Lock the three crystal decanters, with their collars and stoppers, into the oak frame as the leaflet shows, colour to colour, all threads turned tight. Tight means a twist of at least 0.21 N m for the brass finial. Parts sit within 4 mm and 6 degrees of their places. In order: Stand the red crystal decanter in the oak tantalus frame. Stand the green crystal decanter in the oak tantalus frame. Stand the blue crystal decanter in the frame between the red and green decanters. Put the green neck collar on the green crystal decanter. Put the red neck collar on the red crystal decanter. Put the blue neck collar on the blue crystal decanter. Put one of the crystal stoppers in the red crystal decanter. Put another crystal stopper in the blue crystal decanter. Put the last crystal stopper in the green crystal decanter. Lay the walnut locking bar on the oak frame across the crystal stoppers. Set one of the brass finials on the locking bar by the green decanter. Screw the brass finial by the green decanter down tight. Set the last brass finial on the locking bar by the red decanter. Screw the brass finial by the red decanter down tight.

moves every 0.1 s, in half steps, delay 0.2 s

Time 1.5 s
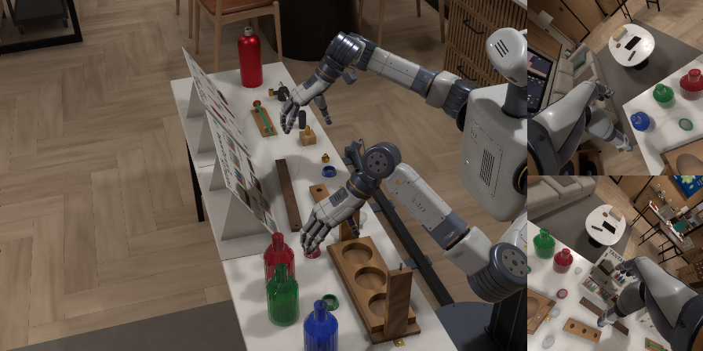C537 R513740624500600500403500476096t515488623i521606624m504606625r487607622l472604602e556728702 L520748521500600500597500524096t515512623i521394624m504394625r487393622l472396602e600742482

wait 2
Ri501500500r500489501l500498501
Ri502500500m501500500r500458494l502476507
Rm502500500r502437467l506446496
Rm502500500r503452448l507440467
Ri501500500l504464455
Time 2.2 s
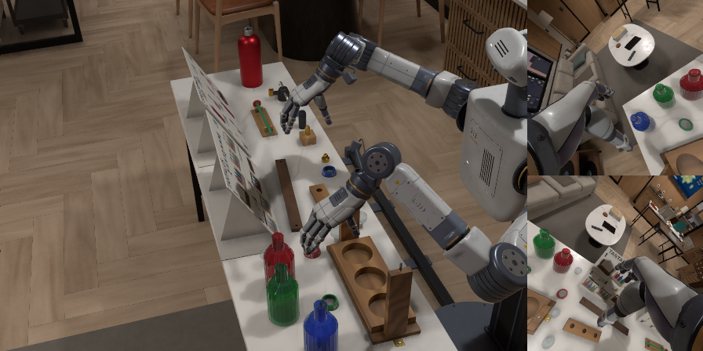C537 R513740624500600500403500476096t515488623i523605624m505606625r487574619l473587608e556728702 L520748521500600500597500524096t515512623i521394624m504394625r487393622l472396602e600742482

Rl501491467
Rl500501486
Rr500500495l501501494
R500496500 L500496500
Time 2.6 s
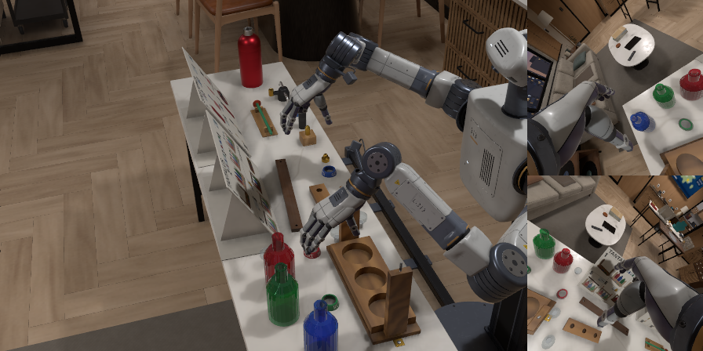C537 R513740624500600500403500476096t515488623i524605624m506606625r490540571l478538564e556728702 L520748521500600500597500524096t515512623i521394624m504394625r487393622l472396602e600742482

R500486500r500500498e500486500 L500486500e500486500
R500472500r500500499e500470500 L500472500e500470500
R500458500e500458500 L500458500e500458500
R501448502e500452497 L501448502e498452501
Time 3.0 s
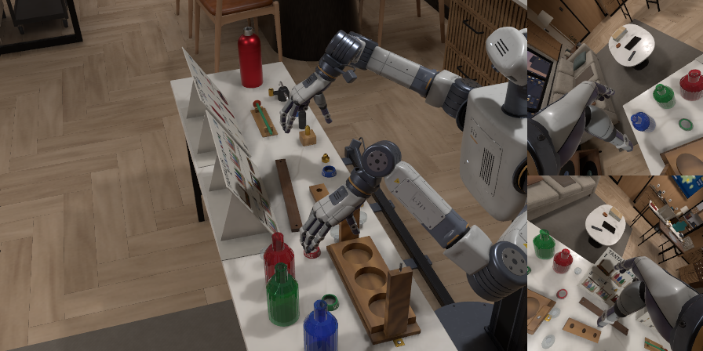C537 R513738624500600500403500476096t515488623i524605624m506606625r490540567l479539560e556727702 L520746521500600500597500524096t515512623i521394624m504394625r487393622l472396602e600741483

R500448500e500454497 L500446500e497452503
R500456500e499458498 L500454500e498458501
R500458500e500456500 L500458500e500458500
R500456500e500456500 L500458500e500456500
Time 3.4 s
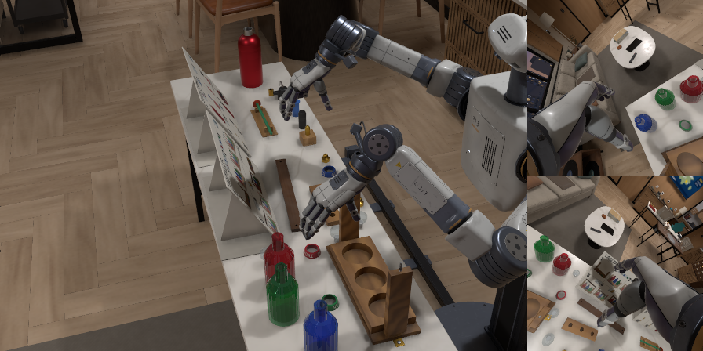C537 R513728624500600500403500476096t515488623i524605624m506606625r490540566l479539559e556718702 L520736521500600500597500524096t515512623i521394624m504394625r487393622l472396602e600732483

R500454500e500456500 L500454500e500456500
R502456499e500456500 L500456500e500456500
R500460500e500458500 L500460500e502458499
R500458500e500458500 L500458500e502458499
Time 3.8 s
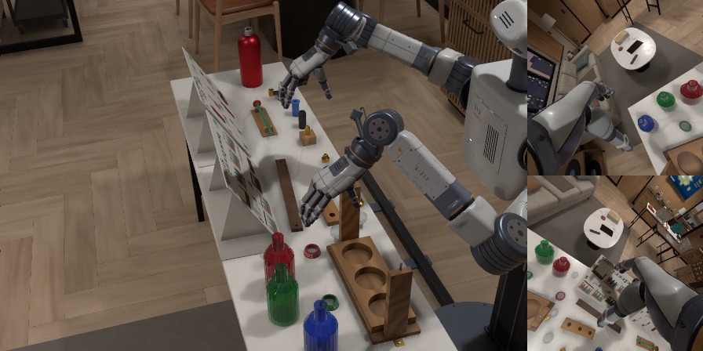C537 R513719624500600500403500476096t515488623i524605624m506606625r490540566l479539559e556709702 L520727521500600500597500524096t515512623i521394624m504394625r487393622l472396602e600723483

R500458500e500458500 L500458500e500458500
R500456500e500456500 L500458500e500458500
R500462500e500460500 L500462500e502460499
R500472500e500466503 L500472500e503466497
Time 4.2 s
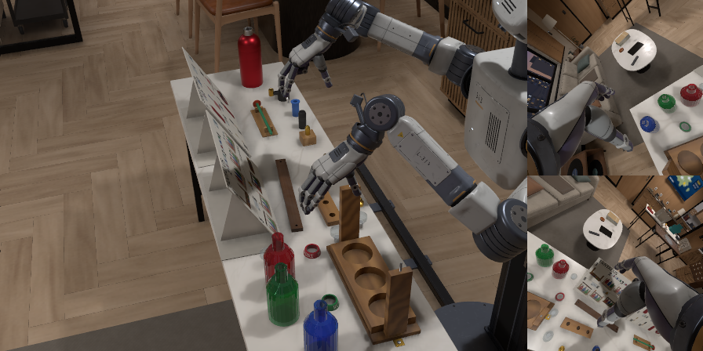C537 R513710624500600500403500476096t515488623i524605624m506606625r490540566l479539559e556700702 L520719521500600500597500524096t515512623i521394624m504394625r487393622l472396602e600714483

R500486500e501478504 L500484500e503478497
hold
hold
hold
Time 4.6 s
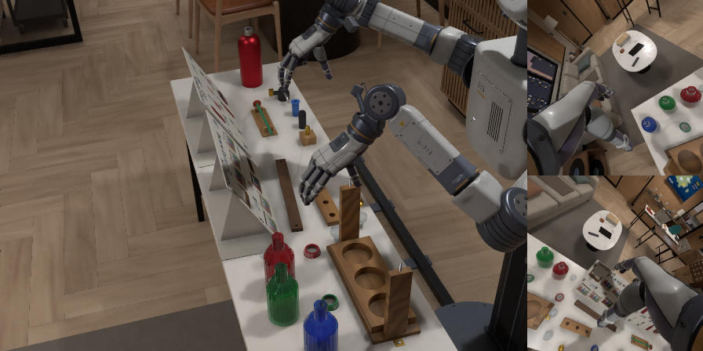C537 R513705624500600500403500476096t515488623i524605624m506606625r490540566l479539559e556693703 L520714521500600500597500524096t515512623i521394624m504394625r487393622l472396602e600708482

hold
hold
B500499502
B500495511
B500489525
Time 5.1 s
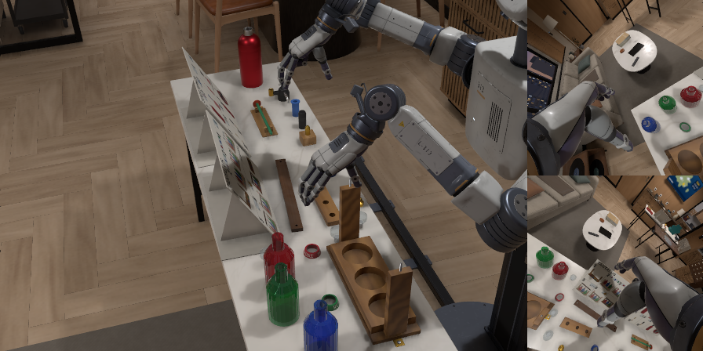C537 R513706624500600500403500476096t515488623i524605624m506606625r490540566l479539559e556693703 L520714521500600500597500524096t515512623i521394624m504394625r487393622l472396602e600708482

B500481541
B499474554
B498470564
B497467572
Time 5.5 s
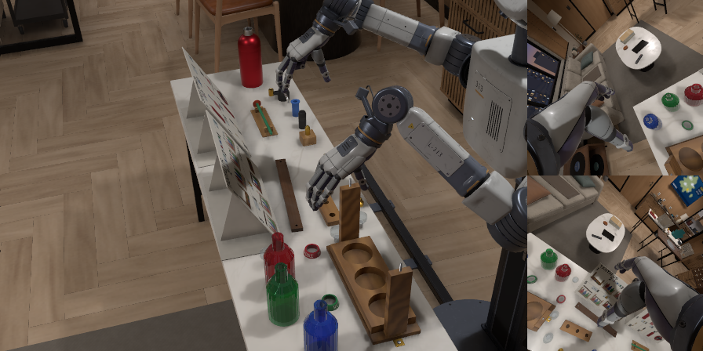C537 R512705620500600500404500471096t515488623i524605624m506606625r490540566l479539559e549693700 L523714518500600500596500529096t515512623i521394624m504394625r487393622l472396602e607708483

B495465575
B492464577
B490466574
B490470567
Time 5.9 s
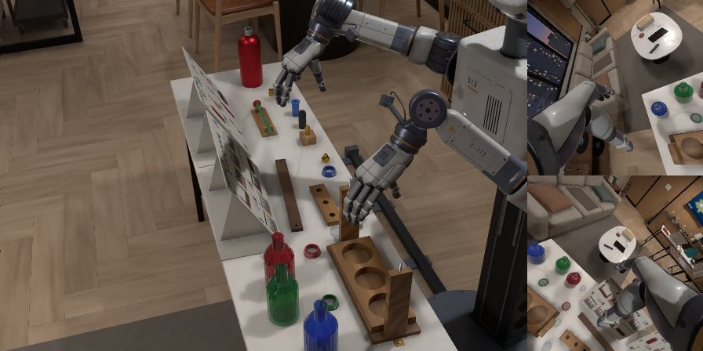C537 R510705603500600500413500451096t515488623i524605624m506606625r490540566l479539559e530693690 L543714506500600500587500549096t515512623i521394624m504394625r487393622l472396602e630708489

B491475559
B492481546
B493487533
B496493517
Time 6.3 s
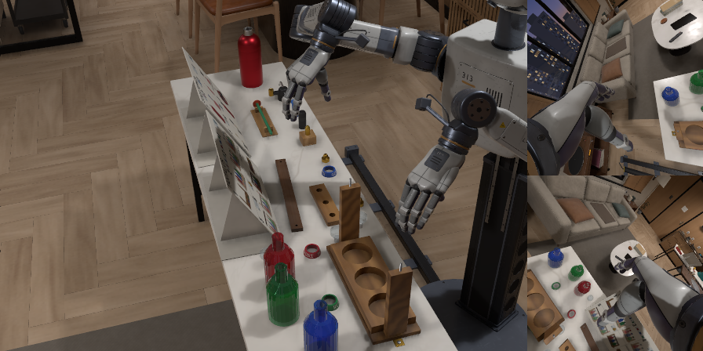C537 R514705589500600500424500435096t515488623i524605624m506606625r490540566l479539559e517693678 L565714500499600500576500565096t515512623i521394624m504394625r487393622l472396602e654708500

hold
hold
hold
hold
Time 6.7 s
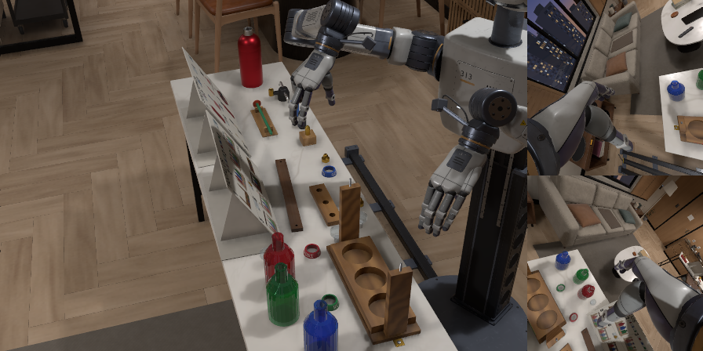C537 R516705584500600500428500431096t515488623i524605624m506606625r490540566l479539559e514693674 L573714499499600500572500569096t515512623i521394624m504394625r487393622l472396602e662708505

hold
hold
hold
hold
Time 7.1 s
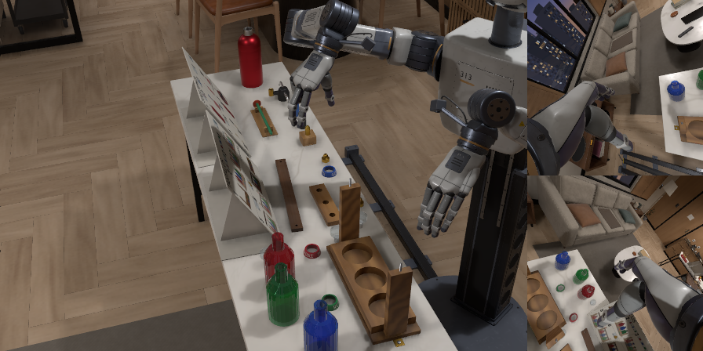C537 R516705584500600500428500431096t515488623i524605624m506606625r490540566l479539559e514693674 L572714499500600500572500569096t515512623i521394624m504394625r487393622l472396602e661708505

hold
hold
hold
R502502499499500498500
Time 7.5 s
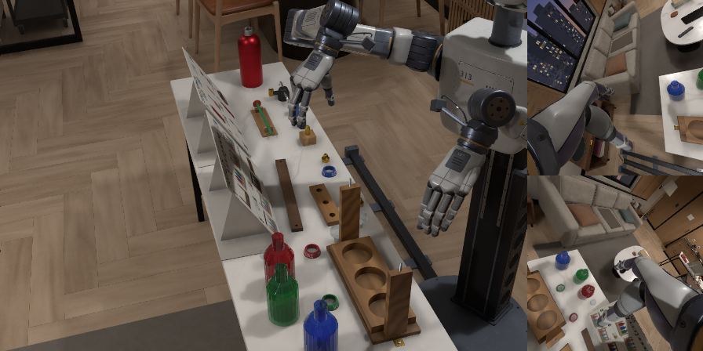C537 R516705584500600500428500431096t515488623i524605624m506606625r490540566l479539559e514693674 L572714499500600500572500569096t515512623i521394624m504394625r487393622l472396602e661708505

R505506493499498496500
R508512485498496491500
R514518477495492486500e499504496
R519524470491492481500e499506498
R524528466489490475500e497512497
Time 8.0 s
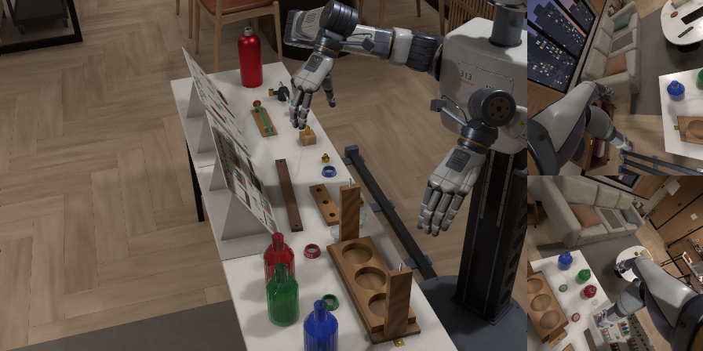C537 R517707583503600499429502430096t515488623i524605624m506606625r490540566l479539559e513694673 L573714499500600500572500569096t515512623i521394624m504394625r487393622l472396602e661708505

R528532459488490471500e496518495
R533534455485490465500e496518493
R537534449483492459500e496520493
R539530445479494455500e496522493
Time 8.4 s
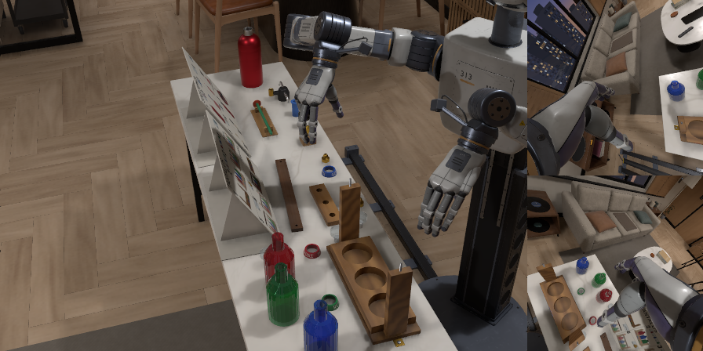C537 R522712576519598493434508425096t515488623i524605624m506606625r490540566l479539559e513696673 L573714499500600500572500569096t515512623i521394624m504394625r487393622l472396602e662708505

R539526442477496449500e496524493
R537522442475500444500e496528493
R532514440473506439500e496532493
R531496438471516427500e496534495
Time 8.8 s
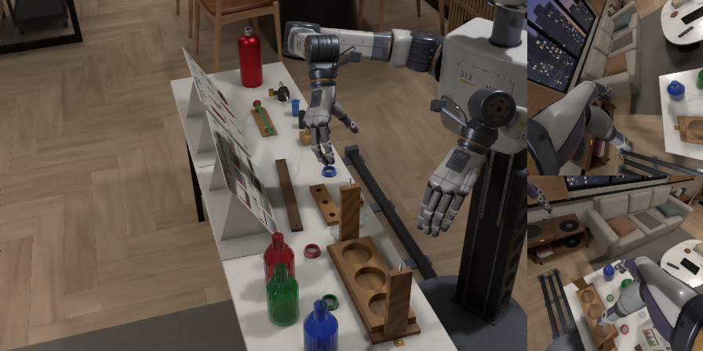C537 R531718564549586483442517420096t515488623i524605624m506606625r490540566l479539559e512701671 L573714499500600500572500569096t515512623i521394624m504394625r487393622l472396602e661708505

R531466438471526409500e496536493
R527434442475536386500e497536500
R510408451479542367500e498536501
R480400462487542357500e498536504
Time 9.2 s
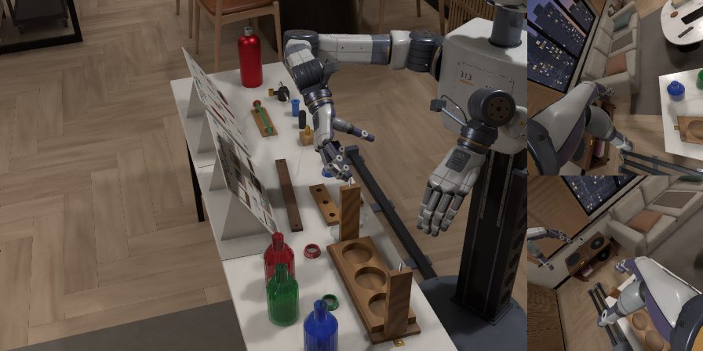C537 R539715551580547463446530421096t515488623i524605624m506606625r490540566l479539559e511707669 L572714499500600500572500569096t515512623i521394624m504394625r487393622l472396602e661707505

R445408468489542348500e500538506
R412430476494540344500e501540504
R385462484497538338500e501540504
R373494491497536338500
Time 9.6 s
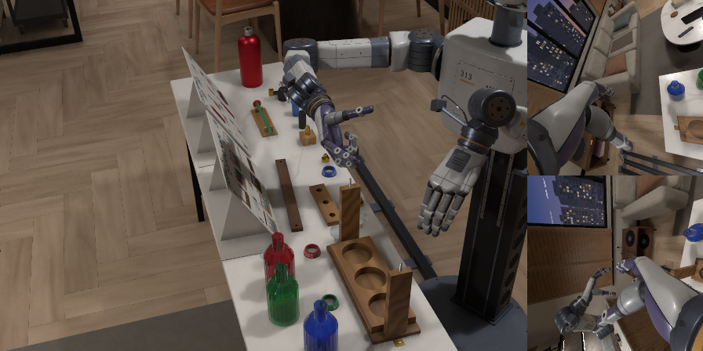C537 R536693541569463438472565429096t515488623i524605624m506606625r490540566l479539559e511714670 L573714499500600500572500569096t515512623i521394624m504394625r487393622l472396602e662707505

R380522496496534344500
R395538501491532353500e503532492
R409560505490532358500e504530489
R424576513488532365500e504528489
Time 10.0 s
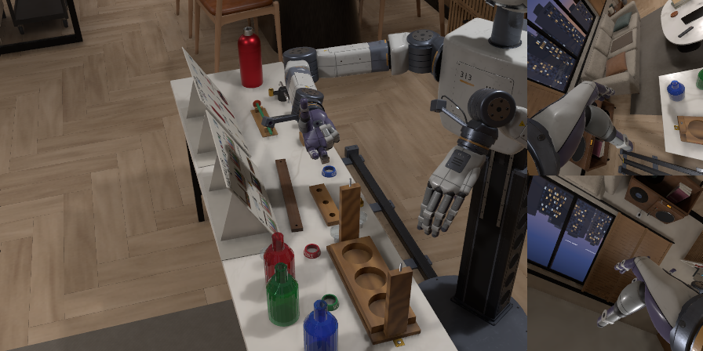C537 R509689539484428432529562427096t515488623i524605624m506606625r490540566l479539559e512721670 L572714499500600500572500569096t515512623i521394624m504394625r487393622l472396602e661708505

R438594520486534369500e505530488
R453606525486536374500e505528488
R468614530487538379500e505524490
R479612537488540386500e503516495
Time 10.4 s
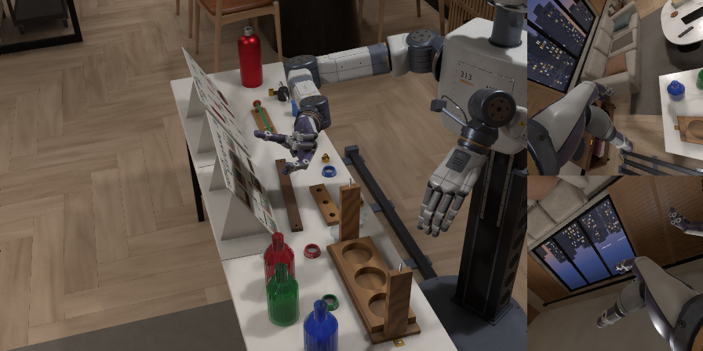C537 R491702541423466445551521416096t515488623i524605624m506606625r490540566l479539559e512727668 L573714499500600500572500569096t515512623i521394624m504394625r487393622l472396602e661708505

R483602544489542393500e500498500
R484588549493544400500e497484508
R485572550493544410500e494468511
R491560550494544417500e495470515
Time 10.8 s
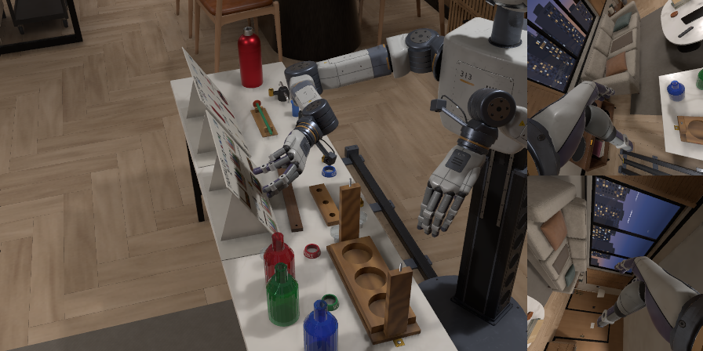C537 R484730550414542472519475405096t515488623i524605624m506606625r490540566l479539559e513730667 L573714499500600500572500569096t515512623i521394624m504394625r487393622l472396602e662708505

R497550548494542426500e496474514
R504542547495542433500e498478515
R508536543497540439500e496474511
R510526539499538448500e498478513
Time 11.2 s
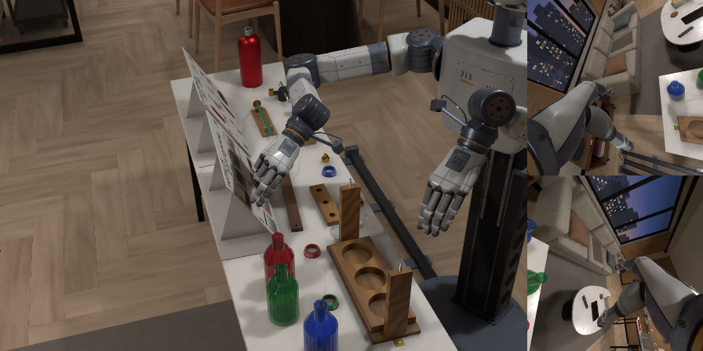C537 R483744559442580488479471406096t515488623i524605624m506606625r490540566l479539559e512725670 L572714499500600500572500569096t515512623i521394624m504394625r487393622l472396602e662707505

R509520535500534455500e498480507
R512514529500530463500e499488508
R511512525501526470500e499490508
R509508519500520476500e500492506
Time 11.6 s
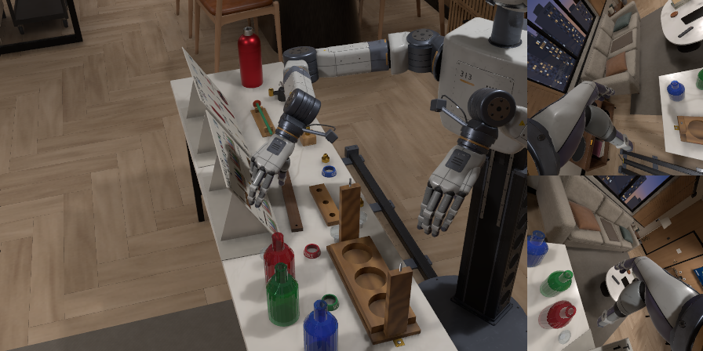C537 R487752569480598498442487419096t515488623i524605624m506606625r490540566l479539559e512720672 L572714499500600500572500569096t515512623i521394624m504394625r487393622l472396602e662707505

R506506513500514482500e500492506
R504504507501508489500
R501500504502504496500
hold
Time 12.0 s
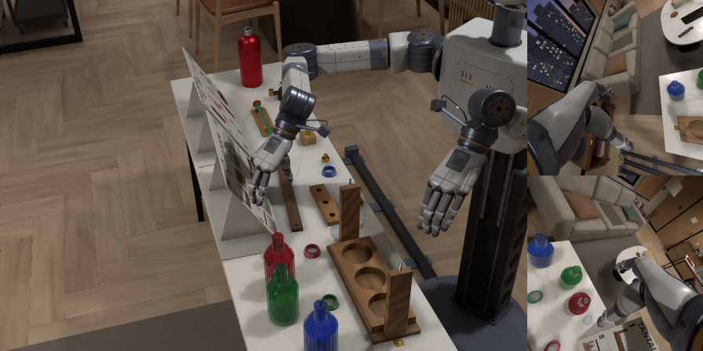C537 R489754573498600499430498429096t515488623i524605624m506606625r490540566l479539559e511719674 L573714499500600500572500569096t515512623i521394624m504394625r487393622l472396602e662708505

hold
R500504500500500500500t500501500i500499500m500499500
R500526500t500512501i500485501m500488500
R500552500i500485501
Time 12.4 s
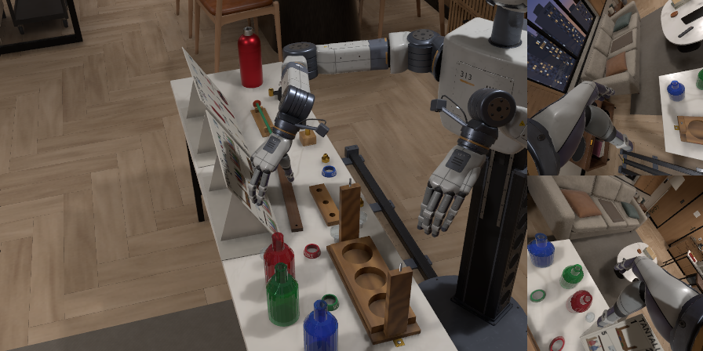C537 R489754574500600500428500430096t515488623i524605624m506606625r490540566l479539559e511718674 L573714499500600500572500569096t515512623i521394624m504394625r487393622l472396602e661708505

R500580500t500513501i500488500m500488500
R500596500t500511500i500489500m500488500
R500604500t500512500i500489500m500488500e505538503
R502600499t500505500i500495500m500490500e506534500
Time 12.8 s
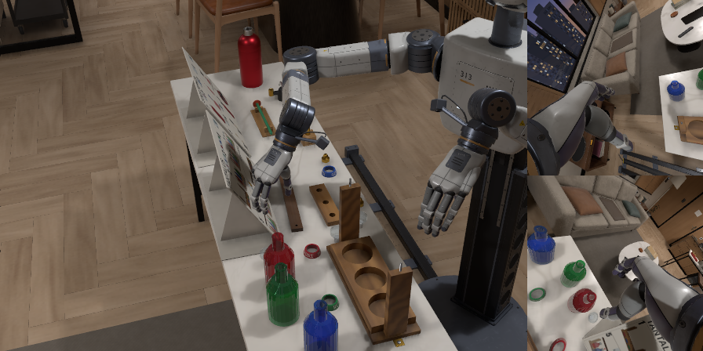C537 R489763574500600500428500430076t515501624i524590625m506594625r490540566l479539559e512722674 L573714499500600500572500569096t515512623i521394624m504394625r487393622l472396602e661708505

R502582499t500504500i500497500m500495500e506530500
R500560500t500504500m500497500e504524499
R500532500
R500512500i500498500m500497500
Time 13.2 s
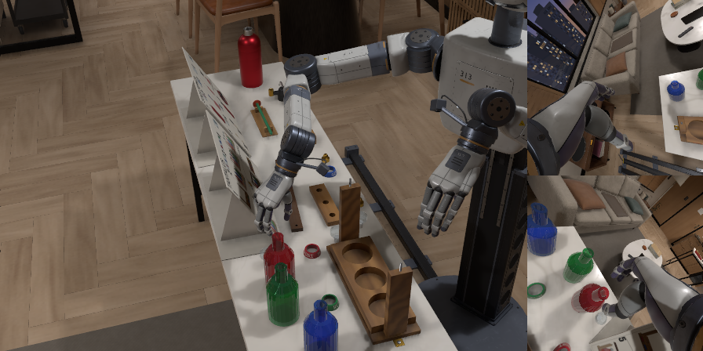C537 R490784574500600500428500430055t515511624i524580625m506581625r490540566l479539559e513730674 L572714499500600500572500569096t515512623i521394624m504394625r487393622l472396602e662708505

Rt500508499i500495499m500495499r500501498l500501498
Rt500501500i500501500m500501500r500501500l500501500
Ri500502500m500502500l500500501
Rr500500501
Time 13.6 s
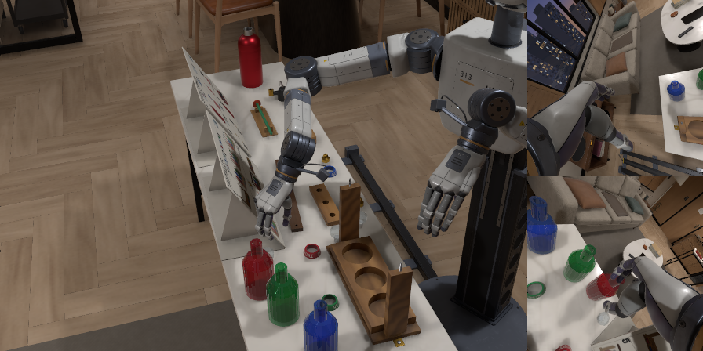C537 R490786574500600500428500430044t515517624i524576625m506576625r490540565l479539558e513731674 L573714499500600500572500569096t515512623i521394624m504394625r487393622l472396602e661708505

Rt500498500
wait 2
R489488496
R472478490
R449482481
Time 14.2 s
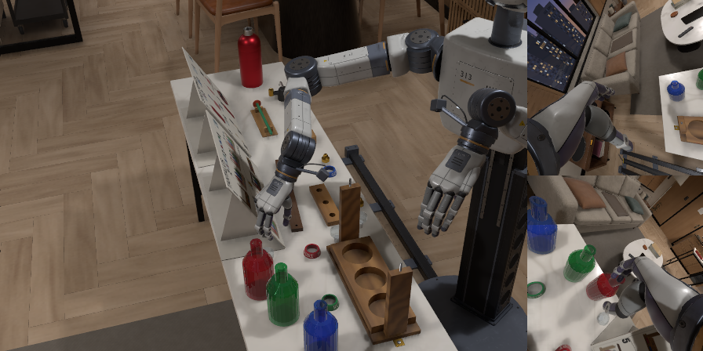C537 R489786574500600500428500430050t515514624i524579625m506579625r490540566l479539560e513731674 L573714499500600500572500569096t515512623i521394624m504394625r487393622l472396602e661708505

R434498476
R439512479
R460520485
R482516495
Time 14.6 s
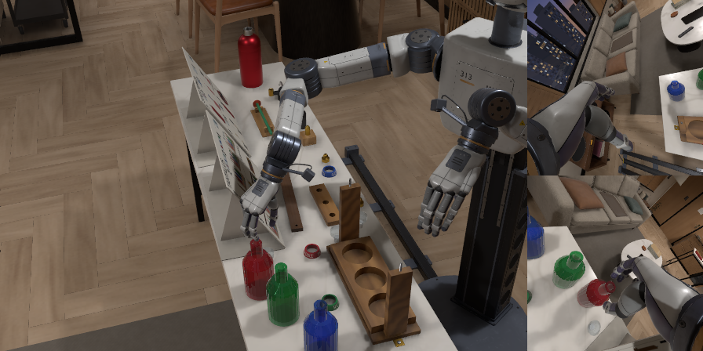C537 R479784570500600500428500430050t515514624i524579625m506579625r490540566l479539560e513730670 L573714499500600500572500569096t515512623i521394624m504394625r487393622l472396602e661708505

hold
hold
hold
hold
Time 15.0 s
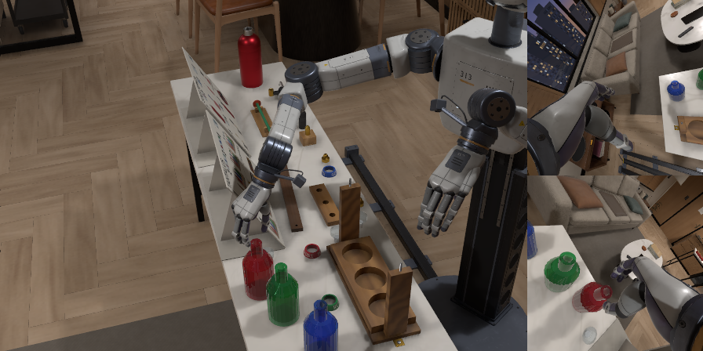C537 R475786569500600500428500430050t515514624i524579625m506579625r490540566l479539560e513732666 L573714499500600500572500569096t515512623i521394624m504394625r487393622l472396602e661708505

R502512499
R503522500
R503534500
R500540500e503510497
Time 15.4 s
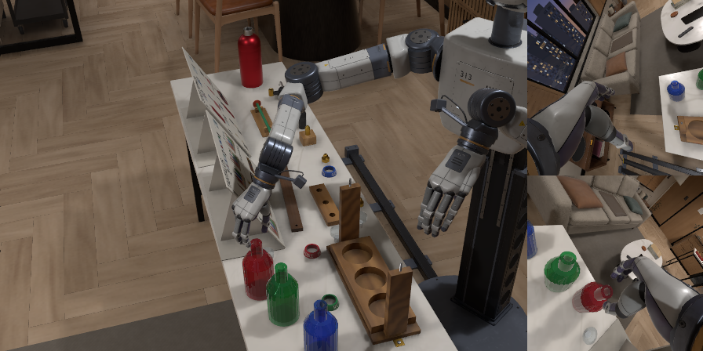C537 R475788569500600500428500430050t515514624i524579625m506579625r490540566l479539560e513732667 L572714499500600500572500569096t515512623i521394624m504394625r487393622l472396602e661708505

R500548500
R500544500
R500534500
R500522500
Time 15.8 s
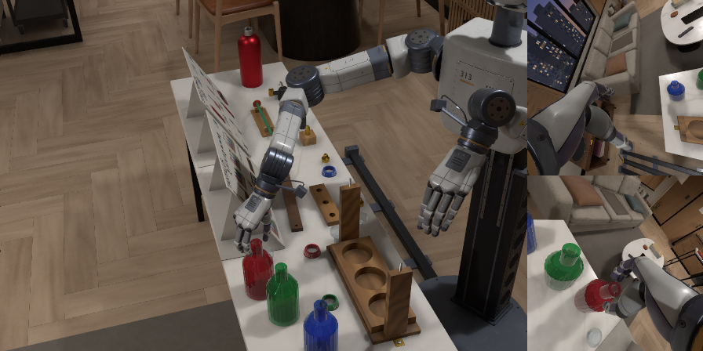C537 R475795569500600500428500430050t515514624i524579625m506579625r490540566l479539560e514734666 L573714499500600500572500569096t515512623i521394624m504394625r487393622l472396602e661708505

hold
hold
R500500500
hold
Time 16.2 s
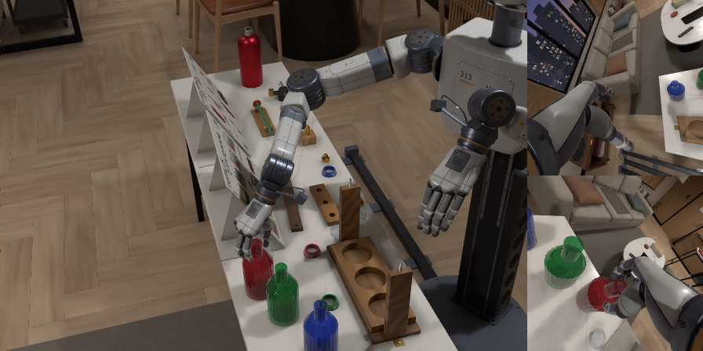C537 R476800569500600500428500430050t515514624i524579625m506579625r490540566l479539560e515737665 L573714499500600500572500569096t515512623i521394624m504394625r487393622l472396602e661708505

hold
Rt500512500i500488500m500488500
hold
Rt500512500i500488500m500488500
Rt500511500i500490500m500493500
Rt500499500i500499500m500499500
Rt502516495i498493497m500492496r500500498l500500499
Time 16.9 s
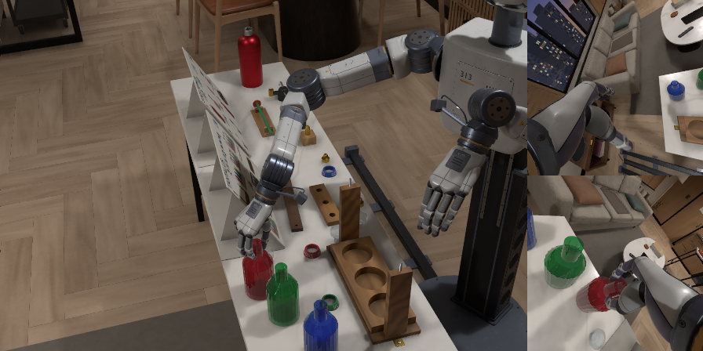C537 R476800569500600500428500430028t515525625i524568625m506568626r490540566l479539560e515737665 L573714499500600500572500569096t515512623i521394624m504394625r487393622l472396602e661708505

Rt504533486i497485494m499484492r500500497l500500497
Rt505542478i497478491m499479489l501500497
Rt504538482i498480493m499481491r500500497
R500496500t502530488i498484495m500484494r500500497l501501498
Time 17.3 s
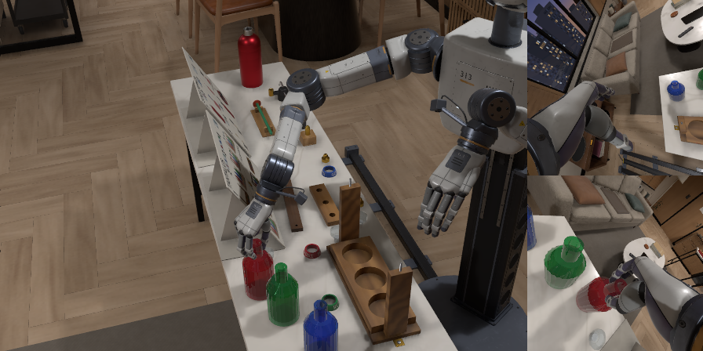C537 R476800569500600500428500430024t516527624i523566625m506566625r490540564l479539558e515737665 L572714499500600500572500569096t515512623i521394624m504394625r487393622l472396602e661708505

Rl500500498
R500494500t503534485i497482493m500482492r500500497l500500498
R510482502t503535484i497481493l500500498
R528462505r500500497l500501498
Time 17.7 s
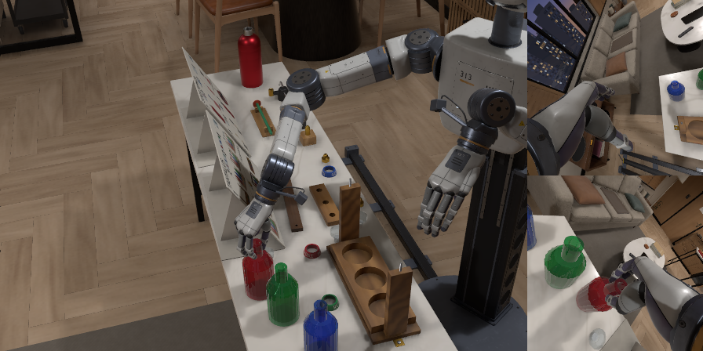C537 R476800569500600500428500431023t516528624i524566625m505566625r490540561l479540556e515737665 L572714499500600500572500569096t515512623i521394624m504394625r487393622l472396602e661708505

R555450508t504538481i497479492m500480490l500501498
R587446512t505539481m501479490r499501498l500501498
R610458510e497488527
R619466505499500498500l500501499e498490513
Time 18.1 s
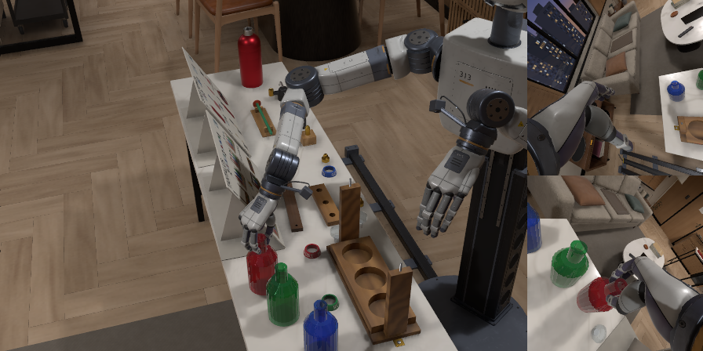C537 R479796570500600500428500431023t514528624i524566625m505566625r491540558l479540553e514735668 L572714499500600500572500569096t515512623i521394624m504394625r487393622l472396602e661708505

R619476497r500501499
R617478488
R616480478
R617480470t507539480r500502499
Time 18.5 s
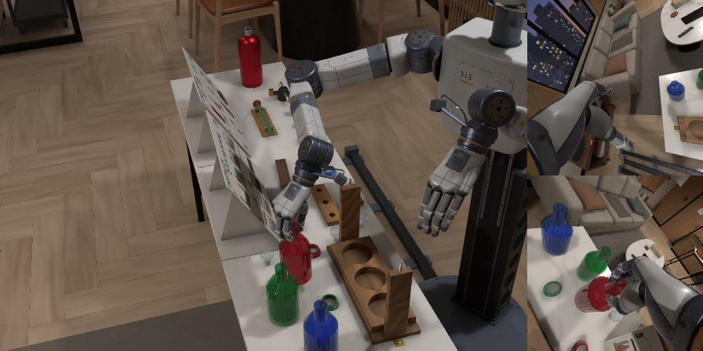C537 R503789571500600499428499431023t513528624i525565625m508567625r490541557l478542551e514734672 L572714499500600500572500569096t515512623i521394624m504394625r487393622l472396602e661708505

R615482461e508510430
R611482451e513508414
R603484445t508539481m497478489e519508406
R599488437e528510398
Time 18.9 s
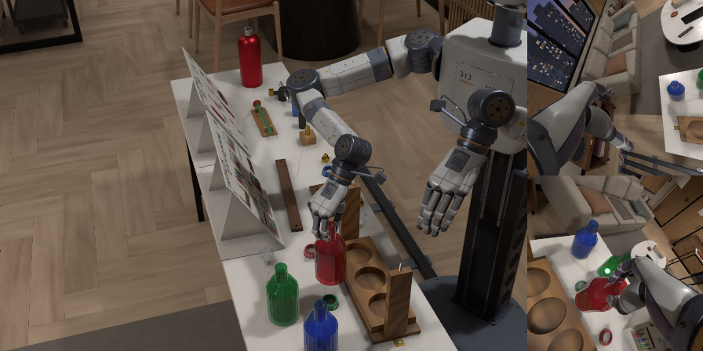C537 R526785565500600499428500431023t513529623i525565625m508567625r490543556l478542551e515736662 L572714499500600500572500569096t515512623i521394624m504394625r487393622l472396602e661708505

R595492430e535508395
R590496424e544508395
R576504431i496479491m502481491e544510411
R555516447e538514437
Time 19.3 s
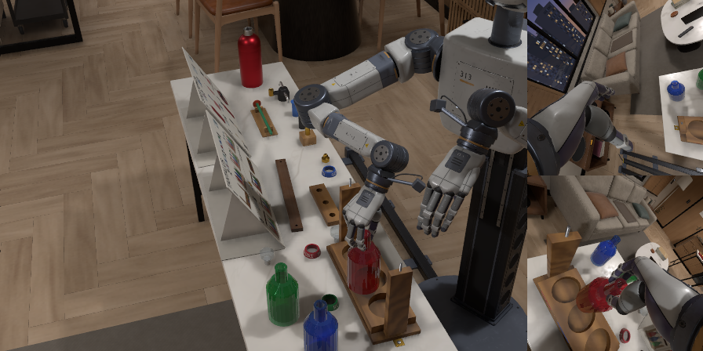C537 R544784555500600500428500431022t515528624i525565625m503565624r490543556l478542551e520738642 L572714499500600500572500569096t515512623i521394624m504394625r487393622l472396602e661708505

R529518469e524512466
Re511504485
hold
R500496503
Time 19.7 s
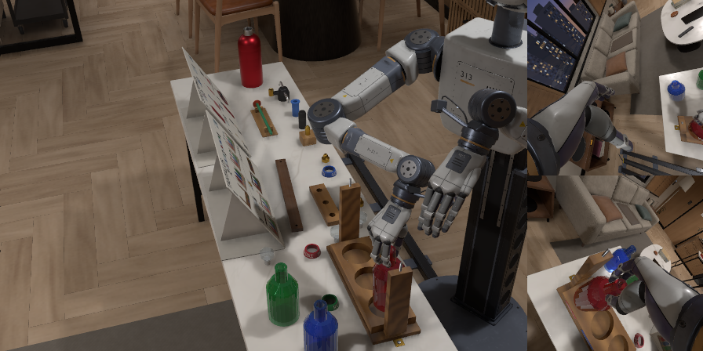C537 R558787541500600500428500430022t516528624i525566625m504565625r490543556l478542551e528741628 L573714498500600500572500569096t515512623i521394624m504394625r487393622l472396602e661708505

hold
hold
hold
hold
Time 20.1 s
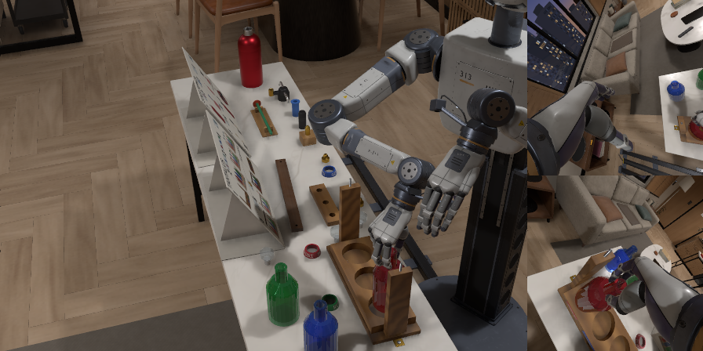C537 R558787541500600500428500431022t516528624i525566625m504565625r490543556l478542551e528741628 L572714499500600500572500569096t515512623i521394624m504394625r487393622l472396602e661708505

hold
R496498501
R491500502501500502500
R491504502
R496506501
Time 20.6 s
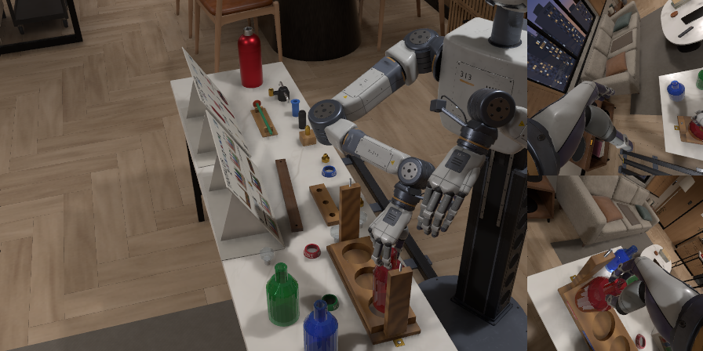C537 R558787541500600500428500430022t516528624i525566625m504565625r490543556l478542551e528741628 L572714499500600500572500569096t515512623i521394624m504394625r487393622l472396602e662708505

R500516500t504539481i496478491
R501522502
R501528502
R500528500498500501500
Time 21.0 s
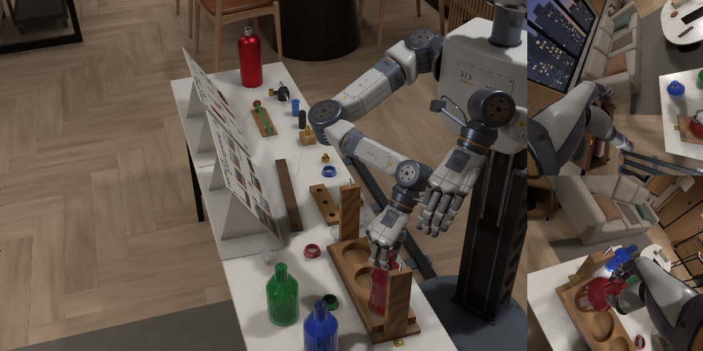C537 R557790542500600500428500431022t516528624i525565625m504565625r490543556l478542551e528742628 L572714499500600500572500569096t515512623i521394624m504394625r487393622l472396602e662708505

R500524500
R501514502
R501504502
hold
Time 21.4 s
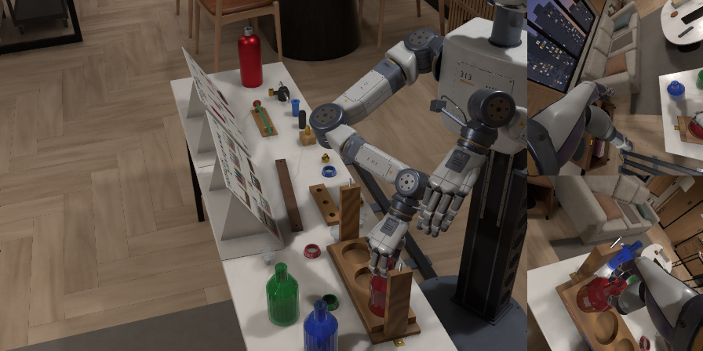C537 R557795542499600500428500431022t515528624i525565625m504565625r490543556l478542551e529745629 L572714499500600500572500569096t515512623i521394624m504394625r487393622l472396602e662708505

hold
hold
Rt503531488i496483494m501485493
R501496502t501511497i498494498m501495498
Rt500499500i500501500m500501500
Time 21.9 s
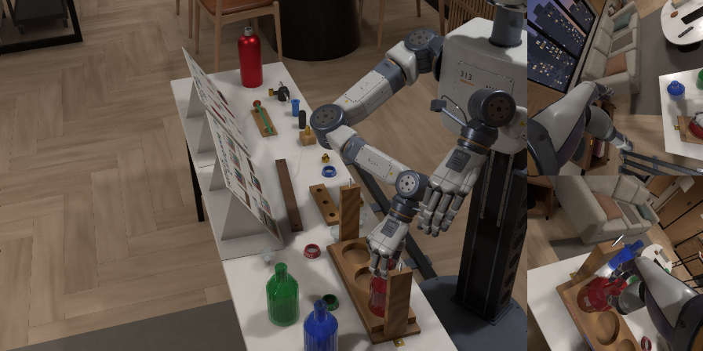C537 R557797542499600500428499430022t515528624i525565625m504565625r490543556l478542551e529746629 L572714499500600500572500569096t515512623i521394624m504394625r487393622l472396602e662708505

R497492503t500497500i501503500m499503500
R482480510500494500500t500496500i501505500m499504500e482482516
R462470523500488500500t500486500i500514500m500513500r500498504l500498504e466472537
R432472538500476500500t500488500i498514500m502511500l500499503e451466572
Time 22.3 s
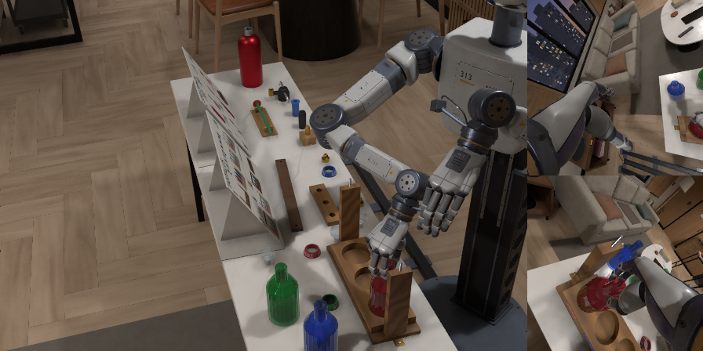C537 R557795542499600500428499430028t515525624i526569625m504568625r490543556l478542551e529746629 L573714499500600500572500569096t515512623i521394624m504394625r487393622l472396602e662708505

R408478546500468500500t500493500i498506500m502507500r500498506l501498506e447466597
R388482545500462500500e450464607
R387486535500462497500r500500504l501499504e462466594
R387486522500462497500r500500502l500500502e472464577
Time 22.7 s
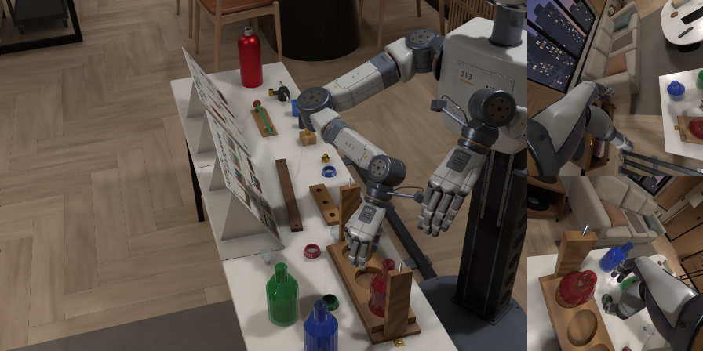C537 R542790549499600500442499419051t515514624i524581625m506579625r490541561l479539556e520739642 L573714499500600500572500569096t515512623i521394624m504394625r487393622l472396602e662707505

R382486510500460500500r500500502
R383486496500460500500r500500502l500500501
R381484485500460500500
R386486472500462500500m501500500r500499501
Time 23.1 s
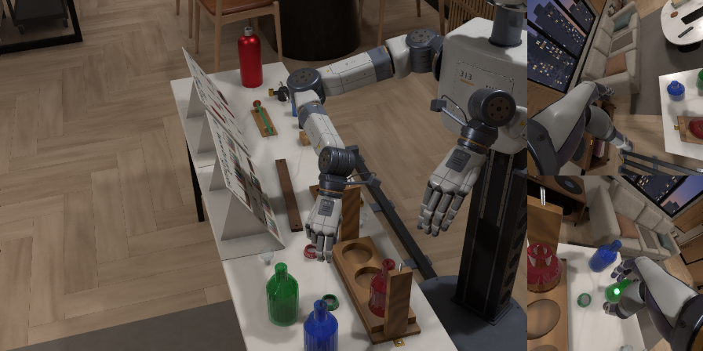C537 R519787553500600500466500406051t515514624i524580625m506579625r490541565l479539559e514732658 L573714499500600500572500569096t515512623i521394624m504394625r487393622l472396602e662708505

R390490466500462500500
R419502468500470500500
R444508475498478501500
R471510488
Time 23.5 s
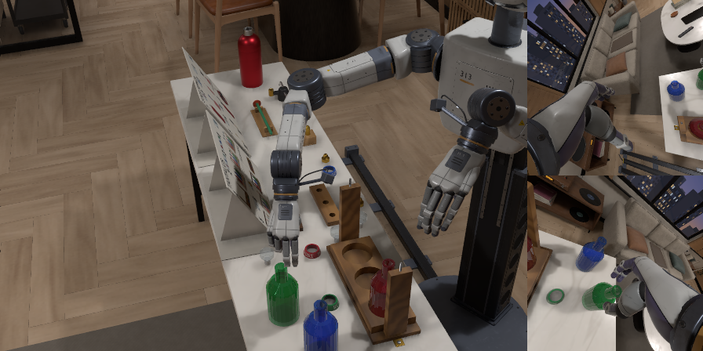C537 R499785549500600500489500401051t515514624i524580625m506579625r490540566l479539560e515730653 L572714499500600500572500569096t515512623i521394624m504394625r487393622l472396602e662708505

hold
hold
hold
hold
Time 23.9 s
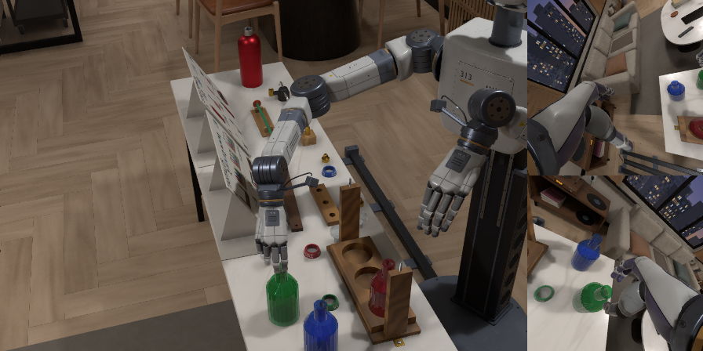C537 R491786546500600500498500400051t515514624i524580625m507579625r490540566l479539560e517732646 L572714499500600500572500569096t515512623i521394624m504394625r487393622l472396602e662708505

hold
R502512499
R500524500
R500536500
R499540498
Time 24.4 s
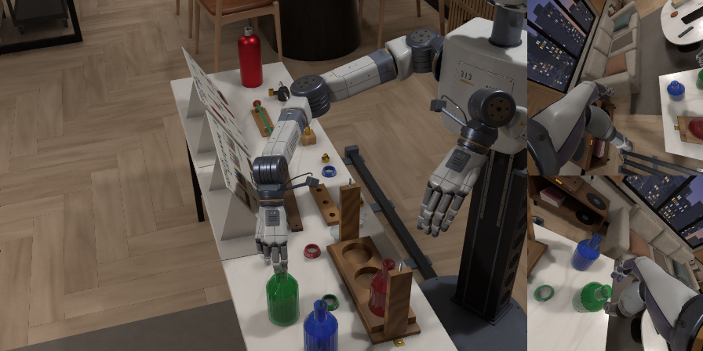C537 R491787546500600500498500400051t515514624i524580625m507579625r490540566l479539560e517732646 L573714499500600500572500569096t515512623i521394624m504394625r487393622l472396602e662708505

R502546499
R502542499
R500532500
R500520500
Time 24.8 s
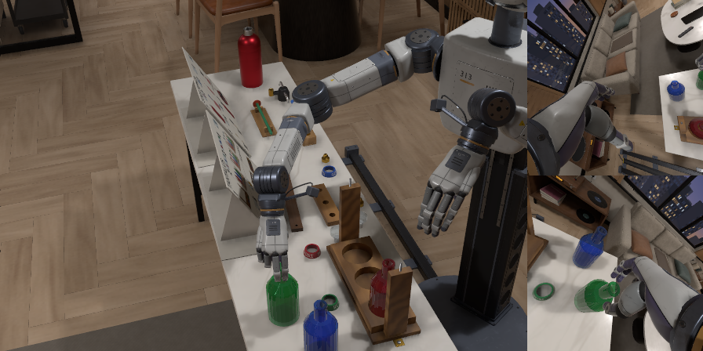C537 R491795545500600500498500400051t515514624i524580625m507579625r490540566l479539560e518736645 L572714499500600500572500569096t515512623i521394624m504394625r487393622l472396602e662708505

R498510501
Re497494497
hold
hold
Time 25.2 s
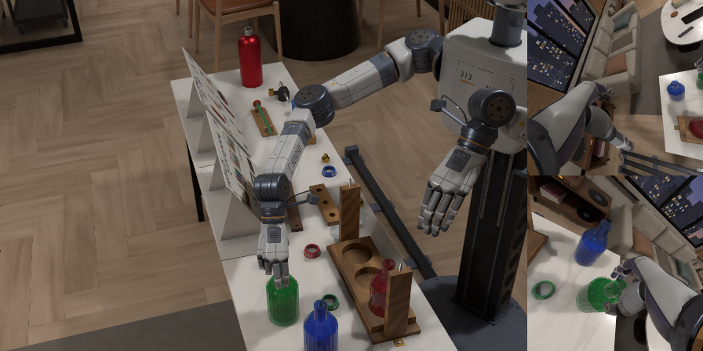C537 R491800545500600500498500400051t515514624i524580625m507579625r490540566l479539560e519739644 L573714499500600500572500569096t515512623i521394624m504394625r487393622l472396602e662708505

hold
Rt500512500i500488500m500488500
hold
Rt500511500i499488500m500488500
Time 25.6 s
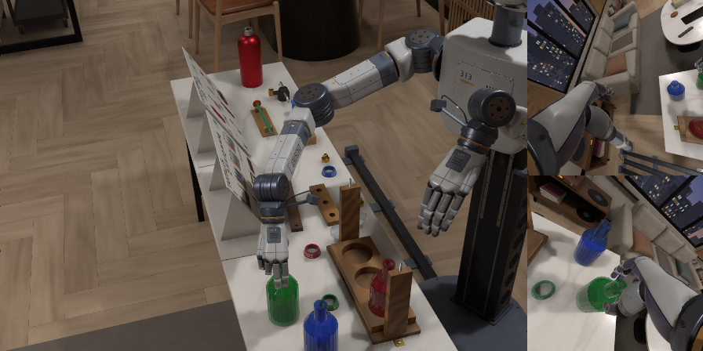C537 R491800546500600500498500400050t515514624i524579625m507579625r490540566l479539560e519738644 L573714499500600500572500569096t515512623i521394624m504394625r487393622l472396602e662708505

Rt500509500i499489500m500490500
Rt500503500i500498500m500501500
Rt502514496i499494498m499493497r500501499l500500499
Rt504531488i498487495m499485493r500500497l501500497
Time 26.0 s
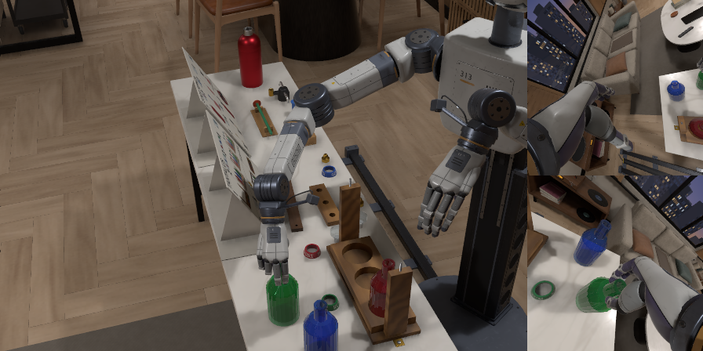C537 R491800545500600500498500400026t515525625i524566626m507566626r490540566l479539560e519737644 L573714499500600500572500569096t515512623i521394624m504394625r487393622l472396602e662708505

Rt504536484i497482493m499481491
Ri497482493r500500497l501501497
R502498499t504537483i497479492m499479491r500500497l501500497
R502496499t504538483r500500497l500500498
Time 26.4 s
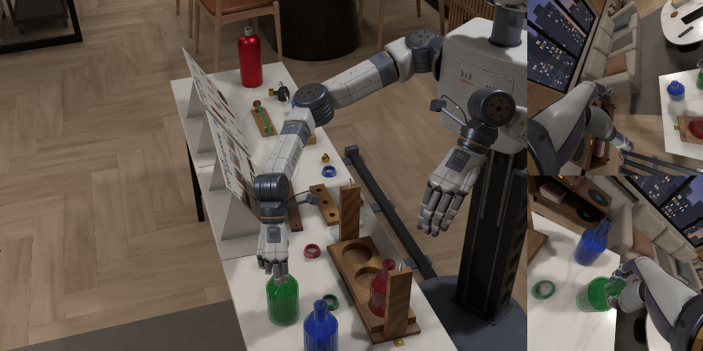C537 R491800546500600500498500400023t515528624i524566625m506566625r490540563l479539557e519738644 L572714499500600500572500569096t515512623i521394624m504394625r487393622l472396602e662708505

R500494500t504539482i497478492r500500497l500500498
R504484505500496500500t504540481m499479490r500500497l500500498
R512466511500492500500t505542479i496477491m499477489l500501498
R526452520500484500500r499501498
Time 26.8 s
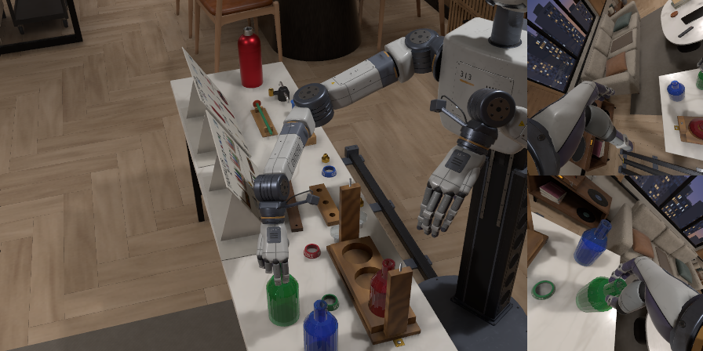C537 R491800546500600500498500400023t515528624i525565625m506565625r491540559l479539554e519737645 L572714499500600500572500569096t515512623i521394624m504394625r487393622l472396602e662708505

R540450534500472500500l500501499
R549462544500464500500
R555472548500462500500t507541480i496480492m496478489r500501499l500501499
R555478548502460499500
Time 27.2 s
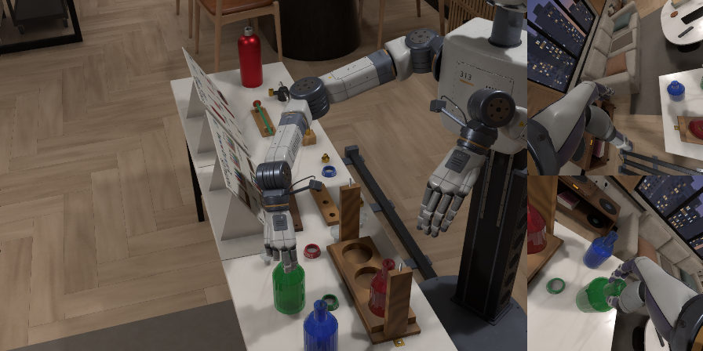C537 R496793549500600500509500400023t513527624i525564625m509566625r490541557l479540552e516735650 L572714499500600500572500569096t515512623i521394624m504394625r487393622l472396602e662708505

R555480548502460499500t508539482m499479490r500502499l500501499e493494541
R554480546500462497500e493494535
R556482546499462498500e495496534
R556482549500460500500e496498532
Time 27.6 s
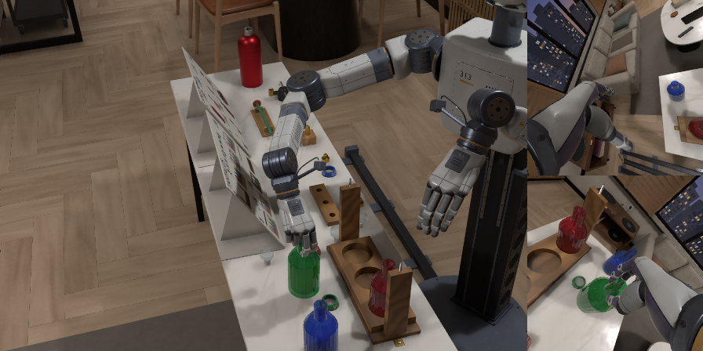C537 R508789560499600500539500408022t514528624i525565625m505564625r490542556l478542551e515735659 L572714499500600500572500569096t515512623i521394624m504394625r487393622l472396602e662708505

R556484549502460499500e497494527
R556484549502462499500t505538483i495480493m498481491
R556486549502462499500
R555486548502462499500
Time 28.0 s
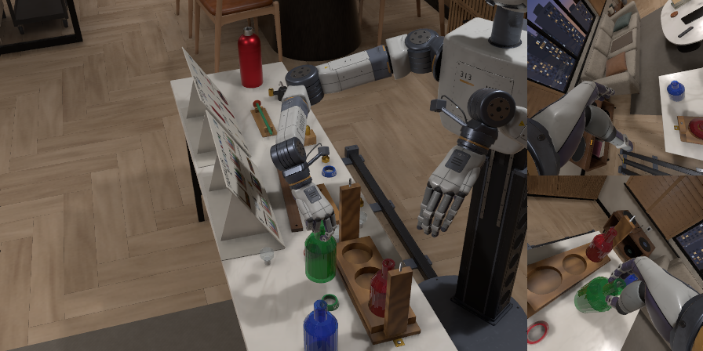C537 R519786570499600500562500422022t515527624i525565625m507565625r490543556l478542551e514734666 L572714499500600500572500569096t515512623i521394624m504394625r487393622l472396602e662708505

R555488548502462499500t505536484
R555490548502462499500i497480492m499482491
R555492548500462500500
R555494548500460500500
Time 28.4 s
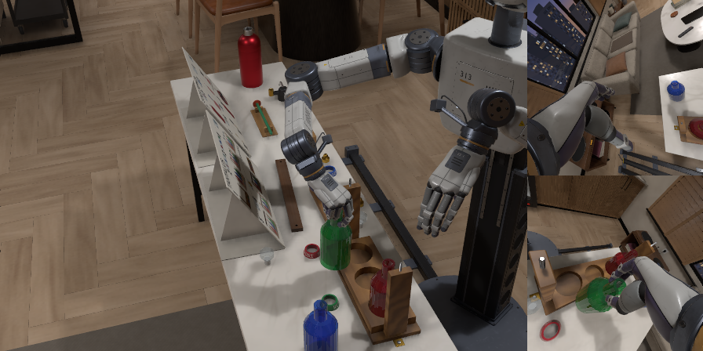C537 R530784580499600500581501441023t515528624i524565626m506565625r490543556l478542551e514734671 L572714499500600500572500569096t515512623i521394624m504394625r487393622l472396602e662708505

R555498548502462499500e501500513
R547506541502468499500t505537483i496480492e501500510
R533516529502476499500e501504504
R520518517502486499500e501506502
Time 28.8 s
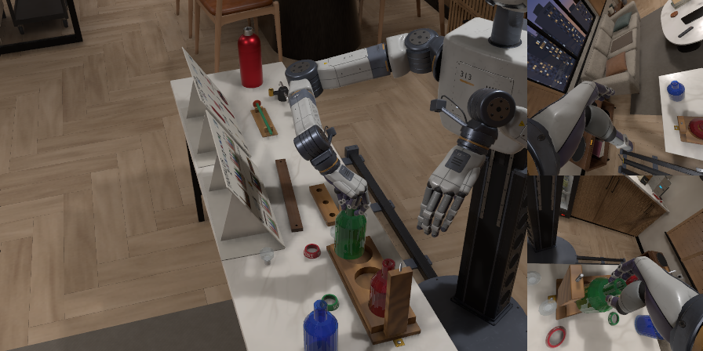C537 R541784589499600500593501464022t515528624i525565625m504564625r490543556l478542551e514734675 L572714499500600500572500569096t515512623i521394624m504394625r487393622l472396602e662708505

Re501506502
R503498500500498500500t505538482i496479491m501481491
hold
hold
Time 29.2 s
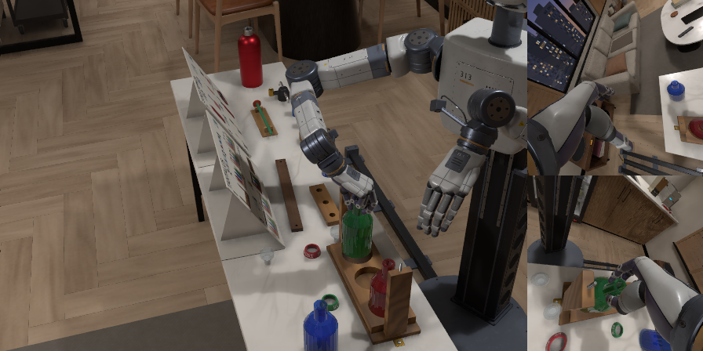C537 R544787592500600500596500473022t515528624i525565625m505564625r490543556l478542551e514735676 L572714499500600500572500569096t515512623i521394624m504394625r487393622l472396602e662708505

hold
hold
R502500493
R504504486
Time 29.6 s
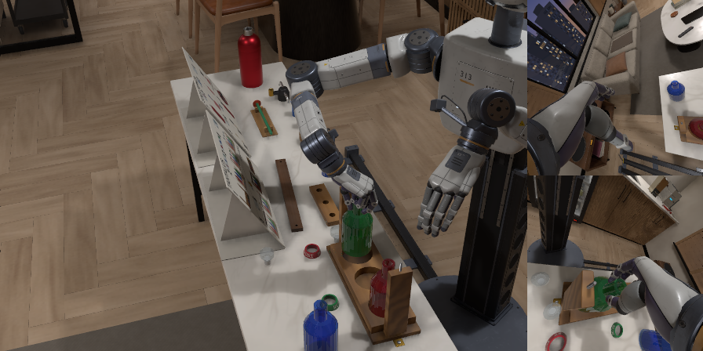C537 R544787592500600500596500473022t514528624i526564625m506565625r490543556l478542551e514736675 L572714499500600500572500569096t515512623i521394624m504394625r487393622l472396602e661708505

R504506489
R502508496
R500516500
R501524502
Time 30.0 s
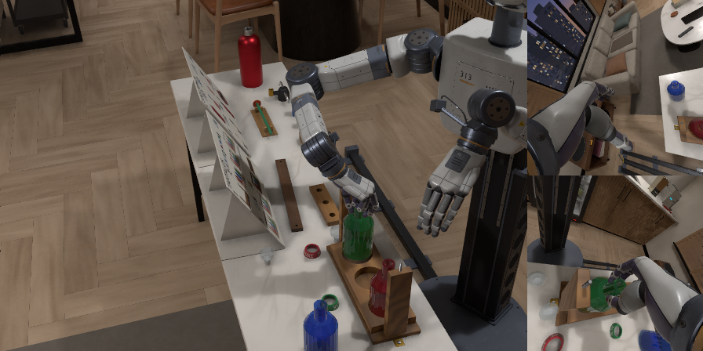C537 R545788590500600501596500473022t514528624i526564625m506565625r490543556l478542551e514736673 L572714499500600500572500569096t515512623i521394624m504394625r487393622l472396602e662708505

R501528502
R503534503e503508500
R502538506t508541481i495480492e503510500
R501540510t507543479m499480490e503512500
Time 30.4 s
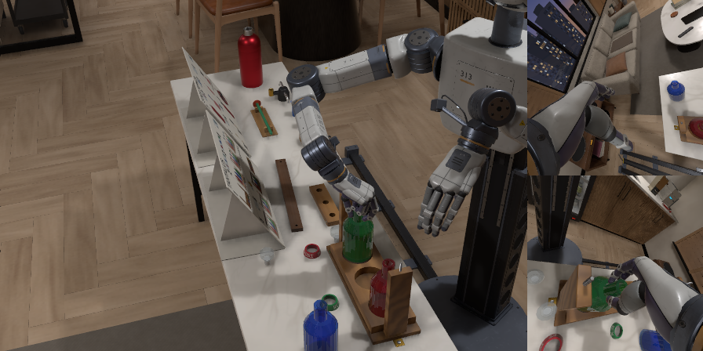C537 R545791589499600499596500472022t513527624i525563624m506564625r490543556l478542551e515738673 L573714499500600500572500569096t515512623i521394624m504394625r487393622l472396602e662708505

Re504516502
R500536516
hold
hold
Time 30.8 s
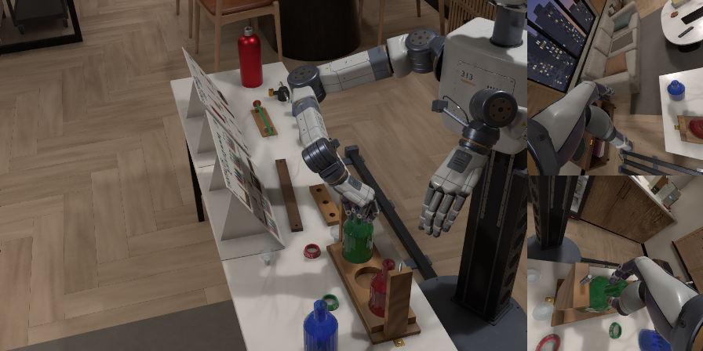C537 R545792588499600498596500472022t512526624i524562624m506564624r490543556l478542551e515738673 L573714499500600500572500569096t515512623i521394624m504394625r487393622l472396602e662708505

hold
R500520516504498499500
R500506516
R499494514503494497500
R498484510502486499500
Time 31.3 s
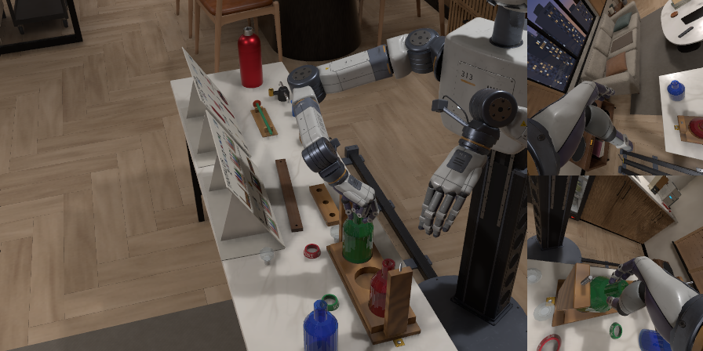C537 R545792589499600499596500472022t512526624i524563624m506564624r490543556l478542551e515738673 L573714499500600500572500569096t515512623i521394624m504394625r487393622l472396602e662708505

R497480508500474500500e496484483
R495478504500466500500
R495484504500460500500i497478492m499479490
R497490505500458500500
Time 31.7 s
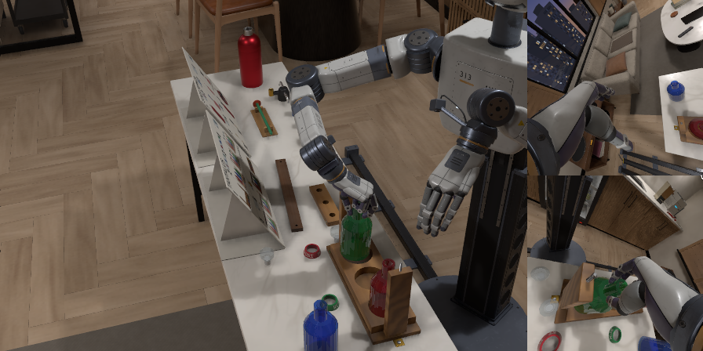C537 R544789591500600499599500484022t513527624i524564625m506564625r490543556l478542551e515737672 L572714499500600500572500569096t515512623i521394624m504394625r487393622l472396602e661708505

R498494504501460502500
R500496503501464502500t507541480i494480491
R500498500500470500500t507540482i494480492m502481491
R502496499500480500500
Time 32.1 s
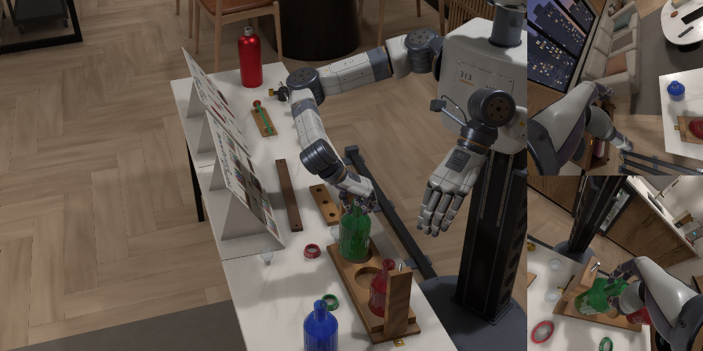C537 R544788592500600500599500512021t512527624i527562625m503563625r490543556l478542551e514736666 L572714499500600500572500569096t515512623i521394624m504394625r487393622l472396602e661708505

hold
Rt506538483i495481492m500481491
Rt506537484m500482491
Rt506536485
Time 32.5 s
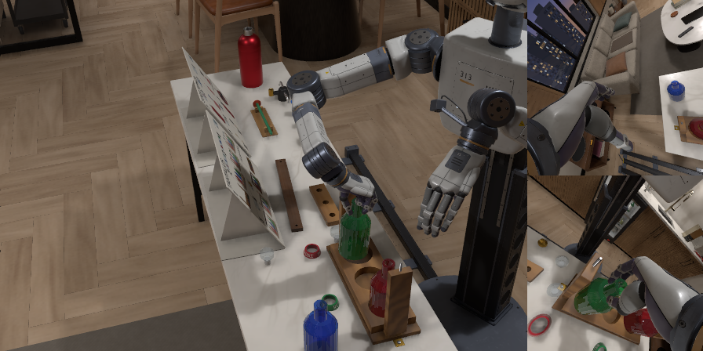C537 R544788591500600500597500524022t512527624i526563625m506564625r490543556l478542551e515736662 L572714499500600500572500569096t515512623i521394624m504394625r487393622l472396602e661708505

Ri497481492
R500496500500498500500
Rm499482492
hold
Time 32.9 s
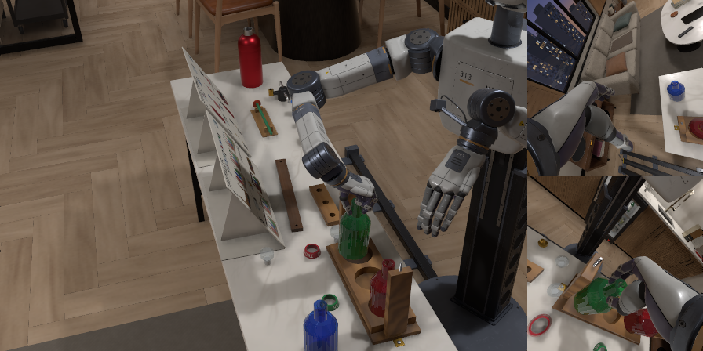C537 R544788591500600500597500524022t512526624i525563625m507564625r490543556l478542551e515736662 L572714499500600500572500569096t515512623i521394624m504394625r487393622l472396602e661708505

R504498499502500499500
R510502496500500494500
R513504497500500494500
hold
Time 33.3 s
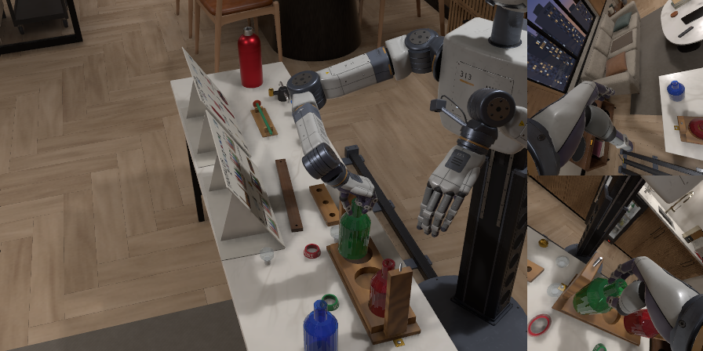C537 R544788591501600500597499525022t512526624i525563625m507564625r490543556l478542551e515736661 L572714499500600500572500569096t515512623i521394624m504394625r487393622l472396602e661708505

hold
R500496500
hold
hold
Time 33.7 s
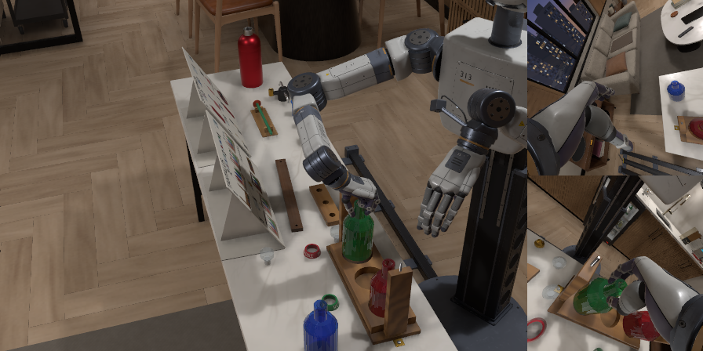C537 R545789591503600500597497525022t512526624i525563625m507564625r490543556l478542551e515737661 L572714499500600500572500569096t515512623i521394624m504394625r487393622l472396602e662708505

hold
R502498499t507536485
R502510499
R500524500
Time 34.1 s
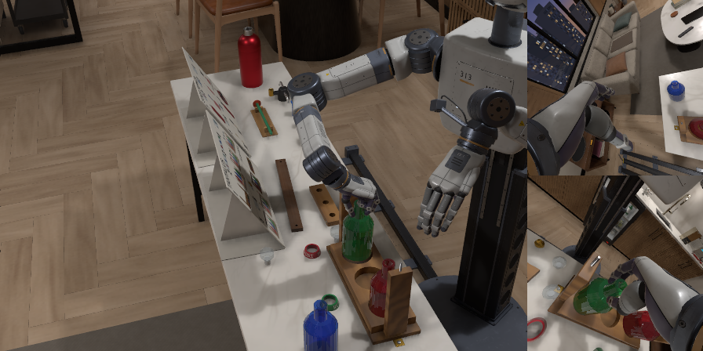C537 R545789591503600500597497525022t512526624i525563625m507564625r490543556l478542551e515737661 L572714499500600500572500569096t515512623i521394624m504394625r487393622l472396602e662708505

R501532502
R501530502e503508500
R500522500e502504499
R500514500e502504499
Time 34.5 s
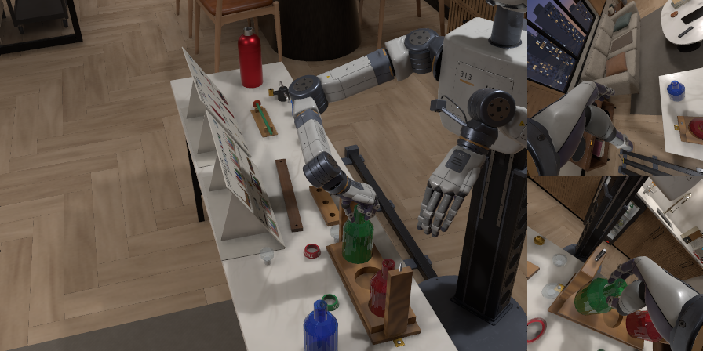C537 R545794591503600500597497525022t513526624i525563625m507564625r490543556l478542551e516740660 L572714499500600500572500569096t515512623i521394624m504394625r487393622l472396602e662708505

R501506502e501504502
Rt507537485i495481492m499482491e500502500
hold
R502504499502500499500t507538484
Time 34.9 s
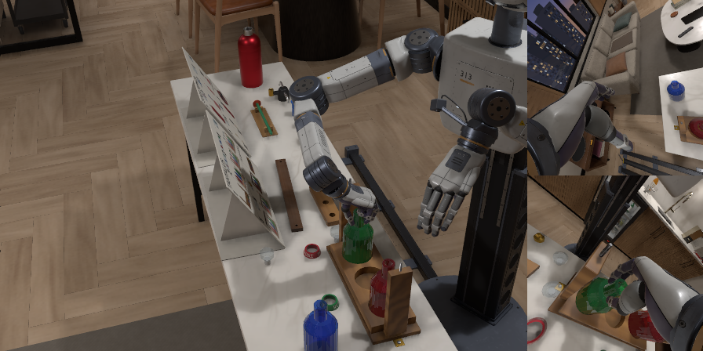C537 R545797591503600500597497524022t513526624i525563625m507564625r490543556l478542551e516740660 L573714499500600500572500569096t515512623i521394624m504394625r487393622l472396602e661708505

hold
Rt507540482i497480491m499482491
R500504500t503521494i498489496m499490496
R500500500t500499500i499500500m500499500
R500496500t500498500i499502500m500502500
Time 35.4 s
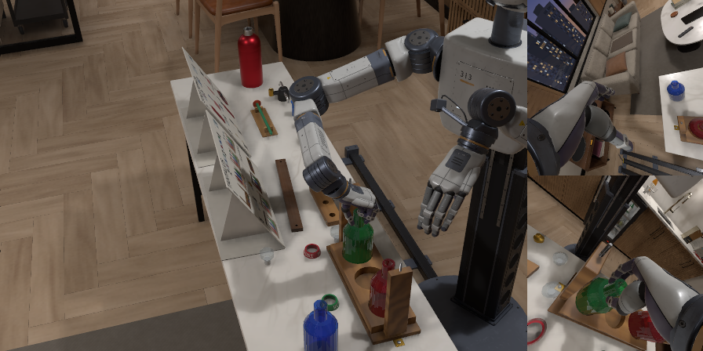C537 R545797591504600500597496524022t513526624i525563625m507563625r490543556l478542551e516740660 L573714499500600500572500569096t515512623i521394624m504394625r487393622l472396602e661708505

Rt500496500i499504500m501504500
R502486493499504498500t500492500i500510500m500511500r500499502l500499501
R503472482499510498500t501488500i500516500m500514500r500497503l501497503
R504464465500520500500t501493500i500511500r500498506l500499504
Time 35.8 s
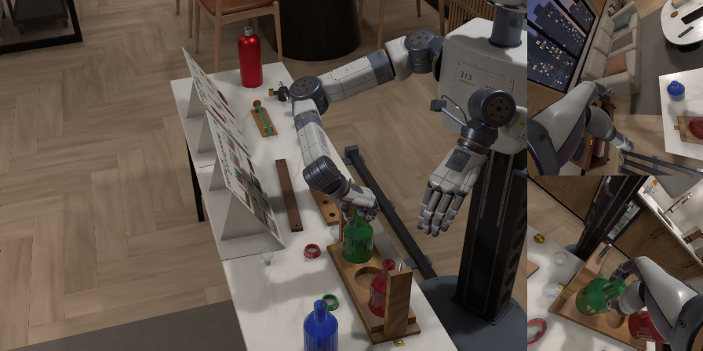C537 R545796591504600501597496524030t513522624i524567625m507567625r490543556l478542551e516740660 L572714499500600500572500569096t515512623i521394624m504394625r487393622l472396602e661708505

R506470449501530502500i500504500r500499504l500499503
R506476437501538502500t501501500l500501504
R503484434500540500500r500500502l501499504e503494473
R500486433498540501500r500500502l501499504e503492476
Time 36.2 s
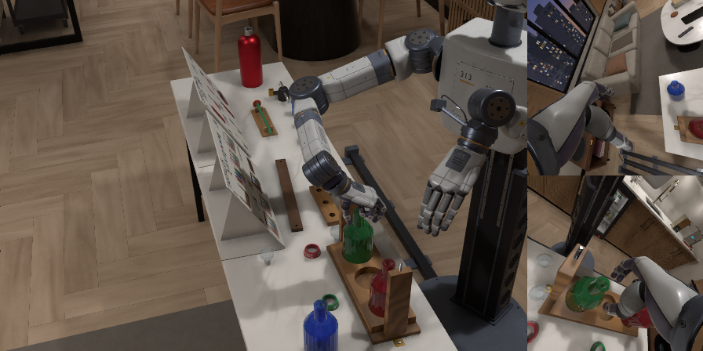C537 R546790583504600500600496509052t514513624i524580625m507580625r490540562l478540555e516739657 L573714499500600500572500569096t515512623i521394624m504394625r487393622l472396602e661708505

R497488433498540501500r500500502e503492476
R496488432498542501500r500500502
R492490433500542500500r500500502
R489490433500540500500
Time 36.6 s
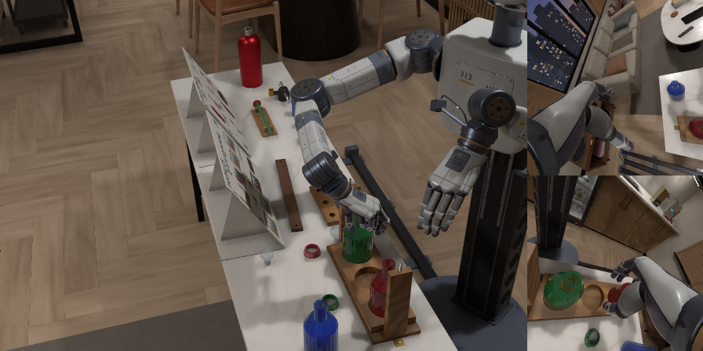C537 R546787571503600499599497484051t515514624i524579625m507580625r490540564l479539559e517738652 L572714499500600500572500569096t515512623i521394624m504394625r487393622l472396602e661708505

R486492432498540501500
R485492434498542501500
R480492435500542503500
R476492436500540503500
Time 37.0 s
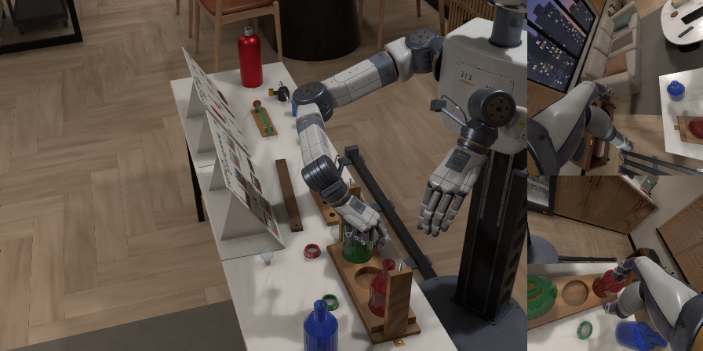C537 R544785555503600499588497453051t515514624i524579625m507580625r490540566l479539560e518737646 L572714499500600500572500569096t515512623i521394624m504394625r487393622l472396602e661708505

R473494436498540501500e508486469
R470494438500542500500e508484472
R467494441500542500500e508484469
R464494441498540501500
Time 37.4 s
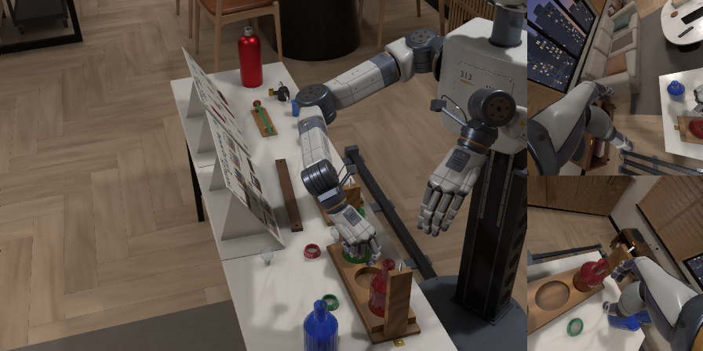C537 R539784542502600498571498430051t515514624i524579625m507580625r490540566l479539560e520735640 L573714499500600500572500569096t515512623i521394624m504394625r487393622l472396602e661708505

R463494442500540503500
R460496445501540502500
R457498447501540502500
R455498449498542501500
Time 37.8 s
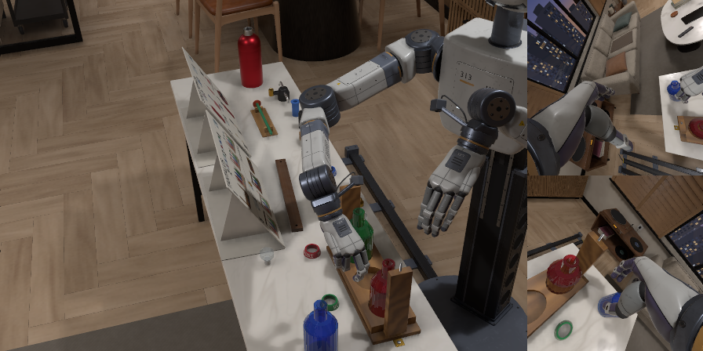C537 R532783531501600499549499413051t515514624i524579625m507580625r490540566l479539560e522732633 L572714499500600500572500569096t515512623i521394624m504394625r487393622l472396602e661708505

R454498450498542501500
R451504453500540500500
R449508454501540502500
R456514462501534502500
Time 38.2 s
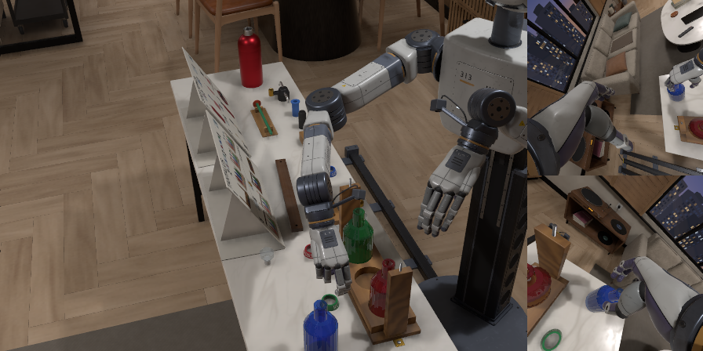C537 R522782520501600499521499402051t515514624i524579625m507580625r490540566l479539560e526730625 L572714499500600500572500569096t515512623i521394624m504394625r487393622l472396602e661708505

R465520472500528503500
R480520486500516503500
R490512495
Re502494499
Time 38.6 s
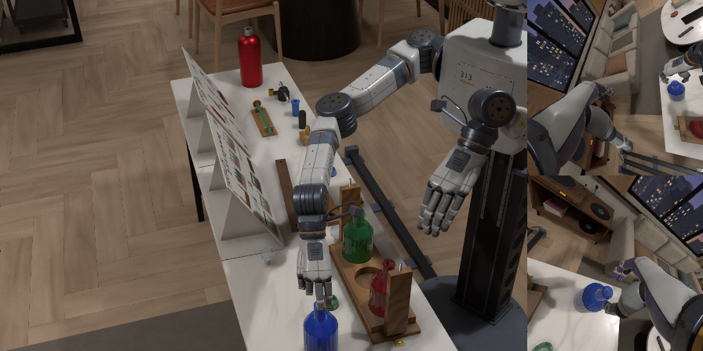C537 R514786513500600500499500400051t515514624i524579625m507580625r490540566l479539560e532730617 L573714499500600500572500569096t515512623i521394624m504394625r487393622l472396602e661708505

R500500500
R500500500500500500500
hold
hold
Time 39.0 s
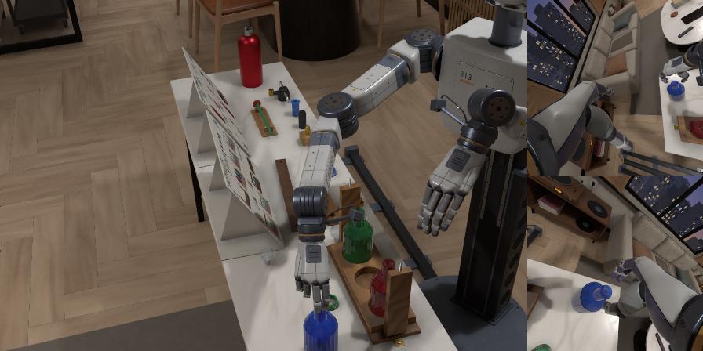C537 R513786513499600500498500400051t515514624i524579625m507580625r490540566l479539560e533729616 L572714499500600500572500569096t515512623i521394624m504394625r487393622l472396602e661708505

hold
R503510500
R503520500
R503534500
R500540500
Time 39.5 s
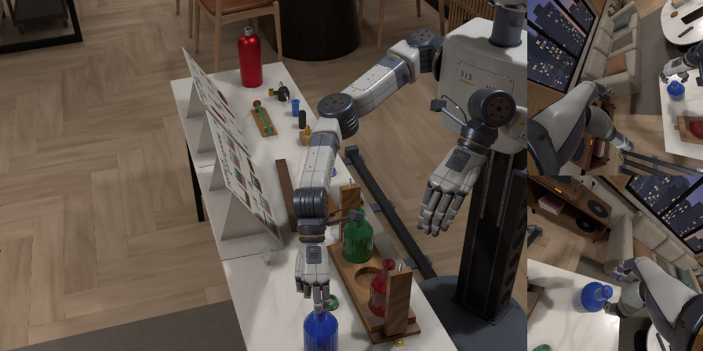C537 R514788513500600500498500400051t515514624i524579625m507580625r490540566l479539560e533730616 L573714499500600500572500569096t515512623i521394624m504394625r487393622l472396602e661708505

R500546500
R500544500
R500534500
R500522500
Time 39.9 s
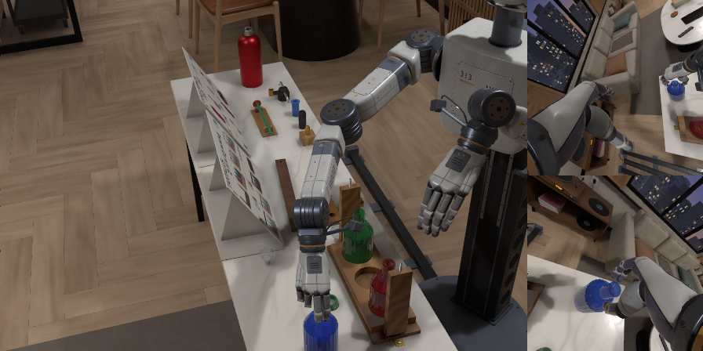C537 R514796513500600500498500400051t515514624i524579625m507580625r490540566l479539560e535734615 L572714499500600500572500569096t515512623i521394624m504394625r487393622l472396602e661708505

hold
R500504500
hold
hold
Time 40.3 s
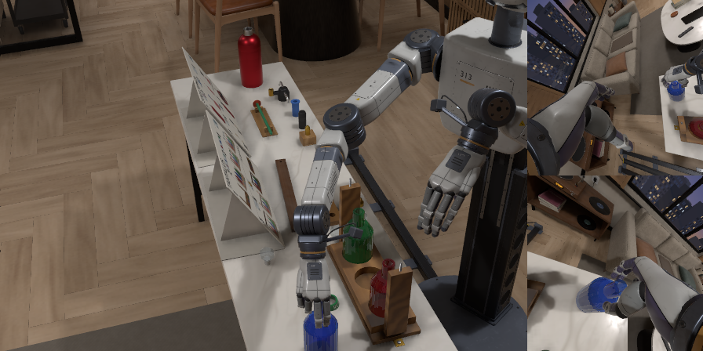C537 R514800513500600500498500400051t515514624i524579625m507580625r490540566l479539560e537736614 L573714499500600500572500569096t515512623i521394624m504394625r487393622l472396602e661708505

hold
Rt500512500i500488500m500489500
hold
Rt500511500i500488500m500488500
Rt500510500i500490500m500489500
Rt500501500i500495500m500499500
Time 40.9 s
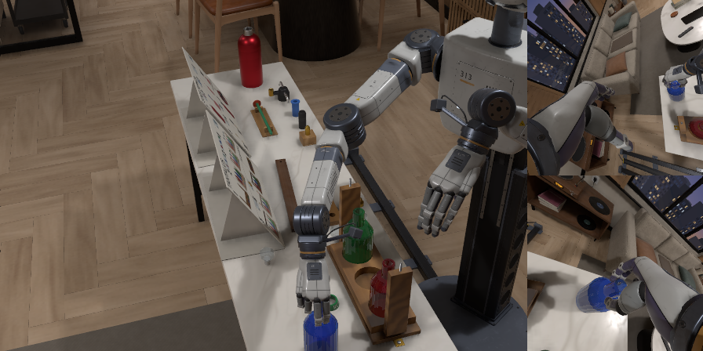C537 R514800513500600500498500400030t515524624i524569625m507570625r490540566l479539560e537736614 L573714499500600500572500569096t515512623i521394624m504394625r487393622l472396602e661708505

Rt501508497i499496498m499497498
Rt502526491i497489496m499489495r500501498l500501498
Rt504539483i497482493m499482492r500500497l501500497
Rt503531488i498485495m500486494r500500497l501500497
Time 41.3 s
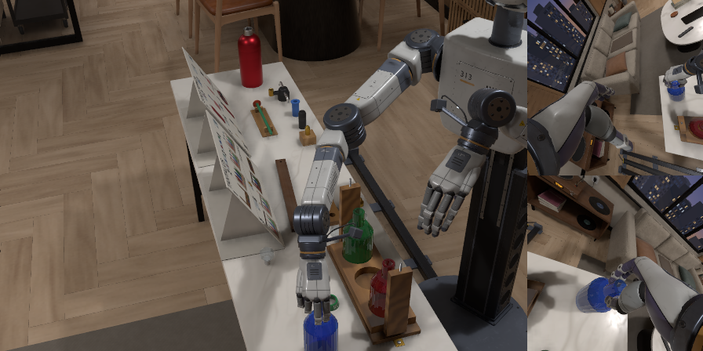C537 R514800513500600500498500400025t515526624i524565625m506567625r490540566l479539560e537736613 L573714499500600500572500569096t515512623i521394624m504394625r487393622l472396602e662708505

R500498500t504531488i497484495m500485494r500500497l501500497
R500496500r500500497
R502494499t504532488r500500497l500500498
R500482506500498500500t504532487i498483494r500500497l500500498
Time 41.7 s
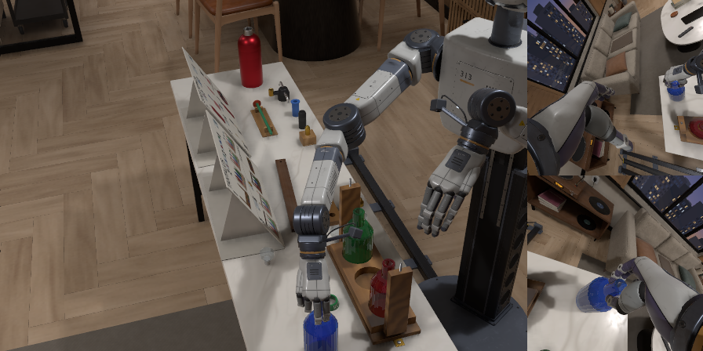C537 R514800513500600500498500400023t515527624i524565625m506566625r490540562l479539556e537736614 L572714499500600500572500569096t515512623i521394624m504394625r487393622l472396602e661708505

R501464520500494500500t504535485i498481493m499483492l500501498
R504452544500488500500t505538482i497479492m499481491r500501498l500501498e444476557
R511448573500476500500t505541479i496477491m499479490
R518456593500470500500i495477491m499478490r500501499l500501499
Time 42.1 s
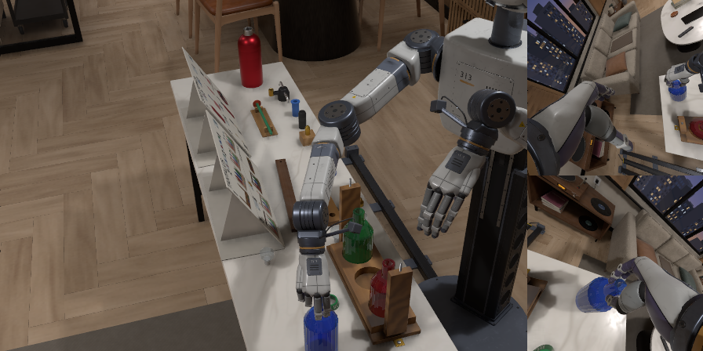C537 R514797514500600500500500400023t515528624i525565625m506566625r490540559l479540553e534735616 L572714498500600500572500569096t515512623i521394624m504394625r487393622l472396602e661708505

R527462601500466497500r499501499l500501499
R536470599500466497500t506541480
R545474594502464499500e466494588
R554478589502464499500t507540481r500501499l500501499e473492579
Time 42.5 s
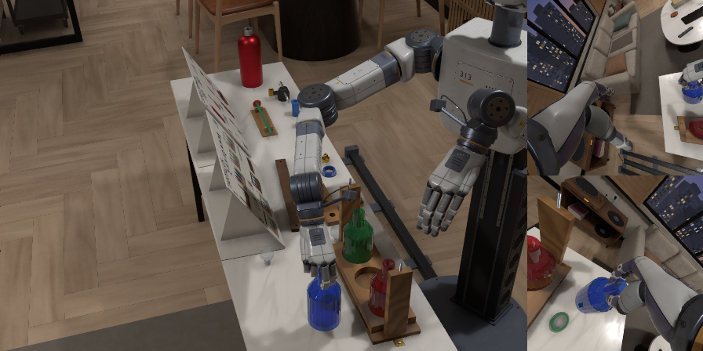C537 R517789531499600500518500402022t514529624i525565626m507567625r490541557l478541552e521733635 L572714499500600500572500569096t515512623i521394624m504394625r487393622l472396602e661708505

R561478585502466499500t506539481i496478491m499479490e480492571
R570480583500466497500t506538482r500501499e484496564
R577482576502464499500e489498552
R582486566502464499500t505537483i497479492m498480491r500501500e495502539
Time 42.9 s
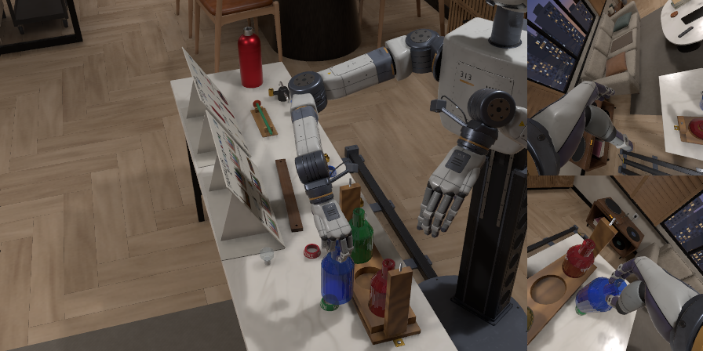C537 R529785551500600500544500410023t515528624i524565626m507566625r490542556l478542551e515732652 L572714499500600500572500569096t515512623i521394624m504394625r487393622l472396602e662708505

R588492558502466499500e497502530
R579502545500472497500e499504517
R558516529500478500500e501510507
R532518515500488500500e503510500
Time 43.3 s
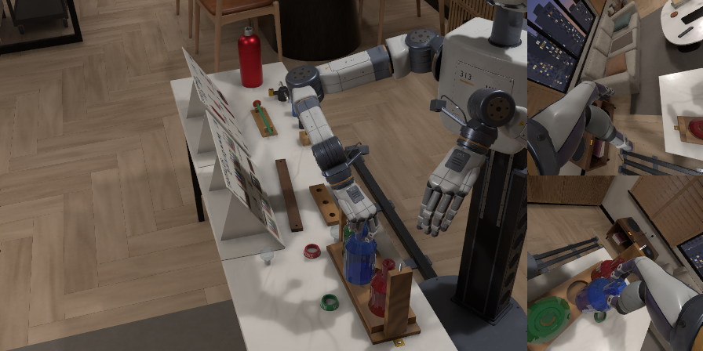C537 R545784565500600500564500423022t515528624i525565626m507566625r490543556l478542551e514732661 L572714499500600500572500569096t515512623i521394624m504394625r487393622l472396602e662708505

Re502506499
hold
R500496500t505536484i496480492m498481491
hold
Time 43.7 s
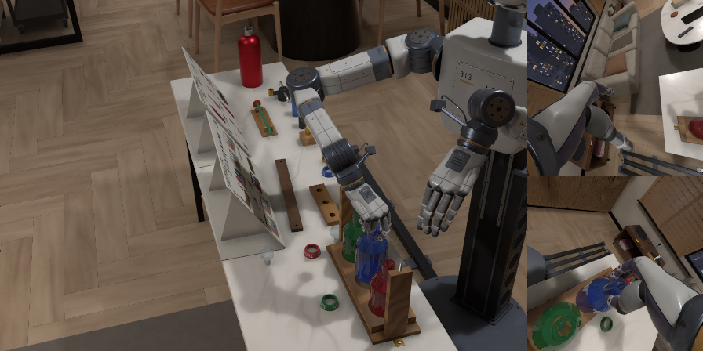C537 R551787567500600500569500428022t515528624i525565626m507566625r490543556l478542551e514733662 L572714499500600500572500569096t515512623i521394624m504394625r487393622l472396602e661708505

hold
hold
hold
R499500496499500498500
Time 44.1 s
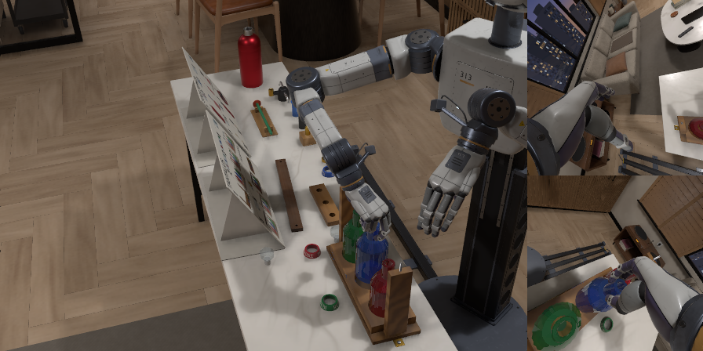C537 R551787567500600500569500428022t515528624i525564625m506566625r490543556l478542551e514734662 L572714499500600500572500569096t515512623i521394624m504394625r487393622l472396602e661708505

R499502493496500498500
R499504493
R500508497
R500516500
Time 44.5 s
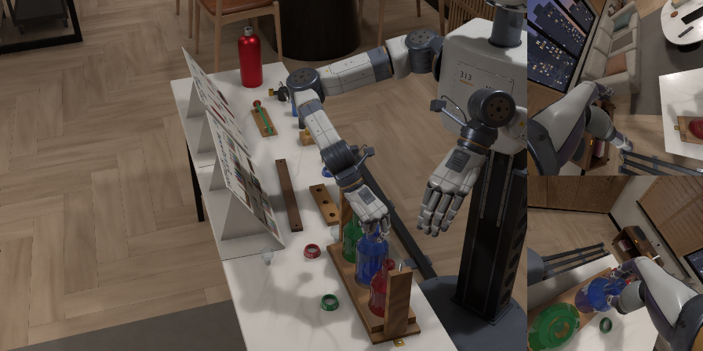C537 R551788566501600499569498428022t516528624i525564625m506566625r490543556l478542551e514734662 L572714499500600500572500569096t515512623i521394624m504394625r487393622l472396602e661708505

R501524502i495479492m500481491
R501528502
R503530500
R502522499t505538483
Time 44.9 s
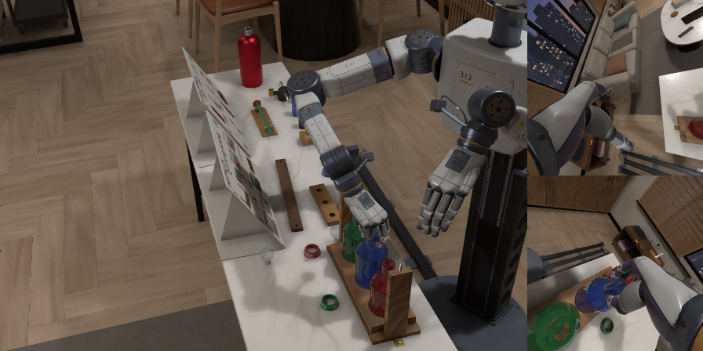C537 R551792566501600499569498428023t516528624i524565626m507566625r490543556l478542551e515736662 L572714499500600500572500569096t515512623i521394624m504394625r487393622l472396602e661708505

R500514500
hold
hold
hold
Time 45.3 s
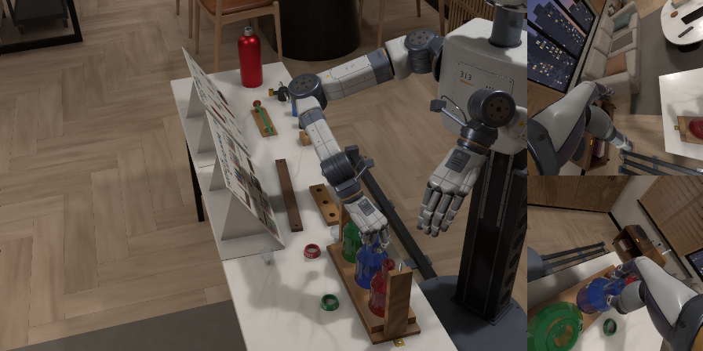C537 R551796566501600498569498428023t516528624i523565626m507566625r490543556l478542551e515739661 L572714499500600500572500569096t515512623i521394624m504394625r487393622l472396602e661708505

hold
R500502500t501520493i499488496m499490496
R501498502t499500500i500499500m500499500
Rt500498500i499502500m500502500
R497496497t500496500i499504500m501504500
R488492486t500490500i499510500m500510500r500499502l500499501
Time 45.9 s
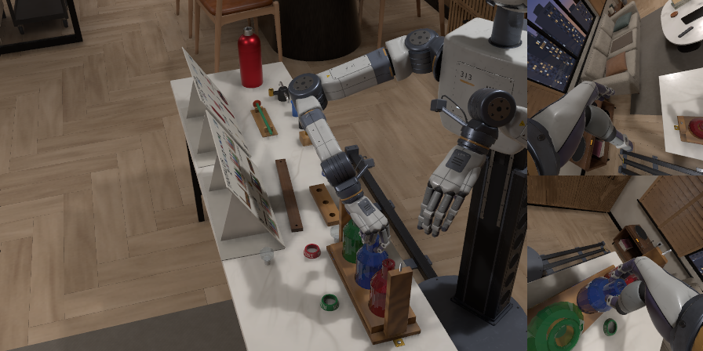C537 R551796566501600498569498428024t516527624i524566626m507566625r490543556l478542551e515739661 L573714499500600500572500569096t515512623i521394624m504394625r487393622l472396602e661708505

R476492473t499481500i500521499m500521500r500500504l501497503e502494477
R456508459t499485500i500517499m499514500r500499504l501498505e505498461
R438526448t499492500i500508500r500498506
R425542451i500499500l500500502
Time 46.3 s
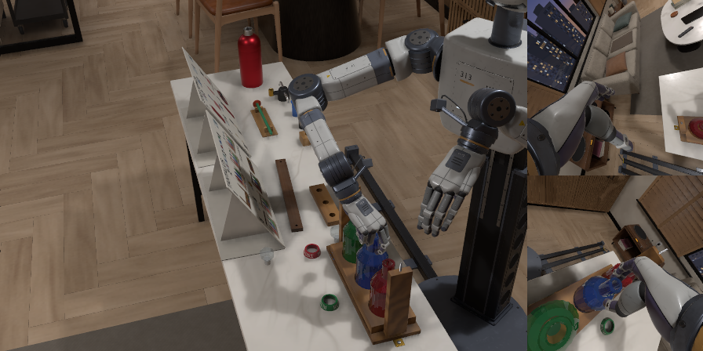C537 R549795564501600498569498428048t516516624i523578626m507579626r490542558l478541552e516738659 L573714499500600500572500569096t515512623i521394624m504394625r487393622l472396602e661708505

R422550465501498502500i500498500r500500502l500500502
R425560481t500501500r500500502
R430566490r500500502l500500502
R445580498
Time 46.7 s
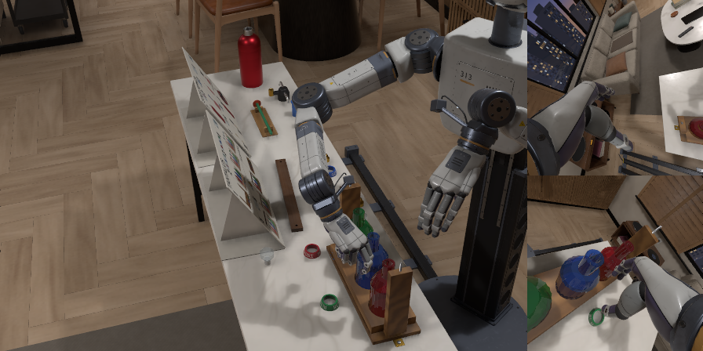C537 R537801555501600499569498428063t515507624i523586625m506586625r490541563l478540556e518742650 L573714499500600500572500569096t515512623i521394624m504394625r487393622l472396602e661708505

R460584500501500502500l500500502
R479576503r500500501e521526476
R492554499l501500501
R497528500
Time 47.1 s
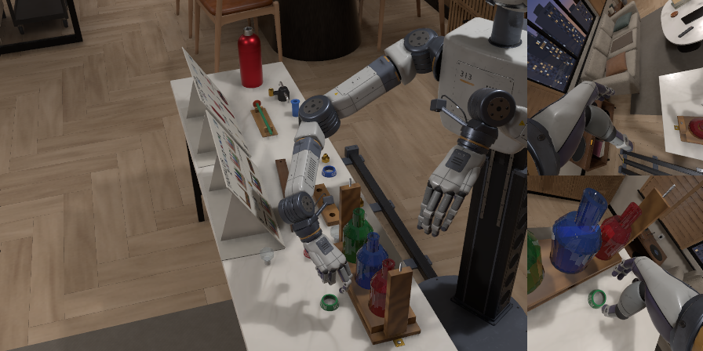C537 R523818554501600500570499429062t515508624i523585625m506586625r490541565l478540558e523749644 L572714499500600500572500569096t515512623i521394624m504394625r487393622l472396602e661708505

hold
hold
hold
hold
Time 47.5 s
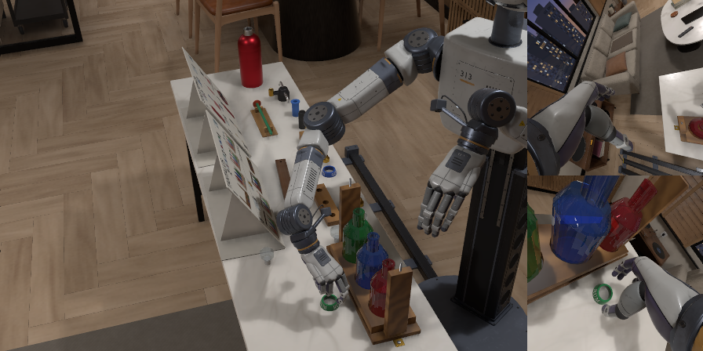C537 R522825554500600500570500429062t515508624i523585625m506586625r490541566l479540559e526751642 L573714499500600500572500569096t515512623i521394624m504394625r487393622l472396602e662707505

R500522500
R500540500
R500546500
R499536498
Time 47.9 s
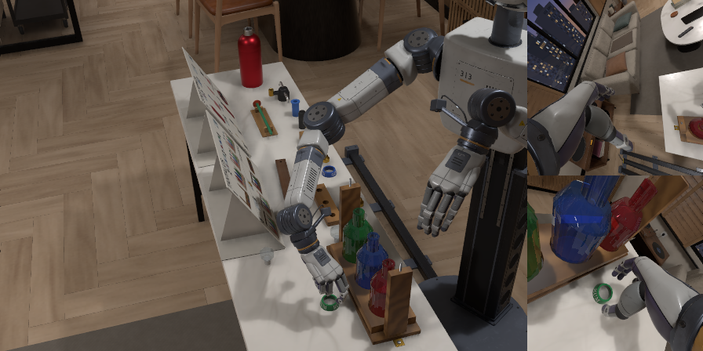C537 R522826554500600500570500428062t515508624i523585625m506586625r490541566l479540559e526752641 L573714499500600500572500569096t515512623i521394624m504394625r487393622l472396602e662708505

R500526500
R500516500
R500508500
hold
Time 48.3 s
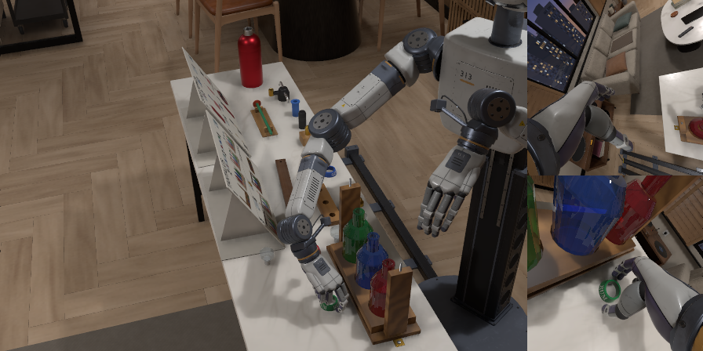C537 R522833554500600500570500428062t515508624i523585625m506586625r490541566l479540559e530755638 L572714499500600500572500569096t515512623i521394624m504394625r487393622l472396602e662708505

hold
hold
hold
R498504501
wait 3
Rt500512500i500488500m500488500
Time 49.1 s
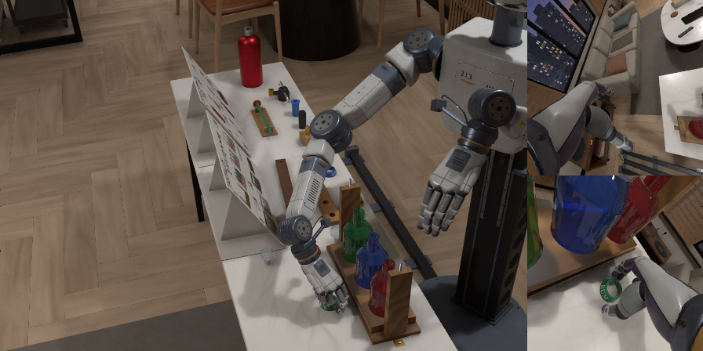C537 R522835554500600500570500428062t515508624i523585625m506586625r490541566l479540559e530756638 L573714499500600500572500569096t515512623i521394624m504394625r487393622l472396602e662708505

hold
Rt500511500i500488500m500488500
Rt500510500i500501500m500493500
Rt501500500i500499500m500499500
Rt501508499i500495499m500497499r500500499l500500499
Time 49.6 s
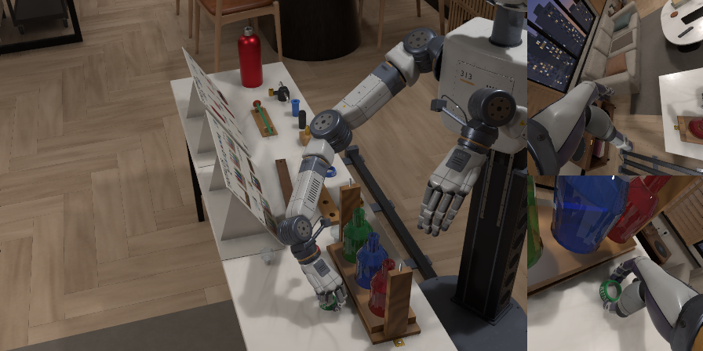C537 R522835554500600500570500428044t515516625i523574626m506575625r490541566l479540559e530756638 L573714499500600500572500569096t515512623i521394624m504394625r487393622l472396602e662708505

Rt501516496i499491498m500493497r500500497l500500497
Rt502522495i499490498m500490497
Rr500500497l501500498
Rt502522495i499488498m500489497r500500497l501501498
Rr500500497l501501498
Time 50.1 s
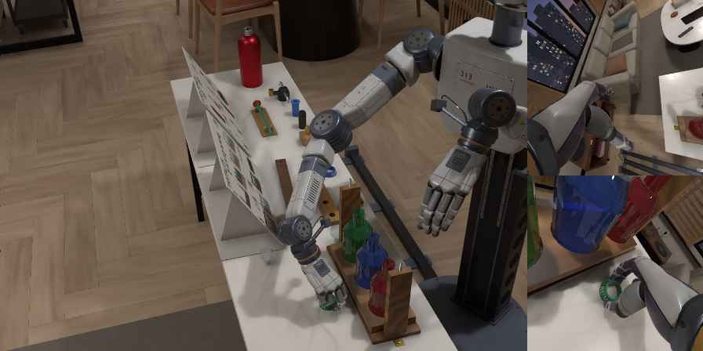C537 R522835554500600500570500428041t515517624i524573625m506573625r490541563l479540557e530756638 L573714499500600500572500569096t515512623i521394624m504394625r487393622l472396602e662708505

R502502499r500500497l500500498
R500500500r500500497l500500498
R501498502
R500494500r500501497l500501498
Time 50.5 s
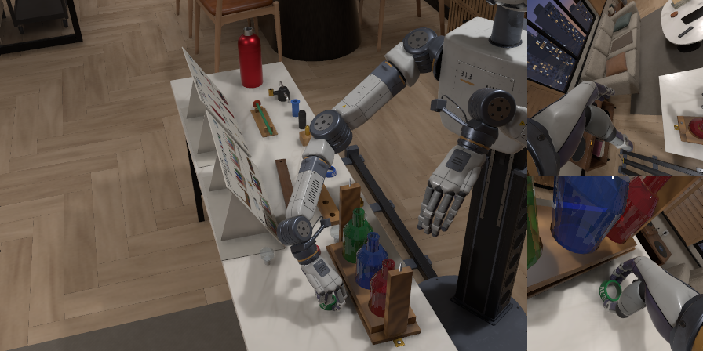C537 R522835554500600500570500428040t515517624i524572625m506573625r490541560l479540554e530756638 L573714499500600500572500569096t515512623i521394624m504394625r487393622l472396602e662708505

R500490500
R502484499
R500478500r499501499l500501499
R500466500500498500500
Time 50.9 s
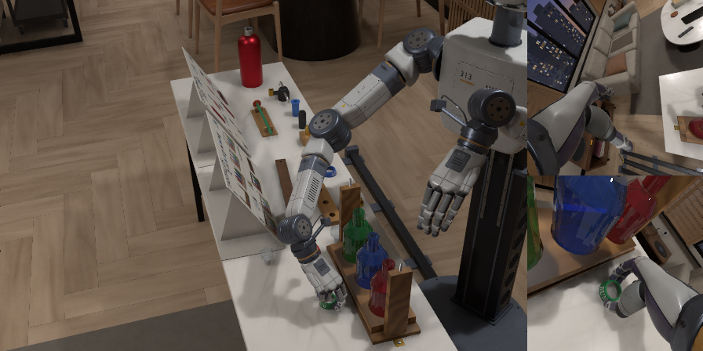C537 R522833554500600500570500428040t515518624i524572625m506573625r490541557l479541552e530756639 L572714499500600500572500569096t515512623i521394624m504394625r487393622l472396602e662708505

R500450500500494500500
R501434502500488500500e475464511
R504420505502484499500e474456510
R506406510502482499500e472454517
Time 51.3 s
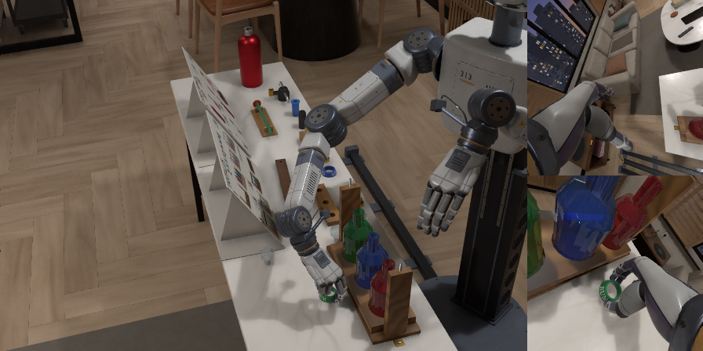C537 R522825554500600500572500430040t515518624i524572625m506573625r490542556l478542551e527753641 L572714499500600500572500569096t515512623i521394624m504394625r487393622l472396602e662707505

R512400516500480500500e473456524
R514396525500480500500e471454531
R520398535502478499500e474454534
R528410547502478499500e476462542
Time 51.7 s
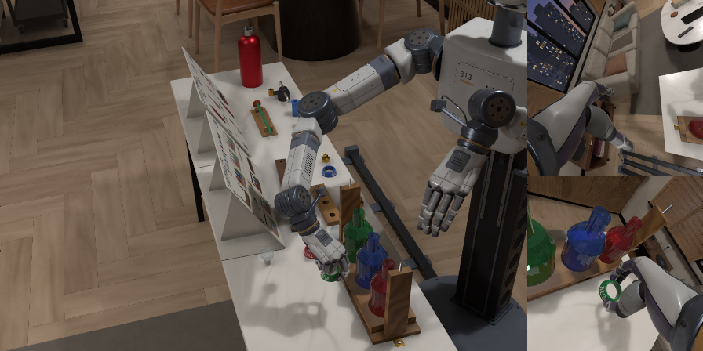C537 R523809556500600500579500439040t515518624i524572625m506573625r490542556l478542551e521744644 L572714499500600500572500569096t515512623i521394624m504394625r487393622l472396602e662708505

R536420559502478499500e478466554
R543436571502480499500e480474562
R548448580500480497500e484478567
R551464583500480497500
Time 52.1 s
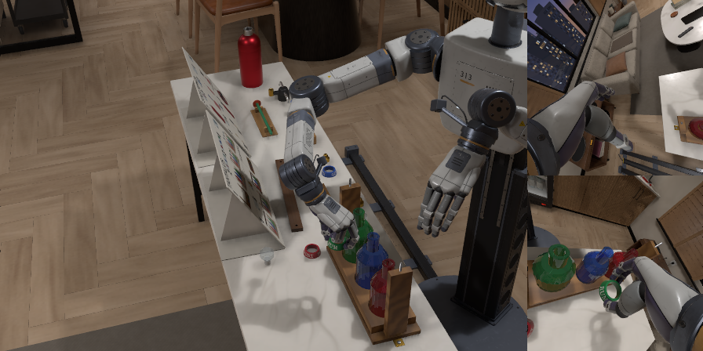C537 R530789566499600500588501453040t515518624i524572625m506573625r490542556l478542551e516736653 L573714499500600500572500569096t515512623i521394624m504394625r487393622l472396602e661708505

R550472581502480499500
R546486574502482499500
R540496564502484499500
R529508546502488499500
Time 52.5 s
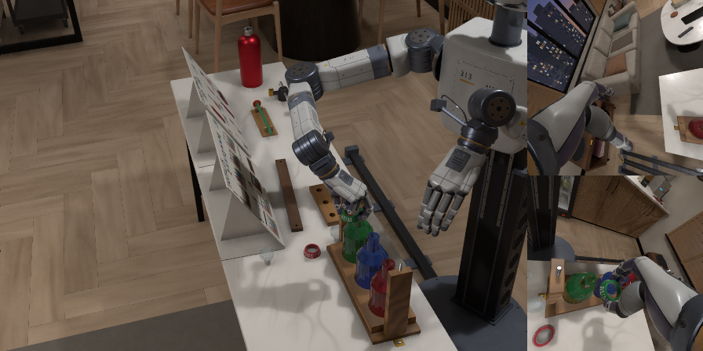C537 R540781583499600500594501466040t515518624i524572625m506573625r490542556l478542551e513732667 L573714499500600500572500569096t515512623i521394624m504394625r487393622l472396602e662707505

R515516527
R508518512
R503512503
hold
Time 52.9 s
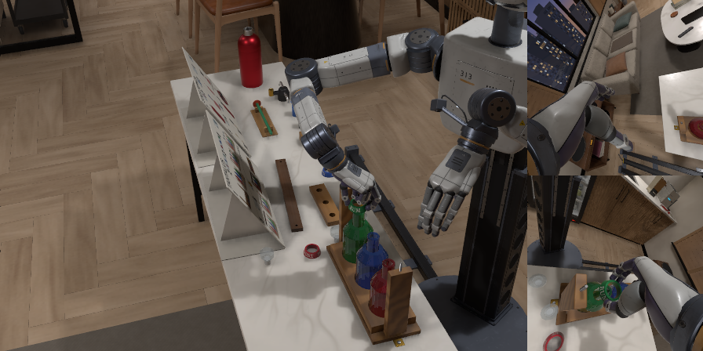C537 R545782591499600500596501472040t515518624i524572625m506573625r490542556l478542551e514733674 L573714499500600500572500569096t515512623i521394624m504394625r487393622l472396602e662708505

hold
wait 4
R499498498
hold
hold
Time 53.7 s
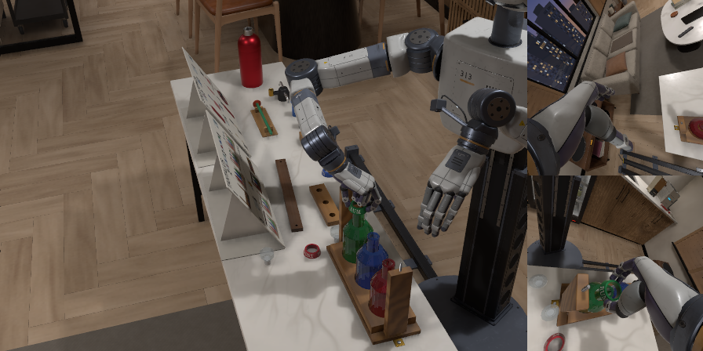C537 R545784591500600501596500472040t515518624i524572625m506573625r490542556l478542551e514733675 L572714499500600500572500569096t515512623i521394624m504394625r487393622l472396602e662707505

hold
R502500499
R502504499
R502518499
R500532500e502506499
R500538500
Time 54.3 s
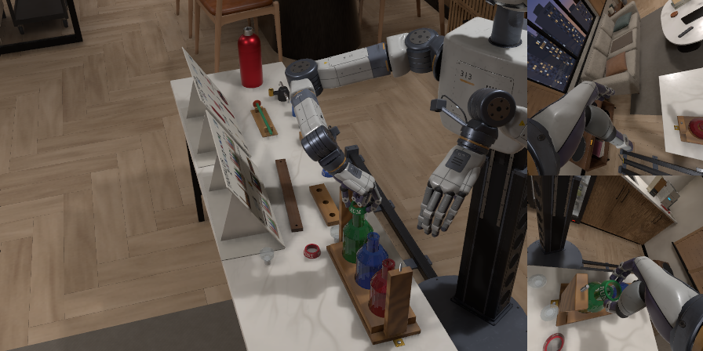C537 R545784591500600501596500472040t515518624i524572625m506573625r490542556l478542551e514733674 L573714499500600500572500569096t515512623i521394624m504394625r487393622l472396602e662707505

R498538501
R500538500
R500536500
R500528500
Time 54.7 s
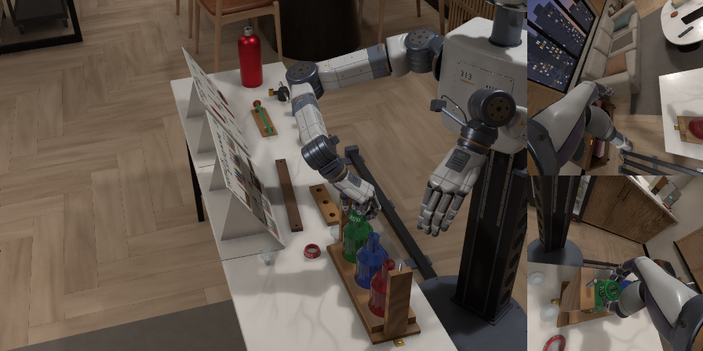C537 R545792591500600501596500472040t515518624i524572625m506573625r490542556l478542551e514736674 L572714499500600500572500569096t515512623i521394624m504394625r487393622l472396602e662707505

R500520500
hold
hold
hold
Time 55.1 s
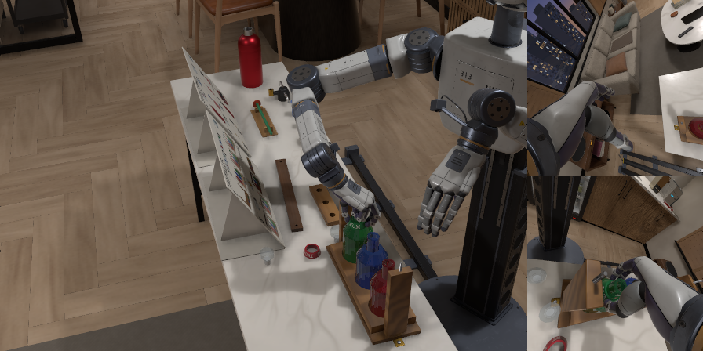C537 R545797591500600501596500472040t515518624i524572625m506573625r490542556l478542551e515738674 L572714499500600500572500569096t515512623i521394624m504394625r487393622l472396602e662707505

Rt501511499i499494499m500494499
R500498500t500499500i500499500m500499500
R500496500t500498500i500502500m500502500
R500492500t500497500i500504500m500505500
R500472500t500491500i500512500m500512500r500499502l500499501
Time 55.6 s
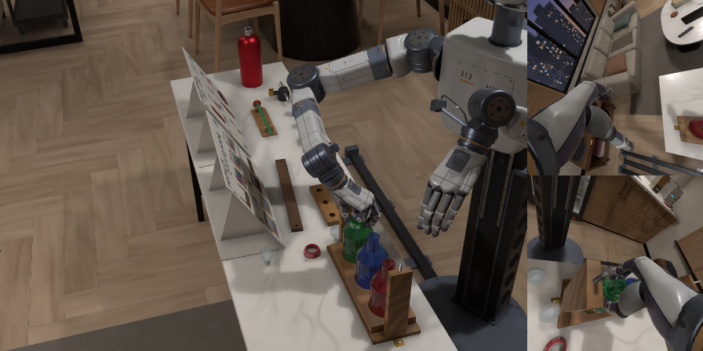C537 R545797591500600501596500472042t515516624i524573625m506573625r490542556l478542551e515738674 L573714499500600500572500569096t515512623i521394624m504394625r487393622l472396602e662707505

R500446500t500492500r500497503l501498505
R500418500t500496500r500499506l500499503
R500404500500498500500i499502500r500500504l501498503e489456502
R500394500r500499503l501498503
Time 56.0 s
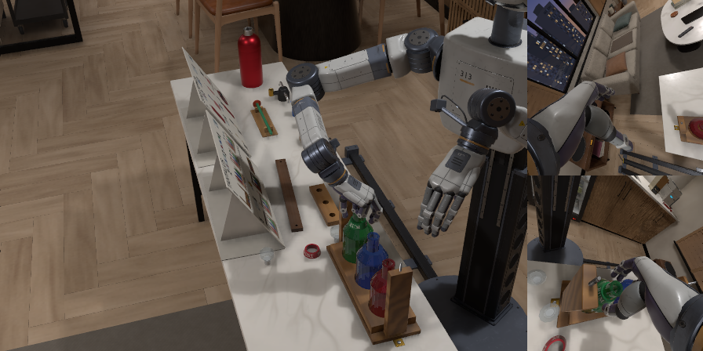C537 R545792591500600500596500472060t515509624i524583626m506583625r490540558l478541553e515736674 L572714499500600500572500569096t515512623i521394624m504394625r487393622l472396602e662707505

R500396500r500500502
R500410500r500500502l500500502
R500430500r500500502l500500502
R500460500r500500502
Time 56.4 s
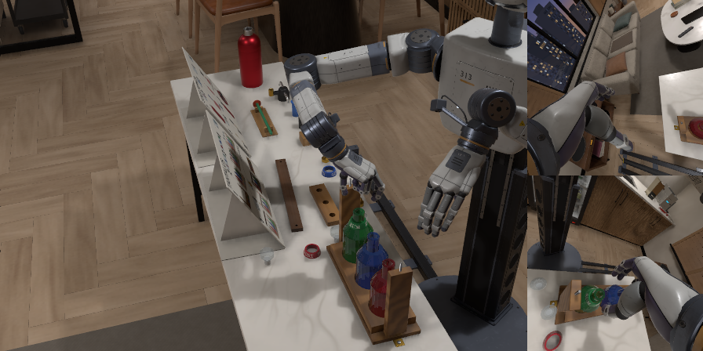C537 R545771591500600500596500473062t515508624i524585626m506585625r490539563l479539557e513728674 L573714499500600500572500569096t515512623i521394624m504394625r487393622l472396602e662708505

R500484500
hold
hold
B500501497
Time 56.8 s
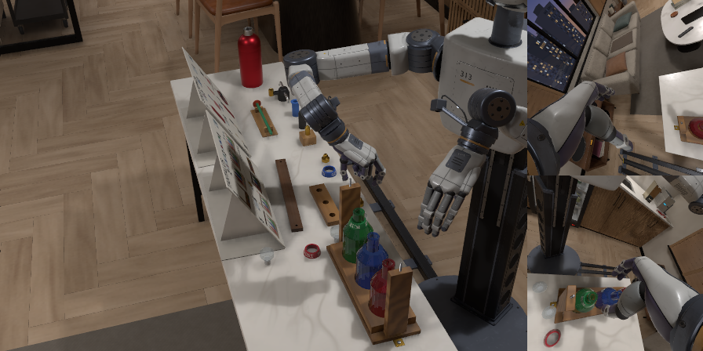C537 R545762591500600500596500473062t515508624i523585626m506585625r490540566l479538559e512725673 L573714499500600500572500569096t515512623i521394624m504394625r487393622l472396602e662708505

B502504490
B505509478
B508514466
B510519454
B512523444
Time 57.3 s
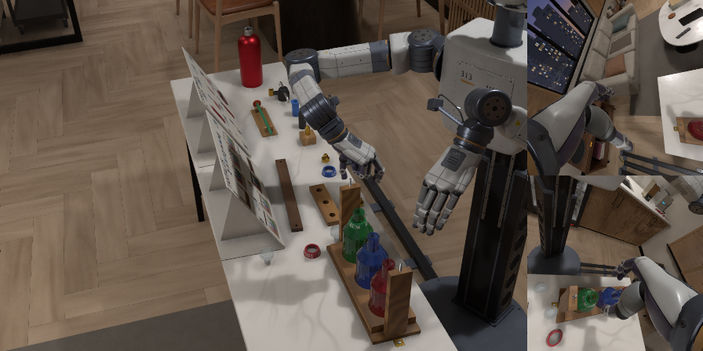C537 R544761592500600500595500470062t515508624i523585626m506585625r490540566l479538559e513725675 L569714500500600500574500567096t515512623i521394624m504394625r487393622l472396602e658708503

B513527436
B512531429
B512534424
B511537419
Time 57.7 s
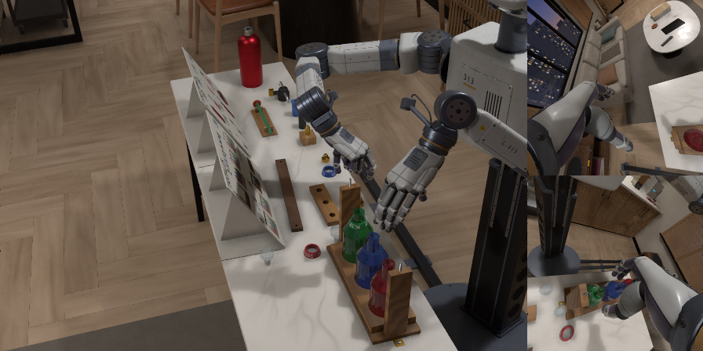C537 R540762599500600500590500456062t515508624i523585626m506585625r490540566l479538559e523725686 L551714503500600500583500555096t515512623i521394624m504394625r487393622l472396602e639708493

B509539417
B507539417
B504538421
B502536425
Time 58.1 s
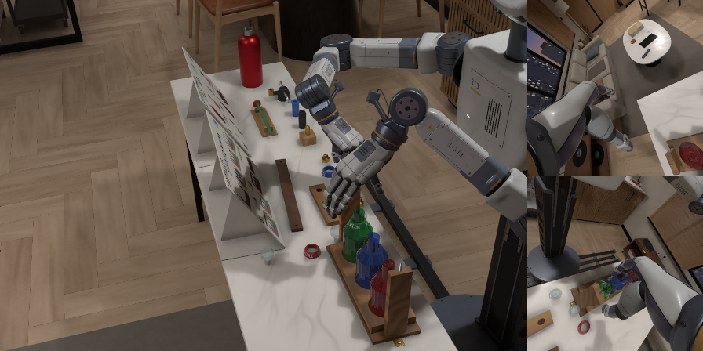C537 R540762609500600500577500437062t515508624i523585626m506585625r490540566l479538559e543725698 L529714514500600500594500535096t515512623i521394624m504394625r487393622l472396602e613708484

B500534428
B498529437
R500500500 B497525445
B497520455
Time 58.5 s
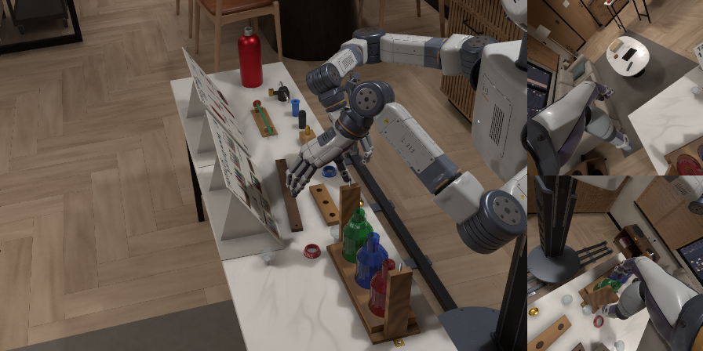C537 R544762619500600500564500423062t515508624i523585626m506585625r490540566l479538559e567725706 L515714527500600500599500516096t515512623i521394624m504394625r487393622l472396602e589708482

B497515466
B498509478
B499504490
hold
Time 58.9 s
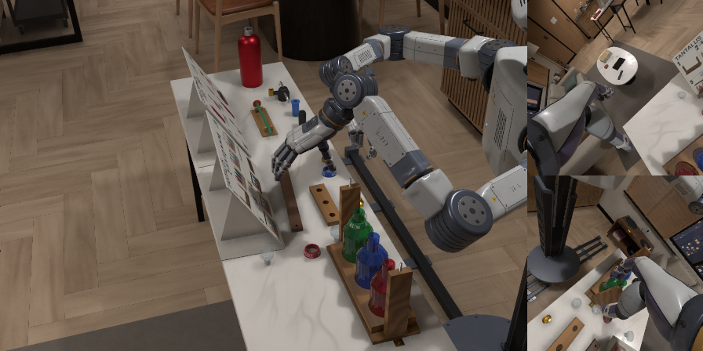C537 R551762626500600500550500414062t515508624i523585626m506585625r490540566l479539559e584725709 L507714541500600500600500500096t515512623i521394624m504394625r487393622l472396602e575708484

hold
hold
hold
R477504486500502500500
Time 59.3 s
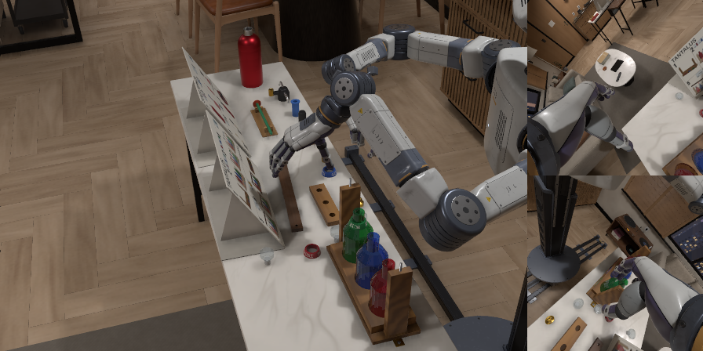C537 R552762627500600500549500413062t515508624i523585626m506585625r490540566l479539559e587725709 L507714543500600500600500498096t515512623i521394624m504394625r487393622l472396602e574708484

R452510470500506500500
R425516454500512500500
R413520446500516500500
R407524443500518500500
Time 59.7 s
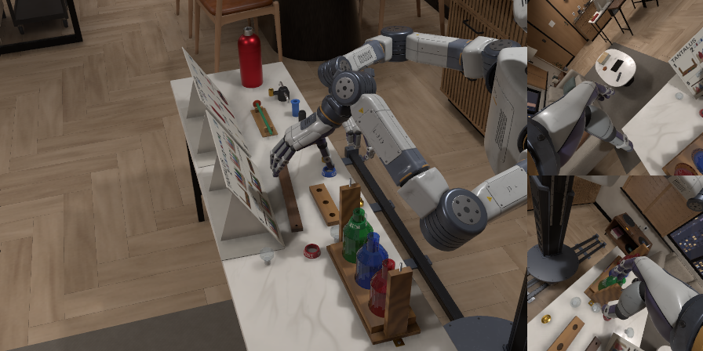C537 R548762625500600500547500412062t515508624i523585626m506585625r490540566l479539559e583725705 L507714543500600500600500498096t515512623i521394624m504394625r487393622l472396602e574708484

R410530446500520500500e454504432
R417546450500520503500
R424562455500520503500
R439584463500520503500
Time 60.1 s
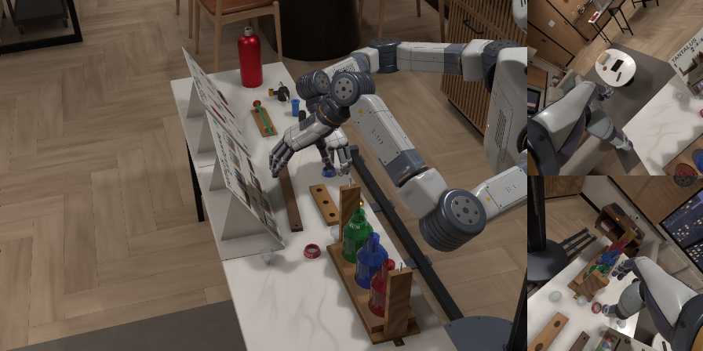C537 R530767614502600500536500407062t515508624i523585626m506585625r490540566l479539559e573727692 L506714543500600500600500498096t515512623i521394624m504394625r487393622l472396602e574708484

R452596473500520503500
R467606481500520503500e500546473
R478608487500520503500e504544480
R488614492498520501500e511550485
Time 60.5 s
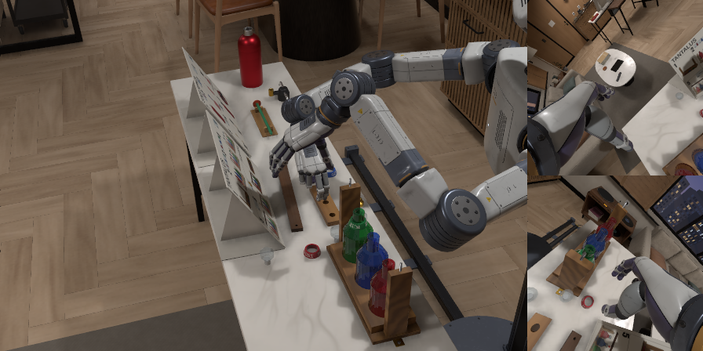C537 R517783606501600500523500403062t515508624i523585626m506585625r490540566l479539559e569734681 L506714542500600500600500498096t515512623i521394624m504394625r487393622l472396602e574708484

R493612498498520501500e514550488
R499612498500520500500
R500606500501518502500
R500590500501514502500
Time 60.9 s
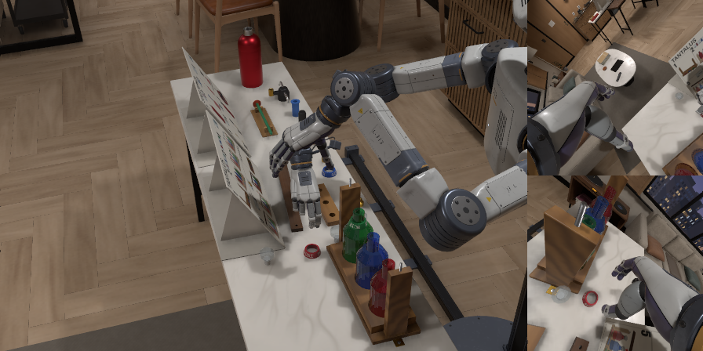C537 R514805604501600500510500400062t515508624i523585626m506585625r490540566l479539559e570743677 L507714543500600500600500498096t515512623i521394624m504394625r487393622l472396602e574708484

R500566500500510503500
R500534500
R501514502
hold
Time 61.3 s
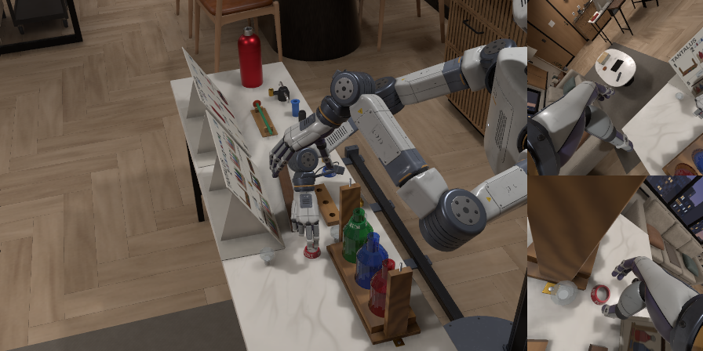C537 R514823604500600500499500400062t515508624i523585626m506585625r490540566l479539559e573752673 L507714543500600500600500498096t515512623i521394624m504394625r487393622l472396602e574708484

hold
hold
R497518500
R497538500
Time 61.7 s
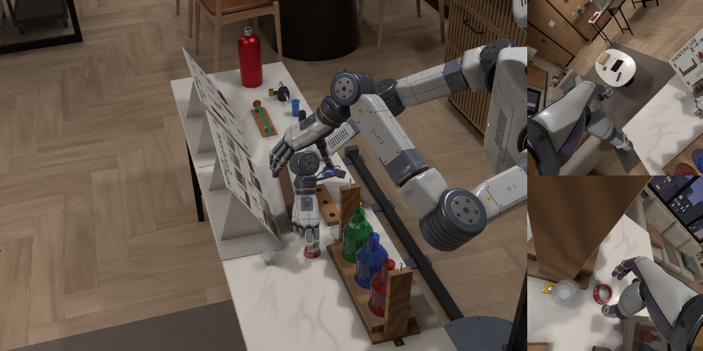C537 R514825604500600500499500400062t515508624i523585626m506585625r490540566l479539559e574753673 L507714543500600500600500498096t515512623i521394624m504394625r487393622l472396602e574708484

R500544500
R500536500
R500526500500502500500
R502520499
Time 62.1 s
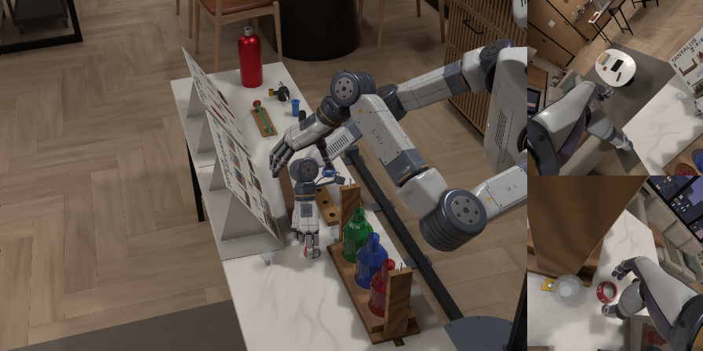C537 R513831604500600500499500400062t515508624i523585626m506585625r490540566l479539559e574756670 L507714543500600500600500498096t515512623i521394624m504394625r487393622l472396602e574708484

hold
hold
hold
Rt500512500i500489500m500488500
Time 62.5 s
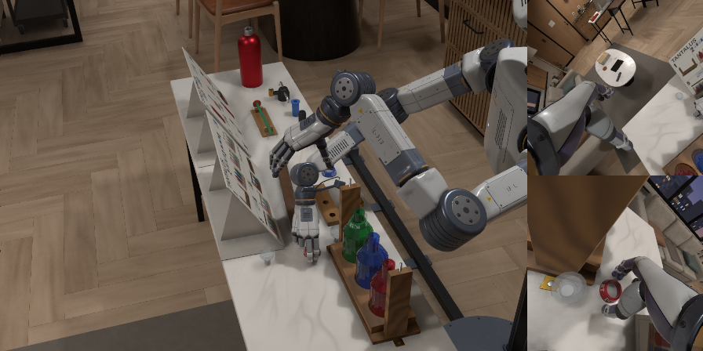C537 R513835604500600500498500400062t515508624i523585626m506585625r490540566l479539559e575758668 L507714543500600500600500498096t515512623i521394624m504394625r487393622l472396602e574708484

hold
Rt500511500i500489500m500488500
Rt500506500m500498500
Rt500503499i500498499m500498499
Rt501512498i499494499m500495498r500501498l500501498
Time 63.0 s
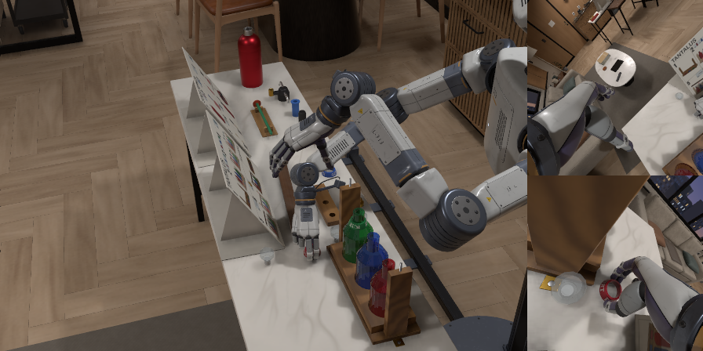C537 R513834604500600500498500400043t515517625i524575626m506575626r490540566l479539559e575758668 L507714543500600500600500498096t515512623i521394624m504394625r487393622l472396602e574708484

Rt502520496i499490498m499490497r500500497l501500497
Rt502521495r500500497l501501497
Rt502522495i499488498m500488497r500500497l501501497
Rr500500497
Ri499487497r500500497l500500498
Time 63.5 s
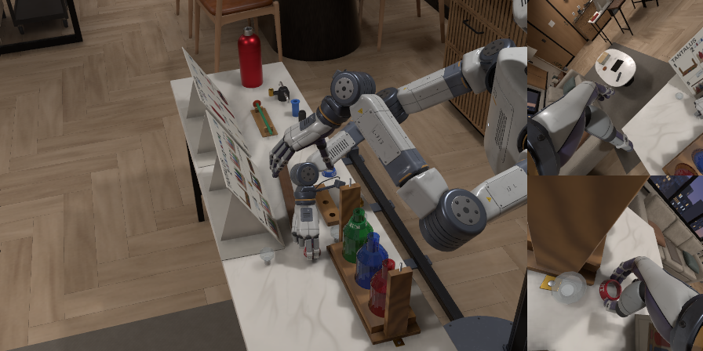C537 R513835604500600500498500400040t515519624i524574626m506574625r490540562l479539556e575758668 L507714543500600500600500498096t515512623i521394624m504394625r487393622l472396602e574708484

R500500500r500501497l500500498
R500498500
R500496500i498489498r500501498l500501498
R498492501
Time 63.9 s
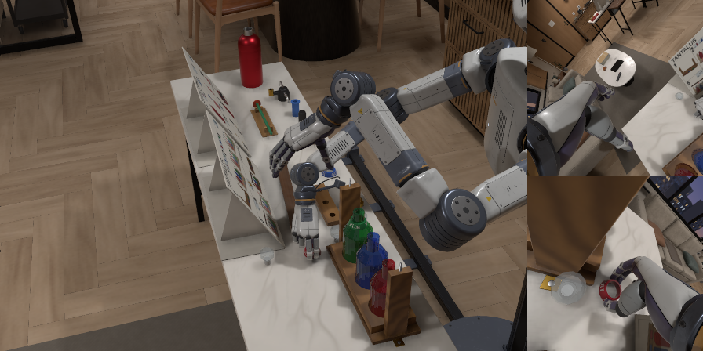C537 R513834604500600500498500400040t515519624i524573625m506574625r490541559l479540553e575758668 L507714543500600500600500498096t515512623i521394624m504394625r487393622l472396602e574708484

R498490501e494488505
R500484500r500501499l500501499
R500476500
R500462500500502500500
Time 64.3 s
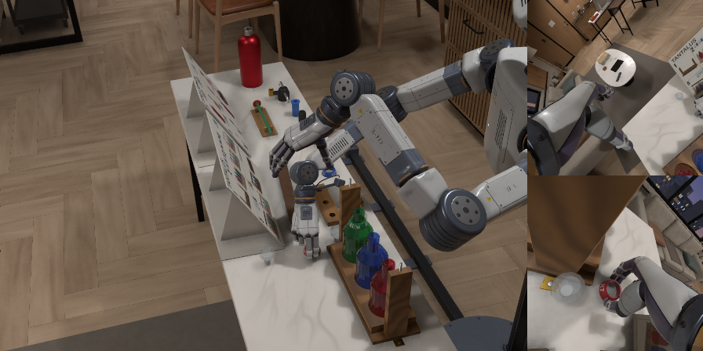C537 R513833604500600500498500400040t515519624i524574626m506574625r490541557l478541551e574757669 L507714543500600500600500498096t515512623i521394624m504394625r487393622l472396602e574708484

R500444500500508500500r499501499
R502426499500514500500
R503408497500518500500
R505396490499522498500e493444546
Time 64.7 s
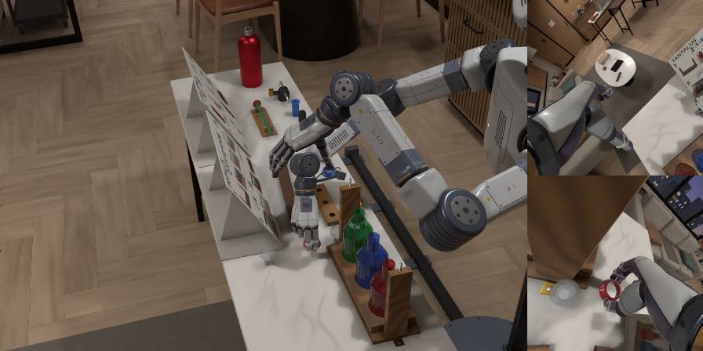C537 R513826604500600500496500400040t515519624i524574626m506574625r490542556l478542551e574753673 L506714543500600500600500498096t515512623i521394624m504394625r487393622l472396602e574708484

R511390482499524498500
R521392469500524500500
R531398457500524500500
R542412442500524497500
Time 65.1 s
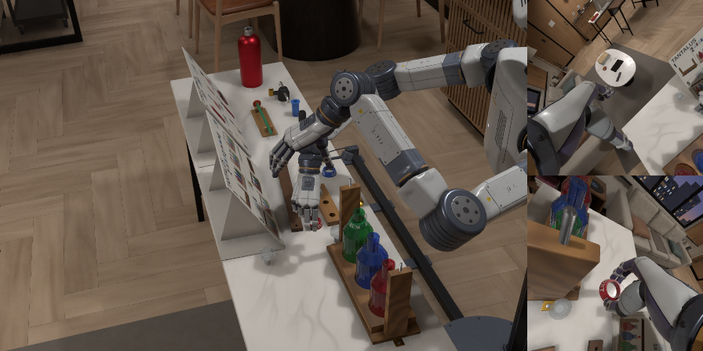C537 R515803602500600500479500402040t515519624i524574626m506574625r490543556l478542551e573743683 L507714543500600500600500498096t515512623i521394624m504394625r487393622l472396602e574708484

R550426427500524497500
R557446416500524500500e478462474
R563460408500524500500e476474460
R566476405499524498500e475488447
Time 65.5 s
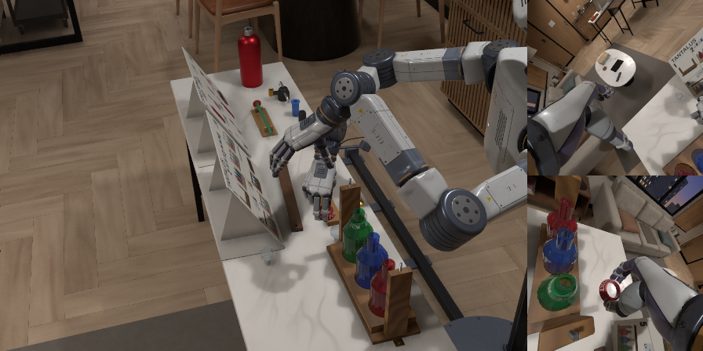C537 R524786589500600500463500407040t515519624i524574626m506574625r490543556l478542551e570733684 L507714543500600500600500498096t515512623i521394624m504394625r487393622l472396602e574708484

R569488403499524498500
R567494404500526500500
R567496404500526500500
R564498407500524500500
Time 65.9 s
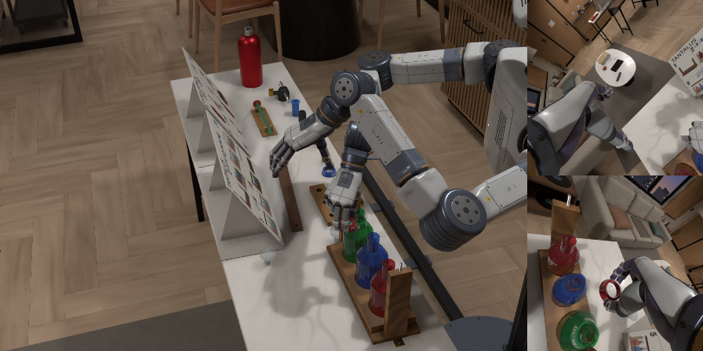C537 R537782570500600500448500414040t515519624i524574626m506574625r490543556l478542551e565730674 L507714543500600500600500498096t515512623i521394624m504394625r487393622l472396602e574708484

R563500411500522500500
R558502417500520500500
R549504431500518500500e498508419
R536506447500514500500
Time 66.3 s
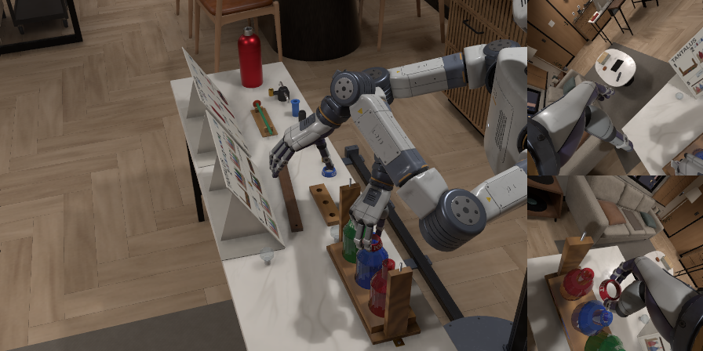C537 R550782551500600500435500424040t515519624i524574626m506574625r490543556l478542551e562733656 L507714543500600500600500498096t515512623i521394624m504394625r487393622l472396602e574708484

R524508466500508500500
R514510483500504500500
hold
hold
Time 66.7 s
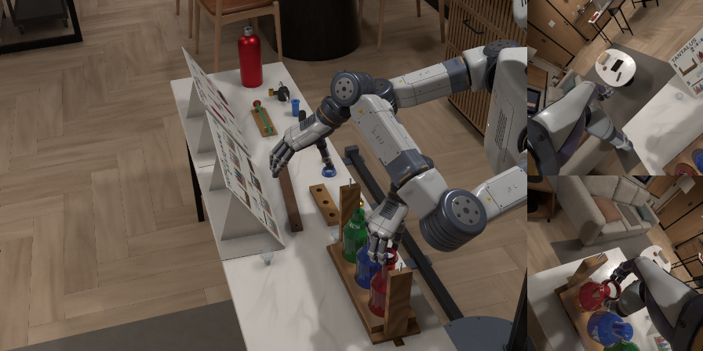C537 R556783542500600500429500430040t515519624i524574626m506574625r490543556l478542551e562735642 L507714542500600500600500498096t515512623i521394624m504394625r487393622l472396602e574708484

R500500500
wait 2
R500502500
R500508500
R500520500
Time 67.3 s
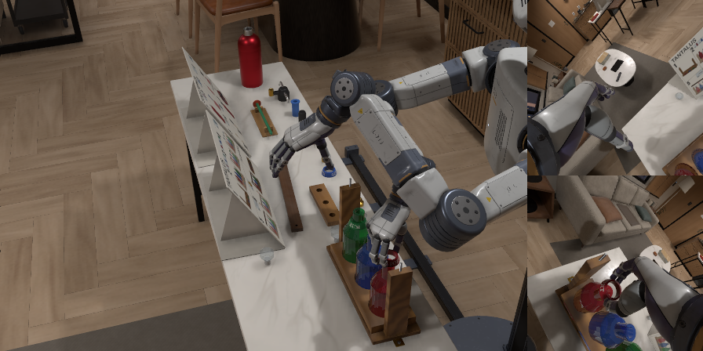C537 R557784541500600500428500430040t515519624i524574626m506574625r490543556l478542551e562736641 L507714543500600500600500498096t515512623i521394624m504394625r487393622l472396602e574708484

R500532500
R500538500
R500538500
R500538500
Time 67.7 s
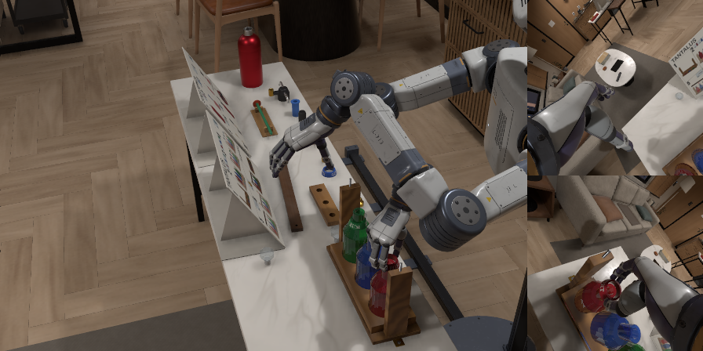C537 R557788541500600500429500430040t515519624i524574626m506574625r490543556l478542551e563738641 L507714543500600500600500498096t515512623i521394624m504394625r487393622l472396602e574708484

R501538502
R500530500e503510500
R500518500
R500508500
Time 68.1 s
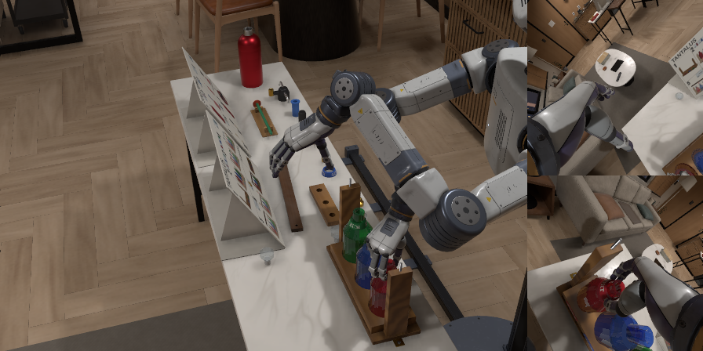C537 R557796541500600500428500430040t515519624i524574626m506574625r490543556l478542551e564742641 L507714543500600500600500498096t515512623i521394624m504394625r487393622l472396602e574708484

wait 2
R500500500t501511498i499494499m500494498
R499498498t500499500i500499500m500499500
Rt500498500i500502500m500502500
R500492500t500497500i500505500m500505500
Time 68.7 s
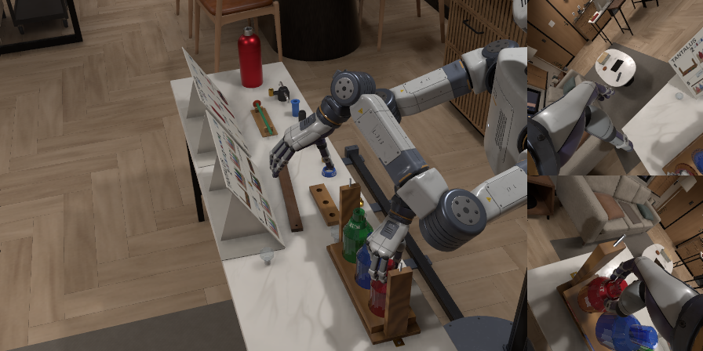C537 R557797541500600500428500430040t515518624i524574626m506574625r490543556l478542551e565743641 L507714543500600500600500498096t515512623i521394624m504394625r487393622l472396602e574708484

R500466503t500491500i500511500m500512500r500499502l500499501
R500436506r501497503l501497503
R497410518500498500500t500495500m500506500r500499506l501498505e485452519
R495400536500496500500r500499504e482440537
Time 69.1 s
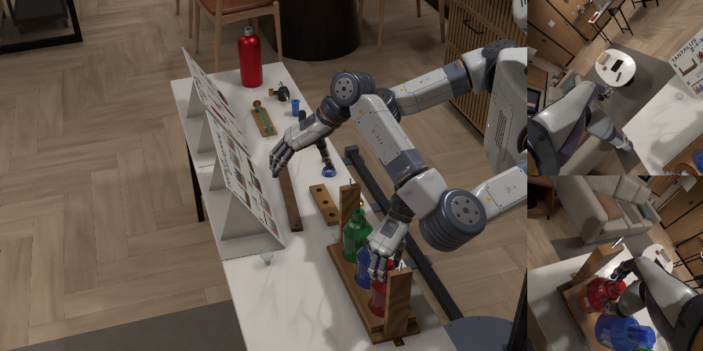C537 R557795541500600500428500430052t515513624i524580626m506580625r490542556l478541551e564742641 L507714543500600500600500498096t515512623i521394624m504394625r487393622l472396602e574708484

R489402560500496500500l500500502
R488416580499496498500r500500502l500500502
R485436598500496497500r500500502
R484458607502494499500r500500502
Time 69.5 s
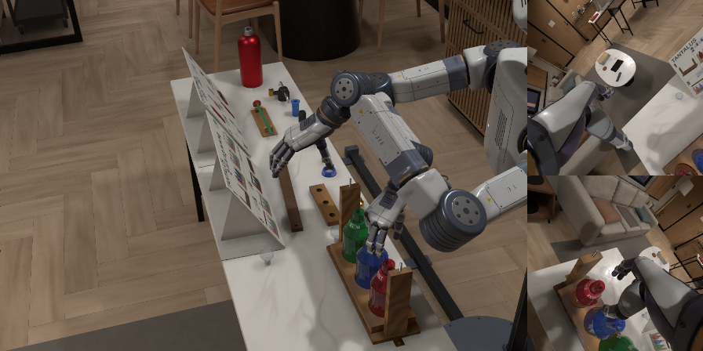C537 R556776548500600500430500429062t515508624i524585626m506585625r490540562l479539556e561731648 L507714542500600500600500498096t515512623i521394624m504394625r487393622l472396602e574708484

R482476616r500500502l500500502e523478618
R482488619500496500500r500500502
R482498619500496500500r500500502
R484504618502496499500l501500501
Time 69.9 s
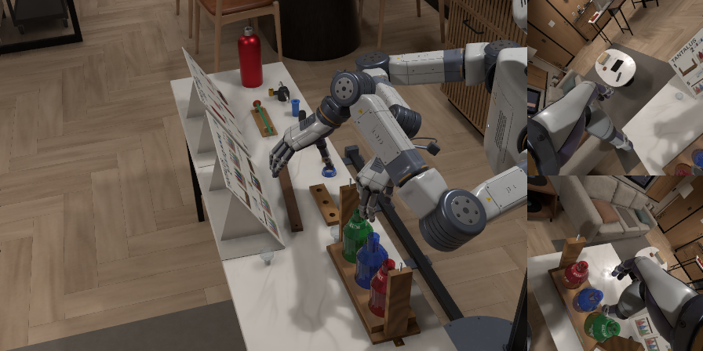C537 R553766569500600500432500427062t515508624i524585626m506585625r490540564l478539558e563726670 L507714543500600500600500498096t515512623i521394624m504394625r487393622l472396602e574708484

R482506619502496499500
R482504619500496500500e575490610
R482504619500496500500e581486602
R483504621500496500500e587486594
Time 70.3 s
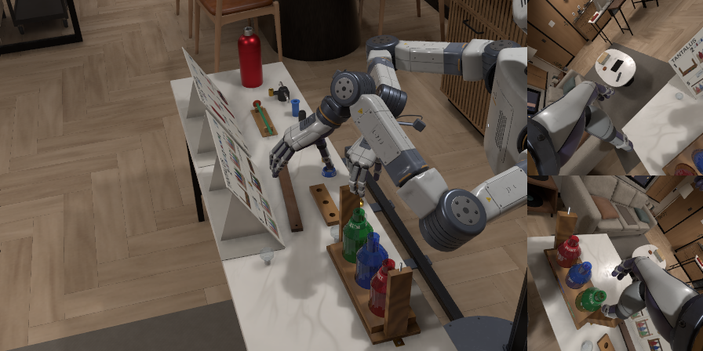C537 R549766593500600500434500425062t515508624i524585626m506585625r490540566l479539559e574725694 L507714543500600500600500498096t515512623i521394624m504394625r487393622l472396602e574708484

R482504619502496499500e587488581
R482504619502496499500e586488568
R481506618500496497500e585486561
R482506619499496498500
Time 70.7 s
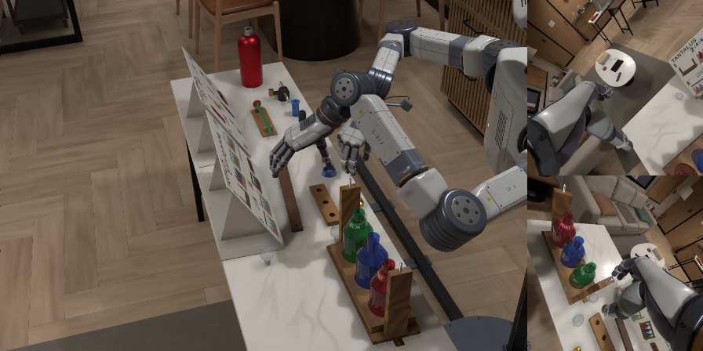C537 R546767617500600500436500423062t515508624i524585626m506585625r490540566l479539560e592723713 L507714543500600500600500498096t515512623i521394624m504394625r487393622l472396602e574708484

R482504619500496500500
R480502621501496502500
R482506619500494500500
R482506619
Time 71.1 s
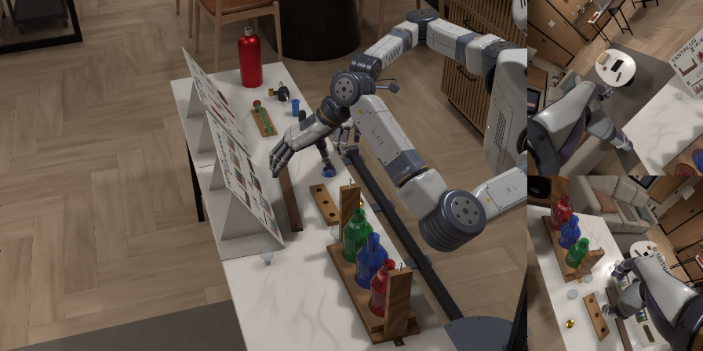C537 R542768641500600499438500421062t515508624i524585626m506585625r490540566l479539560e609721724 L507714543500600500600500498096t515512623i521394624m504394625r487393622l472396602e574708484

R482510619502496499500
R481514618503496500500e536490511
R482526614500494500500
R484540612500496500500
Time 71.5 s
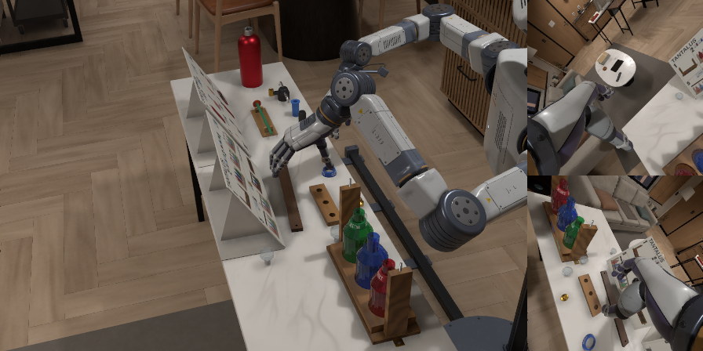C537 R539769662500600499441499420062t515508624i524585626m506585625r490540566l479539560e621720729 L507714543500600500600500498096t515512623i521394624m504394625r487393622l472396602e574708484

R486562600500496500500
R487578588503496500500
R490594567503496500500
R492604552501496502500
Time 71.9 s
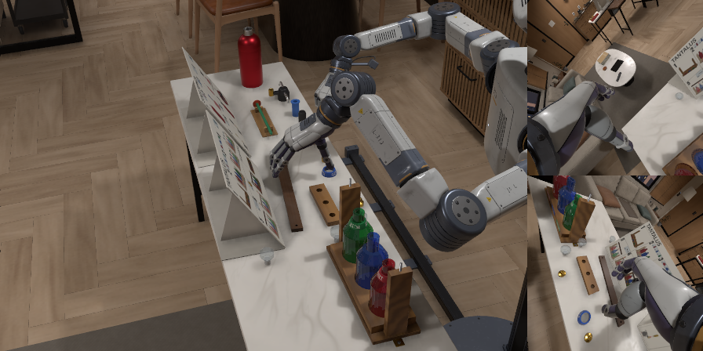C537 R536777688500600499443499418062t515508624i524585626m506585625r490540566l479539560e625720730 L507714543500600500600500498096t515512623i521394624m504394625r487393622l472396602e574708484

R495612534500496500500
R497616521500496500500e470534487
R499620508501496502500
R497614503501496502500
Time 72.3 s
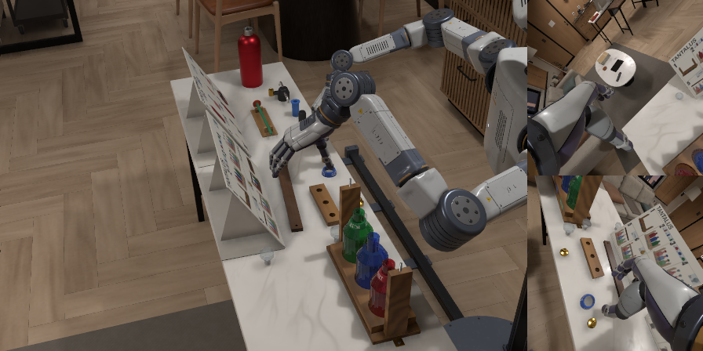C537 R534794698500600499446500416062t515508624i524585626m506585625r490540566l479539560e622725728 L507714543500600500600500498096t515512623i521394624m504394625r487393622l472396602e574708484

R500598500
R500572500
R500538500501498502500
R502514499
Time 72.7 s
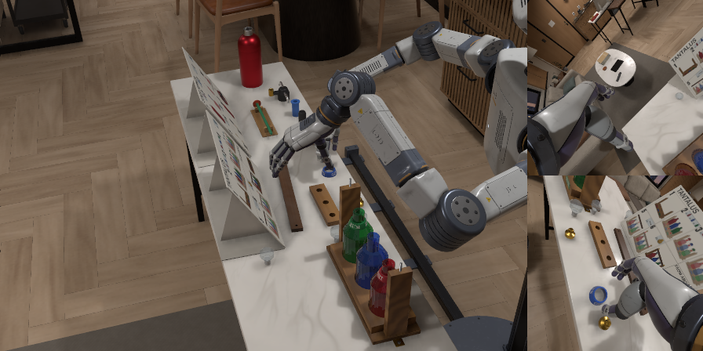C537 R534818700501600499448500415062t515508624i524585626m506585625r490540566l479539560e615734724 L507714543500600500600500498096t515512623i521394624m504394625r487393622l472396602e574708484

hold
hold
hold
R498520501
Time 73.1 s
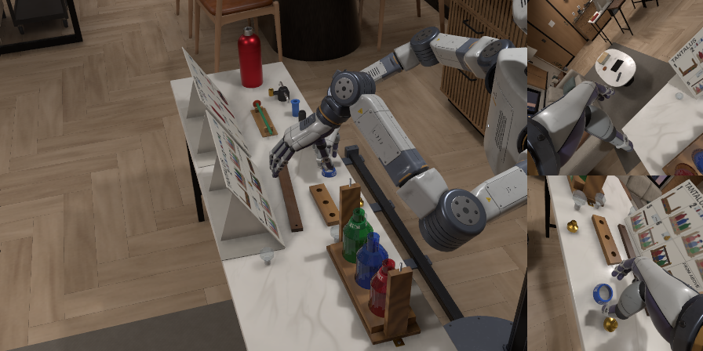C537 R534825700500600500449500414062t515508624i524585626m506585625r490540566l479539560e614737723 L507714543500600500600500498096t515512623i521394624m504394625r487393622l472396602e574708484

R497538500502500499500
R499546498
R497536500
R500526500
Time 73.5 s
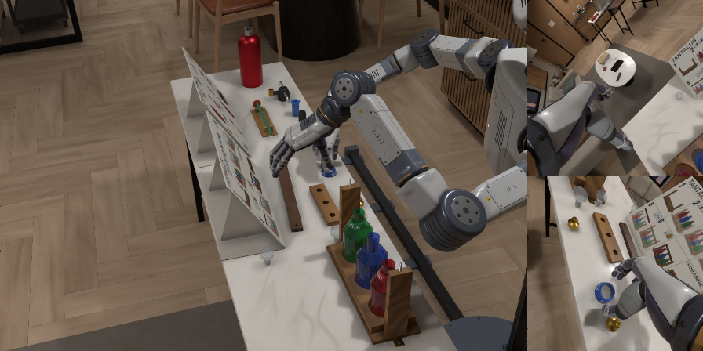C537 R534829700500600500449500414062t515508624i524585626m506585625r490540566l479539560e613739722 L507714543500600500600500498096t515512623i521394624m504394625r487393622l472396602e574708484

R500516500
hold
R500504500
hold
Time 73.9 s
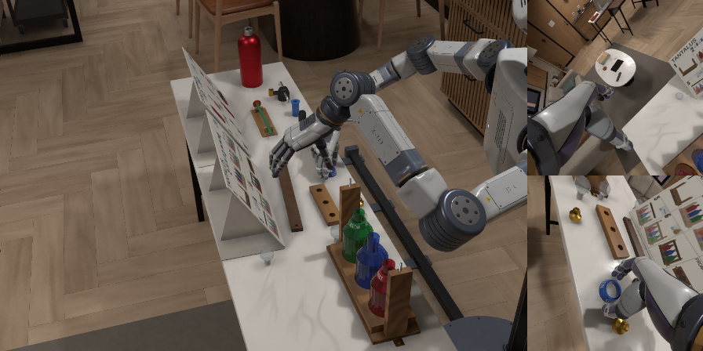C537 R534834700501600500449501414062t515508624i524585626m506585625r490540566l479539560e611743720 L507714543500600500600500498096t515512623i521394624m504394625r487393622l472396602e574708484

hold
Rt500512500i500489500m500488500
hold
Rt500511500i500489500m500488500
Rt500510500i500494500
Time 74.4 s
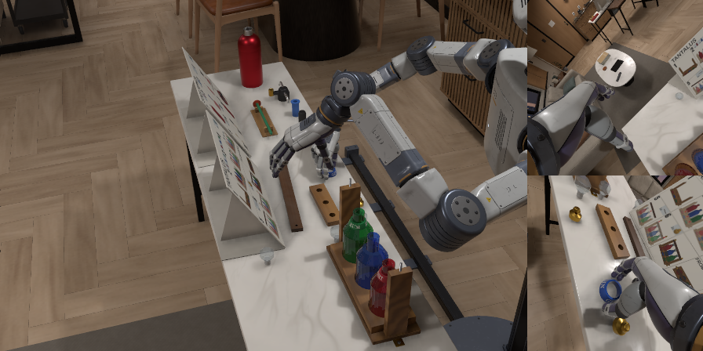C537 R534835700500600500449500414057t515511625i524582626m507583625r490540566l479539560e611743720 L507714543500600500600500498096t515512623i521394624m504394625r487393622l472396602e574708484

Rt501503499i500497499m500498499
Rt501511497i499494498m500495498r500500497l500500498
Rt502519496i499490498m499491497
Rt502520495i499489498r500500497l501500497
Rt502521495i499488498m500489497r500500497
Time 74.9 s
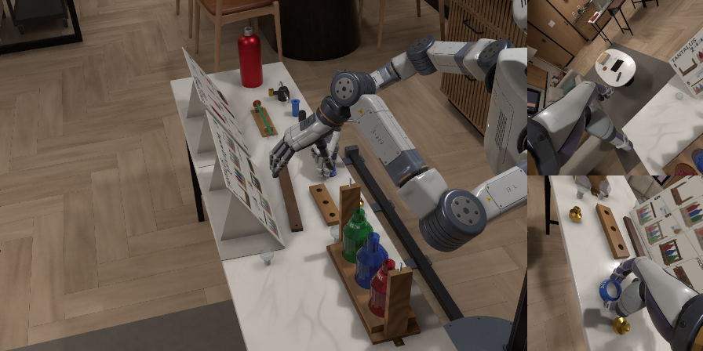C537 R534835700500600500449500414042t515518624i524575625m507574625r490540565l479539559e611743720 L507714543500600500600500498096t515512623i521394624m504394625r487393622l472396602e574708484

Rt502521495i498487498m500489497r500500497l501501498
Rr500500497l500500498
R502500499r500500497l500500498
R500498500
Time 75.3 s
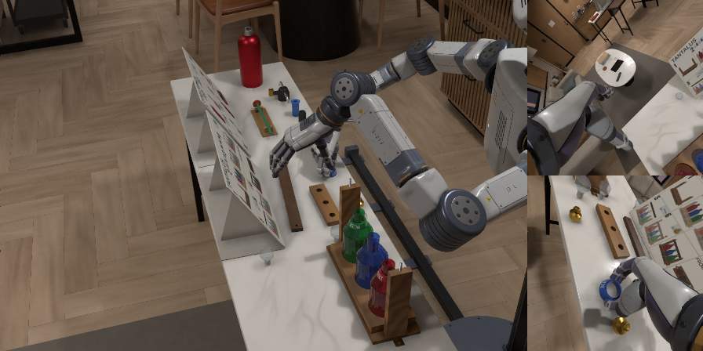C537 R534835700500600500449500414040t515519624i524574625m506574625r490540561l479540555e611743720 L507714543500600500600500498096t515512623i521394624m504394625r487393622l472396602e574708484

R500496500r500501497l500501498
R500492500
R500490500
R497486497r500501499l500501499
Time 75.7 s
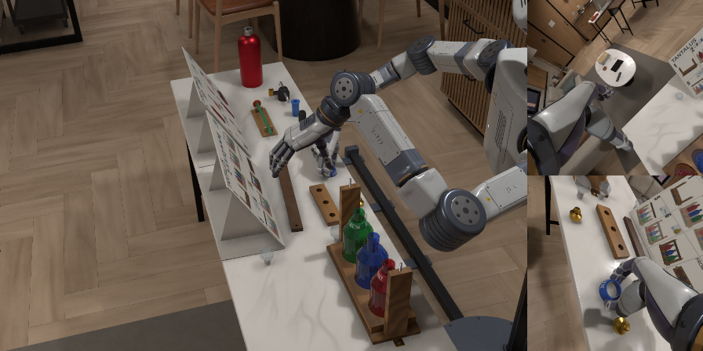C537 R534834700501600500449501414040t515519624i524574626m506574625r490540558l479540553e611743720 L507714543500600500600500498096t515512623i521394624m504394625r487393622l472396602e574708484

R492482494e497484503
R481476482500502500500
R468474467500504500500t501521495r499501499l500501499
R455474446500506500500
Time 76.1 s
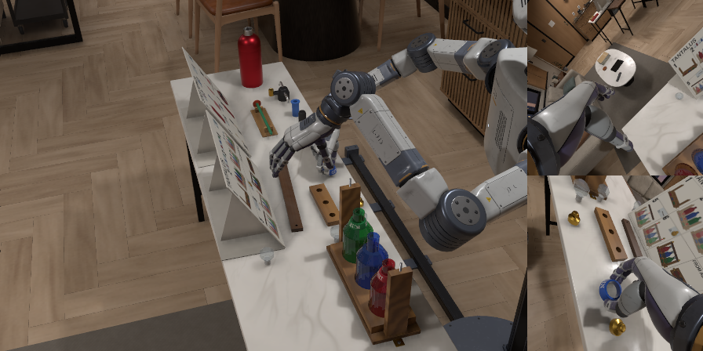C537 R533831699500600500449501414040t515519624i524574626m506574625r490541557l478541552e611741721 L507714543500600500600500498096t515512623i521394624m504394625r487393622l472396602e574708484

R445470431500508500500
R437468419500510500500
R435466413500510500500e449490472
R437464406498510501500e447486469
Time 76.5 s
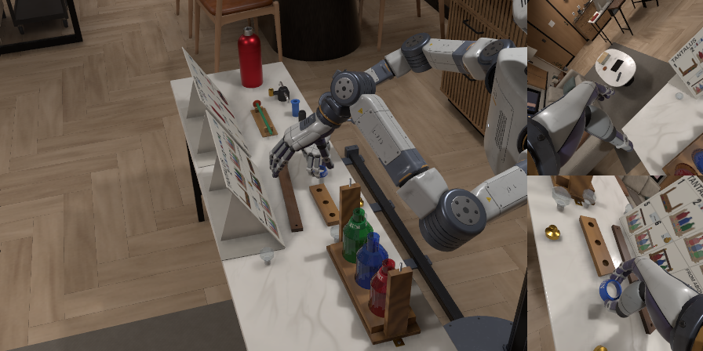C537 R524826688501600500445501417040t514519624i524574626m506574625r490542556l478542551e606740719 L507714543500600500600500498096t515512623i521394624m504394625r487393622l472396602e574708484

R443464404500510503500
R447464400501510502500
R453464398500510500500
R460462397500512500500e450476464
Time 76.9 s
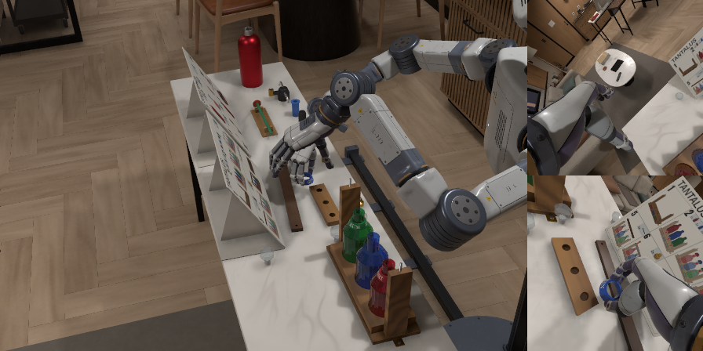C537 R511819669500600500439500421040t514519624i524574626m506574625r490542556l478542551e596737713 L507714543500600500600500498096t515512623i521394624m504394625r487393622l472396602e574707484

R467460396500512500500e449468463
R475458392500510500500
R485458391500510500500
R496458389498510501500
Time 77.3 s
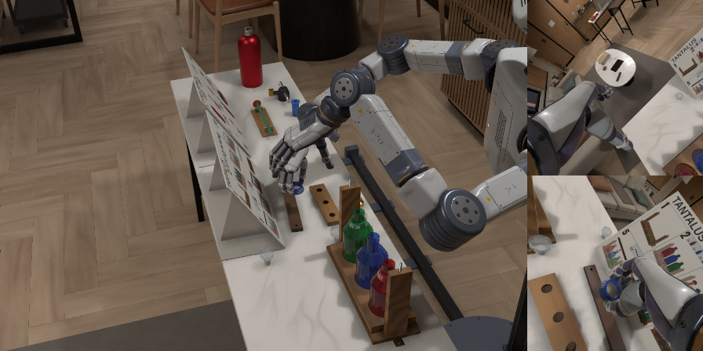C537 R503811648500600500433501426040t514519624i524574626m506574625r490542556l478542551e585733705 L506714543500600500600500498096t515512623i521394624m504394625r487393622l472396602e574708484

R507458390498512501500e459464459
R517458392500512500500
R524458394500512500500
R535458397500510500500
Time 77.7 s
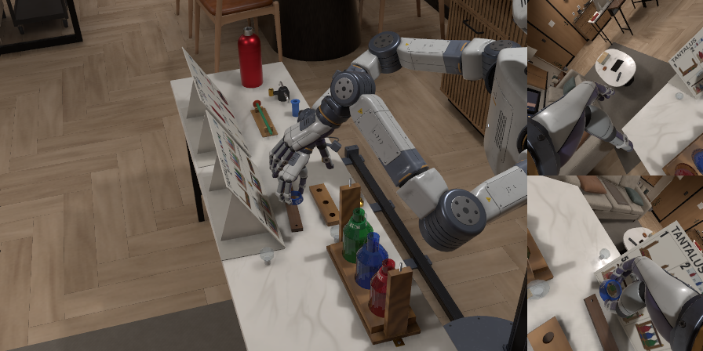C537 R503803626500600500428500431040t514519624i524574626m506574625r490542556l478542551e577727697 L507714543500600500600500498096t515512623i521394624m504394625r487393622l472396602e574708484

R547460398500510500500
R553460403500510500500
R562462406499512498500e477488459
R567464412499512498500e480486462
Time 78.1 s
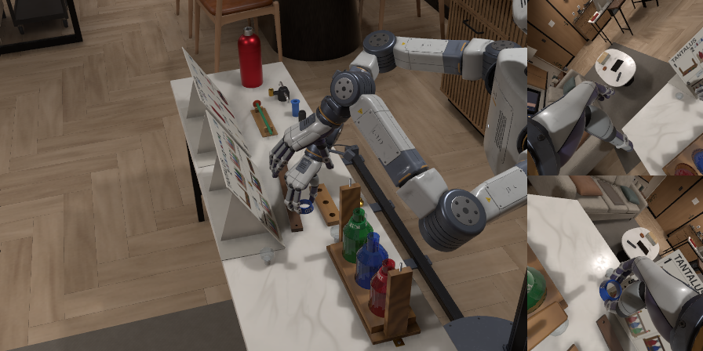C537 R510794605500600501423500436040t514519624i524574626m506574625r490542556l478542551e571722689 L507714543500600500600500498096t515512623i521394624m504394625r487393622l472396602e574708484

R574464414500510500500
R579468417500510500500
R583470419500510500500
R584474426499512498500
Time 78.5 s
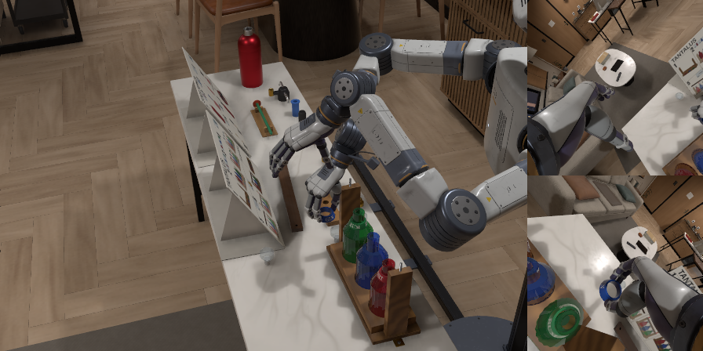C537 R524787587500600500419500442040t514519624i524574626m506574625r490542556l478542551e567720681 L507714543500600500600500498096t515512623i521394624m504394625r487393622l472396602e574708484

R587478432500510500500t503521495r500501500e481500439
R579486442500508500500e484500439
R570494449500506500500e487502442
R553504464502506499500e490506453
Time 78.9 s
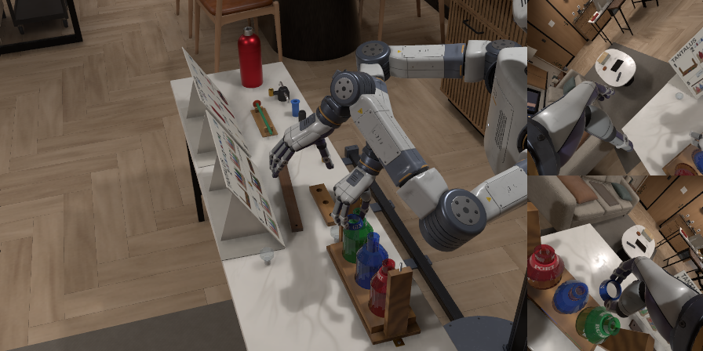C537 R541782573499600500414499448040t514519624i524574626m506574625r490543556l478542551e563721670 L507714543500600500600500498096t515512623i521394624m504394625r487393622l472396602e574708484

R533512480502504499500
R518514490
hold
hold
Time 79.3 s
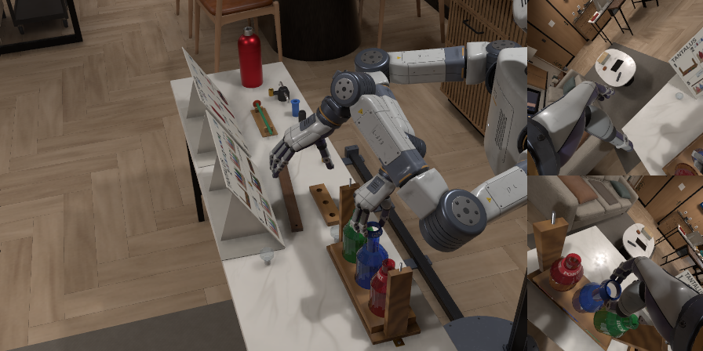C537 R551783566500600500413500451040t515519624i524574626m506574625r490543556l478542551e561721661 L507714542500600500600500498096t515512623i521394624m504394625r487393622l472396602e574708484

hold
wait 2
R498502501
R498506501
R500520500
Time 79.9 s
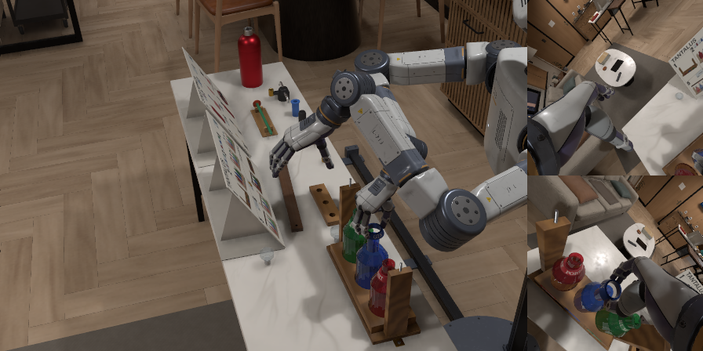C537 R551784566500600500413500451040t515519624i524574626m506574625r490543556l478542551e561722660 L507714543500600500600500498096t515512623i521394624m504394625r487393622l472396602e574708484

R500532500
R500538500
R500538500
R502538499
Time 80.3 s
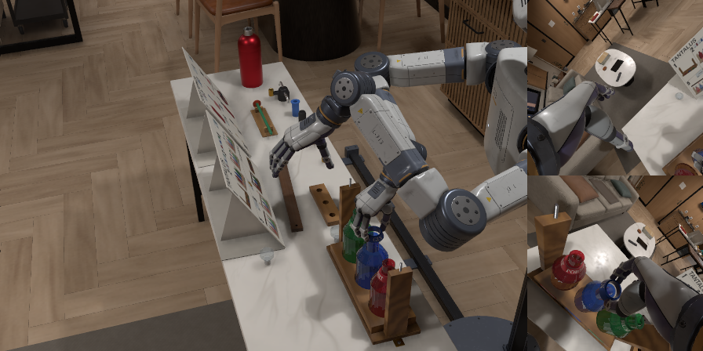C537 R551787566500600500413500451040t515519624i524574626m506574625r490543556l478542551e561725660 L507714543500600500600500498096t515512623i521394624m504394625r487393622l472396602e574708484

R500536500e503518497
R500528500e502512496
R500518500e502508499
R500510500e502506499
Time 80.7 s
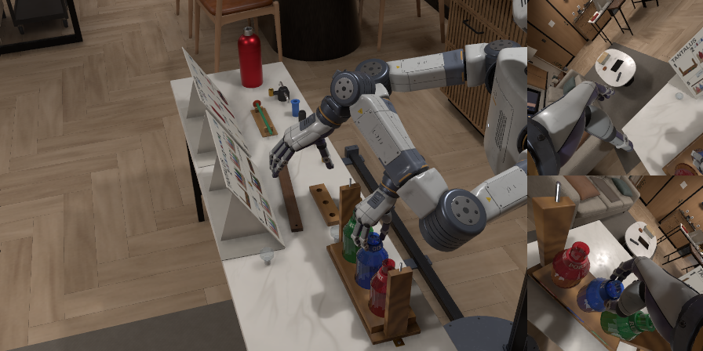C537 R551795566500600500413500451040t515519624i524574626m506574625r490543556l478542551e562730660 L507714543500600500600500498096t515512623i521394624m504394625r487393622l472396602e574708484

R500504500e500500500
hold
hold
hold
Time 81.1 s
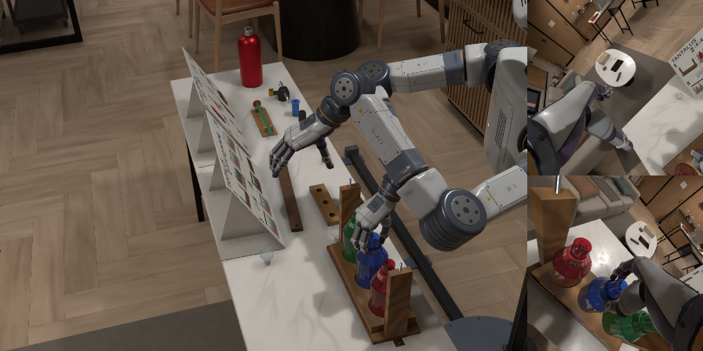C537 R551797566500600500413500451040t515519624i524574626m506574625r490543556l478542551e562730659 L507714543500600500600500498096t515512623i521394624m504394625r487393622l472396602e574707484

R500500500t501511499i499494499m500495499
R499498498t500501500i500500501m500499500
Rt500498500i500502500m500502500
R497494503t500496500i500504500m500505500
R490478522t500490500i500511499m500511500r500499502l500499501
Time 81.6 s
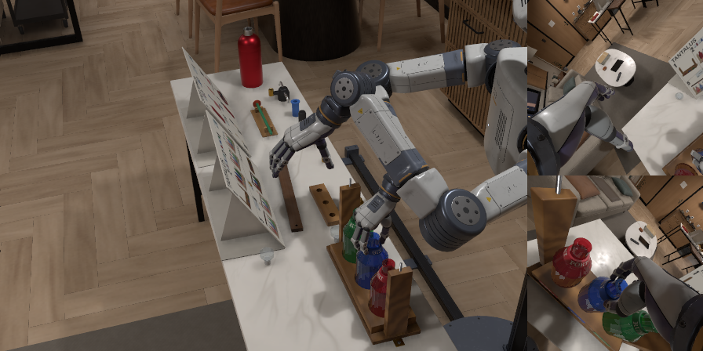C537 R551797566500600500413500451041t515518624i524575626m506574625r490543556l478542551e562730659 L507714543500600500600500498096t515512623i521394624m504394625r487393622l472396602e574708484

R483456544497500500500r500497503l501498505
R476438566496500498500t500495500i500506500r500498506l500499503
R471426579495500497500i500501500r500499504l501499505e519448595
R467420584493500495500l501499504e527438598
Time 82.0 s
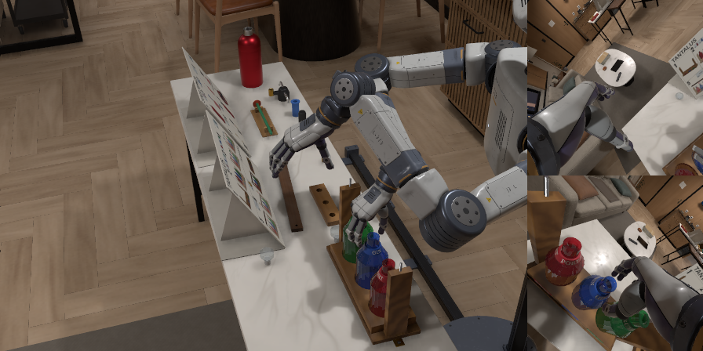C537 R549791571500600499413500451062t514508624i524585625m506584625r490541559l478540554e562727664 L506714542500600500600500498096t515512623i521394624m504394625r487393622l472396602e574708484

R467418584493500495500r500500502
R467422584495500497500r500500502l500499502
R466426588495500497500r500500502
R464444595495500497500r500500502l500500501
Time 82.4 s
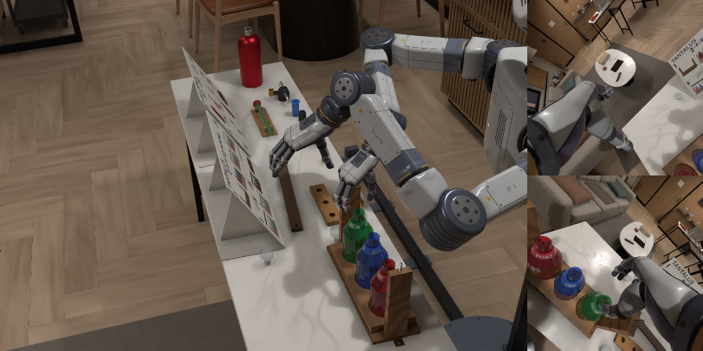C537 R543775588502600495413500451062t514508624i524585626m506585625r490540563l479539558e567716683 L507714543500600500600500498096t515512623i521394624m504394625r487393622l472396602e574708484

R461470598493500495500r500500502
R466522588493500495500e552510563
R471570568493500495500e539528545
R485604540496500495500
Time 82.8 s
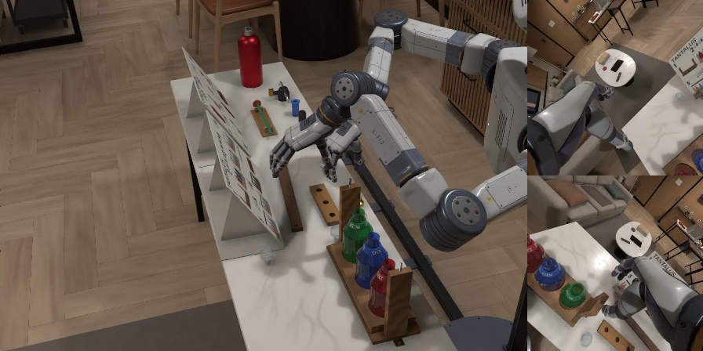C537 R535766607505599490413499451062t514508624i524585626m506585625r490540565l478539559e579711701 L507714543500600500600500498096t515512623i521394624m504394625r487393622l472396602e574708484

R492616521495500497500
R495618507495500497500
R500622503495502497500
R500620500495502497500e498564483
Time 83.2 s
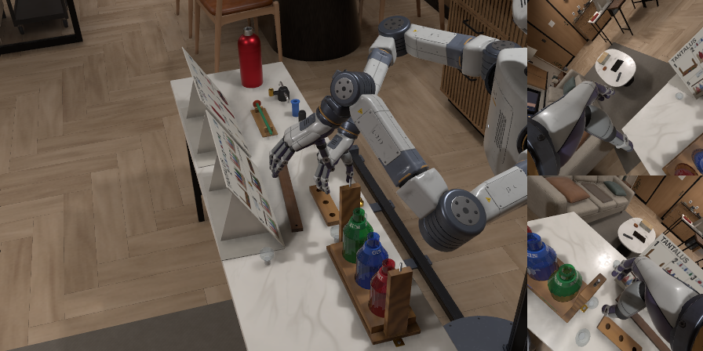C537 R532787614508599486413500451062t514508624i524585626m506585625r490540566l478539559e584719707 L506714543500600500600500498096t515512623i521394624m504394625r487393622l472396602e574708484

R501616502493500498500e501560483
R498598501e501546486
R501574502497500500500e502540487
R500538500
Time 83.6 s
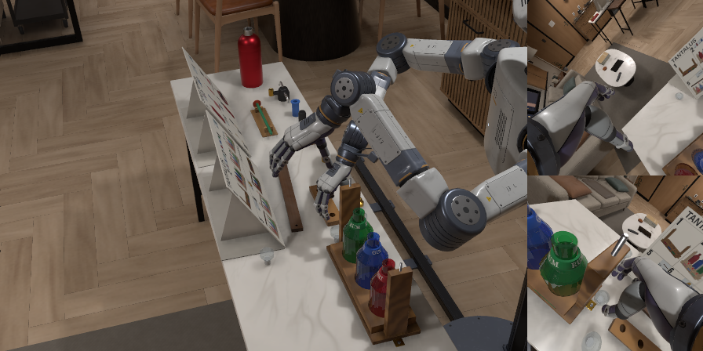C537 R532810615510598483413500451062t514508624i524585626m506585625r490540566l478539559e584732704 L507714543500600500600500498096t515512623i521394624m504394625r487393622l472396602e574707484

hold
hold
hold
hold
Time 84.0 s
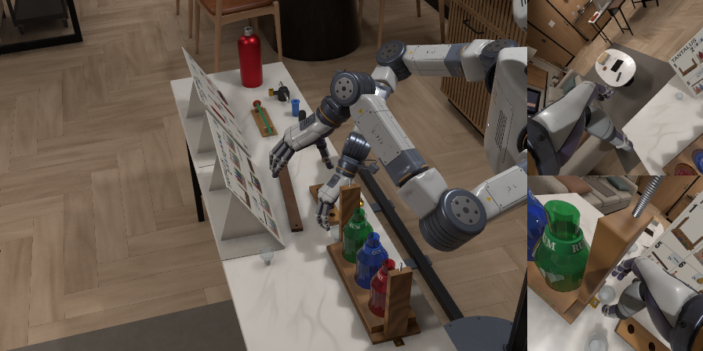C537 R533818615510598482413500451062t514508624i524585626m506585625r490540566l478539559e584737703 L507714543500600500600500498096t515512623i521394624m504394625r487393622l472396602e574708484

R500512500
R500524500t501506500i500497500m500497500
R500530500t501503500
R500530500t501508500i500496500m500496500r500500499
R500530500t500499500i500499500m500499500r500500501
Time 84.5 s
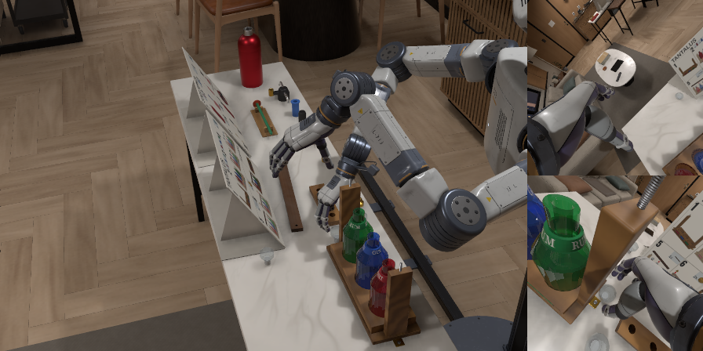C537 R533819615510598482412500452062t514508624i524585626m506585625r490540566l478539559e585739702 L507714543500600500600500498096t515512623i521394624m504394625r487393622l472396602e574708484

R500528500t500499500r500500501
R500524500
R500518500t500499500
hold
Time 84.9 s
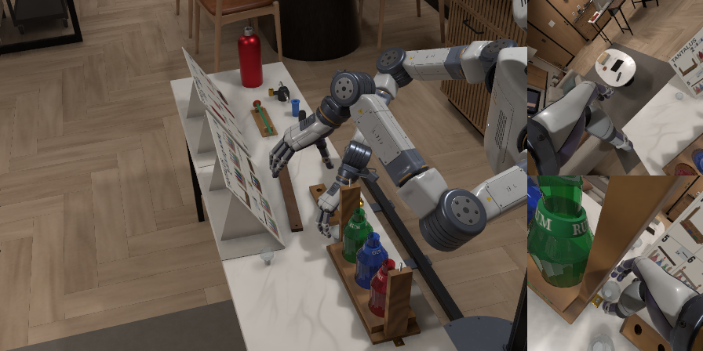C537 R533825615510598482413500452054t515513624i524582626m506582625r490540566l478539559e585742701 L507714543500600500600500498096t515512623i521394624m504394625r487393622l472396602e574708484

hold
hold
Rt500512500i500488500m501488500
hold
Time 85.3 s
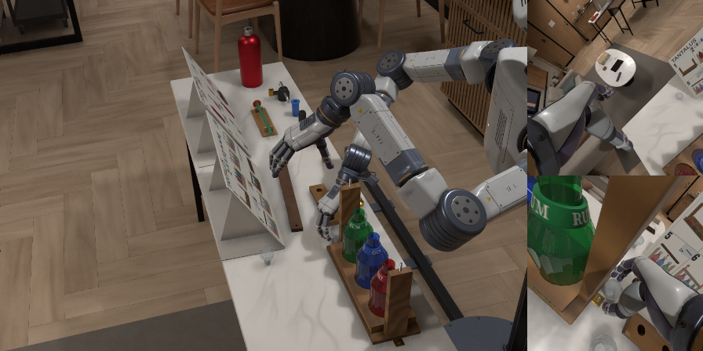C537 R533828615510598482413500452055t515512624i524582626m506582625r490540566l478539559e585744700 L507714543500600500600500498096t515512623i521394624m504394625r487393622l472396602e574708484

Rt500511500i500488500m500488500
Rt500502499i500499499m500499499r500500499
Rt500506498i499498499m500498498r500500498l501500498
Rt501512498i499496499m500497498r500500497
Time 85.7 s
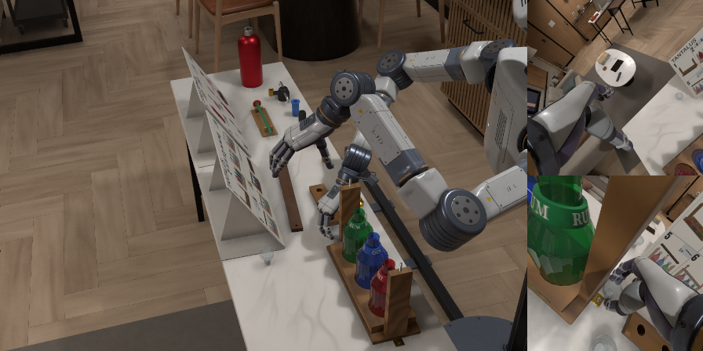C537 R532828615510598482412500452037t515520625i524571626m507572626r490540566l478539559e585744700 L507714543500600500600500498096t515512623i521394624m504394625r487393622l472396602e574708484

R500484500t501511498r500500497l501500497
R499458498t501511498i499494499m499494499r500500497
R499426498i499493499r500500497l501500498e495454518
R500404500r500500497l500500498e494440521
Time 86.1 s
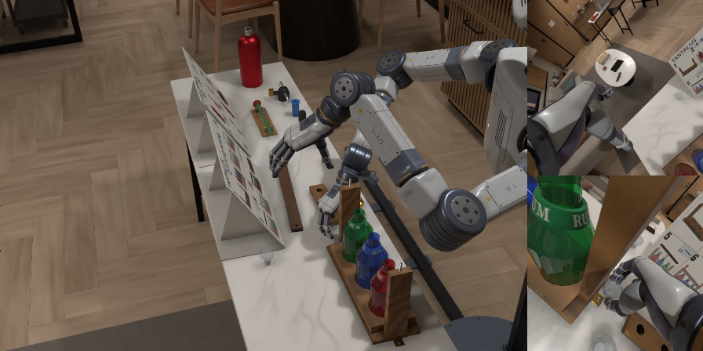C537 R532826615510598482412500452036t515521624i524572626m507573625r490540563l479539557e585743700 L506714543500600500600500498096t515512623i521394624m504394625r487393622l472396602e574708484

R500390500r500500497l500500498e498432525
R500384500
R502386499r500501497l500501498
R500384500
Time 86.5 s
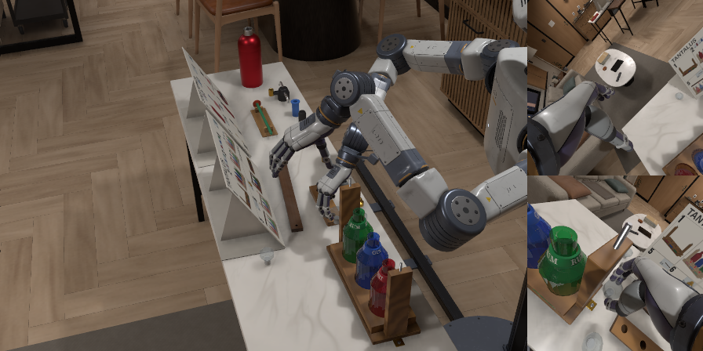C537 R532807615510598482412500452036t515521624i523572626m506572625r490540559l479539554e584733705 L507714543500600500600500498096t515512623i521394624m504394625r487393622l472396602e574708484

R502388499e503438513
R500388497r500501499l500501499e502438509
R502386490499498498500e498442504
R506388479499496498500e495448494
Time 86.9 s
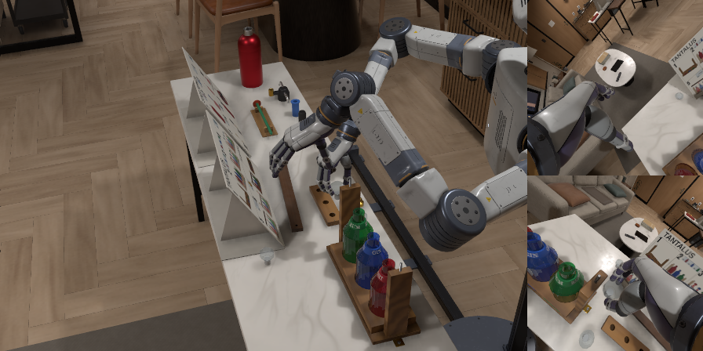C537 R533784615510598482412500452036t515521624i523572626m506572625r490541557l479540552e585721708 L507714543500600500600500498096t515512623i521394624m504394625r487393622l472396602e574708484

R512396463500492500500t500511498r499501499l500501499e486450483
R519408443500488500500
R525430425502484499500
R529452408502480499500
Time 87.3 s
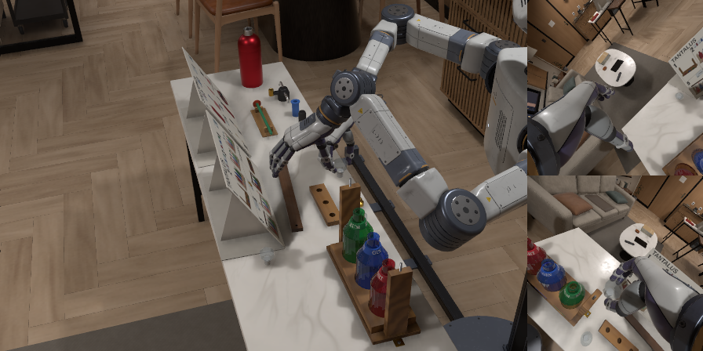C537 R534762609510598482414499449036t515521624i523572626m506572625r490542556l478542551e585710708 L507714543500600500600500498096t515512623i521394624m504394625r487393622l472396602e574708484

R532476397500478500500
R533496394500478500500e448490426
R534512393500478500500e449496417
R534522396500480500500e453504413
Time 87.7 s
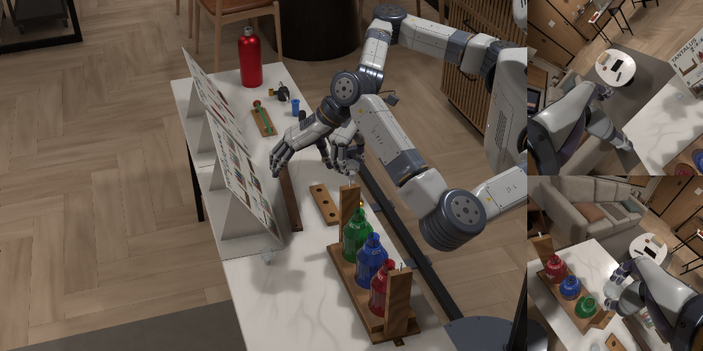C537 R540754591513598484422500437036t514521624i523572626m506572625r490542556l478542551e576704697 L507714543500600500600500498096t515512623i521394624m504394625r487393622l472396602e574708484

R535528395497480500500e458516412
R534530396497480500500e463516412
R534534399498480501500
R534540399500480500500
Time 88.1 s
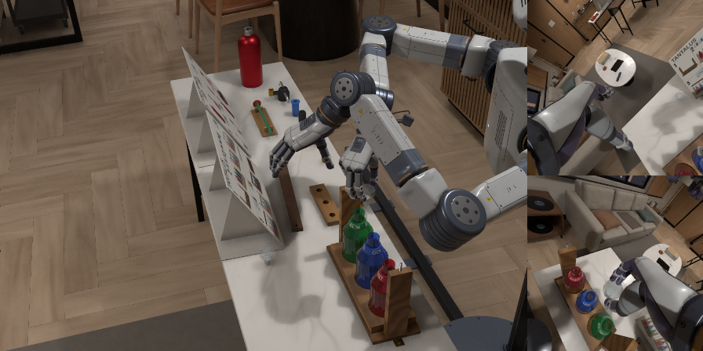C537 R547758569516598486432500426036t514521624i523572626m506572625r490542556l478542551e566705679 L507714543500600500600500498096t515512623i521394624m504394625r487393622l472396602e574708484

R532546403500480500500
R530554410498480501500
R525560428498484501500
R516558454e497534454
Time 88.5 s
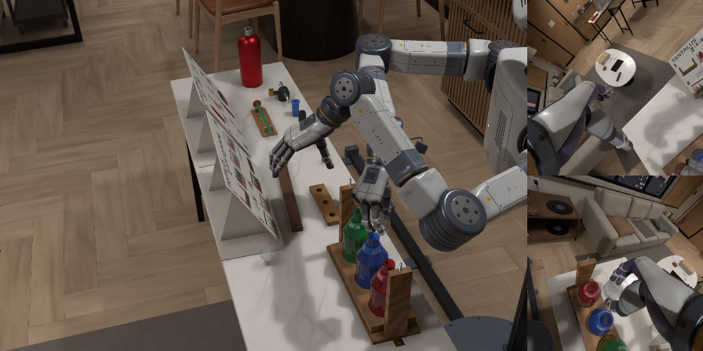C537 R554767550518598489443501418036t514521624i523572626m506572625r490542556l478542551e560710660 L507714542500600500600500498096t515512623i521394624m504394625r487393622l472396602e574708484

R505542482500498500500e500520482
Re500508497
R501506502
R500498500498500501500
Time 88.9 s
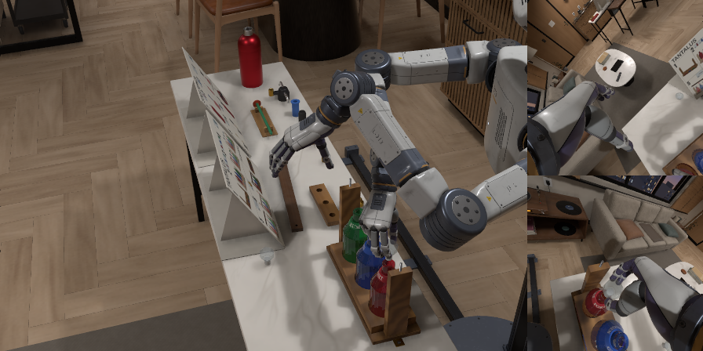C537 R557777541518598490448501414036t514521624i523572626m506572625r490542556l478542551e559717650 L507714542500600500600500498096t515512623i521394624m504394625r487393622l472396602e574707484

hold
R500500500
hold
hold
R500502500
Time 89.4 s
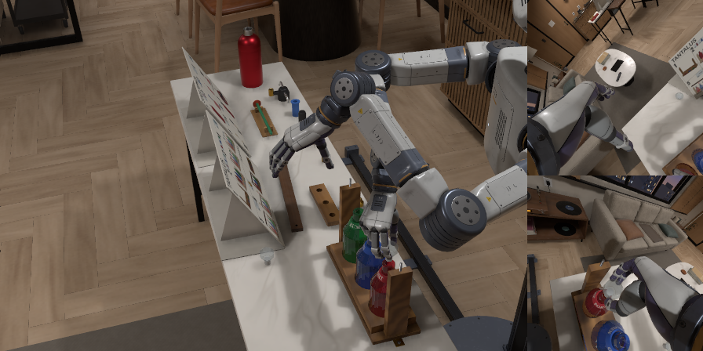C537 R557777541518598489448500414036t514521624i523572626m506572625r490542556l478542551e559717650 L507714543500600500600500498096t515512623i521394624m504394625r487393622l472396602e574707484

R500508500
R500526500
R500540500
R500536500
R500522500
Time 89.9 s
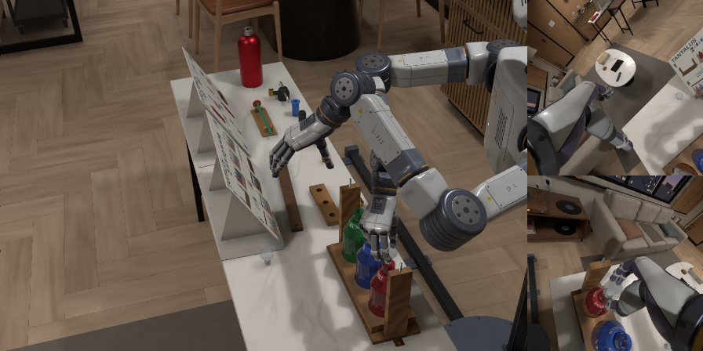C537 R557781541518598489448500414036t514521624i523572626m506572625r490542556l478542551e559719650 L507714543500600500600500498096t515512623i521394624m504394625r487393622l472396602e574707484

hold
hold
hold
hold
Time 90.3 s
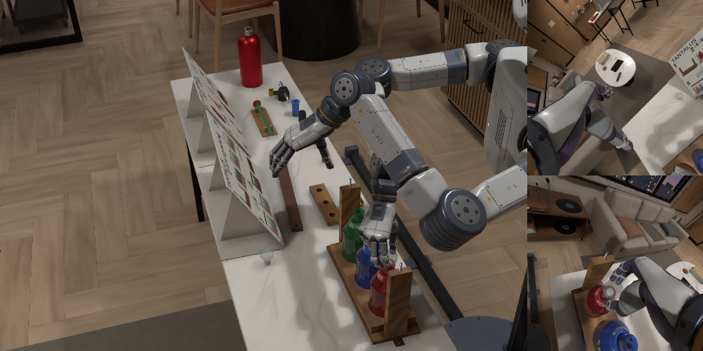C537 R557785541518598489448500414036t514521624i523572626m506572625r490542556l478542551e560722649 L507714543500600500600500498096t515512623i521394624m504394625r487393622l472396602e574707484

Rt501506499i500497499m500497499
R498496501t500501500i500500501m500499500
Rt500498500i500502500m500502500
R500496500t500496500i500504500m500504500
R500496500t500490500i500511499m500510500r500499502l500499501
R500492500i500509500r500499506l501497503
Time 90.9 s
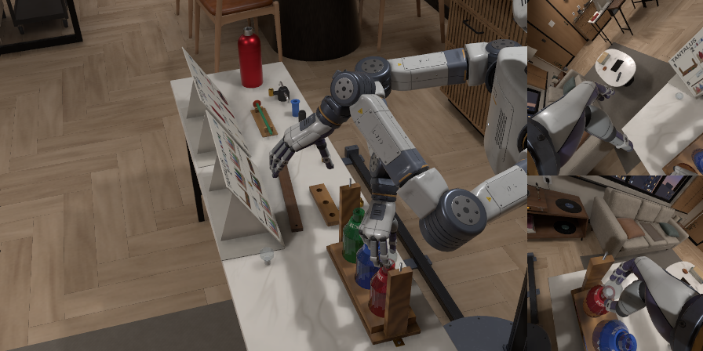C537 R557784541518598489448500414039t514519624i524573626m506573626r490542556l478542551e560722649 L507714543500600500600500498096t515512623i521394624m504394625r487393622l472396602e574707484

R501470502t500495500i500505500r500499505l500499503e497474500
R499444508t501499500l501498504
R497436542503500503500t501501500r500500502l501499505
R495442579r500500502
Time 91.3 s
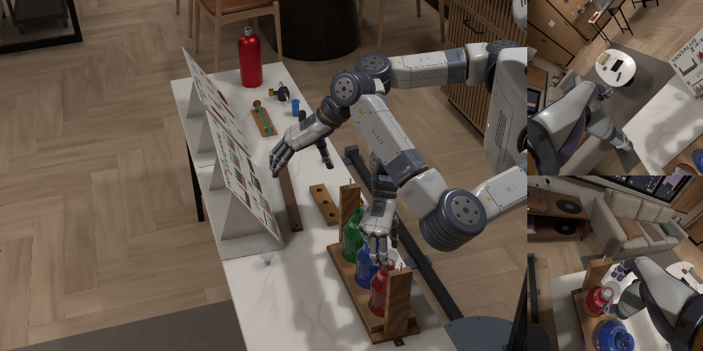C537 R557780541518598489448500414057t514511624i524583626m506582626r490541561l478540554e559720650 L506714543500600500600500498096t515512623i521394624m504394625r487393622l472396602e574708484

R496460605503500503500r500500502l500501503
R492474613503500503500r500500502l500500502e521472604
R492484616504498505500r500500502e530474607
R492488616504498505500r500500502e538482607
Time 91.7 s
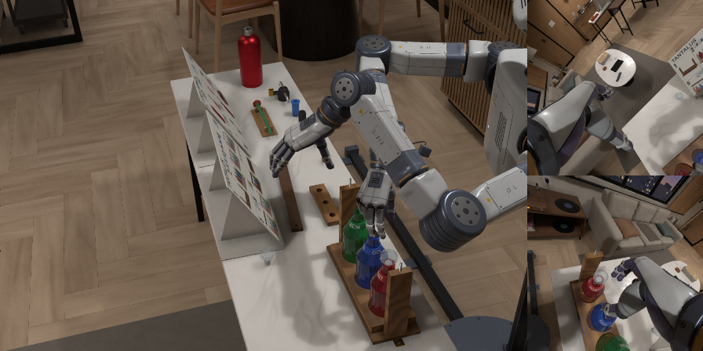C537 R556770554516598490448500415056t515511624i524583626m506583626r490541563l479539558e561712663 L507714542500600500600500498096t515512623i521394624m504394625r487393622l472396602e574708484

R494492614504500505500e545490604
R494490614503500503500e554488604
R493490617503500503500
R493488617503500503500
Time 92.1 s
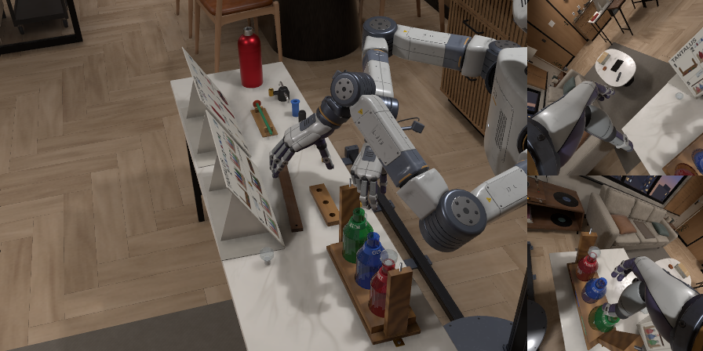C537 R554767581512599492448499414056t515511624i524583626m506583626r490541566l478539560e568709685 L507714542500600500600500498096t515512623i521394624m504394625r487393622l472396602e574708484

R492488616504500505500
R492492616504500505500
R492504613e584502578
R494522612504500502500
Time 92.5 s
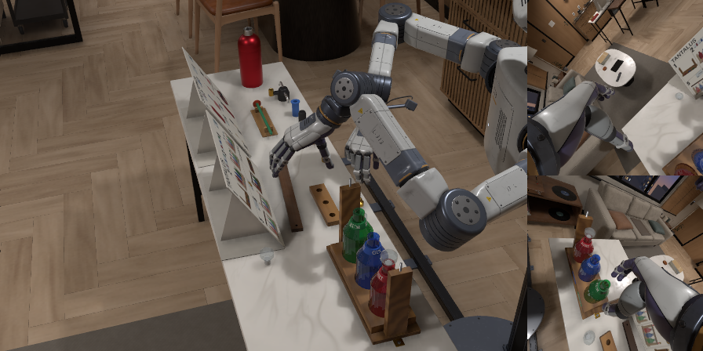C537 R553765604509599494448499414056t515511624i524583626m506583626r490541566l478539560e582708705 L507714543500600500600500498096t515512623i521394624m504394625r487393622l472396602e574708484

R495550595505498503500
R496578575504498505500
R495600546504500505500
R498612523
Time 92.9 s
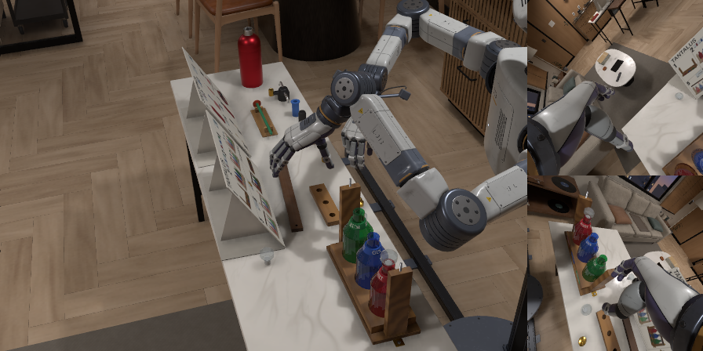C537 R552771625506600496449500414056t515511624i524583626m506583626r490541566l478539560e598710718 L507714543500600500600500498096t515512623i521394624m504394625r487393622l472396602e574708484

R500616506504500505500e486538491
R500618500502500506500e481542485
R500614500502500506500e481548482
R501610502502500506500e484550482
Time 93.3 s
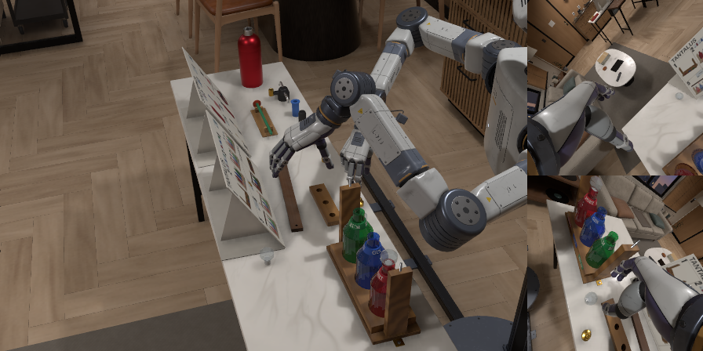C537 R551794630503600498449500414056t515511624i524583626m506583626r490541566l478539560e600719720 L507714543500600500600500498096t515512623i521394624m504394625r487393622l472396602e574708484

R503594500
R502568499
R500538500
hold
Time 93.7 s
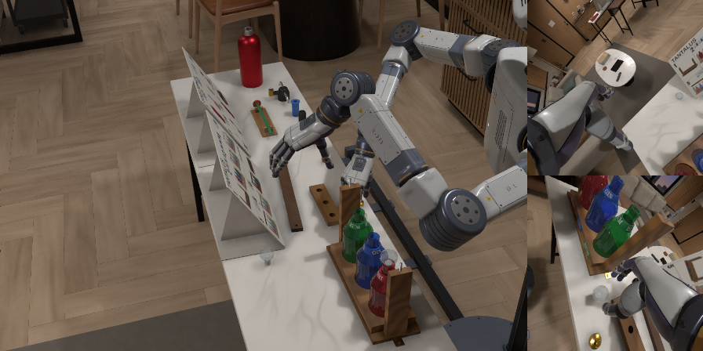C537 R552815630501600500449500414056t515511624i524583626m506583626r490541566l478539560e597728716 L507714543500600500600500498096t515512623i521394624m504394625r487393622l472396602e574708484

hold
hold
hold
hold
R499512498501500502500
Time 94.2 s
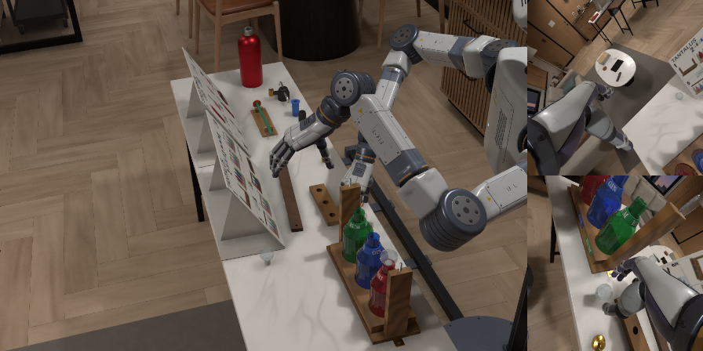C537 R551818630500600500449500414056t515511624i524583626m506583626r490541566l478539560e596730715 L507714543500600500600500498096t515512623i521394624m504394625r487393622l472396602e574708484

R500524497
R502530499
R500530500
R498532501
R500532500
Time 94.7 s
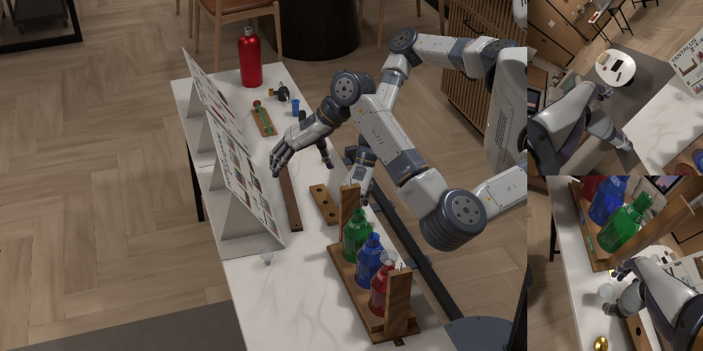C537 R551821630500600500449500414056t515511624i524583626m506583626r490541566l478539560e596733714 L507714543500600500600500498096t515512623i521394624m504394625r487393622l472396602e574708484

R500526500
R500518500
hold
hold
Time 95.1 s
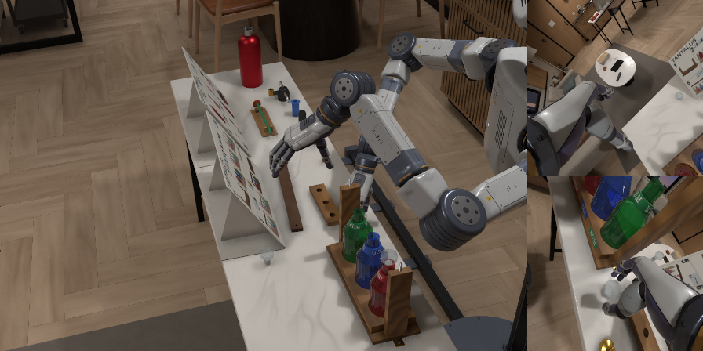C537 R551827630500600500449500414056t515511624i524583626m506583626r490541566l478539560e595736713 L507714543500600500600500498096t515512623i521394624m504394625r487393622l472396602e574708484

R502500499
hold
hold
Rt500512500i500489500m501488500
hold
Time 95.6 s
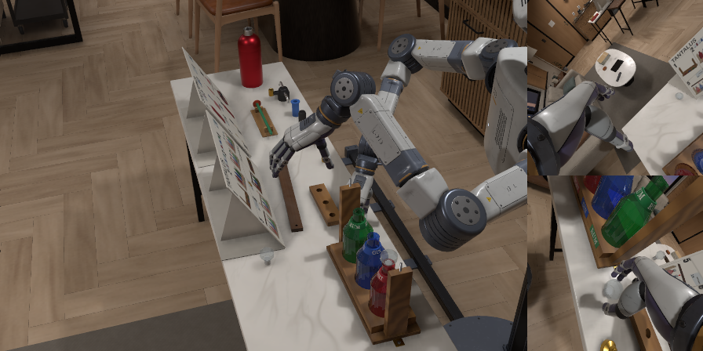C537 R551829630500600500449500414056t515511624i524583626m506583626r490541566l478539560e595737713 L507714543500600500600500498096t515512623i521394624m504394625r487393622l472396602e574708484

Rt500511500i500488500m500488500
Rt500498500m500497500
Rt500502499i500498499m500498499
Rt501508498i499498499m500497498r500500498l501501498
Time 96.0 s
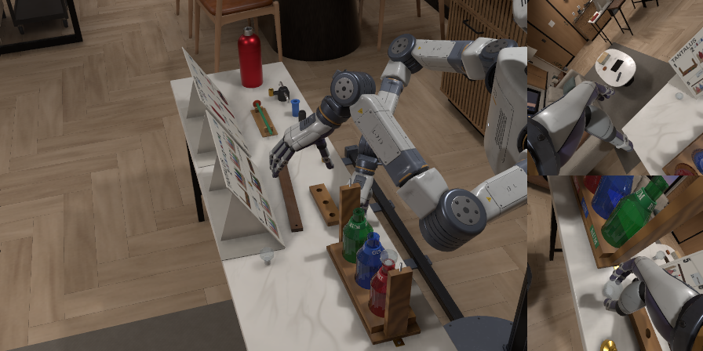C537 R551828629500600500449500414037t515520625i524572626m506572626r490541566l478539560e595737713 L507714543500600500600500498096t515512623i521394624m504394625r487393622l472396602e574708484

Rt501514497i499497498m500496498r500500497
Rt501512498i499495499r500500497l501500497
R500484500t500512498i500494499m500494498r500500497l501500497
R500454500500502500500r500500497
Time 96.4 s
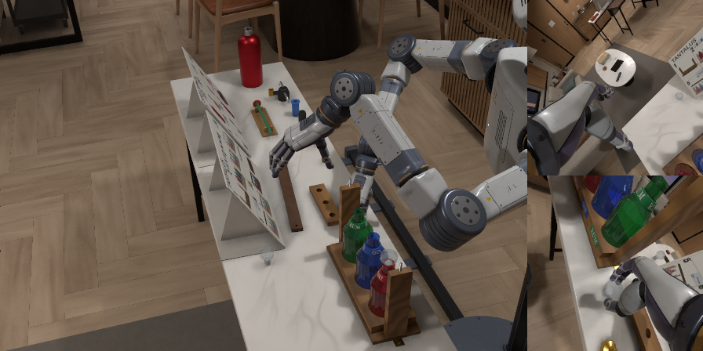C537 R551829630500600500449500414036t516521624i524572625m507572625r490541564l479540558e595737713 L507714543500600500600500498096t515512623i521394624m504394625r487393622l472396602e574708484

R498420501500504500500r500500497l500500498
R500394500500506500500i499494499r500501497l500500498
R500382500500508500500e515442524
R502380499500508500500r500501497l500501498
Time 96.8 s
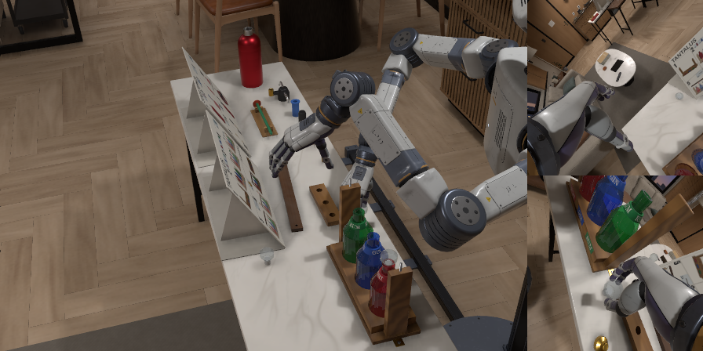C537 R551818630500600500447500415036t515521624i524571625m507571625r490541560l479539555e597733715 L506714543500600500600500498096t515512623i521394624m504394625r487393622l472396602e574708484

R500380497502508499500
R500382494500506497500
R499382487499506498500r500501499l500501499
R499384474500508500500e490454498
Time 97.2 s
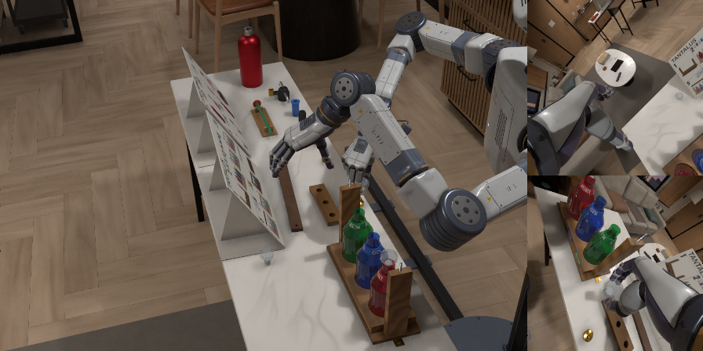C537 R551794629500600501442500418036t515521624i524571625m507571625r490542557l479540552e600722719 L507714543500600500600500498096t515512623i521394624m504394625r487393622l472396602e574708484

R499394456500508500500e467458481
R499408432502508499500e444458464
R500432409502508499500e424468447
R500460394500508500500e410478422
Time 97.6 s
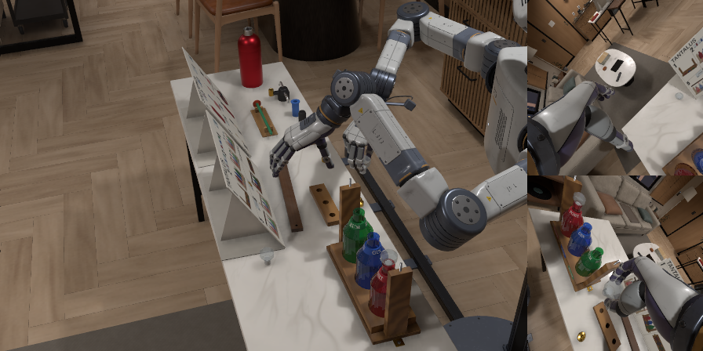C537 R551771623500600500438500421036t515521624i524571625m507571625r490542556l478541552e599714719 L507714543500600500600500498096t515512623i521394624m504394625r487393622l472396602e574707484

R498486385500508500500e407492411
R498504382500508500500e409502399
R501518382500506500500e418508394
R501528385500506500500e429516392
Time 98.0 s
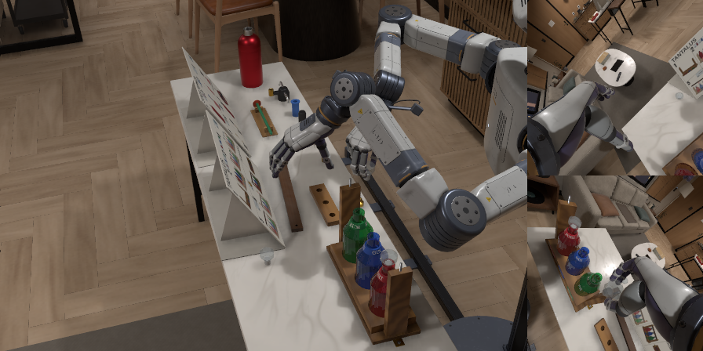C537 R551764602500600501434501425036t515521624i524571625m507571625r490542556l478541552e582709705 L506714543500600500600500498096t515512623i521394624m504394625r487393622l472396602e574708484

R501532385498508501500e438522387
R499536387498508501500e448526383
R502542405498508501500
R502544432
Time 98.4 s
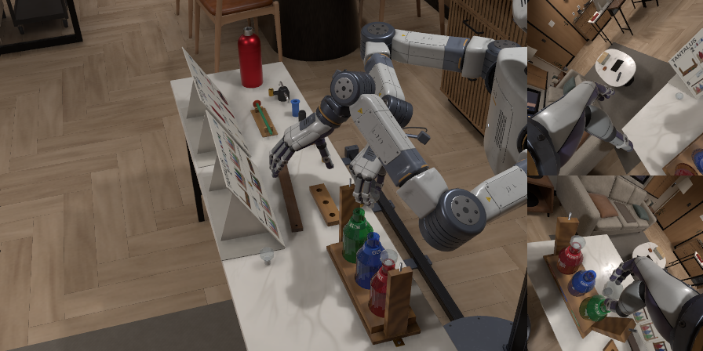C537 R551770578500600501430501428036t515521624i524571625m507571625r490542556l478541552e567712682 L506714543500600500600500498096t515512623i521394624m504394625r487393622l472396602e574707484

R499536466t502511498m499494499r499501499l500501499
R499520487
hold
hold
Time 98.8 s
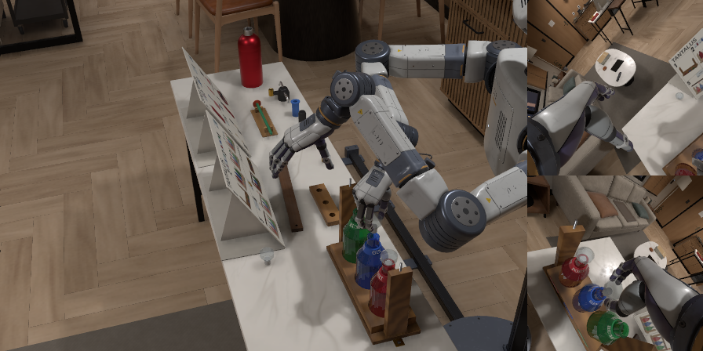C537 R551778566500600500428500430036t516520624i524571625m506571625r490543556l478542551e561718666 L506714542500600500600500498096t515512623i521394624m504394625r487393622l472396602e574708484

hold
hold
R500502500
R501506502
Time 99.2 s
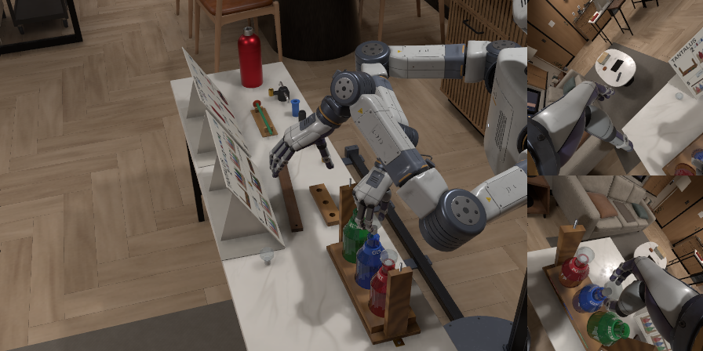C537 R551778566500600500428500430036t516520624i524571625m506571626r489543556l478542551e561718666 L507714543500600500600500498096t515512623i521394624m504394625r487393622l472396602e574708484

R501524502t500512498
R501538502
R500538500
R500524500
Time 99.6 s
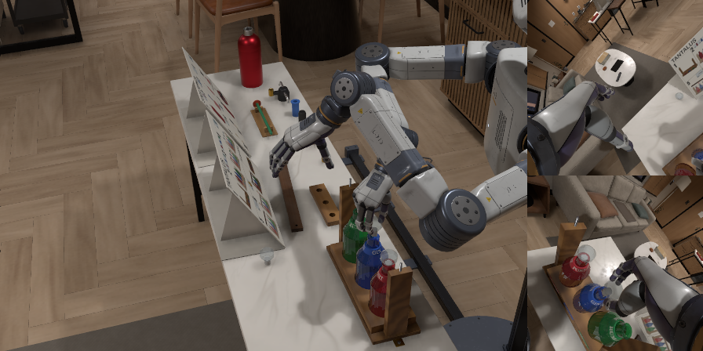C537 R551781566500600500428500430036t516521624i524571625m506571626r489543556l478542551e562720666 L507714543500600500600500498096t515512623i521394624m504394625r487393622l472396602e574708484

R500510500
R500502500500502500500
hold
hold
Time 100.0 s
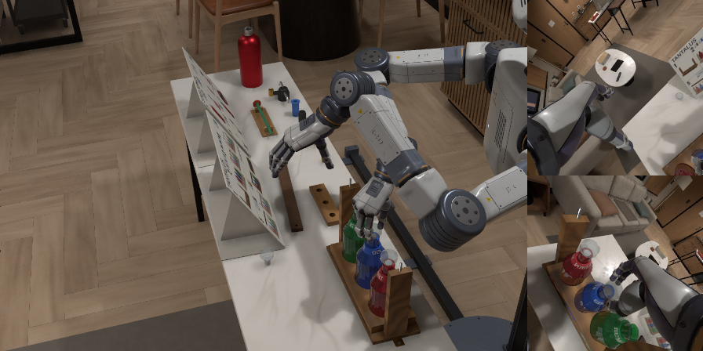C537 R551785566500600500428500430036t516521624i524571625m506571626r489543556l478542551e562724666 L506714543500600500600500498096t515512623i521394624m504394625r487393622l472396602e574708484

hold
R500498500t500506499i500497499m500497499
Rt500501500i500501500m500500501
R500496500t500498500i500502500m500502500
Rt500496500i500504500m500504500
R500496500t500490500i500510500m500511499r500499502l500499501
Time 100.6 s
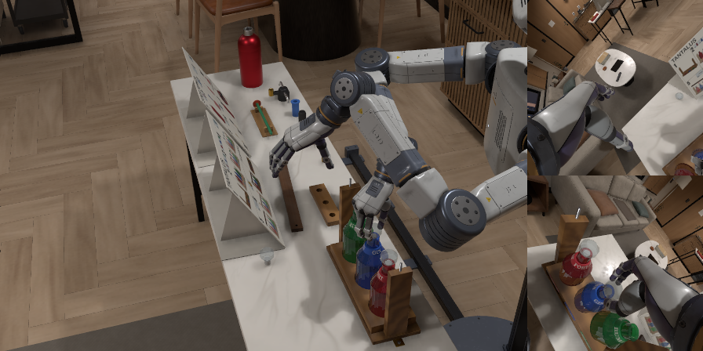C537 R551785566500600500428500431036t516520624i524572625m506571626r489543556l478542551e562724666 L507714543500600500600500498096t515512623i521394624m504394625r487393622l472396602e574708484

R500492500t500492500r501496504l501497503
R498470501t500496500m500506500r500499505l501498506e498476501
R491450505501502502500i500501500m500501500r500499503l501498505e497458503
R458464516504502505500r500501505l500500502
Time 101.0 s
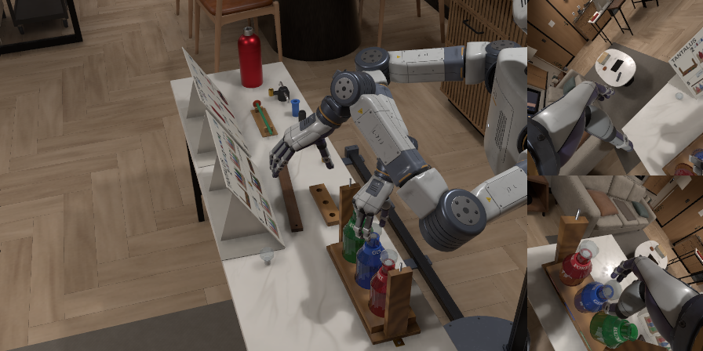C537 R551784566500600500428500431055t515512624i524581625m506581625r490541558l478541552e562723666 L507714543500600500600500498096t515512623i521394624m504394625r487393622l472396602e574708484

R424498529505500503500l500500502
R404528539505500503500
R402548540505500503500r500500502e506514519
R408556538505500506500l501500502e504518507
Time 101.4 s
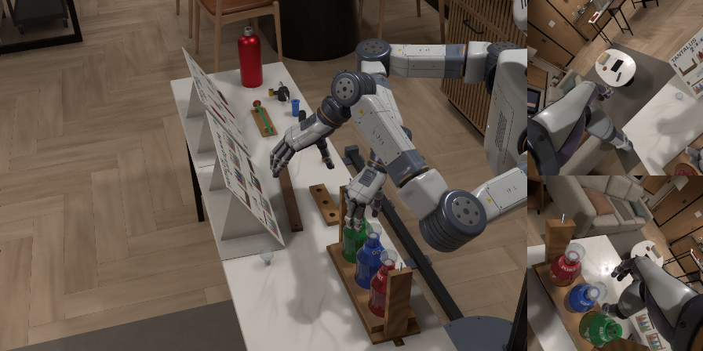C537 R544778569498600502427500431057t515511624i524582625m506583626r490541564l478539557e562717668 L507714542500600500600500498096t515512623i521394624m504394625r487393622l472396602e574708484

R408556535505500506500r500499501e503518503
R411558535505500506500r500499501e500522494
R408556535505500506500
R407558536507498508500
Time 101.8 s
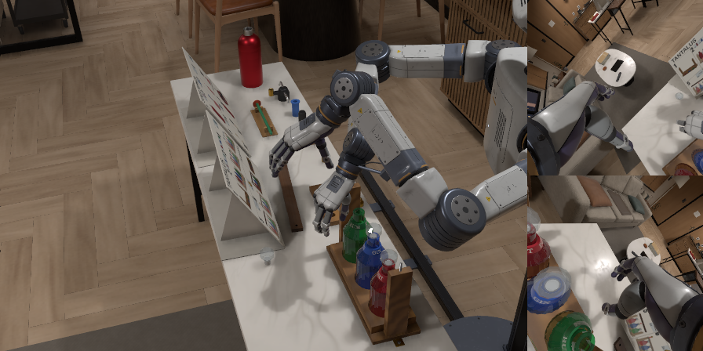C537 R524788577495600506427501431056t515511624i524582625m506583626r490541566l479539559e563721670 L507714543500600500600500498096t515512623i521394624m504394625r487393622l472396602e574708484

R405558538507500508500
R405558538504500507500
R410556536504500507500
R411558535505500506500e499532456
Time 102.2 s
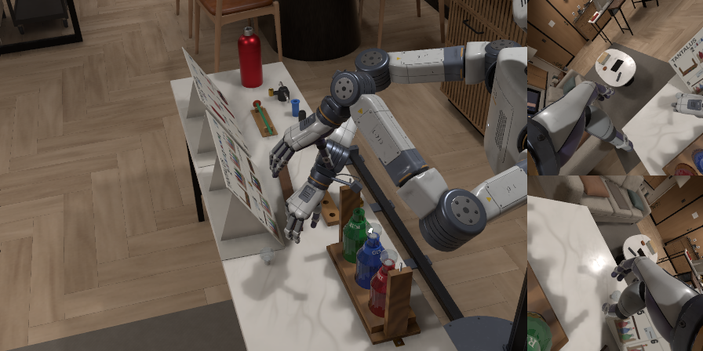C537 R505800585491599511428501431056t515511624i524582625m506583626r490540566l479539560e562726667 L507714543500600500600500498096t515512623i521394624m504394625r487393622l472396602e574708484

R414556532505500506500e499534445
R432552525505500506500
R456544517
R480526507
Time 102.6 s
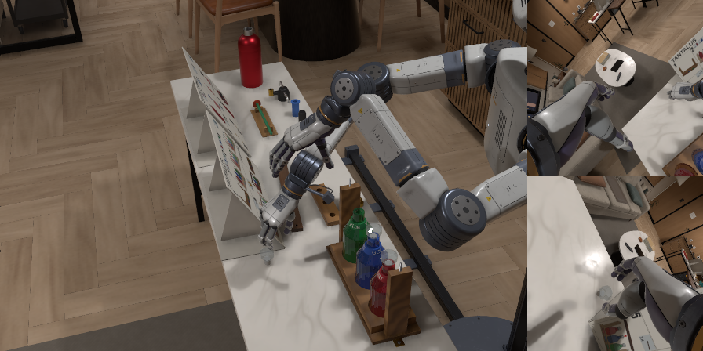C537 R489810591488598514428501431056t515511624i524582625m506583626r490540566l479539560e562733658 L507714543500600500600500498096t515512623i521394624m504394625r487393622l472396602e574708484

hold
hold
hold
hold
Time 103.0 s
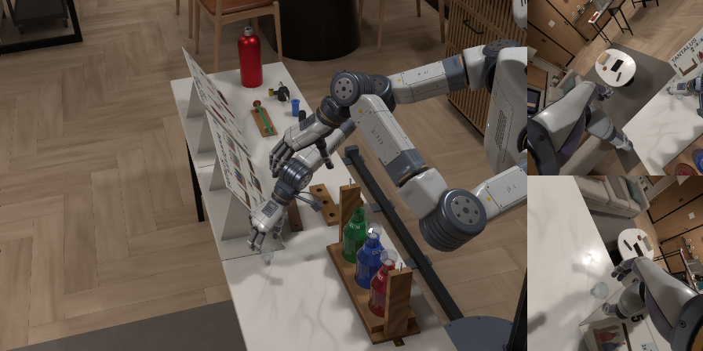C537 R481817595486598515428501431056t515511624i524582625m506583626r490540566l479539560e563738652 L507714543500600500600500498096t515512623i521394624m504394625r487393622l472396602e574708484

R497512497
R499524496498500501500
R502534496
R500532500
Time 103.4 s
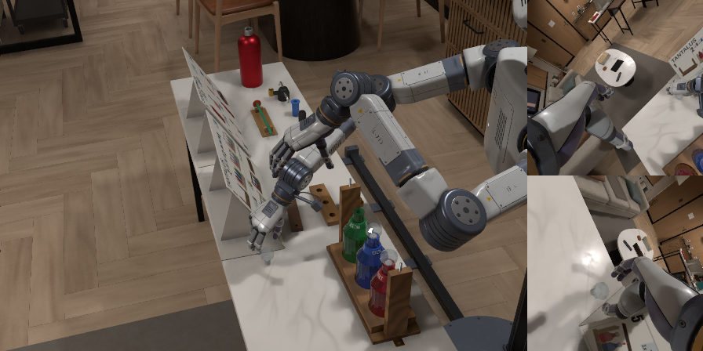C537 R481818594486598515428500431056t515511624i524582625m506583626r490540566l479539560e563738652 L507714543500600500600500498096t515512623i521394624m504394625r487393622l472396602e574708484

R500532500
R499530498
R500526500
R500518500
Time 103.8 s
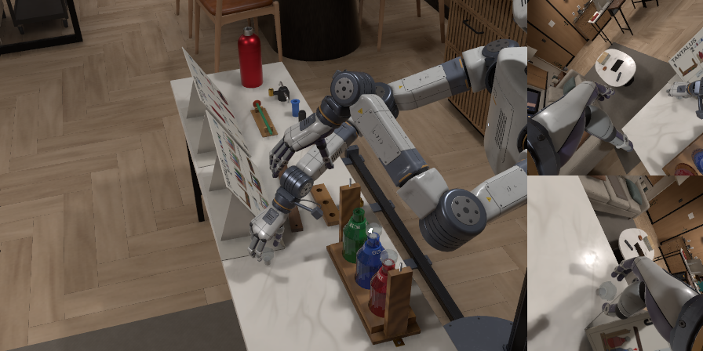C537 R481824594486598515428500431056t515511624i524582625m506583626r490540566l479539560e565743649 L507714543500600500600500498096t515512623i521394624m504394625r487393622l472396602e574708484

hold
hold
R498500501
hold
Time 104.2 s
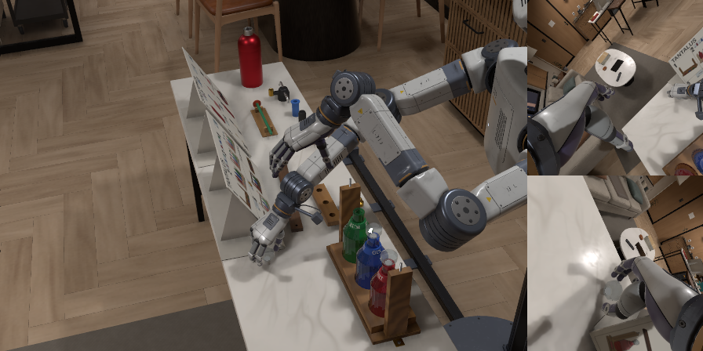C537 R481828594486598515428500431056t515511624i524582625m506583626r490540566l479539560e566746646 L507714543500600500600500498096t515512623i521394624m504394625r487393622l472396602e574708484

hold
Rt500512500i500488500m500488500
hold
Rt500511500i500488500m500488500
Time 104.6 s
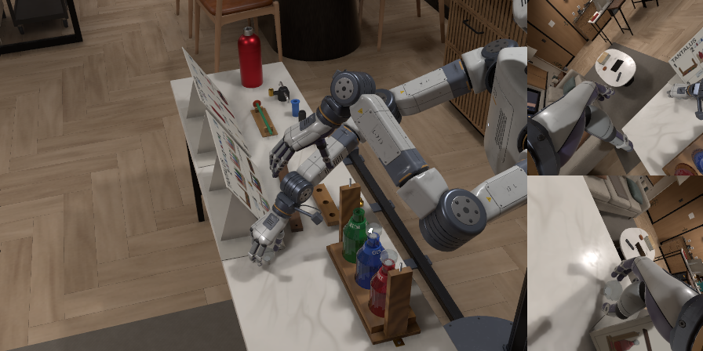C537 R481828594486598515428500431056t515511624i524582625m506583626r490540566l479539560e566746646 L507714543500600500600500498096t515512623i521394624m504394625r487393622l472396602e574708484

Rt500497500i500497500
Rt500502499i499498499m500499499
Rt500509498i499497499m500499498r500500498l500500498
Rt501515497i499496499m500498498r500500497
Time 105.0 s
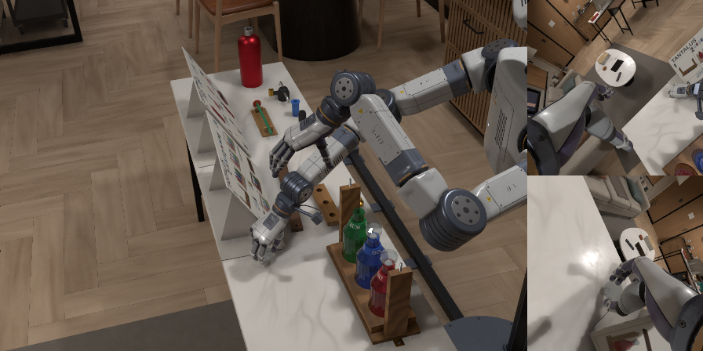C537 R481828594485598515428500431038t515518625i524571626m506571626r490540566l479539560e566746646 L507714543500600500600500498096t515512623i521394624m504394625r487393622l472396602e574708484

Rt501512498m500496499r500500497l501500497
R502484499i499494499m500494499r500500497
R502456499500504500500r500500497l501501498
R507424499501508502500r500500497l500500498e480438547
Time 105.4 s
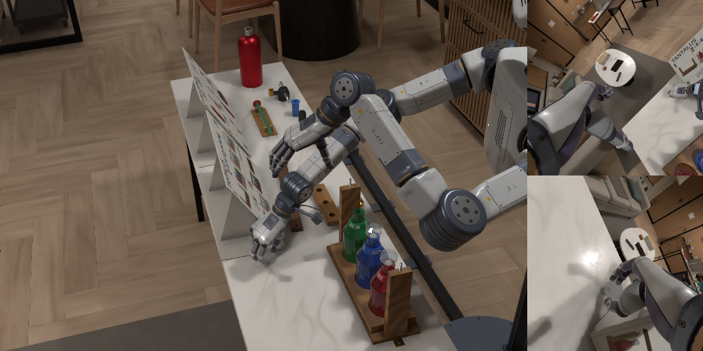C537 R481828594486598515428500431036t515520624i524571625m506572625r490540564l479539558e566746646 L507714543500600500600500498096t515512623i521394624m504394625r487393622l472396602e574708484

R517402501500514500500t500511498r500500497l500500498e478422557
R531392499500518500500e483418560
R544394499500520500500r500501497l500501498e489424555
R560402496502518499500
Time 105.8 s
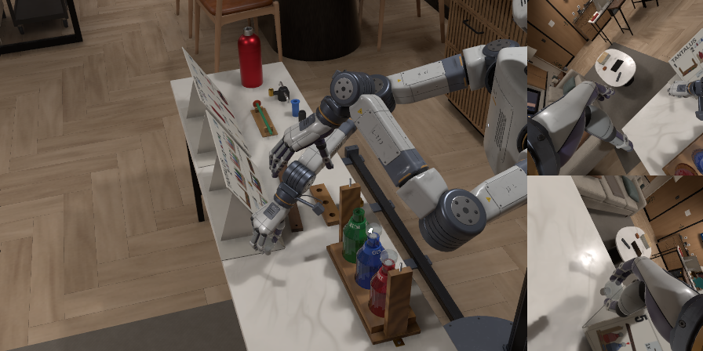C537 R482818594485598516425499434036t516520624i524571626m506571625r490540560l479540555e562736654 L506714543500600500600500498096t515512623i521394624m504394625r487393622l472396602e574707484

R573410495500518497500
R583422494500520497500r499501499l500501498
R591432495502520499500e506454537
R600442495502520499500e505462527
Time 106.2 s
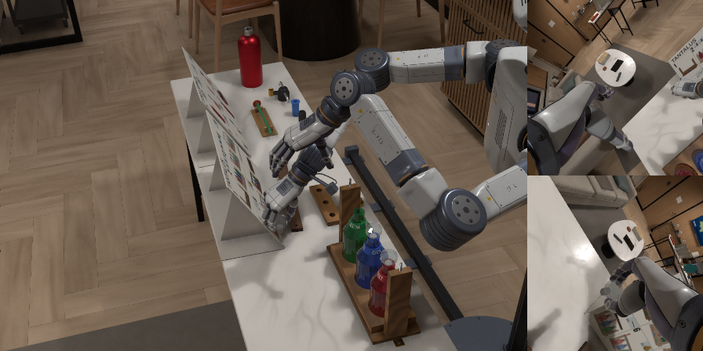C537 R493796593488598517416499445036t516520624i524571626m506571625r490541557l479541552e562722665 L507714543500600500600500498096t515512623i521394624m504394625r487393622l472396602e574707484

R604450494500518497500r500502499e504466520
R608454493500520497500e504470510
R610460495502520499500e501474504
R608464493502518499500e499478496
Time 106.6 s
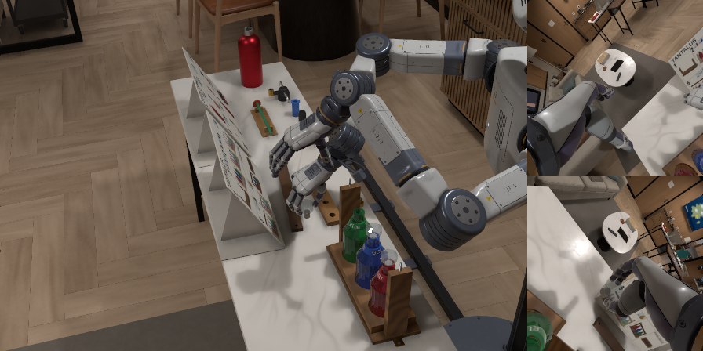C537 R512783592490598519410499457036t516520624i524571626m506571625r490542556l478542551e563714671 L506714543500600500600500498096t515512623i521394624m504394625r487393622l472396602e574707484

R608470493502518499500e497484487
R598484494500516497500e496494480
R573504495502512499500
R543512497503508497500
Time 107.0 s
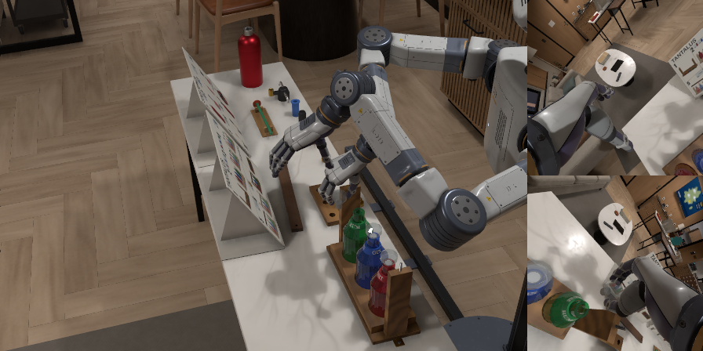C537 R534776591492598519405499469036t516520624i524571626m506571625r490543556l478542551e563710671 L507714543500600500600500498096t515512623i521394624m504394625r487393622l472396602e574708484

R520512499
hold
hold
hold
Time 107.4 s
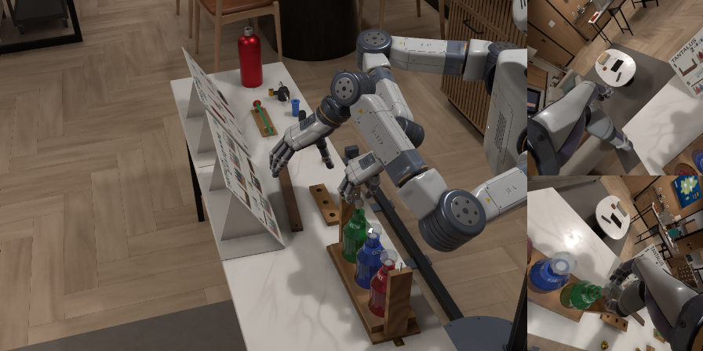C537 R545777591494598521403499475036t516520624i524571626m506571625r490543556l478542551e562711668 L507714543500600500600500498096t515512623i521394624m504394625r487393622l472396602e574708484

hold
R502502499494500500500
R503508500490500501500
R501524502
R501538502
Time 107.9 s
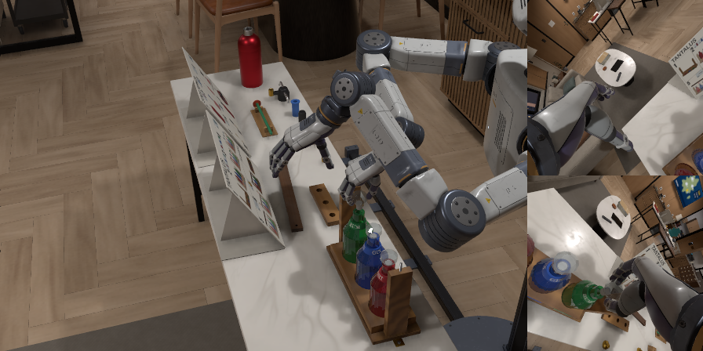C537 R545778590495598519403499475036t516520624i524571626m506571625r490543556l478542551e562711669 L507714542500600500600500498096t515512623i521394624m504394625r487393622l472396602e574708484

R502538499t499511498
R502524499
R502510499
hold
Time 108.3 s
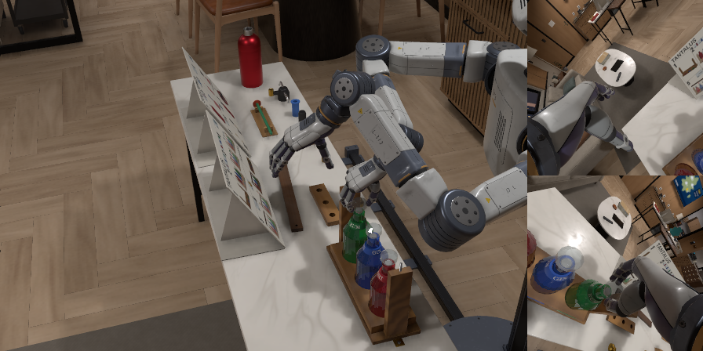C537 R545784591494598517403499475036t515520624i524571626m506571625r490543556l478542551e562716670 L506714543500600500600500498096t515512623i521394624m504394625r487393622l472396602e574708484

hold
hold
R500500500
Rt500505499i500497499m500497499
R502498499t501500500i500500501m500499500
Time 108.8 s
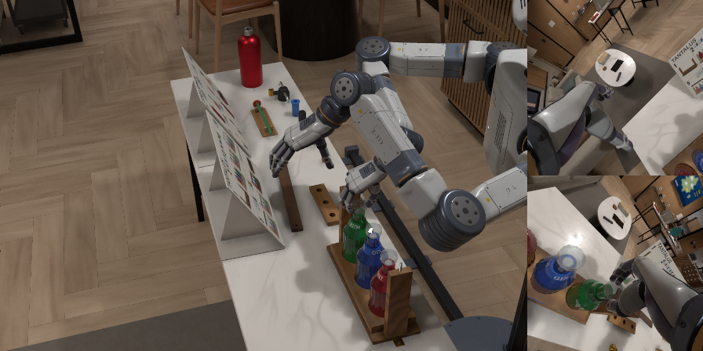C537 R545785591494598517403498475036t514520624i524571626m506571625r490543556l478542551e562717669 L507714543500600500600500498096t515512623i521394624m504394625r487393622l472396602e574708484

R502496499t500498500i500502500m500502500
Rt500496500i500504500m500504500
R500496500t500491500i500511499m500511500r500499502l500499501
R500496500t500493501i500509500r500500504l501498505
R498482501m500505500r500499504l500499504
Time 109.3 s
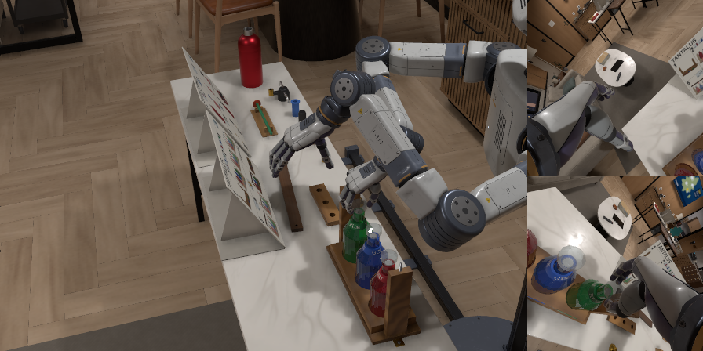C537 R545784590494598517403499475041t514518624i524574626m506574626r490543556l478542551e562717669 L507714543500600500600500498096t515512623i521394624m504394625r487393622l472396602e574708484

R497454505i500501500r500497504l500499502e504468510
R489430520497502500500t501500500r500498504l500499504e511454533
R476418542496502498500r500499505e522452558
R461432568496504498500r500501503l501500504e533462583
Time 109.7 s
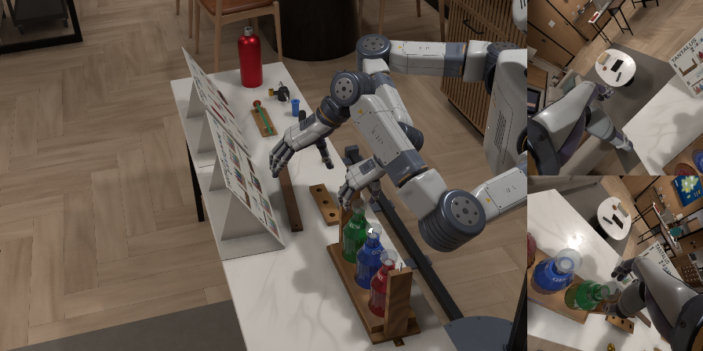C537 R545782590494598517403498475057t514511625i524582626m506583626r490542560l478540555e562714670 L507714543500600500600500498096t515512623i521394624m504394625r487393622l472396602e574708484

R450456589496504498500r500500502e542476591
R445488601496504498500e550494597
R441506602496504498500
R442520601496504498500
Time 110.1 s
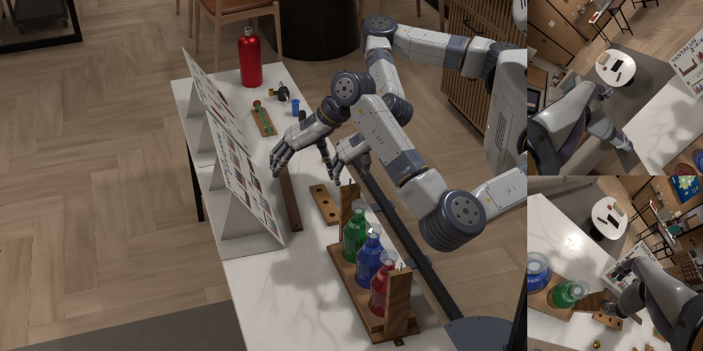C537 R538767603495599514403499478056t515511625i524582626m506582626r490541565l479539559e568706685 L507714543500600500600500498096t515512623i521394624m504394625r487393622l472396602e574708484

R444528600496504498500
R444532600494502500500e551518562
R445534598494502500500
R445534598494504500500
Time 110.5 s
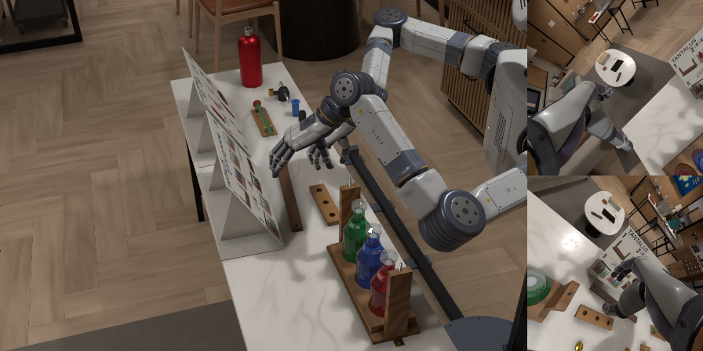C537 R526770623497599511402499480056t515511625i524582626m506582626r490540566l479539560e579709702 L507714543500600500600500498096t515512623i521394624m504394625r487393622l472396602e574708484

R445536598496504498500
R444540597497504500500
R446546593497504500500e523516520
R450558589494504500500e517520514
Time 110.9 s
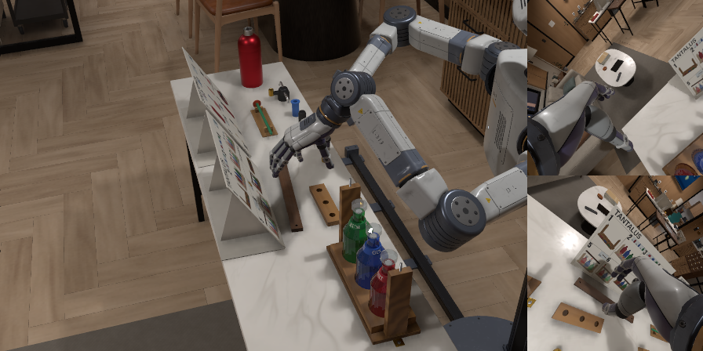C537 R517776641498600507402500482056t515511625i524582626m506582626r490540566l479539560e588713711 L507714543500600500600500498096t515512623i521394624m504394625r487393622l472396602e574708484

R453568583494504500500e508520506
R460582572494504500500
R463592561
R471604549497504500500
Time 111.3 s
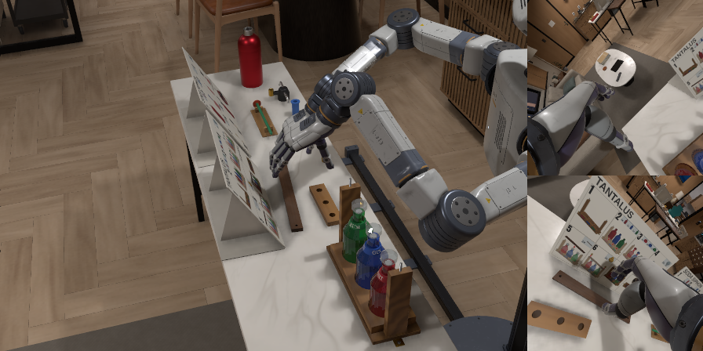C537 R505788661500600504401500485056t515511625i524582626m506582626r490540566l479539560e592717714 L507714543500600500600500498096t515512623i521394624m504394625r487393622l472396602e574708484

R481608536496504501500
R489602520496504501500
R495584510497502500500e487536479
R498554501
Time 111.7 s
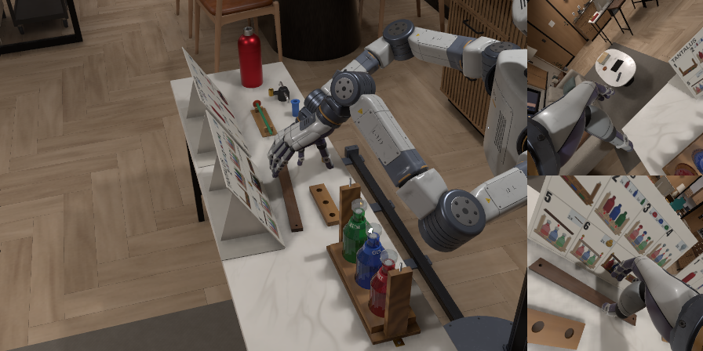C537 R499805671500600502401500487056t515511625i524582626m506582626r490540566l479539560e589726711 L507714543500600500600500498096t515512623i521394624m504394625r487393622l472396602e574708484

R500524500
hold
hold
R500500500
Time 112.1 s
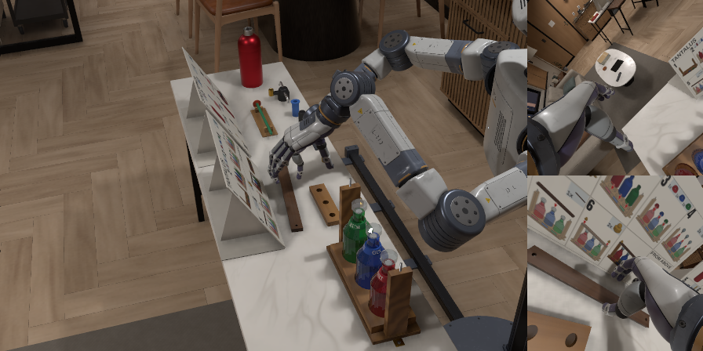C537 R498820673501600500401501488056t515511625i524582626m506582626r490540566l479539560e587731708 L506714543500600500600500498096t515512623i521394624m504394625r487393622l472396602e574708484

hold
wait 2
R500520500t500502500i500499500m500498500
R500540500t500507499i500497500m500496499r500500499l500500499
R500552500t500502500i500499500m500499500r500500501l500500499
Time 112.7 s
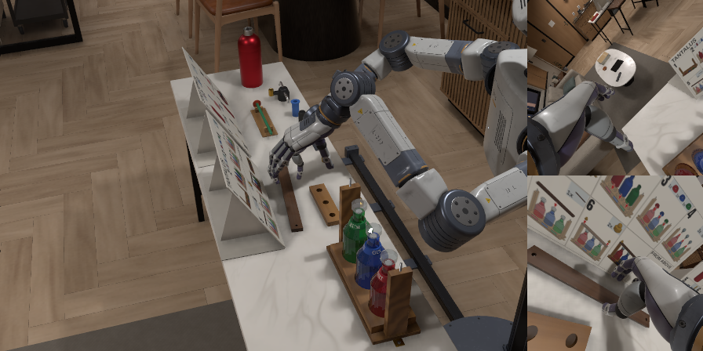C537 R498820673500600500401500488056t515511625i524582626m506582626r490540566l479539560e587732708 L507714543500600500600500498096t515512623i521394624m504394625r487393622l472396602e574708484

R498548501498502501500i500499500l500500501
R498540501m500501500r500500501l500500501
R500532500
R500522497
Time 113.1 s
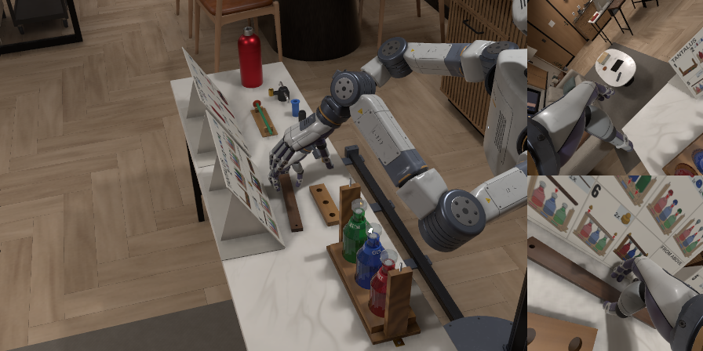C537 R498829673500600500401500488052t515514624i524581626m506580626r490540566l479539559e586737705 L506714543500600500600500498096t515512623i521394624m504394625r487393622l472396602e574708484

R500516500
R500510500
hold
hold
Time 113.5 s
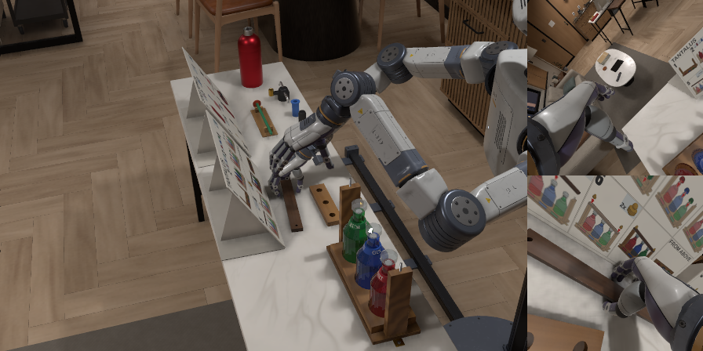C537 R498834673500600499401500489052t515513625i524580626m506581625r490540567l478539560e585740703 L507714543500600500600500498096t515512623i521394624m504394625r487393622l472396602e574708484

Rt500506500i500494500m500494500
Rt500512500i500488500m500488500
Rt500512500i500488500m500488500
Rt500512500i500494500m500489500
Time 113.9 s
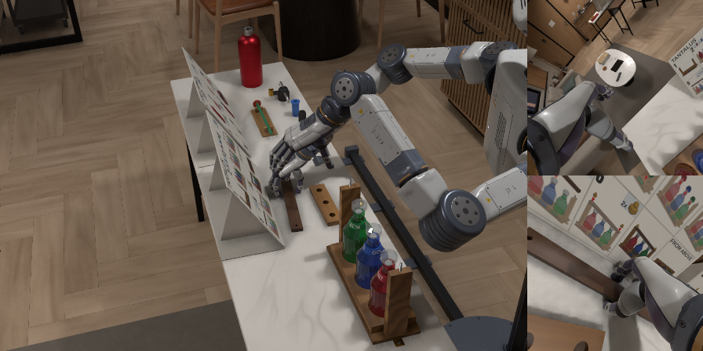C537 R498835673500600499401500489047t515515625i524577626m506577625r490540567l478539560e585740703 L507714543500600500600500498096t515512623i521394624m504394625r487393622l472396602e574708484

R498502501t500500499m500499500
Rt501518495i499491498m500493497r500500498l500500498
Rt503534487i498483494m500486493r500500497l501500497
Rt505545480i497477492m499480491r500500497
R500498497m499480491r500500497l501501497
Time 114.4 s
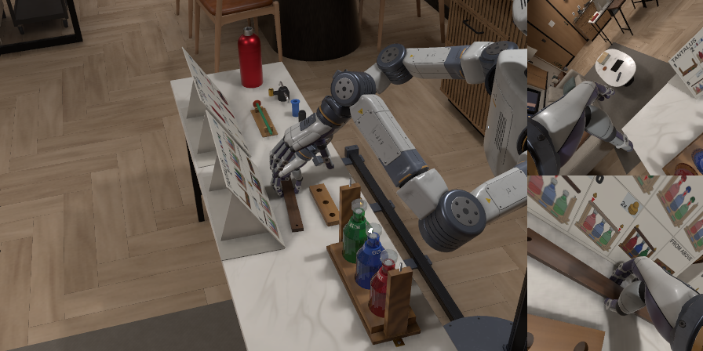C537 R498835673500600499401500489032t515522625i524569626m506569625r490540566l478539559e585740703 L507714543500600500600500498096t515512623i521394624m504394625r487393622l472396602e574708484

R500480484t505544480i497476491m499478490r500500497
R497462463r500500497l500500498e494478502
R496444437500498500500t505542481i497476492r500500497l500500498
R497440415502496499500t505539484i497478493m499480492l500500498
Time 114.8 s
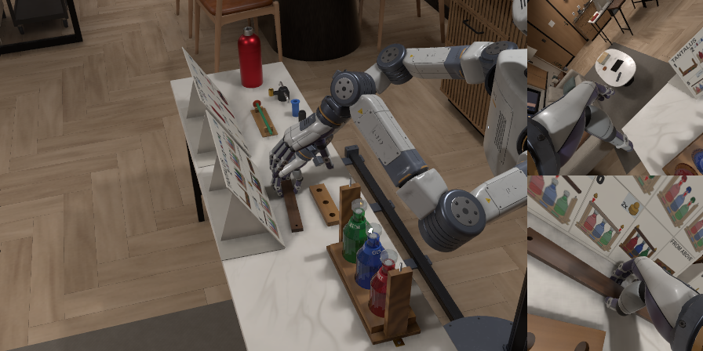C537 R498834672500600499401500489030t515524624i524568625m506569625r490540562l479540556e585740703 L506714543500600500600500498096t515512623i521394624m504394625r487393622l472396602e574708484

R501440404502496499500t505537485i497480493m499482492r500501497l500501498
R504440401t504535487i497481494m500483493l500501498
R509442404500498500500t504532489i498482495m500484494e477480480
R511440406500496500500t503531489i498483495m500485494r500501499l500501499e475478477
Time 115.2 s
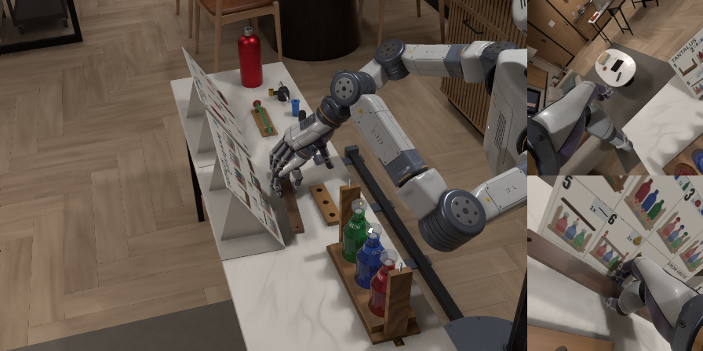C537 R498824659500600500401500487030t515524624i524568626m506568625r490540559l479540553e582736702 L507714543500600500600500498096t515512623i521394624m504394625r487393622l472396602e574708484

R515442405t503530490l500501499e475480474
R521442405500496500500t503529490i497484495r499501499e475484471
R525442404r499501499e474480470
R528440407500496500500t503530490e473480466
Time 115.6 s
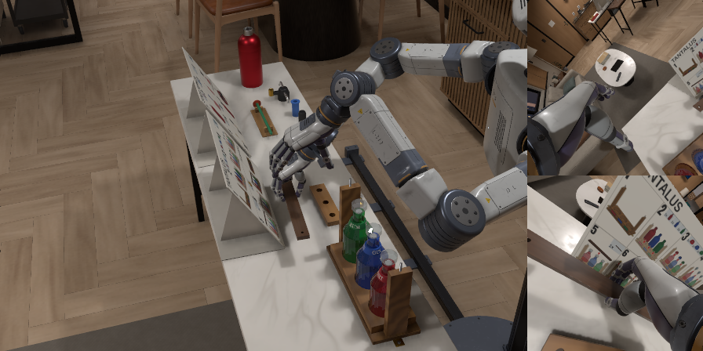C537 R500811638500600500401500485030t515523624i524568626m507569625r490541557l478542551e578732697 L507714543500600500600500498096t515512623i521394624m504394625r487393622l472396602e574708484

R533442410t504534487i498481494m499483493r500501499e475478469
R537438412499496498500t504536486i498480493m499482493
R543442415
R544438414500496500500
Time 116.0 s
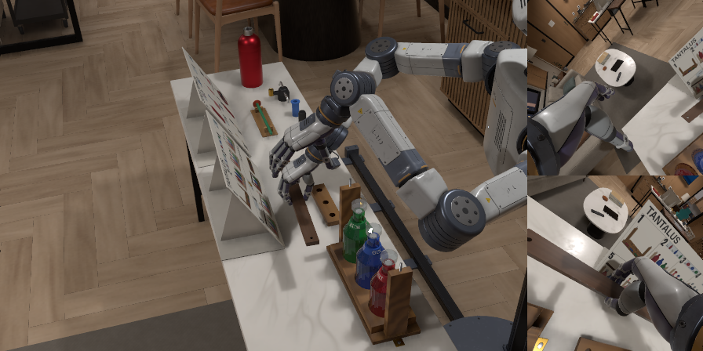C537 R505799619500600500401500483030t515524624i524568626m507569625r490542556l478542551e573728691 L506714543500600500600500498096t515512623i521394624m504394625r487393622l472396602e574708484

R550440417e475474456
R552442420502498499500e475470453
R558442420502496499500e476470452
R560442423e479476452
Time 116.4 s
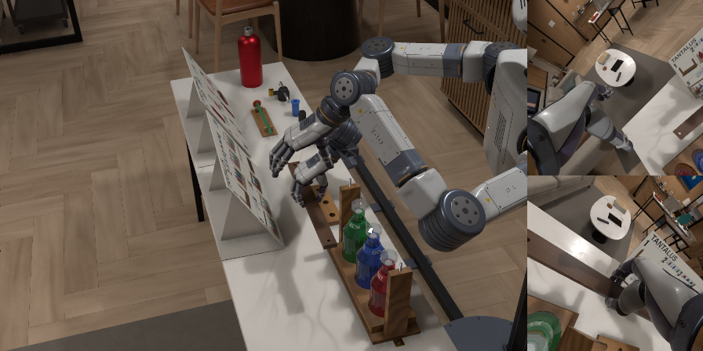C537 R514787602500600500402500481030t515523624i524568626m507568625r490543556l478542551e568724684 L507714543500600500600500498096t515512623i521394624m504394625r487393622l472396602e574708484

R564444428e481472450
R569444430499498498500e482472449
R573448431500496500500t505535487i497481494m498483493e484472445
R575454434e486476438
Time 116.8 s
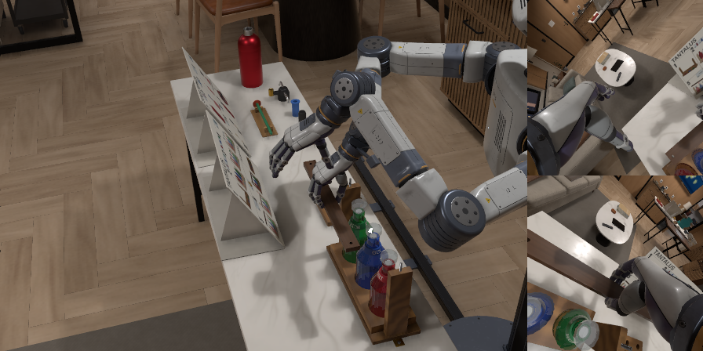C537 R526775586500600501402500479030t515523624i524568626m507568625r490543556l478542551e564718674 L506714543500600500600500498096t515512623i521394624m504394625r487393622l472396602e574708484

R582462433500496500500e487476434
R581480440
R561502455
R537522473500498497500
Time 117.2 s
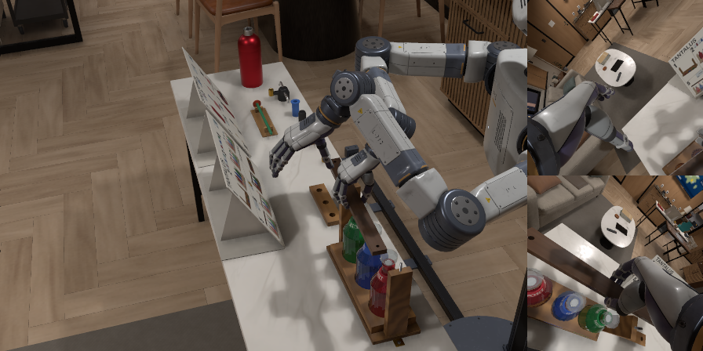C537 R542766572500600500403500477030t516523624i523568626m505568625r490543556l478542551e560713662 L507714543500600500600500498096t515512623i521394624m504394625r487393622l472396602e574708484

R516526491
hold
hold
hold
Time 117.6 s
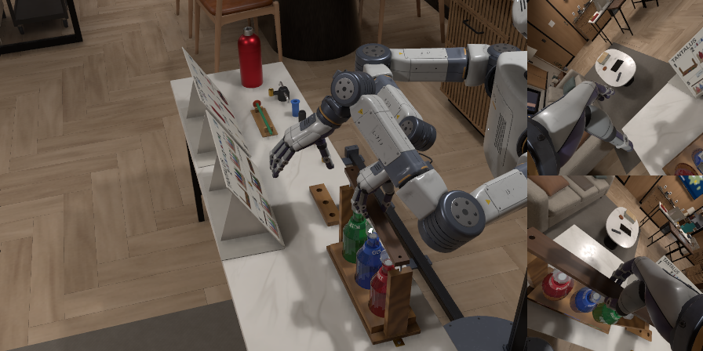C537 R551768566501600501403501476030t516523624i523568626m505568625r490543556l478542551e559715654 L507714542500600500600500498096t515512623i521394624m504394625r487393622l472396602e574709485

hold
R499500498498498501500
R497502500498494501500t503535487
hold
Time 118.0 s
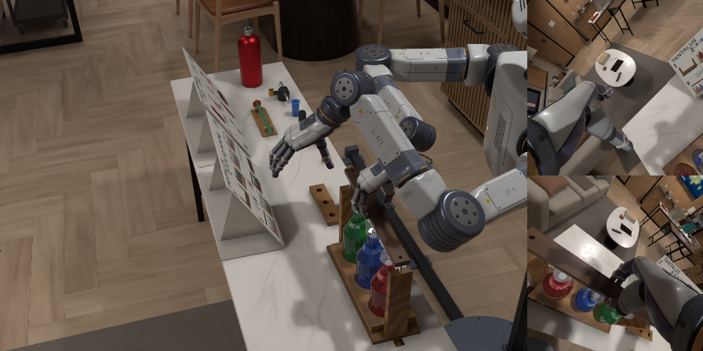C537 R551769566501600500403501476030t516523624i523568626m505568625r490543556l478542551e559715654 L507714543500600500600500498096t515512623i521394624m504394625r487393622l472396602e574709485

hold
hold
hold
hold
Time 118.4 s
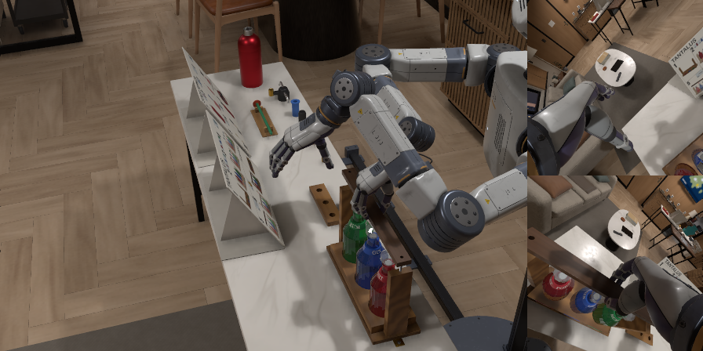C537 R550769566500600500404500473030t516523624i523568626m505568625r490543556l478542551e560715655 L507714543500600500600500498096t515512623i521394624m504394625r487393622l472396602e574709485

hold
R500498503497502500500
R500500503496502498500
R501508502t502535487
R500516500
R500522500
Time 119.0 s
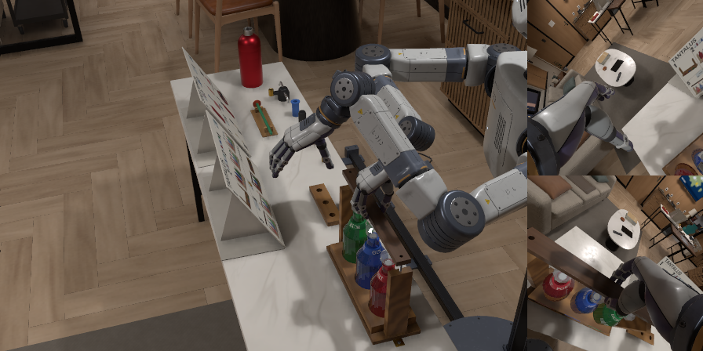C537 R550769566501600498403500474030t516523624i523568626m505568625r490543556l478542551e560716656 L507714543500600500600500498096t515512623i521394624m504394625r487393622l472396602e574709485

R500522500
R500528500
R500536500
R500538500t505537486
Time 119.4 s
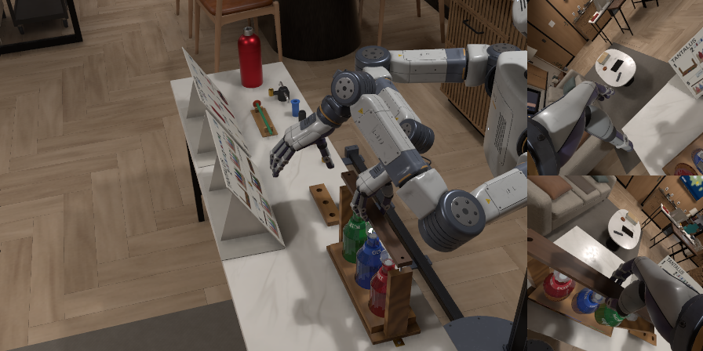C537 R551771566500600497403500474030t514523624i523568626m505568625r490543556l478542551e560717656 L507714543500600500600500498096t515512623i521394624m504394625r487393622l472396602e574709485

R500536500
Rt504525489i499486495m500487495
R501502502t501510497i499491498m500494499
Rt500505499i500495499m500498500
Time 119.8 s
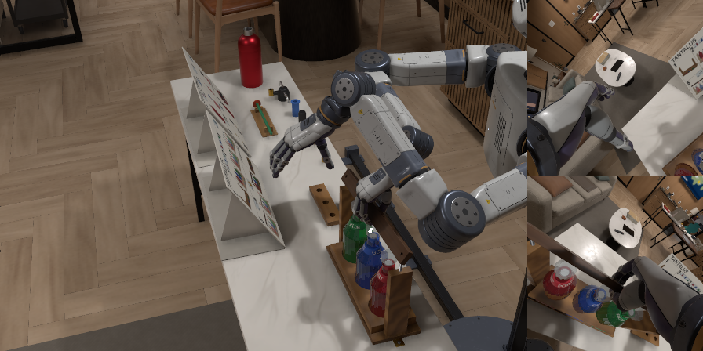C537 R550777566501600498404501474000t517544618i522556622m505557621r490544555l478542551e560721656 L506714542500600500600500498096t515512623i521394624m504394625r487393622l472396602e574709485

Rt499501501i500498500m501501501
Rt499498501i500499500m501503501
R497498500t500495502i500502501m501505502
R497494500t500494502i500503501r500500501
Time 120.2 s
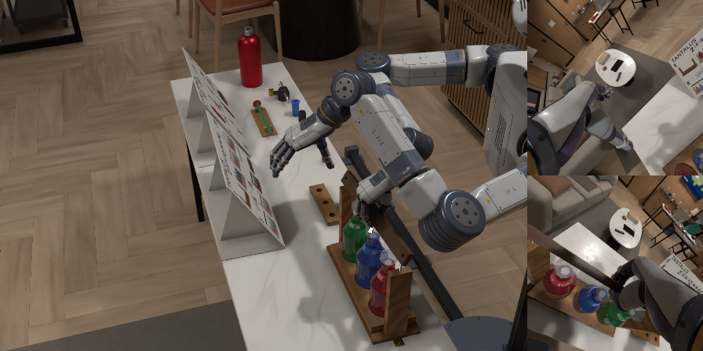C537 R551777566501600499404500473000t516541620i523556623m506556622r490544555l478542551e560721656 L507714543500600500600500498096t515512623i521394624m504394625r487393622l472396602e574709485

R497488500t500497502i500500501m500501502r500499502l501499501
R498482501t500498501r500499503l501499502
R497476500499500498500i500499500r500499504l501499503
R496472498i500499500r500499504l500499503
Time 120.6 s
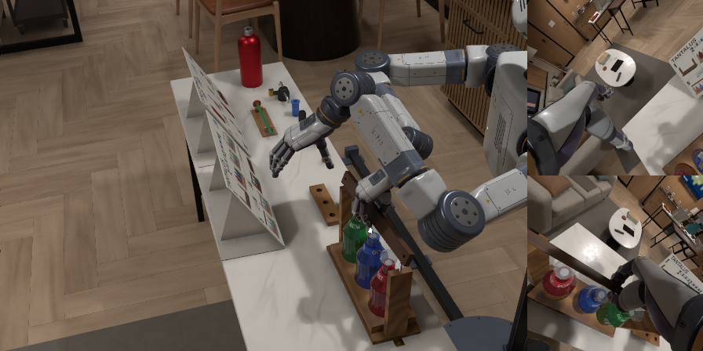C537 R550776566501600498403500474011t515534623i523559625m507560624r490543556l478541551e560720656 L507714543500600500600500498096t515512623i521394624m504394625r487393622l472396602e574709485

R495472497r500499503l500499503e499476498
R495476497r500499502l500499503e500478500
R493478498t500499501r500499502
R497486500
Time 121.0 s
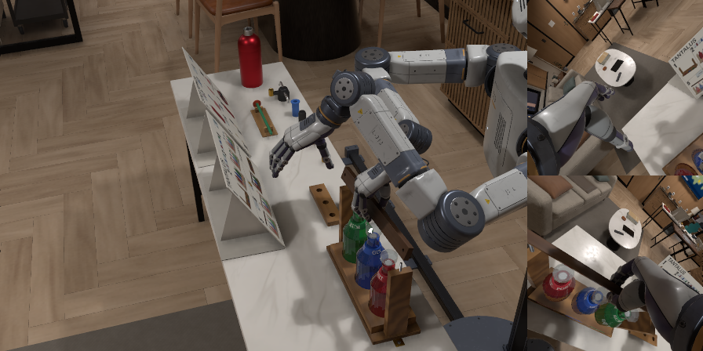C537 R550771566502600498403501474011t515534624i523559626m506560625r490541561l478540555e560717656 L507714543500600500600500498096t515512623i521394624m504394625r487393622l472396602e574709485

R497492500r500500502l501500501
hold
hold
Rl500500501
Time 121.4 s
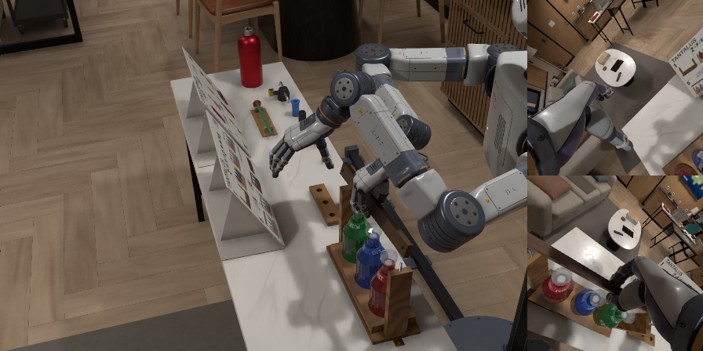C537 R549768566502600498403501474013t515532625i523559626m506560625r490540563l479539557e560715656 L507714543500600500600500498096t515512623i521394624m504394625r487393622l472396602e574709485

hold
hold
R500498500t501507498i500498499m500498499
R498496501t501515495i499495498m500495498r500500498l500500498
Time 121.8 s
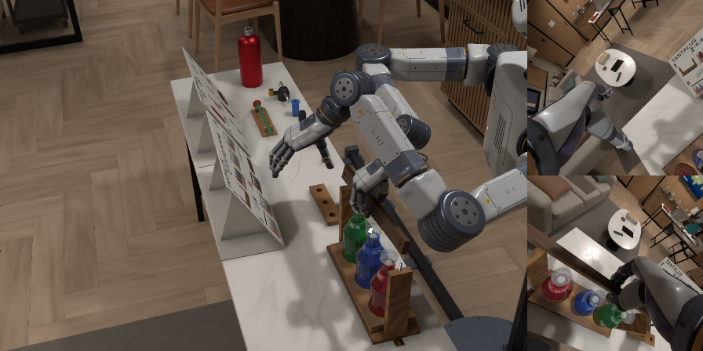C537 R549768566502600498403501474013t515531625i523559626m506560625r490541564l479539558e560715656 L507714543500600500600500498096t515512623i521394624m504394625r487393622l472396602e574709485

R497492503t502521492i499491497m499491496r500500497
R494488508t502520492i498490496l501501497
R485490519501500502500m499490496r500500497
R474494534500500503500i498489496l501501498
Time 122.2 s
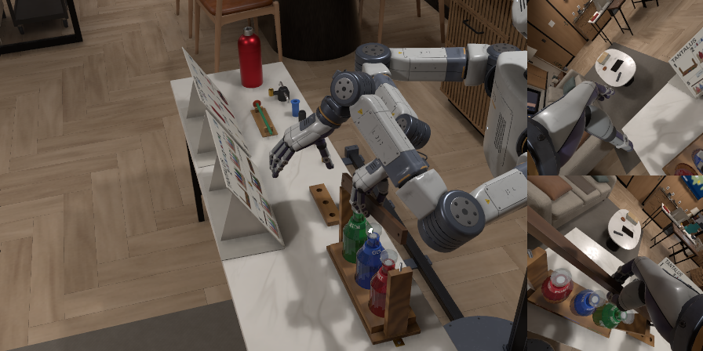C537 R548767566502600498403501474009t515535624i524559625m506560625r490541562l478539557e560715656 L507714543500600500600500498096t515512623i521394624m504394625r487393622l472396602e574709485

R461496547498500504500r500500497l500500498
R455496558500502506500l500500498
R450498565500502506500m500490495r500501497l500500498
R449498569500500506500e519498568
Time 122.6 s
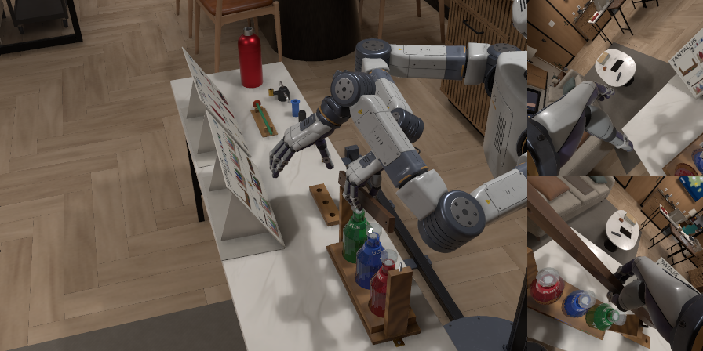C537 R543766572500600497403499474008t515535623i523558625m506559625r490541559l479540554e561714663 L507714542500600500600500498096t515512623i521394624m504394625r487393622l472396602e574709485

R448500572498500507500e524496570
R450498573499500508500r499501499l500501499
R452500576499502508500
R452498576499502508500
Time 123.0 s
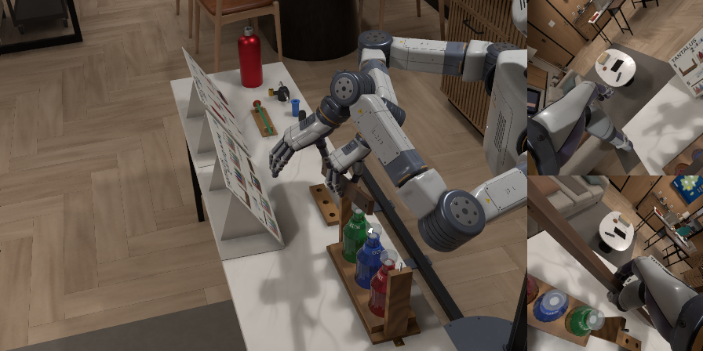C537 R533765585496600497403495475008t515535623i524558625m506559625r490541557l479540552e565714677 L506714543500600500600500498096t515512623i521394624m504394625r487393622l472396602e574708485

R454500578499502508500
R456500578498500507500e538500562
R461500580498500507500
R462498581500500506500
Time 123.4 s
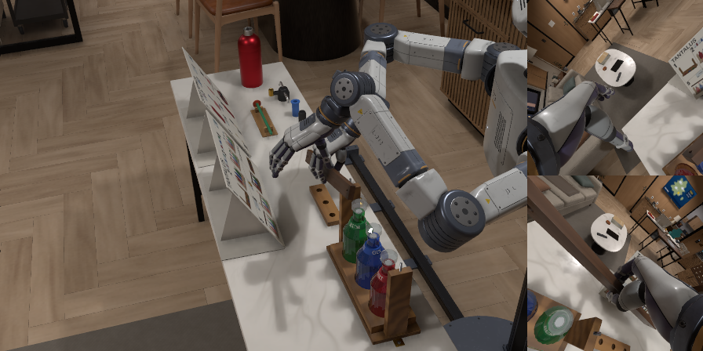C537 R523765601490599497404489475008t516535623i524557625m506559625r490542556l478541551e571715690 L506714543500600500600500498096t515512623i521394624m504394625r487393622l472396602e574709485

R462498581501502507500
R463502583499502508500
R466508580499502508500e544506547
R468514581498500507500e541506541
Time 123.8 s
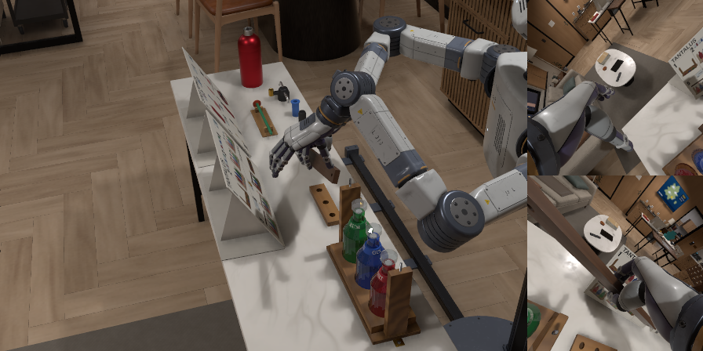C537 R515765617485599496404485476008t516535623i523557625m506559625r490542556l478541551e579716702 L507714543500600500600500498096t515512623i521394624m504394625r487393622l472396602e573709485

R472526580498500507500e540510537
R473534579498502507500e539514535
R478544572499502508500
R480554568501502507500
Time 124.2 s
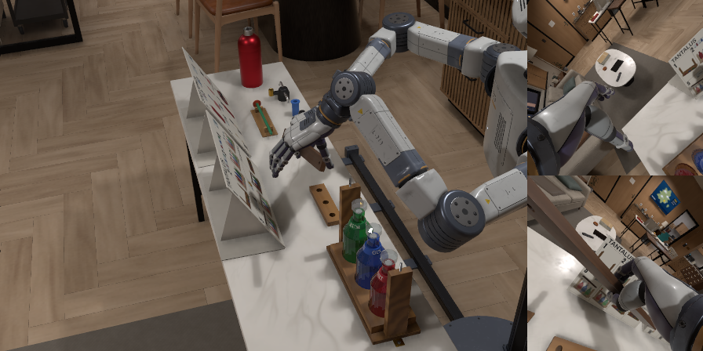C537 R508768633480598495405480476008t516535623i523557625m506559625r490542556l478541551e587718710 L507714543500600500600500498096t515512623i521394624m504394625r487393622l472396602e574709485

R486564554500500506500
R488574545498500507500
R492580533499500508500
R494582527499502508500
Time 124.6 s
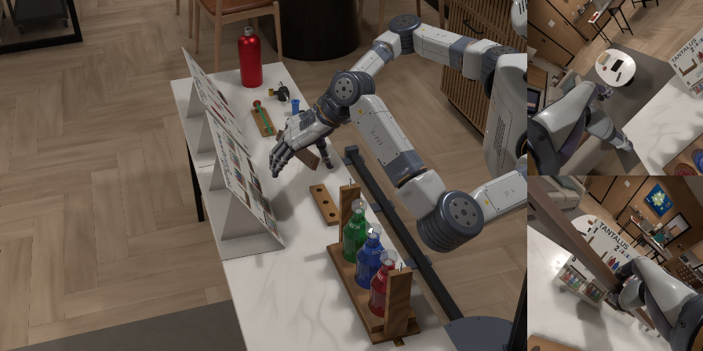C537 R504779647476597495406475477008t516535623i523557625m506559625r490542556l478541551e594722715 L506714543500600500600500498096t515512623i521394624m504394625r487393622l472396602e573710485

R497588518499502508500e509548495
R499588508
R501588502500500506500
R503590500499500508500
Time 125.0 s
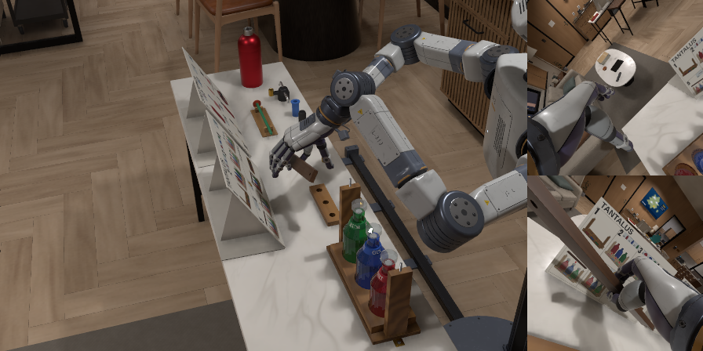C537 R502796653470595495407470478008t516535623i523557625m506559625r490542556l478541551e596732716 L506714543500600500600500498096t515512623i521394624m504394625r487393622l472396602e573709485

R501586502499502508500i499492497r500501500
R501582502499502508500
R500568500
R502556499498500504500e505540482
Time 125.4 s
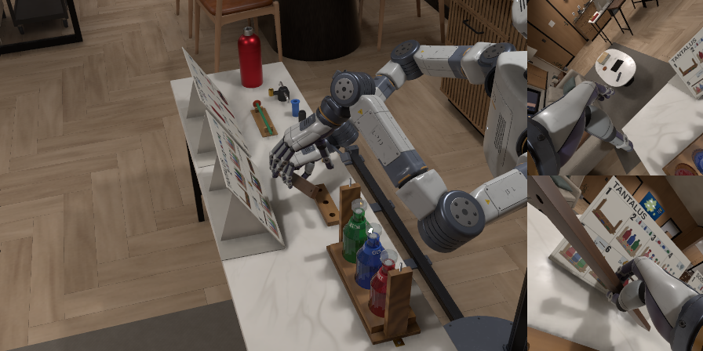C537 R502811653467594495408466478007t516535623i523556625m506559625r490542556l478541551e598744712 L507714543500600500600500498096t515512623i521394624m504394625r487393622l472396602e574709485

R502542499500500503500
R501530502
R500514500t499508498i498494498m500497500l500501500
Ri498493498
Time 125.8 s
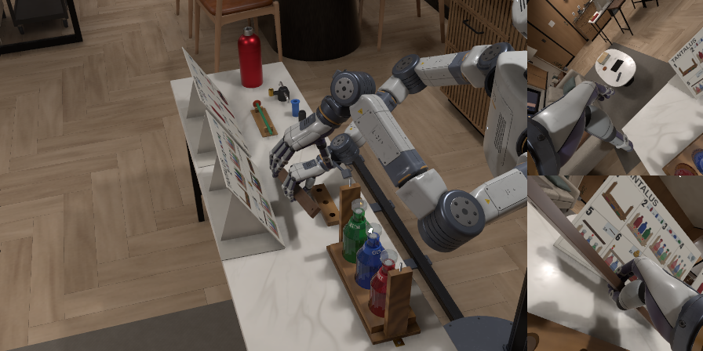C537 R502826653463593494410463479000t516544620i523553624m506552621r490543556l478541551e599753709 L507714543500600500600500498096t515512623i521394624m504394625r487393622l472396602e574709485

Rm500497499
Rt500511496i499492497m499496498
Ri499491497
hold
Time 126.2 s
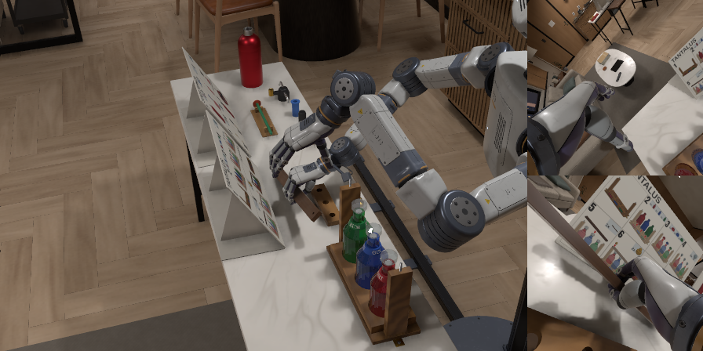C537 R502828653463593495410463479000t515543621i523553624m506551622r490543556l478542551e599755708 L507714543500600500600500498096t515512623i521394624m504394625r487393622l472396602e574709485

hold
R498502501499500498500m500496499
R497506503
R495510504499498496500
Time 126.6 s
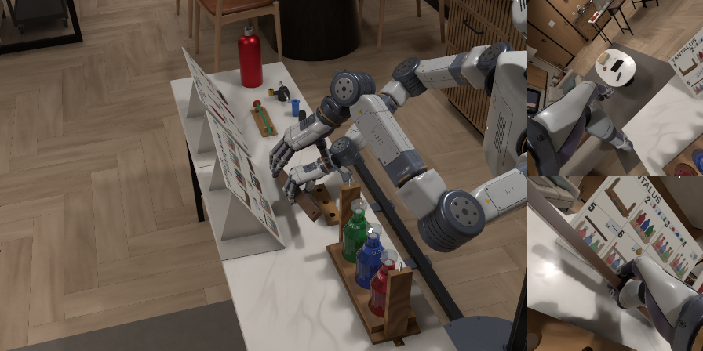C537 R502828653463593495410463479000t515543622i524553624m505550622r490543556l478542551e599755708 L507714543500600500600500498096t515512623i521394624m504394625r487393622l472396602e574709485

R495514507499496493500t501512496
R492518509499496490500
R492522509498496489500t501513495
R492520509498498489500
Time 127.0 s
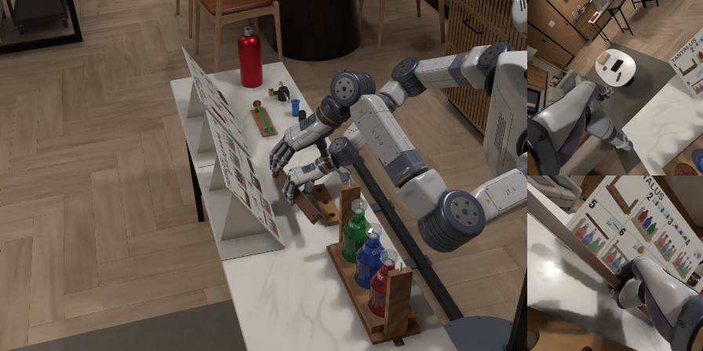C537 R502829654465593494409464478000t515543622i524553624m505549623r490544555l478542551e598754707 L507714543500600500600500498096t515512623i521394624m504394625r487393622l472396602e574709485

R495518510498498489500
R495516507498498491500
R497512505496498493500r500500501
hold
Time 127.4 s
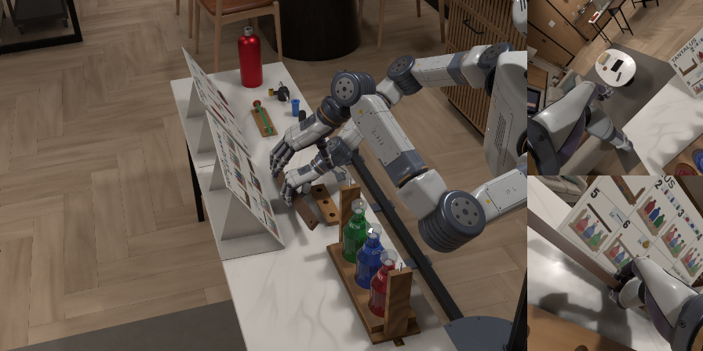C537 R500833655472596495407472476000t516541622i524552624m505549622r490544555l478542551e594751706 L507714542500600500600500498096t515512623i521394624m504394625r487393622l472396602e574709485

hold
R500504503
hold
hold
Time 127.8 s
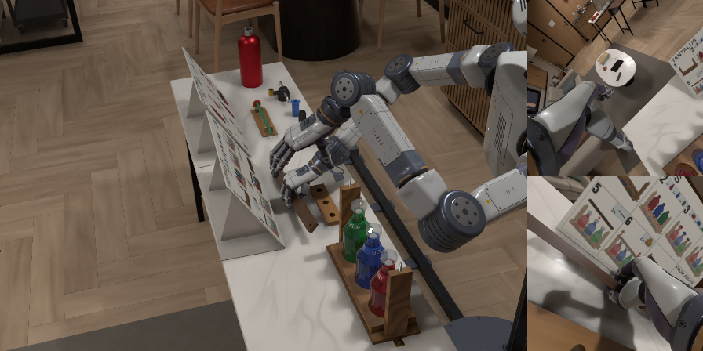C537 R500834656474597495407474474000t516541623i524552624m505548622r490544554l478542551e592750705 L507714542500600500600500498096t515512623i521394624m504394625r487393622l472396602e574709485

R502506499493500492500t500508497i499496499m500499499r500500501
R500506500495500486500t500501500i500499500m500500501r500500501
R498502501497498481500t500498500i500502500m500502500r500500501
R500502500499498480500t500497500i500504500m500505500
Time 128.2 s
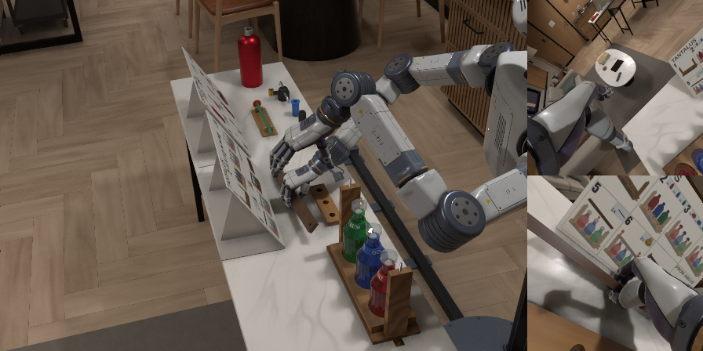C537 R500834656476597495407475474000t516540623i524552624m505548622r490544554l478542551e591749705 L507714543500600500600500498096t515512623i521394624m504394625r487393622l472396602e574709485

R500504500500498479500t500489500i501513500m500514501r500498502l500499501
R500502500503498479500t499472501i500528499m500524502r500498504l501498505
R503502500504498480500t500453500i500532500m500536502r500498507l500499503
R504504502505498485500t500451497i499526500m501533500r500499504l501498503
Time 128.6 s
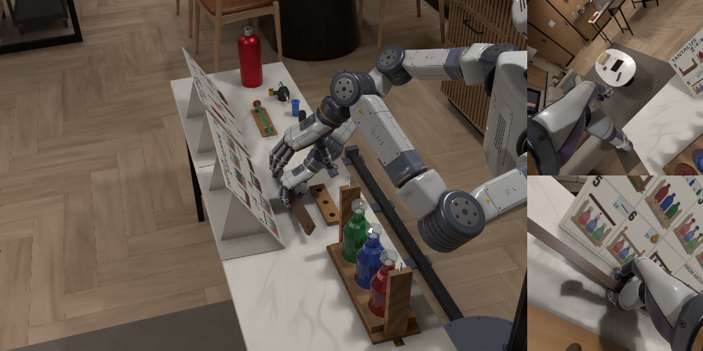C537 R500835656488599495405487473004t516538622i524558625m505555623r490543555l478542551e583740702 L507714543500600500600500498096t515512623i521394624m504394625r487393622l472396602e574709485

R504508502504498489500t501460494i500513501m501522500r500497504l501499503
R501504502502500493500t500481495m501506500r500498503l501499504e487486485
R504502502t501509502r500499503e500498500
Rt500518505m500500501l500500502e505506506
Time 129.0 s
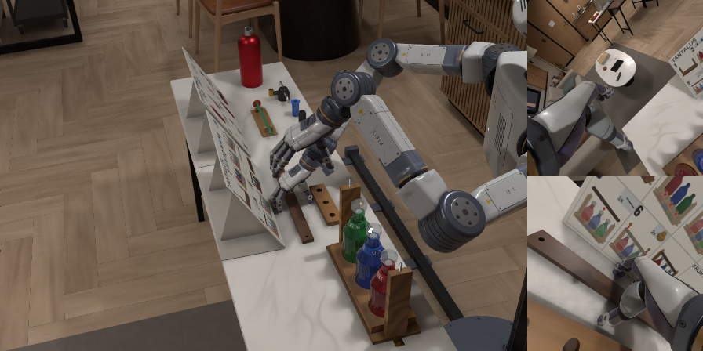C537 R501835656499600497404498472094t516485621i524592625m506594624r490540562l479539556e575730695 L507714542500600500600500498096t515512623i521394624m504394625r487393622l472396602e574709485

R506504500t499517504r500501501
R506504500t498509502m500498501r500501501
R508504501m500497501
hold
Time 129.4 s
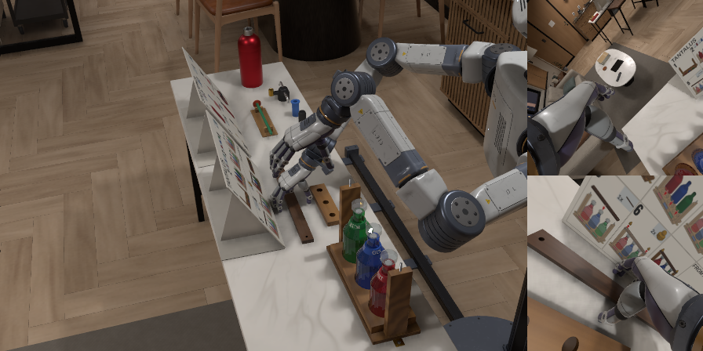C537 R502835657500600498404499472084t516496624i524593626m507596625r490539565l479539559e576730696 L507714543500600500600500498096t515512623i521394624m504394625r487393622l472396602e574709485

R507504502t500501500m500495501
R506504500
R506506500m499494500
hold
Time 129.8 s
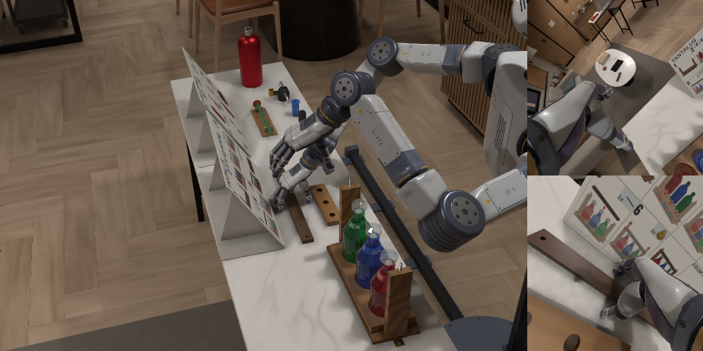C537 R502835657500600498404499472080t515500625i524593626m507596625r490540565l479539560e577730697 L507714543500600500600500498096t515512623i521394624m504394625r487393622l472396602e574709485

hold
Rm500495500
hold
R501504502502502499500t500511500i500489500m500487500
R500502506503506497500
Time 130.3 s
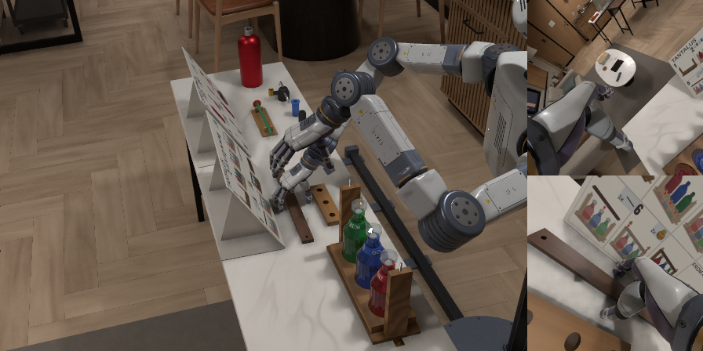C537 R503835657500600498404499472078t515500624i524593626m506593625r490540565l479539560e577731697 L507714543500600500600500498096t515512623i521394624m504394625r487393622l472396602e574709485

R497502508503508497500t500511500i500490500m500488500
R494502508503510497500t500503500m500495500
R494504508502508499500t500503500i500496500m500497500
Rt500503500
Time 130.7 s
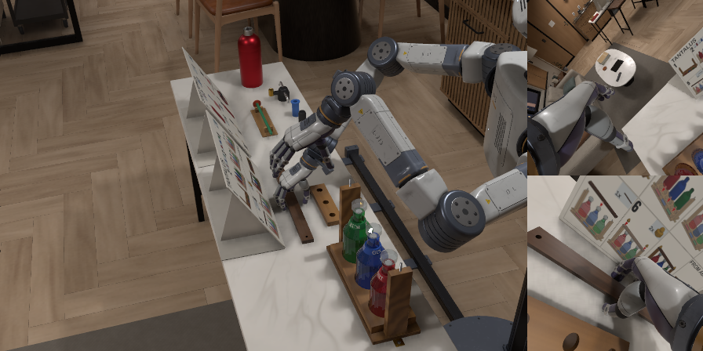C537 R502835658500600499403500475055t515511625i524582626m506580625r490540565l479539560e577730697 L507714543500600500600500498096t515512623i521394624m504394625r487393622l472396602e574709485

R500506503502502499500t500504500i499498500
Rt501514498i498491499m500492499r500500499l500500499
Rt502528494i498484498m500486497r500500497l500500497
Rt500497500i499500500m500502500r500500501l501500500
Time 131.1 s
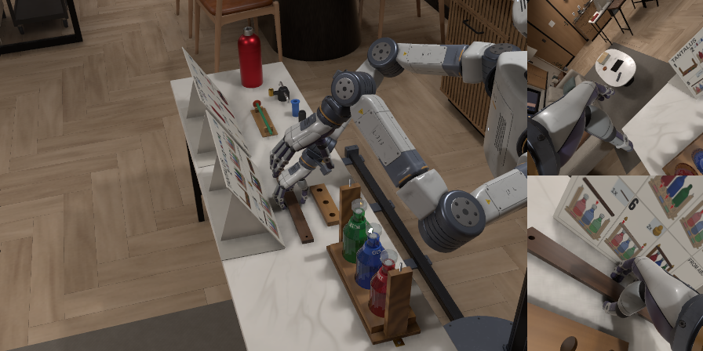C537 R501835659501600500402501478049t515515625i524579626m506578625r490540565l479539560e577731697 L507714542500600500600500498096t515512623i521394624m504394625r487393622l472396602e574709485

Rt499489501i500506500m500506501l500500501
Rt499487501i500507500m500507501l500500502
Rt500495501i501507501m500503501
Rt500507500i501496501m500495501
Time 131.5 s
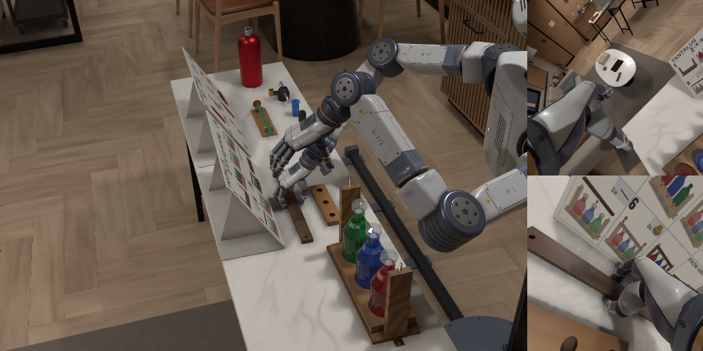C537 R502835659501600500402501478044t515517624i523575625m506577625r491540566l479539559e577731697 L507714543500600500600500498096t515512623i521394624m504394625r487393622l472396602e573709485

Rt500514500i500490501m500489501
Rt500513500i500488500m500488500
R503506500t500505499i499495499m500497499
Rt502520494i499491497m499491496r500500498l500500498
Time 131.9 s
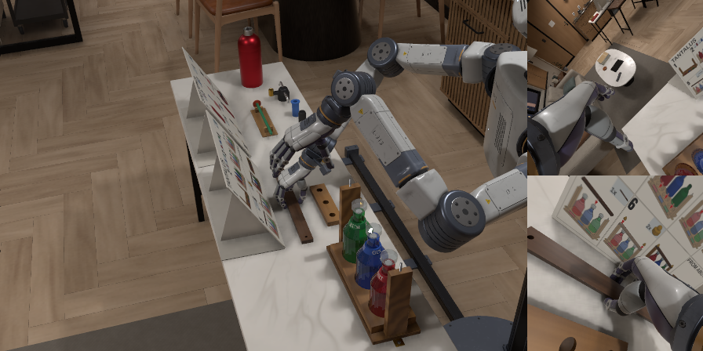C537 R501834659500600500402500479034t515523625i524573626m506571626r491540566l479539560e577731697 L507714543500600500600500498096t515512623i521394624m504394625r487393622l472396602e574709485

Rt504536485i498483494m499484492r500500497l501500497
R503502497t505542481i497478493m499479491
R503482482i497477493r500500497l501501497
R501460459t505541481i498475492m499477490r500500497
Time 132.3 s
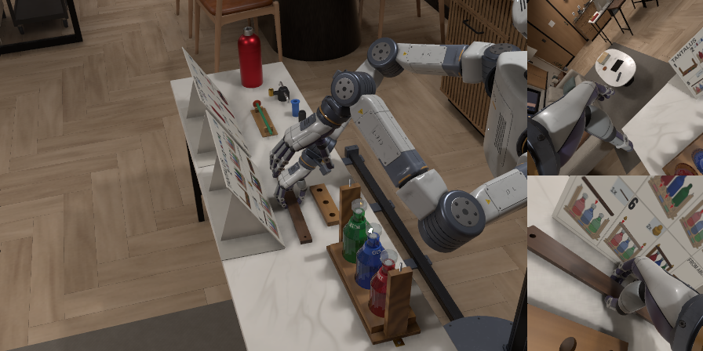C537 R501835659501600500402501479030t515526624i524571625m506571625r491540564l479539557e577731696 L507714543500600500600500498096t515512623i521394624m504394625r487393622l472396602e574709485

R498438430l500500498
R502430411r499500497l500500498
R505428400500498500500t504541481i496477493m500479491l500500498
R510430399t504540482i496478493m500480492r500501497l500501498
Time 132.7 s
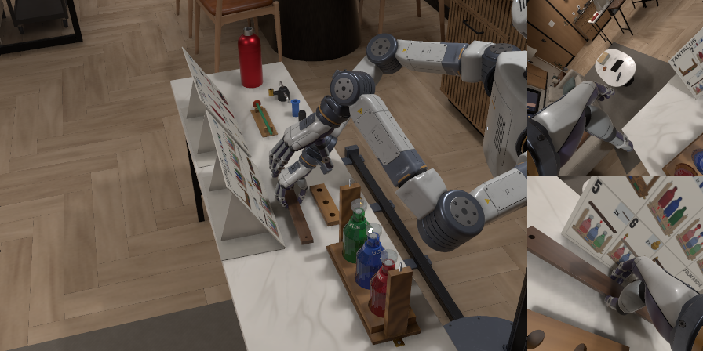C537 R501827650501600500402501479030t515526624i525570625m505570625r491540561l479540555e576728696 L506714543500600500600500498096t515512623i521394624m504394625r487393622l472396602e573709485

R514432400t504538483i497479493l500501498
R519432404t504537484i498479494m500481493r500501498e479470470
R526432403i498480494r499501499l500501499e478464466
R531430404500498500500t504536485l500501499e477464462
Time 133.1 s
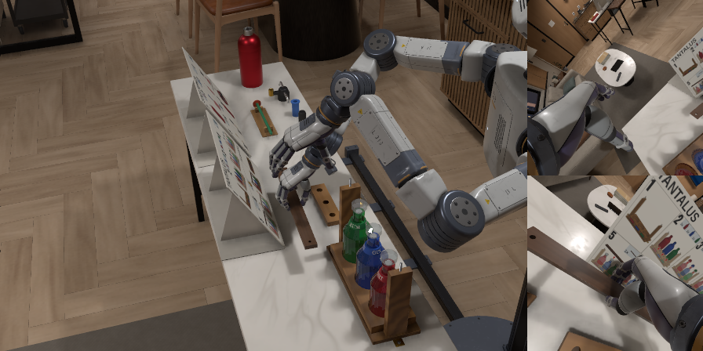C537 R504812629501600500402501478030t515526624i523570625m506570625r490541557l479541552e572722692 L506714543500600500600500498096t515512623i521394624m504394625r487393622l472396602e574709485

R533428404e480466462
R539430408t503535485r500502499e481466460
R546432412t503535486i498481494m499482493e483464459
R548432415e483464454
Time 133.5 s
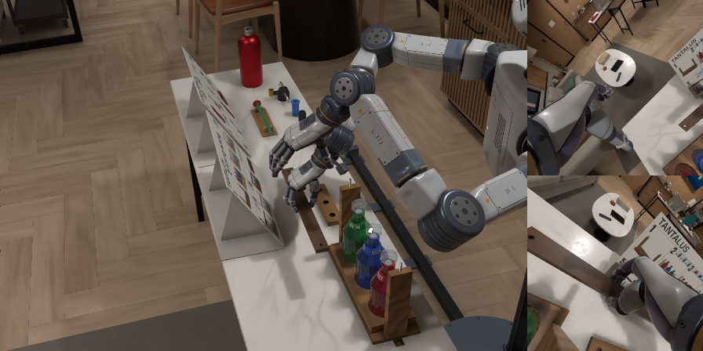C537 R510798610501600500403501477030t515526624i523570625m507570625r490542557l478542551e568715685 L506714543500600500600500498096t515512623i521394624m504394625r487393622l472396602e574708485

R552432417t503534486e486458454
R559430419500498500500
R565430422
R569432427
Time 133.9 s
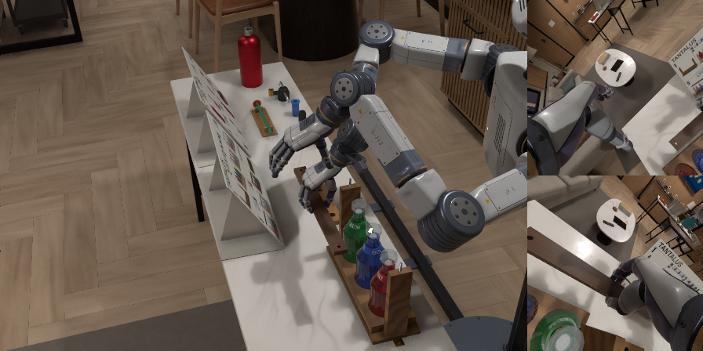C537 R520785593501600500403501477030t515526624i524570625m507570625r490543556l478542551e565708676 L506714543500600500600500498096t515512623i521394624m504394625r487393622l472396602e574709485

R573438428t504535485e494458447
R579442429e496458440
R584450432e497462436
R586464438500498500500
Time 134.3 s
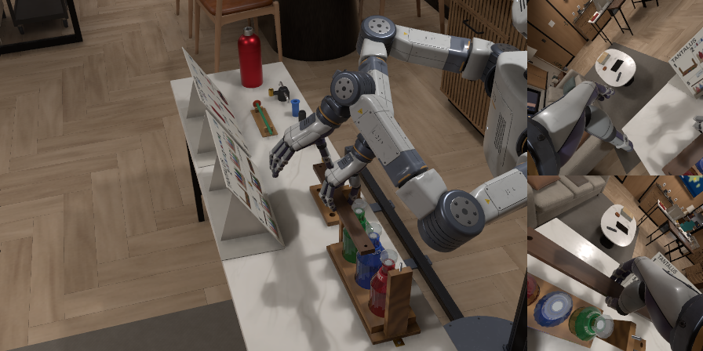C537 R534771578500600500403500477030t514526624i524570625m507570625r490543556l478542551e563700666 L507714543500600500600500498096t515512623i521394624m504394625r487393622l472396602e573709485

R568494454t505536484i498481494m499481492
R544520472
R521524487
hold
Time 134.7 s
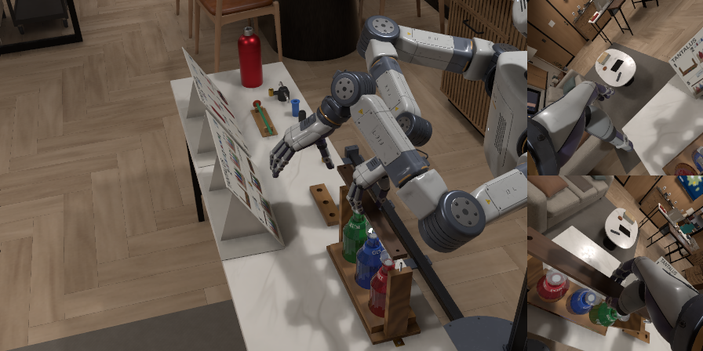C537 R549767567500600500403500476030t515526624i524570625m507570625r490543556l478542551e562695654 L507714542500600500600500498096t515512623i521394624m504394625r487393622l472396602e573709485

hold
Rt505537484i497480494m498480492
hold
hold
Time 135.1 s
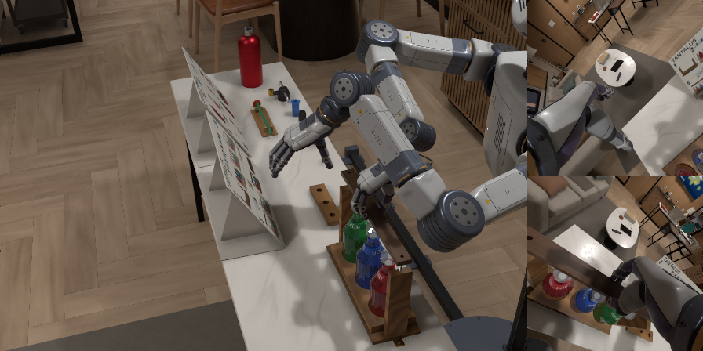C537 R551769566500600500403500476030t515526624i524570625m507570625r490543556l478542551e562697651 L506714543500600500600500498096t515512623i521394624m504394625r487393622l472396602e574709485

hold
Rt504538483
Ri499479493
hold
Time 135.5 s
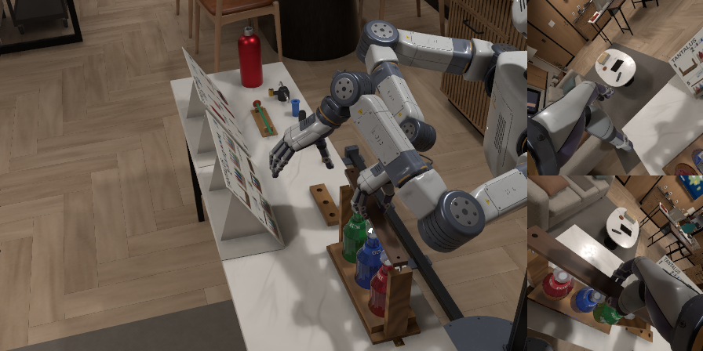C537 R551769566500600500403500476030t515526624i523570625m505570625r490543556l478542551e562697651 L507714543500600500600500498096t515512623i521394624m504394625r487393622l472396602e574709485

hold
hold
Rt503536486i497481495m500482493
Rt502531488i498483495m501484494
Rt502528490i498485496m501486495
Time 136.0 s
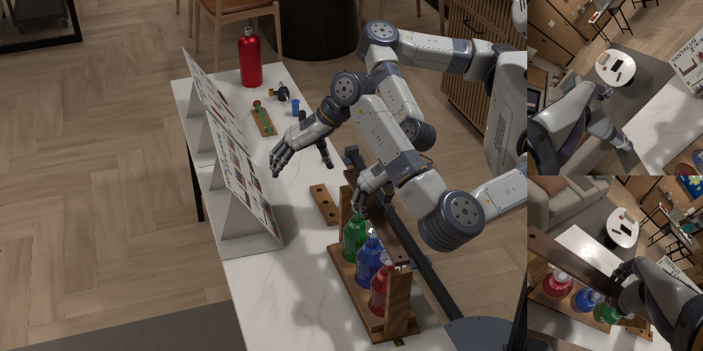C537 R551769566500600500403500476030t515525624i524570625m505570625r490543556l478542551e562697651 L507714543500600500600500498096t515512623i521394624m504394625r487393622l472396602e574709485

Rt501526491i499486496m500487495
Rt501524492i498487496
Rt501523493i499488497m499488496
Rt502523493
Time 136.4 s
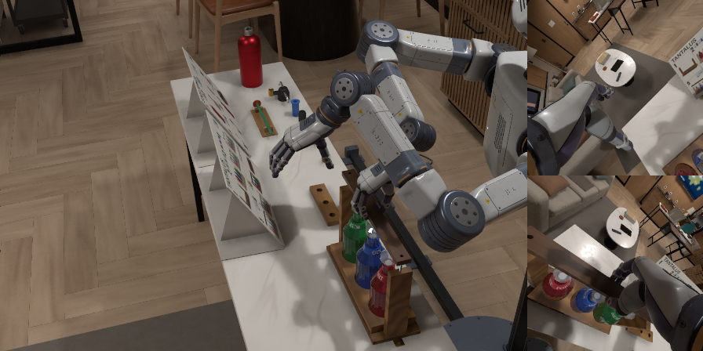C537 R551769566500600500403500476030t515525624i524570625m507570625r490543556l478542551e562697651 L507714543500600500600500498096t515512623i521394624m504394625r487393622l472396602e574709485

Rt502522493i499489497m499489496
Rt502522494i498490498
hold
hold
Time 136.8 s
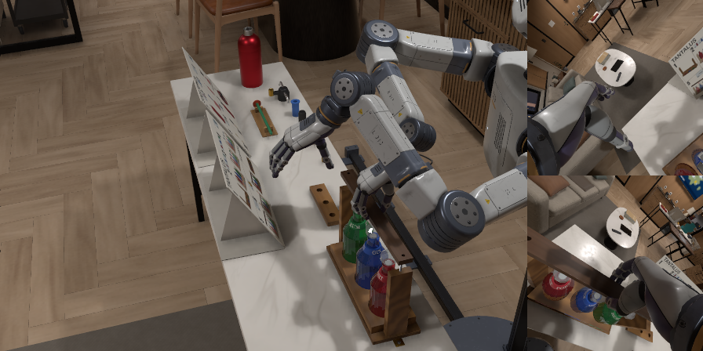C537 R551769566500600500403500476031t514525624i524570625m506570625r490543556l478542551e562697651 L507714543500600500600500498096t515512623i521394624m504394625r487393622l472396602e574709485

R500502500500502500500
R500502500500506500500m500490497
R500502500
hold
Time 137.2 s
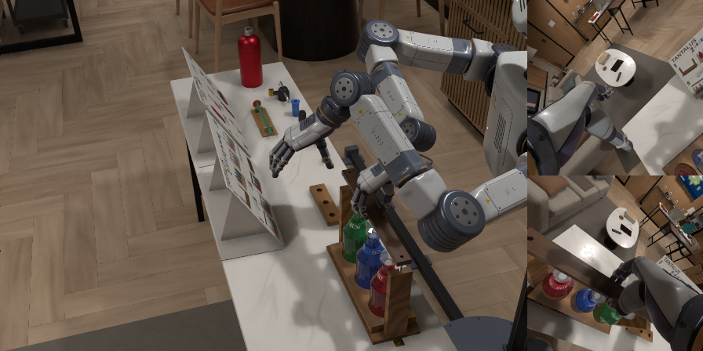C537 R551769566500600500403500476031t514524624i523570625m506570625r490543556l478542551e561697651 L507714543500600500600500498096t515512623i521394624m504394625r487393622l472396602e574709485

hold
hold
hold
R500500500503498500500
R500500497
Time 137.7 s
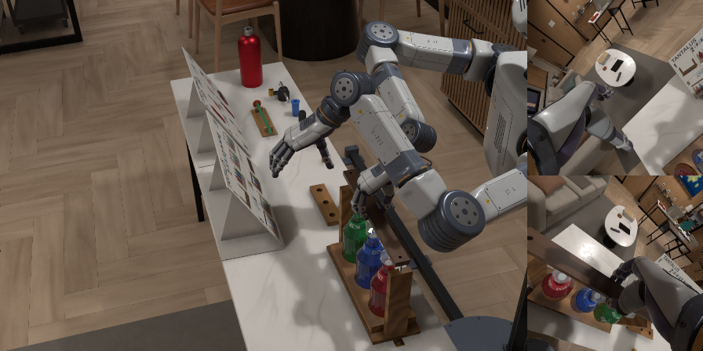C537 R551769566500600500402500478031t514525624i523570626m506570625r490543556l478542551e561697650 L507714543500600500600500498096t515512623i521394624m504394625r487393622l472396602e574709485

R500500497503498500500
hold
hold
hold
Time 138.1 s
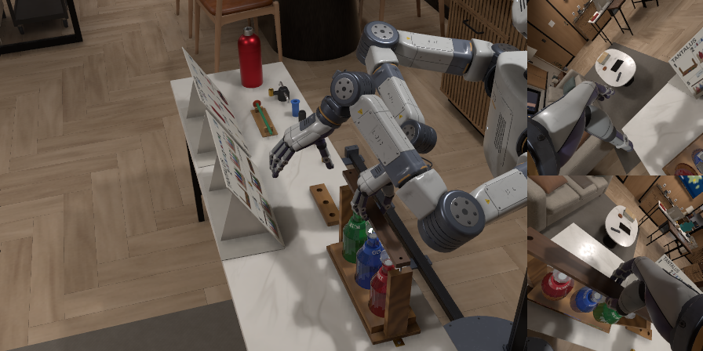C537 R551770566500600502403501477031t514525624i523570626m506570625r490543556l478542551e561697650 L507714543500600500600500498096t515512623i521394624m504394625r487393622l472396602e574709485

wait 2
R501498502t503521494
hold
R501500502
R500504500
R500508500
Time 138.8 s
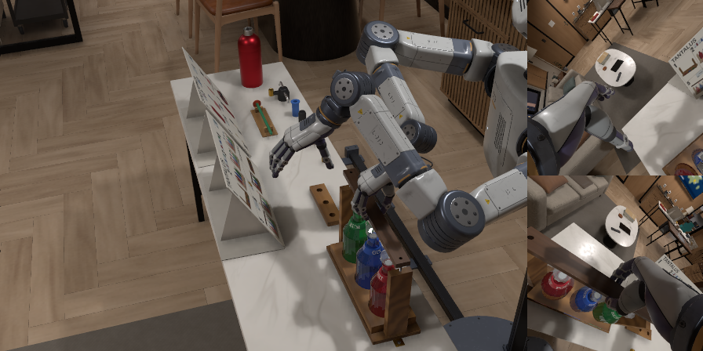C537 R551769566500600502403501477031t514525624i523570626m506570625r490543556l478542551e561697650 L507714543500600500600500498096t515512623i521394624m504394625r487393622l472396602e574709485

hold
hold
hold
R500500500501498502500
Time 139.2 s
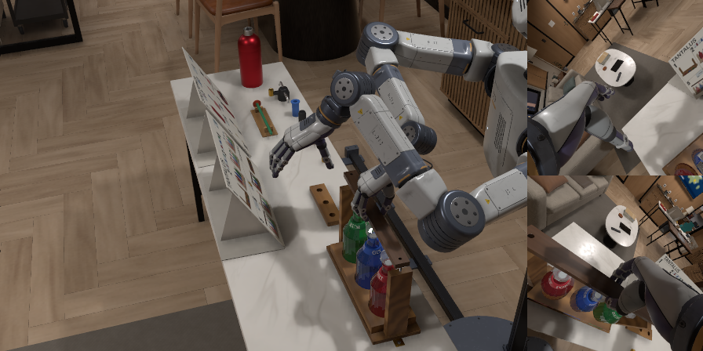C537 R551771566500600502403501477031t515525624i523570626m506570625r490543556l478542551e561697650 L507714543500600500600500498096t515512623i521394624m504394625r487393622l472396602e574709485

hold
R502498499
R500498497500498500500
hold
R500500500
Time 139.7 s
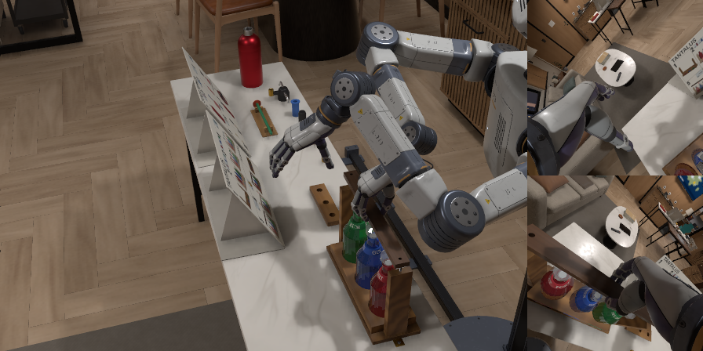C537 R551771566500600503403500476031t515525624i523570626m506570625r490543556l478542551e561697649 L507714543500600500600500498096t515512623i521394624m504394625r487393622l472396602e574709485

hold
hold
hold
R500502500
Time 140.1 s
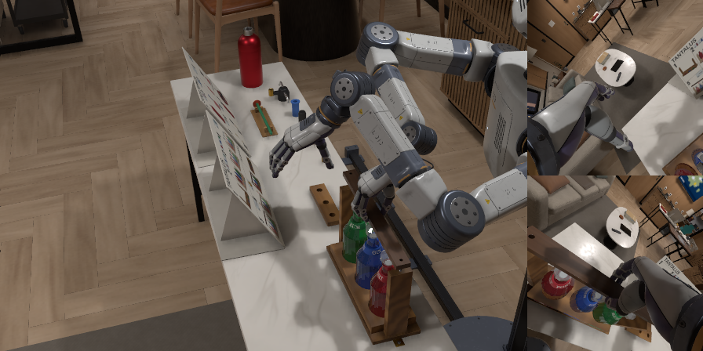C537 R551771566500600502403500475031t515525624i523570626m506570625r490543556l478542551e561697650 L507714543500600500600500498096t515512623i521394624m504394625r487393622l472396602e574709485

R500504500499500498500
R500506500497500500500
R498504501497500500500
R500504503497500500500
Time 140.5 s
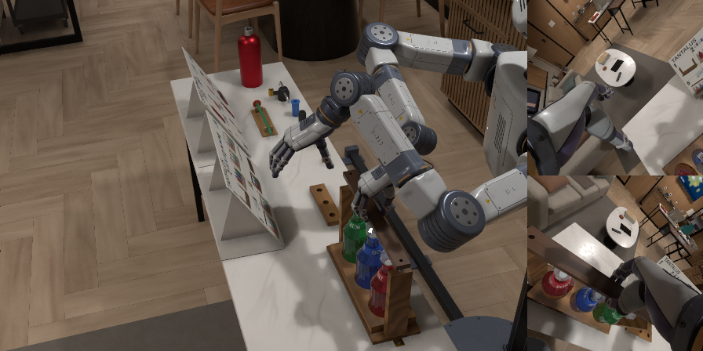C537 R551771566500600502403500475031t515525624i523570626m506570625r490543556l478542551e561698650 L507714543500600500600500498096t515512623i521394624m504394625r487393622l472396602e574709485

R500500500
hold
Rt501521494
hold
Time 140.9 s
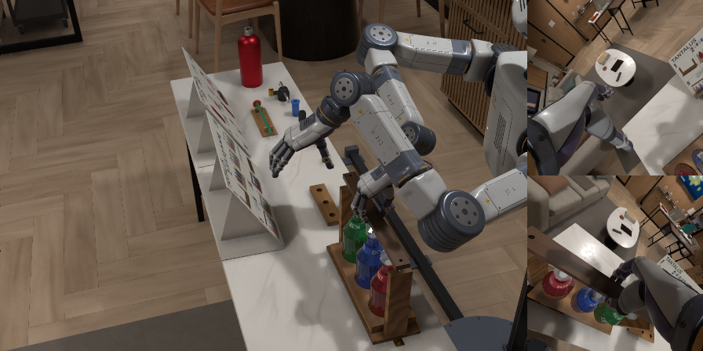C537 R551772566500600500403500475031t515525624i523570626m506570625r490543556l478542551e561699651 L507714543500600500600500498096t515512623i521394624m504394625r487393622l472396602e574709485

hold
R500508500 Le503492495
R501516502
R501520502
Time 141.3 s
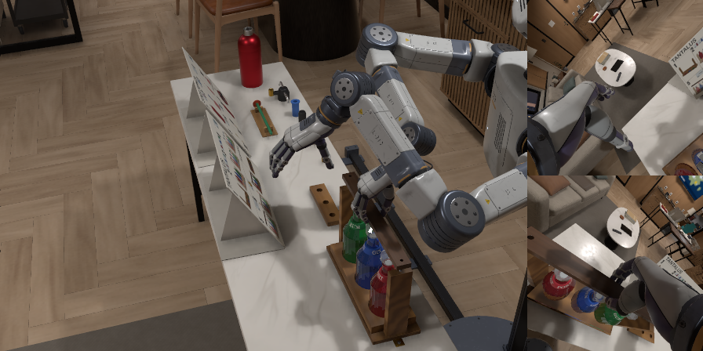C537 R551772566500600500403500475031t515525624i523570626m506570625r490543556l478542551e561699651 L507714543500600500600500498096t515512623i521394624m504394625r487393622l472396602e574709485

R500520500
R499516498
R500512500
R501508502
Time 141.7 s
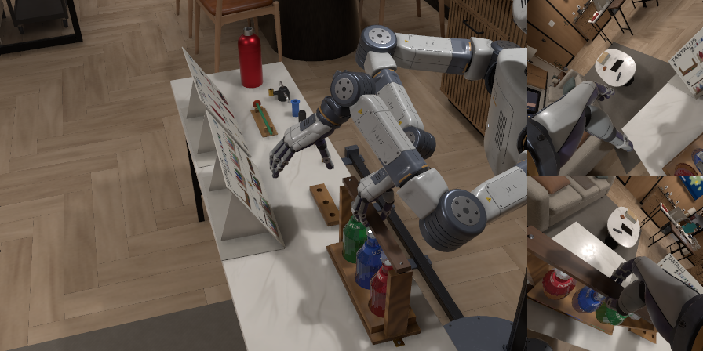C537 R551775566500600500403500475031t515525624i523570626m506570625r490543556l478542551e560700650 L507714543500600500600500498096t515512623i521394624m504394625r487393622l472396602e574708484

hold
hold
hold
hold
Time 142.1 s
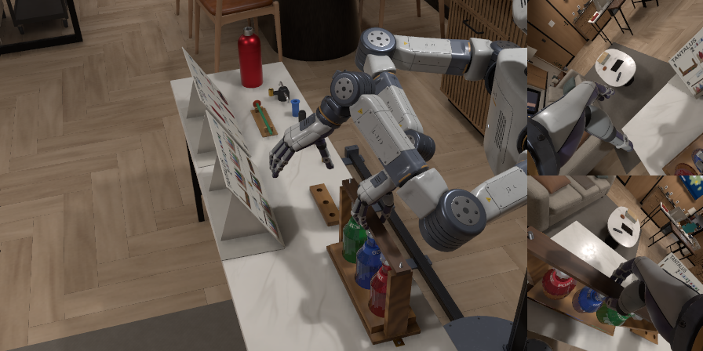C537 R551777566500600500403500475031t514525624i523570626m506570625r490543556l478542551e560701650 L507714543500600500600500498096t515512623i521394624m504394625r487393622l472396602e574708484

Rt501516496i500492498m500492497
R500498500t500505499i500497499m500497499
Rt500499500i500501500m500501500
R500492500500498500500t500497500i499503500m500503500
R498466504t500496500i500505500m500505500
R492438512500494500500t500489500i500510500m500510500r500498504l500498504
R474424534500490500500t500491500i500507500m500507500r500499503l500499503e515452556
R458430558500486500500t500495500r500498506l501498505e521454585
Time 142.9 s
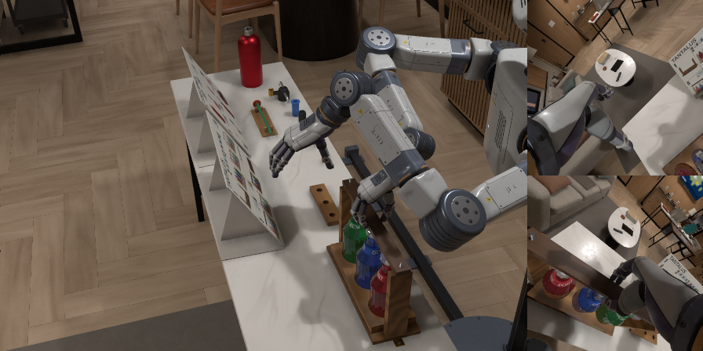C537 R551776566500600500403500475036t514522624i523573626m506573625r490543556l478542551e560700650 L507714543500600500600500498096t515512623i521394624m504394625r487393622l472396602e574708484

R443456581500486500500r500500504l500500503e525474605
R437486595500486500500r500500504l500500503e528500611
R436514601500486500500r500500502l500500502e530520607
R441528602500484500500r500500502e534526603
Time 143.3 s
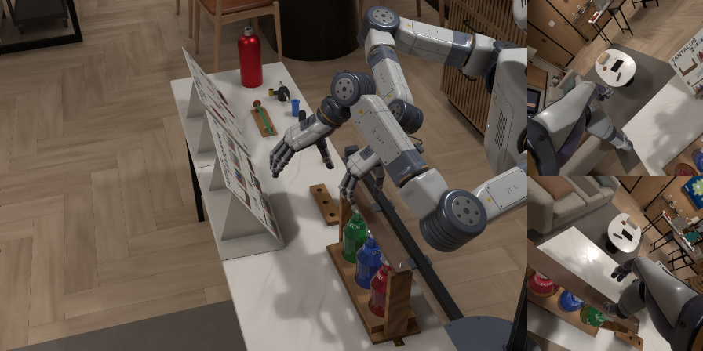C537 R544761576500600501406500467053t514513624i523581626m506581625r490541562l478540556e564692666 L507714542500600500600500498096t515512623i521394624m504394625r487393622l472396602e574708484

R448538601500484500500r500500502l501500501e538530595
R452542600500486500500t501500500l501500501e540528585
R456546605500486500500r500499501e544528581
R459546605500486500500l500499501
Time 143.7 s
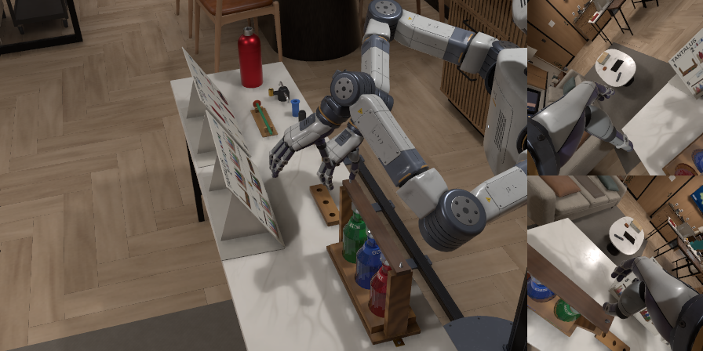C537 R532766597500600501410500457053t514513624i523581626m506581625r490541565l478540558e571696687 L506714543500600500600500498096t515512623i521394624m504394625r487393622l472396602e574708484

R465546605500486500500
R469548607500486500500
R474548610500484500500e549520556
R478548609500484500500e546514547
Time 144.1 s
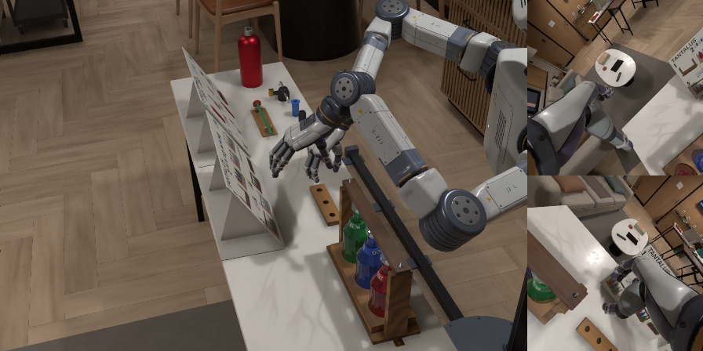C537 R523775618500600501415500448053t515513624i523581626m506581625r490540566l479539559e580702701 L507714543500600500600500498096t515512623i521394624m504394625r487393622l472396602e574708484

R483546608500484500500
R487546610500486500500
R491548611500486500500
R498550613500484500500
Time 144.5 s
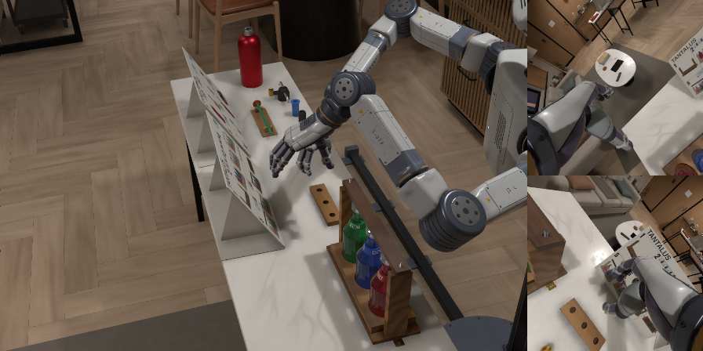C537 R519785640500600500421500439053t515513624i523581626m506581625r490540566l478539559e589706711 L507714543500600500600500498096t515512623i521394624m504394625r487393622l472396602e574708484

R504548611501484502500e543534531
R508546613501484502500
R511544610500484500500
R515548609500484500500
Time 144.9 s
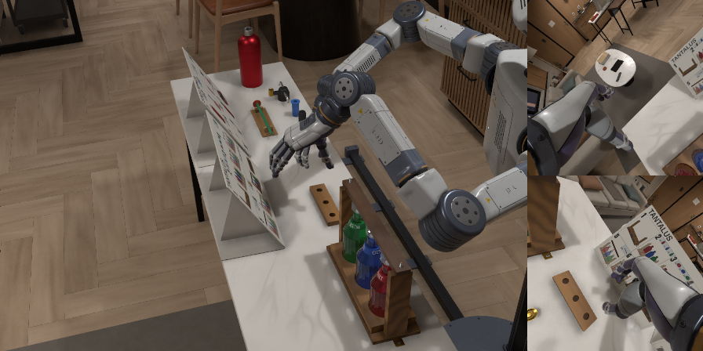C537 R518795662500600500427500431053t515513624i523581626m506581625r490540566l478539559e599714719 L507714543500600500600500498096t515512623i521394624m504394625r487393622l472396602e574708484

R519548610500484500500
R524548609500484500500
R528546605500484500500e518524505
R533548604501484502500e514522504
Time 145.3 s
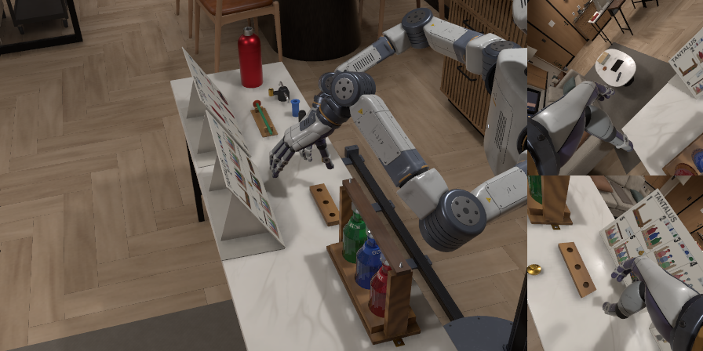C537 R521803682500600500434500425053t515513624i523581626m506581625r490540566l478539559e606722723 L507714543500600500600500498096t515512623i521394624m504394625r487393622l472396602e574708484

R535554604501484502500e507526499
R535558597500486500500
R525554571500488500500
R518548545
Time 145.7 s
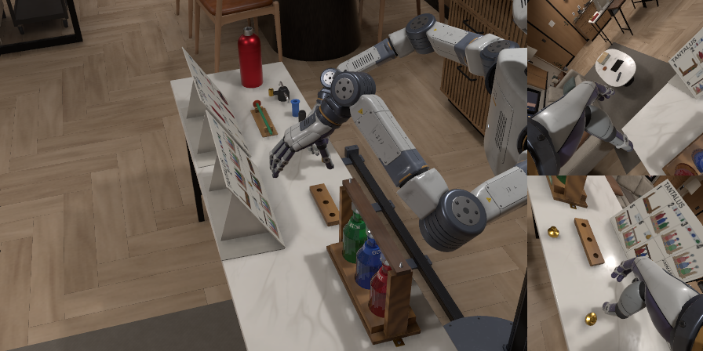C537 R528814706500600500444500417053t515513624i523581626m506581625r490540566l478539559e610727724 L507714543500600500600500498096t515512623i521394624m504394625r487393622l472396602e574708484

R509530519503496500500
hold
R500500500
R500498500500500500500
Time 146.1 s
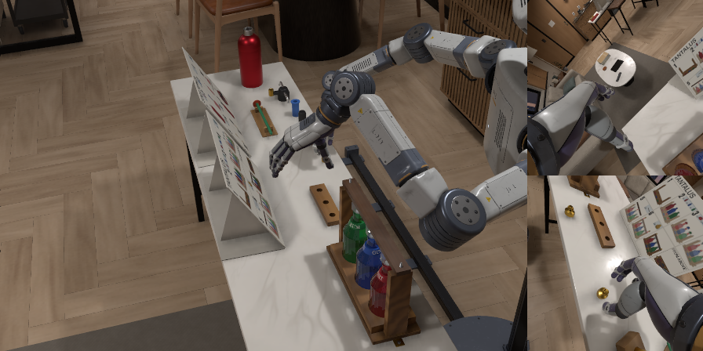C537 R532823717500600499448499414053t515513624i523581626m506581625r490540566l478539559e608733722 L506714543500600500600500498096t515512623i521394624m504394625r487393622l472396602e574708484

hold
R500500500
hold
hold
R499510498t500505500i500495500m500495500
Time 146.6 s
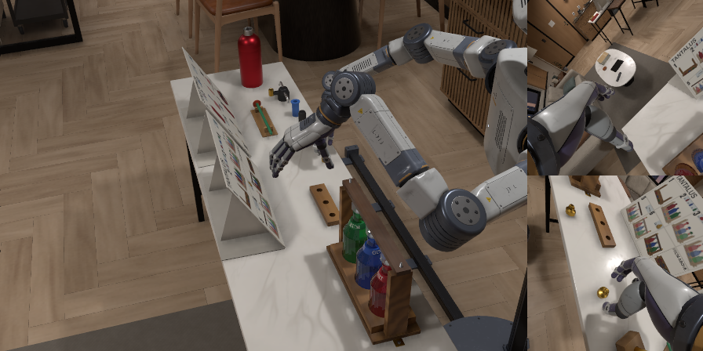C537 R532823717500600500449500414053t515513624i523581626m506581625r490540566l478539559e608733722 L507714543500600500600500498096t515512623i521394624m504394625r487393622l472396602e574708484

R499522498
R499530498t500501500i500499500m500499500
R499532498t500506499i500497499m500497499r500500499e495532488
R500534500t500502500i500499500m500499500r500500501e497536487
R502534499t500506499i500496499m500496499r500500499l500500499
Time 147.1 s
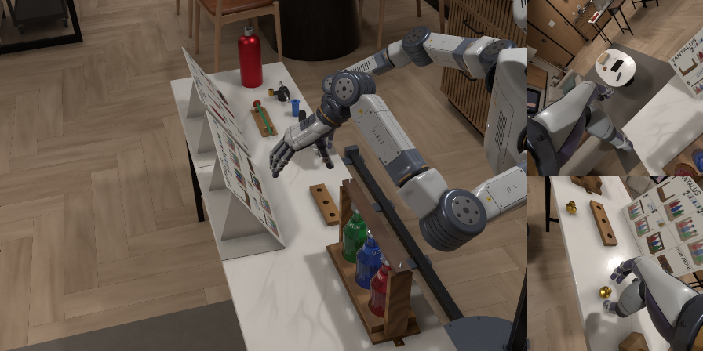C537 R532827717500600500449500414045t515517624i523577626m506577625r490540566l478539559e607736720 L507714543500600500600500498096t515512623i521394624m504394625r487393622l472396602e574708484

R501526502t500499500i501500500m500500501r500500501l501500500
R500518500i500501500m500501500
R498510501
hold
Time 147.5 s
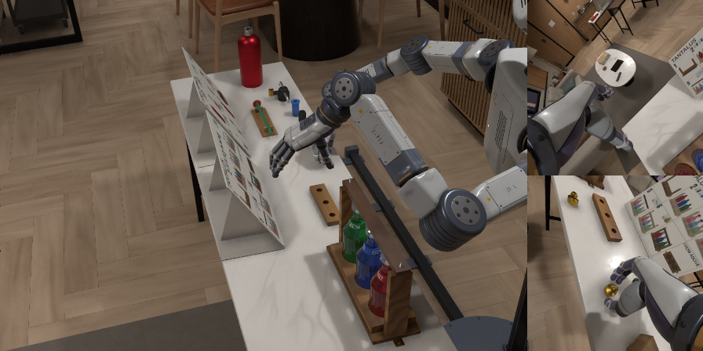C537 R532833717500600500449500414038t515521624i524574625m506574625r490540566l479539559e606742718 L507714543500600500600500498096t515512623i521394624m504394625r487393622l472396602e574708484

hold
hold
Rt500511500i500489500m500489500
hold
Rt500510500i500489500m500488500
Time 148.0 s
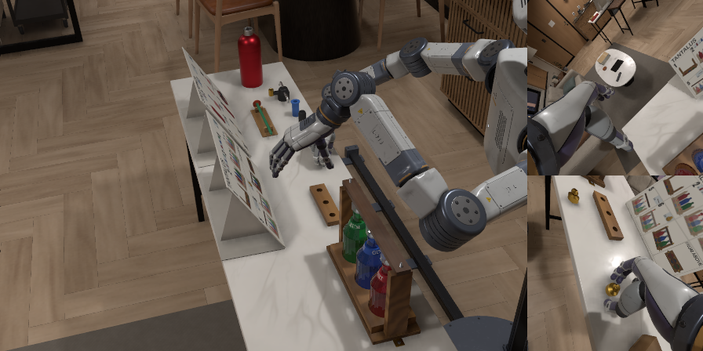C537 R532834717500600500449500414042t515519624i523576625m506576625r490540566l479539559e605743717 L507714543500600500600500498096t515512623i521394624m504394625r487393622l472396602e574708484

Rt500499500i501500500m500499500r500500499
Rt500504499i500499499m500500499r500500498l500500499
Rt501510497i499496498m500498498r500500497l500500497
Rt501512497i499495499m500496498r500500497
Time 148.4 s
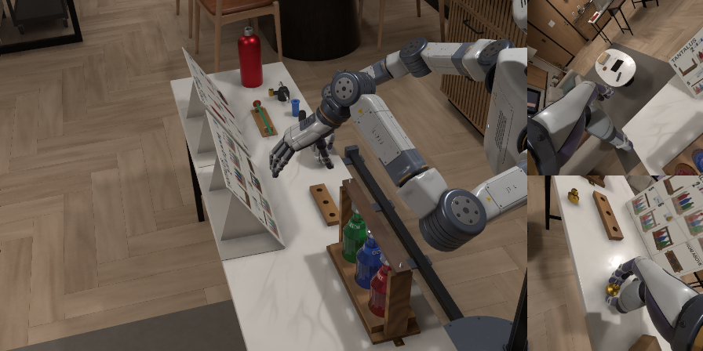C537 R532834717500600500449500414022t515528624i524565626m506564625r490540566l479539559e605743717 L507714543500600500600500498096t515512623i521394624m504394625r487393622l472396602e574708484

Rt501511497i499493498m500494498r500500497l501500497
Ri499492498r500500497
Rr500500497l501501498
Rt501511497r500500497l500500498
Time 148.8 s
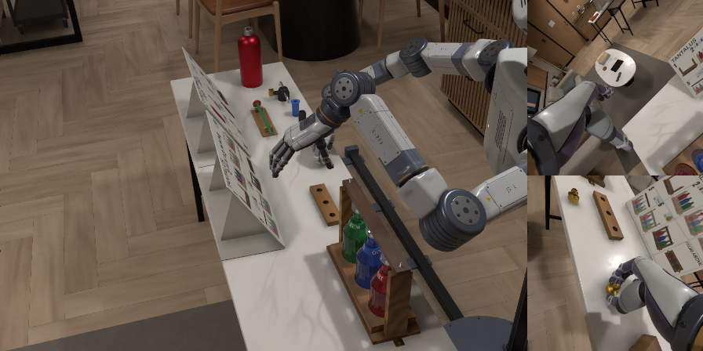C537 R532835717500600500449500414020t515530623i524566625m506564624r490540563l479539557e605743717 L507714543500600500600500498096t515512623i521394624m504394625r487393622l472396602e574708484

Rt501507498i499495499m500497499l500500498
Rr500501497l500500498
Rl500501498
hold
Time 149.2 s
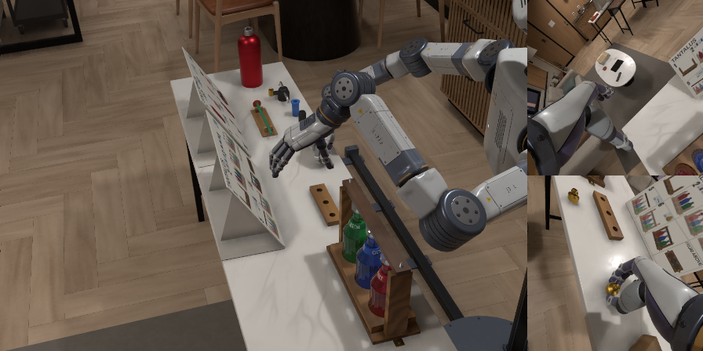C537 R532834717500600500449500414020t515529624i524565625m506563624r490540559l479539553e605743717 L507714543500600500600500498096t515512623i521394624m504394625r487393622l472396602e574708484

R500498500
R500490500r499501499l500501499e500490500 L500490500e498492501
R500474500e500474500 L500474500e498476501
R500456500e500458500 L500458500e500458500
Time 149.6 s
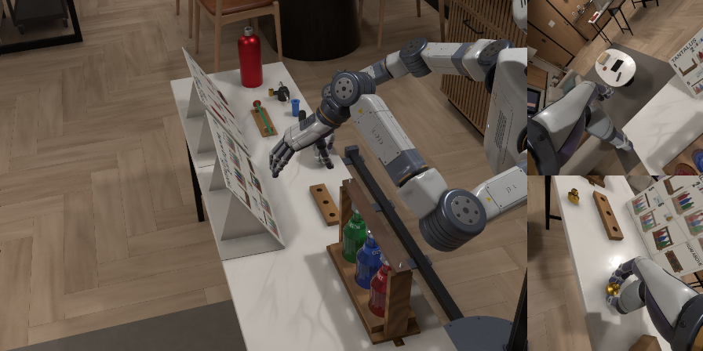C537 R532834717500600500449500414020t515529624i524565625m506563624r490541557l479540552e605743717 L507714543500600500600500498096t515512623i521394624m504394625r487393622l472396602e574708484

R502446499r500502499l500501500e503448503 L502448499e500448500
R502440499e504444505 L502440499e500446503
R500442500t501509498i499494499e503444503 L500442500e498446504
R500448503t501510498m500496499e500450500 L500450500e498450501
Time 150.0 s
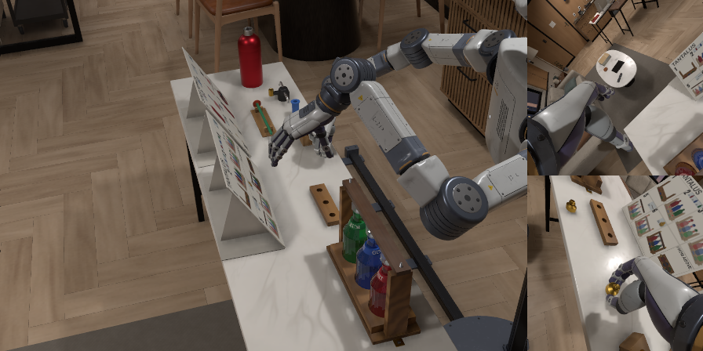C537 R532825717500600500449500414020t515529624i524565625m506563624r490542556l478542551e605735717 L507705542500600500600500498096t515512623i521394624m504394625r487393622l472396602e574701484

R500456500t501512497i499493498e497454497 L500458500e502454499
R500466500m500495499e495462494 L500466500e502460496
R500482500t502513497i499492498m499494498
hold
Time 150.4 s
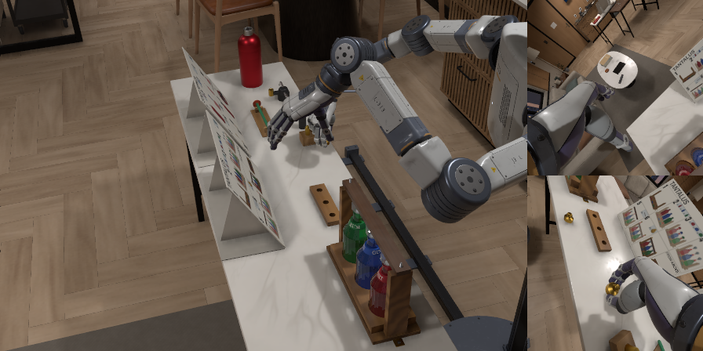C537 R532815717500600500449500414020t515529624i524565625m506564625r490543556l478542551e606725718 L507695543500600500600500498096t515512623i521394624m504394625r487393622l472396602e574690485

hold
hold
R500498500
hold
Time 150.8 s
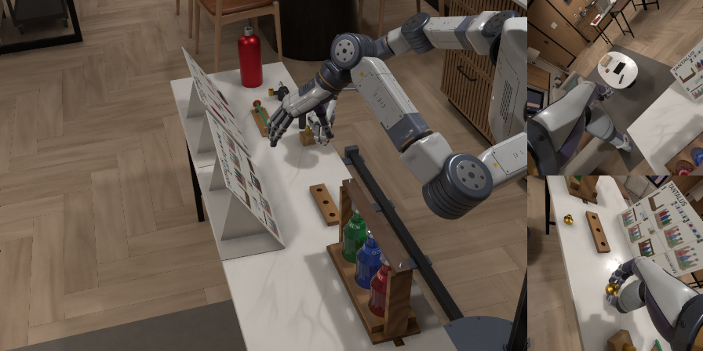C537 R532814717500600500449500414019t515530624i524565625m505563625r490543556l478542551e605722717 L506694543500600500600500498096t515512623i521394624m504394625r487393622l472396602e574688484

R498490491500498500500
R490476479500492500500
R481464460500482500500
R475460447500470500500
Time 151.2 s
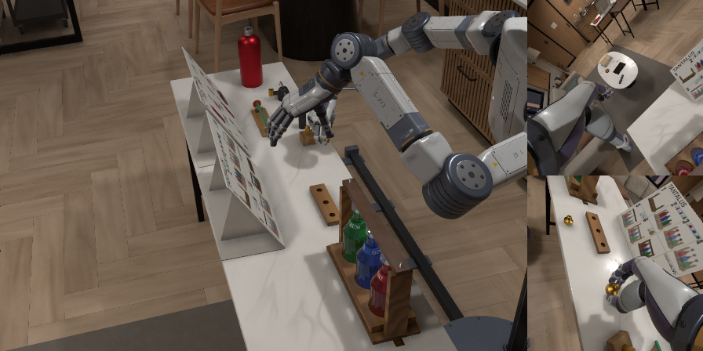C537 R531813716500600500450500414019t515530624i524565625m505563625r490543556l478542551e605722717 L507693543500600500600500498096t515512623i521394624m504394625r487393622l472396602e574688484

R473462433499464498500
R472464429499460498500
R475466426500460500500e459486477
R477466428500460500500e456484474
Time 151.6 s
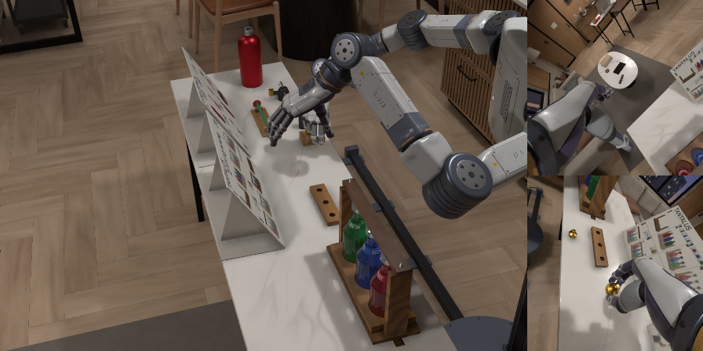C537 R527805705500600500469500405019t515530624i524565625m505563625r490543556l478542551e601719716 L507693543500600500600500498096t515512623i521394624m504394625r487393622l472396602e574688484

R480464425500460500500
R484466427500460500500
R487466427500460500500
R488466425499460498500
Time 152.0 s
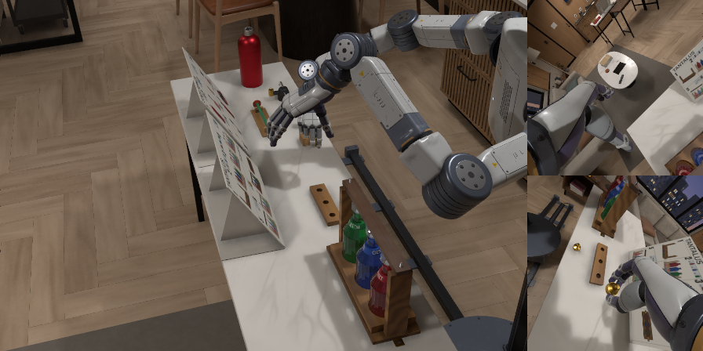C537 R522798690500600500496500400019t515530624i524565625m505563625r490543556l478542551e593717711 L507694543500600500600500498096t515512623i521394624m504394625r487393622l472396602e574688484

R490466424499460498500
R494466423500460500500e460484466
R498468425500460500500
R500466423500458500500
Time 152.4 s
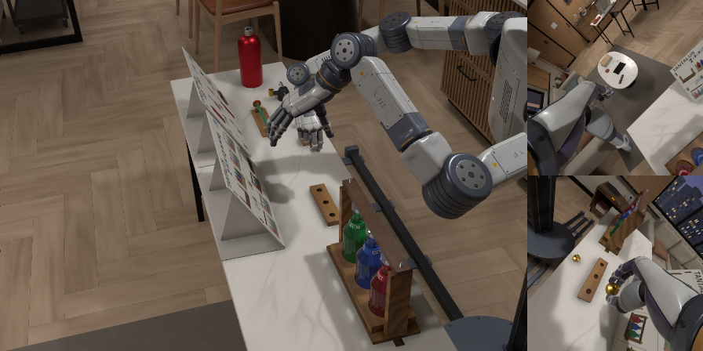C537 R520792675500600500524500403019t515530624i524565625m505563625r490543556l478542551e585715705 L507693543500600500600500498096t515512623i521394624m504394625r487393622l472396602e574688484

R504466425502460499500
R505464424500460500500t501512496i499491497
R511466424500460500500e470482465
R512466426500460500500e471480464
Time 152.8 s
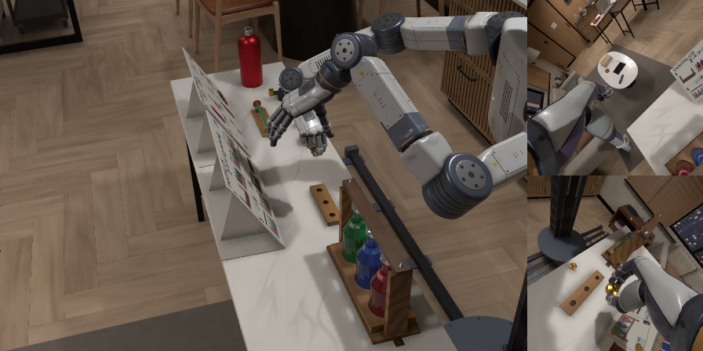C537 R520785659500600500551500414019t515530624i524565625m505563625r490543556l478542551e579712698 L507694543500600500600500498096t515512623i521394624m504394625r487393622l472396602e574688484

R516466425499460498500e471482461
R521466426499460498500
R522468428500460500500
R525468428500460500500
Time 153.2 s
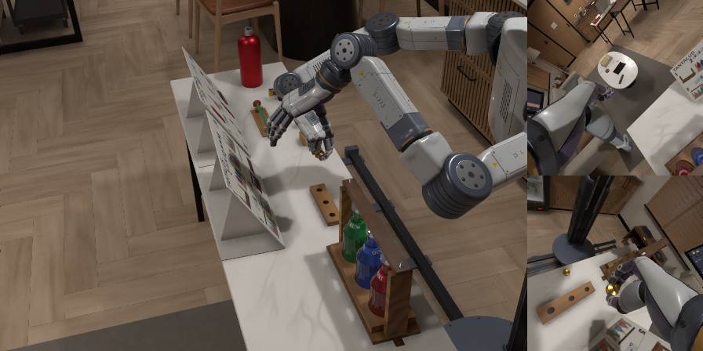C537 R523778644500600500573500432019t514529624i524564625m505562624r490543556l478542551e573709691 L507693543500600500600500498096t515512623i521394624m504394625r487393622l472396602e574688484

R528468428502460499500
R529468430502462499500e480482459
R532470430500460500500e479480457
R537474430499460498500e480484456
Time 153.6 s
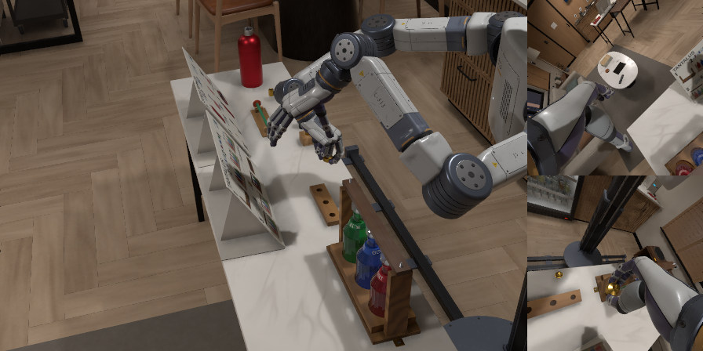C537 R527773631500600500588500452019t514529624i524564625m505562624r490543556l478542551e568706683 L507694543500600500600500498096t515512623i521394624m504394625r487393622l472396602e574687484

R540476430499460498500e482488455
R541480432500460500500
R538490440500464500500
R530504455500474500500
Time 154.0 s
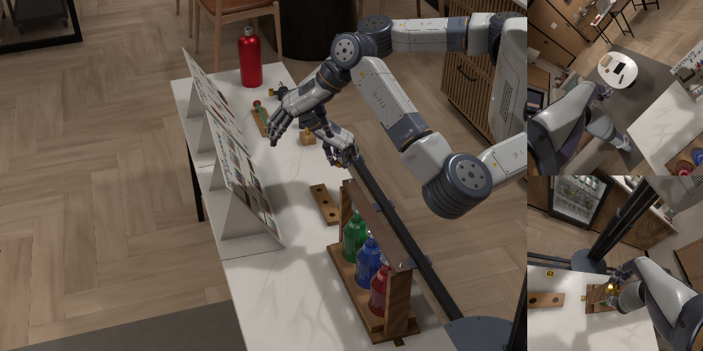C537 R535767616500600500598500481019t514529624i524564625m505562624r490543556l478542551e564703674 L507694543500600500600500498096t515512623i521394624m504394625r487393622l472396602e574687484

R519512473499484498500
R508510488
hold
hold
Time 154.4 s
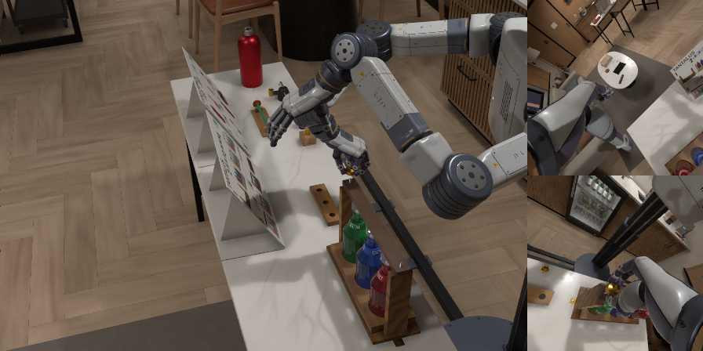C537 R541767607500600500600500499019t514529624i524564625m505562624r490543556l478542551e562703667 L507693542500600500600500498096t515512623i521394624m504394625r487393622l472396602e574688484

hold
hold
R500502500
R500508500
R498516501501500502500
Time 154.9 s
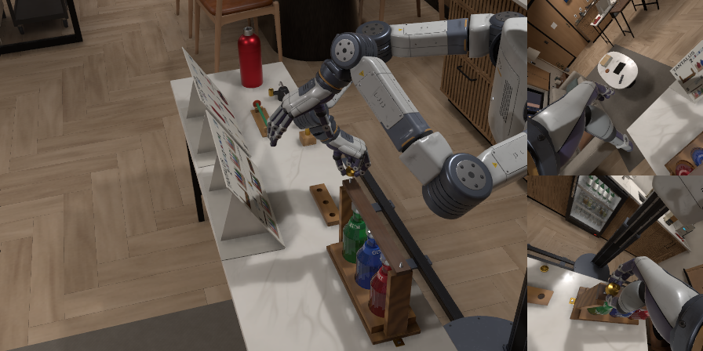C537 R541767607500600500600500498019t514529624i524564625m505562624r490543556l478542551e562704666 L507693543500600500600500498096t515512623i521394624m504394625r487393622l472396602e574688484

R500522500
R500522500
R499518498
Rt503513497i498492498m501496499
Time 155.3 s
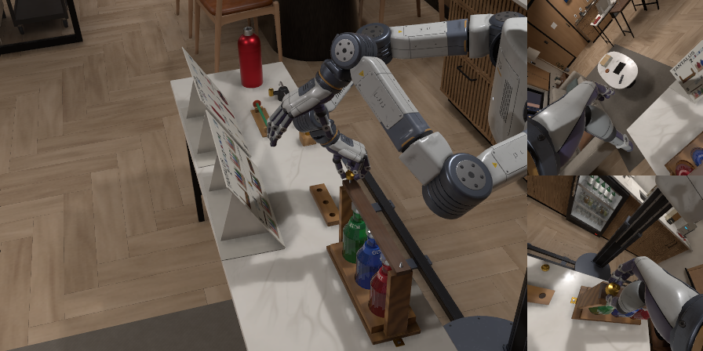C537 R540770607500600500600500498019t514529624i524564625m505562624r490543556l478542551e562705666 L507693543500600500600500498096t515512623i521394624m504394625r487393622l472396602e574688484

R500502500
hold
hold
R498502501500542500500t503517495i498490497m499494497e507502529
R498502501500584500500t504527490i498484495m499488495r500500501
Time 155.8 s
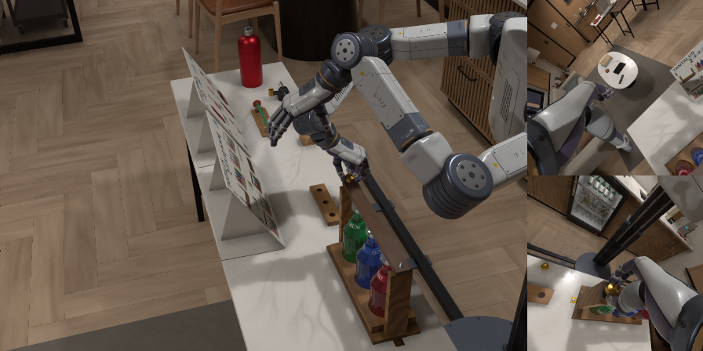C537 R541772607500600500600500498019t515529624i524564625m506563625r490543556l478542551e562707665 L507693543500600500600500498096t515512623i521394624m504394625r487393622l472396602e574688484

R500502503499608498500t505533486i497481493m499485494e528506587
R500502503497608500500t505534485i497480492m500485493
R501502502500608500500t506534485r500500499e541498592
R501502502500608500500t506533486i497481493m499486494
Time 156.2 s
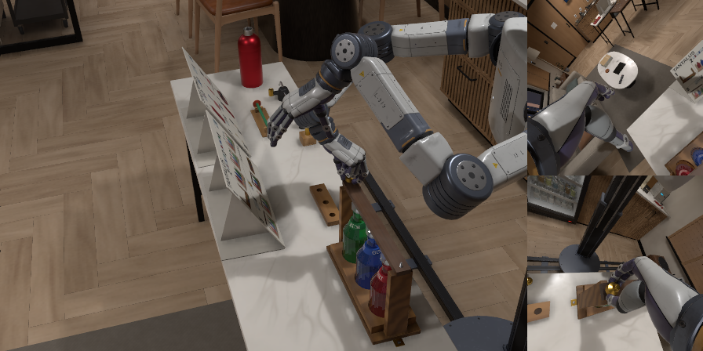C537 R540773607500600501589500454018t514530624i524564625m506561624r490543556l478542551e565707676 L507693542500600500600500498096t515512623i521394624m504394625r487393622l472396602e574687484

R501502502500608500500t507531487i497482494m499487494e545480582
R501502502498606501500t507529489i497484495m499488495
R503502500498590501500t506527490i498484495m500489496e526444549
R503502500497572500500t505525491i498485495m499490496e507422520
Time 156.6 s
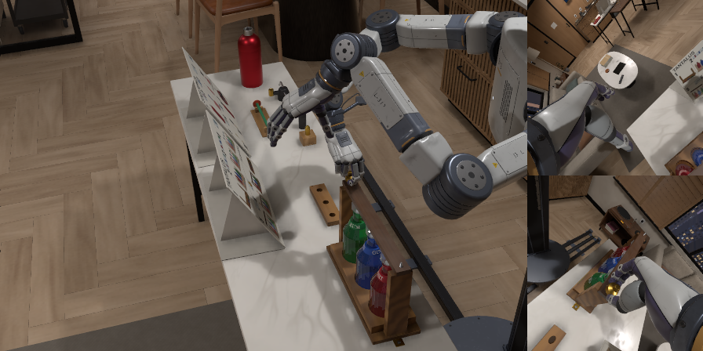C537 R540773607500600501543501410017t513530624i523563625m506561624r490543556l478542551e574706693 L507694543500600500600500498096t515512623i521394624m504394625r487393622l472396602e574687484

R502502499500560500500t505524491e497418500
R502502499500556500500t505522493i498487496m500491497
R503502500500554500500t505521493m500492497
R503502500500554500500i498488496
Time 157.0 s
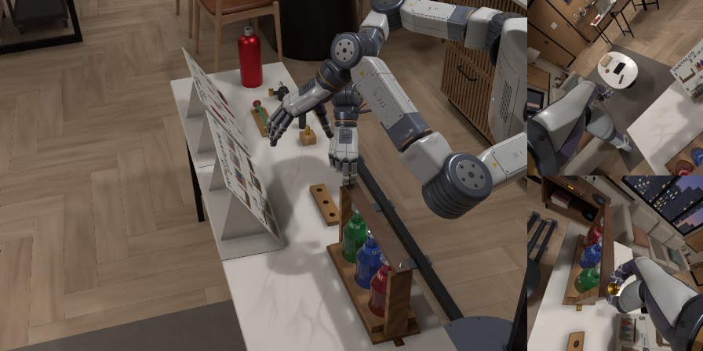C537 R540773607500600500485500401018t514530624i524564625m506562625r490543556l478542551e576692698 L507694543500600500600500498096t515512623i521394624m504394625r487393622l472396602e574688484

R503504500500552500500t505520494
R504504499500556500500
R503504500500572500500t506522493
R502504499500590500500t506523492i498487495e491558487
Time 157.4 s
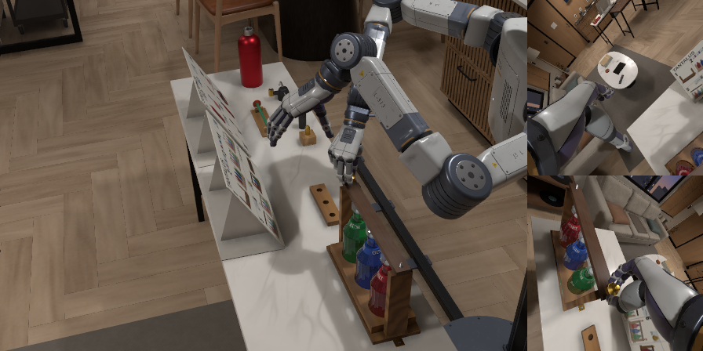C537 R540773607500600500450500414018t514529624i524563625m506561625r490543556l478542551e577689699 L506694543500600500600500498096t515512623i521394624m504394625r487393622l472396602e574688484

R502502499500602500500
R502502499501608502500t505524492i497486495m500491496
R500502497501608502500t506526490i497485495m500490495e458548425
R500502497503608500500
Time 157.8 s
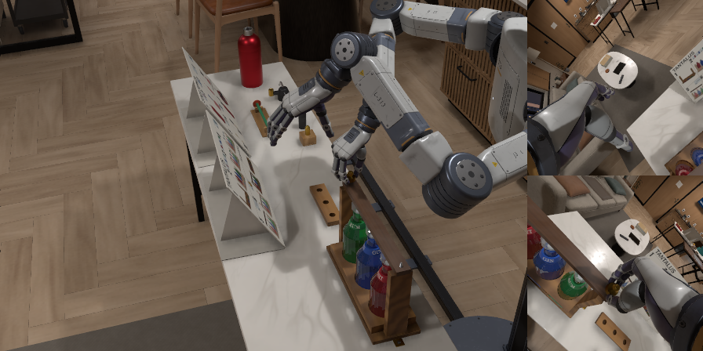C537 R540773608501600499409500459018t515530624i524564625m506561625r490543556l478542551e576700697 L507693543500600500600500498096t515512623i521394624m504394625r487393622l472396602e574687484

R500502497502608499500t506527490e461542407
R500502497502604499500e468536409
R500502497503572500500e477516435
R499502498503532500500
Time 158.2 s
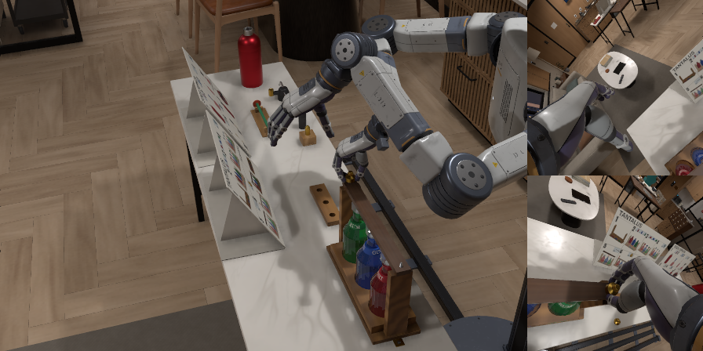C537 R541773608500600499405500532018t515530624i524564625m506561624r490543556l478542551e568709682 L507693543500600500600500498096t515512623i521394624m504394625r487393622l472396602e574688484

R499502498
hold
Rt506526491
Rt503515496i499492498m500495498
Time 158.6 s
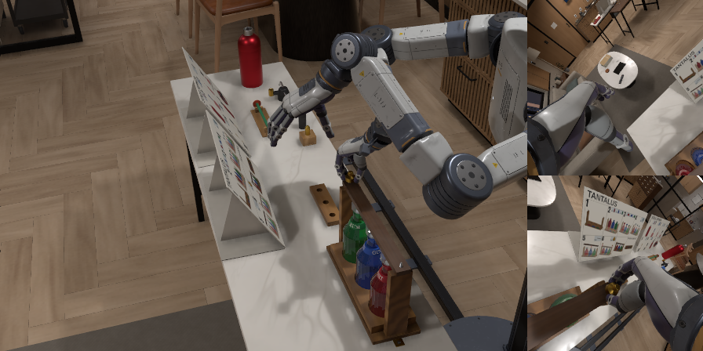C537 R541773608499600500420500560018t515530624i524564625m506561624r490543556l478542551e565711674 L507693543500600500600500498096t515512623i521394624m504394625r487393622l472396602e574688484

R499502498502496499500t500501500i500499500m500499500
R499502498500474500500t500498500i500502500m500502500
R497502500500432500500t500496500i500504500m500504500
R497502500499398498500t500494500i500506500m500507500r500499502l500499501e528456584
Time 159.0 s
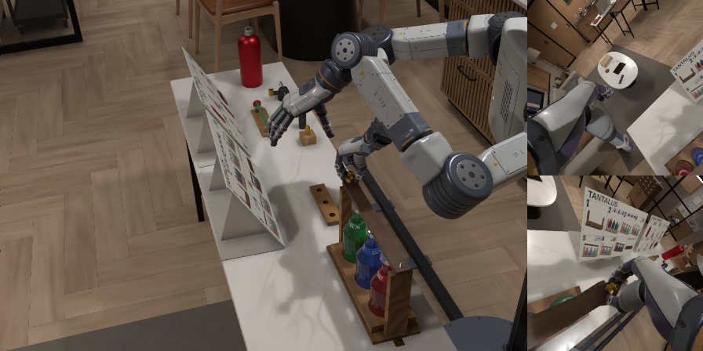C537 R541773608500600500419500559020t514528624i524565626m506562625r490543556l478542551e565711674 L507693543500600500600500498096t515512623i521394624m504394625r487393622l472396602e574688484

R500500500500384500500t501495500i500504500m500507500r500498504l501498503
R501498502500380500500t501498500m500504501r500499503l501498506e545452591
R503498500500378500500r500499506l500500504
R501498502499388498500t500501500l500500502e535446555
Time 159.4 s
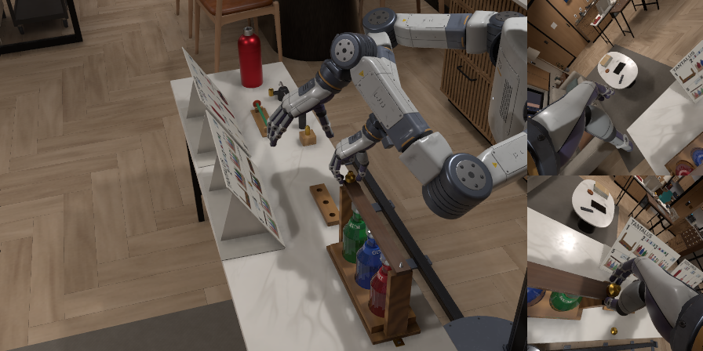C537 R541773607500600500400500494033t515522624i524570625m506570625r490541559l478540553e570704687 L507693543500600500600500498096t515512623i521394624m504394625r487393622l472396602e574687484

R500498500499404498500r500499505l500500502
R497498500497420500500r500500502e502428499
R499500498497428500500r500500502l500500502
R497496500498440501500
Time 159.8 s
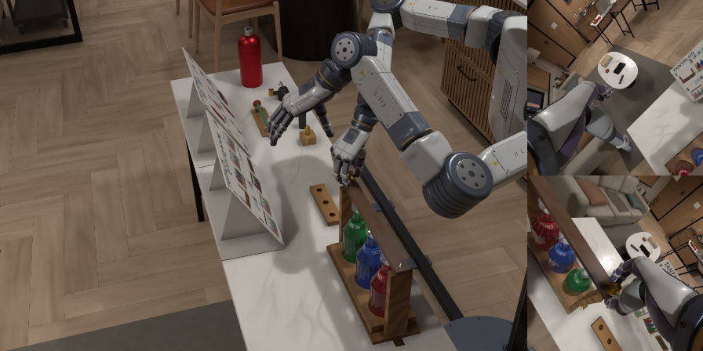C537 R541773607501600501430501429032t515523624i524570625m506571626r490540565l478540557e577694699 L507693543500600500600500498096t515512623i521394624m504394625r487393622l472396602e574687484

R496496501500452500500e491462481
R496498501500456500500l501499501e498512501
R498500501500456500500e504554517
R500500503500454500500
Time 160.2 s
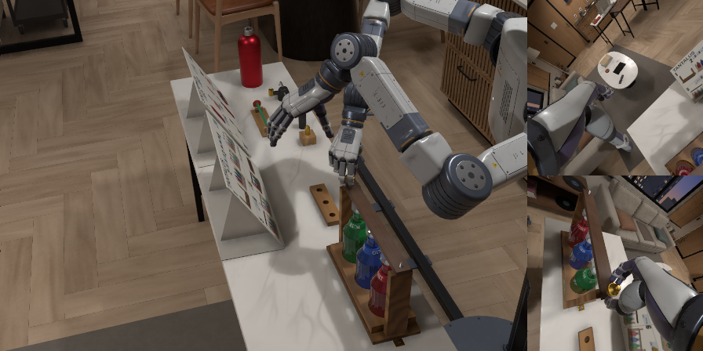C537 R541773607500600501460501408032t515523624i524570625m506571626r490540566l478540559e575681695 L507693542500600500600500498096t515512623i521394624m504394625r487393622l472396602e574688484

R500502503500442500500
R500500500499426498500
R500500497499412498500
R499498496500400500500e466538442
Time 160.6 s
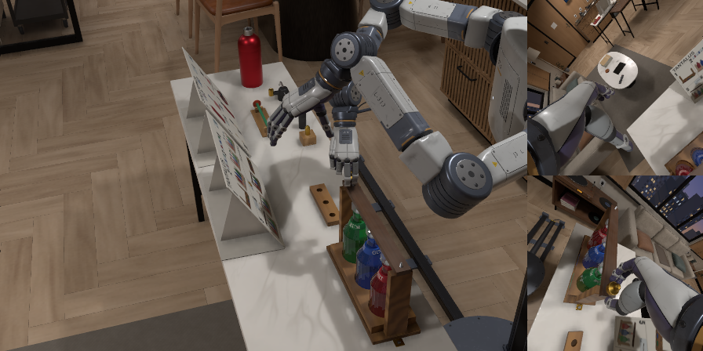C537 R541773608500600501499501400032t515523624i524570625m506571626r490540566l479539559e575692697 L507693543500600500600500498096t515512623i521394624m504394625r487393622l472396602e574687484

R500500497500388500500
R499500498500382500500e452514406
R500500500500378500500
R500498500501380502500e462496395
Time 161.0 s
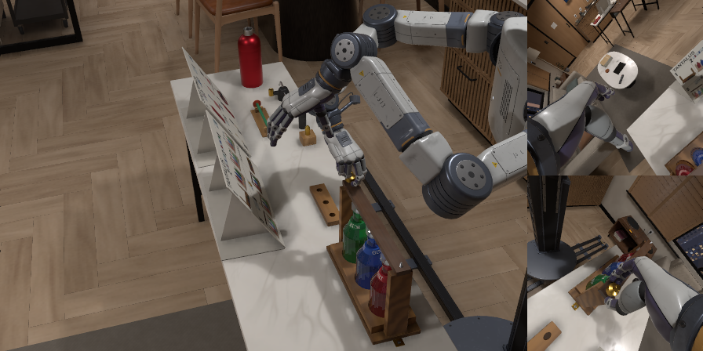C537 R541772608500600500556500417032t515523624i524570625m506571626r490540566l479539559e570701688 L507693543500600500600500498096t515512623i521394624m504394625r487393622l472396602e574687484

R500500500501378502500
R500502500503380503500e475482405
R500502500504386502500
R496498501504428502500
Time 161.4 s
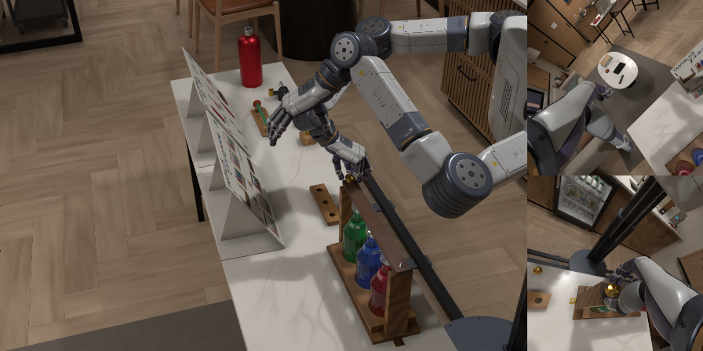C537 R541772607500600499600500497032t515523624i524570625m506571626r490540566l479539559e562702668 L506693543500600500600500498096t515512623i521394624m504394625r487393622l472396602e574687484

R497500503504468502500
hold
hold
hold
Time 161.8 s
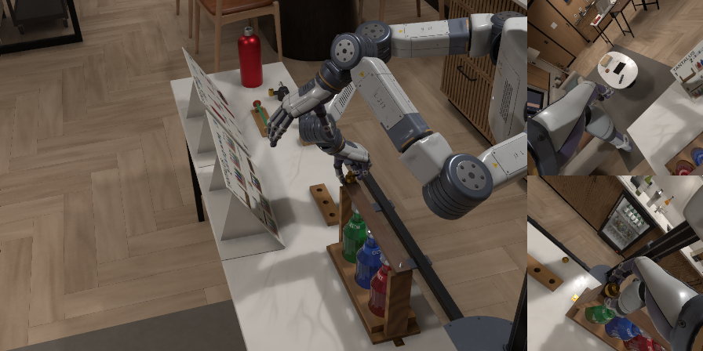C537 R541772607500600500592500540032t515523624i524570625m506571626r490540566l479539559e560700658 L507694542500600500600500498096t515512623i521394624m504394625r487393622l472396602e574687484

R499500498500502500500t500505500i500495500m500494500
R499500498500506500500
R499500498500506500500t500505500i500494500m500494500
R500500500500506500500t500505500i500494500m500495500
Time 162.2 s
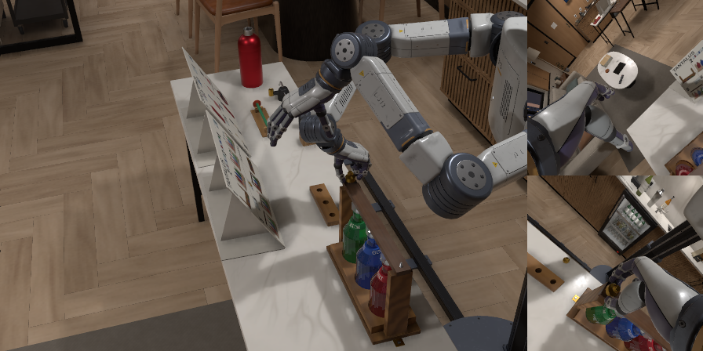C537 R541772608500600501592500539030t515524624i524569626m506569626r490540566l479539559e560700657 L507693543500600500600500498096t515512623i521394624m504394625r487393622l472396602e574687484

R500500500500506500500t500507498i499497499m500496498
R500500500498512501500t502520493i498491497m500490495r500500497l500500498
R499502498498550501500t504532486i497486494m499484492
R500500500500590500500t504533486i498485494m499484492r500500497l501500497e512508559
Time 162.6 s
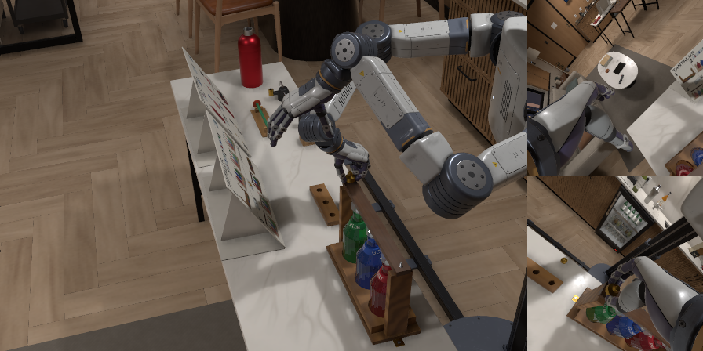C537 R541772607500600501594500535021t515528624i524564625m506564626r490540566l479539559e560700658 L507693543500600500600500498096t515512623i521394624m504394625r487393622l472396602e574687484

R500500500500614500500t503529488i498486495m500485493r500500497
R501498502500618500500t502522492i498489496m501489495r500500497l501501497e525502592
R501498502498620501500t502525490i497487496m500488495r500500497
R500500500498620501500t503528489i497486495m499486494r500500497l500500498e540494601
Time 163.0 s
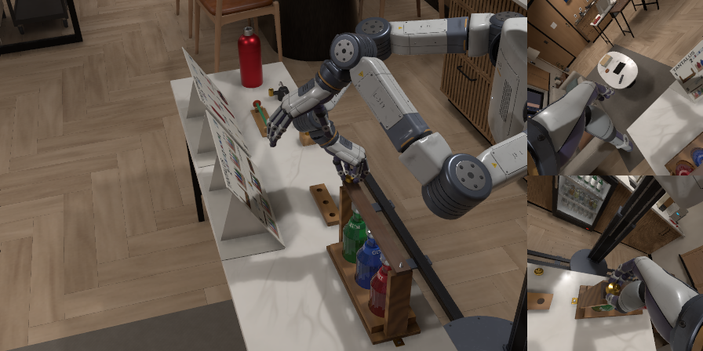C537 R540772607500600501596501474018t515531624i525563625m506563625r490540562l479539556e562702668 L506694543500600500600500498096t515512623i521394624m504394625r487393622l472396602e574688484

R500500500497620500500t504530487i497485494m499485493l500500498
R500500500497616500500t504529488i497485495m500486494r500501497l500500498e544474584
R500498500498602501500t503528488i497486495l500501498
R499500498500590500500e523438538 Le502500499
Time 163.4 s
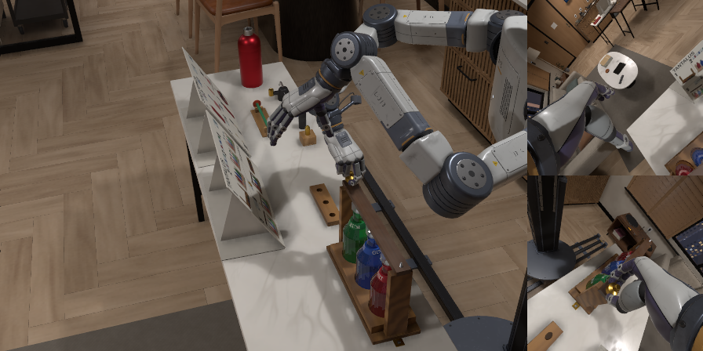C537 R541773608501600501545501411018t515531624i524563625m505563625r491540559l479540553e570701688 L507693543500600500600500498096t515512623i521394624m504394625r487393622l472396602e574687484

R499500498500580500500t503527489r499501499l500501499
R499500498498568501500
R499500498498556501500
R499500498500546500500m500487494r500502499l500501500e496448483
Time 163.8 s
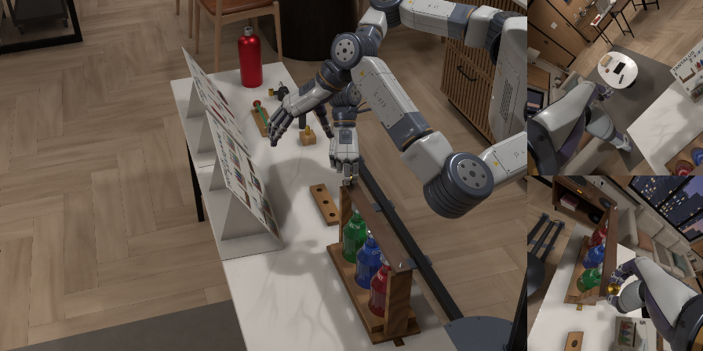C537 R541773607501600501486501401018t515530624i524563625m506563625r490541556l479541551e575690696 L507694543500600500600500498096t515512623i521394624m504394625r487393622l472396602e574687484

R499500498502544499500e500486497
R500500497500546500500e509530519
R500500500500556500500
R500500500500568500500
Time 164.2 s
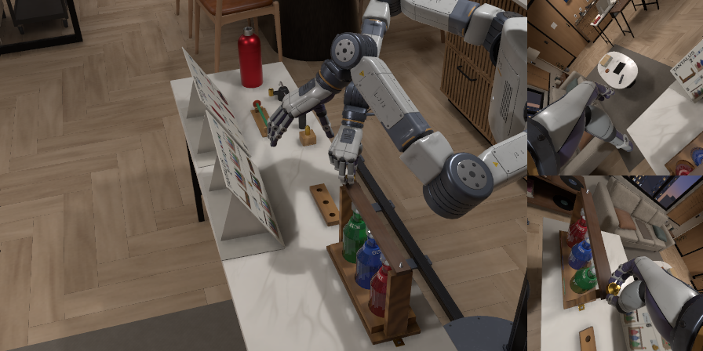C537 R541773607501600501454501411018t515530624i524563625m506563625r490543556l478542551e575681695 L507693543500600500600500498096t515512623i521394624m504394625r487393622l472396602e574687484

R499500498500578500500
R499500498500592500500
R497500500500608500500e472556456
R497500500501618502500
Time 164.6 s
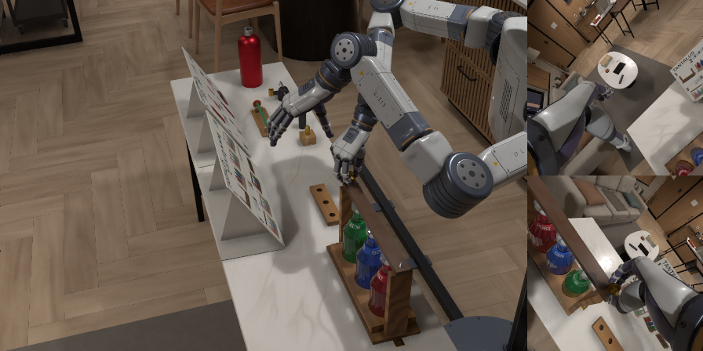C537 R541773607501600500419501442018t515530624i524563625m506563625r490543556l478542551e577693699 L507693543500600500600500498096t515512623i521394624m504394625r487393622l472396602e574687484

R497500500501622502500e452544409 L499500498
R497500500503624500500
R497500500502620499500e463540400
R498500501502588499500e475522426
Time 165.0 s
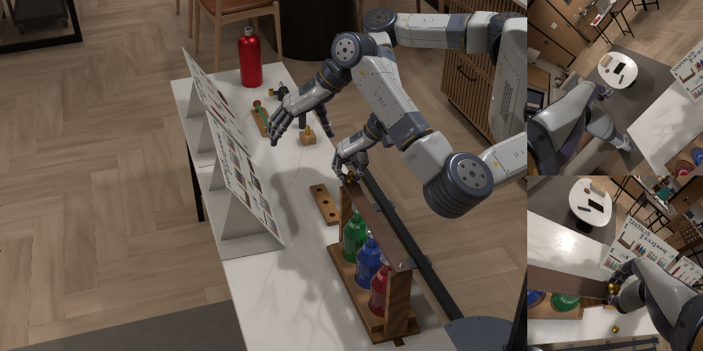C537 R541773607500600498402500518018t514530624i524563625m506563625r490543556l478542551e570704687 L507693543500600500600500498096t515512623i521394624m504394625r487393622l472396602e574687484

R498498501503544500500
hold
Rt506528488
hold
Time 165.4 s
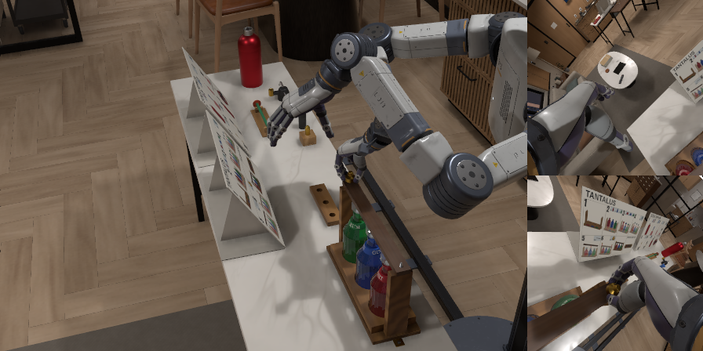C537 R541773607499600499422500563018t514530624i524563625m506563625r490543556l478542551e565709673 L507693542500600500600500498096t515512623i521394624m504394625r487393622l472396602e574687484

Rt503519493i498491497m500491496
R498500501502498499500t500505499i500498499m500498499
R498500501502484499500t499499500i500501500m500502500
R498500501500442497500t499497500i500504500m500504500
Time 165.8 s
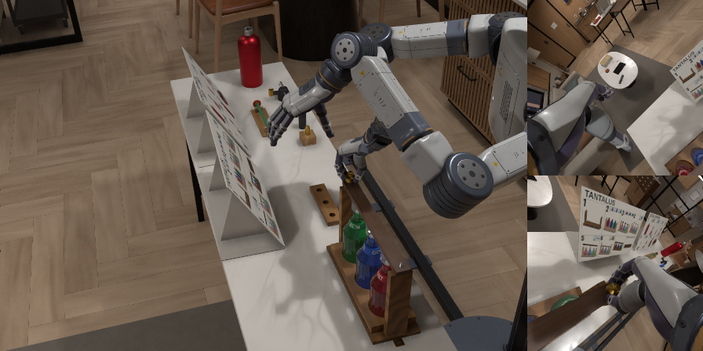C537 R541773607499600499422500563019t514530624i524563625m506563625r490543556l478542551e565709673 L507693543500600500600500498096t515512623i521394624m504394625r487393622l472396602e574687484

R498500501500404497500t500495500i500506500m500506500r500499501l500500501e525460577
R500500503502386499500t501495500r500498504l501498503
R501500504500380500500t501496500m501503500l501497504e545456594
R503500503500380500500t501499500r500499506l500499504
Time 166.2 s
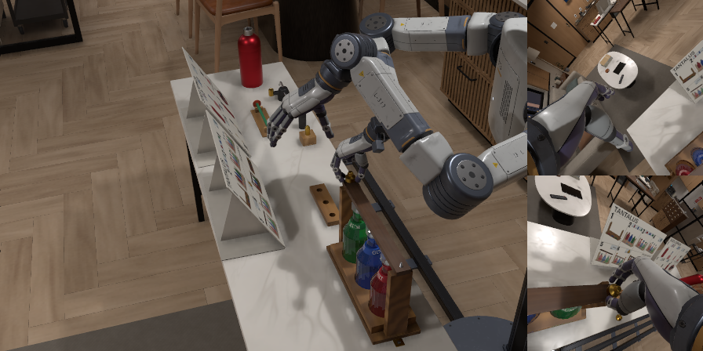C537 R540773607500600499405501532027t514526624i524567625m506568625r490543556l478542551e567705681 L506693542500600500600500498096t515512623i521394624m504394625r487393622l472396602e574687484

R501500502500384500500l500500503e538448565
R501500502499394498500i500500501r500500504l500500503
R500500500499404498500e507422505
R500500500499420498500r500500502l500500502e492408475
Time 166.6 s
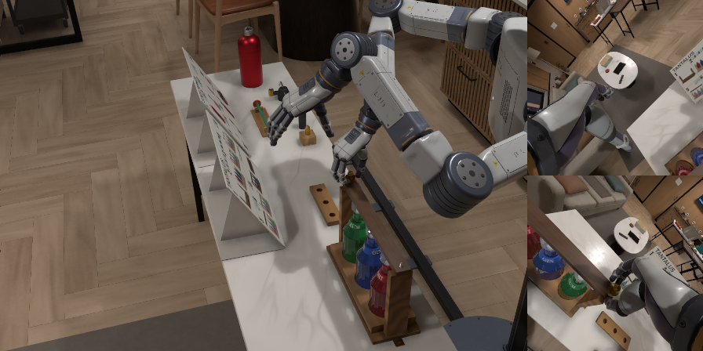C537 R541773607501600501417501444033t515523624i524570625m506571625r490541563l478540557e575696696 L507693543500600500600500498096t515512623i521394624m504394625r487393622l472396602e574687484

R496498501498440501500
R494498502498456501500r500499501e492456475
R496498501500462500500l501499501e497506497
R498500501499460498500
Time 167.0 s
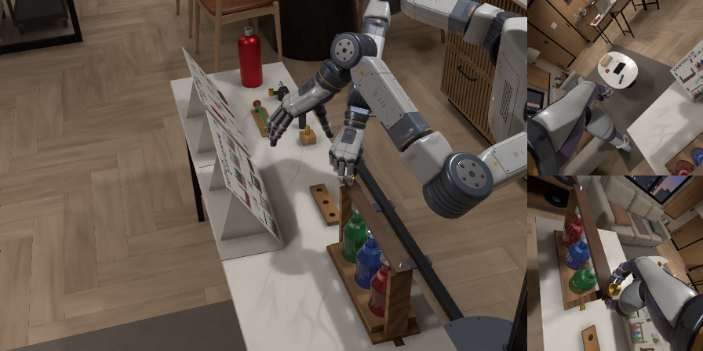C537 R541773607500600501455501411033t515523624i524570626m506571625r490541565l478540559e574679694 L507693543500600500600500498096t515512623i521394624m504394625r487393622l472396602e574687484

R500500500499458498500e508570527
R500502500500448500500e507592523
R500502500500430500500e502608506
R501500502500414500500 Le498504501
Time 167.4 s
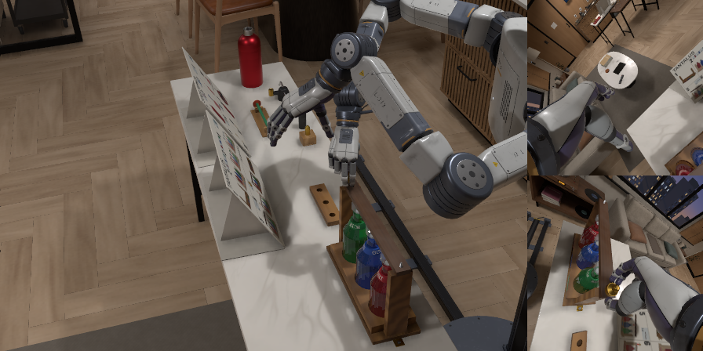C537 R540772607501600500482500402033t515523624i524570626m506571625r490540566l479539560e575685696 L507693543500600500600500498096t515512623i521394624m504394625r487393622l472396602e574687484

R500500500500398500500
R500500497500386500500
R499500496500380500500
R500500497500380500500e452508396
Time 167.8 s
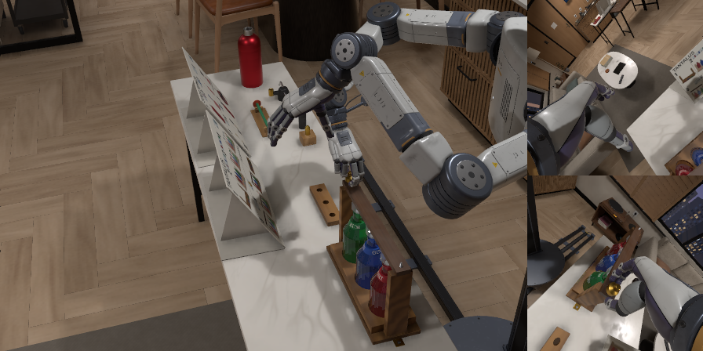C537 R541773608500600501542500409033t515523624i524570626m506571625r490540566l479539560e573702693 L507693543500600500600500498096t515512623i521394624m504394625r487393622l472396602e574688484

R500500500501380502500
R500500500503378500500e465478396
R500500500504380502500e470472399
R497498500504384502500
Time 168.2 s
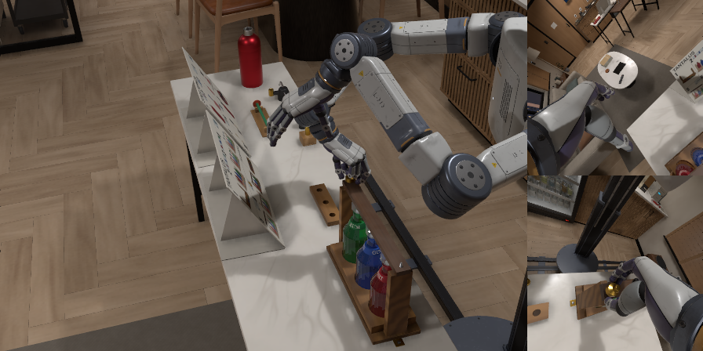C537 R541773607500600499596500471033t515523624i524570626m506571625r490540566l479539560e565706675 L506693543500600500600500498096t515512623i521394624m504394625r487393622l472396602e574688484

R497498500503422503500
R498500501501464502500
hold
hold
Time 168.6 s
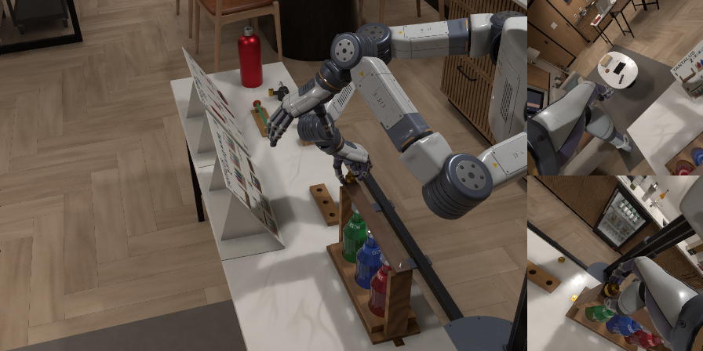C537 R541772607500600500595500533033t515523624i524570626m506571625r490540566l479539560e561702659 L507693542500600500600500498096t515512623i521394624m504394625r487393622l472396602e574687484

hold
hold
R499500498501502502500t500503501i500494500m500496501
R499500498501504502500t500510501m500490501
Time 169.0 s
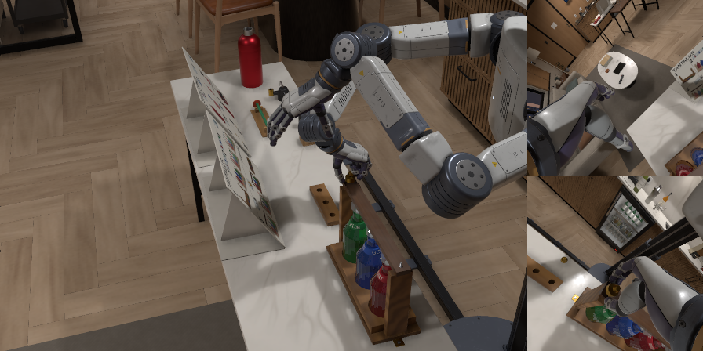C537 R541772607500600500593500536033t515523624i524570626m506571625r490540566l479539560e560702659 L506693543500600500600500498096t515512623i521394624m504394625r487393622l472396602e574687484

R500500500500506500500i500493499m500495500
R500500500500506500500t500506499i499498499m500497499
R500500500500506500500t500507498i499495499m500494498
R500500500500512500500t502519493i498490497m499488495r500501498l500500498
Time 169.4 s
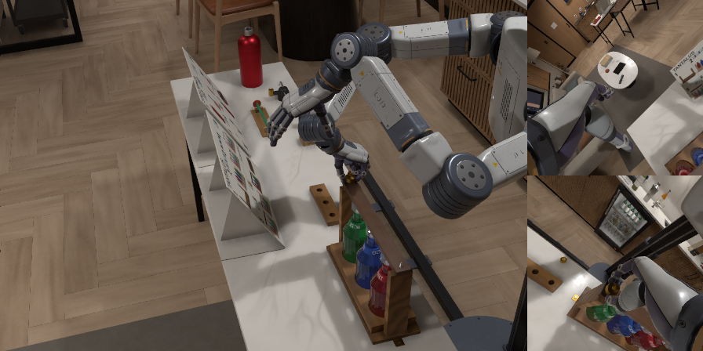C537 R541772607500600500594500533022t515528625i524564626m507565626r490540566l479539560e560702659 L507693543500600500600500498096t515512623i521394624m504394625r487393622l472396602e574687484

R500500500500550500500t504529488i498484495m499484493r500500497e505502530
R500500500500590500500t504530488m499484493r500500497l501500497
R500500500500612500500m499484493r500500497e517506578
R500500500500616500500r500500497l501501497
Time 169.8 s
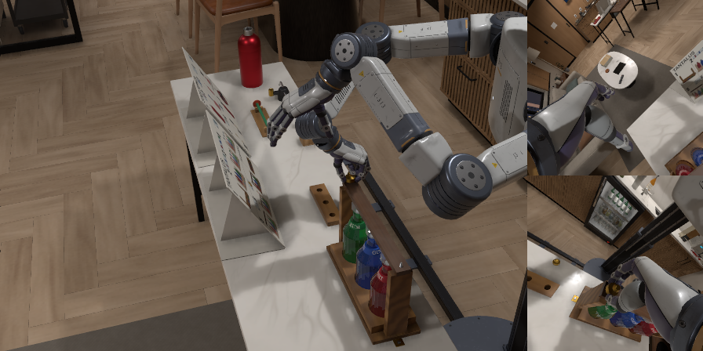C537 R540773607499600501599501510019t515530624i525563625m506564625r490540564l479539558e561702661 L507694542500600500600500498096t515512623i521394624m504394625r487393622l472396602e574688484

R500500500498620501500t503528489m499485494r500500497e534502600
R500500500498618501500t503526490i497487496m500486494r500500497l500500498
R500500500498620501500t502524491i497488496m500487495r500501497l500500498e546484598
R500500500497616500500t502523492i497489496l500500498
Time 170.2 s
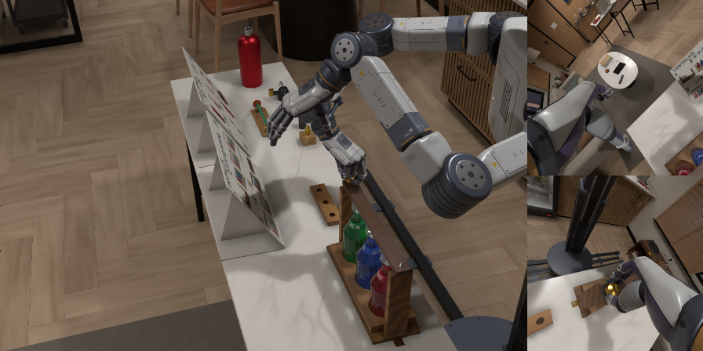C537 R540773607500600502582501443018t515530624i525562625m506564625r490540560l479540555e566704678 L507693543500600500600500498096t515512623i521394624m504394625r487393622l472396602e574688484

R499500498497602500500t502522492m499488495r499501498l500501498e535464562
R499500498498588501500t503521493i498490497e520444538
R499500498501578502500m499489496r500501499l500501499
R499500498500568500500t503522493l500501499
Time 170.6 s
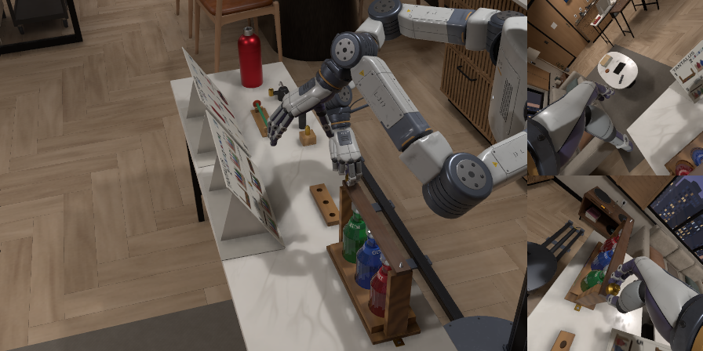C537 R541773607501600501510501401019t515529624i524562625m507564626r490541557l479540552e574699695 L507693543500600500600500498096t515512623i521394624m504394625r487393622l472396602e574687484

R499500498499556498500t503523492m499488495r500502499
R500500500499552498500e502474499
R500500500500550500500
R500502500500554500500
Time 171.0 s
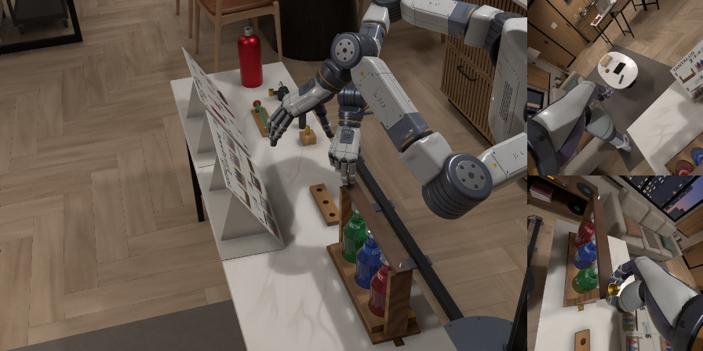C537 R541773607501600500466501406019t515529624i524562625m506563626r490543556l478541551e576687697 L507693543500600500600500498096t515512623i521394624m504394625r487393622l472396602e574688484

R500502500500566500500
R499500498500578500500
R499500498500588500500
R499500498501602502500e476554463
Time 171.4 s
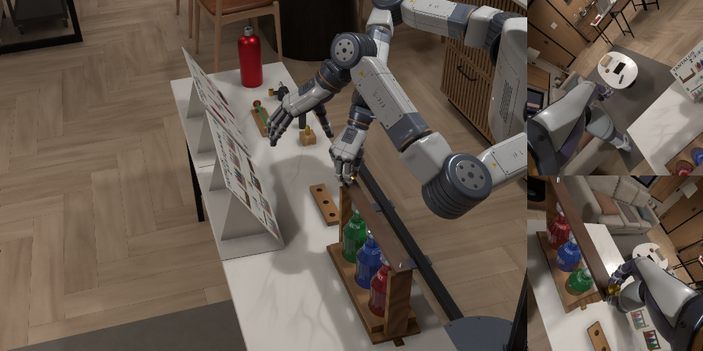C537 R541773607501600500436501423019t515529624i524562625m506564626r490543556l478541551e577691699 L506693543500600500600500498096t515512623i521394624m504394625r487393622l472396602e574688484

R499500498501612502500
R499500498501620502500e453546413
R499500498500620500500
R499500498502620499500e461544401
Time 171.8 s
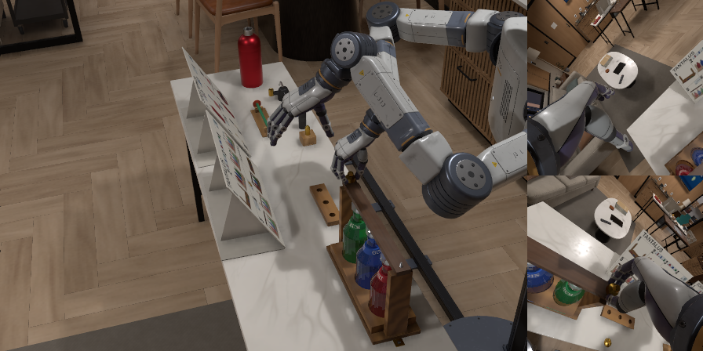C537 R541773607500600499401500490019t515529624i524562625m506563625r490543556l478541551e573702693 L507693543500600500600500498096t515512623i521394624m504394625r487393622l472396602e574688484

R499500498503602497500e469528413
R499500498504560499500
R500500500503522500500
hold
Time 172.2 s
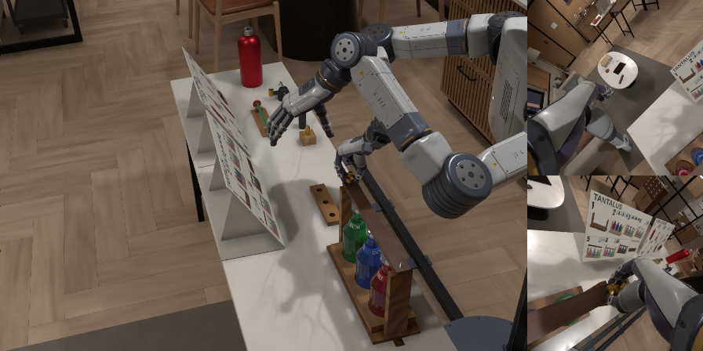C537 R541773607500600499420501560019t514529624i524562625m506564626r490543556l478541551e566710676 L507693543500600500600500498096t515512623i521394624m504394625r487393622l472396602e574688484

hold
R499500498502498499500t503519494i498492497m500490496
R499500498502488499500t501508498i499496499m500496499
R499500498502450499500t500499500i500501500m500501500e507474536
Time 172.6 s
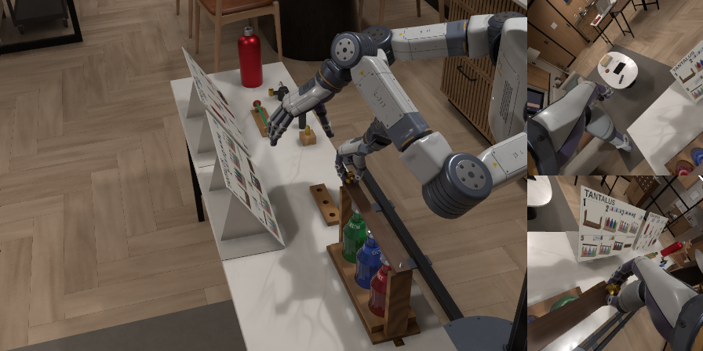C537 R541773607499600499422500563019t514529624i524562625m506564626r490543556l478541551e565711673 L507693543500600500600500498096t515512623i521394624m504394625r487393622l472396602e574688484

R498500501499410498500t500497500i500503500m500503500
R500500503499386498500t500496500i500505500m500505500e535452594
R501500504500380500500t499495500i500507500m500506500r500498504l500500502
R501500502500378500500t500497500m500504500r500499503l500499503e545450588
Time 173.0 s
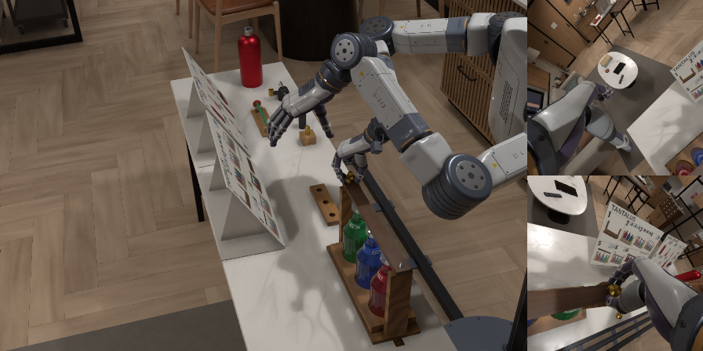C537 R540773607500600499404500526025t515526625i524564625m506566626r490543556l478541551e567707680 L507693542500600500600500498096t515512623i521394624m504394625r487393622l472396602e574688484

R501502502499382498500t500499500r500498507l501498506
R500500500499396498500e528446544 Le500502500
R500500500497410500500r500500504l500500503e511432512
R502500499497420500500r500500502l500500502
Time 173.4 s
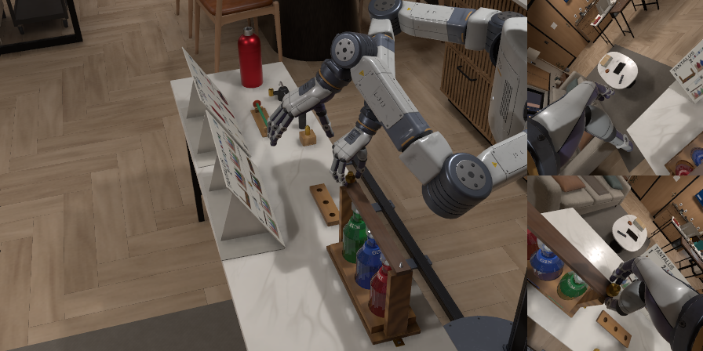C537 R541773607501600501415501447033t514523624i524570625m506571626r490541562l479540556e575697696 L507693543500600500600500498096t515512623i521394624m504394625r487393622l472396602e574688484

R500498500497436500500r500500502l500500502
R497498500499452498500
R496498501500460500500
R496500501500460500500e497514500
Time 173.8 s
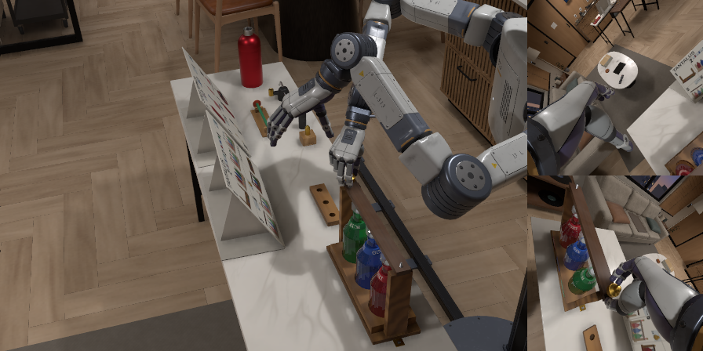C537 R541773607501600500452500412033t514523624i524571625m506571626r490541565l479539559e575683696 L507693543500600500600500498096t515512623i521394624m504394625r487393622l472396602e574688485

R500500500500460500500e507560526
R501502502499456498500
R500500503500442500500e506592516 Le500500500
R498500501500424500500
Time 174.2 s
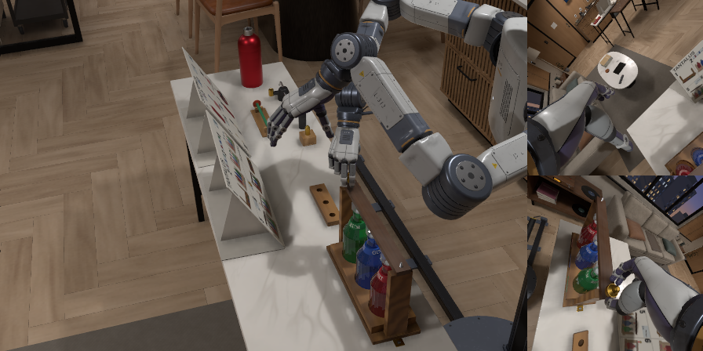C537 R540773607501600501478501403033t514523624i524571625m506571626r490541566l478539559e574684695 L507693542500600500600500498096t515512623i521394624m504394625r487393622l472396602e574688484

R500500500500408500500
R500500497500396500500e465542438
R500502497500384500500e457524421
R500500497500382500500
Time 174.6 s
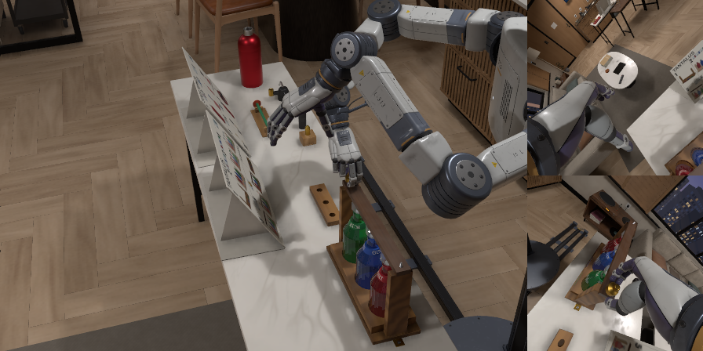C537 R540773607500600501532501405033t514523624i524571625m506571626r490541566l478539559e574699694 L507693543500600500600500498096t515512623i521394624m504394625r487393622l472396602e574688484

R499500498500380500500e456506395
R499500498501380502500
R500502500501380502500e469488397
R500502500504378502500
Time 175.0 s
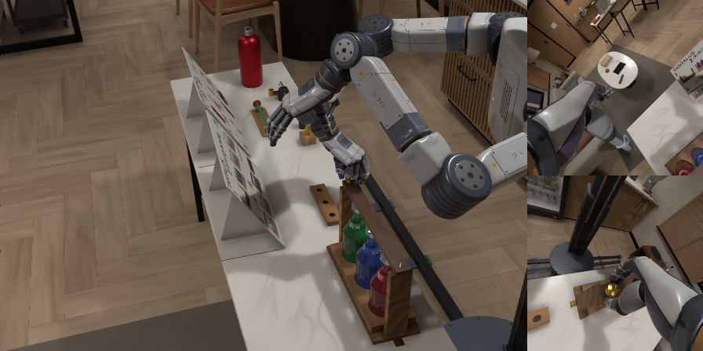C537 R540772607500600499591500459033t514523624i524571625m506571626r490541566l478539559e565704677 L506693543500600500600500498096t515512623i521394624m504394625r487393622l472396602e574688485

R498498501504396502500
R498500501504440502500
R497500503
R497500503501496502500
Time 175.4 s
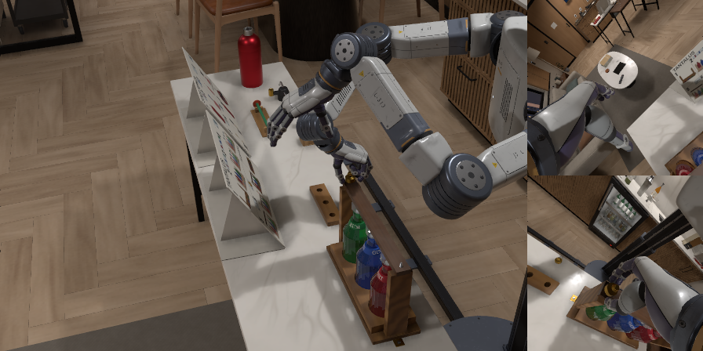C537 R541773607500600500595500532033t514523624i524571625m506571626r490541566l478539559e561702660 L507693542500600500600500498096t515512623i521394624m504394625r487393622l472396602e574687484

hold
hold
R500502500500502500500t501504500i500496500m501495500
R502502499500506500500t501506500i500495500m501494500
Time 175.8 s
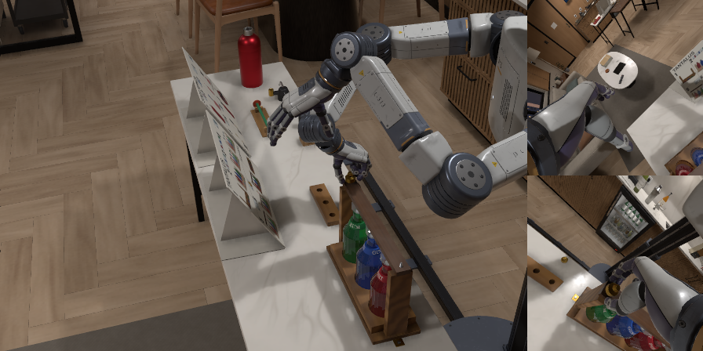C537 R540773607500600500593500536033t514523624i524571625m506571626r490541566l478539559e560702658 L507693543500600500600500498096t515512623i521394624m504394625r487393622l472396602e574687484

R501502502500506500500i500495500m500494499
R501500502500506500500t500505500i500495500m500494499
R501500502500506500500t500501500i500497500m500498500
R500500500500512500500t501514496i499494498m500494498r500500499l500500499e501494507
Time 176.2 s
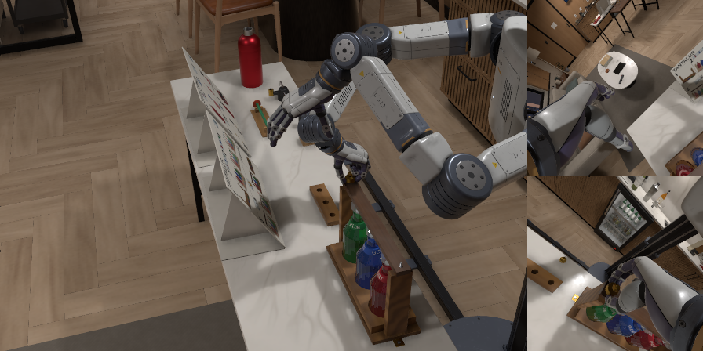C537 R541773607500600500594500533023t515527625i524566625m506565625r490541566l478539559e560702659 L507693543500600500600500498096t515512623i521394624m504394625r487393622l472396602e574687484

R500500500500548500500t503528490i498489496m499488495r500500497l500500497
R500500500500590500500t505535485i497485494m499484492l501500497e512508559
R501500502500614500500r500500497
R501500502500618500500t505534486i498483494m499484493r500500497l501501498e529502597
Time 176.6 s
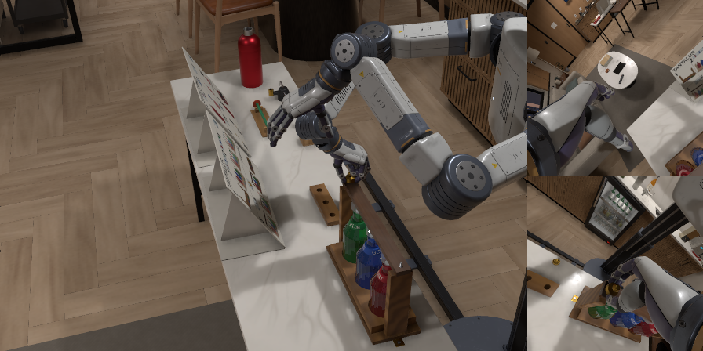C537 R540773607500600501599500511019t514529624i524564625m506563625r490541564l478539557e561702661 L506694542500600500600500498096t515512623i521394624m504394625r487393622l472396602e574688484

R501498502500620500500l500501498
R501498502500618500500t504533486r500500497l500500498
R501500502498620501500t504531487i497485495m500486494l500500498e548488601
R501500502498616501500t504528489i497487496m500488495r500501497l500501498
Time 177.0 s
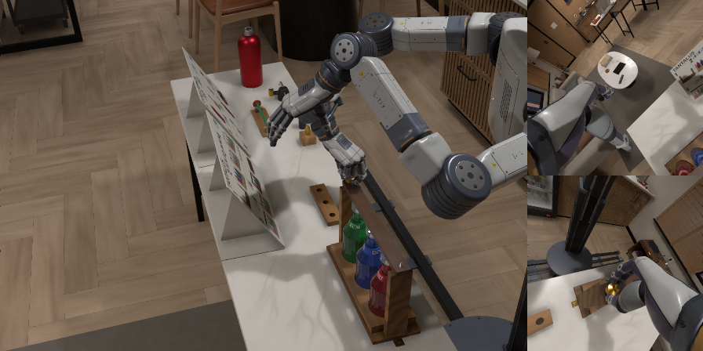C537 R540773607500600501582501443018t514530624i524563625m505562625r490541561l479540555e566703678 L506694543500600500600500498096t515512623i521394624m504394625r487393622l472396602e574688484

R503498500498602501500t504526490m500489495l500501498e537462563
R503500500498588501500t504524491i498487496m500489495e521442540
R502500499498580501500t504523492i499488496r499501499l500501499
R502500499498568501500m500490496r499501499
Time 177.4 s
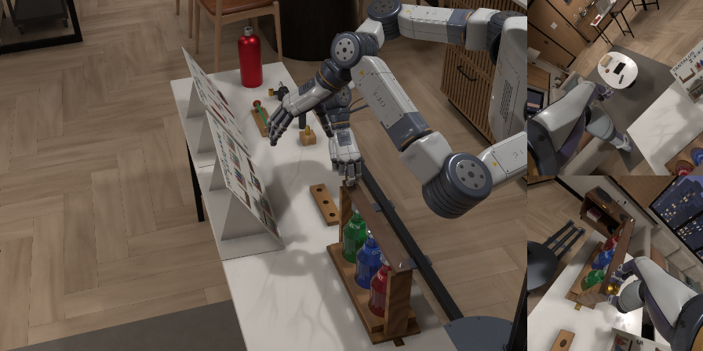C537 R540773607501600501510501401019t514530624i523564625m506563625r490541557l478541552e574699695 L507693543500600500600500498096t515512623i521394624m504394625r487393622l472396602e574688484

R503500500498556501500t503523492
R504500499500548500500r500501499e500470497
R504500499500548500500
R503500497500552500500
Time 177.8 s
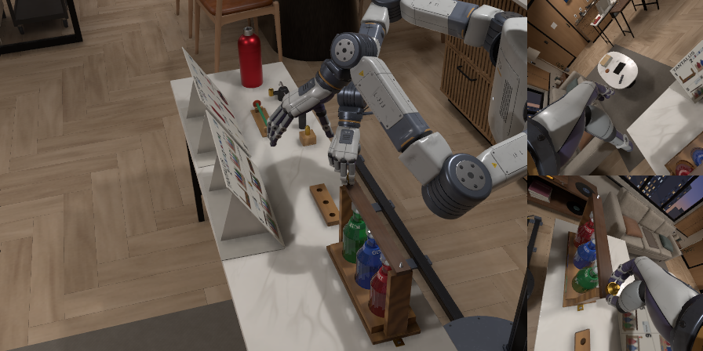C537 R540773608501600500470500405019t515530624i525564625m506563625r490542556l478542551e576686697 L507693543500600500600500498096t515512623i521394624m504394625r487393622l472396602e574688484

R503500497500562500500
R503500497500574500500
R503500497501584502500t505524491m499489495
R502500496501598502500e477552464
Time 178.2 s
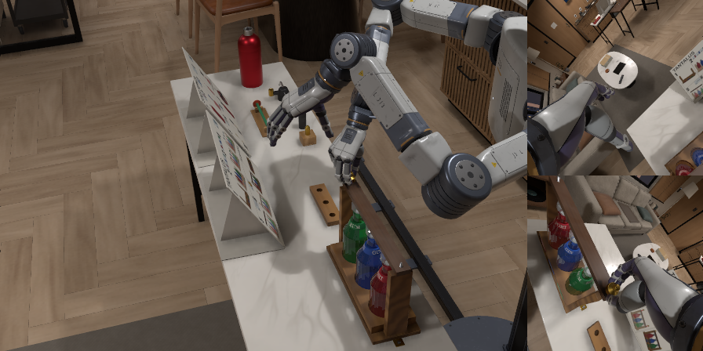C537 R541773608502600500437501422019t514530624i524563625m507563625r490543556l478542551e577690699 L506693543500600500600500498096t515512623i521394624m504394625r487393622l472396602e574688484

R500500497501612502500
R500500497501620502500t505527490i497486496m500487495e453546416
R499500496501618502500
R499500496501620502500i497486495e460548399
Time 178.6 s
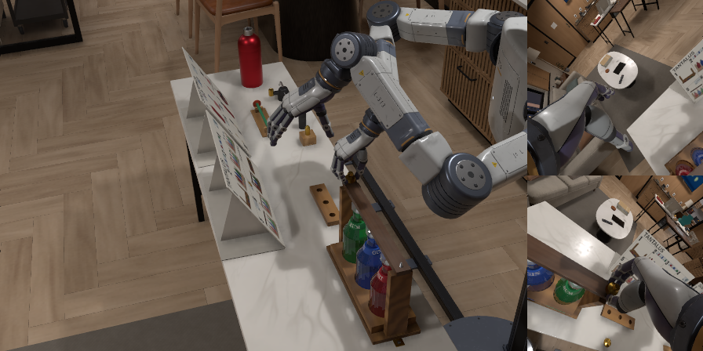C537 R541773608501600499401501488019t515530624i524564625m506563625r490543556l478542551e574702694 L507693543500600500600500498096t515512623i521394624m504394625r487393622l472396602e574688484

R499500496503606500500t505527490i498487495m499488495e468534409
R499500496503566500500t505525491i498488496m499489495
Rm499490495
Rt505524491
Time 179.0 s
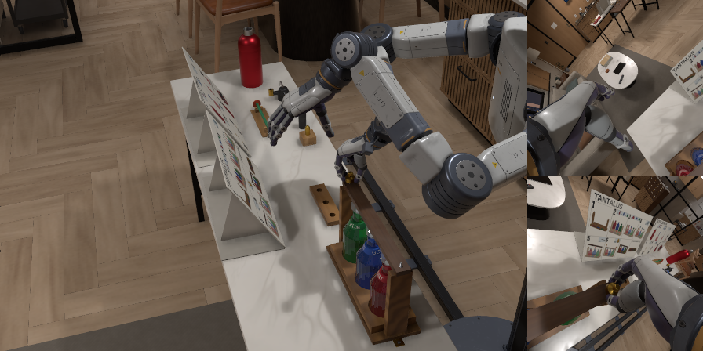C537 R541773608500600499420501560019t515529624i524563625m506562625r490543556l478542551e566710676 L507693543500600500600500498096t515512623i521394624m504394625r487393622l472396602e574688484

hold
Rt504522492i498489496m500491496
Rt501510498i499495499m500496499
R497498497502494499500t499500500i500501500m500501500
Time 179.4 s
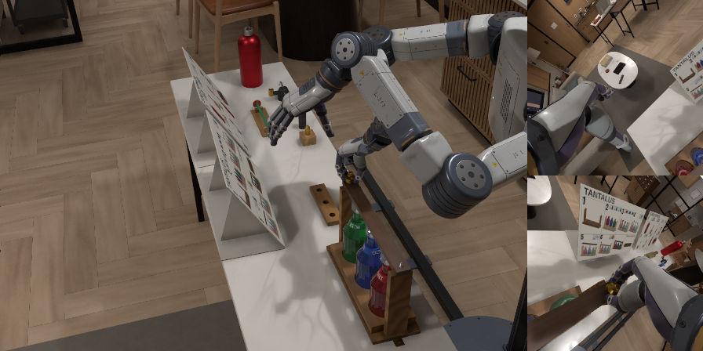C537 R541773608500600499423500563019t516529624i523564625m506562625r490543556l478542551e565711673 L507693543500600500600500498096t515512623i521394624m504394625r487393622l472396602e574688484

R497500497500462500500t500497500i500502500m500503500e504476526
R496500498500420500500t500496500i500504500m500504500
R498500501500390500500t500494500i500506500m500506500r500499502l500499501e529452588
R501498502500380500500t500496500i500504500m500506500r500498506l501498505
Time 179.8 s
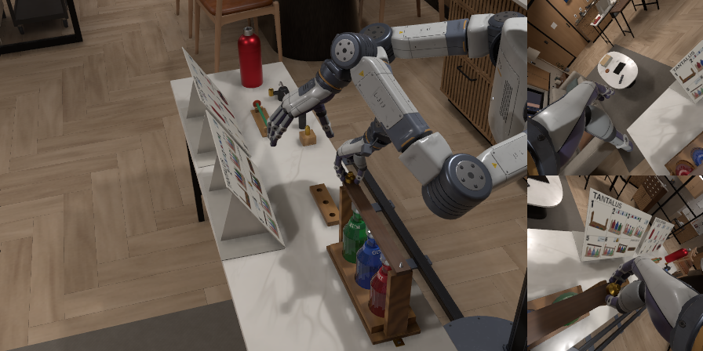C537 R541773607500600499413501550024t515527624i523566625m506565625r490543556l478542551e565710675 L506693542500600500600500498096t515512623i521394624m504394625r487393622l472396602e574688484

R501498502500380500500t500498500m500503500r500499505l500499503e545454591
R501498502498380501500r500499503l501499505
R500500500498390501500t500501500r500500502l500499504e532446552
R500500500498404501500r500500502
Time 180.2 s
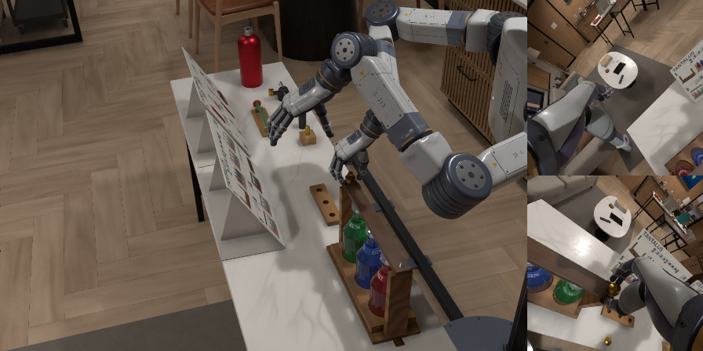C537 R541773607501600500404501471034t515522624i523571625m506571625r490541561l478540555e572701692 L507693543500600500600500498096t515512623i521394624m504394625r487393622l472396602e574688484

R499498498499414498500r500500502e496412490
R497498500499430498500r500500502l501500501
R494496500498448501500i501500500r500500502
R497500500498460501500m501500500
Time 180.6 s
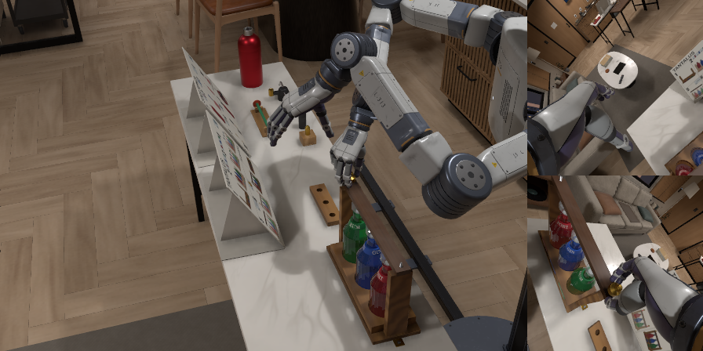C537 R541773607501600501443501418032t515523624i523571625m506571625r490541564l478539559e576688697 L507693543500600500600500498096t515512623i521394624m504394625r487393622l472396602e574688484

R498500501500464500500r500499501e496498493
R497500500500462500500
R501502502499462498500e509570529
R500500500500452500500e510590526 Le500502500
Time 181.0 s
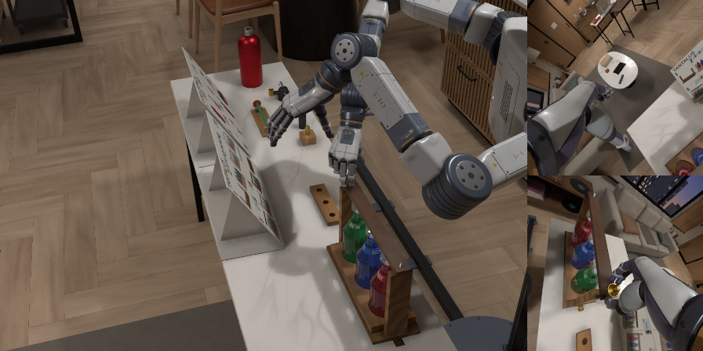C537 R541773607500600501468501405032t515523624i524571625m507571625r490540565l479539559e574678692 L507694542500600500600500498096t515512623i521394624m504394625r487393622l472396602e574688484

R501500502500432500500e505608512
R498500501500416500500e495600488
R500502500500400500500
R499500498500390500500
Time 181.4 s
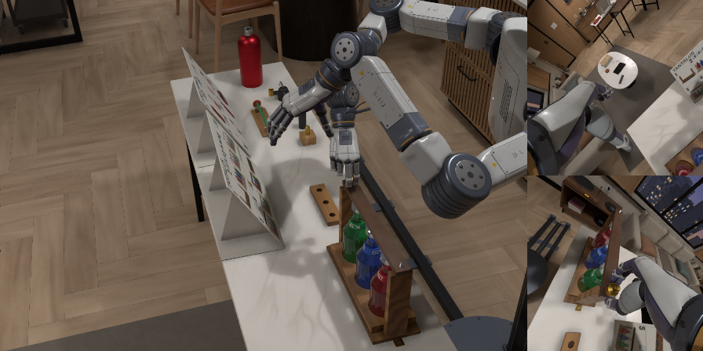C537 R541773607500600501499501400032t515523624i524571625m507571625r490540566l479539559e575695697 L507693543500600500600500498096t515512623i521394624m504394625r487393622l472396602e574688485

R500500497500382500500e452518409
R500500497500380500500
R502500499501378502500e457494396
R500500500503380500500e462482393
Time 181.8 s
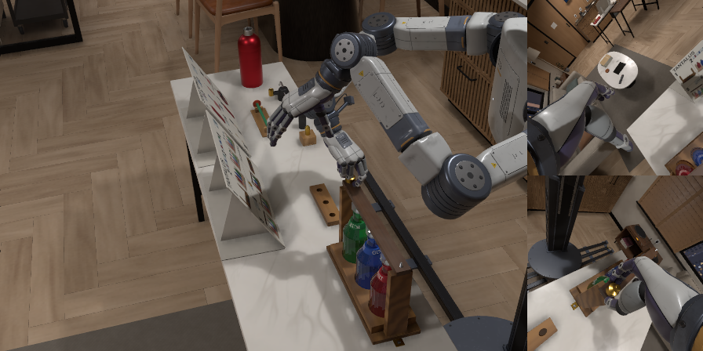C537 R541773607500600500574500433032t515523624i524571625m507571625r490540566l479539559e569706685 L506693543500600500600500498096t515512623i521394624m504394625r487393622l472396602e574688485

R498500501504380502500e469474397
R497500500504384502500
R498500501503418503500
R498500501503462503500
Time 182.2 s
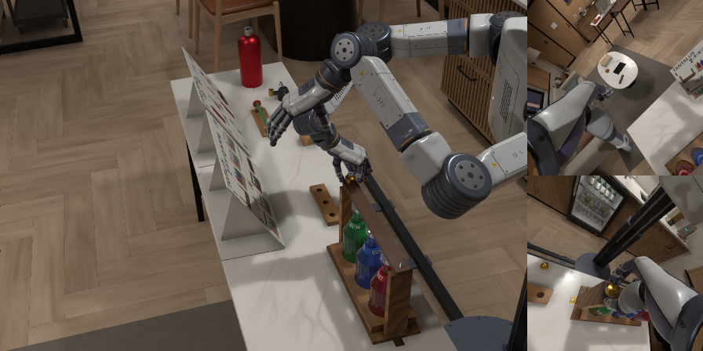C537 R541773607500600499600500510032t515523624i524571625m507571625r490540566l479539559e562704665 L506693543500600500600500498096t515512623i521394624m504394625r487393622l472396602e574688485

hold
hold
hold
hold
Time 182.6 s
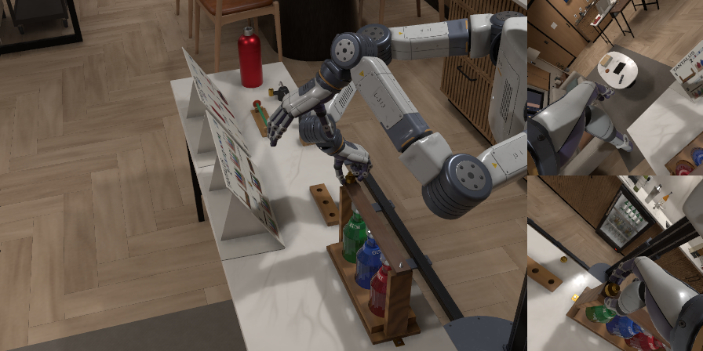C537 R541773607500600500593500536032t515523624i524571625m507571625r490540566l479539559e561703659 L507693543500600500600500498096t515512623i521394624m504394625r487393622l472396602e574688484

R499498498500502500500t500504500i500496500m500496500
R499498498500504500500t500505500i500495500m500495500
R500498500500506500500t500505500i500495500m500495500
Rt500504500i500495500m500495500
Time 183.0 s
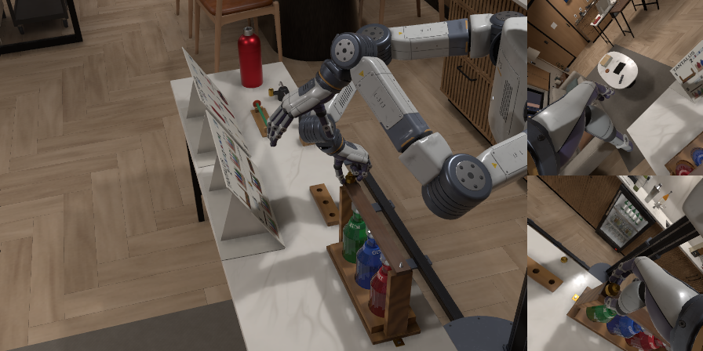C537 R541773607499600500594500535028t515525624i524568625m507568625r490540566l479539559e560703659 L507693542500600500600500498096t515512623i521394624m504394625r487393622l472396602e574688484

R500500500500504500500t500499500i500499500m500495500
R500500500500512500500t501513496i499494498m499495498r500500499l500500499e498496501
R497500500500550500500t503527491i498488496m499490495r500500497l500500497
R498500501500590500500t503528490i498487496m499489495e512508559
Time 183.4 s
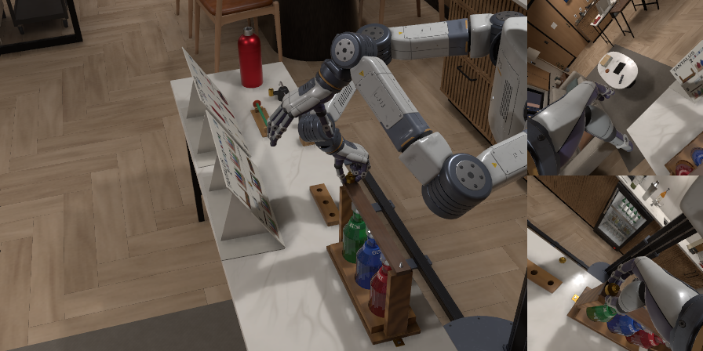C537 R541773607499600500595500532023t515527625i524565626m507564626r490540566l479539559e561703659 L507693543500600500600500498096t515512623i521394624m504394625r487393622l472396602e574688484

R500500503500614500500t503524491m500491496r500500497l501500497
R501500502500618500500t504526490i497485495m500489495r500500497e529504597
R501500502497620500500t505529488i497484494m500487494l501501498
R503500500497620500500t506531487i497483494m499486494r500500497l500500498e543496604
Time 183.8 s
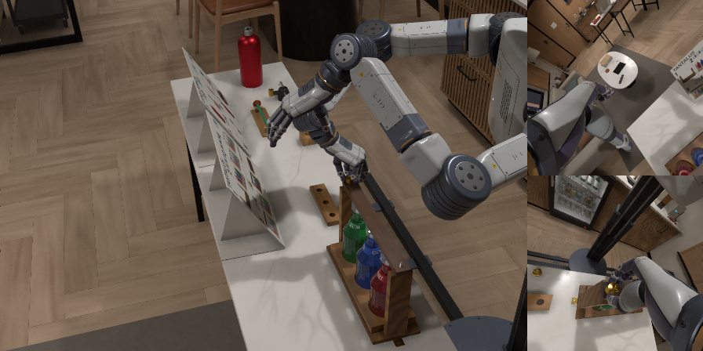C537 R540773607499600501598501481018t513531624i525564625m506563625r490540562l479539556e563704669 L506694542500600500600500498096t515512623i521394624m504394625r487393622l472396602e574688484

R503500500498620501500l500500498
R502500499500616500500t507530487r500501497l500500498e547476587
R502500499498600501500t507529489i497485495m500488495l500501498e535466562
R502500499498588501500t507527489e524444543
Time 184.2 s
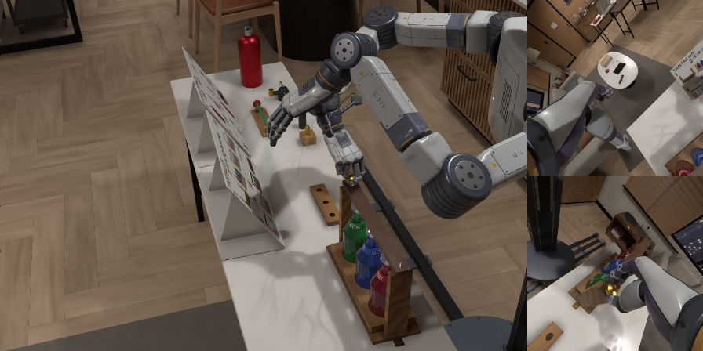C537 R540773607500600501543501410017t513531624i525564625m506562625r490540559l479540553e571703688 L506693543500600500600500498096t515512623i521394624m504394625r487393622l472396602e574688484

R502500499498578501500t506526490i497486495m500489495r499501499l500501499 Le502496499
R502500499498566501500t506525491i497487496m499490496l500501499
R500500497498556501500t506524491m499491496r500502499
R503500497500550500500t505523491e494448484
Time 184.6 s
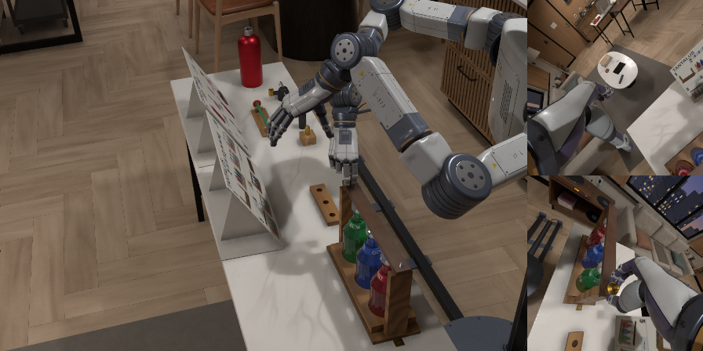C537 R540773608501600501484501401018t514530624i524564625m507562625r490541557l478541551e576693698 L507693543500600500600500498096t515512623i521394624m504394625r487393622l472396602e574688485

R503500497500546500500t505523492
R502502496500548500500
R503502497500562500500t506525490i498486495m500490496
R503500497500576500500
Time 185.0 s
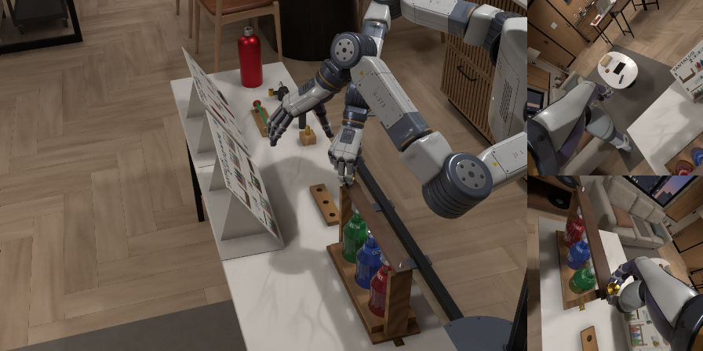C537 R540773608501600500451500413018t514530624i524564625m506562624r490543556l478541551e576684696 L506694543500600500600500498096t515512623i521394624m504394625r487393622l472396602e574687484

R500500497501588502500e493564492
R499500496501600502500t506527490i497485495m499489495e476552463
R500500494501612502500t506528489i497484495
R499500496501618502500e455548418
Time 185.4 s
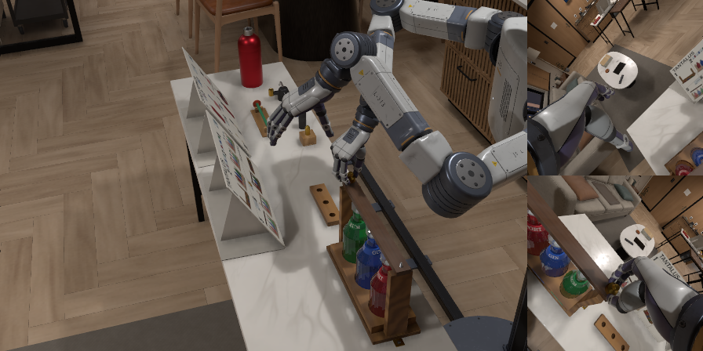C537 R541773608501600499418501443018t515530624i524564625m506562625r490543556l478541551e576695698 L506693543500600500600500498096t515512623i521394624m504394625r487393622l472396602e574687484

R499500496501620502500
R497500497503618500500t506527490i498485495e460546399
R497500497503606500500e468530409
R497500497503564500500t506527490i498486495m501491496
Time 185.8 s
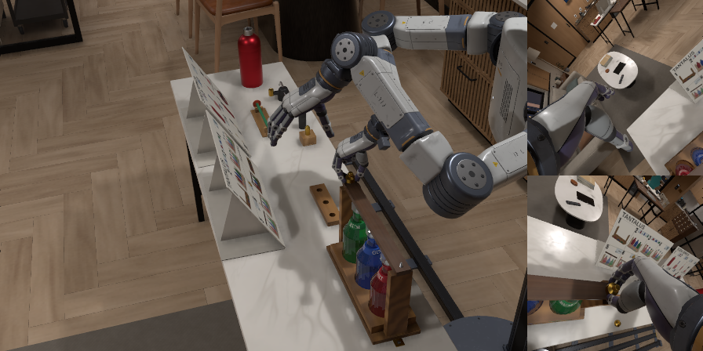C537 R541773607500600498404501529018t514530624i524564625m505562624r490543556l478541551e569705685 L507693543500600500600500498096t515512623i521394624m504394625r487393622l472396602e574687484

R497500497503524500500
Rt507525490
hold
Rt507523492i498488496m499491497
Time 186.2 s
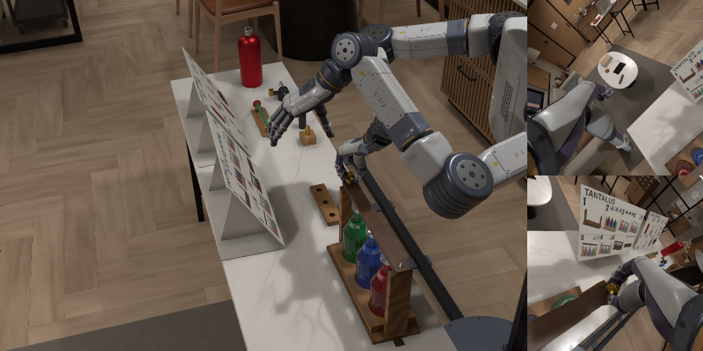C537 R541773607499600499422500563018t513530624i524564625m506563624r490543556l478541551e565709673 L507693543500600500600500498096t515512623i521394624m504394625r487393622l472396602e574687484

Rt503511498i499495499m500496499
R497500497500494500500t499500500i500501500m500501500
R497500497500462500500t500498500i500502500m500503500
R497500497502420499500t500496500i500504500m500504500e514462559
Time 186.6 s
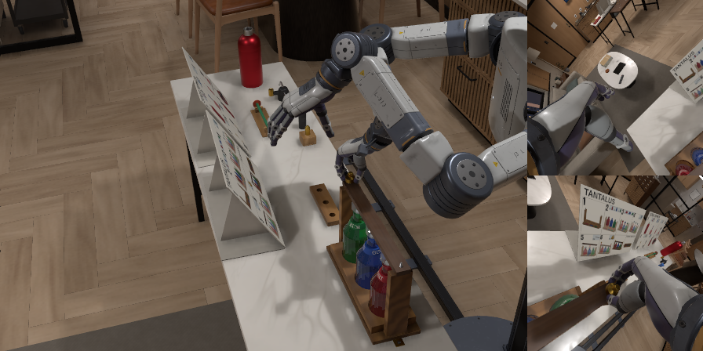C537 R541773607499600499422500563019t513529624i524564626m506563625r490543556l478541551e565709673 L507693543500600500600500498096t515512623i521394624m504394625r487393622l472396602e574687484

R498500501502390499500t501494500i500506500m500506500r500498502l500499502
R500500503500382500500t502494500i500504500m501505500r500498506l500498505e539450593
R503500503500382500500t502497500m500503500r500500505
R501498502500380500500t501500500r500500503l501499506e544454578
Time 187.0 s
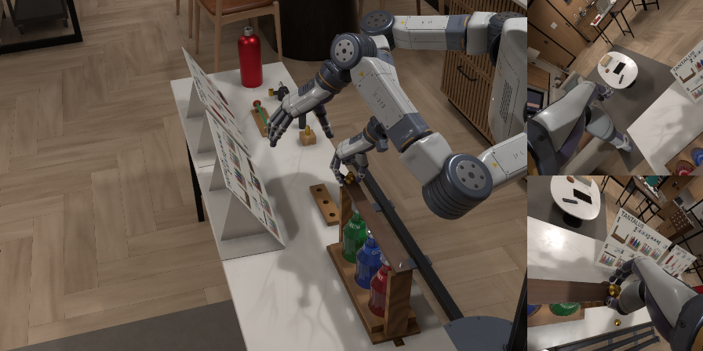C537 R540773607501600500401501512031t513524624i524570626m506569625r490541557l478541552e567704682 L506694542500600500600500498096t515512623i521394624m504394625r487393622l472396602e574687484

R501500502500390500500r500500502e533450553 Le500502500
R497498500497402500500t500501500l500500502
R499500498497416500500r500500502l500500501e502432496
R497498500498444501500r500500502
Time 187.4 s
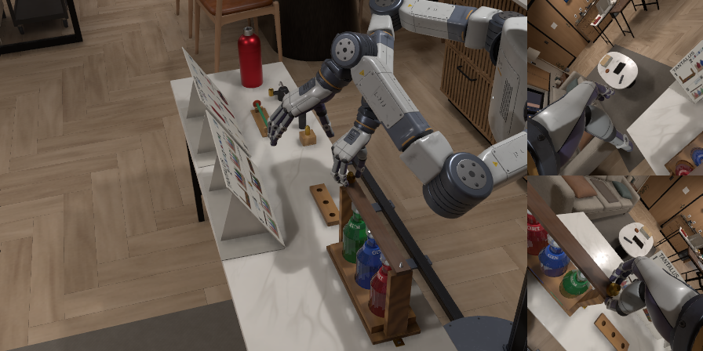C537 R541773607501600501421501438033t515523624i524570626m506571625r490541562l479539559e575694697 L507693543500600500600500498096t515512623i521394624m504394625r487393622l472396602e574687484

hold
R498500501r500500502
hold
Rr500499501
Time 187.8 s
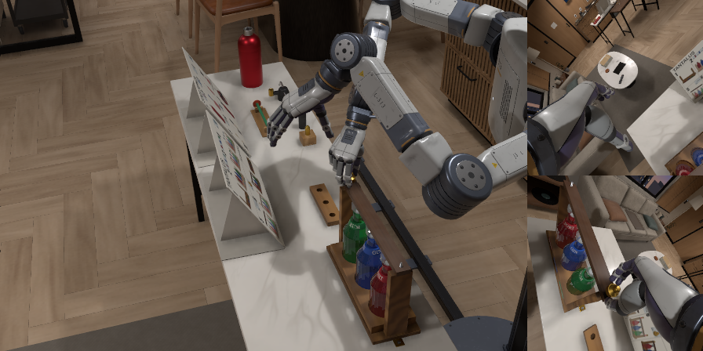C537 R541773607500600500445500416033t515523624i524570626m506571625r490541564l479539559e575684696 L506693542500600500600500498096t515512623i521394624m504394625r487393622l472396602e574688484

hold
Re506524513
Re511544522
Re514550525
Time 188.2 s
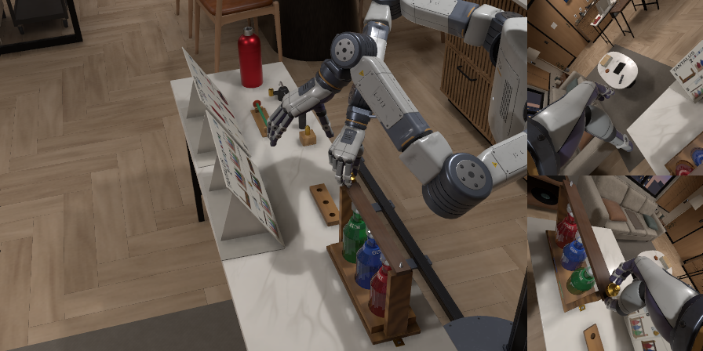C537 R540773607500600500445500416033t515523624i524570626m506571625r491540566l479539559e575684696 L506693543500600500600500498096t515512623i521394624m504394625r487393622l472396602e574687484

Re511548519
hold
hold
hold
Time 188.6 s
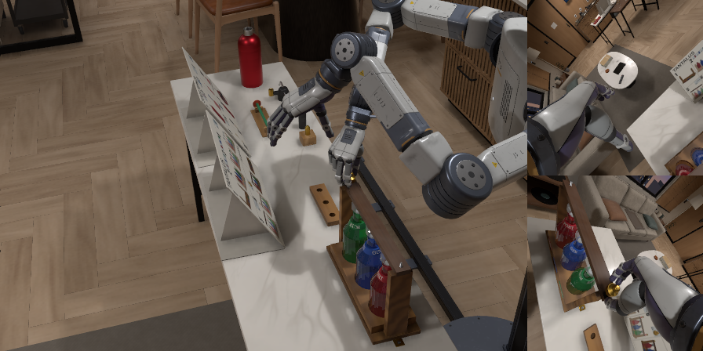C537 R541773607500600500445500416033t515523624i524570626m506571625r491540566l479539559e578693700 L507693543500600500600500498096t515512623i521394624m504394625r487393622l472396602e574687484

hold
hold
hold
Rt500509500i499494500m500491500
R500500500500504500500t500510500m500490500
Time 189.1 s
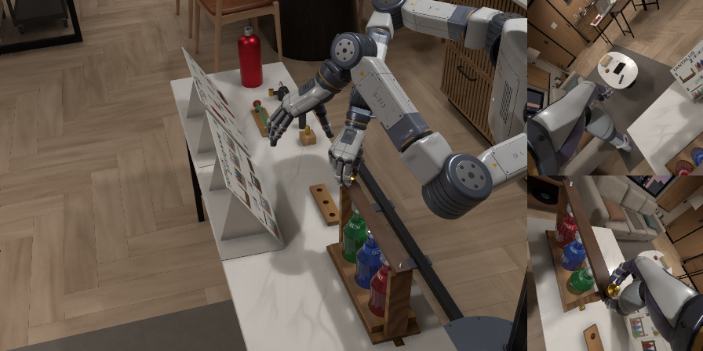C537 R540773607500600500445500416033t515523624i524570626m506571625r491540566l479539559e578694700 L507693543500600500600500498096t515512623i521394624m504394625r487393622l472396602e574688484

R501498502500506500500t500504500i500494500m500495500
R501498502500506500500i500499500
R500500500500506500500t502514496i499493498m500494497r500500499l500500499
R500500500500510500500t503527490i498487495m499487494r500500497l501500497e505518506
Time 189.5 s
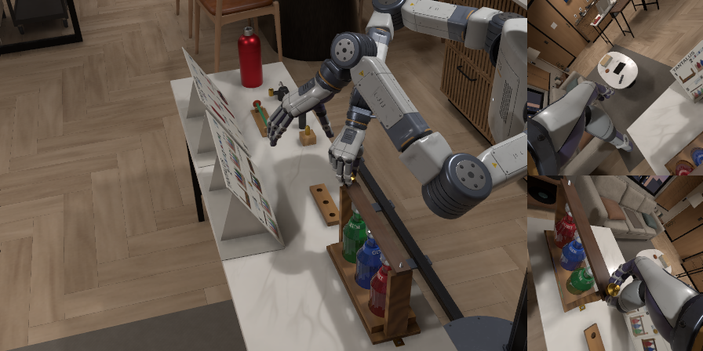C537 R541773607500600500443500418022t515528625i524565626m506564626r491540566l479539559e578695701 L507693543500600500600500498096t515512623i521394624m504394625r487393622l472396602e574688484

R500500500500538500500t505535484i498482493m499483492e505540503
R500500500500570500500t505534485r500500497l501501497
R500500500500594500500t505534485i497482494m500484493r500500497
R500500497500606500500l500500498
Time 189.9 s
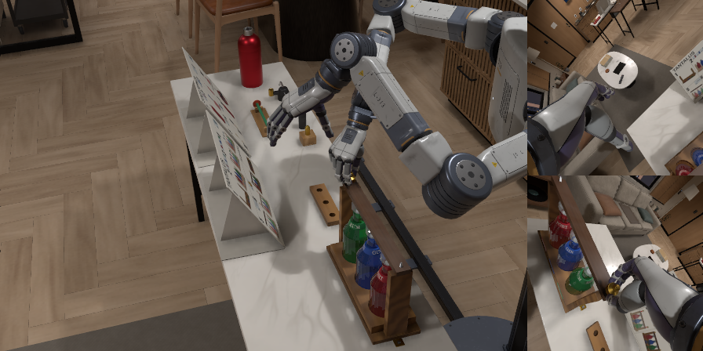C537 R541773608501600500438501421018t514530624i524564625m506563625r491540564l479539557e579699701 L506693543500600500600500498096t515512623i521394624m504394625r487393622l472396602e574687484

R499500498500614500500t505531487i496483494m500485494r499500497l500500498e461548431
R499500498501616502500t505529488i497485494m499487494l500500498
R499500498501618502500t506526490i497486495m499488495r500501497l500501498e457544402
R499500498503616500500t505524491i498488496m500489495l500501498e462536398
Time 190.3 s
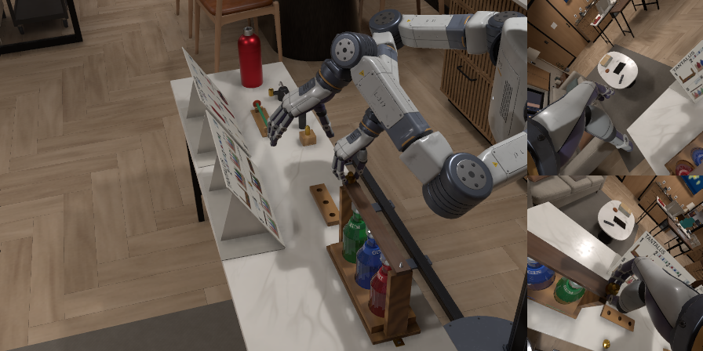C537 R541773608501600499401501486017t513530624i524564625m506562625r490540560l479540554e575710694 L507693543500600500600500498096t515512623i521394624m504394625r487393622l472396602e574687484

R499500498503592500500t505523492m500490496e469512419
R499500498503550500500i498489496m500491496r499501499l500501499
hold
Rt505523492r500501499
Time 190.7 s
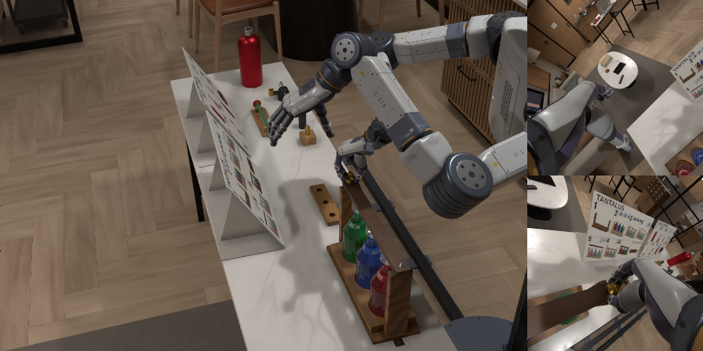C537 R541773607500600499418501558018t514530624i524564625m506562625r491541557l479541552e568717676 L507693543500600500600500498096t515512623i521394624m504394625r487393622l472396602e574687484

Rt505524491i498488496r500502499
Rt504519494i498490497m500492497r500501499
R497498500500498500500t501507498i499497499m500497499r499500500e496484501
R497498500500488500500t500499500i500501500m500501500r500499501e494470505
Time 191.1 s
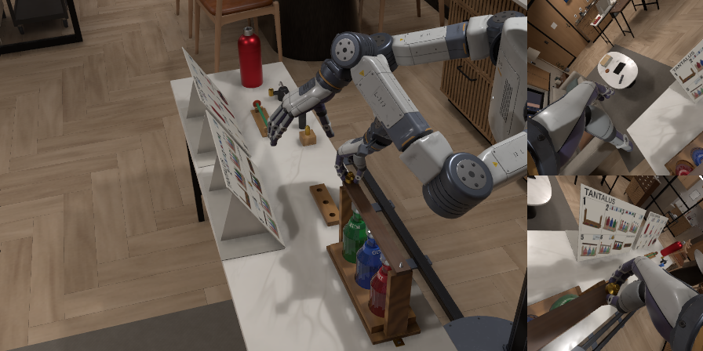C537 R541773607500600499422500563018t514530624i524564625m506562625r490542556l478542551e567717674 L507693543500600500600500498096t515512623i521394624m504394625r487393622l472396602e574687484

R497500500500450500500t500497500i500503500m500503500e501450534
R497500500500410500500t500496500i500505500m500505500
R501500502500386500500t500495500i500505500m500507500r500498503l500498504
R503500503499380498500t500496500i500503500r500499506l500499503
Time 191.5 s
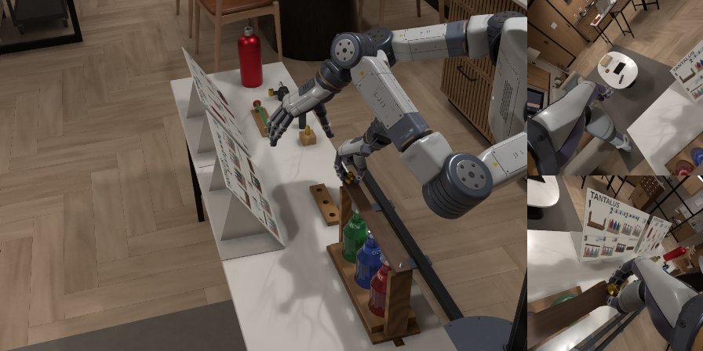C537 R540773607500600499415500552023t514527624i524566625m506564625r490542557l478542551e566711676 L507693543500600500600500498096t515512623i521394624m504394625r487393622l472396602e574687484

R503500503499378498500t501498500m500503500l501499506
R501500502500380500500t501500500r500500503l501499504e543452574
R500500500500394500500r500500502l501499504
R499498498497410500500t500501500r500500502l500500502
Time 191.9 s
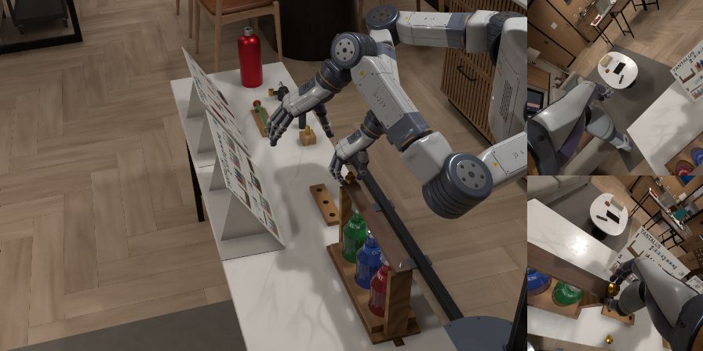C537 R541773607501600500403501475033t515522624i523570625m506571625r490540562l478540555e574703694 L507693543500600500600500498096t515512623i521394624m504394625r487393622l472396602e574687484

R499500498497418500500r500500502
R500498500497430500500r500500502l500500501
R498498501499442498500
R497498500500448500500
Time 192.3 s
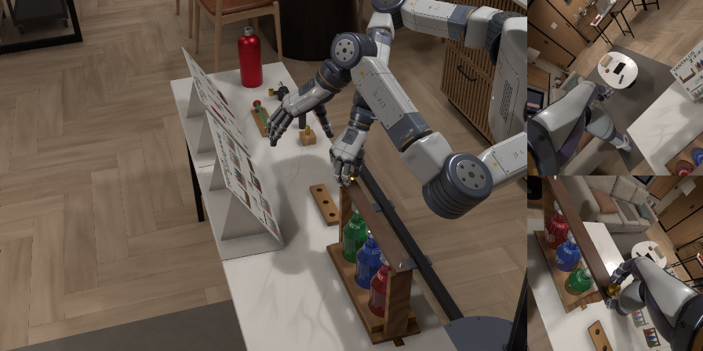C537 R541773607501600501435501424033t515523624i523570625m506571625r490540564l479539559e577693700 L507693543500600500600500498096t515512623i521394624m504394625r487393622l472396602e574687484

R497500500500450500500e500530503
R499500498500442500500e506576510 Le502498499
R500502503499428498500e504602502
R500500503499416498500
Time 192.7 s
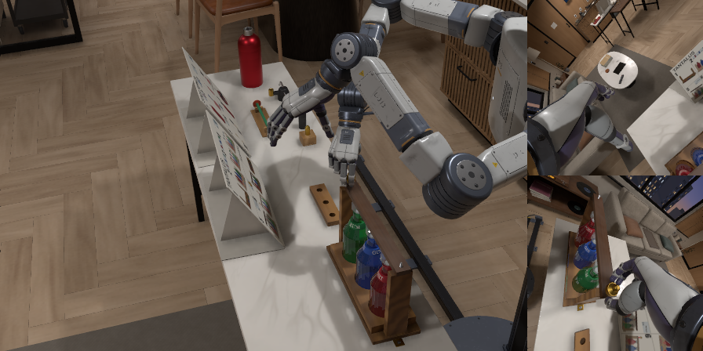C537 R540773607500600501470501405033t515523624i523570625m506571625r490540566l479539560e576689697 L507693543500600500600500498096t515512623i521394624m504394625r487393622l472396602e574687484

R500500500500402500500
R499500496498390501500
R499502496500382500500
R500500497500380500500e452510399
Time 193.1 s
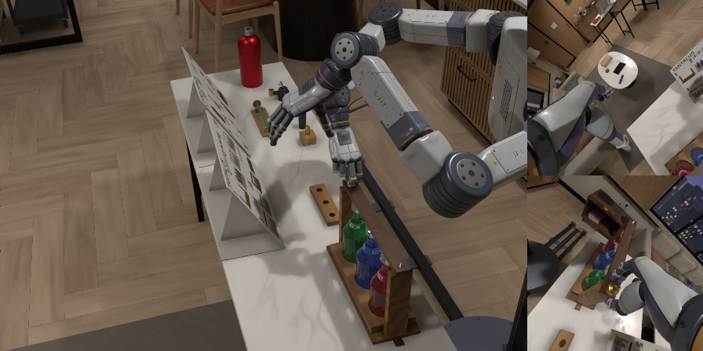C537 R541773608501600501530501405032t515523624i523570625m506571625r490540566l479539560e574705694 L507693543500600500600500498096t515512623i521394624m504394625r487393622l472396602e574687484

R500500500501412502500
R500500500503458500500
R500500503
hold
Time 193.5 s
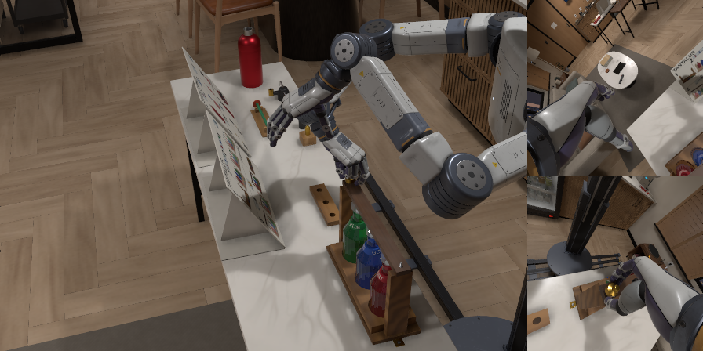C537 R541773607500600499587499451032t515523624i523570625m506571625r490540566l479539560e566708678 L506694542500600500600500498096t515512623i521394624m504394625r487393622l472396602e574687484

hold
R500502500500502500500t500508500i500492500m500492500
R499502498500504500500t500504500i500499500m500499500
R500500500500506500500t501515496i499493498m500493498r500500498l500500498
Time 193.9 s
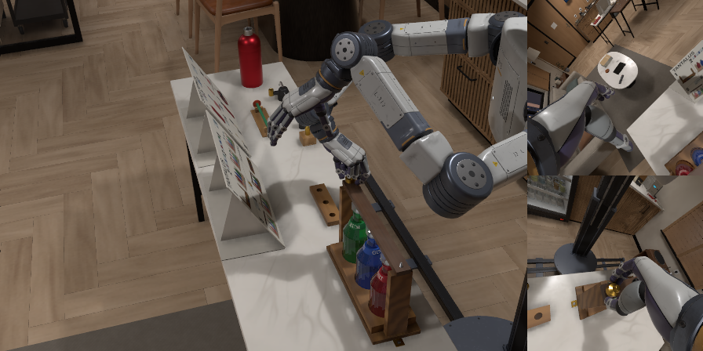C537 R541773608500600501589500455032t515523624i523570625m506571625r490540566l479539560e565708676 L507693543500600500600500498096t515512623i521394624m504394625r487393622l472396602e574687484

R500500500500506500500t500499500i500495500m500495500r500500501l501500500
R501500502500506500500i500502501m500497501r500500501
R500500500501512502500t501509498i500498499m500498499r500501500l501500500
R498500501501550502500t503525492i499492497m500493496r500500497l500500498e518494545
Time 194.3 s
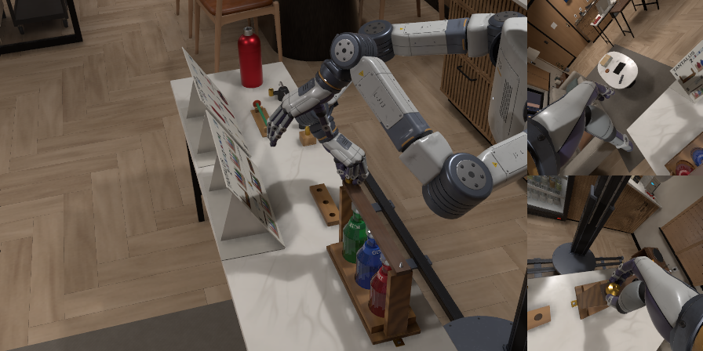C537 R540773607501600500588500452022t515529624i523565625m506565625r490540565l479539559e566708677 L506693543500600500600500498096t515512623i521394624m504394625r487393622l472396602e574687484

R498502501500590500500t503527490i499489496m500491495
R501500502498612501500i498489497r500500497l500500497e546492592
R503498500498614501500t504526490i498487496m500490496r500500497
R503498500497606500500t505529488i497485495m499488495r500500497l501500498e541464571
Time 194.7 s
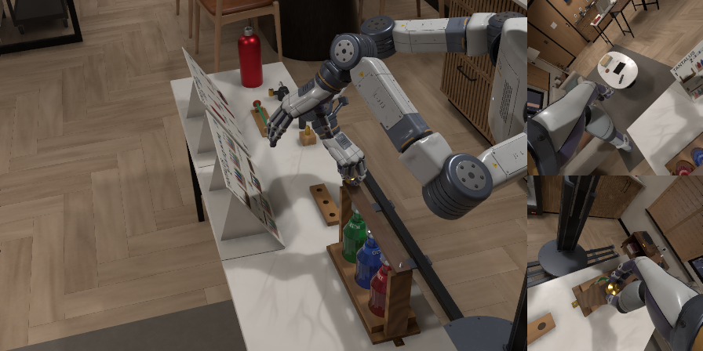C537 R540773607500600502568501426019t514531623i524565625m506564624r490540564l479539558e569707684 L506694542500600500600500498096t515512623i521394624m504394625r487393622l472396602e574687484

R502500499497594500500t506530486i497483494m499486494r500500497l501501498e524434546
R500500497500582500500t506533486i497481494m500484494r500500497l500501498e507408518 Le500500500
R500498497500570500500m500485494l500500498
R500500497500560500500t506533485r500501498l500500498e496434493
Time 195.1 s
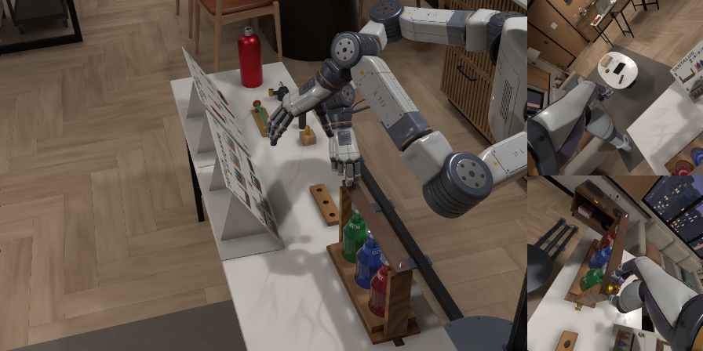C537 R540773608501600501509501400018t514532623i524566625m505564624r490540561l479539555e576700698 L507693543500600500600500498096t515512623i521394624m504394625r487393622l472396602e574687484

R502500499500554500500
R502500499500552500500t506532486i498484494m500488494r499501498l500501499
R502502499500558500500t506530488i498484495m500488495r499501499l500501499
R502500499500570500500t506529488i498485495
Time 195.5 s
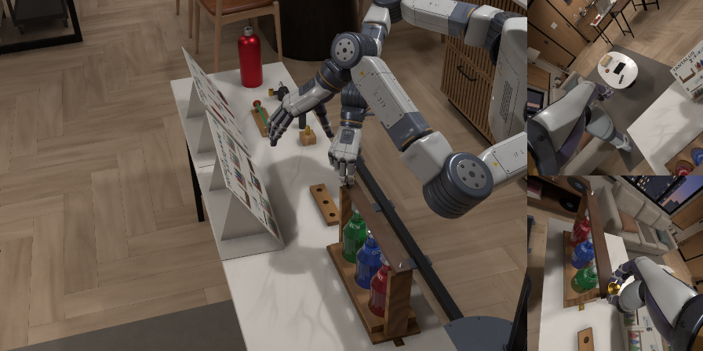C537 R541773608501600500463501407018t514531624i523565625m505562624r491541558l479540553e576687698 L507693543500600500600500498096t515512623i521394624m504394625r487393622l472396602e574687484

R499500498500580500500t506528488i498486495m500489495r500502499l500501499
R499500498500594500500t506527489e487560479
R499500498501608502500m500489495
R497500497501616502500e458550428
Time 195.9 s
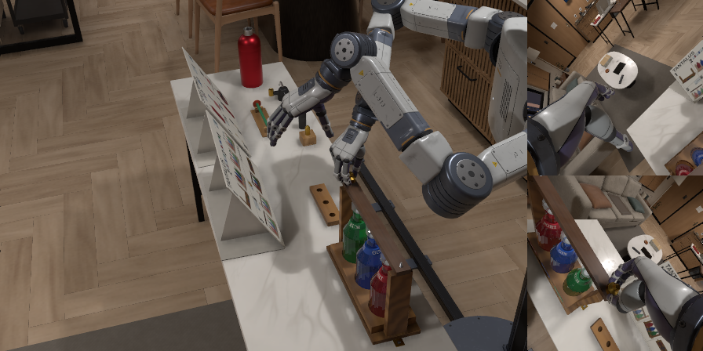C537 R541773608501600500423501436018t514531624i524565625m506563625r490542556l478541551e577696699 L506693543500600500600500498096t515512623i521394624m504394625r487393622l472396602e574687484

R497500497501620502500
R496500498503620500500e456546401
R496500498502620499500e463540400
R497500500503588500500t507528489e474520425
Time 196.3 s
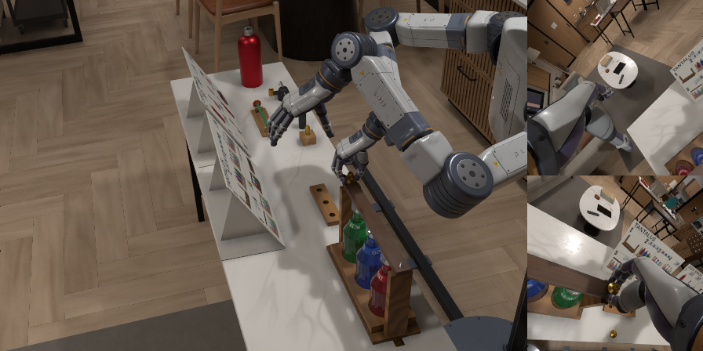C537 R541773608500600498400500508018t514531624i524564625m506563624r490543556l478542551e571706688 L507693543500600500600500498096t515512623i521394624m504394625r487393622l472396602e574687484

R497500500503544500500
Rt508529488
R496500501502502499500
hold
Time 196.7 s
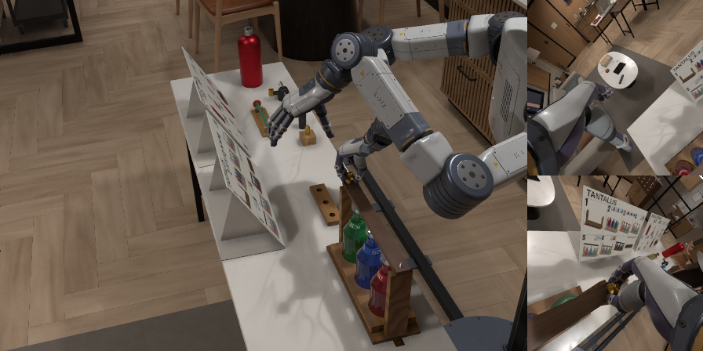C537 R541773607499600499422500562018t514531624i524564625m506563624r490543556l478542551e565711674 L507693542500600500600500498096t515512623i521394624m504394625r487393622l472396602e574687484

Rt505520493i498491497m500493497
R496500501502498499500t501505499i499498500m500498500
R496500501502484499500t500499500i500501500m500502500
R496500501502442499500t500497500i500503500m500504500
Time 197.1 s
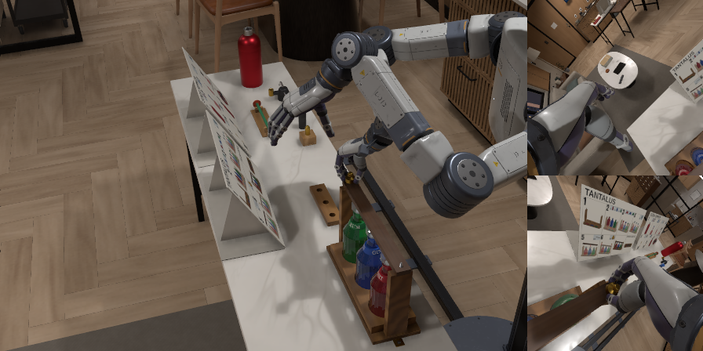C537 R541773607499600499422500563018t514531624i524564625m506563624r490543556l478542551e565711673 L507693543500600500600500498096t515512623i521394624m504394625r487393622l472396602e574687484

R496500501502404499500t500494500i500506500m500506500r500500501l500500501e523458578
R500500503500384500500t501494500m500506500r500497503l500498504
R503500503500380500500i500502500m500503500r500498506l500499503e543450595
R503500503500380500500t501499500r500500504l501498505
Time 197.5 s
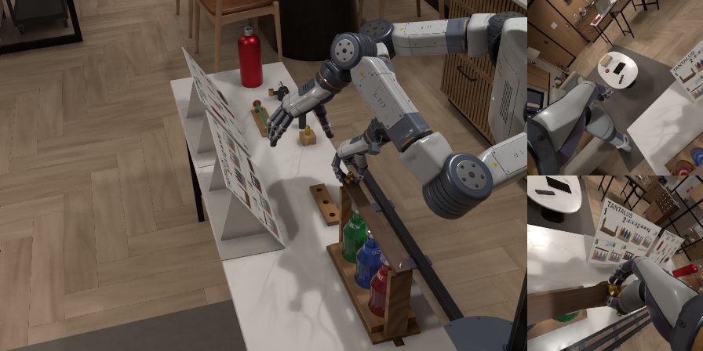C537 R540773607500600499405500532027t514526624i524568625m506567625r490543556l478542551e567707681 L506693542500600500600500498096t515512623i521394624m504394625r487393622l472396602e574687484

R500500503500384500500r500500503l500500503
R498500501499398498500t500501500r500500502l500500503e524446540
R498500501499412498500r500500502e505422506
R498498501499424498500r500500502
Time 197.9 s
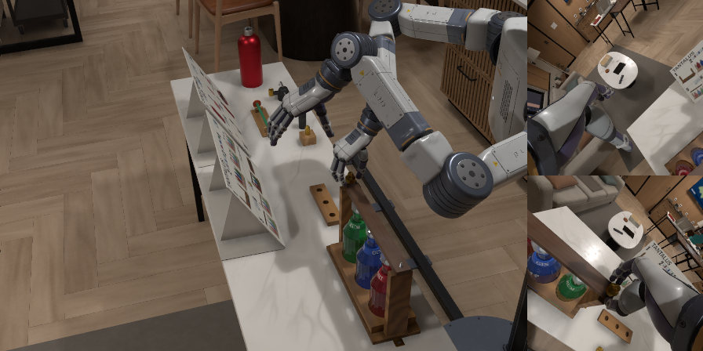C537 R541773607500600500408500461033t515522624i524570625m506570625r490541561l478540556e575698697 L507693543500600500600500498096t515512623i521394624m504394625r487393622l472396602e574687484

R497498500498438501500r500500502l501500501
R496498501498452501500
R496500501500460500500r500499501e493474482
R497500500500464500500r500499501l500499501
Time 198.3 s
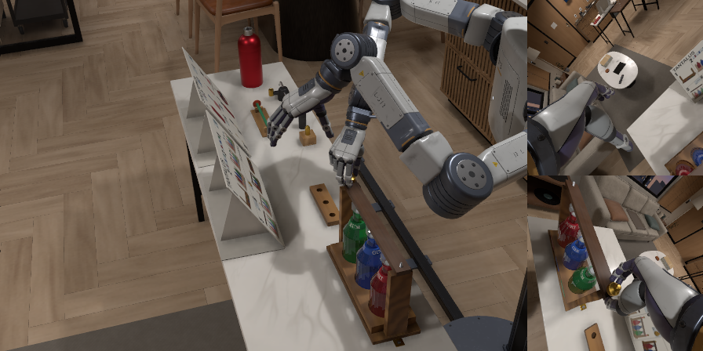C537 R541773607501600501446501416033t515523624i524570625m506570625r490541564l478540558e575683695 L507694543500600500600500498096t515512623i521394624m504394625r487393622l472396602e574687484

R500500500500462500500e506564522
R500500500500456500500e511582530
R500502503500440500500e509598519
R500502500500422500500e500602497
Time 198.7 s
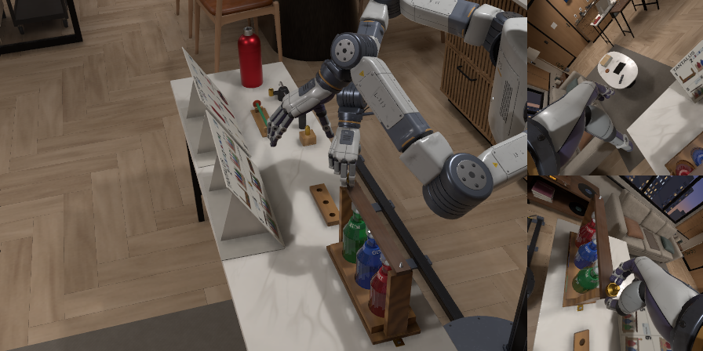C537 R540773607500600501475501403033t515523624i524570625m506570625r490540566l478539559e575684695 L507693542500600500600500498096t515512623i521394624m504394625r487393622l472396602e574687484

R500502500499406498500
R499498498500394500500
R499500498500384500500
R500500497500380500500e451512402
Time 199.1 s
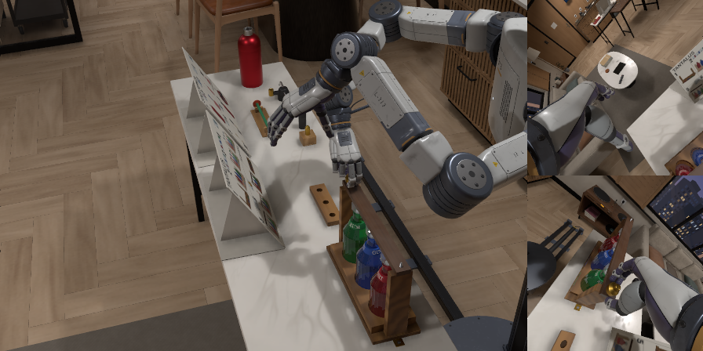C537 R541773608500600500525500403033t515523624i524570625m506570625r490540566l478539559e574703695 L507693543500600500600500498096t515512623i521394624m504394625r487393622l472396602e574687484

R500500497502400499500
R499500498503444500500
hold
R500500503501498502500
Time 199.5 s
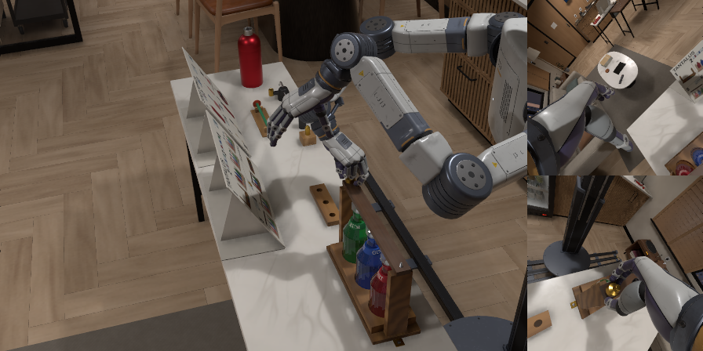C537 R541773607501600499585499448033t515523624i524570625m506570625r490540566l478539559e566707678 L506694543500600500600500498096t515512623i521394624m504394625r487393622l472396602e574687484

hold
Rt500504500i500496500m501497500
R500500500501502502500t500511500i500489500m501489500
R500500500501504502500t500511500i500489500
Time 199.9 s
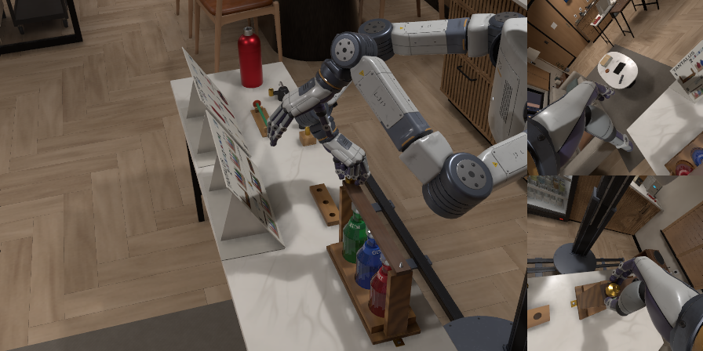C537 R541773607500600500589500455033t515523624i524570625m506570625r490540566l478539559e565707676 L507693543500600500600500498096t515512623i521394624m504394625r487393622l472396602e574687484

R500500500500506500500t500504500i499500500m500498500
R498500501500506500500t502517494i498495497m499495496r500500499l501500499
R498502501500506500500t504533485i497486494m499487492r500500497l501500497
R500500500500510500500t506541478i497480492m499481490
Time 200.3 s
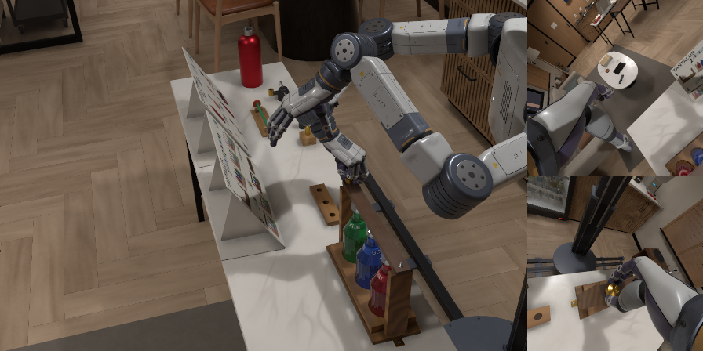C537 R541773607500600501588500453021t515528625i525563626m507565626r490540566l478539559e565706677 L507693542500600500600500498096t515512623i521394624m504394625r487393622l472396602e574687484

R502498499500540500500t506538480i497480492r500500497l501500497
R503498500500578500500t506539479i496478491m498478490r500500497e529492567
R503498500500602500500r500500497l500500498
R503498500500606500500m500480491r500500497l500500498
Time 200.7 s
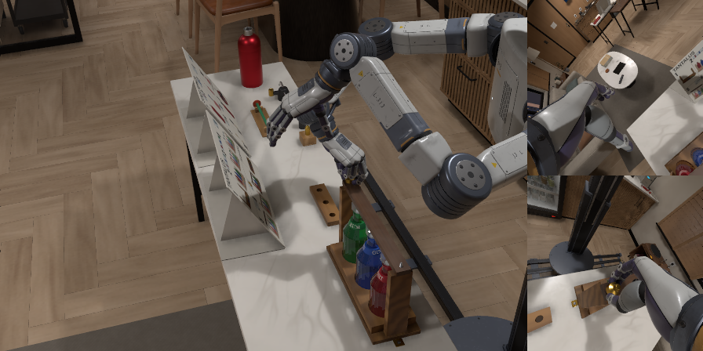C537 R540773608500600501582501443018t515532623i525563625m507565624r490540563l479539556e567707679 L506694542500600500600500498096t515512623i521394624m504394625r487393622l472396602e574687484

R502500499498604501500e542476572
R500500497498602501500i496477491r500501497l500501498e532454555
R502500499498590501500e519442534
R500500500498576501500
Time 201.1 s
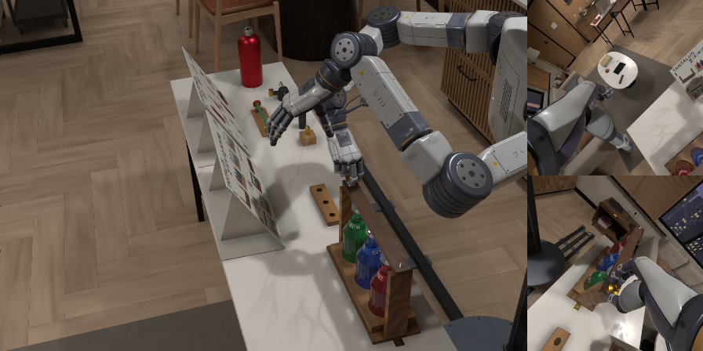C537 R540773608501600501533501406016t515532623i524564625m505563624r490540559l479539554e575704695 L507693543500600500600500498096t515512623i521394624m504394625r487393622l472396602e574687484

R500500500500564500500t507540479r499501499l500501499e505464509
R500500500500562497500e512504514 Le500502500
R500500500500566497500e519554518
R500500500500572500500t513540479r500502499l500501499e523586517
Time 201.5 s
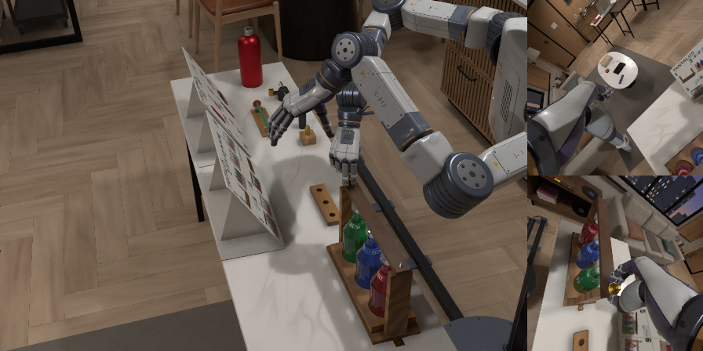C537 R541773608500600500470500405017t511532623i525563625m507564624r490541557l479540552e577694700 L507693543500600500600500498096t515512623i521394624m504394625r487393622l472396602e574687484

R498500501501578502500e521600506
R497500503501592502500t518540479i496480491m497479489
R497500503501602502500
R497500503501608502500
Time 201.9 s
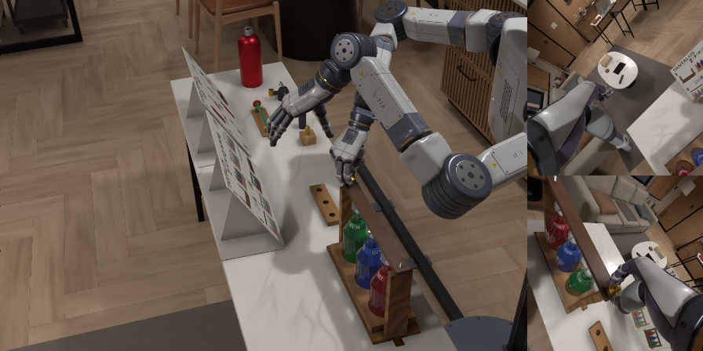C537 R541773607501600499429500429016t506532622i524561625m508565625r490543556l478542551e581708703 L507693543500600500600500498096t515512623i521394624m504394625r487393622l472396602e574688484

R497498503500594500500t521540478m497478489
R498498504502556499500
Rt525540479
R501498504t527540478m495477489
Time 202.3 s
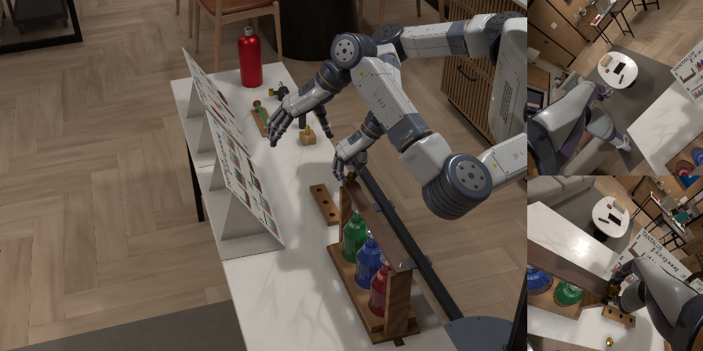C537 R541773607500600499402500483015t503533622i523561624m508564624r490543556l478542551e578720694 L506693542500600500600500498096t515512623i521394624m504394625r487393622l472396602e574688484

hold
Rt520536483i497483493m495478489
Rt511516496i499493498m497491497
Rt500499500i500501500m499501500
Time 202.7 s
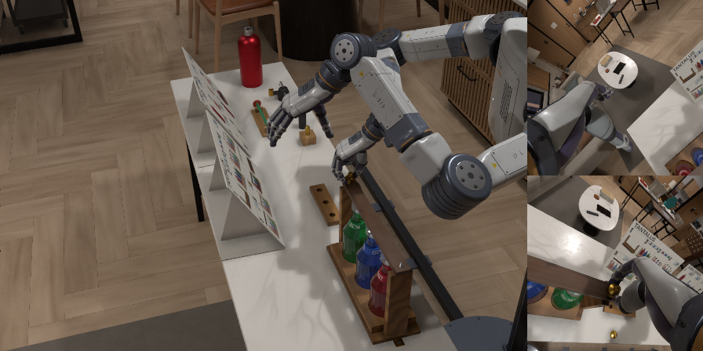C537 R540773607500600499400500498014t502533622i524561624m511564624r490543556l478542551e577721691 L506693542500600500600500498096t515512623i521394624m504394625r487393622l472396602e574688484

Rt500497500i499503500m499503500
Rt500496500i499505500m500504500
Rt506486501i500512500m499511500r500499504l500499503
R501500502500500500500t509488502i500514500m499507500
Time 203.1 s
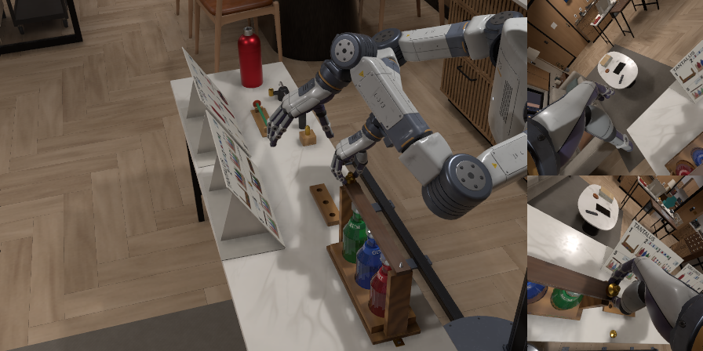C537 R540773607500600499400500499020t501531622i524564625m511567625r490543556l478542551e577721691 L506693542500600500600500498096t515512623i521394624m504394625r487393622l472396602e574688484

Rt510493502i500507501m497504501r500497504l501498506
Rt507499501m497500500r500499505l501499503
Ri500498500r500499505l500500503
Rt502500500m499500500r500500504l500500502
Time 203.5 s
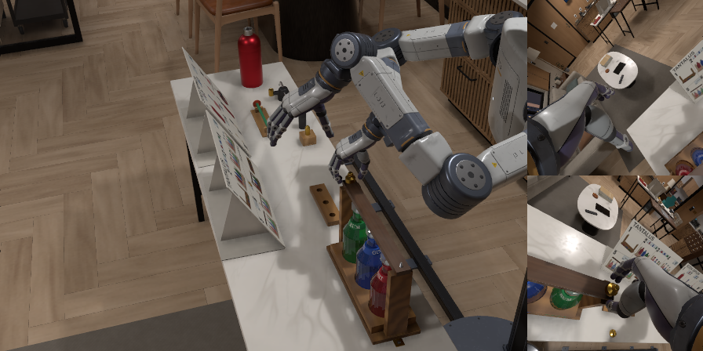C537 R541773608500600499400500499042t512519624i524576625m509575625r490540561l478540556e577721691 L507693543500600500600500498096t515512623i521394624m504394625r487393622l472396602e574688484

Rm499500500
hold
Rr500500501l501500501
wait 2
Rt501509500i500491500m500491500l500499501
Rt501511500i500489500m500488500
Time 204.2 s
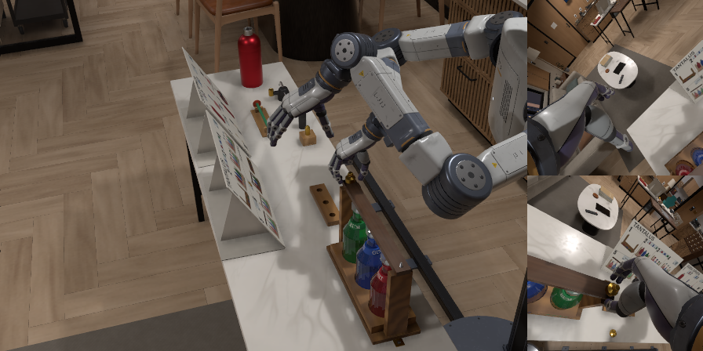C537 R541773608500600499400500499040t514519624i524574625m506575625r490540566l479540559e577721691 L507693543500600500600500498096t515512623i521394624m504394625r487393622l472396602e574688484

Rt500511500i500488500m500488500
Rt500510500i500490500m500493500
Rt500502499i499498499m500499499
Rt502517494i498492497m499493496r500500498l500501498
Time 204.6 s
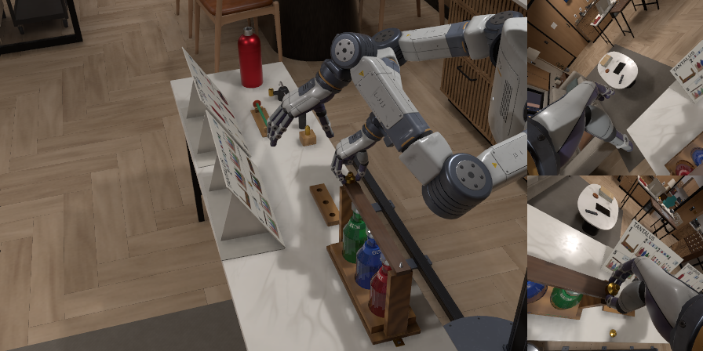C537 R541773608500600499400500499022t515528624i524565626m506564625r490540566l479539560e577721691 L507693543500600500600500498096t515512623i521394624m504394625r487393622l472396602e574688484

Rt504530487i497485494m499486493r500500497l501500497
Rt504535484i497481493m499484492r500500497l501500497
R499500498500506500500r500500497l501501497
R499498498500520500500t504534484i497479492m500483492r500500497l501500498
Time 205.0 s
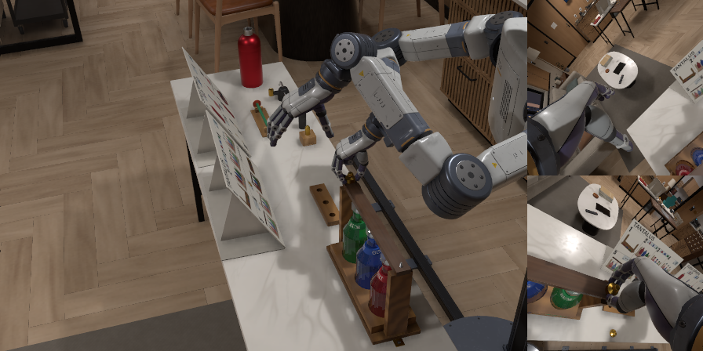C537 R541773608500600499400500499019t515529624i524564626m506562625r490540565l478539559e577721691 L507693543500600500600500498096t515512623i521394624m504394625r487393622l472396602e574688484

R499498498500534500500m500484493r500500497l500500498
R499500498500540500500i496480492r500500497l500500498e485512465
R499500498500538500500
R500500500500536500500t509535484i496482493m499483492r500501497l500501498
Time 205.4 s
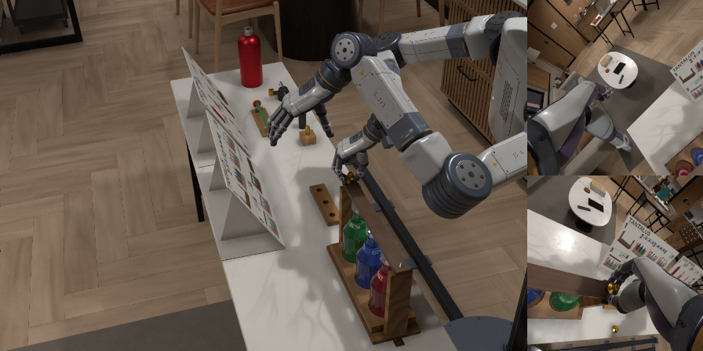C537 R541773608500600499401500511017t513530624i525563625m507562625r490540561l479539555e576723688 L507693543500600500600500498096t515512623i521394624m504394625r487393622l472396602e574688484

R500498503502528499500
R500498503502516499500t513535484m499482491l500501498
Rt514535484m498481491r499501499
hold
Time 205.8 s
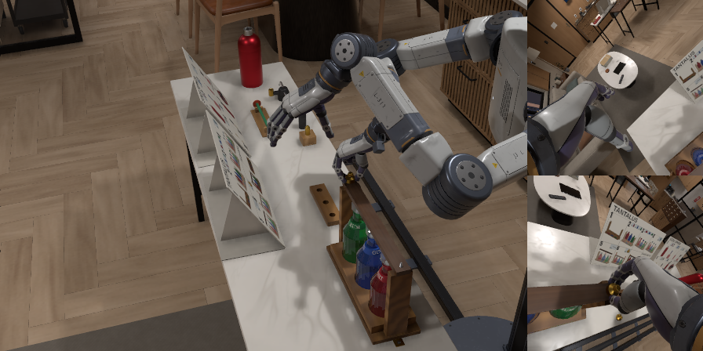C537 R541773607500600499405500532017t509531623i525561625m507563625r490540558l479540553e574726682 L507693542500600500600500498096t515512623i521394624m504394625r487393622l472396602e574687484

Rt515535483r500502499l500501500
Rt516535483
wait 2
R501498502500514500500t517535483
R500500500500524500500
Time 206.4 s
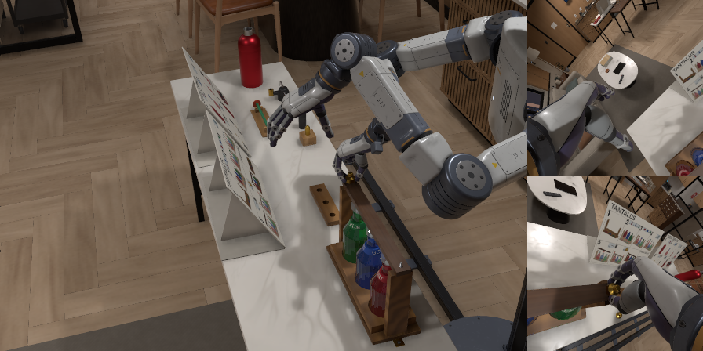C537 R541773607500600500407500536016t509531623i525561625m507563625r490543556l478542551e574726682 L506693542500600500600500498096t515512623i521394624m504394625r487393622l472396602e574687484

R500500500500530500500e490508474
R500498500500530500500t518535484i495483493e487498476
R499498498500522500500
Rt519534484i495480492m499486493
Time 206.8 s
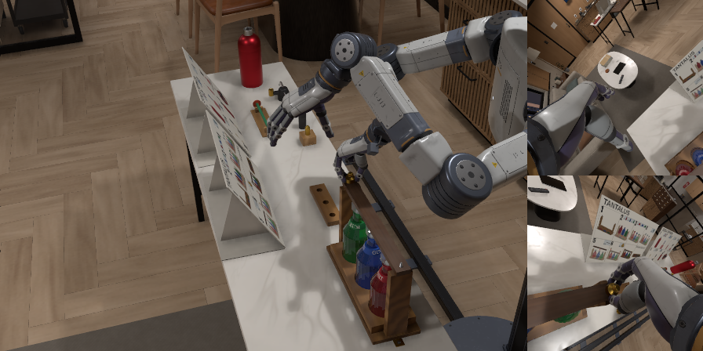C537 R541773608500600499412500547016t509531623i526561625m506563625r490543556l478542551e573727679 L507693543500600500600500498096t515512623i521394624m504394625r487393622l472396602e574688484

hold
hold
Rt520535483m501488494
hold
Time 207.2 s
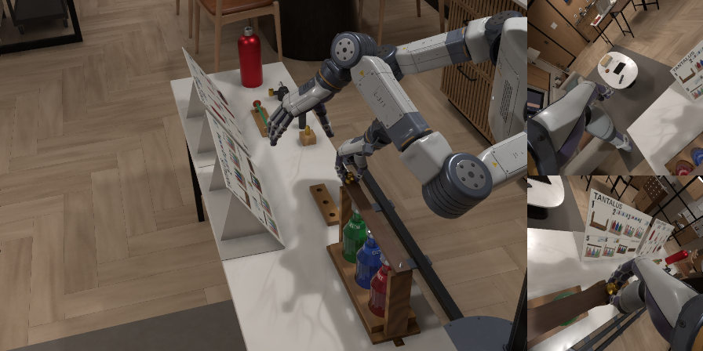C537 R541773608500600500416500555015t510531623i525563625m505559624r490543556l478542551e572727677 L507693543500600500600500498096t515512623i521394624m504394625r487393622l472396602e574688484

hold
Rt511519494i497489496m499494497
Rt499500500i499500500m499500500
Rt500498500i500502500m499502500
Rt501496500i500504500m500504500
Rt503491500i500510500m500511500r500499502l500499501
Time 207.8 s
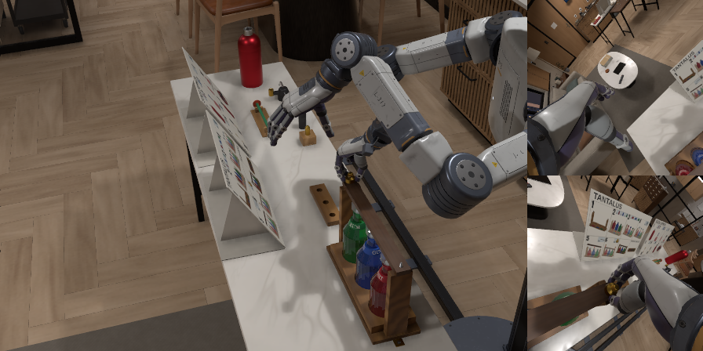C537 R541773608500600500416500555017t508530623i525564626m505560624r490543556l478542551e572727677 L507693543500600500600500498096t515512623i521394624m504394625r487393622l472396602e574688484

Rt506487501i499511500m501516501r500497503l500500503
Rt505491501i499507500r500498506l500499504
Rt503497501m501505501r500499504
Ri499500500l501497504
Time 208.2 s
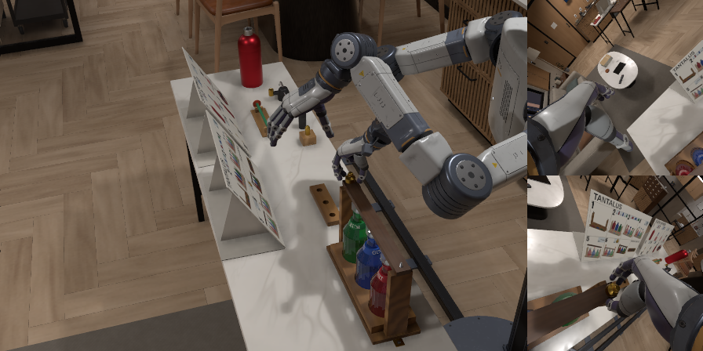C537 R541773607500600499417500555041t513518624i525574626m505574625r490540559l478541553e572727676 L507693543500600500600500498096t515512623i521394624m504394625r487393622l472396602e574688484

Rt501502500m500499500r500500502l501498503
Rm500499500l501499503
Rr500500502
Rr500500502
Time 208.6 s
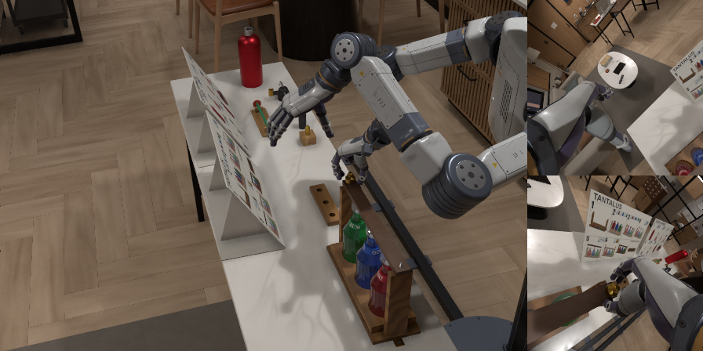C537 R541773607500600499417500555043t515518624i524575626m506576625r490540563l479539558e572727676 L507693543500600500600500498096t515512623i521394624m504394625r487393622l472396602e574688484

Rr500500502l500500501
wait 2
R506498522500502500500e500480521
R513498545500506500500e503464543
R520510575500512500500e513458563
R525526592500516500500e529474576
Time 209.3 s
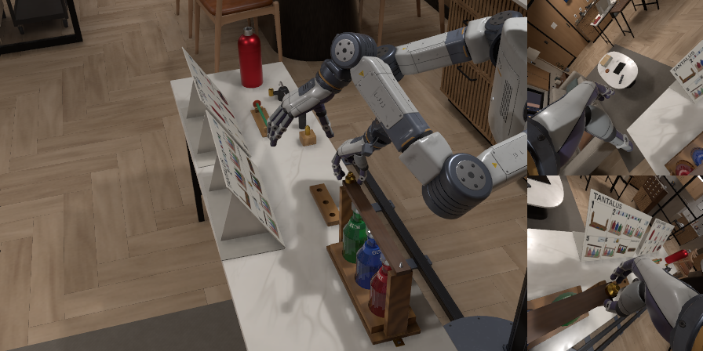C537 R541773608500600499417500556042t515518624i524575626m506575625r490540566l479539560e572726677 L507693542500600500600500498096t515512623i521394624m504394625r487393622l472396602e574688484

R528538603500520500500e543492579
R528544603500520500500e553504576
R528550595502520499500e556512568
R526558591502520499500e557512559
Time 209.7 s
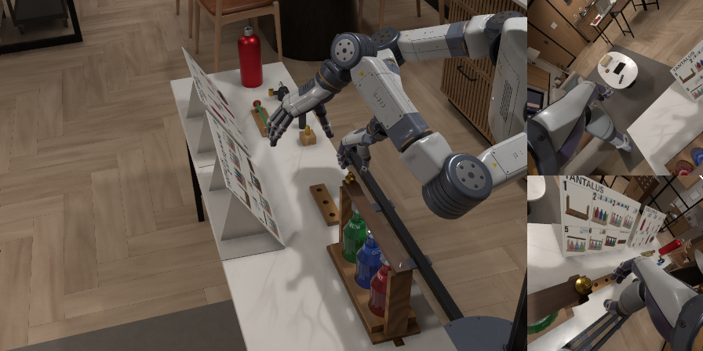C537 R546777626499600499423500564042t515518624i524575626m506575625r490540566l479539560e577720691 L507693543500600500600500498096t515512623i521394624m504394625r487393622l472396602e574688484

R523572581502522499500e551518546
R519584571500522500500e544520536
R515594556500520500500e533528516
R511602543500520500500e527538503
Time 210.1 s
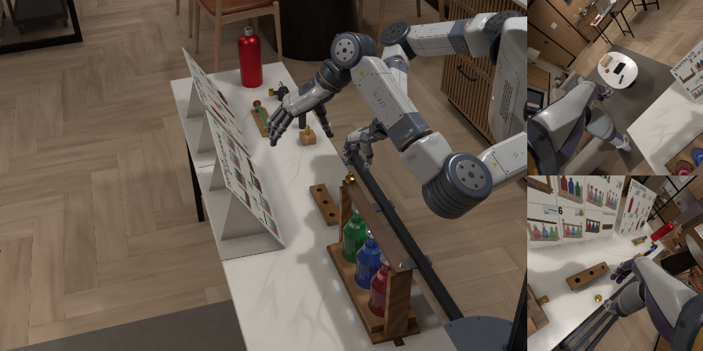C537 R551789644500600500433500574042t515518624i524575626m506575625r490540566l479539560e588723704 L507693543500600500600500498096t515512623i521394624m504394625r487393622l472396602e574688484

R508606530500520500500e522552489
R506604519500518500500
R504588510500514500500
R501564504500510500500
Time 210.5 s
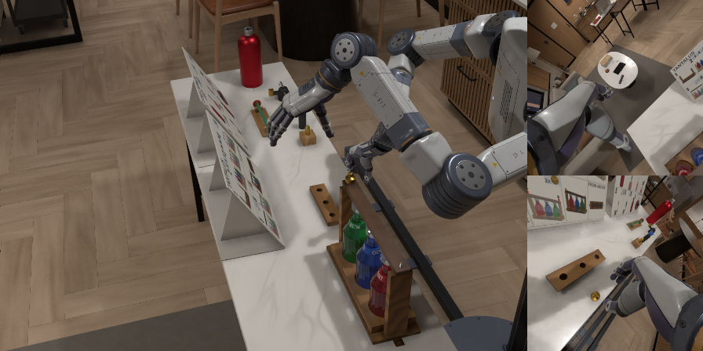C537 R553809654500600500444500583042t515518624i524575626m506575625r490540566l479539560e594731705 L507693543500600500600500498096t515512623i521394624m504394625r487393622l472396602e574688484

R500534500
hold
hold
hold
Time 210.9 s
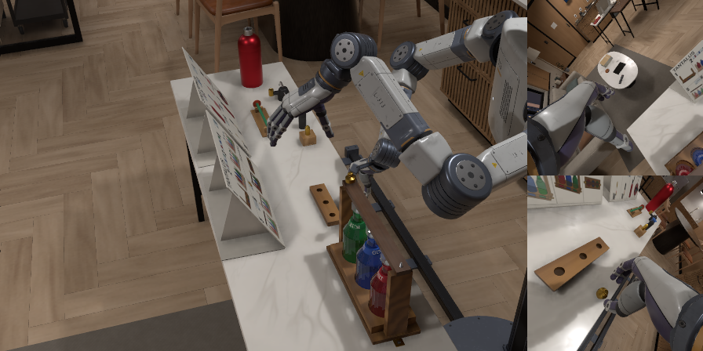C537 R554823655500600500451500587042t515518624i524575626m506575625r490540566l479539560e595738701 L506693543500600500600500498096t515512623i521394624m504394625r487393622l472396602e574688484

hold
R500510500501500502500
R502520499
R502528499
R500532500
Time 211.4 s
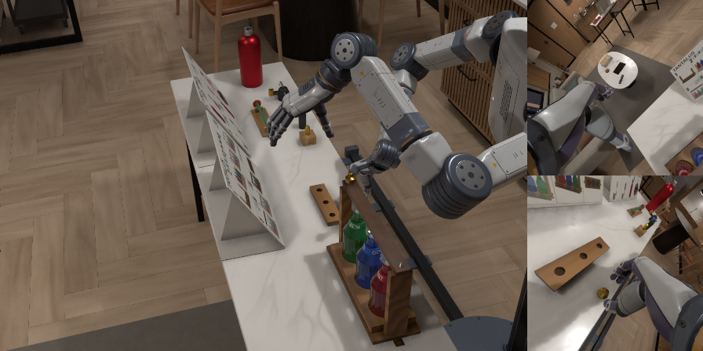C537 R554823655500600500451500587042t515518624i524575626m506575625r490540566l479539560e595738701 L507693543500600500600500498096t515512623i521394624m504394625r487393622l472396602e574688484

R500534500e495510486
R500532500
R499526498
R500518500
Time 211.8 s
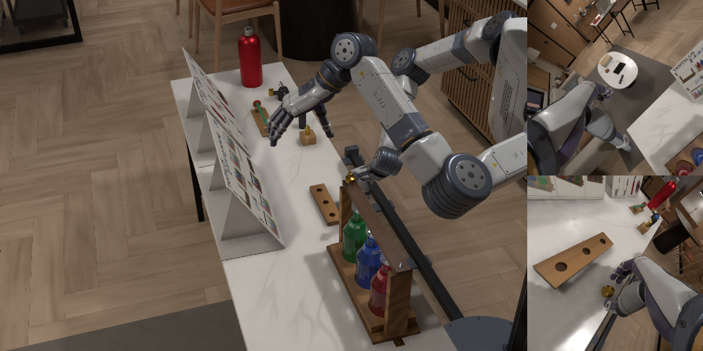C537 R554829655500600500451500587042t515518624i524575626m506575625r490540566l479539560e595741698 L507693543500600500600500498096t515512623i521394624m504394625r487393622l472396602e574688484

R500508500
R500502500
hold
hold
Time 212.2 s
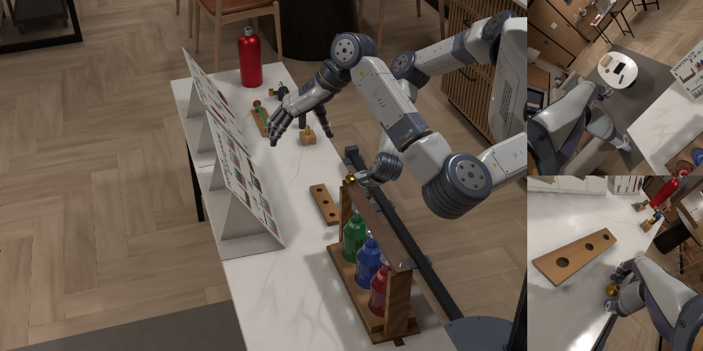C537 R554834655500600500451500587042t515518624i524575626m506575625r490540566l479539560e595743697 L507693543500600500600500498096t515512623i521394624m504394625r487393622l472396602e574688484

Rt500512500i500488500m500488500
hold
Rt500512500i500488500m500488500
Rt500502499i500498499m500499499
Rt501506497i499497498m500499498r500500498l500501498
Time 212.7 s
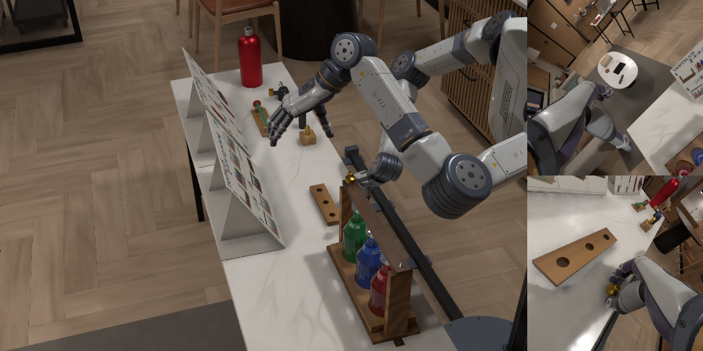C537 R554834655500600500451500587029t515525625i524569626m506569626r490540566l479539560e595743697 L507693543500600500600500498096t515512623i521394624m504394625r487393622l472396602e574688484

Rt502512496i499495498m500496497r500500497l501500497
R500486500i499494498l501500497
R500462500t501512497i499493498m500495498r500500497l501500497
R500432500i499492498r500500497
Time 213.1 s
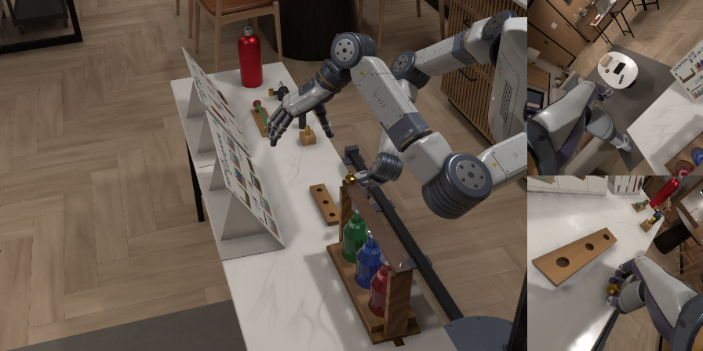C537 R554834655500600500451500587021t515529624i524565625m506564625r490540564l479539558e595743697 L507693543500600500600500498096t515512623i521394624m504394625r487393622l472396602e574688484

R500410500l500500498e497460530
R500396500r500500497l500500498e492452531
R500392500e494454529
R500402500r499501498l500501498e497462524
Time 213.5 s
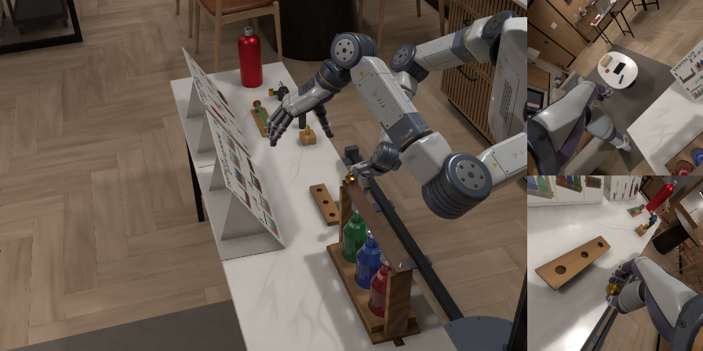C537 R554822655499600500451500587020t515529624i524565625m506564624r491540560l479539555e595738701 L507693543500600500600500498096t515512623i521394624m504394625r487393622l472396602e574688484

R500418500e497468518
R500444500e496476511
R500474500m500495499r500501499l500501499
hold
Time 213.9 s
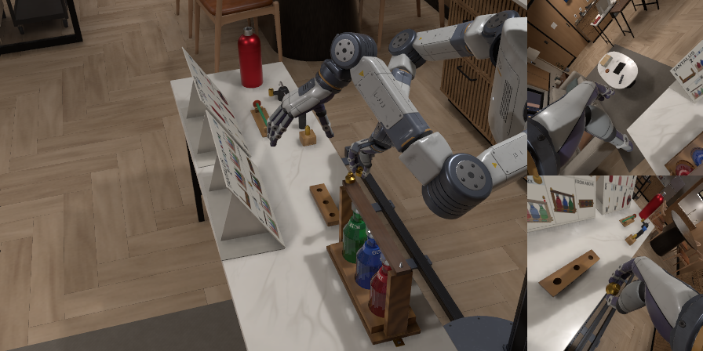C537 R554802655499600500451500587020t515529624i524564625m506564624r490540558l479540552e594729706 L507693543500600500600500498096t515512623i521394624m504394625r487393622l472396602e574688484

hold
Rr500501499l500501499
B499505500
B496514500
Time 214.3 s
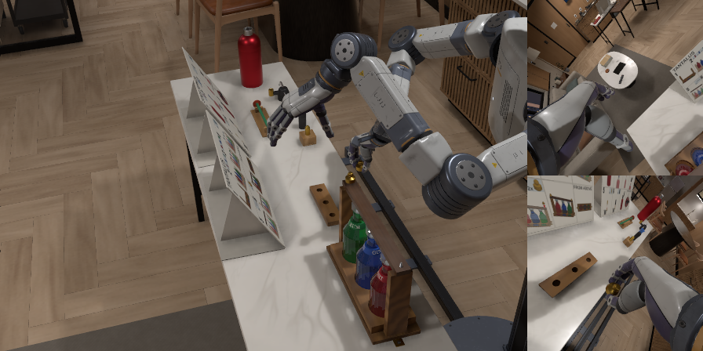C537 R554799655500600500451500587020t515529624i524564625m506564625r490541557l478541552e594728707 L506693543500600500600500498096t515512623i521394624m504394625r487393622l472396602e574688484

B493526500
B490537500
B487547500
B485555500
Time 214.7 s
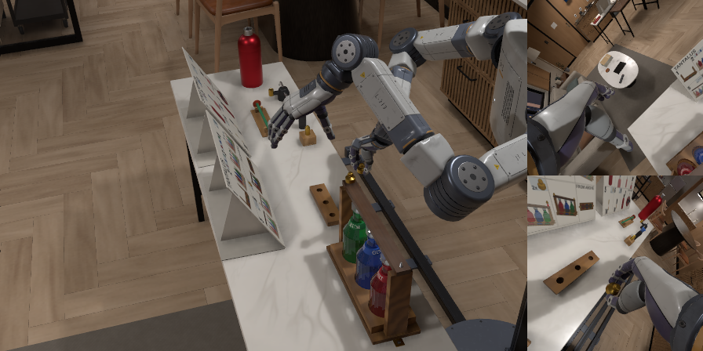C537 R555800652500600500451500587020t515529624i524564625m506564625r490542556l478542551e595728702 L507693541500600500600500498096t515512623i521394624m504394625r487393622l472396602e575688479

B484560500
B483565500
B482566500
B481569500
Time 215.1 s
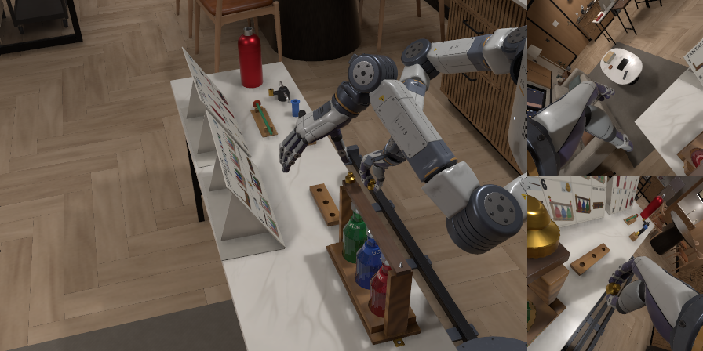C537 R561799628500600500451500587020t515529624i524564625m506564625r490542556l478542551e601728680 L513693516500600500600500498096t515512623i521394624m504394625r487393622l472396602e580688458

B482568500
B483565500
B484559501
B486554500
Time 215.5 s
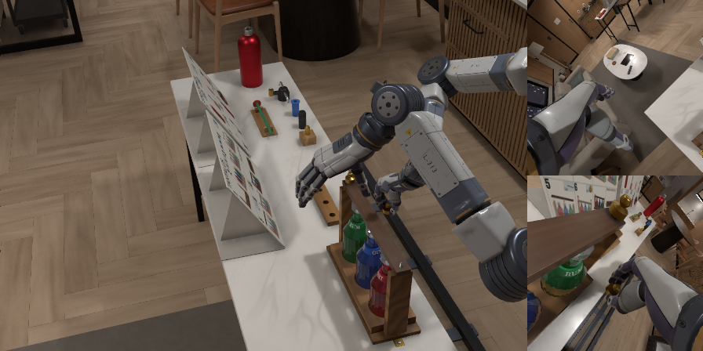C537 R567799604500600500451500587020t515529624i524564625m506564625r490542556l478542551e608728652 L519693492500600500600500498096t515512623i521394624m504394625r487393622l472396602e587688430

B488545500
B490536500
B493526500
B496516500
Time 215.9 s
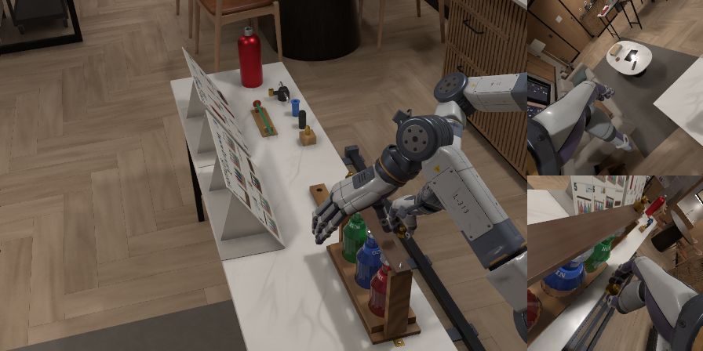C537 R573799577500600501451499587020t515529624i524564625m506564625r490542556l478542551e613728629 L526693464500600501600500498096t515512623i521394624m504394625r487393622l472396602e593688407

hold
hold
hold
hold
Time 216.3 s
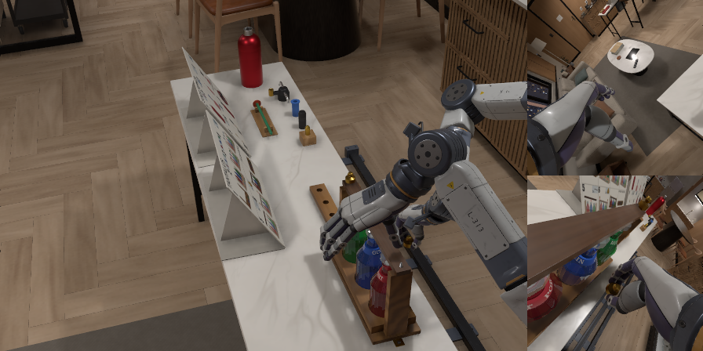C537 R575799569500600501451499587020t515529624i524564625m506564625r490542556l478542551e615728621 L528693456500600501600500498096t515512623i521394624m504394625r487393622l472396602e595688399

hold
hold
hold
Rt503512497r500501499
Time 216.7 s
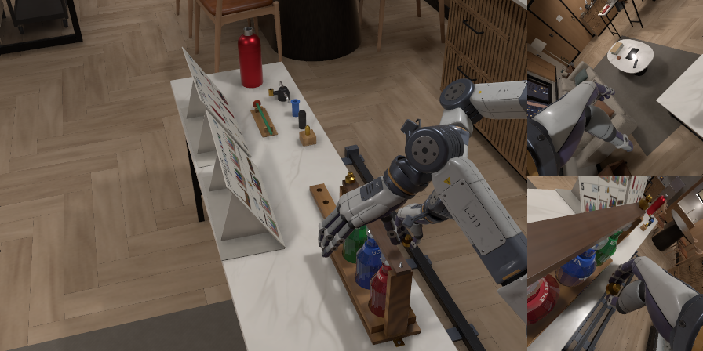C537 R575799570500600500451500587020t515529624i524564625m506564625r490542556l478542551e615728622 L528693458500600500600500498096t515512623i521394624m504394625r487393622l472396602e595688399

hold
hold
R500476497500494500500
R499452496500486500500
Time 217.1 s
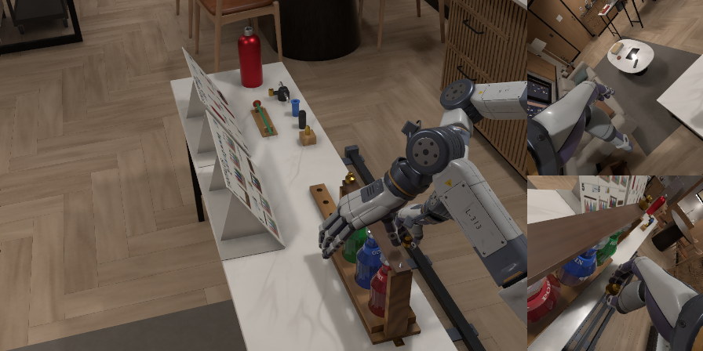C537 R575799570500600500451500587020t516529624i524565625m506564625r490543556l478542551e615728622 L528693458500600500600500498096t515512623i521394624m504394625r487393622l472396602e595688399

R498438494500476500500
R498440491500468500500
R495442486500464500500t500512497
R493444477500462500500e496464511
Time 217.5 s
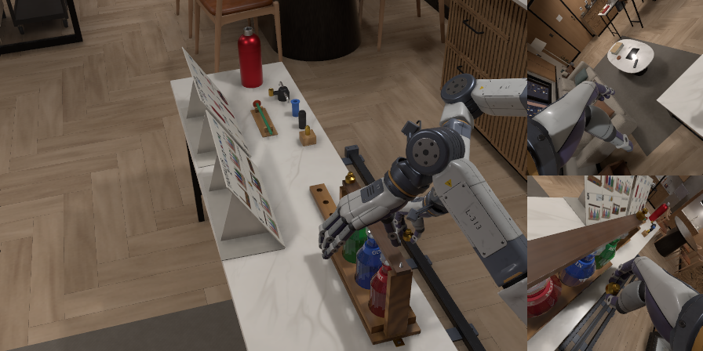C537 R575792569500600500443500582020t516529624i524565625m506564625r490543555l478542551e616724624 L528693457500600500600500498096t515512623i521394624m504394625r487393622l472396602e595688399

R492446470500462500500e492466507
R490450464500462500500e490470504
R487458458500462500500e487478498
R485462452500462500500e481480490
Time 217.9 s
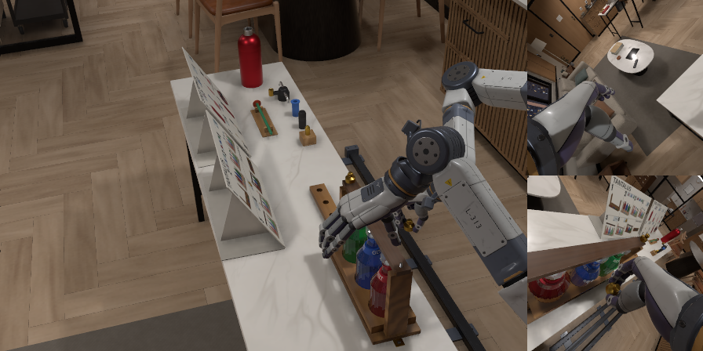C537 R574780565499600500424499565020t515529624i524564625m506564625r490543555l478542551e615717627 L528693458500600500600500498096t515512623i521394624m504394625r487393622l472396602e595688399

R484468448500462500500
R484474448500462500500
R483480444499462498500
R481484442499462498500
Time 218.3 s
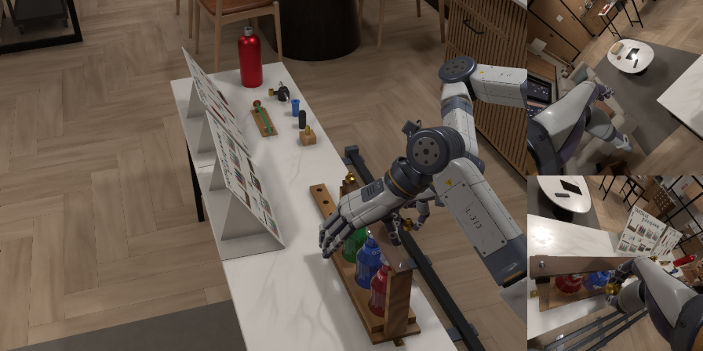C537 R571772556499600501409499543020t515529624i524564625m506564625r490543555l478542551e612713625 L528693457500600500600500498096t515512623i521394624m504394625r487393622l472396602e595688399

R481486442500462500500
R483488444498462501500e477488480
R484488442498462501500e476486479
R484490442500462500500
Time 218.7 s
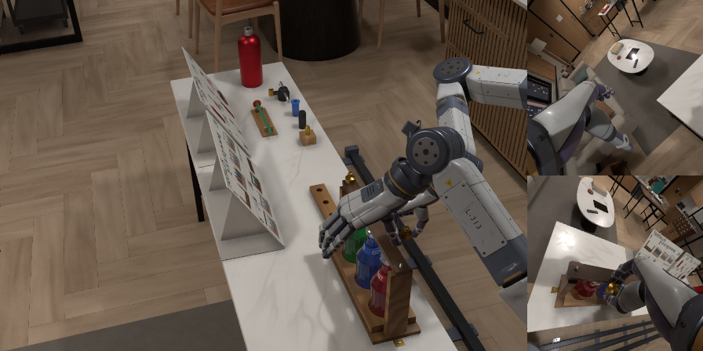C537 R567769544500600501401500517020t515529624i524564625m506564625r490543555l478542551e607712621 L528693457500600500600500498096t515512623i521394624m504394625r487393622l472396602e595688399

R481490442500464500500
R483492444500464500500
R486498454498472501500
R489504467498482501500
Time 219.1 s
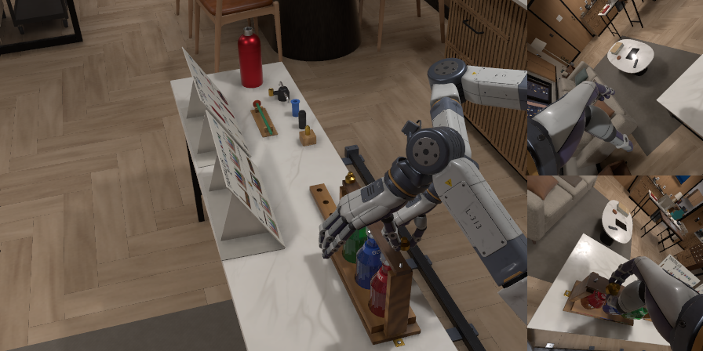C537 R564767532500600501400500490020t515529624i524564625m506564625r490543555l478542551e602710617 L528693457500600500600500498096t515512623i521394624m504394625r487393622l472396602e595688399

R496506483497492500500
hold
hold
R501500502500500500500
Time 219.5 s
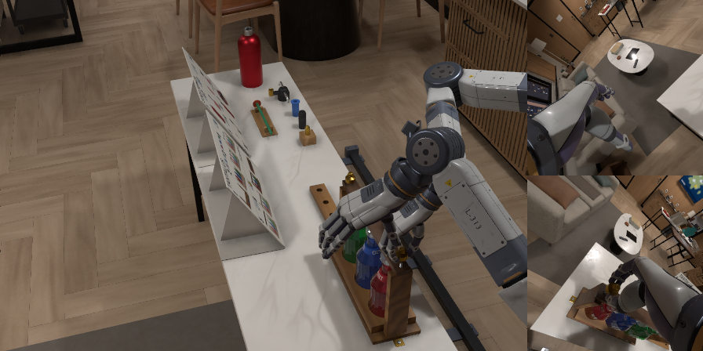C537 R561767525500600500403500476020t515529624i524564625m506564625r490543555l478542551e599710613 L528693457500600500600500498096t515512623i521394624m504394625r487393622l472396602e595688399

R500500500
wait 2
R501502502
R501506502
R501516502
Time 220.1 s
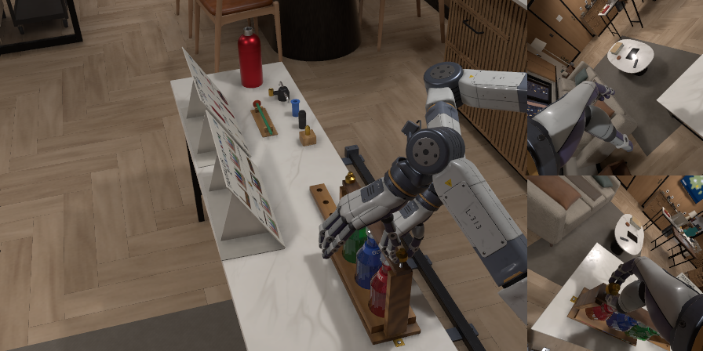C537 R561767525500600500403500476020t515529624i524564625m506564625r490543555l478542551e599710613 L528693457500600500600500498096t515512623i521394624m504394625r487393622l472396602e595688399

R501524502
R500524500e500506497
R500518500
hold
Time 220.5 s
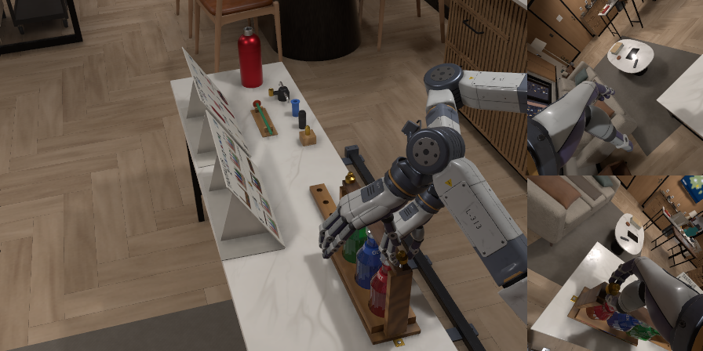C537 R562770525500600500403500476020t515529624i524564625m506564625r490543555l478542551e600712613 L528693457500600500600500498096t515512623i521394624m504394625r487393622l472396602e595688399

hold
hold
R500502500500538500500t502520493i498487496m499491496r499500501l501500501
R500502500500578500500t504532487i497482493m499485493e467530441
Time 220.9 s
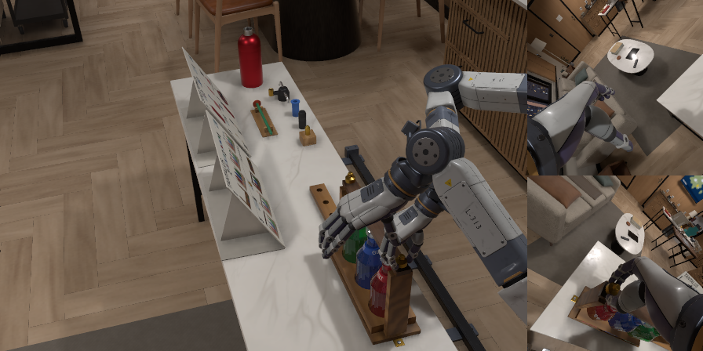C537 R561772525500600500403500476020t515529624i524565625m506564625r490543555l478542551e600712613 L528693457500600500600500498096t515512623i521394624m504394625r487393622l472396602e595688399

R499502498500598500500t504532486i497481493
R499500498502600499500t505533486i497480493m499485494
R499502498502600499500r500500499l500500499e464524410
R498502501502594499500e460488418
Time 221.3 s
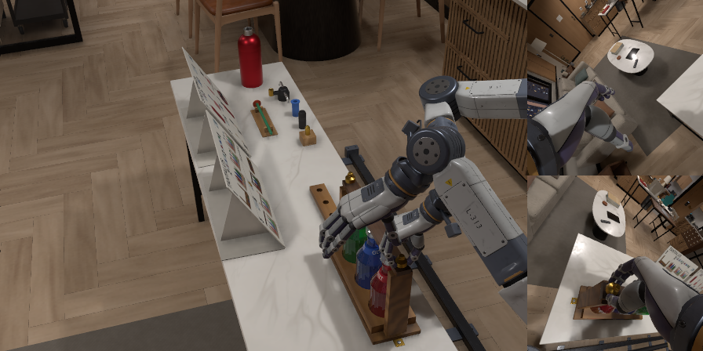C537 R561773525500600499402500517018t514530624i524564625m506562624r490543557l478542552e595717604 L528693457500600500600500498096t515512623i521394624m504394625r487393622l472396602e595688399

R498500501503564500500t506531487i496483493m501487494
Rt506529488i497484494m501489495
Rt505527490i497485495m500490496
Rt505525491i497486495m500490496
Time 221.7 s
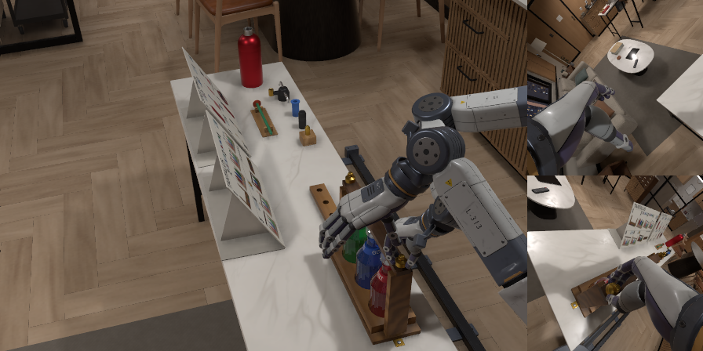C537 R561772525500600500429500570018t514530624i524563625m505562624r490543556l478542551e589718589 L528693457500600500600500498096t515512623i521394624m504394625r487393622l472396602e595688399

Rt505524491i497486495m500491496r500501500
Rt502513497i499493498m500495498e497490500
R497502500500498500500t499500500i501500500m499500500r500499500
R497502500500472500500t499498500i501502500m500502500r500499500e496462520
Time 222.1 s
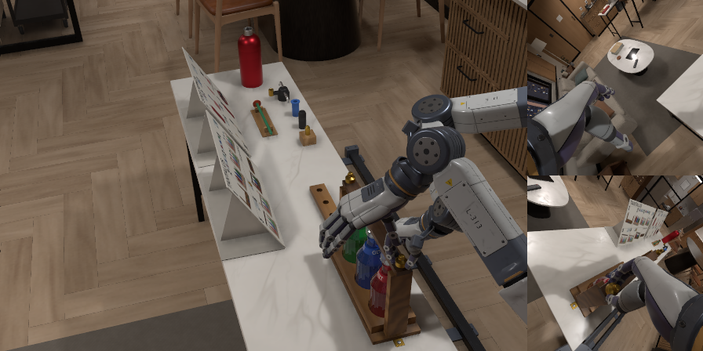C537 R561772525500600500430500572018t515530624i524563625m506562625r490543556l478542551e588719588 L528693457500600500600500498096t515512623i521394624m504394625r487393622l472396602e595688399

R498502501500428500500t500497500i500504500m500504500e505444551
R500500500499394498500t501495500i500506500m501507500r500499502l500499501
R501500502499382498500t501495500i499505500m501507500r500499506l501497503
R501498502500378500500t501497500m500504500r500500505l500499504
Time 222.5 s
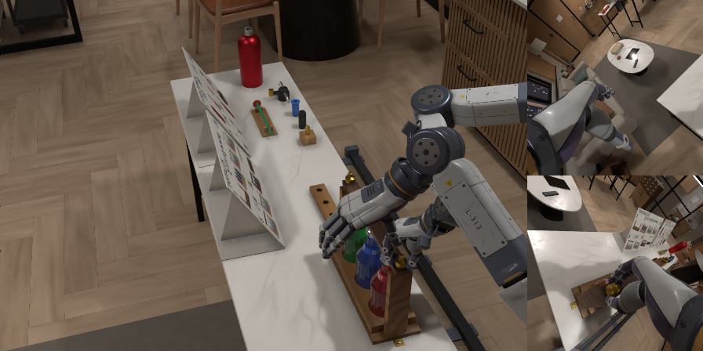C537 R561773525500600500416499555024t514526624i525566625m506565625r490542556l478542551e588712593 L528693457500600500600500498096t515512623i521394624m504394625r487393622l472396602e595688399

R501498502498380501500t501500500r500499503l500499503
R502498499497384500500t500501500r500500502l500501504e545456570
R502498499499396498500r500500502l501499504
R499498498497406500500r500500502l501499504
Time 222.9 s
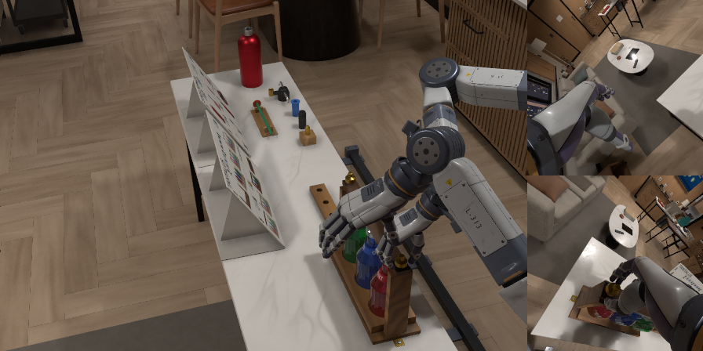C537 R561773525500600501401500486034t515522624i524570625m506571625r490541561l478540554e597704611 L528693458500600500600500498096t515512623i521394624m504394625r487393622l472396602e595688399

R499498498497420500500r500500502e502444506 Le500502500
R497496500497434500500r500500502
R498496501498442501500r500500502
R498500501498446501500
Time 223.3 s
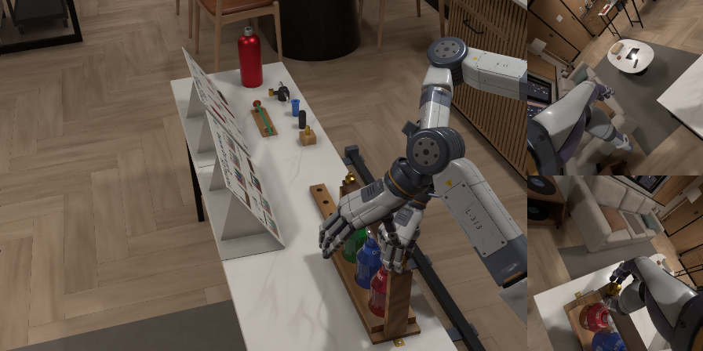C537 R561773525500600501438501421033t515523624i524571625m506571625r490541564l479539559e600694617 L528693457500600500600500498096t515512623i521394624m504394625r487393622l472396602e595688399

R497500500500444500500r500499501e493506492
R499500498499440498500
R502500499499434498500
R503500500499430498500e488548484
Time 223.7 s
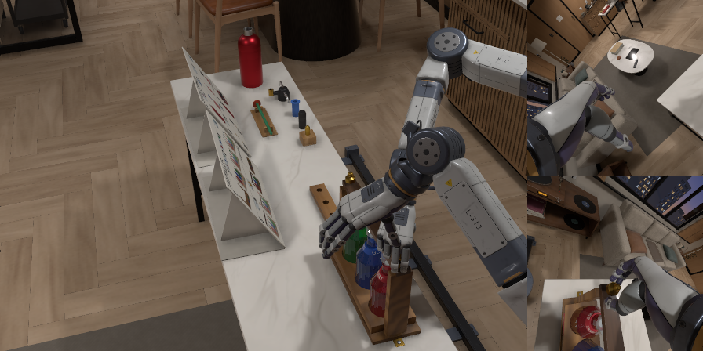C537 R561773525499600501473501404033t515523624i524571625m506571625r490540566l479539560e599689615 L528693457500600500600500498096t515512623i521394624m504394625r487393622l472396602e595688399

R500500500500414500500
R499500498500396500500e460534436
R500502497500384500500
R500498497500380500500e450510406
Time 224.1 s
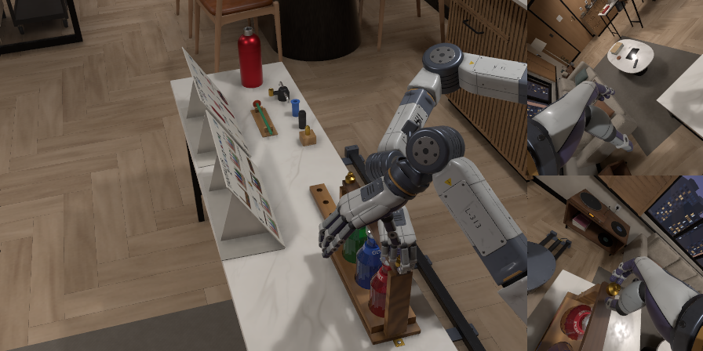C537 R561772525500600500523500403033t515523624i524571625m506571625r490540566l479539560e596698611 L528693458500600500600500498096t515512623i521394624m504394625r487393622l472396602e595688399

R502500499500378500500
R497498500501380502500e459496395
R500500500503380500500
R500500500504380502500e475488408
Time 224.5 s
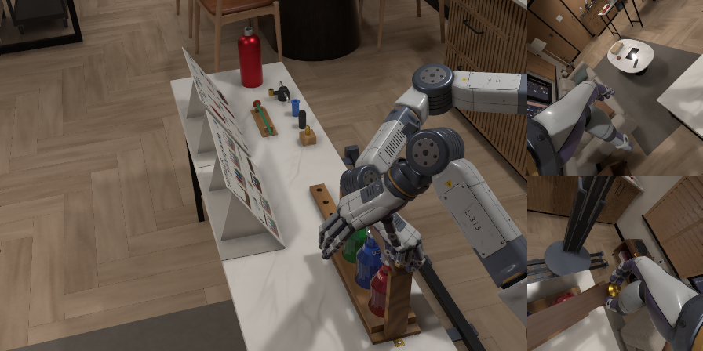C537 R561772525500600499587500450033t515523624i524571625m506571625r490540566l479539560e587702594 L528694457500600500600500498096t515512623i521394624m504394625r487393622l472396602e595688400

R501502502504380502500e481484421
R497500503503386503500
R497500503501420502500
R498500501
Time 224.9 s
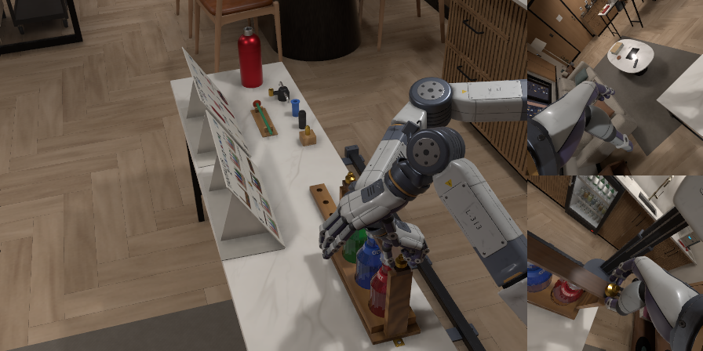C537 R562772525500600499598500521033t515523624i524571625m506571625r490540566l479539560e582700576 L528694457500600500600500498096t515512623i521394624m504394625r487393622l472396602e595688399

hold
hold
hold
Rt500505500i500490500m501490500
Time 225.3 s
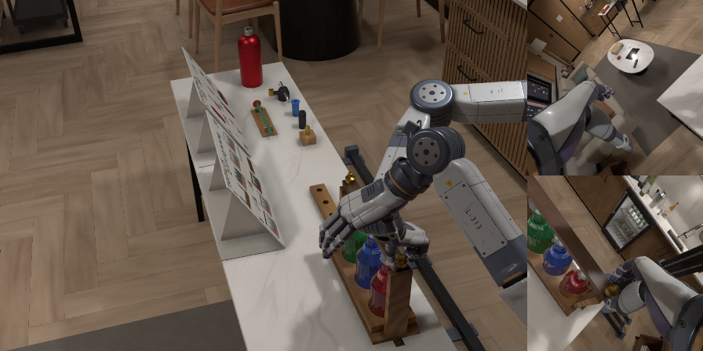C537 R561772525501600499579500561033t515523624i524571625m506571625r490540566l479539560e581699572 L528693457500600500600500498096t515512623i521394624m504394625r487393622l472396602e595688399

R500500500501504502500
R500500500500506500500t500505500i500494500m500496500
R498502501500506500500t500501500
R498502501500506500500t501514496i499493498m499494497r500501498l500500499
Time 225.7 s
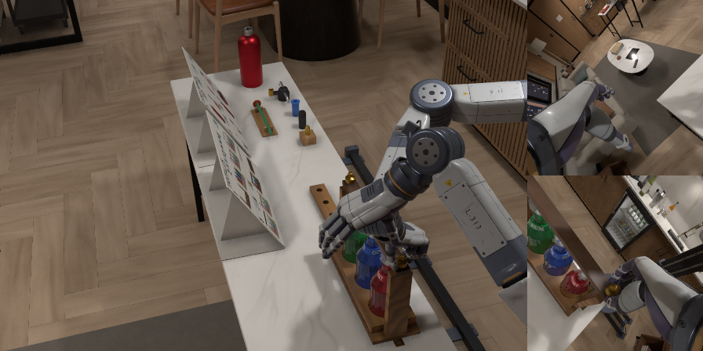C537 R561772525500600500579500561023t515526624i524564626m507564625r490540566l479539560e581699572 L528693457500600500600500498096t515512623i521394624m504394625r487393622l472396602e595688399

R500502500500512500500t503527490i498487495m499487494r500500497l500500497e500498503
R500500500500548500500t504535485i497483493m499483492r500500497l501500497
R500500500500590500500t503527490i498487495m500487495r500500497l501501497e508512543
R500500500500614500500t502522492i498489496m500488496r500500497l501501497
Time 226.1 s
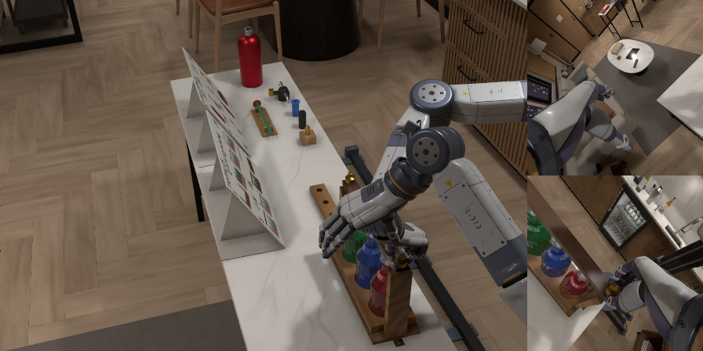C537 R561772525500600500582500558020t515528624i524562626m506563625r490540565l479539559e581699573 L528693457500600500600500498096t515512623i521394624m504394625r487393622l472396602e595688399

R500500500500618500500r500500497e519510576
R500500500498620501500t503523492i497488496m499487495r500500497l500500498
R500500500498620501500t504525491m499486494r500501497l500500498e533502599
R500500500498618501500t504528489i497486494m499485493l500500498
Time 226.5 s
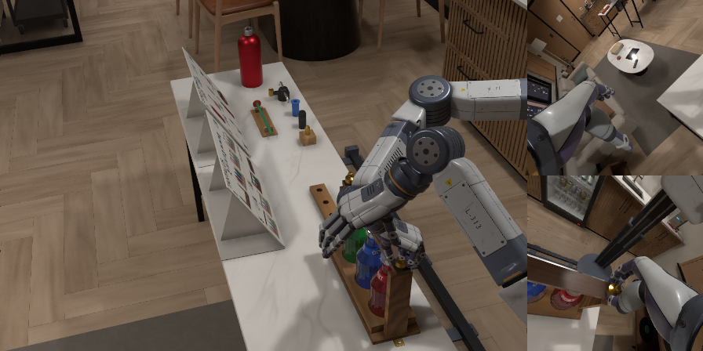C537 R561772525500600501600500490019t514529624i524562625m506564625r490540560l479540555e583702583 L528693458500600500600500498096t515512623i521394624m504394625r487393622l472396602e595688399

R499500498498618501500i498485494r500501498l500501498e547486600
R497500500498618501500t503528489
R497500500498614501500t503529488r499501499l500501499e546464577
R497500500498596501500l500501499e531452547
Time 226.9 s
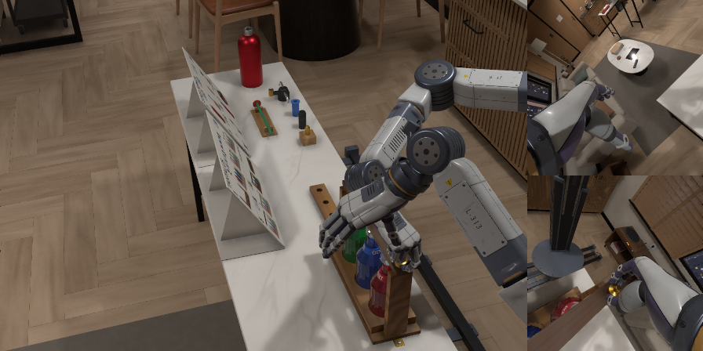C537 R561772525500600501560501420018t515529624i524562625m505563624r490541557l479540552e591701603 L528693458500600500600500498096t515512623i521394624m504394625r487393622l472396602e595688399

R497500500498576501500
R496500501500564500500r500502499e505434503
R497500503500560500500t502525490i497487495m501487494
R497500503501554502500t502528489i496486495m501486494e498444489
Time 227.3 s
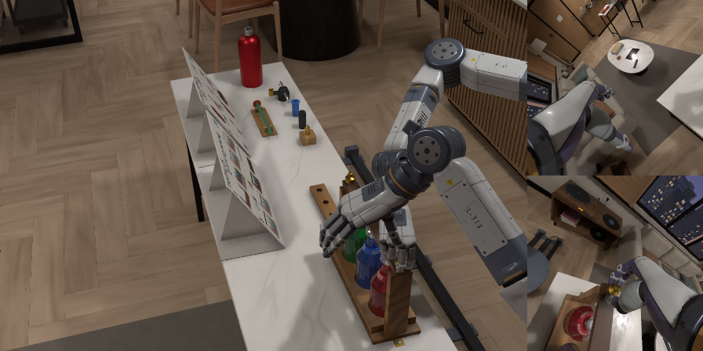C537 R561772525500600500502500400018t515529624i525561625m505563624r490542556l478542551e598693614 L528693458500600500600500498096t515512623i521394624m504394625r487393622l472396602e595688399

R498500501501550502500m500486494e502476499
R498500501500548500500t502527489i497486495
R498500501500548500500
R498502501500552500500t502519494i498490497m499489496
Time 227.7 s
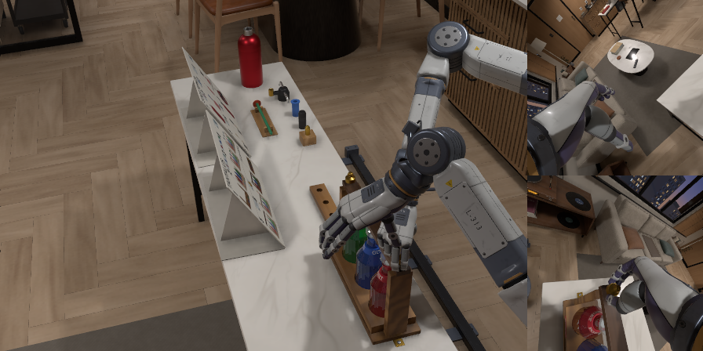C537 R561772525500600500462500407018t515529624i524562625m507563625r490543556l478542551e598683613 L528693457500600500600500498096t515512623i521394624m504394625r487393622l472396602e595688399

R498502501502570499500
R497500503500588500500m499490496e492558491 Le500498500
R497500503501602502500t502522493i498488496m499488495
R497500503501612502500t502525491i498486495m500487494e460544439
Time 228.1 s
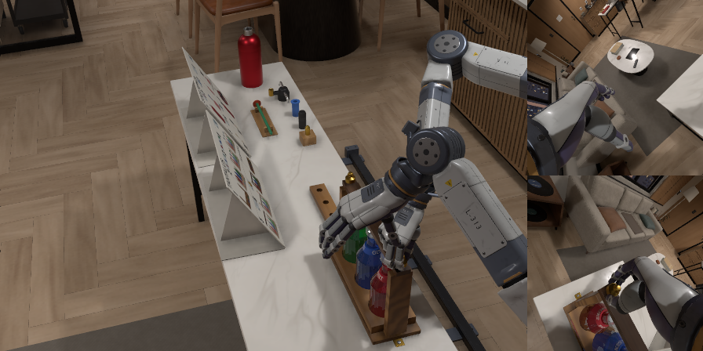C537 R561772525501600500427501431019t515529624i523562625m506564625r490543556l478542551e599692616 L528693457500600500600500498096t515512623i521394624m504394625r487393622l472396602e595688399

R497502503500618500500t503528489i498485494m500485493
R498502504500620500500e454542410
R500500503502618499500m499486494
R500500503504616499500t503529488e463526403
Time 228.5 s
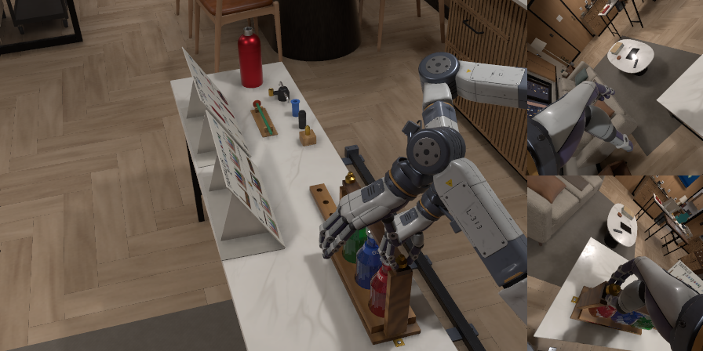C537 R561772525500600499400500500018t515529624i524561625m507563624r490543556l478542551e593702606 L528693457500600500600500498096t515512623i521394624m504394625r487393622l472396602e595688399

R501500502503586500500e474508427
R503500503503542500500t502526491i498488496m499488495
Rt503526490m499487494
Rt502520493i498491497m499490496
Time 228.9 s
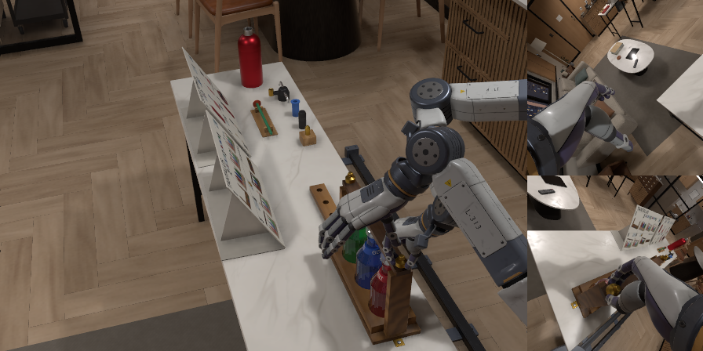C537 R561773525500600500427500568018t515529624i524561625m507563625r490543556l478542551e586708588 L527693457500600500600500498096t515512623i521394624m504394625r487393622l472396602e595688399

R503500503500500500500t502522492i497489496m499489495
Rt502525491i497488496m499488495
Rt502528489i498486495m499486494
R503500503500498500500t501519494i499491497m500491496
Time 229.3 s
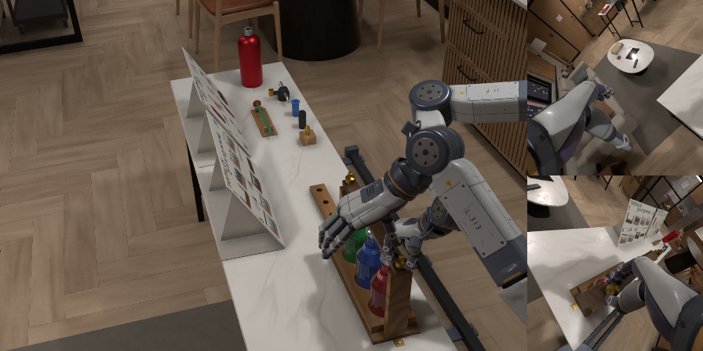C537 R561772525500600500431500572019t515529624i524562625m506563625r490543556l478542551e585708587 L528693457500600500600500498096t515512623i521394624m504394625r487393622l472396602e595688399

R503500503500496500500t500504499i499498499m500498499e497482500
R500500503500482500500t500498500i499502500m500502500e497462508
R500500503500446500500t500497500i500504500m500504500e505452533
R501500502499412498500t500495500i500507500m500506500r500499501l500500501
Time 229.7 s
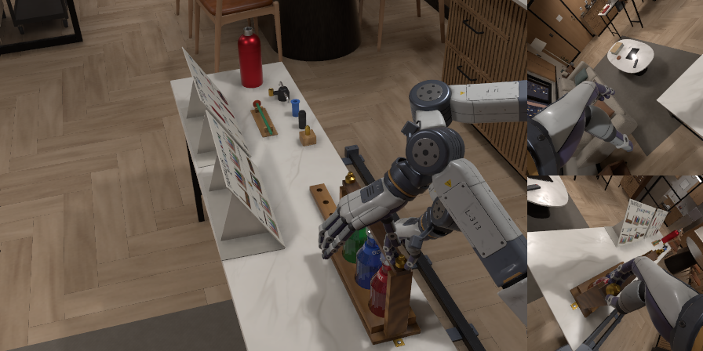C537 R561772525500600500430500572020t515528624i524562625m506563625r490543556l478542551e585707587 L528693457500600500600500498096t515512623i521394624m504394625r487393622l472396602e595688399

R503500503499396498500t499496500r500498503l500499504
R503500503500392500500t499498500r500496504l501497504
R501500502500390500500r500498506l500499504
R502498499500390500500t500501500l500500502e544466578
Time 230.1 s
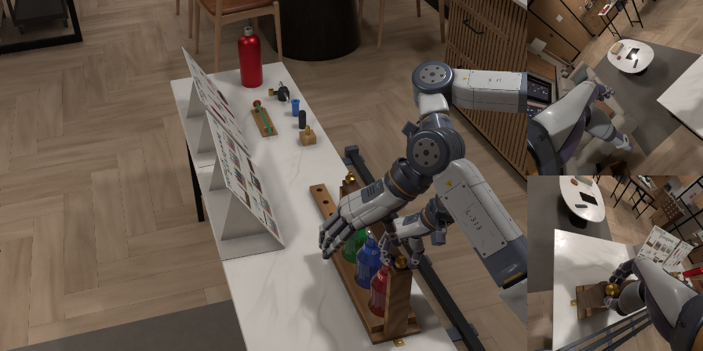C537 R561773525501600500405501530031t515523624i524569625m506569625r490542557l478541552e588699597 L528693457500600500600500498096t515512623i521394624m504394625r487393622l472396602e595688399

R502498499498388501500l500500502e542454564
R502498499497394500500r500500502
R500500500497410500500r500500502l501500502
R500496500497426500500r500500502e501432489
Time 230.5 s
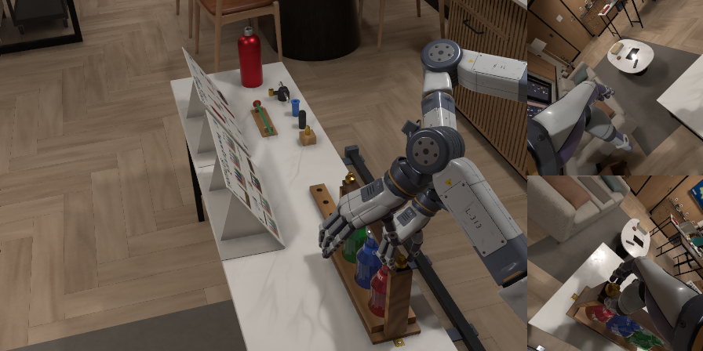C537 R561773525501600501406501466032t515523624i524570625m506570625r490540563l478540556e596692611 L528693458500600500600500498096t515512623i521394624m504394625r487393622l472396602e595688399

R503498497497436500500r500500502l500500502e487410458
R499496498498456501500
hold
R498500501l501500501
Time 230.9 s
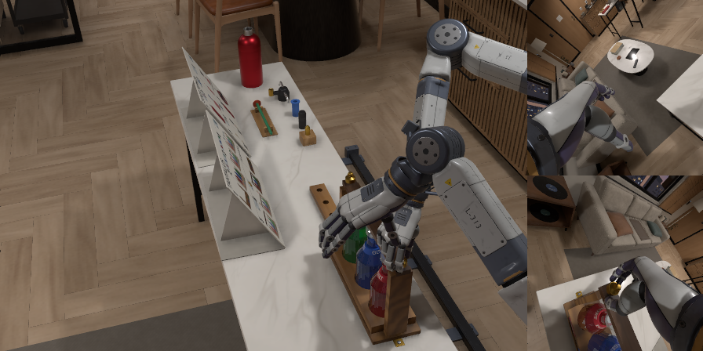C537 R562773525501600501446501416032t515523624i524570625m506570625r490540565l479540558e596678609 L528693458500600500600500498096t515512623i521394624m504394625r487393622l472396602e595688399

hold
hold
hold
hold
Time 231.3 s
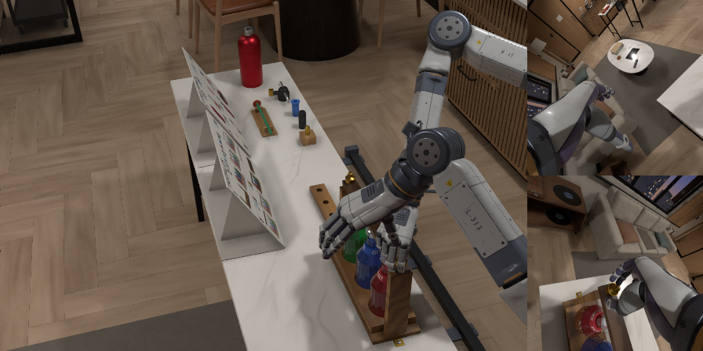C537 R561773525500600501453501412032t515523624i524570625m506570625r490540566l479539560e595673606 L528693457500600500600500498096t515512623i521394624m504394625r487393622l472396602e595688399

R502498496
hold
hold
hold
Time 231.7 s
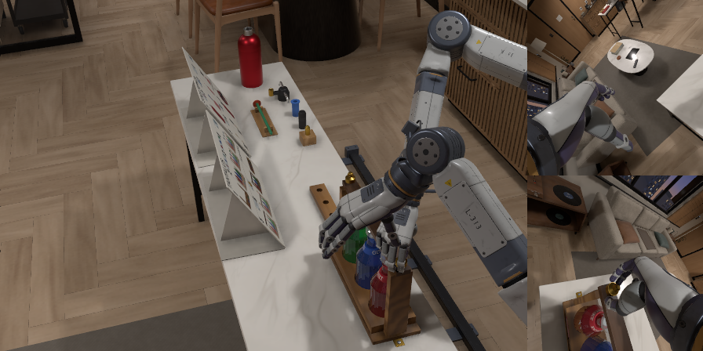C537 R561772525500600501453501412032t515523624i524570625m506570625r490540566l479540560e595673606 L528693457500600500600500498096t515512623i521394624m504394625r487393622l472396602e595688399

hold
Re503520513
Re508540527
Re512552535
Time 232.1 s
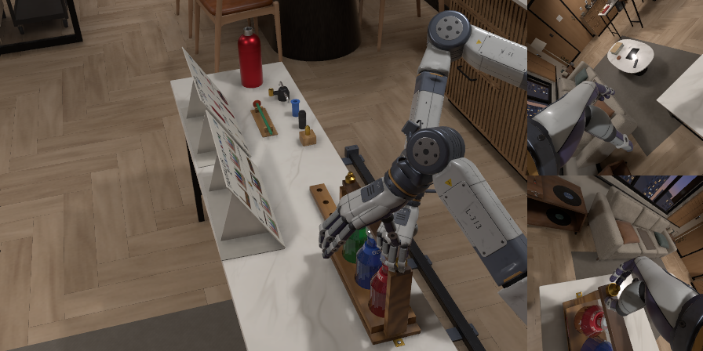C537 R561772525500600501453501412032t515523624i524570625m506570625r490540566l479540560e595673606 L528693457500600500600500498096t515512623i521394624m504394625r487393622l472396602e595688399

Re512550532
hold
hold
hold
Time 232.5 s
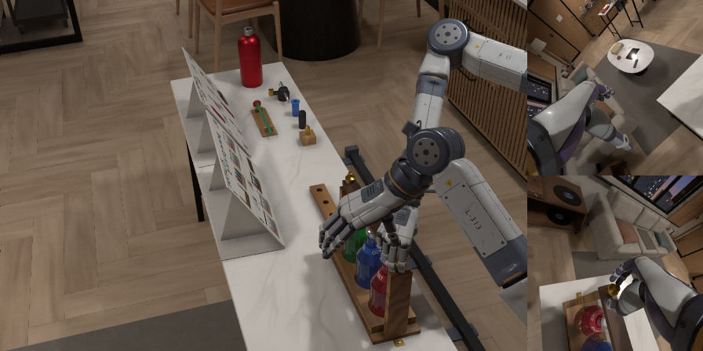C537 R561772525500600501453501412032t515523624i524570625m506570625r490540566l479540560e597682612 L528693457500600500600500498096t515512623i521394624m504394625r487393622l472396602e595688399

hold
hold
hold
Rt500510500i500496500m501491500
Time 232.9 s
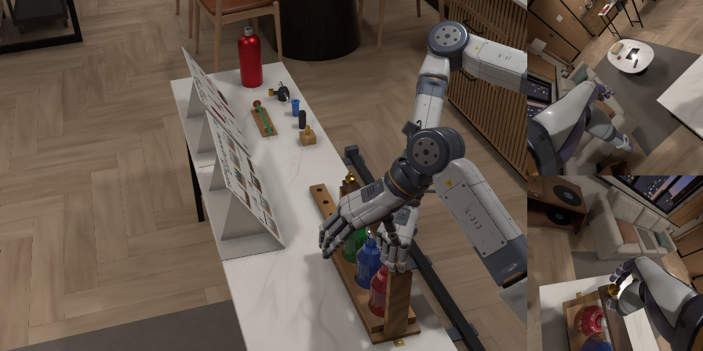C537 R561772525500600501453501412032t515523624i524570625m506570625r490540566l479540560e598683612 L528693457500600500600500498096t515512623i521394624m504394625r487393622l472396602e595688399

R501500502498504501500
R501500502498506501500t500504500i500496500m500496500
R501500502500506500500t500498500i500496500m500502500
R500502500500506500500i500496500
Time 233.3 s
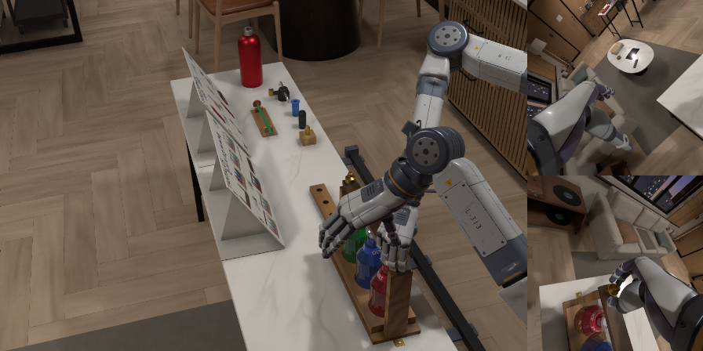C537 R561772525500600501453500412024t515528624i524568625m506565625r490540566l479540560e598683613 L528693458500600500600500498096t515512623i521394624m504394625r487393622l472396602e595688399

R500502500500510500500t501508498i499498499m500495498l500500499
R503502500502534499500t502522493i499492497m499489496r500500497l500500498e514564525
R501502502502562499500t503523493i499491497m499489496l500500497e518596527 Le502502499
R500500503500586500500t504524492i499490497m499489496r500500497
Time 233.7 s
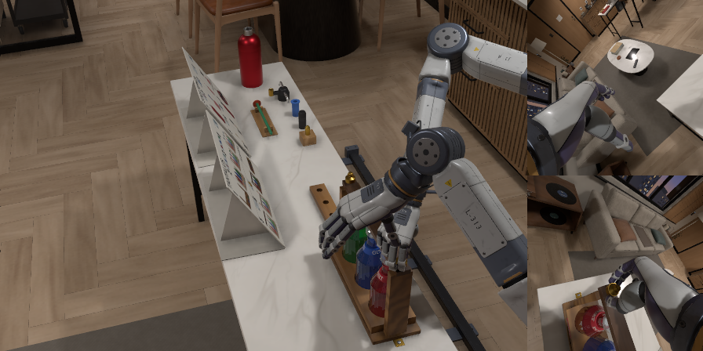C537 R561772525500600500449500414024t515527624i524565626m507566625r490540566l479540560e598685614 L528693457500600500600500498096t515512623i521394624m504394625r487393622l472396602e595688399

R498500501498598501500t505525491i498488496m500487495r500500497l501500498
R499500498500604503500t504528489i497485495m500485494r500500497l501501498
R499500498501604502500t504531487i497483494m499484493r500500497l501501498e459540435
R499500498500604500500t504533485i497482494m499483493r500500497l500500498
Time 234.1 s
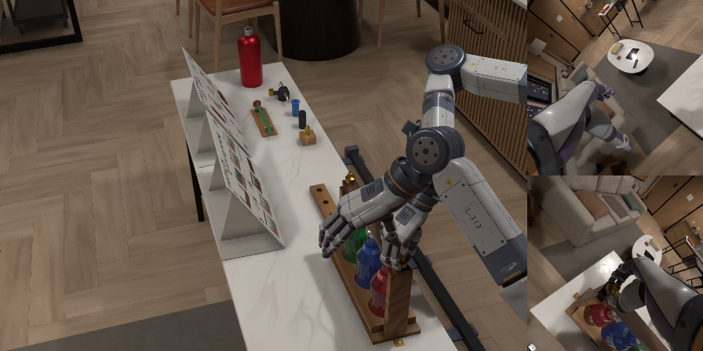C537 R562773525501600500412501453019t515531624i524565625m506564625r490540562l479540556e600702616 L528693458500600500600500498096t515512623i521394624m504394625r487393622l472396602e595688399

R497500500502604499500i497483494m499484493l500500498e454526410
R498500501502606499500m500485493r500501497l500500498e458526406
R498500501503606500500t504531487i497485495m500486494l500501498e459504408
R498500501503584500500t504529488m500487494e469490428
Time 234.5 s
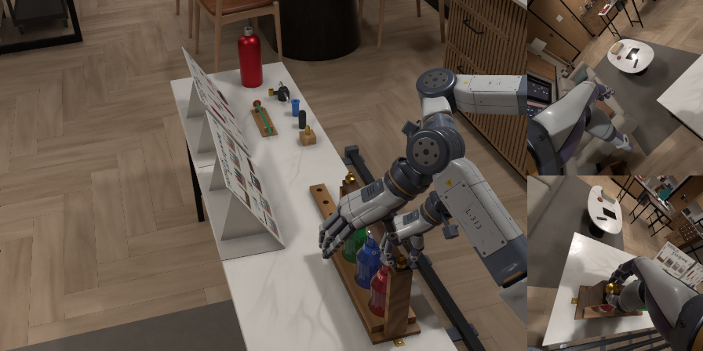C537 R561773525500600499403501524018t514531624i524564625m506563625r490540559l479540553e592710602 L528693457500600500600500498096t515512623i521394624m504394625r487393622l472396602e595688399

R498500501502544499500t504528489i498486496r500501499l500501499
R500500503502514499500t503526490i499487496m499488495
R500500503t503525491i499488496m499489495r499502499
Rt503523491i498489496
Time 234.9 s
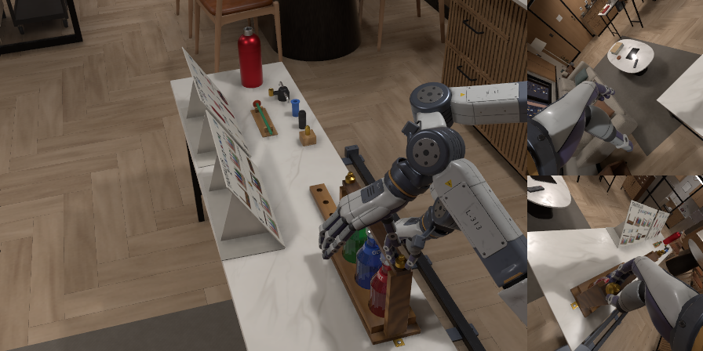C537 R561773525500600500430500571018t514530624i523564625m507563625r490541557l478541552e586710588 L528693457500600500600500498096t515512623i521394624m504394625r487393622l472396602e595688399

Rt502518494i498492497m499492497r500501500
R498500501500496500500t501506498i499497499m500497499r500499500e497486500
R498500501500488500500t500499500i500501500m501501500e495470504
R500500503499454498500t500498500i500503500m501503500r500499500e502454527
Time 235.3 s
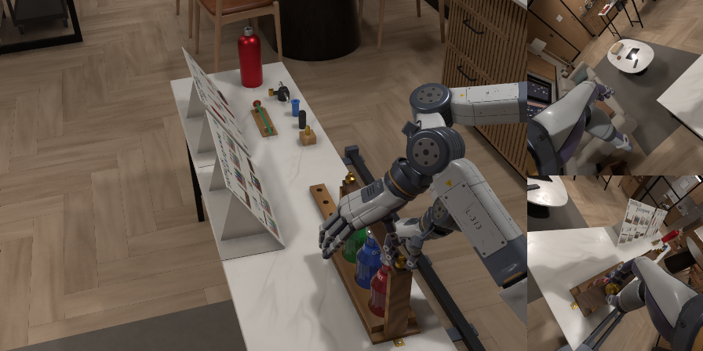C537 R561773525500600500431500572019t514530624i524564625m506563625r490543556l478542551e586710587 L528693457500600500600500498096t515512623i521394624m504394625r487393622l472396602e595688399

R498500501500418497500t500496500i500505500m500505500
R500500503500398500500t500494500i500507500m500507500r500498503l501498502
R501500502500394500500i500503500m500505500r500499506l501497503
R503500500500394500500t500498500m500502500l500498505
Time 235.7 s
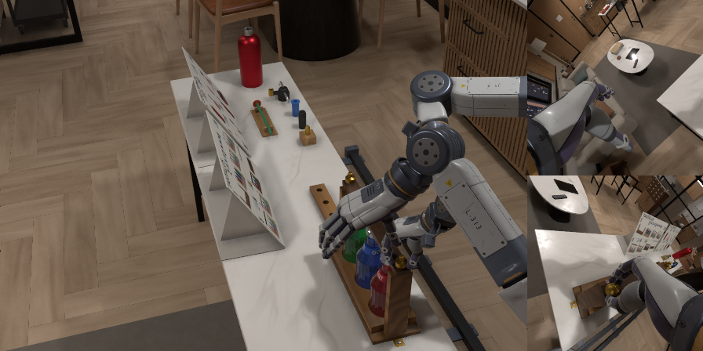C537 R561773525500600500413500549026t515526624i524567625m507566625r490541556l478542551e587703593 L528693457500600500600500498096t515512623i521394624m504394625r487393622l472396602e595688399

R502498499499392498500t500501500r500500503e546464580
R500498500499390498500r500500502l500500503
R500500500499394498500r500500502e532444546
R500500500497410500500r500500502l501500502
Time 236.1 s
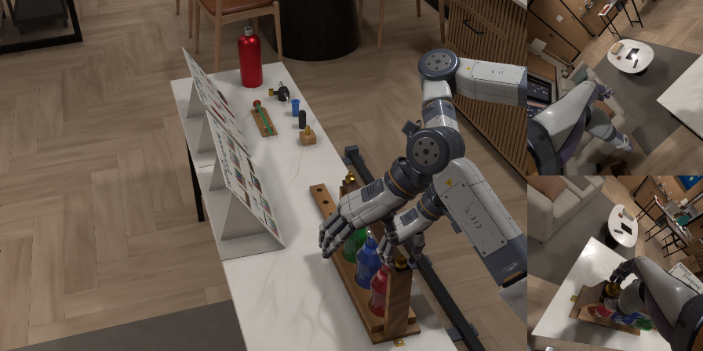C537 R561773525500600501401500487034t515522624i524571625m507571625r490540562l478539556e594697609 L528693458500600500600500498096t515512623i521394624m504394625r487393622l472396602e595688399

R499498498497426500500r500500502
R499500498497434500500r500500502l500500502e489424470
R496498498498452501500
R494496500498478501500
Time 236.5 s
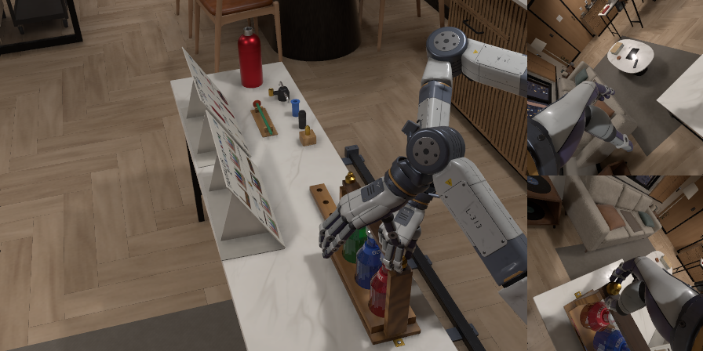C537 R562773525500600501436501424032t515523624i524570625m507571625r490540565l479539558e598686614 L528693458500600500600500498096t515512623i521394624m504394625r487393622l472396602e595688399

hold
hold
hold
hold
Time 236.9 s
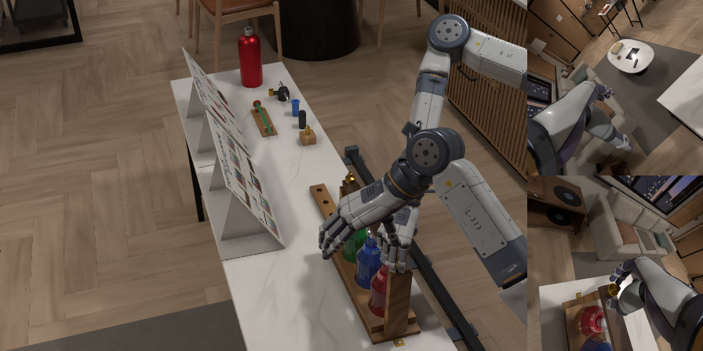C537 R561772525500600500453500412032t515523624i524570625m507571625r490540566l478539560e596676609 L528694457500600500600500498096t515512623i521394624m504394625r487393622l472396602e595688399

hold
Re501508504
Re505528514
Re510542526
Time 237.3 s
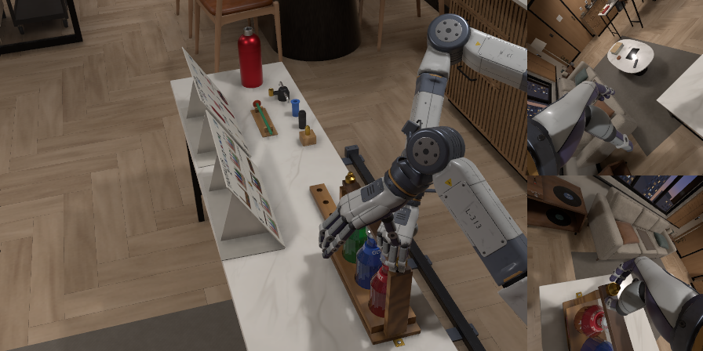C537 R561773525500600500453500412032t515523624i524570625m507571625r490540566l478539560e596676609 L528693457500600500600500498096t515512623i521394624m504394625r487393622l472396602e595688399

Re512550529
Re514550528
hold
hold
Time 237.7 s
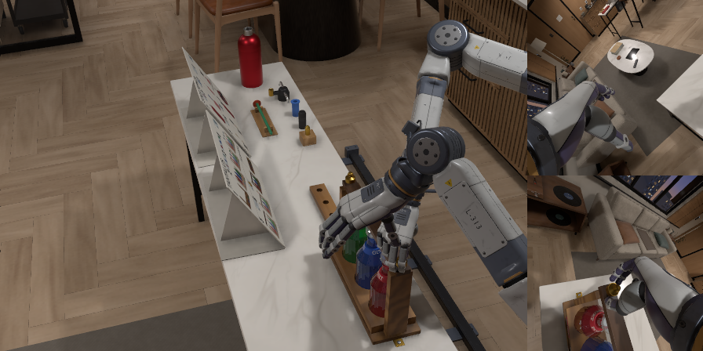C537 R561772525500600500453500412032t515523624i524570625m507571625r490540566l478539560e598683613 L528693457500600500600500498096t515512623i521394624m504394625r487393622l472396602e595688399

hold
R500500500
hold
hold
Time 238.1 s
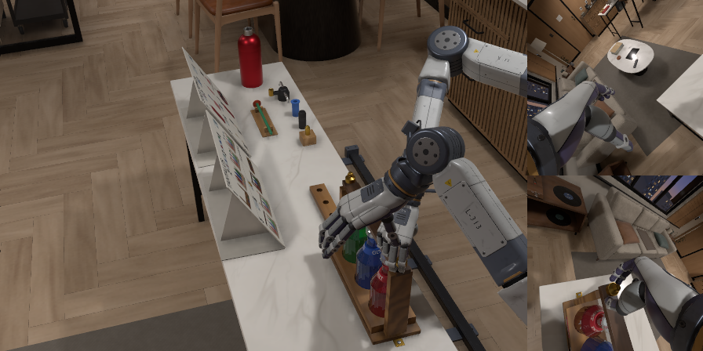C537 R561773525500600500453500412032t515523624i524570625m507571625r490540566l478539560e599687615 L528693457500600500600500498096t515512623i521394624m504394625r487393622l472396602e595688399

R500500500500502500500t500505500i500490500m500490500
R499500498500504500500
R499500498500506500500t500504500i499495500m500495500
R500500500t500504500i499502500m500502499
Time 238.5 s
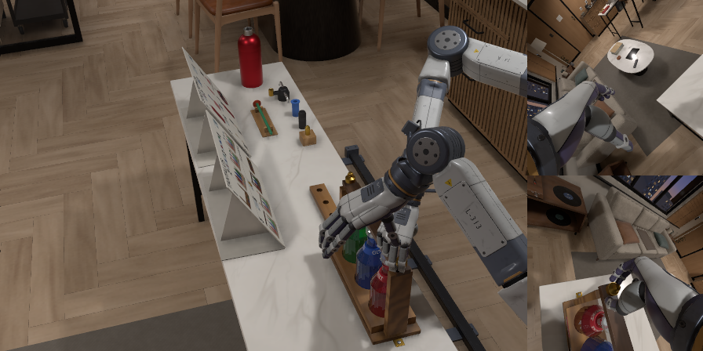C537 R561773525500600500453500412029t515524624i524568625m507568625r490540566l478539560e599687615 L528693457500600500600500498096t515512623i521394624m504394625r487393622l472396602e595688399

R501500502500506500500t501512497i499494498m499493497r500500499l501500499
R501500502500510500500t503525491i498486495m499486494r500500497l501500497
R502502499502534499500t505534485i497480493m499480492e512556516 Le500500500
R502502499502562499500r500500497l501500497e516590518
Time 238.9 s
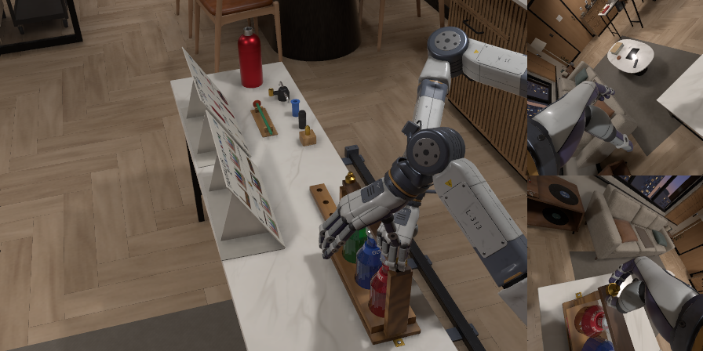C537 R561772525500600500450500414022t514528624i524564625m506565625r490540566l479539560e599688615 L528693457500600500600500498096t515512623i521394624m504394625r487393622l472396602e595688399

R501500502500586500500r500500497l501500497
R501500502498598501500t505532486r500500497
R500500500500604503500t504529488i497483494m499483493r500500497l500500498e471548454
R499500498501606502500t503526489i497484494m499485493r500501497l500500498
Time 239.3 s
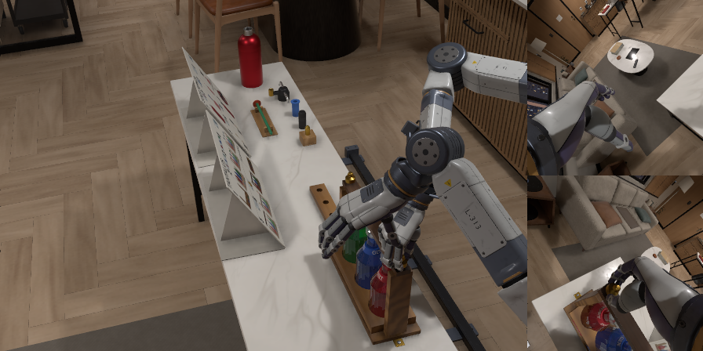C537 R561772525501600501422501438018t514531624i524563625m506563625r490540562l479539556e601701617 L528693457500600500600500498096t515512623i521394624m504394625r487393622l472396602e595688399

R499500498502606499500t503523491i497486495m500486494l500501498e454538420
R498500501502604499500t503521493i497487496m501489496r500501498e455528412
R500500500503604500500t503521493i497488496m500490496l500501499
R500500500503606500500t503520493i497489496r499501499l500501499e461512407
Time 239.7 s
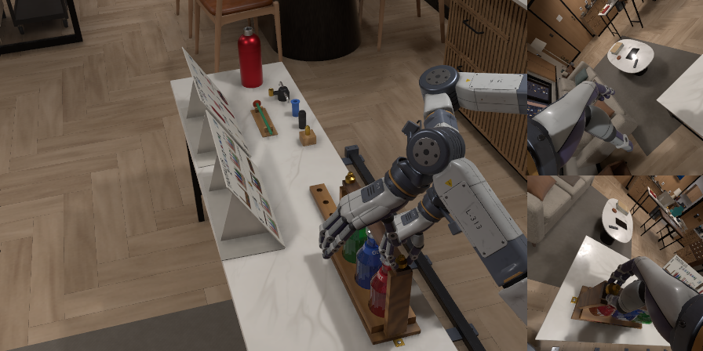C537 R561773525500600500400500497017t514530624i525562625m505562625r491540558l479539553e594711606 L528693457500600500600500498096t515512623i521394624m504394625r487393622l472396602e595688399

R502502499502584499500t502520494i497490497m500491497e468490427
R500500500502544499500m500491496r499501499l500501499
Rt503522493i498488496m500489496r500501499
R501500502500500500500r500502499
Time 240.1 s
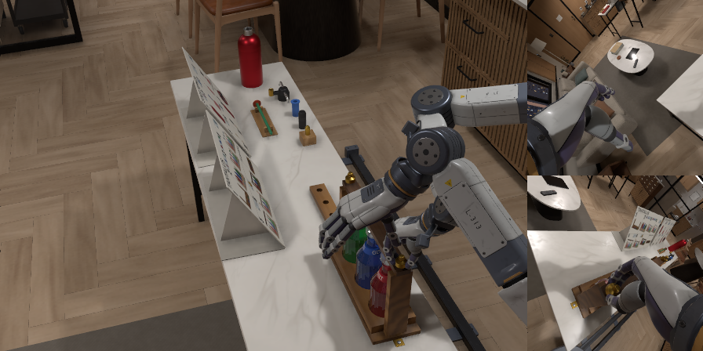C537 R561773525500600500423500564018t515529624i524562625m505562625r490541557l479541552e587713589 L528693457500600500600500498096t515512623i521394624m504394625r487393622l472396602e595688399

Rt504521493m500490496
Rt502516495i498492497m500493497
R500500500500498500500t500506499i499497499m500498499r500499500e498492501
R500500500500490500500t500499500i500501500m500501500e495474504
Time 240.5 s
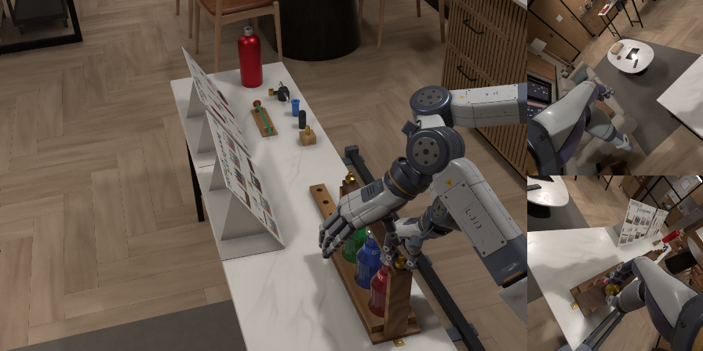C537 R561772525500600500430500572018t514529624i525562625m506562625r490543556l478541551e586712588 L528693457500600500600500498096t515512623i521394624m504394625r487393622l472396602e595688399

R500500500500452500500t500497500i500503500m500503500e501452528
R500502500500414500500t500495500i500505500m500505500
R500500500500390500500t500494500i499507500m500507500r500500503l500500503
R501500502500386500500t500497500i499505500r500499503l500499503
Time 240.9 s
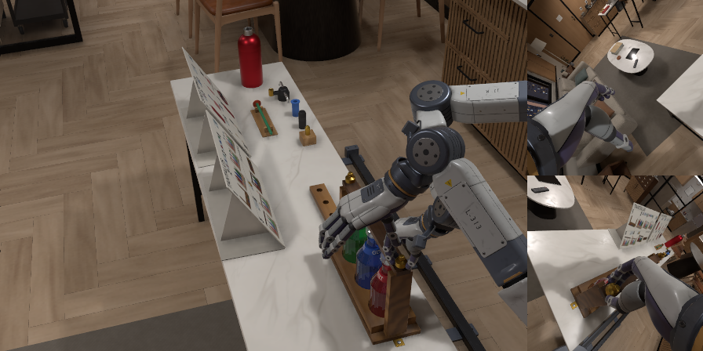C537 R561772525500600500426500568021t514527624i525564625m505564626r490542556l478541551e586707590 L528693457500600500600500498096t515512623i521394624m504394625r487393622l472396602e595688399

R501498502500384500500t501500500m501502500r500498507l501498506
R501498502499386498500r500500504l500499503e548462580
R500498500497388500500r500500504l500500503
R500500500497394500500r500500502l500500502e527442537 Le500500500
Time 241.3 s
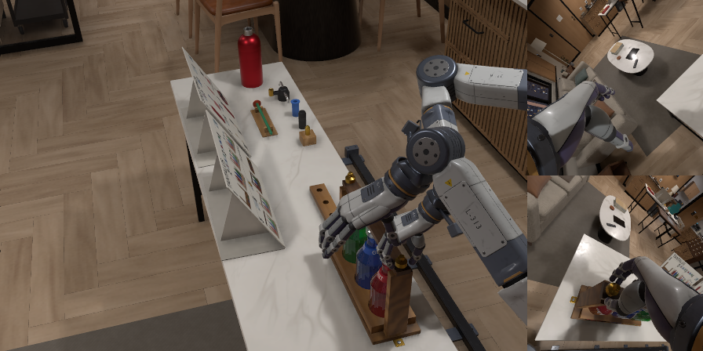C537 R561773525500600501401501490033t514522624i524570625m506571626r490541560l478540555e593700607 L528693458500600500600500498096t515512623i521394624m504394625r487393622l472396602e595688399

R497500500497416500500r500500502
R494496500497440500500r500500502
R499498498497454500500l501500501
R500498500499458498500
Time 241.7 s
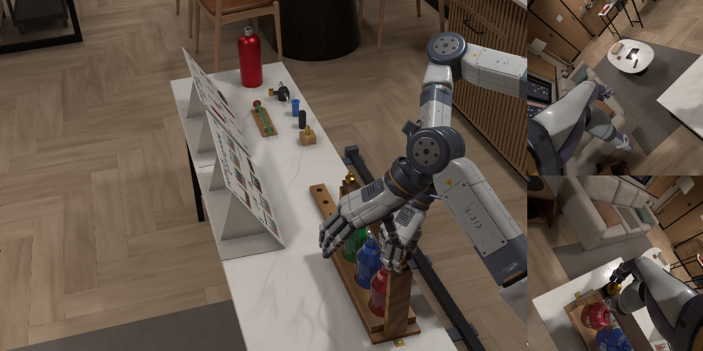C537 R562773525500600501432501427032t515523624i524570625m507570626r490541564l478540558e599690615 L528693458500600500600500498096t515512623i521394624m504394625r487393622l472396602e595688399

R498500501500460500500
R496498501501460502500e495494491
R499500498500454500500e504550517
R500500500499450498500e508580525
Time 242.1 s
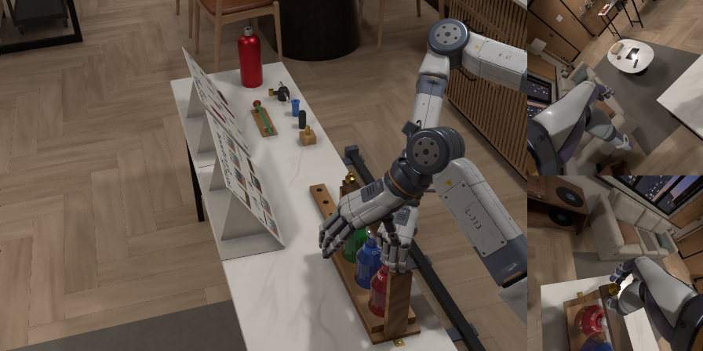C537 R561773525500600500457500410032t515523624i524570625m507570626r490541566l479540559e597680611 L528693457500600500600500498096t515512623i521394624m504394625r487393622l472396602e595688399

R500502503499448498500
R501502502500444500500
R502500499498428501500
R500500497500410500500e474540461
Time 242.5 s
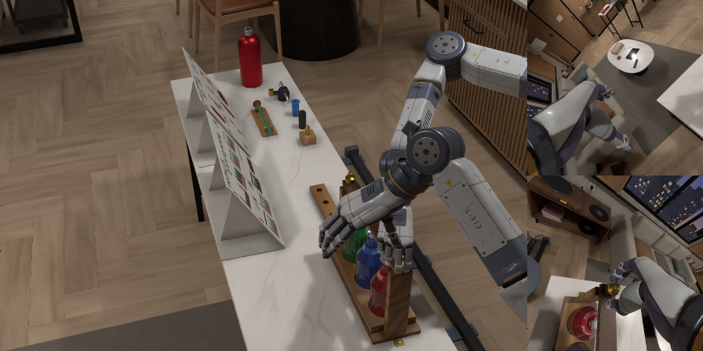C537 R561773525500600501489501401032t515523624i524570625m507570626r490541566l479540559e598691614 L528693458500600500600500498096t515512623i521394624m504394625r487393622l472396602e595688399

R499500498500396500500
R499500498500388500500e455522418
R499500498500384500500
R499500498500384500500e457502402
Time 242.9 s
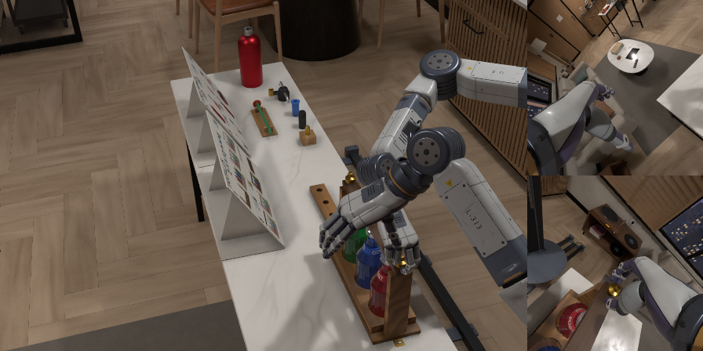C537 R561773525500600500545500411032t515523624i524570625m507570626r490541566l479540559e593700607 L528694457500600500600500498096t515512623i521394624m504394625r487393622l472396602e595688400

R502502499501384502500
R500500500503384503500e468490406
R498500501504384502500
R497500503504386502500e483480422
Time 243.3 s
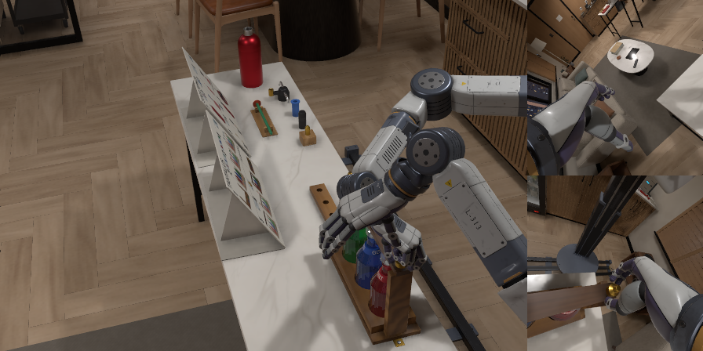C537 R561773525500600498595499470032t515523624i524570625m507570626r490541566l479540559e585702589 L528694457500600500600500498096t515512623i521394624m504394625r487393622l472396602e595688399

R498500501503384503500
R497500500503384503500e492474451
R498500501501416502500
R498500501503458500500
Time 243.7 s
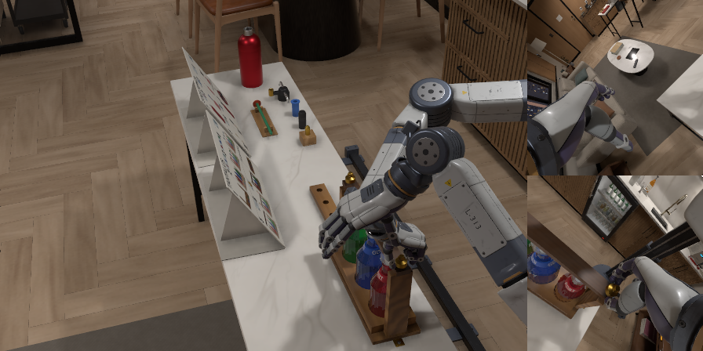C537 R561773525501600499592500538032t515523624i524570625m507570626r490541566l479540559e581699574 L528693457500600500600500498096t515512623i521394624m504394625r487393622l472396602e595688399

R498500501501490502500
hold
hold
hold
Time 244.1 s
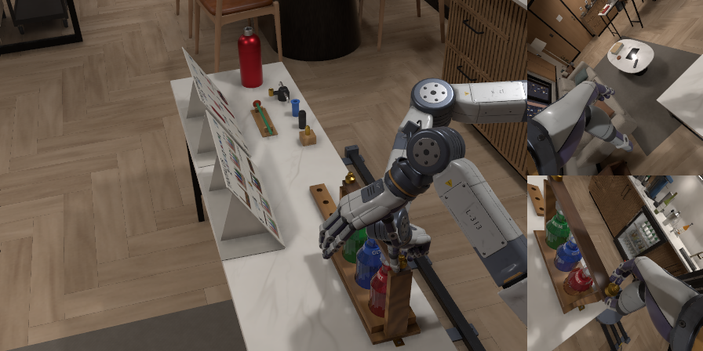C537 R561773525501600500564500577032t515523624i524570625m507570626r490541566l479540559e581697570 L528693457500600500600500498096t515512623i521394624m504394625r487393622l472396602e595688399

hold
R498500501
hold
hold
hold
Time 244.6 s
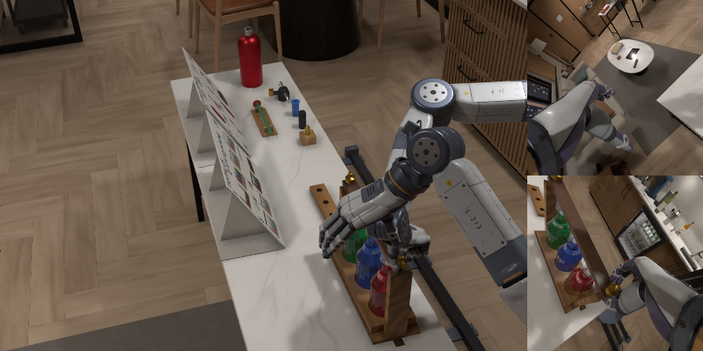C537 R561773525500600500564500577032t515523624i524570625m507570626r490541566l479540559e581697570 L528693457500600500600500498096t515512623i521394624m504394625r487393622l472396602e595688399

hold
R501500502500502500500t500505500i500495500m500494500
R501500502500504500500
R500500500500506500500t500505500i500495500m500494500
R500500500500506500500t500499500i500495500m500495500
R502500499500506500500t500501500i500499500m500498499
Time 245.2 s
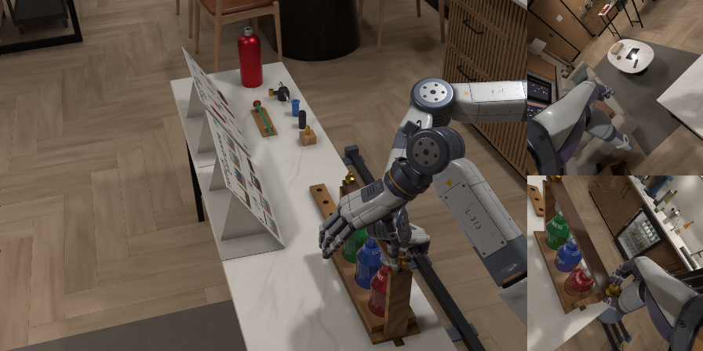C537 R561773525500600500565500576025t515526624i524567625m507566626r490541566l479540559e581697571 L528693457500600500600500498096t515512623i521394624m504394625r487393622l472396602e595688399

R502500499500512500500t501515496i499495498m499493496r500500499l500500499
R500500500500546500500t503529490i498489496m499487494r500500497l500500497e502504511
R500500500500586500500t504536484i497484494m499484492
R501500502500608500500t504534485r500500497l501500498
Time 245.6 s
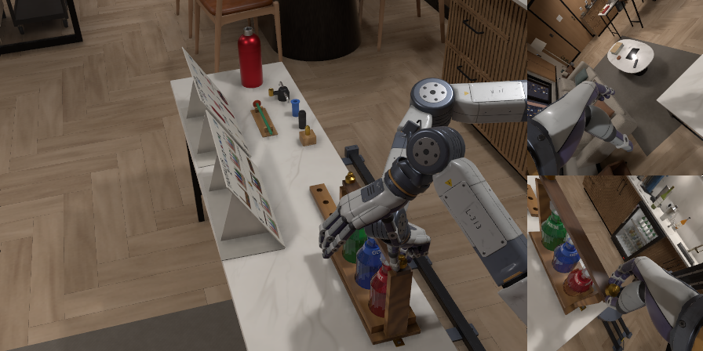C537 R561773525500600500569500572021t515527624i524563625m506563625r490541566l479540559e581698571 L528693457500600500600500498096t515512623i521394624m504394625r487393622l472396602e595688399

R501498502500614500500t505534485i497483494m500484493r500500497l501501498e514518565
R501498502499616498500l500501498
R501500502500614500500t505533486r500500497l500500498e524504585
R503500503498614501500t504531487i498484494m499485493l500500498
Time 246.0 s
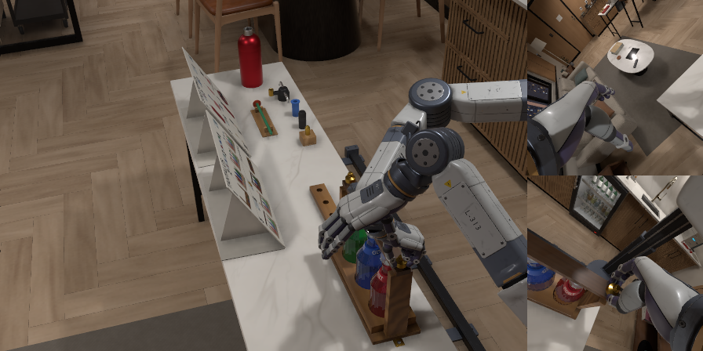C537 R561773525500600500599500514018t515530624i524563625m506562624r490541562l479540555e582701579 L527694457500600500600500498096t515512623i521394624m504394625r487393622l472396602e595688399

R503500503498614501500t504529489i498485495m498486494r500501497l500501498e537496597
R501500504497614500500t505527490i497487496m498487495l500501498
R501500502498614501500t505525491i497489496r500501498e546484590
R501500502498612501500t505523492m500488495r499501498l500501499
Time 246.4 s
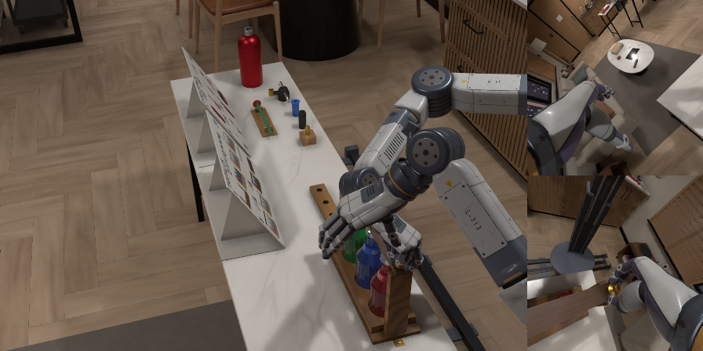C537 R561773525500600501579501439018t514530624i525562625m506563625r490541558l479541553e588702597 L528693457500600500600500498096t515512623i521394624m504394625r487393622l472396602e595688399

R501500502498606501500t504522492e538454562
R501500502498588501500r499501499e523440533
R501500502500564500500t503523492i497487496
R501500502500550500500t503525490i497486495m501487494
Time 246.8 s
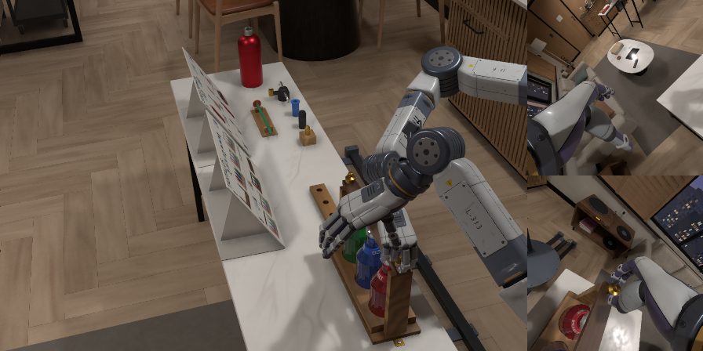C537 R561773525500600501523501403018t515530624i524563625m505563625r490542556l478542551e597697612 L528693457500600500600500498096t515512623i521394624m504394625r487393622l472396602e595688399

R501500502500546500500t503526490r500501500e497438487
R501500502501546502500i498485495e497442487
R503500503501544502500e500474494
R504500502500546500500
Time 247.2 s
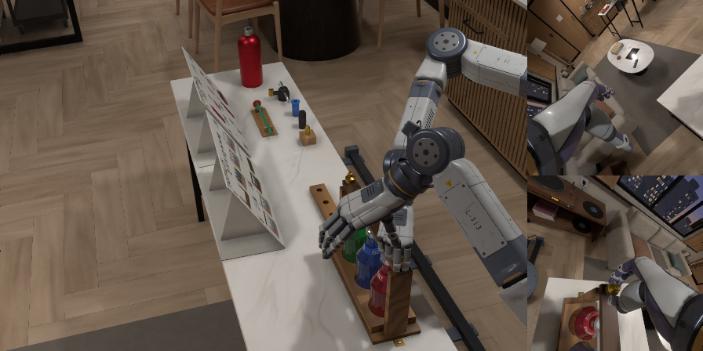C537 R561773525500600500473500404018t515530624i524564625m506563625r489543556l478542551e598685613 L528693457500600500600500498096t515512623i521394624m504394625r487393622l472396602e595688399

R503500500500546500500
R503500500500548500500
R503500500501554502500
R503500500501576502500
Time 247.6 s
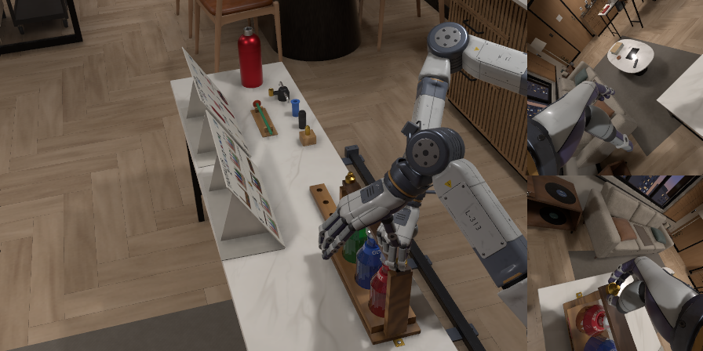C537 R561773525501600500444500417018t514530624i525563625m507563625r490543556l478542551e598685614 L528694457500600500600500498096t515512623i521394624m504394625r487393622l472396602e595688399

R501500502501596502500t505525491e483556478
R501500502501610502500
R500500500501612502500e455542430
R500500500500616500500
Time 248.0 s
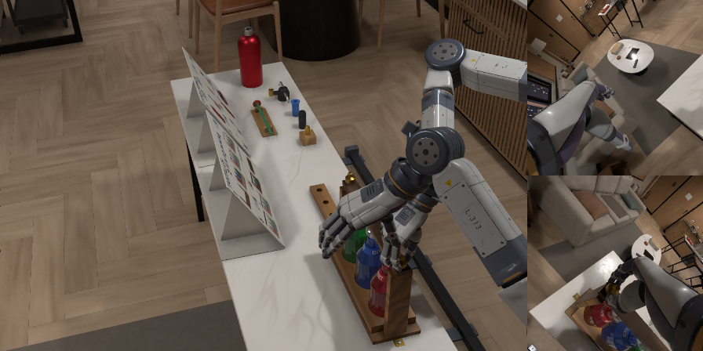C537 R561773525501600500411500454018t515530624i525563625m507563625r490543556l478542551e598697614 L528693457500600500600500498096t515512623i521394624m504394625r487393622l472396602e595688399

R500500500502614499500e455540406
R500500500503614500500t502526490i497486495m499488495
R502500499503604500500e466516410
R502500499503564500500
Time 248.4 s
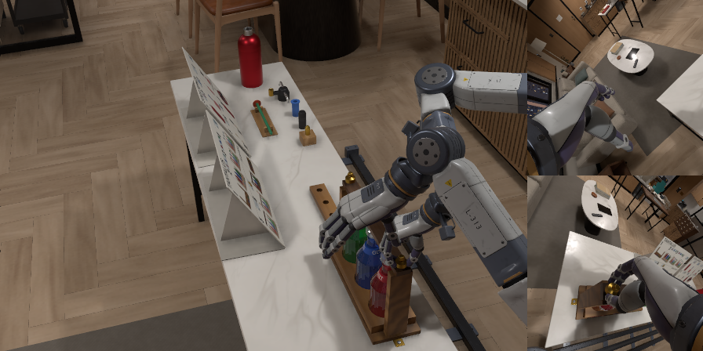C537 R561773525501600499405501531018t516529624i525563625m507562625r490543556l478542551e590705599 L528693457500600500600500498096t515512623i521394624m504394625r487393622l472396602e595688399

R500500500502526499500
Rt503522492i497488496m499490496
Rt502517495i497491497m500492498
Rt502516495m500493498
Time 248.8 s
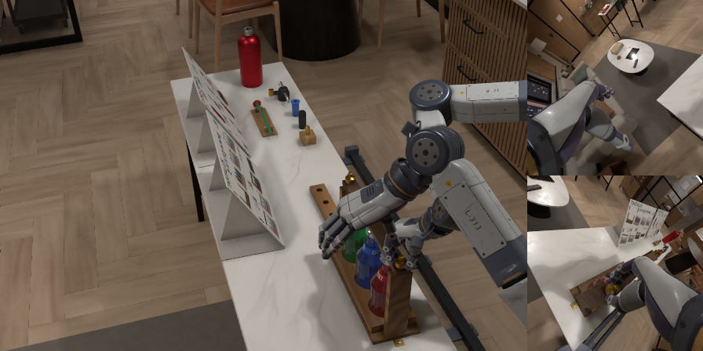C537 R561773525500600500430500572018t515530624i525563625m506562625r490543556l478542551e585708587 L528694457500600500600500498096t515512623i521394624m504394625r487393622l472396602e595688399

R501500502500498500500t501508498i499496499m500497499e497486497
R501500502500496500500t499500500i501500500m500500499e497482500
R500500500500470500500t500498500i501502500m500502500e499464511
R500500500500432500500t500497500i500504500m500504500e509452540
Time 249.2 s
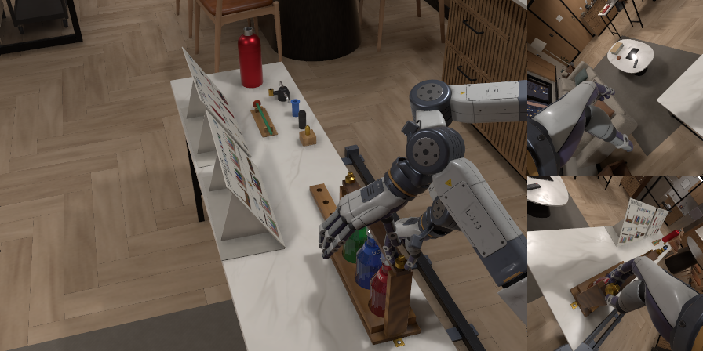C537 R561773525500600500430500572019t516529624i524563625m506562625r490543556l478542551e585707587 L528693457500600500600500498096t515512623i521394624m504394625r487393622l472396602e595688399

R500500500500404500500t499495500i499506500m500507500r500498502l500499502
R501500502500394500500m500506500r500498504l500499503
R501500502500390500500t499498500m500503500r500497504l501498505
R500498503500392500500r500499506l500499503
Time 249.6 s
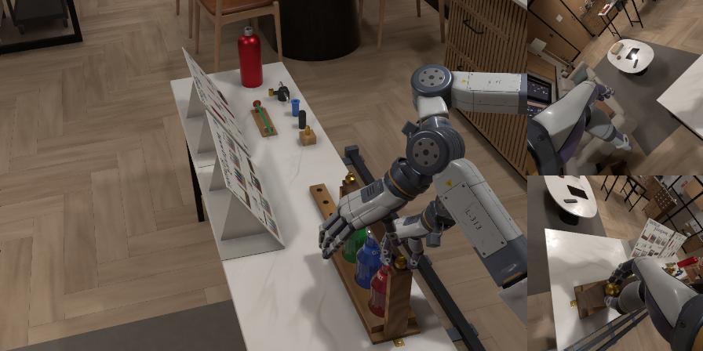C537 R561773525500600500408500540028t516525624i525568625m506567625r490543557l478542552e587699594 L528693457500600500600500498096t515512623i521394624m504394625r487393622l472396602e595688399

R500498500498394501500e546466574
R500498500497394500500r500501503l500500502
R500500500499402498500r500500502e523442530
R497498500497420500500i499500500r500500502
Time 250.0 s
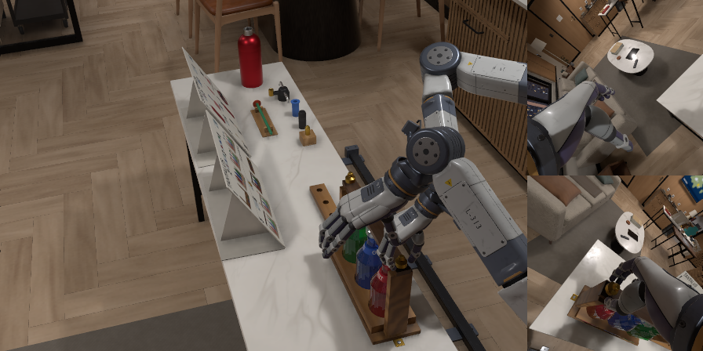C537 R562773525500600501406501467033t515523624i524571625m506571625r490540563l478540556e595693610 L528693458500600500600500498096t515512623i521394624m504394625r487393622l472396602e595688399

R499500498497432500500l501500501e493420474
R499500498497444500500
R494496500498466501500l500500501
Rl500499501
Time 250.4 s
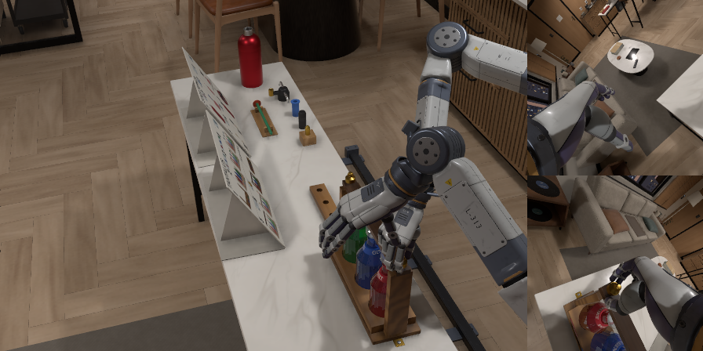C537 R562773525500600500441501420033t515523624i524571625m506570625r490540566l478540558e597681611 L528693458500600500600500498096t515512623i521394624m504394625r487393622l472396602e595688399

hold
hold
hold
hold
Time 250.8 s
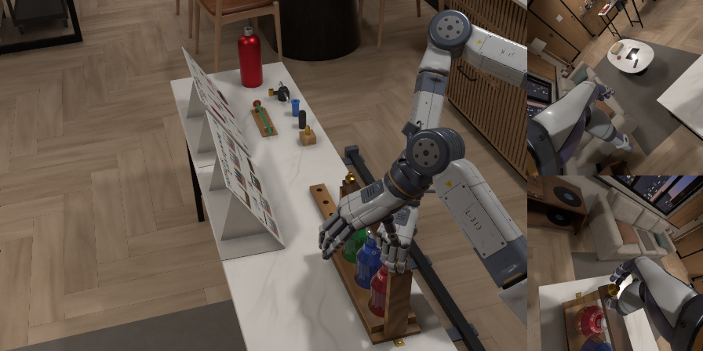C537 R561773525500600500453500412033t515523624i523571625m506570625r490540566l478539559e595672605 L528693457500600500600500498096t515512623i521394624m504394625r487393622l472396602e595688399

Re501506504
R502500499e504522517
Re507540526
Re511548533
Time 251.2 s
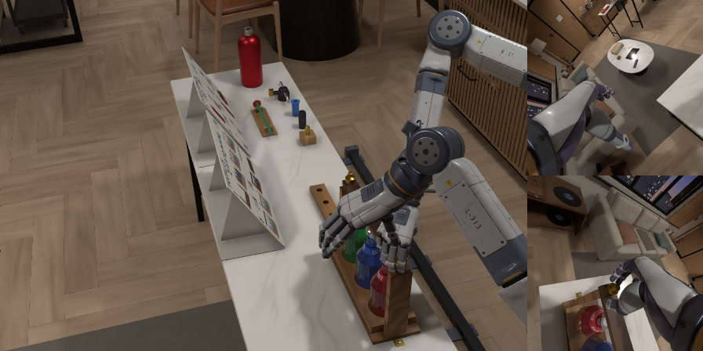C537 R561773525500600500453500412033t515523624i523571625m506570625r490540566l478539559e596672606 L528693457500600500600500498096t515512623i521394624m504394625r487393622l472396602e595688399

Re512548532
hold
hold
hold
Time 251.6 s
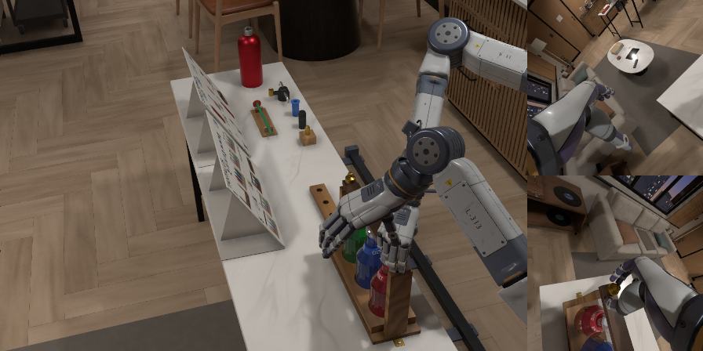C537 R561773525500600500453500412033t515523624i523571625m506570625r490540566l478539559e597681612 L528693457500600500600500498096t515512623i521394624m504394625r487393622l472396602e595688399

R500500497500502500500t500505500i500495500m500496500
R500500500500504500500i500490500m500495500
R500500500500506500500t500505500i500495500m500495500
R500500500500506500500t500504500i500495500m500495500
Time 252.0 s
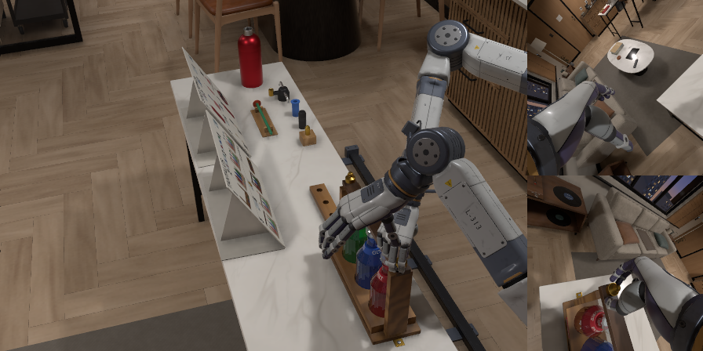C537 R561773525500600500453500412031t515524624i523569625m506569625r490540566l478539559e598682612 L528693457500600500600500498096t515512623i521394624m504394625r487393622l472396602e595688399

R500500500500506500500t500502500i500499500m500498500
R500500500500510500500t501511497i499493498m500496498r500500499e504520507
R503502500502534499500t502523492i498488496m500490495r500500497l501500498e514568525
R503502500502562499500t504531487i498484494m499486493e518598527 Le502500499
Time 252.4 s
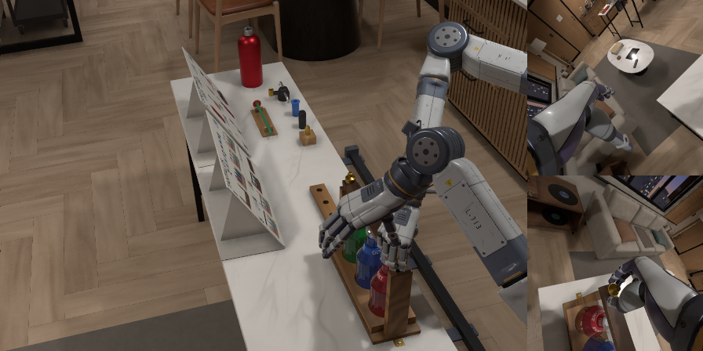C537 R561773525500600500450500414022t515528625i524564626m506565626r490540566l478539559e598683613 L528693457500600500600500498096t515512623i521394624m504394625r487393622l472396602e595688399

R500500503500586500500t505532486i498484494m499485493r500500497l501501497
R498500501500598503500t506532486i497483493m499483492r500500497
R497500500501604502500t505531486l501501498e471552454
R498500501501606502500t504530487m500484493r500500497l500500498
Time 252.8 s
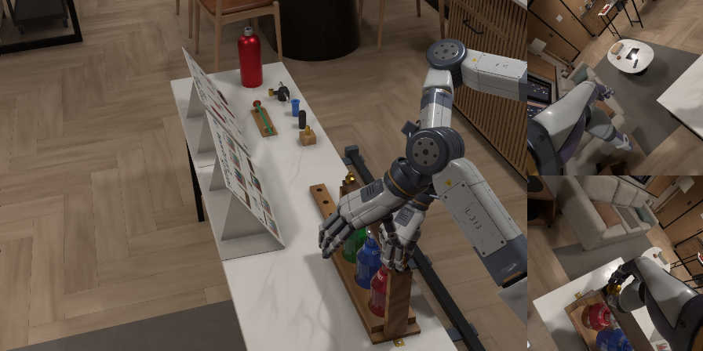C537 R562773525501600500422501438018t515531624i524562625m506565625r490540563l479539557e600698617 L528693458500600500600500498096t515512623i521394624m504394625r487393622l472396602e595688399

R498500501500606500500t503529488i497483494m500485494l500500498e456536422
R500500503500604500500t503527488i498484494m500486494r500501497l500500498e455524412
R500500503502604499500t502526489i498485494r500501497l500501498
R501500502503604500500t502525490i498486495m500488495l500501498e464512410
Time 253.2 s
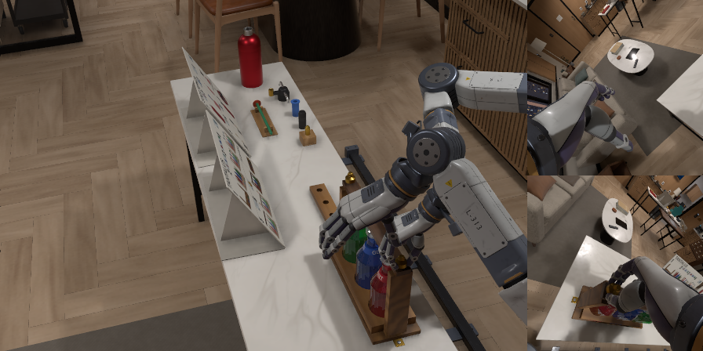C537 R561773525500600500400500497018t516531624i523563625m506564625r490540560l479540554e594708605 L528693457500600500600500498096t515512623i521394624m504394625r487393622l472396602e595688399

R501498502503584500500r500501498e470490426
R501498502503544500500l500501499
Rt502525491r500501499
Rr500502499
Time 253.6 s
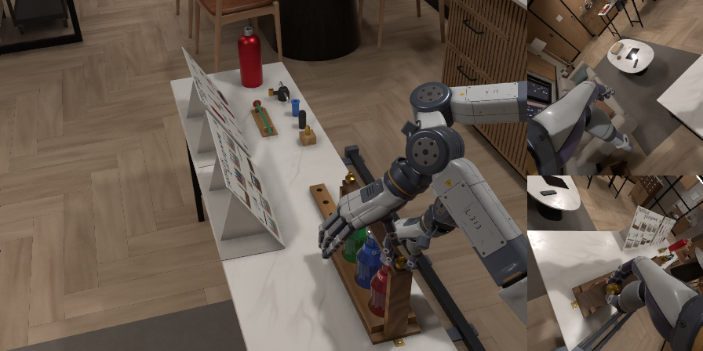C537 R561773524500600500426500568018t515530624i524562625m506564625r490541557l478541551e586710589 L527693457500600500600500498096t515512623i521394624m504394625r487393622l472396602e595687399

hold
Rt501519494i498490497m499491497
R503500503500498500500t500507498i499497499m500497499r500499500e498488504
R503500503500490500500t500499500i500501500m500501500e495470504
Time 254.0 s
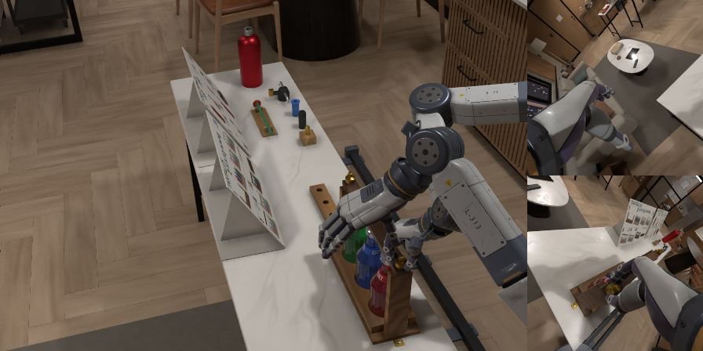C537 R561773525500600500430500572018t515530624i524562625m506564625r490543556l478542551e586710587 L527693457500600500600500498096t515512623i521394624m504394625r487393622l472396602e595688399

R503500503500454500500t500497500i500503500m500503500e501452526
R501500502499418498500t500496500i500505500m500505500
R501500502499398498500t499494500i500507500m500506500r500498503l500498504
R501498502500392500500i500505500m500502500r500498506l500499503
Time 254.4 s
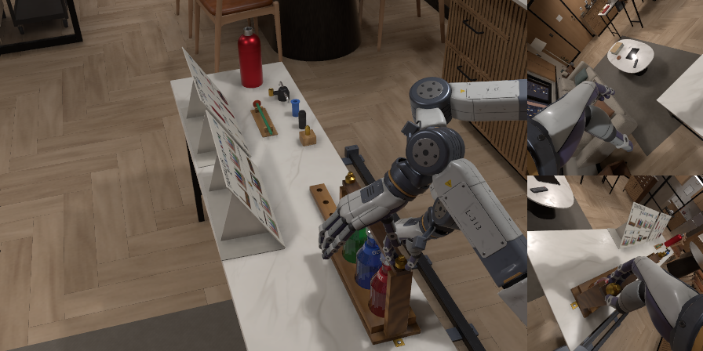C537 R561773525500600500423500563023t516528624i524565625m506566625r490542556l478542551e585705589 L528694457500600500600500498096t515512623i521394624m504394625r487393622l472396602e595688399

R501498502500390500500t500498500i500502500r500499505l501498505
R500498500498388501500l501500503e548468583
R500498500498388501500t500501500r500500502l500500503
R502498499497394500500r500500502l500500502e531448545 Le502500499
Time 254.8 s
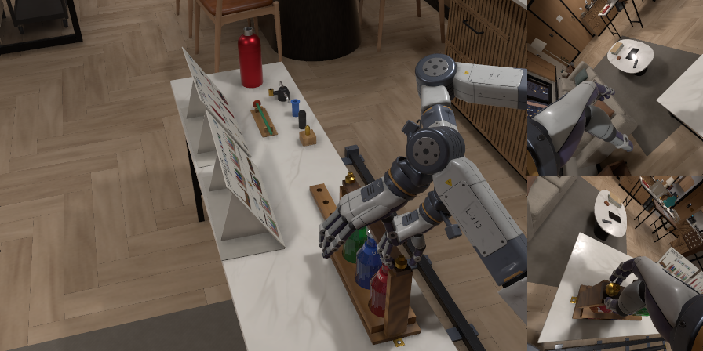C537 R562773525501600501400501497033t515522624i524571625m506570625r490540561l478540555e592698604 L528693458500600500600500498096t515512623i521394624m504394625r487393622l472396602e595688399

R500498500497410500500r500500502
R500498500497424500500r500500502l500500501
R502500499497434500500r500500502l500500501e491422471
R499496498498450501500r500500502
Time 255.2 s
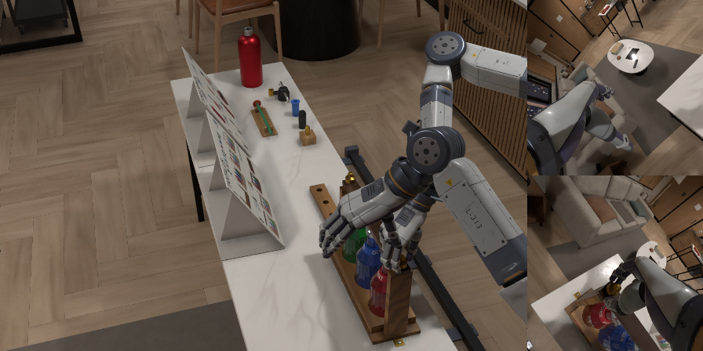C537 R562773525501600501426501432032t515523624i524571625m506570625r490540563l478540558e598688614 L528693458500600500600500498096t515512623i521394624m504394625r487393622l472396602e595688399

R494496500l501499501
hold
R501500502
hold
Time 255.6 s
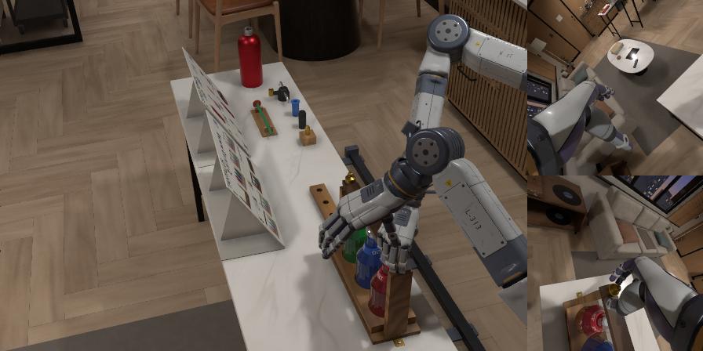C537 R561773525500600501453501412032t515523624i524571625m506570625r490540566l478540559e596676608 L528694457500600500600500498096t515512623i521394624m504394625r487393622l472396602e595688399

hold
hold
Re501506504
Re505526514
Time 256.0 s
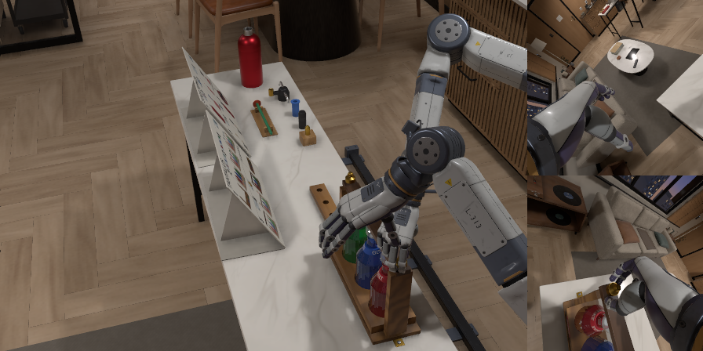C537 R561773525500600501453500412032t515523624i524571625m506570625r490540566l479539559e596676608 L528693458500600500600500498096t515512623i521394624m504394625r487393622l472396602e595688399

Re510544526
Re512552529
R498500501498498501500e512548526
Re508528515
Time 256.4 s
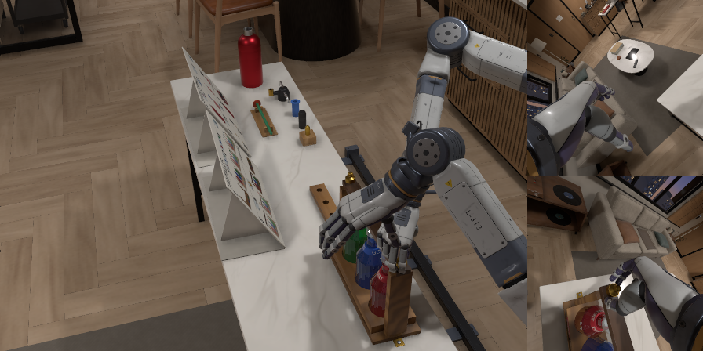C537 R562773525500600501453501412032t515523624i524571625m506570625r490540566l479539559e597680611 L528694457500600500600500498096t515512623i521394624m504394625r487393622l472396602e595688399

R500500500500500500500
hold
hold
hold
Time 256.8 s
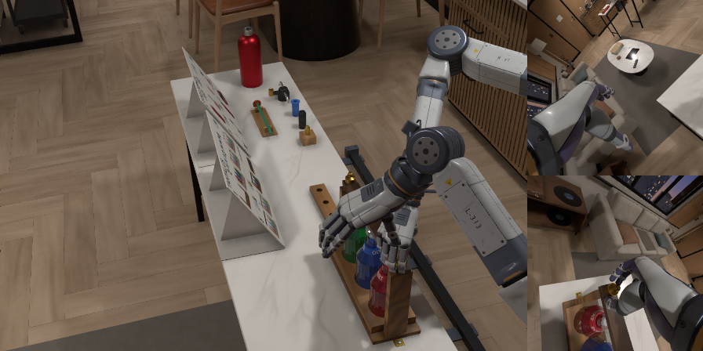C537 R561773525500600500453500412032t515523624i524571625m506570625r490540566l479539559e599686614 L528693458500600500600500498096t515512623i521394624m504394625r487393622l472396602e595688399

Ri499499500
R500500500500502500500t500509500i499495500m500496500
R499500498500504500500i500495500
R499500498500506500500t500504500i500495500m500496500
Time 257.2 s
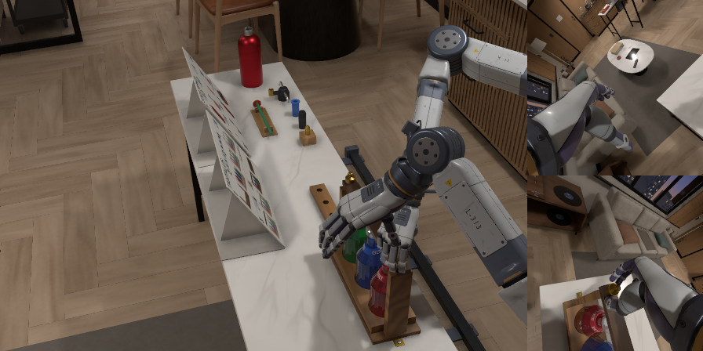C537 R561773525500600500453500412032t515523624i524570625m506570625r490540566l479539559e599686614 L528693457500600500600500498096t515512623i521394624m504394625r487393622l472396602e595688399

R499498498500506500500t500498500i500495500m500496500
R499500498500506500500i500495500m500495500
R499500498500510500500t501507498i500497499m500498499
R502502499500534500500t502523493i499492497m500493497r500500498l500500498e513558518 Le500500500
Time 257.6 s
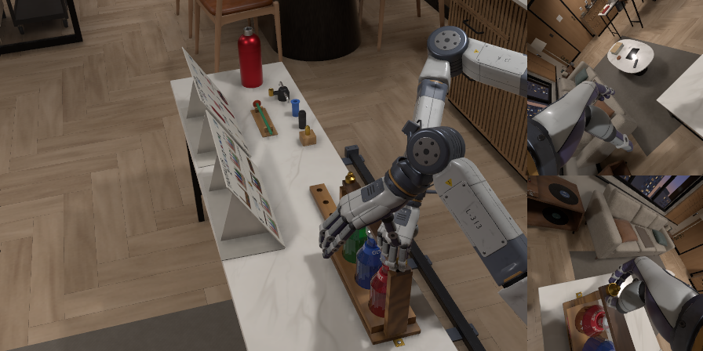C537 R561773525500600500450500414023t515526625i524564626m506565625r490540566l479539559e599687615 L528693457500600500600500498096t515512623i521394624m504394625r487393622l472396602e595688399

R501502502500562500500t504535486i498487495m499488494r500500497e517592520
R500500503500586500500t505537484i497485494m499486493l501500497
R497500500500598500500t506535485i497484494m499484492r500500497
R496500498501604502500m500482492l501501497
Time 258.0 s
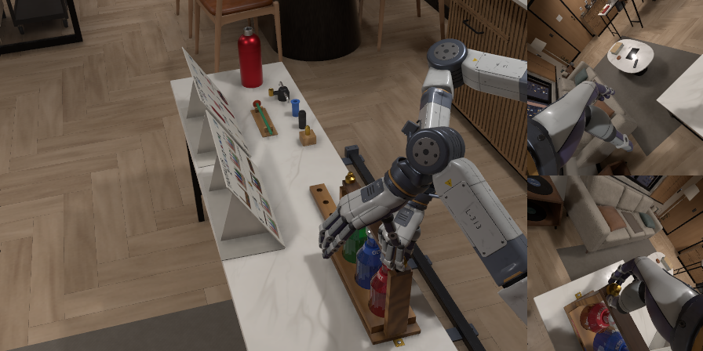C537 R562773525501600501432501427019t514530624i524562625m506564625r491540564l479539558e601697617 L528693457500600500600500498096t515512623i521394624m504394625r487393622l472396602e595688399

R496500501501604502500m500483492r499500497e462542438
R497500503501604502500t505533486i497485494m500484493r499500497l500500498
R497500503500606500500t505531487i497486495m499485494l500500498e455526412
R498500501500604500500t504530488i498487495m499486494r500501497l500500498
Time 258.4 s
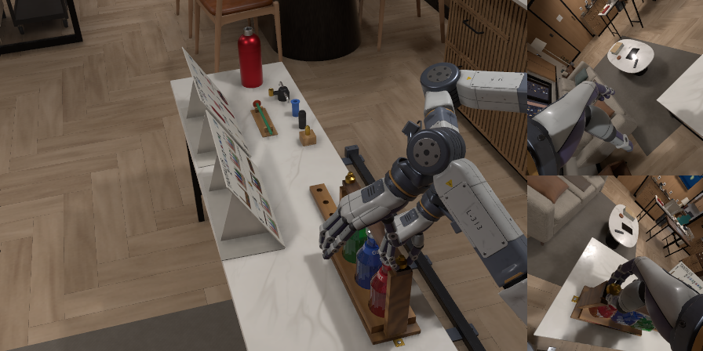C537 R561773524501600500401501487018t514530624i524562625m506564625r490540561l480540555e596709610 L528693457500600500600500498096t515512623i521394624m504394625r487393622l472396602e595688399

R500500503502606499500t503523492i498490497m499490496l500501498e462510408
R500500503502582499500t503522492e469488428
R501498502503544500500t502519494i498492497m500492497r500501499l500501499
Rt502518494l500501499
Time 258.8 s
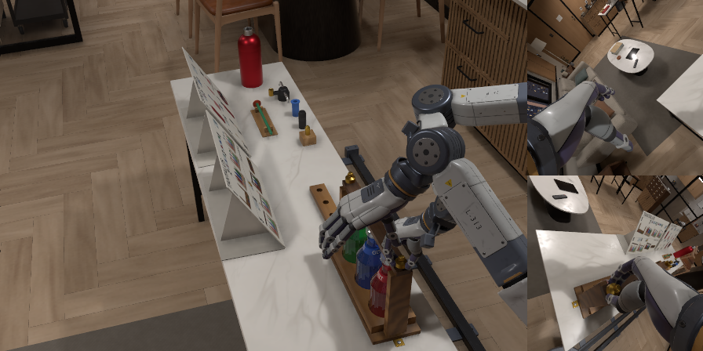C537 R561773524500600499423501564019t515530624i524562625m506564625r490541557l479540552e589714593 L528693457500600500600500498096t515512623i521394624m504394625r487393622l472396602e595688399

Rt502519494i499491497m500491496r500501499
Rt502522493i499489497m500489496r500501499
Rt502519494i499491497m500491496
R501500502502498499500t500507498i499497499m500497499e497490500
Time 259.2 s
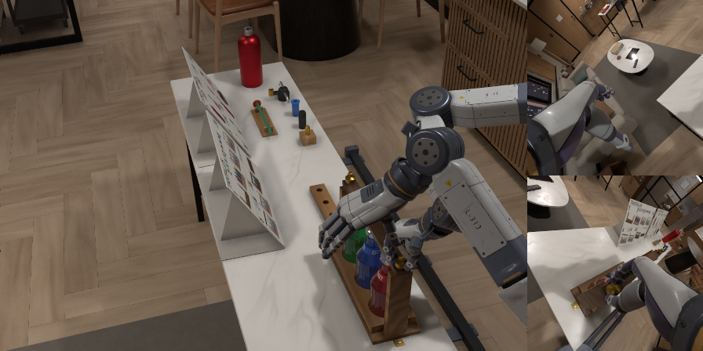C537 R561773524500600500431500572019t516530624i524563625m506564625r490542556l478541551e586712588 L528693457500600500600500498096t515512623i521394624m504394625r487393622l472396602e595688399

R501500502500488500500t500499500i499502500m500501500r500499501e495472504
R500500503500450500500t500497500i499504500m500503500e502452533
R500500503499408498500t500495500i500505500m500505500
R500500503499384498500t499495500i500505500m500505500r500500503l500499504
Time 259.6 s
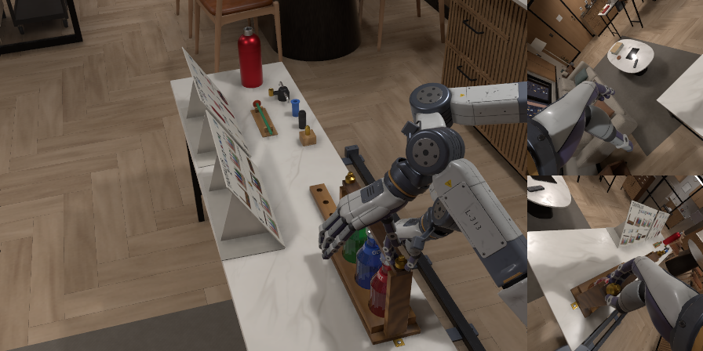C537 R561773524500600500427500568022t516528624i524565625m506566625r490542556l478542551e586710588 L528693457500600500600500498096t515512623i521394624m504394625r487393622l472396602e595688399

R501498502500380500500m500503500r500499504l500499503
R501498502500378500500t499499500r500499507l501498505
R502500499500380500500l500500503e547458578
R502500499497388500500r500500504l500500503
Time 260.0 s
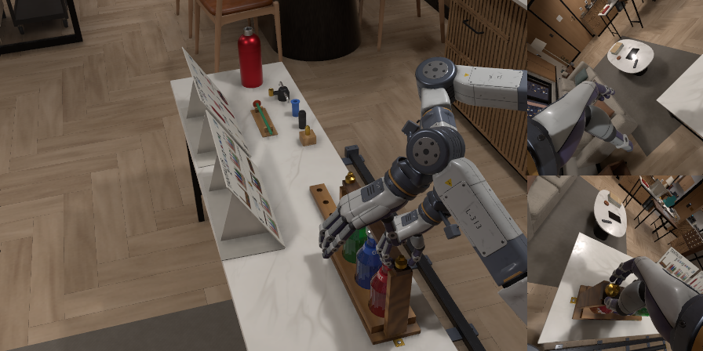C537 R561773525500600501400500497033t515523624i524570625m506571625r491541560l478540554e591701603 L528693458500600500600500498096t515512623i521394624m504394625r487393622l472396602e595688399

R502498499497396500500l500500502e522438531 Le502500499
R500498500497414500500
R497496500496434501500r500500501l500500501
R499498498497450500500l500500501
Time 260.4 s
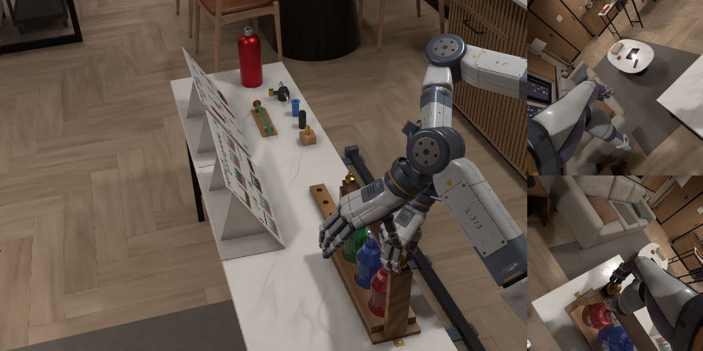C537 R562773525501600502429502429033t515523624i524570625m506571625r491540565l478540558e598692615 L528693457500600500600500498096t515512623i521394624m504394625r487393622l472396602e595688399

R499498498500456500500e488448471
R497498500500458500500l501499501e494486487
R497500500500456500500e503538513
R500500500499446498500e508584525
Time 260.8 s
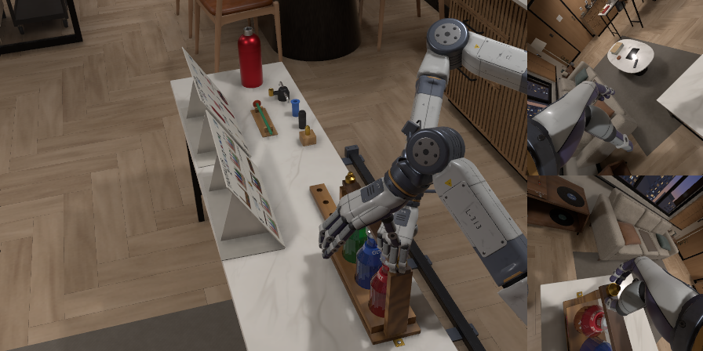C537 R561773525500600501458501409033t515523624i524570625m506571625r491540566l478540559e597680611 L528694457500600500600500498096t515512623i521394624m504394625r487393622l472396602e595688399

R501502502499436498500e508600522 Le500496500
R501500502497430500500e504602505
R500498500498420501500
R502504499500402500500
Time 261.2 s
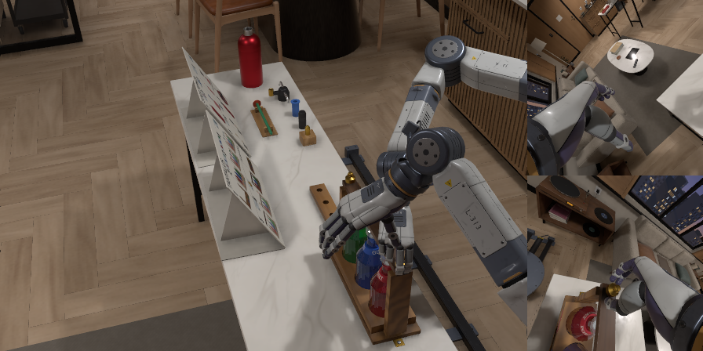C537 R561773525500600500496500400033t515523624i524570625m506571625r491540566l479539559e598693614 L528693458500600500600500498096t515512623i521394624m504394625r487393622l472396602e595688400

R500502497500388500500
R497500497500380500500
R499500498501378502500e447506397
R500500500501380502500
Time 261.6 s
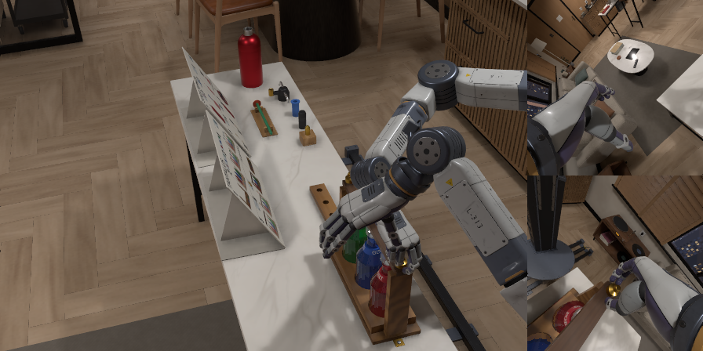C537 R561773525500600500552500415033t515523624i524570625m506571625r491540566l479539559e593705606 L528693457500600500600500498096t515512623i521394624m504394625r487393622l472396602e595687399

R500498500503404500500e467490417
R500498500503450500500
R498500501503484500500
hold
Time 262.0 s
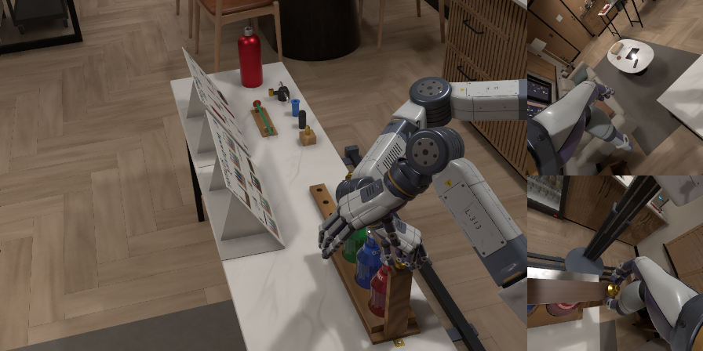C537 R561773524501600499598499480033t515523624i524570625m506571625r491540566l479539559e585706588 L528693457500600500600500498096t515512623i521394624m504394625r487393622l472396602e595688399

R498500501501500502500
hold
hold
R500500500500502500500t500506500i500495500m500495500
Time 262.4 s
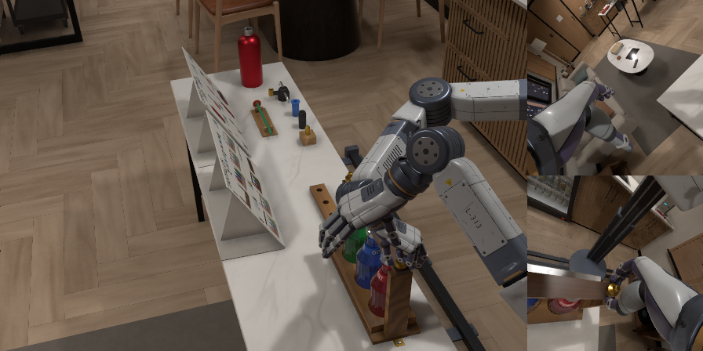C537 R561773525500600499599500483033t515523624i524570625m506571625r491540566l479539559e584705586 L528693458500600500600500498096t515512623i521394624m504394625r487393622l472396602e595687399

R501500502500504500500t500510500m500490500
R500500503500506500500t500504500i500495500m500495500
R500500503500506500500t500499500i500495500m500495500
R501502502500506500500t501502499i500499500m500498499
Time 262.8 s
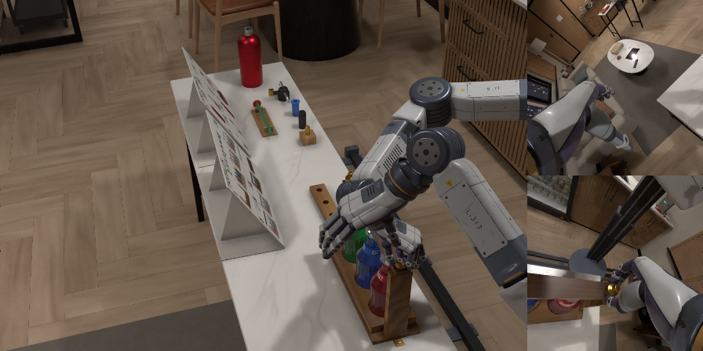C537 R561773525500600500598500481023t514527625i524566625m507564625r491540566l479539559e584705586 L528693457500600500600500498096t515512623i521394624m504394625r487393622l472396602e595687399

R500502500500512500500t502516496i499495498m499492497r499500498l500500499
R498502501500548500500t504530490i498489496m499487494r500500497l500500497
R498500501500590500500t505537484i498485494m499483492r500500497e528500574
R501500502500614500500r500500497l501500497
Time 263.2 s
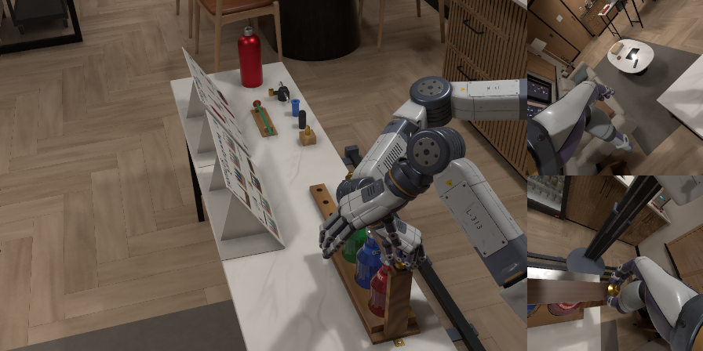C537 R561773525500600500596500474020t515528624i523563625m506564625r490540565l479539559e585705587 L528693457500600500600500498096t515512623i521394624m504394625r487393622l472396602e595687399

R501500502500618500500i497484494m499482491r500500497e547490597
R501500502498618501500t504534485r500500497l501501498
R502500499498614501500t504532486m500482492r500500497l500501498e547468578
R502500499498600501500t504530487i498485495m501484493l500500498e533456553
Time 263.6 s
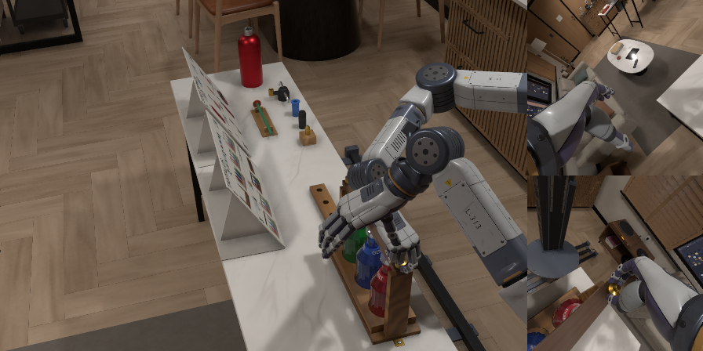C537 R561773525500600501551501414017t514531624i524563625m504563625r490540561l479539555e592705604 L528693458500600500600500498096t515512623i521394624m504394625r487393622l472396602e595688399

R500500500498580501500t504529488r500501497l500500498
R499500498500568500500t504528489i498486496m501485494l500501498e508450515
R499500498500562500500t503526490i498487496m501486494e500446500
R500500500500558500500t503525491i498488496r499501499e496448493
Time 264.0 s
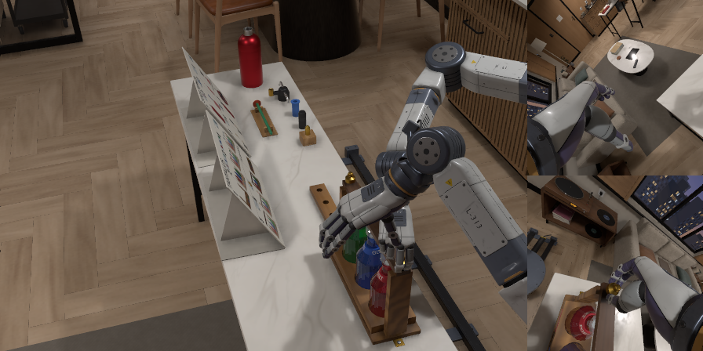C537 R561773525500600501488501401018t514531624i524563625m505563625r491540558l479540552e599698615 L528693457500600500600500498096t515512623i521394624m504394625r487393622l472396602e595688399

R502500499500554500500t503524492m500487495l500501499
R502500499500554500500t503522492i497489496m500488495r499501499
R500500500500556500500i497491497r500502499
R501502502500570500500t504522493
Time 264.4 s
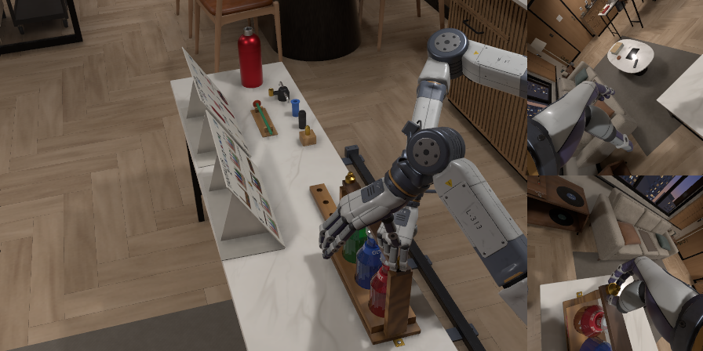C537 R561773525500600501451501413018t513530624i525562625m506563625r490541557l478541551e599689615 L528693457500600500600500498096t515512623i521394624m504394625r487393622l472396602e595688399

R500502500500588500500t504523492i498490497m500487495
R500500500500602500500t504524491i498488496m500486494e481556472
R500500500500612500500
R500502500500616500500t504525491e454544423
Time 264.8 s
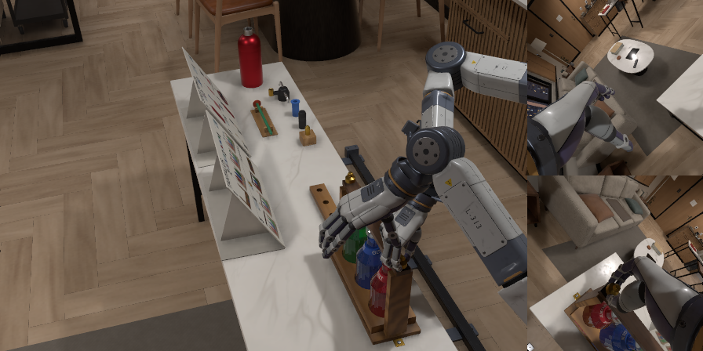C537 R561773525500600500414500449018t513530624i524563625m506564625r490543556l478542551e600698616 L528693457500600500600500498096t515512623i521394624m504394625r487393622l472396602e595688399

R500500500501620502500
R498500501503622500500e454544399
R500502500503620497500e459524398
R500500500503594497500e467498417
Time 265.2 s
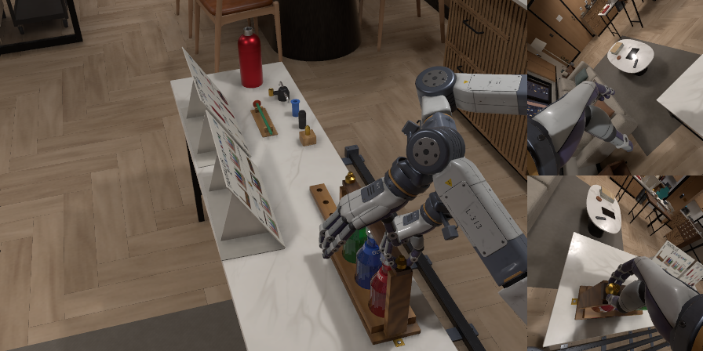C537 R561773525500600499401500516018t514530624i524563625m506564625r490543556l478542551e592708603 L528693457500600500600500498096t515512623i521394624m504394625r487393622l472396602e595688399

R500500500502552499500
R501500502502516499500
hold
Rt505525491
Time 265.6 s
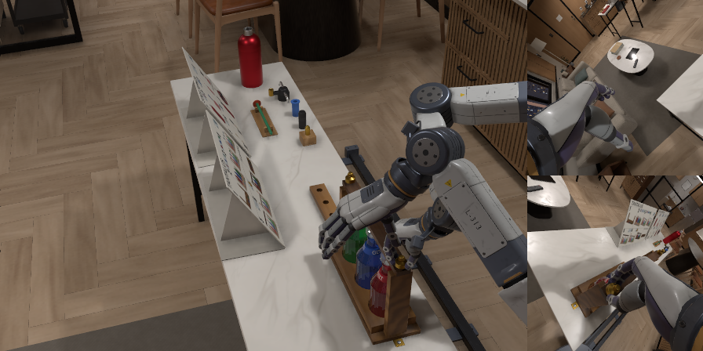C537 R561773525500600499430500572018t513530624i524563625m506564625r490543556l478542551e586710588 L528694457500600500600500498096t515512623i521394624m504394625r487393622l472396602e595687399

Rt504519494i498491497m500490496
R500500500500498500500t501507498i499497499m500496499e496486495
R498500501500490500500t499499500i500501500m500501500e495472504
R498500501500456500500t499497500i500503500m500503500e501456526
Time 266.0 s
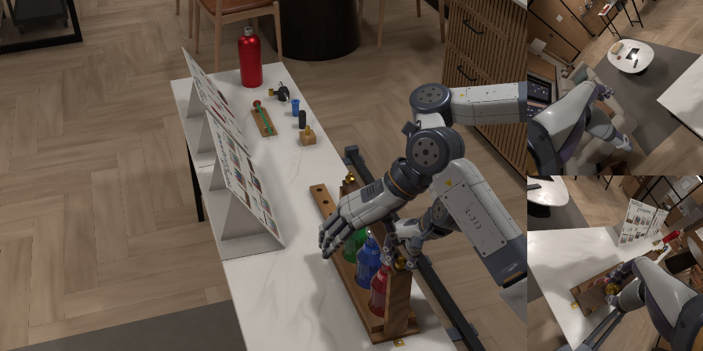C537 R561773525500600500430500572019t514530624i524563625m506564625r490543556l478542551e586710588 L528693457500600500600500498096t515512623i521394624m504394625r487393622l472396602e595687399

R500500500500420500500t500496500i500505500m500505500
R501500502500398500500t501495500i500506500m500506500r500498504l500499504
R503500503500392500500t501496500i500504500m500504500r500499504l500499503
R500500503500392500500t501498500i499502500m500501500r500498506l500498505
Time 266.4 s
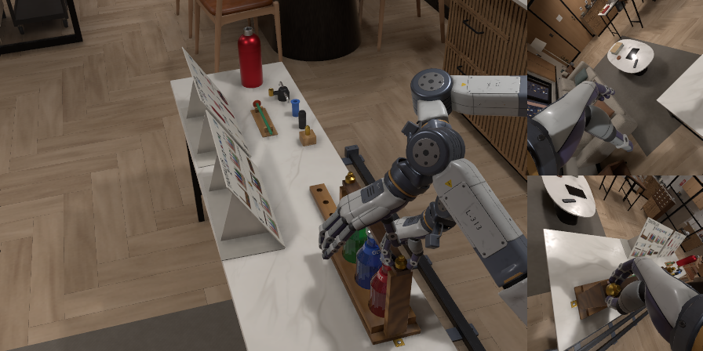C537 R561773524500600500409500541028t514525624i524567625m506568626r490543556l478541551e586703592 L528694457500600500600500498096t515512623i521394624m504394625r487393622l472396602e595688399

R500500500499394498500r500500504l500500503e544464578
R500500500499394498500t500501500r500500503l500500503
R500498500497396500500r500500502e531446542
R500498500498410501500r500500502l500500502
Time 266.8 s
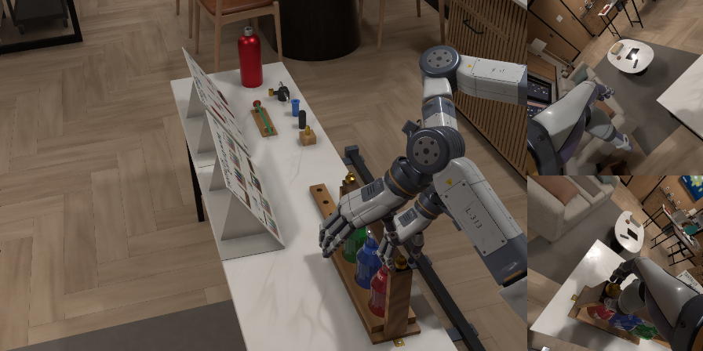C537 R561773525501600501405501468033t515522624i524570625m506570626r490541563l478540556e594697609 L528693458500600500600500498096t515512623i521394624m504394625r487393622l472396602e595688399

R498498501498426501500l501500501
R502500499499436498500r500500502l501500501
R497498500497452500500r500499501e487424461
Rr500499501l500499501
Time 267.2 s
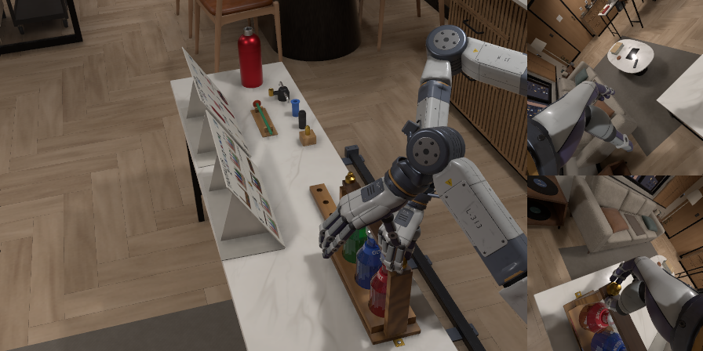C537 R562773525500600501439501421032t515523624i523570625m506570626r490541565l478540558e598686613 L528693458500600500600500498096t515512623i521394624m504394625r487393622l472396602e595687399

R497500500500492500500
hold
R498500501500500500500
R501500502
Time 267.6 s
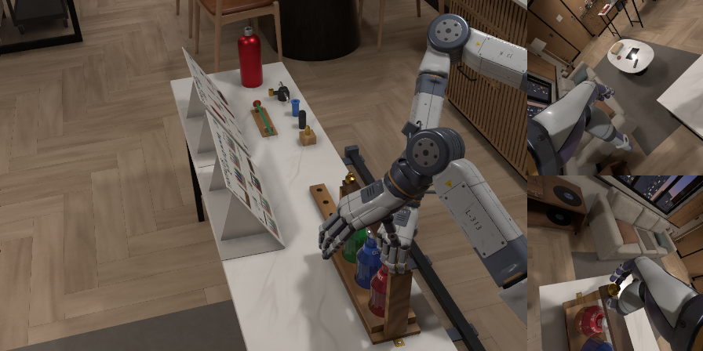C537 R561773525500600500454500411032t515523624i523570625m506570626r490540566l478539559e596676608 L528693457500600500600500498096t515512623i521394624m504394625r487393622l472396602e595688399

hold
hold
hold
Re505520514
Re508540525
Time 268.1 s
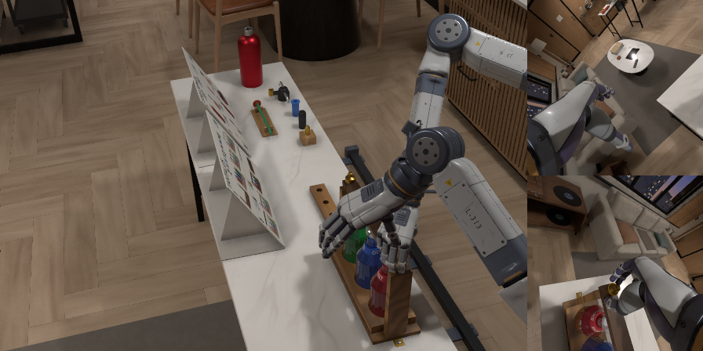C537 R561773525500600500453500412032t515523624i523570625m506570626r490540566l478539559e596676608 L528693457500600500600500498096t515512623i521394624m504394625r487393622l472396602e595688399

Re513552534
Re514550531
Re510540521
hold
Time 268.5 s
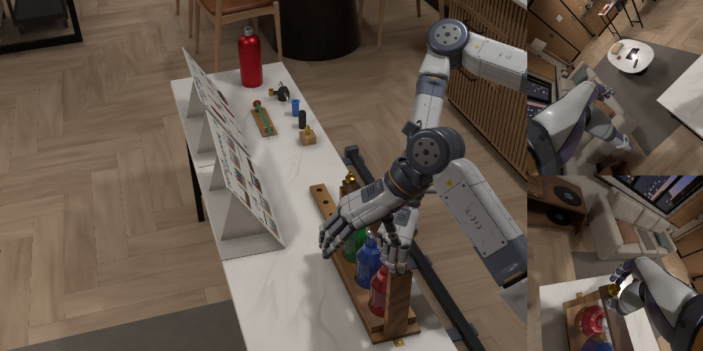C537 R561773525500600500453500412032t515523624i523570625m506570626r490540566l478539559e597682612 L528693457500600500600500498096t515512623i521394624m504394625r487393622l472396602e595688399

hold
hold
hold
hold
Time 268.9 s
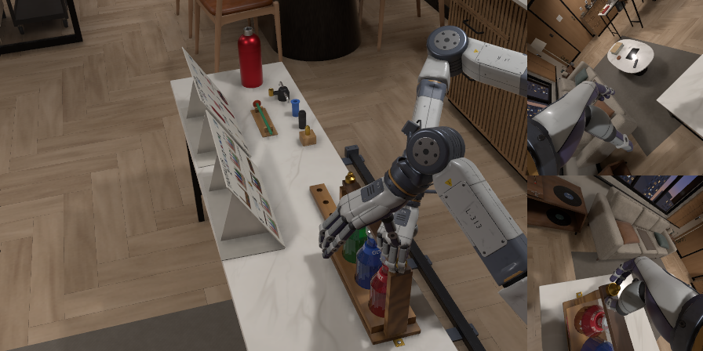C537 R561773525500600500453500412032t515523624i523570625m506570626r490540566l478539559e599687614 L528693457500600500600500498096t515512623i521394624m504394625r487393622l472396602e595687399

R500500500500502500500t500505500i500494500m500494500
R500500500500504500500i500490500
R500500500500506500500t500505500i500496500m500494500
R500500500500506500500t500499500i500498500m500495500
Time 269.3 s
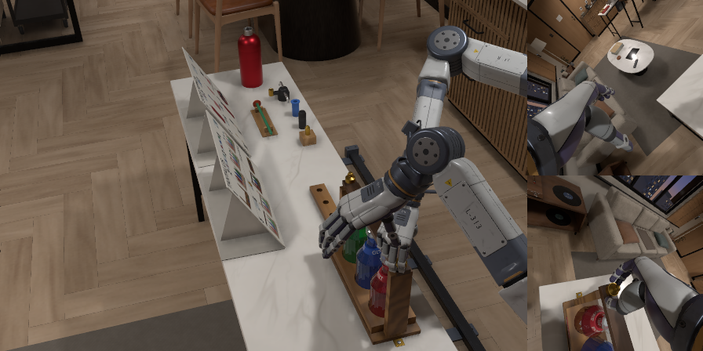C537 R561773525500600500453500412029t515525624i523569625m506569626r490540566l478539559e599687614 L528693457500600500600500498096t515512623i521394624m504394625r487393622l472396602e595687399

R500500500500506500500t501513496i499495498m500494497r500500499l501500499
R500500500500510500500t503526491i498488496m499489494r500500497l501500497
R503502500500534500500t503526491m499489494e513556518 Le500502500
R500500500500562500500i499489497m500488495r500500497l501500497e518592521
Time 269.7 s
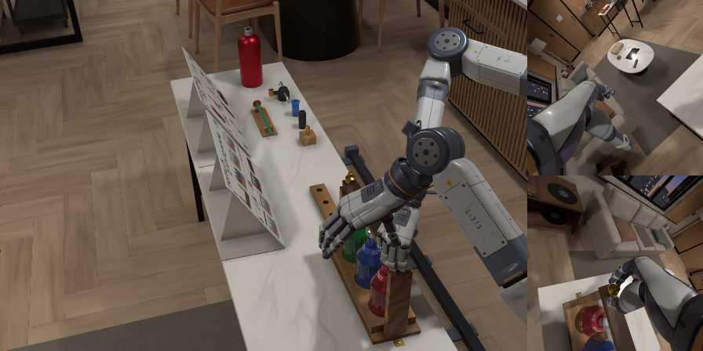C537 R561773525500600500449500414020t515528624i523563625m506564625r490540566l479539559e599688615 L528693457500600500600500498096t515512623i521394624m504394625r487393622l472396602e595687399

R498500501500586500500t503526490i499488496m500487494r500500497
R498500501500598500500t504529488i498486495m500485493r500500497l500500498
R499500498501604502500t504532487i497484494m499483492r500500497l500500498e469548453
R497500500501606502500t504533486m499482492r500500497l500500498
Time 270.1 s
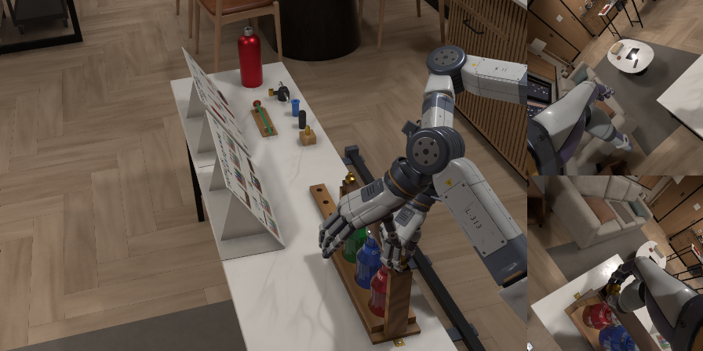C537 R561773525501600500416501445019t515530624i524563625m506564625r490540561l479539555e601701617 L528693458500600500600500498096t515512623i521394624m504394625r487393622l472396602e595688399

R498500501501606502500l500501498e456536422
R498500501500604500500t504532486m499483492r500501498e456528413
R498500501502604499500t504530487i497486495m498484493l500501499
R501500502502604499500e464514410
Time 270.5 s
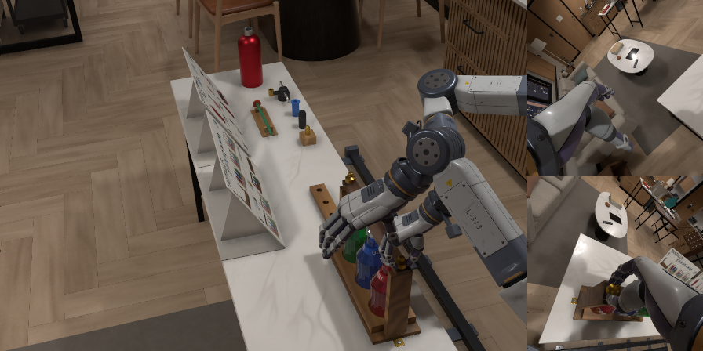C537 R561773525500600499401500515018t515530624i524562625m507564625r491540558l479540553e594711606 L528693457500600500600500498096t515512623i521394624m504394625r487393622l472396602e595688399

R501500502502584499500t504529489i498487496m499485494r499501499l500501499e469492428
R500500503503544500500t504528489i498487495
Rt503527489r500501499l500501499
Rt504526490i498488496m499486494r500501499
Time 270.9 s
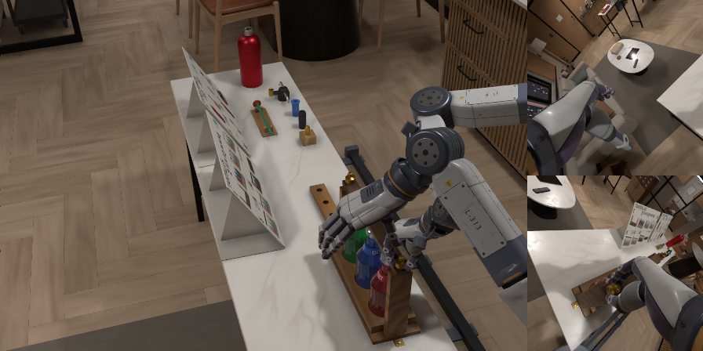C537 R561773524500600499426500568018t515530624i523563625m506564625r490541557l478541552e587713589 L527693457500600500600500498096t515512623i521394624m504394625r487393622l472396602e595688399

Rt503525491
R501500502t502519494i499491497m499490496
Rt500507498i499497499m500496499e497488500
R501500502500488500500t500499500i500501500m500501500e495472504
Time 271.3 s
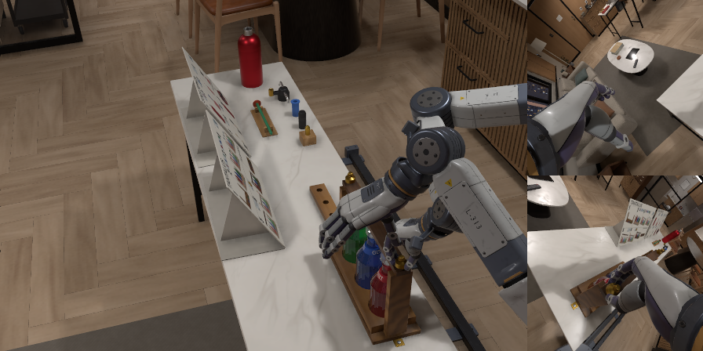C537 R561773525500600500430500572019t515530624i524562625m507564625r490542556l478542551e587713588 L528693457500600500600500498096t515512623i521394624m504394625r487393622l472396602e595688399

R500500500500450500500t500497500i499503500m500503500e501450531
R501500502499408498500t500496500i500505500m500505500
R500500503499386498500t499495500i500507500m500506500r500499504l500498504
R500500503500382500500i500504500m500504500l500499503
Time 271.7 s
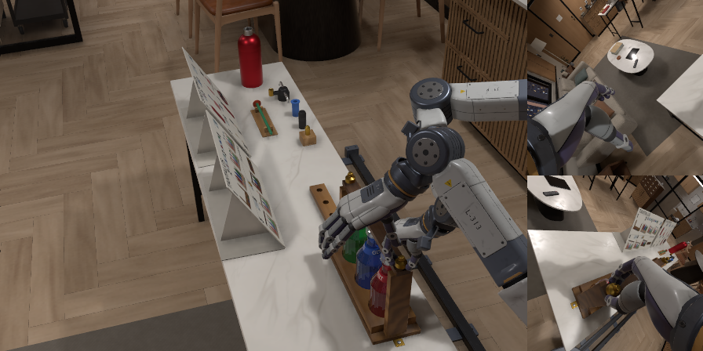C537 R561773525500600500416500555025t516526624i524565625m507566626r490542556l478542551e586708590 L528693457500600500600500498096t515512623i521394624m504394625r487393622l472396602e595688399

R501498502500380500500t500499500r500499507l501498506
R502498499498382501500m500500499e547456578
R502498499497386500500r500499504l500500503
R502500499497396500500m500499500r500500502l500500502
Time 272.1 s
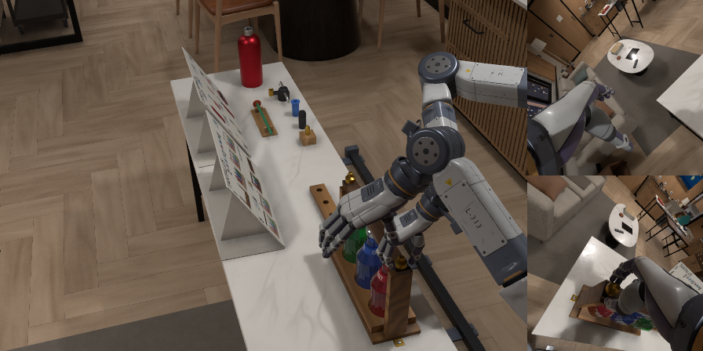C537 R561773525501600501403501477033t515523624i524570625m507571626r490541562l479539556e594700607 L528693458500600500600500498096t515512623i521394624m504394625r487393622l472396602e595688399

R499498498497414500500r500500502
R497496500497434500500e494434484
R497496500497448500500l500500501
R497498500498456501500e490452477
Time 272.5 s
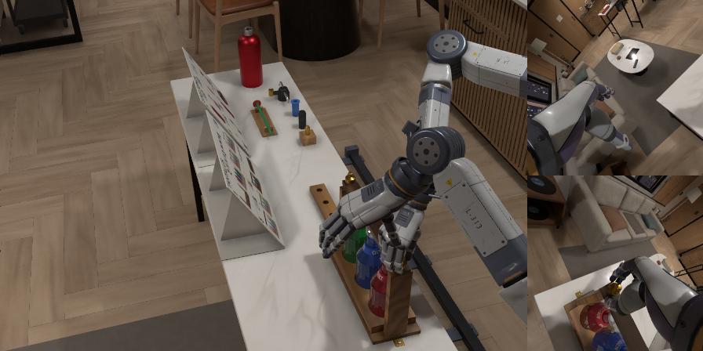C537 R562773525500600501439501421032t515523624i524570625m507570625r490540566l479539559e599690615 L528693457500600500600500498096t515512623i521394624m504394625r487393622l472396602e595688399

R497500500500458500500e495492491
R497500500500456500500e503536513
R500500500500448500500e510582526
R501502502500438500500e508600522 Le498500501
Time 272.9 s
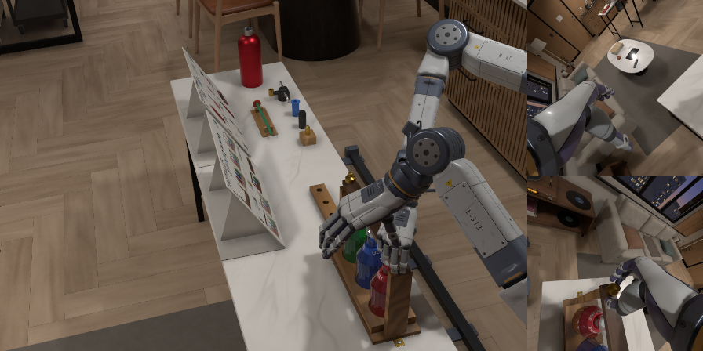C537 R561773525500600501466501406032t515523624i524570625m507570625r490540566l478539560e597680611 L528693457500600500600500498096t515512623i521394624m504394625r487393622l472396602e595688399

R501500502499432498500e503600503
R500500500499420498500
R499500498500400500500
R500500497498410501500
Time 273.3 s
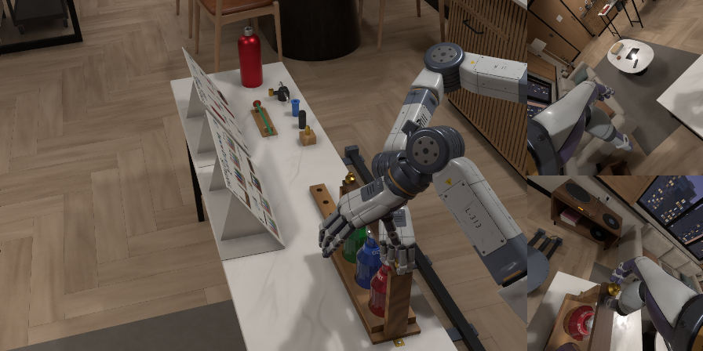C537 R561773525500600501501501400032t515523624i524570625m507570625r490540566l478539560e598697614 L528693458500600500600500498096t515512623i521394624m504394625r487393622l472396602e595688399

R500500497500448500500
hold
hold
hold
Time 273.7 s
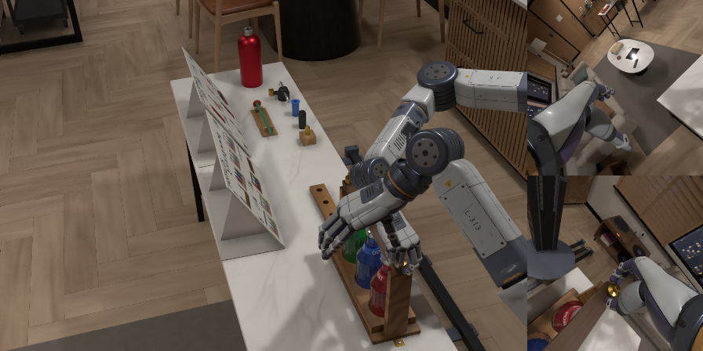C537 R561773525500600500554500416032t515523624i524570625m507570625r490540566l478539560e593705606 L527694457500600500600500498096t515512623i521394624m504394625r487393622l472396602e595688399

hold
R499500498
R497500497
hold
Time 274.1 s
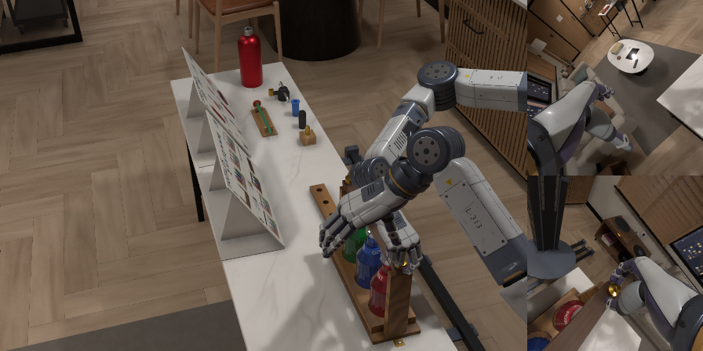C537 R561773525500600500554500416032t515523624i524570625m507570625r490540566l478539560e593705605 L528693458500600500600500498096t515512623i521394624m504394625r487393622l472396602e595688399

hold
hold
R500500500500502500500t500510500i500491500m500495500
R500500500500504500500
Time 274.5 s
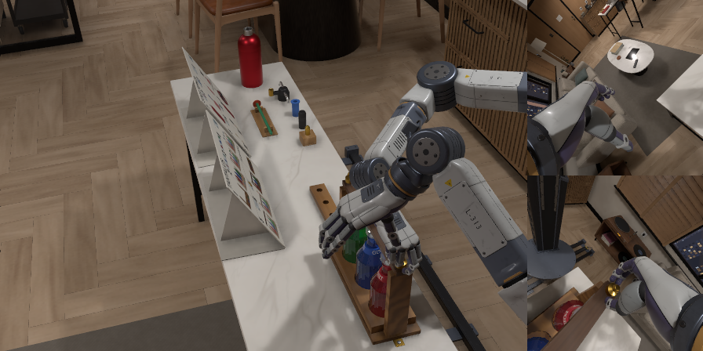C537 R561773525500600500554500416032t515523624i524570625m507570625r490540566l478539560e593705605 L528693457500600500600500498096t515512623i521394624m504394625r487393622l472396602e595688399

R501500502500506500500t500504500i500496500m500495500
R501500502500506500500t500498500i500501500m500495500
R501502502500506500500t501513496i499493498m499494498r500500499l501500499
R501502502500512500500t503527491i498486496m499489495r500500497l501500497
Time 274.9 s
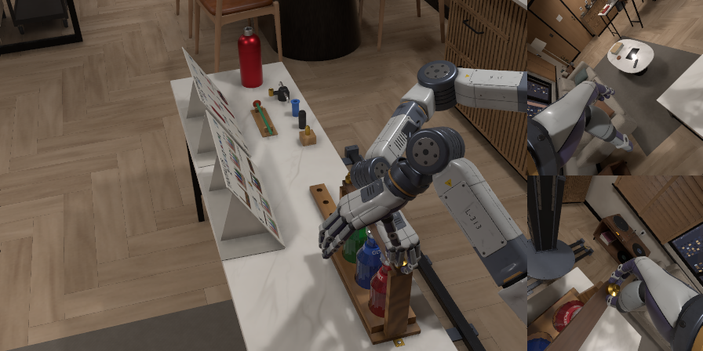C537 R561773525500600500551500414023t515528625i524565626m507566626r490540566l478539560e593705606 L528693457500600500600500498096t515512623i521394624m504394625r487393622l472396602e595688399

R501502502500548500500t503527490m499489494e522486537
R500500500500586500500m500489495r500500497l501500497
R501500502498592501500t504527490i497487496m500488495r500500497e531452550
R500500500498578501500t505530488i497485495m499486494r500500497l500500498
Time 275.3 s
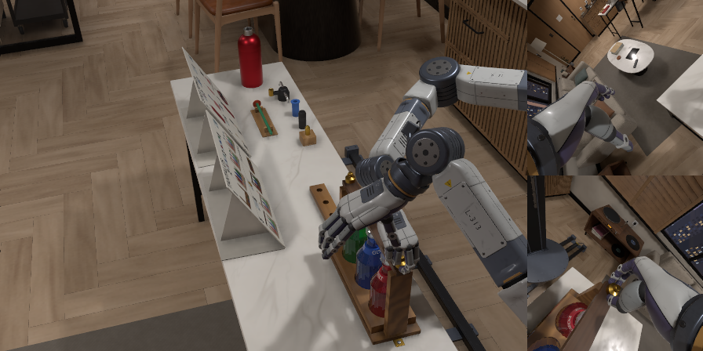C537 R561773525500600501531501405018t514530624i524563625m506564625r490540563l479539557e595704609 L527694457500600500600500498096t515512623i521394624m504394625r487393622l472396602e595688399

R500500500500566500500t506532486i497483494m499484493r500500497l500500498
R500500500500564500500t506531487r500500497l500500498e503446503
R500500500500560500500t505526490i497486495m500488495l500501498
R500500500500556500500t504521493i497488496m500490496r500501498l500501498
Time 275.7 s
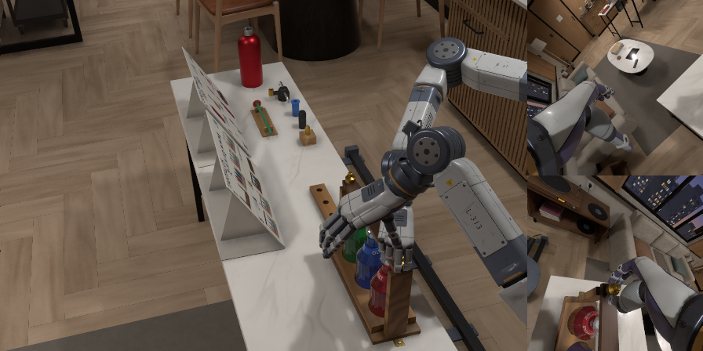C537 R561773525500600501477501403018t514531624i525563625m506564625r490540560l479539554e599695616 L528693457500600500600500498096t515512623i521394624m504394625r487393622l472396602e595688400

R500500500500554500500t504521493i497489496
R500502500500558500500t504520494r500501498l500501499
R501502502500572500500t505522493i498488496r499501499l500501499e501548502 Le500498500
R501502502500588500500t505525491i498487496m500489495r499501499l500501499
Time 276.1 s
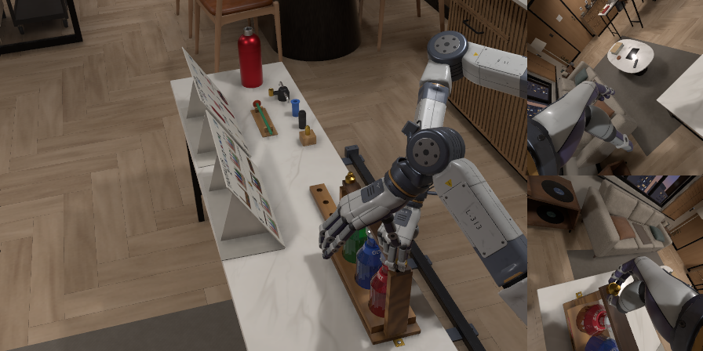C537 R561773525500600500442500419019t514530624i524563625m506564625r490541557l479540552e600691616 L528693457500600500600500498096t515512623i521394624m504394625r487393622l472396602e595688399

R500502500500604500500t505526490i498485495m500487495r499502499
R498500501500612500500e463548442
R498500501500618500500t504525490i497485495
R497502500503620500500
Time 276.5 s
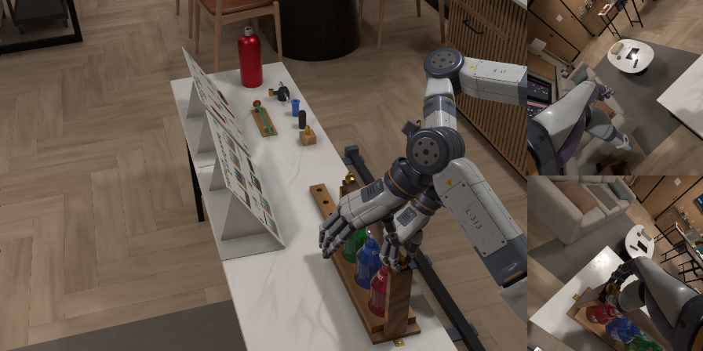C537 R562773525500600500405500468018t515531624i525563625m506564625r490542556l478542551e599701614 L528693457500600500600500498096t515512623i521394624m504394625r487393622l472396602e595687399

R500502500503620500500e457550399
R500502500503620497500t503525491i497486495m500489495e457520396
R501500502503590497500e467494420
R501500502503546497500
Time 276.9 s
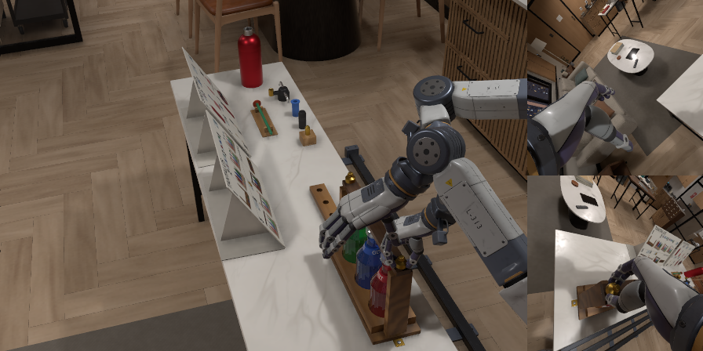C537 R561773525499600499412500548018t515530624i524563625m506564625r490543556l478542551e590711598 L528693457500600500600500498096t515512623i521394624m504394625r487393622l472396602e595687399

hold
Rt503517495i498491497m499493497
hold
Rt502513496i498493498m500494498
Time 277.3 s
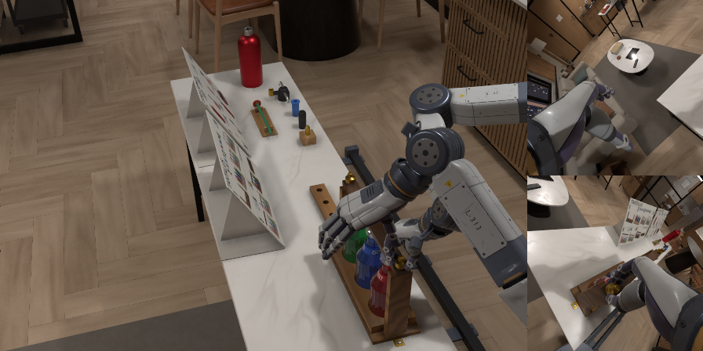C537 R561773525500600500430500572018t514530624i524563625m507564625r490543556l478542551e586710588 L528694457500600500600500498096t515512623i521394624m504394625r487393622l472396602e595688399

R501500502500498500500t500504499i499498499m501498499e498490501
R501500502500486500500t500499500i500501500m501501500e497472505
R500500503500446500500t500497500i500503500m500503500e504450531
R500502503500406500500t500495500i500505500m500505500
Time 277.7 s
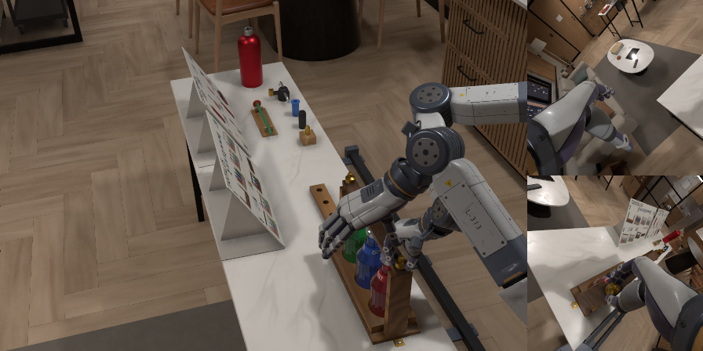C537 R561773525500600500430500571021t515529624i525564625m507564625r490543556l478542551e586710588 L528693457500600500600500498096t515512623i521394624m504394625r487393622l472396602e595687399

R501500502500384500500t499494500i500506500m500506500r500499502l500499501
R501500502500382500500i499504500m500503500r500498506l501498505
R500498500500378500500t500499500i499501500r500499504l500499504e549460593
R500500500500382500500r501497504l500499503
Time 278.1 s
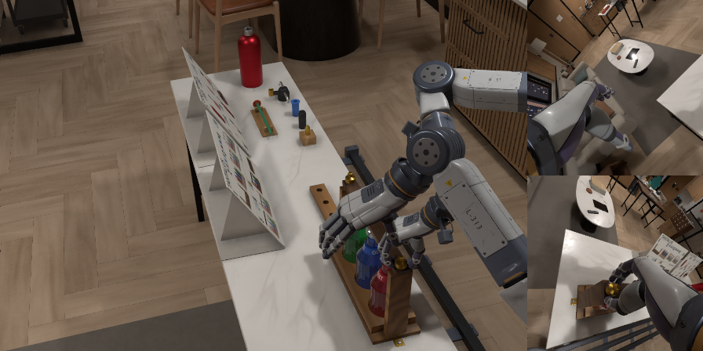C537 R561774525501600500401500515032t515523624i525570625m507571625r490542557l478541552e589701598 L528693457500600500600500498096t515512623i521394624m504394625r487393622l472396602e595687399

R500498500497386500500r501498504l501498503e537448555 Le502500499
R500500500497396500500
R497496500496428501500r500500502l501499502
R497496500498466501500
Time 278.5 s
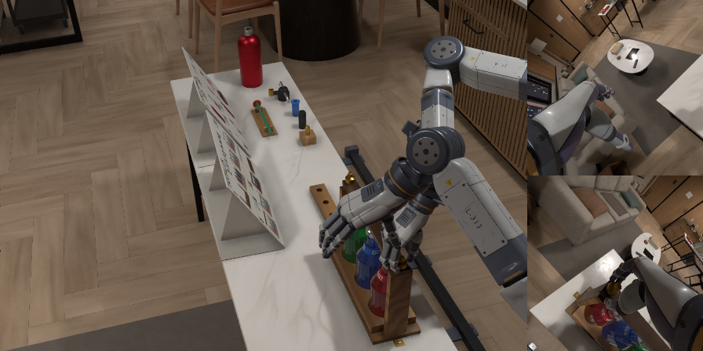C537 R562774525501600502415501447033t515523624i524570625m507571625r490539563l478539556e597693613 L528693458500600500600500498096t515512623i521394624m504394625r487393622l472396602e595687399

Rr499501501l500501501
hold
Rr500501501l500501501
hold
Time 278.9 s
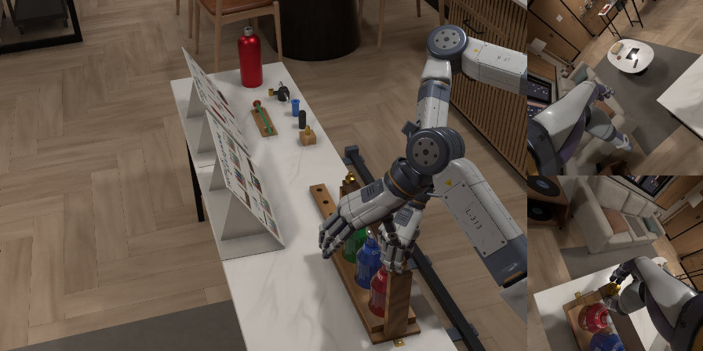C537 R561773525500600501437500423033t515523624i524570625m507571625r490540565l479539559e598686614 L528693457500600500600500498096t515512623i521394624m504394625r487393622l472396602e595687399

Rl500500501
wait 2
R500500500500502500500t500505500i500495500m500495500
R500500500500504500500
R500500500500504500500t500505500i500495500m500495500
R500498500500504500500t500504500i500499500m499500500
R500498500500506500500t500504500
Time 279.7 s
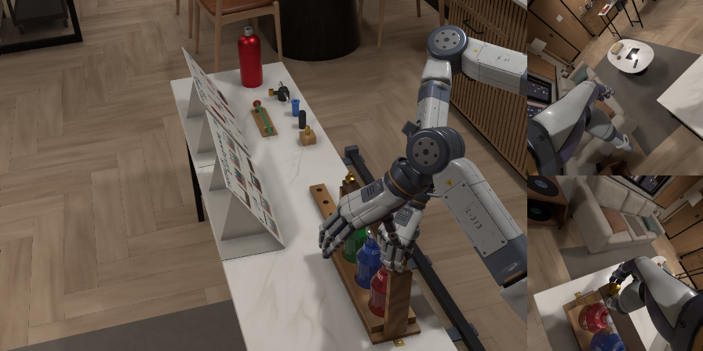C537 R561773525500600501435500424026t515526624i524567626m507567625r490540566l479539560e598686614 L528693457500600500600500498096t515512623i521394624m504394625r487393622l472396602e595687399

R500500500500512500500t500505499i500496499m500496499
R500502500500536500500t502518494i499488497m500489496r500500498l500501498
R500500500500566500500t504530487i497482494m500484493r500500497l501500497e493546495
R500500500498584501500t505533484i497481493m499483492l501501497
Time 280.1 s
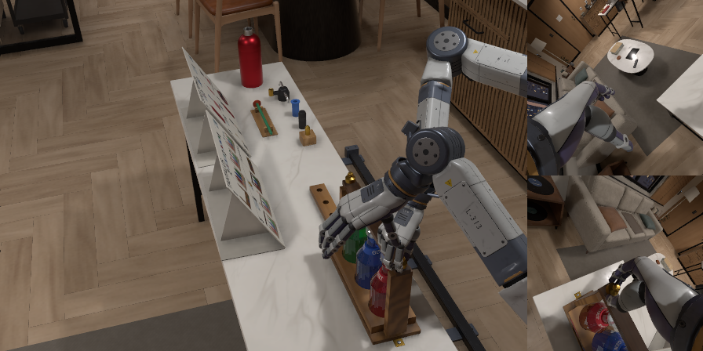C537 R561773525500600501432500427022t515529625i524566626m506567626r490540566l479539560e598687614 L528693457500600500600500498096t515512623i521394624m504394625r487393622l472396602e595687399

R499500498498588501500t505532485r500500497l501501497e473536463
R497498500500588500500t506532486r500500497
R497498500503582500500m500484493r500500497l500500498
R498498501503554500500t509529487i495484494m500485494r500500497l500500498
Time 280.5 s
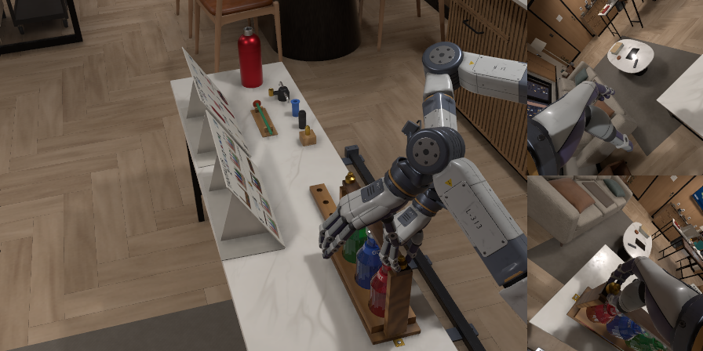C537 R562773525500600499405500470017t513532623i526563625m505564625r490540562l479540556e596697611 L528693457500600500600500498096t515512623i521394624m504394625r487393622l472396602e595687399

Rt510527489i495486495m500486495l500500498
R498498504t512525490i496487495m500487495r500501497l500501498
Rt512524491i497487496m500489495l500501498
Rt511523492i498488496
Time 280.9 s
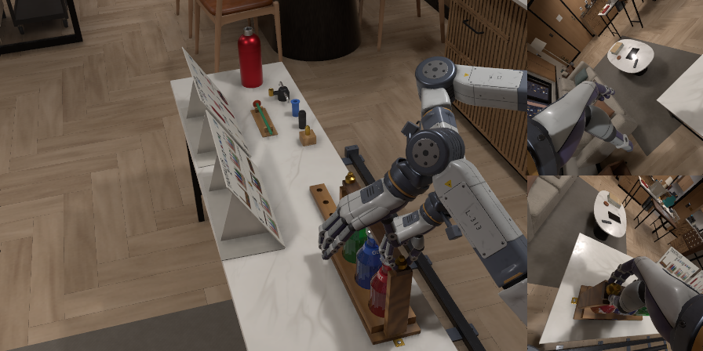C537 R561773524500600500400500508017t510531623i524563625m506564625r491540559l479540553e591701603 L527694457500600500600500498096t515512623i521394624m504394625r487393622l472396602e595687399

R500500500500500500500t505512497i499493498m500495498
R500500500500498500500t499500500i500499500m500500501r500500501l500499501
R500500500500478500500t499498500i500502500m500503501
R500500500500442500500t499497500i499504500m500505500e523474541
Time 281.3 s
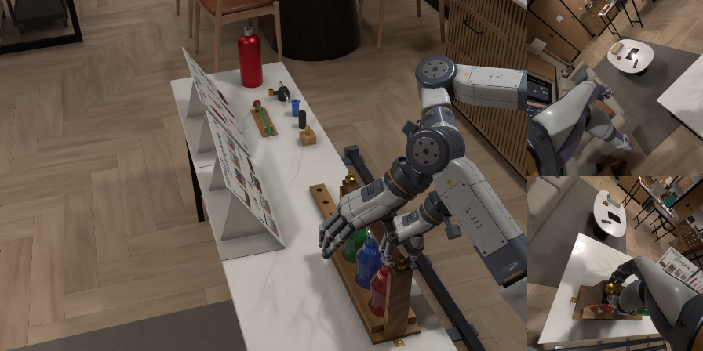C537 R561773525500600500400500507018t512530624i524564625m506563625r491541557l479541551e591701603 L528693457500600500600500498096t515512623i521394624m504394625r487393622l472396602e595687399

R501500502499414498500t501494500i499507500m500507500r500500502l500500502
R501500502500402500500t503494500m500504500r500499504l501499504
R501500502500402500500t504497500i500502500l500499503e527450537 Le500498500
R502500499499404498500
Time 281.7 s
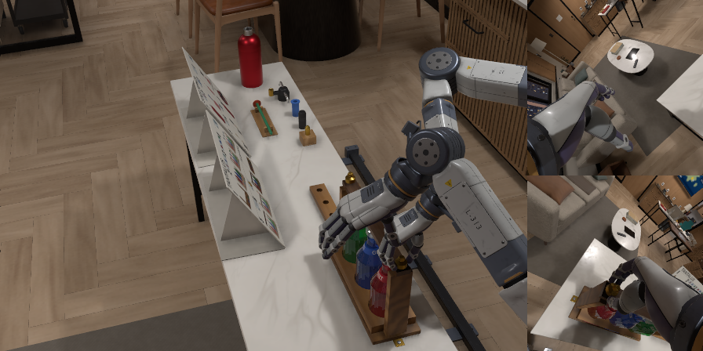C537 R561773525500600501402500482025t510527624i524567625m507567625r491541558l478540552e595697610 L528693457500600500600500498096t515512623i521394624m504394625r487393622l472396602e595687399

R499498498499422498500r499500502l500500502
R497498497497454500500
Rr500500502
Rr500500502l500500502
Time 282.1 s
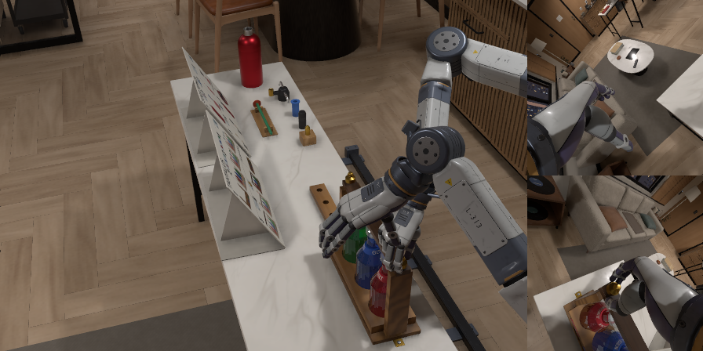C537 R562773525500600501437501422033t514523624i524570626m506570625r490540562l478539556e598685613 L528693458500600500600500498096t515512623i521394624m504394625r487393622l472396602e595687399

Rr500500502
Rt501503501i500496500m500496500r500500502l501500502
R500500500500502500500t501511501i500488500m500488500
R500500500500504500500t501512500i500488500m500488500
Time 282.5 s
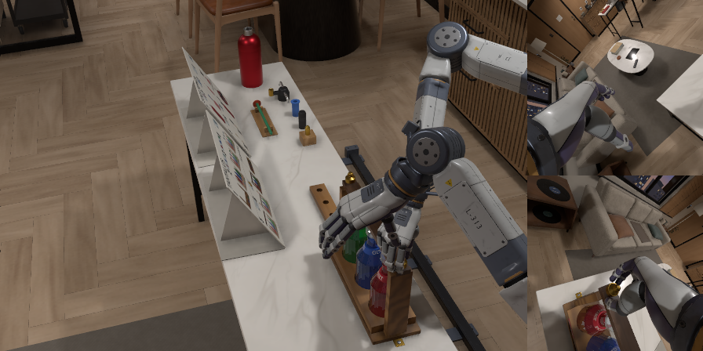C537 R561773525500600500443500418033t514523624i524570626m506570625r490540564l478539558e598683613 L528693457500600500600500498096t515512623i521394624m504394625r487393622l472396602e595687399

R500500503500506500500t500503499i500499499m500499499
R501500504500506500500t502517493i498494496m499494495r500500498l500500498
R501500504500506500500t504532486i497486494m499486492r500500497
R500500500500508500500t505539480i496479492m499480490r500500497l500500497
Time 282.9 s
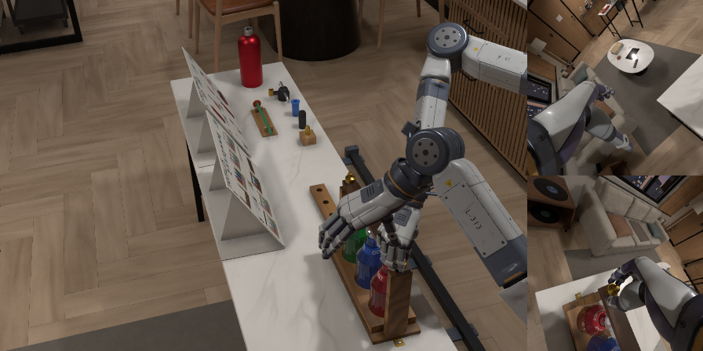C537 R561773525500600500441500419021t515528625i525564626m507564627r490540566l479539560e598684613 L528693457500600500600500498096t515512623i521394624m504394625r487393622l472396602e595687399

R502500499500534500500i496478491m499480490r500500497e506546513
R500500500502570499500t506539479i496475490m499478489r500500497l501501497
R498498501500600500500r500500497
R498498501501614502500t511539480m497477489r500500497l501501498
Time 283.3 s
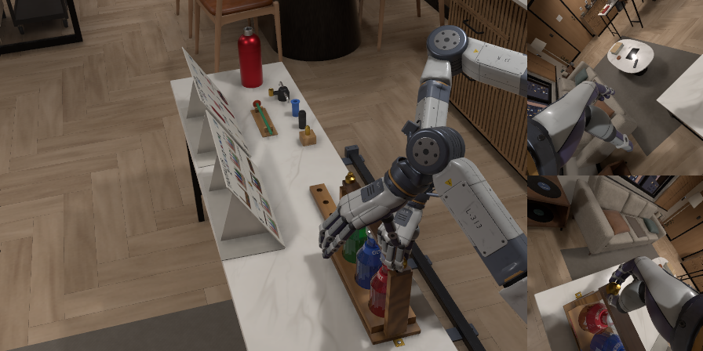C537 R562773525500600500433500425018t513532623i523565625m506564625r490540562l479539557e599688615 L528693457500600500600500498096t515512623i521394624m504394625r487393622l472396602e595687399

R500498503501618502500t514540479i498478491r500501497l500500498e457548429
R500498506501620502500
R500498506503596500500t519540479i498480492m494476488r500501498l500500498
R501498507503552500500t522540478i498481492l500501498
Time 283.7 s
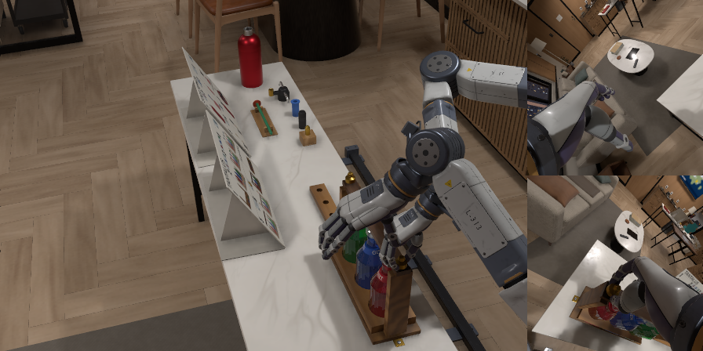C537 R561773524501600500402500478017t506532623i522562625m511564625r490540559l479540554e594702608 L528694457500600500600500498096t515512623i521394624m504394625r487393622l472396602e595687399

Rt526540478m495475487r499501499
hold
Rt526540478m499480489r500501499l500501499
Rt518531487i496484494m502488494
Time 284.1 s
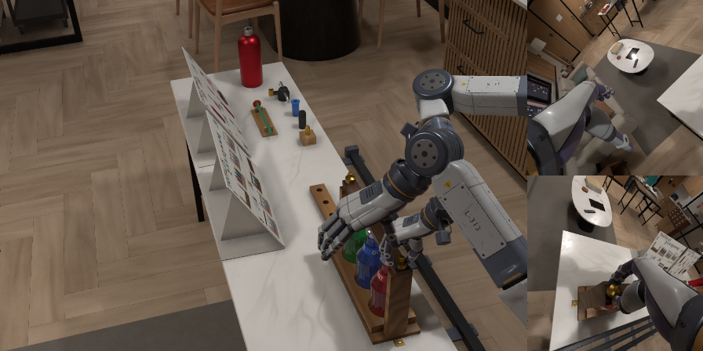C537 R561773524500600499405500530014t501533622i524559624m508564625r490541557l479541552e590707599 L527694457500600500600500498096t515512623i521394624m504394625r487393622l472396602e595687399

Rt506511497i498494498m503497499l500499500
Rt498498500i499500500m502503502r500499501l500499501
Rt498496500i499502500m500504501
Rt499495499i499503499m500506500
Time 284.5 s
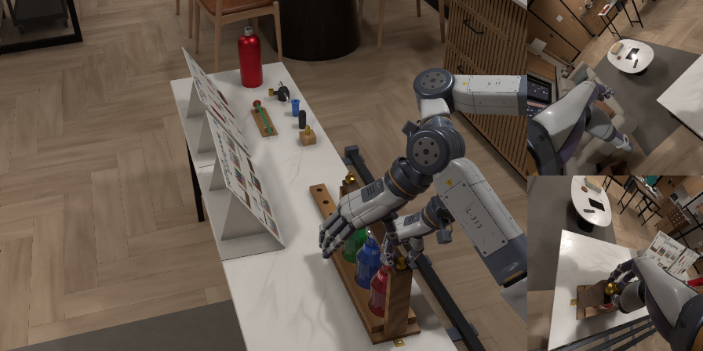C537 R562773525500600500405500530012t506534622i527563625m503559623r490542556l478542551e590707599 L528693457500600500600500498096t515512623i521394624m504394625r487393622l472396602e595687399

R502500499t505485501i499513500m501515501r500499504l500500501
Rt508487502i498512500m502512501l501498505
Rt508492502i498506501m503508501r499501505
Rt506499501r500500505l500499503
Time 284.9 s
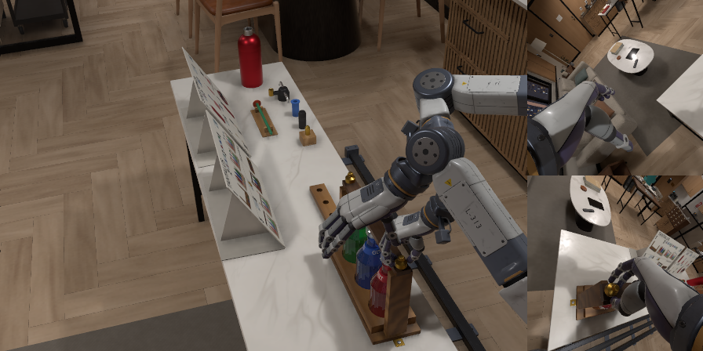C537 R561773525500600500405500531028t505526622i526569625m503567624r490541558l478541552e590706599 L528693457500600500600500498096t515512623i521394624m504394625r487393622l472396602e595687399

Ri500499500r500500504l500500502
hold
Rr500500502l501500502
hold
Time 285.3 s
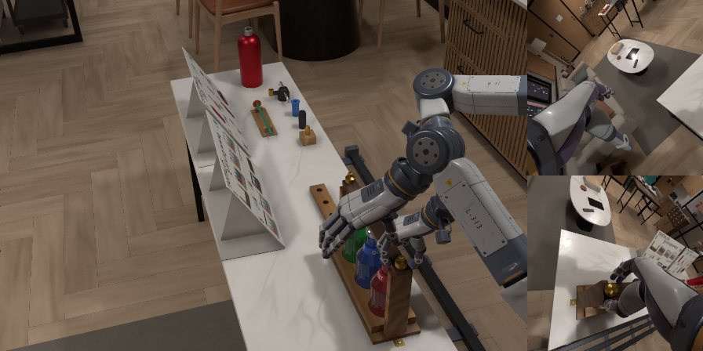C537 R561773525500600500405500531042t514518624i524575626m506575625r490540564l478539557e590706599 L528693457500600500600500498096t515512623i521394624m504394625r487393622l472396602e595687399

Rl500500502
Rl500500501
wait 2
R500470500t501491500i500509500m500509500e497478500
R504436502e498462507
R512406505e501446513
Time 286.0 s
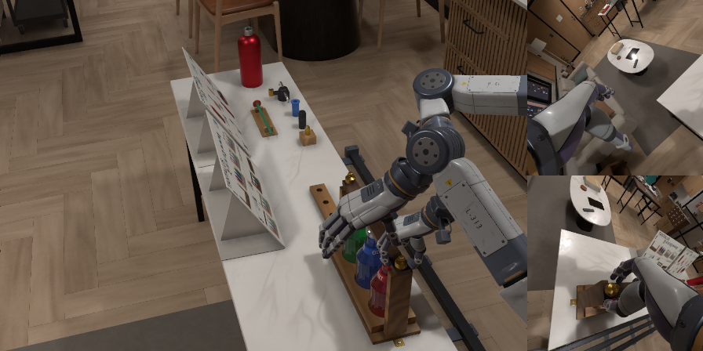C537 R561773525500600500405500531043t514518624i524575625m506575625r490540566l479539559e590707599 L528693457500600500600500498096t515512623i521394624m504394625r487393622l472396602e595687399

R529402512e506450519
R547424517t500499500e509460519
R558458521e510480518
R542486514
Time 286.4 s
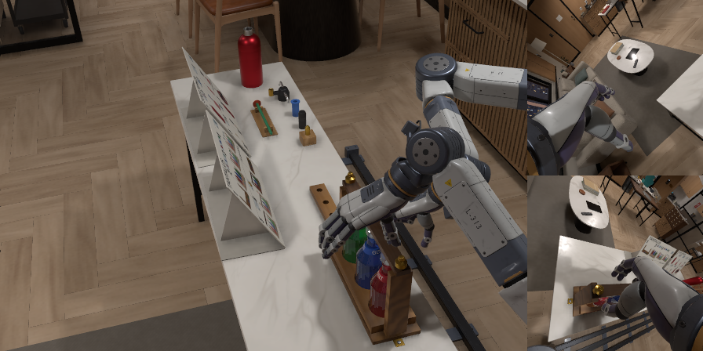C537 R565755527500600500405500531059t515510624i524584625m506584625r490540566l479539559e590697601 L528693457500600500600500498096t515512623i521394624m504394625r487393622l472396602e595687399

R517496507
hold
hold
hold
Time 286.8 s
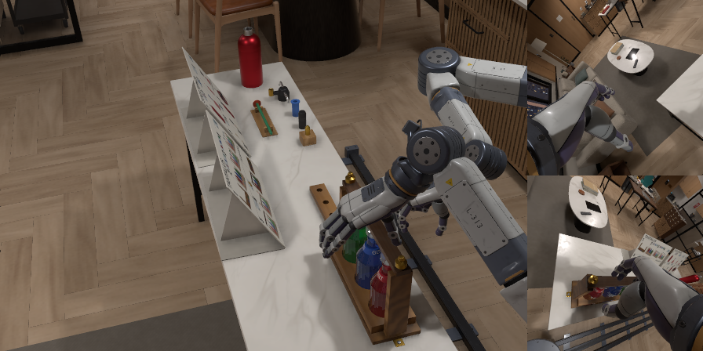C537 R572752529500600500405500531060t515509624i524584625m506584625r490540566l479539559e591695604 L528693458500600500600500498096t515512623i521394624m504394625r487393622l472396602e595687399

hold
hold
hold
hold
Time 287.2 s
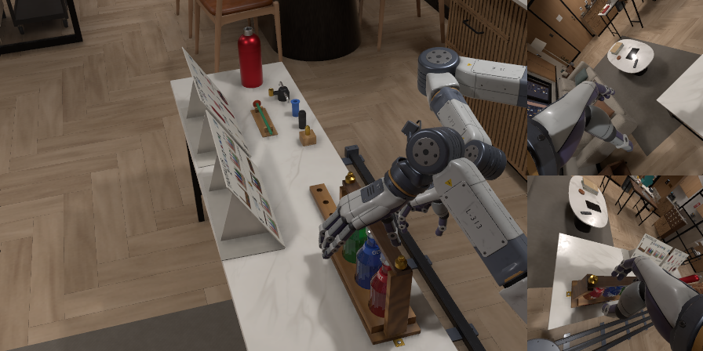C537 R572752529500600500405500531060t515509624i524584625m506584625r490540566l479539559e591695604 L528693457500600500600500498096t515512623i521394624m504394625r487393622l472396602e595687399

hold
hold
hold
hold
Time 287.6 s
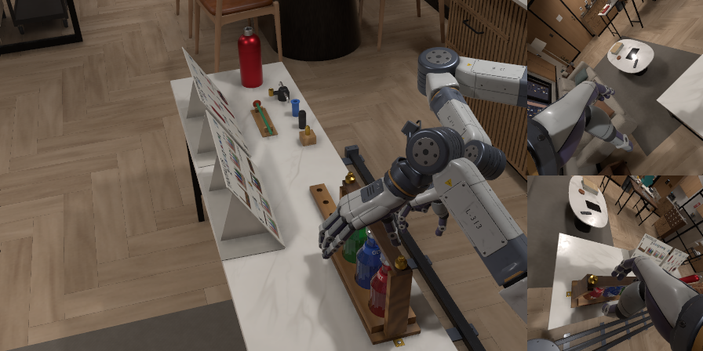C537 R572752529500600500405500531060t515509624i524584625m506584625r490540566l479539559e591695604 L528693457500600500600500498096t515512623i521394624m504394625r487393622l472396602e595687399

hold
hold
hold
hold
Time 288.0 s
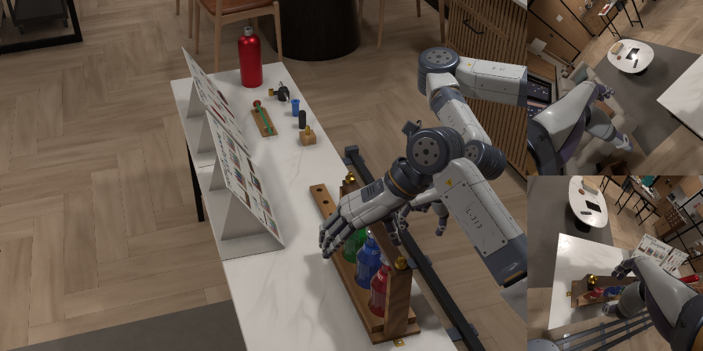C537 R572752529500600500405500531060t515509624i524584625m506584625r490540566l479539559e591695604 L528693457500600500600500498096t515512623i521394624m504394625r487393622l472396602e595687399

done
